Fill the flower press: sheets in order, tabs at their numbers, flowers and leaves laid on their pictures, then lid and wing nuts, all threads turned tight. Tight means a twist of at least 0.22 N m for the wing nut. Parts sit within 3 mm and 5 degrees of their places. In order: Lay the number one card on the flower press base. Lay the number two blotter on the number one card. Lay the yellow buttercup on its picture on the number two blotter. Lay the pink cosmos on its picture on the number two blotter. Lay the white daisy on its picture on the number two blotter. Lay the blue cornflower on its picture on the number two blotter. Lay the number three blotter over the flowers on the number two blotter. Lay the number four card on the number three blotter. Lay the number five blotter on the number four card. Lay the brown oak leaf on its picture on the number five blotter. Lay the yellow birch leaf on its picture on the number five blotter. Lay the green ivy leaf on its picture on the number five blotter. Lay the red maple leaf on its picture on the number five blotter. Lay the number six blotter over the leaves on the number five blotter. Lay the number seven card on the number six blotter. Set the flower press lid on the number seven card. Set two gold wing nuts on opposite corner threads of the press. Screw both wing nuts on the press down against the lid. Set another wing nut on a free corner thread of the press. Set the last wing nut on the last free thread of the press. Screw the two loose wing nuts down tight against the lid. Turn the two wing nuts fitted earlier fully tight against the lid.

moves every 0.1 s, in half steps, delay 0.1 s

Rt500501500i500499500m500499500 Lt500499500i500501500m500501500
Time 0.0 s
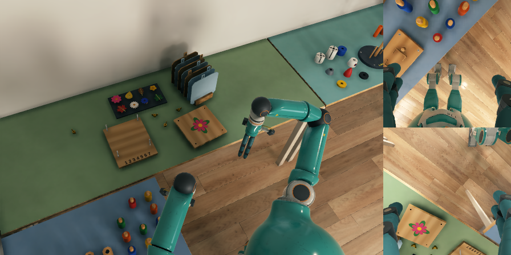C555 R578802440499600500461500408126t500425646i512574647m488574647e647775451 L510806363500600501539499592126t500575645i512426647m488426647e494766291

R500496500t500509500i500491500m500491500 L500494500t500491500i500509500m500509500
R500488500t500512500i500488500m500488500 L500488500t500488500i500512500m500512500
R500488500t500511500i500489500m500489500 L500488500t500489500i500511500m500511500
R500494500t500508499i500490499m500490499 L500494500t500492500i500511500m500511500
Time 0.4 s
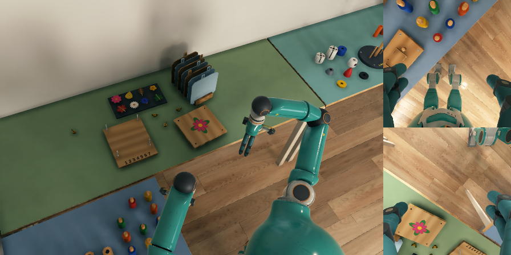C555 R579801440499600500461500408109t500436646i512562647m488562647e646775451 L510804363500600501539499592109t500564646i512437647m488437647e494766292

Rt500507500i500489500m500489500 Lt500493500i500511500m500511500
Rt500506500i500489500m500489500 Lt500494500i500511500m500511500
Rt500506500i500488500m500488500 Lt500494500i500511500m500511500
Rt500507500i500489500m500489500 Lt500494500i500511500m500511500
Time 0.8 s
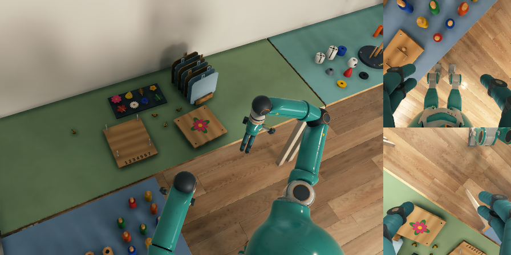C555 R579800440499600500461500408088t500444646i512549647m488549647e646775451 L510804363500600501539499592089t500556646i512450647m488450647e494765292

R500496500t500508500i500489500m500489500e494506505 L500496500t500493500i500511500m500511500
R500484500t500508500i500488500m500488500e491506510 L500484500t500492500i500511500m500511500e499498504
R500470500t500509500i500488500m500488500e494486507 L502468501t500491500i500512500m500512500e498492508
R500456500499500502500t500509500i500488500m500488500e498466501 L502454501501500502500t500491500i500512500m500512500e502478507
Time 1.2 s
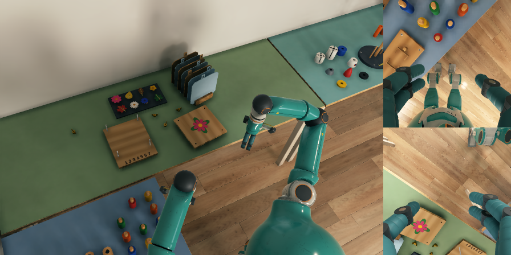C555 R579797440499600501461500408065t500453646i512536647m488536647e644774452 L511800363500600501539499592067t500547646i512463647m488463647e494764293

R502446499t500509500i500488500m500488500e496460501 L502444499t500491500i500512500m500512500e507468506
R502450499t500510500i500489500m500489500e498460499 L501450498t500491500i500513500m500513500e507468504
R500460500502500501500t500512500i500494500m500494500e501462498 L500460500t500489500i500513500m500513500e508468502
R500468500t500512500i500495500m500495500e502468501 L500468500t500488500i500512500m500512500e506470502
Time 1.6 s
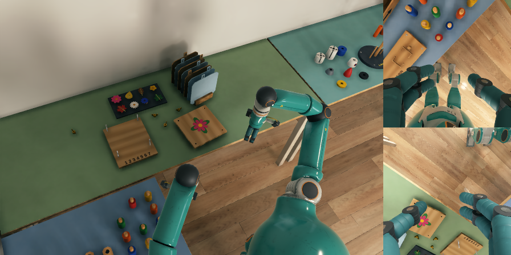C555 R579786440498600501461500408041t500465646i512523647m488523647e644766452 L511789362499600501539499592041t500536646i512478647m488478647e495757293

R500464500500500500500t500513500e502464501 L500462500t500487499i500506499m500506499e508466500
R500460500t500506498i500493498m500493498e502458499 L500460500t500487499i500504499m500504499e509462498
R500466500t500501500i500499500m500499500e502460499 L500466500t500487500e509466498
R498476501498500499500t500502500e505460497 L498478501t500496499i500506499m500506499e509472498
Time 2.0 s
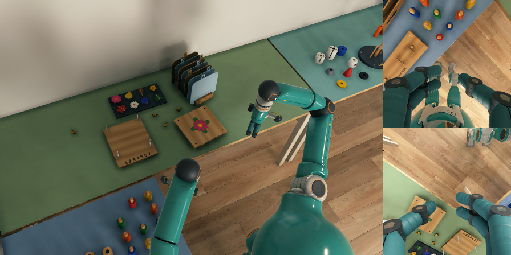C555 R579777440498600501461500408026t500475645i512519646m488519646e644757452 L511780362499600501539499592019t500521645i512485646m488485646e497749293

R496494501499500498500e502476499 L498498501499500498500t500499500i500501500m500501500e504490499
L498506501t500495498i500502499m500502499e500502500
R499504502i500501500m500501500 Lt500484495i500508497m500508497e498510501
Lt500497501i500499501m500499501
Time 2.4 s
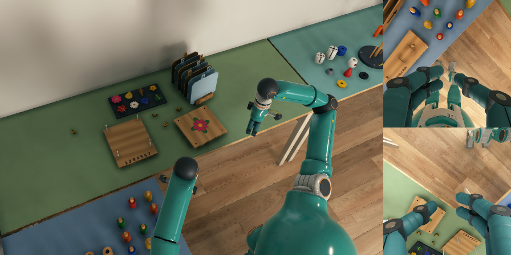C555 R578777440499600501461500408026t500477646i512520647m488520647e645753452 L510780363500600501539499592008t500514644i512489645m488489645e498749293

Lt500496499i500504499m500504499
Lt500506503i500495502m500495502
B501499500
B503497499
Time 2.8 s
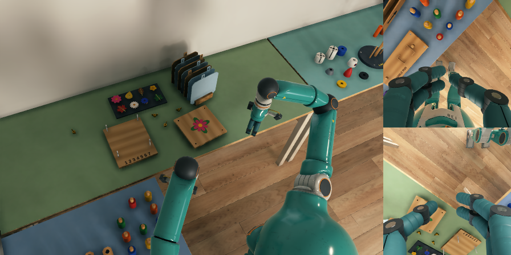C555 R578777440499600501461500408026t500478646i512521647m488521647e645753452 L510780363500600501539499592009t500514645i512488646m488488646e498749293

B506494498
B508491497
B511487497
B514485496
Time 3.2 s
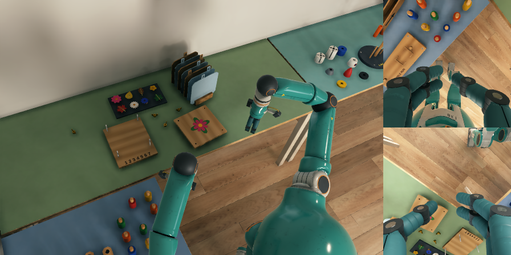C555 R578777445499600501460500408026t500478646i512521647m488521647e644753456 L509780368500600501539499592012t500515646i512486646m488486646e496749299

R499500502 B516483495
B518480494
B520477494
B522475493
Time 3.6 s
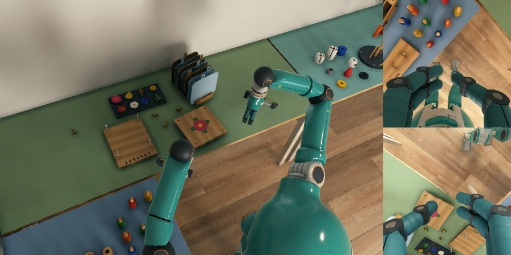C555 R576777457499600501459500409026t500478646i512521647m488521647e643753467 L506780381500600501541499591012t500515646i512486646m488486646e492749312

B524474492
B526472492
B528469491
B529467491
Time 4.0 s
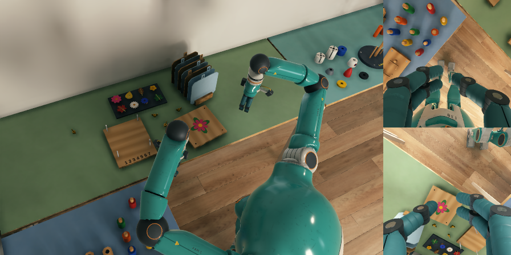C555 R574777473499600501456500410026t500478646i512521647m488521647e641753482 L502780399500600501543499590012t500515646i512486646m488486646e486749331

B530466490
B532465490
B533463490
B534462490
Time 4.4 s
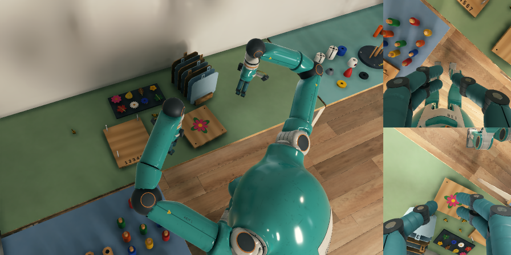C555 R572777494499600501454500411026t500478646i512521647m488521647e639753501 L498780423500600501546499589012t500515646i512486646m488486646e480749355

B535462489
B535462488
B535461488
B535460489
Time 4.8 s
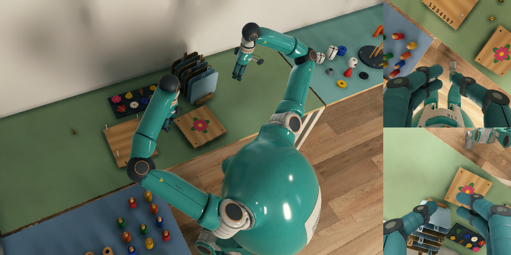C555 R571777517499600501450500413026t500478646i512521647m488521647e638753522 L494780448500600501549499587012t500515646i512486646m488486646e474749381

B535460489
B535460489
B535461489
B534462489
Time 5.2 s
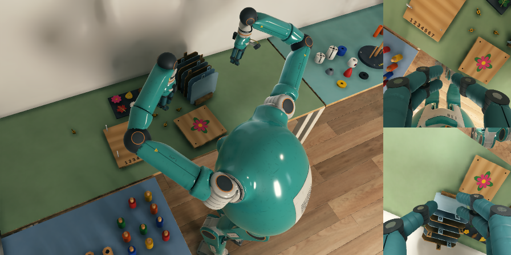C555 R570777541499600501448500415026t500478646i512521647m488521647e638753543 L492780475500600501552499585012t500515646i512486646m488486646e469749408

B533463489
B533464490
R500500500 B532466491
B530467491
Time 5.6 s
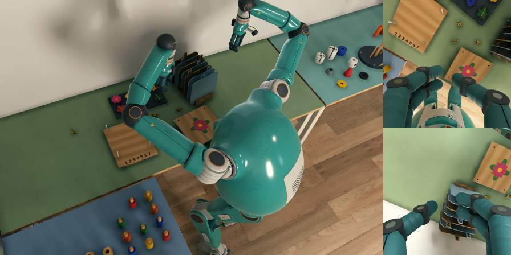C555 R570777563499600501445500417026t500478646i512521647m488521647e638753562 L490780499500600501555499584012t500515646i512486646m488486646e465749433

B528468491
B527470491
B526472492
B524474492
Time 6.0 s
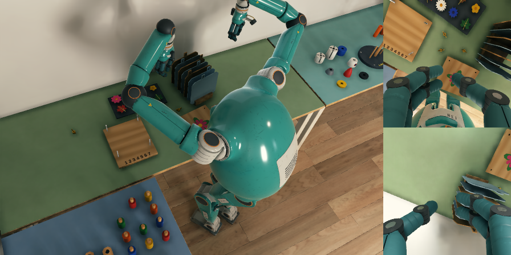C555 R571777581499600501443500418026t500478646i512521647m488521647e638753579 L489780519500600501557499582012t500515646i512486646m488486646e462749454

B521476493
B519478494
B517481495
B515484495
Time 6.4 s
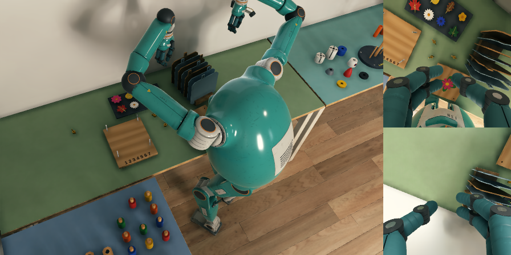C555 R572777594499600501441500419026t500478646i512521647m488521647e639753590 L489780534500600501558499581012t500515646i512486646m488486646e460749469

B513486496
B510489497
B507492498
B505495498
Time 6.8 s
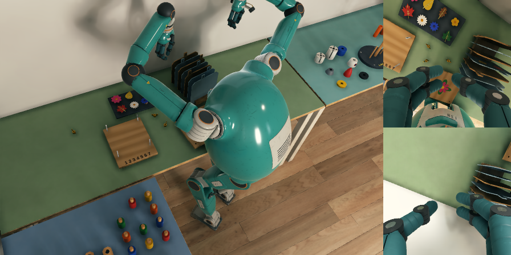C555 R573777601499600501440500420026t500478646i512521647m488521647e640753597 L488780542500600501559499581012t500515646i512486646m488486646e460749477

hold
hold
hold
hold
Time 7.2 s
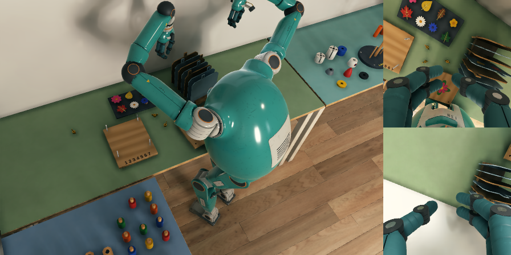C555 R573777601499600501440500420026t500478646i512521647m488521647e640753597 L488780542500600501559499580012t500515646i512486646m488486646e459749478

hold
hold
hold
hold
L515514500500484494500e500490494
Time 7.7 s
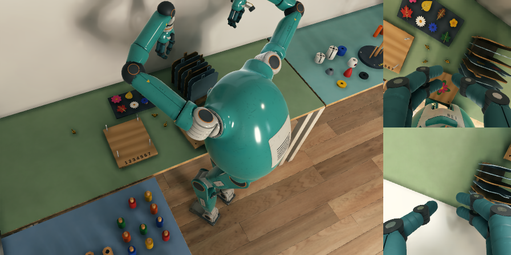C555 R573777601499600501440500420026t500478646i512521647m488521647e640753597 L488780542500600501559499580012t500515646i512486646m488486646e459749478

L530530503500464487500e500482487
L541540502501448484500e496486484
L549548502499440481500e491504487
L554554501500436479500
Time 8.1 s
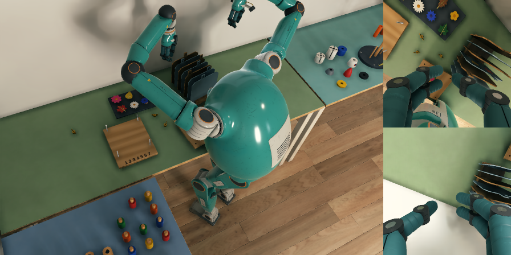C555 R573777601499600501440500420026t500478646i512521647m488521647e640753597 L496787543509600502533495594012t500515646i512486646m488486646e459747476

L553554503500434479500e485536495
L554554501500434479500e485538495
L554552501500434477500
L554552501500434477500
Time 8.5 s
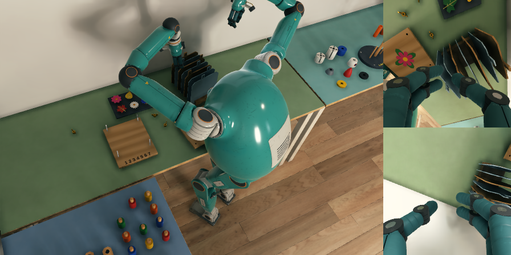C555 R573777601499600501440500420026t500478646i512521647m488521647e640754597 L508799544522597510483494598012t500515646i512486646m488486646e455754474

L552550501500438479500
L544540500499450483500
L529528500500464487500
L515514500500480494500
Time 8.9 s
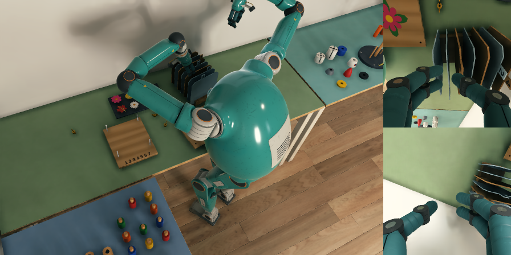C555 R573777601499600501440500420026t500478646i512521647m488521647e640754597 L518809544529593521444499583012t500515646i512486646m488486646e454758473

hold
hold
L500500500
L499500502501500498500
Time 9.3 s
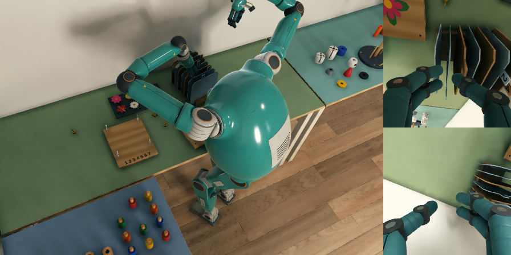C555 R573777601499600501440500420026t500478646i512521647m488521647e640754597 L519810544530593523439500580012t500515646i512486646m488486646e454758473

L496504507507500490500
L490506512514502481500
L489506516518502476500
L491506518521500473500
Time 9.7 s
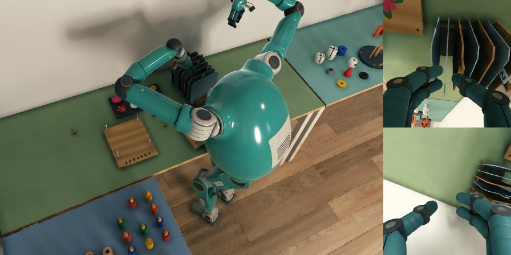C555 R573777601499600501440500420026t500478646i512521647m488521647e640754597 L518811547541586530440501580012t500515646i512486646m488486646e451765468

L491508518521500473500
L489508516520502475500
L489510516518500476500
L493514517518500476500
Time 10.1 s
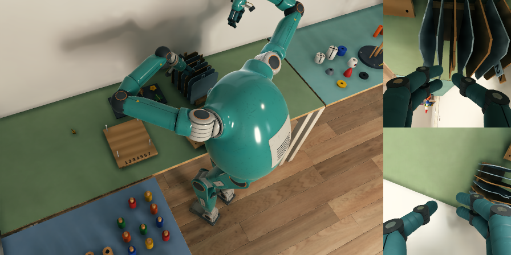C555 R573777601499600501440500420026t500478646i512521647m488521647e640754597 L516812551557571541441500580012t500515646i512486646m488486646e447778461

L500524515513500485500
L505534510506500493500
L507532506
L504526501
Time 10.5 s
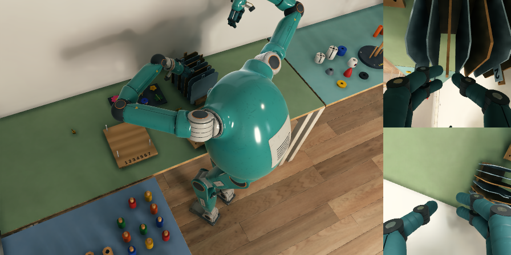C555 R573777601499600501440500420026t500478646i512521647m488521647e640754597 L517818553562564546441500581012t500515646i512486646m488486646e448786459

L501514498
hold
L500500500
Lt500495500i500504500m500504500
Li500505500m500505500
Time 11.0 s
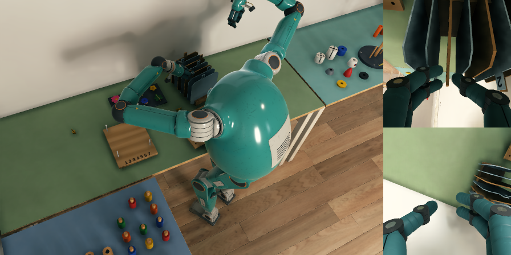C555 R573777601499600501440500420026t500478646i512521647m488521647e640754597 L517820553562564546441500581012t500515646i512486647m488486647e448787459

Lt500494500i500505500m500505500
Lt500494500i500505500m500505500
Lt500495500i500505500m500505500
Lt500496498i500503499m500503499
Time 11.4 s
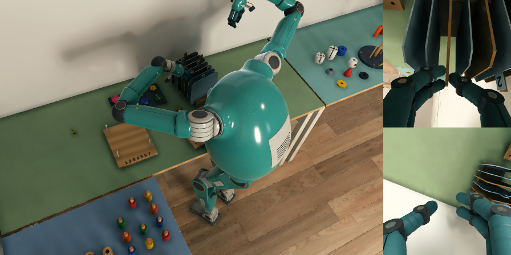C555 R573777601499600501440500420026t500478646i512521647m488521647e640754597 L517820553562564546441500581001t500509646i512491647m488491647e448787459

Lt500488493i500509495m500509495
Lt500480488i500515492m500515492
Lt500477487i500517491m500517491
hold
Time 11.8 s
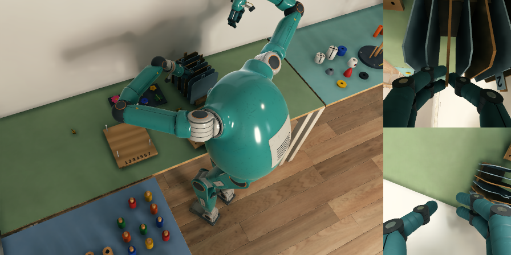C555 R573777601499600501440500420026t500478646i512521647m488521647e640754597 L517820553562564545441500581000t500507645i512492646m488492646e448787459

Lt500479488
L500496500i500517492
L500472500
L498446499
L488434492
L474436482
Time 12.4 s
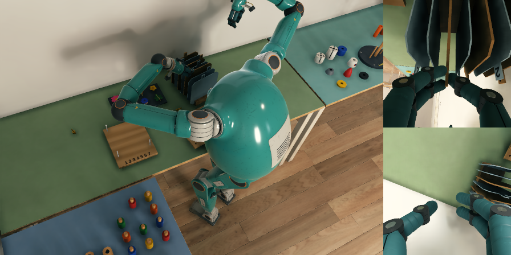C555 R573777601499600501440500420026t500478646i512521647m488521647e640754597 L517812553562564546441500581000t500507645i512492646m488492646e447782459

L447454461
L423476444
L409486434
L404486430e494492407
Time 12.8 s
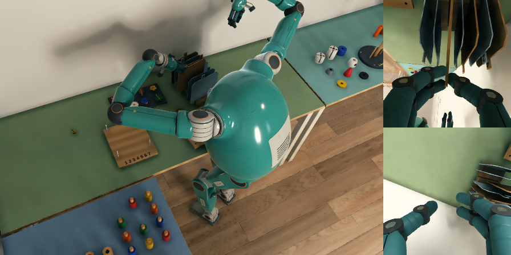C555 R573777601499600501440500420026t500478646i512521647m488521647e640754597 L503803543561564546441500580000t500507645i512492646m488492646e444780444

L404486430
L406486429
L410490423502502501500
L415492419505502504500
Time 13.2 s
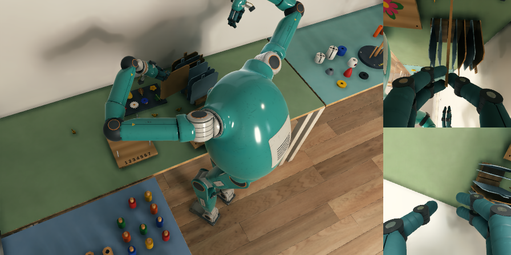C555 R573777601499600501440500420026t500478646i512521647m488521647e640753597 L482800527562564546441499580000t500507645i512492646m488492646e445778424

L427498408510504507500
L441504397518508509500
L448508393521508513500
L451510390521508513500
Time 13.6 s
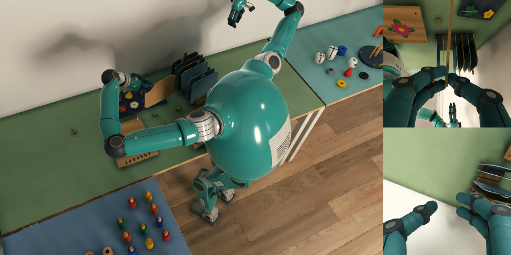C555 R573777601499600501440500420026t500478646i512521647m488521647e640754597 L467800506560562551444487582000t500507645i512492646m488492646e453774402

L453510390523510513500
L453510392523510513500
L445514396523508513500
L440520401523508515500
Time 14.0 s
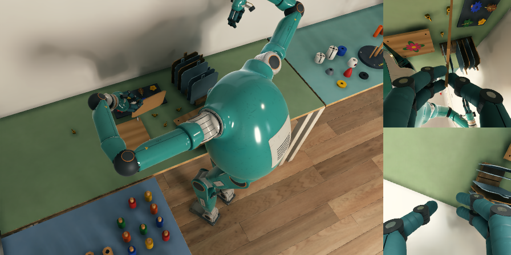C555 R573777601499600501440500420026t500478646i512521647m488521647e640753597 L456802482556559558451468581000t500507645i512492646m488492646e466762385

L430530413523510515500
L425536430521508514500
L436536450517506511500
L456524466512504510500
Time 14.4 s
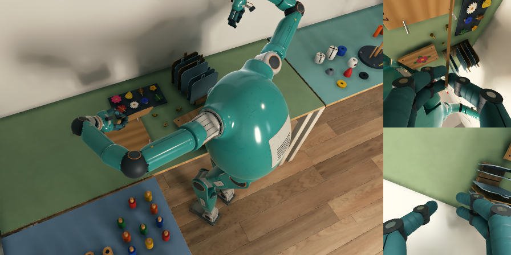C555 R573777601499600501440500420026t500478646i512521647m488521647e640754597 L440809464553555564460450577000t500507645i512492646m488492646e468761383

L478514483
hold
hold
hold
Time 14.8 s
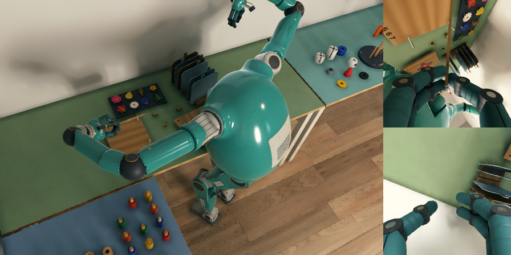C555 R573777601499600501440500420026t500478646i512521647m488521647e640753597 L436811461553554566462446575000t500507645i512492646m488492646e467763383

L496516505e492508506
L495534509e488524507
L492546512502500499500e488534507
L492550512e485536510
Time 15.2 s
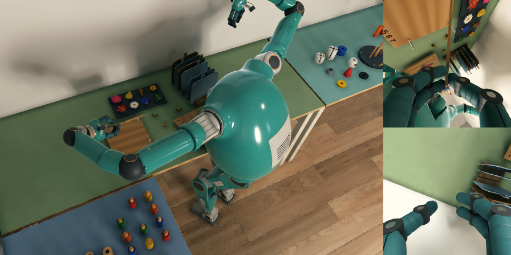C555 R573777601499600501440500420026t500478646i512521647m488521647e640753597 L435816463553554565462446575000t500507645i512492646m488492646e465768385

L492546514
L492538514
L494532515
L492522514t500484492i500513494m500513494
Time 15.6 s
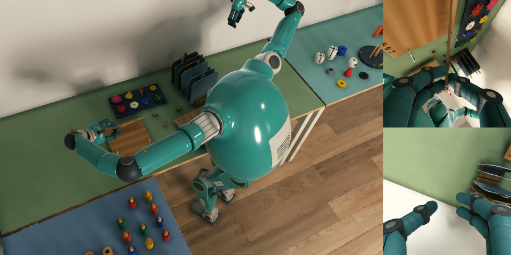C555 R573777601499600501440500420026t500478646i512521647m488521647e640753597 L434826466553553566462446575000t500507645i512492646m488492646e462775387

L492518514t500494497i500505498m500505498
L492516512t500501500i500499500m500499500
L496516505502500501500t500502500i500497500m500498500
L502516501504500501500t500503500i500496500m500497500
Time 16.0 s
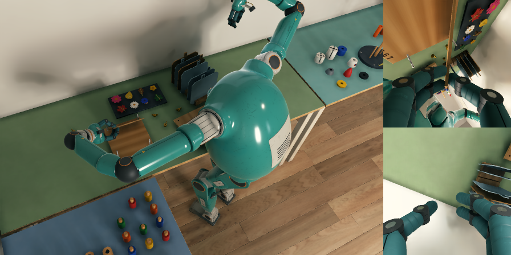C555 R573777601499600501440500420026t500478646i512521647m488521647e640753597 L432829468553553566462445575001t500509645i512492646m488490647e461779389

L508516488501494502500t500504500i500495500m500497500
L513522477496488501500t500512500i500489501m500489500
L516524473491484510500m500490500
L516526473488482519500i500493500
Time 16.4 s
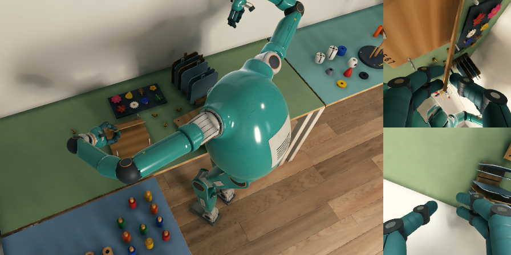C555 R573777601499600501440500420026t500478646i512521647m488521647e640753597 L434833465548554569459445573016t500517645i512484647m488484647e464774384

L516526473486482525500m500497500
L516528475484482525500
L515528477484480525500
L513530479486480525500
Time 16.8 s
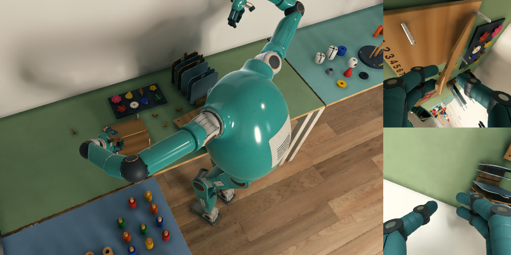C555 R573777601499600501440500420026t500478646i512521647m488521647e640753597 L437840460527569567458446573026t500522645i512479646m488479647e471757381

L512530481486482527500
L512532481484482527500
L512534481484480525500
L511536484486480525500
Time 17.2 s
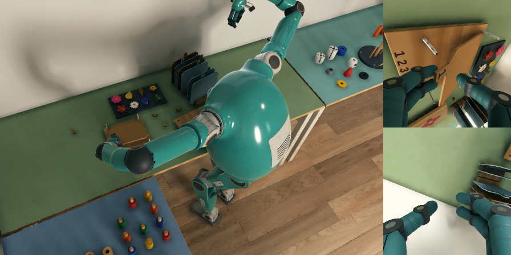C555 R573777601499600501440500420026t500478646i512521647m488521647e640753597 L439847455503579561458446573026t500522645i512479646m488479647e474747383

L510536486486482525500
L508534488486484525500
L507532490487484521500
L506532493491486516500
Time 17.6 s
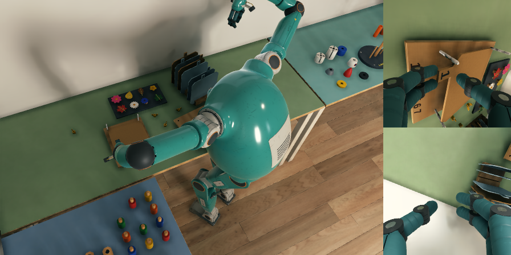C555 R573777601499600501440500420026t500478646i512521647m488521647e640753597 L441855452481583552459445573026t500522645i512479646m488479647e473744387

L507528490495492511500
L508524486
L509514482
L513506477
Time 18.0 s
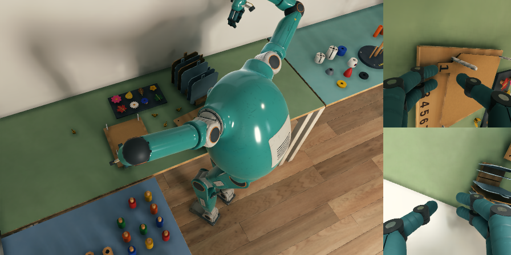C555 R573777601499600501440500420026t500478646i512521647m488521647e640753597 L442861450473583548458445572026t500522645i512479646m488479647e471747387

L511500484
hold
hold
hold
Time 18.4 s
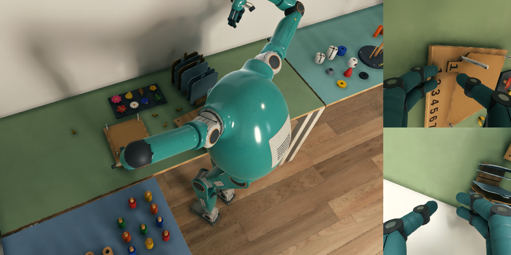C555 R573777601499600501440500420026t500478646i512521647m488521647e640753597 L444861447473583548458445572026t500522645i512479646m488479647e472746386

hold
hold
L499500498
hold
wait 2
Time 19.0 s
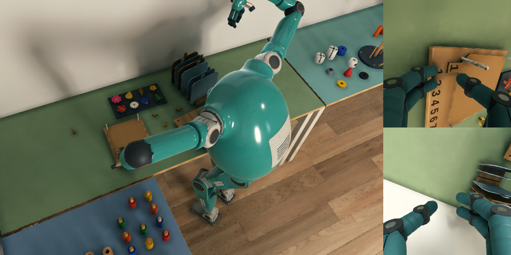C555 R573777601499600501440500420026t500478646i512521647m488521647e640753597 L444861447473584548458445572026t500522645i512479646m488479647e472746386

hold
Le504504495
Le505506489
Le505508489
Le506506487
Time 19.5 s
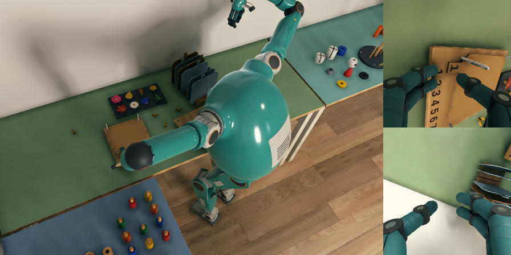C555 R573777601499600501440500420026t500478646i512521647m488521647e640753597 L444861447473583548458445572026t500522645i512479646m488479647e473747384

hold
Le505506489
hold
Le505506491
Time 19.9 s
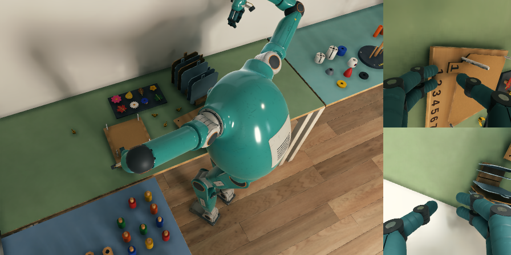C555 R573777601499600501440500420026t500478646i512521647m488521647e640753597 L444861447473583548458445572026t500522645i512479646m488479647e474749382

hold
Le505508491
hold
Le505506491
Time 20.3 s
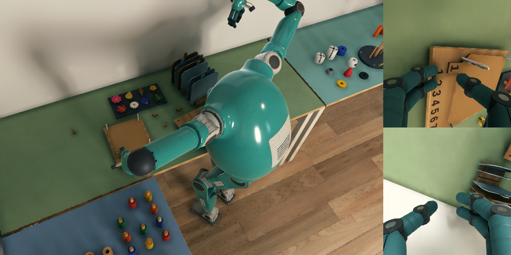C555 R573777601499600501440500420026t500478646i512521647m488521647e640753597 L444861447473583548459445572026t500522645i512479646m488479647e475750380

hold
Le507506492
hold
Le504506493
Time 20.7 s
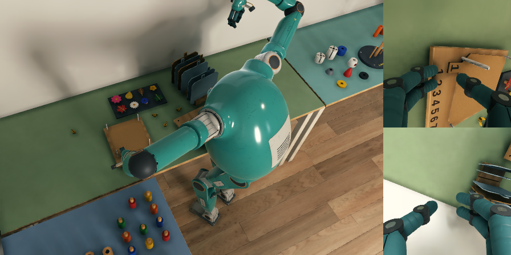C555 R573777601499600501440500420026t500478646i512521647m488521647e640754597 L444861447473584548458445572026t500522645i512479646m488479647e476751379

hold
Le504508493
hold
Le506506493
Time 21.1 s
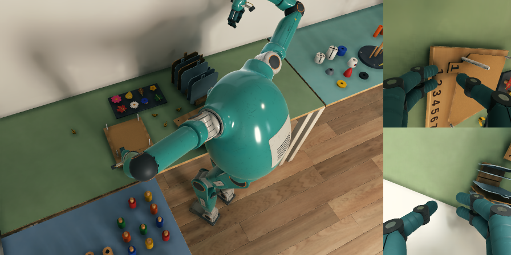C555 R573777601499600501440500420026t500478646i512521647m488521647e640753597 L444861447473583548459445572026t500522645i512479646m488479647e477752377

hold
R496502499500498500500t500504500i500495500m500495500 L500494500e509504492
R480510490501488504500t500505500 L504474495498498499500e525486486
R463522479500476508500t500505500i500495500m500495500 L502450494499494498500
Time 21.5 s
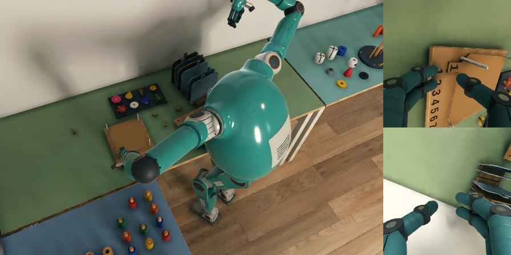C555 R571778601498600501443500418020t500480646i512518647m488518647e639753597 L444858446472584547458445572026t500522645i512479646m488479647e480752375

R454528474499470510500t500503499i500497499m500497499 L492442500496484493500
R448528472499466510500t500512496i500491497m500491497 L481438513491474487500
R445530473501466511500t500504499i500497499m500497499 L479440521491468483500
R436534469500460515500t500509497i500493498m500493498 L471426527488456478500
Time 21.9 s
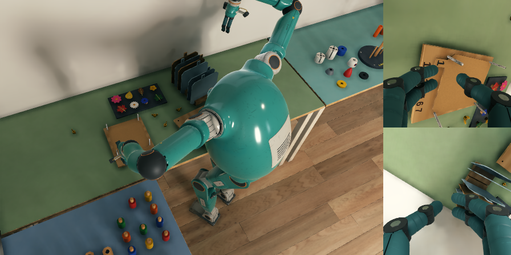C555 R559784595491600500465497406005t500489643i512511645m488511645e636751598 L441845448473588538442453566026t500522645i512479646m488479647e484744376

R422542460499452518500t500495502i500503501m500503501 L461408534485442473500
R413548456499446518500 L457398539482436468500
R411548455501444519500i500504502m500504502 L455396539480434467500
R411548455500444521500 L456396537482436468500
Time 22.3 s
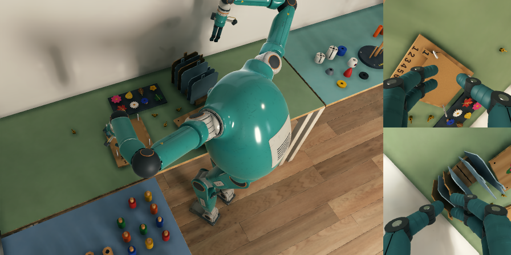C555 R541794585480598494505494400011t500485645i512513646m488513646e626747600 L432824455482597515409477535026t500522645i512479646m488479647e475750381

R411548455498444520500 L458398538482438470500
R413548456499444518500e430494513 L464416531483448474500
R414546458501446519500 L473442521487462481500
R429538466499456516500 L485468510493476490500e475504536
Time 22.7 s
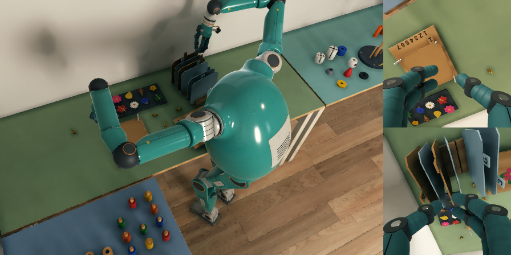C555 R521804575472594482546497411013t500484645i512514647m488514647e611745602 L425805462499600501400499500026t500522645i512479646m488479647e459760395

R450526477500470513500 L495488503
R473514486500482508500
hold
R498500499
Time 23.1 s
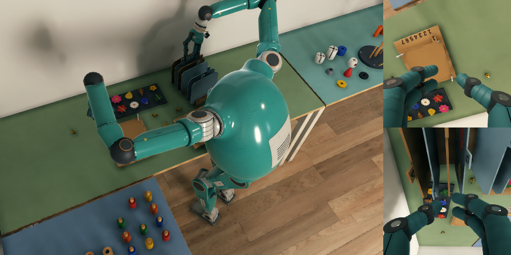C555 R514808571470593478560500420013t500484645i512514647m488514647e604745603 L425803462500600500400500495026t500522645i512479646m488479647e458759396

hold
hold
R499502504496500507500
R497506510489500517500
R496510513482502524500e539510501
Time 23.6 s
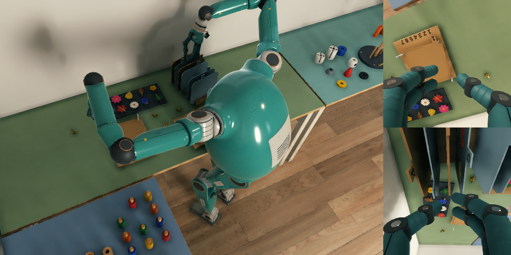C555 R514808571466591475560501420013t500484645i512514647m488514647e607746603 L425804462500600500400500495026t500522645i512479646m488479647e458759396

R494510515480502525500e540506499
R494508515482500526500e535510500
R494508515482500526500e535516502
R494510513482502526500e527516502
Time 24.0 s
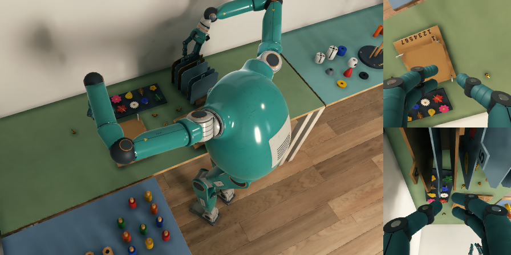C555 R512810574450578463560500420013t500484645i512514647m488514647e615749603 L425804462500600500400500495026t500522645i512479646m488479647e458759396

R492516512482502524500e518518503
R491522508487502517500e501510502
R492534500493500508500e489502503
R493532496499500504500
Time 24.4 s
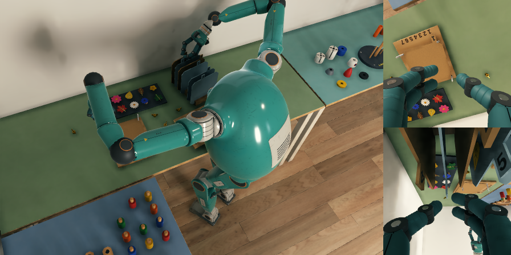C555 R510814576439565455559499419013t500484645i512514647m488514647e616751604 L425804462500600500400500495026t500522645i512479646m488479647e458759396

R497528497
R501518498
hold
hold
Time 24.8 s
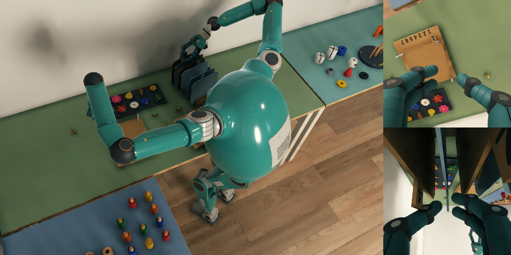C555 R509819575438564455559500419013t500484645i512514647m488514647e614752604 L425804462500600500400500495026t500522645i512479646m488479647e458759396

Rt500501500i500498500m500498500
Rt500504500i500495500m500495500
Ri500495500m500495500
Rt500504500i500494500m500494500
Rt500504501i500494500m500494500
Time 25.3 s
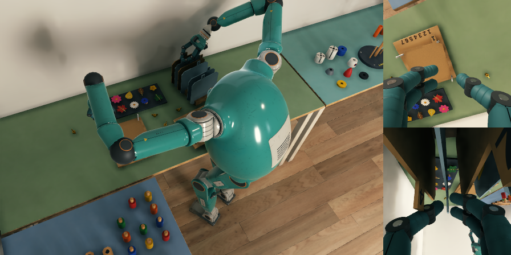C555 R509819575438565455559500419005t500488645i512510647m488510647e614752604 L425804462500600500400500495026t500522645i512479646m488479647e458759396

Rt500504501i500494500m500494500
Rt500505500
Rt500506496i500495497m500495497
Rt500515492i500489494m500489494
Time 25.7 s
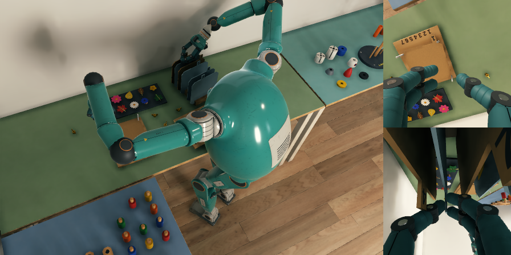C555 R509819575438564455559500419000t500490646i512506648m488506648e614752604 L425804462500600500400500495026t500522645i512479646m488479647e458759396

Rt500522486i500483490m500483490
hold
Rt500522487i500483491m500483491
Rt500521488
hold
R498484499
R498460499e509480492
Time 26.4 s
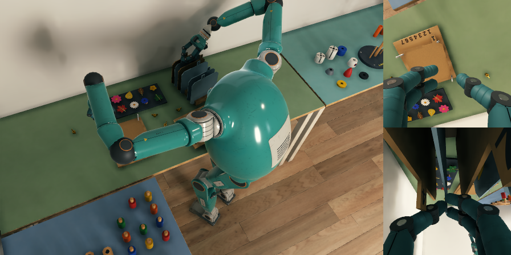C555 R509819575438565455559500419000t500492645i512505646m488505646e615751604 L425804462500600500400500495026t500522645i512479646m488479647e458759396

R499440502
R500428500
R498416499
R498406499t500518491i500486493m500486493
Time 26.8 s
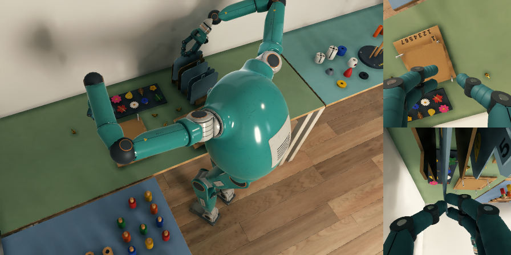C555 R509805575438565455559500419000t500492645i512505646m488505646e618747602 L425804462500600500400500495026t500522645i512479646m488479647e458759396

R498398501t500515493i500488495m500488495
R498396501
R498394499
R500394500i500487494
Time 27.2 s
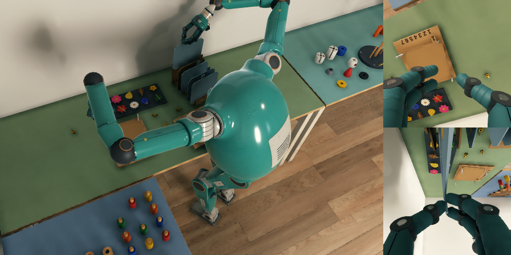C555 R509782575438565456558500419000t500492645i512506647m488505647e620743600 L425804462500600500400500495026t500522645i512479646m488479647e458759396

R499400502t500517491i500486493m500486493
R498408499t500519490i500484492m500485492
R498428499t500521488i500482491m500483491
R498452499t500518490i500485492m500486493e490494499
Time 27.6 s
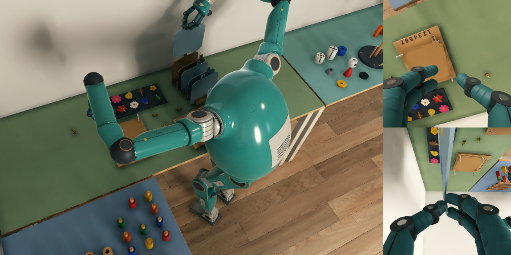C555 R509761575438565456558500419000t500492645i512506647m488505646e619739598 L425804462500600500400500495026t500522645i512479646m488479647e458759396

R498476499t500515493i500487494m500488495e495502503
R499494502
R499500502499500502500
R500502500t500515492m500488494
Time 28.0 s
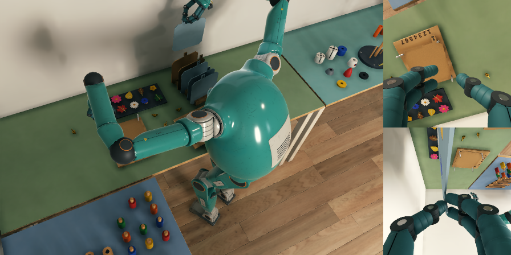C555 R509756575438565455559500419000t500491645i512505647m488505647e618739599 L425804462500600500400500495026t500522645i512479646m488479647e458759396

hold
B500502501
B499505504
B497510508
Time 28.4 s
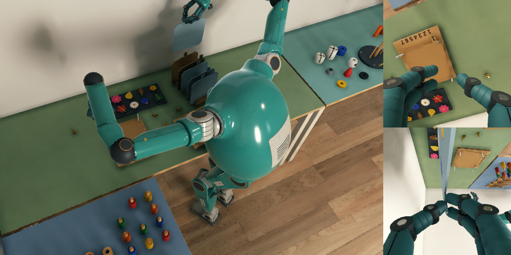C555 R509757575438564455559500419000t500491645i512505647m488505647e617739598 L424804461500600500400500495026t500522645i512479646m488479647e458759395

B495515511
B494520514
B494524518
B493527520
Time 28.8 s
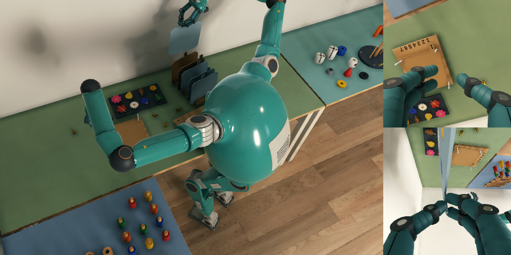C555 R503757565440564453562500421000t500491645i512505647m488505647e609739592 L423803449500600500400500491026t500522645i512479646m488479647e459759382

L498502499 B492529522
B491532524
B490534526
B490536527
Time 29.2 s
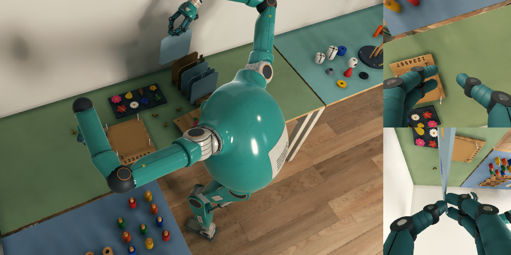C555 R491757547443564449567500426000t500491645i512505647m488505647e595739580 L420804425500600500401500484026t500522645i512479646m488479647e461759360

B490536528
B489537528
B489536527
B490534526
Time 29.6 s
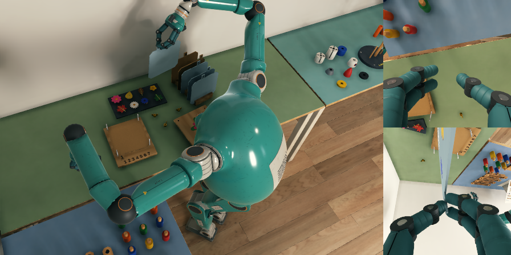C555 R480757523448564444573500432000t500491645i512505647m488505647e581739566 L419804396500600500403500476026t500522645i512479646m488479647e465759335

B491532525
B492530523
B492528521
B493524518
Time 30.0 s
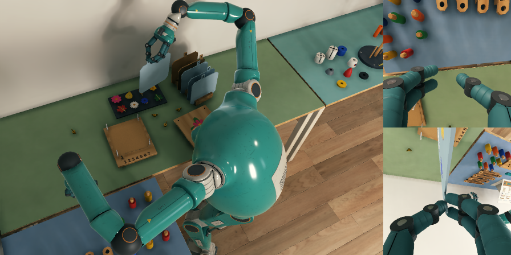C555 R471757503452564440578500438000t500491645i512505647m488505647e569739553 L420804371500600500405500469026t500522645i512479646m488479647e471759314

B494520515
B496516512
B497512509
B498507505
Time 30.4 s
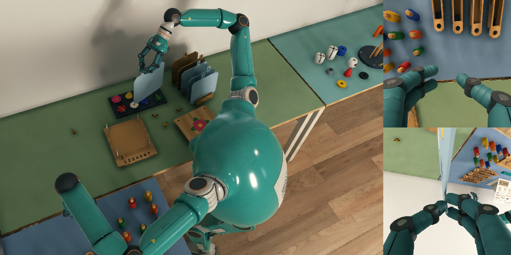C555 R467757490455564438581500441000t500491645i512505647m488505647e563739545 L422804356500600500406500465026t500522645i512479646m488479647e474759303

hold
hold
hold
hold
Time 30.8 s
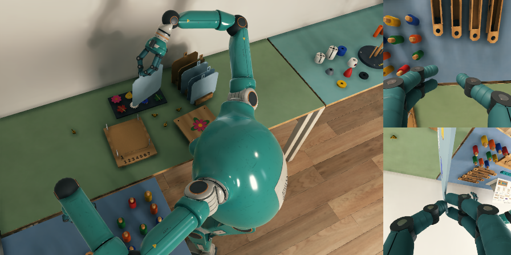C555 R467757488455564438581500441000t500491645i512505647m488505647e563739545 L422804354500600500407500464026t500522645i512479646m488479647e475759302

hold
hold
hold
hold
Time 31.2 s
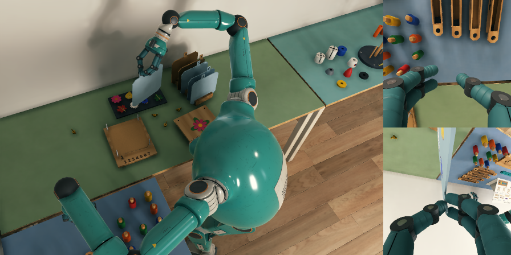C555 R467757488455564438581500441000t500491645i512505647m488505647e563739545 L422804354500600500407500464026t500522645i512479646m488479647e475759302

hold
R501500502
R504498507500502500500
R506498514502506501500
R507498519502508499500
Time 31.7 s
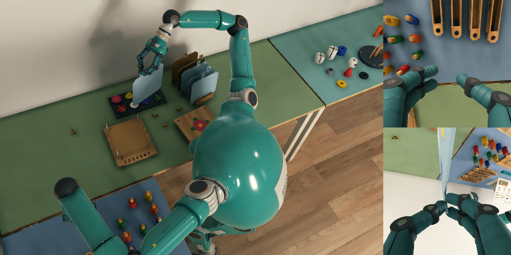C555 R468756490454565439580501440000t500491645i512505647m488505647e565740545 L422804354500600500407500464026t500522645i512479646m488479647e475759302

R510498522502508499500
R512500524504508499500
R514500529504510499500
R515498534504512499500e526508505
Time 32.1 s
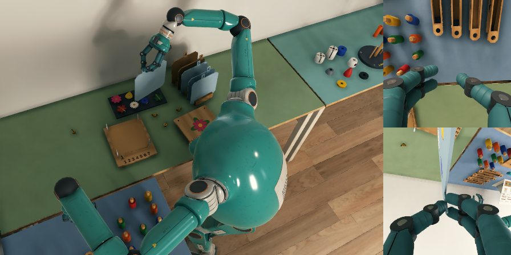C555 R470756496450566444575502434000t500491645i512506647m488505647e568742546 L422804354500600500407500464026t500522645i512479646m488479647e475759302

R516500536504514499500e527510506
R516500536504516499500e527518508
R518504539504516499500e524522509
R520504539507518498500
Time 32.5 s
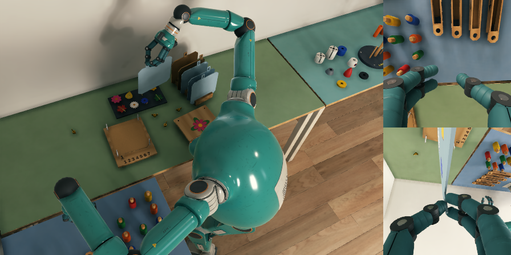C555 R474756504444568453567504426000t500491645i512506647m488505647e574745548 L422804354500600500407500464026t500522645i512479646m488479647e475759302

R519506541507518498500
R517510541507518498500
R517514541507520496500e513534514
R516516538507522496500e504540514
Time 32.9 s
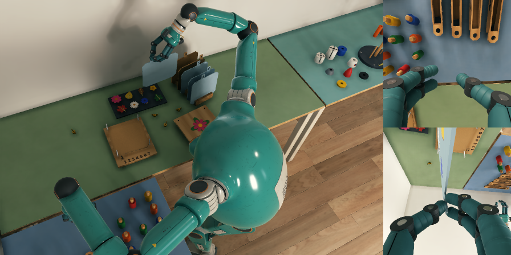C555 R477759513439571464556507418000t500491645i512506647m488505647e578751550 L422804354500600500407500464026t500522645i512479646m488479647e475759302

R514520537509524497500e500544515
R509522532510522495500e494536513
R503526524510520495500e489526509
R495526515508520494500e488516507
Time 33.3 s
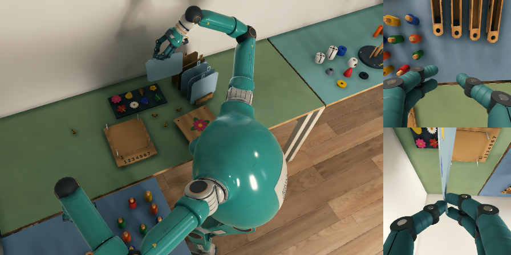C555 R479763522437575481541511410000t500491645i512506647m488505647e577760553 L422803354500600500407500464026t500522645i512479646m488479647e475759302

R490526507508518494500e482508505
R485520500507514496500e480498503
R487518496506510495500e481494501
R487516494506506495500e483494501
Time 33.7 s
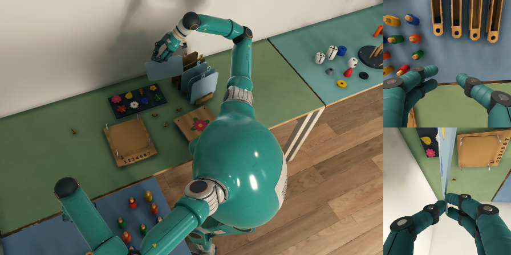C555 R477769523438578492531514406000t500491645i512506647m488505647e573760554 L422804354500600500407500464026t500522645i512479646m488479647e475759302

R487512494503506497500e478504504
R488510492503506497500e469510506
R484514489503504497500e454524507
R477514485505504497500e441532508
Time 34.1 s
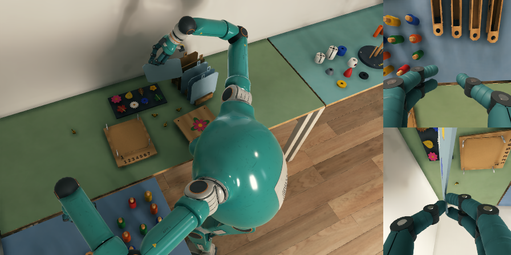C555 R474771521439579496527516405000t500491645i512506647m488505647e566763555 L422804354500600500407500464026t500522645i512479646m488479647e475759302

R469518476506502495500e426536505
R460522467506500495500e413538499
R452524457506500493500e399530489
R448524443506496493500i500486493m500488494e395522480
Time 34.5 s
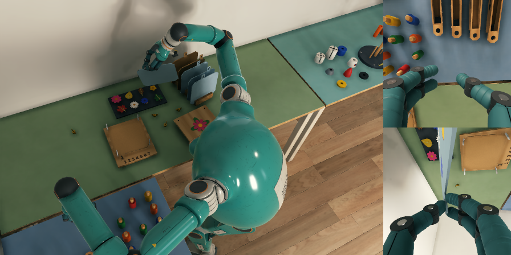C555 R465776515443582500526519405000t500491645i512506647m488505646e547770554 L422803354500600500407500464026t500522645i512479646m488479647e475759302

R446522434508494494500t500516492i500485492m500487494
R447518426508492494500t500518490i500483491m500485492
R448514420508490494500t500521489i500482490m500483492e406498460
R455508418507490496500t500521488m500483491e417488457
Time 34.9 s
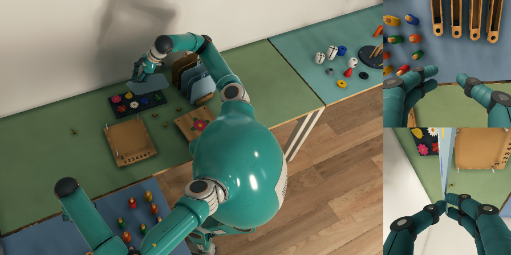C555 R454780499447585502533523408000t500492645i512505647m488505646e525772547 L422804354500600500407500464026t500522645i512479646m488479647e475759302

R462504418506490495500e424482453
R467500420506490495500i500482490e433478451
R470498424506490495500t500518490i500483491m500485492e441476451
R476496432505492497500t500520489i500482490m500484492e451476454
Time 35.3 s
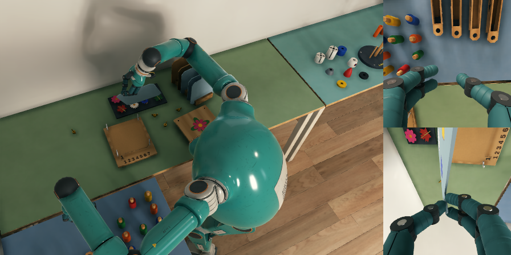C555 R446781481450586502540526412000t500492645i512505646m488505646e509767536 L422804354500600500407500464026t500522645i512479646m488479647e475759302

R482496441505494497500m500483491e460476459
R486492448505494497500m500484492e467476463
R490492457502494499500t500518491i500484492m500486493e477478470
R494492465502496499500t500514493i500487493m500489494e482484476
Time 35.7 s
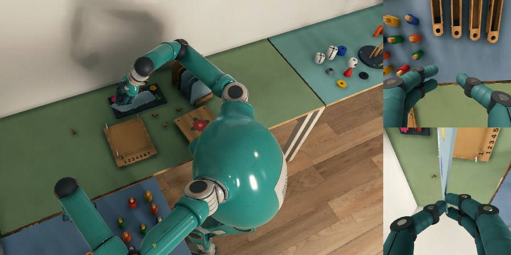C555 R443779470451587503545528415000t500492645i512505646m488505646e502762527 L422804354500600500407500464026t500522645i512479646m488479647e475759302

R495494474502496499500e485486479
R497498482e491492487
R497496491i500486493m500488495e496492493
hold
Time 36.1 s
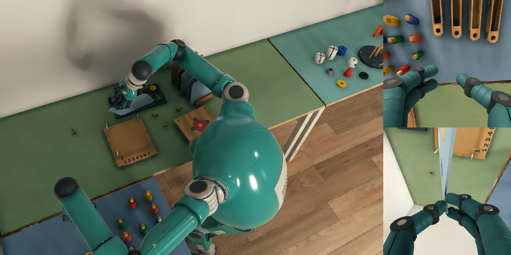C555 R442778465452588503546529416000t500491645i512506646m488505646e500759524 L422804354500600500407500464026t500522645i512479646m488479647e475759302

hold
hold
hold
R502524501501498511500
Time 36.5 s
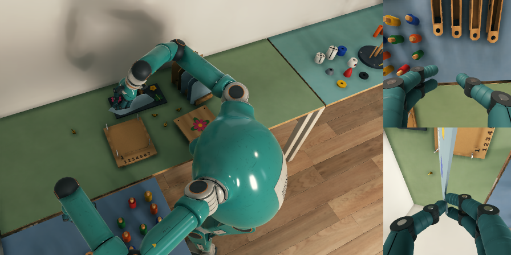C555 R442778465452588503546528416000t500491645i512506646m488505647e500759524 L422804354500600500407500464026t500522645i512479646m488479647e475759302

R504550499502494521500
R506578502503492532500
R506596500505490539500
R507602498506488543500
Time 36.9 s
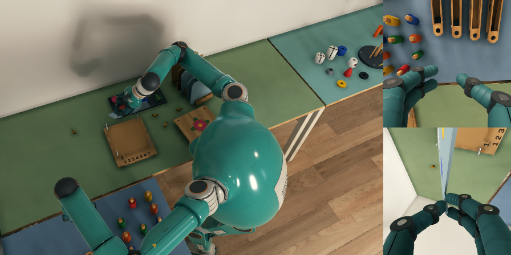C555 R442794466433574503543541420000t500491645i512506646m488505647e505771532 L422804354500600500407500464026t500522645i512479646m488479647e475759302

R507594498505488541500
R507574498503490532500
R504550499501494523500e523546513
R500524500
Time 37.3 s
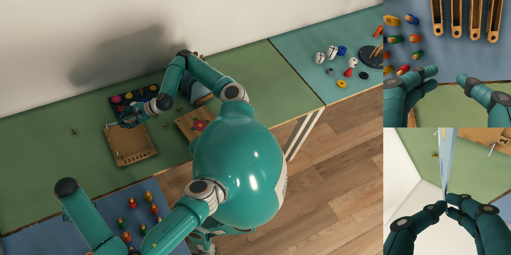C555 R442810465417555499536554424000t500491645i512506646m488505647e511786537 L422804354500600500407500464026t500522645i512479646m488479647e475759302

hold
hold
hold
R498518506503496497500
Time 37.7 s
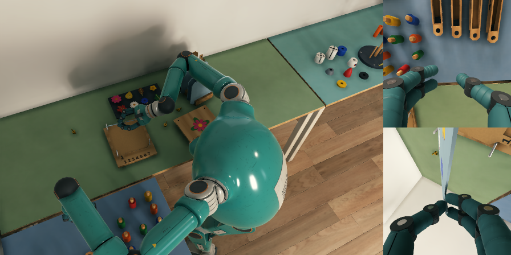C555 R442811465416554499536554424000t500491645i512506646m488505647e512787537 L422804354500600500407500464026t500522645i512479646m488479647e475759302

R497538512504492495500
R495546517504490493500
R492546519504492493500
R493536517502494494500
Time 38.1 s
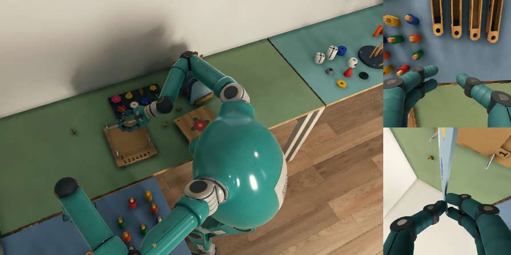C555 R441820469419558496543555428000t500491645i512506646m488505647e516790540 L422804354500600500407500464026t500522645i512479646m488479647e475759302

R494526515t500511495i500490495m500491496e514500510
R491520516t500504499i500496499m500497499
R492518514t500499500i500501500m500501500
R498512506504500501500t500498500i500502500m500502500
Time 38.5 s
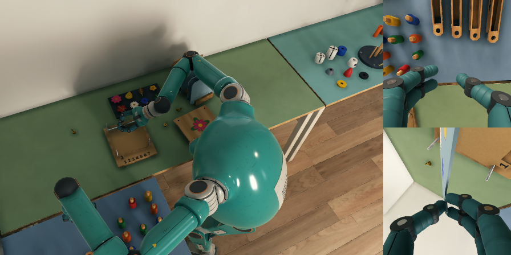C555 R439825472420559495545554429000t500490646i512507647m488506647e519791542 L422804354500600500407500464026t500522645i512479646m488479647e475759302

R503510497506500502500t500497499i500503499m500503499
R506520487502506501500t500496500i500504500m500504500
R510528480499512496500t500488500i500513500m500514500
R514532475504516487500t500490500
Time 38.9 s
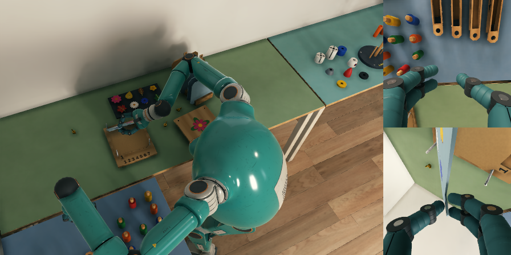C555 R440830470420560499542555428010t500485645i512512647m488512647e516795539 L422804354500600500407500464026t500522645i512479646m488479647e475759302

R512534474513518479500t500493500
R512534474516518475500m500504500
R511532476516520473500e443504437
R511534478516520473500e446500436
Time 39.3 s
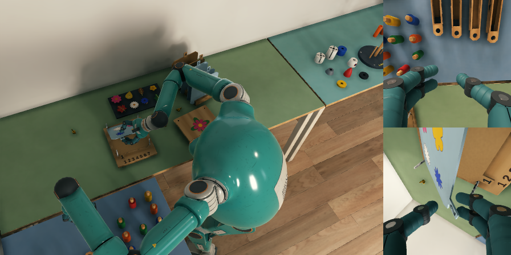C555 R443837465433572516541555427026t500478645i512521647m488521647e504798526 L422804354500600500407500464026t500522645i512479646m488479647e475759302

R511536478516520473500e450494437
R510540480516518473500e454488438
R507538483516518473500e458482438
R506542485514520473500e462484437
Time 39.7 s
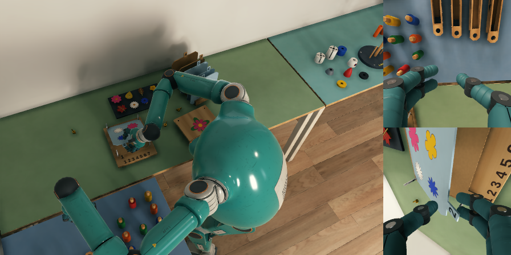C555 R446846461452581534542555428026t500478645i512521647m488521647e493796512 L422804354500600500407500464026t500522645i512479646m488479647e475759302

R504540487514520475500e466486438
R503538488513516479500e473488444
R505536491509512482500e480490455
R505530489505508491500e487492467
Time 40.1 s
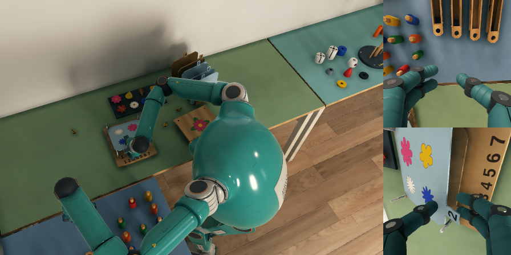C555 R447855458471584547542555427026t500478645i512521647m488521647e487793500 L422804354500600500407500464026t500522645i512479646m488479647e475759302

R508524488e492498479
R509512482500500500500
R513502479
R508498486
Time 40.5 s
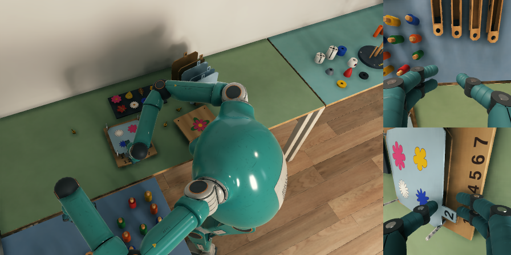C555 R449858454473583548541555427026t500478645i512521647m488521647e486793496 L422804354500600500407500464026t500522645i512479646m488479647e475759302

R504500495
hold
hold
R501478496e495474496
R505456497498502499500t500496500i500504500m500504500e491450502
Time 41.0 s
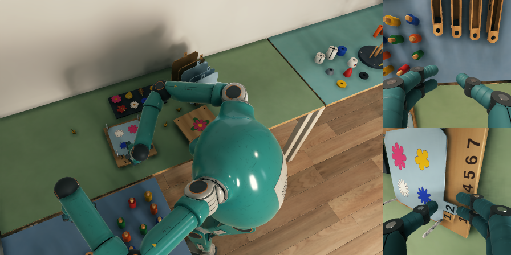C555 R450857454473584548541555427026t500478645i512521647m488521647e485791495 L422804354500600500407500464026t500522645i512479646m488479647e475759302

R508456523494506500500t500491500i500509500m500509500e502456530
R511470555490512499500
R512474587485518500500
R515478606481522501500
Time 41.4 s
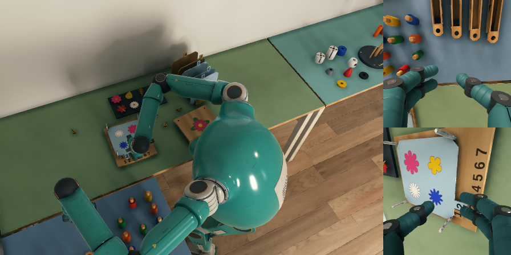C555 R452849461475586544536551422041t500470645i512528647m488529647e489784508 L422804354500600500407500464026t500522645i512479646m488479647e475759302

R514480615481522501500
R516480615482522499500
R514482615482522499500e582474597
R514484615481524501500e589472589
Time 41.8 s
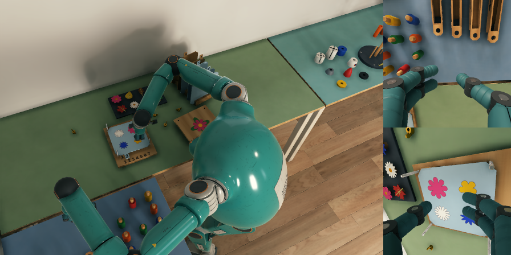C555 R455844486482592534522538410044t500469645i512530647m488530647e505780532 L422804354500600500407500464026t500522645i512479646m488479647e475759302

R516490615482524499500
R516496617482524499500
R513502619482524499500
R516510617482524497500
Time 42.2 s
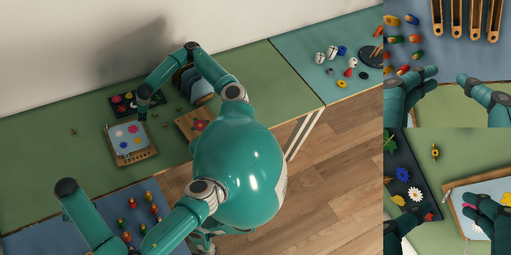C555 R459843512487596523505524403044t500469645i512530647m488530647e525776547 L422804354500600500407500464026t500522645i512479646m488479647e475759302

R516516615483524495500
R514520615483524495500e552492522
R514524615485524495500e540492514
R515524613485526494500e529504508
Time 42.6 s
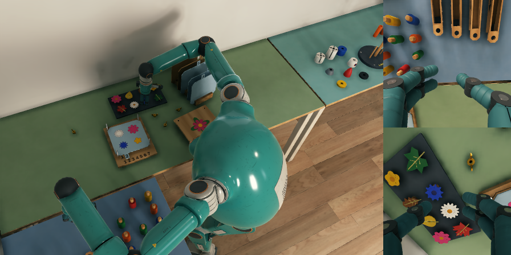C555 R463846537494599511488511401044t500469645i512530647m488530647e537775552 L422804354500600500407500464026t500522645i512479646m488479647e475759302

R515524613485526494500e517510505
R515526605487522494500
R511518584490516497500
R508510557492512498500
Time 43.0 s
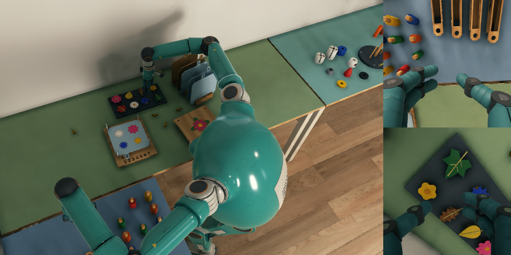C555 R466851560499600501471500404044t500469645i512530647m488530647e539778553 L422804354500600500407500464026t500522645i512479646m488479647e475759302

R504506528
hold
R500500500
hold
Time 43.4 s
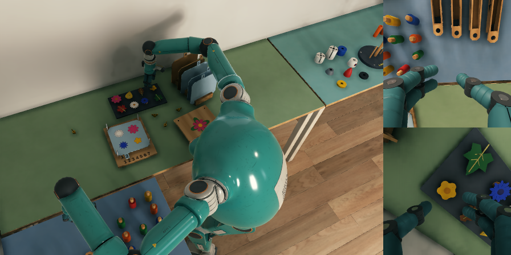C555 R467852565500600498467498405044t500469645i512530647m488530647e538778552 L422804354500600500407500464026t500522645i512479646m488479647e475759302

R502504501502502501500
R507518498502506501500
R511532497500510500500
R511534497500510500500
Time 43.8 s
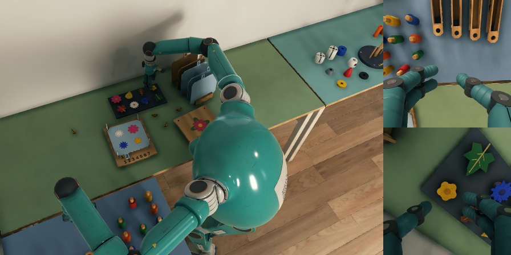C555 R468855565499600499465498407044t500469645i512530647m488530647e539780553 L422804354500600500407500464026t500522645i512479646m488479647e475759302

R507530496500508500500
R505526497
R500520500
R500510500
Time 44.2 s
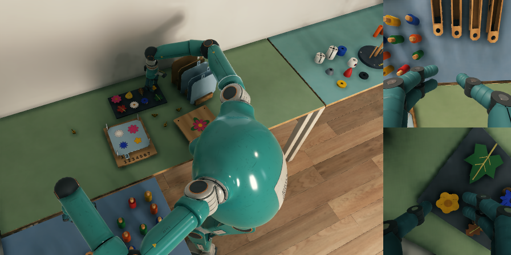C555 R469861565499600498460498408044t500469645i512530647m488530647e539782553 L422804354500600500407500464026t500522645i512479646m488479647e475759302

hold
hold
R500500500t500504500i500495500m500495500
Rt500505500m500494500
Ri500495500
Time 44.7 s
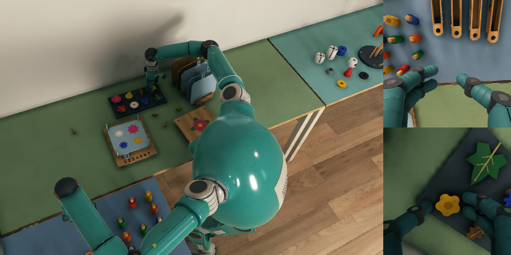C555 R469862565499600498460498408040t500471645i512528647m488528647e539782553 L422804354500600500407500464026t500522645i512479646m488479647e475759302

Rt500505500i500495500m500494500
Rt500505500i500495500m500494500
Rt500500501i500495500m500494500
Rt500502499i500498499m500498499
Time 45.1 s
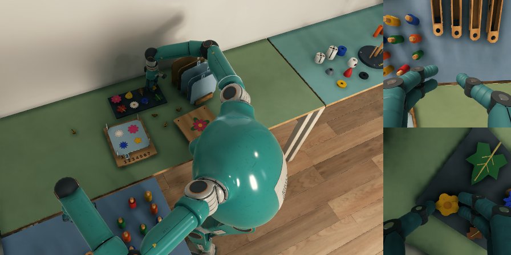C555 R469862565499600498460498408031t500474646i512523647m488523647e539782553 L422804354500600500407500464026t500522645i512479646m488479647e475759302

hold
Ri500500499
hold
hold
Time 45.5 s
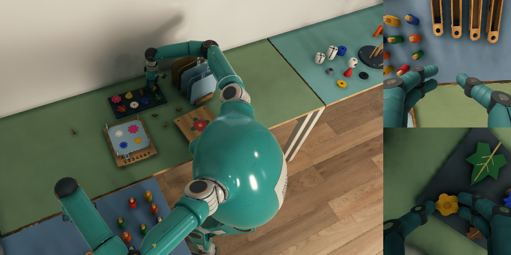C555 R469862565499600498460498408032t500474645i512523646m488523647e539782553 L422804354500600500407500464026t500522645i512479646m488479647e475759302

hold
R500478500
R499456496500498500500
R495454474499492502500
R491464447499482502500
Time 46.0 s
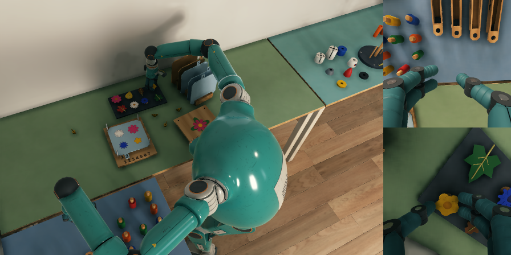C555 R469856564499600499461498408032t500474645i512524646m488523647e541779553 L422804354500600500407500464026t500522645i512479646m488479647e475759302

R486472419500472500500
R482476399500466500500
R482480391498464499500
R483482389498464499500
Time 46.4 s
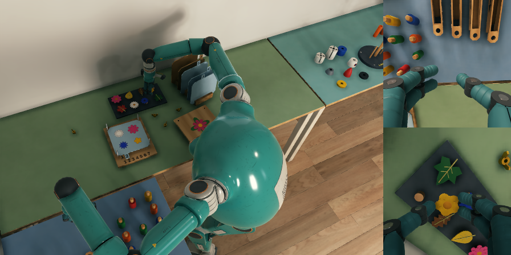C555 R466850545499600499483498402032t500474645i512524646m488523647e538777552 L422804354500600500407500464026t500522645i512479646m488479647e475759302

R481484386500462500500e458498486
R481486386500462500500e453500482
R483490389498462499500e447508476
R483496389498462499500e443512473
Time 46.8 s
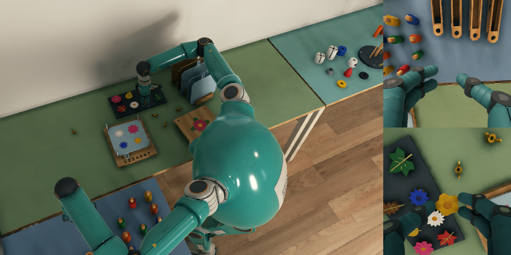C555 R462847520500600499511499401032t500474645i512524646m488523647e528778549 L422804354500600500407500464026t500522645i512479646m488479647e475759302

R481500386498462499500
R483504387498464499500
R482500391498464501500
R484504397500466500500
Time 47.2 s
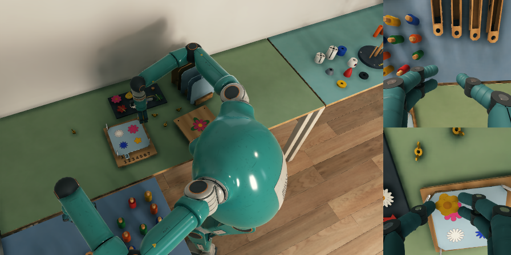C555 R458847495500600498539498408032t500474645i512524646m488523647e514781540 L422804354500600500407500464026t500522645i512479646m488479647e475759302

R488504419500474500500
R492502443498482501500
R495500474498490501500
R498500493
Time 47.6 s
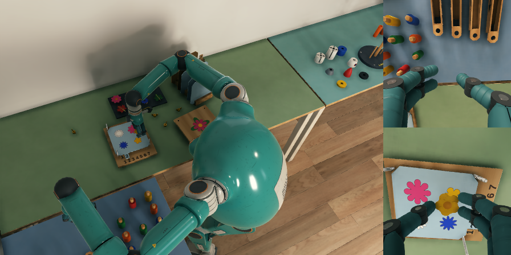C555 R455848479500600498555498416032t500475645i512524646m488523647e507783534 L422804354500600500407500464026t500522645i512479646m488479647e475759302

R500500500500500500500
hold
R500504500
R499524498
R497544495500502500500
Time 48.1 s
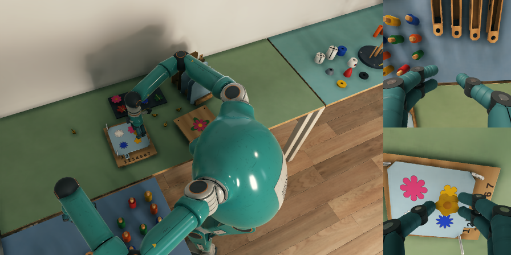C555 R455849479500600498555498417032t500475645i512524646m488523647e506785533 L422804354500600500407500464026t500522645i512479646m488479647e475759302

R497546495
R499536496
R501528498
R500522500i500499500
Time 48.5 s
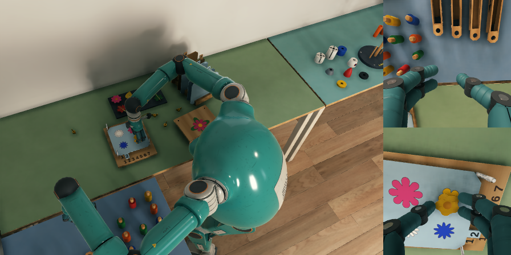C555 R455858478501600498555498416032t500475645i512524646m488523647e506789532 L422804354500600500407500464026t500522645i512479646m488479647e475759302

R500514500t500501500m500499500
Rt500499500i500501500m500501500e497496497
Rt500498500i500502500m500502500
Rt500496500i500504500m500504500
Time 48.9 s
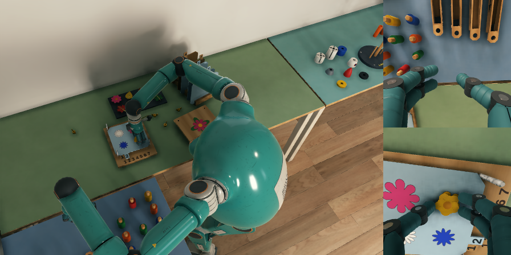C555 R455860478500600498555498416033t500474645i512524647m488524647e506789531 L422804354500600500407500464026t500522645i512479646m488479647e475759302

Rt500495500i500505500m500505500
Ri500505500m500506500
Rm500504500
hold
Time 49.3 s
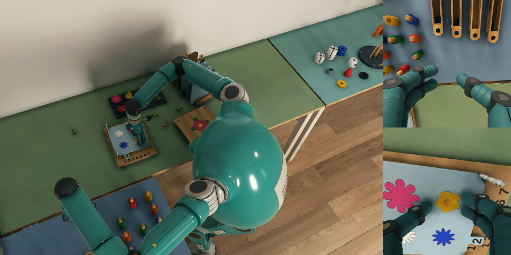C555 R455860478501600498555498416043t500469645i512529647m488529647e506789531 L422804354500600500407500464026t500522645i512479646m488479647e475759302

hold
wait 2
R500480500
R498458501t500496500i500504500m500504500
R489438503t500492500i500508500m500508500
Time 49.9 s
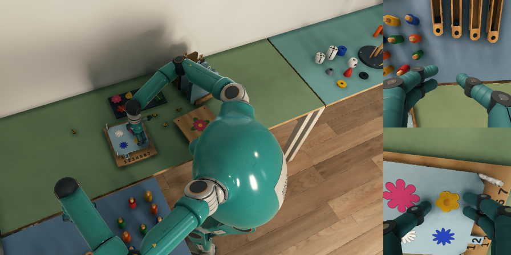C555 R455857478500600498555498416045t500468645i512530647m488531647e506787532 L422804354500600500407500464026t500522645i512479646m488479647e475759302

R482430505
R466420511
R456418516
R454422516
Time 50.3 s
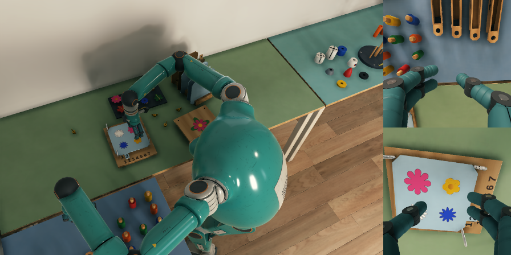C555 R449841480500600498555498416059t500461645i512538647m488538647e504779531 L422804354500600500407500464026t500522645i512479646m488479647e475759302

R456428514502502499500
R466444511
R477462506500500500500
R489482503
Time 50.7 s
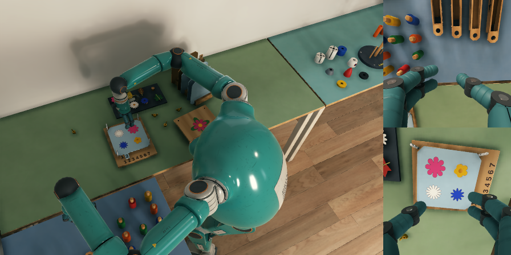C555 R441827482501600498554498416060t500461645i512538647m488538647e500773527 L422804354500600500407500464026t500522645i512479646m488479647e475759302

hold
hold
R500502500 L500502500
R500516500e497514503 L500514500e494520500
R502534501501500498500e494540507 L498532499499500498500e489546501
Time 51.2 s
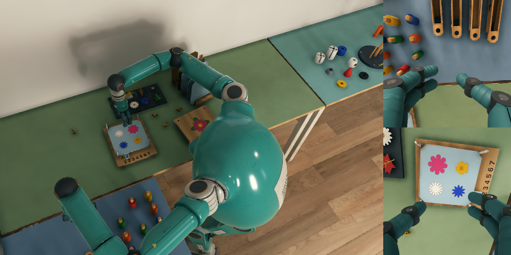C555 R440825482501600498554498416060t500461645i512538647m488538647e500774527 L422804354500600500407500464026t500522645i512479646m488479647e474760302

R502548501e491560510 L498548499e485562500
R498550501e491564510 L499550502e490562497
R500546500e491560510 L502546501e495556496
R500538500e493554508 L501538498e494552498
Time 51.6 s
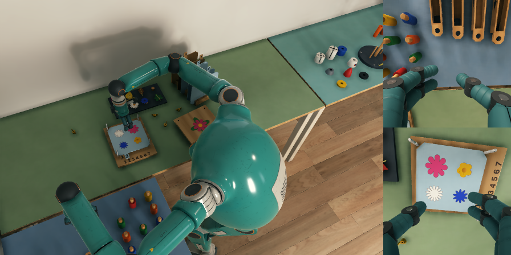C555 R440837483502600498554497416060t500461645i512538647m488538647e498787529 L422815354501600499407501464026t500522645i512479646m488479647e472774302

R500532500e494550507 L500532500e494548498
R500532500e494546505 L500534500e496544499
R500532500e494544505 L500532500e496542499
R500530500e494546505 L500530500e496544499
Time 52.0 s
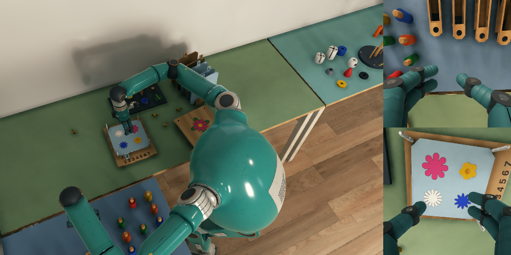C555 R441845483502600498554497416060t500461645i512538647m488538647e497798530 L422823354501600499407501464026t500522645i512479646m488479647e471784302

R498526499499500502500e494546505 L502528501e496548499
R498518499e495538503 L502520501501500502500e494546500
R500504500e498520501 L500504500e494530500
hold
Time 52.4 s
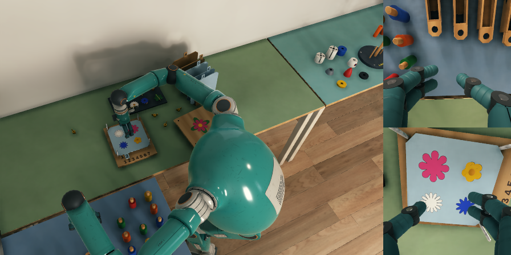C555 R440849483501600498554498416060t500461645i512538647m488538647e496806531 L422828354500600500407500464026t500522645i512479646m488479647e470793301

hold
hold
hold
hold
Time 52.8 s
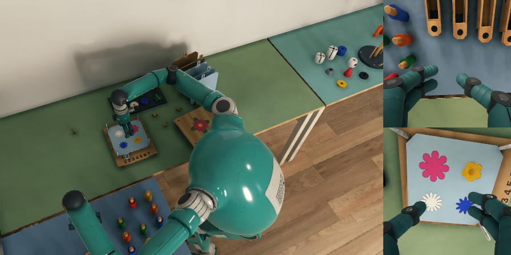C555 R440849483501600498554498416060t500461645i512538647m488538647e496806531 L422828354500600500407500464026t500522645i512479646m488479647e470793302

hold
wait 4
R491502524500514500500
R482504553502530501500
R474504582502544501500
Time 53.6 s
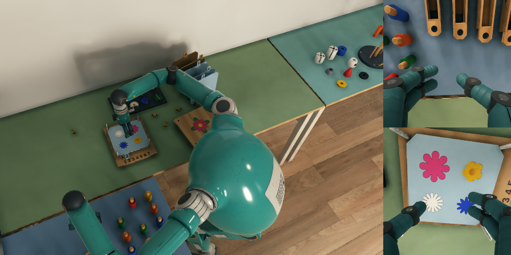C555 R439849486501600498548498412060t500461645i512538647m488538647e497806532 L422828354500600500407500464026t500522645i512479646m488479647e470793302

R467504599500554500500
R465504606500558500500
R464506608502560501500
R463506610502560501500
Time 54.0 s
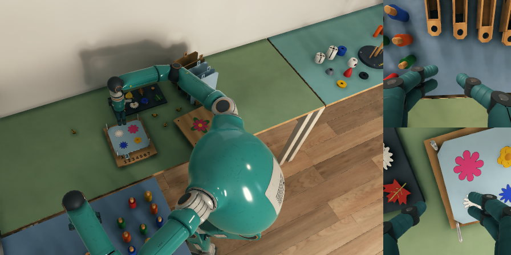C555 R432850508500600498509498400060t500461645i512538647m488538647e500805536 L422828354500600500407500464026t500522645i512479646m488479647e470793302

R465506611502560501500
R466504607504560501500
R467504599504556501500
R473502578502542501500
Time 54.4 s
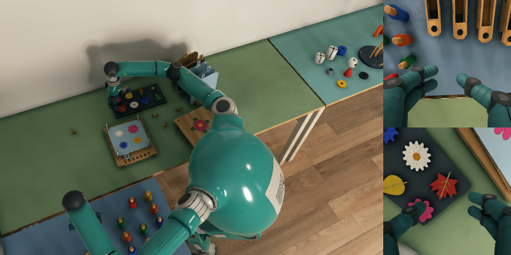C555 R425851531499600498464498407060t500461645i512538647m488538647e498803534 L422828354500600500407500464026t500522645i512479646m488479647e470793302

R480502553502528501500
R490500526502516501500
hold
hold
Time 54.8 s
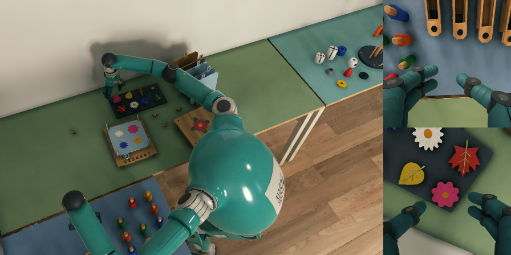C555 R421851541499600498447498415060t500461645i512538647m488538647e495802530 L422828354500600500407500464026t500522645i512479646m488479647e470793302

hold
R500522500502504501500
R501540502500510500500
R501542502500510500500
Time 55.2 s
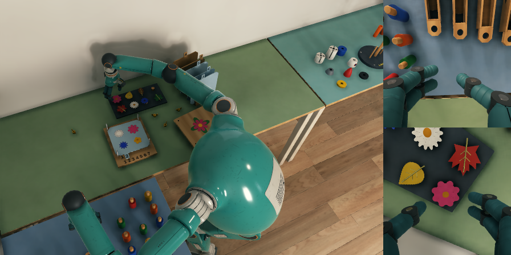C555 R421854541499600499445499417060t500461645i512538647m488538647e496805531 L422828354500600500407500464026t500522645i512479646m488479647e470793302

R502534501500506500500
R501528498
R500522500
R500512500
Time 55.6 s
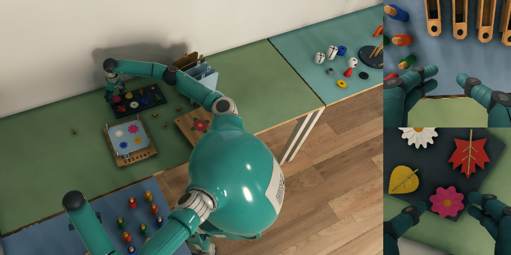C555 R422862541499600499441499419060t500461645i512538647m488538647e496808531 L422828354500600500407500464026t500522645i512479646m488479647e470793302

hold
hold
Rt500504500i500496500m500496500
Rt500505500i500495500m500495500
Rt500505500i500495500m500495500
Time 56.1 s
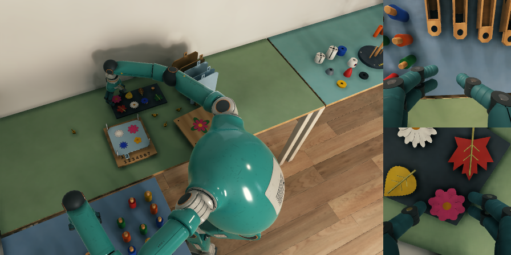C555 R422862541499600499441499419057t500462645i512537647m488537647e496808531 L422828354500600500407500464026t500522645i512479646m488479647e470793302

Rt500505500i500495500m500495500
Rt500505500i500495500m500494500
Rt500501500i500495500m500499500
Rt500502499i500499499m500498499
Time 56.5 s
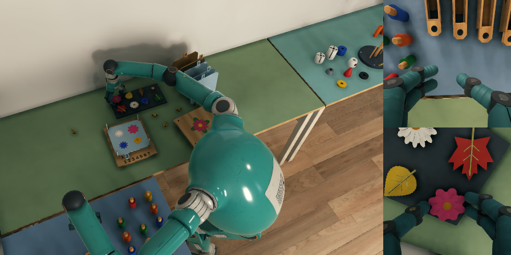C555 R422862541499600499441499419049t500466646i512531647m488533647e496808531 L422828354500600500407500464026t500522645i512479646m488479647e470793302

hold
hold
Rt500503500i500499500
hold
hold
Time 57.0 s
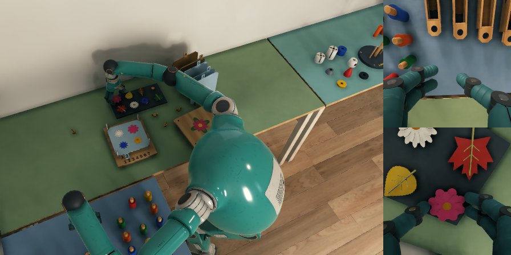C555 R422862541499600499441499419049t500466645i512532646m488533646e496808531 L422828354500600500407500464026t500522645i512479646m488479647e470793302

R500482500
R502464501
R512462495
R526470491500502500500
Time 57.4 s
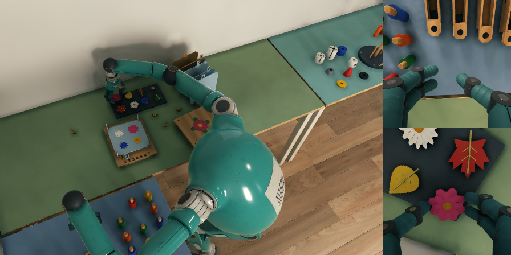C555 R422857541499600499442499419049t500466645i512532646m488533646e497805533 L422828354500600500407500464026t500522645i512479646m488479647e470793302

R544484486
R558494482
R555500483498500499500
R539500487
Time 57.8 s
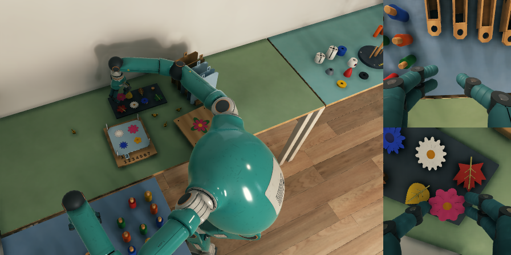C555 R432854538498600500441499419049t500466646i512532646m488533646e508805542 L422828354500600500407500464026t500522645i512479646m488479647e470793302

R519500493
hold
hold
hold
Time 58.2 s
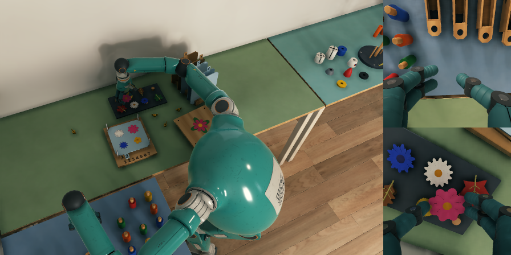C555 R436854537499600499441499419049t500466646i512532646m488533646e510805544 L422828354500600500407500464026t500522645i512479646m488479647e470793302

R501500498
R501496498 L500496500
R500484500e501488498 L500484500e498496501
R498468501e501472496 L500470500e496486501
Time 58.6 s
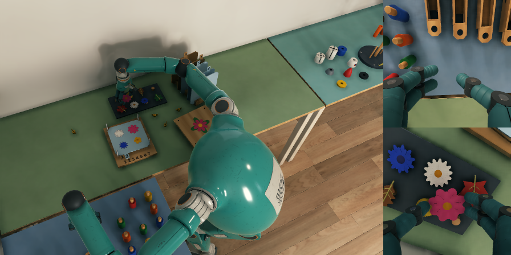C555 R436853537499600499441499419049t500466646i512532646m488533646e510804544 L422826354500600500407500464026t500522645i512479646m488479647e470793302

R498454501499500502500e502464494 L500458500499500502500e494482505
R500446500e502458494 L500448500e494476507
R500452500502500501500e502458494 L500452500e496472505
R500464500e500464494 L500464500500500500500e499476504
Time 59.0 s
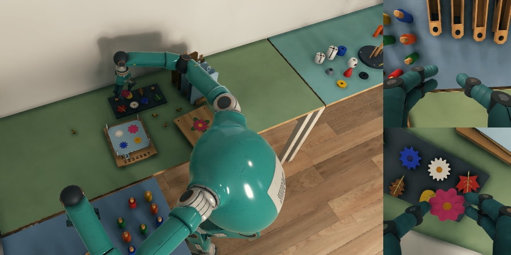C555 R436842537498600499441498419049t500466646i512532646m488533646e511795542 L422815354499600500407499464026t500522645i512479646m488479647e469787303

R500470500e502468494 L500470500e501478502
R500472500e502470492 L500472500e501478502
R500466500499500502500e503464490 L502466501e501472502
R500454500e503452488 L500456500501500502500e503464503
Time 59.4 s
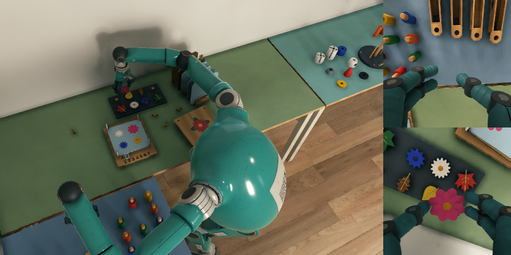C555 R436834537497600500441498419049t500466646i512532646m488533646e511788541 L423808354499600500407499464026t500522645i512479646m488479647e469781304

R500454500e502448486 L500454500e505462504
R500458500e501450484 L502458501e503462505
R500464500e501452482 L500464500e505466506
R500464500e500452477 L500464500e504466507
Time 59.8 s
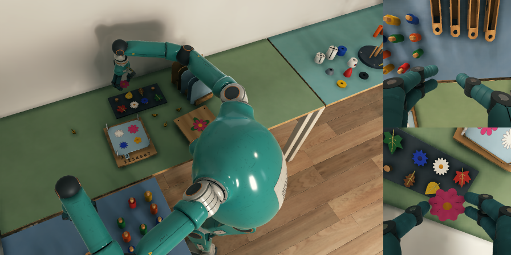C555 R436824537497600499441498419049t500466646i512532646m488533646e511776537 L423798354498600501407498464026t500522645i512479646m488479647e470773305

R502472501e500454473 L500472500499500498500e506468508
R502490501501500498500e497464468 L498486499e508474509
R500510500499500496500e495486476 L498504501499500498500
R500516500 L498510501
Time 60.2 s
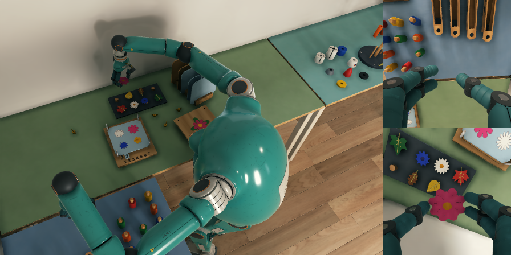C555 R436821537498600499441498419049t500466646i512532646m488533646e511769531 L422795354499600500407499464026t500522645i512479646m488479647e471768306

hold
hold
hold
R506508479500480500500
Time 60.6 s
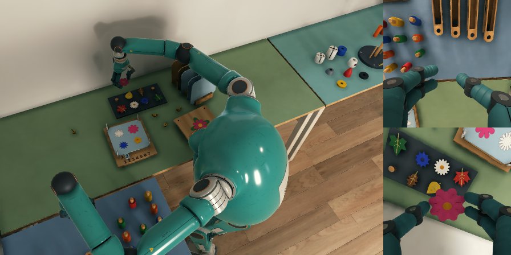C555 R436822537499600499441498419049t500466646i512532646m488533646e511770531 L422795354500600500407500464026t500522645i512479646m488479647e471769306

R511522455500458500500
R516532440500442500500
R518538430499432502500
R521542423498428499500
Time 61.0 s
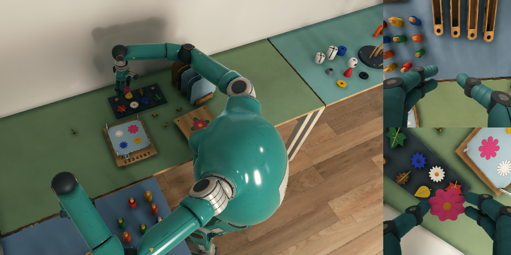C555 R439829525499600499478499402049t500466646i512532646m488533646e513774534 L422795354500600500407500464026t500522645i512479646m488479647e471769306

R521542423498428499500
R520542425498428499500
R520542425498428499500
R520542425498428499500
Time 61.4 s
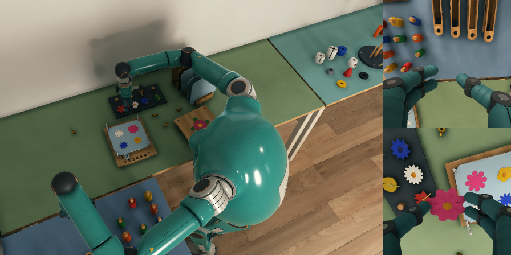C555 R443839508500600499533499406049t500466646i512532646m488533646e513779533 L422795354500600500407500464026t500522645i512479646m488479647e471769306

R519540428498430499500
R515532442499442502500
R512522458499460502500
R507510477500480500500
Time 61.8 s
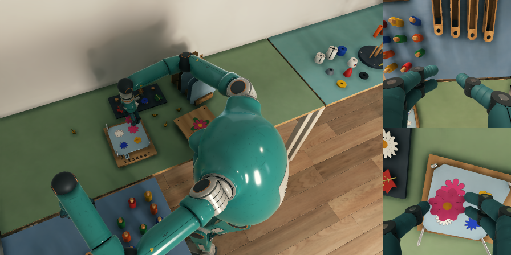C555 R447847495500600499570499428049t500466646i512532646m488533646e512783530 L422795354500600500407500464026t500522645i512479646m488479647e471769306

hold
hold
R499500502498500499500
hold
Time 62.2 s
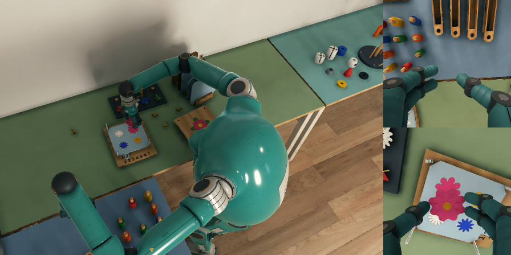C555 R447847494501600499572499430049t500466646i512532646m488533646e512783530 L422795354500600500407500464026t500522645i512479646m488479647e471768306

R499500502500500500500
R500498500
hold
R500512500
R503536503500502500500
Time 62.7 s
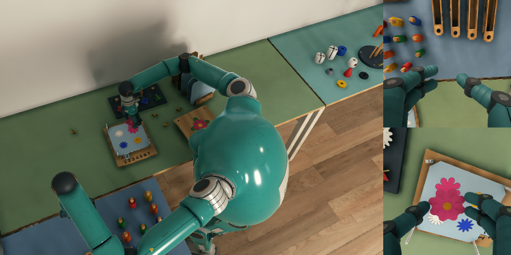C555 R447847494501600499572499430049t500466646i512532646m488533646e512783530 L422795354500600500407500464026t500522645i512479646m488479647e471768306

R505548504500504500500
R504542501
R501532498
R500526500
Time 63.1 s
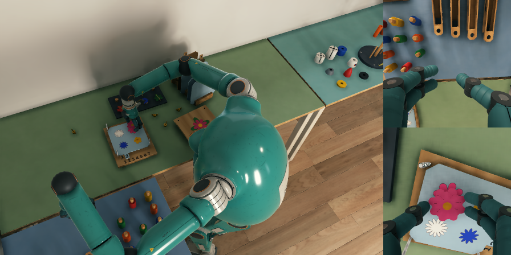C555 R447856495501600499570499429049t500466646i512532646m488533646e512788529 L422795354500600500407500464026t500522645i512479646m488479647e471768306

R502520501t500501500i500499500m500499500
Rt500499500i500499500m500499500
Rt500498500i500502500m500502500
Rt500497500i500503500m500503500
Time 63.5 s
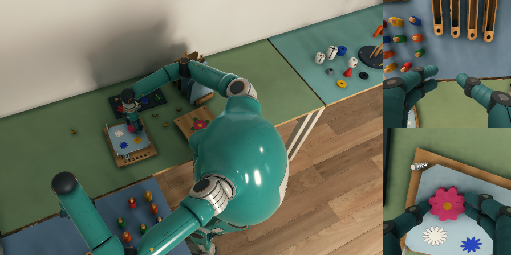C555 R448860495501600499570499429050t500465646i512532646m488533647e513789529 L422795354500600500407500464026t500522645i512479646m488479647e471768306

Rt500496500i500505500m500505500
Rt500496500i500505500
Rm500503500
Rt500498500m500502500
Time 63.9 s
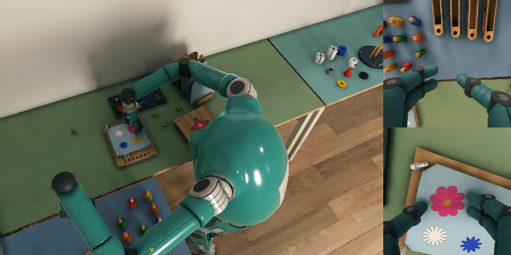C555 R448860495501600499570499429059t500461646i512538646m488537647e513789529 L422795354500600500407500464026t500522645i512479646m488479647e471768306

hold
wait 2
R499478502
R499454504500502500500t500504500i500496500m500496500
R492450519500510500500t500503500i500498500m500498500
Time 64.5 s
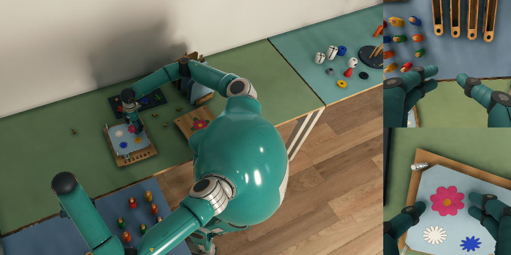C555 R448856495501600499570499429061t500460646i512538646m488538647e513787530 L422795354500600500407500464026t500522645i512479646m488479647e471768306

R489460538500518500500t500503500i500497500m500497500
R481472565500530500500t500502500i500498500m500498500
R476484589501542498500t500502500
R473490598500546500500
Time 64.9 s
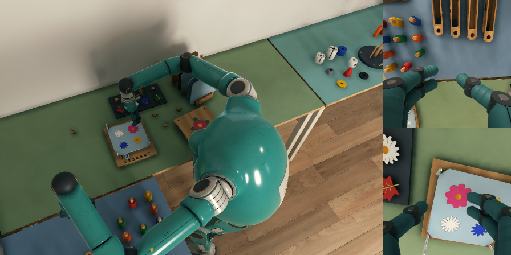C555 R445848506501600499557499418055t500464646i512535646m488535647e514783532 L422795354500600500407500464026t500522645i512479646m488479647e471768306

R479494600500548500500m500499500
R500506594500548500500
R521518579502544501500
R529524558502534501500
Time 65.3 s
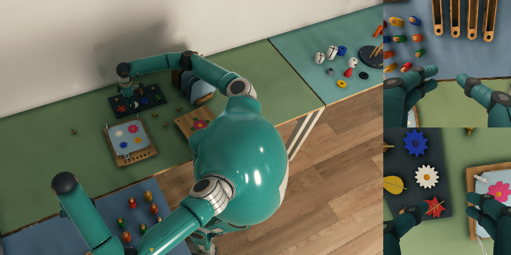C555 R443848526500600498524498403053t500465646i512535646m488535647e517783535 L422795354500600500407500464026t500522645i512479646m488479647e471768306

R524518538500522500500
R515510519500512500500
hold
hold
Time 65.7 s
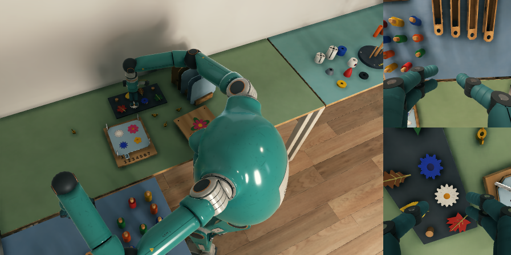C555 R447852534500600498509498400053t500465646i512535646m488535647e521784538 L422795354500600500407500464026t500522645i512479646m488479647e471768306

hold
R498520499501504498500
R496538501501510498500
R496540499500508500500
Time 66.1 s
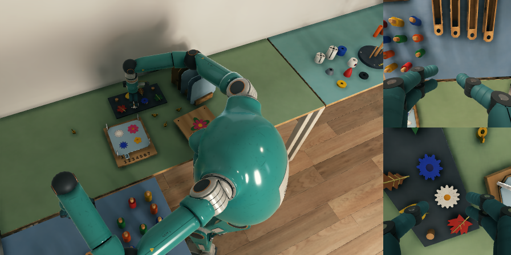C555 R446856534501600498505498400053t500465646i512535646m488535647e520786536 L422795354500600500407500464026t500522645i512479646m488479647e471768306

R498532501500506500500
R498526499
R500520500
R500510500
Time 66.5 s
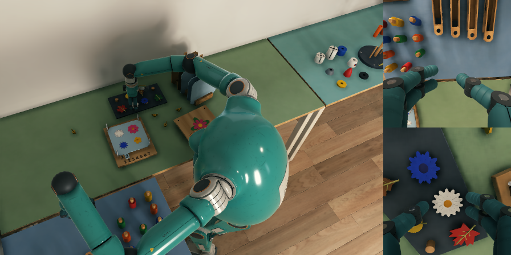C555 R446862534501600498503498400053t500465646i512535646m488535647e519789534 L422795354500600500407500464026t500522645i512479646m488479647e471768306

R500504500
hold
Rt500504500i500496500m500496500
Rt500505500i500495500m500495500
Rt500505500i500495500m500495500
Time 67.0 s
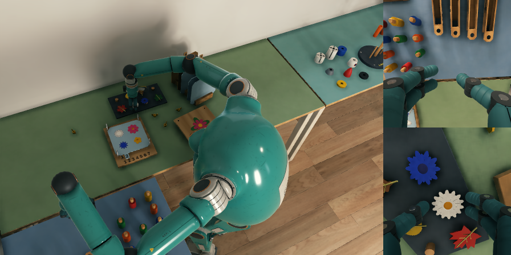C555 R446862534501600498503498400048t500467646i512532647m488532647e519789534 L422795354500600500407500464026t500522645i512479646m488479647e471768306

Rt500505500i500495500m500495500
Rt500505500i500495500m500495500
Rt500501500i500495500m500499500
Rt500503499i500499499m500498499
hold
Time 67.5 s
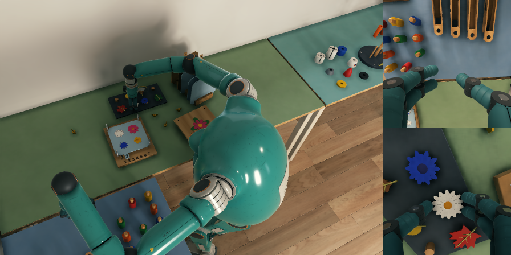C555 R446862534501600498503498400042t500470646i512528647m488529647e519789534 L422795354500600500407500464026t500522645i512479646m488479647e471768306

hold
Ri500499500
hold
hold
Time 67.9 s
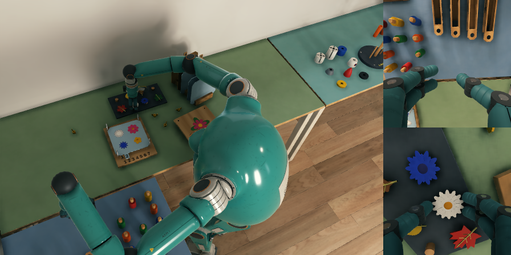C555 R446862534501600498503498400042t500471646i512530646m488530646e519789534 L422795354500600500407500464026t500522645i512479646m488479647e471768306

R500478500
R497456495
R491454474500494500500
R484468449500484500500
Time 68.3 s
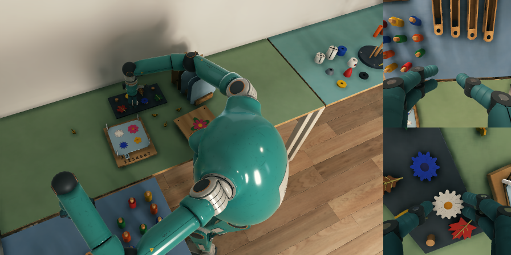C555 R445855531500600498504498400042t500471646i512530646m488530646e519786535 L422795354500600500407500464026t500522645i512479646m488479647e471768306

R475478422500476500500
R466482402500472500500
R463484393500470500500
R463484393499468502500
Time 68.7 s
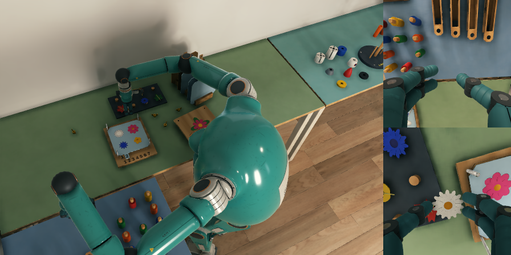C555 R438851511501600498524498403042t500471646i512530646m488530646e510785528 L422795354500600500407500464026t500522645i512479646m488479647e471768306

R466486396499470502500
R468486403500472500500
R473488423500478500500
R480492446500484500500
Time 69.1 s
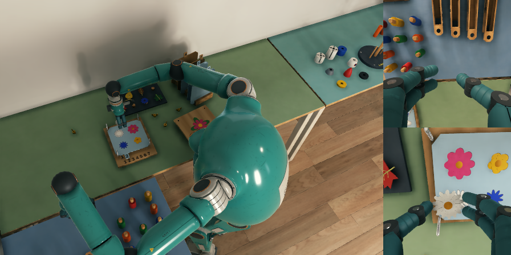C555 R431848491501600499544498410042t500471646i512530646m488530646e501784517 L422795354500600500407500464026t500522645i512479646m488479647e471768306

R491498474
R498498493
hold
hold
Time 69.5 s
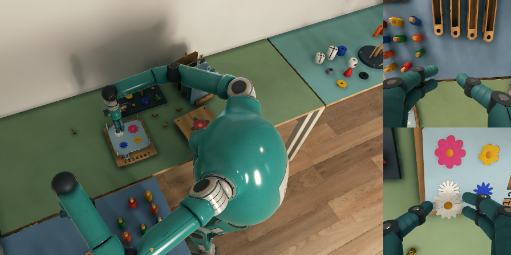C555 R430847487501600499547498412042t500471646i512530646m488530646e499784514 L422795354500600500407500464026t500522645i512479646m488479647e471768306

R501524498499498502500
R502548499
R502548499
R500536500
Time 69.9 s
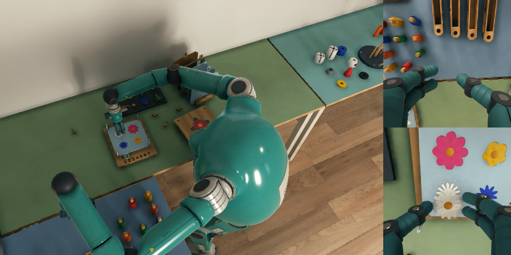C555 R431855487500600499548499412042t500471646i512530646m488530646e500787513 L422795354500600500407500464026t500522645i512479646m488479647e471769306

R500528500500498500500
R502524499t500502500m500498500
R501514498500500500500t500501500i500499500m500499500
Rt500499500i500501500m500501500
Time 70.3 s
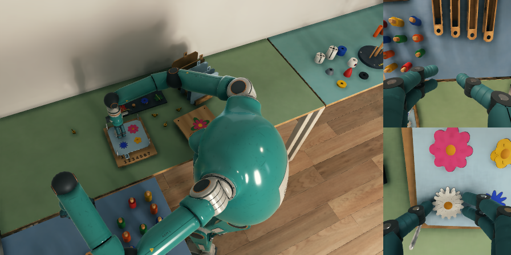C555 R431860487500600499548498412042t500470646i512530646m488530647e500790512 L422795354500600500407500464026t500522645i512479646m488479647e471768306

Rt500498500i500502500m500502500
Rt500496500i500504500m500504500
Rt500496500i500505500m500505500
Rt500496500i500503500m500503500
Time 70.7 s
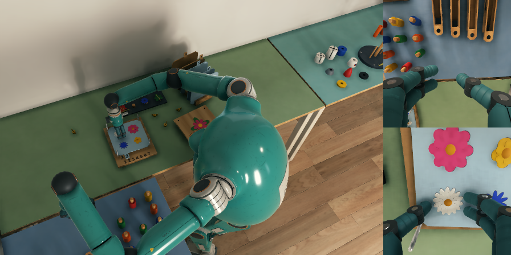C555 R431860487500600499548499412049t500467646i512533647m488533647e500790512 L422795354500600500407500464026t500522645i512479646m488479647e471768306

hold
hold
hold
R499474502
R500450506500502500500t500501500
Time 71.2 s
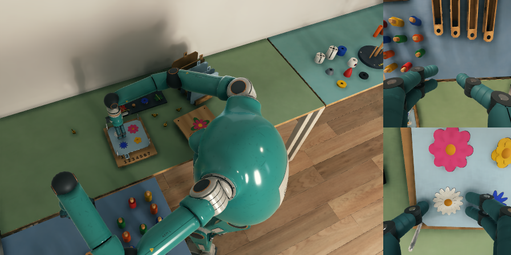C555 R431858487501600499548499412052t500465646i512534646m488534647e500789512 L422795354500600500407500464026t500522645i512479646m488479647e471769306

R505450524500510500500t500503500i500498500m500498500
R513468548501518498500t500502500
R519486578500528500500t500503500
R527500600500538500500t500500499
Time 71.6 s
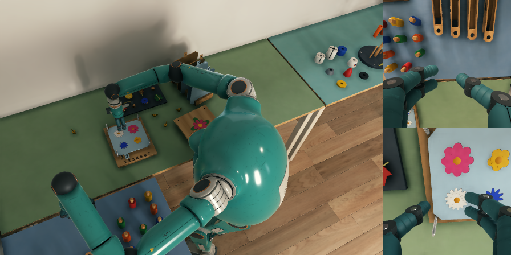C555 R433850497500600499536499407049t500467646i512533647m488533647e504785520 L422795354500600500407500464026t500522645i512479646m488479647e471768306

R534504610500542500500t500500499
R543504609500544500500t500499500
R553504603499544498500
R563504598499544498500
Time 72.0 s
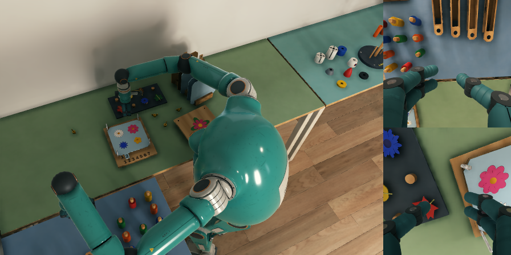C555 R443851521500600498504498400049t500467645i512532647m488533647e516784533 L422795354500600500407500464026t500522645i512479646m488479647e471768306

R568502593500542500500
R569504585500540500500
R556502564500532500500
R539502543501520498500
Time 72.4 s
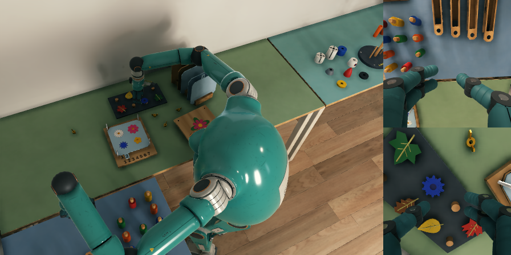C555 R457852539499600498475498403049t500466645i512532647m488533647e531782544 L422795354500600500407500464026t500522645i512479646m488479647e471768306

R519500520501510498500
R505500506
hold
hold
R500520500500506500500
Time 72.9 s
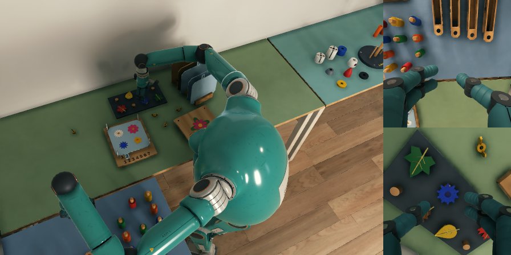C555 R459851542500600498470498405049t500466645i512532647m488533647e533782545 L422795354500600500407500464026t500522645i512479646m488479647e471768306

R501538498500510500500
R501542498499510502500
R500532500499508502500
R502526501
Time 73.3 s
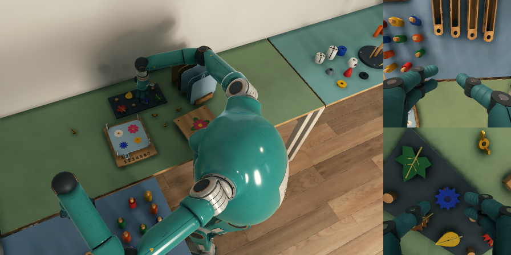C555 R459859542499600498464498407049t500466645i512532647m488533647e533786544 L422795354500600500407500464026t500522645i512479646m488479647e471768306

R500520500
R500512500
hold
hold
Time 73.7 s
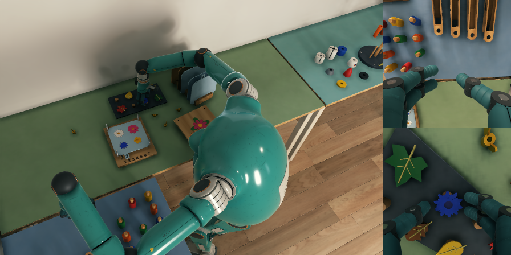C555 R459862542499600498463498407049t500466645i512532647m488533647e532787544 L422795354500600500407500464026t500522645i512479646m488479647e471768306

Rt500504500i500496500m500496500
Rt500505500i500495500m500495500
Rt500505500i500495500m500495500
Rt500505500i500495500m500495500
Rt500505500i500495500m500495500
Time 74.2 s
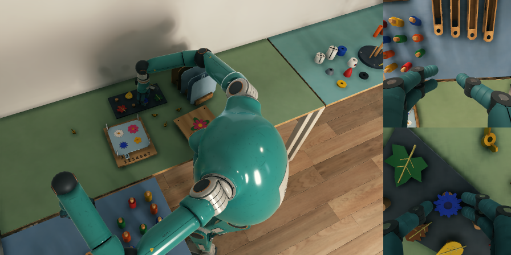C555 R459862542499600498463498407037t500472646i512526647m488527647e532787544 L422795354500600500407500464026t500522645i512479646m488479647e471768306

Rt500501500i500495500m500495500
Rt500502499i500499499m500499499
hold
hold
Ri500499500m500499500
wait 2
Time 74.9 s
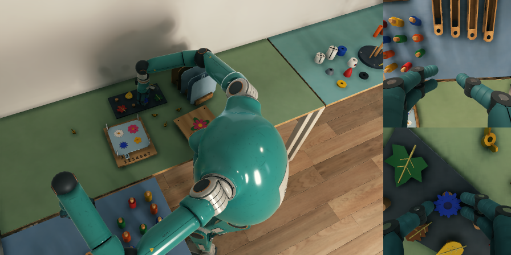C555 R459862542499600498463498407038t500472645i512527646m488527646e532787544 L422795354500600500407500464026t500522645i512479646m488479647e471768306

R499476498
R495456494500498500500
R481456478500490500500
R465472456500480500500
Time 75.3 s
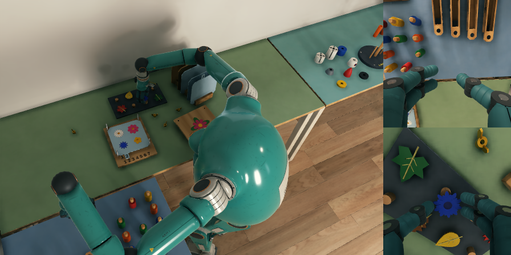C555 R458855540499600498466498406038t500472645i512527647m488527647e532784544 L422795354500600500407500464026t500522645i512479646m488479647e471768306

R449482431500470500500
R443488410500464500500
R453490397501460498500
R466490390500460500500
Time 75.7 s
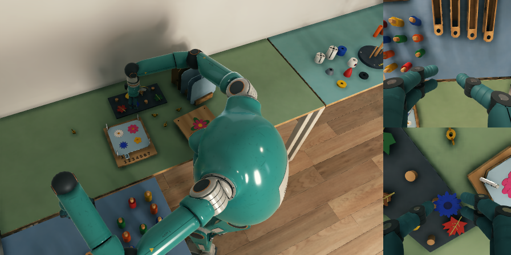C555 R447852521500600498492498400038t500472645i512527647m488527647e519785536 L422795354500600500407500464026t500522645i512479646m488479647e471768306

R475488386500460500500
R480490384500458500500
R481490386500460500500
R482488384499460502500
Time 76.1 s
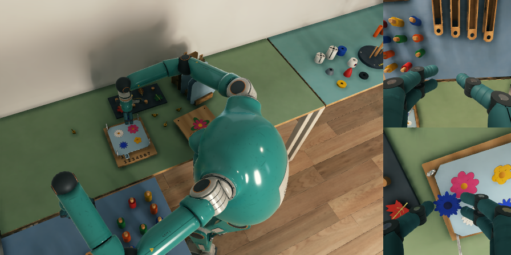C555 R442850496501600499523498403038t500472645i512527647m488527647e509786527 L422795354500600500407500464026t500522645i512479646m488479647e471768306

R483490387499462502500
R484490393498464499500
R487492417498470499500
R492494443500480500500
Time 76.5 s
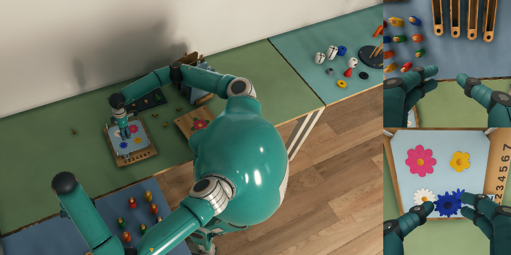C555 R438848473501600498548498412038t500472645i512527647m488527647e500785515 L422795354500600500407500464026t500522645i512479646m488479647e471768306

R496498472500490500500
hold
hold
hold
R502524501
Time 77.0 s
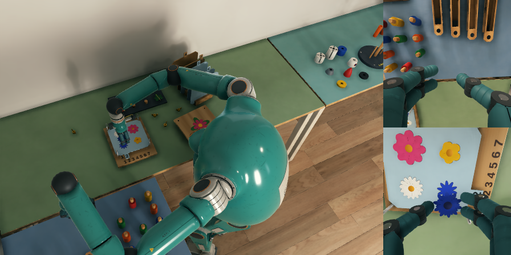C555 R438848470501600498552498414038t500472645i512527647m488527647e499785512 L422795354500600500407500464026t500522645i512479646m488479647e471768306

R503546503
R505548504
R501534502
R502528501
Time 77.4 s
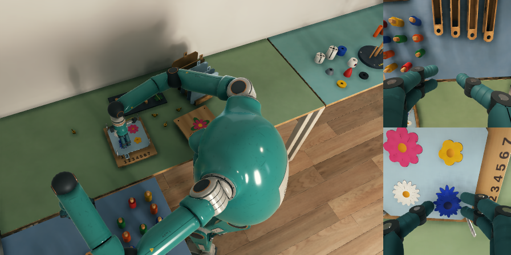C555 R438856470501600498552498414038t500472645i512527647m488527647e500790511 L422795354500600500407500464026t500522645i512479646m488479647e471768306

R500524500
R500514500t500501500i500499500m500499500
Rt500499500i500501500m500501500
Rt500498500i500502500m500502500
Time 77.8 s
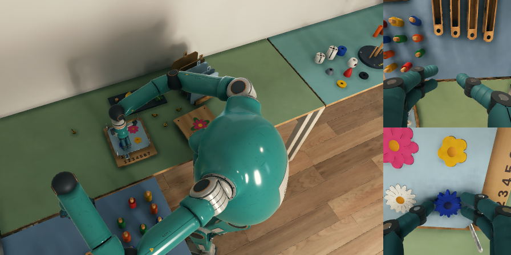C555 R438860470501600498552498414038t500472645i512527647m488527647e500791511 L422795354500600500407500464026t500522645i512479646m488479647e471768306

Rt500496500i500504500m500504500
Rt500496500i500505500m500505500
Rt500496500
Rm500502500
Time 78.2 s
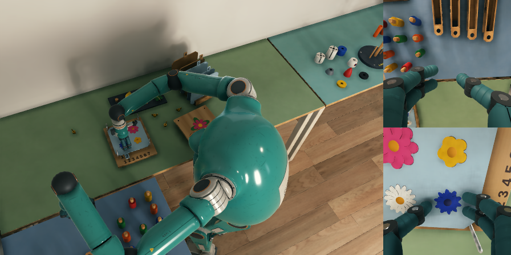C555 R438860471501600498552498414046t500468645i512531647m488531647e500791511 L422795354500600500407500464026t500522645i512479646m488479647e471768306

hold
hold
R500472500
R503446503t500504500i500496500m500496500
R522438519503500497500t500512500i500488500m500488500
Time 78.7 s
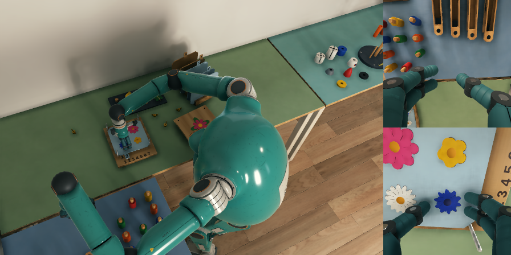C555 R439856470501600498552498414049t500467645i512532647m488532647e500788512 L422795354500600500407500464026t500522645i512479646m488479647e471768306

R548448537504498493500i500488500m500488500
R570452554507498490500t500512500i500488500m500488500
R583456564508498488500t500502500i500498500m500498500
R588458568508498486500t500502499i500498499m500498499
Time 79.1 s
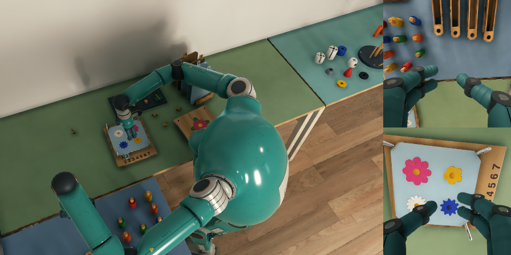C555 R450844480506600503552499415023t500480645i512520647m488520647e507782525 L422795354500600500407500464026t500522645i512479646m488479647e471768306

R590458570508498486500t500502500i500498500m500498500
R590458570508498486500i500497500m500497500
R590458570508498486500t500502500i500498500m500498500
R590458570508498486500t500502500i500497500m500497500
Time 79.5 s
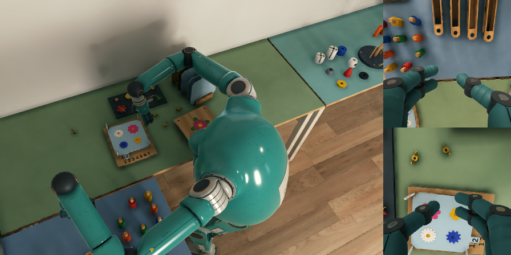C555 R470835495515598509554500416019t500481645i512518647m488518647e520775539 L422795354500600500407500464026t500522645i512479646m488479647e471768306

R588458568508498486500i500498500m500498500
R588458568509498484500e567446541
R588458570509498484500e573432536
R588458570508498486500t500502500i500498500m500498500e577442529
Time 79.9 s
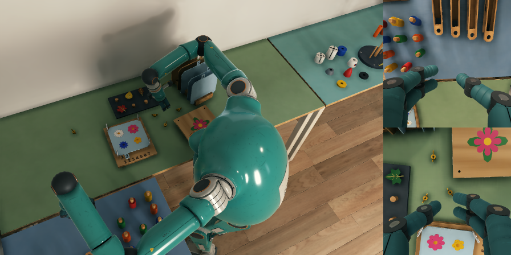C555 R490826510525596516555500416016t500483645i512516647m488516647e536764548 L422795354500600500407500464026t500522645i512479646m488479647e471768306

R588458568508498486500t500501500i500499500m500499500
R588458568508498486500t500502500i500498500m500498500
R587458567508498488500
R587460567508498488500t500500501i500499500m500499500
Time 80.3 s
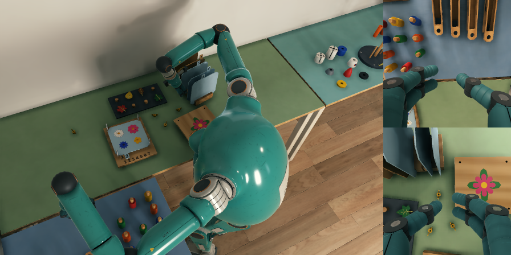C555 R510816526533592522556500417013t500485645i512515647m488514647e556754553 L422795354500600500407500464026t500522645i512479646m488479647e471768306

R583462564508498488500
R564468550507498490500m500501500
R544478536507498492500
R522490519t500500499
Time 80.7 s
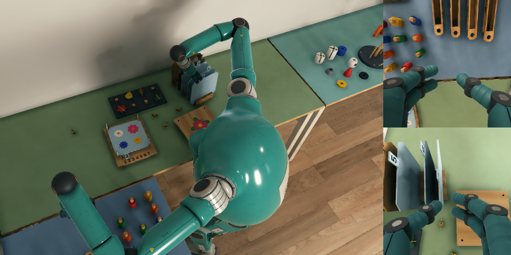C555 R527808538540587528557500418013t500484646i512514646m488514647e571747552 L422795354500600500407500464026t500522645i512479646m488479647e471768306

hold
R500500500
hold
R501500502
R507508519
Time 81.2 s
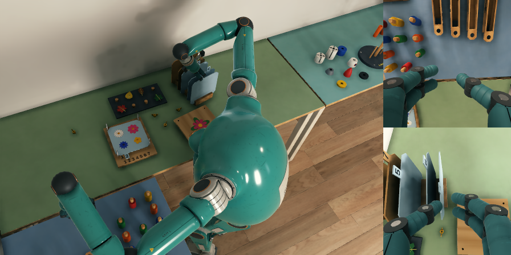C555 R529808540541587529558500418013t500484645i512514646m488515647e572747552 L422795354500600500407500464026t500522645i512479646m488479647e471768306

R513518533
R514532531
R512542522
R509544513
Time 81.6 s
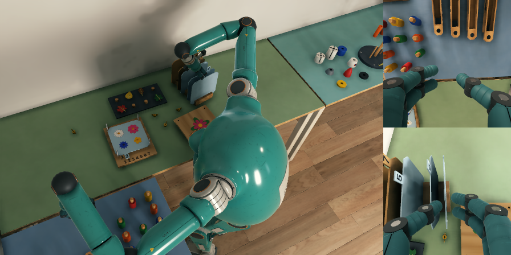C555 R531813545541587529558500418013t500484645i512514646m488515647e576747552 L422795354500600500407500464026t500522645i512479646m488479647e471768306

R505540506
R502534501
R502526501
R500514500
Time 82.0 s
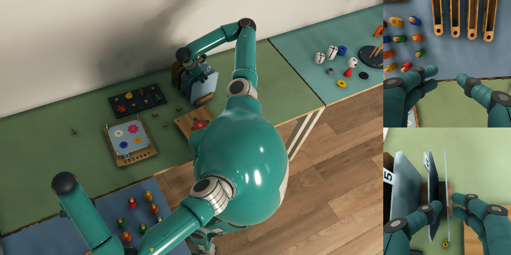C555 R532821547541586529558500418013t500484645i512514646m488515647e575749552 L422795354500600500407500464026t500522645i512479646m488479647e471768306

hold
hold
Rt500503500i500496500m500496500
Rt500504500i500495500m500495500
Rt500504500i500495500m500495500
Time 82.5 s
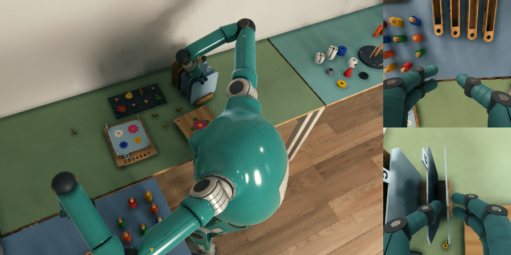C555 R532822547541586529558500418010t500486645i512512647m488513647e575749553 L422795354500600500407500464026t500522645i512479646m488479647e471768306

Rt500504500i500495500m500495500
Rt500504500i500495500m500495500
Rt500504500i500495500m500495500
Rt500500501i500499500m500498500
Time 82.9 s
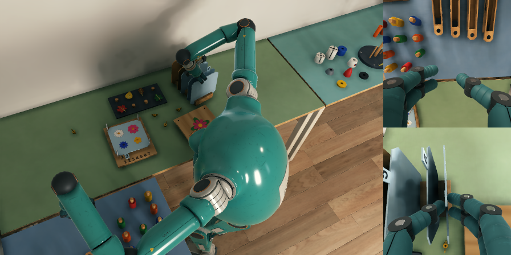C555 R532822547541586529558500418001t500490645i512507647m488508647e575749553 L422795354500600500407500464026t500522645i512479646m488479647e471768306

Rt500508496i500494497m500494497
Rt500516491i500487493m500488494
Rt500522487i500483491m500484491
hold
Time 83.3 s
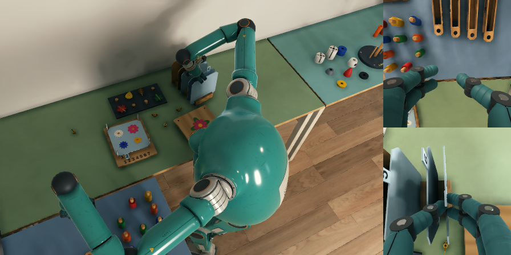C555 R532822547541586529558500418000t500492644i512506646m488505646e575749553 L422795354500600500407500464026t500522645i512479646m488479647e471768306

Ri500483491m500484492
hold
R500496500
R500474500
R498450499
R489436495
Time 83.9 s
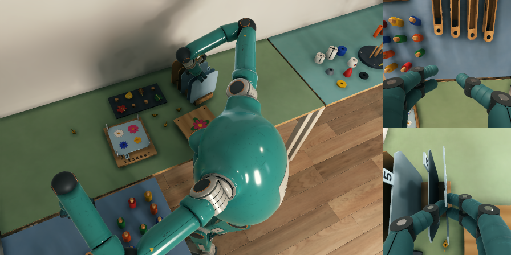C555 R532816547541587529558500418000t500492644i512506646m488505646e576747552 L422795354500600500407500464026t500522645i512479646m488479647e471768306

R477436485
R449454466
R423474448e406522508
R410484438e387518500
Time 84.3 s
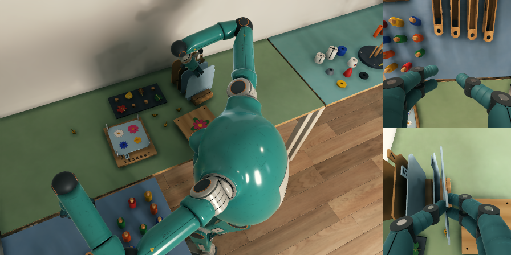C555 R522806540541587529558500418000t500492644i512506646m488506646e565749553 L422795354500600500407500464026t500522645i512479646m488479647e471768306

R407486435e384508489
R407488435e384494476
R407488435e387484465
R408490431502502501500e395472454
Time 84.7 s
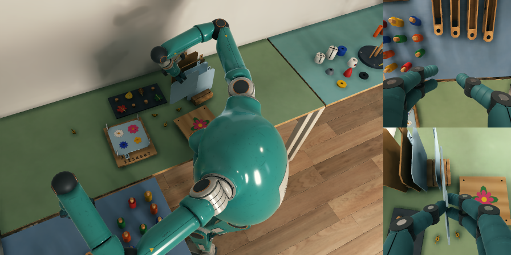C555 R501803525541587528558499418000t500492644i512506646m488506646e540749548 L422795354500600500407500464026t500522645i512479646m488479647e471769306

R411492428505502504500e397456438
R419502420513504506500e401446425
R427512414518506509500e405446412
R433516409521508513500e409452398
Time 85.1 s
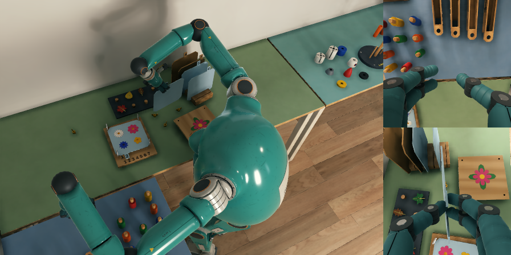C555 R483803507539585535555509417000t500492644i512506646m488506646e517738531 L422795354500600500407500464026t500522645i512479646m488479647e471769306

R433518409523510513500e414476395
R430522411525510514500e417488384
R423524415525508514500e425500378
R416520423525508516500e436518379
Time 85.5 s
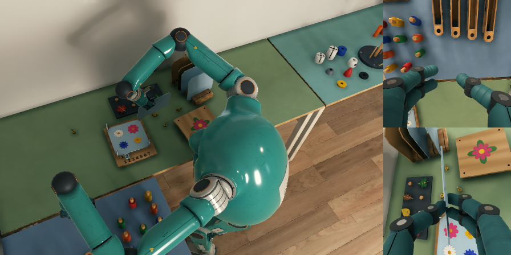C555 R467807488534581548547529417000t500492644i512506646m488506646e499734506 L422795354500600500407500464026t500522645i512479646m488479647e471769307

R413522428525508516500e444536379
R408522436525508516500e457542371
R409522442523506515500e468554370
R428512456517504513500
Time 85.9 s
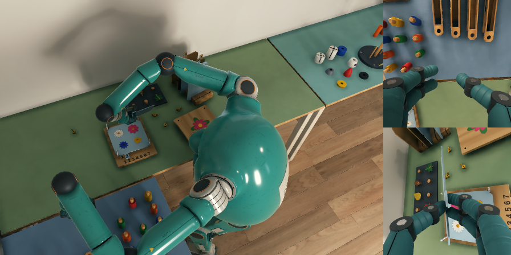C555 R447811474529575559536549421000t500492644i512506646m488506646e489744477 L422795354500600500407500464026t500522645i512479646m488479647e471768306

R453512469512502510500
R477506487
R492502498
hold
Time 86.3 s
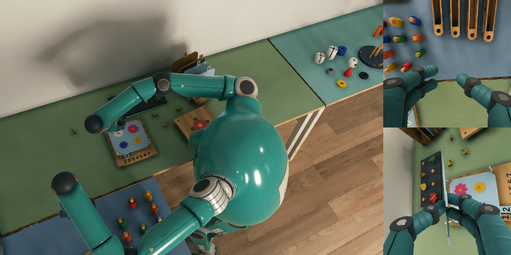C555 R440813470527573563533554423000t500492644i512506646m488506646e487751467 L422795354500600500407500464026t500522645i512479646m488479647e471768306

hold
R501520498
R499540496
R497550497500502500500
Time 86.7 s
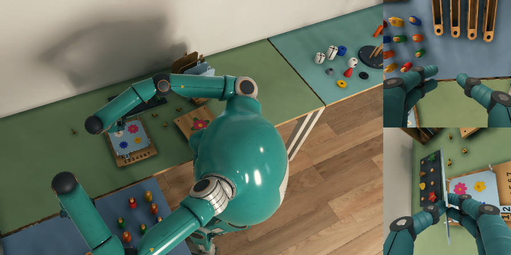C555 R440817470527573563533554423000t500492644i512506646m488506646e487754467 L422795354500600500407500464026t500522645i512479646m488479647e471768306

R496546499
R494538505500502500500
R495528511t500515492i500487493m500488494
R494520515t500505498i500495498m500496498
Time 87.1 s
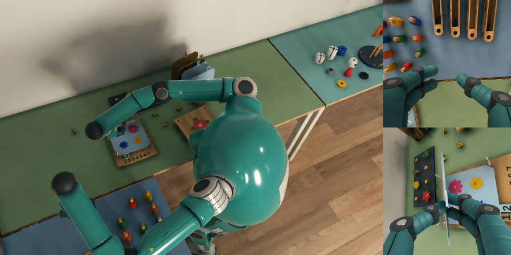C555 R439826471528573562532554422000t500492644i512506646m488506646e487762465 L422795354500600500407500464026t500522645i512479646m488479647e471768306

R494516513t500499500i500501500m500501500
R496512505503500503500t500498500i500502500m500502500
R501512496505498504500t500497500i500503500m500503500
R506520487500494500500t500496500i500504500m500504500
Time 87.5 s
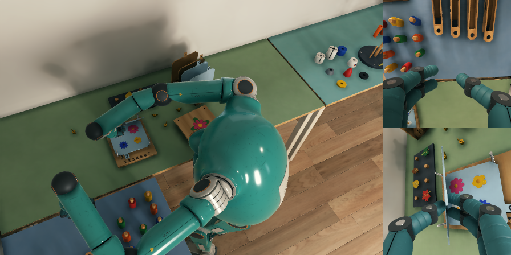C555 R438829472527572564532556424002t500489645i512508646m488508646e487764465 L422795354500600500407500464026t500522645i512479646m488479647e471768306

R510528480496490501500t500488500i500513500m500512500
R514534475493486510500t500490500m500512500
R517538472490482520500
R519542470487482523500
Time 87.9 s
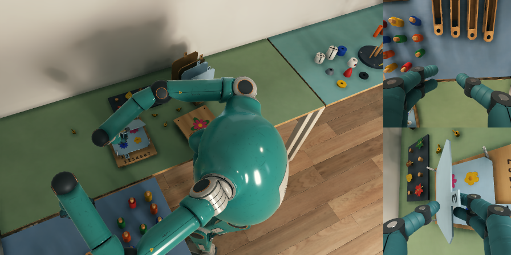C555 R441836467514576563536555425023t500479645i512520646m488519646e487759469 L422795354500600500407500464026t500522645i512479646m488479647e471768306

R519546472486482525500t500499500
R518548474486482525500
R517552478486482525500t500500501
R514552481487484523500
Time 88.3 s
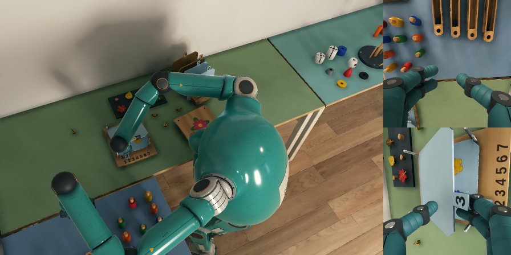C555 R444847461490582556535555424026t500478645i512521646m488521646e487754474 L422795354500600500407500464026t500522645i512479646m488479647e471768306

R511548484488486519500
R509540490492490512500
R507530492496496505500
R509518484499498502500
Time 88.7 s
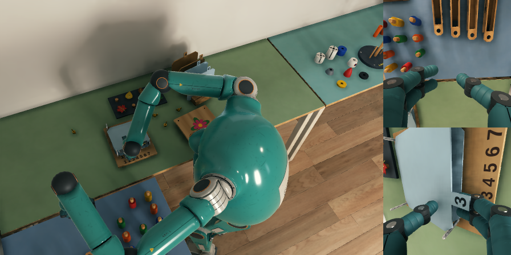C555 R445856458478584550535555424026t500478646i512521646m488521646e487757474 L422795354500600500407500464026t500522645i512479646m488479647e471768306

R509508476
R512502472
R512500474
hold
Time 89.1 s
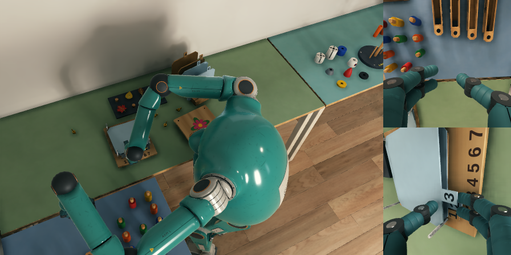C555 R448857452477584550536555424026t500478646i512521646m488521646e487758471 L422795354500600500407500464026t500522645i512479646m488479647e471768306

R501498496
hold
hold
R503476497e502476499
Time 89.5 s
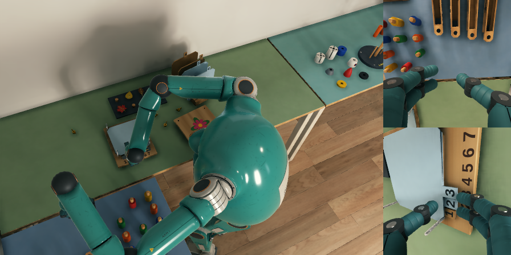C555 R448857452477584550535555424026t500478646i512521646m488521646e487758470 L422795354500600500407500464026t500522645i512479646m488479647e471768306

R509452498498500499500t500505500i500496500m500497500e505454506
R520450525497500497500m500496500
R532460555495500494500t500505499i500495500
R540462583492498493500t500503500i500496500m500496500
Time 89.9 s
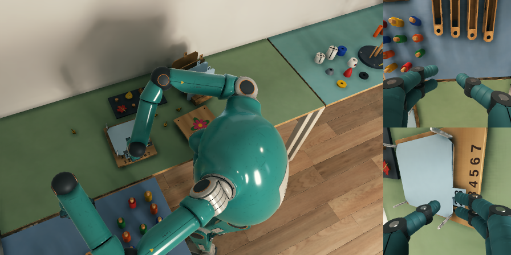C555 R452847457478585548537552423018t500483646i512518646m488518646e488747477 L422795354500600500407500464026t500522645i512479646m488479647e471768306

R546460597490496493500t500503499i500499500m500499500
R551460603490498493500t500510497i500494498m500494498
R551462603490498493500t500502499i500498499m500499500e555444604
R551462603490498493500t500507497i500493498m500494498
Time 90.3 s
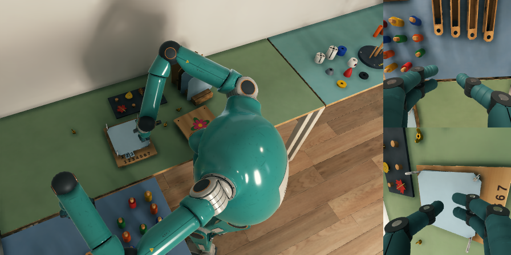C555 R463839479481590540541544420007t500489644i512513645m488514645e498734501 L422795354500600500407500464026t500522645i512479646m488479647e471768306

R549462602492498493500t500495502i500501501m500501501
R549464604490498493500e594486621
R549464602490498493500e611502626
R551466605492496493500m500501501e621512613
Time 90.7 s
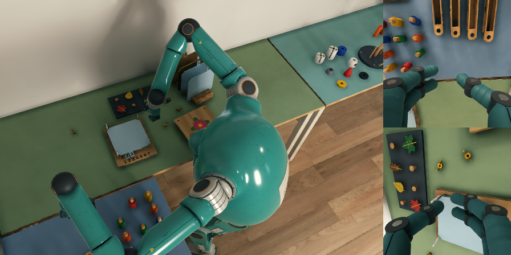C555 R474831502485593532545536418011t500485645i512513646m488514646e518729527 L422795354500600500407500464026t500522645i512479646m488479647e471769306

R549464604491496495500e631512595
R549468604489498495500e633520579
R551472605490498493500
R548470606492496493500
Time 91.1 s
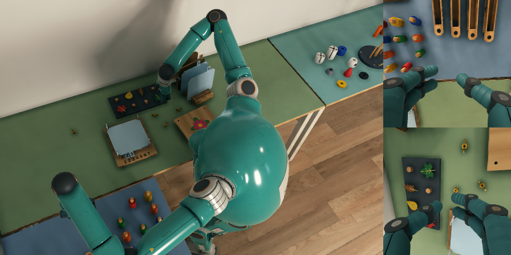C555 R485824525488596524548527417012t500485645i512514646m488515647e548733545 L422795354500600500407500464026t500522645i512479646m488479647e471768306

R550474606492496493500
R548470606491496495500
R548470606491496495500
R548472606492496493500
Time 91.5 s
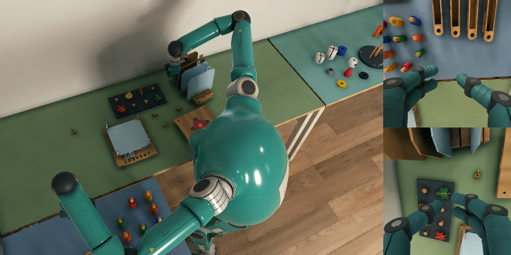C555 R496818548491598517552519417012t500485645i512514646m488515647e571738550 L422795354500600500407500464026t500522645i512479646m488479647e471768306

R550472606490498493500
R549472608491496495500
R549472608491496495500
R550472606492496493500
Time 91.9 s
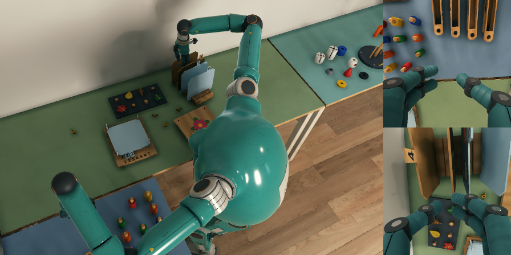C555 R508811571495600508554509417012t500485645i512514646m488515647e582742550 L422795354500600500407500464026t500522645i512479646m488479647e471768306

R547474601492496493500
R540484585493496494500
R529494565495498494500
R516516536495498496500
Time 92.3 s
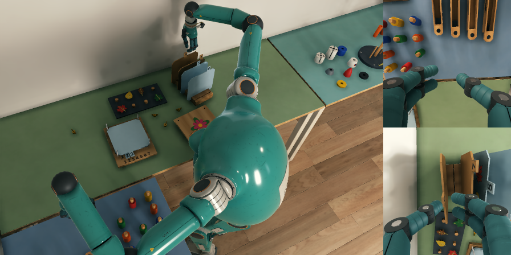C555 R517808590499600501557502418012t500485645i512514646m488515647e580742550 L422795354500600500407500464026t500522645i512479646m488479647e471768306

R506534514497498497500
R501526502
hold
hold
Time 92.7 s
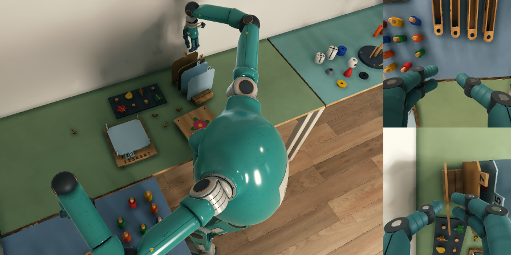C555 R518813591500600500557500418012t500485645i512514646m488515647e578742550 L422795354500600500407500464026t500522645i512479646m488479647e471768306

hold
R500520500
R500540500
R500548500499498502500
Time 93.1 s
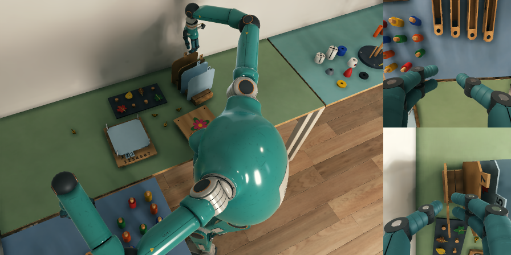C555 R518817591500600500557500418012t500485645i512514646m488515647e577743551 L422795354500600500407500464026t500522645i512479646m488479647e471768306

R500542500
R502534501500500500500
R502526501
R500514500
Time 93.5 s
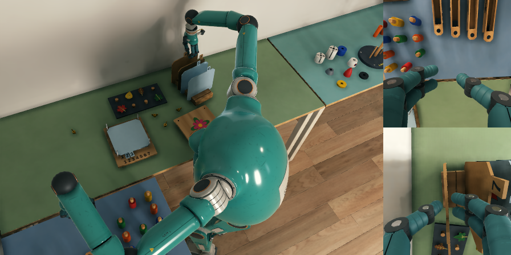C555 R518824591500600500558500418012t500485645i512514646m488515647e576744551 L422795354500600500407500464026t500522645i512479646m488479647e471768306

hold
hold
Rt500504500i500497500m500496500
Rt500505500i500496500m500495500
Rt500505500i500496500m500495500
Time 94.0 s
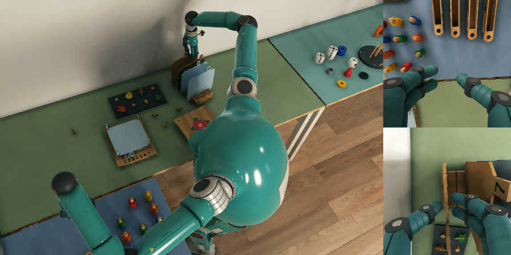C555 R518825591500600500558500418008t500487646i512512646m488512647e576744551 L422795354500600500407500464026t500522645i512479646m488479647e471768306

Rt500505500i500496500m500495500
Rt500505500i500496500m500495500
Rt500501500i500496500m500494500
Rt500504498i500497499m500496498
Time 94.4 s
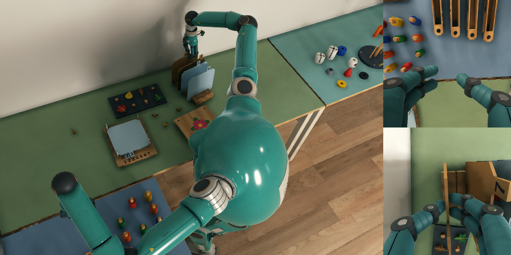C555 R518825591500600500558500418001t500490646i512509647m488508648e576744551 L422795354500600500407500464026t500522645i512479646m488479647e471768306

Rt500513493i500491496m500490495
Rt500522488i500486493m500485492
Rt500523487i500484492m500483491
Rm500483491
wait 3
R500474500
R496446499
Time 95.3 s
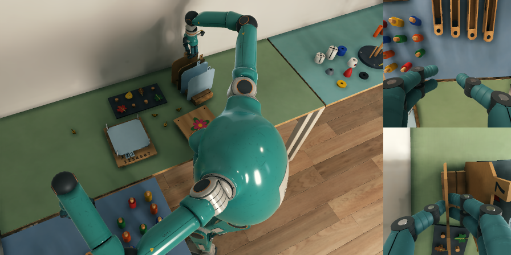C555 R518823591500600500558500418000t500492645i512507646m488507646e576743551 L422795354500600500407500464026t500522645i512479646m488479647e471768306

R489434495
R477436485
R451454467
R425474449
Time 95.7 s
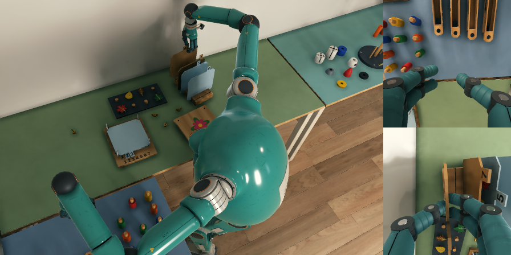C555 R514811589499600500558500418000t500492645i512508646m488507646e576742551 L422795354500600500407500464026t500522645i512479646m488479647e471768306

R410486438e438482498
R407488435
R405486432
R407488433
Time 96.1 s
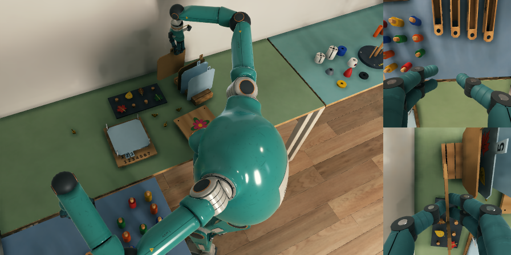C555 R495807575500600500558500418000t500492645i512508646m488507646e561738550 L422795354500600500407500464026t500522645i512479646m488479647e471768306

R411490428501500502500
R419490422503502503500
R442490406507504504500e463480485
R469492393512504508500e487472486 Le500496500
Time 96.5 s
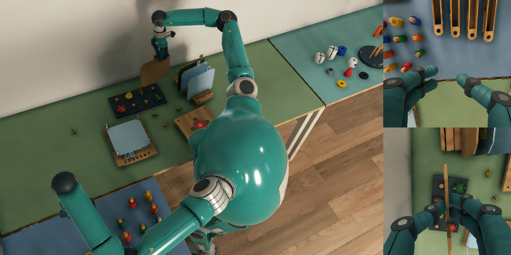C555 R476805559499600502557502418000t500492645i512508646m488507646e549735547 L422795354500600500407500464026t500522645i512479646m488479647e471768306

R488492384516506511500
R499498383516506509500
R499490383516506511500
R500496381516508509500
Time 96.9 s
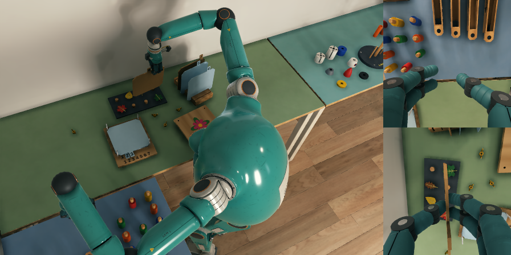C555 R473803534492599515553517417000t500492645i512508646m488507646e547729544 L422795354500600500407500464026t500522645i512479646m488479647e471768306

R499496383516508509500e450464464
R498496385516508509500
R492502385516508509500
R483510389516508509500
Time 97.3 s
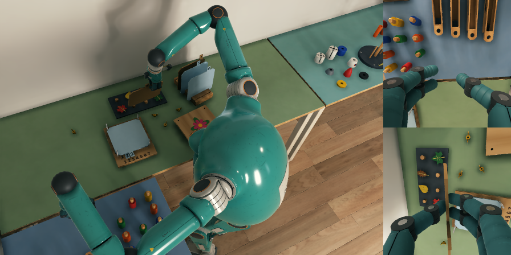C555 R473802508486595528547531417000t500492645i512508646m488507646e532722533 L422795354500600500407500464026t500522645i512479646m488479647e471768306

R466522396518508509500e396482409
R450536406517506511500e391494395
R438546419517506511500
R434548433516506511500
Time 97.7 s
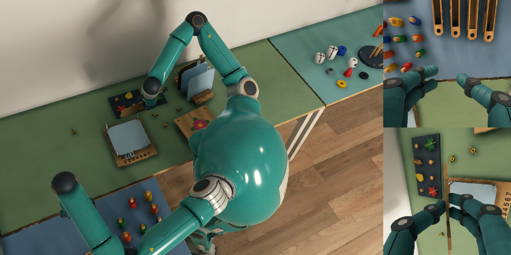C555 R464808486481589542539546420000t500492645i512508646m488507646e510721512 L422795354500600500407500464026t500522645i512479646m488479647e471768306

R446540449512504508500
R462528466507502506500
R482514484503500505500
hold
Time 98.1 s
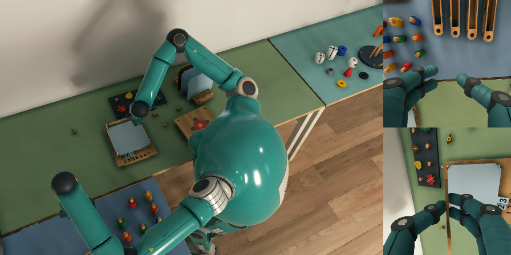C555 R453815476478584550534554423000t500492645i512508646m488507646e500727500 L422795354500600500407500464026t500522645i512479646m488479647e471768306

R500500500
hold
R500502500i500483491
R499516504
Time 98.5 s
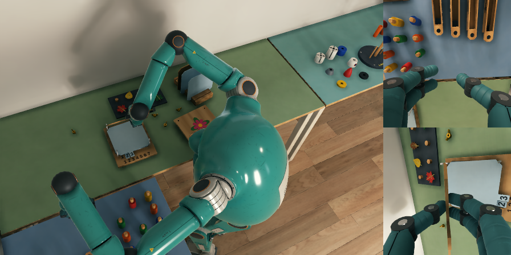C555 R453816476477584549534554423000t500492645i512507646m488507646e500727500 L422795354500600500407500464026t500522645i512479646m488479647e471768306

R497530510501498498500
R494536513
R494534513
R494528513
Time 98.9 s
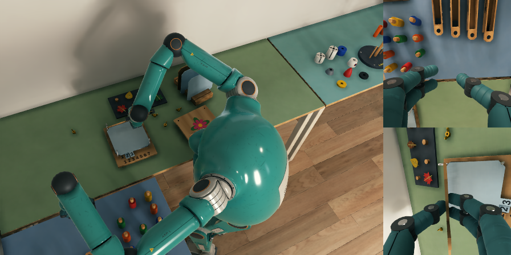C555 R452823478478584550535554424000t500492645i512507646m488507646e498732500 L422795354500600500407500464026t500522645i512479646m488479647e471768306

R495522515t500517492i500488494m500487494
R494516515t500506497i500496498m500495498
R494514513t500499500i500501500m500501500
R498512506504500501500t500498500i500502500m500502500
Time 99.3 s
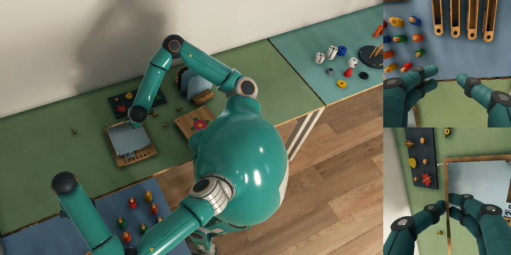C555 R451827482478584550535554424000t500491645i512509646m488508647e497734502 L422795354500600500407500464026t500522645i512479646m488479647e471768306

R503510497t500497500i500503500m500503500
R506516487t500496500i500504500m500504500
R508526479496502499500t500488500i500511500m500512500
R512538474t500490500m500510500e487520480
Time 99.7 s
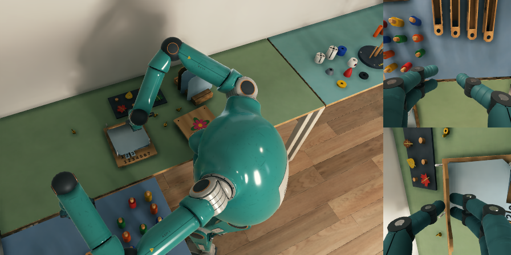C555 R452831479478583550534555424011t500486645i512514646m488513647e495737500 L422795354500600500407500464026t500522645i512479646m488479647e471768306

R515548471
R515556469t500497500
R514564473
R511560478
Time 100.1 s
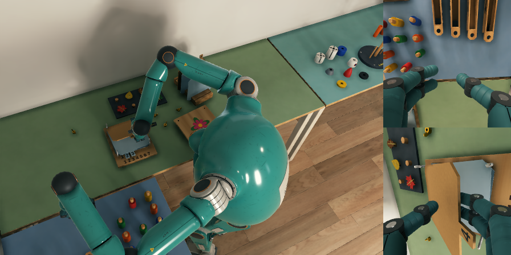C555 R455843473478584550534555423025t500478645i512521646m488521647e491745493 L422795354500600500407500464026t500522645i512479646m488479647e471768306

R509558482
R506548485
R505536489
R506522487
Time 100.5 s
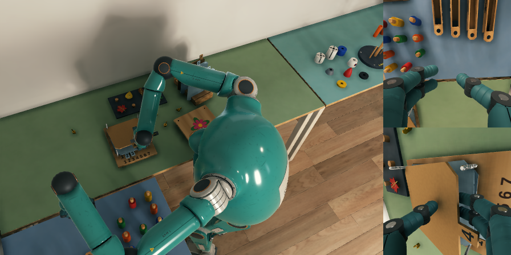C555 R456854470478584550534555424026t500478645i512521646m488521647e489754490 L422795354500600500407500464026t500522645i512479646m488479647e471768306

R510512480e495506482
R512504474e496500478
R511500476
R505498485
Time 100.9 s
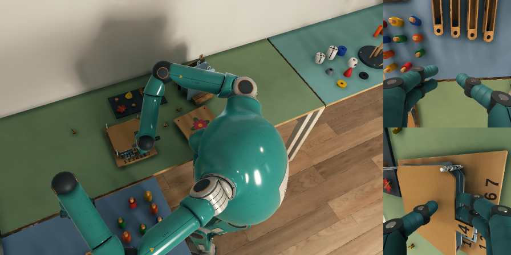C555 R458855465478584550534555424026t500478645i512521646m488521647e488755486 L422795354500600500407500464026t500522645i512479646m488479647e471768306

hold
R500500500
hold
R500496500
R503476497
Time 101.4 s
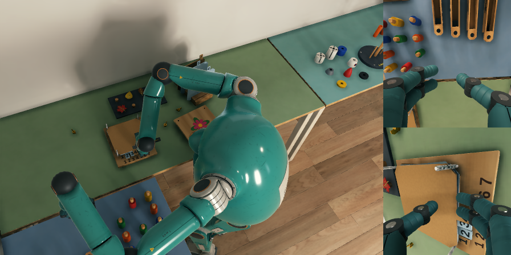C555 R458855464478584550534555423026t500478645i512521646m488521647e488755485 L422795354500600500407500464026t500522645i512479646m488479647e471768306

R509458497499500498500t500504500i500497500m500495500
R520454516497500495500t500505500i500496500
R533460543497500491500t500505500i500496500m500495500
R545462567496500484500t500504500i500496500m500497500
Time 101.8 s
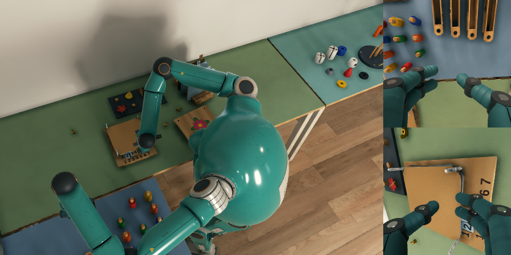C555 R462847466480585549536553423019t500482645i512518646m488517647e491747492 L422795354500600500407500464026t500522645i512479646m488479647e471768306

R552462584495498482500t500503499i500498500m500497499e542450585
R557462590493498481500t500509496i500493498m500492497e551452588
R559462590493500481500t500502499i500499499m500498499e561458591
R559464590495500480500t500506499i500496499m500496499e568466589
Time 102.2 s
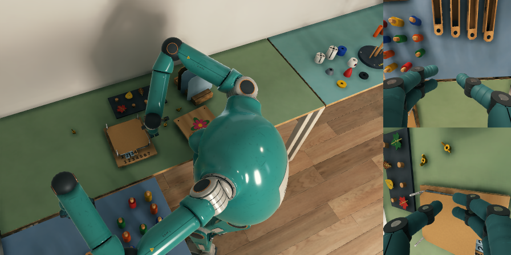C555 R474839484491589544543544421007t500488643i512514646m488512645e502736512 L422795354500600500407500464026t500522645i512479646m488479647e471768306

R557462590495500480500t500496502i500501501m500504501e576468583
R557462590495500480500t500496502e582470576
R557464590494500479500m500503501e588474570
R558464588493500481500i500501501e599492575
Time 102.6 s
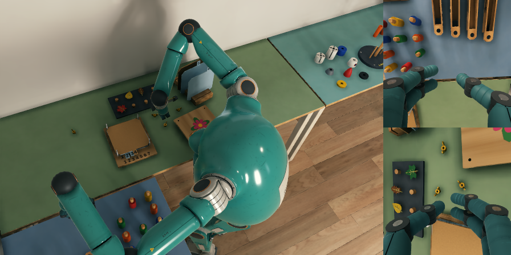C555 R487831504504591540549533420011t500486645i512514646m488514646e520730530 L422795354500600500407500464026t500522645i512479646m488479647e471768306

R556462587495500482500e604504572
R557466590495498480500e598510558
R555462589495498480500e602514551
R555462589495500482500e600522542
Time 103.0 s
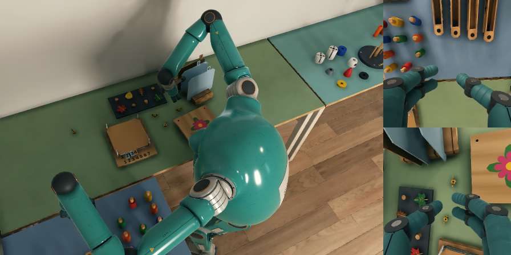C555 R500823524517592536554522419013t500485646i512515647m488514646e543732544 L422795354500600500407500464026t500522645i512479646m488479647e471768306

R556464592495500480500e592514529
R554466591495498480500
R553462589495498482500
R556464587495498482500
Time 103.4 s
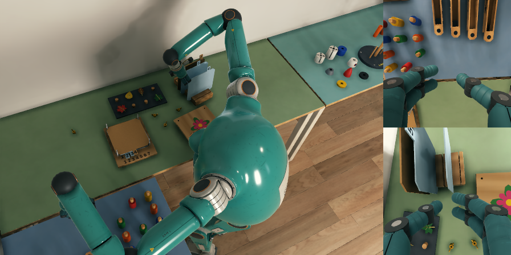C555 R513815544530590531557510418013t500485646i512515647m488514646e563735549 L422795354500600500407500464026t500522645i512479646m488479647e471768306

R553468582497498482500
R540474564498500485500
R527482543499500489500
R512490522
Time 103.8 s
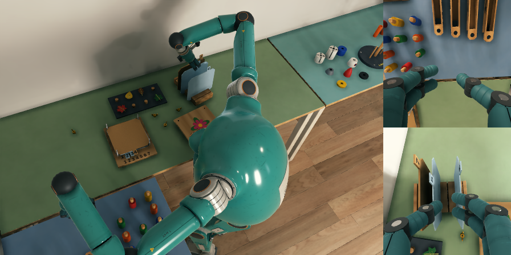C555 R524808560540587528557500418013t500485646i512515647m488514646e572738550 L422795354500600500407500464026t500522645i512479646m488479647e471768306

hold
hold
hold
hold
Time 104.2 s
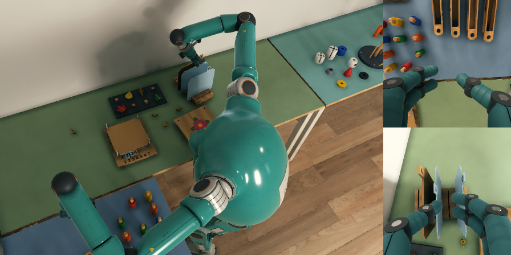C555 R525807561541587528558500418013t500485646i512515647m488514646e572738550 L422795354500600500407500464026t500522645i512479646m488479647e471768306

R502510521
R505522541
R509534540
R507542531500498500500
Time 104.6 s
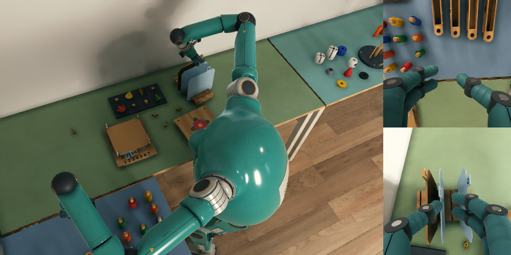C555 R525811567541587528557500418013t500485646i512515647m488514646e572739550 L422795354500600500407500464026t500522645i512479646m488479647e471768306

R507544519
R505544506
R502538501
R502528501
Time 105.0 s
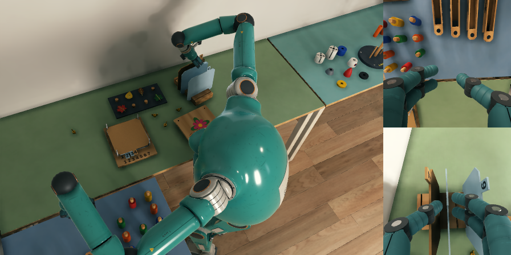C555 R527820570541586529558500419013t500485646i512515647m488514646e570741551 L422795354500600500407500464026t500522645i512479646m488479647e471768306

R502514501
hold
hold
Rt500505500i500495500m500496501
hold
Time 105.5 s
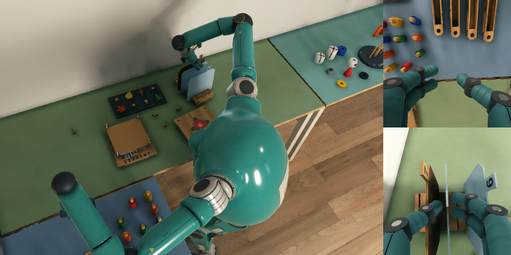C555 R527823570541587529558500419012t500485646i512515647m488514646e570741551 L422795354500600500407500464026t500522645i512479646m488479647e471768306

Rt500505500i500494500m500495500
Rt500505500i500494500m500494500
Rt500505500i500494500m500494500
Rt500503500i500498500m500497500
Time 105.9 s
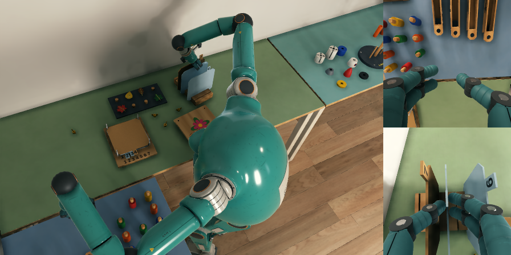C555 R527823570541587529558500419001t500491646i512508647m488508647e570741551 L422795354500600500407500464026t500522645i512479646m488479647e471768306

Rt500508496i500493497m500494497
R500502500t500517490i500487493m500488493
Rt500522486i500482490m500483490
Rt500521487m500484491
Rt500521488i500482491m500483492
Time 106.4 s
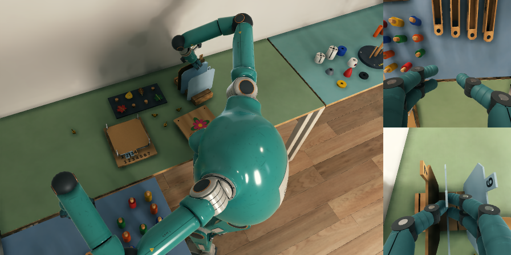C555 R527823570541587529558500419000t500493645i512506646m488506646e570741551 L422795354500600500407500464026t500522645i512479646m488479647e471768306

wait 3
R498474499
R496446499
R489434495
R479436486
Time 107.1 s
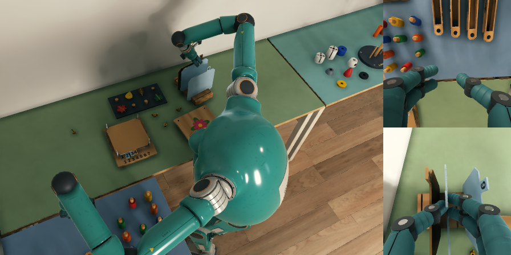C555 R526814570541587529558500419000t500493645i512506646m488507646e572740550 L422795354500600500407500464026t500522645i512479646m488479647e471768306

R451454467
R425474449
R412486439
R408488436
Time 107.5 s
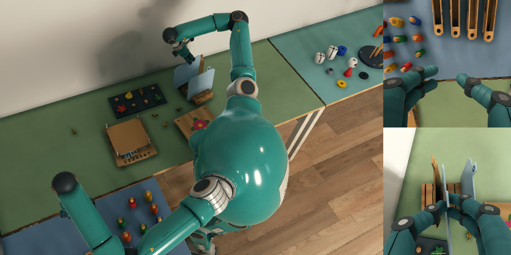C555 R512806560541587529558500419000t500493645i512506646m488507646e559736549 L422795354500600500407500464026t500522645i512479646m488479647e471768306

R407488435
R407488435
R410490432502502501500
R414490425503502503500
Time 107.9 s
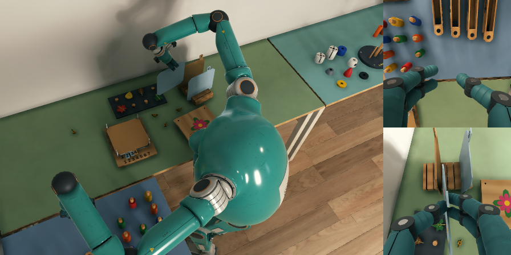C555 R491803545541586529558500418000t500493645i512506646m488507646e537734542 L422795354500600500407500464026t500522645i512479646m488479647e471768306

R427490414509504505500
R443492404514506508500
R453492397518506509500e437482446
R461494393520506510500e437480438
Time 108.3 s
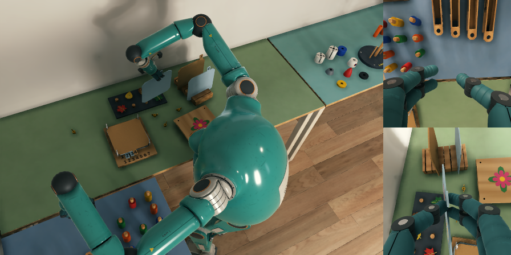C555 R477801524538585536554511417000t500493645i512506646m488507646e521732531 L422795354500600500407500464026t500522645i512479646m488479647e471768306

R462494389521508513500e434484428
R461496391519508512500
R461498391520508510500e435488408
R458500394522508511500e439484390
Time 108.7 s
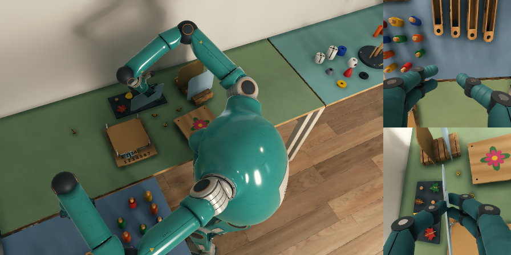C555 R469800500534581547548528417000t500493645i512506646m488507646e506729513 L422795354500600500407500464026t500522645i512479646m488479647e471768306

R453512399521508513500e440502386
R444528406521508514500
R440546422519506514500
R438554436517506513500
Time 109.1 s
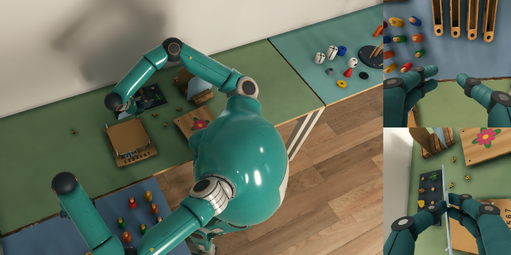C555 R457806480529576558539546420000t500493645i512506646m488507646e493734489 L422795354500600500407500464026t500522645i512479646m488479647e471768306

R451548454514504510500
R467532470510502509500
R482516484
hold
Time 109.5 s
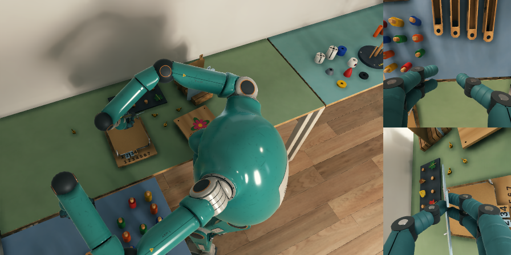C555 R449813472527573563534554423000t500493645i512506646m488507646e489744476 L422795354500600500407500464026t500522645i512479646m488479647e471768306

hold
hold
R499516504499502502500
R498532508499506502500
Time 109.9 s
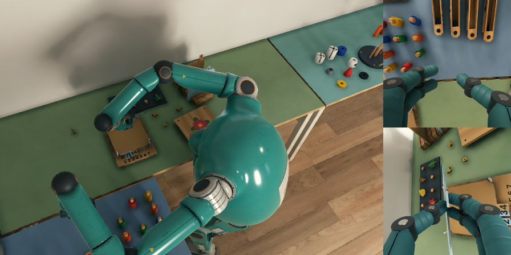C555 R449815472526573563533554423000t500493645i512506646m488507646e489745476 L422795354500600500407500464026t500522645i512479646m488479647e471768306

R497540512499508502500
R497536512499506502500
R496528513499504502500
R495522515t500516492i500486494m500487494
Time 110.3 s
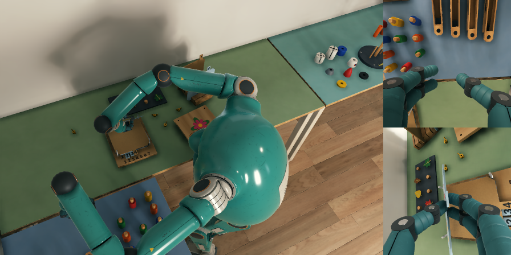C555 R448822475529574561529554421000t500493645i512506646m488507646e487750477 L422795354500600500407500464026t500522645i512479646m488479647e471768306

R494518515t500506498i500495498m500495498
R494516513t500499500i500501500m500501500
R496512505504500501500t500498500i500502500m500502500
R501510496505498504500t500497500i500503500m500503500
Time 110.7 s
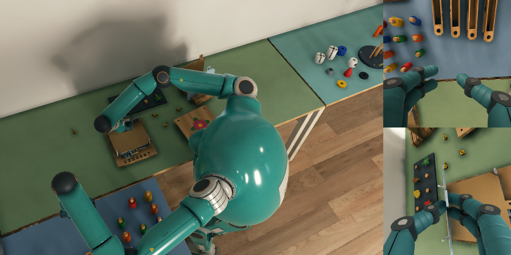C555 R447826478529573562528555422000t500491645i512508647m488509647e487753478 L422795354500600500407500464026t500522645i512479646m488479647e471768306

R506518485502492501500t500496500i500504500m500504500
R510524480496488499500t500487500i500512500m500512500
R514532473493484508500t500489500
R517538470491484518500
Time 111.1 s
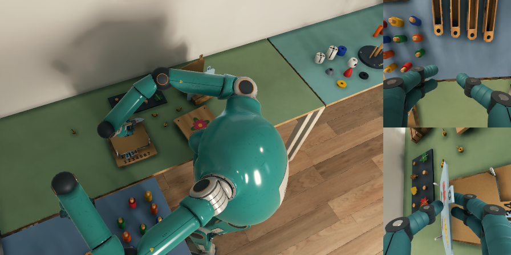C555 R448831473521575563533555424019t500481645i512517647m488517647e487753477 L422795354500600500407500464026t500522645i512479646m488479647e471768306

R517542470489482524500
R517546470486482525500
R516548473486482525500
R516552475488482526500
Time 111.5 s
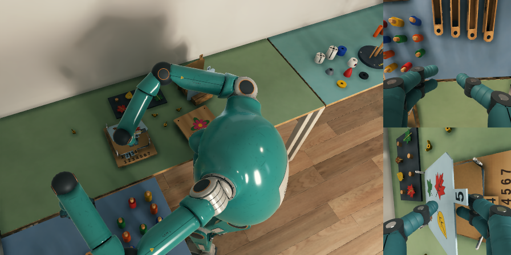C555 R451841467498582558534555424026t500478645i512521647m488521647e488749481 L422795354500600500407500464026t500522645i512479646m488479647e471768306

R514552481489484524500
R511550484490486520500e500506500
R508540488492490512500e497510495
R507530490496494505500e498514493
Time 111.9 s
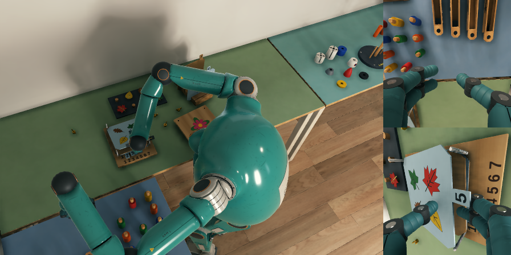C555 R453852463479584551533555423026t500478645i512521647m488521647e488751480 L422795354500600500407500464026t500522645i512479646m488479647e471768306

R509520484
R509506476
R512504472
R512500474
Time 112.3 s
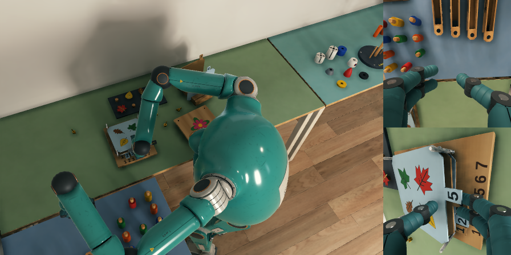C555 R455855458478584550534555424026t500478645i512521647m488521647e487753477 L422795354500600500407500464026t500522645i512479646m488479647e471768306

R506498485
hold
hold
R501476496500502500500
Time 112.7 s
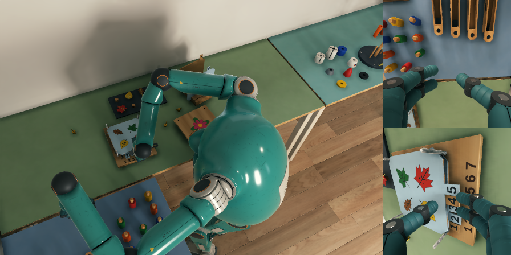C555 R456854456478584550534555424026t500478645i512521647m488521647e487753476 L422795354500600500407500464026t500522645i512479646m488479647e471768306

R504454499498504501500t500496500i500504500m500504500
R503456526493512504500t500493500i500507500m500507500
R500470558488522505500
R496476591481530507500
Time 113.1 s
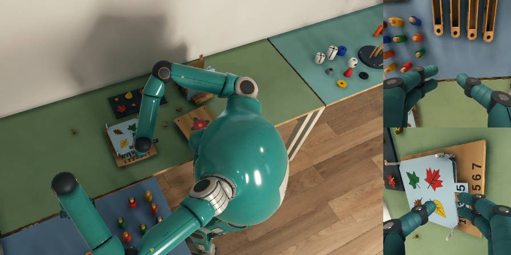C555 R456846462481586548525551418036t500473645i512526647m488526647e489746484 L422795354500600500407500464026t500522645i512479646m488479647e471768306

R494480611476538510500t500498500e535468615
R497482618476540510500e547472616
R497482618476540510500e556482614
R494484619476542510500e564490608
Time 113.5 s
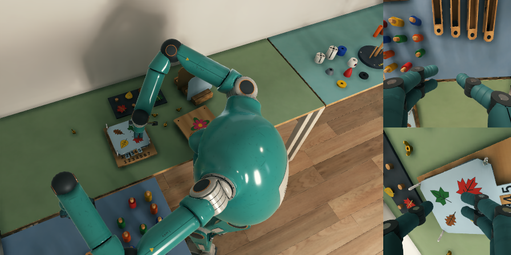C555 R455841487486592536496536407040t500471645i512528647m488528647e499740510 L422795354500600500407500464026t500522645i512479646m488479647e471768306

R496494620477542508500e564502596
R492498621479542506500
R494508619478544504500
R495512617480544505500
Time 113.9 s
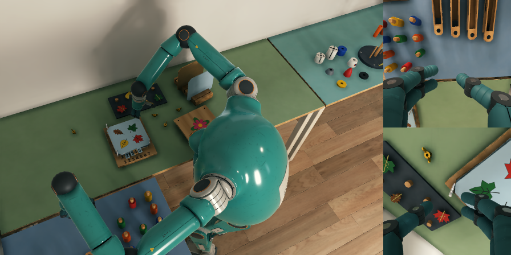C555 R454841513491597523464518409040t500471645i512528647m488528647e513742529 L422795354500600500407500464026t500522645i512479646m488479647e471768306

R494520619480544503500
R493526617481544501500
R493530617482544499500
R495530615482542499500
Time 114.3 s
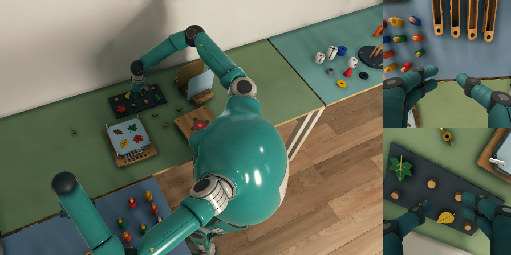C555 R453847539496599509435505424040t500471645i512528647m488528647e520752538 L422795354500600500407500464026t500522645i512479646m488479647e471768306

R495528609484540499500
R495522586487532500500
R497516560492522500500
R497508530496512501500
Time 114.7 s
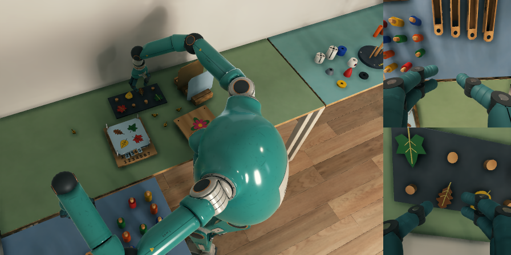C555 R453852558498600499419498442040t500471645i512528647m488528647e519764538 L422795354500600500407500464026t500522645i512479646m488479647e471768306

hold
hold
hold
R501518498502504501500
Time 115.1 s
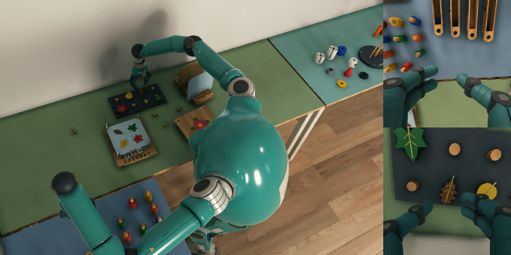C555 R453852559498600498418497443040t500471645i512528647m488528647e519765538 L422795354500600500407500464026t500522645i512479646m488479647e471768306

R501536496502510499500
R502540494502510499500
R499530496502506501500
R499524498
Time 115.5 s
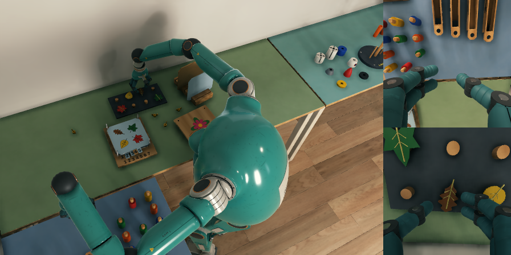C555 R453859558498600500414498449040t500471645i512528647m488528647e517769537 L422795354500600500407500464026t500522645i512479646m488479647e471768306

R500520500
R502512501
R500502500
hold
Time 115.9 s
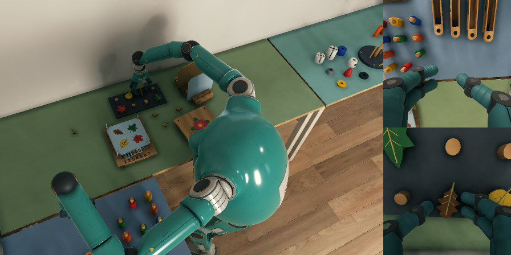C555 R453862558498600500414498449040t500471645i512528647m488528647e517771537 L422795354500600500407500464026t500522645i512479646m488479647e471768306

Rt500504500i500495500m500495500
Rt500505500i500494500
Rm500494500
Rt500505500i500494500m500494500
Rt500505500i500494500m500494500
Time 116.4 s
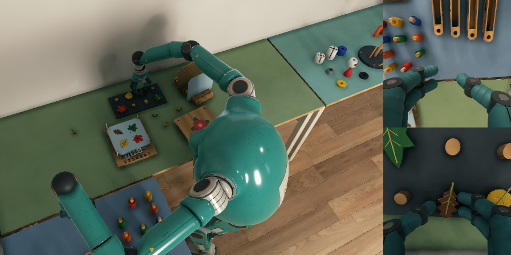C555 R453862558498600500414498449029t500476645i512522647m488522647e517770537 L422795354500600500407500464026t500522645i512479646m488479647e471768306

Rt500505500i500494500m500494500
Rt500502499i500498499m500498499
Rm500498499
hold
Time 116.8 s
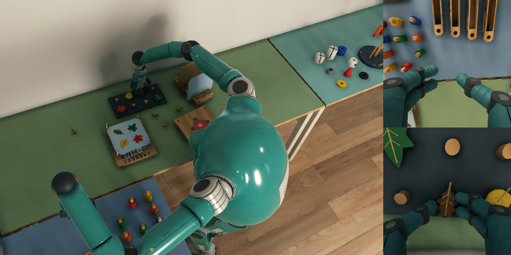C555 R453862558498600500414498449026t500477646i512519647m488521647e517770537 L422795354500600500407500464026t500522645i512479646m488479647e471768306

hold
hold
hold
R500478500
R497456495
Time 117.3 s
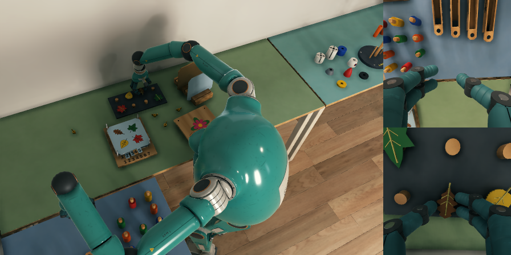C555 R453862558498600500414498449026t500477645i512519646m488520647e517769537 L422795354500600500407500464026t500522645i512479646m488479647e471768306

R491456474500492500500i500499500
R484472449498480499500t500501500i500499500e488470492
R480484442498478499500t500503501i500496500m500495500
R487494465t500503501i500496500
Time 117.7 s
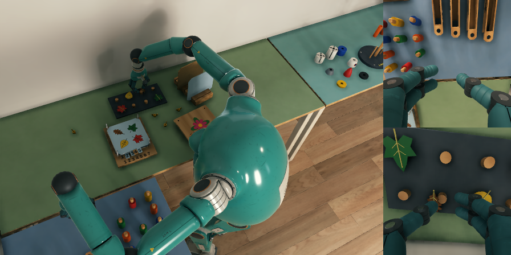C555 R450853551498600499419498441023t500479645i512518646m488519647e516762536 L422795354500600500407500464026t500522645i512479646m488479647e471768306

R497500491500496500500t500504500i500496500m500495500
Rt500505500i500496500m500495500
R500500500t500505500i500496500m500495500
Rt500505500i500496500m500495500
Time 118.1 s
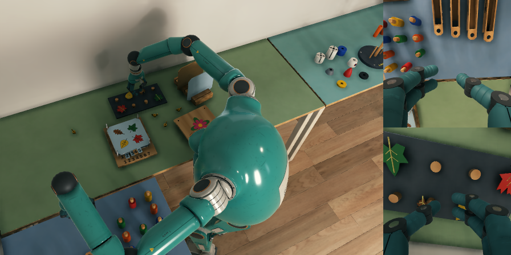C555 R449853548498600499422498438012t500484645i512513646m488513647e516762536 L422795354500600500407500464026t500522645i512479646m488479647e471768306

Rt500505500i500496500m500495500
Rt500505500i500496500m500495500
Rt500505500i500495500m500495500
R503496509500504500500t500505500i500495500m500496500
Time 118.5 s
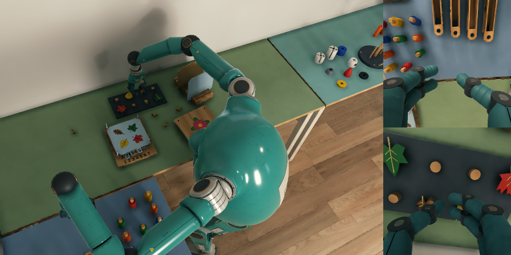C555 R449853548498600499422498438001t500490645i512509646m488507647e516762536 L422795354500600500407500464026t500522645i512479646m488479647e471768306

R507488525500512500500t500503500i500498500m500499500
R513478541500518500500t500502499i500499499m500498499
R519470556500524500500t500502499i500499499m500497499
R519472556500524500500
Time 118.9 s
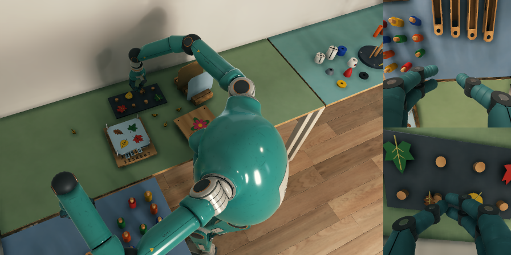C555 R451850555498600499416498446000t500493645i512506646m488505646e519761538 L422795354500600500407500464026t500522645i512479646m488479647e471768306

R515480542500520500500i500499500
R507488525500512500500
hold
hold
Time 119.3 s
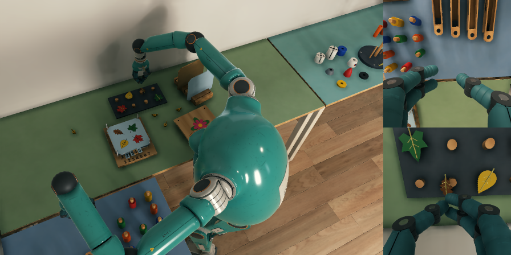C555 R454846562497600499410497457000t500494645i512505646m488504646e520760539 L422795354500600500407500464026t500522645i512479646m488479647e471768306

hold
R500500500t500498501i500503501m500502501
Rt500481507i500519506m500519506
Rt500461508i500542507m500543507
Rt500443502i500549504m500557502
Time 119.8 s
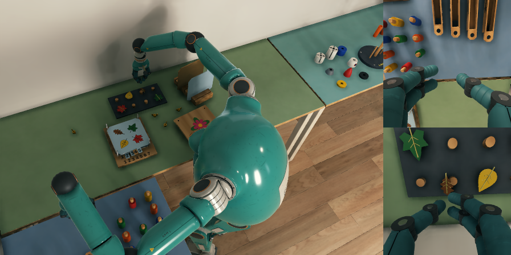C555 R454846562497600499410497457027t500477651i512522652m488520652e520760539 L422795354500600500407500464026t500522645i512479646m488479647e471768306

Rt500453496i500549496m500552495
Rt500470494m500533493
Rt500485494i500520494m500517494
Rt500491496
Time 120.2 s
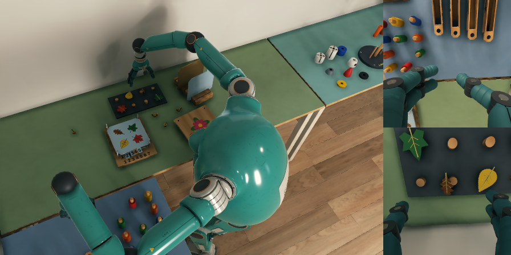C555 R454846562497600499410497457123t500430648i512569648m488570648e520760539 L422795354500600500407500464026t500522645i512479646m488479647e471768306

hold
R500502500t500506499i500493499m500493499
R500504500t500514500i500489500m500488500
R500506500i500489500m500488500
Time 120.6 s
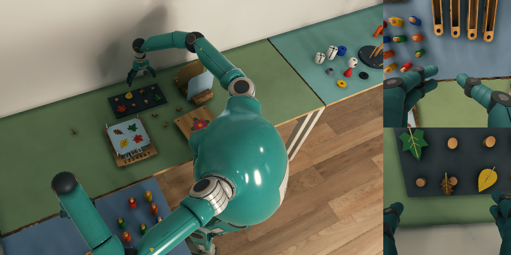C555 R454846562497600499410497457116t500433646i512566647m488566647e520760539 L422795354500600500407500464026t500522645i512479646m488479647e471768306

R500508500t500510500i500489500m500488500
R500508500t500506500i500490500m500488500
R501508498t500505500i500489500m500488500
R501506498500502500500t500505499i500489499m500488499
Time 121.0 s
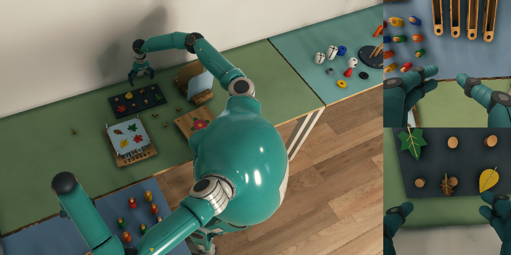C555 R454848562497600499410497457092t500443646i512553647m488552647e520761539 L422795354500600500407500464026t500522645i512479646m488479647e471768306

R500508500t500506500i500489498m500488494
R500508500t500507500i500489493m500488489
R500508500t500508500i500487487m500487486
R500506500t500509496i500488486m500491489
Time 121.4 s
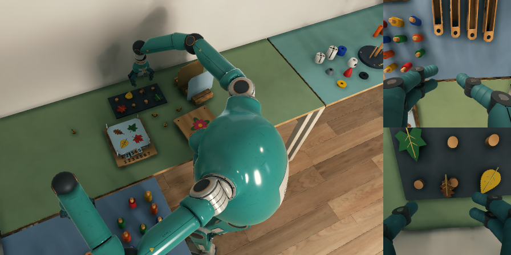C555 R454849562498600499409497458069t500451646i512538640m488535637e520762539 L422795354500600500407500464026t500522645i512479646m488479647e471768306

R500506500t500509493i500496493m500496494
R500506500t500509490i500497496m500498498
R500506500t500512487i500498498
R500506500t500507497i500499499m500498500
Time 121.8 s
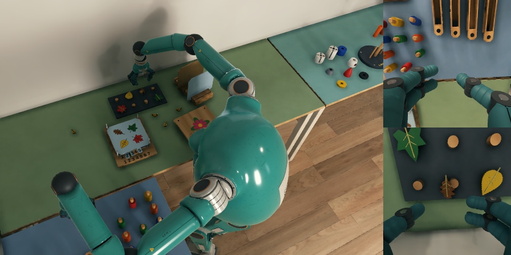C555 R454851562497600499409497458050t500464635i512531632m488530631e520763539 L422795354500600500407500464026t500522645i512479646m488479647e471768306

R500508500t500498501i500499499m500499500
R500508500t500499499
R500508500t500502495m500501500
R500506500t500503497i500499500m500500499
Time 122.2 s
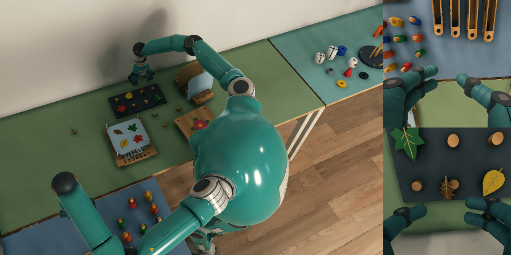C555 R454852562497600499409497458047t500466632i512530631m488529631e519764539 L422795354500600500407500464026t500522645i512479646m488479647e471768306

R502506501t500501500
R500506500t500501499m500501500
R500508500i500499500m500499500
R500508500
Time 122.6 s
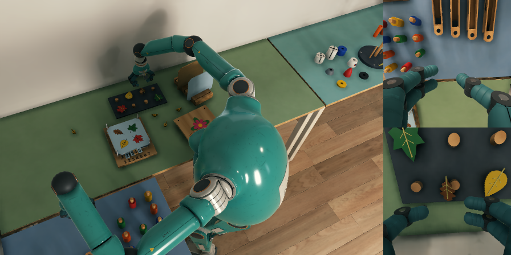C555 R454854562497600499409497458045t500468630i512529631m488530630e519765538 L422795354500600500407500464026t500522645i512479646m488479647e471768306

R500506500m500499500
R500506500
R500508500t500501500i500501500m500501501
hold
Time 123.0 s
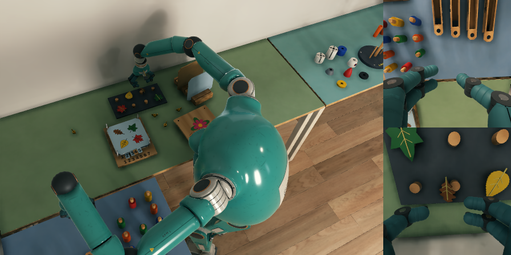C555 R454855562497600499409497458044t500468630i512529631m488529630e519766538 L422795354500600500407500464026t500522645i512479646m488479647e471768306

R500502500m500501500
hold
hold
R498518506501506498500
R497534512501510496500
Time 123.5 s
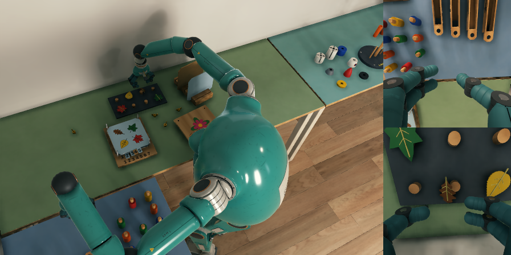C555 R454857563498600499409498459044t500469630i512530631m488530630e518768538 L422795354500600500407500464026t500522645i512479646m488479647e471768306

R497538512501510496500
R497534510501508496500
R498530506501506498500
R503524503
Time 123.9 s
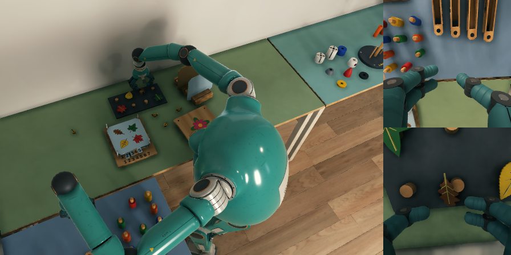C555 R453865565501600499406500465044t500469630i512530631m488530630e514777533 L422795354500600500407500464026t500522645i512479646m488479647e471768306

R509514505
R513506506
R515504506
R513504506
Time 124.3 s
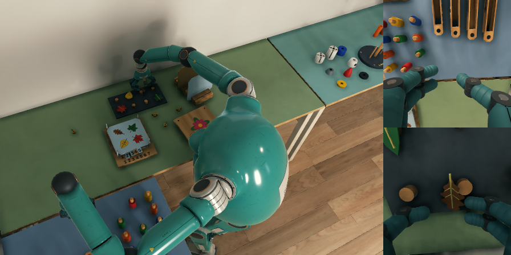C555 R456867566500600500406500466044t500469630i512530631m488530630e515777535 L422795354500600500407500464026t500522645i512479646m488479647e471768306

R513504506
R511502505
R502498501
R490494497
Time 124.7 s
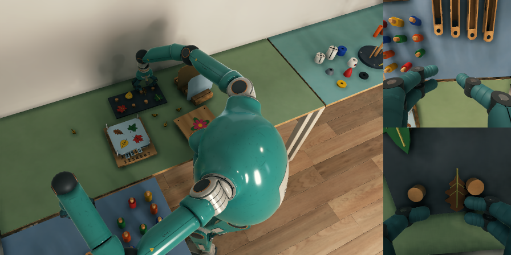C555 R458867567501600500406500466044t500469630i512530631m488530630e517776536 L422795354500600500407500464026t500522645i512479646m488479647e471768306

R487484494
R492474493
R498464491
R503460488
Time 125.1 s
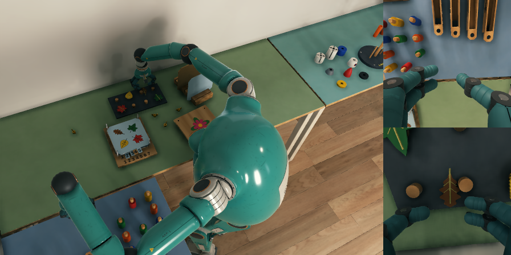C555 R456862565500600500406500466044t500469630i512530631m488530630e517772537 L422795354500600500407500464026t500522645i512479646m488479647e471768306

R505462489
R505470491
R502484494
R501496498
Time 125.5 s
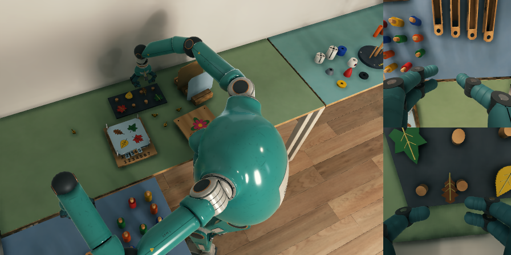C555 R457856563500600500406500466044t500469630i512530631m488530630e519766539 L422795354500600500407500464026t500522645i512479646m488479647e471768306

hold
hold
R500500500500480500500t500498499i500502500m500502500
R499500498498456499500
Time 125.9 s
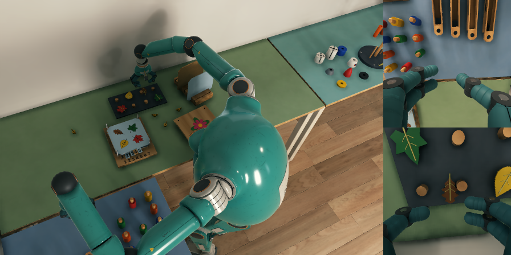C555 R457856563500600500408500460044t500469630i512530631m488530630e519766539 L422795354500600500407500464026t500522645i512479646m488479647e471768306

R499500496498440499500
R499500496498430501500
R499498496498426501500
R501498498498426499500
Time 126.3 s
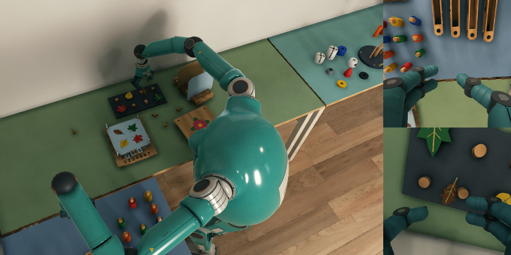C555 R457856563500600499439500421047t500467629i512532631m488532630e520767539 L422795354500600500407500464026t500522645i512479646m488479647e471768306

R499500496498426499500
R499502496498424501500
R499500496498424501500
R499498498498426499500
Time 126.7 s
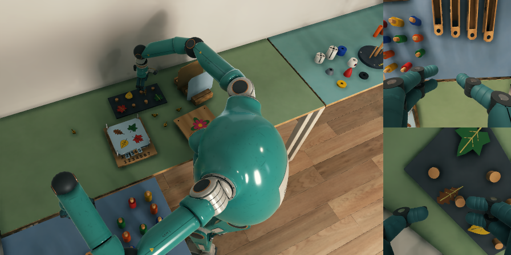C555 R457855562501600498492499400048t500467629i512532631m488532630e521768540 L422795354500600500407500464026t500522645i512479646m488479647e471768306

R499500498500426500500e497498497
R499500496498424501500
R499498496498424501500
R501500496498426499500
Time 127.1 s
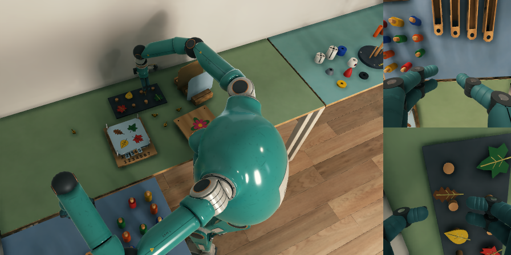C555 R457855561501600499547498412048t500467629i512532631m488532630e521768540 L422795354500600500407500464026t500522645i512479646m488479647e471768306

R499500496498426499500
R499500496498428499500
R499500496498440501500
R499500498499456502500
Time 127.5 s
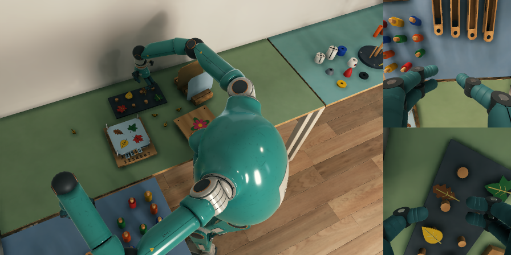C555 R456855560502600498585497447048t500467629i512532631m488532630e521769540 L422795354500600500407500464026t500522645i512479646m488479647e471768306

R500500500500478500500
R500500500500494500500
hold
hold
R498518501
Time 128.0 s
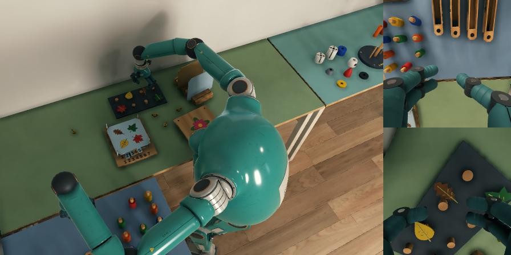C555 R456855560502600499590498456048t500467629i512532631m488532630e521769540 L422795354500600500407500464026t500522645i512479646m488479647e471768306

R498538501
R498544501
R496536501
R498530499
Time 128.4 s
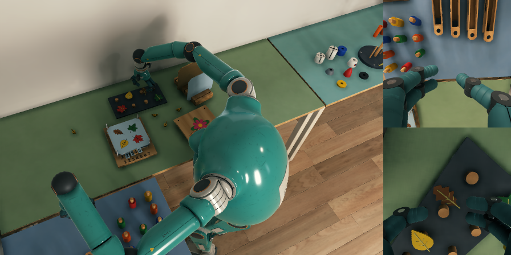C555 R456863560502600499590498456048t500467629i512532631m488532630e519776538 L422795354500600500407500464026t500522645i512479646m488479647e471768306

R500522500
R502514501
hold
hold
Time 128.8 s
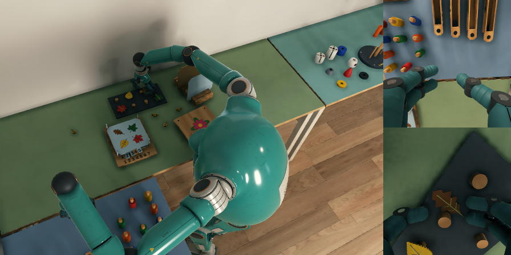C555 R456867560502600499590498456048t500467629i512532631m488532630e518778537 L422795354500600500407500464026t500522645i512479646m488479647e471768306

hold
R498500499
R498504499
R498508499
R500510500
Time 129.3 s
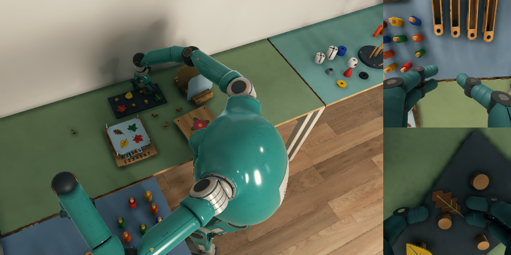C555 R456868560502600499590498456048t500467629i512532631m488532630e518779536 L422795354500600500407500464026t500522645i512479646m488479647e471768306

R500510500
R500500500
Rt500500501
hold
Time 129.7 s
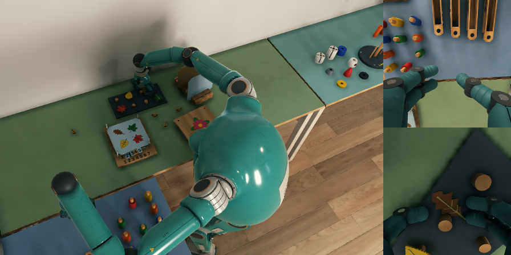C555 R456868560502600499590498456047t500467629i512532631m488532630e518779536 L422795354500600500407500464026t500522645i512479646m488479647e471768306

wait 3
Ri500499500m500499500
Rt500504500i500495500m500495500
hold
Rt500506500i500495500m500495500
Rt500505500i500495500m500495500
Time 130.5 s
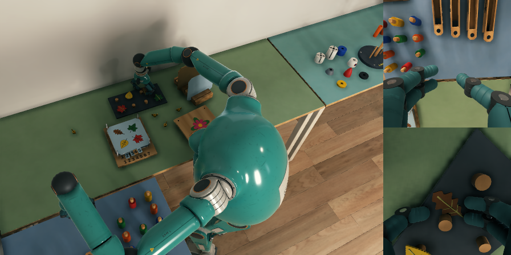C555 R456868560502600499590498456040t500470629i512528631m488528630e518779536 L422795354500600500407500464026t500522645i512479646m488479647e471768306

R501500498t500504500i500495500m500495500
Rt500503500i500495500m500495500
Ri500495500m500495500
Rt500503500i500495500m500495500
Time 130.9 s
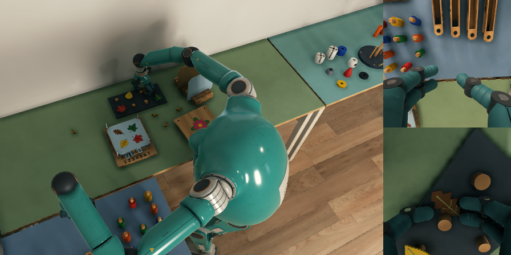C555 R456868560502600499590498456030t500475629i512522631m488522630e518779536 L422795354500600500407500464026t500522645i512479646m488479647e471768306

Rt500503500i500495500m500495500
Rt500504500i500495500m500495500
Rt500504500i500495500m500495500
Rt500504500i500495500m500495500
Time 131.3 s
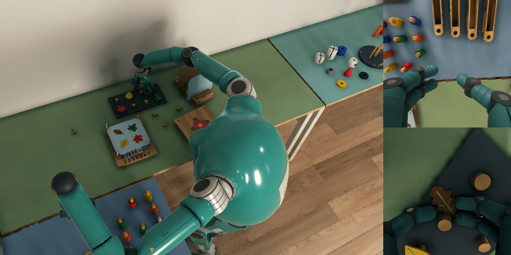C555 R456868560502600499590498456021t500478629i512517631m488517630e518779536 L422795354500600500407500464026t500522645i512479646m488479647e471768306

R500502500t500504500i500495500m500495500
Rt500504500i500495500m500495500
Rt500499500i500500499m500495500
Rt500500499i500499499m500499500
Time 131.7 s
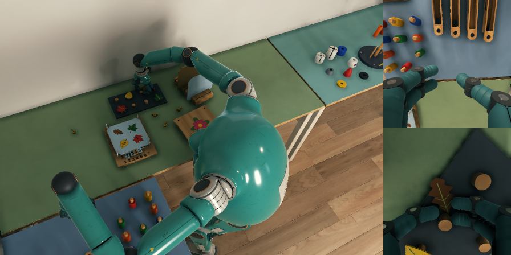C555 R455868560502600499590498455013t500482630i512512631m488511631e518779536 L422795354500600500407500464026t500522645i512479646m488479647e471768306

Rt500502499i500498499m500499499
R500502500t500504498i500497499m500499498
Rt500502499i500498499m500499499
Rt500502500
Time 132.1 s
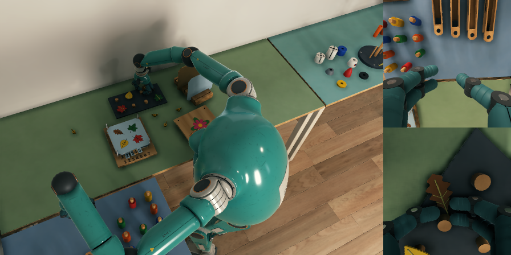C555 R456868560502600499590498456010t500484628i512510630m488510630e518779536 L422795354500600500407500464026t500522645i512479646m488479647e471768306

Ri500499500m500499500
hold
Rt500501500m500498500
Ri500499500
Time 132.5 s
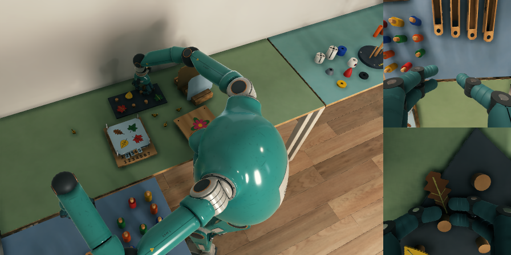C555 R456868560502600499590498456008t500485628i512510630m488510630e518779536 L422795354500600500407500464026t500522645i512479646m488479647e471768306

Rt500501500
hold
R501500502i500502501m500501500
R506500502501506498500t500500501i500504501m500503500
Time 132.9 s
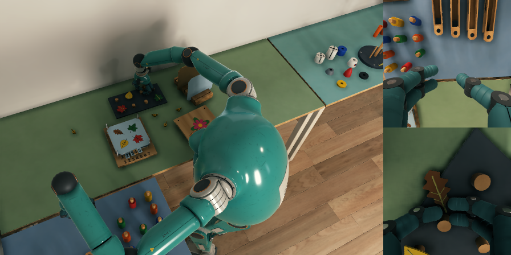C555 R456868560502600499590498456007t500485628i512509629m488510630e518779536 L422795354500600500407500464026t500522645i512479646m488479647e471768306

R510500501501516498500i500505501m500504500
R510500501500520500500
R512500501500522500500
R510502501500518500500
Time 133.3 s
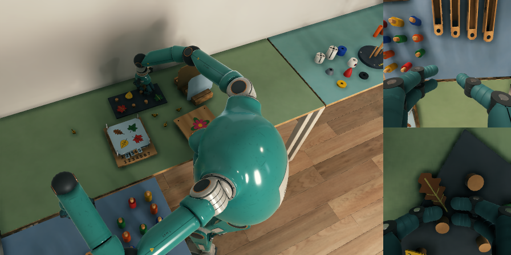C555 R457868560502600499584498445011t500485629i512513631m488513630e520778538 L422795354500600500407500464026t500522645i512479646m488479647e471768306

Rt500499501
R500498500
R498494501
R495482503
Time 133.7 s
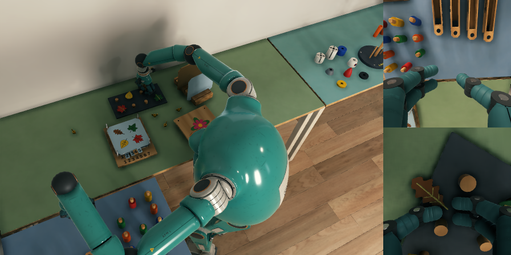C555 R458868560502600499580498441012t500485630i512514631m488514630e520777538 L422795354500600500407500464026t500522645i512479646m488479647e471768306

R494466500i500501500m500501500
R498460501500504500500t500491500i500509500m500509500
R499462502500510500500t500486500i500514500m500514500
R499472504500530500500
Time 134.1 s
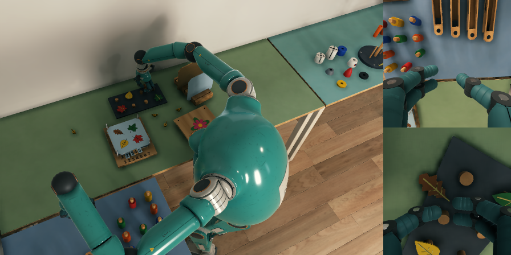C555 R458861561502600499579498439021t500480630i512518631m488518630e521772540 L422795354500600500407500464026t500522645i512479646m488479647e471768306

R498486506502552501500
R500494508502568501500
R499496510502576501500
R501496511502578499500
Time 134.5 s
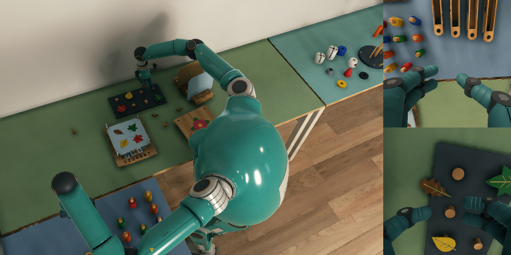C555 R457858562501600499548499412040t500470630i512528631m488528630e522771540 L422795354500600500407500464026t500522645i512479646m488479647e471768306

R500496508502578501500
R499496510502578501500t500501499
R501496511502578501500
R500496508500578500500
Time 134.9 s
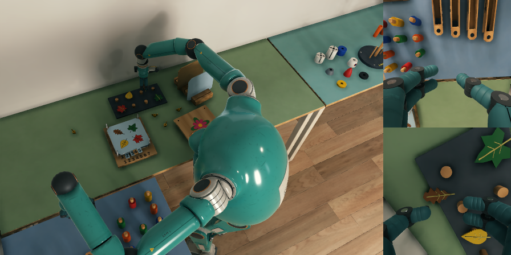C555 R457857564500600499490499400040t500471630i512528631m488528630e521770540 L422795354500600500407500464026t500522645i512479646m488479647e471768306

R500496508500578500500
R499496510502578501500
R499496510501578502500
R499496510499578502500e495490496
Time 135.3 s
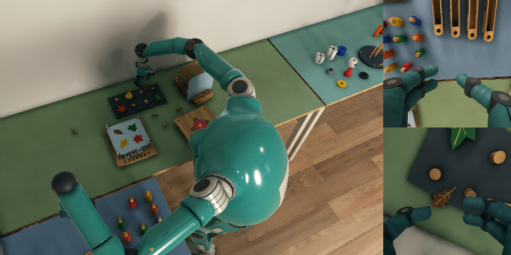C555 R457856566499600500436499423040t500471629i512528631m488528630e521769540 L422795354500600500407500464026t500522645i512479646m488479647e471768306

R502496509500578500500e493492496
R500496508500568500500e497496497
R500498506500552500500
R499500504500534500500
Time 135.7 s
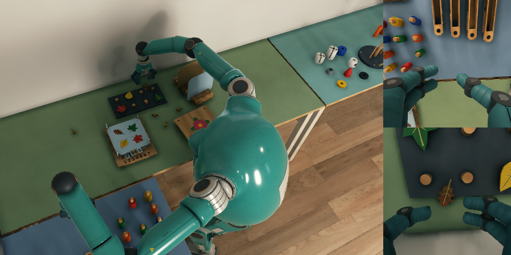C555 R457855568498600499406498467040t500471629i512528631m488528630e520768539 L422795354500600500407500464026t500522645i512479646m488479647e471768306

hold
R500500500
hold
hold
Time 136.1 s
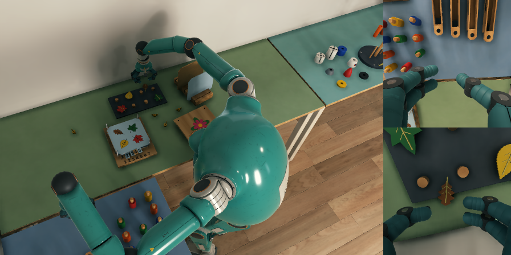C555 R457855569498600499403498477040t500471629i512528631m488528630e520768539 L422795354500600500407500464026t500522645i512479646m488479647e471768306

R502510501500504500500
R504526501502512501500
R504538501502516501500
R504538501499514502500
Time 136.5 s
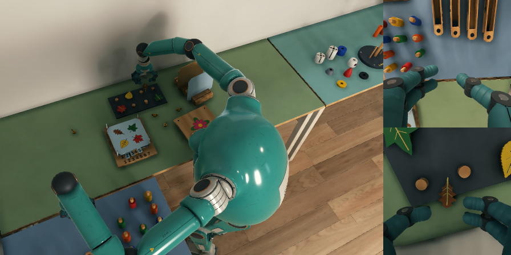C555 R458861569498600500401498485040t500471629i512528631m488528630e519771538 L422795354500600500407500464026t500522645i512479646m488479647e471768306

R502534501499510502500
R500526500
R501516498
R500506500
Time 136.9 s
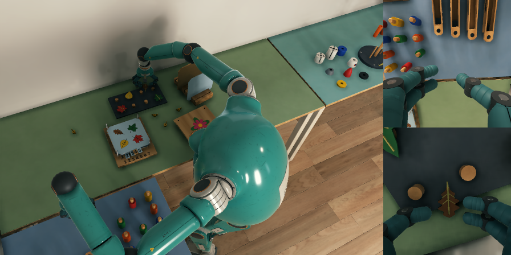C555 R458866569497600500401497488040t500471629i512528631m488528630e519775538 L422795354500600500407500464026t500522645i512479646m488479647e471768306

hold
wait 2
R500502500
R500506500
R500510500
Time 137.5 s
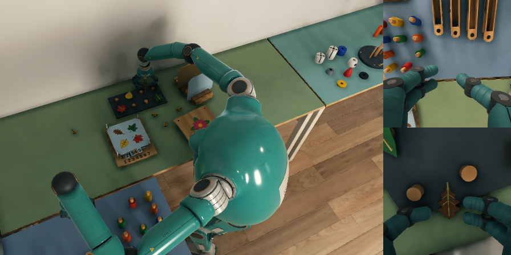C555 R458866569497600500401497488040t500471629i512528631m488528630e519776537 L422795354500600500407500464026t500522645i512479646m488479647e471768306

R500510500
R498508499
R498508499
R500508500
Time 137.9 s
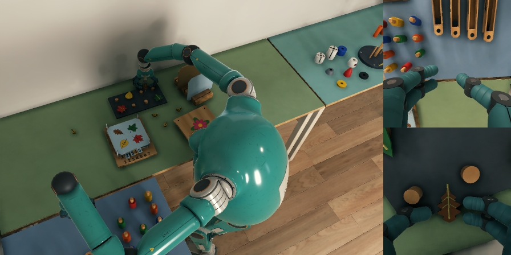C555 R458868569497600500401497488040t500471629i512528631m488528630e518778536 L422795354500600500407500464026t500522645i512479646m488479647e471768306

R500500500
Rt500500501
hold
hold
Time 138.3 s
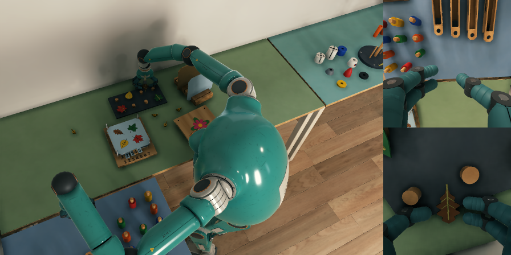C555 R458868569497600500401497488040t500471629i512528631m488528630e518777536 L422795354500600500407500464026t500522645i512479646m488479647e471768306

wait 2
Rt500503500i500497500m500497500
R502500501t500505500i500495500m500495500
hold
R500502500i500495500m500495500
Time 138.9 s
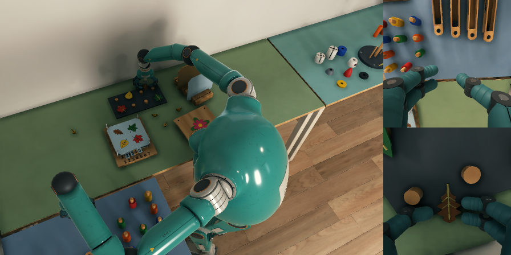C555 R458868569497600500401497488032t500475629i512524631m488524630e518777537 L422795354500600500407500464026t500522645i512479646m488479647e471768306

Rt500502500i500495500m500495500
Rt500502500i500495500m500495500
Rt500503500i500495500m500495500
Rt500503500i500495500m500495500
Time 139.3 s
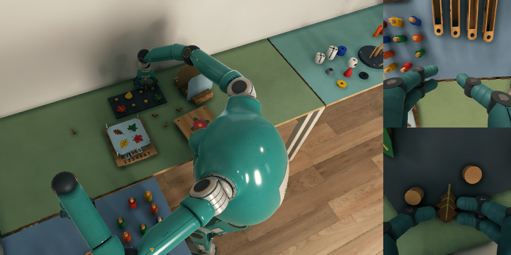C555 R458868569497600500401497488025t500477629i512519631m488519631e518777537 L422795354500600500407500464026t500522645i512479646m488479647e471768306

Rt500499500i500495500m500500499
Rt500501499i500499499m500499499
Rt500503498i500498498m500498498
Rm500497499
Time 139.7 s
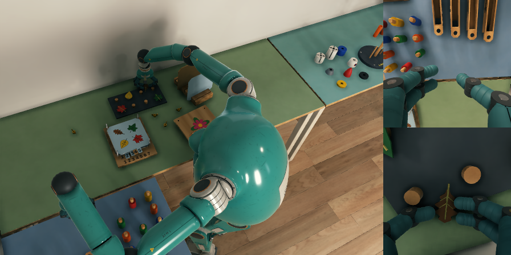C555 R458868569497600500401497488025t500476629i512517630m488519630e518777537 L422795354500600500407500464026t500522645i512479646m488479647e471768306

Rt500504499i500498499m500496499
hold
hold
hold
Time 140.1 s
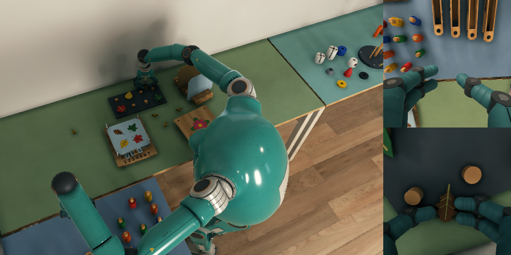C555 R458868569497600500401497488025t500476629i512517630m488519631e518777537 L422795354500600500407500464026t500522645i512479646m488479647e471768306

R500494500
R500486500
R498482501
R498480499
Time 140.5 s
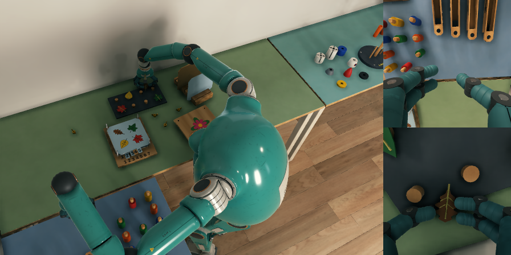C555 R458866569497600500401497488024t500476630i512517630m488519631e519775537 L422795354500600500407500464026t500522645i512479646m488479647e471768306

R500468500
R499456496500498500500
R491462472500488500500
R480474446498476499500
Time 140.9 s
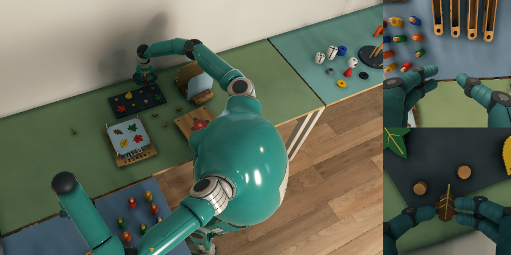C555 R457858567497600500401497484024t500476630i512517630m488519631e520768539 L422795354500600500407500464026t500522645i512479646m488479647e471768306

R470484418498466499500
R465488400500458500500
R463490393500454500500
R461490393498454499500
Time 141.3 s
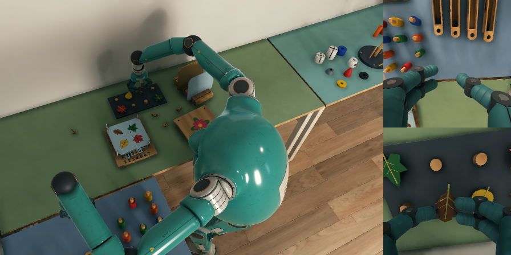C555 R450855546497600499410497456024t500476630i512517630m488519631e517763536 L422795354500600500407500464026t500522645i512479646m488479647e471768306

R461490391498454499500
R461490391498452499500
R461490391498452499500
R463490391498454499500
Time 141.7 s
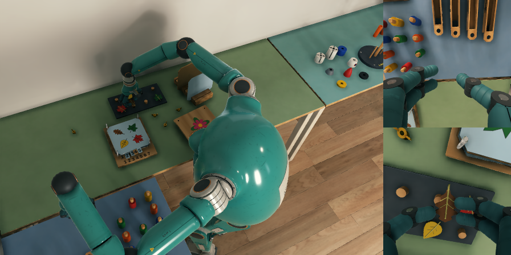C555 R441853522498600498432497427024t500476630i512517630m488519631e508762529 L422795354500600500407500464026t500522645i512479646m488479647e471768306

R461490391500454500500
R461490393500454500500
R462492395500454500500
R464490402499458502500
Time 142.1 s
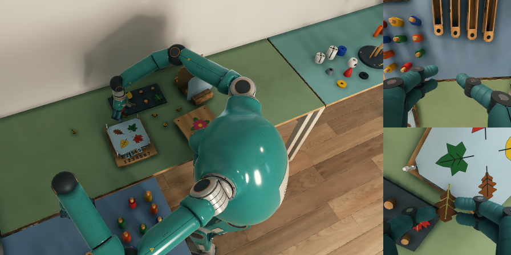C555 R433851498499600498462498408024t500476630i512517630m488519631e499763517 L422795354500600500407500464026t500522645i512479646m488479647e471768306

R473492421498468501500
R480496446498478499500
R489498474500488500500
R498500493
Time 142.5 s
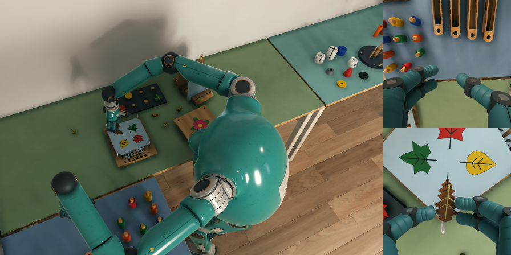C555 R428849486500600497479497402024t500476630i512517630m488519631e494764508 L422795354500600500407500464026t500522645i512479646m488479647e471768306

hold
hold
hold
hold
R503524503i500499500m500496498
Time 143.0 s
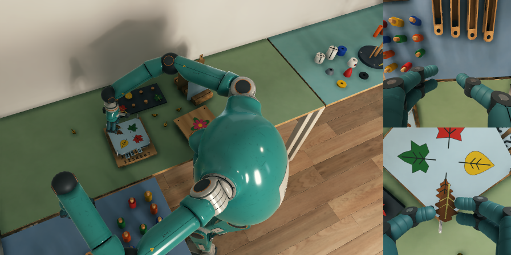C555 R429849486499600497479497402024t500476630i512517630m488519631e495764509 L422795354500600500407500464026t500522645i512479646m488479647e471768306

R505546504500502500500t500503499
R505548504500504500500
R501534502m500497498
R502526501t500502499
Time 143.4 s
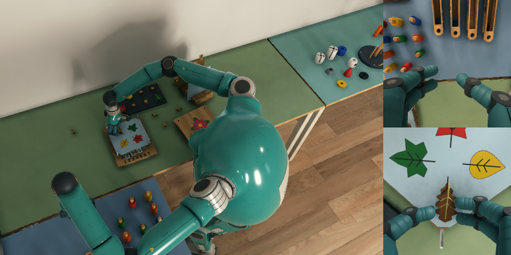C555 R429858487500600497477497403024t500476630i512517631m488519631e494770508 L422795354500600500407500464026t500522645i512479646m488479647e471768306

R501522498m500498499
R500514500t500501500i500499500m500499500
Rt500499500i500501500m500501500
Rt500497500i500502500m500502500
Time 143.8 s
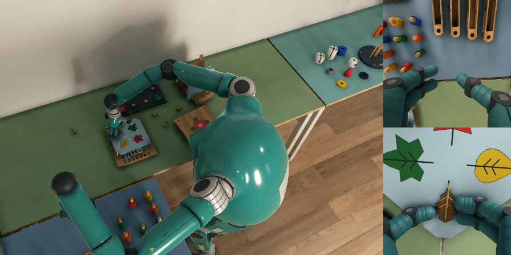C555 R429862486499600497477497403025t500476630i512517631m488519631e494772507 L422795354500600500407500464026t500522645i512479646m488479647e471768306

Rt500496500i500504500m500504500
Rt500495500i500505500m500505500
Rt500492501i500509500m500507500
Rm500506500
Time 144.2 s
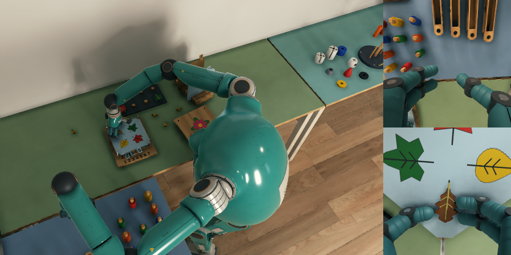C555 R429862486499600498477497403032t500473629i512521631m488523631e494772507 L422795354500600500407500464026t500522645i512479646m488479647e471768306

Rt500494502
Rt500497501
hold
R500502500t500499500
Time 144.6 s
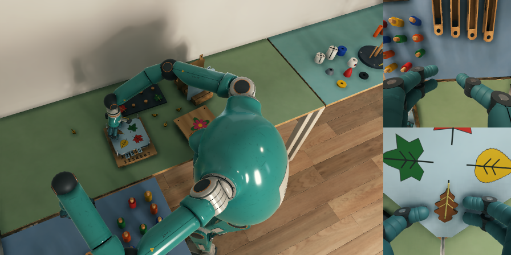C555 R429861486499600498477497403043t500467630i512528631m488528631e494772507 L422795354500600500407500464026t500522645i512479646m488479647e471768306

hold
Rt500501500
Rt500501500
hold
Rt500501500
Rt500502500
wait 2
Rt500501500
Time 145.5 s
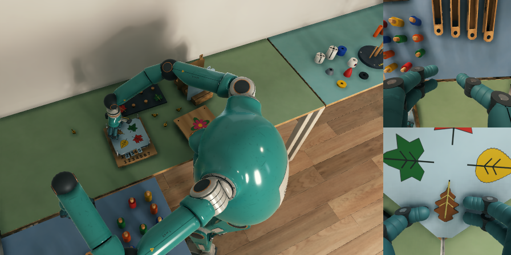C555 R429862486499600498477497403041t500470629i512528631m488528631e494772507 L422795354500600500407500464026t500522645i512479646m488479647e471768306

hold
Rt500501500
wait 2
R500476500e499476502
R501448498t500497501i500504500m500504500
R503424490t500493508i500513512m500513512
R510416480t500481516i500517515m500516515
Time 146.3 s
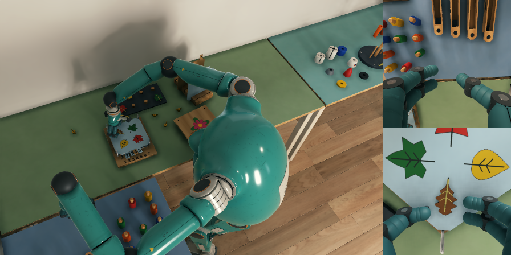C555 R430854486499600498477497403044t500469630i512530631m488530631e495764509 L422795354500600500407500464026t500522645i512479646m488479647e471768306

R513406470t500474514i500521513m500521513
R515408465i500514505
R513426470i500512502m500513502
R509450482
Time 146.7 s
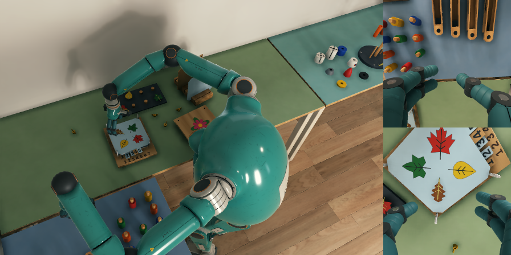C555 R432834479499600497477497403092t500443646i512552646m488552646e497751510 L422795354500600500407500464026t500522645i512479646m488479647e471768306

R505476491t500499499
hold
hold
hold
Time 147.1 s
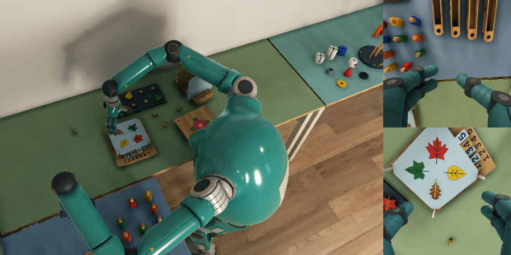C555 R433829477499600497477497403099t500441645i512557647m488558647e497749510 L422795354500600500407500464026t500522645i512479646m488479647e471768306

hold
Rt500497501i500503500m500502500
Rt500492501i500508500m500508500
Rt500488501i500513500m500512501
Rt500488500i500512500m500512500
Rt500493500i500509500m500509500
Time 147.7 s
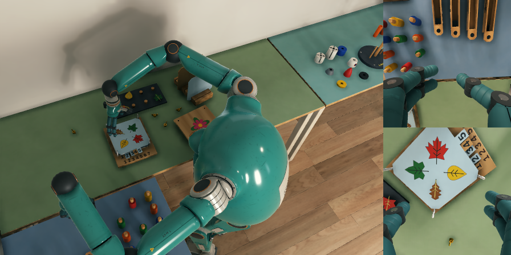C555 R433830477499600497477497403119t500431646i512568647m488568647e497749510 L422795354500600500407500464026t500522645i512479646m488479647e471768306

Rt500495499
hold
hold
R500484500t500504500i500496500m500495500
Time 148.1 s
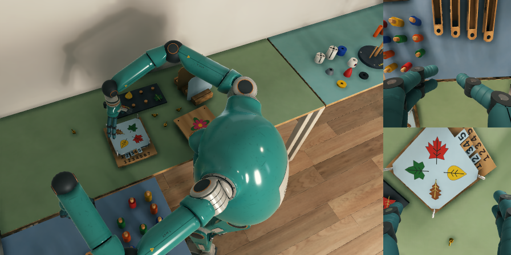C555 R433830477499600497477497403126t500425645i512574647m488575647e497749510 L422795354500600500407500464026t500522645i512479646m488479647e471768306

R498468499t500512500i500488500m500487500
R498462499t500512500
R500472500t500510499i500490499m500490499
R500484500t500507499i500490499m500490499
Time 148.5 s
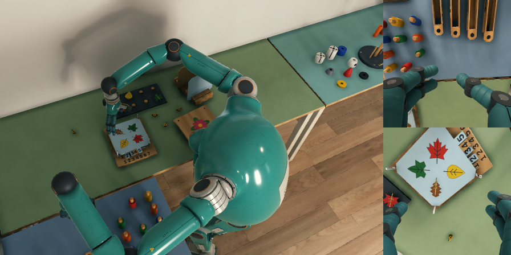C555 R433823477499600497477497403109t500436646i512563647m488562647e498745511 L422795354500600500407500464026t500522645i512479646m488479647e471768306

Rt500506500i500490500m500489500
Rt500506500i500489500m500488500
Rt500506500i500488500m500488500
Rt500507500i500489500m500488500
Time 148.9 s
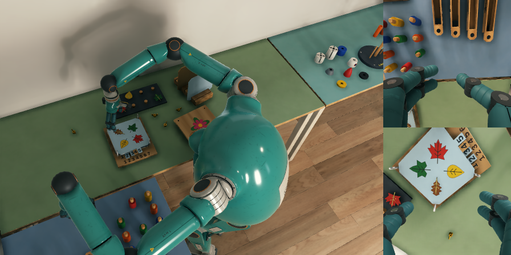C555 R433822477499600497477497403089t500444645i512551647m488549647e498745511 L422795354500600500407500464026t500522645i512479646m488479647e471768306

Rt500508500i500488500m500488500
Rt500509500i500488500m500488500 B499503495
Rt500509500i500488500m500490500 B499509486
R501498498t500509500i500495500m500495500 B498512481
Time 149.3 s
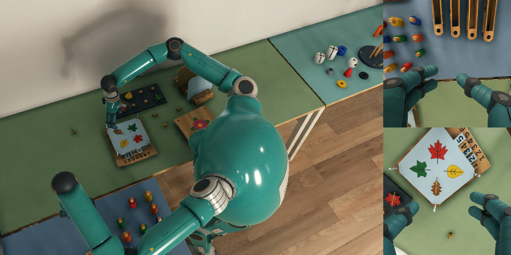C555 R434822478499600497476497403066t500453645i512537647m488535647e500745510 L422795355500600500406500465026t500522645i512479646m488479647e469768306

Rt500509500i500495500m500496500 B499509486
Rt500512500
Rt500501500i500496500m500497500
Rt500502500i500499500m500499500
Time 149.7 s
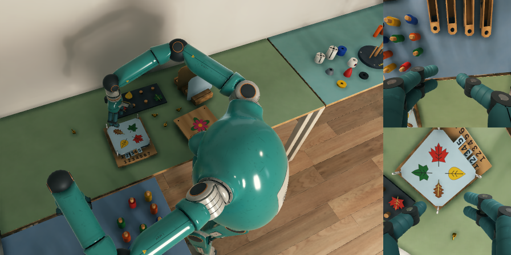C555 R435822478499600497473497404049t500465646i512531647m488531647e502745509 L419795356500600500405500468026t500522645i512479646m488479647e466768306

Rt500502500i500499500m500499500
Rt500504500i500499500m500499500
Rt500501500i500500499m500500499
Rt500502500i500501500m500501500
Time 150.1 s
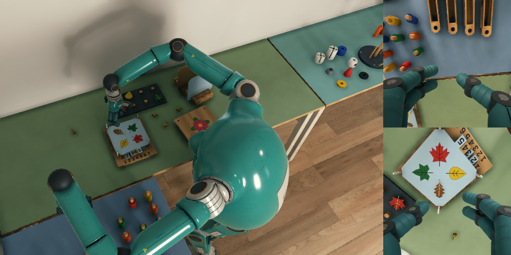C555 R436822479499600497473497404046t500467646i512530647m488530647e502745509 L419795356500600500405500468026t500522645i512479646m488479647e466768306

Rt500502500i500501500m500501500
hold
hold
R500510500 L500508500
R502532501499500498500e490534514 L498528501499500498500e491526502
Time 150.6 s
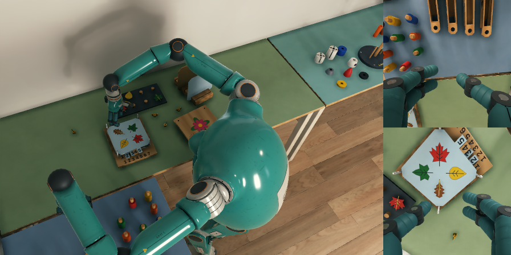C555 R436822479499600497473497404045t500468646i512530647m488530647e502745509 L419795356500600500405500468026t500522645i512479646m488479647e466768306

R502552499499500496500e484560527 L498548501499500496500e485546500
R502560501e484570533 L499558502e487554494
R496540501e491558531 L498544499e494544492
R500534500499500502500e493554525 L502536499e496540493
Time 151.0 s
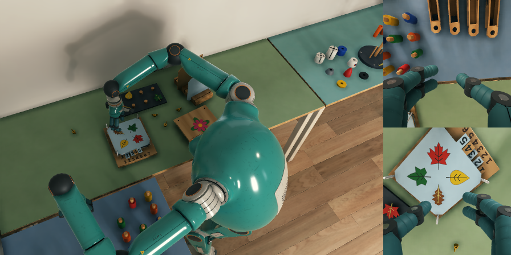C555 R436834479501600497473497404045t500468646i512530647m488530647e498759515 L418806357502600499405502468026t500522645i512479646m488479647e463779306

R501528498e494550521 L502530499e495534494
R498526499e496550520 L500528500499500502500e495534494
R498524499501500502500e496556520 L500526500e495536496
Re499548518 L502512501501500502500e496526499
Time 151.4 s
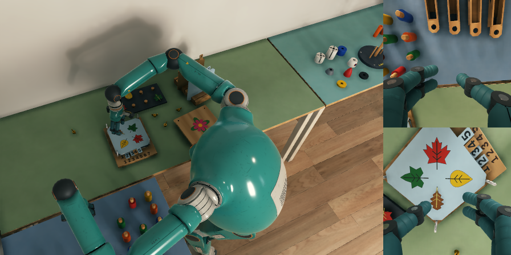C555 R436841479501600497473497404045t500468646i512530647m488530647e497771520 L419814356501600499405501468026t500522645i512479646m488479647e462787305

R499496502 L501498498
hold
L500498500
R501508498500500500500
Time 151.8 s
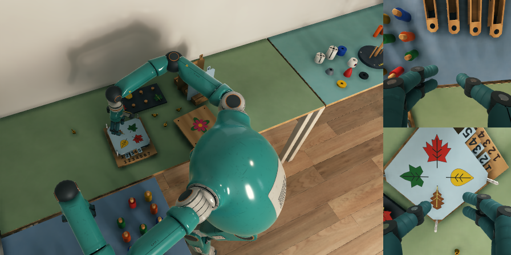C555 R436840479499600497473497404045t500468646i512530647m488530647e497774521 L419814356500600500405500468026t500522645i512479646m488479647e462788304

hold
R500504513500490500500
R501508538500470500500
R501512567500450500500
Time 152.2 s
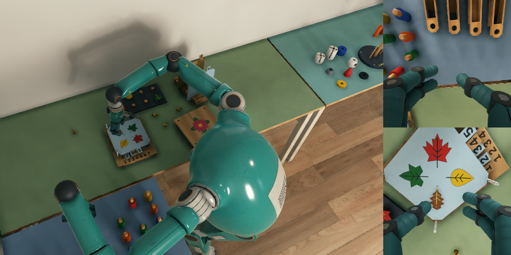C555 R435841481499600497479497402045t500468646i512530647m488530647e499774523 L419814356500600500405500468026t500522645i512479646m488479647e462788304

R501516588500436500500
R500516598500426500500
R502518601500422500500
R502518601500422500500
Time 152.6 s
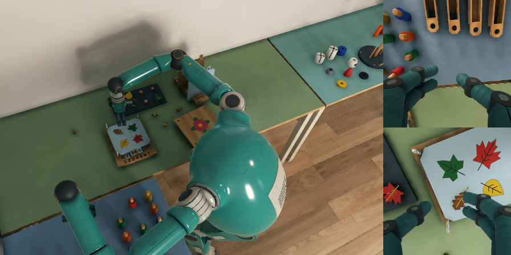C555 R436844500500600498529498404045t500468646i512530647m488530647e505778530 L419814356500600500405500468026t500522645i512479646m488479647e462788304

R502518601500422500500
R500516600500422500500
R500518600500422500500
R501518602500422500500
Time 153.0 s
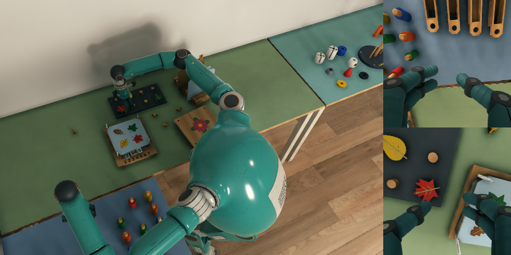C555 R436848523502600498577497436045t500468646i512530647m488530647e508782534 L419814356500600500405500468026t500522645i512479646m488479647e462788304

R502518601499422502500
R501514590499428502500
R500512571502444501500
R499508546502462501500
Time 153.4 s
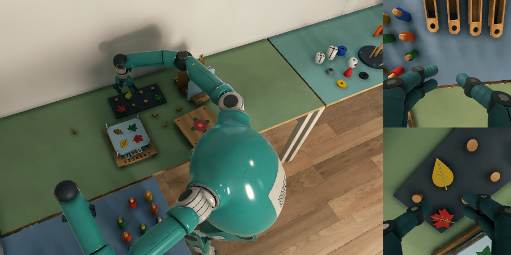C555 R436851544502600499599498485045t500468646i512530647m488530647e508786534 L419814356500600500405500468026t500522645i512479646m488479647e462788304

R501504519
hold
hold
hold
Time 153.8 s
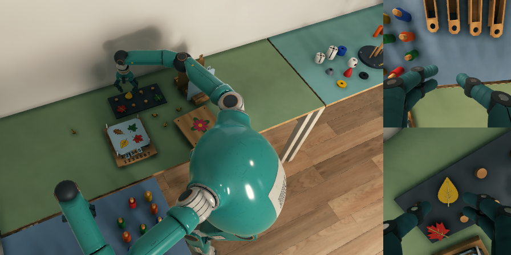C555 R437852548502600500600498496045t500468646i512530647m488530647e508786534 L419814356500600500405500468026t500522645i512479646m488479647e462788304

R500520500
R500538500
R502542499
R502532499
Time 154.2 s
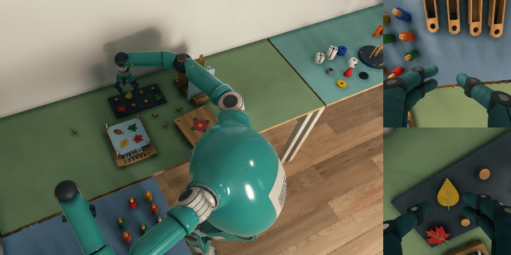C555 R437857547502600500600498496045t500468646i512530647m488530647e508790534 L419814356500600500405500468026t500522645i512479646m488479647e462788304

R500526500
R500520500
R500512500
R500504500
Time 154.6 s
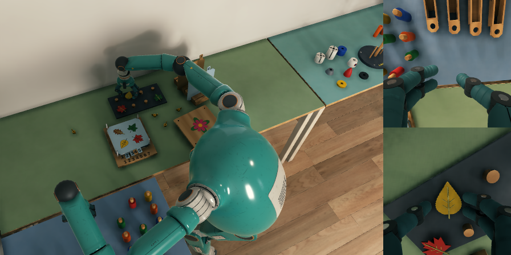C555 R437863547502600500600498496045t500468646i512530647m488530647e508792533 L419814356500600500405500468026t500522645i512479646m488479647e462788304

hold
Rt500504500i500496500m500496500
Rt500505500i500495500m500495500
Rt500505500i500495500m500495500
Rt500505500i500495500m500495500
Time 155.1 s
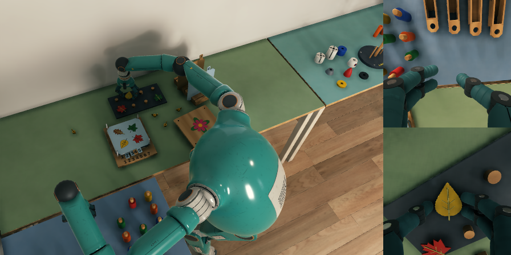C555 R437863547502600500600498496036t500473646i512526647m488526647e508792533 L419814356500600500405500468026t500522645i512479646m488479647e462788304

Rt500505500i500495500m500495500
Rt500501500i500495500m500498500
Rt500503499i500498499
Ri500499499
hold
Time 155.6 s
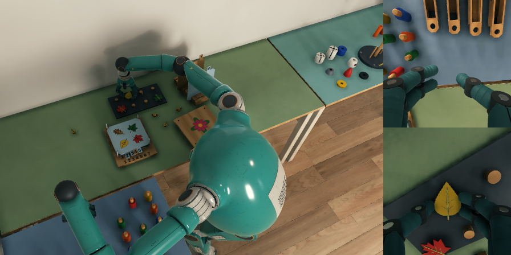C555 R437863547502600500600498496033t500474646i512524647m488525647e508792533 L419814356500600500405500468026t500522645i512479646m488479647e462788304

hold
hold
hold
R500478500
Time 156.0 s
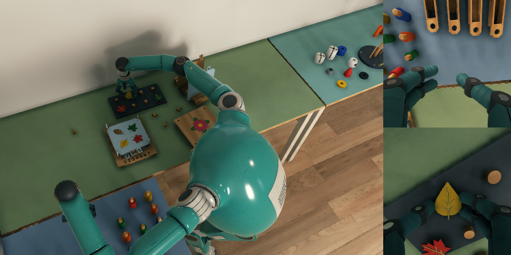C555 R437863547502600500600498496033t500474646i512525647m488525647e508792533 L419814356500600500405500468026t500522645i512479646m488479647e462788304

R499456496500496500500
R499458481500480500500 L500500500
R502472465500462500500
R503484447498446499500
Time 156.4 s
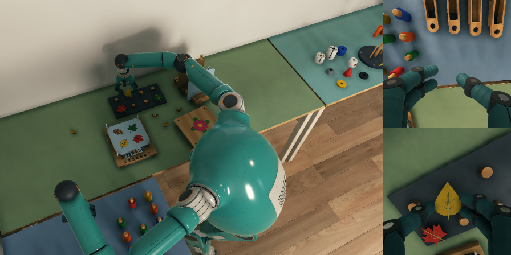C555 R437855543502600501599498511033t500474646i512525647m488525647e509787535 L419814356500600500405500468026t500522645i512479646m488479647e462788304

R504490437498434499500
R504492430498428499500
R504492430498428501500e500486500
R504494430498428501500
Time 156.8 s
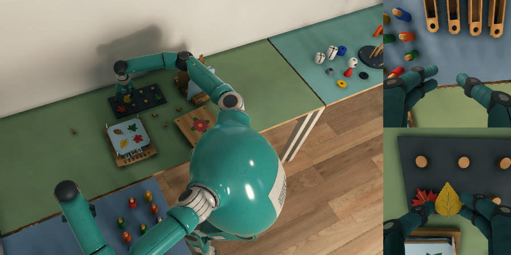C555 R438853529501600501580498560033t500474646i512525647m488525647e510785536 L419814356500600500405500468026t500522645i512479646m488479647e462788304

R503494432498428499500
R504496430498428499500
R504494430498428501500
R504492430498426501500
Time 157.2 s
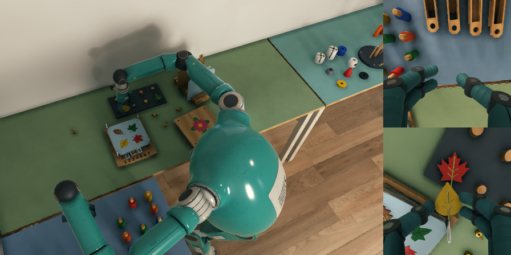C555 R438852513500600501537499593033t500474646i512525647m488525647e509784534 L419814356500600500405500468026t500522645i512479646m488479647e462788304

R503492432498426499500
R503494432498428499500
R504494430498428499500
R503492432500428500500
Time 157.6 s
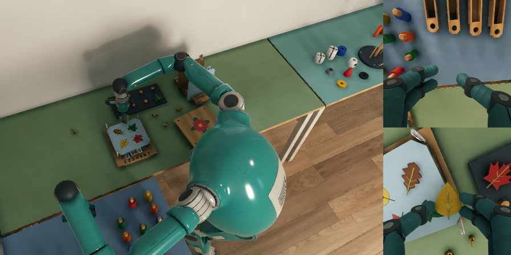C555 R439850498500600501481499598033t500474646i512525647m488525647e505784531 L419814356500600500405500468026t500522645i512479646m488479647e462788304

R504492430500428500500
R503494432500428500500e476494476
R503494432499428502500e478492477
R503494432498428501500
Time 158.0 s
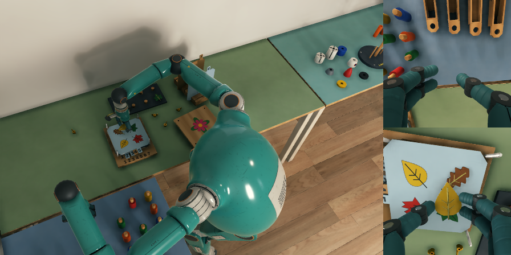C555 R440849483499600501432498574033t500474646i512525647m488525647e500783526 L419814356500600500405500468026t500522645i512479646m488479647e462788304

R503492434498430499500
R504496445500442500500
R501496461500460500500
R501498482500478500500
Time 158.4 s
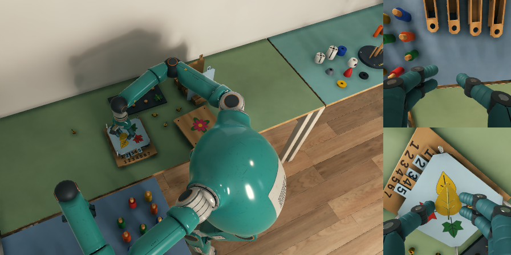C555 R440847471498600501408498538033t500474646i512525647m488525647e496783521 L419814356500600500405500468026t500522645i512479646m488479647e462788304

hold
R500500500
hold
R500502500
R497518503500500500500
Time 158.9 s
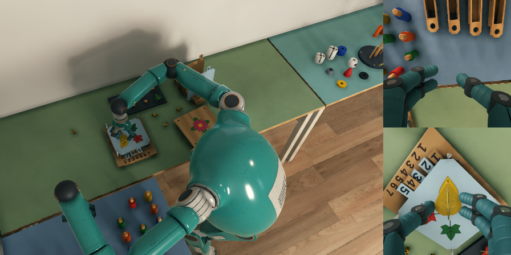C555 R440847470498600501406498535033t500474646i512525647m488525647e496783520 L419814356500600500405500468026t500522645i512479646m488479647e462788304

R494534505500498500500
R495536503500496500500
R497528503
R499524502
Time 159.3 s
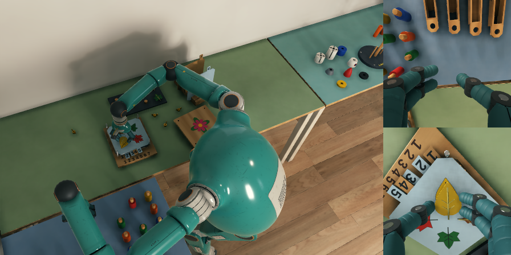C555 R439854471498600501406498534033t500474646i512525647m488525647e495787520 L419814356500600500405500468026t500522645i512479646m488479647e462788304

R500522500t500501500i500499500m500498499
R500512500m500499500
R500504500t500499500i500501500m500501500
Rt500498500i500502500m500503500
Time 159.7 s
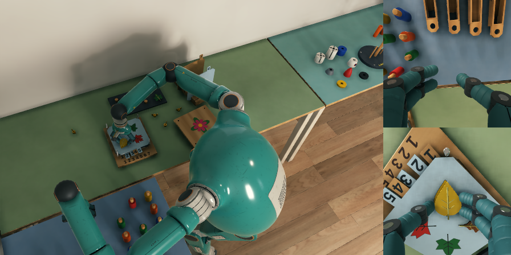C555 R439857471498600501406498534034t500474646i512525647m488525647e495789520 L419814356500600500405500468026t500522645i512479646m488479647e462788304

Rt500496500i500504500m500504500
Rt500495500i500505500m500505500
Rm500504500
hold
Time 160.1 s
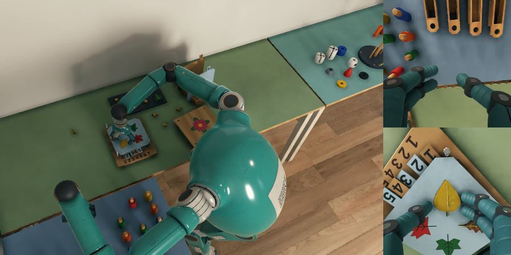C555 R439857471498600501406498534044t500469646i512530647m488530647e495789520 L419814356500600500405500468026t500522645i512479646m488479647e462788304

hold
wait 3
R500474500
R501450504500504500500t500496500i500504500m500503500
R508446521500518500500t500494500i500506500m500506500
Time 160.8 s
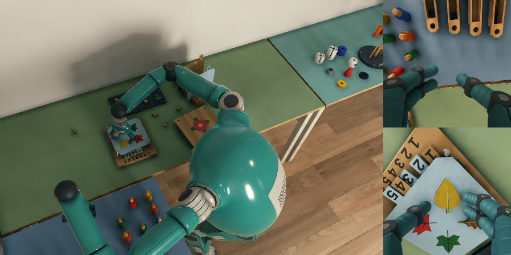C555 R439852472498600501406498535047t500467646i512531647m488531647e495786521 L419814356500600500405500468026t500522645i512479646m488479647e462788304

R521456542500534500500i500506500
R531466563500552500500
R539476580499566498500e556472556
R543482588499572498500e563474556
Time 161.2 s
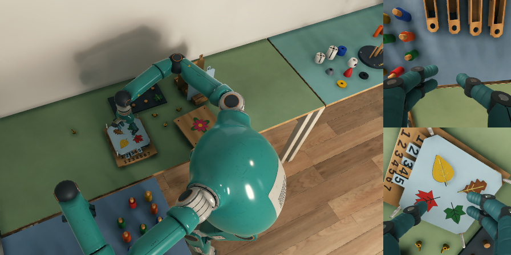C555 R446844485498600501425498566057t500463646i512536647m488536647e505780530 L419814356500600500405500468026t500522645i512479646m488479647e462788304

R544482586501572498500e566482553
R544486586501572498500
R542492585501572498500
R541498587501572498500
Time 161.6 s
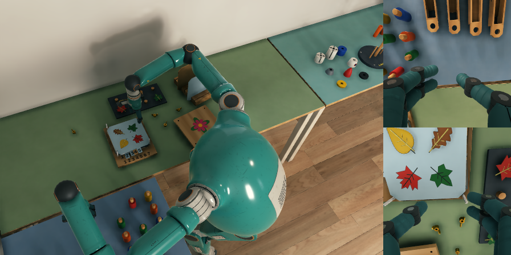C555 R456841504499600501471499596057t500462646i512537647m488537647e519777541 L419814356500600500405500468026t500522645i512479646m488479647e462788304

R542506585501572498500
R542512585502572499500
R542518585502572499500
R542524585502572501500e560490522
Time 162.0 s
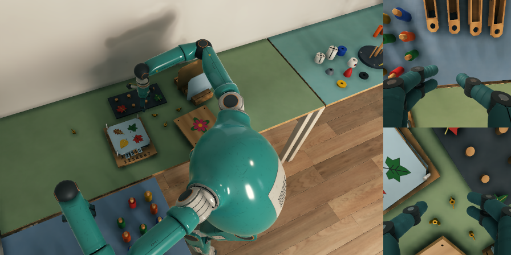C555 R465843523501600501526499597057t500462646i512537647m488537647e533776548 L419814356500600500405500468026t500522645i512479646m488479647e462788304

R542528585502572501500
R542526583501572498500
R541528581501570498500
R531524563502554499500
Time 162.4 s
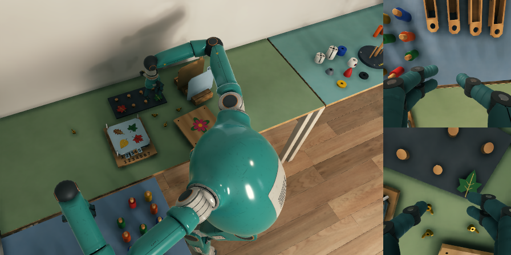C555 R474849541501600500573499569057t500462646i512537647m488537647e545776551 L419814356500600500405500468026t500522645i512479646m488479647e462788304

R522516544502538499500
R512508524502520501500
hold
R500500500500500500500
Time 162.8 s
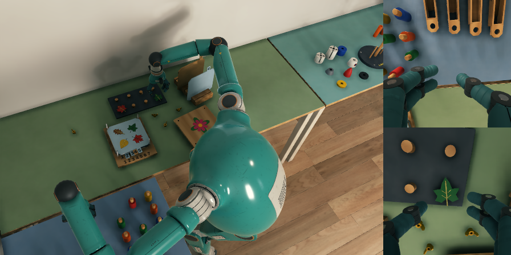C555 R477852547501600501584498555057t500462646i512537647m488537647e548776552 L419814356500600500405500468026t500522645i512479646m488479647e462788304

hold
R499502498
R499520498500498500500
R499540498
R501542498500498500500
R500536500
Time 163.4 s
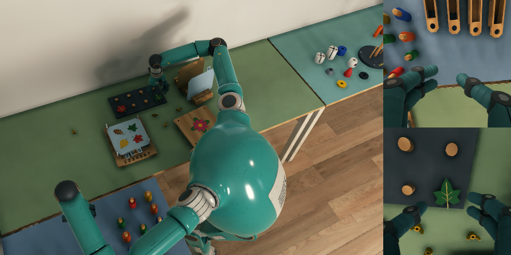C555 R477857547502600501583498555057t500462646i512537647m488537647e547778552 L419814356500600500405500468026t500522645i512479646m488479647e462788304

R500528500
R501522498
R500512500
R500504500
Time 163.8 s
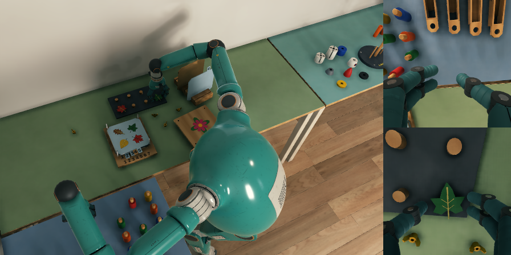C555 R477863547502600501583498556057t500462646i512537647m488537647e546780552 L419814356500600500405500468026t500522645i512479646m488479647e462788304

hold
Rt500504500i500496500m500496500
Rt500505500i500495500m500495500
Rt500505500i500495500m500495500
Rt500506500i500495500m500494500
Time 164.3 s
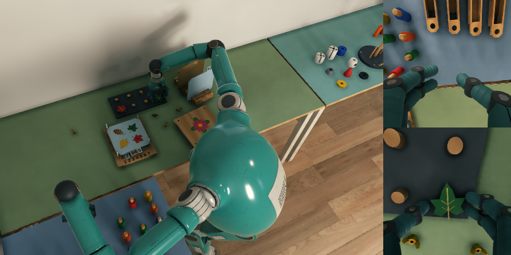C555 R477863547501600501583498556049t500466646i512533647m488533647e546780552 L419814356500600500405500468026t500522645i512479646m488479647e462788304

Rt500506500i500495500m500494500
Rt500501500i500499500m500494500
Rt500503499i500498499m500498499
hold
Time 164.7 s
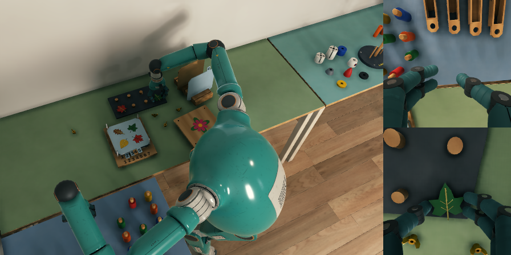C555 R477863547501600501583498556045t500468646i512531647m488529647e546780552 L419814356500600500405500468026t500522645i512479646m488479647e462788304

Rm500500499
Ri500498500m500499500
Rm500498500
hold
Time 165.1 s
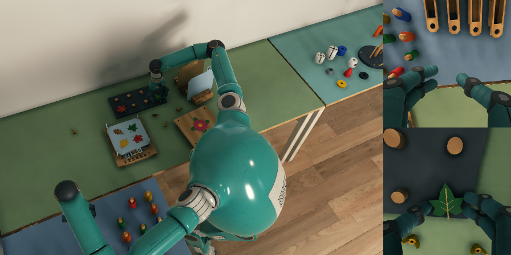C555 R477863547501600501583498556045t500469646i512532647m488531647e546780552 L419814356500600500405500468026t500522645i512479646m488479647e462788304

hold
R500478500
R497456495500502500500
R489452474500512500500
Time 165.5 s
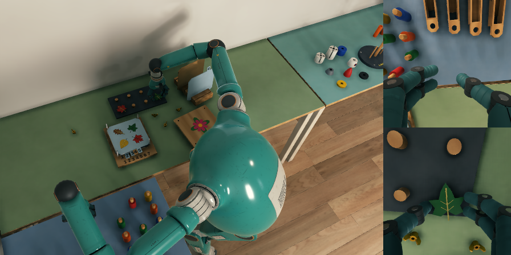C555 R477858547501600501583498555045t500469646i512532647m488530647e547779552 L419814356500600500405500468026t500522645i512479646m488479647e462788304

R480462446500524500500
R472468419500536500500e465488492
R467472401501546498500e450490487
R463474393501550498500e442496485
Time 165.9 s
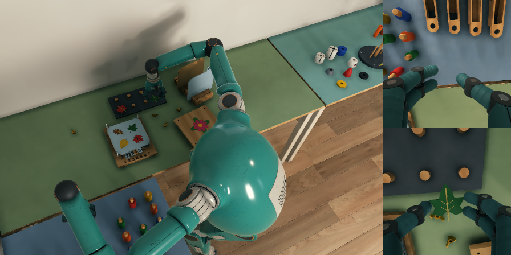C555 R471851530501600501595498532045t500469646i512532647m488530647e540776550 L419814356500600500405500468026t500522645i512479646m488479647e462788304

R463476393500550500500e435500479
R460474394500550500500e431498473
R453478397500552500500e421496464
R440496407501552498500
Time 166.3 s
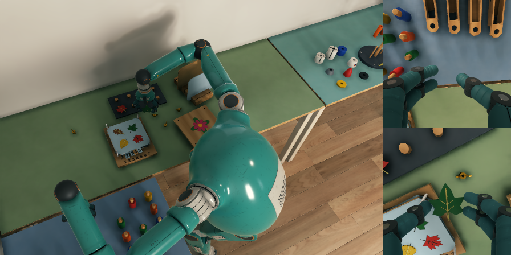C555 R462846507502600500600498494045t500469646i512532647m488530647e524776544 L419814356500600500405500468026t500522645i512479646m488479647e462788304

R429504423500548500500
R437510444500538500500
R456510466500526500500
R477506485499514502500
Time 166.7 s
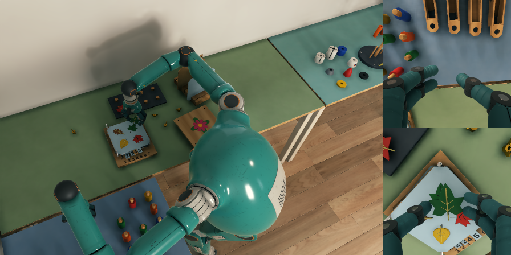C555 R449847494502600500594498466045t500469646i512532647m488530647e509779534 L419814356500600500405500468026t500522645i512479646m488479647e462788304

hold
R500500500
hold
R500504500
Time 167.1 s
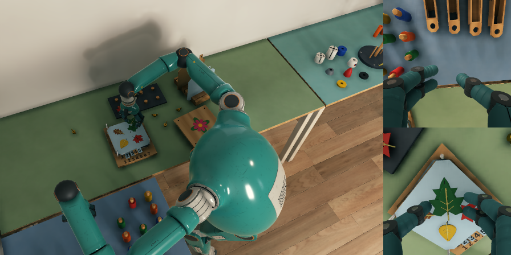C555 R448847493501600499593498464045t500469646i512532647m488530647e509779534 L419814356500600500405500468026t500522645i512479646m488479647e462788304

R498518499500502500500
R496534499
R496536501500502500500
R496528501
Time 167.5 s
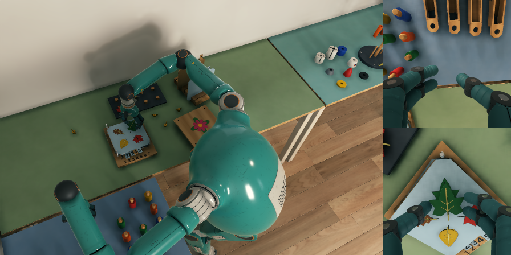C555 R447853493501600499593498463045t500469646i512532647m488530647e508782533 L419814356500600500405500468026t500522645i512479646m488479647e462788304

R500524500
R502520501t500502500
R500512500500500500500t500501500i500499500m500499500
Rt500499500i500501500m500501500
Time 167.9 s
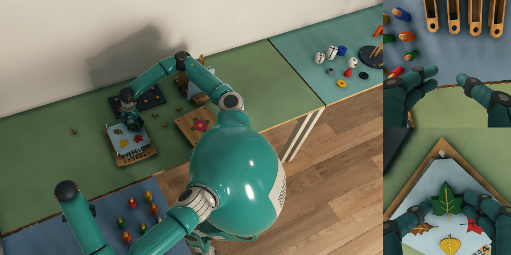C555 R447857493502600499593498463046t500468646i512532647m488530647e507784533 L419814356500600500405500468026t500522645i512479646m488479647e462788304

Rt500498500i500503500m500503500
Rt500496500i500504500m500504500
Rt500495500i500505500m500505500
Rt500495500m500505500
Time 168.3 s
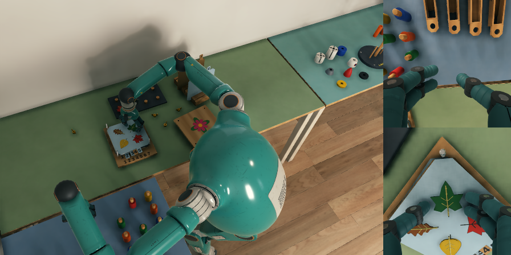C555 R447857493502600499593498463052t500465646i512535647m488534647e507784533 L419814356500600500405500468026t500522645i512479646m488479647e462788304

hold
Ri500501500
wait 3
R500472500
R496448505t500501500m500499500
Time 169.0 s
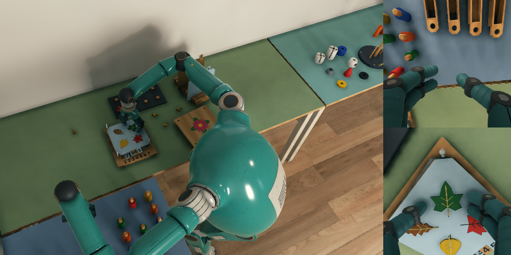C555 R447857493502600499593498463058t500462646i512537647m488537647e507783533 L419814356500600500405500468026t500522645i512479646m488479647e462788304

R484448525500496500500t500503500i500498500m500498500
R473462550500490500500t500502500
R458478577500486500500t500503500m500498500
R449496595500482500500t500500499
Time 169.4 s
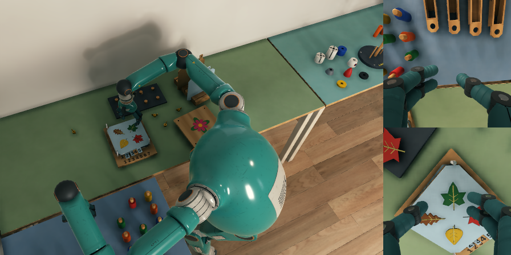C555 R443846501501600499595498468055t500464646i512536647m488536647e508780534 L419814356500600500405500468026t500522645i512479646m488479647e462788304

R448516599500480500500
R451528594502480501500t500499500
R463530575502484501500
R475522551502490501500
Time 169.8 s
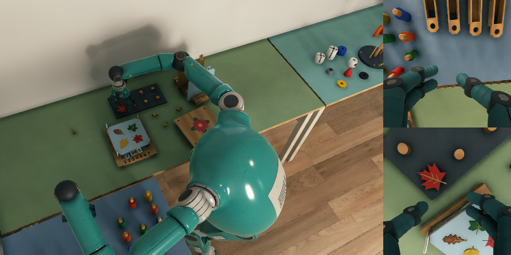C555 R433850521502600499598497481055t500464645i512536647m488535647e504785530 L419814356500600500405500468026t500522645i512479646m488479647e462788304

R486512527502494501500
hold
hold
hold
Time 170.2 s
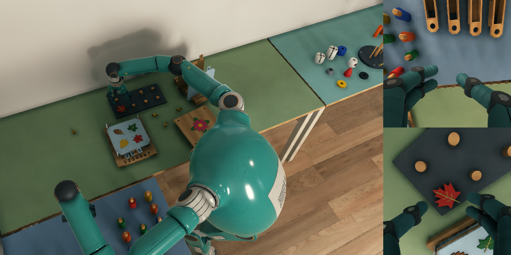C555 R430852526503600499599497485055t500464646i512536647m488535647e503786529 L419814356500600500405500468026t500522645i512479646m488479647e462788304

R498520499499500502500
R498540501
R498542501
R498532501501498502500
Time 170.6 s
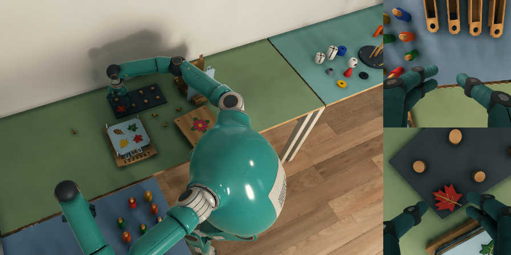C555 R430857527502600499599498485055t500464646i512536647m488535647e502790528 L419814356500600500405500468026t500522645i512479646m488479647e462788304

R498526501
R500520500
R500512500
hold
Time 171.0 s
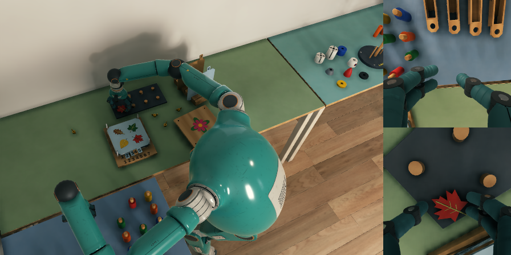C555 R429863527501600500599499486055t500464646i512536647m488535647e502792528 L419814356500600500405500468026t500522645i512479646m488479647e462788304

hold
Rt500504500i500496500m500495500
Rt500505500i500495500
Rt500505500i500495500m500494500
Rt500505500i500495500m500494500
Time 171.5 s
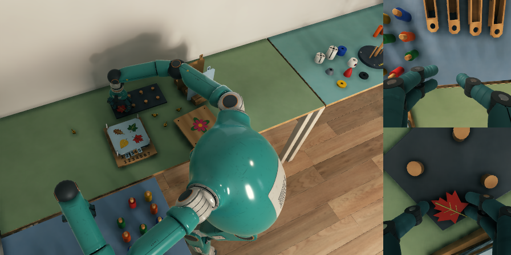C555 R429863527501600500599499486048t500467646i512532647m488531647e502792528 L419814356500600500405500468026t500522645i512479646m488479647e462788304

Rt500505500i500494500m500494500
Rt500501500m500498500
Rt500503499i500498499m500498499
Ri500499499
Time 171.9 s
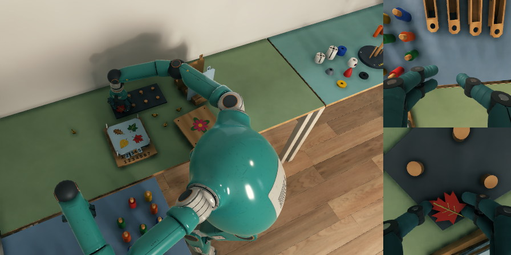C555 R429863527501600500599499486043t500469646i512529647m488528647e502792528 L419814356500600500405500468026t500522645i512479646m488479647e462788304

Ri500500499
Ri500499500
hold
hold
R500478500
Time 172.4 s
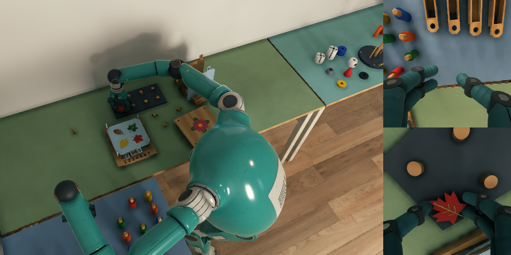C555 R429863527501600500599499486042t500470645i512530647m488529647e502792528 L419814356500600500405500468026t500522645i512479646m488479647e462788304

R501456498500496500500
R505458489500480500500e505468506
R511472478500462500500e506476508
R515484471498444499500
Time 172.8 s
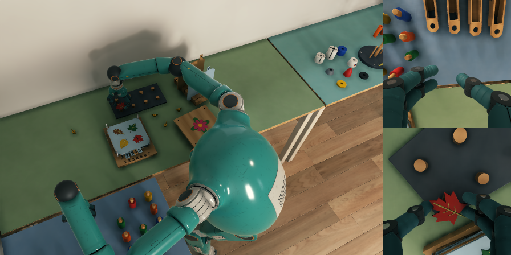C555 R430855525501600500600499496042t500470645i512530647m488529647e503786530 L419814356500600500405500468026t500522645i512479646m488479647e462788304

R518492466498432499500
R520494462498426499500
R520494462498426499500
R520494462498426499500
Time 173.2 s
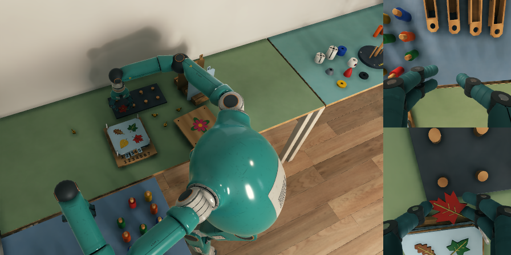C555 R434853517501600500589499546042t500470645i512530647m488529647e506785532 L419814356500600500405500468026t500522645i512479646m488479647e462788304

R520494462498426501500
R520494462498426501500
R520494462498426501500
R520494462498426499500
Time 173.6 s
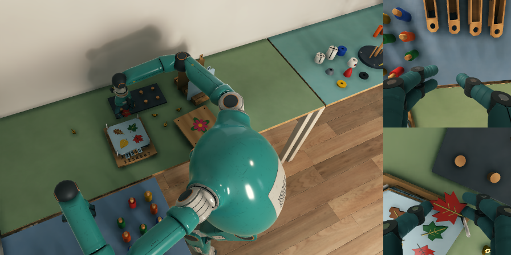C555 R438852509500600500550500587042t500470645i512530647m488529647e508785534 L419814356500600500405500468026t500522645i512479646m488479647e462788304

R520494462498426499500e502490501
R520494462498426499500
R519494464499426502500
R520496462499426502500
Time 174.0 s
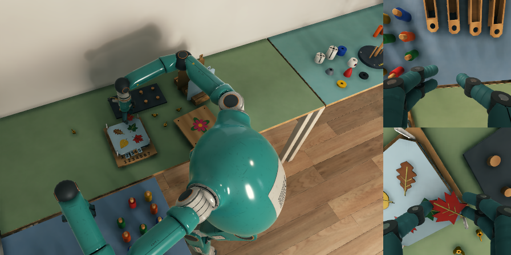C555 R443851501500600500495500600042t500470645i512530647m488529647e508783534 L419814356500600500405500468026t500522645i512479646m488479647e462788304

R520494462498426499500
R520494462498426499500
R520494462500426500500
R519494464500426500500
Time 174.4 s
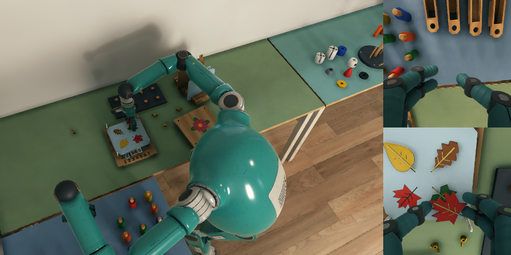C555 R447850492500600500442500582042t500470645i512530647m488529647e508783534 L419814356500600500405500468026t500522645i512479646m488479647e462788304

R519494464498426501500e497492497
R520494462498426501500
R520494462500426500500
R520492462500426500500
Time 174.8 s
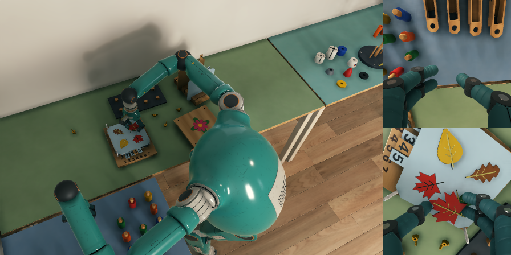C555 R451848484499600500407499538042t500470645i512530647m488529647e507782533 L419814356500600500405500468026t500522645i512479646m488479647e462788304

R519494464499430502500
R515496471499442502500
R511496478498458499500
R505498489499478498500
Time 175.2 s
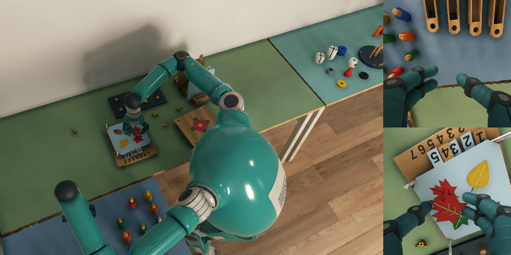C555 R455847477498600500400498490042t500470645i512530647m488529647e506782532 L419814356500600500405500468026t500522645i512479646m488479647e462788304

R503500497500492500500
R500500500
hold
R500504500
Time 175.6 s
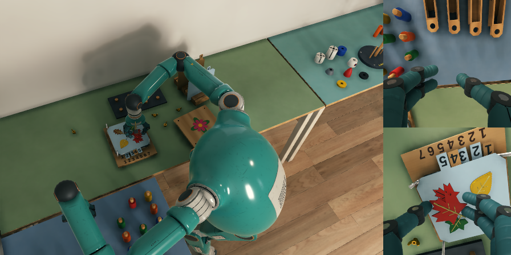C555 R455847476498600500401498484042t500470645i512530647m488529647e505782531 L419814356500600500405500468026t500522645i512479646m488479647e462788304

R502518501
R501534502
R501536502
R501530502
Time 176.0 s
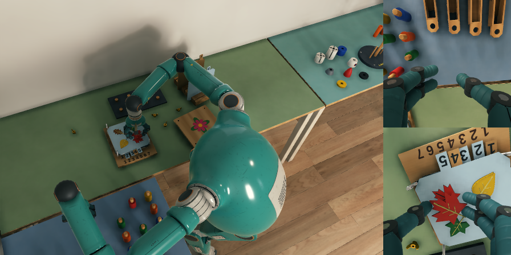C555 R455852476499600500401499484042t500470645i512530647m488529647e505786532 L419814356500600500405500468026t500522645i512479646m488479647e462788304

R500524500
R500520500t500502500
R500512500t500501500i500499500m500499500
Rt500499500i500501500m500501500
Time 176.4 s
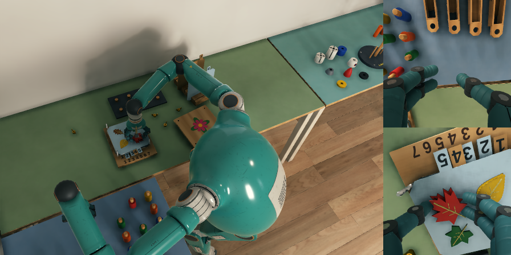C555 R455857477499600500401499484043t500469646i512530647m488529647e505788531 L419814356500600500405500468026t500522645i512479646m488479647e462788304

Rt500498500i500503500m500503500
Rt500496500i500504500m500504500
Rt500495500i500505500m500505500
Rm500505500
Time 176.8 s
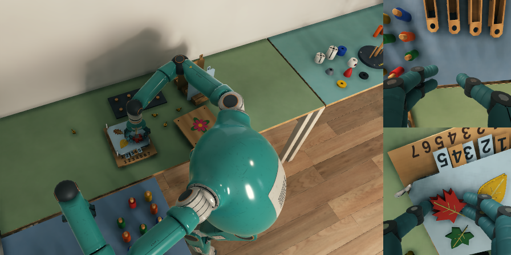C555 R455857477499600500401499484048t500467646i512533647m488531647e505788531 L419814356500600500405500468026t500522645i512479646m488479647e462788304

hold
Rm500502500
hold
hold
R500476500e500480500
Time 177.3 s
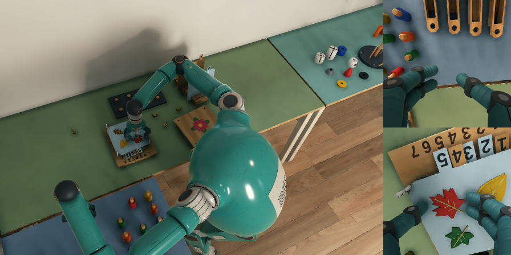C555 R455857477499600500401499484055t500464646i512535647m488535647e505788531 L419814356500600500405500468026t500522645i512479646m488479647e462788304

R500454500t500504500i500496500m500496500
R500452500t500512500i500488500m500488500
R500464500t500512500i500488500m500488500
R498480499t500512500i500487500m500488500
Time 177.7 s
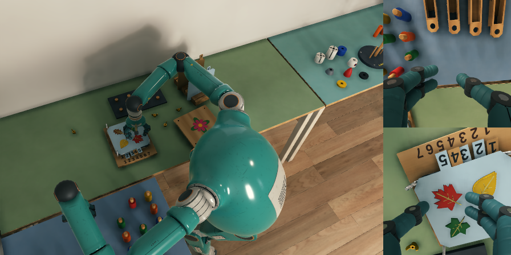C555 R456849476498600499401498484042t500470646i512529647m488529647e506782532 L419814356500600500405500468026t500522645i512479646m488479647e462788304

Rt500512500i500488500m500488500
Rt500503499i500498499m500498499
Rt500503500i500497500m500497500
Rt500502499i500498499m500498499
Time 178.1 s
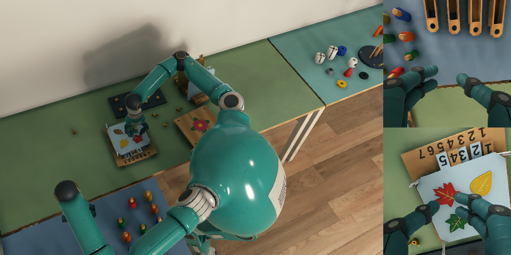C555 R455847476499600499401498484021t500481645i512519647m488519646e506782532 L419814356500600500405500468026t500522645i512479646m488479647e462788304

Rt500501500i500499500m500499500
Rt500501500i500499500 B497502493
Rt500501500i500499500m500499500 B492506478
Rt500501500i500499500 B487510460
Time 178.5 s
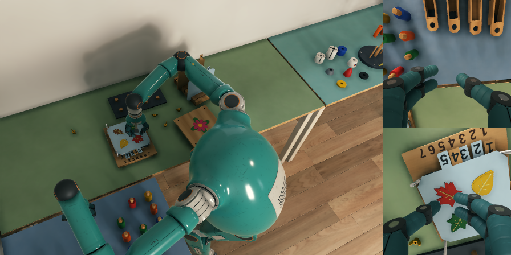C555 R458847478499600499401499487018t500482645i512517646m488518646e510782532 L418814359500600500404500471026t500522645i512479646m488479647e460788306

R502498499t500501500 B482514446
Ri500499500 B479516439
Rt500501500 B479517438
Rt500501500i500499500m500499500 B481516442
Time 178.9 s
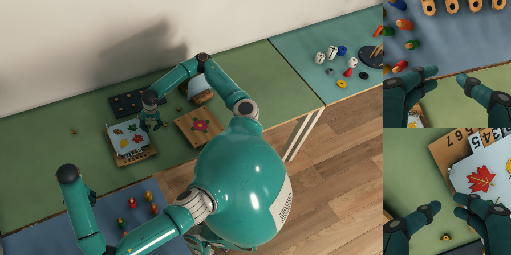C555 R477847485498600500400498504016t500483645i512516646m488517646e538782529 L417814375500600500401500488026t500522645i512479646m488479647e449788315

Ri500499500 B485513452
Rt500501500i500499500 B490508468
Rt500501500i500499500 B495503486
hold
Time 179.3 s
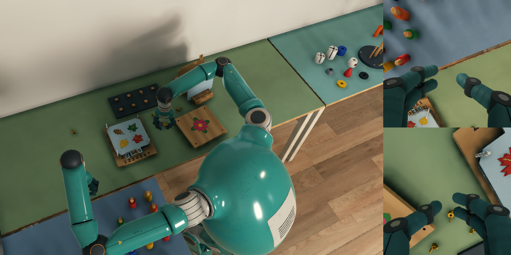C555 R489847488498600500401498515014t500484645i512515646m488516646e554782525 L417814385500600500400500499026t500522645i512479646m488479647e443788322

Rt500501500i500499500m500499500
hold
Rm500501500
Rt500501500i500499500m500499500
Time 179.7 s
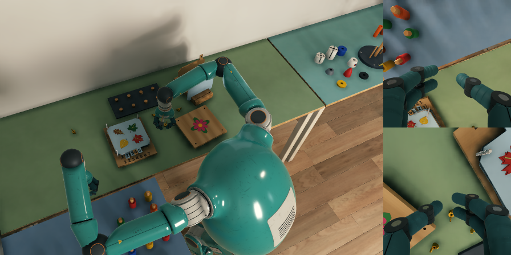C555 R488847488498600500401498514013t500485645i512514646m488516646e553782526 L417814385500600500400500498026t500522645i512479646m488479647e443788322

Rt500499500
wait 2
R509492513500522500500
R517482528500546500500i500501500
R522476540500564500500
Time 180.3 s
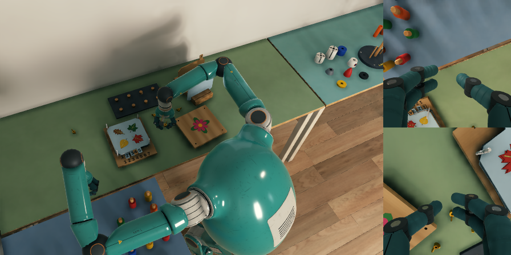C555 R490846490498600500403498526013t500484645i512514646m488515646e556781527 L417814385500600500400500498026t500522645i512479646m488479647e443788322

R527472543501574498500
R528470546499578498500
R528470548501578498500e545474511
R528472548501578498500
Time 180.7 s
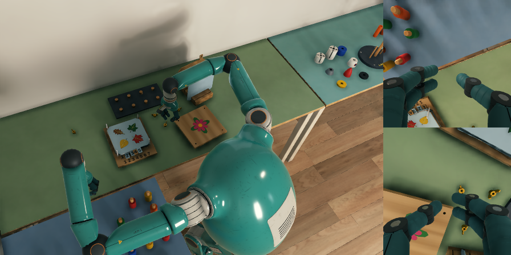C555 R496840500499600500432499573014t500484645i512515646m488515646e565777530 L417814385500600500400500498026t500522645i512479646m488479647e443788322

R528470546500578500500
R528470548500578500500
R528472548501578498500
R528472548501578498500
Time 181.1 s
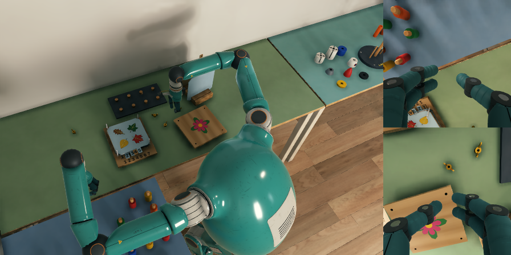C555 R502833510499600500485500599014t500484645i512515646m488515646e575773531 L417814385500600500400500498026t500522645i512479646m488479647e443788322

R528472548501578498500e535480500
R528472548501578498500e540476499
R530472548500580500500
R530476548500578500500
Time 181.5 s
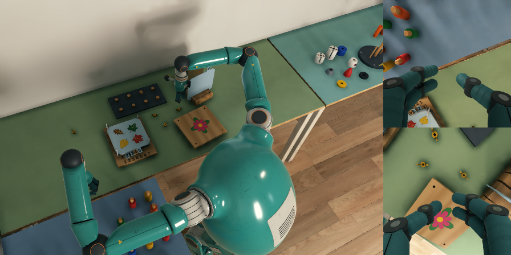C555 R508827520499600500543500590014t500484645i512515646m488515646e583769531 L417814385500600500400500498026t500522645i512479646m488479647e443788322

R530478548501578498500
R529478550501578498500
R529480550501578498500
R531482551501578498500
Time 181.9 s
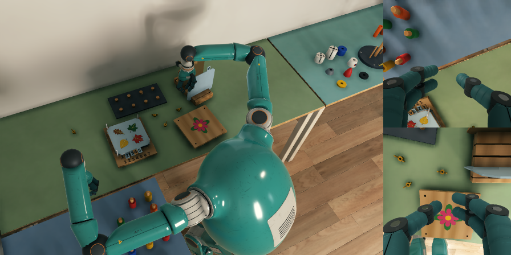C555 R515822531499600500586501550014t500484645i512515646m488515646e590767531 L417814385500600500400500498026t500522645i512479646m488479647e443788322

R531482551502580499500
R531482551502580499500
R531482551501578498500e520490495
R530482553501578498500e518488495
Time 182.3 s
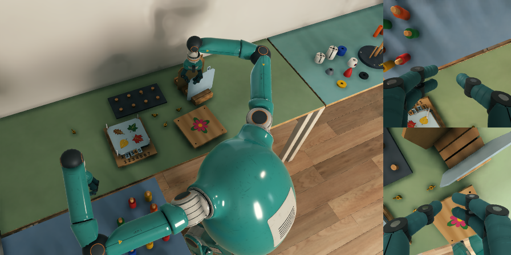C555 R522818543500600500600500492014t500484645i512515646m488515646e595766530 L417814385500600500400500498026t500522645i512479646m488479647e443788322

R530482553502578499500
R531482551502578499500
R530484548501574498500
R524486540500562500500
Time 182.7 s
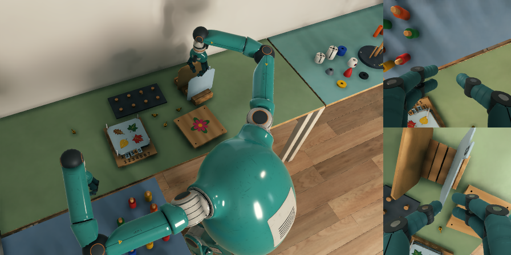C555 R529814554500600500578500438014t500484645i512515646m488515646e598765530 L417814385500600500400500498026t500522645i512479646m488479647e443788322

R518490530502546501500
R510494515502524499500
R503498505
R498500499500500500500
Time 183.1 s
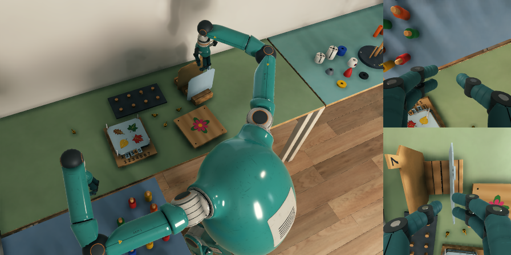C555 R532812559500600500557500418014t500484645i512515646m488515646e599765529 L417814385500600500400500498026t500522645i512479646m488479647e443788322

hold
R501504498500500500500
R509518492
R517534486
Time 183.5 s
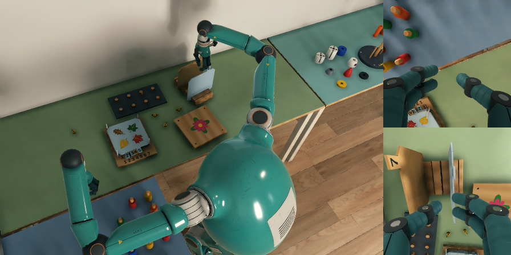C555 R533814558500600500557500418014t500484645i512515646m488515646e600765529 L417814385500600500400500498026t500522645i512479646m488479647e443788322

R514542489
R506544495
R501538498
R500528500
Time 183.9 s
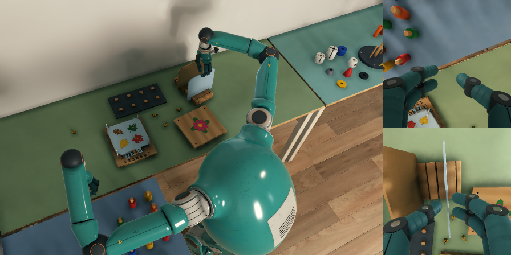C555 R534823557500600500557500418014t500484645i512515646m488515646e603767529 L417814385500600500400500498026t500522645i512479646m488479647e443788322

R500514500
R500504500
hold
Rt500503500i500496500m500497500
Rt500504500m500496500
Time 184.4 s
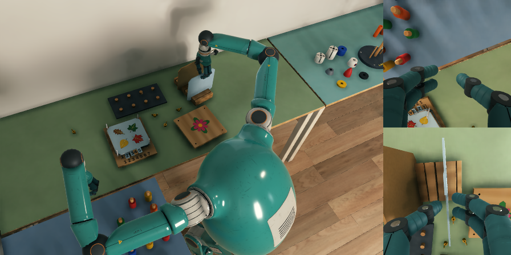C555 R534825557500600500557500418013t500485645i512514646m488514646e603768529 L417814385500600500400500498026t500522645i512479646m488479647e443788322

Rt500504500i500496500
Rt500504500i500495500m500496500
Rt500504500m500496500
Rt500504500i500495500m500496500
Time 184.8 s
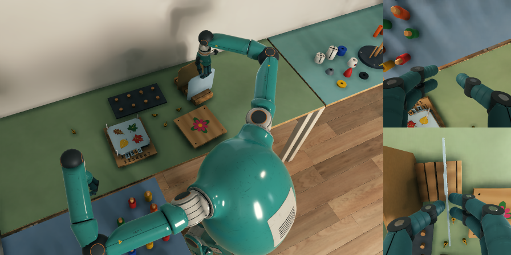C555 R534824557500600500557500418003t500490645i512509646m488510646e603768529 L417814385500600500400500498026t500522645i512479646m488479647e443788322

Rt500504500i500495500m500496500
Rt500499500i500499500m500496500
Rt500504498i500497498m500497499
Rt500513493i500490495m500492496
Rt500522488i500485492m500486492
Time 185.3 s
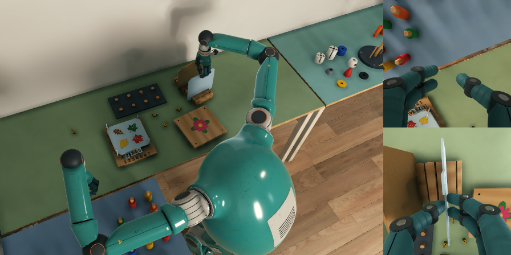C555 R534824557500600500557500418000t500491645i512507646m488507646e603768529 L417814385500600500400500498026t500522645i512479646m488479647e443788322

Rt500522488i500484492m500485492
Ri500484492m500485492
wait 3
R500472500
R498446499
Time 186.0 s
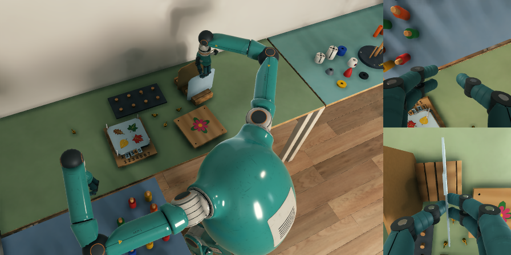C555 R535824557501600500557500418000t500493644i512506646m488506646e603767529 L417814385500600500400500498026t500522645i512479646m488479647e443788322

R489432495e488480497
R473436484e473476498
R446454463
R422474446
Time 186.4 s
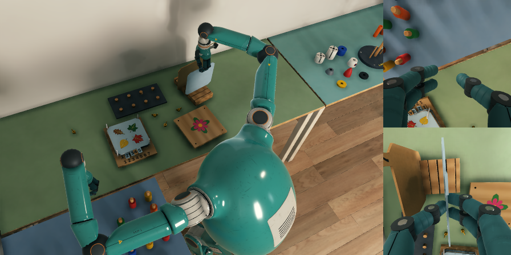C555 R530810554500600500557500418000t500493644i512506646m488506646e597763529 L418814385500600500400500498026t500522645i512479646m488479647e443788322

R410484436
R403486432
R403488432
R405488432
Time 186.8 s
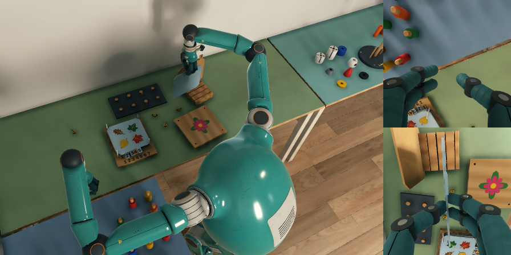C555 R510806540500600500557500418000t500493644i512506646m488506646e580762529 L417814385500600500400500498026t500522645i512479646m488479647e443788322

R406488429501500502500e416486481
R412490424505502504500
R424496413512504508500
R435502404517506511500
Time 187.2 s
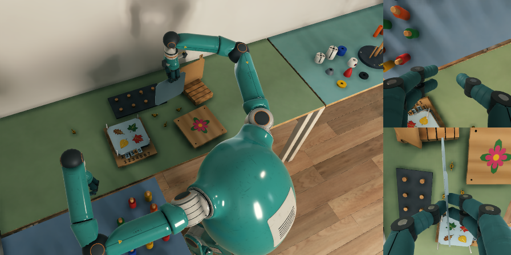C555 R490804524499600503556503417000t500493644i512506646m488506646e563759524 L417814385500600500400500498026t500522645i512479646m488479647e443788322

R443506398521508513500
R444508394523510513500
R444510394523510513500e430478454
R445510396523508513500
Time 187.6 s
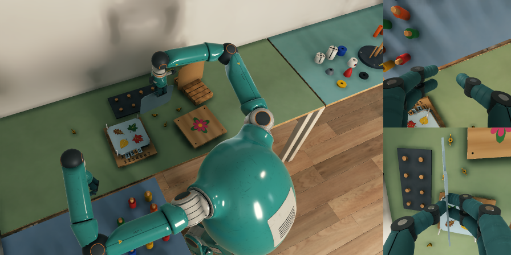C555 R477806502491598520550522416000t500493644i512506646m488506646e549756517 L417814385500600500400500498026t500522645i512479646m488479647e443788322

R440512399525508514500
R434518406525510516500
R426530420523510515500
R421536435521508514500
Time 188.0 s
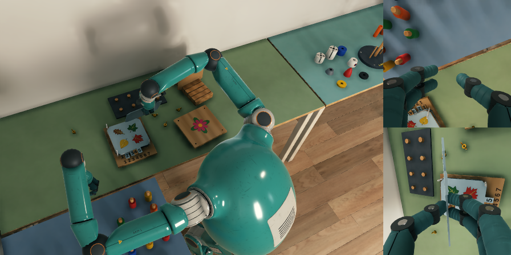C555 R463809480483591539540542419000t500493644i512506646m488506646e530755500 L417814385500600500400500498026t500522645i512479646m488479647e443788322

R434532456517504511500
R454522472512502510500
R477512487505502506500
hold
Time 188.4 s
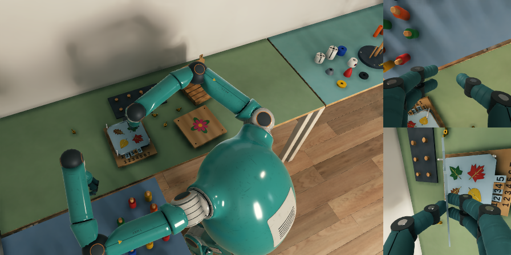C555 R450815472478584549534554423000t500493644i512506646m488506646e520758488 L417814385500600500400500499026t500522645i512479646m488479647e443788322

hold
hold
R491514508
R485526514
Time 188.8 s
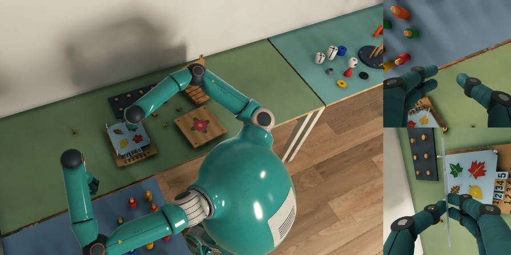C555 R449815472478584549533554423000t500493644i512506646m488506646e520759489 L417814385500600500400500498026t500522645i512479646m488479647e443788322

R484532518
R484530518
R487524517502500501500
R491520516t500515492i500487494m500488494
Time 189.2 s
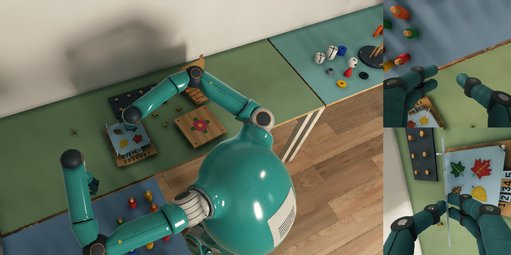C555 R446822476478584549533554423000t500493644i512506646m488506646e519763489 L417814385500600500400500498026t500522645i512479646m488479647e443788322

R494518515t500505497i500496498m500496498
R494514513t500499500i500501500m500501500
R498510506502500501500t500498500i500502500m500502500e498500499
R503510497504500501500t500497500i500503500m500503500e497498495
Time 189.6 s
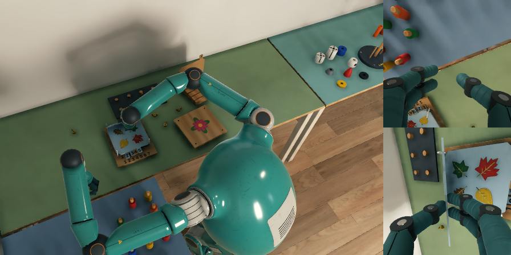C555 R444825479478584550533555423000t500491645i512508646m488508646e518765489 L417814385500600500400500498026t500522645i512479646m488479647e443788322

R506518487502500501500t500496500i500504500m500504500e495502494
R508530481498500499500t500488500i500512500m500511500
R512540474
R515548471m500508500
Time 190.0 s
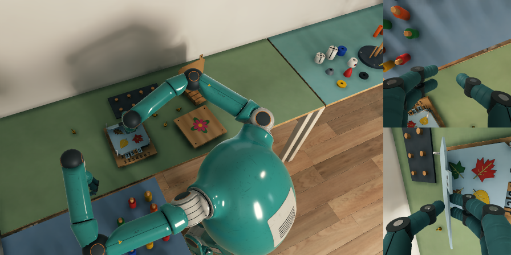C555 R446830476478583551533555424014t500483645i512515646m488515646e517767488 L417814385500600500400500499026t500522645i512479646m488479647e443788322

R515556471t500497501m500504501
R512560472
R511562476
R507558483498498499500
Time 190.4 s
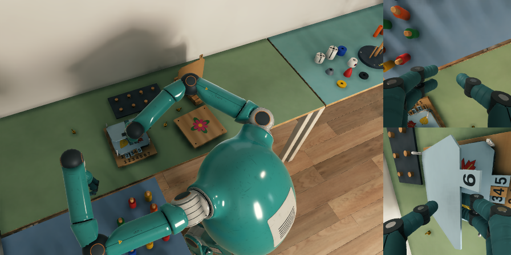C555 R449843470478583551533555424026t500478646i512521646m488521647e515774486 L417814385500600500400500498026t500522645i512479646m488479647e443788322

R505546489
R505534491
R506520485
R509510478
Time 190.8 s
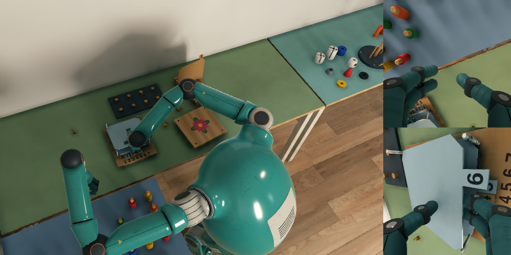C555 R450852467478584550534555423026t500478646i512521646m488521647e514778485 L417814385500600500400500498026t500522645i512479646m488479647e443788322

R511504476
R511502478
R506500485
hold
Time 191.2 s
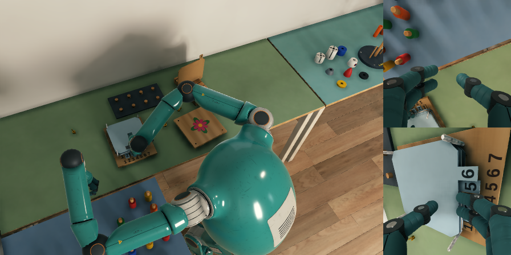C555 R452853462478584550534555424026t500478646i512521646m488521647e513779483 L417814385500600500400500498026t500522645i512479646m488479647e443788322

hold
hold
R503476497
R509454497t500505500i500497501m500495500
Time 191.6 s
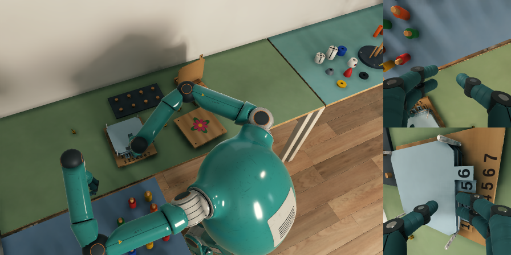C555 R452851462478584550534555423026t500478646i512521646m488521647e513778483 L417814385500600500400500498026t500522645i512479646m488479647e443788322

R520452518497500497500t500506500i500496501m500494500
R531460544493500496500i500495500
R544464571491498495500t500503499i500497499m500497499e549464575
R551464588490496493500t500509496i500493497m500493497e568462589
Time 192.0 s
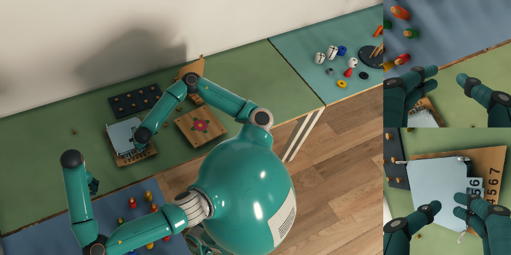C555 R459842470479586546536551422015t500484646i512517647m488515647e520770494 L417814385500600500400500498026t500522645i512479646m488479647e443788322

R556464594488496490500t500501500i500498500m500499500e575470587
R554466591488496492500e582476583
R554466593488496492500t500496502e589480574
R554462593488496492500
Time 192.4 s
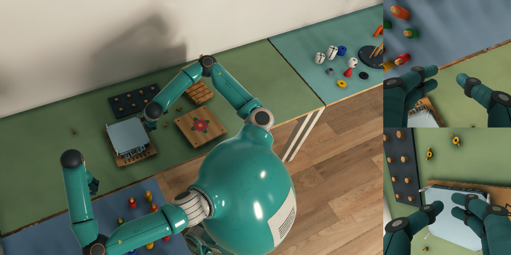C555 R471834490482591537541541419012t500485645i512515647m488514647e538764513 L417814385500600500400500498026t500522645i512479646m488479647e443788322

R556466594488496490500
R556466594488496492500
R553468595490498493500
R553468595490498493500
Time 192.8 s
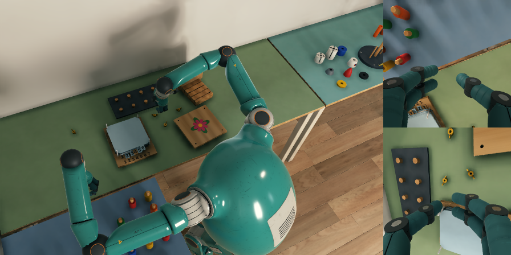C555 R484827511487595528546531417013t500485646i512515647m488514647e559762524 L417814385500600500400500498026t500522645i512479646m488479647e443788322

R553470595488496492500e579494523
R557474596488496492500e574496518
R557476598490496493500e563498512
R555478597490496493500
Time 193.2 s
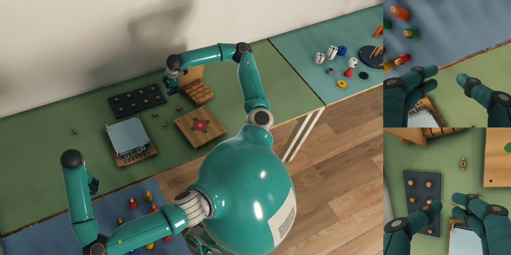C555 R496821532491598519550521416013t500485646i512515647m488514647e575761528 L417814385500600500400500499026t500522645i512479646m488479647e443788322

R555478596489496495500
R557480596487494494500
R557480598488494492500
R555480597490496493500
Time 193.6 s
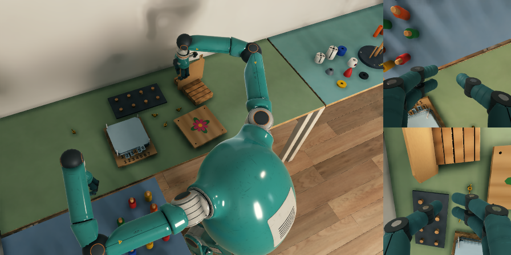C555 R509816553496600509554510416013t500485646i512515647m488514647e583763530 L418814385500600500400500498026t500522645i512479646m488479647e443788322

R553480595492496493500
R551482588492496493500
R540486568493496496500
R528490548495498496500
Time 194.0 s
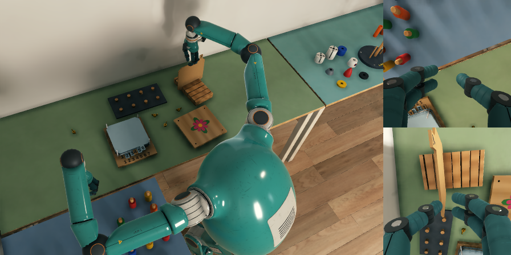C555 R520812571499600501557501418013t500485646i512515647m488514647e582764530 L417814385500600500400500498026t500522645i512479646m488479647e443788322

R514494525
hold
R500500500
hold
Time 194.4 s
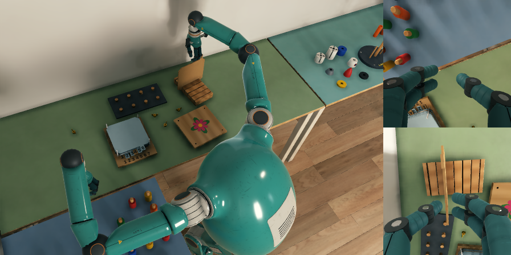C555 R522812574500600500557500418013t500485646i512515647m488514647e580765530 L417814385500600500400500498026t500522645i512479646m488479647e443788322

R500504500
R496520501500498500500e498500499
R493540502
R494546500
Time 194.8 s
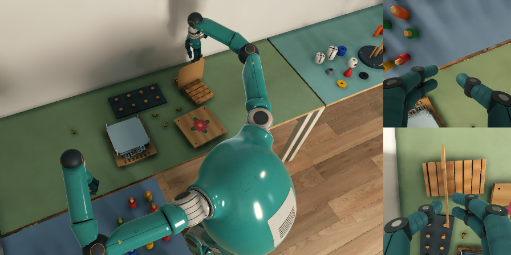C555 R521816574500600500558500418013t500485646i512515647m488514647e580765530 L417814385500600500400500499026t500522645i512479646m488479647e443788322

R498544499
R500536500
R502528501
R500516500
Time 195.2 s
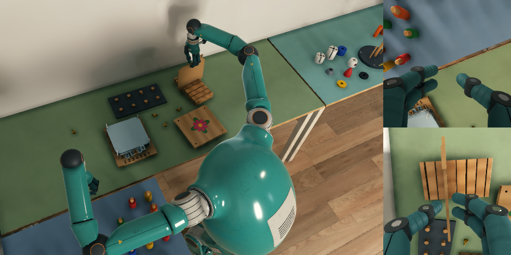C555 R521824575500600500557500418013t500485646i512515647m488514647e580769531 L417814385500600500400500498026t500522645i512479646m488479647e443788322

R500504500
hold
Rt500505500i500495500m500495500
hold
Rt500505500i500495500m500495500
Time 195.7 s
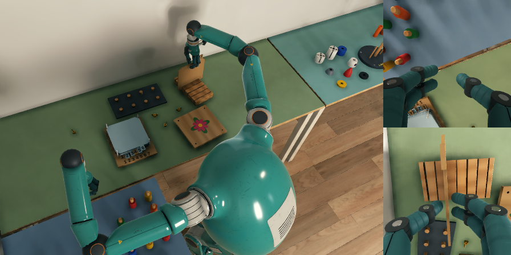C555 R521825575500600500557500418007t500488646i512512647m488511647e581769531 L417814385500600500400500498026t500522645i512479646m488479647e443788322

Rt500505500i500495500m500494500
Rt500505500i500495500m500494500
Rt500501500i500495500m500499500
Rt500509496i500494497m500493497
Rt500517490i500488493m500487493
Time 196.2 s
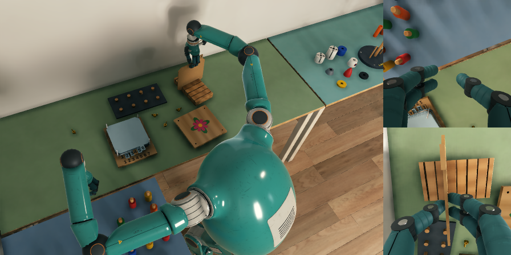C555 R521825574500600500557500418001t500490646i512508647m488508647e581769531 L417814385500600500400500498026t500522645i512479646m488479647e443788322

Rt500524486i500483491m500482490
hold
Rm500482491
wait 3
R500474500
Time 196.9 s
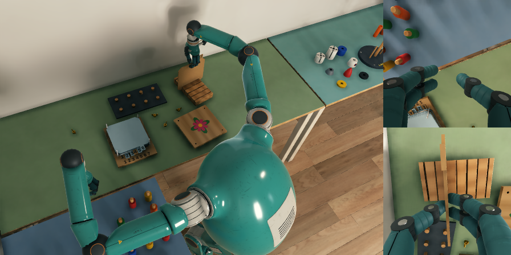C555 R521825575500600500557500418000t500492645i512507646m488507646e581769531 L417814385500600500400500498026t500522645i512479646m488479647e443788322

R498446499
R489432495
R477436485
R449454466
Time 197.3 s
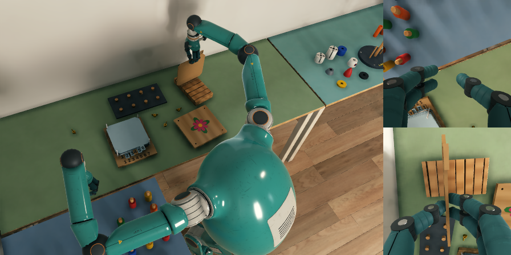C555 R519814573500600500558500418000t500492645i512507646m488507646e578764529 L417814385500600500400500498026t500522645i512479646m488479647e443788322

R425474449
R410486436
R407488433
R407488433e426486474
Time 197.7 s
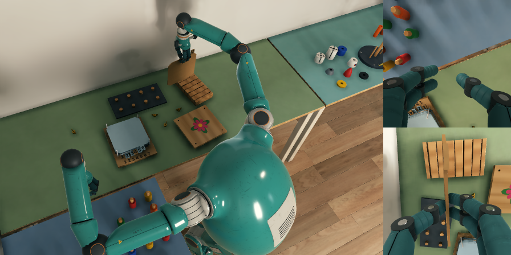C555 R503808562500600500558500418000t500492645i512507646m488507646e565763526 L417814385500600500400500498026t500522645i512479646m488479647e443788322

R407486433
R408486429501500502500
R414490423503500503500
R430490411509504505500
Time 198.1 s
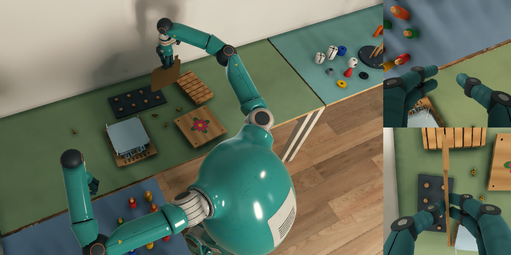C555 R483805546500600501558501418000t500492645i512507646m488507646e549760519 L417814385500600500400500498026t500522645i512479646m488479647e443788322

R448490399514506508500
R463492391517506511500
R469494387519506512500
R471494387519508512500
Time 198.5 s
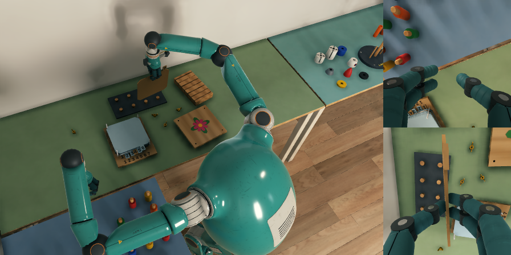C555 R472803524494599513554514417000t500492645i512507646m488507646e548755516 L418814385500600500400500499026t500522645i512479646m488479647e443788322

R471494385519508512500
R471496387520508510500e461470457
R468500388520508510500e449472445
R460514394519508512500e443482439
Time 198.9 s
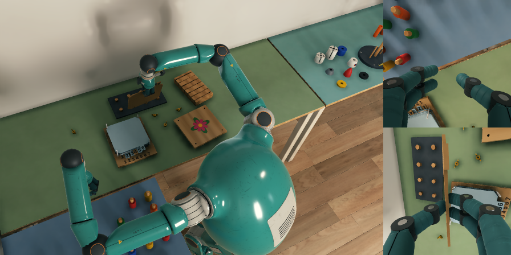C555 R465802499487595529547532418000t500492645i512507646m488507646e540749507 L417814385500600500400500498026t500522645i512479646m488479647e443788322

R452530402519508512500
R444544415519508514500
R442554429517508513500
R455548449514504510500
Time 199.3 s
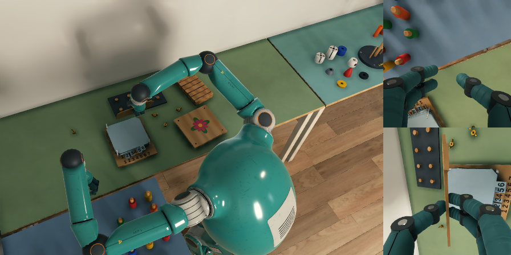C555 R453809479480588544538548421000t500492645i512507646m488507646e525751491 L417814385500600500400500498026t500522645i512479646m488479647e443788322

R468532466510502507500
R484516483
hold
hold
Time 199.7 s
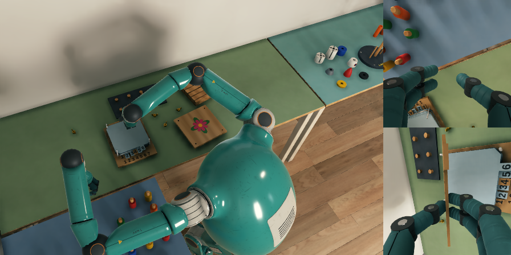C555 R447815473478584550534554423000t500492645i512507646m488507646e520754486 L417814385500600500400500499026t500522645i512479646m488479647e443788322

R502500501500500500500
R500504500
R494520507
R490536514
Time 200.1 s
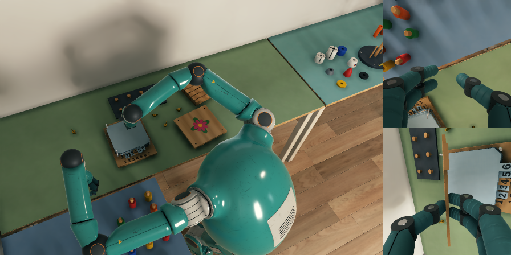C555 R447816473478584550534554423000t500492645i512507646m488507646e520755486 L417814385500600500400500498026t500522645i512479646m488479647e443788322

R491536518
R491530518t500516492i500487494m500486494
R492522519t500506497i500495498m500495498
R493518517502498499500t500499500i500501500m500501500
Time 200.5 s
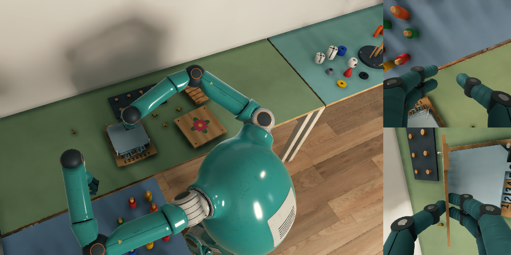C555 R445823477478584550534554423000t500492645i512507646m488507647e519760487 L417814385500600500400500498026t500522645i512479646m488479647e443788322

R497512510504498501500t500498500i500502500m500502500
R501512496503500503500t500497500i500503500m500503500
R506518487500502500500t500496500i500504500m500504500
R510528480496502499500t500488500i500512500m500512500
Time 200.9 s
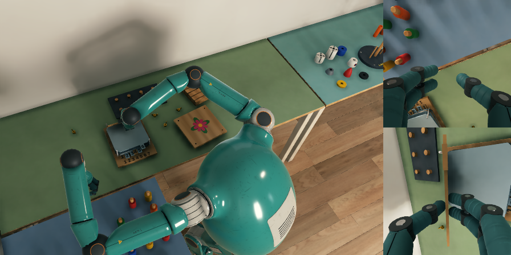C555 R445826478477583551534556424004t500489645i512510647m488510647e518761487 L417814385500600500400500498026t500522645i512479646m488479647e443788322

R512540474t500490500i500510500
R513548469
R513554469
R514558473
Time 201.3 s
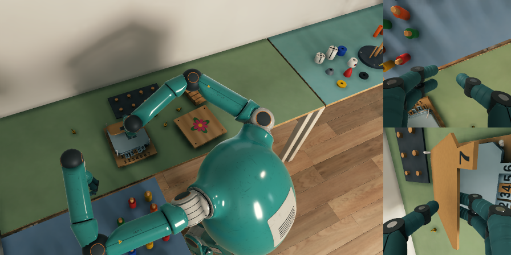C555 R447835472478584550533555423025t500479645i512520647m488520647e516766485 L417814385500600500400500498026t500522645i512479646m488479647e443788322

R513562477e486528485
R510558480e486526483
R506548485
R505534491
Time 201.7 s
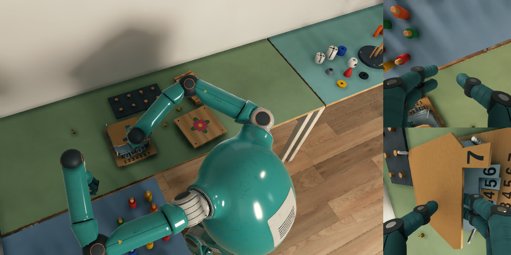C555 R449848467478584550534555423026t500478645i512521647m488521647e514772483 L417814385500600500400500498026t500522645i512479646m488479647e443788322

R506522487
R508510479
R512504474
R511500476
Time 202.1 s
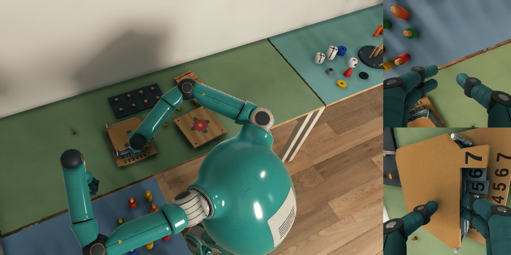C555 R451853464478584550533555423026t500478645i512521647m488521647e513773481 L417814385500600500400500498026t500522645i512479646m488479647e443788322

R506498485
hold
hold
hold
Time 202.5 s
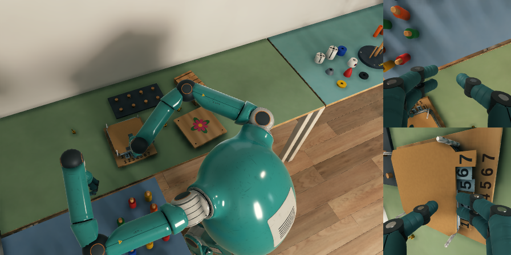C555 R452853461478584550533555423026t500478645i512521647m488521647e512773480 L417814385500600500400500498026t500522645i512479646m488479647e443788322

R503478497 L515506519501498498500t500509500i500491500m500492500e499490504
R510458495498502499500t500496500i500504500m500504500 L534514541502494494500t500513500i500487500m500487500e494484513
R531462509491510503500t500487500i500513500m500512500 L551520561502492492500e489484524
R555484527481518507500m500512500 L563528575503490488500m500493500e483492537
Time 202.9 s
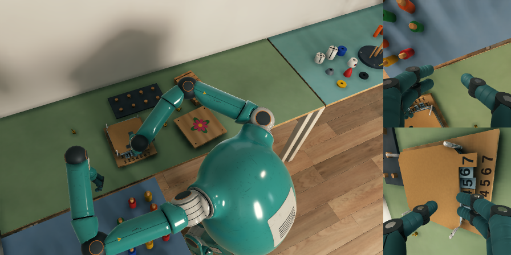C555 R455847461479585548531553421034t500474646i512525647m488525647e514769483 L424817392503600501400504495047t500533645i512469646m488469647e441786325

R576488545474528511500 L569526583504488487500e481496544
R594500557469534514500 L569528583504488487500e480500553
R601500561466536515500 L569526585505488489500e481506559
R603502562464536515500 L569528585505488489500e481522565
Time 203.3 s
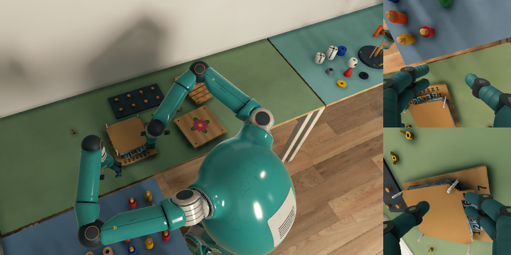C555 R474845472478592533505535407051t500465645i512533647m488534647e531765506 L439823411512599504402513486051t500535645i512466646m488466647e437785337

R603504562465534513500 L571530584504488487500e483534572
R599502560465534513500 L569526583504488487500
R601502561464536515500 L569528583503488488500
R603502562464536515500e673506555 L569530583505488489500
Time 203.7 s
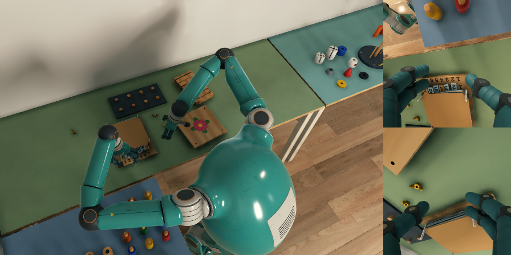C555 R497847486473595514478508403051t500465645i512534647m488534647e562767527 L455829430521597508405522478051t500535645i512466646m488466647e434793354

R601502561466536515500 L569528583505488489500
R601502561466536515500 L569528583503488488500
R603502560465536513500 L569528585504490487500
R604502556464536510500 L569528583506490487500
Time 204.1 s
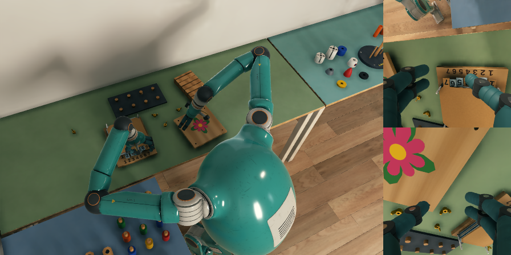C555 R519847498464593497454479414051t500465645i512534647m488534647e604768529 L471835449529595513410532471051t500535645i512466646m488466647e435801371

R607502548463536506500 L567528582505488489500
R609502540463534504500 L567528582505488489500
R609502534463534499500 L569528583505488489500
R604502529463532498500e593496425 L570530581503488488500
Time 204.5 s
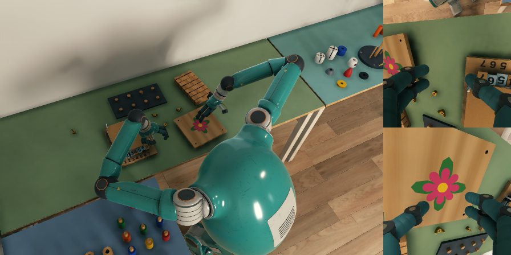C555 R543848507458589481435456438051t500465645i512534647m488534647e635766514 L486842467536591519416540464051t500535645i512466646m488466647e441808388

R582502520470524497500 L569528583503488488500
R555502512480516498500 L569528583505488489500
R530502505490506499500 L566528580505488489500
R510500501496502499500 L563526577505488489500
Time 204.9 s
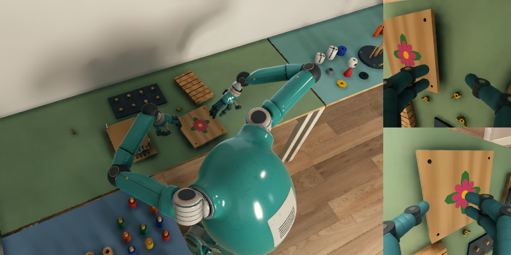C555 R556848510455585472428447455051t500465645i512534647m488534647e646766505 L502848486542588524423548458051t500535645i512466646m488466647e451814403

L549520560505492491500
L534514539504494495500
L515508519
L505502506
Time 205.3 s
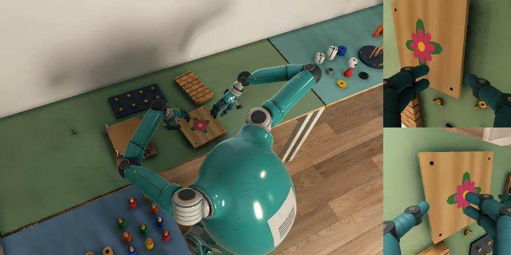C555 R556848510456585472427448455051t500465645i512534647m488534647e646766505 L510851495545585528428553455051t500535645i512466646m488466647e458816410

L500500500
hold
R500504500 L501504498
R501522498 L505518497
R501540498499498502500 L511534497501498498500
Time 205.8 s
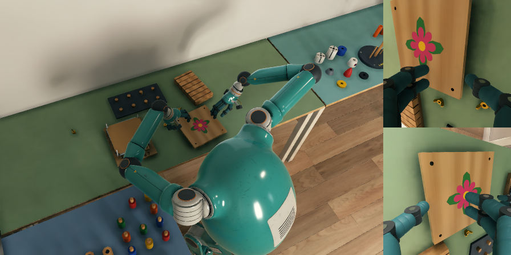C555 R556850509456585472427448456051t500465645i512534647m488534647e645766505 L510853495544585528428553455051t500535645i512466646m488466647e458817410

R499550498 L515542498501496498500
R499552496 L515544498
R497542495502500501500 L512534501
R493528494 L512524503
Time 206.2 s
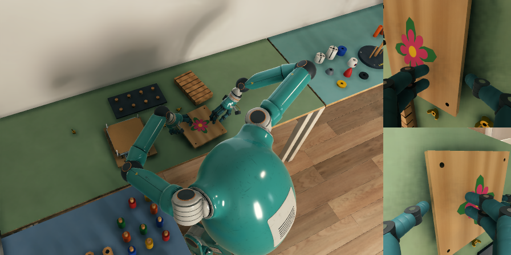C555 R556861509455585472429447455051t500465645i512534647m488534647e640766511 L513862495545585529429553454051t500535645i512466646m488466647e460822409

R488514490 L512510508
R484504489 L514502510
R489500495 L510500507
R496500499
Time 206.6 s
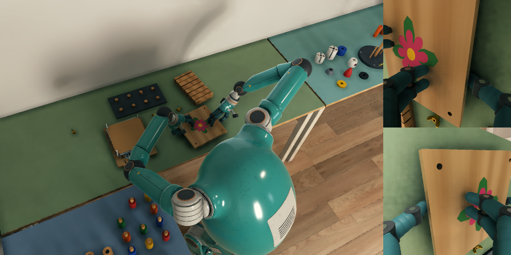C555 R553863507455585472428447454051t500465645i512534647m488534647e637767513 L516863497545585529429553454052t500535645i512466646m488466647e462823411

hold
Ri500496500m500495500 Li500504500m500504500
Ri500488500m500487500 Li500512500m500512500
Ri500488500 Lm500512500
Ri500488500m500489500 Li500512500m500512500
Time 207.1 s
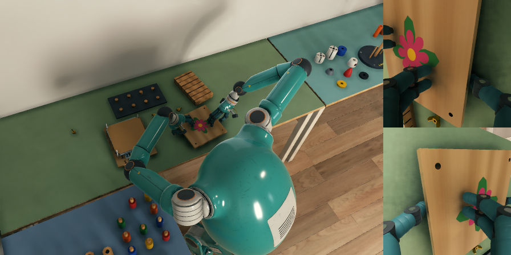C555 R553863507455585472428447454043t500465645i512525647m488525647e637767513 L516863497545585529429553454044t500535645i512474647m488474647e462823411

Rt500504499i500502499m500501499 Lt500497500i500499500m500500499
Rt500507499i500502499m500500498 Lt500493499i500500499m500501498
Ri500502499 L498502499
Rt500509499i500497499m500496499 Lt500492499i500503499m500503499
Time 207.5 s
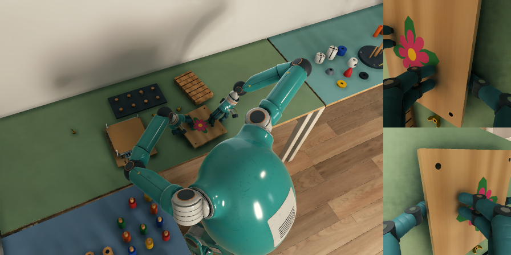C555 R553863507455585472428447454040t500467645i512525646m488524646e637767513 L516863497545585529429553454042t500534645i512474646m488475646e462823410

Li500505499m500504500
Lt500493499
hold
Li500503499m500504499
hold
R498496499 L502496501
R498480499 L502480501
R498462499e523500480 L504462501
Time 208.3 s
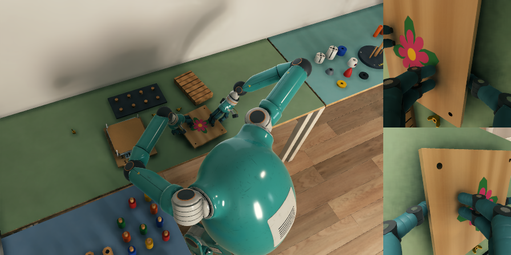C555 R553862507455585472429447455038t500468645i512523646m488523646e638766512 L516862497545584529429554454040t500533645i512476646m488476646e462822410

R498450499e528502475 L504448501
R496446499 L504444501
R496452501 L503450503
R496462499 L504462501
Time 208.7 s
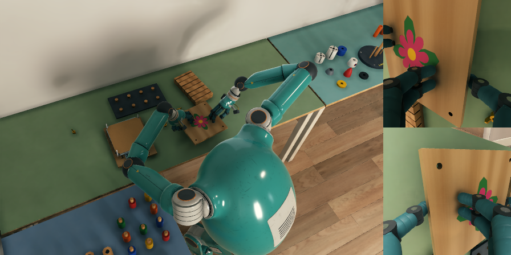C555 R553852507455585472428447455038t500468645i512523646m488523646e643766507 L516852497545584529429554454040t500534645i512476646m488476646e460817412

R496476499 L504476501
hold
hold
hold
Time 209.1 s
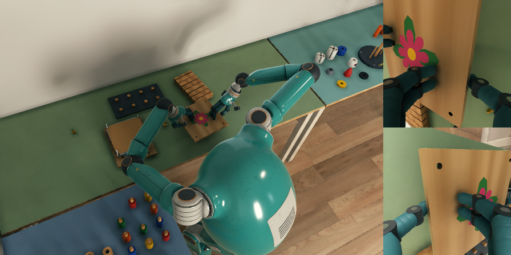C555 R553848507455585472428447455038t500468645i512523646m488523646e644766506 L515848497545584529429554454040t500534645i512476646m488476646e460816413

B503498500
B512494500
B525487500
L502502507498500499500 B537481500
B546476499
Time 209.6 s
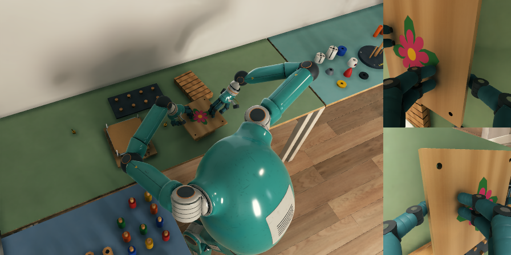C555 R550847514455585472428447455038t500468645i512523646m488523646e640766516 L512848504545584530429554454040t500534645i512476646m488476646e456816423

B551474499
B553473500
B550474500
B545477499
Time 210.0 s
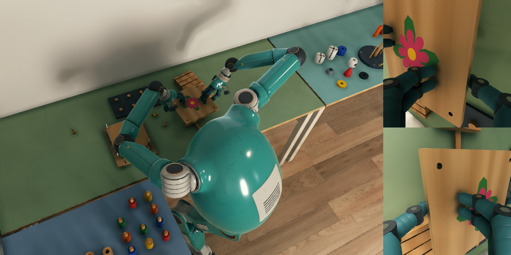C555 R540848538455585472428447455038t500468646i512523646m488523646e629766539 L502848528545584529429554454040t500534645i512476646m488476646e445816446

B537481499
Rt500508498i500500501 B526487500
B512493500
hold
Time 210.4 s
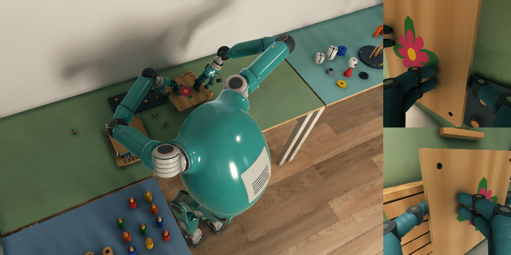C555 R533848553455585472428447455038t500468645i512523646m488523646e624766552 L495849543545584529429554454040t500534645i512476646m488476646e440816459

Lt500492499i500501501m500502500
hold
hold
hold
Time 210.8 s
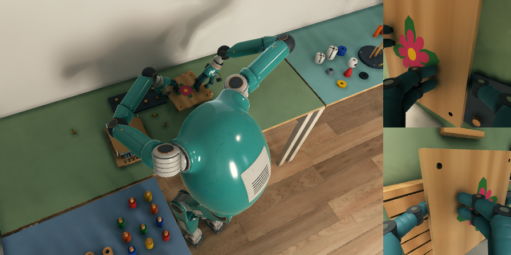C555 R533848552455585472428447455038t500468645i512523646m488523646e624766551 L496848542545584529429554454040t500534646i512476646m488476646e440816458

hold
hold
hold
hold
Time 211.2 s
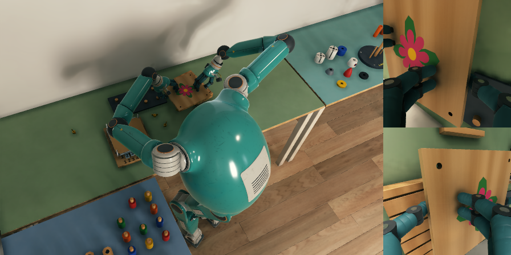C555 R533848553455585472428447455038t500468645i512523646m488523646e624766551 L496848543545584529429554454040t500534646i512476646m488476646e440816458

B496501496
B487503486
L507496498 B474506472
B462510459
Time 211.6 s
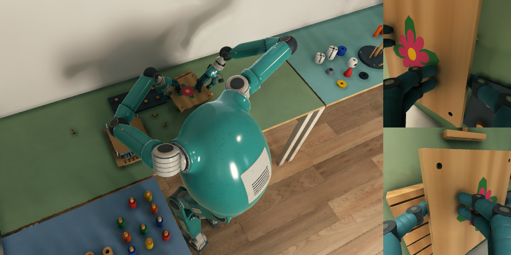C555 R541848549454585473426447458038t500468645i512523646m488523646e633766543 L503849541547584527427554457040t500534646i512476646m488476646e444816459

B452513448
B446514441
B442516436
B441517435
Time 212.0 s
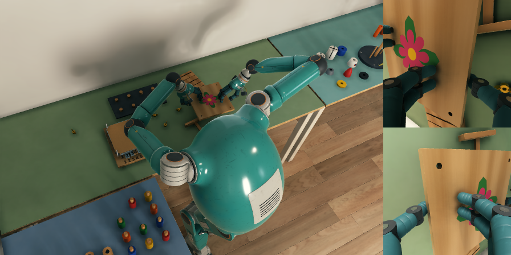C555 R575848529450585482420447472038t500468645i512523646m488523646e663766507 L536848527551584518421554471040t500534646i512476646m488476646e463816457

B443516437
B447514442
B455512450
B465509460
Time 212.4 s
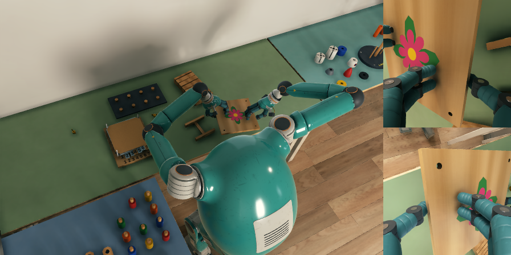C555 R604848501447584492417446486038t500468645i512523646m488523646e687766465 L566848507553584509417554485040t500534646i512476646m488476646e481816451

B476506473
B489503487
hold
hold
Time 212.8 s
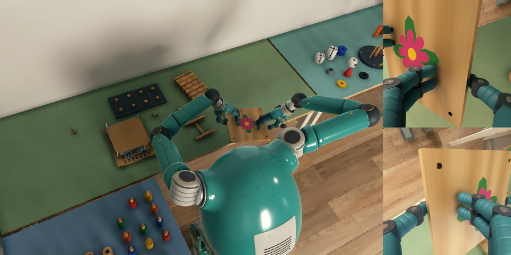C555 R611848493447585495416447491038t500468645i512523646m488523646e693766452 L573848501553584506416554490040t500534646i512476646m488476646e486816449

hold
hold
hold
hold
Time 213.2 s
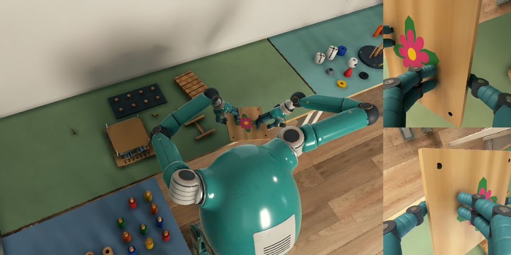C555 R611848494447585494416447491038t500468645i512523646m488523646e693766453 L573848501553584506416554489040t500534646i512476646m488476646e486816450

hold
R474496503500498500500 L481496501499498502500
R450494508500496500500 L456494502499496502500
R425494515501494498500 L432492505500494500500
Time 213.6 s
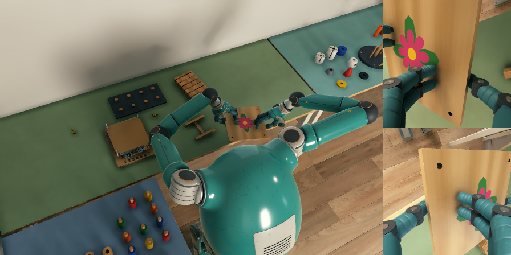C555 R606847495447584493416446490038t500468645i512523646m488523646e691766458 L568848501553585507416553488040t500534646i512476646m488476646e483816448

R409492519501492498500 L416490509500494500500
R401492519500492500500 L408490508500494500500
R399492518500492500500 L405488510500492500500
R398492520501492498500 L403488509499492502500t500492498m500501500
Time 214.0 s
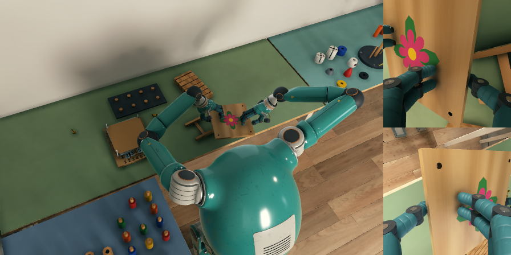C555 R586846499447584490417446485038t500467645i512523646m488523646e680767478 L548846504553584510417554484040t500534646i512476647m488477646e470816442

R396492519501492498500 L403488509499492502500
R397492518501492498500e416502580 L404488507500494500500
R397492516502492499500e408496571 L404488507500494500500
R398492514502494499500e407496562 L405488505500492500500
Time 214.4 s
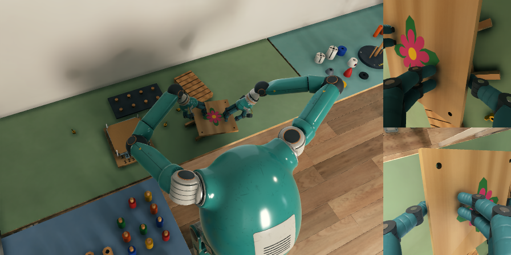C555 R565844503448585488418447480039t500467645i512523646m488523646e663768494 L526844505552584513418554480039t500533645i512476647m488477646e460814434

R397494509501494498500e404500555 L404490501500492500500
R396494505500492500500e400502548 L403488496499494502500
R395496502501492498500 L402490492499494502500
R397496497501494498500 L403490488500494500500
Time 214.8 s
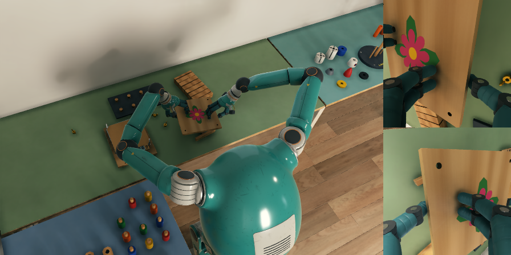C555 R543843504449584485419446476039t500467645i512523646m488523646e642769504 L504843505551585515419553475039t500533645i512477647m488477646e451812426

R396496492501494498500 L404490486500494500500i500502499
R397496488502494499500i500498499 L405492482500494500500e468480461
R396498484502494499500 L404492478500494500500
R397498480501494498500 L405492474
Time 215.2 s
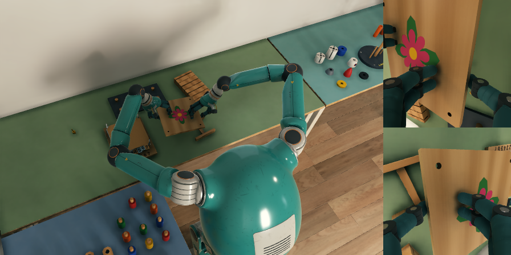C555 R521842502449584483420446473039t500467646i512523646m488523645e622770509 L482842501551584518420554472038t500533645i512478646m488477646e444809418

R399500474 L407494470500496500500
R400500471501496498500 L408494467500494500500m500502500
R401500467502494499500 L409494463500494500500
R402502465 L409494461500496500500
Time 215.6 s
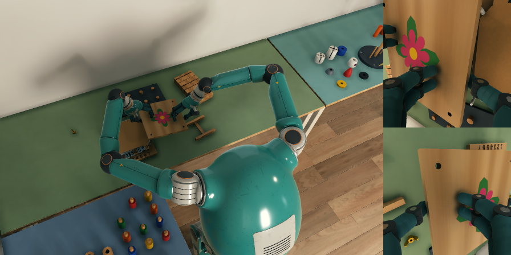C555 R500842496449584481422446470039t500467646i512523646m488523645e601773508 L461841494550584520422554469038t500533645i512478646m488478646e439807409

R404502465501496496500 L411494461500496500500m500501499
R402502465501494496500 L411496461499496502500
R402500463501496498500 L411494461500496500500e486478475
R404502464501496498500 L413494462500496500500
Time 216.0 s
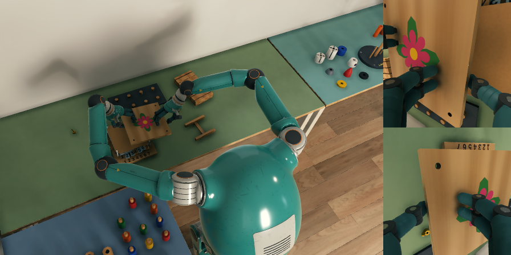C555 R480842489450584479422446467040t500466646i512523646m488523645e582777501 L441841485549584521423554466037t500533645i512478646m488479645e436803402

R408502465502496499500 L416496465502496501500t500493499
R427506472 L433500472
R454508480501498498500 L459502482500498500500
R478506489 L485500494
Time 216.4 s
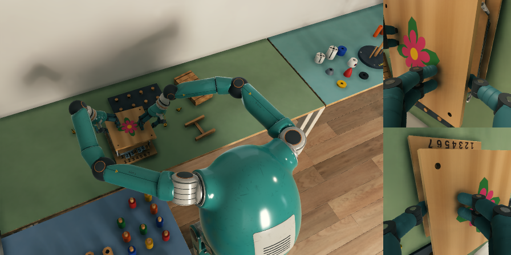C555 R465843483451584478423446465040t500466646i512523646m488523645e567782493 L426842478549584523424554465037t500533645i512478646m488479645e435801401

hold
hold
R500500500500500500500 L500500500
hold
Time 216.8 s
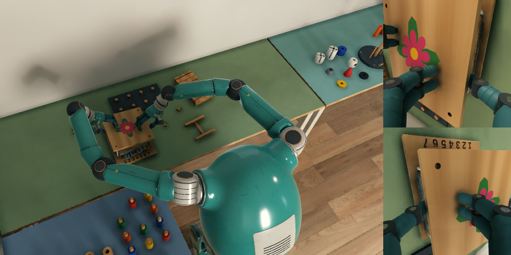C555 R464843483450584478424445465039t500466646i512523646m488523645e567782492 L426843478549584523423554465037t500532645i512478646m488479645e435801401

hold
Lm500501500
hold
R499502498 L502500501
R496510501502500494500 L501512504501500496500
R495518503502500492500 L498524506500500494500
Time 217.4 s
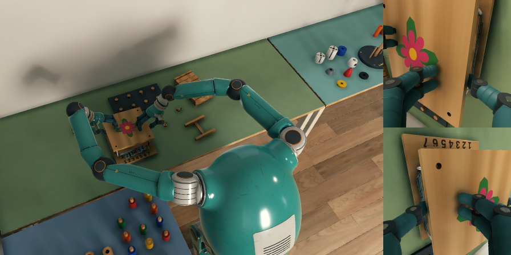C555 R464844484451584478423446465039t500467645i512523646m488523646e566783492 L425844478549584523424555465036t500532645i512478646m488478645e436802401

R495518503501500490500 L498526506500500494500
R495516503 L500522506502500494500
R496508499502500494500 L501510502
hold
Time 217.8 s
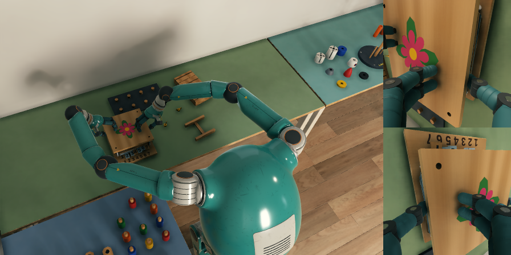C555 R464847484454586478421449465039t500467645i512523646m488523646e563785489 L425849479553582523426558465036t500532645i512478646m488478645e437805404

hold
hold
R498502499 L501500502
R498506499 L501502502
R498510499 L503506505
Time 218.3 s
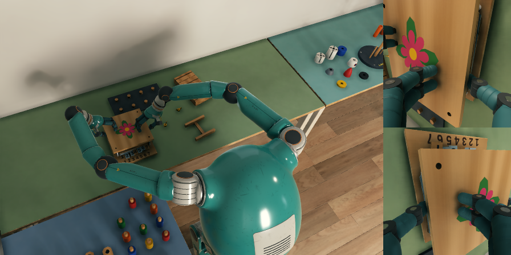C555 R464847484454586479421450465039t500467645i512523646m488523646e563785489 L424849479553582524426558465036t500532645i512478646m488478645e437805404

R498512499 L503508505
R498512499 L503506503
R499510498502500501500 L502506501
R499510498t500508499i500499500m500498500 L502508501
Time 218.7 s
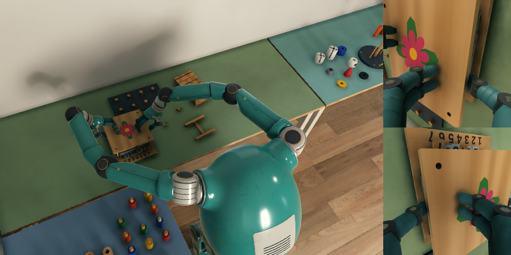C555 R463850485454586479421449465039t500467645i512523646m488523645e563786489 L424851479553582524426558465036t500532645i512478646m488478645e437805405

R499508498
R499504498
Lt500495499
hold
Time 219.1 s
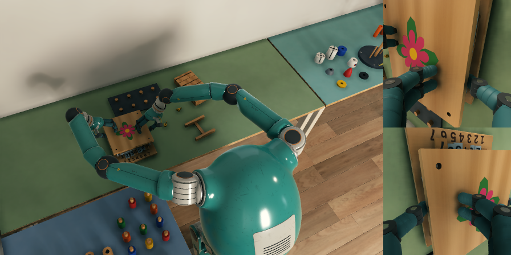C555 R464851485454586479421449465039t500467646i512523646m488523646e563787489 L424852479553582524426558465036t500532645i512478646m488478645e438806405

Ri500498500m500497500
R497500497t500504499i500499500m500498500 Lt500498500
R493498496t500499500i500501500m500501500 L504494501t500501500m500499500
R493500496t500498500i500502500m500502500 L502496501t500502500i500498500m500498500
R497504497t500498500i500504500m500504500 L498502499t500502500i500496500m500496500
R501510498t500498500i500505500m500505500 L496508499t500503500i500495500m500495500
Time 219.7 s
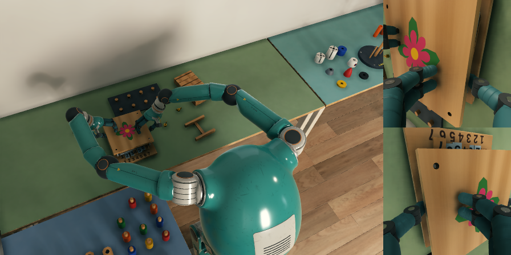C555 R463851484454586479421449465045t500463646i512525646m488524646e563787489 L424852479553582524426558465041t500535646i512477646m488477645e438806405

R502512499t500498500m500505500 L498510499t500503500i500496500
R502512501i500503500 L500512500i500497500
R502512501 L500512500
R502512501 L498512499t500499499
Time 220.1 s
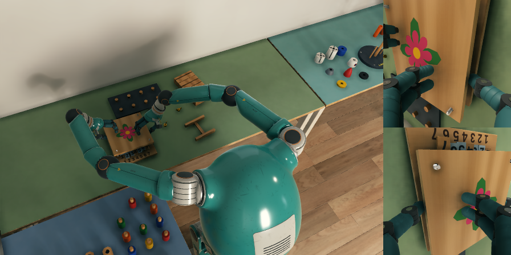C555 R463854484454586479421450465052t500460646i512529646m488529646e563789489 L424855479553582523426558465049t500539646i512473646m488473645e438807405

R502510501 L498512499
R504510501t500502499i500504500m500503500 L495510496
R509504505t500504500m500504501 L489504495t500498500i500496500m500495500
R517500507t500504500i500504501m500504501 L485498494t500497501i500495501m500495501
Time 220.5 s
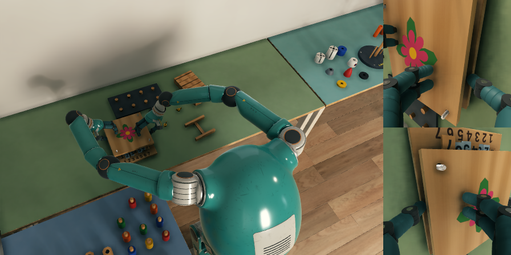C555 R464856485454586479421450465052t500462646i512531646m488531646e563790489 L423857479553582523426558465048t500537645i512472646m488472645e438807406

R521496508t500503500 L483494493m500495501
R517496507 L486496492
Ri500501500m500501500 Lt500499500
Li500499500
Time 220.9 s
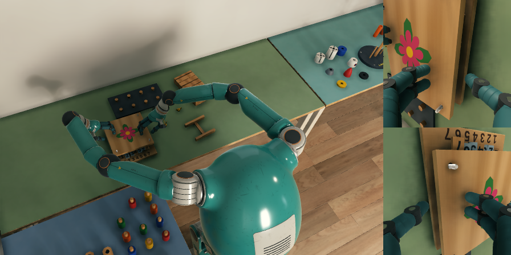C555 R468855486454586479421450465052t500465646i512534647m488533647e566788492 L420856477553582523426558465050t500535646i512468647m488468646e439806407

Lm500499500
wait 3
L499500502
hold
hold
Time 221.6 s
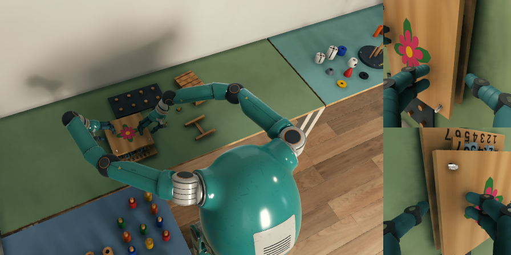C555 R467855486454586479421450465052t500465646i512534647m488534647e566788492 L420856477553582524426558465050t500534646i512467647m488467646e439806407

R500496500 L500496500
R501476502 L498472499
R505454504t500504500i500496500m500496500 L494450498t500496500i500504500m500504500
R507438504t500512500i500488500m500488500 L493448496t500488500i500512500m500512500
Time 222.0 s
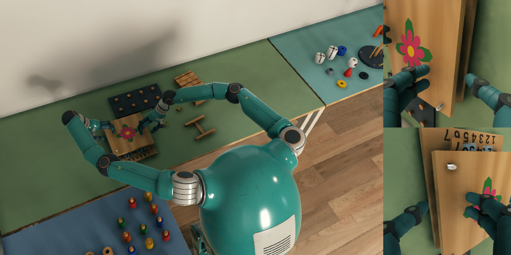C555 R468852486454586479421450465052t500465646i512534647m488534647e567785493 L420852477553582524426558465050t500534646i512467647m488467646e438804407

R505432504t500512500i500488500m500488500 L494460498t500488500i500512500
R501440502t500512500i500488500m500488500 L498478499t500489500i500511500m500511500
R499456502499500498500t500503499i500498499m500498499 Lt500496499i500503499m500503500
R500476500t500507498i500495499m500495499 L500500500t500497500i500503500m500502500
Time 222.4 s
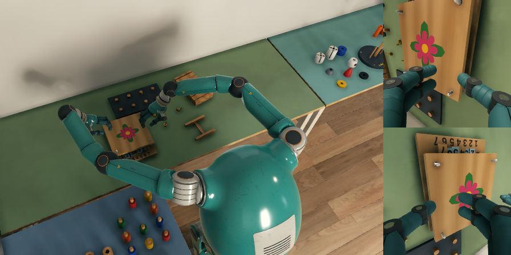C555 R469839487454586479421450465026t500478646i512522647m488521647e569778493 L419845477553582523426558465025t500521646i512479647m488479646e437801407

R500490500500500500500t500501500i500499500m500499500 Lt500497499i500502499m500501499
Rt500504500i500496500m500497500 Lt500494498i500505499m500504499
Rt500505499i500496499m500496499 Lt500499500i500501500m500501500
R500502500t500501500i500499500m500499500 Lm500501501 B501500501
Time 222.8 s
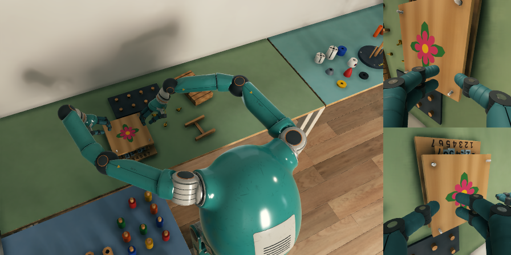C555 R469836487455587479421450465021t500481645i512519646m488519646e569777493 L419845477553582523426558465018t500517644i512482646m488481646e438801407

Rt500503499i500498499m500497499 Lt500500501i500500501m500500501 B508499507
Rt500497501i500501501m500501501 L500500500t500501501i500500501 B520498518
Lm500501500 B535497530
B547496540
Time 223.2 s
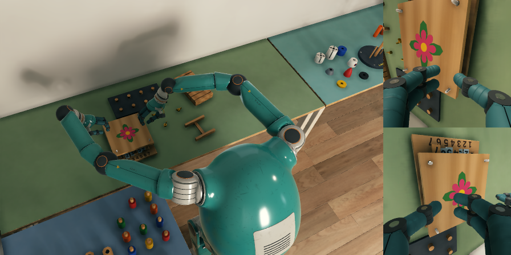C555 R463836488455587478422450462018t500483645i512518646m488517646e560777501 L414844476552582526427558463019t500518645i512482647m488481647e434801408

Lt500501500 B555495547
B559495551
B558496551
B553496547
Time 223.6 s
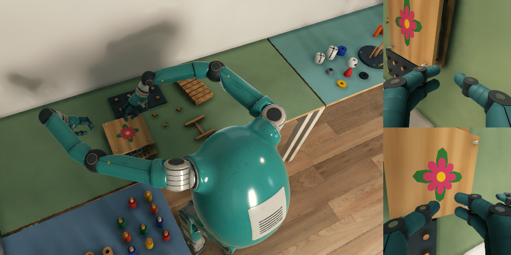C555 R440836494459587471429450451020t500481645i512519647m488518647e533777520 L393845475548582533434558452020t500519646i512482647m488482647e422801409

B544497539
B533497529
B519498517
hold
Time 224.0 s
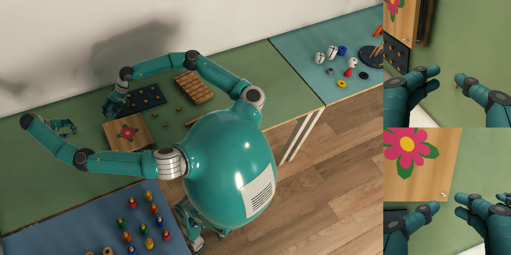C555 R421837495463587467434450443020t500481645i512519647m488518647e515777530 L376845471544582538440558445020t500519646i512482647m488482647e415801409

hold
hold
hold
hold
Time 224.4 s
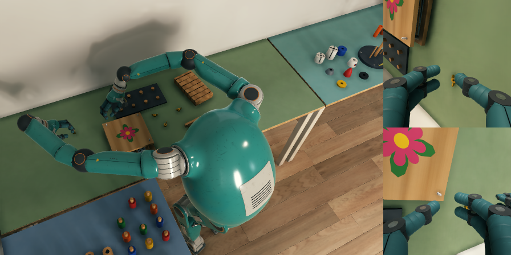C555 R422836494463587467435450443020t500481645i512519647m488518647e515777530 L377845470544582538440558445020t500519646i512482647m488482647e415801409

hold
hold
R522502509504490499500 L499516516487498515500
R548506522511480499500 L497534539473494529500
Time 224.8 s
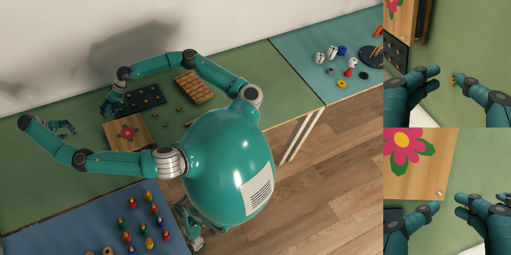C555 R422837495463587467435450442020t500481645i512519647m488518647e516777531 L376845471542583537439556444020t500519646i512482647m488482647e415801409

R571510535517472499500 L499548554461492541500
R588512541519464499500 L497552560457492548500
R596512543521458498500 L495544553463494541500
R598514543521458498500 L497530539472494531500
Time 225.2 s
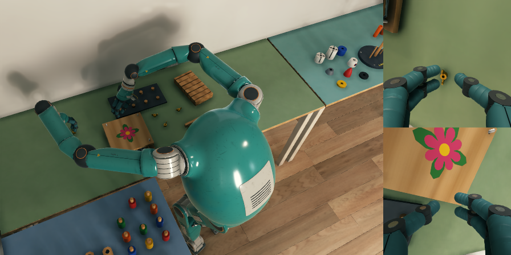C555 R439839503471591471451460423020t500481645i512519647m488518647e527773543 L375856482513599512431517430020t500519646i512482647m488482647e416802420

R598516543520458497500 L499516518485496516500
R598518543520458495500 L498506506496500505500
R598522541518458495500
R596524541518456495500
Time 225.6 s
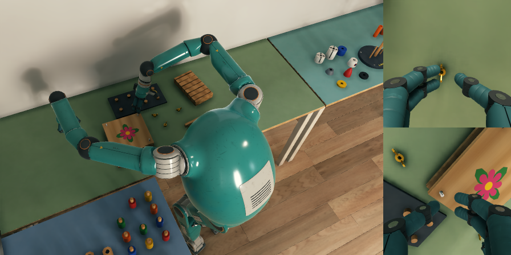C555 R460843513480596479478475406020t500481645i512519647m488518647e541770552 L374859486502600502431503427020t500519646i512482647m488482647e417802424

R596528543516456494500
R594528542515456492500
R594532542515456492500
R594534542513456491500e555494518
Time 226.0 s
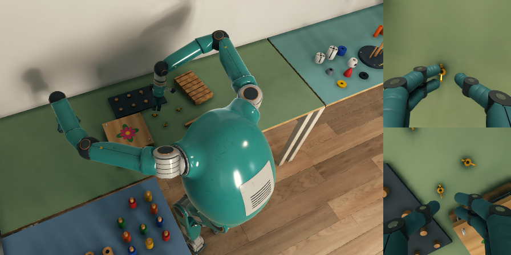C555 R482849522491599486510487401020t500481645i512519647m488518647e554770558 L374859486502600502431503427020t500519646i512482647m488482647e417802424

R593534540513458491500e554498516
R583530537512460493500e549500512
R565526527510468493500e537500509
R544516519507480496500
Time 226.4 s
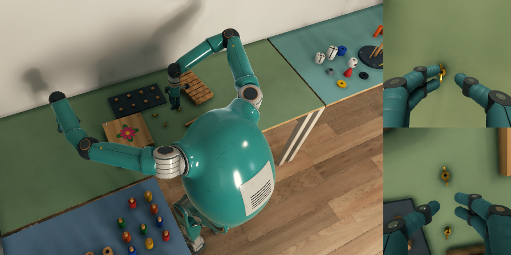C555 R501857531499600495539496408020t500481645i512519647m488518647e565770561 L374859486502600502431503427020t500519646i512482647m488482647e417802424

R524510509503490497500
hold
hold
hold
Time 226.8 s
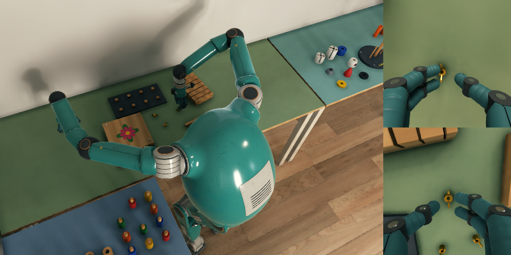C555 R506859533501600497546497411020t500481645i512519647m488518647e567770561 L374859486502600502431503427020t500519646i512482647m488482647e417802424

hold
hold
L502500499
hold
hold
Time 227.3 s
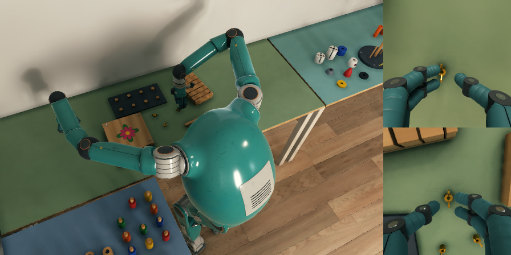C555 R505858533501600497545497411020t500481645i512519647m488518647e567770561 L374859485502600502431503427020t500519646i512482647m488482647e417802423

hold
R498516499 L502518509500496500500
R497530497 L502532515
R499530498 L500534513498496499500
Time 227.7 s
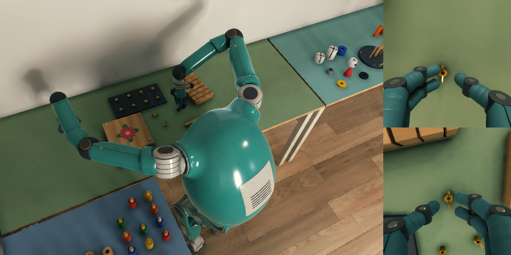C555 R505862533502600497545497411020t500481645i512519647m488518647e565772561 L375863487502600502433503426020t500519646i512482647m488482647e418804425

R501522498 L500524506
R501520498502502501500 L499518502
R501516498 L500518500
R500510500500500500500
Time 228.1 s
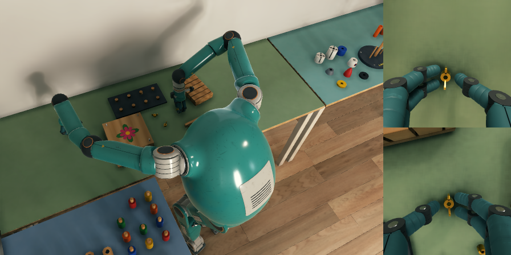C555 R505866532501600498545498411020t500481645i512519647m488518647e564774562 L375868488502600502434503425020t500519646i512482647m488482647e419806428

hold
hold
L501504498
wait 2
R500502500
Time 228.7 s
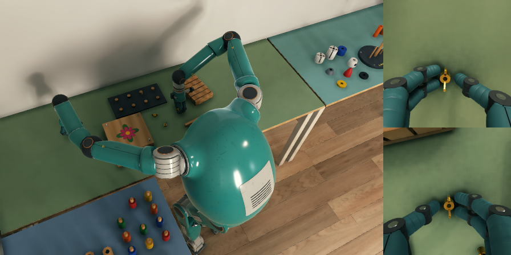C555 R505867532501600498545498411020t500481645i512519647m488518647e564775562 L375868488502600502433503425020t500519645i512482647m488482647e419806427

R500504500
R500504500
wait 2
Rt500504501i500495500m500495500 Lt500495500i500506499m500505500
hold
Rt500504500i500495500m500495500 Li500506500m500505500
Rt500506500i500495500m500495500 Lt500495500i500505500m500505500
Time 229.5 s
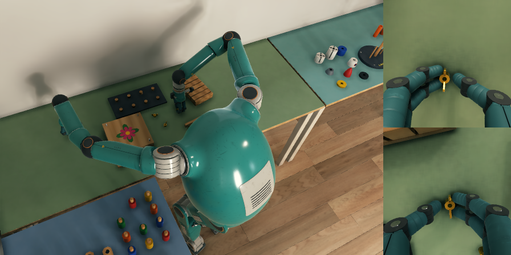C555 R505867533501600498545498411013t500484646i512514647m488514647e564775562 L375868488502600502434502425011t500515645i512487646m488486647e419806427

Rt500506500i500495500m500495500 Lt500495500i500505500m500505500
Ri500495500m500495500 Li500505500m500505500
Rt500501500i500497500m500497500 L501504502t500500499i500505500m500501500
Rt500506497i500496498m500496498 Lt500498499i500501499m500502499
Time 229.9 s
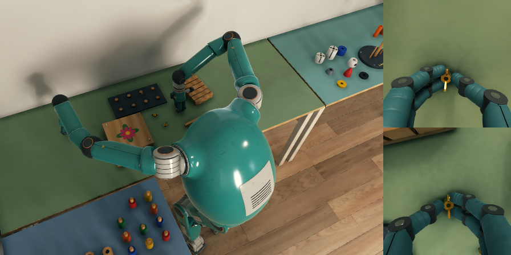C555 R505866533501600498545498411007t500487646i512511647m488511647e564775562 L375867488502600502434502425007t500514646i512491647m488489647e419806427

Rt500511495i500493496m500493496 Lt500493498i500504498m500505498
Rt500514493i500490495m500491495 Lt500487496i500506497m500508497
Rt500513494i500491496m500491496 Lt500485494i500509496m500510496
Li500510496
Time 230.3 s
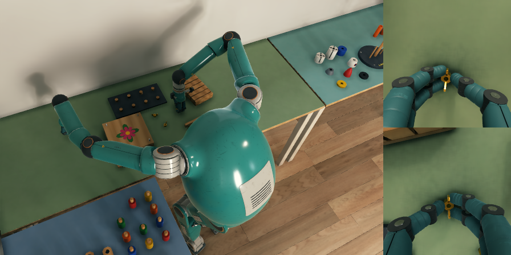C555 R505867532501600498545498411004t500489645i512510646m488510646e564775562 L375868488502600502434502425004t500512645i512491647m488490647e419806428

Lm500511495
Ri500491496
hold
hold
R501482498 L502482501
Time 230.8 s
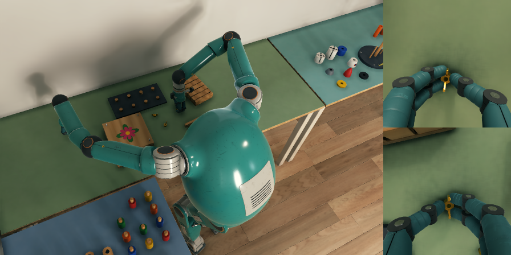C555 R505867532501600498545498411004t500489645i512510646m488510646e564775562 L375868488502600502434503425004t500512645i512492646m488490647e419806428

R497462495500496500500 L506462502500502500500
R488452478500484500500 L520450504t500489495i500508496m500510496
R476458453500472500500 L541452508500506500500t500491497i500506498m500508497
R465462429500458500500e441478481 L563450512501510498500e490486470
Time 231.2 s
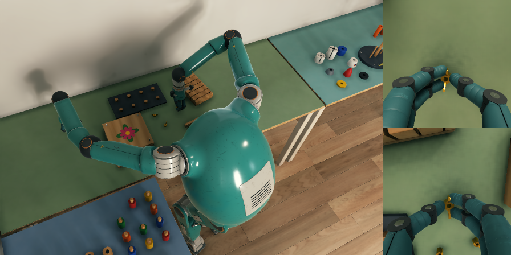C555 R503859529501600498552498415004t500489645i512510646m488510646e562771560 L378860488502600502433502426004t500512645i512492646m488490647e418803424

R455462412500446500500e423478471 L582452518501510498500e491486474
R454464403500442500500e416482465 L594456519500512500500t500490495i500507496m500509496e493490481
R454468403498440501500e416486459 L598464521500512500500t500488495i500509496m500510496
R454472403498440499500 L596476520501512498500t500487494m500511495
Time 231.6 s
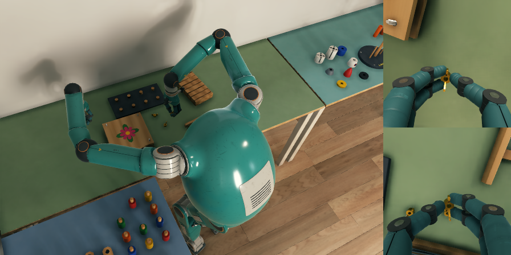C555 R494851509502600499581498442004t500489645i512510646m488510646e544766553 L396849492501600502426502433004t500512645i512492646m488490647e416801420

R450476402500442500500 L592484521501510498500
R450484400498442501500 L573494515501508498500t500489495i500507497m500510496
R450486400498442501500 L549496510501506498500t500491497i500506498m500508497
R452490402500444500500 L526498505
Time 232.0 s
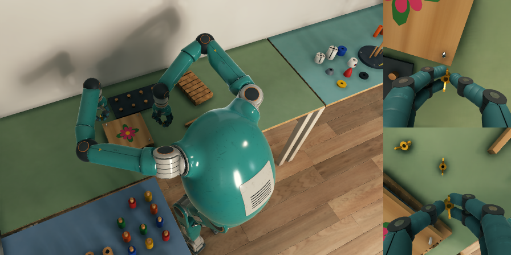C555 R483846487503600499599497484004t500489645i512510646m488510646e525767539 L414846496502600502422503438004t500512645i512492646m488490647e417802421

R454492407500448500500 Lt500491496
R465494427498458501500
R477496451498472501500
R488498478499486502500
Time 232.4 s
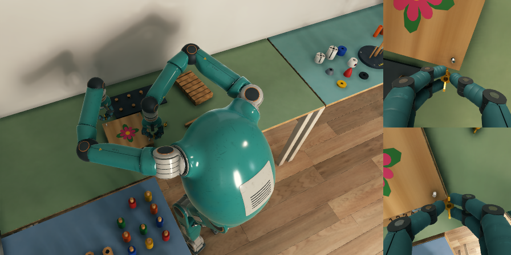C555 R474845469503600500598497519004t500489645i512510646m488510646e514769526 L416846496502600502421503438004t500512645i512492647m488490647e417802421

R496500493
Re501492498
hold
hold
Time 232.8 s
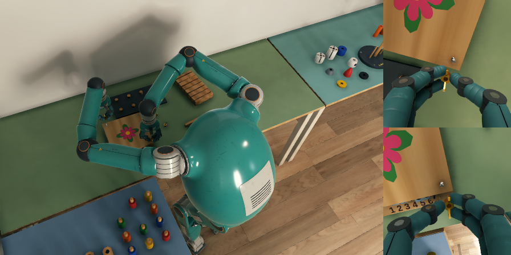C555 R473844467503600501597497523004t500489645i512510646m488510646e514768525 L416846497502600502421503438004t500512645i512492647m488490647e417802421

hold
R497502503 L501502496
R496504507501500498500 L502504492
R493506508 L500504492
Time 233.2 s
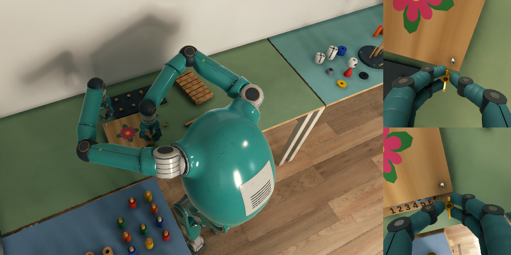C555 R473845468503600501597497523004t500489645i512510646m488510646e514768525 L416847496502600502421503438004t500512645i512492647m488490647e417802421

R493506508 L500502492
R493504508 L501504490
R495504509502500501500 L501504490
R495504509 L500504492
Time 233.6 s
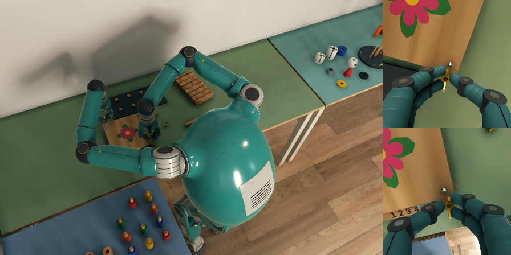C555 R472846470503600501597496523004t500489645i512510646m488510646e514769526 L416847494502600502421503438004t500512645i512492647m488490647e416803418

R493504508501500498500 L500504492
R493506508501500498500 L500504492
R493506508 L502504492
R494506507 L502504492
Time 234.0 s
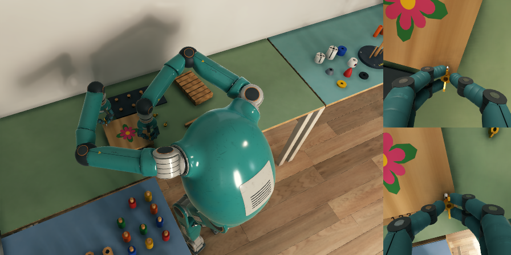C555 R470847472504600502597495523004t500489645i512510646m488510646e513770526 L416848492502600502421503438004t500512645i512492647m488490647e416803417

R497506503 L502506494
R499508502 L499508498
R500510500 L498510499
R500512500 L499512502
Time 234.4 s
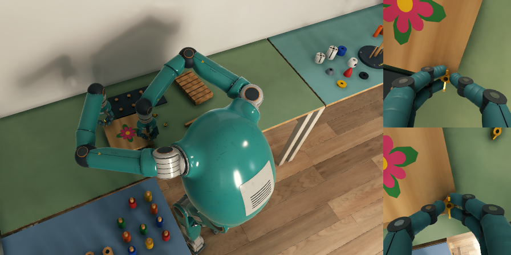C555 R470849472504600502597495523004t500489645i512510646m488510646e513771526 L416850491502600502421503438004t500512645i512492647m488490647e416804416

R500512500 L502512501
R500510500 L500510500
R500512500 L500510500
R500510500 L500510500
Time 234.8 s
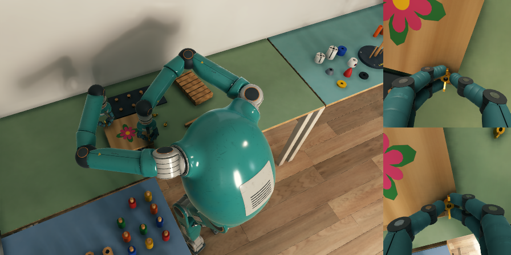C555 R470851472504600502597495523004t500489645i512510646m488510646e513773526 L417852491502600502421503438004t500512645i512492647m488490647e416805416

R500508500 L500508500
Lt500490496i500508497m500510496
Lt500489495i500509496
Lt500487495m500511496
hold
hold
L500500500
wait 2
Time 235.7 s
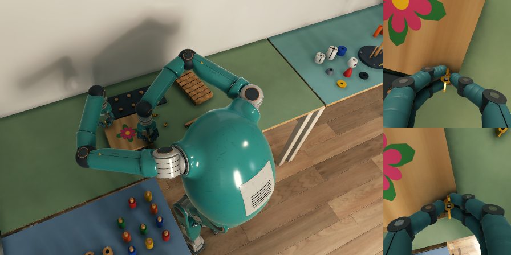C555 R470852472504600502597496523004t500489645i512510646m488510646e513773526 L417852491502600502421503438004t500512646i512492646m488490647e416805416

hold
Rt500509496i500492497m500493497 Lt500490495i500507497m500509496
Rt500504499i500497499m500497499 Lt500496499i500503499m500504499
Rt500499500i500501500m500501500 Lt500501500i500499500m500499500
Rt500498500i500502500m500502500 Lt500502500i500498500m500498500
Rt500497500i500503500m500503500 Lt500503500i500497500m500497500
Rt500496500i500504500m500504500 Lt500504500i500496500m500496500
Rt500495500i500506500m500507500 Lt500506500i500491500m500493500
Lt500504500i500493500
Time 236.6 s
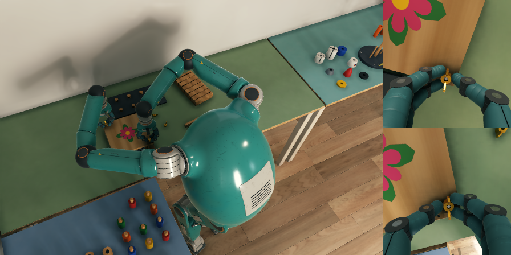C555 R470852472504600502597495523012t500484645i512514646m488513646e513773526 L417853491502600502421503438012t500516646i512488647m488486647e416805416

Lm500497500
hold
R500498500
R500480500 L500484500
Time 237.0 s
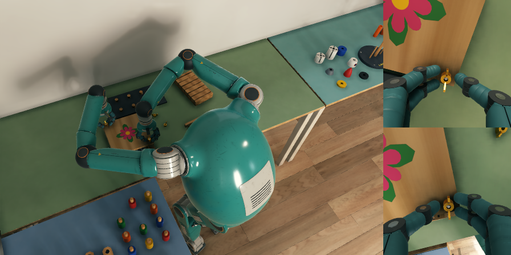C555 R470852472504600502597495523020t500481645i512518646m488518646e513773526 L417853491502600502421503438020t500520646i512482647m488482647e416805416

R500460500500496500500t500503500i500498500m500498500 L500466500501498498500t500496499i500503500m500504499
R502462501500480500500i500497500m500496500 L499464502500484500500i500502500m500503499
R502476501500464500500t500503500 L499476502498468499500i500502500m500503500
R500490500498448499500t500502499i500499500m500499500 L499490502498450499500t500497499i500502499m500502499
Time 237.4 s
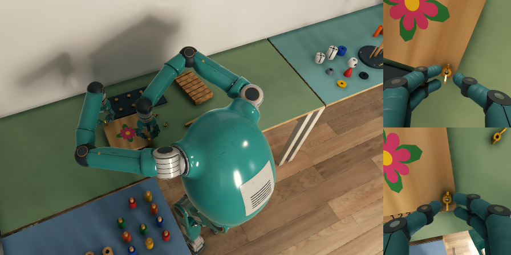C555 R470845472504600503593496537015t500484645i512515646m488516646e514770526 L417846491503600502430504429014t500516645i512484647m488485646e416803416

R502498501498434499500t500501500i500499500m500499500 L501498502498436501500t500493497i500506498m500506498
R502500501498428501500t500503499i500498500m500498500 L502502501498432501500t500499500i500501500m500501500
R501498502496428501500t500507497i500495498m500495498 L501500502498430501500t500496499i500504499m500504499
R501500502496428499500t500499501i500500501m500499501 L501500502498430499500t500503502i500498501m500498501
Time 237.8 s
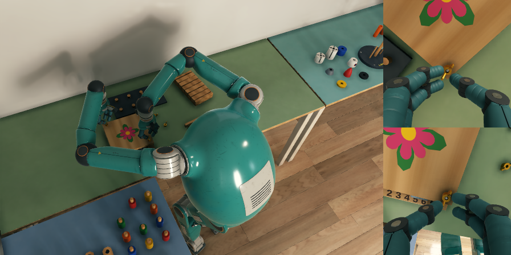C555 R470844473503600503562496578009t500487644i512513646m488514646e514772528 L417846492501600502473502404008t500513644i512487646m488488646e416804418

R504502501498426499500i500501501m500501501 L501502502500430500500m500498501e496484499
R502500501498426501500t500496502 L502502501498430501500i500498501
R502498501496428501500e503504505 L499498502498428501500
R502500501496428501500 L501500504498428499500t500501500
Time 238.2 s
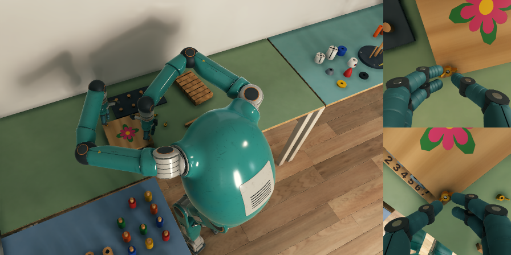C555 R471844473501600502512498599012t500485645i512514647m488514647e515773529 L417846492501600501526501403011t500515645i512486646m488486646e416802418

R502500501498428501500 L501502502498430499500
R501500502498428499500 L502502501498432501500e501500502
R501498502498428499500 L502500501499432502500
R502498501498442501500 L501498502499444502500e499492502
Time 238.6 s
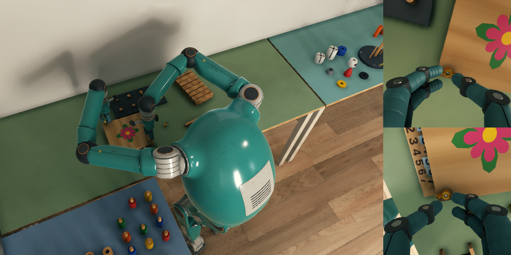C555 R471844473501600501458499591012t500485645i512514647m488514647e516775530 L417846493500600500571500430012t500515645i512486646m488486647e416803419

R502500501498458501500 L501502502498460499500e498484501
R502500501498476499500 L499500502500478500500
L498500499500492500500
hold
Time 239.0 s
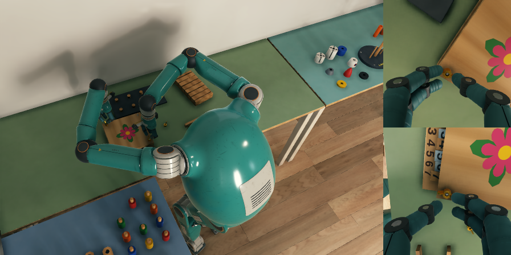C555 R471844473500600500440500580012t500485645i512514647m488514647e516776531 L417846493501600500583499445012t500515645i512486646m488486647e416801419

hold
R501524498 L502520501
R501542498500508500500 L502536499500508500500
R501532496500548500500 L503528497500546500500
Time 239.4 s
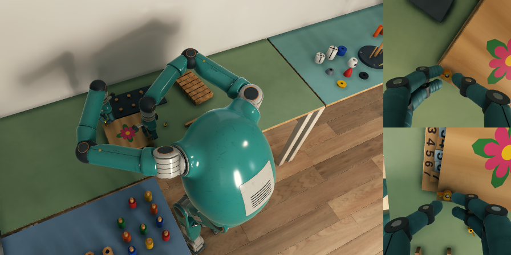C555 R471849473501600500442500582012t500485645i512514647m488514647e516779531 L418850493501600500582499443012t500515645i512486646m488486647e416803419

R501510496502590501500 L503508497502586501500
R502500494502608501500e497490495 L504500495502606501500
R500500494502612501500 L502500494500612500500
R499500496500612500500 L502500494501614498500e495486494
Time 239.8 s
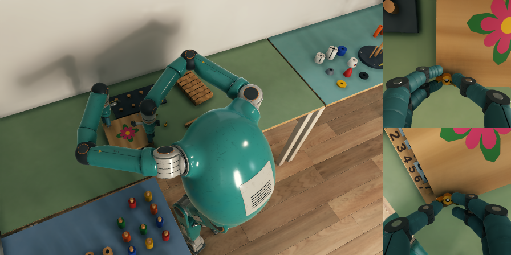C555 R472850472500600501514499599012t500485645i512514647m488514647e515778530 L418851492500600500522500403012t500515645i512486646m488486647e416802417

R497500495500614500500 L500500494501614498500
R497500495502614499500e495488490 L500500494500614500500
R497500497502612499500 L497500495498614499500
R497502497501614498500 L497500495499614498500
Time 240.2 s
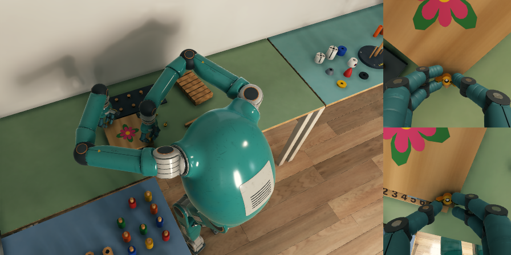C555 R471850471500600501584500555013t500485645i512514647m488514647e514776529 L418851491500600500441500419012t500515645i512486646m488486647e415800416

R497502497500614500500 L497500497501614498500
R494500498502614501500e498484493 L495500496500614500500
R494500500502614499500 L495500496500614500500
R496500501501612498500 L496500499501614498500t500500501
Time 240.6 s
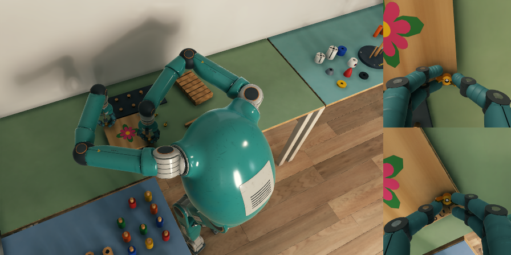C555 R470850471500600501596500472012t500484645i512514647m488514647e514773527 L417851490500600500400500492012t500516645i512486646m488486647e415798415

R495500503500612500500 L496500501501614498500e498490499
R497500503502614501500i500501500 L496500501500614500500
R497496503502602499500 L495496503500602500500
R498480499500534500500 L498480501500534500500t500499499
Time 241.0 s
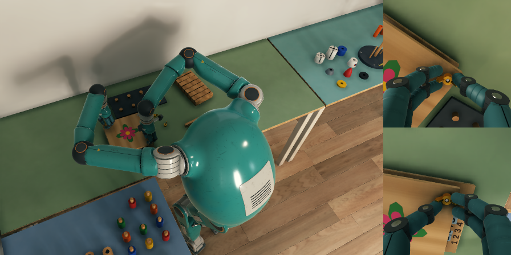C555 R469850471500600501546500411013t500484646i512514647m488514647e514771527 L416851490500600500427500568013t500516646i512486646m488486647e415797415

R501464498500462500500 L502464499500462500500
R503472497498414499500 L505472497499414502500
R505492497498392499500e501504504 L504490499499392502500e500496500
R505500497498382501500 L504500499500384500500e500498500
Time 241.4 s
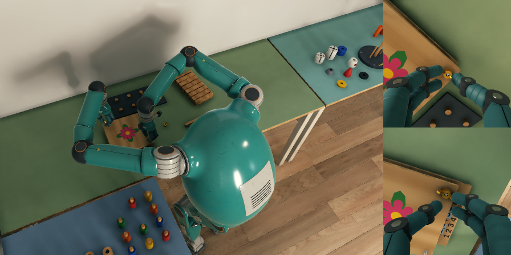C555 R470845471500600500584500446013t500484646i512515647m488514647e514770527 L417846490500600500402500522012t500515645i512486646m488486647e415795415

R505500497499382502500 L506500502500382500500
R506500500499382502500 L506502502500380500500
R506500502498380499500 L505500504499380502500
R505500504498382499500 L505500504499382502500
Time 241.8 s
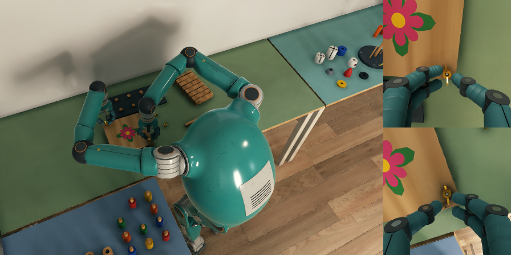C555 R471845471500600500595500533013t500484646i512515647m488514647e515773529 L418846490500600500422500437012t500515645i512486646m488486647e415797416

R503500503498382501500 L503500505500382500500e501502504
R503500503499382502500 L501500504500382500500
R503500505499382502500 L500500506499380502500
R502500507498380499500e503506505 L500502506499380502500
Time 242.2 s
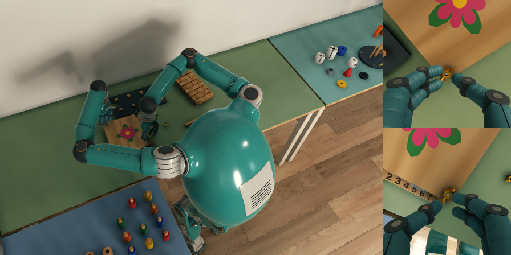C555 R472845471500600500534500594013t500484646i512515647m488514647e516776530 L418846492500600500500500400012t500515645i512486646m488486647e415798417

R500500506498380499500 L498500506501382502500
R498500506499380502500 L496500505501382502500
R498504506499390502500 L497504503500390500500e501504502
R499520504498430499500 L498520501500430500500
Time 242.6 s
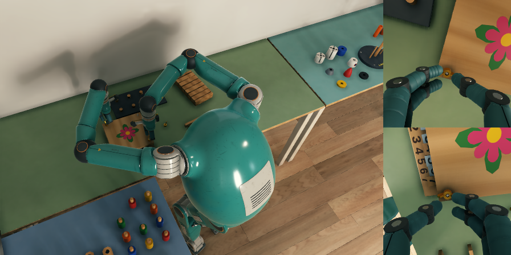C555 R472845473500600501449499586013t500484646i512515647m488514647e516778531 L418846493500600500577500436012t500515645i512486646m488486647e416799418

R500536500498484499500 L500534500500482500500
R501528496500544500500 L502528499500544500500
R502510494502590501500 L503510497500590500500
R502500494502610501500 L503500497500610500500
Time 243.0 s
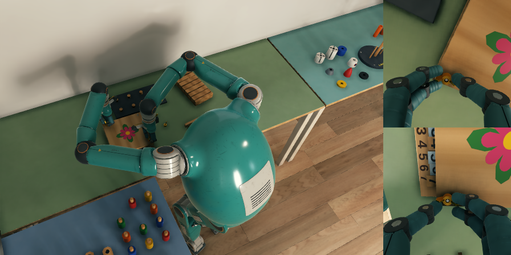C555 R472850473500600500472500596013t500484645i512515647m488514647e516781531 L418851492500600500559500419012t500515645i512486646m488486647e416801418

R500500494502612499500e497488495 L502500494501612498500
R497500495501612498500i500499500 L500500494501612498500
R497500495501614498500 L500500494501614498500
R497500495502614499500 L499500496500614500500e497488495
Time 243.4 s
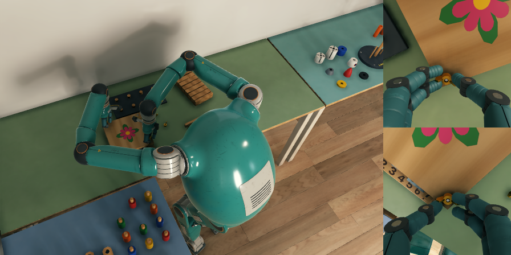C555 R471850471500600500554500584013t500485645i512515647m488514647e515780530 L418851491500600500478500402012t500515645i512486646m488485647e415800416

R497500495502614499500 L497500495500614500500
R497500497502614501500 L497500495499614498500
R497500497502614501500 L497500497499614498500
R494500498500614500500e496490493 L497500497500614500500
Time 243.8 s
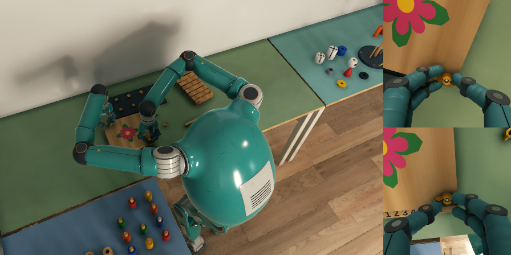C555 R471850471500600501599500514013t500484646i512514647m488514647e514778529 L418851490500600500412500452012t500515645i512486646m488486647e415798416

R494500498501612498500 L495500496500612500500
R496500501501614498500 L496500499501614498500
R495500503502614501500 L496500501501614498500e498490499
R495500503502614501500 L496500501500614500500
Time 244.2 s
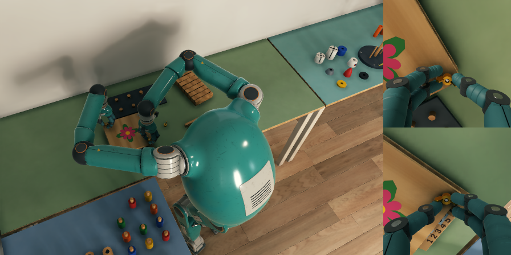C555 R469850471500600500576500435012t500484646i512513647m488514647e514777528 L417851490500600500406500535012t500516645i512486646m488486647e415797415

R497500503501606498500 L495500503500606500500
R497500503500566500500i500501500 L498500501500566500500
L500500500500524500500
R500500500500504500500
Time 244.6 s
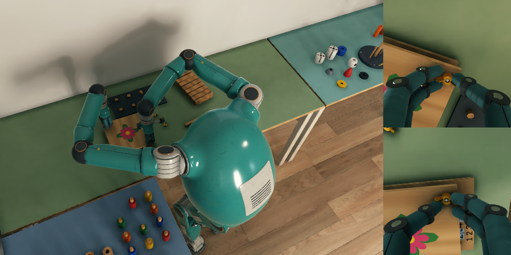C555 R469850472500600500535500406012t500484646i512513646m488514647e514776528 L416851491500600500435500576013t500516646i512486646m488486647e415796415

Rt500501500i500502500 L500500500
R500496500500494500500 L500496500500494500500
R501478498500468500500 L501480498500468500500t500499500m500499500
R502462494500438500500 L501464498500438500500
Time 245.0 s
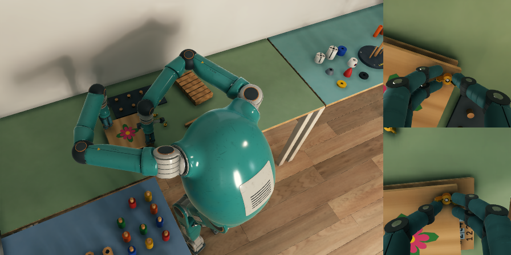C555 R469848471500600500544500410012t500485646i512515646m488514647e514775528 L416850490500600500428500569012t500516645i512486646m488486647e415796415

R504472495500410500500e501488498 L502472499500410500500
R505492497498392499500i500499500 L505490497500390500500e500494500
R505500497498384499500 L506500500499382502500e500498500
R505500497498382499500t500499500 L506502502499382502500
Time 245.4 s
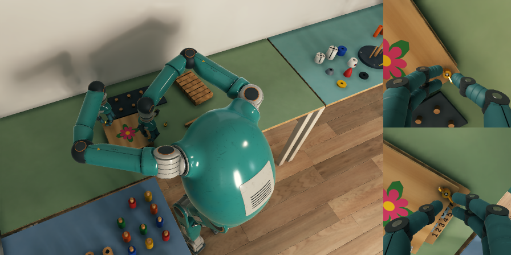C555 R470845471500600500594500466012t500485646i512515646m488514647e514774528 L417846490500600500400500499012t500515645i512486646m488485647e414794415

R506502500498380499500 L506502502500382500500
R504500501498382501500 L505498504500382500500
R506500502498382501500 L505500504498380499500
R505500504498380501500 L503500505499380502500e502500507
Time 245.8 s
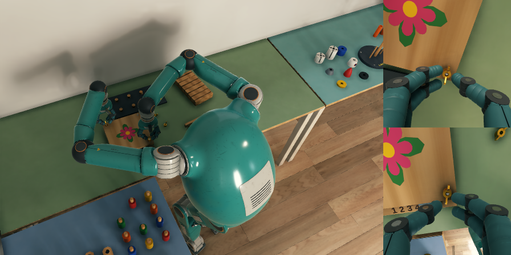C555 R471845471501600500585499552013t500484646i512514646m488514647e515778530 L418846491501600500438500421012t500515645i512486646m488485647e415796416

R503500505498380501500 L502500507499382502500
R503500505498382501500 L502500507499382502500
R503502505498382501500 L498502506499382502500
R500500506499380502500 L496500505499380502500e501502504
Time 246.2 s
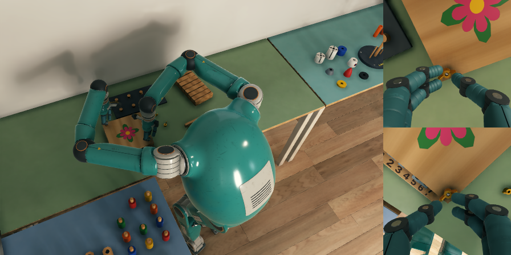C555 R472845472500600500512500599013t500484646i512514646m488514647e516780531 L418846492500600500523500403012t500515645i512486646m488485647e415797418

R498500506499382502500 L497500503500380500500
R498502506498390499500e501502502 L497504503501390502500
R499520504498432499500 L499520504499432502500
R500534500500482500500 L500536500500482500500
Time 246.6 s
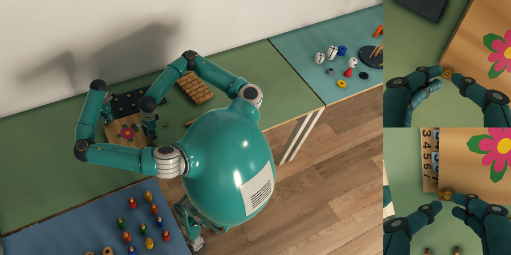C555 R471847473501600500442500582013t500484646i512514646m488514647e516781532 L418848493500600500583500444012t500515645i512486646m488485647e416799419

R501528496500544500500 L501528498500544500500
R502510494502590501500 L503508497501590498500
R502500494502608499500 L504500495501610498500
R500500494502612499500 L502500494501612498500m500501500e497488491
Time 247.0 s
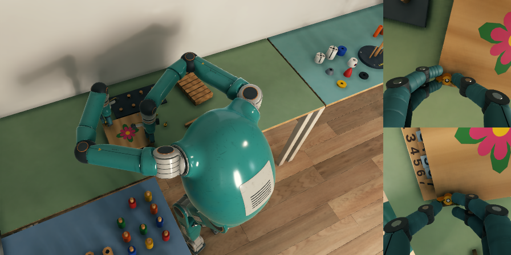C555 R472850472501600500492500600013t500484645i512514646m488514647e515783531 L418851492500600500541500409012t500515646i512486646m488485647e416800418

R500500494502614499500 L500500494501612498500t500501500
R499500496502614501500 L500500494501614498500t500501500
R497500495502614501500t500501500e497490495 L498500493500614500500
R497500495502614499500 L498500493500614500500
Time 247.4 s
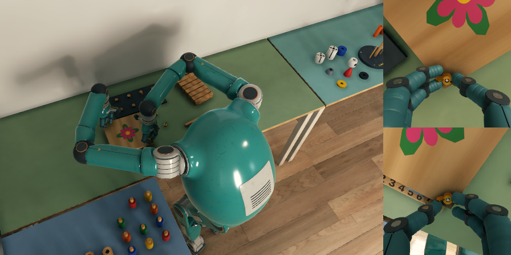C555 R471850471500600500571500571013t500484646i512514646m488514647e515782530 L418851491500600500458500409012t500515645i512486646m488485647e415798416

R497500495501612498500 L495500494501612498500
R495500496500612500500 L495500496501614498500
R494500498502614501500 L495500496501614498500e499490498
R494500498502614499500t500499500 L494500498500614500500m500502499
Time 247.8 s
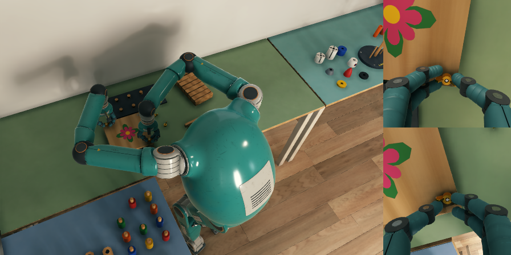C555 R470850471500600500600500494012t500485645i512514646m488514647e514781529 L417851490500600500404500471013t500515645i512486646m488485647e415797415

R496500499501614498500 L494500498500614500500
R496500501500614500500i500501501 L496500501501612498500
R496498501502614501500i500502501e499488498 L496500501501612498500
R496496501502600499500 L495496503500602500500
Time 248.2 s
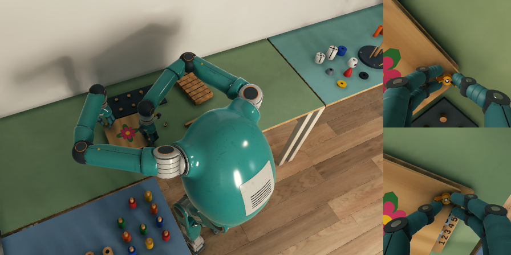C555 R469850471500600500561500420013t500484646i512513647m488514647e514780529 L416852490500600500415500553013t500516645i512486646m488486646e415796415

R498480501501536498500t500501500 L498480501500536500500
R500464500498462499500 L501464498500462500500m500501500e498478499
R503472497498414501500 L505470497499414502500e499482498
R505490497499390502500 L507490498499390502500m500500501e500496500
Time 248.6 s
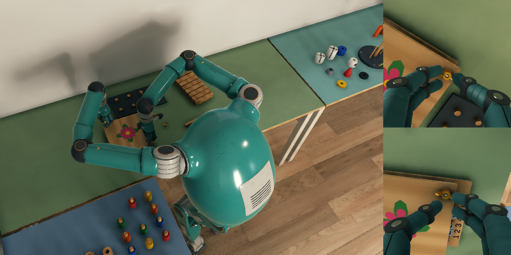C555 R469845471500600500570500429013t500485646i512515647m488514647e514777529 L416846490500600500409500542013t500516646i512486646m488487646e414793415

R504500499499382502500 L506500502500382500500m500499500e500504500
R505502497498382499500i500499500 L504502501500382500500m500499500
R506500500498382499500 L506500502499382502500
R506500502498382501500 L506500502499382502500
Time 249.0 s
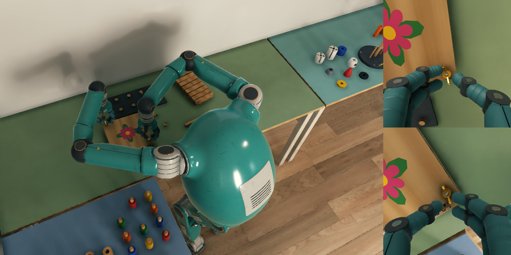C555 R470845470501600500600499510012t500485646i512514647m488514647e514779529 L417846490500600500410500456013t500516646i512486646m488486646e415794416

R505500504498380501500 L505500506499380502500
R503500503498380501500 L503500505500380500500e501498504
R503500503498382501500 L503502505500380500500
R503500503499382502500 L500500506499382502500
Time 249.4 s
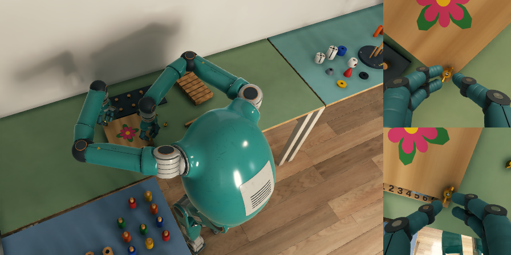C555 R471845471500600500554500584012t500485646i512514647m488514647e515781531 L418846491500600500479500402013t500516646i512486646m488486646e415795417

R503500505500380500500 L500500506499382502500
R500500506498382499500 L498500506499382502500
R498500506498382501500e505500506 L496502505499382502500
R498500506498390501500 L496500505499388502500
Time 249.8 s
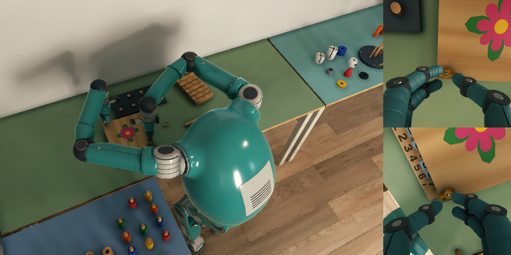C555 R472845472500600500468500595012t500485646i512514647m488514647e516782532 L418846493500600499563499422013t500516646i512486646m488486646e415797418

R499500504500432500500 L498498501502430501500
R499502502500476500500
L500500500
R500500500
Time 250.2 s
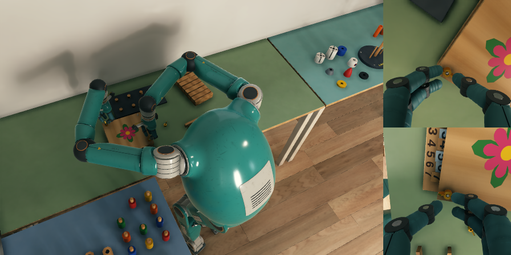C555 R471845473501600500441500580012t500485646i512514647m488514647e516782532 L418846493500600500584500445013t500516646i512486646m488486646e415797418

hold
hold
R500520500 L500520500
R500538500500508500500 L502536501500508500500
R502528499500546500500 L502530499498546499500e500504500
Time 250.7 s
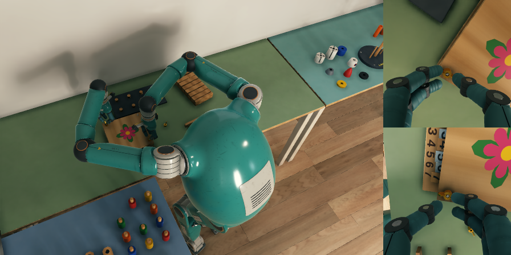C555 R471848473501600500442500581012t500485646i512514647m488514647e516785532 L418849493500600500583500444013t500516646i512486646m488486647e416799418

R503508497502588501500 L503508497498586499500e498492499
R502500494502610501500 L503498497500606500500e497490495
R500500494500614500500 L504500495501612498500t500499500
R498500493500614500500i500500499 L502500494501614498500
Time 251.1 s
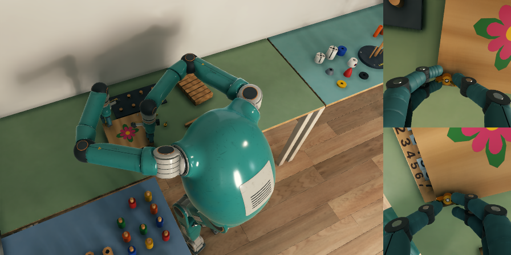C555 R472850472500600500504500600012t500485646i512514647m488514647e516785532 L418852492500600499533500406013t500516646i512486646m488486647e415798418

R497500495501612498500i500500499 L500500494501614498500
R497500495501612498500t500499500e494494492 L499500496499614498500
R497500495502614499500 L497500495499614498500
R497500497502614499500 L497500495501614498500
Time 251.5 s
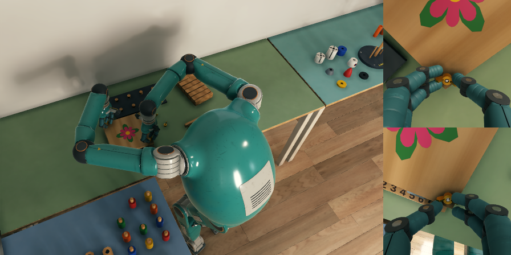C555 R471850471500600500577500563012t500485646i512515647m488514647e515785530 L418852491500600499450499413013t500516646i512486646m488486646e415797416

R497500497501614498500 L497500497501614498500t500499499e499488498
R496500499500614500500 L496500499501614498500
R494500498502614501500 L494498498501614498500
R494500500501612498500t500501500 L494500498501614498500t500498499
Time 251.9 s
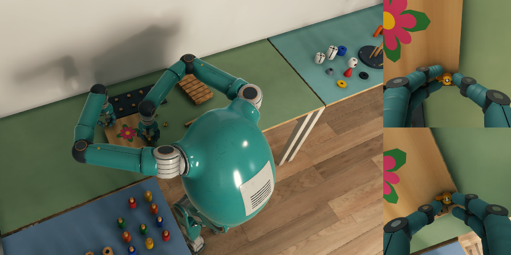C555 R470850471500600500598500482013t500484646i512514646m488514647e514785530 L417852490500600499402500482013t500516645i512486646m488486646e415795416

R496500501501612498500 L496500501500614500500t500498500
R495500503501614498500 L495500503500614500500
R497496503502600501500i500501501 L497496503501602498500e499490502
R498480499500534500500 L499480502501534498500
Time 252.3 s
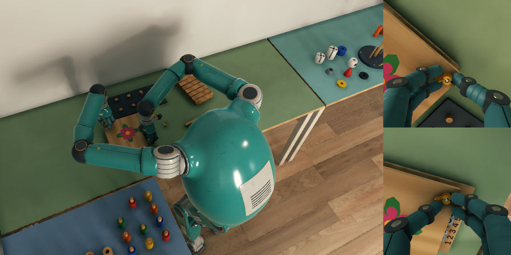C555 R469851471500600500553500415012t500484646i512513646m488514647e514785530 L416852491500600499421500562013t500516646i512486646m488486646e415795416

R501464498500462500500i500501501 L502464499500462500500
R503472497500414500500 L505470497499414502500
R505490497499392502500 L505490497499390502500t500501500
R505500497498384501500 L504502499499384502500t500501500
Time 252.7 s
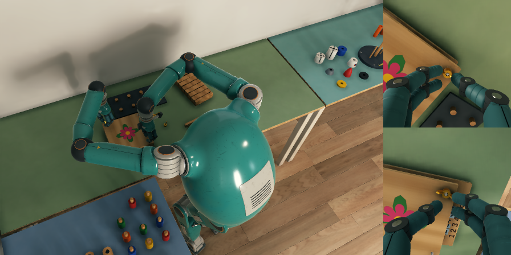C555 R469845471500600500578500437013t500485646i512515647m488514647e514782530 L417846490500600500405500532011t500514645i512486646m488486646e414793416

R504500499498382499500 L506502502499382502500e500498500
R506500500500380500500 L506500502499380502500
R506500502499382502500 L506498502499382502500
R505500504498382501500 L505500504499382502500
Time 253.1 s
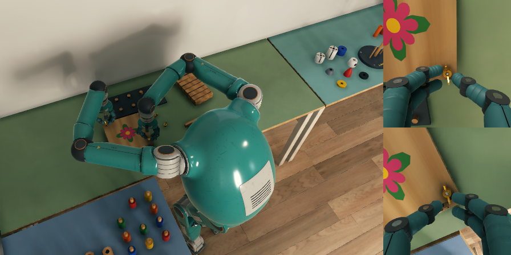C555 R471845471500600500598500522013t500485646i512515647m488514647e515783530 L418846491500600499416499446012t500515646i512486646m488486646e415793416

R505500504498382501500 L502500507501382502500
R505500504499380502500e503496503 L500500506501380502500e501500504
R503500505500380500500 L500500506500380500500
R500500506500380500500 L500500506500380500500
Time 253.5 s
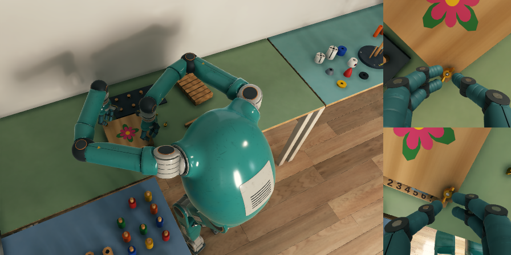C555 R472845472500600500544500590013t500485646i512515647m488514647e516783531 L418846492500600499490499401012t500515646i512486646m488486646e415794418

R500502506498382501500 L498502506499382502500
R498500506498382501500 L496500505499382502500
R498504506499390502500 L497502503501390502500e499500502
R499520502500432500500 L498520501499432502500
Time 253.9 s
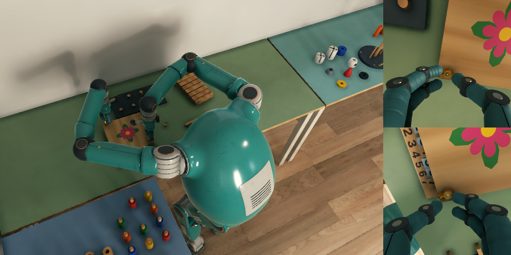C555 R471845473500600500458500591013t500485646i512515647m488514647e516785532 L418846493500600499571499429012t500515646i512486646m488486646e415795419

R500534500500482500500 L500536500500484500500
R501526498500544500500 L502528499500544500500
R502510494500590500500 L504510495500590500500
R502500494502608501500 L504500495501608498500
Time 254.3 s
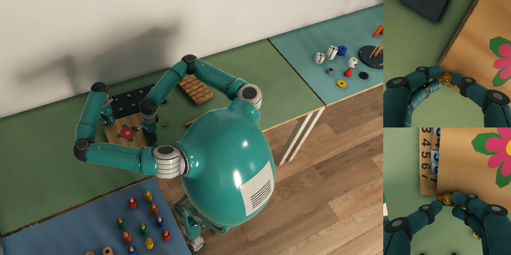C555 R472850473500600500462500593013t500485646i512515647m488514647e516788532 L418852493500600499567500426012t500515646i512486646m488486646e415797418

R500500494501612498500i500499499 L502500494501612498500
R498500493501614498500e497496495 L502500494501612498500e497488495
R497500495502614499500t500499500 L500500494499614498500
R497500495502614499500 L499498496499614498500
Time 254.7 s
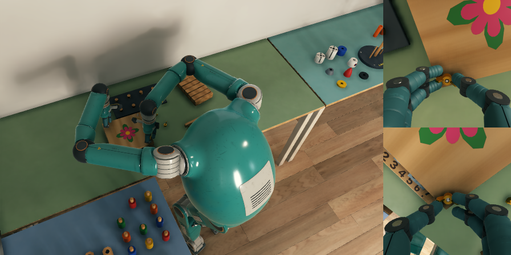C555 R472850472500600500544500590012t500485646i512515647m488514647e515788531 L418852492500600500490500401013t500515645i512486646m488485647e415796417

R497500495500614500500 L497500495501614498500m500501500
R495500496500614500500 L497500495501614498500
R495500496501614498500 L497500497501614498500
R495500496501612498500 L495500496501612498500e499490498
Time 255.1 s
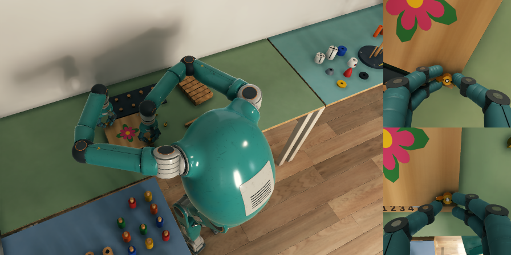C555 R471851471500600500597500525013t500484645i512515647m488514647e515788530 L418852491500600500418500443013t500516646i512486646m488486647e415796416

R496500499502612499500i500499500 L494500498500612500500
R496500501502614499500i500499500 L494500500500614500500
R496500501500614500500 L494500500501614498500t500499500
R496500501500612500500t500501500 L495500503499614498500
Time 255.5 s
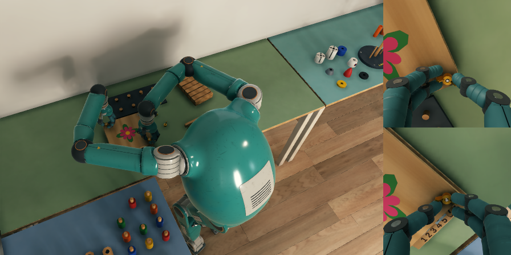C555 R470851471500600500583500444013t500484646i512513646m488514647e515789530 L417852490500600500403500524013t500516646i512486646m488486647e415794415

R495500503501606498500e500496500 L495500503500606500500
R498500501501566498500 L498500501500566500500
R498498499500524500500i500501500
L500500500500504500500
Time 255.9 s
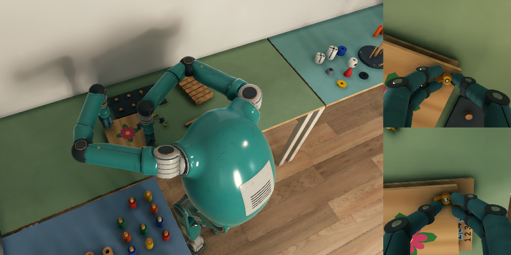C555 R469851472500600500535500406012t500484646i512513646m488514647e515788530 L416852491500600499435500576012t500515646i512486646m488486647e415794416

Ri500502500
R500500500
R500496500500494500500 L502496501500494500500
R500480500500468500500i500502501 L502480501500468500500
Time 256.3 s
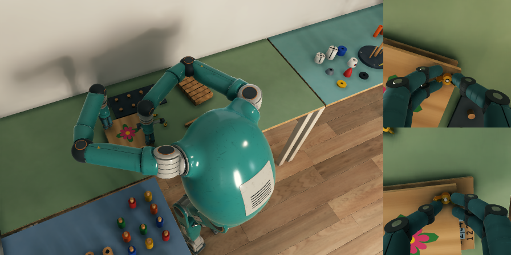C555 R469851472500600500535500406012t500485646i512514646m488514647e515788530 L416852491500600500435500576012t500515646i512486646m488486647e415794416

R502464499500438500500 L504464499500438500500t500499499e499480498
R505474497500410500500 L505472497502410501500e499482498
R506492495499392502500i500499500 L507490498500392500500e499494498
R505500497499384502500 L506500500500384500500t500501500
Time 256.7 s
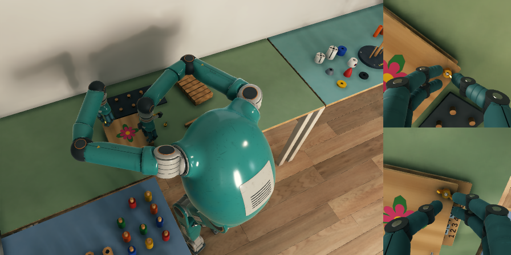C555 R470845471500600500578500437013t500485646i512516647m488514647e515786530 L417846490500600500405500532011t500515645i512486646m488486647e414791415

R504500499500382500500 L506502502499382502500
R506498502500382500500 L504500501499382502500
R506500502498380499500 L505500504500380500500
R505500504498380501500 L505500506500380500500e501498504
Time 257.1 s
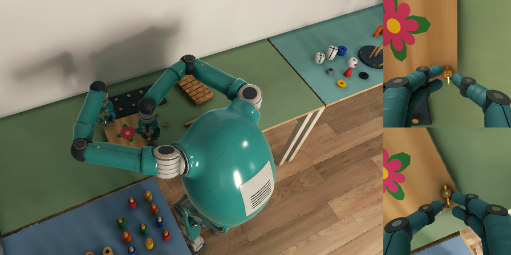C555 R471845471500600501598500522012t500485646i512515647m488514647e515786530 L418846491500600500416500446012t500515645i512486646m488486647e414793416

R505502504498382501500 L503502505499382502500
R505502504499382502500 L501500504499382502500
R503500505500382500500 L500500506500382500500
R500500506500380500500 L500500506500380500500
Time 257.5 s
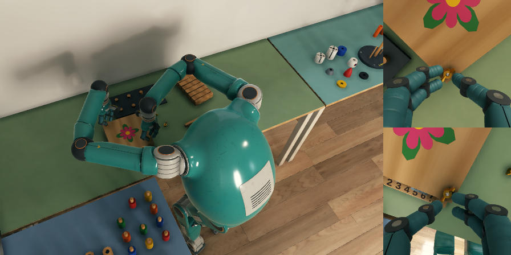C555 R472845472500600500544500590012t500485646i512514647m488514647e516786532 L419846492500600500489500401012t500515645i512486646m488486647e415793417

R500500506498382501500 L498500506499382502500e501500502
R498500506498382501500 L496500505499382502500
R498502506500390500500 L497502503499390502500
R499520502500432500500 L498522501500432500500
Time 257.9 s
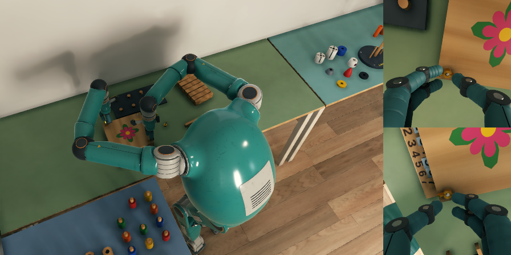C555 R472845473500600500458500591012t500485646i512514647m488514647e516787532 L418846493500600500571500429012t500515645i512486646m488486647e415794419

R500536500500484500500 L500536500500482500500
R501528498500542500500 L502526499500542500500
R502510494500590500500 L503508497502590499500e498494493
R502500492502610501500 L504500495501610498500
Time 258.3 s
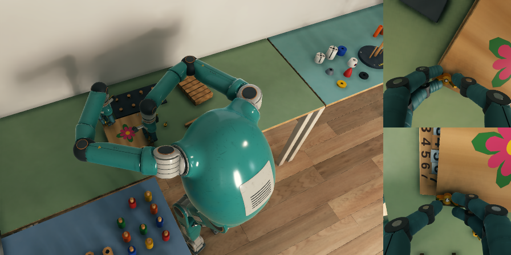C555 R472851473500600500462500592012t500485646i512514647m488514647e516790532 L418852493500600500568500427012t500515645i512486646m488486647e415796418

R500498494502612501500 L504500495500614500500m500499500
R499498496500614500500t500499500 L501500496501614498500
R499500496501614498500e499498498 L502500494501614498500t500500501
R497500495501612498500i500499499 L500500494501612498500
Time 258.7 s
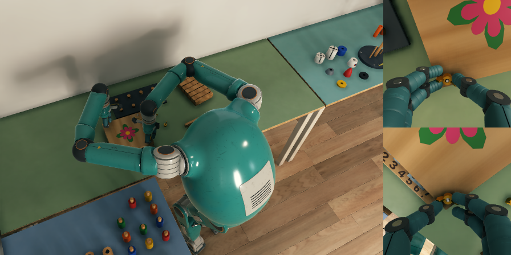C555 R472851472500600500544500590013t500485646i512515647m488514647e516790531 L418852492500600500489500401013t500516645i512486646m488486646e415795417

R495500494501612498500 L499500496501612498500
R495500496500614500500 L497500495500614500500e499492498
R497500497502614501500 L497500497500614500500t500499500
R497498497502614499500 L495500496501614498500
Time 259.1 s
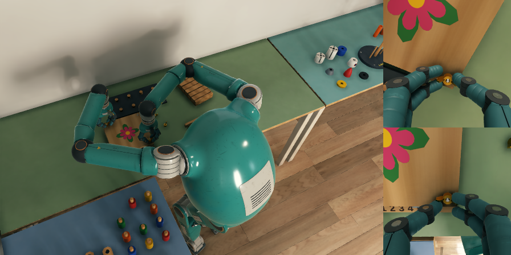C555 R471851471500600500597500526013t500484645i512515646m488514647e515791530 L418852491500600500418500443013t500516646i512486646m488486646e415794416

R494498498501614498500 L494500498501614498500
R494500500500614500500 L494500500500614500500
R496500501500612500500 L496500501500614500500t500499499e499492502
R495500503501612498500 L495500503501614498500
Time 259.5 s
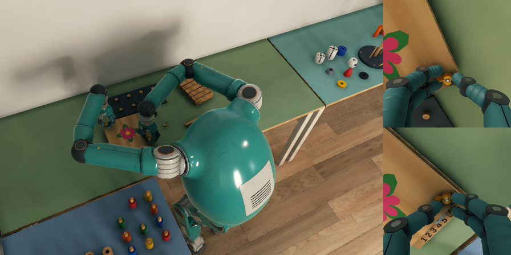C555 R470851471500600500583500444013t500484646i512514646m488514647e515793530 L417852490500600500403500524013t500516646i512486646m488485646e415793415

R495496503501602498500t500501500 L497496503501600498500
R498478501500536500500 L499480502500534500500t500499499
R501464498499462502500i500501501 L502464501500462500500
R503472497499414502500 L504472499499414502500
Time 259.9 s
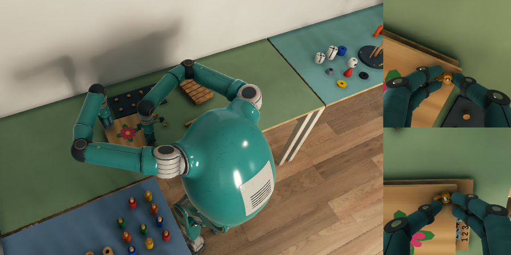C555 R469848471500600500550500413012t500485646i512514646m488514647e515791530 L416849491500600500423500564012t500515645i512486646m488485647e414792416

R505492497500390500500 L505492497499390502500e499492498
R504500499500382500500 L506500500499384502500t500501501e499494496
R506500500500382500500 L506500502499382502500
R506500500499382502500 L506500502500380500500
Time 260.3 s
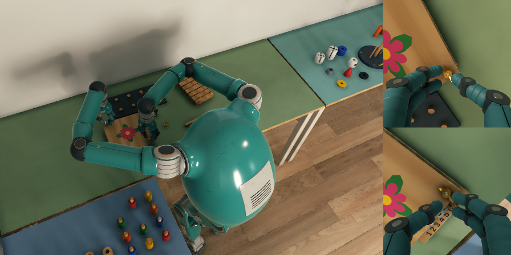C555 R470845471500600500597500477012t500485646i512515647m488514647e515789530 L417846491500600500401500488012t500515645i512486646m488485647e414791416

R506502500498380501500 L506502502500380500500
R506500502498382499500 L503500503499382502500e501500504
R505500504500382500500 L503500505499382502500
R505500506499382502500 L502500507500382500500
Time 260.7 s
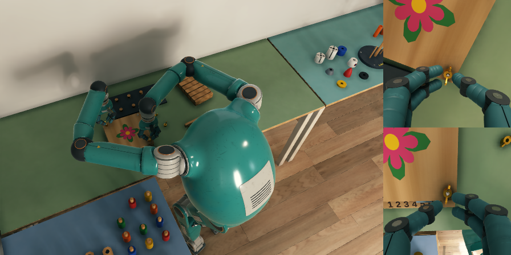C555 R471845471500600500579500562012t500485646i512515647m488514647e515789531 L418847491500600500448500415013t500516646i512486646m488485647e415792417

R503500505499380502500 L500500506500382500500
R500500506499380502500 L498500506499380502500e501498504
R500500506498382499500 L498500506499382502500
R498500506498382499500 L496500505499382502500
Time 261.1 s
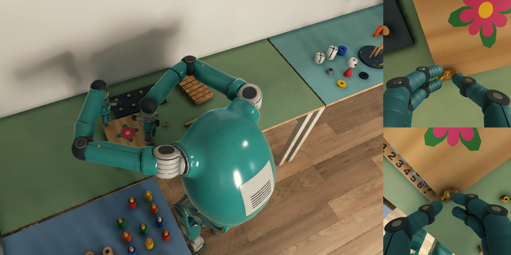C555 R472845472500600500500500600012t500485646i512515647m488514647e516789532 L418847492500600500534500406013t500516646i512486646m488485647e415792418

R498500506499390502500 L497500503500390500500
R499500504499430502500 L498500501500430500500
R499500502500476500500 L500500500500476500500
hold
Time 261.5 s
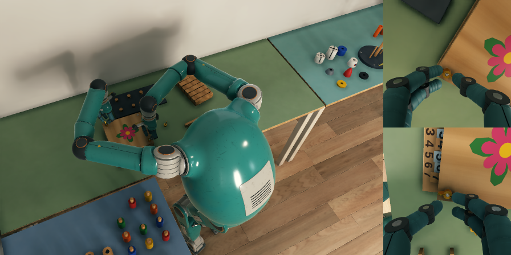C555 R472845473500600500440500580012t500485646i512515647m488514647e517788533 L418847493501600500583499445013t500516646i512486646m488485647e415793418

L500500500
R500504500 L498504499
R499520498 L498520499
R499536498500508500500 L498536499500508500500
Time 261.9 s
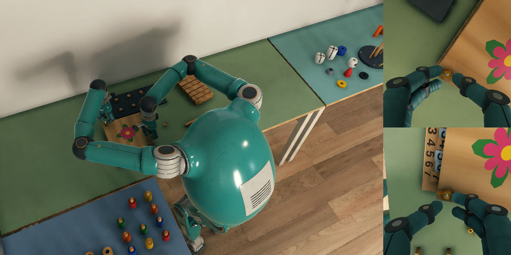C555 R471847473500600500440500580012t500485646i512515647m488514647e516789532 L418848493501600500583499445013t500516646i512486646m488485647e415794418

R501526498500548500500 L501528498500546500500e499504496
R503510497501590498500 L503508497502586501500e498492493
R502500494501610498500 L504498495502608501500e498492493
R498500493501614498500 L502500494500612500500m500501500
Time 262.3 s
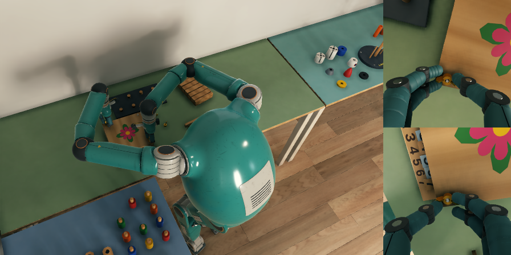C555 R472851472500600500492500600012t500485645i512515647m488514647e516792532 L418852492500600500543500409013t500516646i512486646m488485647e415794417

R498500493502614501500t500499500i500499499 L502500494498614499500
R497500495502614501500 L500500494500614500500t500499499
R497500495501612498500 L500500494501614498500
R497500495501612498500 L497500495499614498500e499490496
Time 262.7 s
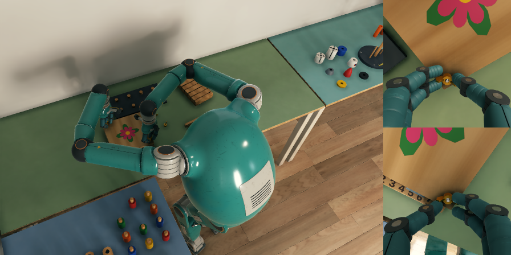C555 R471851471500600500570500571013t500485645i512515647m488514647e516794531 L418852491500600500459500409013t500515645i512486646m488485647e415794416

R495500496502614499500 L495500496498614499500
R495500496502614499500 L497498497500612500500
R495500496500612500500 L495500496501614498500
R494500498500612500500i500499500 L494500498501614498500
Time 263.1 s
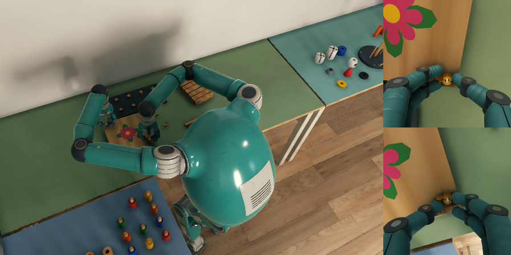C555 R470851471500600500600500494013t500484645i512515646m488514647e515795530 L417852490500600500404500471013t500515645i512486646m488485647e414793415

R496500501501614498500 L496500501500614500500m500501499e499492502
R496500501501614498500i500499500 L496500501500614500500
R496500501502614499500e499500498 L495500503500614500500
R496496501502600499500t500501500 L495496503500602500500m500501500
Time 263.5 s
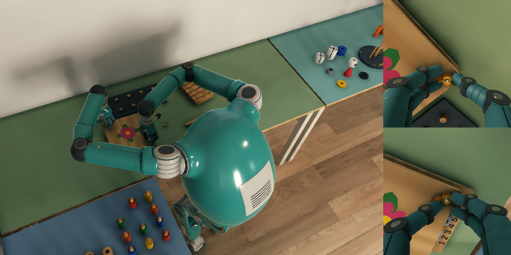C555 R469851472500600500560500420012t500484645i512513646m488514647e515797529 L416852490499600500415499553012t500515645i512486646m488486646e414792415

R498478499500534500500 L499478502500536500500t500500501
R499464498498462501500i500501500 L502464499500462500500
R502472499499414502500 L505472497500414500500
R505490497500390500500 L505492497500390500500e499494502
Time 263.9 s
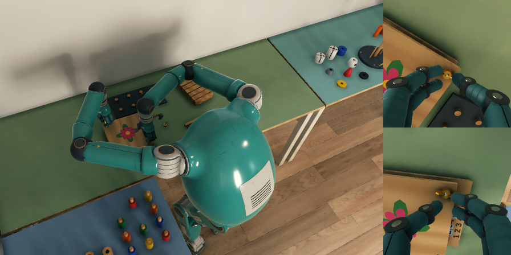C555 R469846471500600500571500429012t500485645i512514646m488514647e515793530 L417847490500600500409499542012t500515646i512486646m488486646e414790415

R505500497500384500500 L504500499500382500500m500499500
R506502500498382501500 L504500499499382502500
R506500502498382501500 L506500502499382502500
R506500502499382502500 L505500504500382500500t500500499e501500504
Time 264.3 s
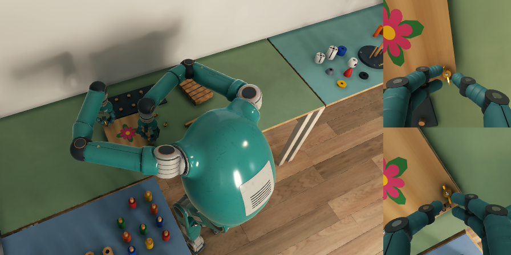C555 R470846471500600500600500510012t500485645i512514646m488514647e515792530 L418847490499600500410499456012t500515646i512486646m488486646e414791416

R506500502499382502500 L505500504502380501500
R505500504500382500500 L503500505501382502500
R503500505500382500500 L502502507500382500500
R503500505498380501500 L500500506500380500500e501500504
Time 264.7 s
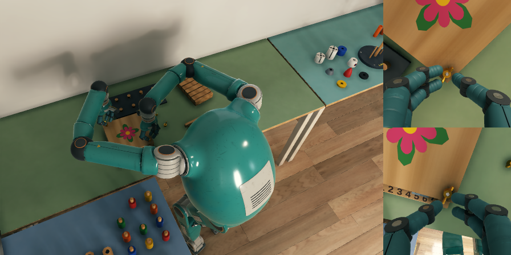C555 R471846472500600501554499584012t500485645i512514646m488514647e515791531 L418847492500600500478500402012t500515645i512486646m488486646e415791417

R503500505498382501500 L498500506499382502500
R500500506498382501500 L498500506501382502500
R498500506500380500500 L498500506502382501500
R498500506500390500500 L497500503500390500500e501500504
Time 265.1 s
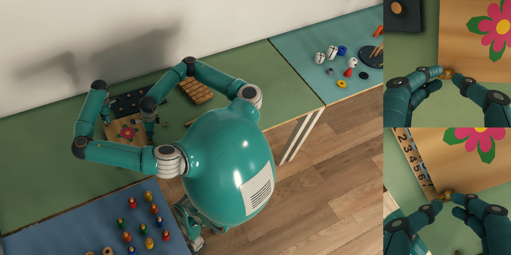C555 R472846473500600500468500595012t500485645i512514646m488514647e516790532 L418847493499600500562501422012t500515645i512486646m488486646e415792418

R499500504500430500500 L498500501500430500500
L499500502500474500500
L500500500
hold
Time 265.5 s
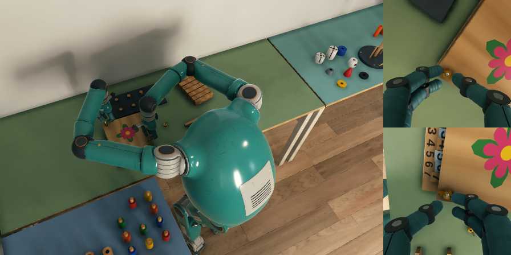C555 R471846473500600501441500581012t500485645i512514646m488514647e516790532 L418847493500600500584500445012t500515645i512486646m488486646e415792418

R500504500498500499500 L500504500
R501520498 L500520500
R501534498498502501500 L501536498500504500500
R501526498499516502500 L501528498500518500500
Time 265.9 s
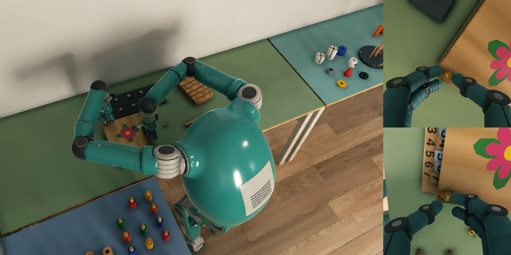C555 R471850473500600499441501581012t500485645i512514646m488514647e517793532 L418851493500600500583500444012t500515645i512486646m488486646e415794418

R502508501500532500500 L502508501502532501500
R502502499501538498500 L502500499500538500500
R501500498500538500500 L501500498500540500500
R499500498500538500500t500499500 L501500498500540500500
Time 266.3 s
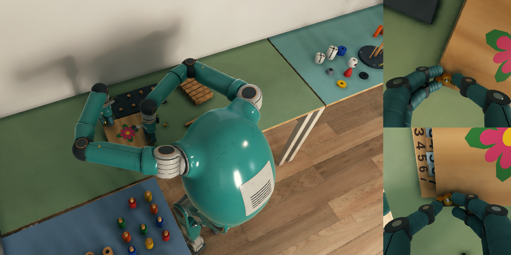C555 R472851473500600499464501593012t500485645i512514646m488514647e517794532 L418852493500600500565500424013t500515645i512486646m488485646e415794418

R499500498500538500500 L501500498500538500500m500501500
R499500498501540498500 L501500498500538500500e499490498
R501500498501540498500 L501500498500538500500
R501500498500538500500 L501500498500538500500t500500501
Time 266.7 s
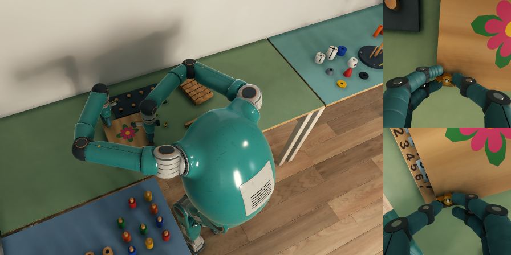C555 R472851472500600499494501600012t500485645i512514646m488514647e517794532 L418852492499600500540501408013t500516645i512486646m488486646e415793417

R499500498502538501500 L501500498501538498500
R499500498502538501500 L501500498500538500500
R499500498500538500500 L501500498500538500500
R501500498500538500500 L501500498498538499500
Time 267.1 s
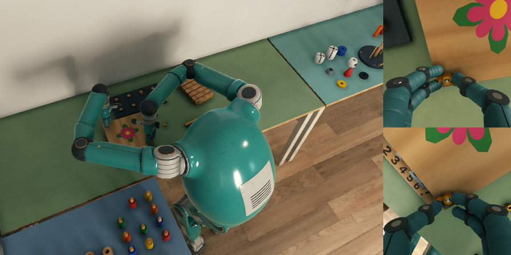C555 R472851472500600500522501597012t500485645i512514646m488514647e516795532 L419852492499600501512501401013t500516646i512486646m488486647e415793417

R501500498501540498500 L501500498498540499500m500501500
R499500498501538498500 L501500498500540500500
R499500498500538500500 L501500498500538500500
R501500498500538500500 L501500498500538500500t500499499
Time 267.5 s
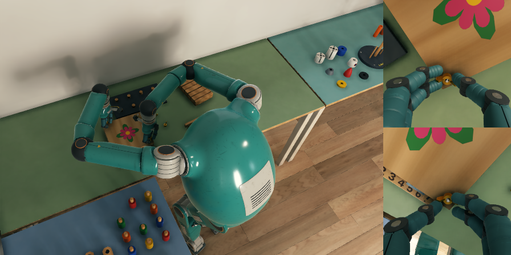C555 R471851472500600500550500587013t500484645i512514646m488514647e516795531 L419852492499600500482500402013t500516646i512486646m488486647e415793417

R501500498500536500500 L501500498501536498500
R501500498501528498500 L499500498501528498500
R501500498501518498500t500500501i500500501 L501500498500518500500
R501500498500514500500 L500500500500514500500
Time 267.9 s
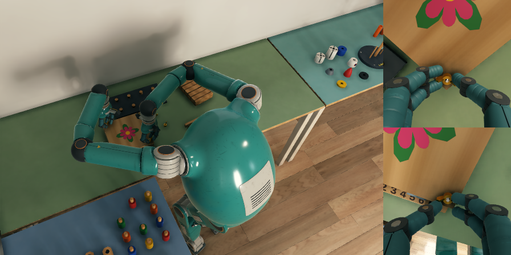C555 R471851471500600500567500574013t500484646i512514647m488514647e516796531 L418852491500600500462500408012t500515645i512486646m488486647e415793416

R501500498500512500500 L500500500500512500500
R501500498500512500500 L500500500500512500500
R501500498500514500500 L501500498500514500500
R501500498500524500500t500500499i500500499 L501500498500524500500
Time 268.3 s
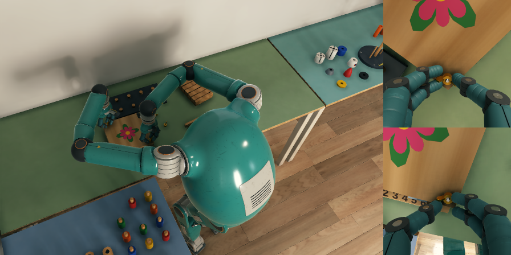C555 R471851471500600500575500567013t500484646i512514647m488514647e516796531 L418852491500600500453500412012t500515645i512486646m488486647e415793416

R501500498500534500500 L501500498500534500500
R499500498500538500500 L499500498500538500500e499492502
R499500498501536498500 L499500498500538500500
R501500498501528498500 L501500498500528500500
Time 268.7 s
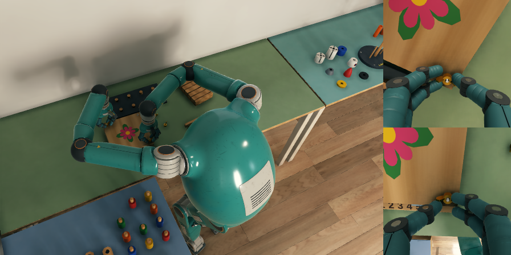C555 R471851471500600500589500545013t500484645i512514646m488514647e516796530 L418852491500600501431500428012t500515645i512486646m488486647e414792415

R501500498500518500500 L500500500500518500500
R501500498500514500500 L500500500500514500500
R499498498498514499500 L500500500500512500500
R499498498498512499500 L500500500500512500500
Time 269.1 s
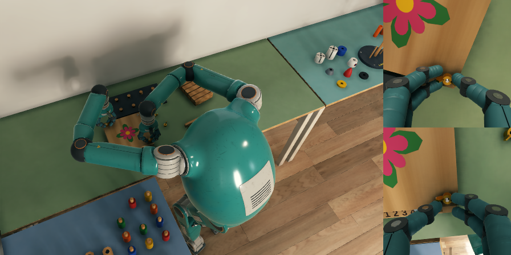C555 R471851471500600500594500533013t500484645i512514646m488514647e516797530 L418852491500600501423500437012t500515645i512486646m488486647e414792415

R501500498500514500500i500501500 L500500500500514500500
R501500498500524500500 L501500498500524500500
R499500498500532500500 L499500498500532500500m500499500
R499498498500526500500i500501501 L498500499500526500500
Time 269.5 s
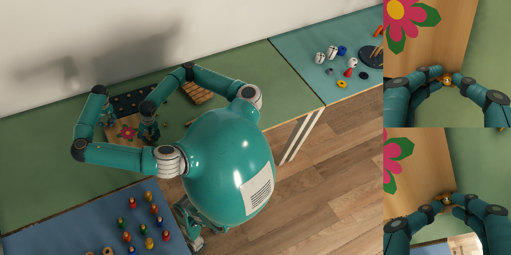C555 R471851471500600499599500516013t500484645i512514646m488514647e516797530 L418852490500600501413500451012t500515645i512486646m488486647e414792415

R499498498500518500500 L500500500500518500500
R499500498500514500500i500501501 L500500500500514500500
R499500498500512500500 L500500500500514500500
R501500498500512500500i500501500 L500500500500512500500
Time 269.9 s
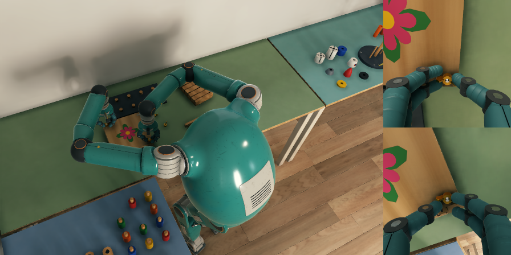C555 R470851471500600500600500505013t500484645i512514647m488514647e516798530 L418852490499600501407500462012t500515645i512486646m488486647e414792415

R501500498500514500500 L500498500500512500500
R499500498500514500500 L500498500500514500500t500500501
R499500498500512500500i500502500 L500500500500514500500
R501500498500512500500 L500500500500512500500
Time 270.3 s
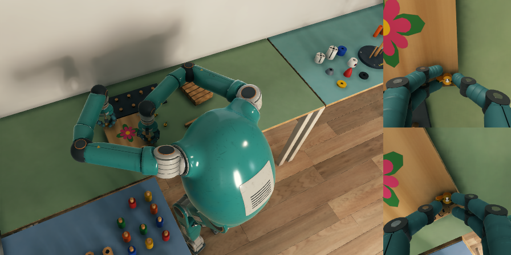C555 R470851471500600500600500494013t500484645i512514647m488514647e516798530 L418852490499600501404500472013t500516646i512486646m488486647e414792415

R501500498500512500500 L498500499500512500500t500499500
R499498498500512500500i500502501 L498500499500514500500
R499498498500514500500 L500500500500514500500t500499499
R499500498500524500500 L500500500500524500500
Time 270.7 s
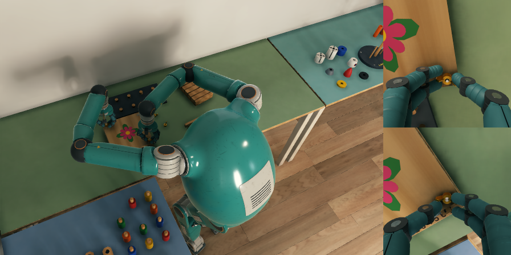C555 R470851471500600500599500484013t500484645i512514647m488514647e516798530 L417852490499600501402499481012t500515646i512486646m488485647e414792415

R499500498500534500500 L498500499500534500500
R499500498500538500500 L498500499500538500500
R499500498500536500500 L498500499498536499500m500501500e500492500
R499500498500528500500 L500500500498528499500
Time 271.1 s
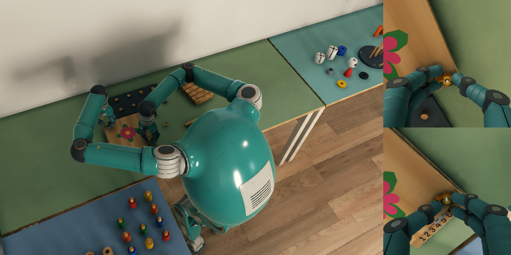C555 R470851471500600500591500459013t500484645i512514647m488514647e516799530 L417852490499600500400499508012t500515646i512486646m488485647e414792415

R499500498498520499500t500501500 L500500500500518500500
R499500498498514499500 L500500500500514500500
R499498498500512500500 L500500500500514500500
R499498498500512500500 L500500500500512500500
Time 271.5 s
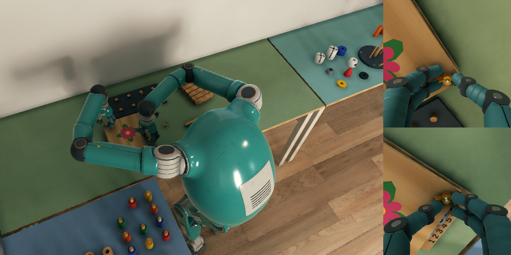C555 R470851471500600500585500448012t500485645i512514647m488514647e516799530 L417852490499600500402499520012t500516646i512486646m488486647e414792415

R499500498500514500500 L500500500500514500500
R499500498500524500500 L498500499501524498500
R499500498500534500500 L498500499501534498500
R496500499500538500500 L498500501500538500500
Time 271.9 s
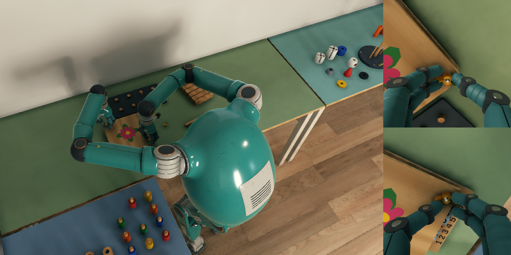C555 R470851471500600500575500433012t500485645i512514647m488514647e515800529 L417852490500600500407500537012t500516646i512486646m488486647e414792415

R496500499500538500500 L498500501500538500500
R498500499500540500500i500502500 L499500502500538500500
R498500501500540500500 L500500500500540500500
R498498501500538500500 L499500502500540500500
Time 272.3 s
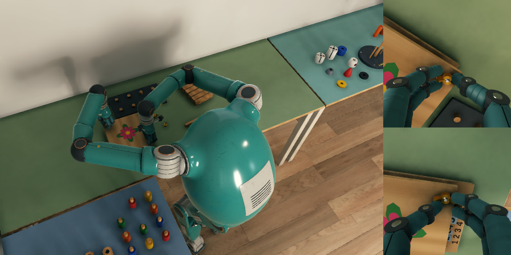C555 R469851471500600500552499415012t500485645i512514646m488514647e516800529 L416852490500600500422500563012t500515646i512486646m488486647e414792415

R498498501500538500500 L499500502500538500500m500500499
R498500501500540500500 L499500502500538500500
R498500501500538500500 L499500502500538500500
R498498499500528500500 L500500500500528500500e500492500
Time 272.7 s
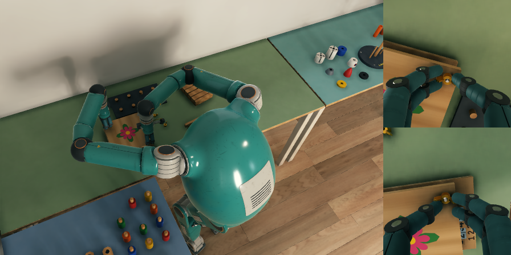C555 R469851472500600499525499403013t500485645i512515646m488514647e516801529 L416852491499600500443500583012t500515645i512486646m488485646e414792416

R498500499500518500500 L500500500500518500500
R500500500500514500500 L500498500500514500500
R500500500500512500500i500501501 L500500500500512500500t500499499m500500501
R500500500500512500500 L500500500500512500500
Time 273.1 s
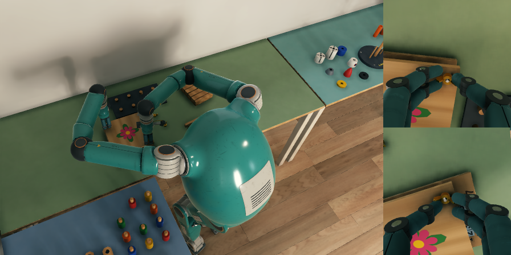C555 R469851472500600499513499401013t500485645i512515647m488514647e516802529 L416852491499600500454499589013t500516645i512486646m488485646e414791416

R500500500500514500500 L500500500500514500500
R499500502500524500500i500501500 L499500502501524498500
R499500502500532500500 L499500502501532498500t500499500
R500500500500528500500 L499500502500528500500
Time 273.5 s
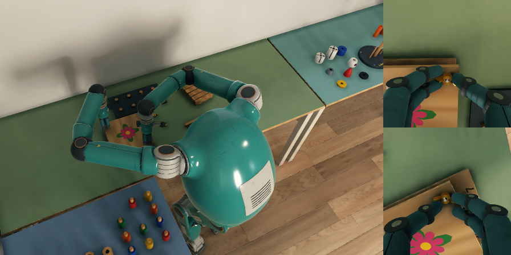C555 R469851472500600499496499400013t500485646i512514647m488514647e516802529 L416852491500600500470500595013t500516645i512486646m488486647e414791416

R500500500501518498500 L502500501500518500500
R500500500501514498500 L502500501500514500500m500501500
R500500500500514500500 L500500500500514500500
R500500500500512500500 L500500500500514500500
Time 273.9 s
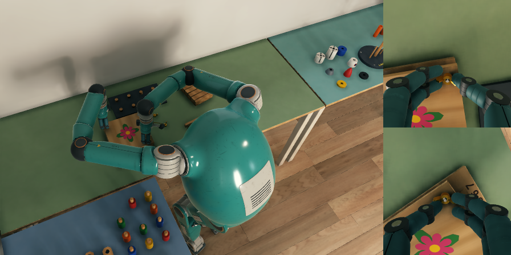C555 R469851472500600499484499401013t500484646i512514647m488514647e516803529 L415852491500600500482500598012t500516645i512486646m488486647e415791416

R500498500500512500500 L502500501500512500500
hold
R500500500
hold
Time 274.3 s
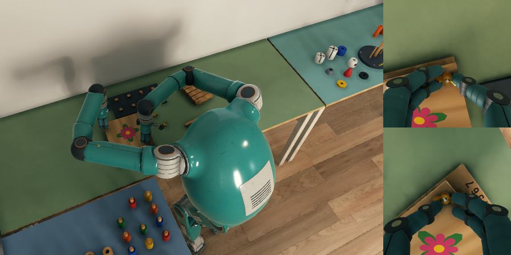C555 R469851473500600499479499402013t500484646i512514647m488514647e516803529 L415852491500600500487500599013t500516645i512486646m488486647e415791416

Lm500500499
R501500498500498500500 L500500500500498500500
R501500498500484500500i500500501 L500500500500484500500
R501496498500470500500 L502496499500470500500
R504476501502478501500 L502476499500478500500t500499500
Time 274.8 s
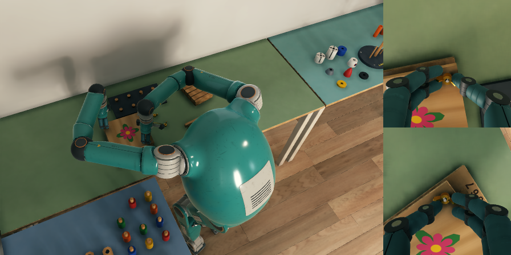C555 R469851472500600499490499400013t500484646i512515647m488514647e516802529 L416852491500600500475500597012t500515645i512486646m488486646e415792416

R505458504502484501500i500500499 L502458501500484500500
R504468501499454502500 L502466499500454500500
R503490497499416502500i500500499 L501488496499416502500e499488496
R504500495500396500500 L501500496499396502500t500501500e499492496
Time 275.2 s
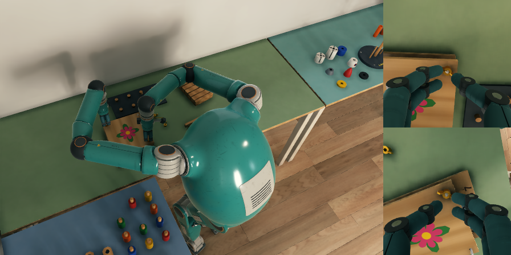C555 R470845472499600500527500404012t500485645i512514646m488514647e516798530 L416846491500600500442500582011t500514645i512486646m488486646e414789416

R504500495500392500500 L503500497500392500500
R503500497500392500500 L505500497500392500500
R505500497499392502500 L505500497499394502500m500500501
R504500499499392502500 L504502499499392502500e500498500
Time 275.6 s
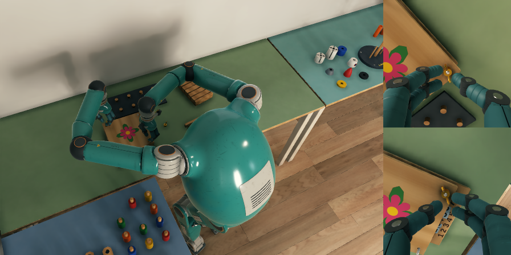C555 R471845471500600500589501454012t500485645i512514646m488514647e515796530 L417846490500600500401500514012t500515645i512486646m488486646e414789415

R506500500500394500500 L506500502500392500500
R506500500500392500500 L506498502500392500500
R504500501498392499500 L506502502500392500500
R503500503498392501500 L503502503499392502500e500498500
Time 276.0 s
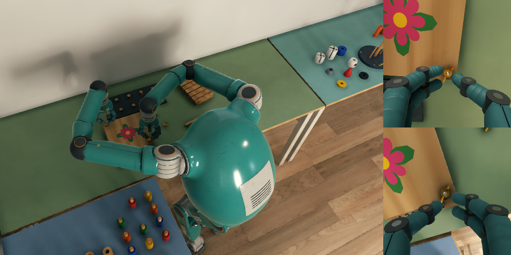C555 R472845471500600500594500533012t500485645i512514646m488514647e516794531 L418846491500600500422500437013t500515645i512486646m488486647e414789416

R505500504499392502500 L503500505499392502500
R505500504499392502500 L502498507502392501500
R503500505500392500500 L500500506502392501500
R501500504500392500500 L499500504500392500500e501498504
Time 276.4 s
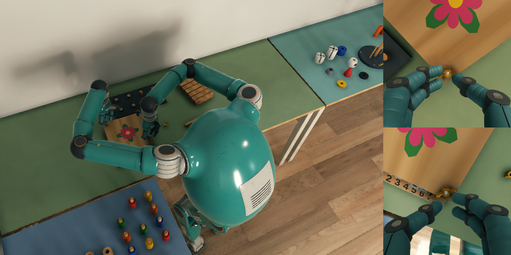C555 R473845472500600500541500591012t500485645i512514646m488514647e516793532 L419846492500600500492500400013t500515645i512486646m488486647e414790417

R501500504499400502500 L499500504500400500500
R501500504499438502500 L499500504500438500500
R499500502500478500500 L501502502500478500500
R500500500
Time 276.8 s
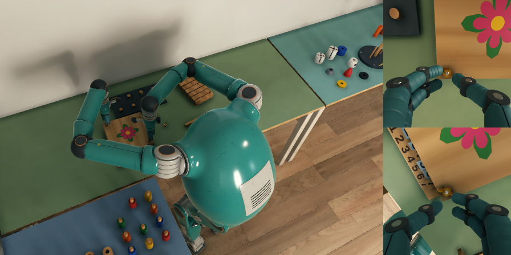C555 R473845473499600500494500600012t500485645i512514646m488514647e517792533 L419846493500600500539500408013t500515645i512486646m488486647e415789417

hold
R500500500
R496502499 L501512498
R493506496 L499524498
R495526496 L499528498
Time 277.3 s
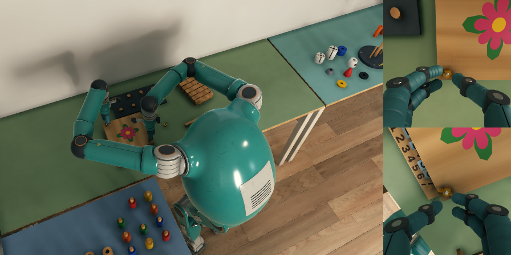C555 R472845473500600500494500600012t500485645i512514646m488514647e516792532 L419848492500600500539500408013t500515645i512486646m488486647e415791417

R499542498500502500500 L498526499500502500500
R501530498500516500500 L500516500500516500500
R501510498500530500500 L501506498500532500500
R501500498500538500500 L501500498500538500500
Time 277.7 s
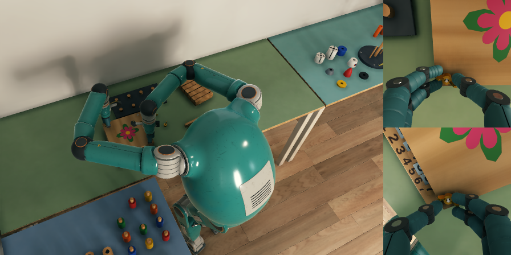C555 R472851472500600500502500600012t500485645i512514646m488514647e516796531 L419852492500600500531500405013t500515645i512486646m488486647e415792417

R501500498500540500500 L501500498500538500500
R499500498500538500500 L501500498500538500500
R499500498500538500500 L501498498500540500500
R499500498500540500500 L501498498500540500500m500500499e499492502
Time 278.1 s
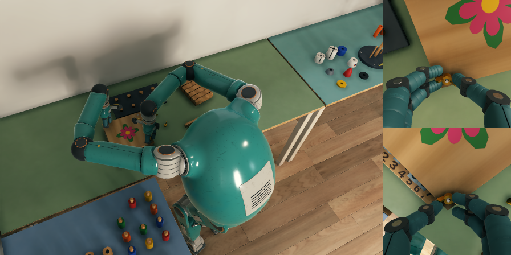C555 R472851472500600500531500595012t500485645i512515646m488514647e516797531 L419852492500600500502500400013t500516645i512486646m488485647e415792417

R500500500501538498500 L501500498500536500500
R500500500501528498500 L501500498500528500500m500501499
R500500500500518500500i500499501 L501500498500518500500
R500500500500514500500 L501498498500514500500
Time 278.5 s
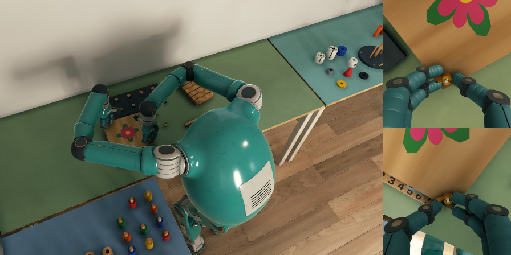C555 R472851471500600500553500585013t500485646i512514646m488514647e516797531 L419852491500600500478500402013t500515645i512486646m488485646e415792416

R500500500500512500500 L500498500501512498500
R500500500502512501500 L500500500499512498500
R498500499502514501500 L500500500500514500500m500502500
R498500499500514500500 L501498498500514500500
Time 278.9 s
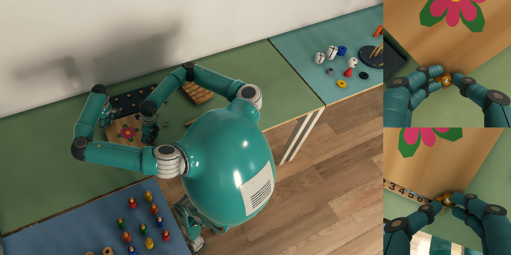C555 R471851471500600501561500579013t500484646i512514647m488514647e516797530 L419852491501600500469500405013t500515645i512486646m488485647e415792416

R500500500500514500500i500500499 L499498498500514500500t500500501
R500500500500512500500 L498500499500512500500
R500500500500512500500 L500500500500512500500
R500500500500514500500 L501500498500514500500
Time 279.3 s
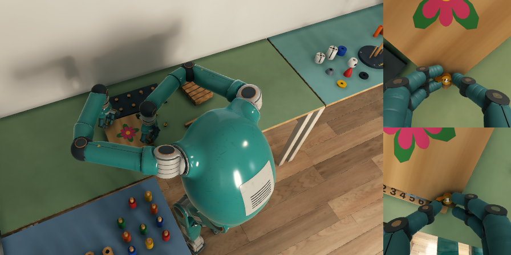C555 R471851471500600501568500573013t500484646i512514647m488514647e516798530 L418852491500600500460500408013t500515646i512486646m488485647e414792416

R500500500500496500500i500501500 L500500500500496500500m500503499
hold
Lt500500499
hold
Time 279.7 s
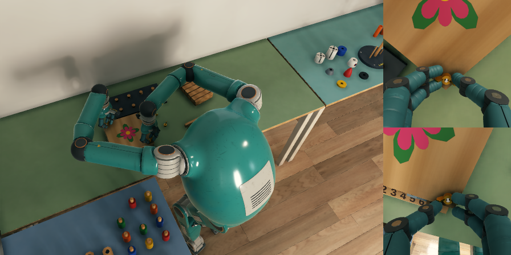C555 R471851471500600501568500574013t500484646i512515646m488514647e516798530 L418852491500600500461500408012t500515646i512486646m488485647e414792416

hold
R502500501500488500500 L500500500500488500500
R502496501500478500500 L500496500500478500500m500503499
R500478500500484500500 L500474500500484500500
R499462502500494500500t500497500i500504500m500504500 L499450498m500502499
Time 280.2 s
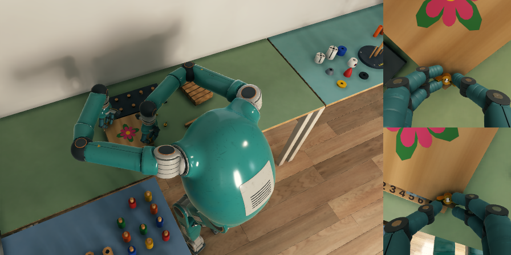C555 R472850471500600501560499580013t500485645i512515646m488514647e516796530 L418851491500600500470500405012t500515645i512486646m488487646e414791416

R500464513500494500500t500496500i500503500 L492436477m500500499
R500478527500490500500 L483434453500504500500m500498500
R499502552500480500500 L476430432500506500500m500498501
R501520573500470500500 L472428419500506500500m500498501
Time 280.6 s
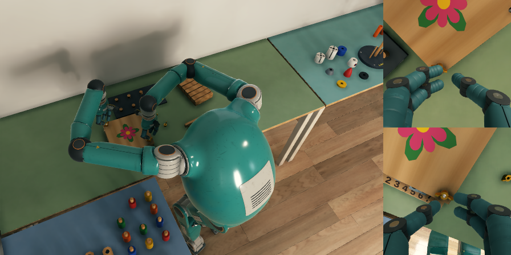C555 R472844476500600501554500584019t500481646i512517647m488518647e519793535 L416837484500600500469500405011t500515645i512486646m488487646e414784407

R503530588502464499500 L469426414498504499500
R501532596502460499500 L470424412498504499500e509452419
R500532600500458500500 L470422412498506499500e516454423
R502532601500460500500 L469424414500506500500e521456427
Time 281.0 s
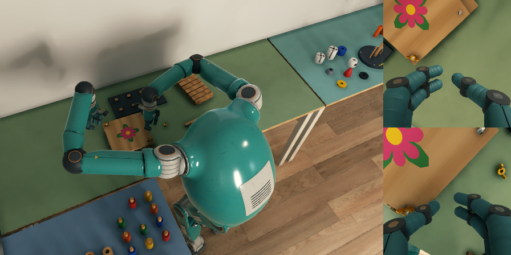C555 R472850496500600502529498596020t500481646i512518647m488518647e529796545 L409820465500600500466500406012t500515645i512486646m488486646e416774389

R503532597502460501500 L470428416500506500500
R501528590502462501500 L472430419
R501524569502472501500 L477444435498504499500
R501516546502480501500 L483462458
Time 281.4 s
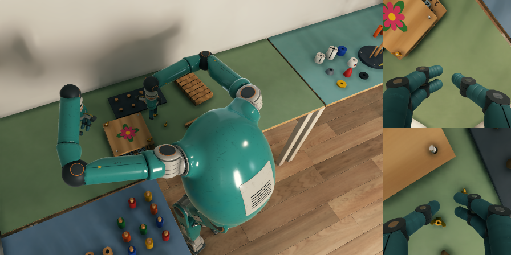C555 R472857516500600502501498600020t500481646i512518647m488518647e538797551 L403805446499600501462501407012t500515645i512486646m488486646e421767375

R500508523 L492482479
R500502508
hold
hold
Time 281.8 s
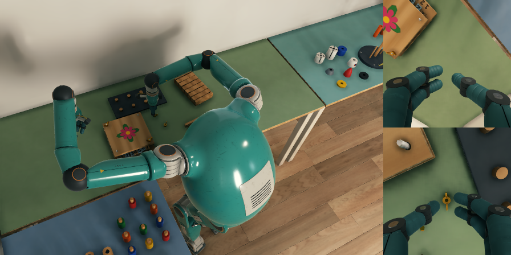C555 R472858521500600503494497600020t500481646i512518647m488518647e539797552 L402801442500600500461500408012t500515645i512486646m488486646e422766374

hold
hold
R506514495
R511530491
R509530492
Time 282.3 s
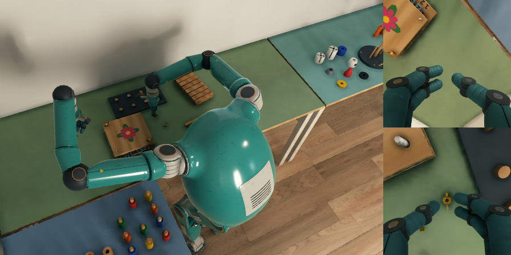C555 R474861520500600503495497600020t500481646i512518647m488518647e540799552 L402801442500600500461500408012t500515645i512486646m488486646e422766374

R503522497
R500518500
R500518500
R501512498
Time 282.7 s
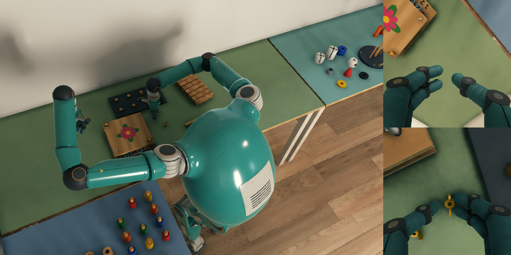C555 R474866520500600503495497600020t500481646i512518647m488518647e540801552 L402801442500600500461500408012t500515645i512486646m488486646e422766374

hold
R500500500
hold
hold
R500502500
R500504500
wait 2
R500504500501502498500t500504500i500495500m500495500
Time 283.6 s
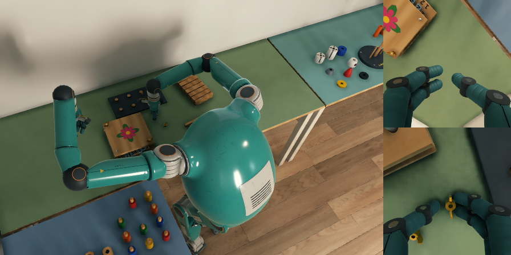C555 R474867519499600503495497600020t500481645i512518647m488518647e540802552 L402801442500600500461500408012t500515645i512486646m488486646e422766374

hold
R499502502500500500500t500504500i500495500m500495500
Rt500505500i500495500m500494500
Ri500495500m500495500
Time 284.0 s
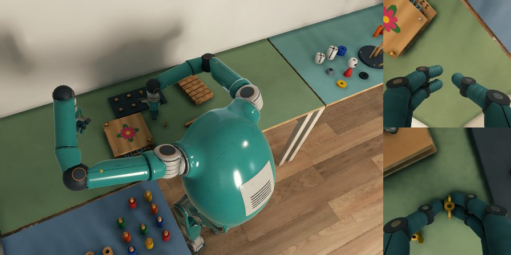C555 R474867519500600503495497600010t500485645i512512647m488513647e540802551 L402801442500600500461500408012t500515645i512486646m488486646e422766374

Rt500504500i500495500m500494500
Rt500499500i500499500m500497500
Rt500505498i500497498m500496498
Rt500510496i500493497m500493497
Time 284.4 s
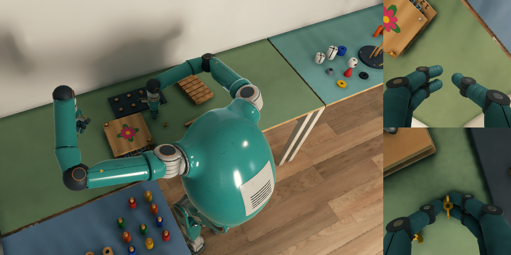C555 R474867519500600503495497600007t500486646i512510647m488509647e540802551 L402801442500600500461500408012t500515645i512486646m488486646e422766374

Rt500514494i500491496m500491496
hold
Ri500490496m500491496
hold
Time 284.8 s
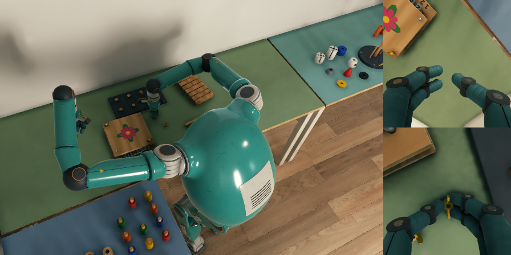C555 R474867519500600503495497600004t500488645i512509646m488509647e540802551 L402801442500600500461500408012t500515645i512486646m488486646e422766374

hold
R500480500
R495456496500506500500
R477442485500528500500
R456440472501550498500
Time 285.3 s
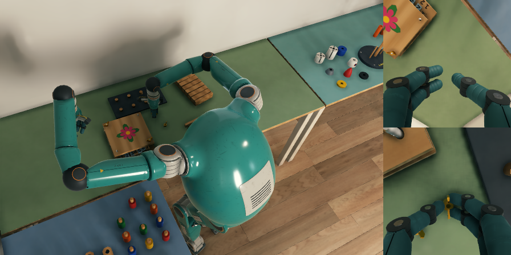C555 R473861519500600503500497600004t500488645i512509646m488509647e538798551 L402801442500600500461500408012t500515645i512486646m488486646e422766374

R442440464501564498500 L498500499
R437442459502572499500
R448454466502562501500
R462464474500546500500
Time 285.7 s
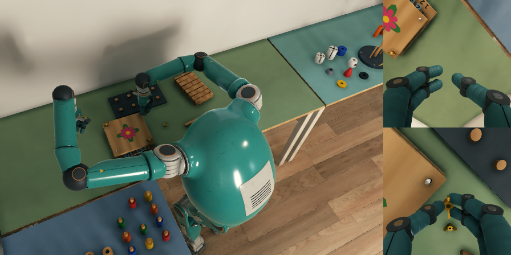C555 R461848511502600503546497589004t500488645i512509646m488509647e525793542 L401801442500600500461500408012t500515645i512486646m488486646e422766374

R481482488500524500500
R493496496
hold
hold
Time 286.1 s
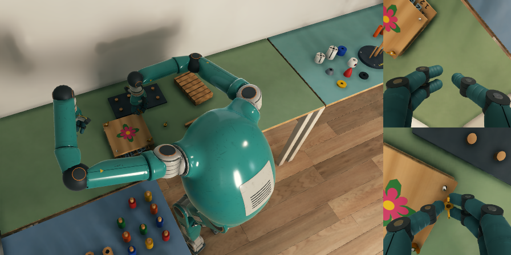C555 R457844508502600502560497580004t500488645i512509646m488509647e522791539 L402801442500600500461500408012t500515645i512486646m488486646e422766374

hold
R498502501
R493506502
R491508503500502500500
R491506503
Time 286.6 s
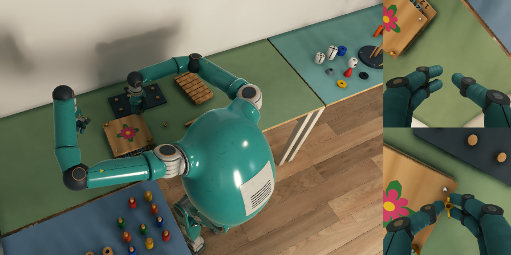C555 R456845508502600502559497580004t500488645i512509646m488509647e522792538 L402801442500600500461500408012t500515645i512486646m488486646e422766374

R493506504501500502500
R493506504
R491506503
R491506502
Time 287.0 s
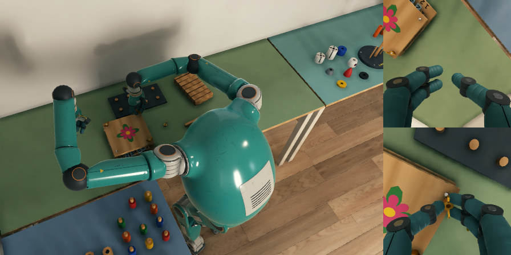C555 R454846509501600503560497580004t500488645i512509646m488509647e521792538 L402801442500600500461500408012t500515645i512486646m488486646e422766374

R496508501
R500510500
R500510500
R501510498
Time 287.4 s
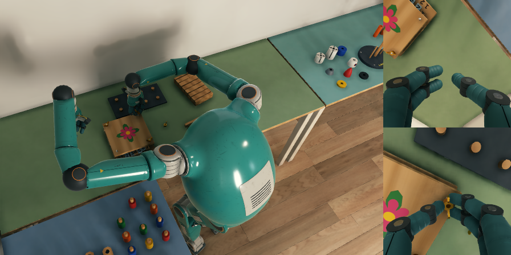C555 R453848510501600503560497580004t500488645i512509646m488509647e521793537 L402801442500600500461500408012t500515645i512486646m488486646e422766374

R501512498
R500512500
R500512500
R500508500
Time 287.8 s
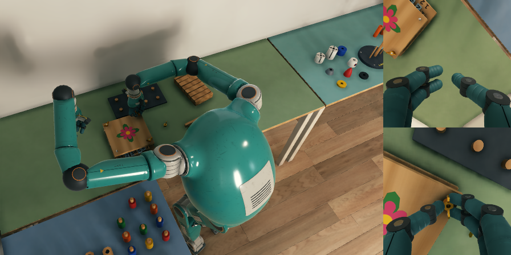C555 R453851509501600503560497580004t500488645i512509646m488509647e521795537 L402801442500600500461500408012t500515645i512486646m488486646e422766374

R500506500
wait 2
Rt500507497i500494498m500494498
Rt500501500i500499500m500499500
Rt500499500i500501500m500501500
Rt500498500i500503500m500503500
Rt500497500i500504500m500504500
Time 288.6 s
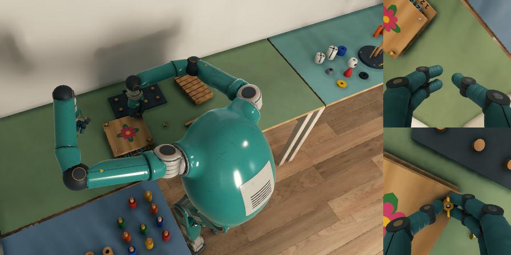C555 R453852509501600503560497580007t500486645i512511647m488510647e521795537 L402801442500600500461500408012t500515645i512486646m488486646e422766374

Rt500494500i500507500m500508500
Rm500508500
Rt500497500m500505500
hold
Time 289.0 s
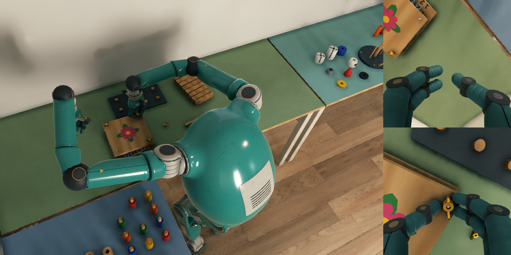C555 R453852509501600503560497580020t500481645i512517647m488518647e521795537 L402801442500600500461500408012t500515645i512486646m488486646e422766374

hold
R500492500 L508504502501504498500t500504500i500496500m500496500
R500470500 L528516510501512498500
R499458502500492500500t500502500i500499500m500499500 L553528520500522500500
R499468502500474500500t500503499i500497499m500497499 L576540526500532500500
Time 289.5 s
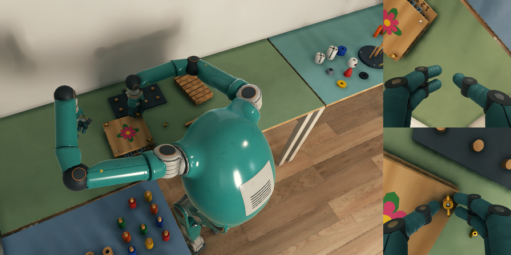C555 R453848509501600503559497580020t500481645i512518647m488518647e521792537 L406804444500600500455500411018t500518645i512483646m488483646e422767374

R499484502498456499500t500501500i500498500m500498500 L588550532501538498500
R499494502498442499500t500502499i500498499m500498499 L594552536501540498500
R501498502498432499500t500506498i500495498m500495498 L596552536501540498500
R501500502498428499500t500499500i500500501m500499500 L596552536501540498500
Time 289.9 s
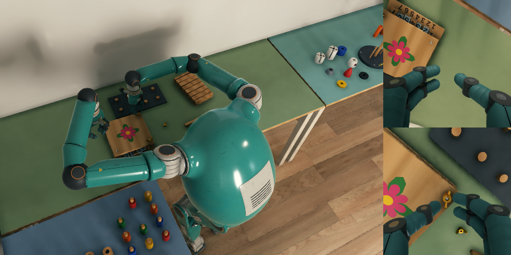C555 R453844510501600502527497596015t500483645i512515646m488516646e521790538 L425814451500600500432500427020t500519645i512482646m488482647e419770379

R501500502498426499500t500503500i500497500m500497500 L593552538499540498500e479520556
R501500502498428499500t500506498i500495499m500495499 L590554541501540496500e480528569
R501500502498428501500t500498501i500500501m500501501 L588554547501542496500e482538589
R499500502498426501500t500502500i500497500m500498500 L584554554501542498500
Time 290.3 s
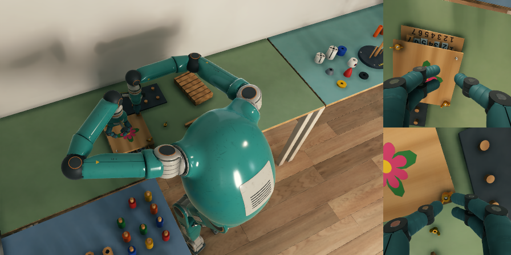C555 R454844510500600502472498596006t500488643i512511645m488512645e522790539 L446826460501600500413501451020t500519645i512482646m488482647e415777395

R499502502498426499500t500497502i500503501m500503501 L580552561501542498500
R499500502498428499500 L574552566501540498500
R499498502498428499500t500498501 L570554573502540499500
R501500502500428500500 L565554576502542499500
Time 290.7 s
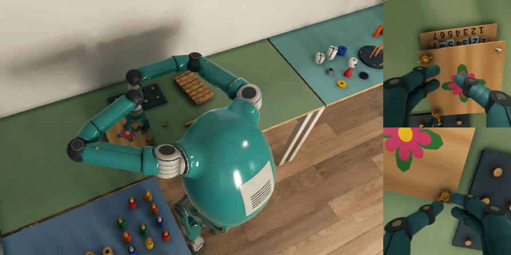C555 R454844510500600500426500567011t500486645i512513646m488514646e522790539 L463838474502600499402502481020t500519645i512482646m488482647e415788420

R501500502499434502500 L563552577501540498500e534538604
R499500502498448501500 L562552579501540498500e540534597
R499500502498464499500 L562552579502540499500e545534588
L561552576502540499500
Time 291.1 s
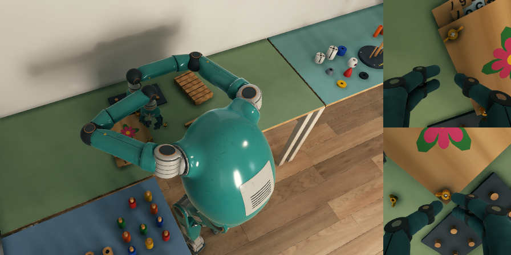C555 R454844511500600500404500528012t500485645i512514647m488514646e523790539 L477850491503600498401503512020t500519645i512482646m488482647e424796442

R500500500500496500500 L553544568502534499500
L541534552502526499500
L526522533502516499500
L511510514502508499500
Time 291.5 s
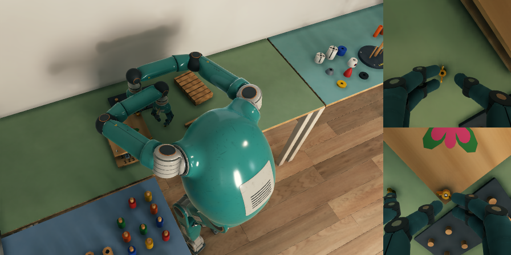C555 R454844511500600499403500524012t500485645i512514647m488514646e523790539 L488858505503600498406503535020t500519645i512482646m488482647e433801454

hold
hold
L500500500
L500506500
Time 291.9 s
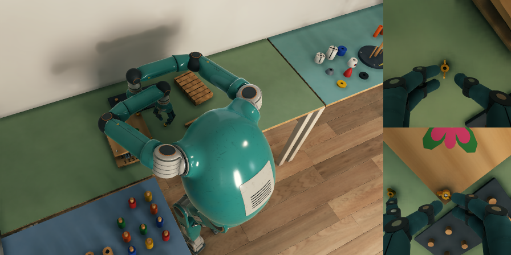C555 R454844511500600500403500524012t500485645i512514647m488514646e523790539 L488859506503600499407503537020t500519645i512482646m488482647e433801454

L501522496
L502532494
L501528496499500502500
L501520498
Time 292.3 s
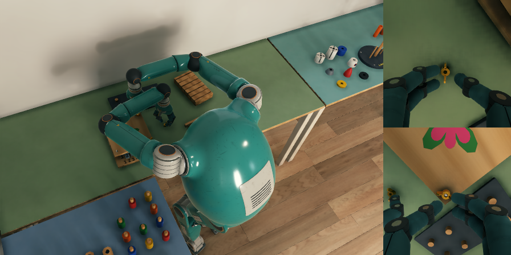C555 R454844511500600500403500524012t500485645i512514647m488514646e523790539 L488864505503600499407503537020t500519645i512482646m488482647e433804453

L502518499
L500516500
hold
hold
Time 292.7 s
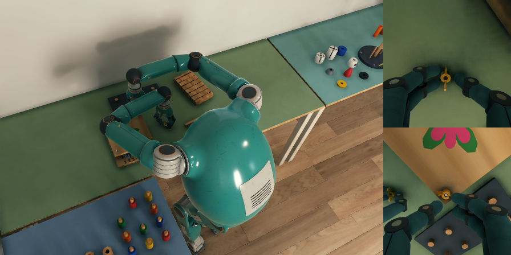C555 R454844511500600500403500524012t500485645i512514647m488514646e523790539 L489868505502600499407503537020t500519645i512482646m488482647e433806453

L500502500
L500504500
Lt500501501
Lt500501501
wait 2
Lt500496500i500505500m500505500
hold
Lt500496500i500505500m500505500
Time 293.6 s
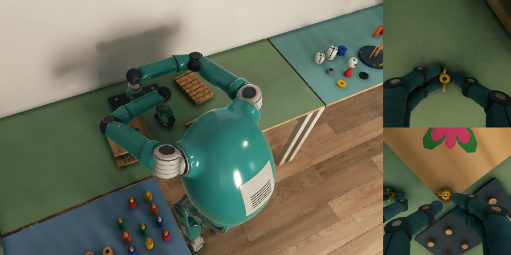C555 R454844511500600500403500524012t500485645i512514647m488514646e523790539 L488868505502600499407502537015t500517645i512485647m488485647e433806453

Lt500496500i500505500m500505500
Lt500496500i500505500m500505500
Lt500496500i500505500m500505500
Lt500498500i500505500m500505500
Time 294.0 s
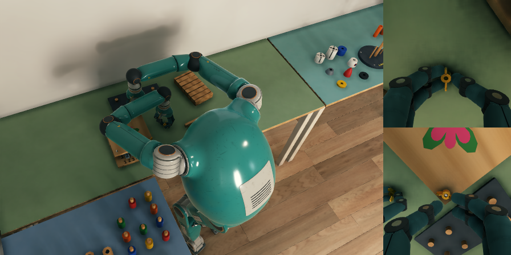C555 R454844511500600500403500524012t500485645i512514647m488514646e523790539 L488868505502600499407502537007t500514646i512489647m488490647e433806453

L502506499t500499500i500501500m500501500
Lt500494498i500504498m500504498
Lt500489495i500507496m500507496
Lt500486494i500509496m500509496
Li500509496
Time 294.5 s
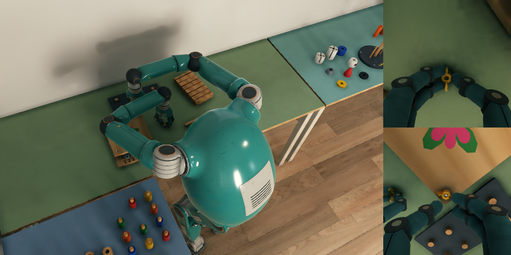C555 R454844511500600500403500524012t500485645i512514647m488514646e523790539 L488868505502600499407502537005t500513645i512491646m488492646e433806453

Lt500488495
hold
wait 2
L501484498
L498462493499498498500
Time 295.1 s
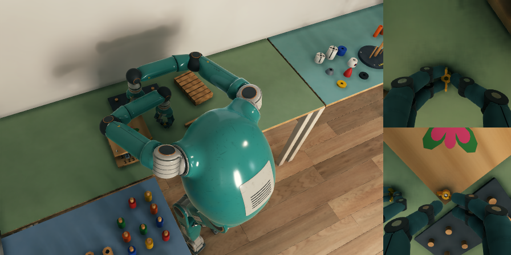C555 R454844511500600500403500524012t500485645i512514647m488514646e523790539 L489867505502600499407502537004t500513645i512491646m488492646e433806453

L489446480500492500500
L480444461500484500500
L469440443500476500500
L459438427498472499500e452462436
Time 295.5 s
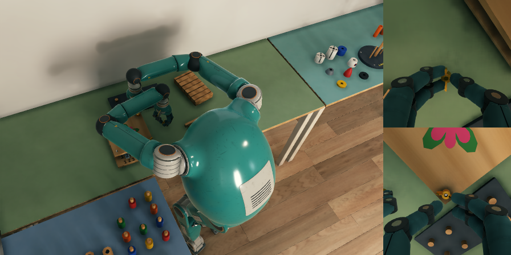C555 R454844511500600499403500524012t500485645i512514647m488514646e523790539 L486856499503600500404503529004t500513645i512491646m488492646e427799447

L457438421498470499500e453456428
L455440418498468499500e457456419
L447446420498466499500
L437456425498464499500
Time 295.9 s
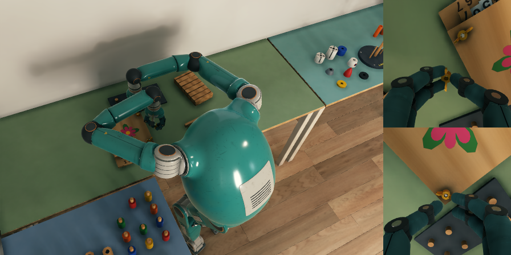C555 R454844511500600499403500524012t500485645i512514647m488514646e523789539 L476842481503600500400503506004t500513645i512491646m488492646e417790428

L424476432498464499500
L414492439498464499500
L406510450498466499500
L401524460498468501500
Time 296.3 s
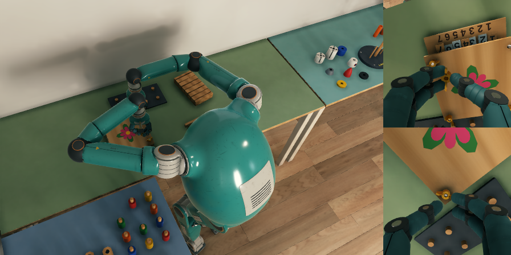C555 R454844511500600499403500524012t500485645i512514647m488514646e523790540 L458838467504600501403504478004t500513645i512491646m488492646e413785402

L404530465498470501500
L409530469500472500500
L428524477500478500500
L452516486499486502500
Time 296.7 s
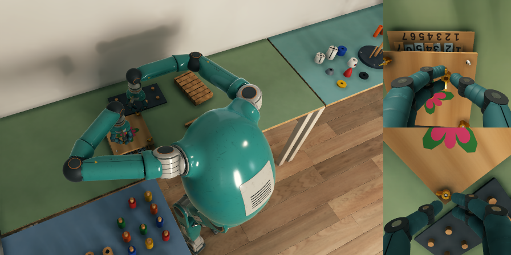C555 R454844511500600499403500524012t500485645i512514647m488514646e523790540 L438844459504600501410504457004t500513645i512491646m488492646e415783386

L475510493499492502500
hold
hold
hold
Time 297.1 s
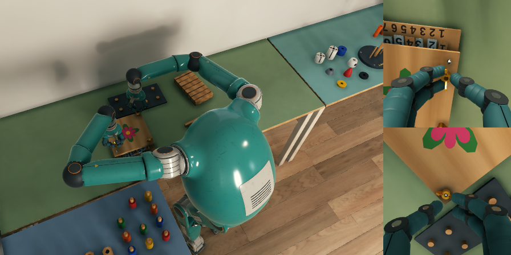C555 R454844511500600500403500524012t500485645i512514647m488514646e523790539 L433846458503600501412503452004t500513645i512491646m488492646e416782384

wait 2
L501502496
L502504492501500498500
L503506490
L502506492499500498500
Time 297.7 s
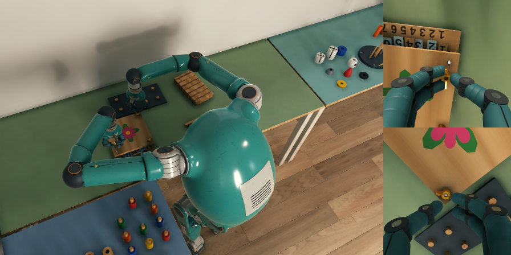C555 R454844511500600500403500524012t500485645i512514647m488514646e523790539 L433847457504600501412504452004t500513645i512491646m488492646e416782383

L502506492499500496500
L503508490
L500508492501500498500
L499508496
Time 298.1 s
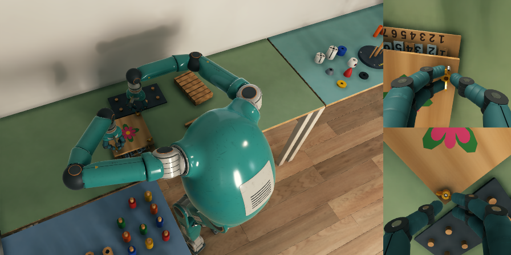C555 R454844511500600499403500524012t500485645i512514647m488514646e523790539 L434848455506600501412506453004t500513645i512491646m488492646e417782381

L501508498
L500510500
L500510500
L500512500e499498502
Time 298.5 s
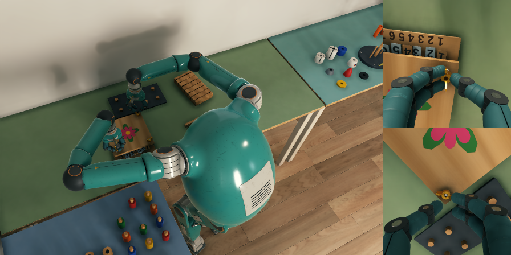C555 R454844511500600499403500524012t500485645i512514647m488514646e523790539 L434850455506600501412506453004t500513645i512491646m488492646e417783381

L502512501
L500510500
L500510500
hold
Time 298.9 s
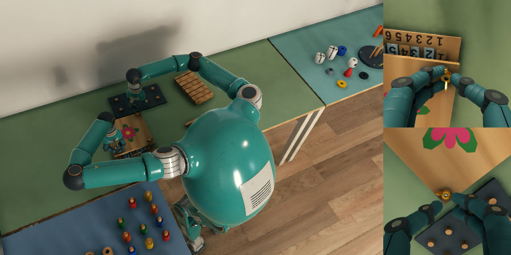C555 R454844511500600500403500524012t500485645i512514647m488514646e523790539 L434853455506600501412506453004t500513645i512491646m488492646e417783381

L502504501
hold
hold
L500500500
hold
hold
hold
L500500500
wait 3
Lt500489496m500507497
Lt500495499i500504499m500503499
Lt500501500i500499500m500499500
Lt500502500i500498500m500498500
Lt500503500i500497500m500497500
Lt500504500i500496500m500496500
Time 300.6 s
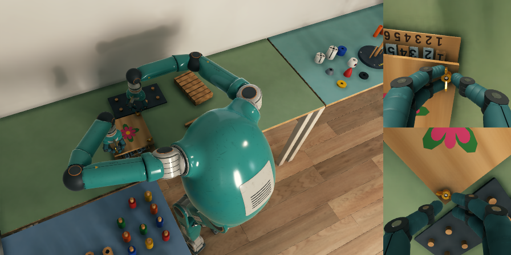C555 R454844511500600500403500524012t500485645i512514647m488514646e523790539 L434853455506600501412506453008t500515645i512489647m488490646e417783381

Lt500505500i500493500m500492500
Lt500503500
Lt500501500
hold
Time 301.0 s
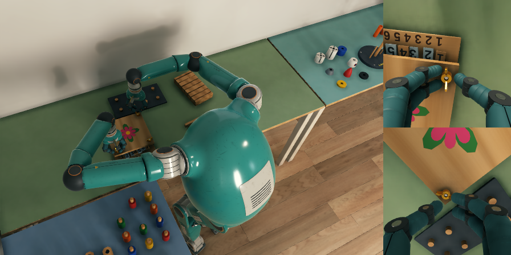C555 R454844511500600500403500524012t500485645i512514647m488514646e523790539 L434853455506600501412506453019t500519645i512483647m488483646e417783381

hold
L500484500
L502464501500498500500t500499500i500502500m500501500
L501464502498484499500t500498500
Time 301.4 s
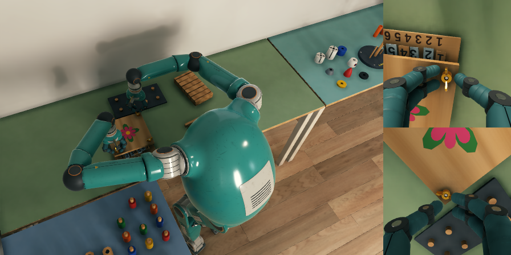C555 R454844511500600500403500524012t500485645i512514647m488514646e523790539 L434850455506600501412506452020t500519645i512482647m488482646e417781381

L501478502498466501500t500499500i500501500m500500501
L501488502498448501500t500498500i500502500m500501500
L500496500498434501500t500493497i500505498m500505498
L500500500498428501500t500499500i500501500m500501500
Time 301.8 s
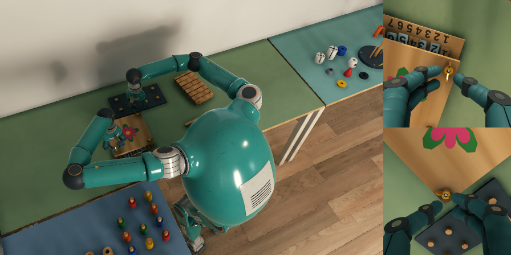C555 R454844511500600500403500524012t500485645i512514647m488514646e523790539 L434846455506600501431505428016t500517645i512484647m488483647e417780381

L502500501498426501500t500496499i500503499m500504499
L502500501497426503500t500503502i500498501m500498501
L502500501497424503500t500497499i500503499m500503499
L501500502498424501500t500501500i500499500m500499500e498494506
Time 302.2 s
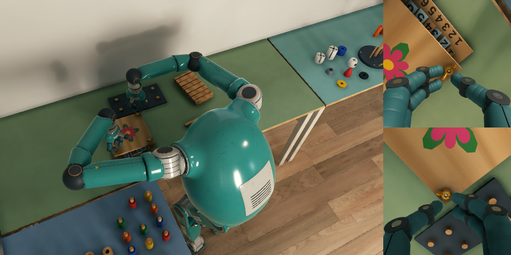C555 R454844511500600500403500524012t500485645i512514647m488514646e523790539 L434846455503600502480503402011t500514645i512486646m488485646e417780381

L501500502498426501500t500501501i500500501m500500501
L501500502498426501500t500502501i500499501
L502500501496426501500
L502500501496426501500
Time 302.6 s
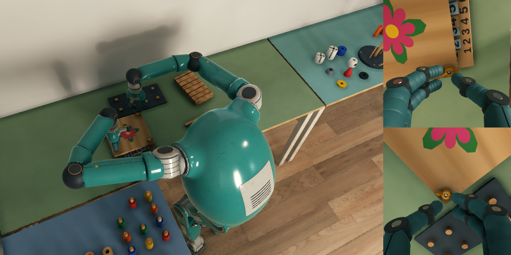C555 R454844511500600500403500524012t500485645i512514647m488514646e523790540 L435846456502600502535501406012t500515645i512486647m488485647e417780382

L501500502497426503500
L501500502497436503500
L502500501498452501500
L500500500500472500500
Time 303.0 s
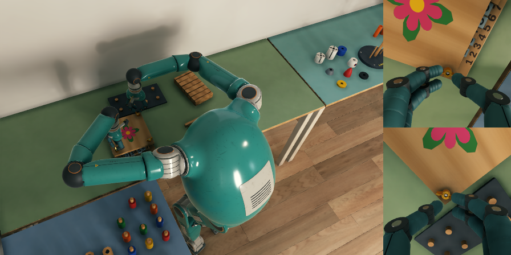C555 R454844511500600500403500524012t500485645i512514647m488514646e523790540 L435846456500600500576500435013t500515645i512486647m488485647e416781384

L500500500500490500500
hold
L500500500500500500500
L500502500
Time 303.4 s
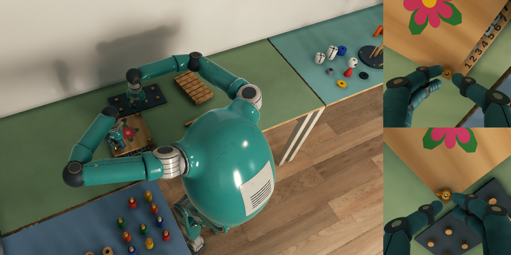C555 R454844511500600500403500524012t500485645i512514647m488514646e523790540 L435846456500600499581499442013t500515645i512486647m488485647e416781384

R502516499 L500516500
R506536500 L502536501500502500500
R506534500501534498500 L502534499500532500500
R505516497502580499500 L503516497502576501500e501498498
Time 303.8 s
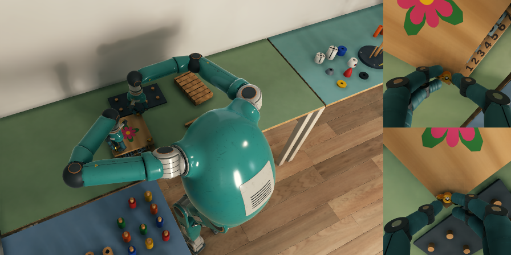C555 R455850511500600500406500534012t500485645i512514647m488514646e523793540 L435851456500600499575499434013t500515645i512486647m488485647e416784384

R506502495502606499500 L504502495502602499500e502490492
R506500495500612500500 L504500495501610498500
R503500497500612500500 L501500496501614498500m500501499
R503502497501612498500 L501500496500614500500
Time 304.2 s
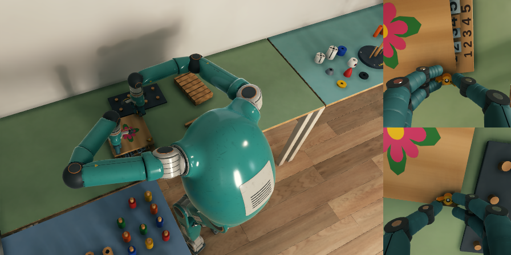C555 R455850510500600500461500592013t500485645i512515647m488514646e524793540 L436852455500600500504500400013t500516645i512486647m488485647e416782383

R502500494502614499500 L500500494500612500500
R502500494502614499500 L498500493501614498500
R500500494500612500500 L497500495501614498500e502488494
R500500494500614500500 L497500497500614500500
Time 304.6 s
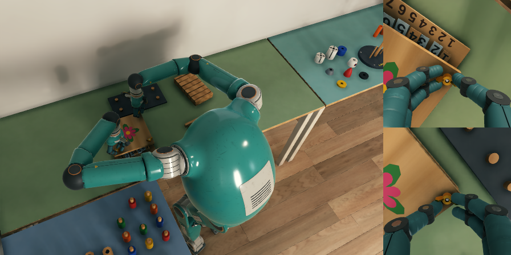C555 R455850509500600500543500590012t500485645i512514646m488514646e523795540 L435852454500600500427500431013t500516645i512486647m488486646e416781382

R499500496501614498500 L496498499500614500500m500501500
R497500495501612498500 L494500498501614498500
R495500496502612501500 L494500500501614498500t500499500
R495500496502614501500i500502501 L496500501501614498500
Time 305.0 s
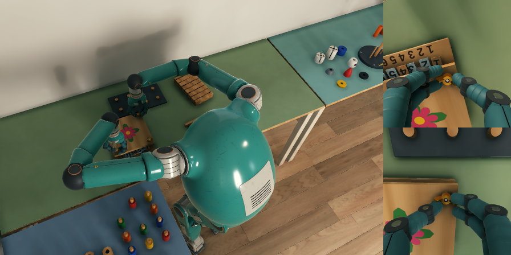C555 R455850508500600500596500526012t500485645i512513646m488514646e522796539 L434852453500600500401500510013t500516646i512486647m488486646e417781381

R494500498500614500500 L495500503500614500500t500499500
R494500500501610498500 L495500503502612501500
R498486499501556498500 L499486502501558498500
R502466501500482500500 L502466501500482500500t500499500e501480498
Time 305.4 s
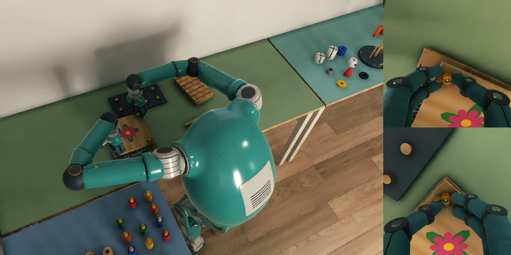C555 R454849508501600500591499459013t500484645i512515647m488514646e521796538 L433851453500600500430500571013t500516646i512486647m488486647e417781381

R504468501499426502500i500501500 L504468499499426502500e503476497
R506486500499396502500i500500499 L505486497499396502500
R506498502500384500500 L505498497500384500500
R503500503498382499500i500499500 L504500499500382500500t500501500m500499500
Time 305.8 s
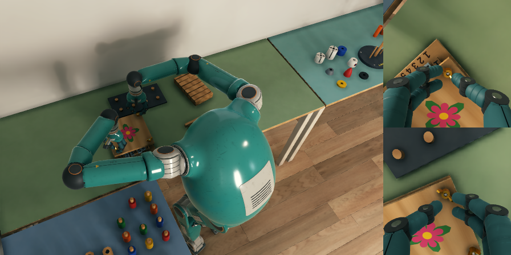C555 R455845508500600501596500527013t500484645i512515646m488514646e522793539 L434846453500600500401500510011t500515646i512486647m488486646e417779381

R503500503498380499500 L506500502500380500500
R505500504500380500500 L505502504500380500500
R503500505499382502500 L505500504500380500500
R502500507498382501500 L503500505498380501500e496498507
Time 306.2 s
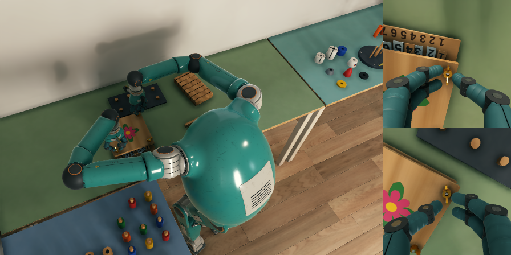C555 R455845509500600500538500592013t500484645i512514647m488514646e523792540 L435846454500600501431501428013t500516646i512486647m488485647e417780381

R500500506498382499500 L503500505498382501500
R500500506500380500500 L502500507500382500500
R498500506499380502500 L500500506502382501500
R496500505498382501500 L498500506499380502500
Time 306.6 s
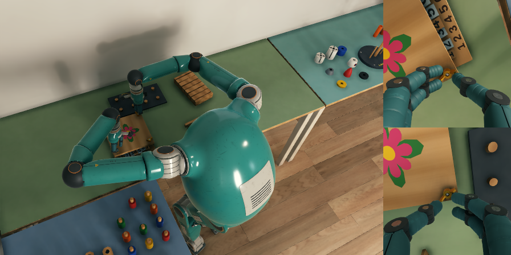C555 R455845510500600500451500587013t500484645i512514647m488514646e523791540 L436846455500600500513500401013t500516646i512486647m488485647e416780383

R494500505498382499500 L496500505499382502500
R495500503500382500500 L496502505500382500500e499494504
R496514501500418500500 L498514501500416500500
R500534500500466500500 L500532500
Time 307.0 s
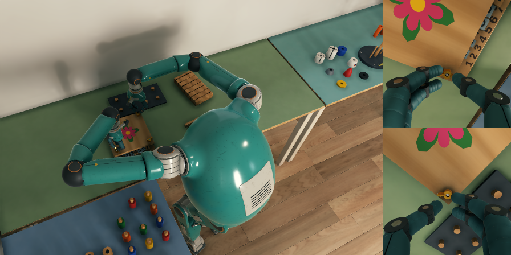C555 R454846511500600500404500528013t500484645i512514647m488514646e523791540 L435848456500600500580500440013t500516646i512486647m488485647e416780384

R502532499500526500500 L501530498500528500500
R505514497500580500500 L503514497500580500500
R503502497502606501500 L503502497501606498500
R503500497502612501500 L504500495501612498500m500501500
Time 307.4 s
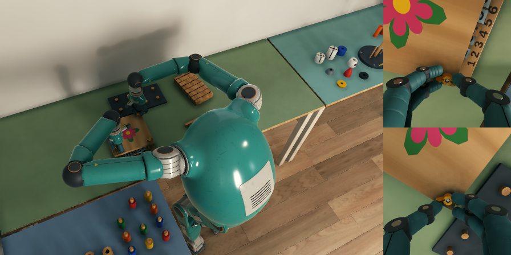C555 R455850511500600500426500568013t500484645i512514647m488514646e523793540 L436852455500600500544500410013t500516646i512486647m488485647e416782384

R504500495500612500500 L502500494501612498500
R503500497500614500500 L500502494500612500500t500499500
R501500496501614498500 L500502494500614500500e502492494
R502500494501612498500e497514495 L499500496501614498500
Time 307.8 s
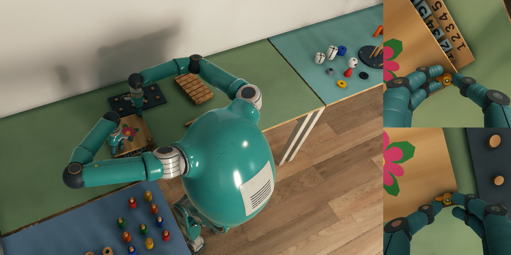C555 R455850510500600500502500600012t500484645i512514647m488514646e523794540 L436852454500600500461500408013t500515646i512486647m488485647e416781383

R500500494501614498500 L497500497501614498500
R500504494501612498500i500501499 L497500497500612500500t500499499
R497498495502612501500 L495498496500612500500e501494496
R497500495502614501500 L494500498501614498500
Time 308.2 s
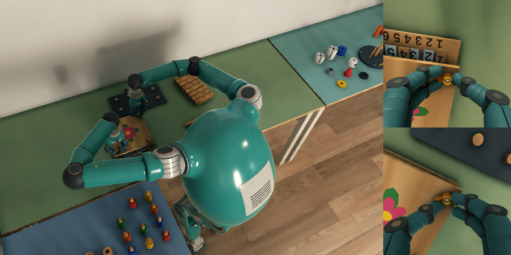C555 R455850509500600500577500564013t500484645i512514646m488514646e523797539 L435852453500600500405500469012t500516645i512486647m488486647e417781382

R495498496500614500500 L494500500501614498500
R495500496501614498500 L496500501500614500500
R494498498501614498500i500501501 L495500503502614501500e500496500
R496498501500612500500 L497500503501612498500
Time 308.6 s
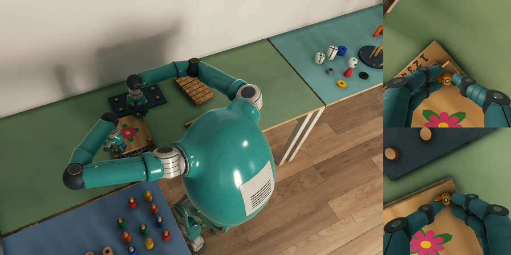C555 R454850508500600500599500484013t500484646i512514646m488514646e522798537 L433852453500600500414500551012t500515645i512486647m488486647e417781381

R498500501502578501500 L497498503500578500500
R498500499502534501500 L499500502500534500500
Rt500501500
hold
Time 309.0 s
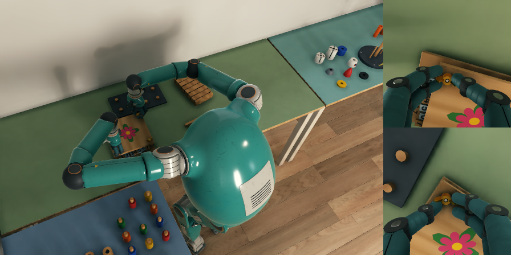C555 R453850508500600501587500450013t500484646i512515647m488514646e522799537 L433852454500600500438500578012t500515645i512486647m488486647e417781382

L502498501t500500501
R502486501498478499500 L502484499500478500500
R502466501498446499500 L504464499500448500500
R504468501500416500500i500499500 L505466497500418500500
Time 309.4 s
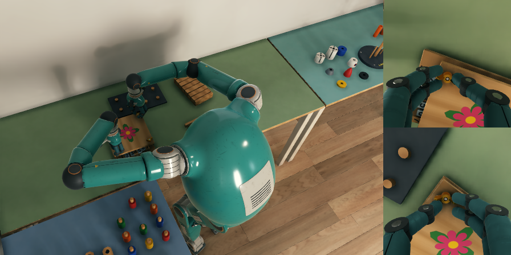C555 R454847508500600500595500468013t500485646i512515647m488514646e522797537 L434848454500600500424500565012t500515646i512486647m488486647e417779381

R506486500500396500500 L505486497499394502500
R506498500498384499500 L505498497499384502500e501496498
R506500502498382501500 L506500500500382500500
R505500504498382501500 L506500502500380500500
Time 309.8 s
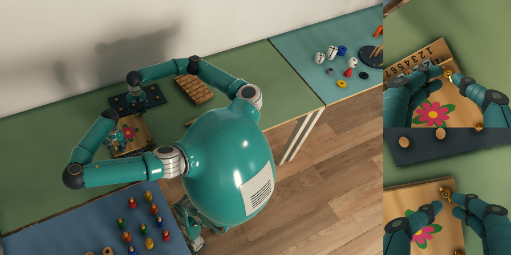C555 R455845508500600500588500548012t500485646i512514647m488514646e522794539 L435846453500600500401500487012t500515646i512486647m488486647e417778381

R505500506499380502500 L505500504500380500500e499500504
R502500507499382502500 L503500503500382500500
R500500506499382502500 L503500505499382502500
R501500504498382499500 L503502505498382501500e495500509
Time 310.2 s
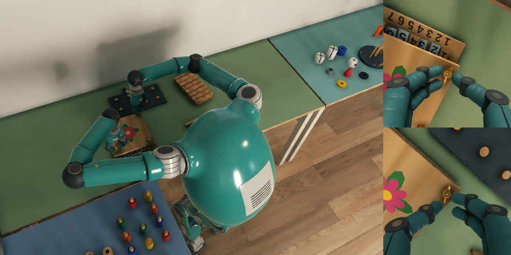C555 R455845509500600500517500599012t500485646i512514647m488514646e523793540 L436846454500600500448500414012t500515646i512486647m488486647e417779382

R500502506498382499500 L500500506500382500500
R496500505499380502500 L500500506500380500500
R496500505499382502500 L500500506500382500500
R496500505499382502500 L498500506499382502500
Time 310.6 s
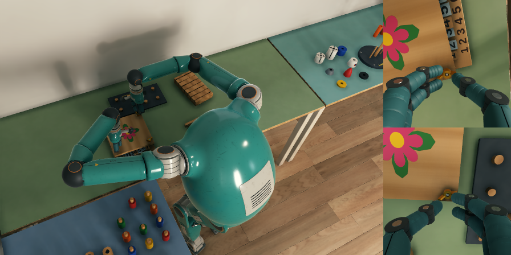C555 R455845510500600500433500575012t500485646i512514647m488514646e523791540 L436846455500600500534500406012t500515646i512486647m488486647e416779383

R494502505498382501500 L494502505499382502500e498496506
R496514501498416499500 L497514503500416500500
R499532498500466500500 L500532500
R502530499502526501500 L501532496500526500500
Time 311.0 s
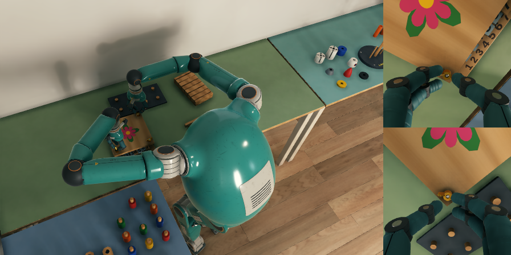C555 R454848511500600500403500524012t500485646i512514647m488514646e523793540 L435850456500600500581500442012t500515646i512486647m488486647e416780384

R504514499501580498500 L503514497500580500500
R505502497501606498500 L505502497501606498500
R504500495502612501500e502514501 L503500497501612498500
R504500495502614501500 L502500494502614499500t500500499
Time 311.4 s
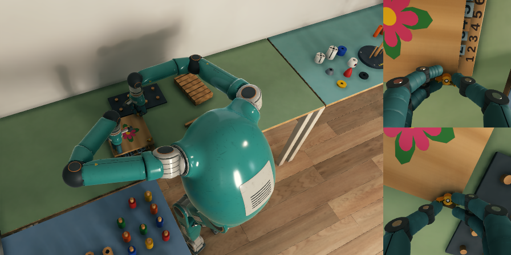C555 R455850510500600500442500581012t500485646i512514647m488514646e523795540 L436852455500600500525500403012t500515646i512486647m488486647e416781384

R504500495501614498500 L502498494502614501500e503492497
R502500494501612498500 L500498494500612500500m500499500
R502500494501612498500 L499500496500614500500
R502500494501614498500 L499500496501614498500
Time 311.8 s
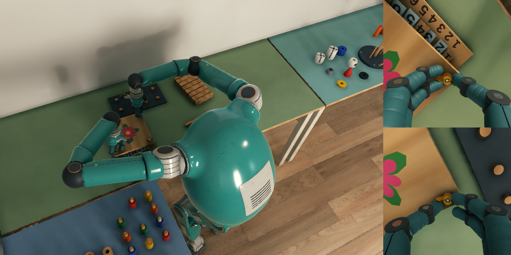C555 R455850509500600500523500597012t500485646i512514647m488514646e523797539 L436852454500600501442500418012t500516645i512486647m488486646e417780382

R499500496502614499500 L497500497501612498500
R497500495502614499500 L497500497500614500500
R497500495500612500500i500501500 L496500499500614500500e500494500
R497500497500612500500 L494500500500612500500
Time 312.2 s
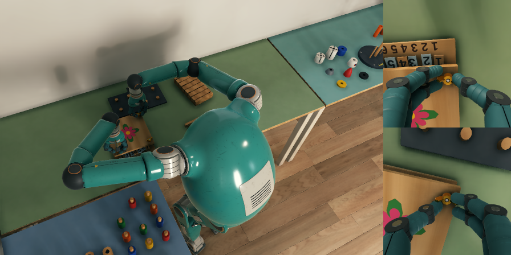C555 R455850508500600500589500546012t500485646i512513647m488514646e523798538 L435852453500600500401500490013t500516645i512486647m488486646e417780381

R495500496501614498500i500502500e494514492 L494500500500612500500
R494500498501614498500 L495500503500614500500t500499500
R494500500502610499500 L497498503501612498500m500499501
R498484499502556501500 L499486502501556498500
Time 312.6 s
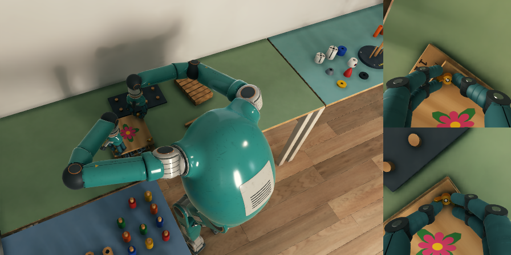C555 R454850508501600500593499464012t500485646i512514646m488514646e522801537 L433852453500600500427500568013t500516645i512486647m488485647e417780381

R502466499500482500500e503492503 L502468501500480500500t500499500m500501500e503480497
R504466501500426500500e501478504 L504468499499426502500m500501500
R504486501500394500500 L505484497499396502500
R504498501498384501500i500499500 L505498497500384500500
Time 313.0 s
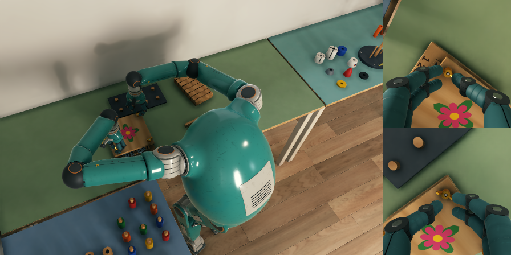C555 R454845508500600500600500506013t500485646i512515646m488514646e522797537 L434846453500600500405500532012t500515645i512486647m488486647e417777381

R506502502498382501500 L504502499500382500500
R505500504499380502500 L506500502500380500500
R505500506500380500500 L505500504499380502500t500501500
R503500505498382499500 L505500504498382501500e498498508
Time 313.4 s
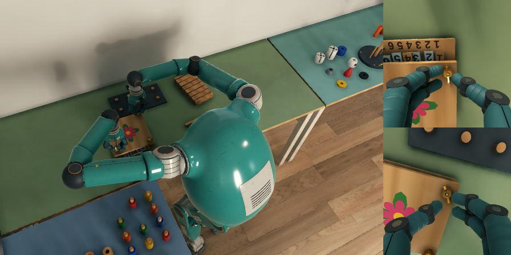C555 R455845509500600500557500582012t500485646i512514646m488514646e523795539 L435846453500600500416500445012t500515645i512486647m488486647e417778381

R502500507498382501500 L505500506500382500500
R502500507499382502500 L503500505500382500500
R498500506499382502500 L501500504500382500500
R496500505498382501500 L498500506499382502500
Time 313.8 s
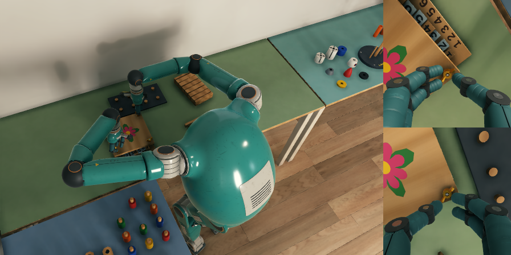C555 R456845510500600500472500596012t500485646i512514646m488514646e523794540 L436846455500600500490500400013t500516645i512486647m488486647e417778383

R496500505498382499500 L498500506499380502500e498498508
R496500505500382500500 L498500506500380500500
R495500503499382502500 L496500505500382500500
R496502501499416502500 L497502503500418500500
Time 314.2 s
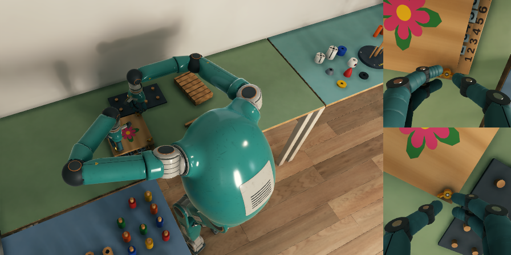C555 R455845511500600500408500538012t500485646i512514646m488514646e523792540 L435846456500600500572500431013t500516645i512486647m488486647e416778384

R498500501500466500500 L498500501500466500500
L500500500
R500500500500500500500
hold
R502514499 L501514498
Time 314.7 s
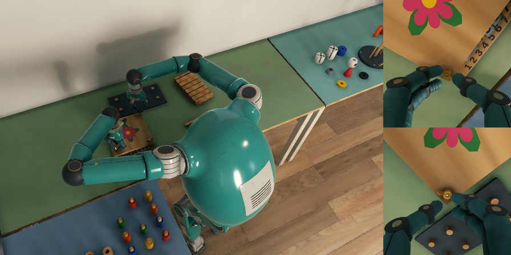C555 R454845511500600500403500524012t500485646i512514646m488514646e523792539 L435846456500600500582500442013t500516645i512486647m488486647e416778384

R502532499 L501534498500502500500
R502532499500532500500 L501532498500534500500
R502514499500578500500 L501514498500580500500e499498504
R505502497500606500500 L504502495500606500500
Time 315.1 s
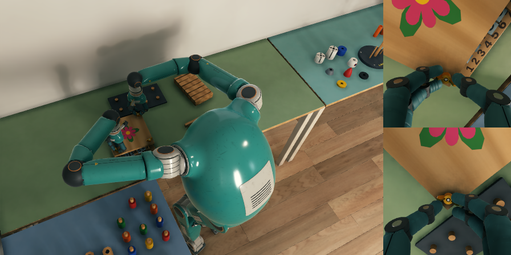C555 R455850511500600500409500541012t500485646i512514646m488514646e523795540 L435852456500600500569500428013t500516645i512486647m488486647e416780384

R506500495500614500500 L504498495500612500500
R504500495501614498500 L502500494501612498500t500499500m500500499
R502500494501612498500 L502500494501614498500
R502500494501612498500e499514496 L500500494500614500500
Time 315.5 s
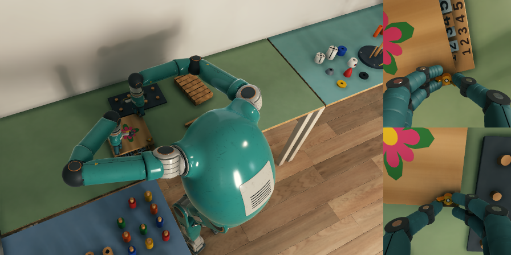C555 R455850510500600500470500595012t500485646i512514647m488514646e523797540 L436852454500600500492500400013t500516645i512486647m488485647e416780383

R502500494501614498500 L499500496500614500500
R499500496501614498500 L499500498501612498500m500501500
R499500496502614499500 L497500497501614498500e501494496
R499500496502614499500 L495500496500614500500
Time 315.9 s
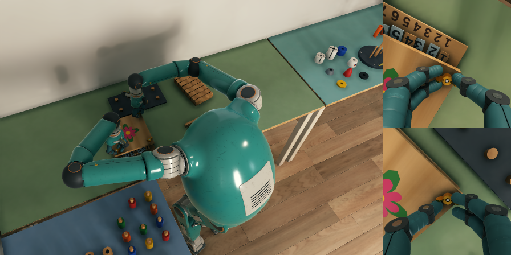C555 R455850509500600499552500585012t500485646i512514646m488514646e523799539 L435852453500600500420500440012t500516646i512486647m488486646e417779382

R497500495500614500500 L495500496500614500500
R497500495500612500500 L496500499498612499500
R495500496501614498500i500501501e496516493 L496500501498614499500
R494500498501614498500i500502501 L495500503501614498500
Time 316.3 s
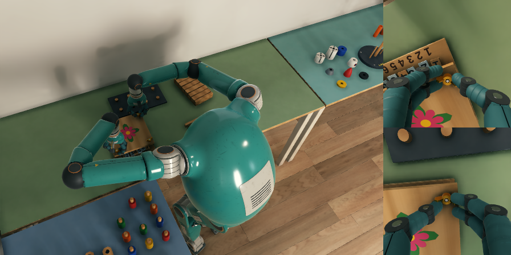C555 R454850508500600500599500516012t500485646i512513646m488514646e522801537 L434852453499600500402500522012t500516646i512486647m488486646e417780382

R496498499501610498500 L495498503501610498500e500494500
R498484499500556500500 L498484501500556500500
R500466500499482502500t500500499 L502466501500482500500
R504470499500426500500e498484508 L505470497500426500500
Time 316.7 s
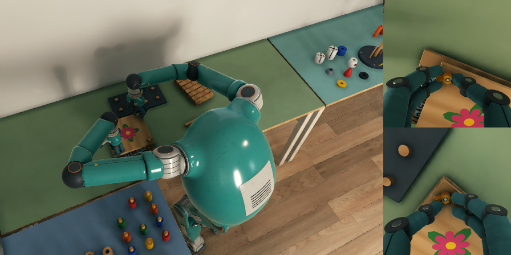C555 R454848508500600499593500463013t500485646i512515647m488514646e522800537 L433850453500600500428500569012t500516646i512486647m488486647e417777381

R504486499500396500500e500490506 L505486497499396502500e503492497
R506500502500384500500i500499499 L504498499499384502500
R505496504499382502500 L504498501499382502500
R505502504499382502500t500500501 L506502500500382500500
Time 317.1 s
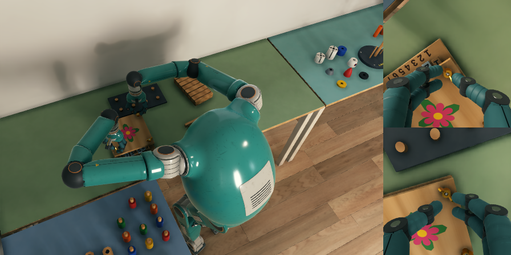C555 R455845508500600500592500539013t500484645i512514647m488514646e522798538 L434846453499600500400499498012t500515646i512486647m488486647e417777381

R503500505499382502500 L506500502502382501500
R503500505499382502500 L505500504499382502500
R502500507500382500500 L505500506499382502500e498498508
R500500506500382500500 L502500507500382500500
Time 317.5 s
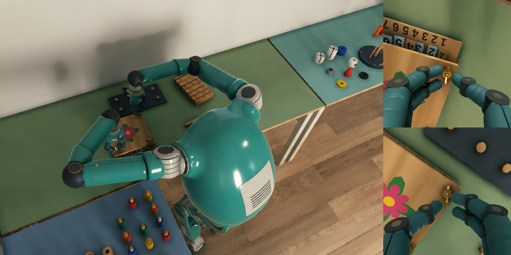C555 R456845509500600500528500596013t500484646i512514646m488514646e523795539 L436847454500600500438500421012t500515646i512486647m488486647e417777382

R498500506498380501500 L500500506500380500500
R498500506498380501500 L500500506499380502500
R498500506500382500500 L498500506499382502500
R496500505500382500500 L496500505499382502500e499496504
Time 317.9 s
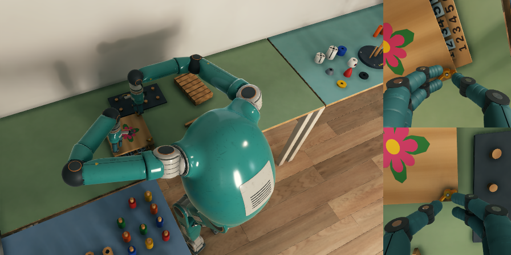C555 R455845510500600500442500582012t500484646i512514646m488514646e523793540 L436846455500600500523500403012t500515646i512486647m488486647e416778384

R493502502499382502500 L497502503499382502500
R496516501499416502500 L498516501502416501500
R500534500 L500534500
R502530499500526500500 L502530499500526500500
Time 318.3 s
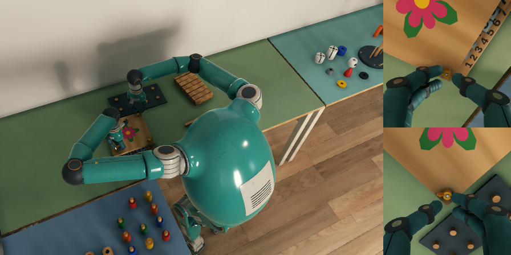C555 R455848511500600500403500525012t500484646i512514646m488514646e523794540 L435849456500600500581500441012t500515646i512486647m488486647e416779384

R503512497500580500500 L502514499500580500500
R505502497501606498500e501516498 L503502497500606500500
R506502495501612498500 L502500494501612498500
R504500495500614500500 L502500494501614498500e501492496
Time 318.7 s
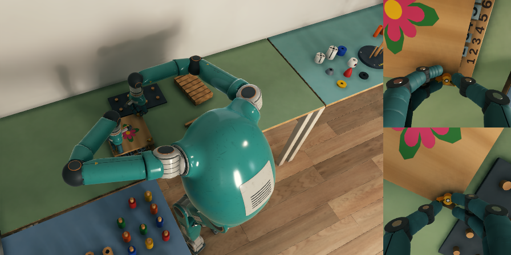C555 R455850510500600500433500575013t500485646i512514646m488514646e524797539 L436852455499600500534500406012t500515646i512486647m488486646e416780384

R503500497500614500500 L502500494500614500500
R501500496501614498500t500500499 L500500494500614500500m500499500
R500500494501614498500 L497500495499614498500t500501500
R500500494501612498500i500501501 L497500495499612498500
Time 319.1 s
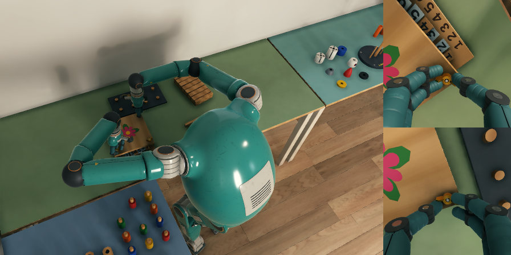C555 R455850509500600500513500599012t500485645i512514646m488514646e523800539 L435852454500600500451500413012t500515646i512486647m488486646e417779383

R499500496501612498500 L497500497500612500500e501494498
R499500496501614498500 L497500497500614500500
R497500495501614498500t500500501 L497500497500614500500m500499501
R497502495501614498500e496518493 L496502499501614498500t500499500
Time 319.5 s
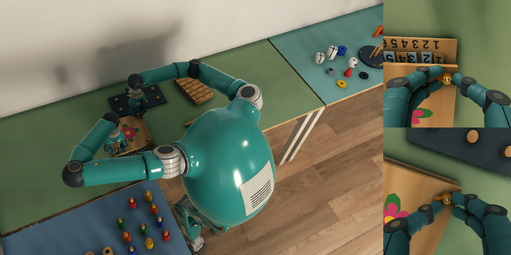C555 R455850508500600500583500555012t500484645i512514647m488514646e523801538 L435852453500600500402500480013t500516646i512486647m488486646e417778382

R495500496500612500500 L494500500501612498500
R494500498500612500500 L493500502500614500500
R494500498501612498500 L495500503500612500500e498496506
R496500499501580498500 L498500501500580500500
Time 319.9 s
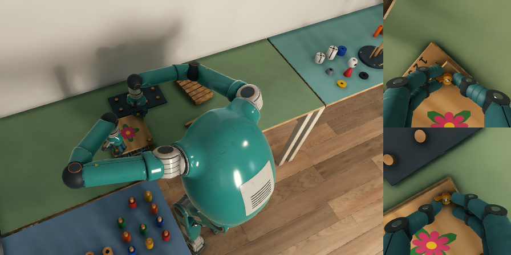C555 R454851508500600499597500474013t500484646i512514647m488514646e522804536 L433852453500600500420500560013t500516646i512486647m488485647e417778382

R498500499500534500500t500501499 L499500502500534500500
Lt500498500
Ri500502500 Lt500498499
R500498500 Lm500500499
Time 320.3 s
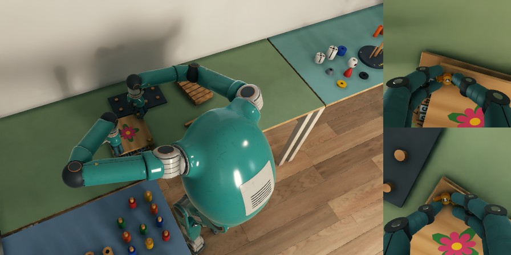C555 R454851508500600499587500450013t500484645i512514647m488514646e522804536 L433852454500600500438500578013t500516646i512486647m488485647e417778382

R500484500502478501500 L502484499500478500500
R500466500502448501500 L503466497500446500500
R504468501500418500500 L505468497500416500500
R506486500500396500500i500499499e500488506 L504486499500396500500t500501500
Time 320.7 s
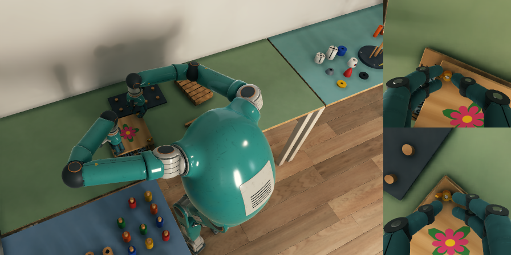C555 R454846508500600500597500475013t500485645i512516647m488514646e522800536 L433847453500600500419500558012t500514645i512486647m488485646e417776381

R506498502500384500500e502494507 L504498499500386500500
R506502502500382500500i500499500 L506500500500382500500
R505498504500382500500 L506500502499380502500e499496504
R505500506498382499500 L505500504498380501500
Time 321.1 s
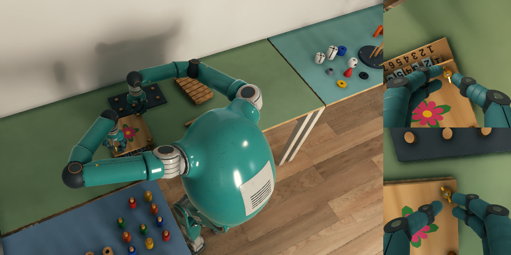C555 R455845508500600501582500558013t500485645i512515646m488514646e522798538 L435847453500600501403500476013t500515645i512486647m488485646e417776381

R502500507498382499500 L505500506498382499500
R500502506499380502500 L503502503500382500500
R501500504499382502500 L501500504499382502500e499498504
R500500506500382500500 L502500507499382502500
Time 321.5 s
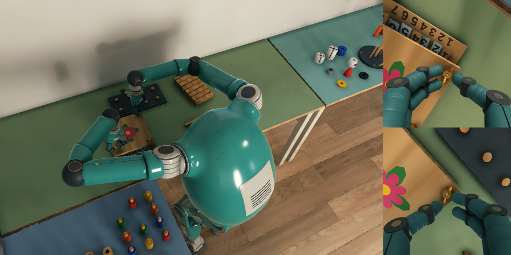C555 R455845509500600501505499600012t500485645i512515647m488514646e523796539 L436847454500600500458500409013t500515645i512486647m488485646e417776383

R498500506498382499500 L500500506499382502500
R496500505498382499500 L498500506500380500500
R494500505500382500500 L496500505500380500500e500496506
R495500503499382502500 L496500505499382502500
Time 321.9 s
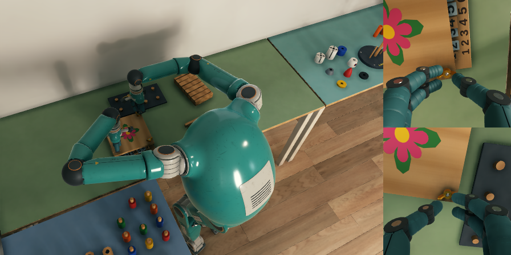C555 R455845511500600500426500567012t500485645i512515647m488514646e523794539 L436847455500600500545500411013t500515645i512486647m488485646e417777384

R498514501499416502500 L499514504499418502500
R500534500500466500500 L500534500500466500500
R501532498501526498500 L501532498500526500500
R502514499500578500500e501522498 L503514497501580498500
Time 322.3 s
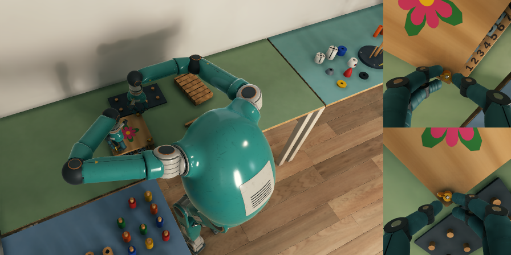C555 R454850511500600501404500527012t500485645i512515647m488514646e523796539 L435851456500600500580500440013t500515645i512486647m488485646e416779385

R505502497500606500500 L504502495501606498500
R506500495500614500500 L504500495502612499500
R504500495500614500500t500500501 L502500494502614499500t500500501m500501501e501494496
R502500494500614500500 L500500494500614500500
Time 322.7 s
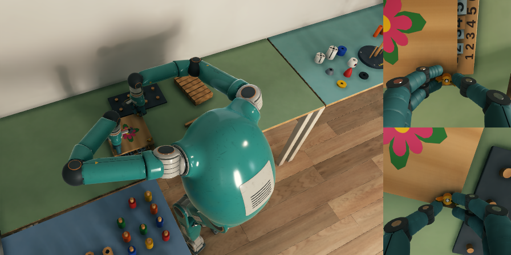C555 R455851510500600500451500587012t500485645i512515647m488514646e524799539 L436852455500600500514500401013t500516645i512486647m488485646e416778384

R502500494501614498500t500499501 L500500494500614500500
R500500494501614498500t500499500i500499499 L500500494501614498500
R500500494502612499500 L497500495501614498500
R498500493502612501500 L497500495500614500500e501494498
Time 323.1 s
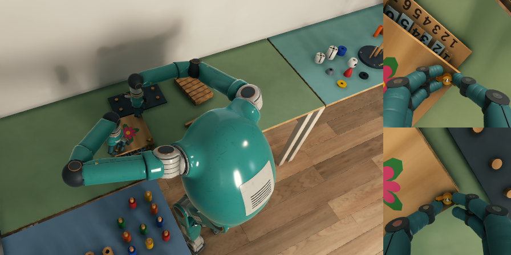C555 R455851509500600500534500594013t500485646i512515647m488514646e523801538 L435852454500600500434500425013t500516646i512486647m488486647e417778382

R497500495500614500500i500499500e496514493 L495500496500614500500t500499499m500500499
R497500497500614500500 L494502498501612498500
R497500497501614498500 L494502498501614498500
R493496496500612500500e495502494 L494498500500612500500e500494500
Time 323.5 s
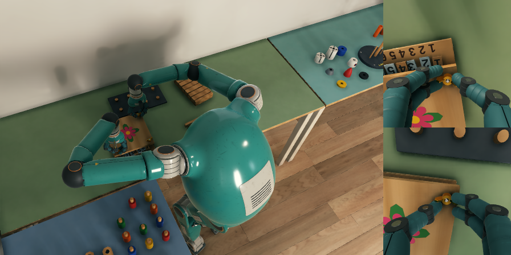C555 R455851508500600500593500536013t500484646i512514646m488514646e522803537 L434852453500600500400500500012t500516645i512486647m488486646e417778382

R494500498500614500500t500501500i500499500e495516490 L495500503500614500500
R494500498501610498500 L497498503501612498500
R496486499501558498500 L499484502501558498500
R500466500502482501500e497460510 L502466501500480500500
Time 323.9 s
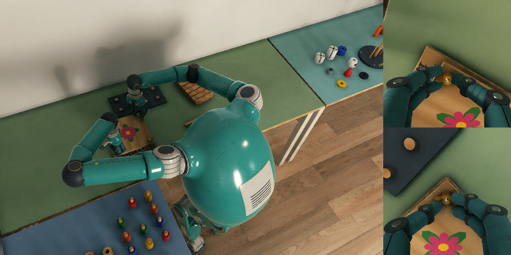C555 R454850508501600500591499459013t500484646i512514647m488514646e521805535 L433852453501600500430501572013t500516645i512486647m488486646e417777382

R504466499499424502500 L504468499499424502500
R508486500500396500500 L505486497499396502500
R506500502500384500500i500501500 L505498497499384502500
R503500503500382500500 L504500499499382502500e500496500
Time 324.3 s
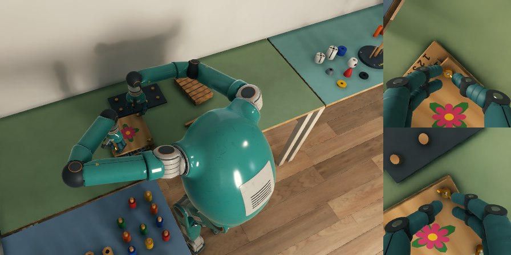C555 R455845508500600501599500517012t500485646i512514647m488514646e522798537 L434847453500600500402500520012t500515645i512486647m488486646e417776381

R505500504498382499500 L506500502499382502500
R505500506498382499500 L505500504500382500500
R504500507498380501500 L505502504500382500500
R502500507499380502500 L503500505499380502500e499496510
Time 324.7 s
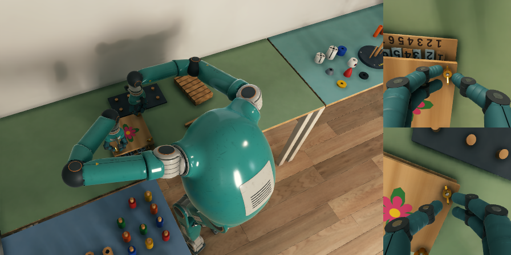C555 R455845509500600500548500588012t500485646i512515647m488514646e523796539 L435847453500600500423500436012t500515645i512486647m488486646e417776382

R500500506500382500500 L503500505499382502500
R498500506500382500500 L502500507500382500500
R498500506498382499500 L500502506500380500500
R496500505498382499500 L498500506499380502500
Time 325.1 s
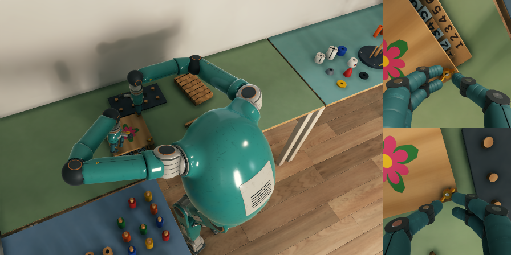C555 R455845510500600501462500592012t500485646i512515647m488514646e523794540 L436847455500600500501500400012t500515645i512486647m488486646e417776383

R494500505499380502500 L496500505499380502500
R495500503499382502500 L494500505500384500500e501496504
R498500501500418500500 L497500503500418500500
R500500500500464500500 L500498500500464500500
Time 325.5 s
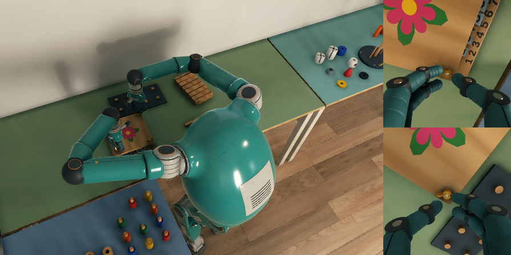C555 R454845511500600500405500532012t500485646i512515647m488514646e523793540 L435847456500600500577500436012t500515645i512486647m488486646e417776384

hold
L500500500
R500502500 L500502500
R500516500 L500516500
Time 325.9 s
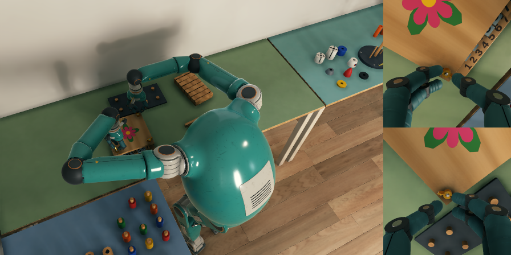C555 R454845511500600500403500524012t500485646i512515647m488514646e523793540 L435847456500600500582500442012t500515645i512486647m488486646e417776384

R498536499500502500500 L498534499500502500500
R501532498500534500500 L501532498500532500500
R503514497501580498500 L503514497500576500500
R505502497501606498500 L504502495500602500500
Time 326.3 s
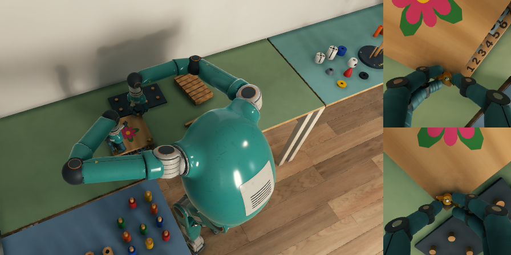C555 R454851511500600501409500542012t500485646i512515647m488514646e523796539 L435852456500600500570500429012t500515645i512486647m488486646e416778385

R504500495500612500500e502516499 L502500494500610500500e501494496
R504500495500614500500i500499500 L502500494501614498500
R502500494500614500500t500499500 L499500496501614498500t500501501m500500501
R500500494501612498500 L500500494501614498500
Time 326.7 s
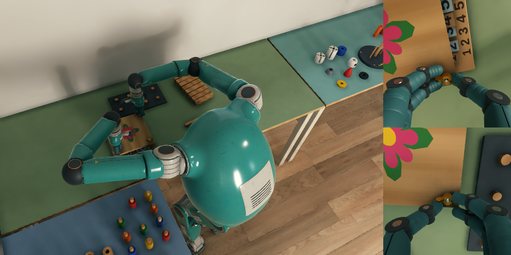C555 R455851510500600500471500596012t500485646i512515647m488514646e524799539 L436852454500600500494500400012t500515645i512486647m488486646e416778384

R500500494502612499500 L497500495501614498500
R500500494502614499500e499504498 L497502495501614498500e501494496
R498500493500614500500i500499499e497514495 L497502495500614500500
R497500495500614500500 L497500497500614500500
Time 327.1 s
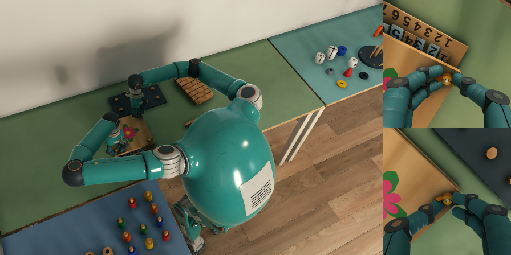C555 R455851509500600500553500585013t500484646i512515647m488514646e523801538 L435852453500600500420500439013t500516646i512486647m488486647e417777383

R497500495501614498500i500498499 L495500496501614498500
R495500496501614498500 L494500498501614498500t500499499m500499500
R495500496501614498500 L494500500500616500500
R494498498502614499500 L496500501500616500500e501498502
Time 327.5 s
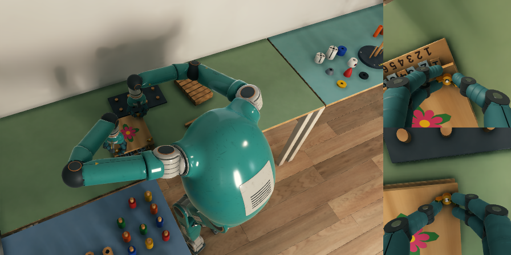C555 R454851508500600500599500515013t500484646i512514646m488514646e522803537 L434852453500600500402500521013t500516646i512486647m488486647e417777382

R494498500502610499500 L496500501501612498500
R496486499500556500500t500501500 L498486501500558500500m500499500
R501468498500480500500 L502466499500482500500
R504466499499426502500i500499500e498482506 L504466499499426502500t500499500
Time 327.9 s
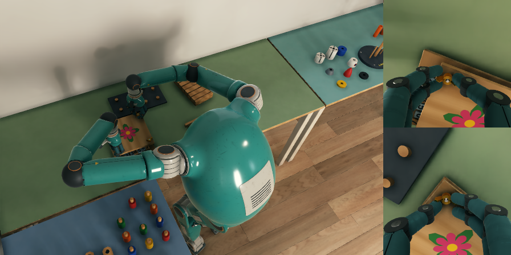C555 R453849508501600500592499462012t500484646i512514646m488514646e521802536 L433850453500600500428500569013t500516645i512486647m488485647e417776381

R506484500499396502500i500501500 L505486497499396502500
R505498504500384500500 L504500499500384500500e502492501
R505500504500382500500 L504500501500380500500
R505502504498382499500 L506500502499380502500
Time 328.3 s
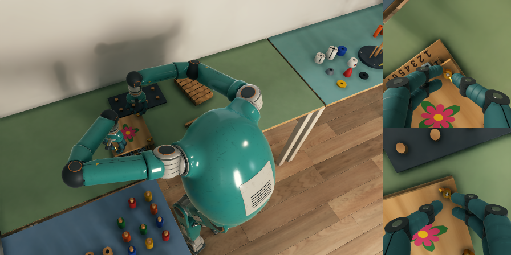C555 R454846508500600500593500538012t500485646i512514646m488514646e522799537 L434847453500600500400500499012t500515645i512486647m488485647e418774381

R505500506498382501500 L506500502499382502500
R503500505498382501500 L505500504499382502500
R503500505499382502500 L505500506500382500500
R500500506499382502500 L503500505500382500500
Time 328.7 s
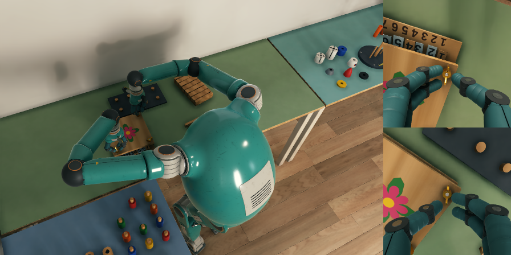C555 R455846509500600500529500596012t500485646i512514646m488514646e523797539 L436847454500600500439500421012t500515645i512486647m488485647e417775382

R500500506500380500500 L500500506499380502500e498494506
R498500506500380500500 L500500506499380502500
R496500505498382501500 L498500506499382502500
R494502505498382499500 L496502505500382500500
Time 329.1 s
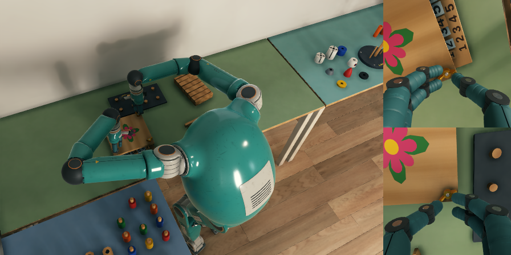C555 R455846510500600500442500582012t500485646i512514646m488514646e523794540 L436847455500600500524500403012t500515645i512486647m488485647e417775384

R495500503500384500500 L496500505500384500500
R496500501499416502500 L497500503499416502500
R498500501499464502500 L499500502499464502500
L500500500
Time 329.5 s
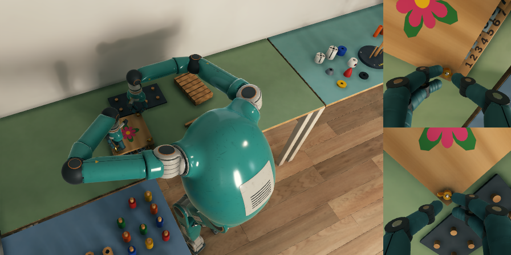C555 R454846511500600500403500525012t500485646i512514646m488514646e523793539 L435847456500600500581500441012t500515645i512486647m488485647e416776385

hold
hold
R502514501 L500514500
R502532499501502498500 L501532498502502499500
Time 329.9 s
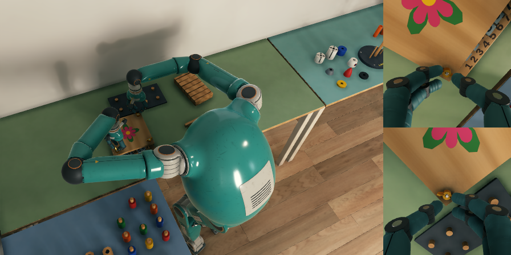C555 R454847511500600500403500524012t500485646i512514646m488514646e523794539 L435848456500600500581500442012t500515645i512486647m488485647e416776385

R502530499501534498500e502524499 L502530499502536499500e500504500
R505514497500580500500e504522501 L503514497500580500500
R505502497500606500500 L504502495500606500500
R503500497501612498500t500499500 L502500494501612498500
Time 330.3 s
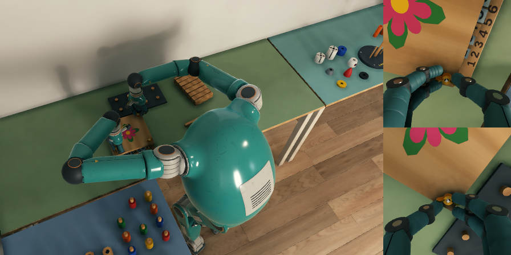C555 R455851511500600500426500568012t500485646i512515646m488514646e523798539 L436852455500600500544500410012t500515645i512486647m488485647e416777384

R504500495501614498500 L502500494501614498500t500501500m500501500
R504500495502614499500 L500500494500614500500
R502500494502612499500 L499500496500612500500
R500500494502612499500e501504498 L499502496501612498500e502494494
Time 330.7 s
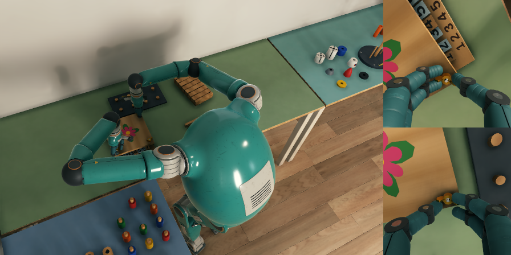C555 R455851509501600500503500600013t500485646i512515646m488514646e523799539 L436852454500600500461500408013t500516645i512486647m488485647e417777383

R500500494502614501500e499516496 L497502495501614498500
R499500496502614501500i500499501 L495500494500614500500
R497500495501614498500 L495500496500614500500
R497500495501614498500i500500501 L497500497501614498500m500500499
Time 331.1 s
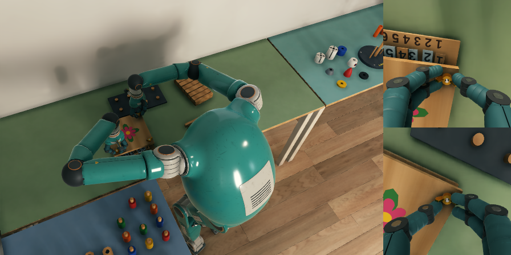C555 R455851509500600500577500563012t500484646i512513647m488514646e523802537 L435852453500600500405500469013t500516645i512486647m488486647e417777382

R497500495501614498500 L496500499501614498500
R495500496500612500500t500501500i500502500 L494500500500614500500t500499500e501496498
R495500496500612500500 L496500501502614501500
R494500498501612498500e495518488 L496498501502610499500
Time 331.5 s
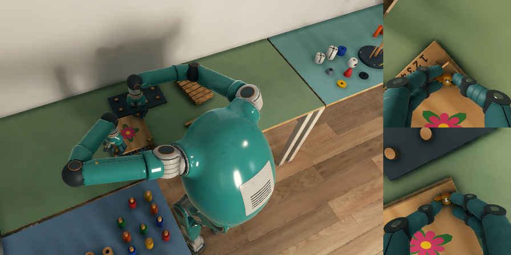C555 R454851508500600500599500483012t500484646i512513646m488514646e522805536 L433852453500600500415500552013t500516646i512486647m488486646e417776382

R496486499501558498500 L498486501500556500500
R501466498500480500500i500502500e497462510 L500466500500482500500m500500501
R504466499499424502500 L504466499500426500500t500499500m500500501
R506486502500396500500 L507486498500396500500
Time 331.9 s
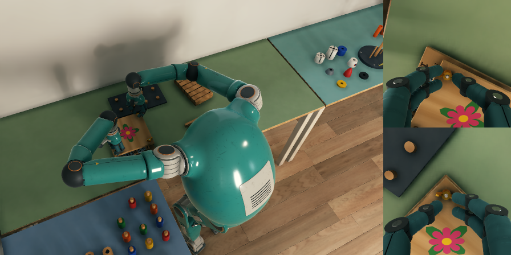C555 R454846508500600500599500484013t500485646i512515647m488514646e521800537 L434847453500600501414500551012t500515646i512486647m488486647e418775381

R506500502500386500500i500499500 L504500499498384501500e499494502
R505500504499384502500i500499500 L504502499498382501500
R505500504498382501500 L506500502500382500500
R505500506498380499500 L506500502500380500500
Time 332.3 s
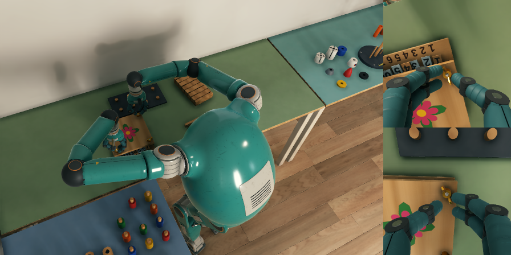C555 R455846508500600500575500566012t500485646i512514647m488514646e522798538 L435847453500600500406500466012t500515646i512486647m488486647e418774381

R503500505498380501500 L505500504500380500500
R502500507498382501500 L505500506500382500500
R500500506499382502500 L503500505498382501500e498494508
R498500506499380502500 L500500506498380501500
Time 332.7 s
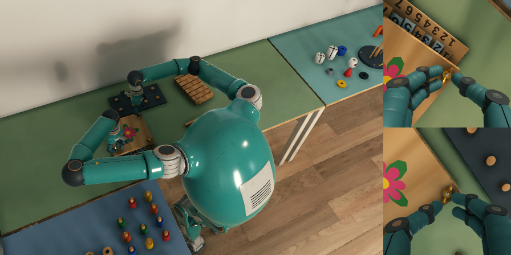C555 R455846510500600500484500599012t500485646i512514647m488514646e523795540 L436847454500600500479500402012t500515646i512486647m488486647e417774383

R498500506500380500500 L500500506500382500500
R496500505498382499500 L498500506500382500500
R495500503498382501500 L496500505500380500500
R495502503499384502500 L496500505499382502500
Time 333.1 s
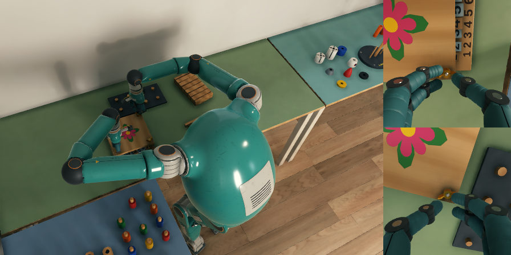C555 R455846511500600500419501559012t500485646i512514647m488514646e523794540 L435847455500600500554500416012t500515646i512486647m488486647e417775384

R498516501500416500500 L497516503499416502500
R500538500 L500540500e497508510
R502538499500524500500 L501538498501524498500
R502516499500576500500 L502514499501574498500
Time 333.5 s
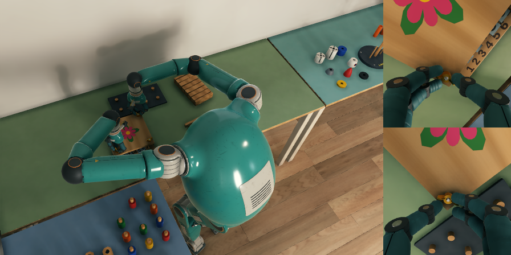C555 R455851511501600500406501534012t500485646i512514647m488514646e523796539 L435853456500600500575500434012t500515646i512486647m488486647e416776385

R505504497500602500500e504516501 L504502495500600500500
R506500495502608501500 L502500494502608501500t500501500
R504500495502608499500 L502500494501608498500
R504500495501608498500t500499500 L502500494500606500500
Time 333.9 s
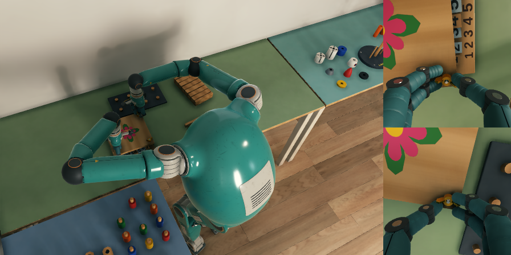C555 R455852510500600500458500591013t500485646i512515647m488514646e524798539 L436853455500600500507500400012t500515645i512486647m488485647e416777384

R502500494501608498500 L500502494500606500500m500501499
R501500496501610498500e499506498 L500500494501606498500e502494494
R499500496502610501500e499514496 L497500495501606498500
R499500496502608501500 L497500495500606500500
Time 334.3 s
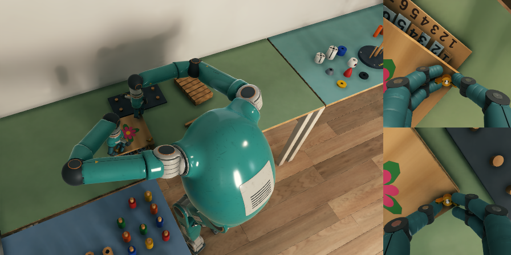C555 R455852509500600500538500593013t500484646i512514647m488514646e523801539 L435853454500600500433500425012t500515645i512486647m488485647e417776383

R499500496501576498500 L499500498500576500500
R499500498501532498500t500501500 L501500498500534500500
hold
hold
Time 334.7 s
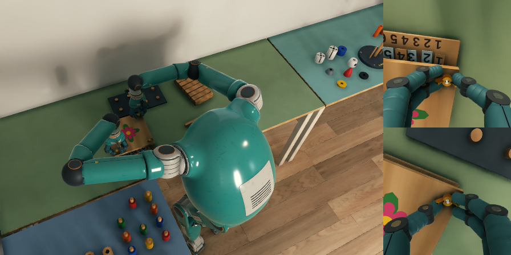C555 R455852508501600500566500575013t500484646i512514647m488514646e523802538 L435853453500600500412500452013t500516645i512486647m488486646e417776383

R500500500500512500500 L500500500501510498500
R498500499500524500500 L498500499501522498500
R498500499500528500500 L498500499500528500500
R498500499500528500500 L498500499500528500500
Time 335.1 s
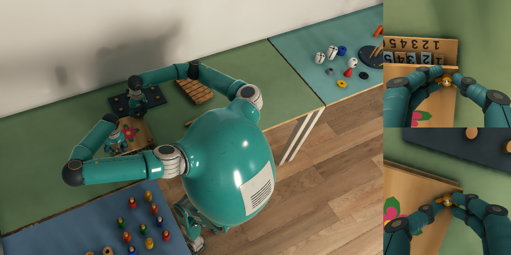C555 R455852508501600500576500565013t500485646i512515647m488514646e523802538 L435853453500600500407500464013t500516645i512486647m488486646e417776382

R498500499500526500500i500499499 L500500500500526500500
R498500501500526500500 L500500500500526500500
R498500501500528500500t500500499 L500500500500528500500
R498500499500528500500 L498500499501528498500t500499500
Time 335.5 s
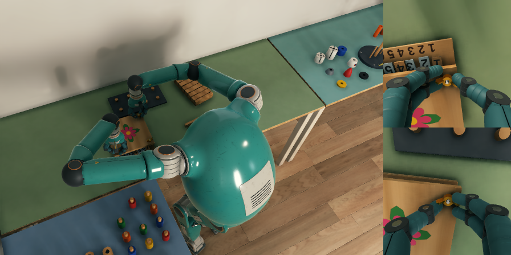C555 R455852508500600499587500549013t500485645i512515646m488514646e523803537 L435853453500600500401500483013t500516646i512486647m488486646e417776382

R498500499500526500500i500498500 L498500499501528498500
R498500499500526500500 L500500500500528500500
R498500499500528500500t500502499i500498499m500498499 L501500498500526500500
R498500499500528500500t500506498i500495498m500495498 L501500498500526500500
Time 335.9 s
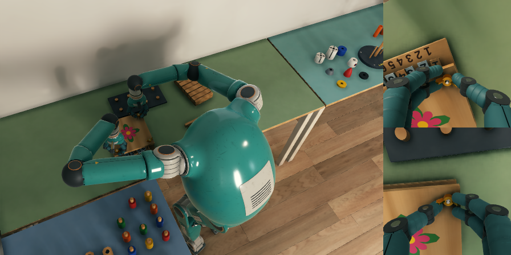C555 R455852508500600499595500531012t500485645i512515647m488514646e523803537 L434853453500600501400500503013t500516646i512486647m488486646e417777382

R498500499500528500500t500510497i500492497m500492498 L500500500500528500500
R498498499500528500500t500510496i500491497m500493498 L500500500501528498500
R500498500500526500500i500492497m500496499 L500500500501528498500
R500500500500526500500t500506498i500492498m500499500 L500500500500528500500m500500501e501492502
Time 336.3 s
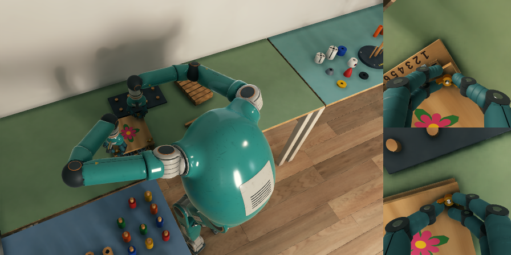C555 R454852508500600499599500511006t500488644i512515647m488507644e523804537 L434853453501600501403500523013t500516646i512486647m488486646e417777382

R498498501500528500500t500504499i500494498m500502501 L500500500500528500500
R498498501500528500500t500502500i500495499m500503502 L500500500500528500500t500498499
R498500501500528500500m500503502 L500500500500528500500m500499500
R498500501500528500500t500501500i500495499m500503501 L500500500500528500500
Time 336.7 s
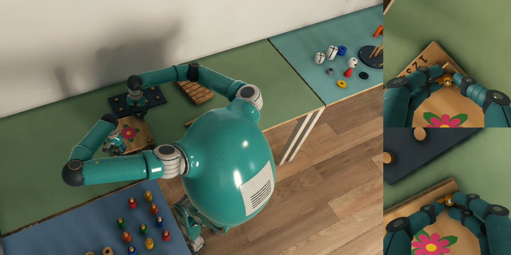C555 R454852508500600499600500491008t500487645i512516647m488509646e522804536 L434853453500600501409500542013t500516646i512486647m488487647e417776382

R498500501500528500500 L500500500500528500500
R498500499500528500500 L500500500501528498500
R498500499500528500500t500501500i500495499 L500500500501528498500m500498500
R498500501500528500500t500500499 L502500501500528500500t500497500
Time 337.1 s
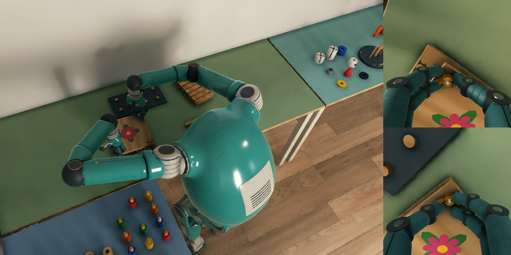C555 R454852508500600499596500472009t500487645i512516647m488511646e522805536 L433853453501600501419500559013t500516645i512486647m488486647e417776382

R496500501500528500500t500499500m500501501 L502500501500528500500
R496500501499528502500 L502500501500528500500
R496500499499528502500i500496499 L502500501498528499500t500497499
R498500499500526500500t500498500i500497499m500502500 L502500501498526499500
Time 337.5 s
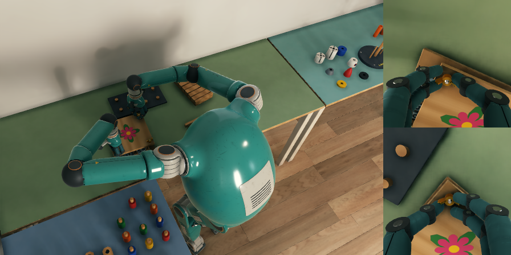C555 R453852508500600499588500453010t500487645i512516647m488512647e522805536 L433853453500600500432500573012t500515646i512486647m488485647e417776382

R498500499500516500500 L502500501501518498500
hold
hold
hold
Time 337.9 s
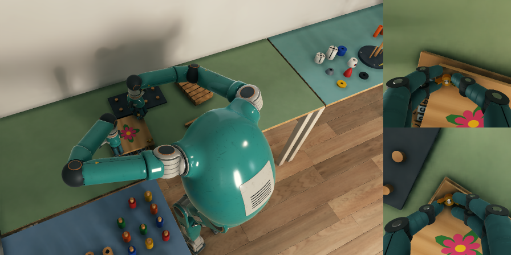C555 R453852508500600499585500448011t500486645i512516647m488514647e522806536 L433853453501600501437500578012t500515646i512486647m488485647e417776382

R502500499
R504500499500504500500 L502500501500504500500t500499499m500500499
R504500499500512500500 L502500501500512500500
R502500501500520500500 L502500501500520500500
R499500502500524500500t500501500 L502500501500524500500
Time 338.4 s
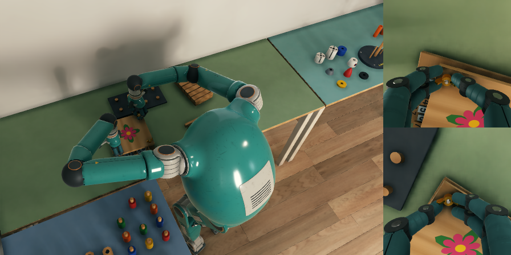C555 R454852508500600499582500443012t500485645i512515647m488514647e523806536 L433853453501600501441500581012t500515645i512486647m488485646e417776382

R498500501500526500500 L501500502500526500500
R498498501500526500500e499510496 L501498502498526499500
R498498501500526500500 L501498502498526499500m500500501
R498500501500526500500 L501500502501526498500t500499500
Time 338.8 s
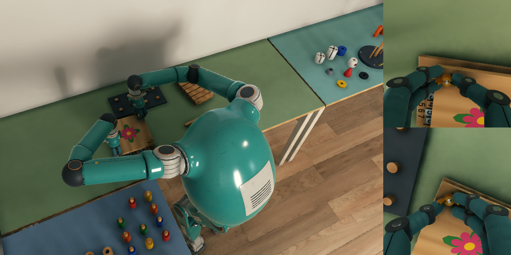C555 R454852508500600499571500430011t500486645i512516647m488514647e523808536 L433853454501600500456500590012t500515645i512486647m488485646e417777383

R498500499500526500500t500499500 L502500501501526498500
R496498499499526502500 L504498501500526500500
R496498501499526502500 L503500503500526500500
R496500501500526500500e499492502 L503500503500526500500
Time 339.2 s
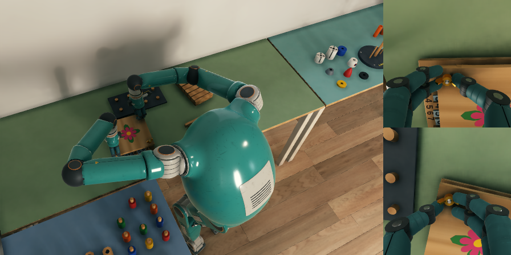C555 R454852508499600499558500418011t500486645i512516647m488514647e523808535 L432853454501600500473500596012t500515645i512486647m488485647e417777383

R496500501502526501500e499482504 L503500503501526498500m500501500
R496498501502526501500 L503500503501526498500t500499500
R496498501500526500500 L503500503500526500500m500501499
R496500501499526502500 L503500503500528500500
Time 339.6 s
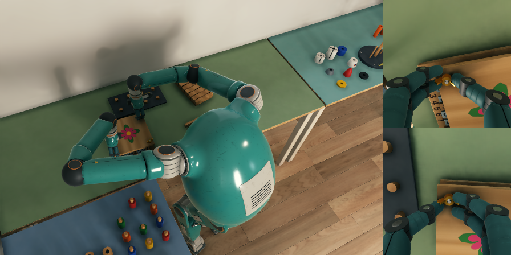C555 R454852509500600500543500410011t500486645i512516647m488514647e522806536 L432853454501600500489501599012t500515645i512486647m488485647e417777383

R498500501499526502500 L503500503500528500500
R498498501500526500500 L503500503500526500500m500502499e501494502
R496498501500526500500 L503500503501524498500t500501500
R496498501500528500500 L504500501501516498500
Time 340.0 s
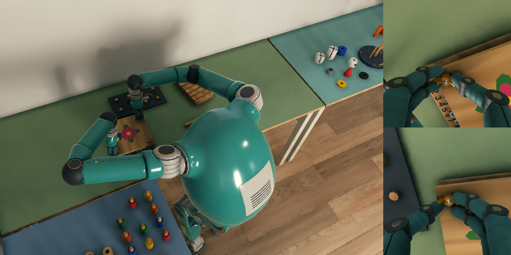C555 R454852509500600500527500404012t500486645i512516647m488514647e522807536 L432853455501600499507501600012t500514645i512486647m488485647e417776384

R498498501500528500500 Lm500503499
R498498499499526502500
R498498499499526502500 L504498501500504500500t500501501
R496498501500526500500 Lm500503499
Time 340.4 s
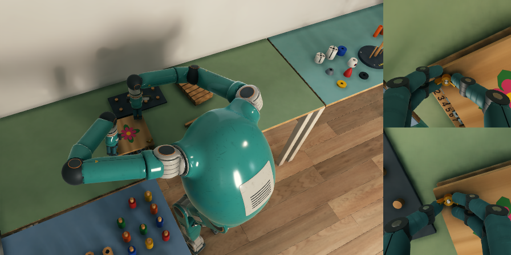C555 R454852509499600499509500400012t500485645i512515647m488514647e523808536 L432853455501600499511500599012t500515645i512486647m488485647e417776384

R496498501500526500500 Lt500501501
R496498501500528500500 L504500501
R496498501499528502500 Lm500503499
R496498499501528502500 Lt500502500
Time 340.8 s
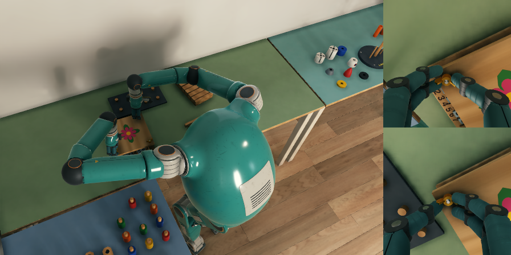C555 R454852509500600500491500400012t500485645i512515647m488514647e523808535 L432853455501600499511500599012t500515646i512486647m488485647e417776384

R498498499502526501500
R498500501500526500500e499490502 Lm500504499
R498500501498526499500e500480506
R498498501499522502500
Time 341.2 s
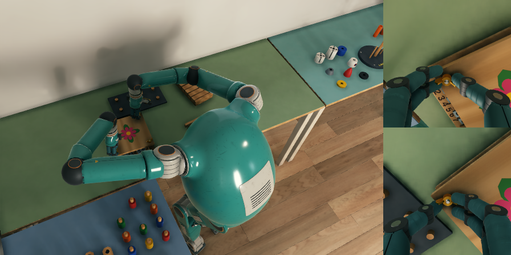C555 R454852510499600500474500403012t500485645i512514647m488514647e523807536 L432853454501600499511500599013t500516645i512486647m488486647e417776384

R498498501499516502500
R496500501500512500500
R496500501500512500500
R496498499499512502500t500502500
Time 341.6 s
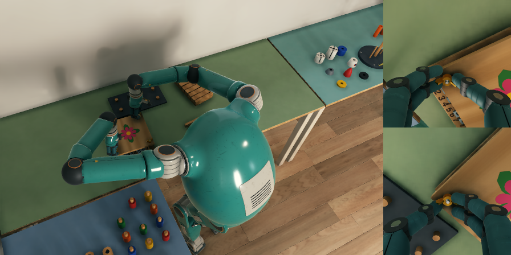C555 R454852510500600500466500406012t500484645i512514647m488514647e523806536 L432853454501600499511501599013t500516645i512486647m488486647e417776384

R498498499499510502500m500499500
R498500501500508500500
Lt500500501m500502499
hold
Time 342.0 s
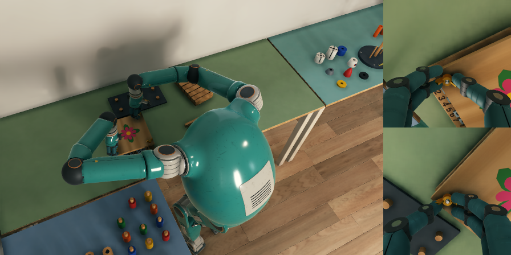C555 R454852510500600500462500407012t500485646i512514647m488513647e523807536 L432853454501600499511501599013t500516645i512486647m488486647e417776384

R496500499m500501500
R496498499t500501500 L504500501
R499498498 L499500502
R501496496499506502500 L498502501t500501500
R502496499499512502500 L499506502
R500496500500518500500 L500510500
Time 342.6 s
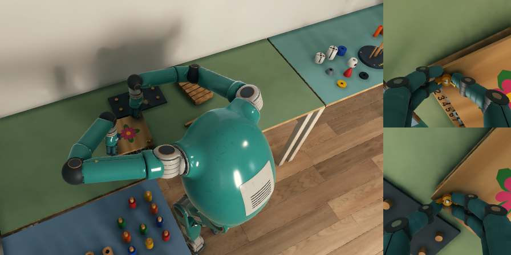C555 R454852510499600500461500408013t500484646i512514647m488514647e523807537 L432853455501600500511500599012t500515646i512486647m488485647e417776384

R498496499500522500500 L502512501
R496496499499522502500
R500500500500500500500 L500500500500500500500
R498500501
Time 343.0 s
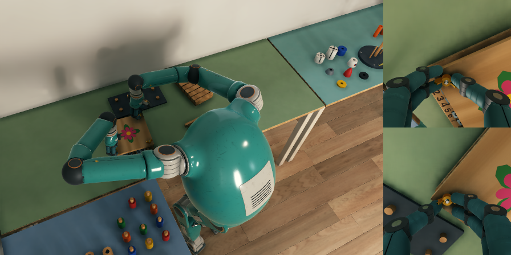C555 R455852509499600501455500411013t500484646i512513647m488514647e523807537 L432854455501600500512500599012t500515645i512486647m488486646e417776384

hold
hold
hold
R496500499500494500500 L500500500500482500500
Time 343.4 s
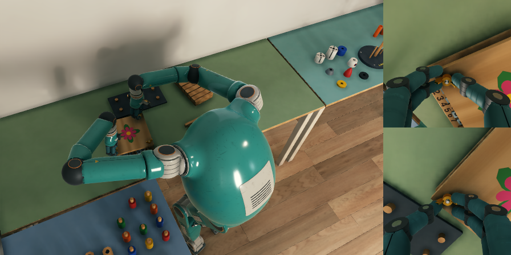C555 R455852509500600501458501409012t500484646i512514647m488514647e523807537 L432854455501600500512500599012t500515645i512486647m488486646e417776384

R496500499500484500500 L501494498500466500500
R498500499499490502500 L501472498500474500500
R498500499499498502500 L498452499499482502500t500501500m500501500
L498464499498452501500m500499501
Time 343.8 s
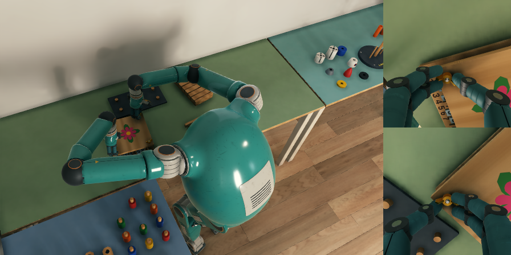C555 R455852509499600501466500406013t500484646i512514647m488514647e523807537 L432849455501600500495500600012t500516646i512486647m488487646e417774382

L499488496498414501500t500499500
L500500494499398502500
L503502497499394502500m500499500e501494496
R500500500 L505500497499392502500
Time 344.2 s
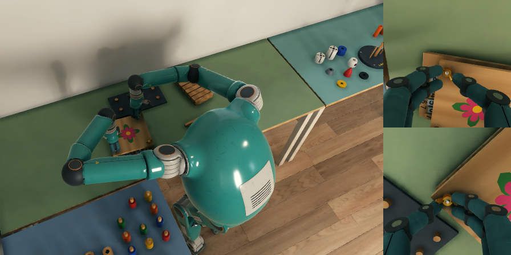C555 R455852509499600501466500406012t500484646i512514647m488514647e523806537 L432846454500600500437500578012t500516646i512486647m488486647e418774382

L504500499499392502500
L505500497500392500500
L504500499500392500500
L504500501499392502500e500494506
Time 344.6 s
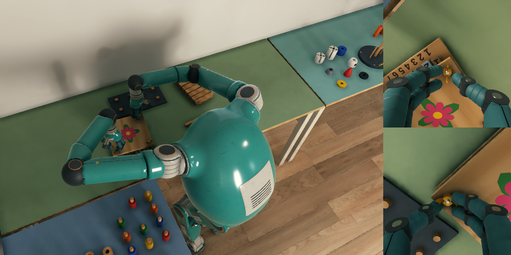C555 R455852509499600501466500406012t500484646i512514647m488514647e523806537 L433846453500600500400500507012t500515646i512486647m488486647e418774381

L506500502499392502500
L506500502500392500500
L503502503500392500500
L503500505499392502500
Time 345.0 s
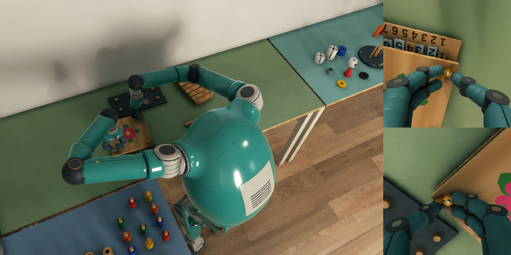C555 R455852509499600501466500406012t500485646i512515647m488514647e523806537 L434846454500600500427500432012t500515646i512486647m488486647e417773382

L503500505498390501500
L501500504500392500500e500496506
L500500506500400500500
L501500504500436500500
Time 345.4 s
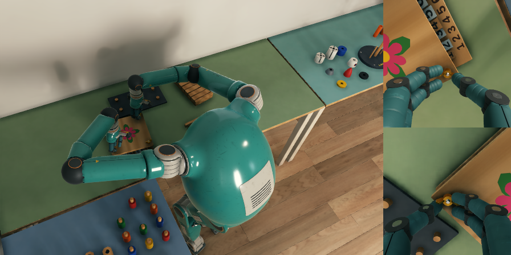C555 R455852509499600501466500406012t500485646i512515647m488514647e523806537 L434846455500600500499500400012t500515646i512486647m488486647e417773384

hold
hold
hold
L497526497
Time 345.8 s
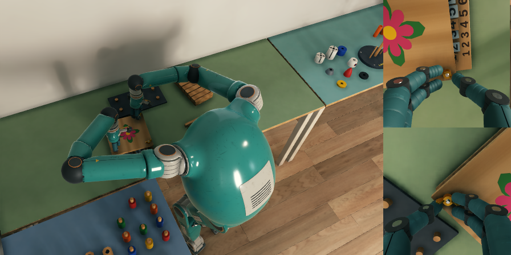C555 R455852509499600501466500406012t500485646i512515647m488514647e523806537 L434846455501600500517500402012t500515646i512486647m488486647e417773384

L495548496
R500506500 L497536497500508500500
R500512500 L499512498500518500500
L501502498500522500500
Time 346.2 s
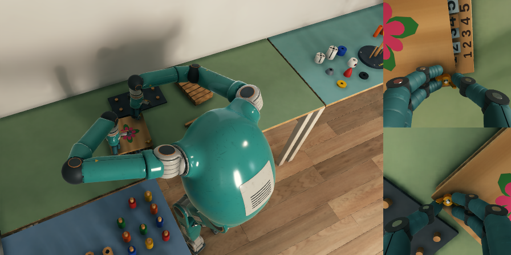C555 R455852509499600501466500406012t500485646i512514647m488514647e523807537 L433853455500600500513500401012t500515646i512486647m488485647e416776384

Rt500502500i500498500m500498500 L500500500500520500500
L500500500500520500500
L501500498500522500500m500501500
L501500498500522500500
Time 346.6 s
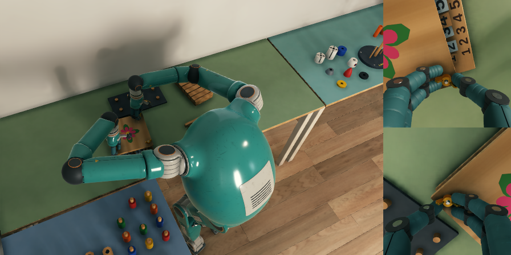C555 R455853509499600501466500406011t500486646i512514646m488512647e523807536 L434853455500600500497500400013t500515646i512486647m488485647e417776384

L500500500500520500500
L500500500500520500500
L500500500500522500500m500502499
L500500500500522500500t500500499
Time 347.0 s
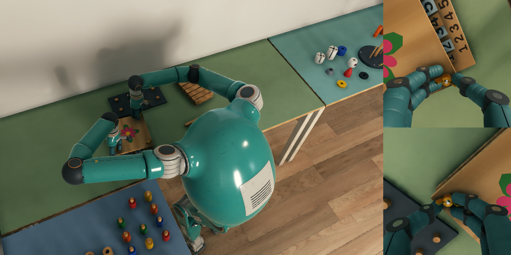C555 R455853509499600501466500406010t500486646i512514647m488512647e523807536 L434853454500600500481500402013t500515646i512486647m488485647e417776384

L500500500500522500500
L501500498501522498500
L501500498501522498500
L501500498500524500500
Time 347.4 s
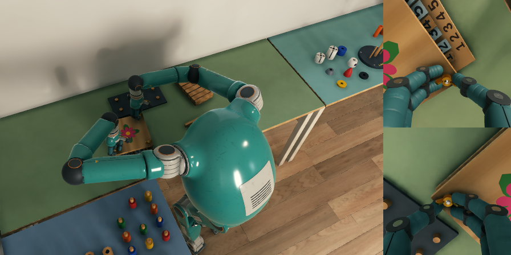C555 R455853509499600501466500406010t500486646i512514647m488512647e523807537 L433853454500600500467500406013t500516645i512486647m488486647e417776383

L501500498500524500500t500499500
L502500499498518499500e500492500
L502500499498514499500
L500500500500512500500
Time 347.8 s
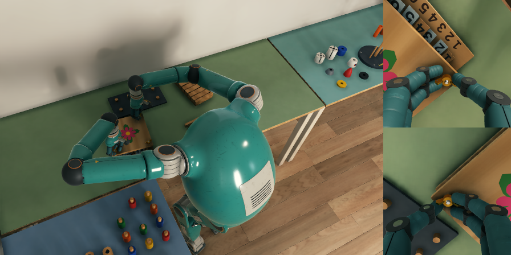C555 R455853509499600501466500406010t500486646i512514647m488512647e523807537 L433853454500600500455499411013t500516645i512486647m488486646e417775384

L500500500500510500500
L500500500500510500500
L500500500500512500500t500498500
L501500498500516500500
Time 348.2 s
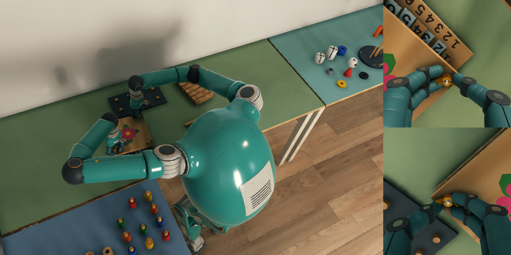C555 R455853509499600501466500406010t500486646i512514647m488512647e523807537 L433853454500600500450500413013t500516646i512486647m488486646e417775384

L501500498498520499500
L500500500499524498500
L500500500501526498500
L501500498500524500500
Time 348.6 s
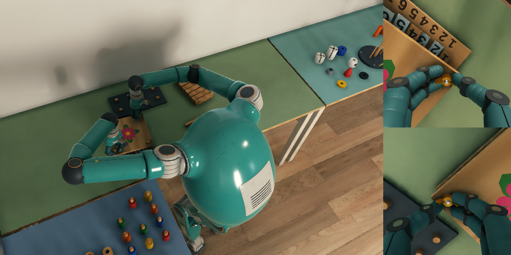C555 R455853509499600501466500406010t500486646i512514647m488512647e523807537 L433853454500600499439499421013t500516646i512486647m488485647e417775383

L502500499500524500500t500498499
L502500501500524500500
L500500500500524500500m500502500
L500500500500526500500
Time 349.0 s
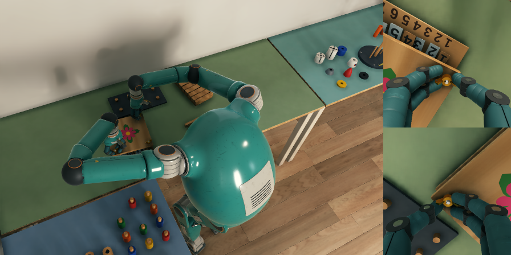C555 R455853509499600501466500406010t500486646i512514647m488512647e523807537 L433853454499600499428499431013t500516646i512486647m488486647e417776383

L501500498501524498500
L501500498501520498500
R499500502500500500500 L500500500500498500500
hold
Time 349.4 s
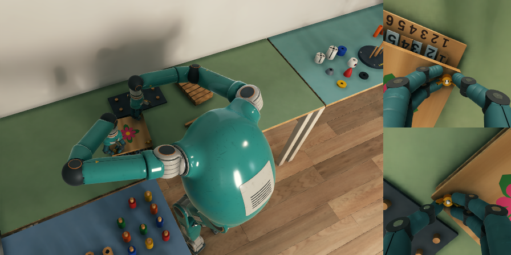C555 R455853509499600500466500406010t500486646i512514647m488512647e523807537 L432853454500600500422500437013t500516646i512486647m488486647e417776383

R498502501
R498502501 Lm500502499
Lt500497498
R498500501500494500500 L504500499498492499500
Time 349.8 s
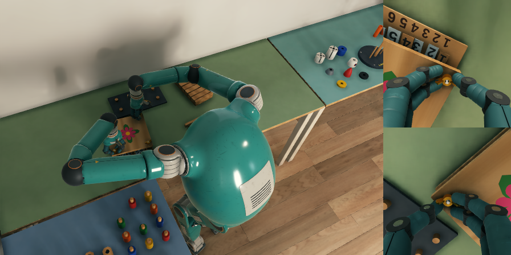C555 R455852509500600500466500406010t500486646i512514647m488512647e523807537 L432853454499600500425500434013t500516646i512486647m488486647e417776383

R498498499500476500500 L504500499498458501500m500501499
R498486499502470501500 L504492499499444502500
R500464500502482501500 L502472501500466500500t500497499
R501454496500486500500t500499500i500499500m500502500e496458507 L498458506500490500500t500500501
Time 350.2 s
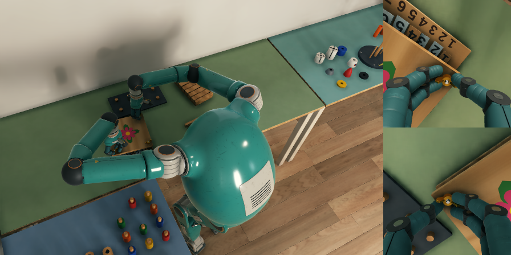C555 R455850509499600501481501402009t500487646i512514647m488512647e523804537 L433852454499600500446499416010t500514644i512486647m488486646e417775383

R505464489498476499500t500498500i500501500e496460507 L495464517500496500500t500502501
R509482478500458500500i500501500m500502500e497478503 L489478538500492500500m500499500
R512496468500438500500 L478494567500486500500
R513500462500426500500 L472502588500482500500e485518581
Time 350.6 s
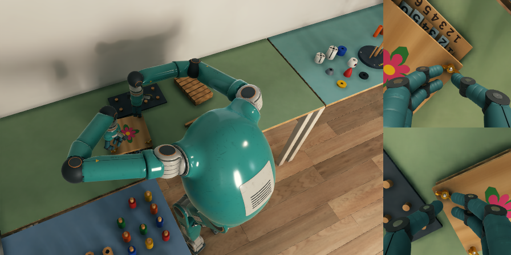C555 R456844505499600501506501400012t500485646i512514647m488514647e522798538 L431845460499600500451499413012t500515645i512486647m488486646e415776390

R514502458500424500500 L469506597500480500500e489516593
R516502459500422500500 L469506599500480500500
R516502459498422499500 L469506597499480502500
R514502458498422499500 L473504586501482502500
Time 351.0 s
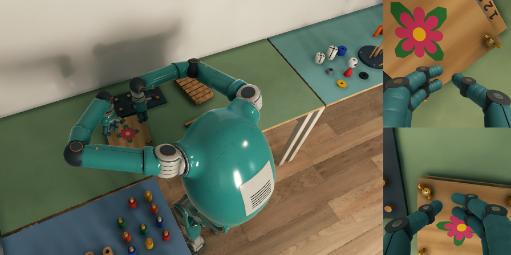C555 R459844496499600501560501420012t500485646i512514647m488514647e521798536 L425846481500600499465499406012t500515645i512486647m488486646e414780410

R514502458500422500500 L479502565502488501500
R514502458500422500500 L486502542502492501500
R516502459500422500500 L495502517
R516500459500422500500
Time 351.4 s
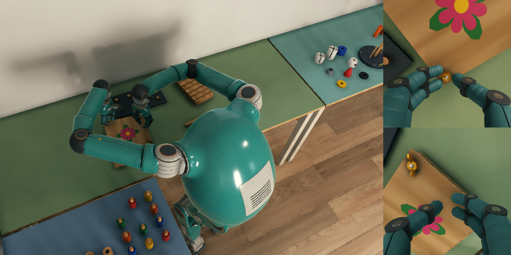C555 R462845487499600500595501468012t500485646i512514647m488514647e519797534 L421847493500600499473499404012t500515645i512486647m488486646e415782419

R514502458500422500500
R514502458498422499500
R514502460498422499500 L500500500
R516502459500422500500
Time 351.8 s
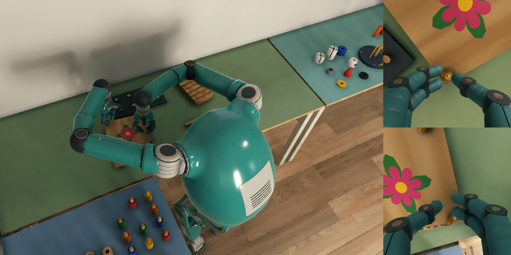C555 R466845478500600500596500527012t500485646i512514647m488514647e516796531 L421847493500600500473499404012t500515645i512486647m488486646e415782419

R516502459500422500500
R513502462500428500500
R511500470500442500500
R508500481498460499500
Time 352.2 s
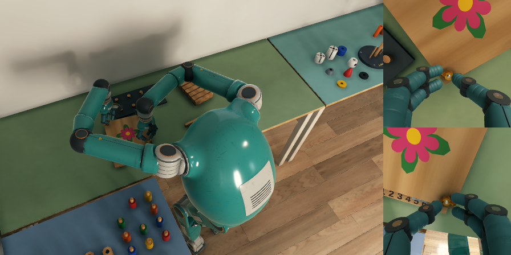C555 R469845469500600501568499574012t500485646i512514647m488514647e513795527 L421847493500600500473500404012t500515645i512486647m488486646e415782419

R503500490498480499500
hold
R500500500
hold
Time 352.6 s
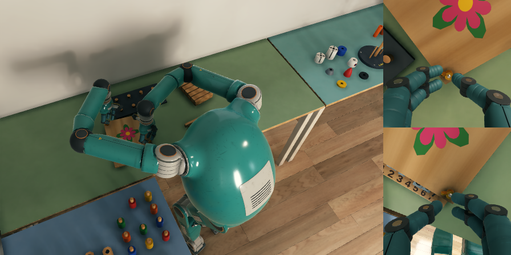C555 R470845467500600500557500582012t500485646i512514647m488514647e513795527 L421847494500600500473500404012t500515645i512486647m488486646e415782419

R502500501 L498500499
R505498504 L493498496
R507508504 L489508495
R503532503 L495532496
R500544500500504500500 L499544498500504500500
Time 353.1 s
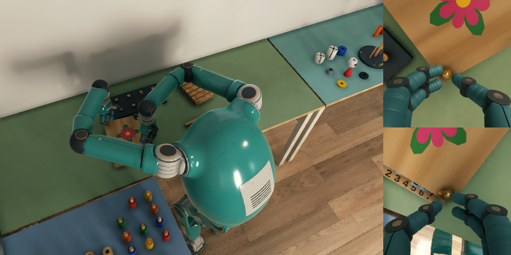C555 R471848468500600500557500582012t500485646i512514647m488514647e514797528 L419849493500600500473500404012t500515645i512486647m488486646e415783419

R500528500500514500500 L500528500500514500500e500506500
R501508498500524500500 L500508500500522500500
R501500498500526500500 L501500498500526500500
R499500498500526500500 L499500498500526500500
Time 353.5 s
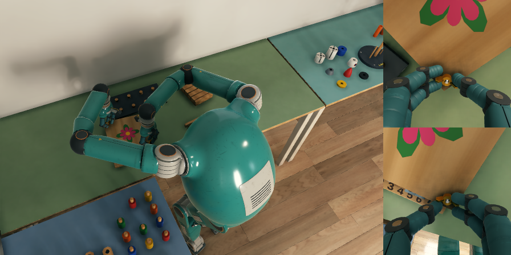C555 R470852468500600500569500573012t500485646i512514647m488514647e514799528 L419853493500600500460499408012t500515645i512486647m488485646e415784419

R498500499500526500500 L498500499500526500500
R498500499500526500500 L500500500500526500500t500500501
R498500499500526500500 L501500498500526500500m500501501
R499500498500526500500 L499500498500526500500
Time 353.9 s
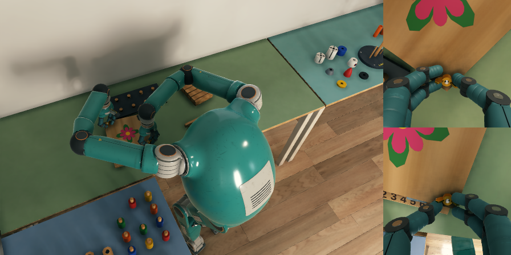C555 R470852468500600500582500558012t500485646i512514647m488514647e514800527 L419853492499600500442499418013t500516646i512486647m488485646e415784418

R499500498500526500500 L498500499500526500500
R498500499500526500500 L498500499500526500500
R500500500500526500500t500500499 L499500498500526500500
R500500500501526498500i500499499 L499502498500526500500
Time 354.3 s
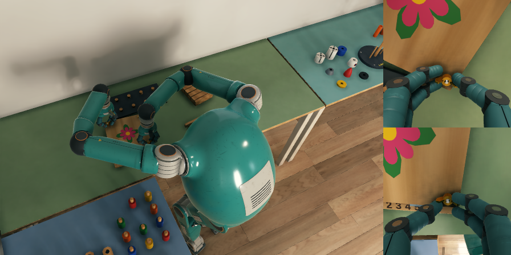C555 R470852468500600500592500540012t500485646i512515647m488514647e514801527 L419853492499600500427499431013t500516646i512486647m488486647e415785418

R498500499501526498500 L498502499498526499500t500500499m500501499
R499500498500526500500 L498500499498526499500
R499500498500526500500 L500500500501526498500e500494500
R498500499500526500500 L499500498501526498500
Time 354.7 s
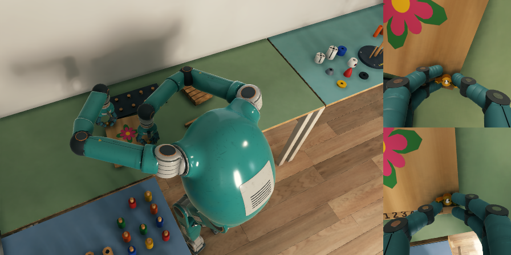C555 R470852468500600500598500521012t500485645i512514646m488514647e514801527 L419853492500600499415500447013t500516645i512486647m488486647e415785418

R498498499500526500500 L499500498500526500500
R498498499500526500500t500500501e501510496 L498500499500526500500
R499500498500526500500 L500500500500526500500
R499500498500526500500i500499500 L500500500500526500500
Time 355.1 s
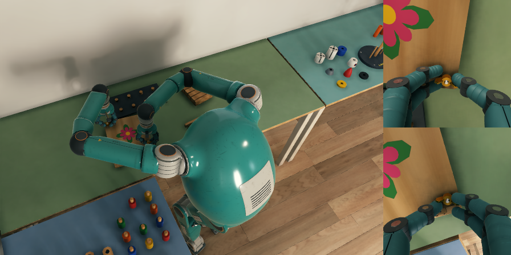C555 R469852468500600500600500501013t500485646i512515646m488514647e514803526 L418853492500600500406499465013t500516645i512486647m488486647e415784418

R498500499500526500500 L499500498500526500500
R498500499500526500500 L499500498500526500500
R499500498500526500500i500499500 L498500499500526500500t500499501
R499500498501526498500 L498500499500526500500
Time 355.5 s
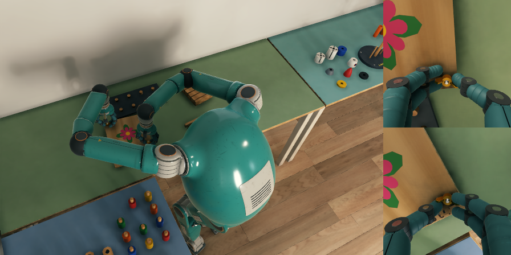C555 R469852468500600500598500481012t500485646i512514646m488514647e514804526 L418853492499600500401499484013t500516645i512486647m488486647e415785418

R498500499501526498500 L499500498500526500500
R498500499500526500500 L499500498500526500500
R498500499500526500500 L498500499500526500500
R498500499500526500500 L498500499500526500500
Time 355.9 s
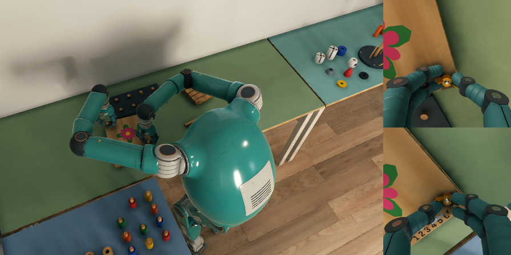C555 R469852468501600500593499462012t500485646i512514647m488514647e514805525 L418853492499600500400499504012t500515646i512486647m488486647e415785417

R498500499500526500500 L498500499500526500500t500500499
R498500499500526500500 L498500499501526498500
R498500499500526500500 L498500499501526498500
R498498499500526500500 L498500499500526500500
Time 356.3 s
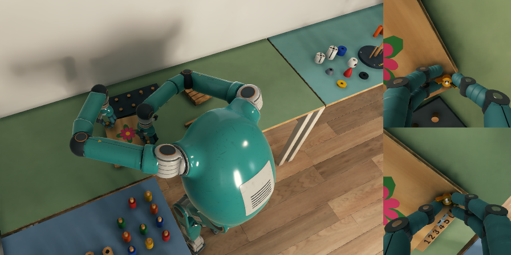C555 R468852468500600500583499445012t500485646i512514647m488514647e514805525 L418853492500600500403500524012t500515645i512486647m488486647e415785417

R498500499500526500500e497486503 L498500499500526500500e499492502
R498500499500526500500e496476505 L498500499500526500500
R498498499502526501500 L498498499500526500500
R498500499500526500500 L498500499500526500500
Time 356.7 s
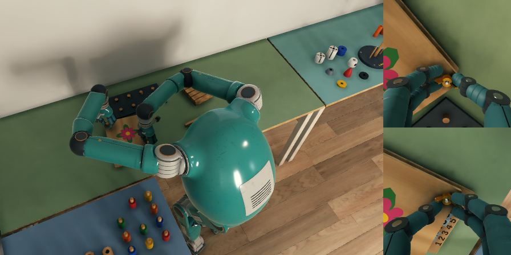C555 R468852468500600500570500429012t500485646i512514647m488514647e514802526 L417853492500600500410500543012t500515645i512486647m488486647e415784417

R498500499500526500500 L498500499500526500500
R498500499500526500500 L500500500500526500500
R498500499500526500500 L500500500500526500500
R498500501500526500500i500501501 L498500499500526500500
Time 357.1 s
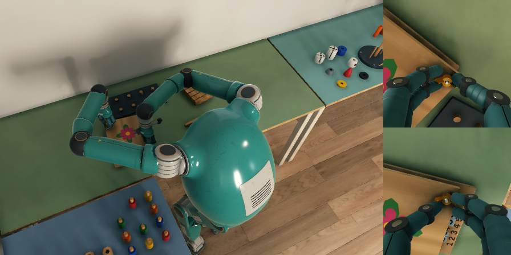C555 R468852468500600500555500417012t500485646i512513646m488514647e514803526 L417853492499600500420499560012t500516645i512486647m488486647e415785417

R499500502500526500500 L498500499500526500500
R500500500500526500500i500501500 L498500499500526500500
R498500499500526500500i500501500 L498500499500526500500
R498500499500526500500 L498500499500526500500
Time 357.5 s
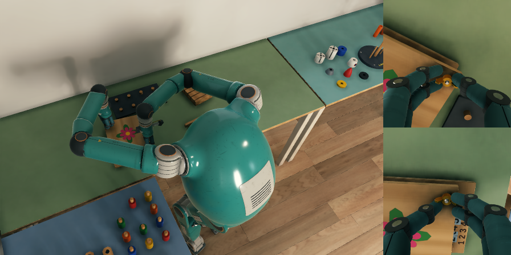C555 R468852468500600500537500407012t500484646i512514647m488514647e514804526 L417853492499600500434499575012t500516645i512486647m488486646e415785417

R498500501500526500500t500500499 L498500499500526500500
R498500501500526500500 L498500501501526498500t500499500
R500500500500528500500 L498500501501526498500m500499500
R500498500500526500500 L500500500500526500500
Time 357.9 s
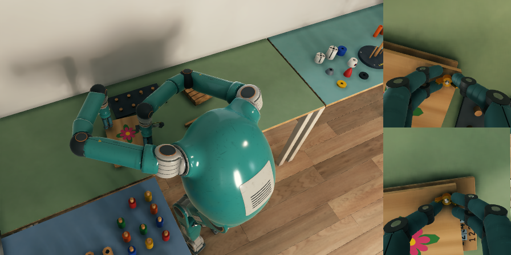C555 R468852469500600500518500402013t500484645i512514647m488514647e515805526 L417853492500600501450499586012t500515645i512486647m488486646e415786417

R498498501501526498500t500501500i500502500 L500500500500526500500
R498500501501526498500 L500500500500526500500
R500500500500526500500 L498500499500526500500t500499500
R500498500500524500500 L500500500500524500500e501492504
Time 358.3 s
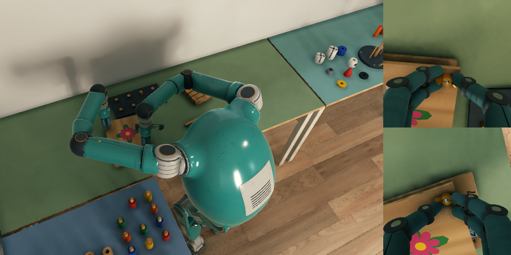C555 R468852469500600500499500400012t500484645i512514646m488514647e515806526 L416853493500600501468499595012t500516646i512486647m488486646e415786418

R498498499500518500500 L500500500500518500500
R498500499500512500500 L500498500500512500500
R500500500500508500500 L500500500500508500500
R500500500500508500500i500502501 L500500500500508500500
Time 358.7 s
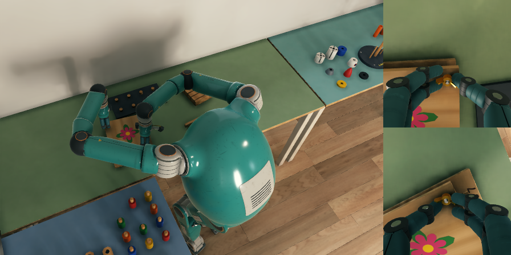C555 R468852469500600500488500401013t500484646i512514646m488514647e515806526 L416853493500600501477499597012t500515646i512486647m488486646e415785418

R498500499500510500500 L500500500500510500500
R498500499500510500500t500502500 L500500500500510500500
R500500500500508500500 L498500499500508500500
R500500500500508500500 L498500499500508500500
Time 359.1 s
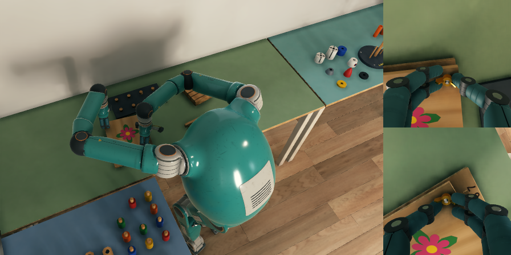C555 R468852469500600500482500402013t500484646i512514647m488514647e515807526 L416853493500600501484499599012t500515646i512486647m488486646e415785418

R500500500500510500500 L500500500500510500500
R498500499500510500500 L500500500500510500500m500499501
R498500499500510500500 L500500500500510500500
R500500500500508500500 L500500500500508500500
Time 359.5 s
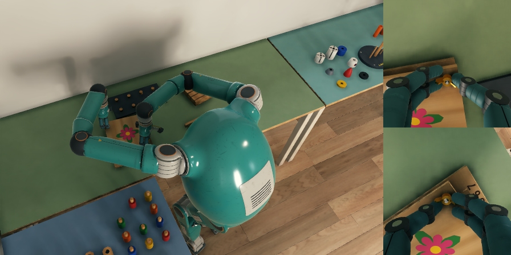C555 R468852469500600500475500403012t500485646i512514647m488514647e515807526 L416853493500600501491499600012t500515646i512486647m488486647e415785418

Rt500502499
hold
hold
R499500498500482500500 L499500498500484500500
R499496496500466500500t500501499 L499496496500468500500t500500499
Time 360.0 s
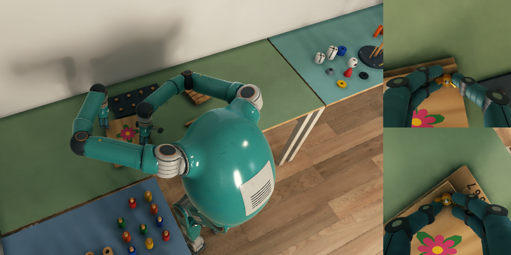C555 R468852469500600499475500403012t500485646i512514647m488514647e515807526 L416853493500600501491499600012t500515646i512486647m488486647e415785418

R501472496502476501500e495472503 L499474498498476499500
R504454499502484501500i500500499e493446510 L500452500498484499500m500500499
R504466499500454500500i500499500e495452509 L502462499500454500500
R503488497500416500500t500499501 L504488495499414502500t500500501
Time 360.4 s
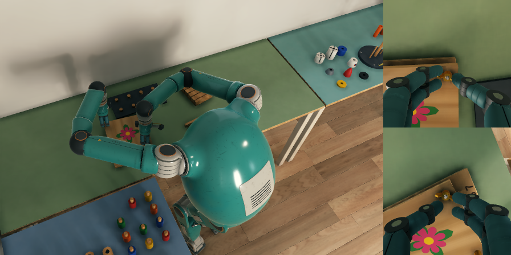C555 R468846469500600500497500400012t500486645i512515647m488514647e514798527 L416847492500600500470500595012t500515645i512486647m488485647e415782417

R501498496500398500500i500499500 L503500497499396502500
R503500497500394500500 L503502497500394500500e500494500
R503500497498394501500 L505500497500394500500
R505500497498394501500 L506500500500392500500
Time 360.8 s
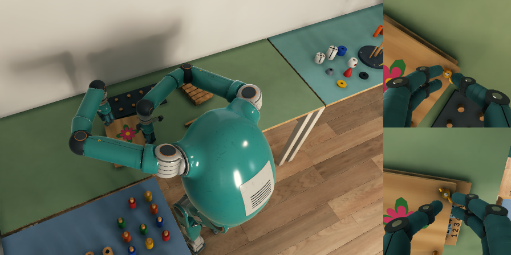C555 R469845468500600500567500426012t500485646i512514647m488514647e513796527 L417846491500600500412500548012t500515646i512486647m488485646e415781417

R504500499500394500500 L504500499499392502500e501494504
R504500499500392500500 L504500499499392502500
R507500498499392502500 L506500502499392502500
R506500500499392502500 L505500504500392500500
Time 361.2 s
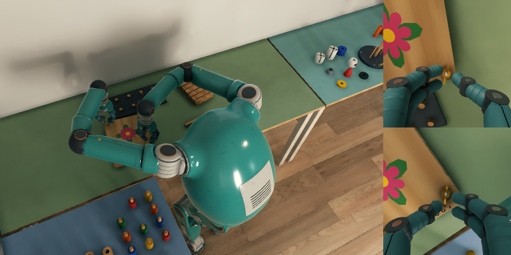C555 R470845468500600500600500497012t500485646i512514647m488514647e513794527 L418846491500600500405500469012t500515646i512486647m488485646e415781417

R505500504500392500500 L503500505500392500500e501496504
R503500503500394500500 L503500505499392502500
R503500503498394501500 L503500505499392502500
R503500505498394501500 L503500505500392500500e501494502
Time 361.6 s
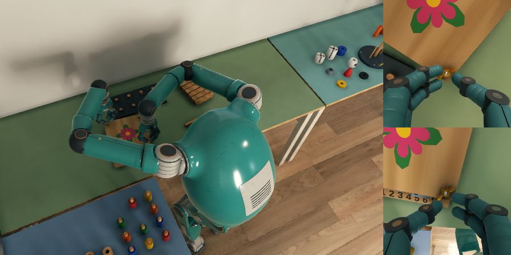C555 R471845468500600500571500570012t500485646i512514647m488514647e514793529 L419846493500600500458500409012t500515646i512486647m488485646e415780418

R503500505500392500500 L501500504500392500500
R503500505500400500500 L498500506499400502500
R501502502500438500500 L499500504499438502500
R499500502 L500500500500478500500
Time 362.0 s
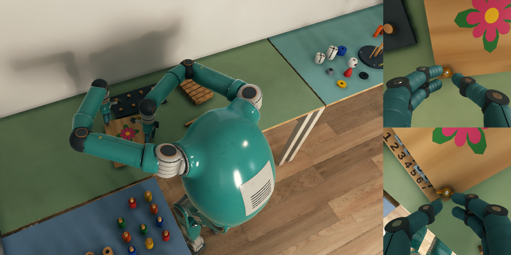C555 R472845469500600500504500600012t500485646i512514647m488514647e514792529 L419846494500600500531500405012t500515646i512486647m488485646e415780419

hold
R500500500
R500506500 L500504500
R498528499 L500526500
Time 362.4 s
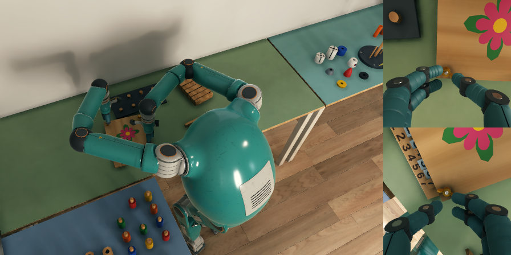C555 R471845469500600500501500600012t500485646i512514647m488514647e514792529 L419846493500600500535500406012t500515646i512486647m488485646e415780419

R495550496 L502546501500502500500
R495544496 L500536500500510500500
R498526499 L500512500500520500500
R500510500 L502500499500526500500e500494500
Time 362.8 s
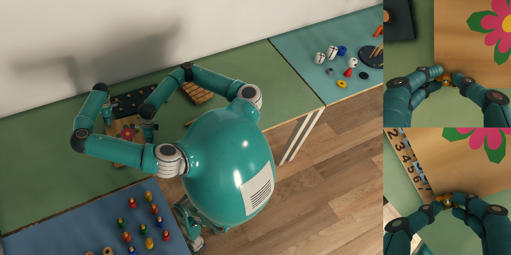C555 R470853469500600501501499600012t500485646i512514646m488514647e514796528 L419853493500600500530499405012t500515646i512486647m488485646e415783420

L502500499500528500500
L499500498500526500500
L499500498500526500500
Ri500500501m500501501 L501500498500526500500m500501501
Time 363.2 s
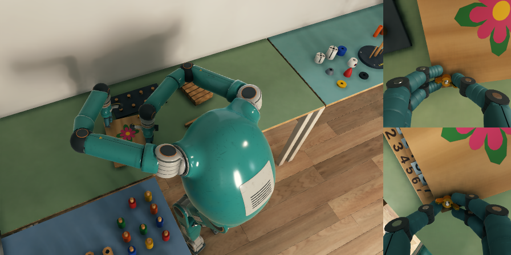C555 R471853469500600501501499600012t500484646i512514646m488514646e514796528 L420853493500600500510500401012t500515646i512486647m488485646e415783419

Rt500501499 L500500500500526500500
L500500500500526500500
L501502498500526500500t500500499m500501500
L499502498501526498500
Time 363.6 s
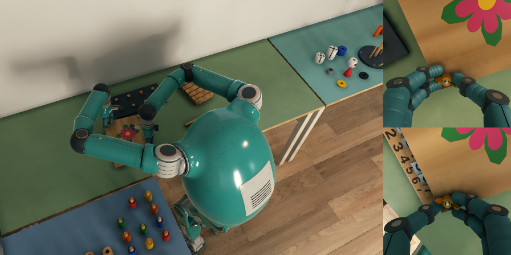C555 R471853469500600501501499600012t500484645i512514646m488514646e514796528 L420853493499600500490500400012t500515646i512486647m488486647e415783419

Rm500502501 L499500498499526498500
L501500498498526499500
L501500498500528500500m500501499
Ri500501501 L501500498500528500500e501494498
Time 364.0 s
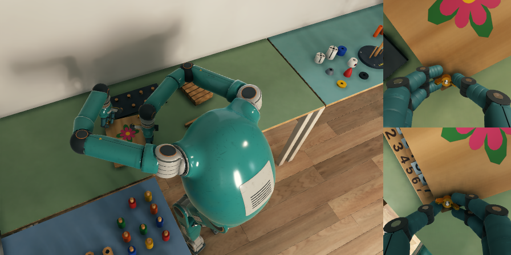C555 R471853469500600501501499600013t500484645i512514646m488514646e514796528 L419853493500600499472499404013t500516645i512486647m488485647e415784419

R500500500500500500500 L500500500500496500500
Rm500503501 Lt500501501
Ri500501501 Lt500502501m500503499
Lm500504499
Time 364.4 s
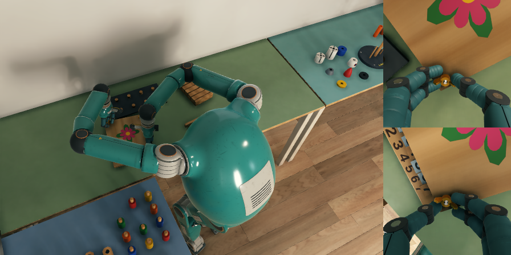C555 R471853469499600501501499600013t500484645i512514647m488514647e514796528 L420853493500600500474500403012t500514645i512486647m488484647e415783419

hold
Ri500502501
Rt500502500 Lt500503501m500505499
R499498498 L498500501
R497494495500502500500 L499502504
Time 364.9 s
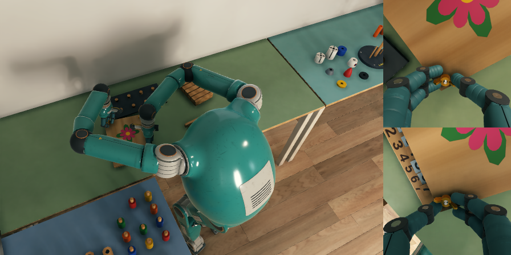C555 R471853469500600501501499600013t500484646i512514647m488515647e514796528 L420853493500600500473500404012t500515645i512486647m488485647e415783419

R497494495500512500500m500499500 L499510502m500505498
R497498497500522500500i500500499 L498516501
R498500499500526500500t500499500i500499499 L498516499
R498500499500526500500
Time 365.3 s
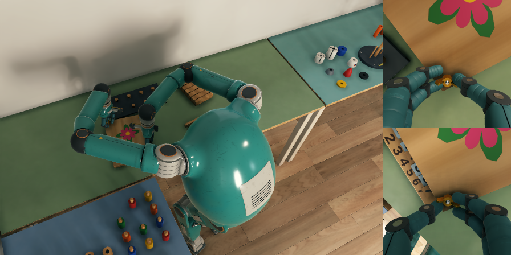C555 R470852468500600501515499599012t500486645i512515647m488515647e514796528 L420853494500600500473500404013t500517645i512486646m488487646e415783420

R498500499500526500500 Lt500500501
R498502499500526500500 Lm500502500
R496500499501526498500
R496500499501526498500 Lt500499501m500501500
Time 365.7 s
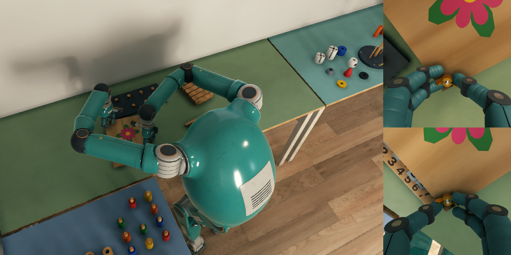C555 R470852468500600501534499594013t500485645i512515647m488515647e514796527 L420853494500600500473500404013t500517646i512486646m488487646e415783420

R496500499500526500500t500499500
R498500501500528500500
R498502501500528500500
R496502501500526500500 Li500499501
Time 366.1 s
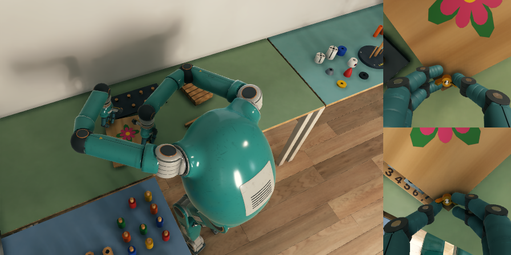C555 R470852467500600501551499586013t500484645i512514647m488515647e513797527 L420853494499600500473500404012t500516646i512486647m488486646e415783420

R498500501500520500500 Li500499500
R498500501500514500500
R498500501501512498500 Lm500501500
R498500501501512498500t500501500
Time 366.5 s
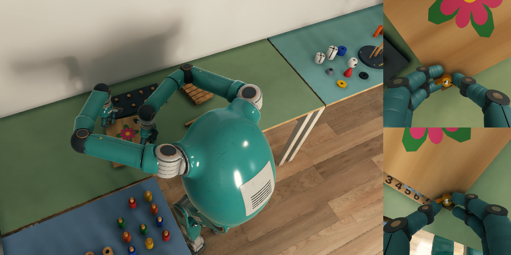C555 R470852467500600501559499581013t500484645i512514647m488515647e513797527 L420853493499600500473500404013t500516646i512485647m488486646e415783420

R499502502500498500500 L498502501500500500500t500499500
hold
R499500502
R499500502500504500500i500501500 Li500501500
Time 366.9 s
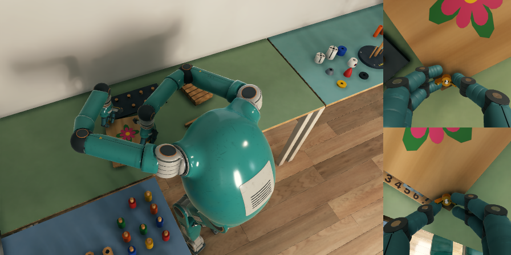C555 R470852467500600501557499582013t500484646i512514647m488515647e513797527 L420853493499600499474499404013t500515646i512485647m488486647e415783420

Rt500502500
R499502504500490500500 L499504502500490500500
R501502504500464500500 L499504504500466500500
R501490504500456500500t500502499i500501500 L499492504500460500500
R501468504500474500500 L499468502500478500500
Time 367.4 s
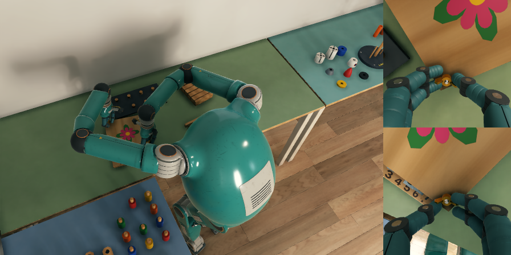C555 R470852467500600501542499591013t500484646i512514646m488515647e514796527 L420853494500600499489499401012t500515646i512486646m488486647e415783420

R510450501t500495499i500508500m500507499 L498448491500494500500t500507499i500493500m500494499
R530446496t500486500i500514500m500513500 L497446468t500516499i500486500m500486500
R556446496 L496448443501500498500t500514500
R579442494498500499500i500508500 L495444419t500508500
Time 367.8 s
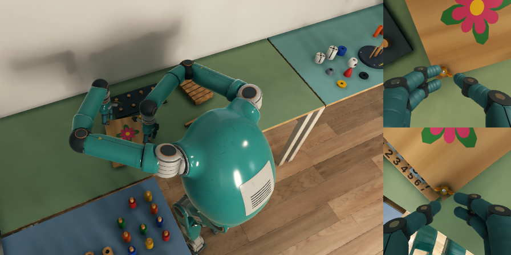C555 R475842467499600501536499593029t500477645i512523647m488522647e515790530 L419843489500600499495499400029t500525645i512478647m488479646e414778413

R593442494 L497442405m500496500e501458404
R595444495e520456525 L497442405
R585450496e517444520 L496450415
R564464496499500496500e513456512 L496466434
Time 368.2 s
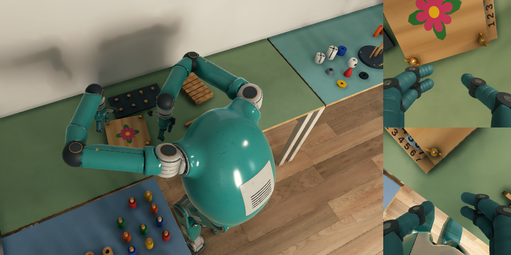C555 R494829466498600500536500593039t500471645i512528647m488527647e520781536 L419830469500600500495500400039t500529645i512472647m488473647e416771392

R540476497 L497474462501500498500
R517490499 L498492485
hold
hold
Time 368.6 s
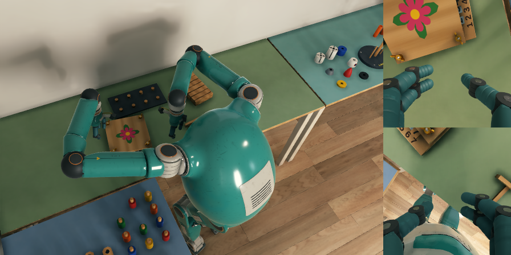C555 R502825466500600500536500593039t500471645i512528647m488527647e521777537 L418826462501600500495500400039t500529645i512472647m488472647e417768387

L500500500
hold
hold
hold
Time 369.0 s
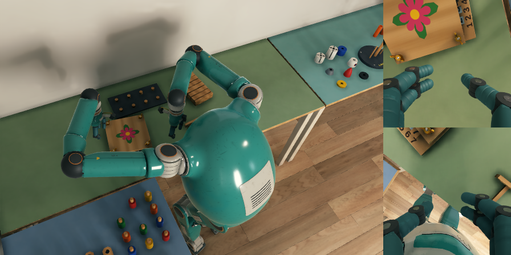C555 R502825466500600500536500593039t500471645i512528647m488527647e521777537 L418826462501600500495500400039t500529645i512472647m488472647e417768387

hold
hold
hold
hold
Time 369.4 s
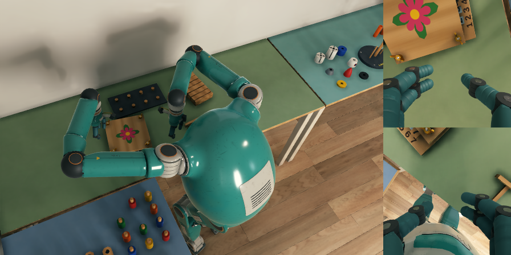C555 R502825466500600500536500593039t500471645i512528647m488527647e521777537 L418826462501600500495500400039t500529645i512472647m488472647e417768387

hold
hold
hold
hold
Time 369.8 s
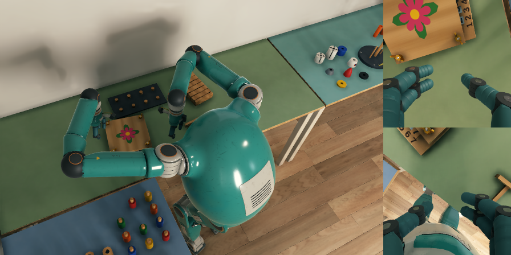C555 R502825466500600500536500593039t500471645i512528647m488527647e521777537 L418826462501600500495500400039t500529645i512472647m488472647e417768387

done
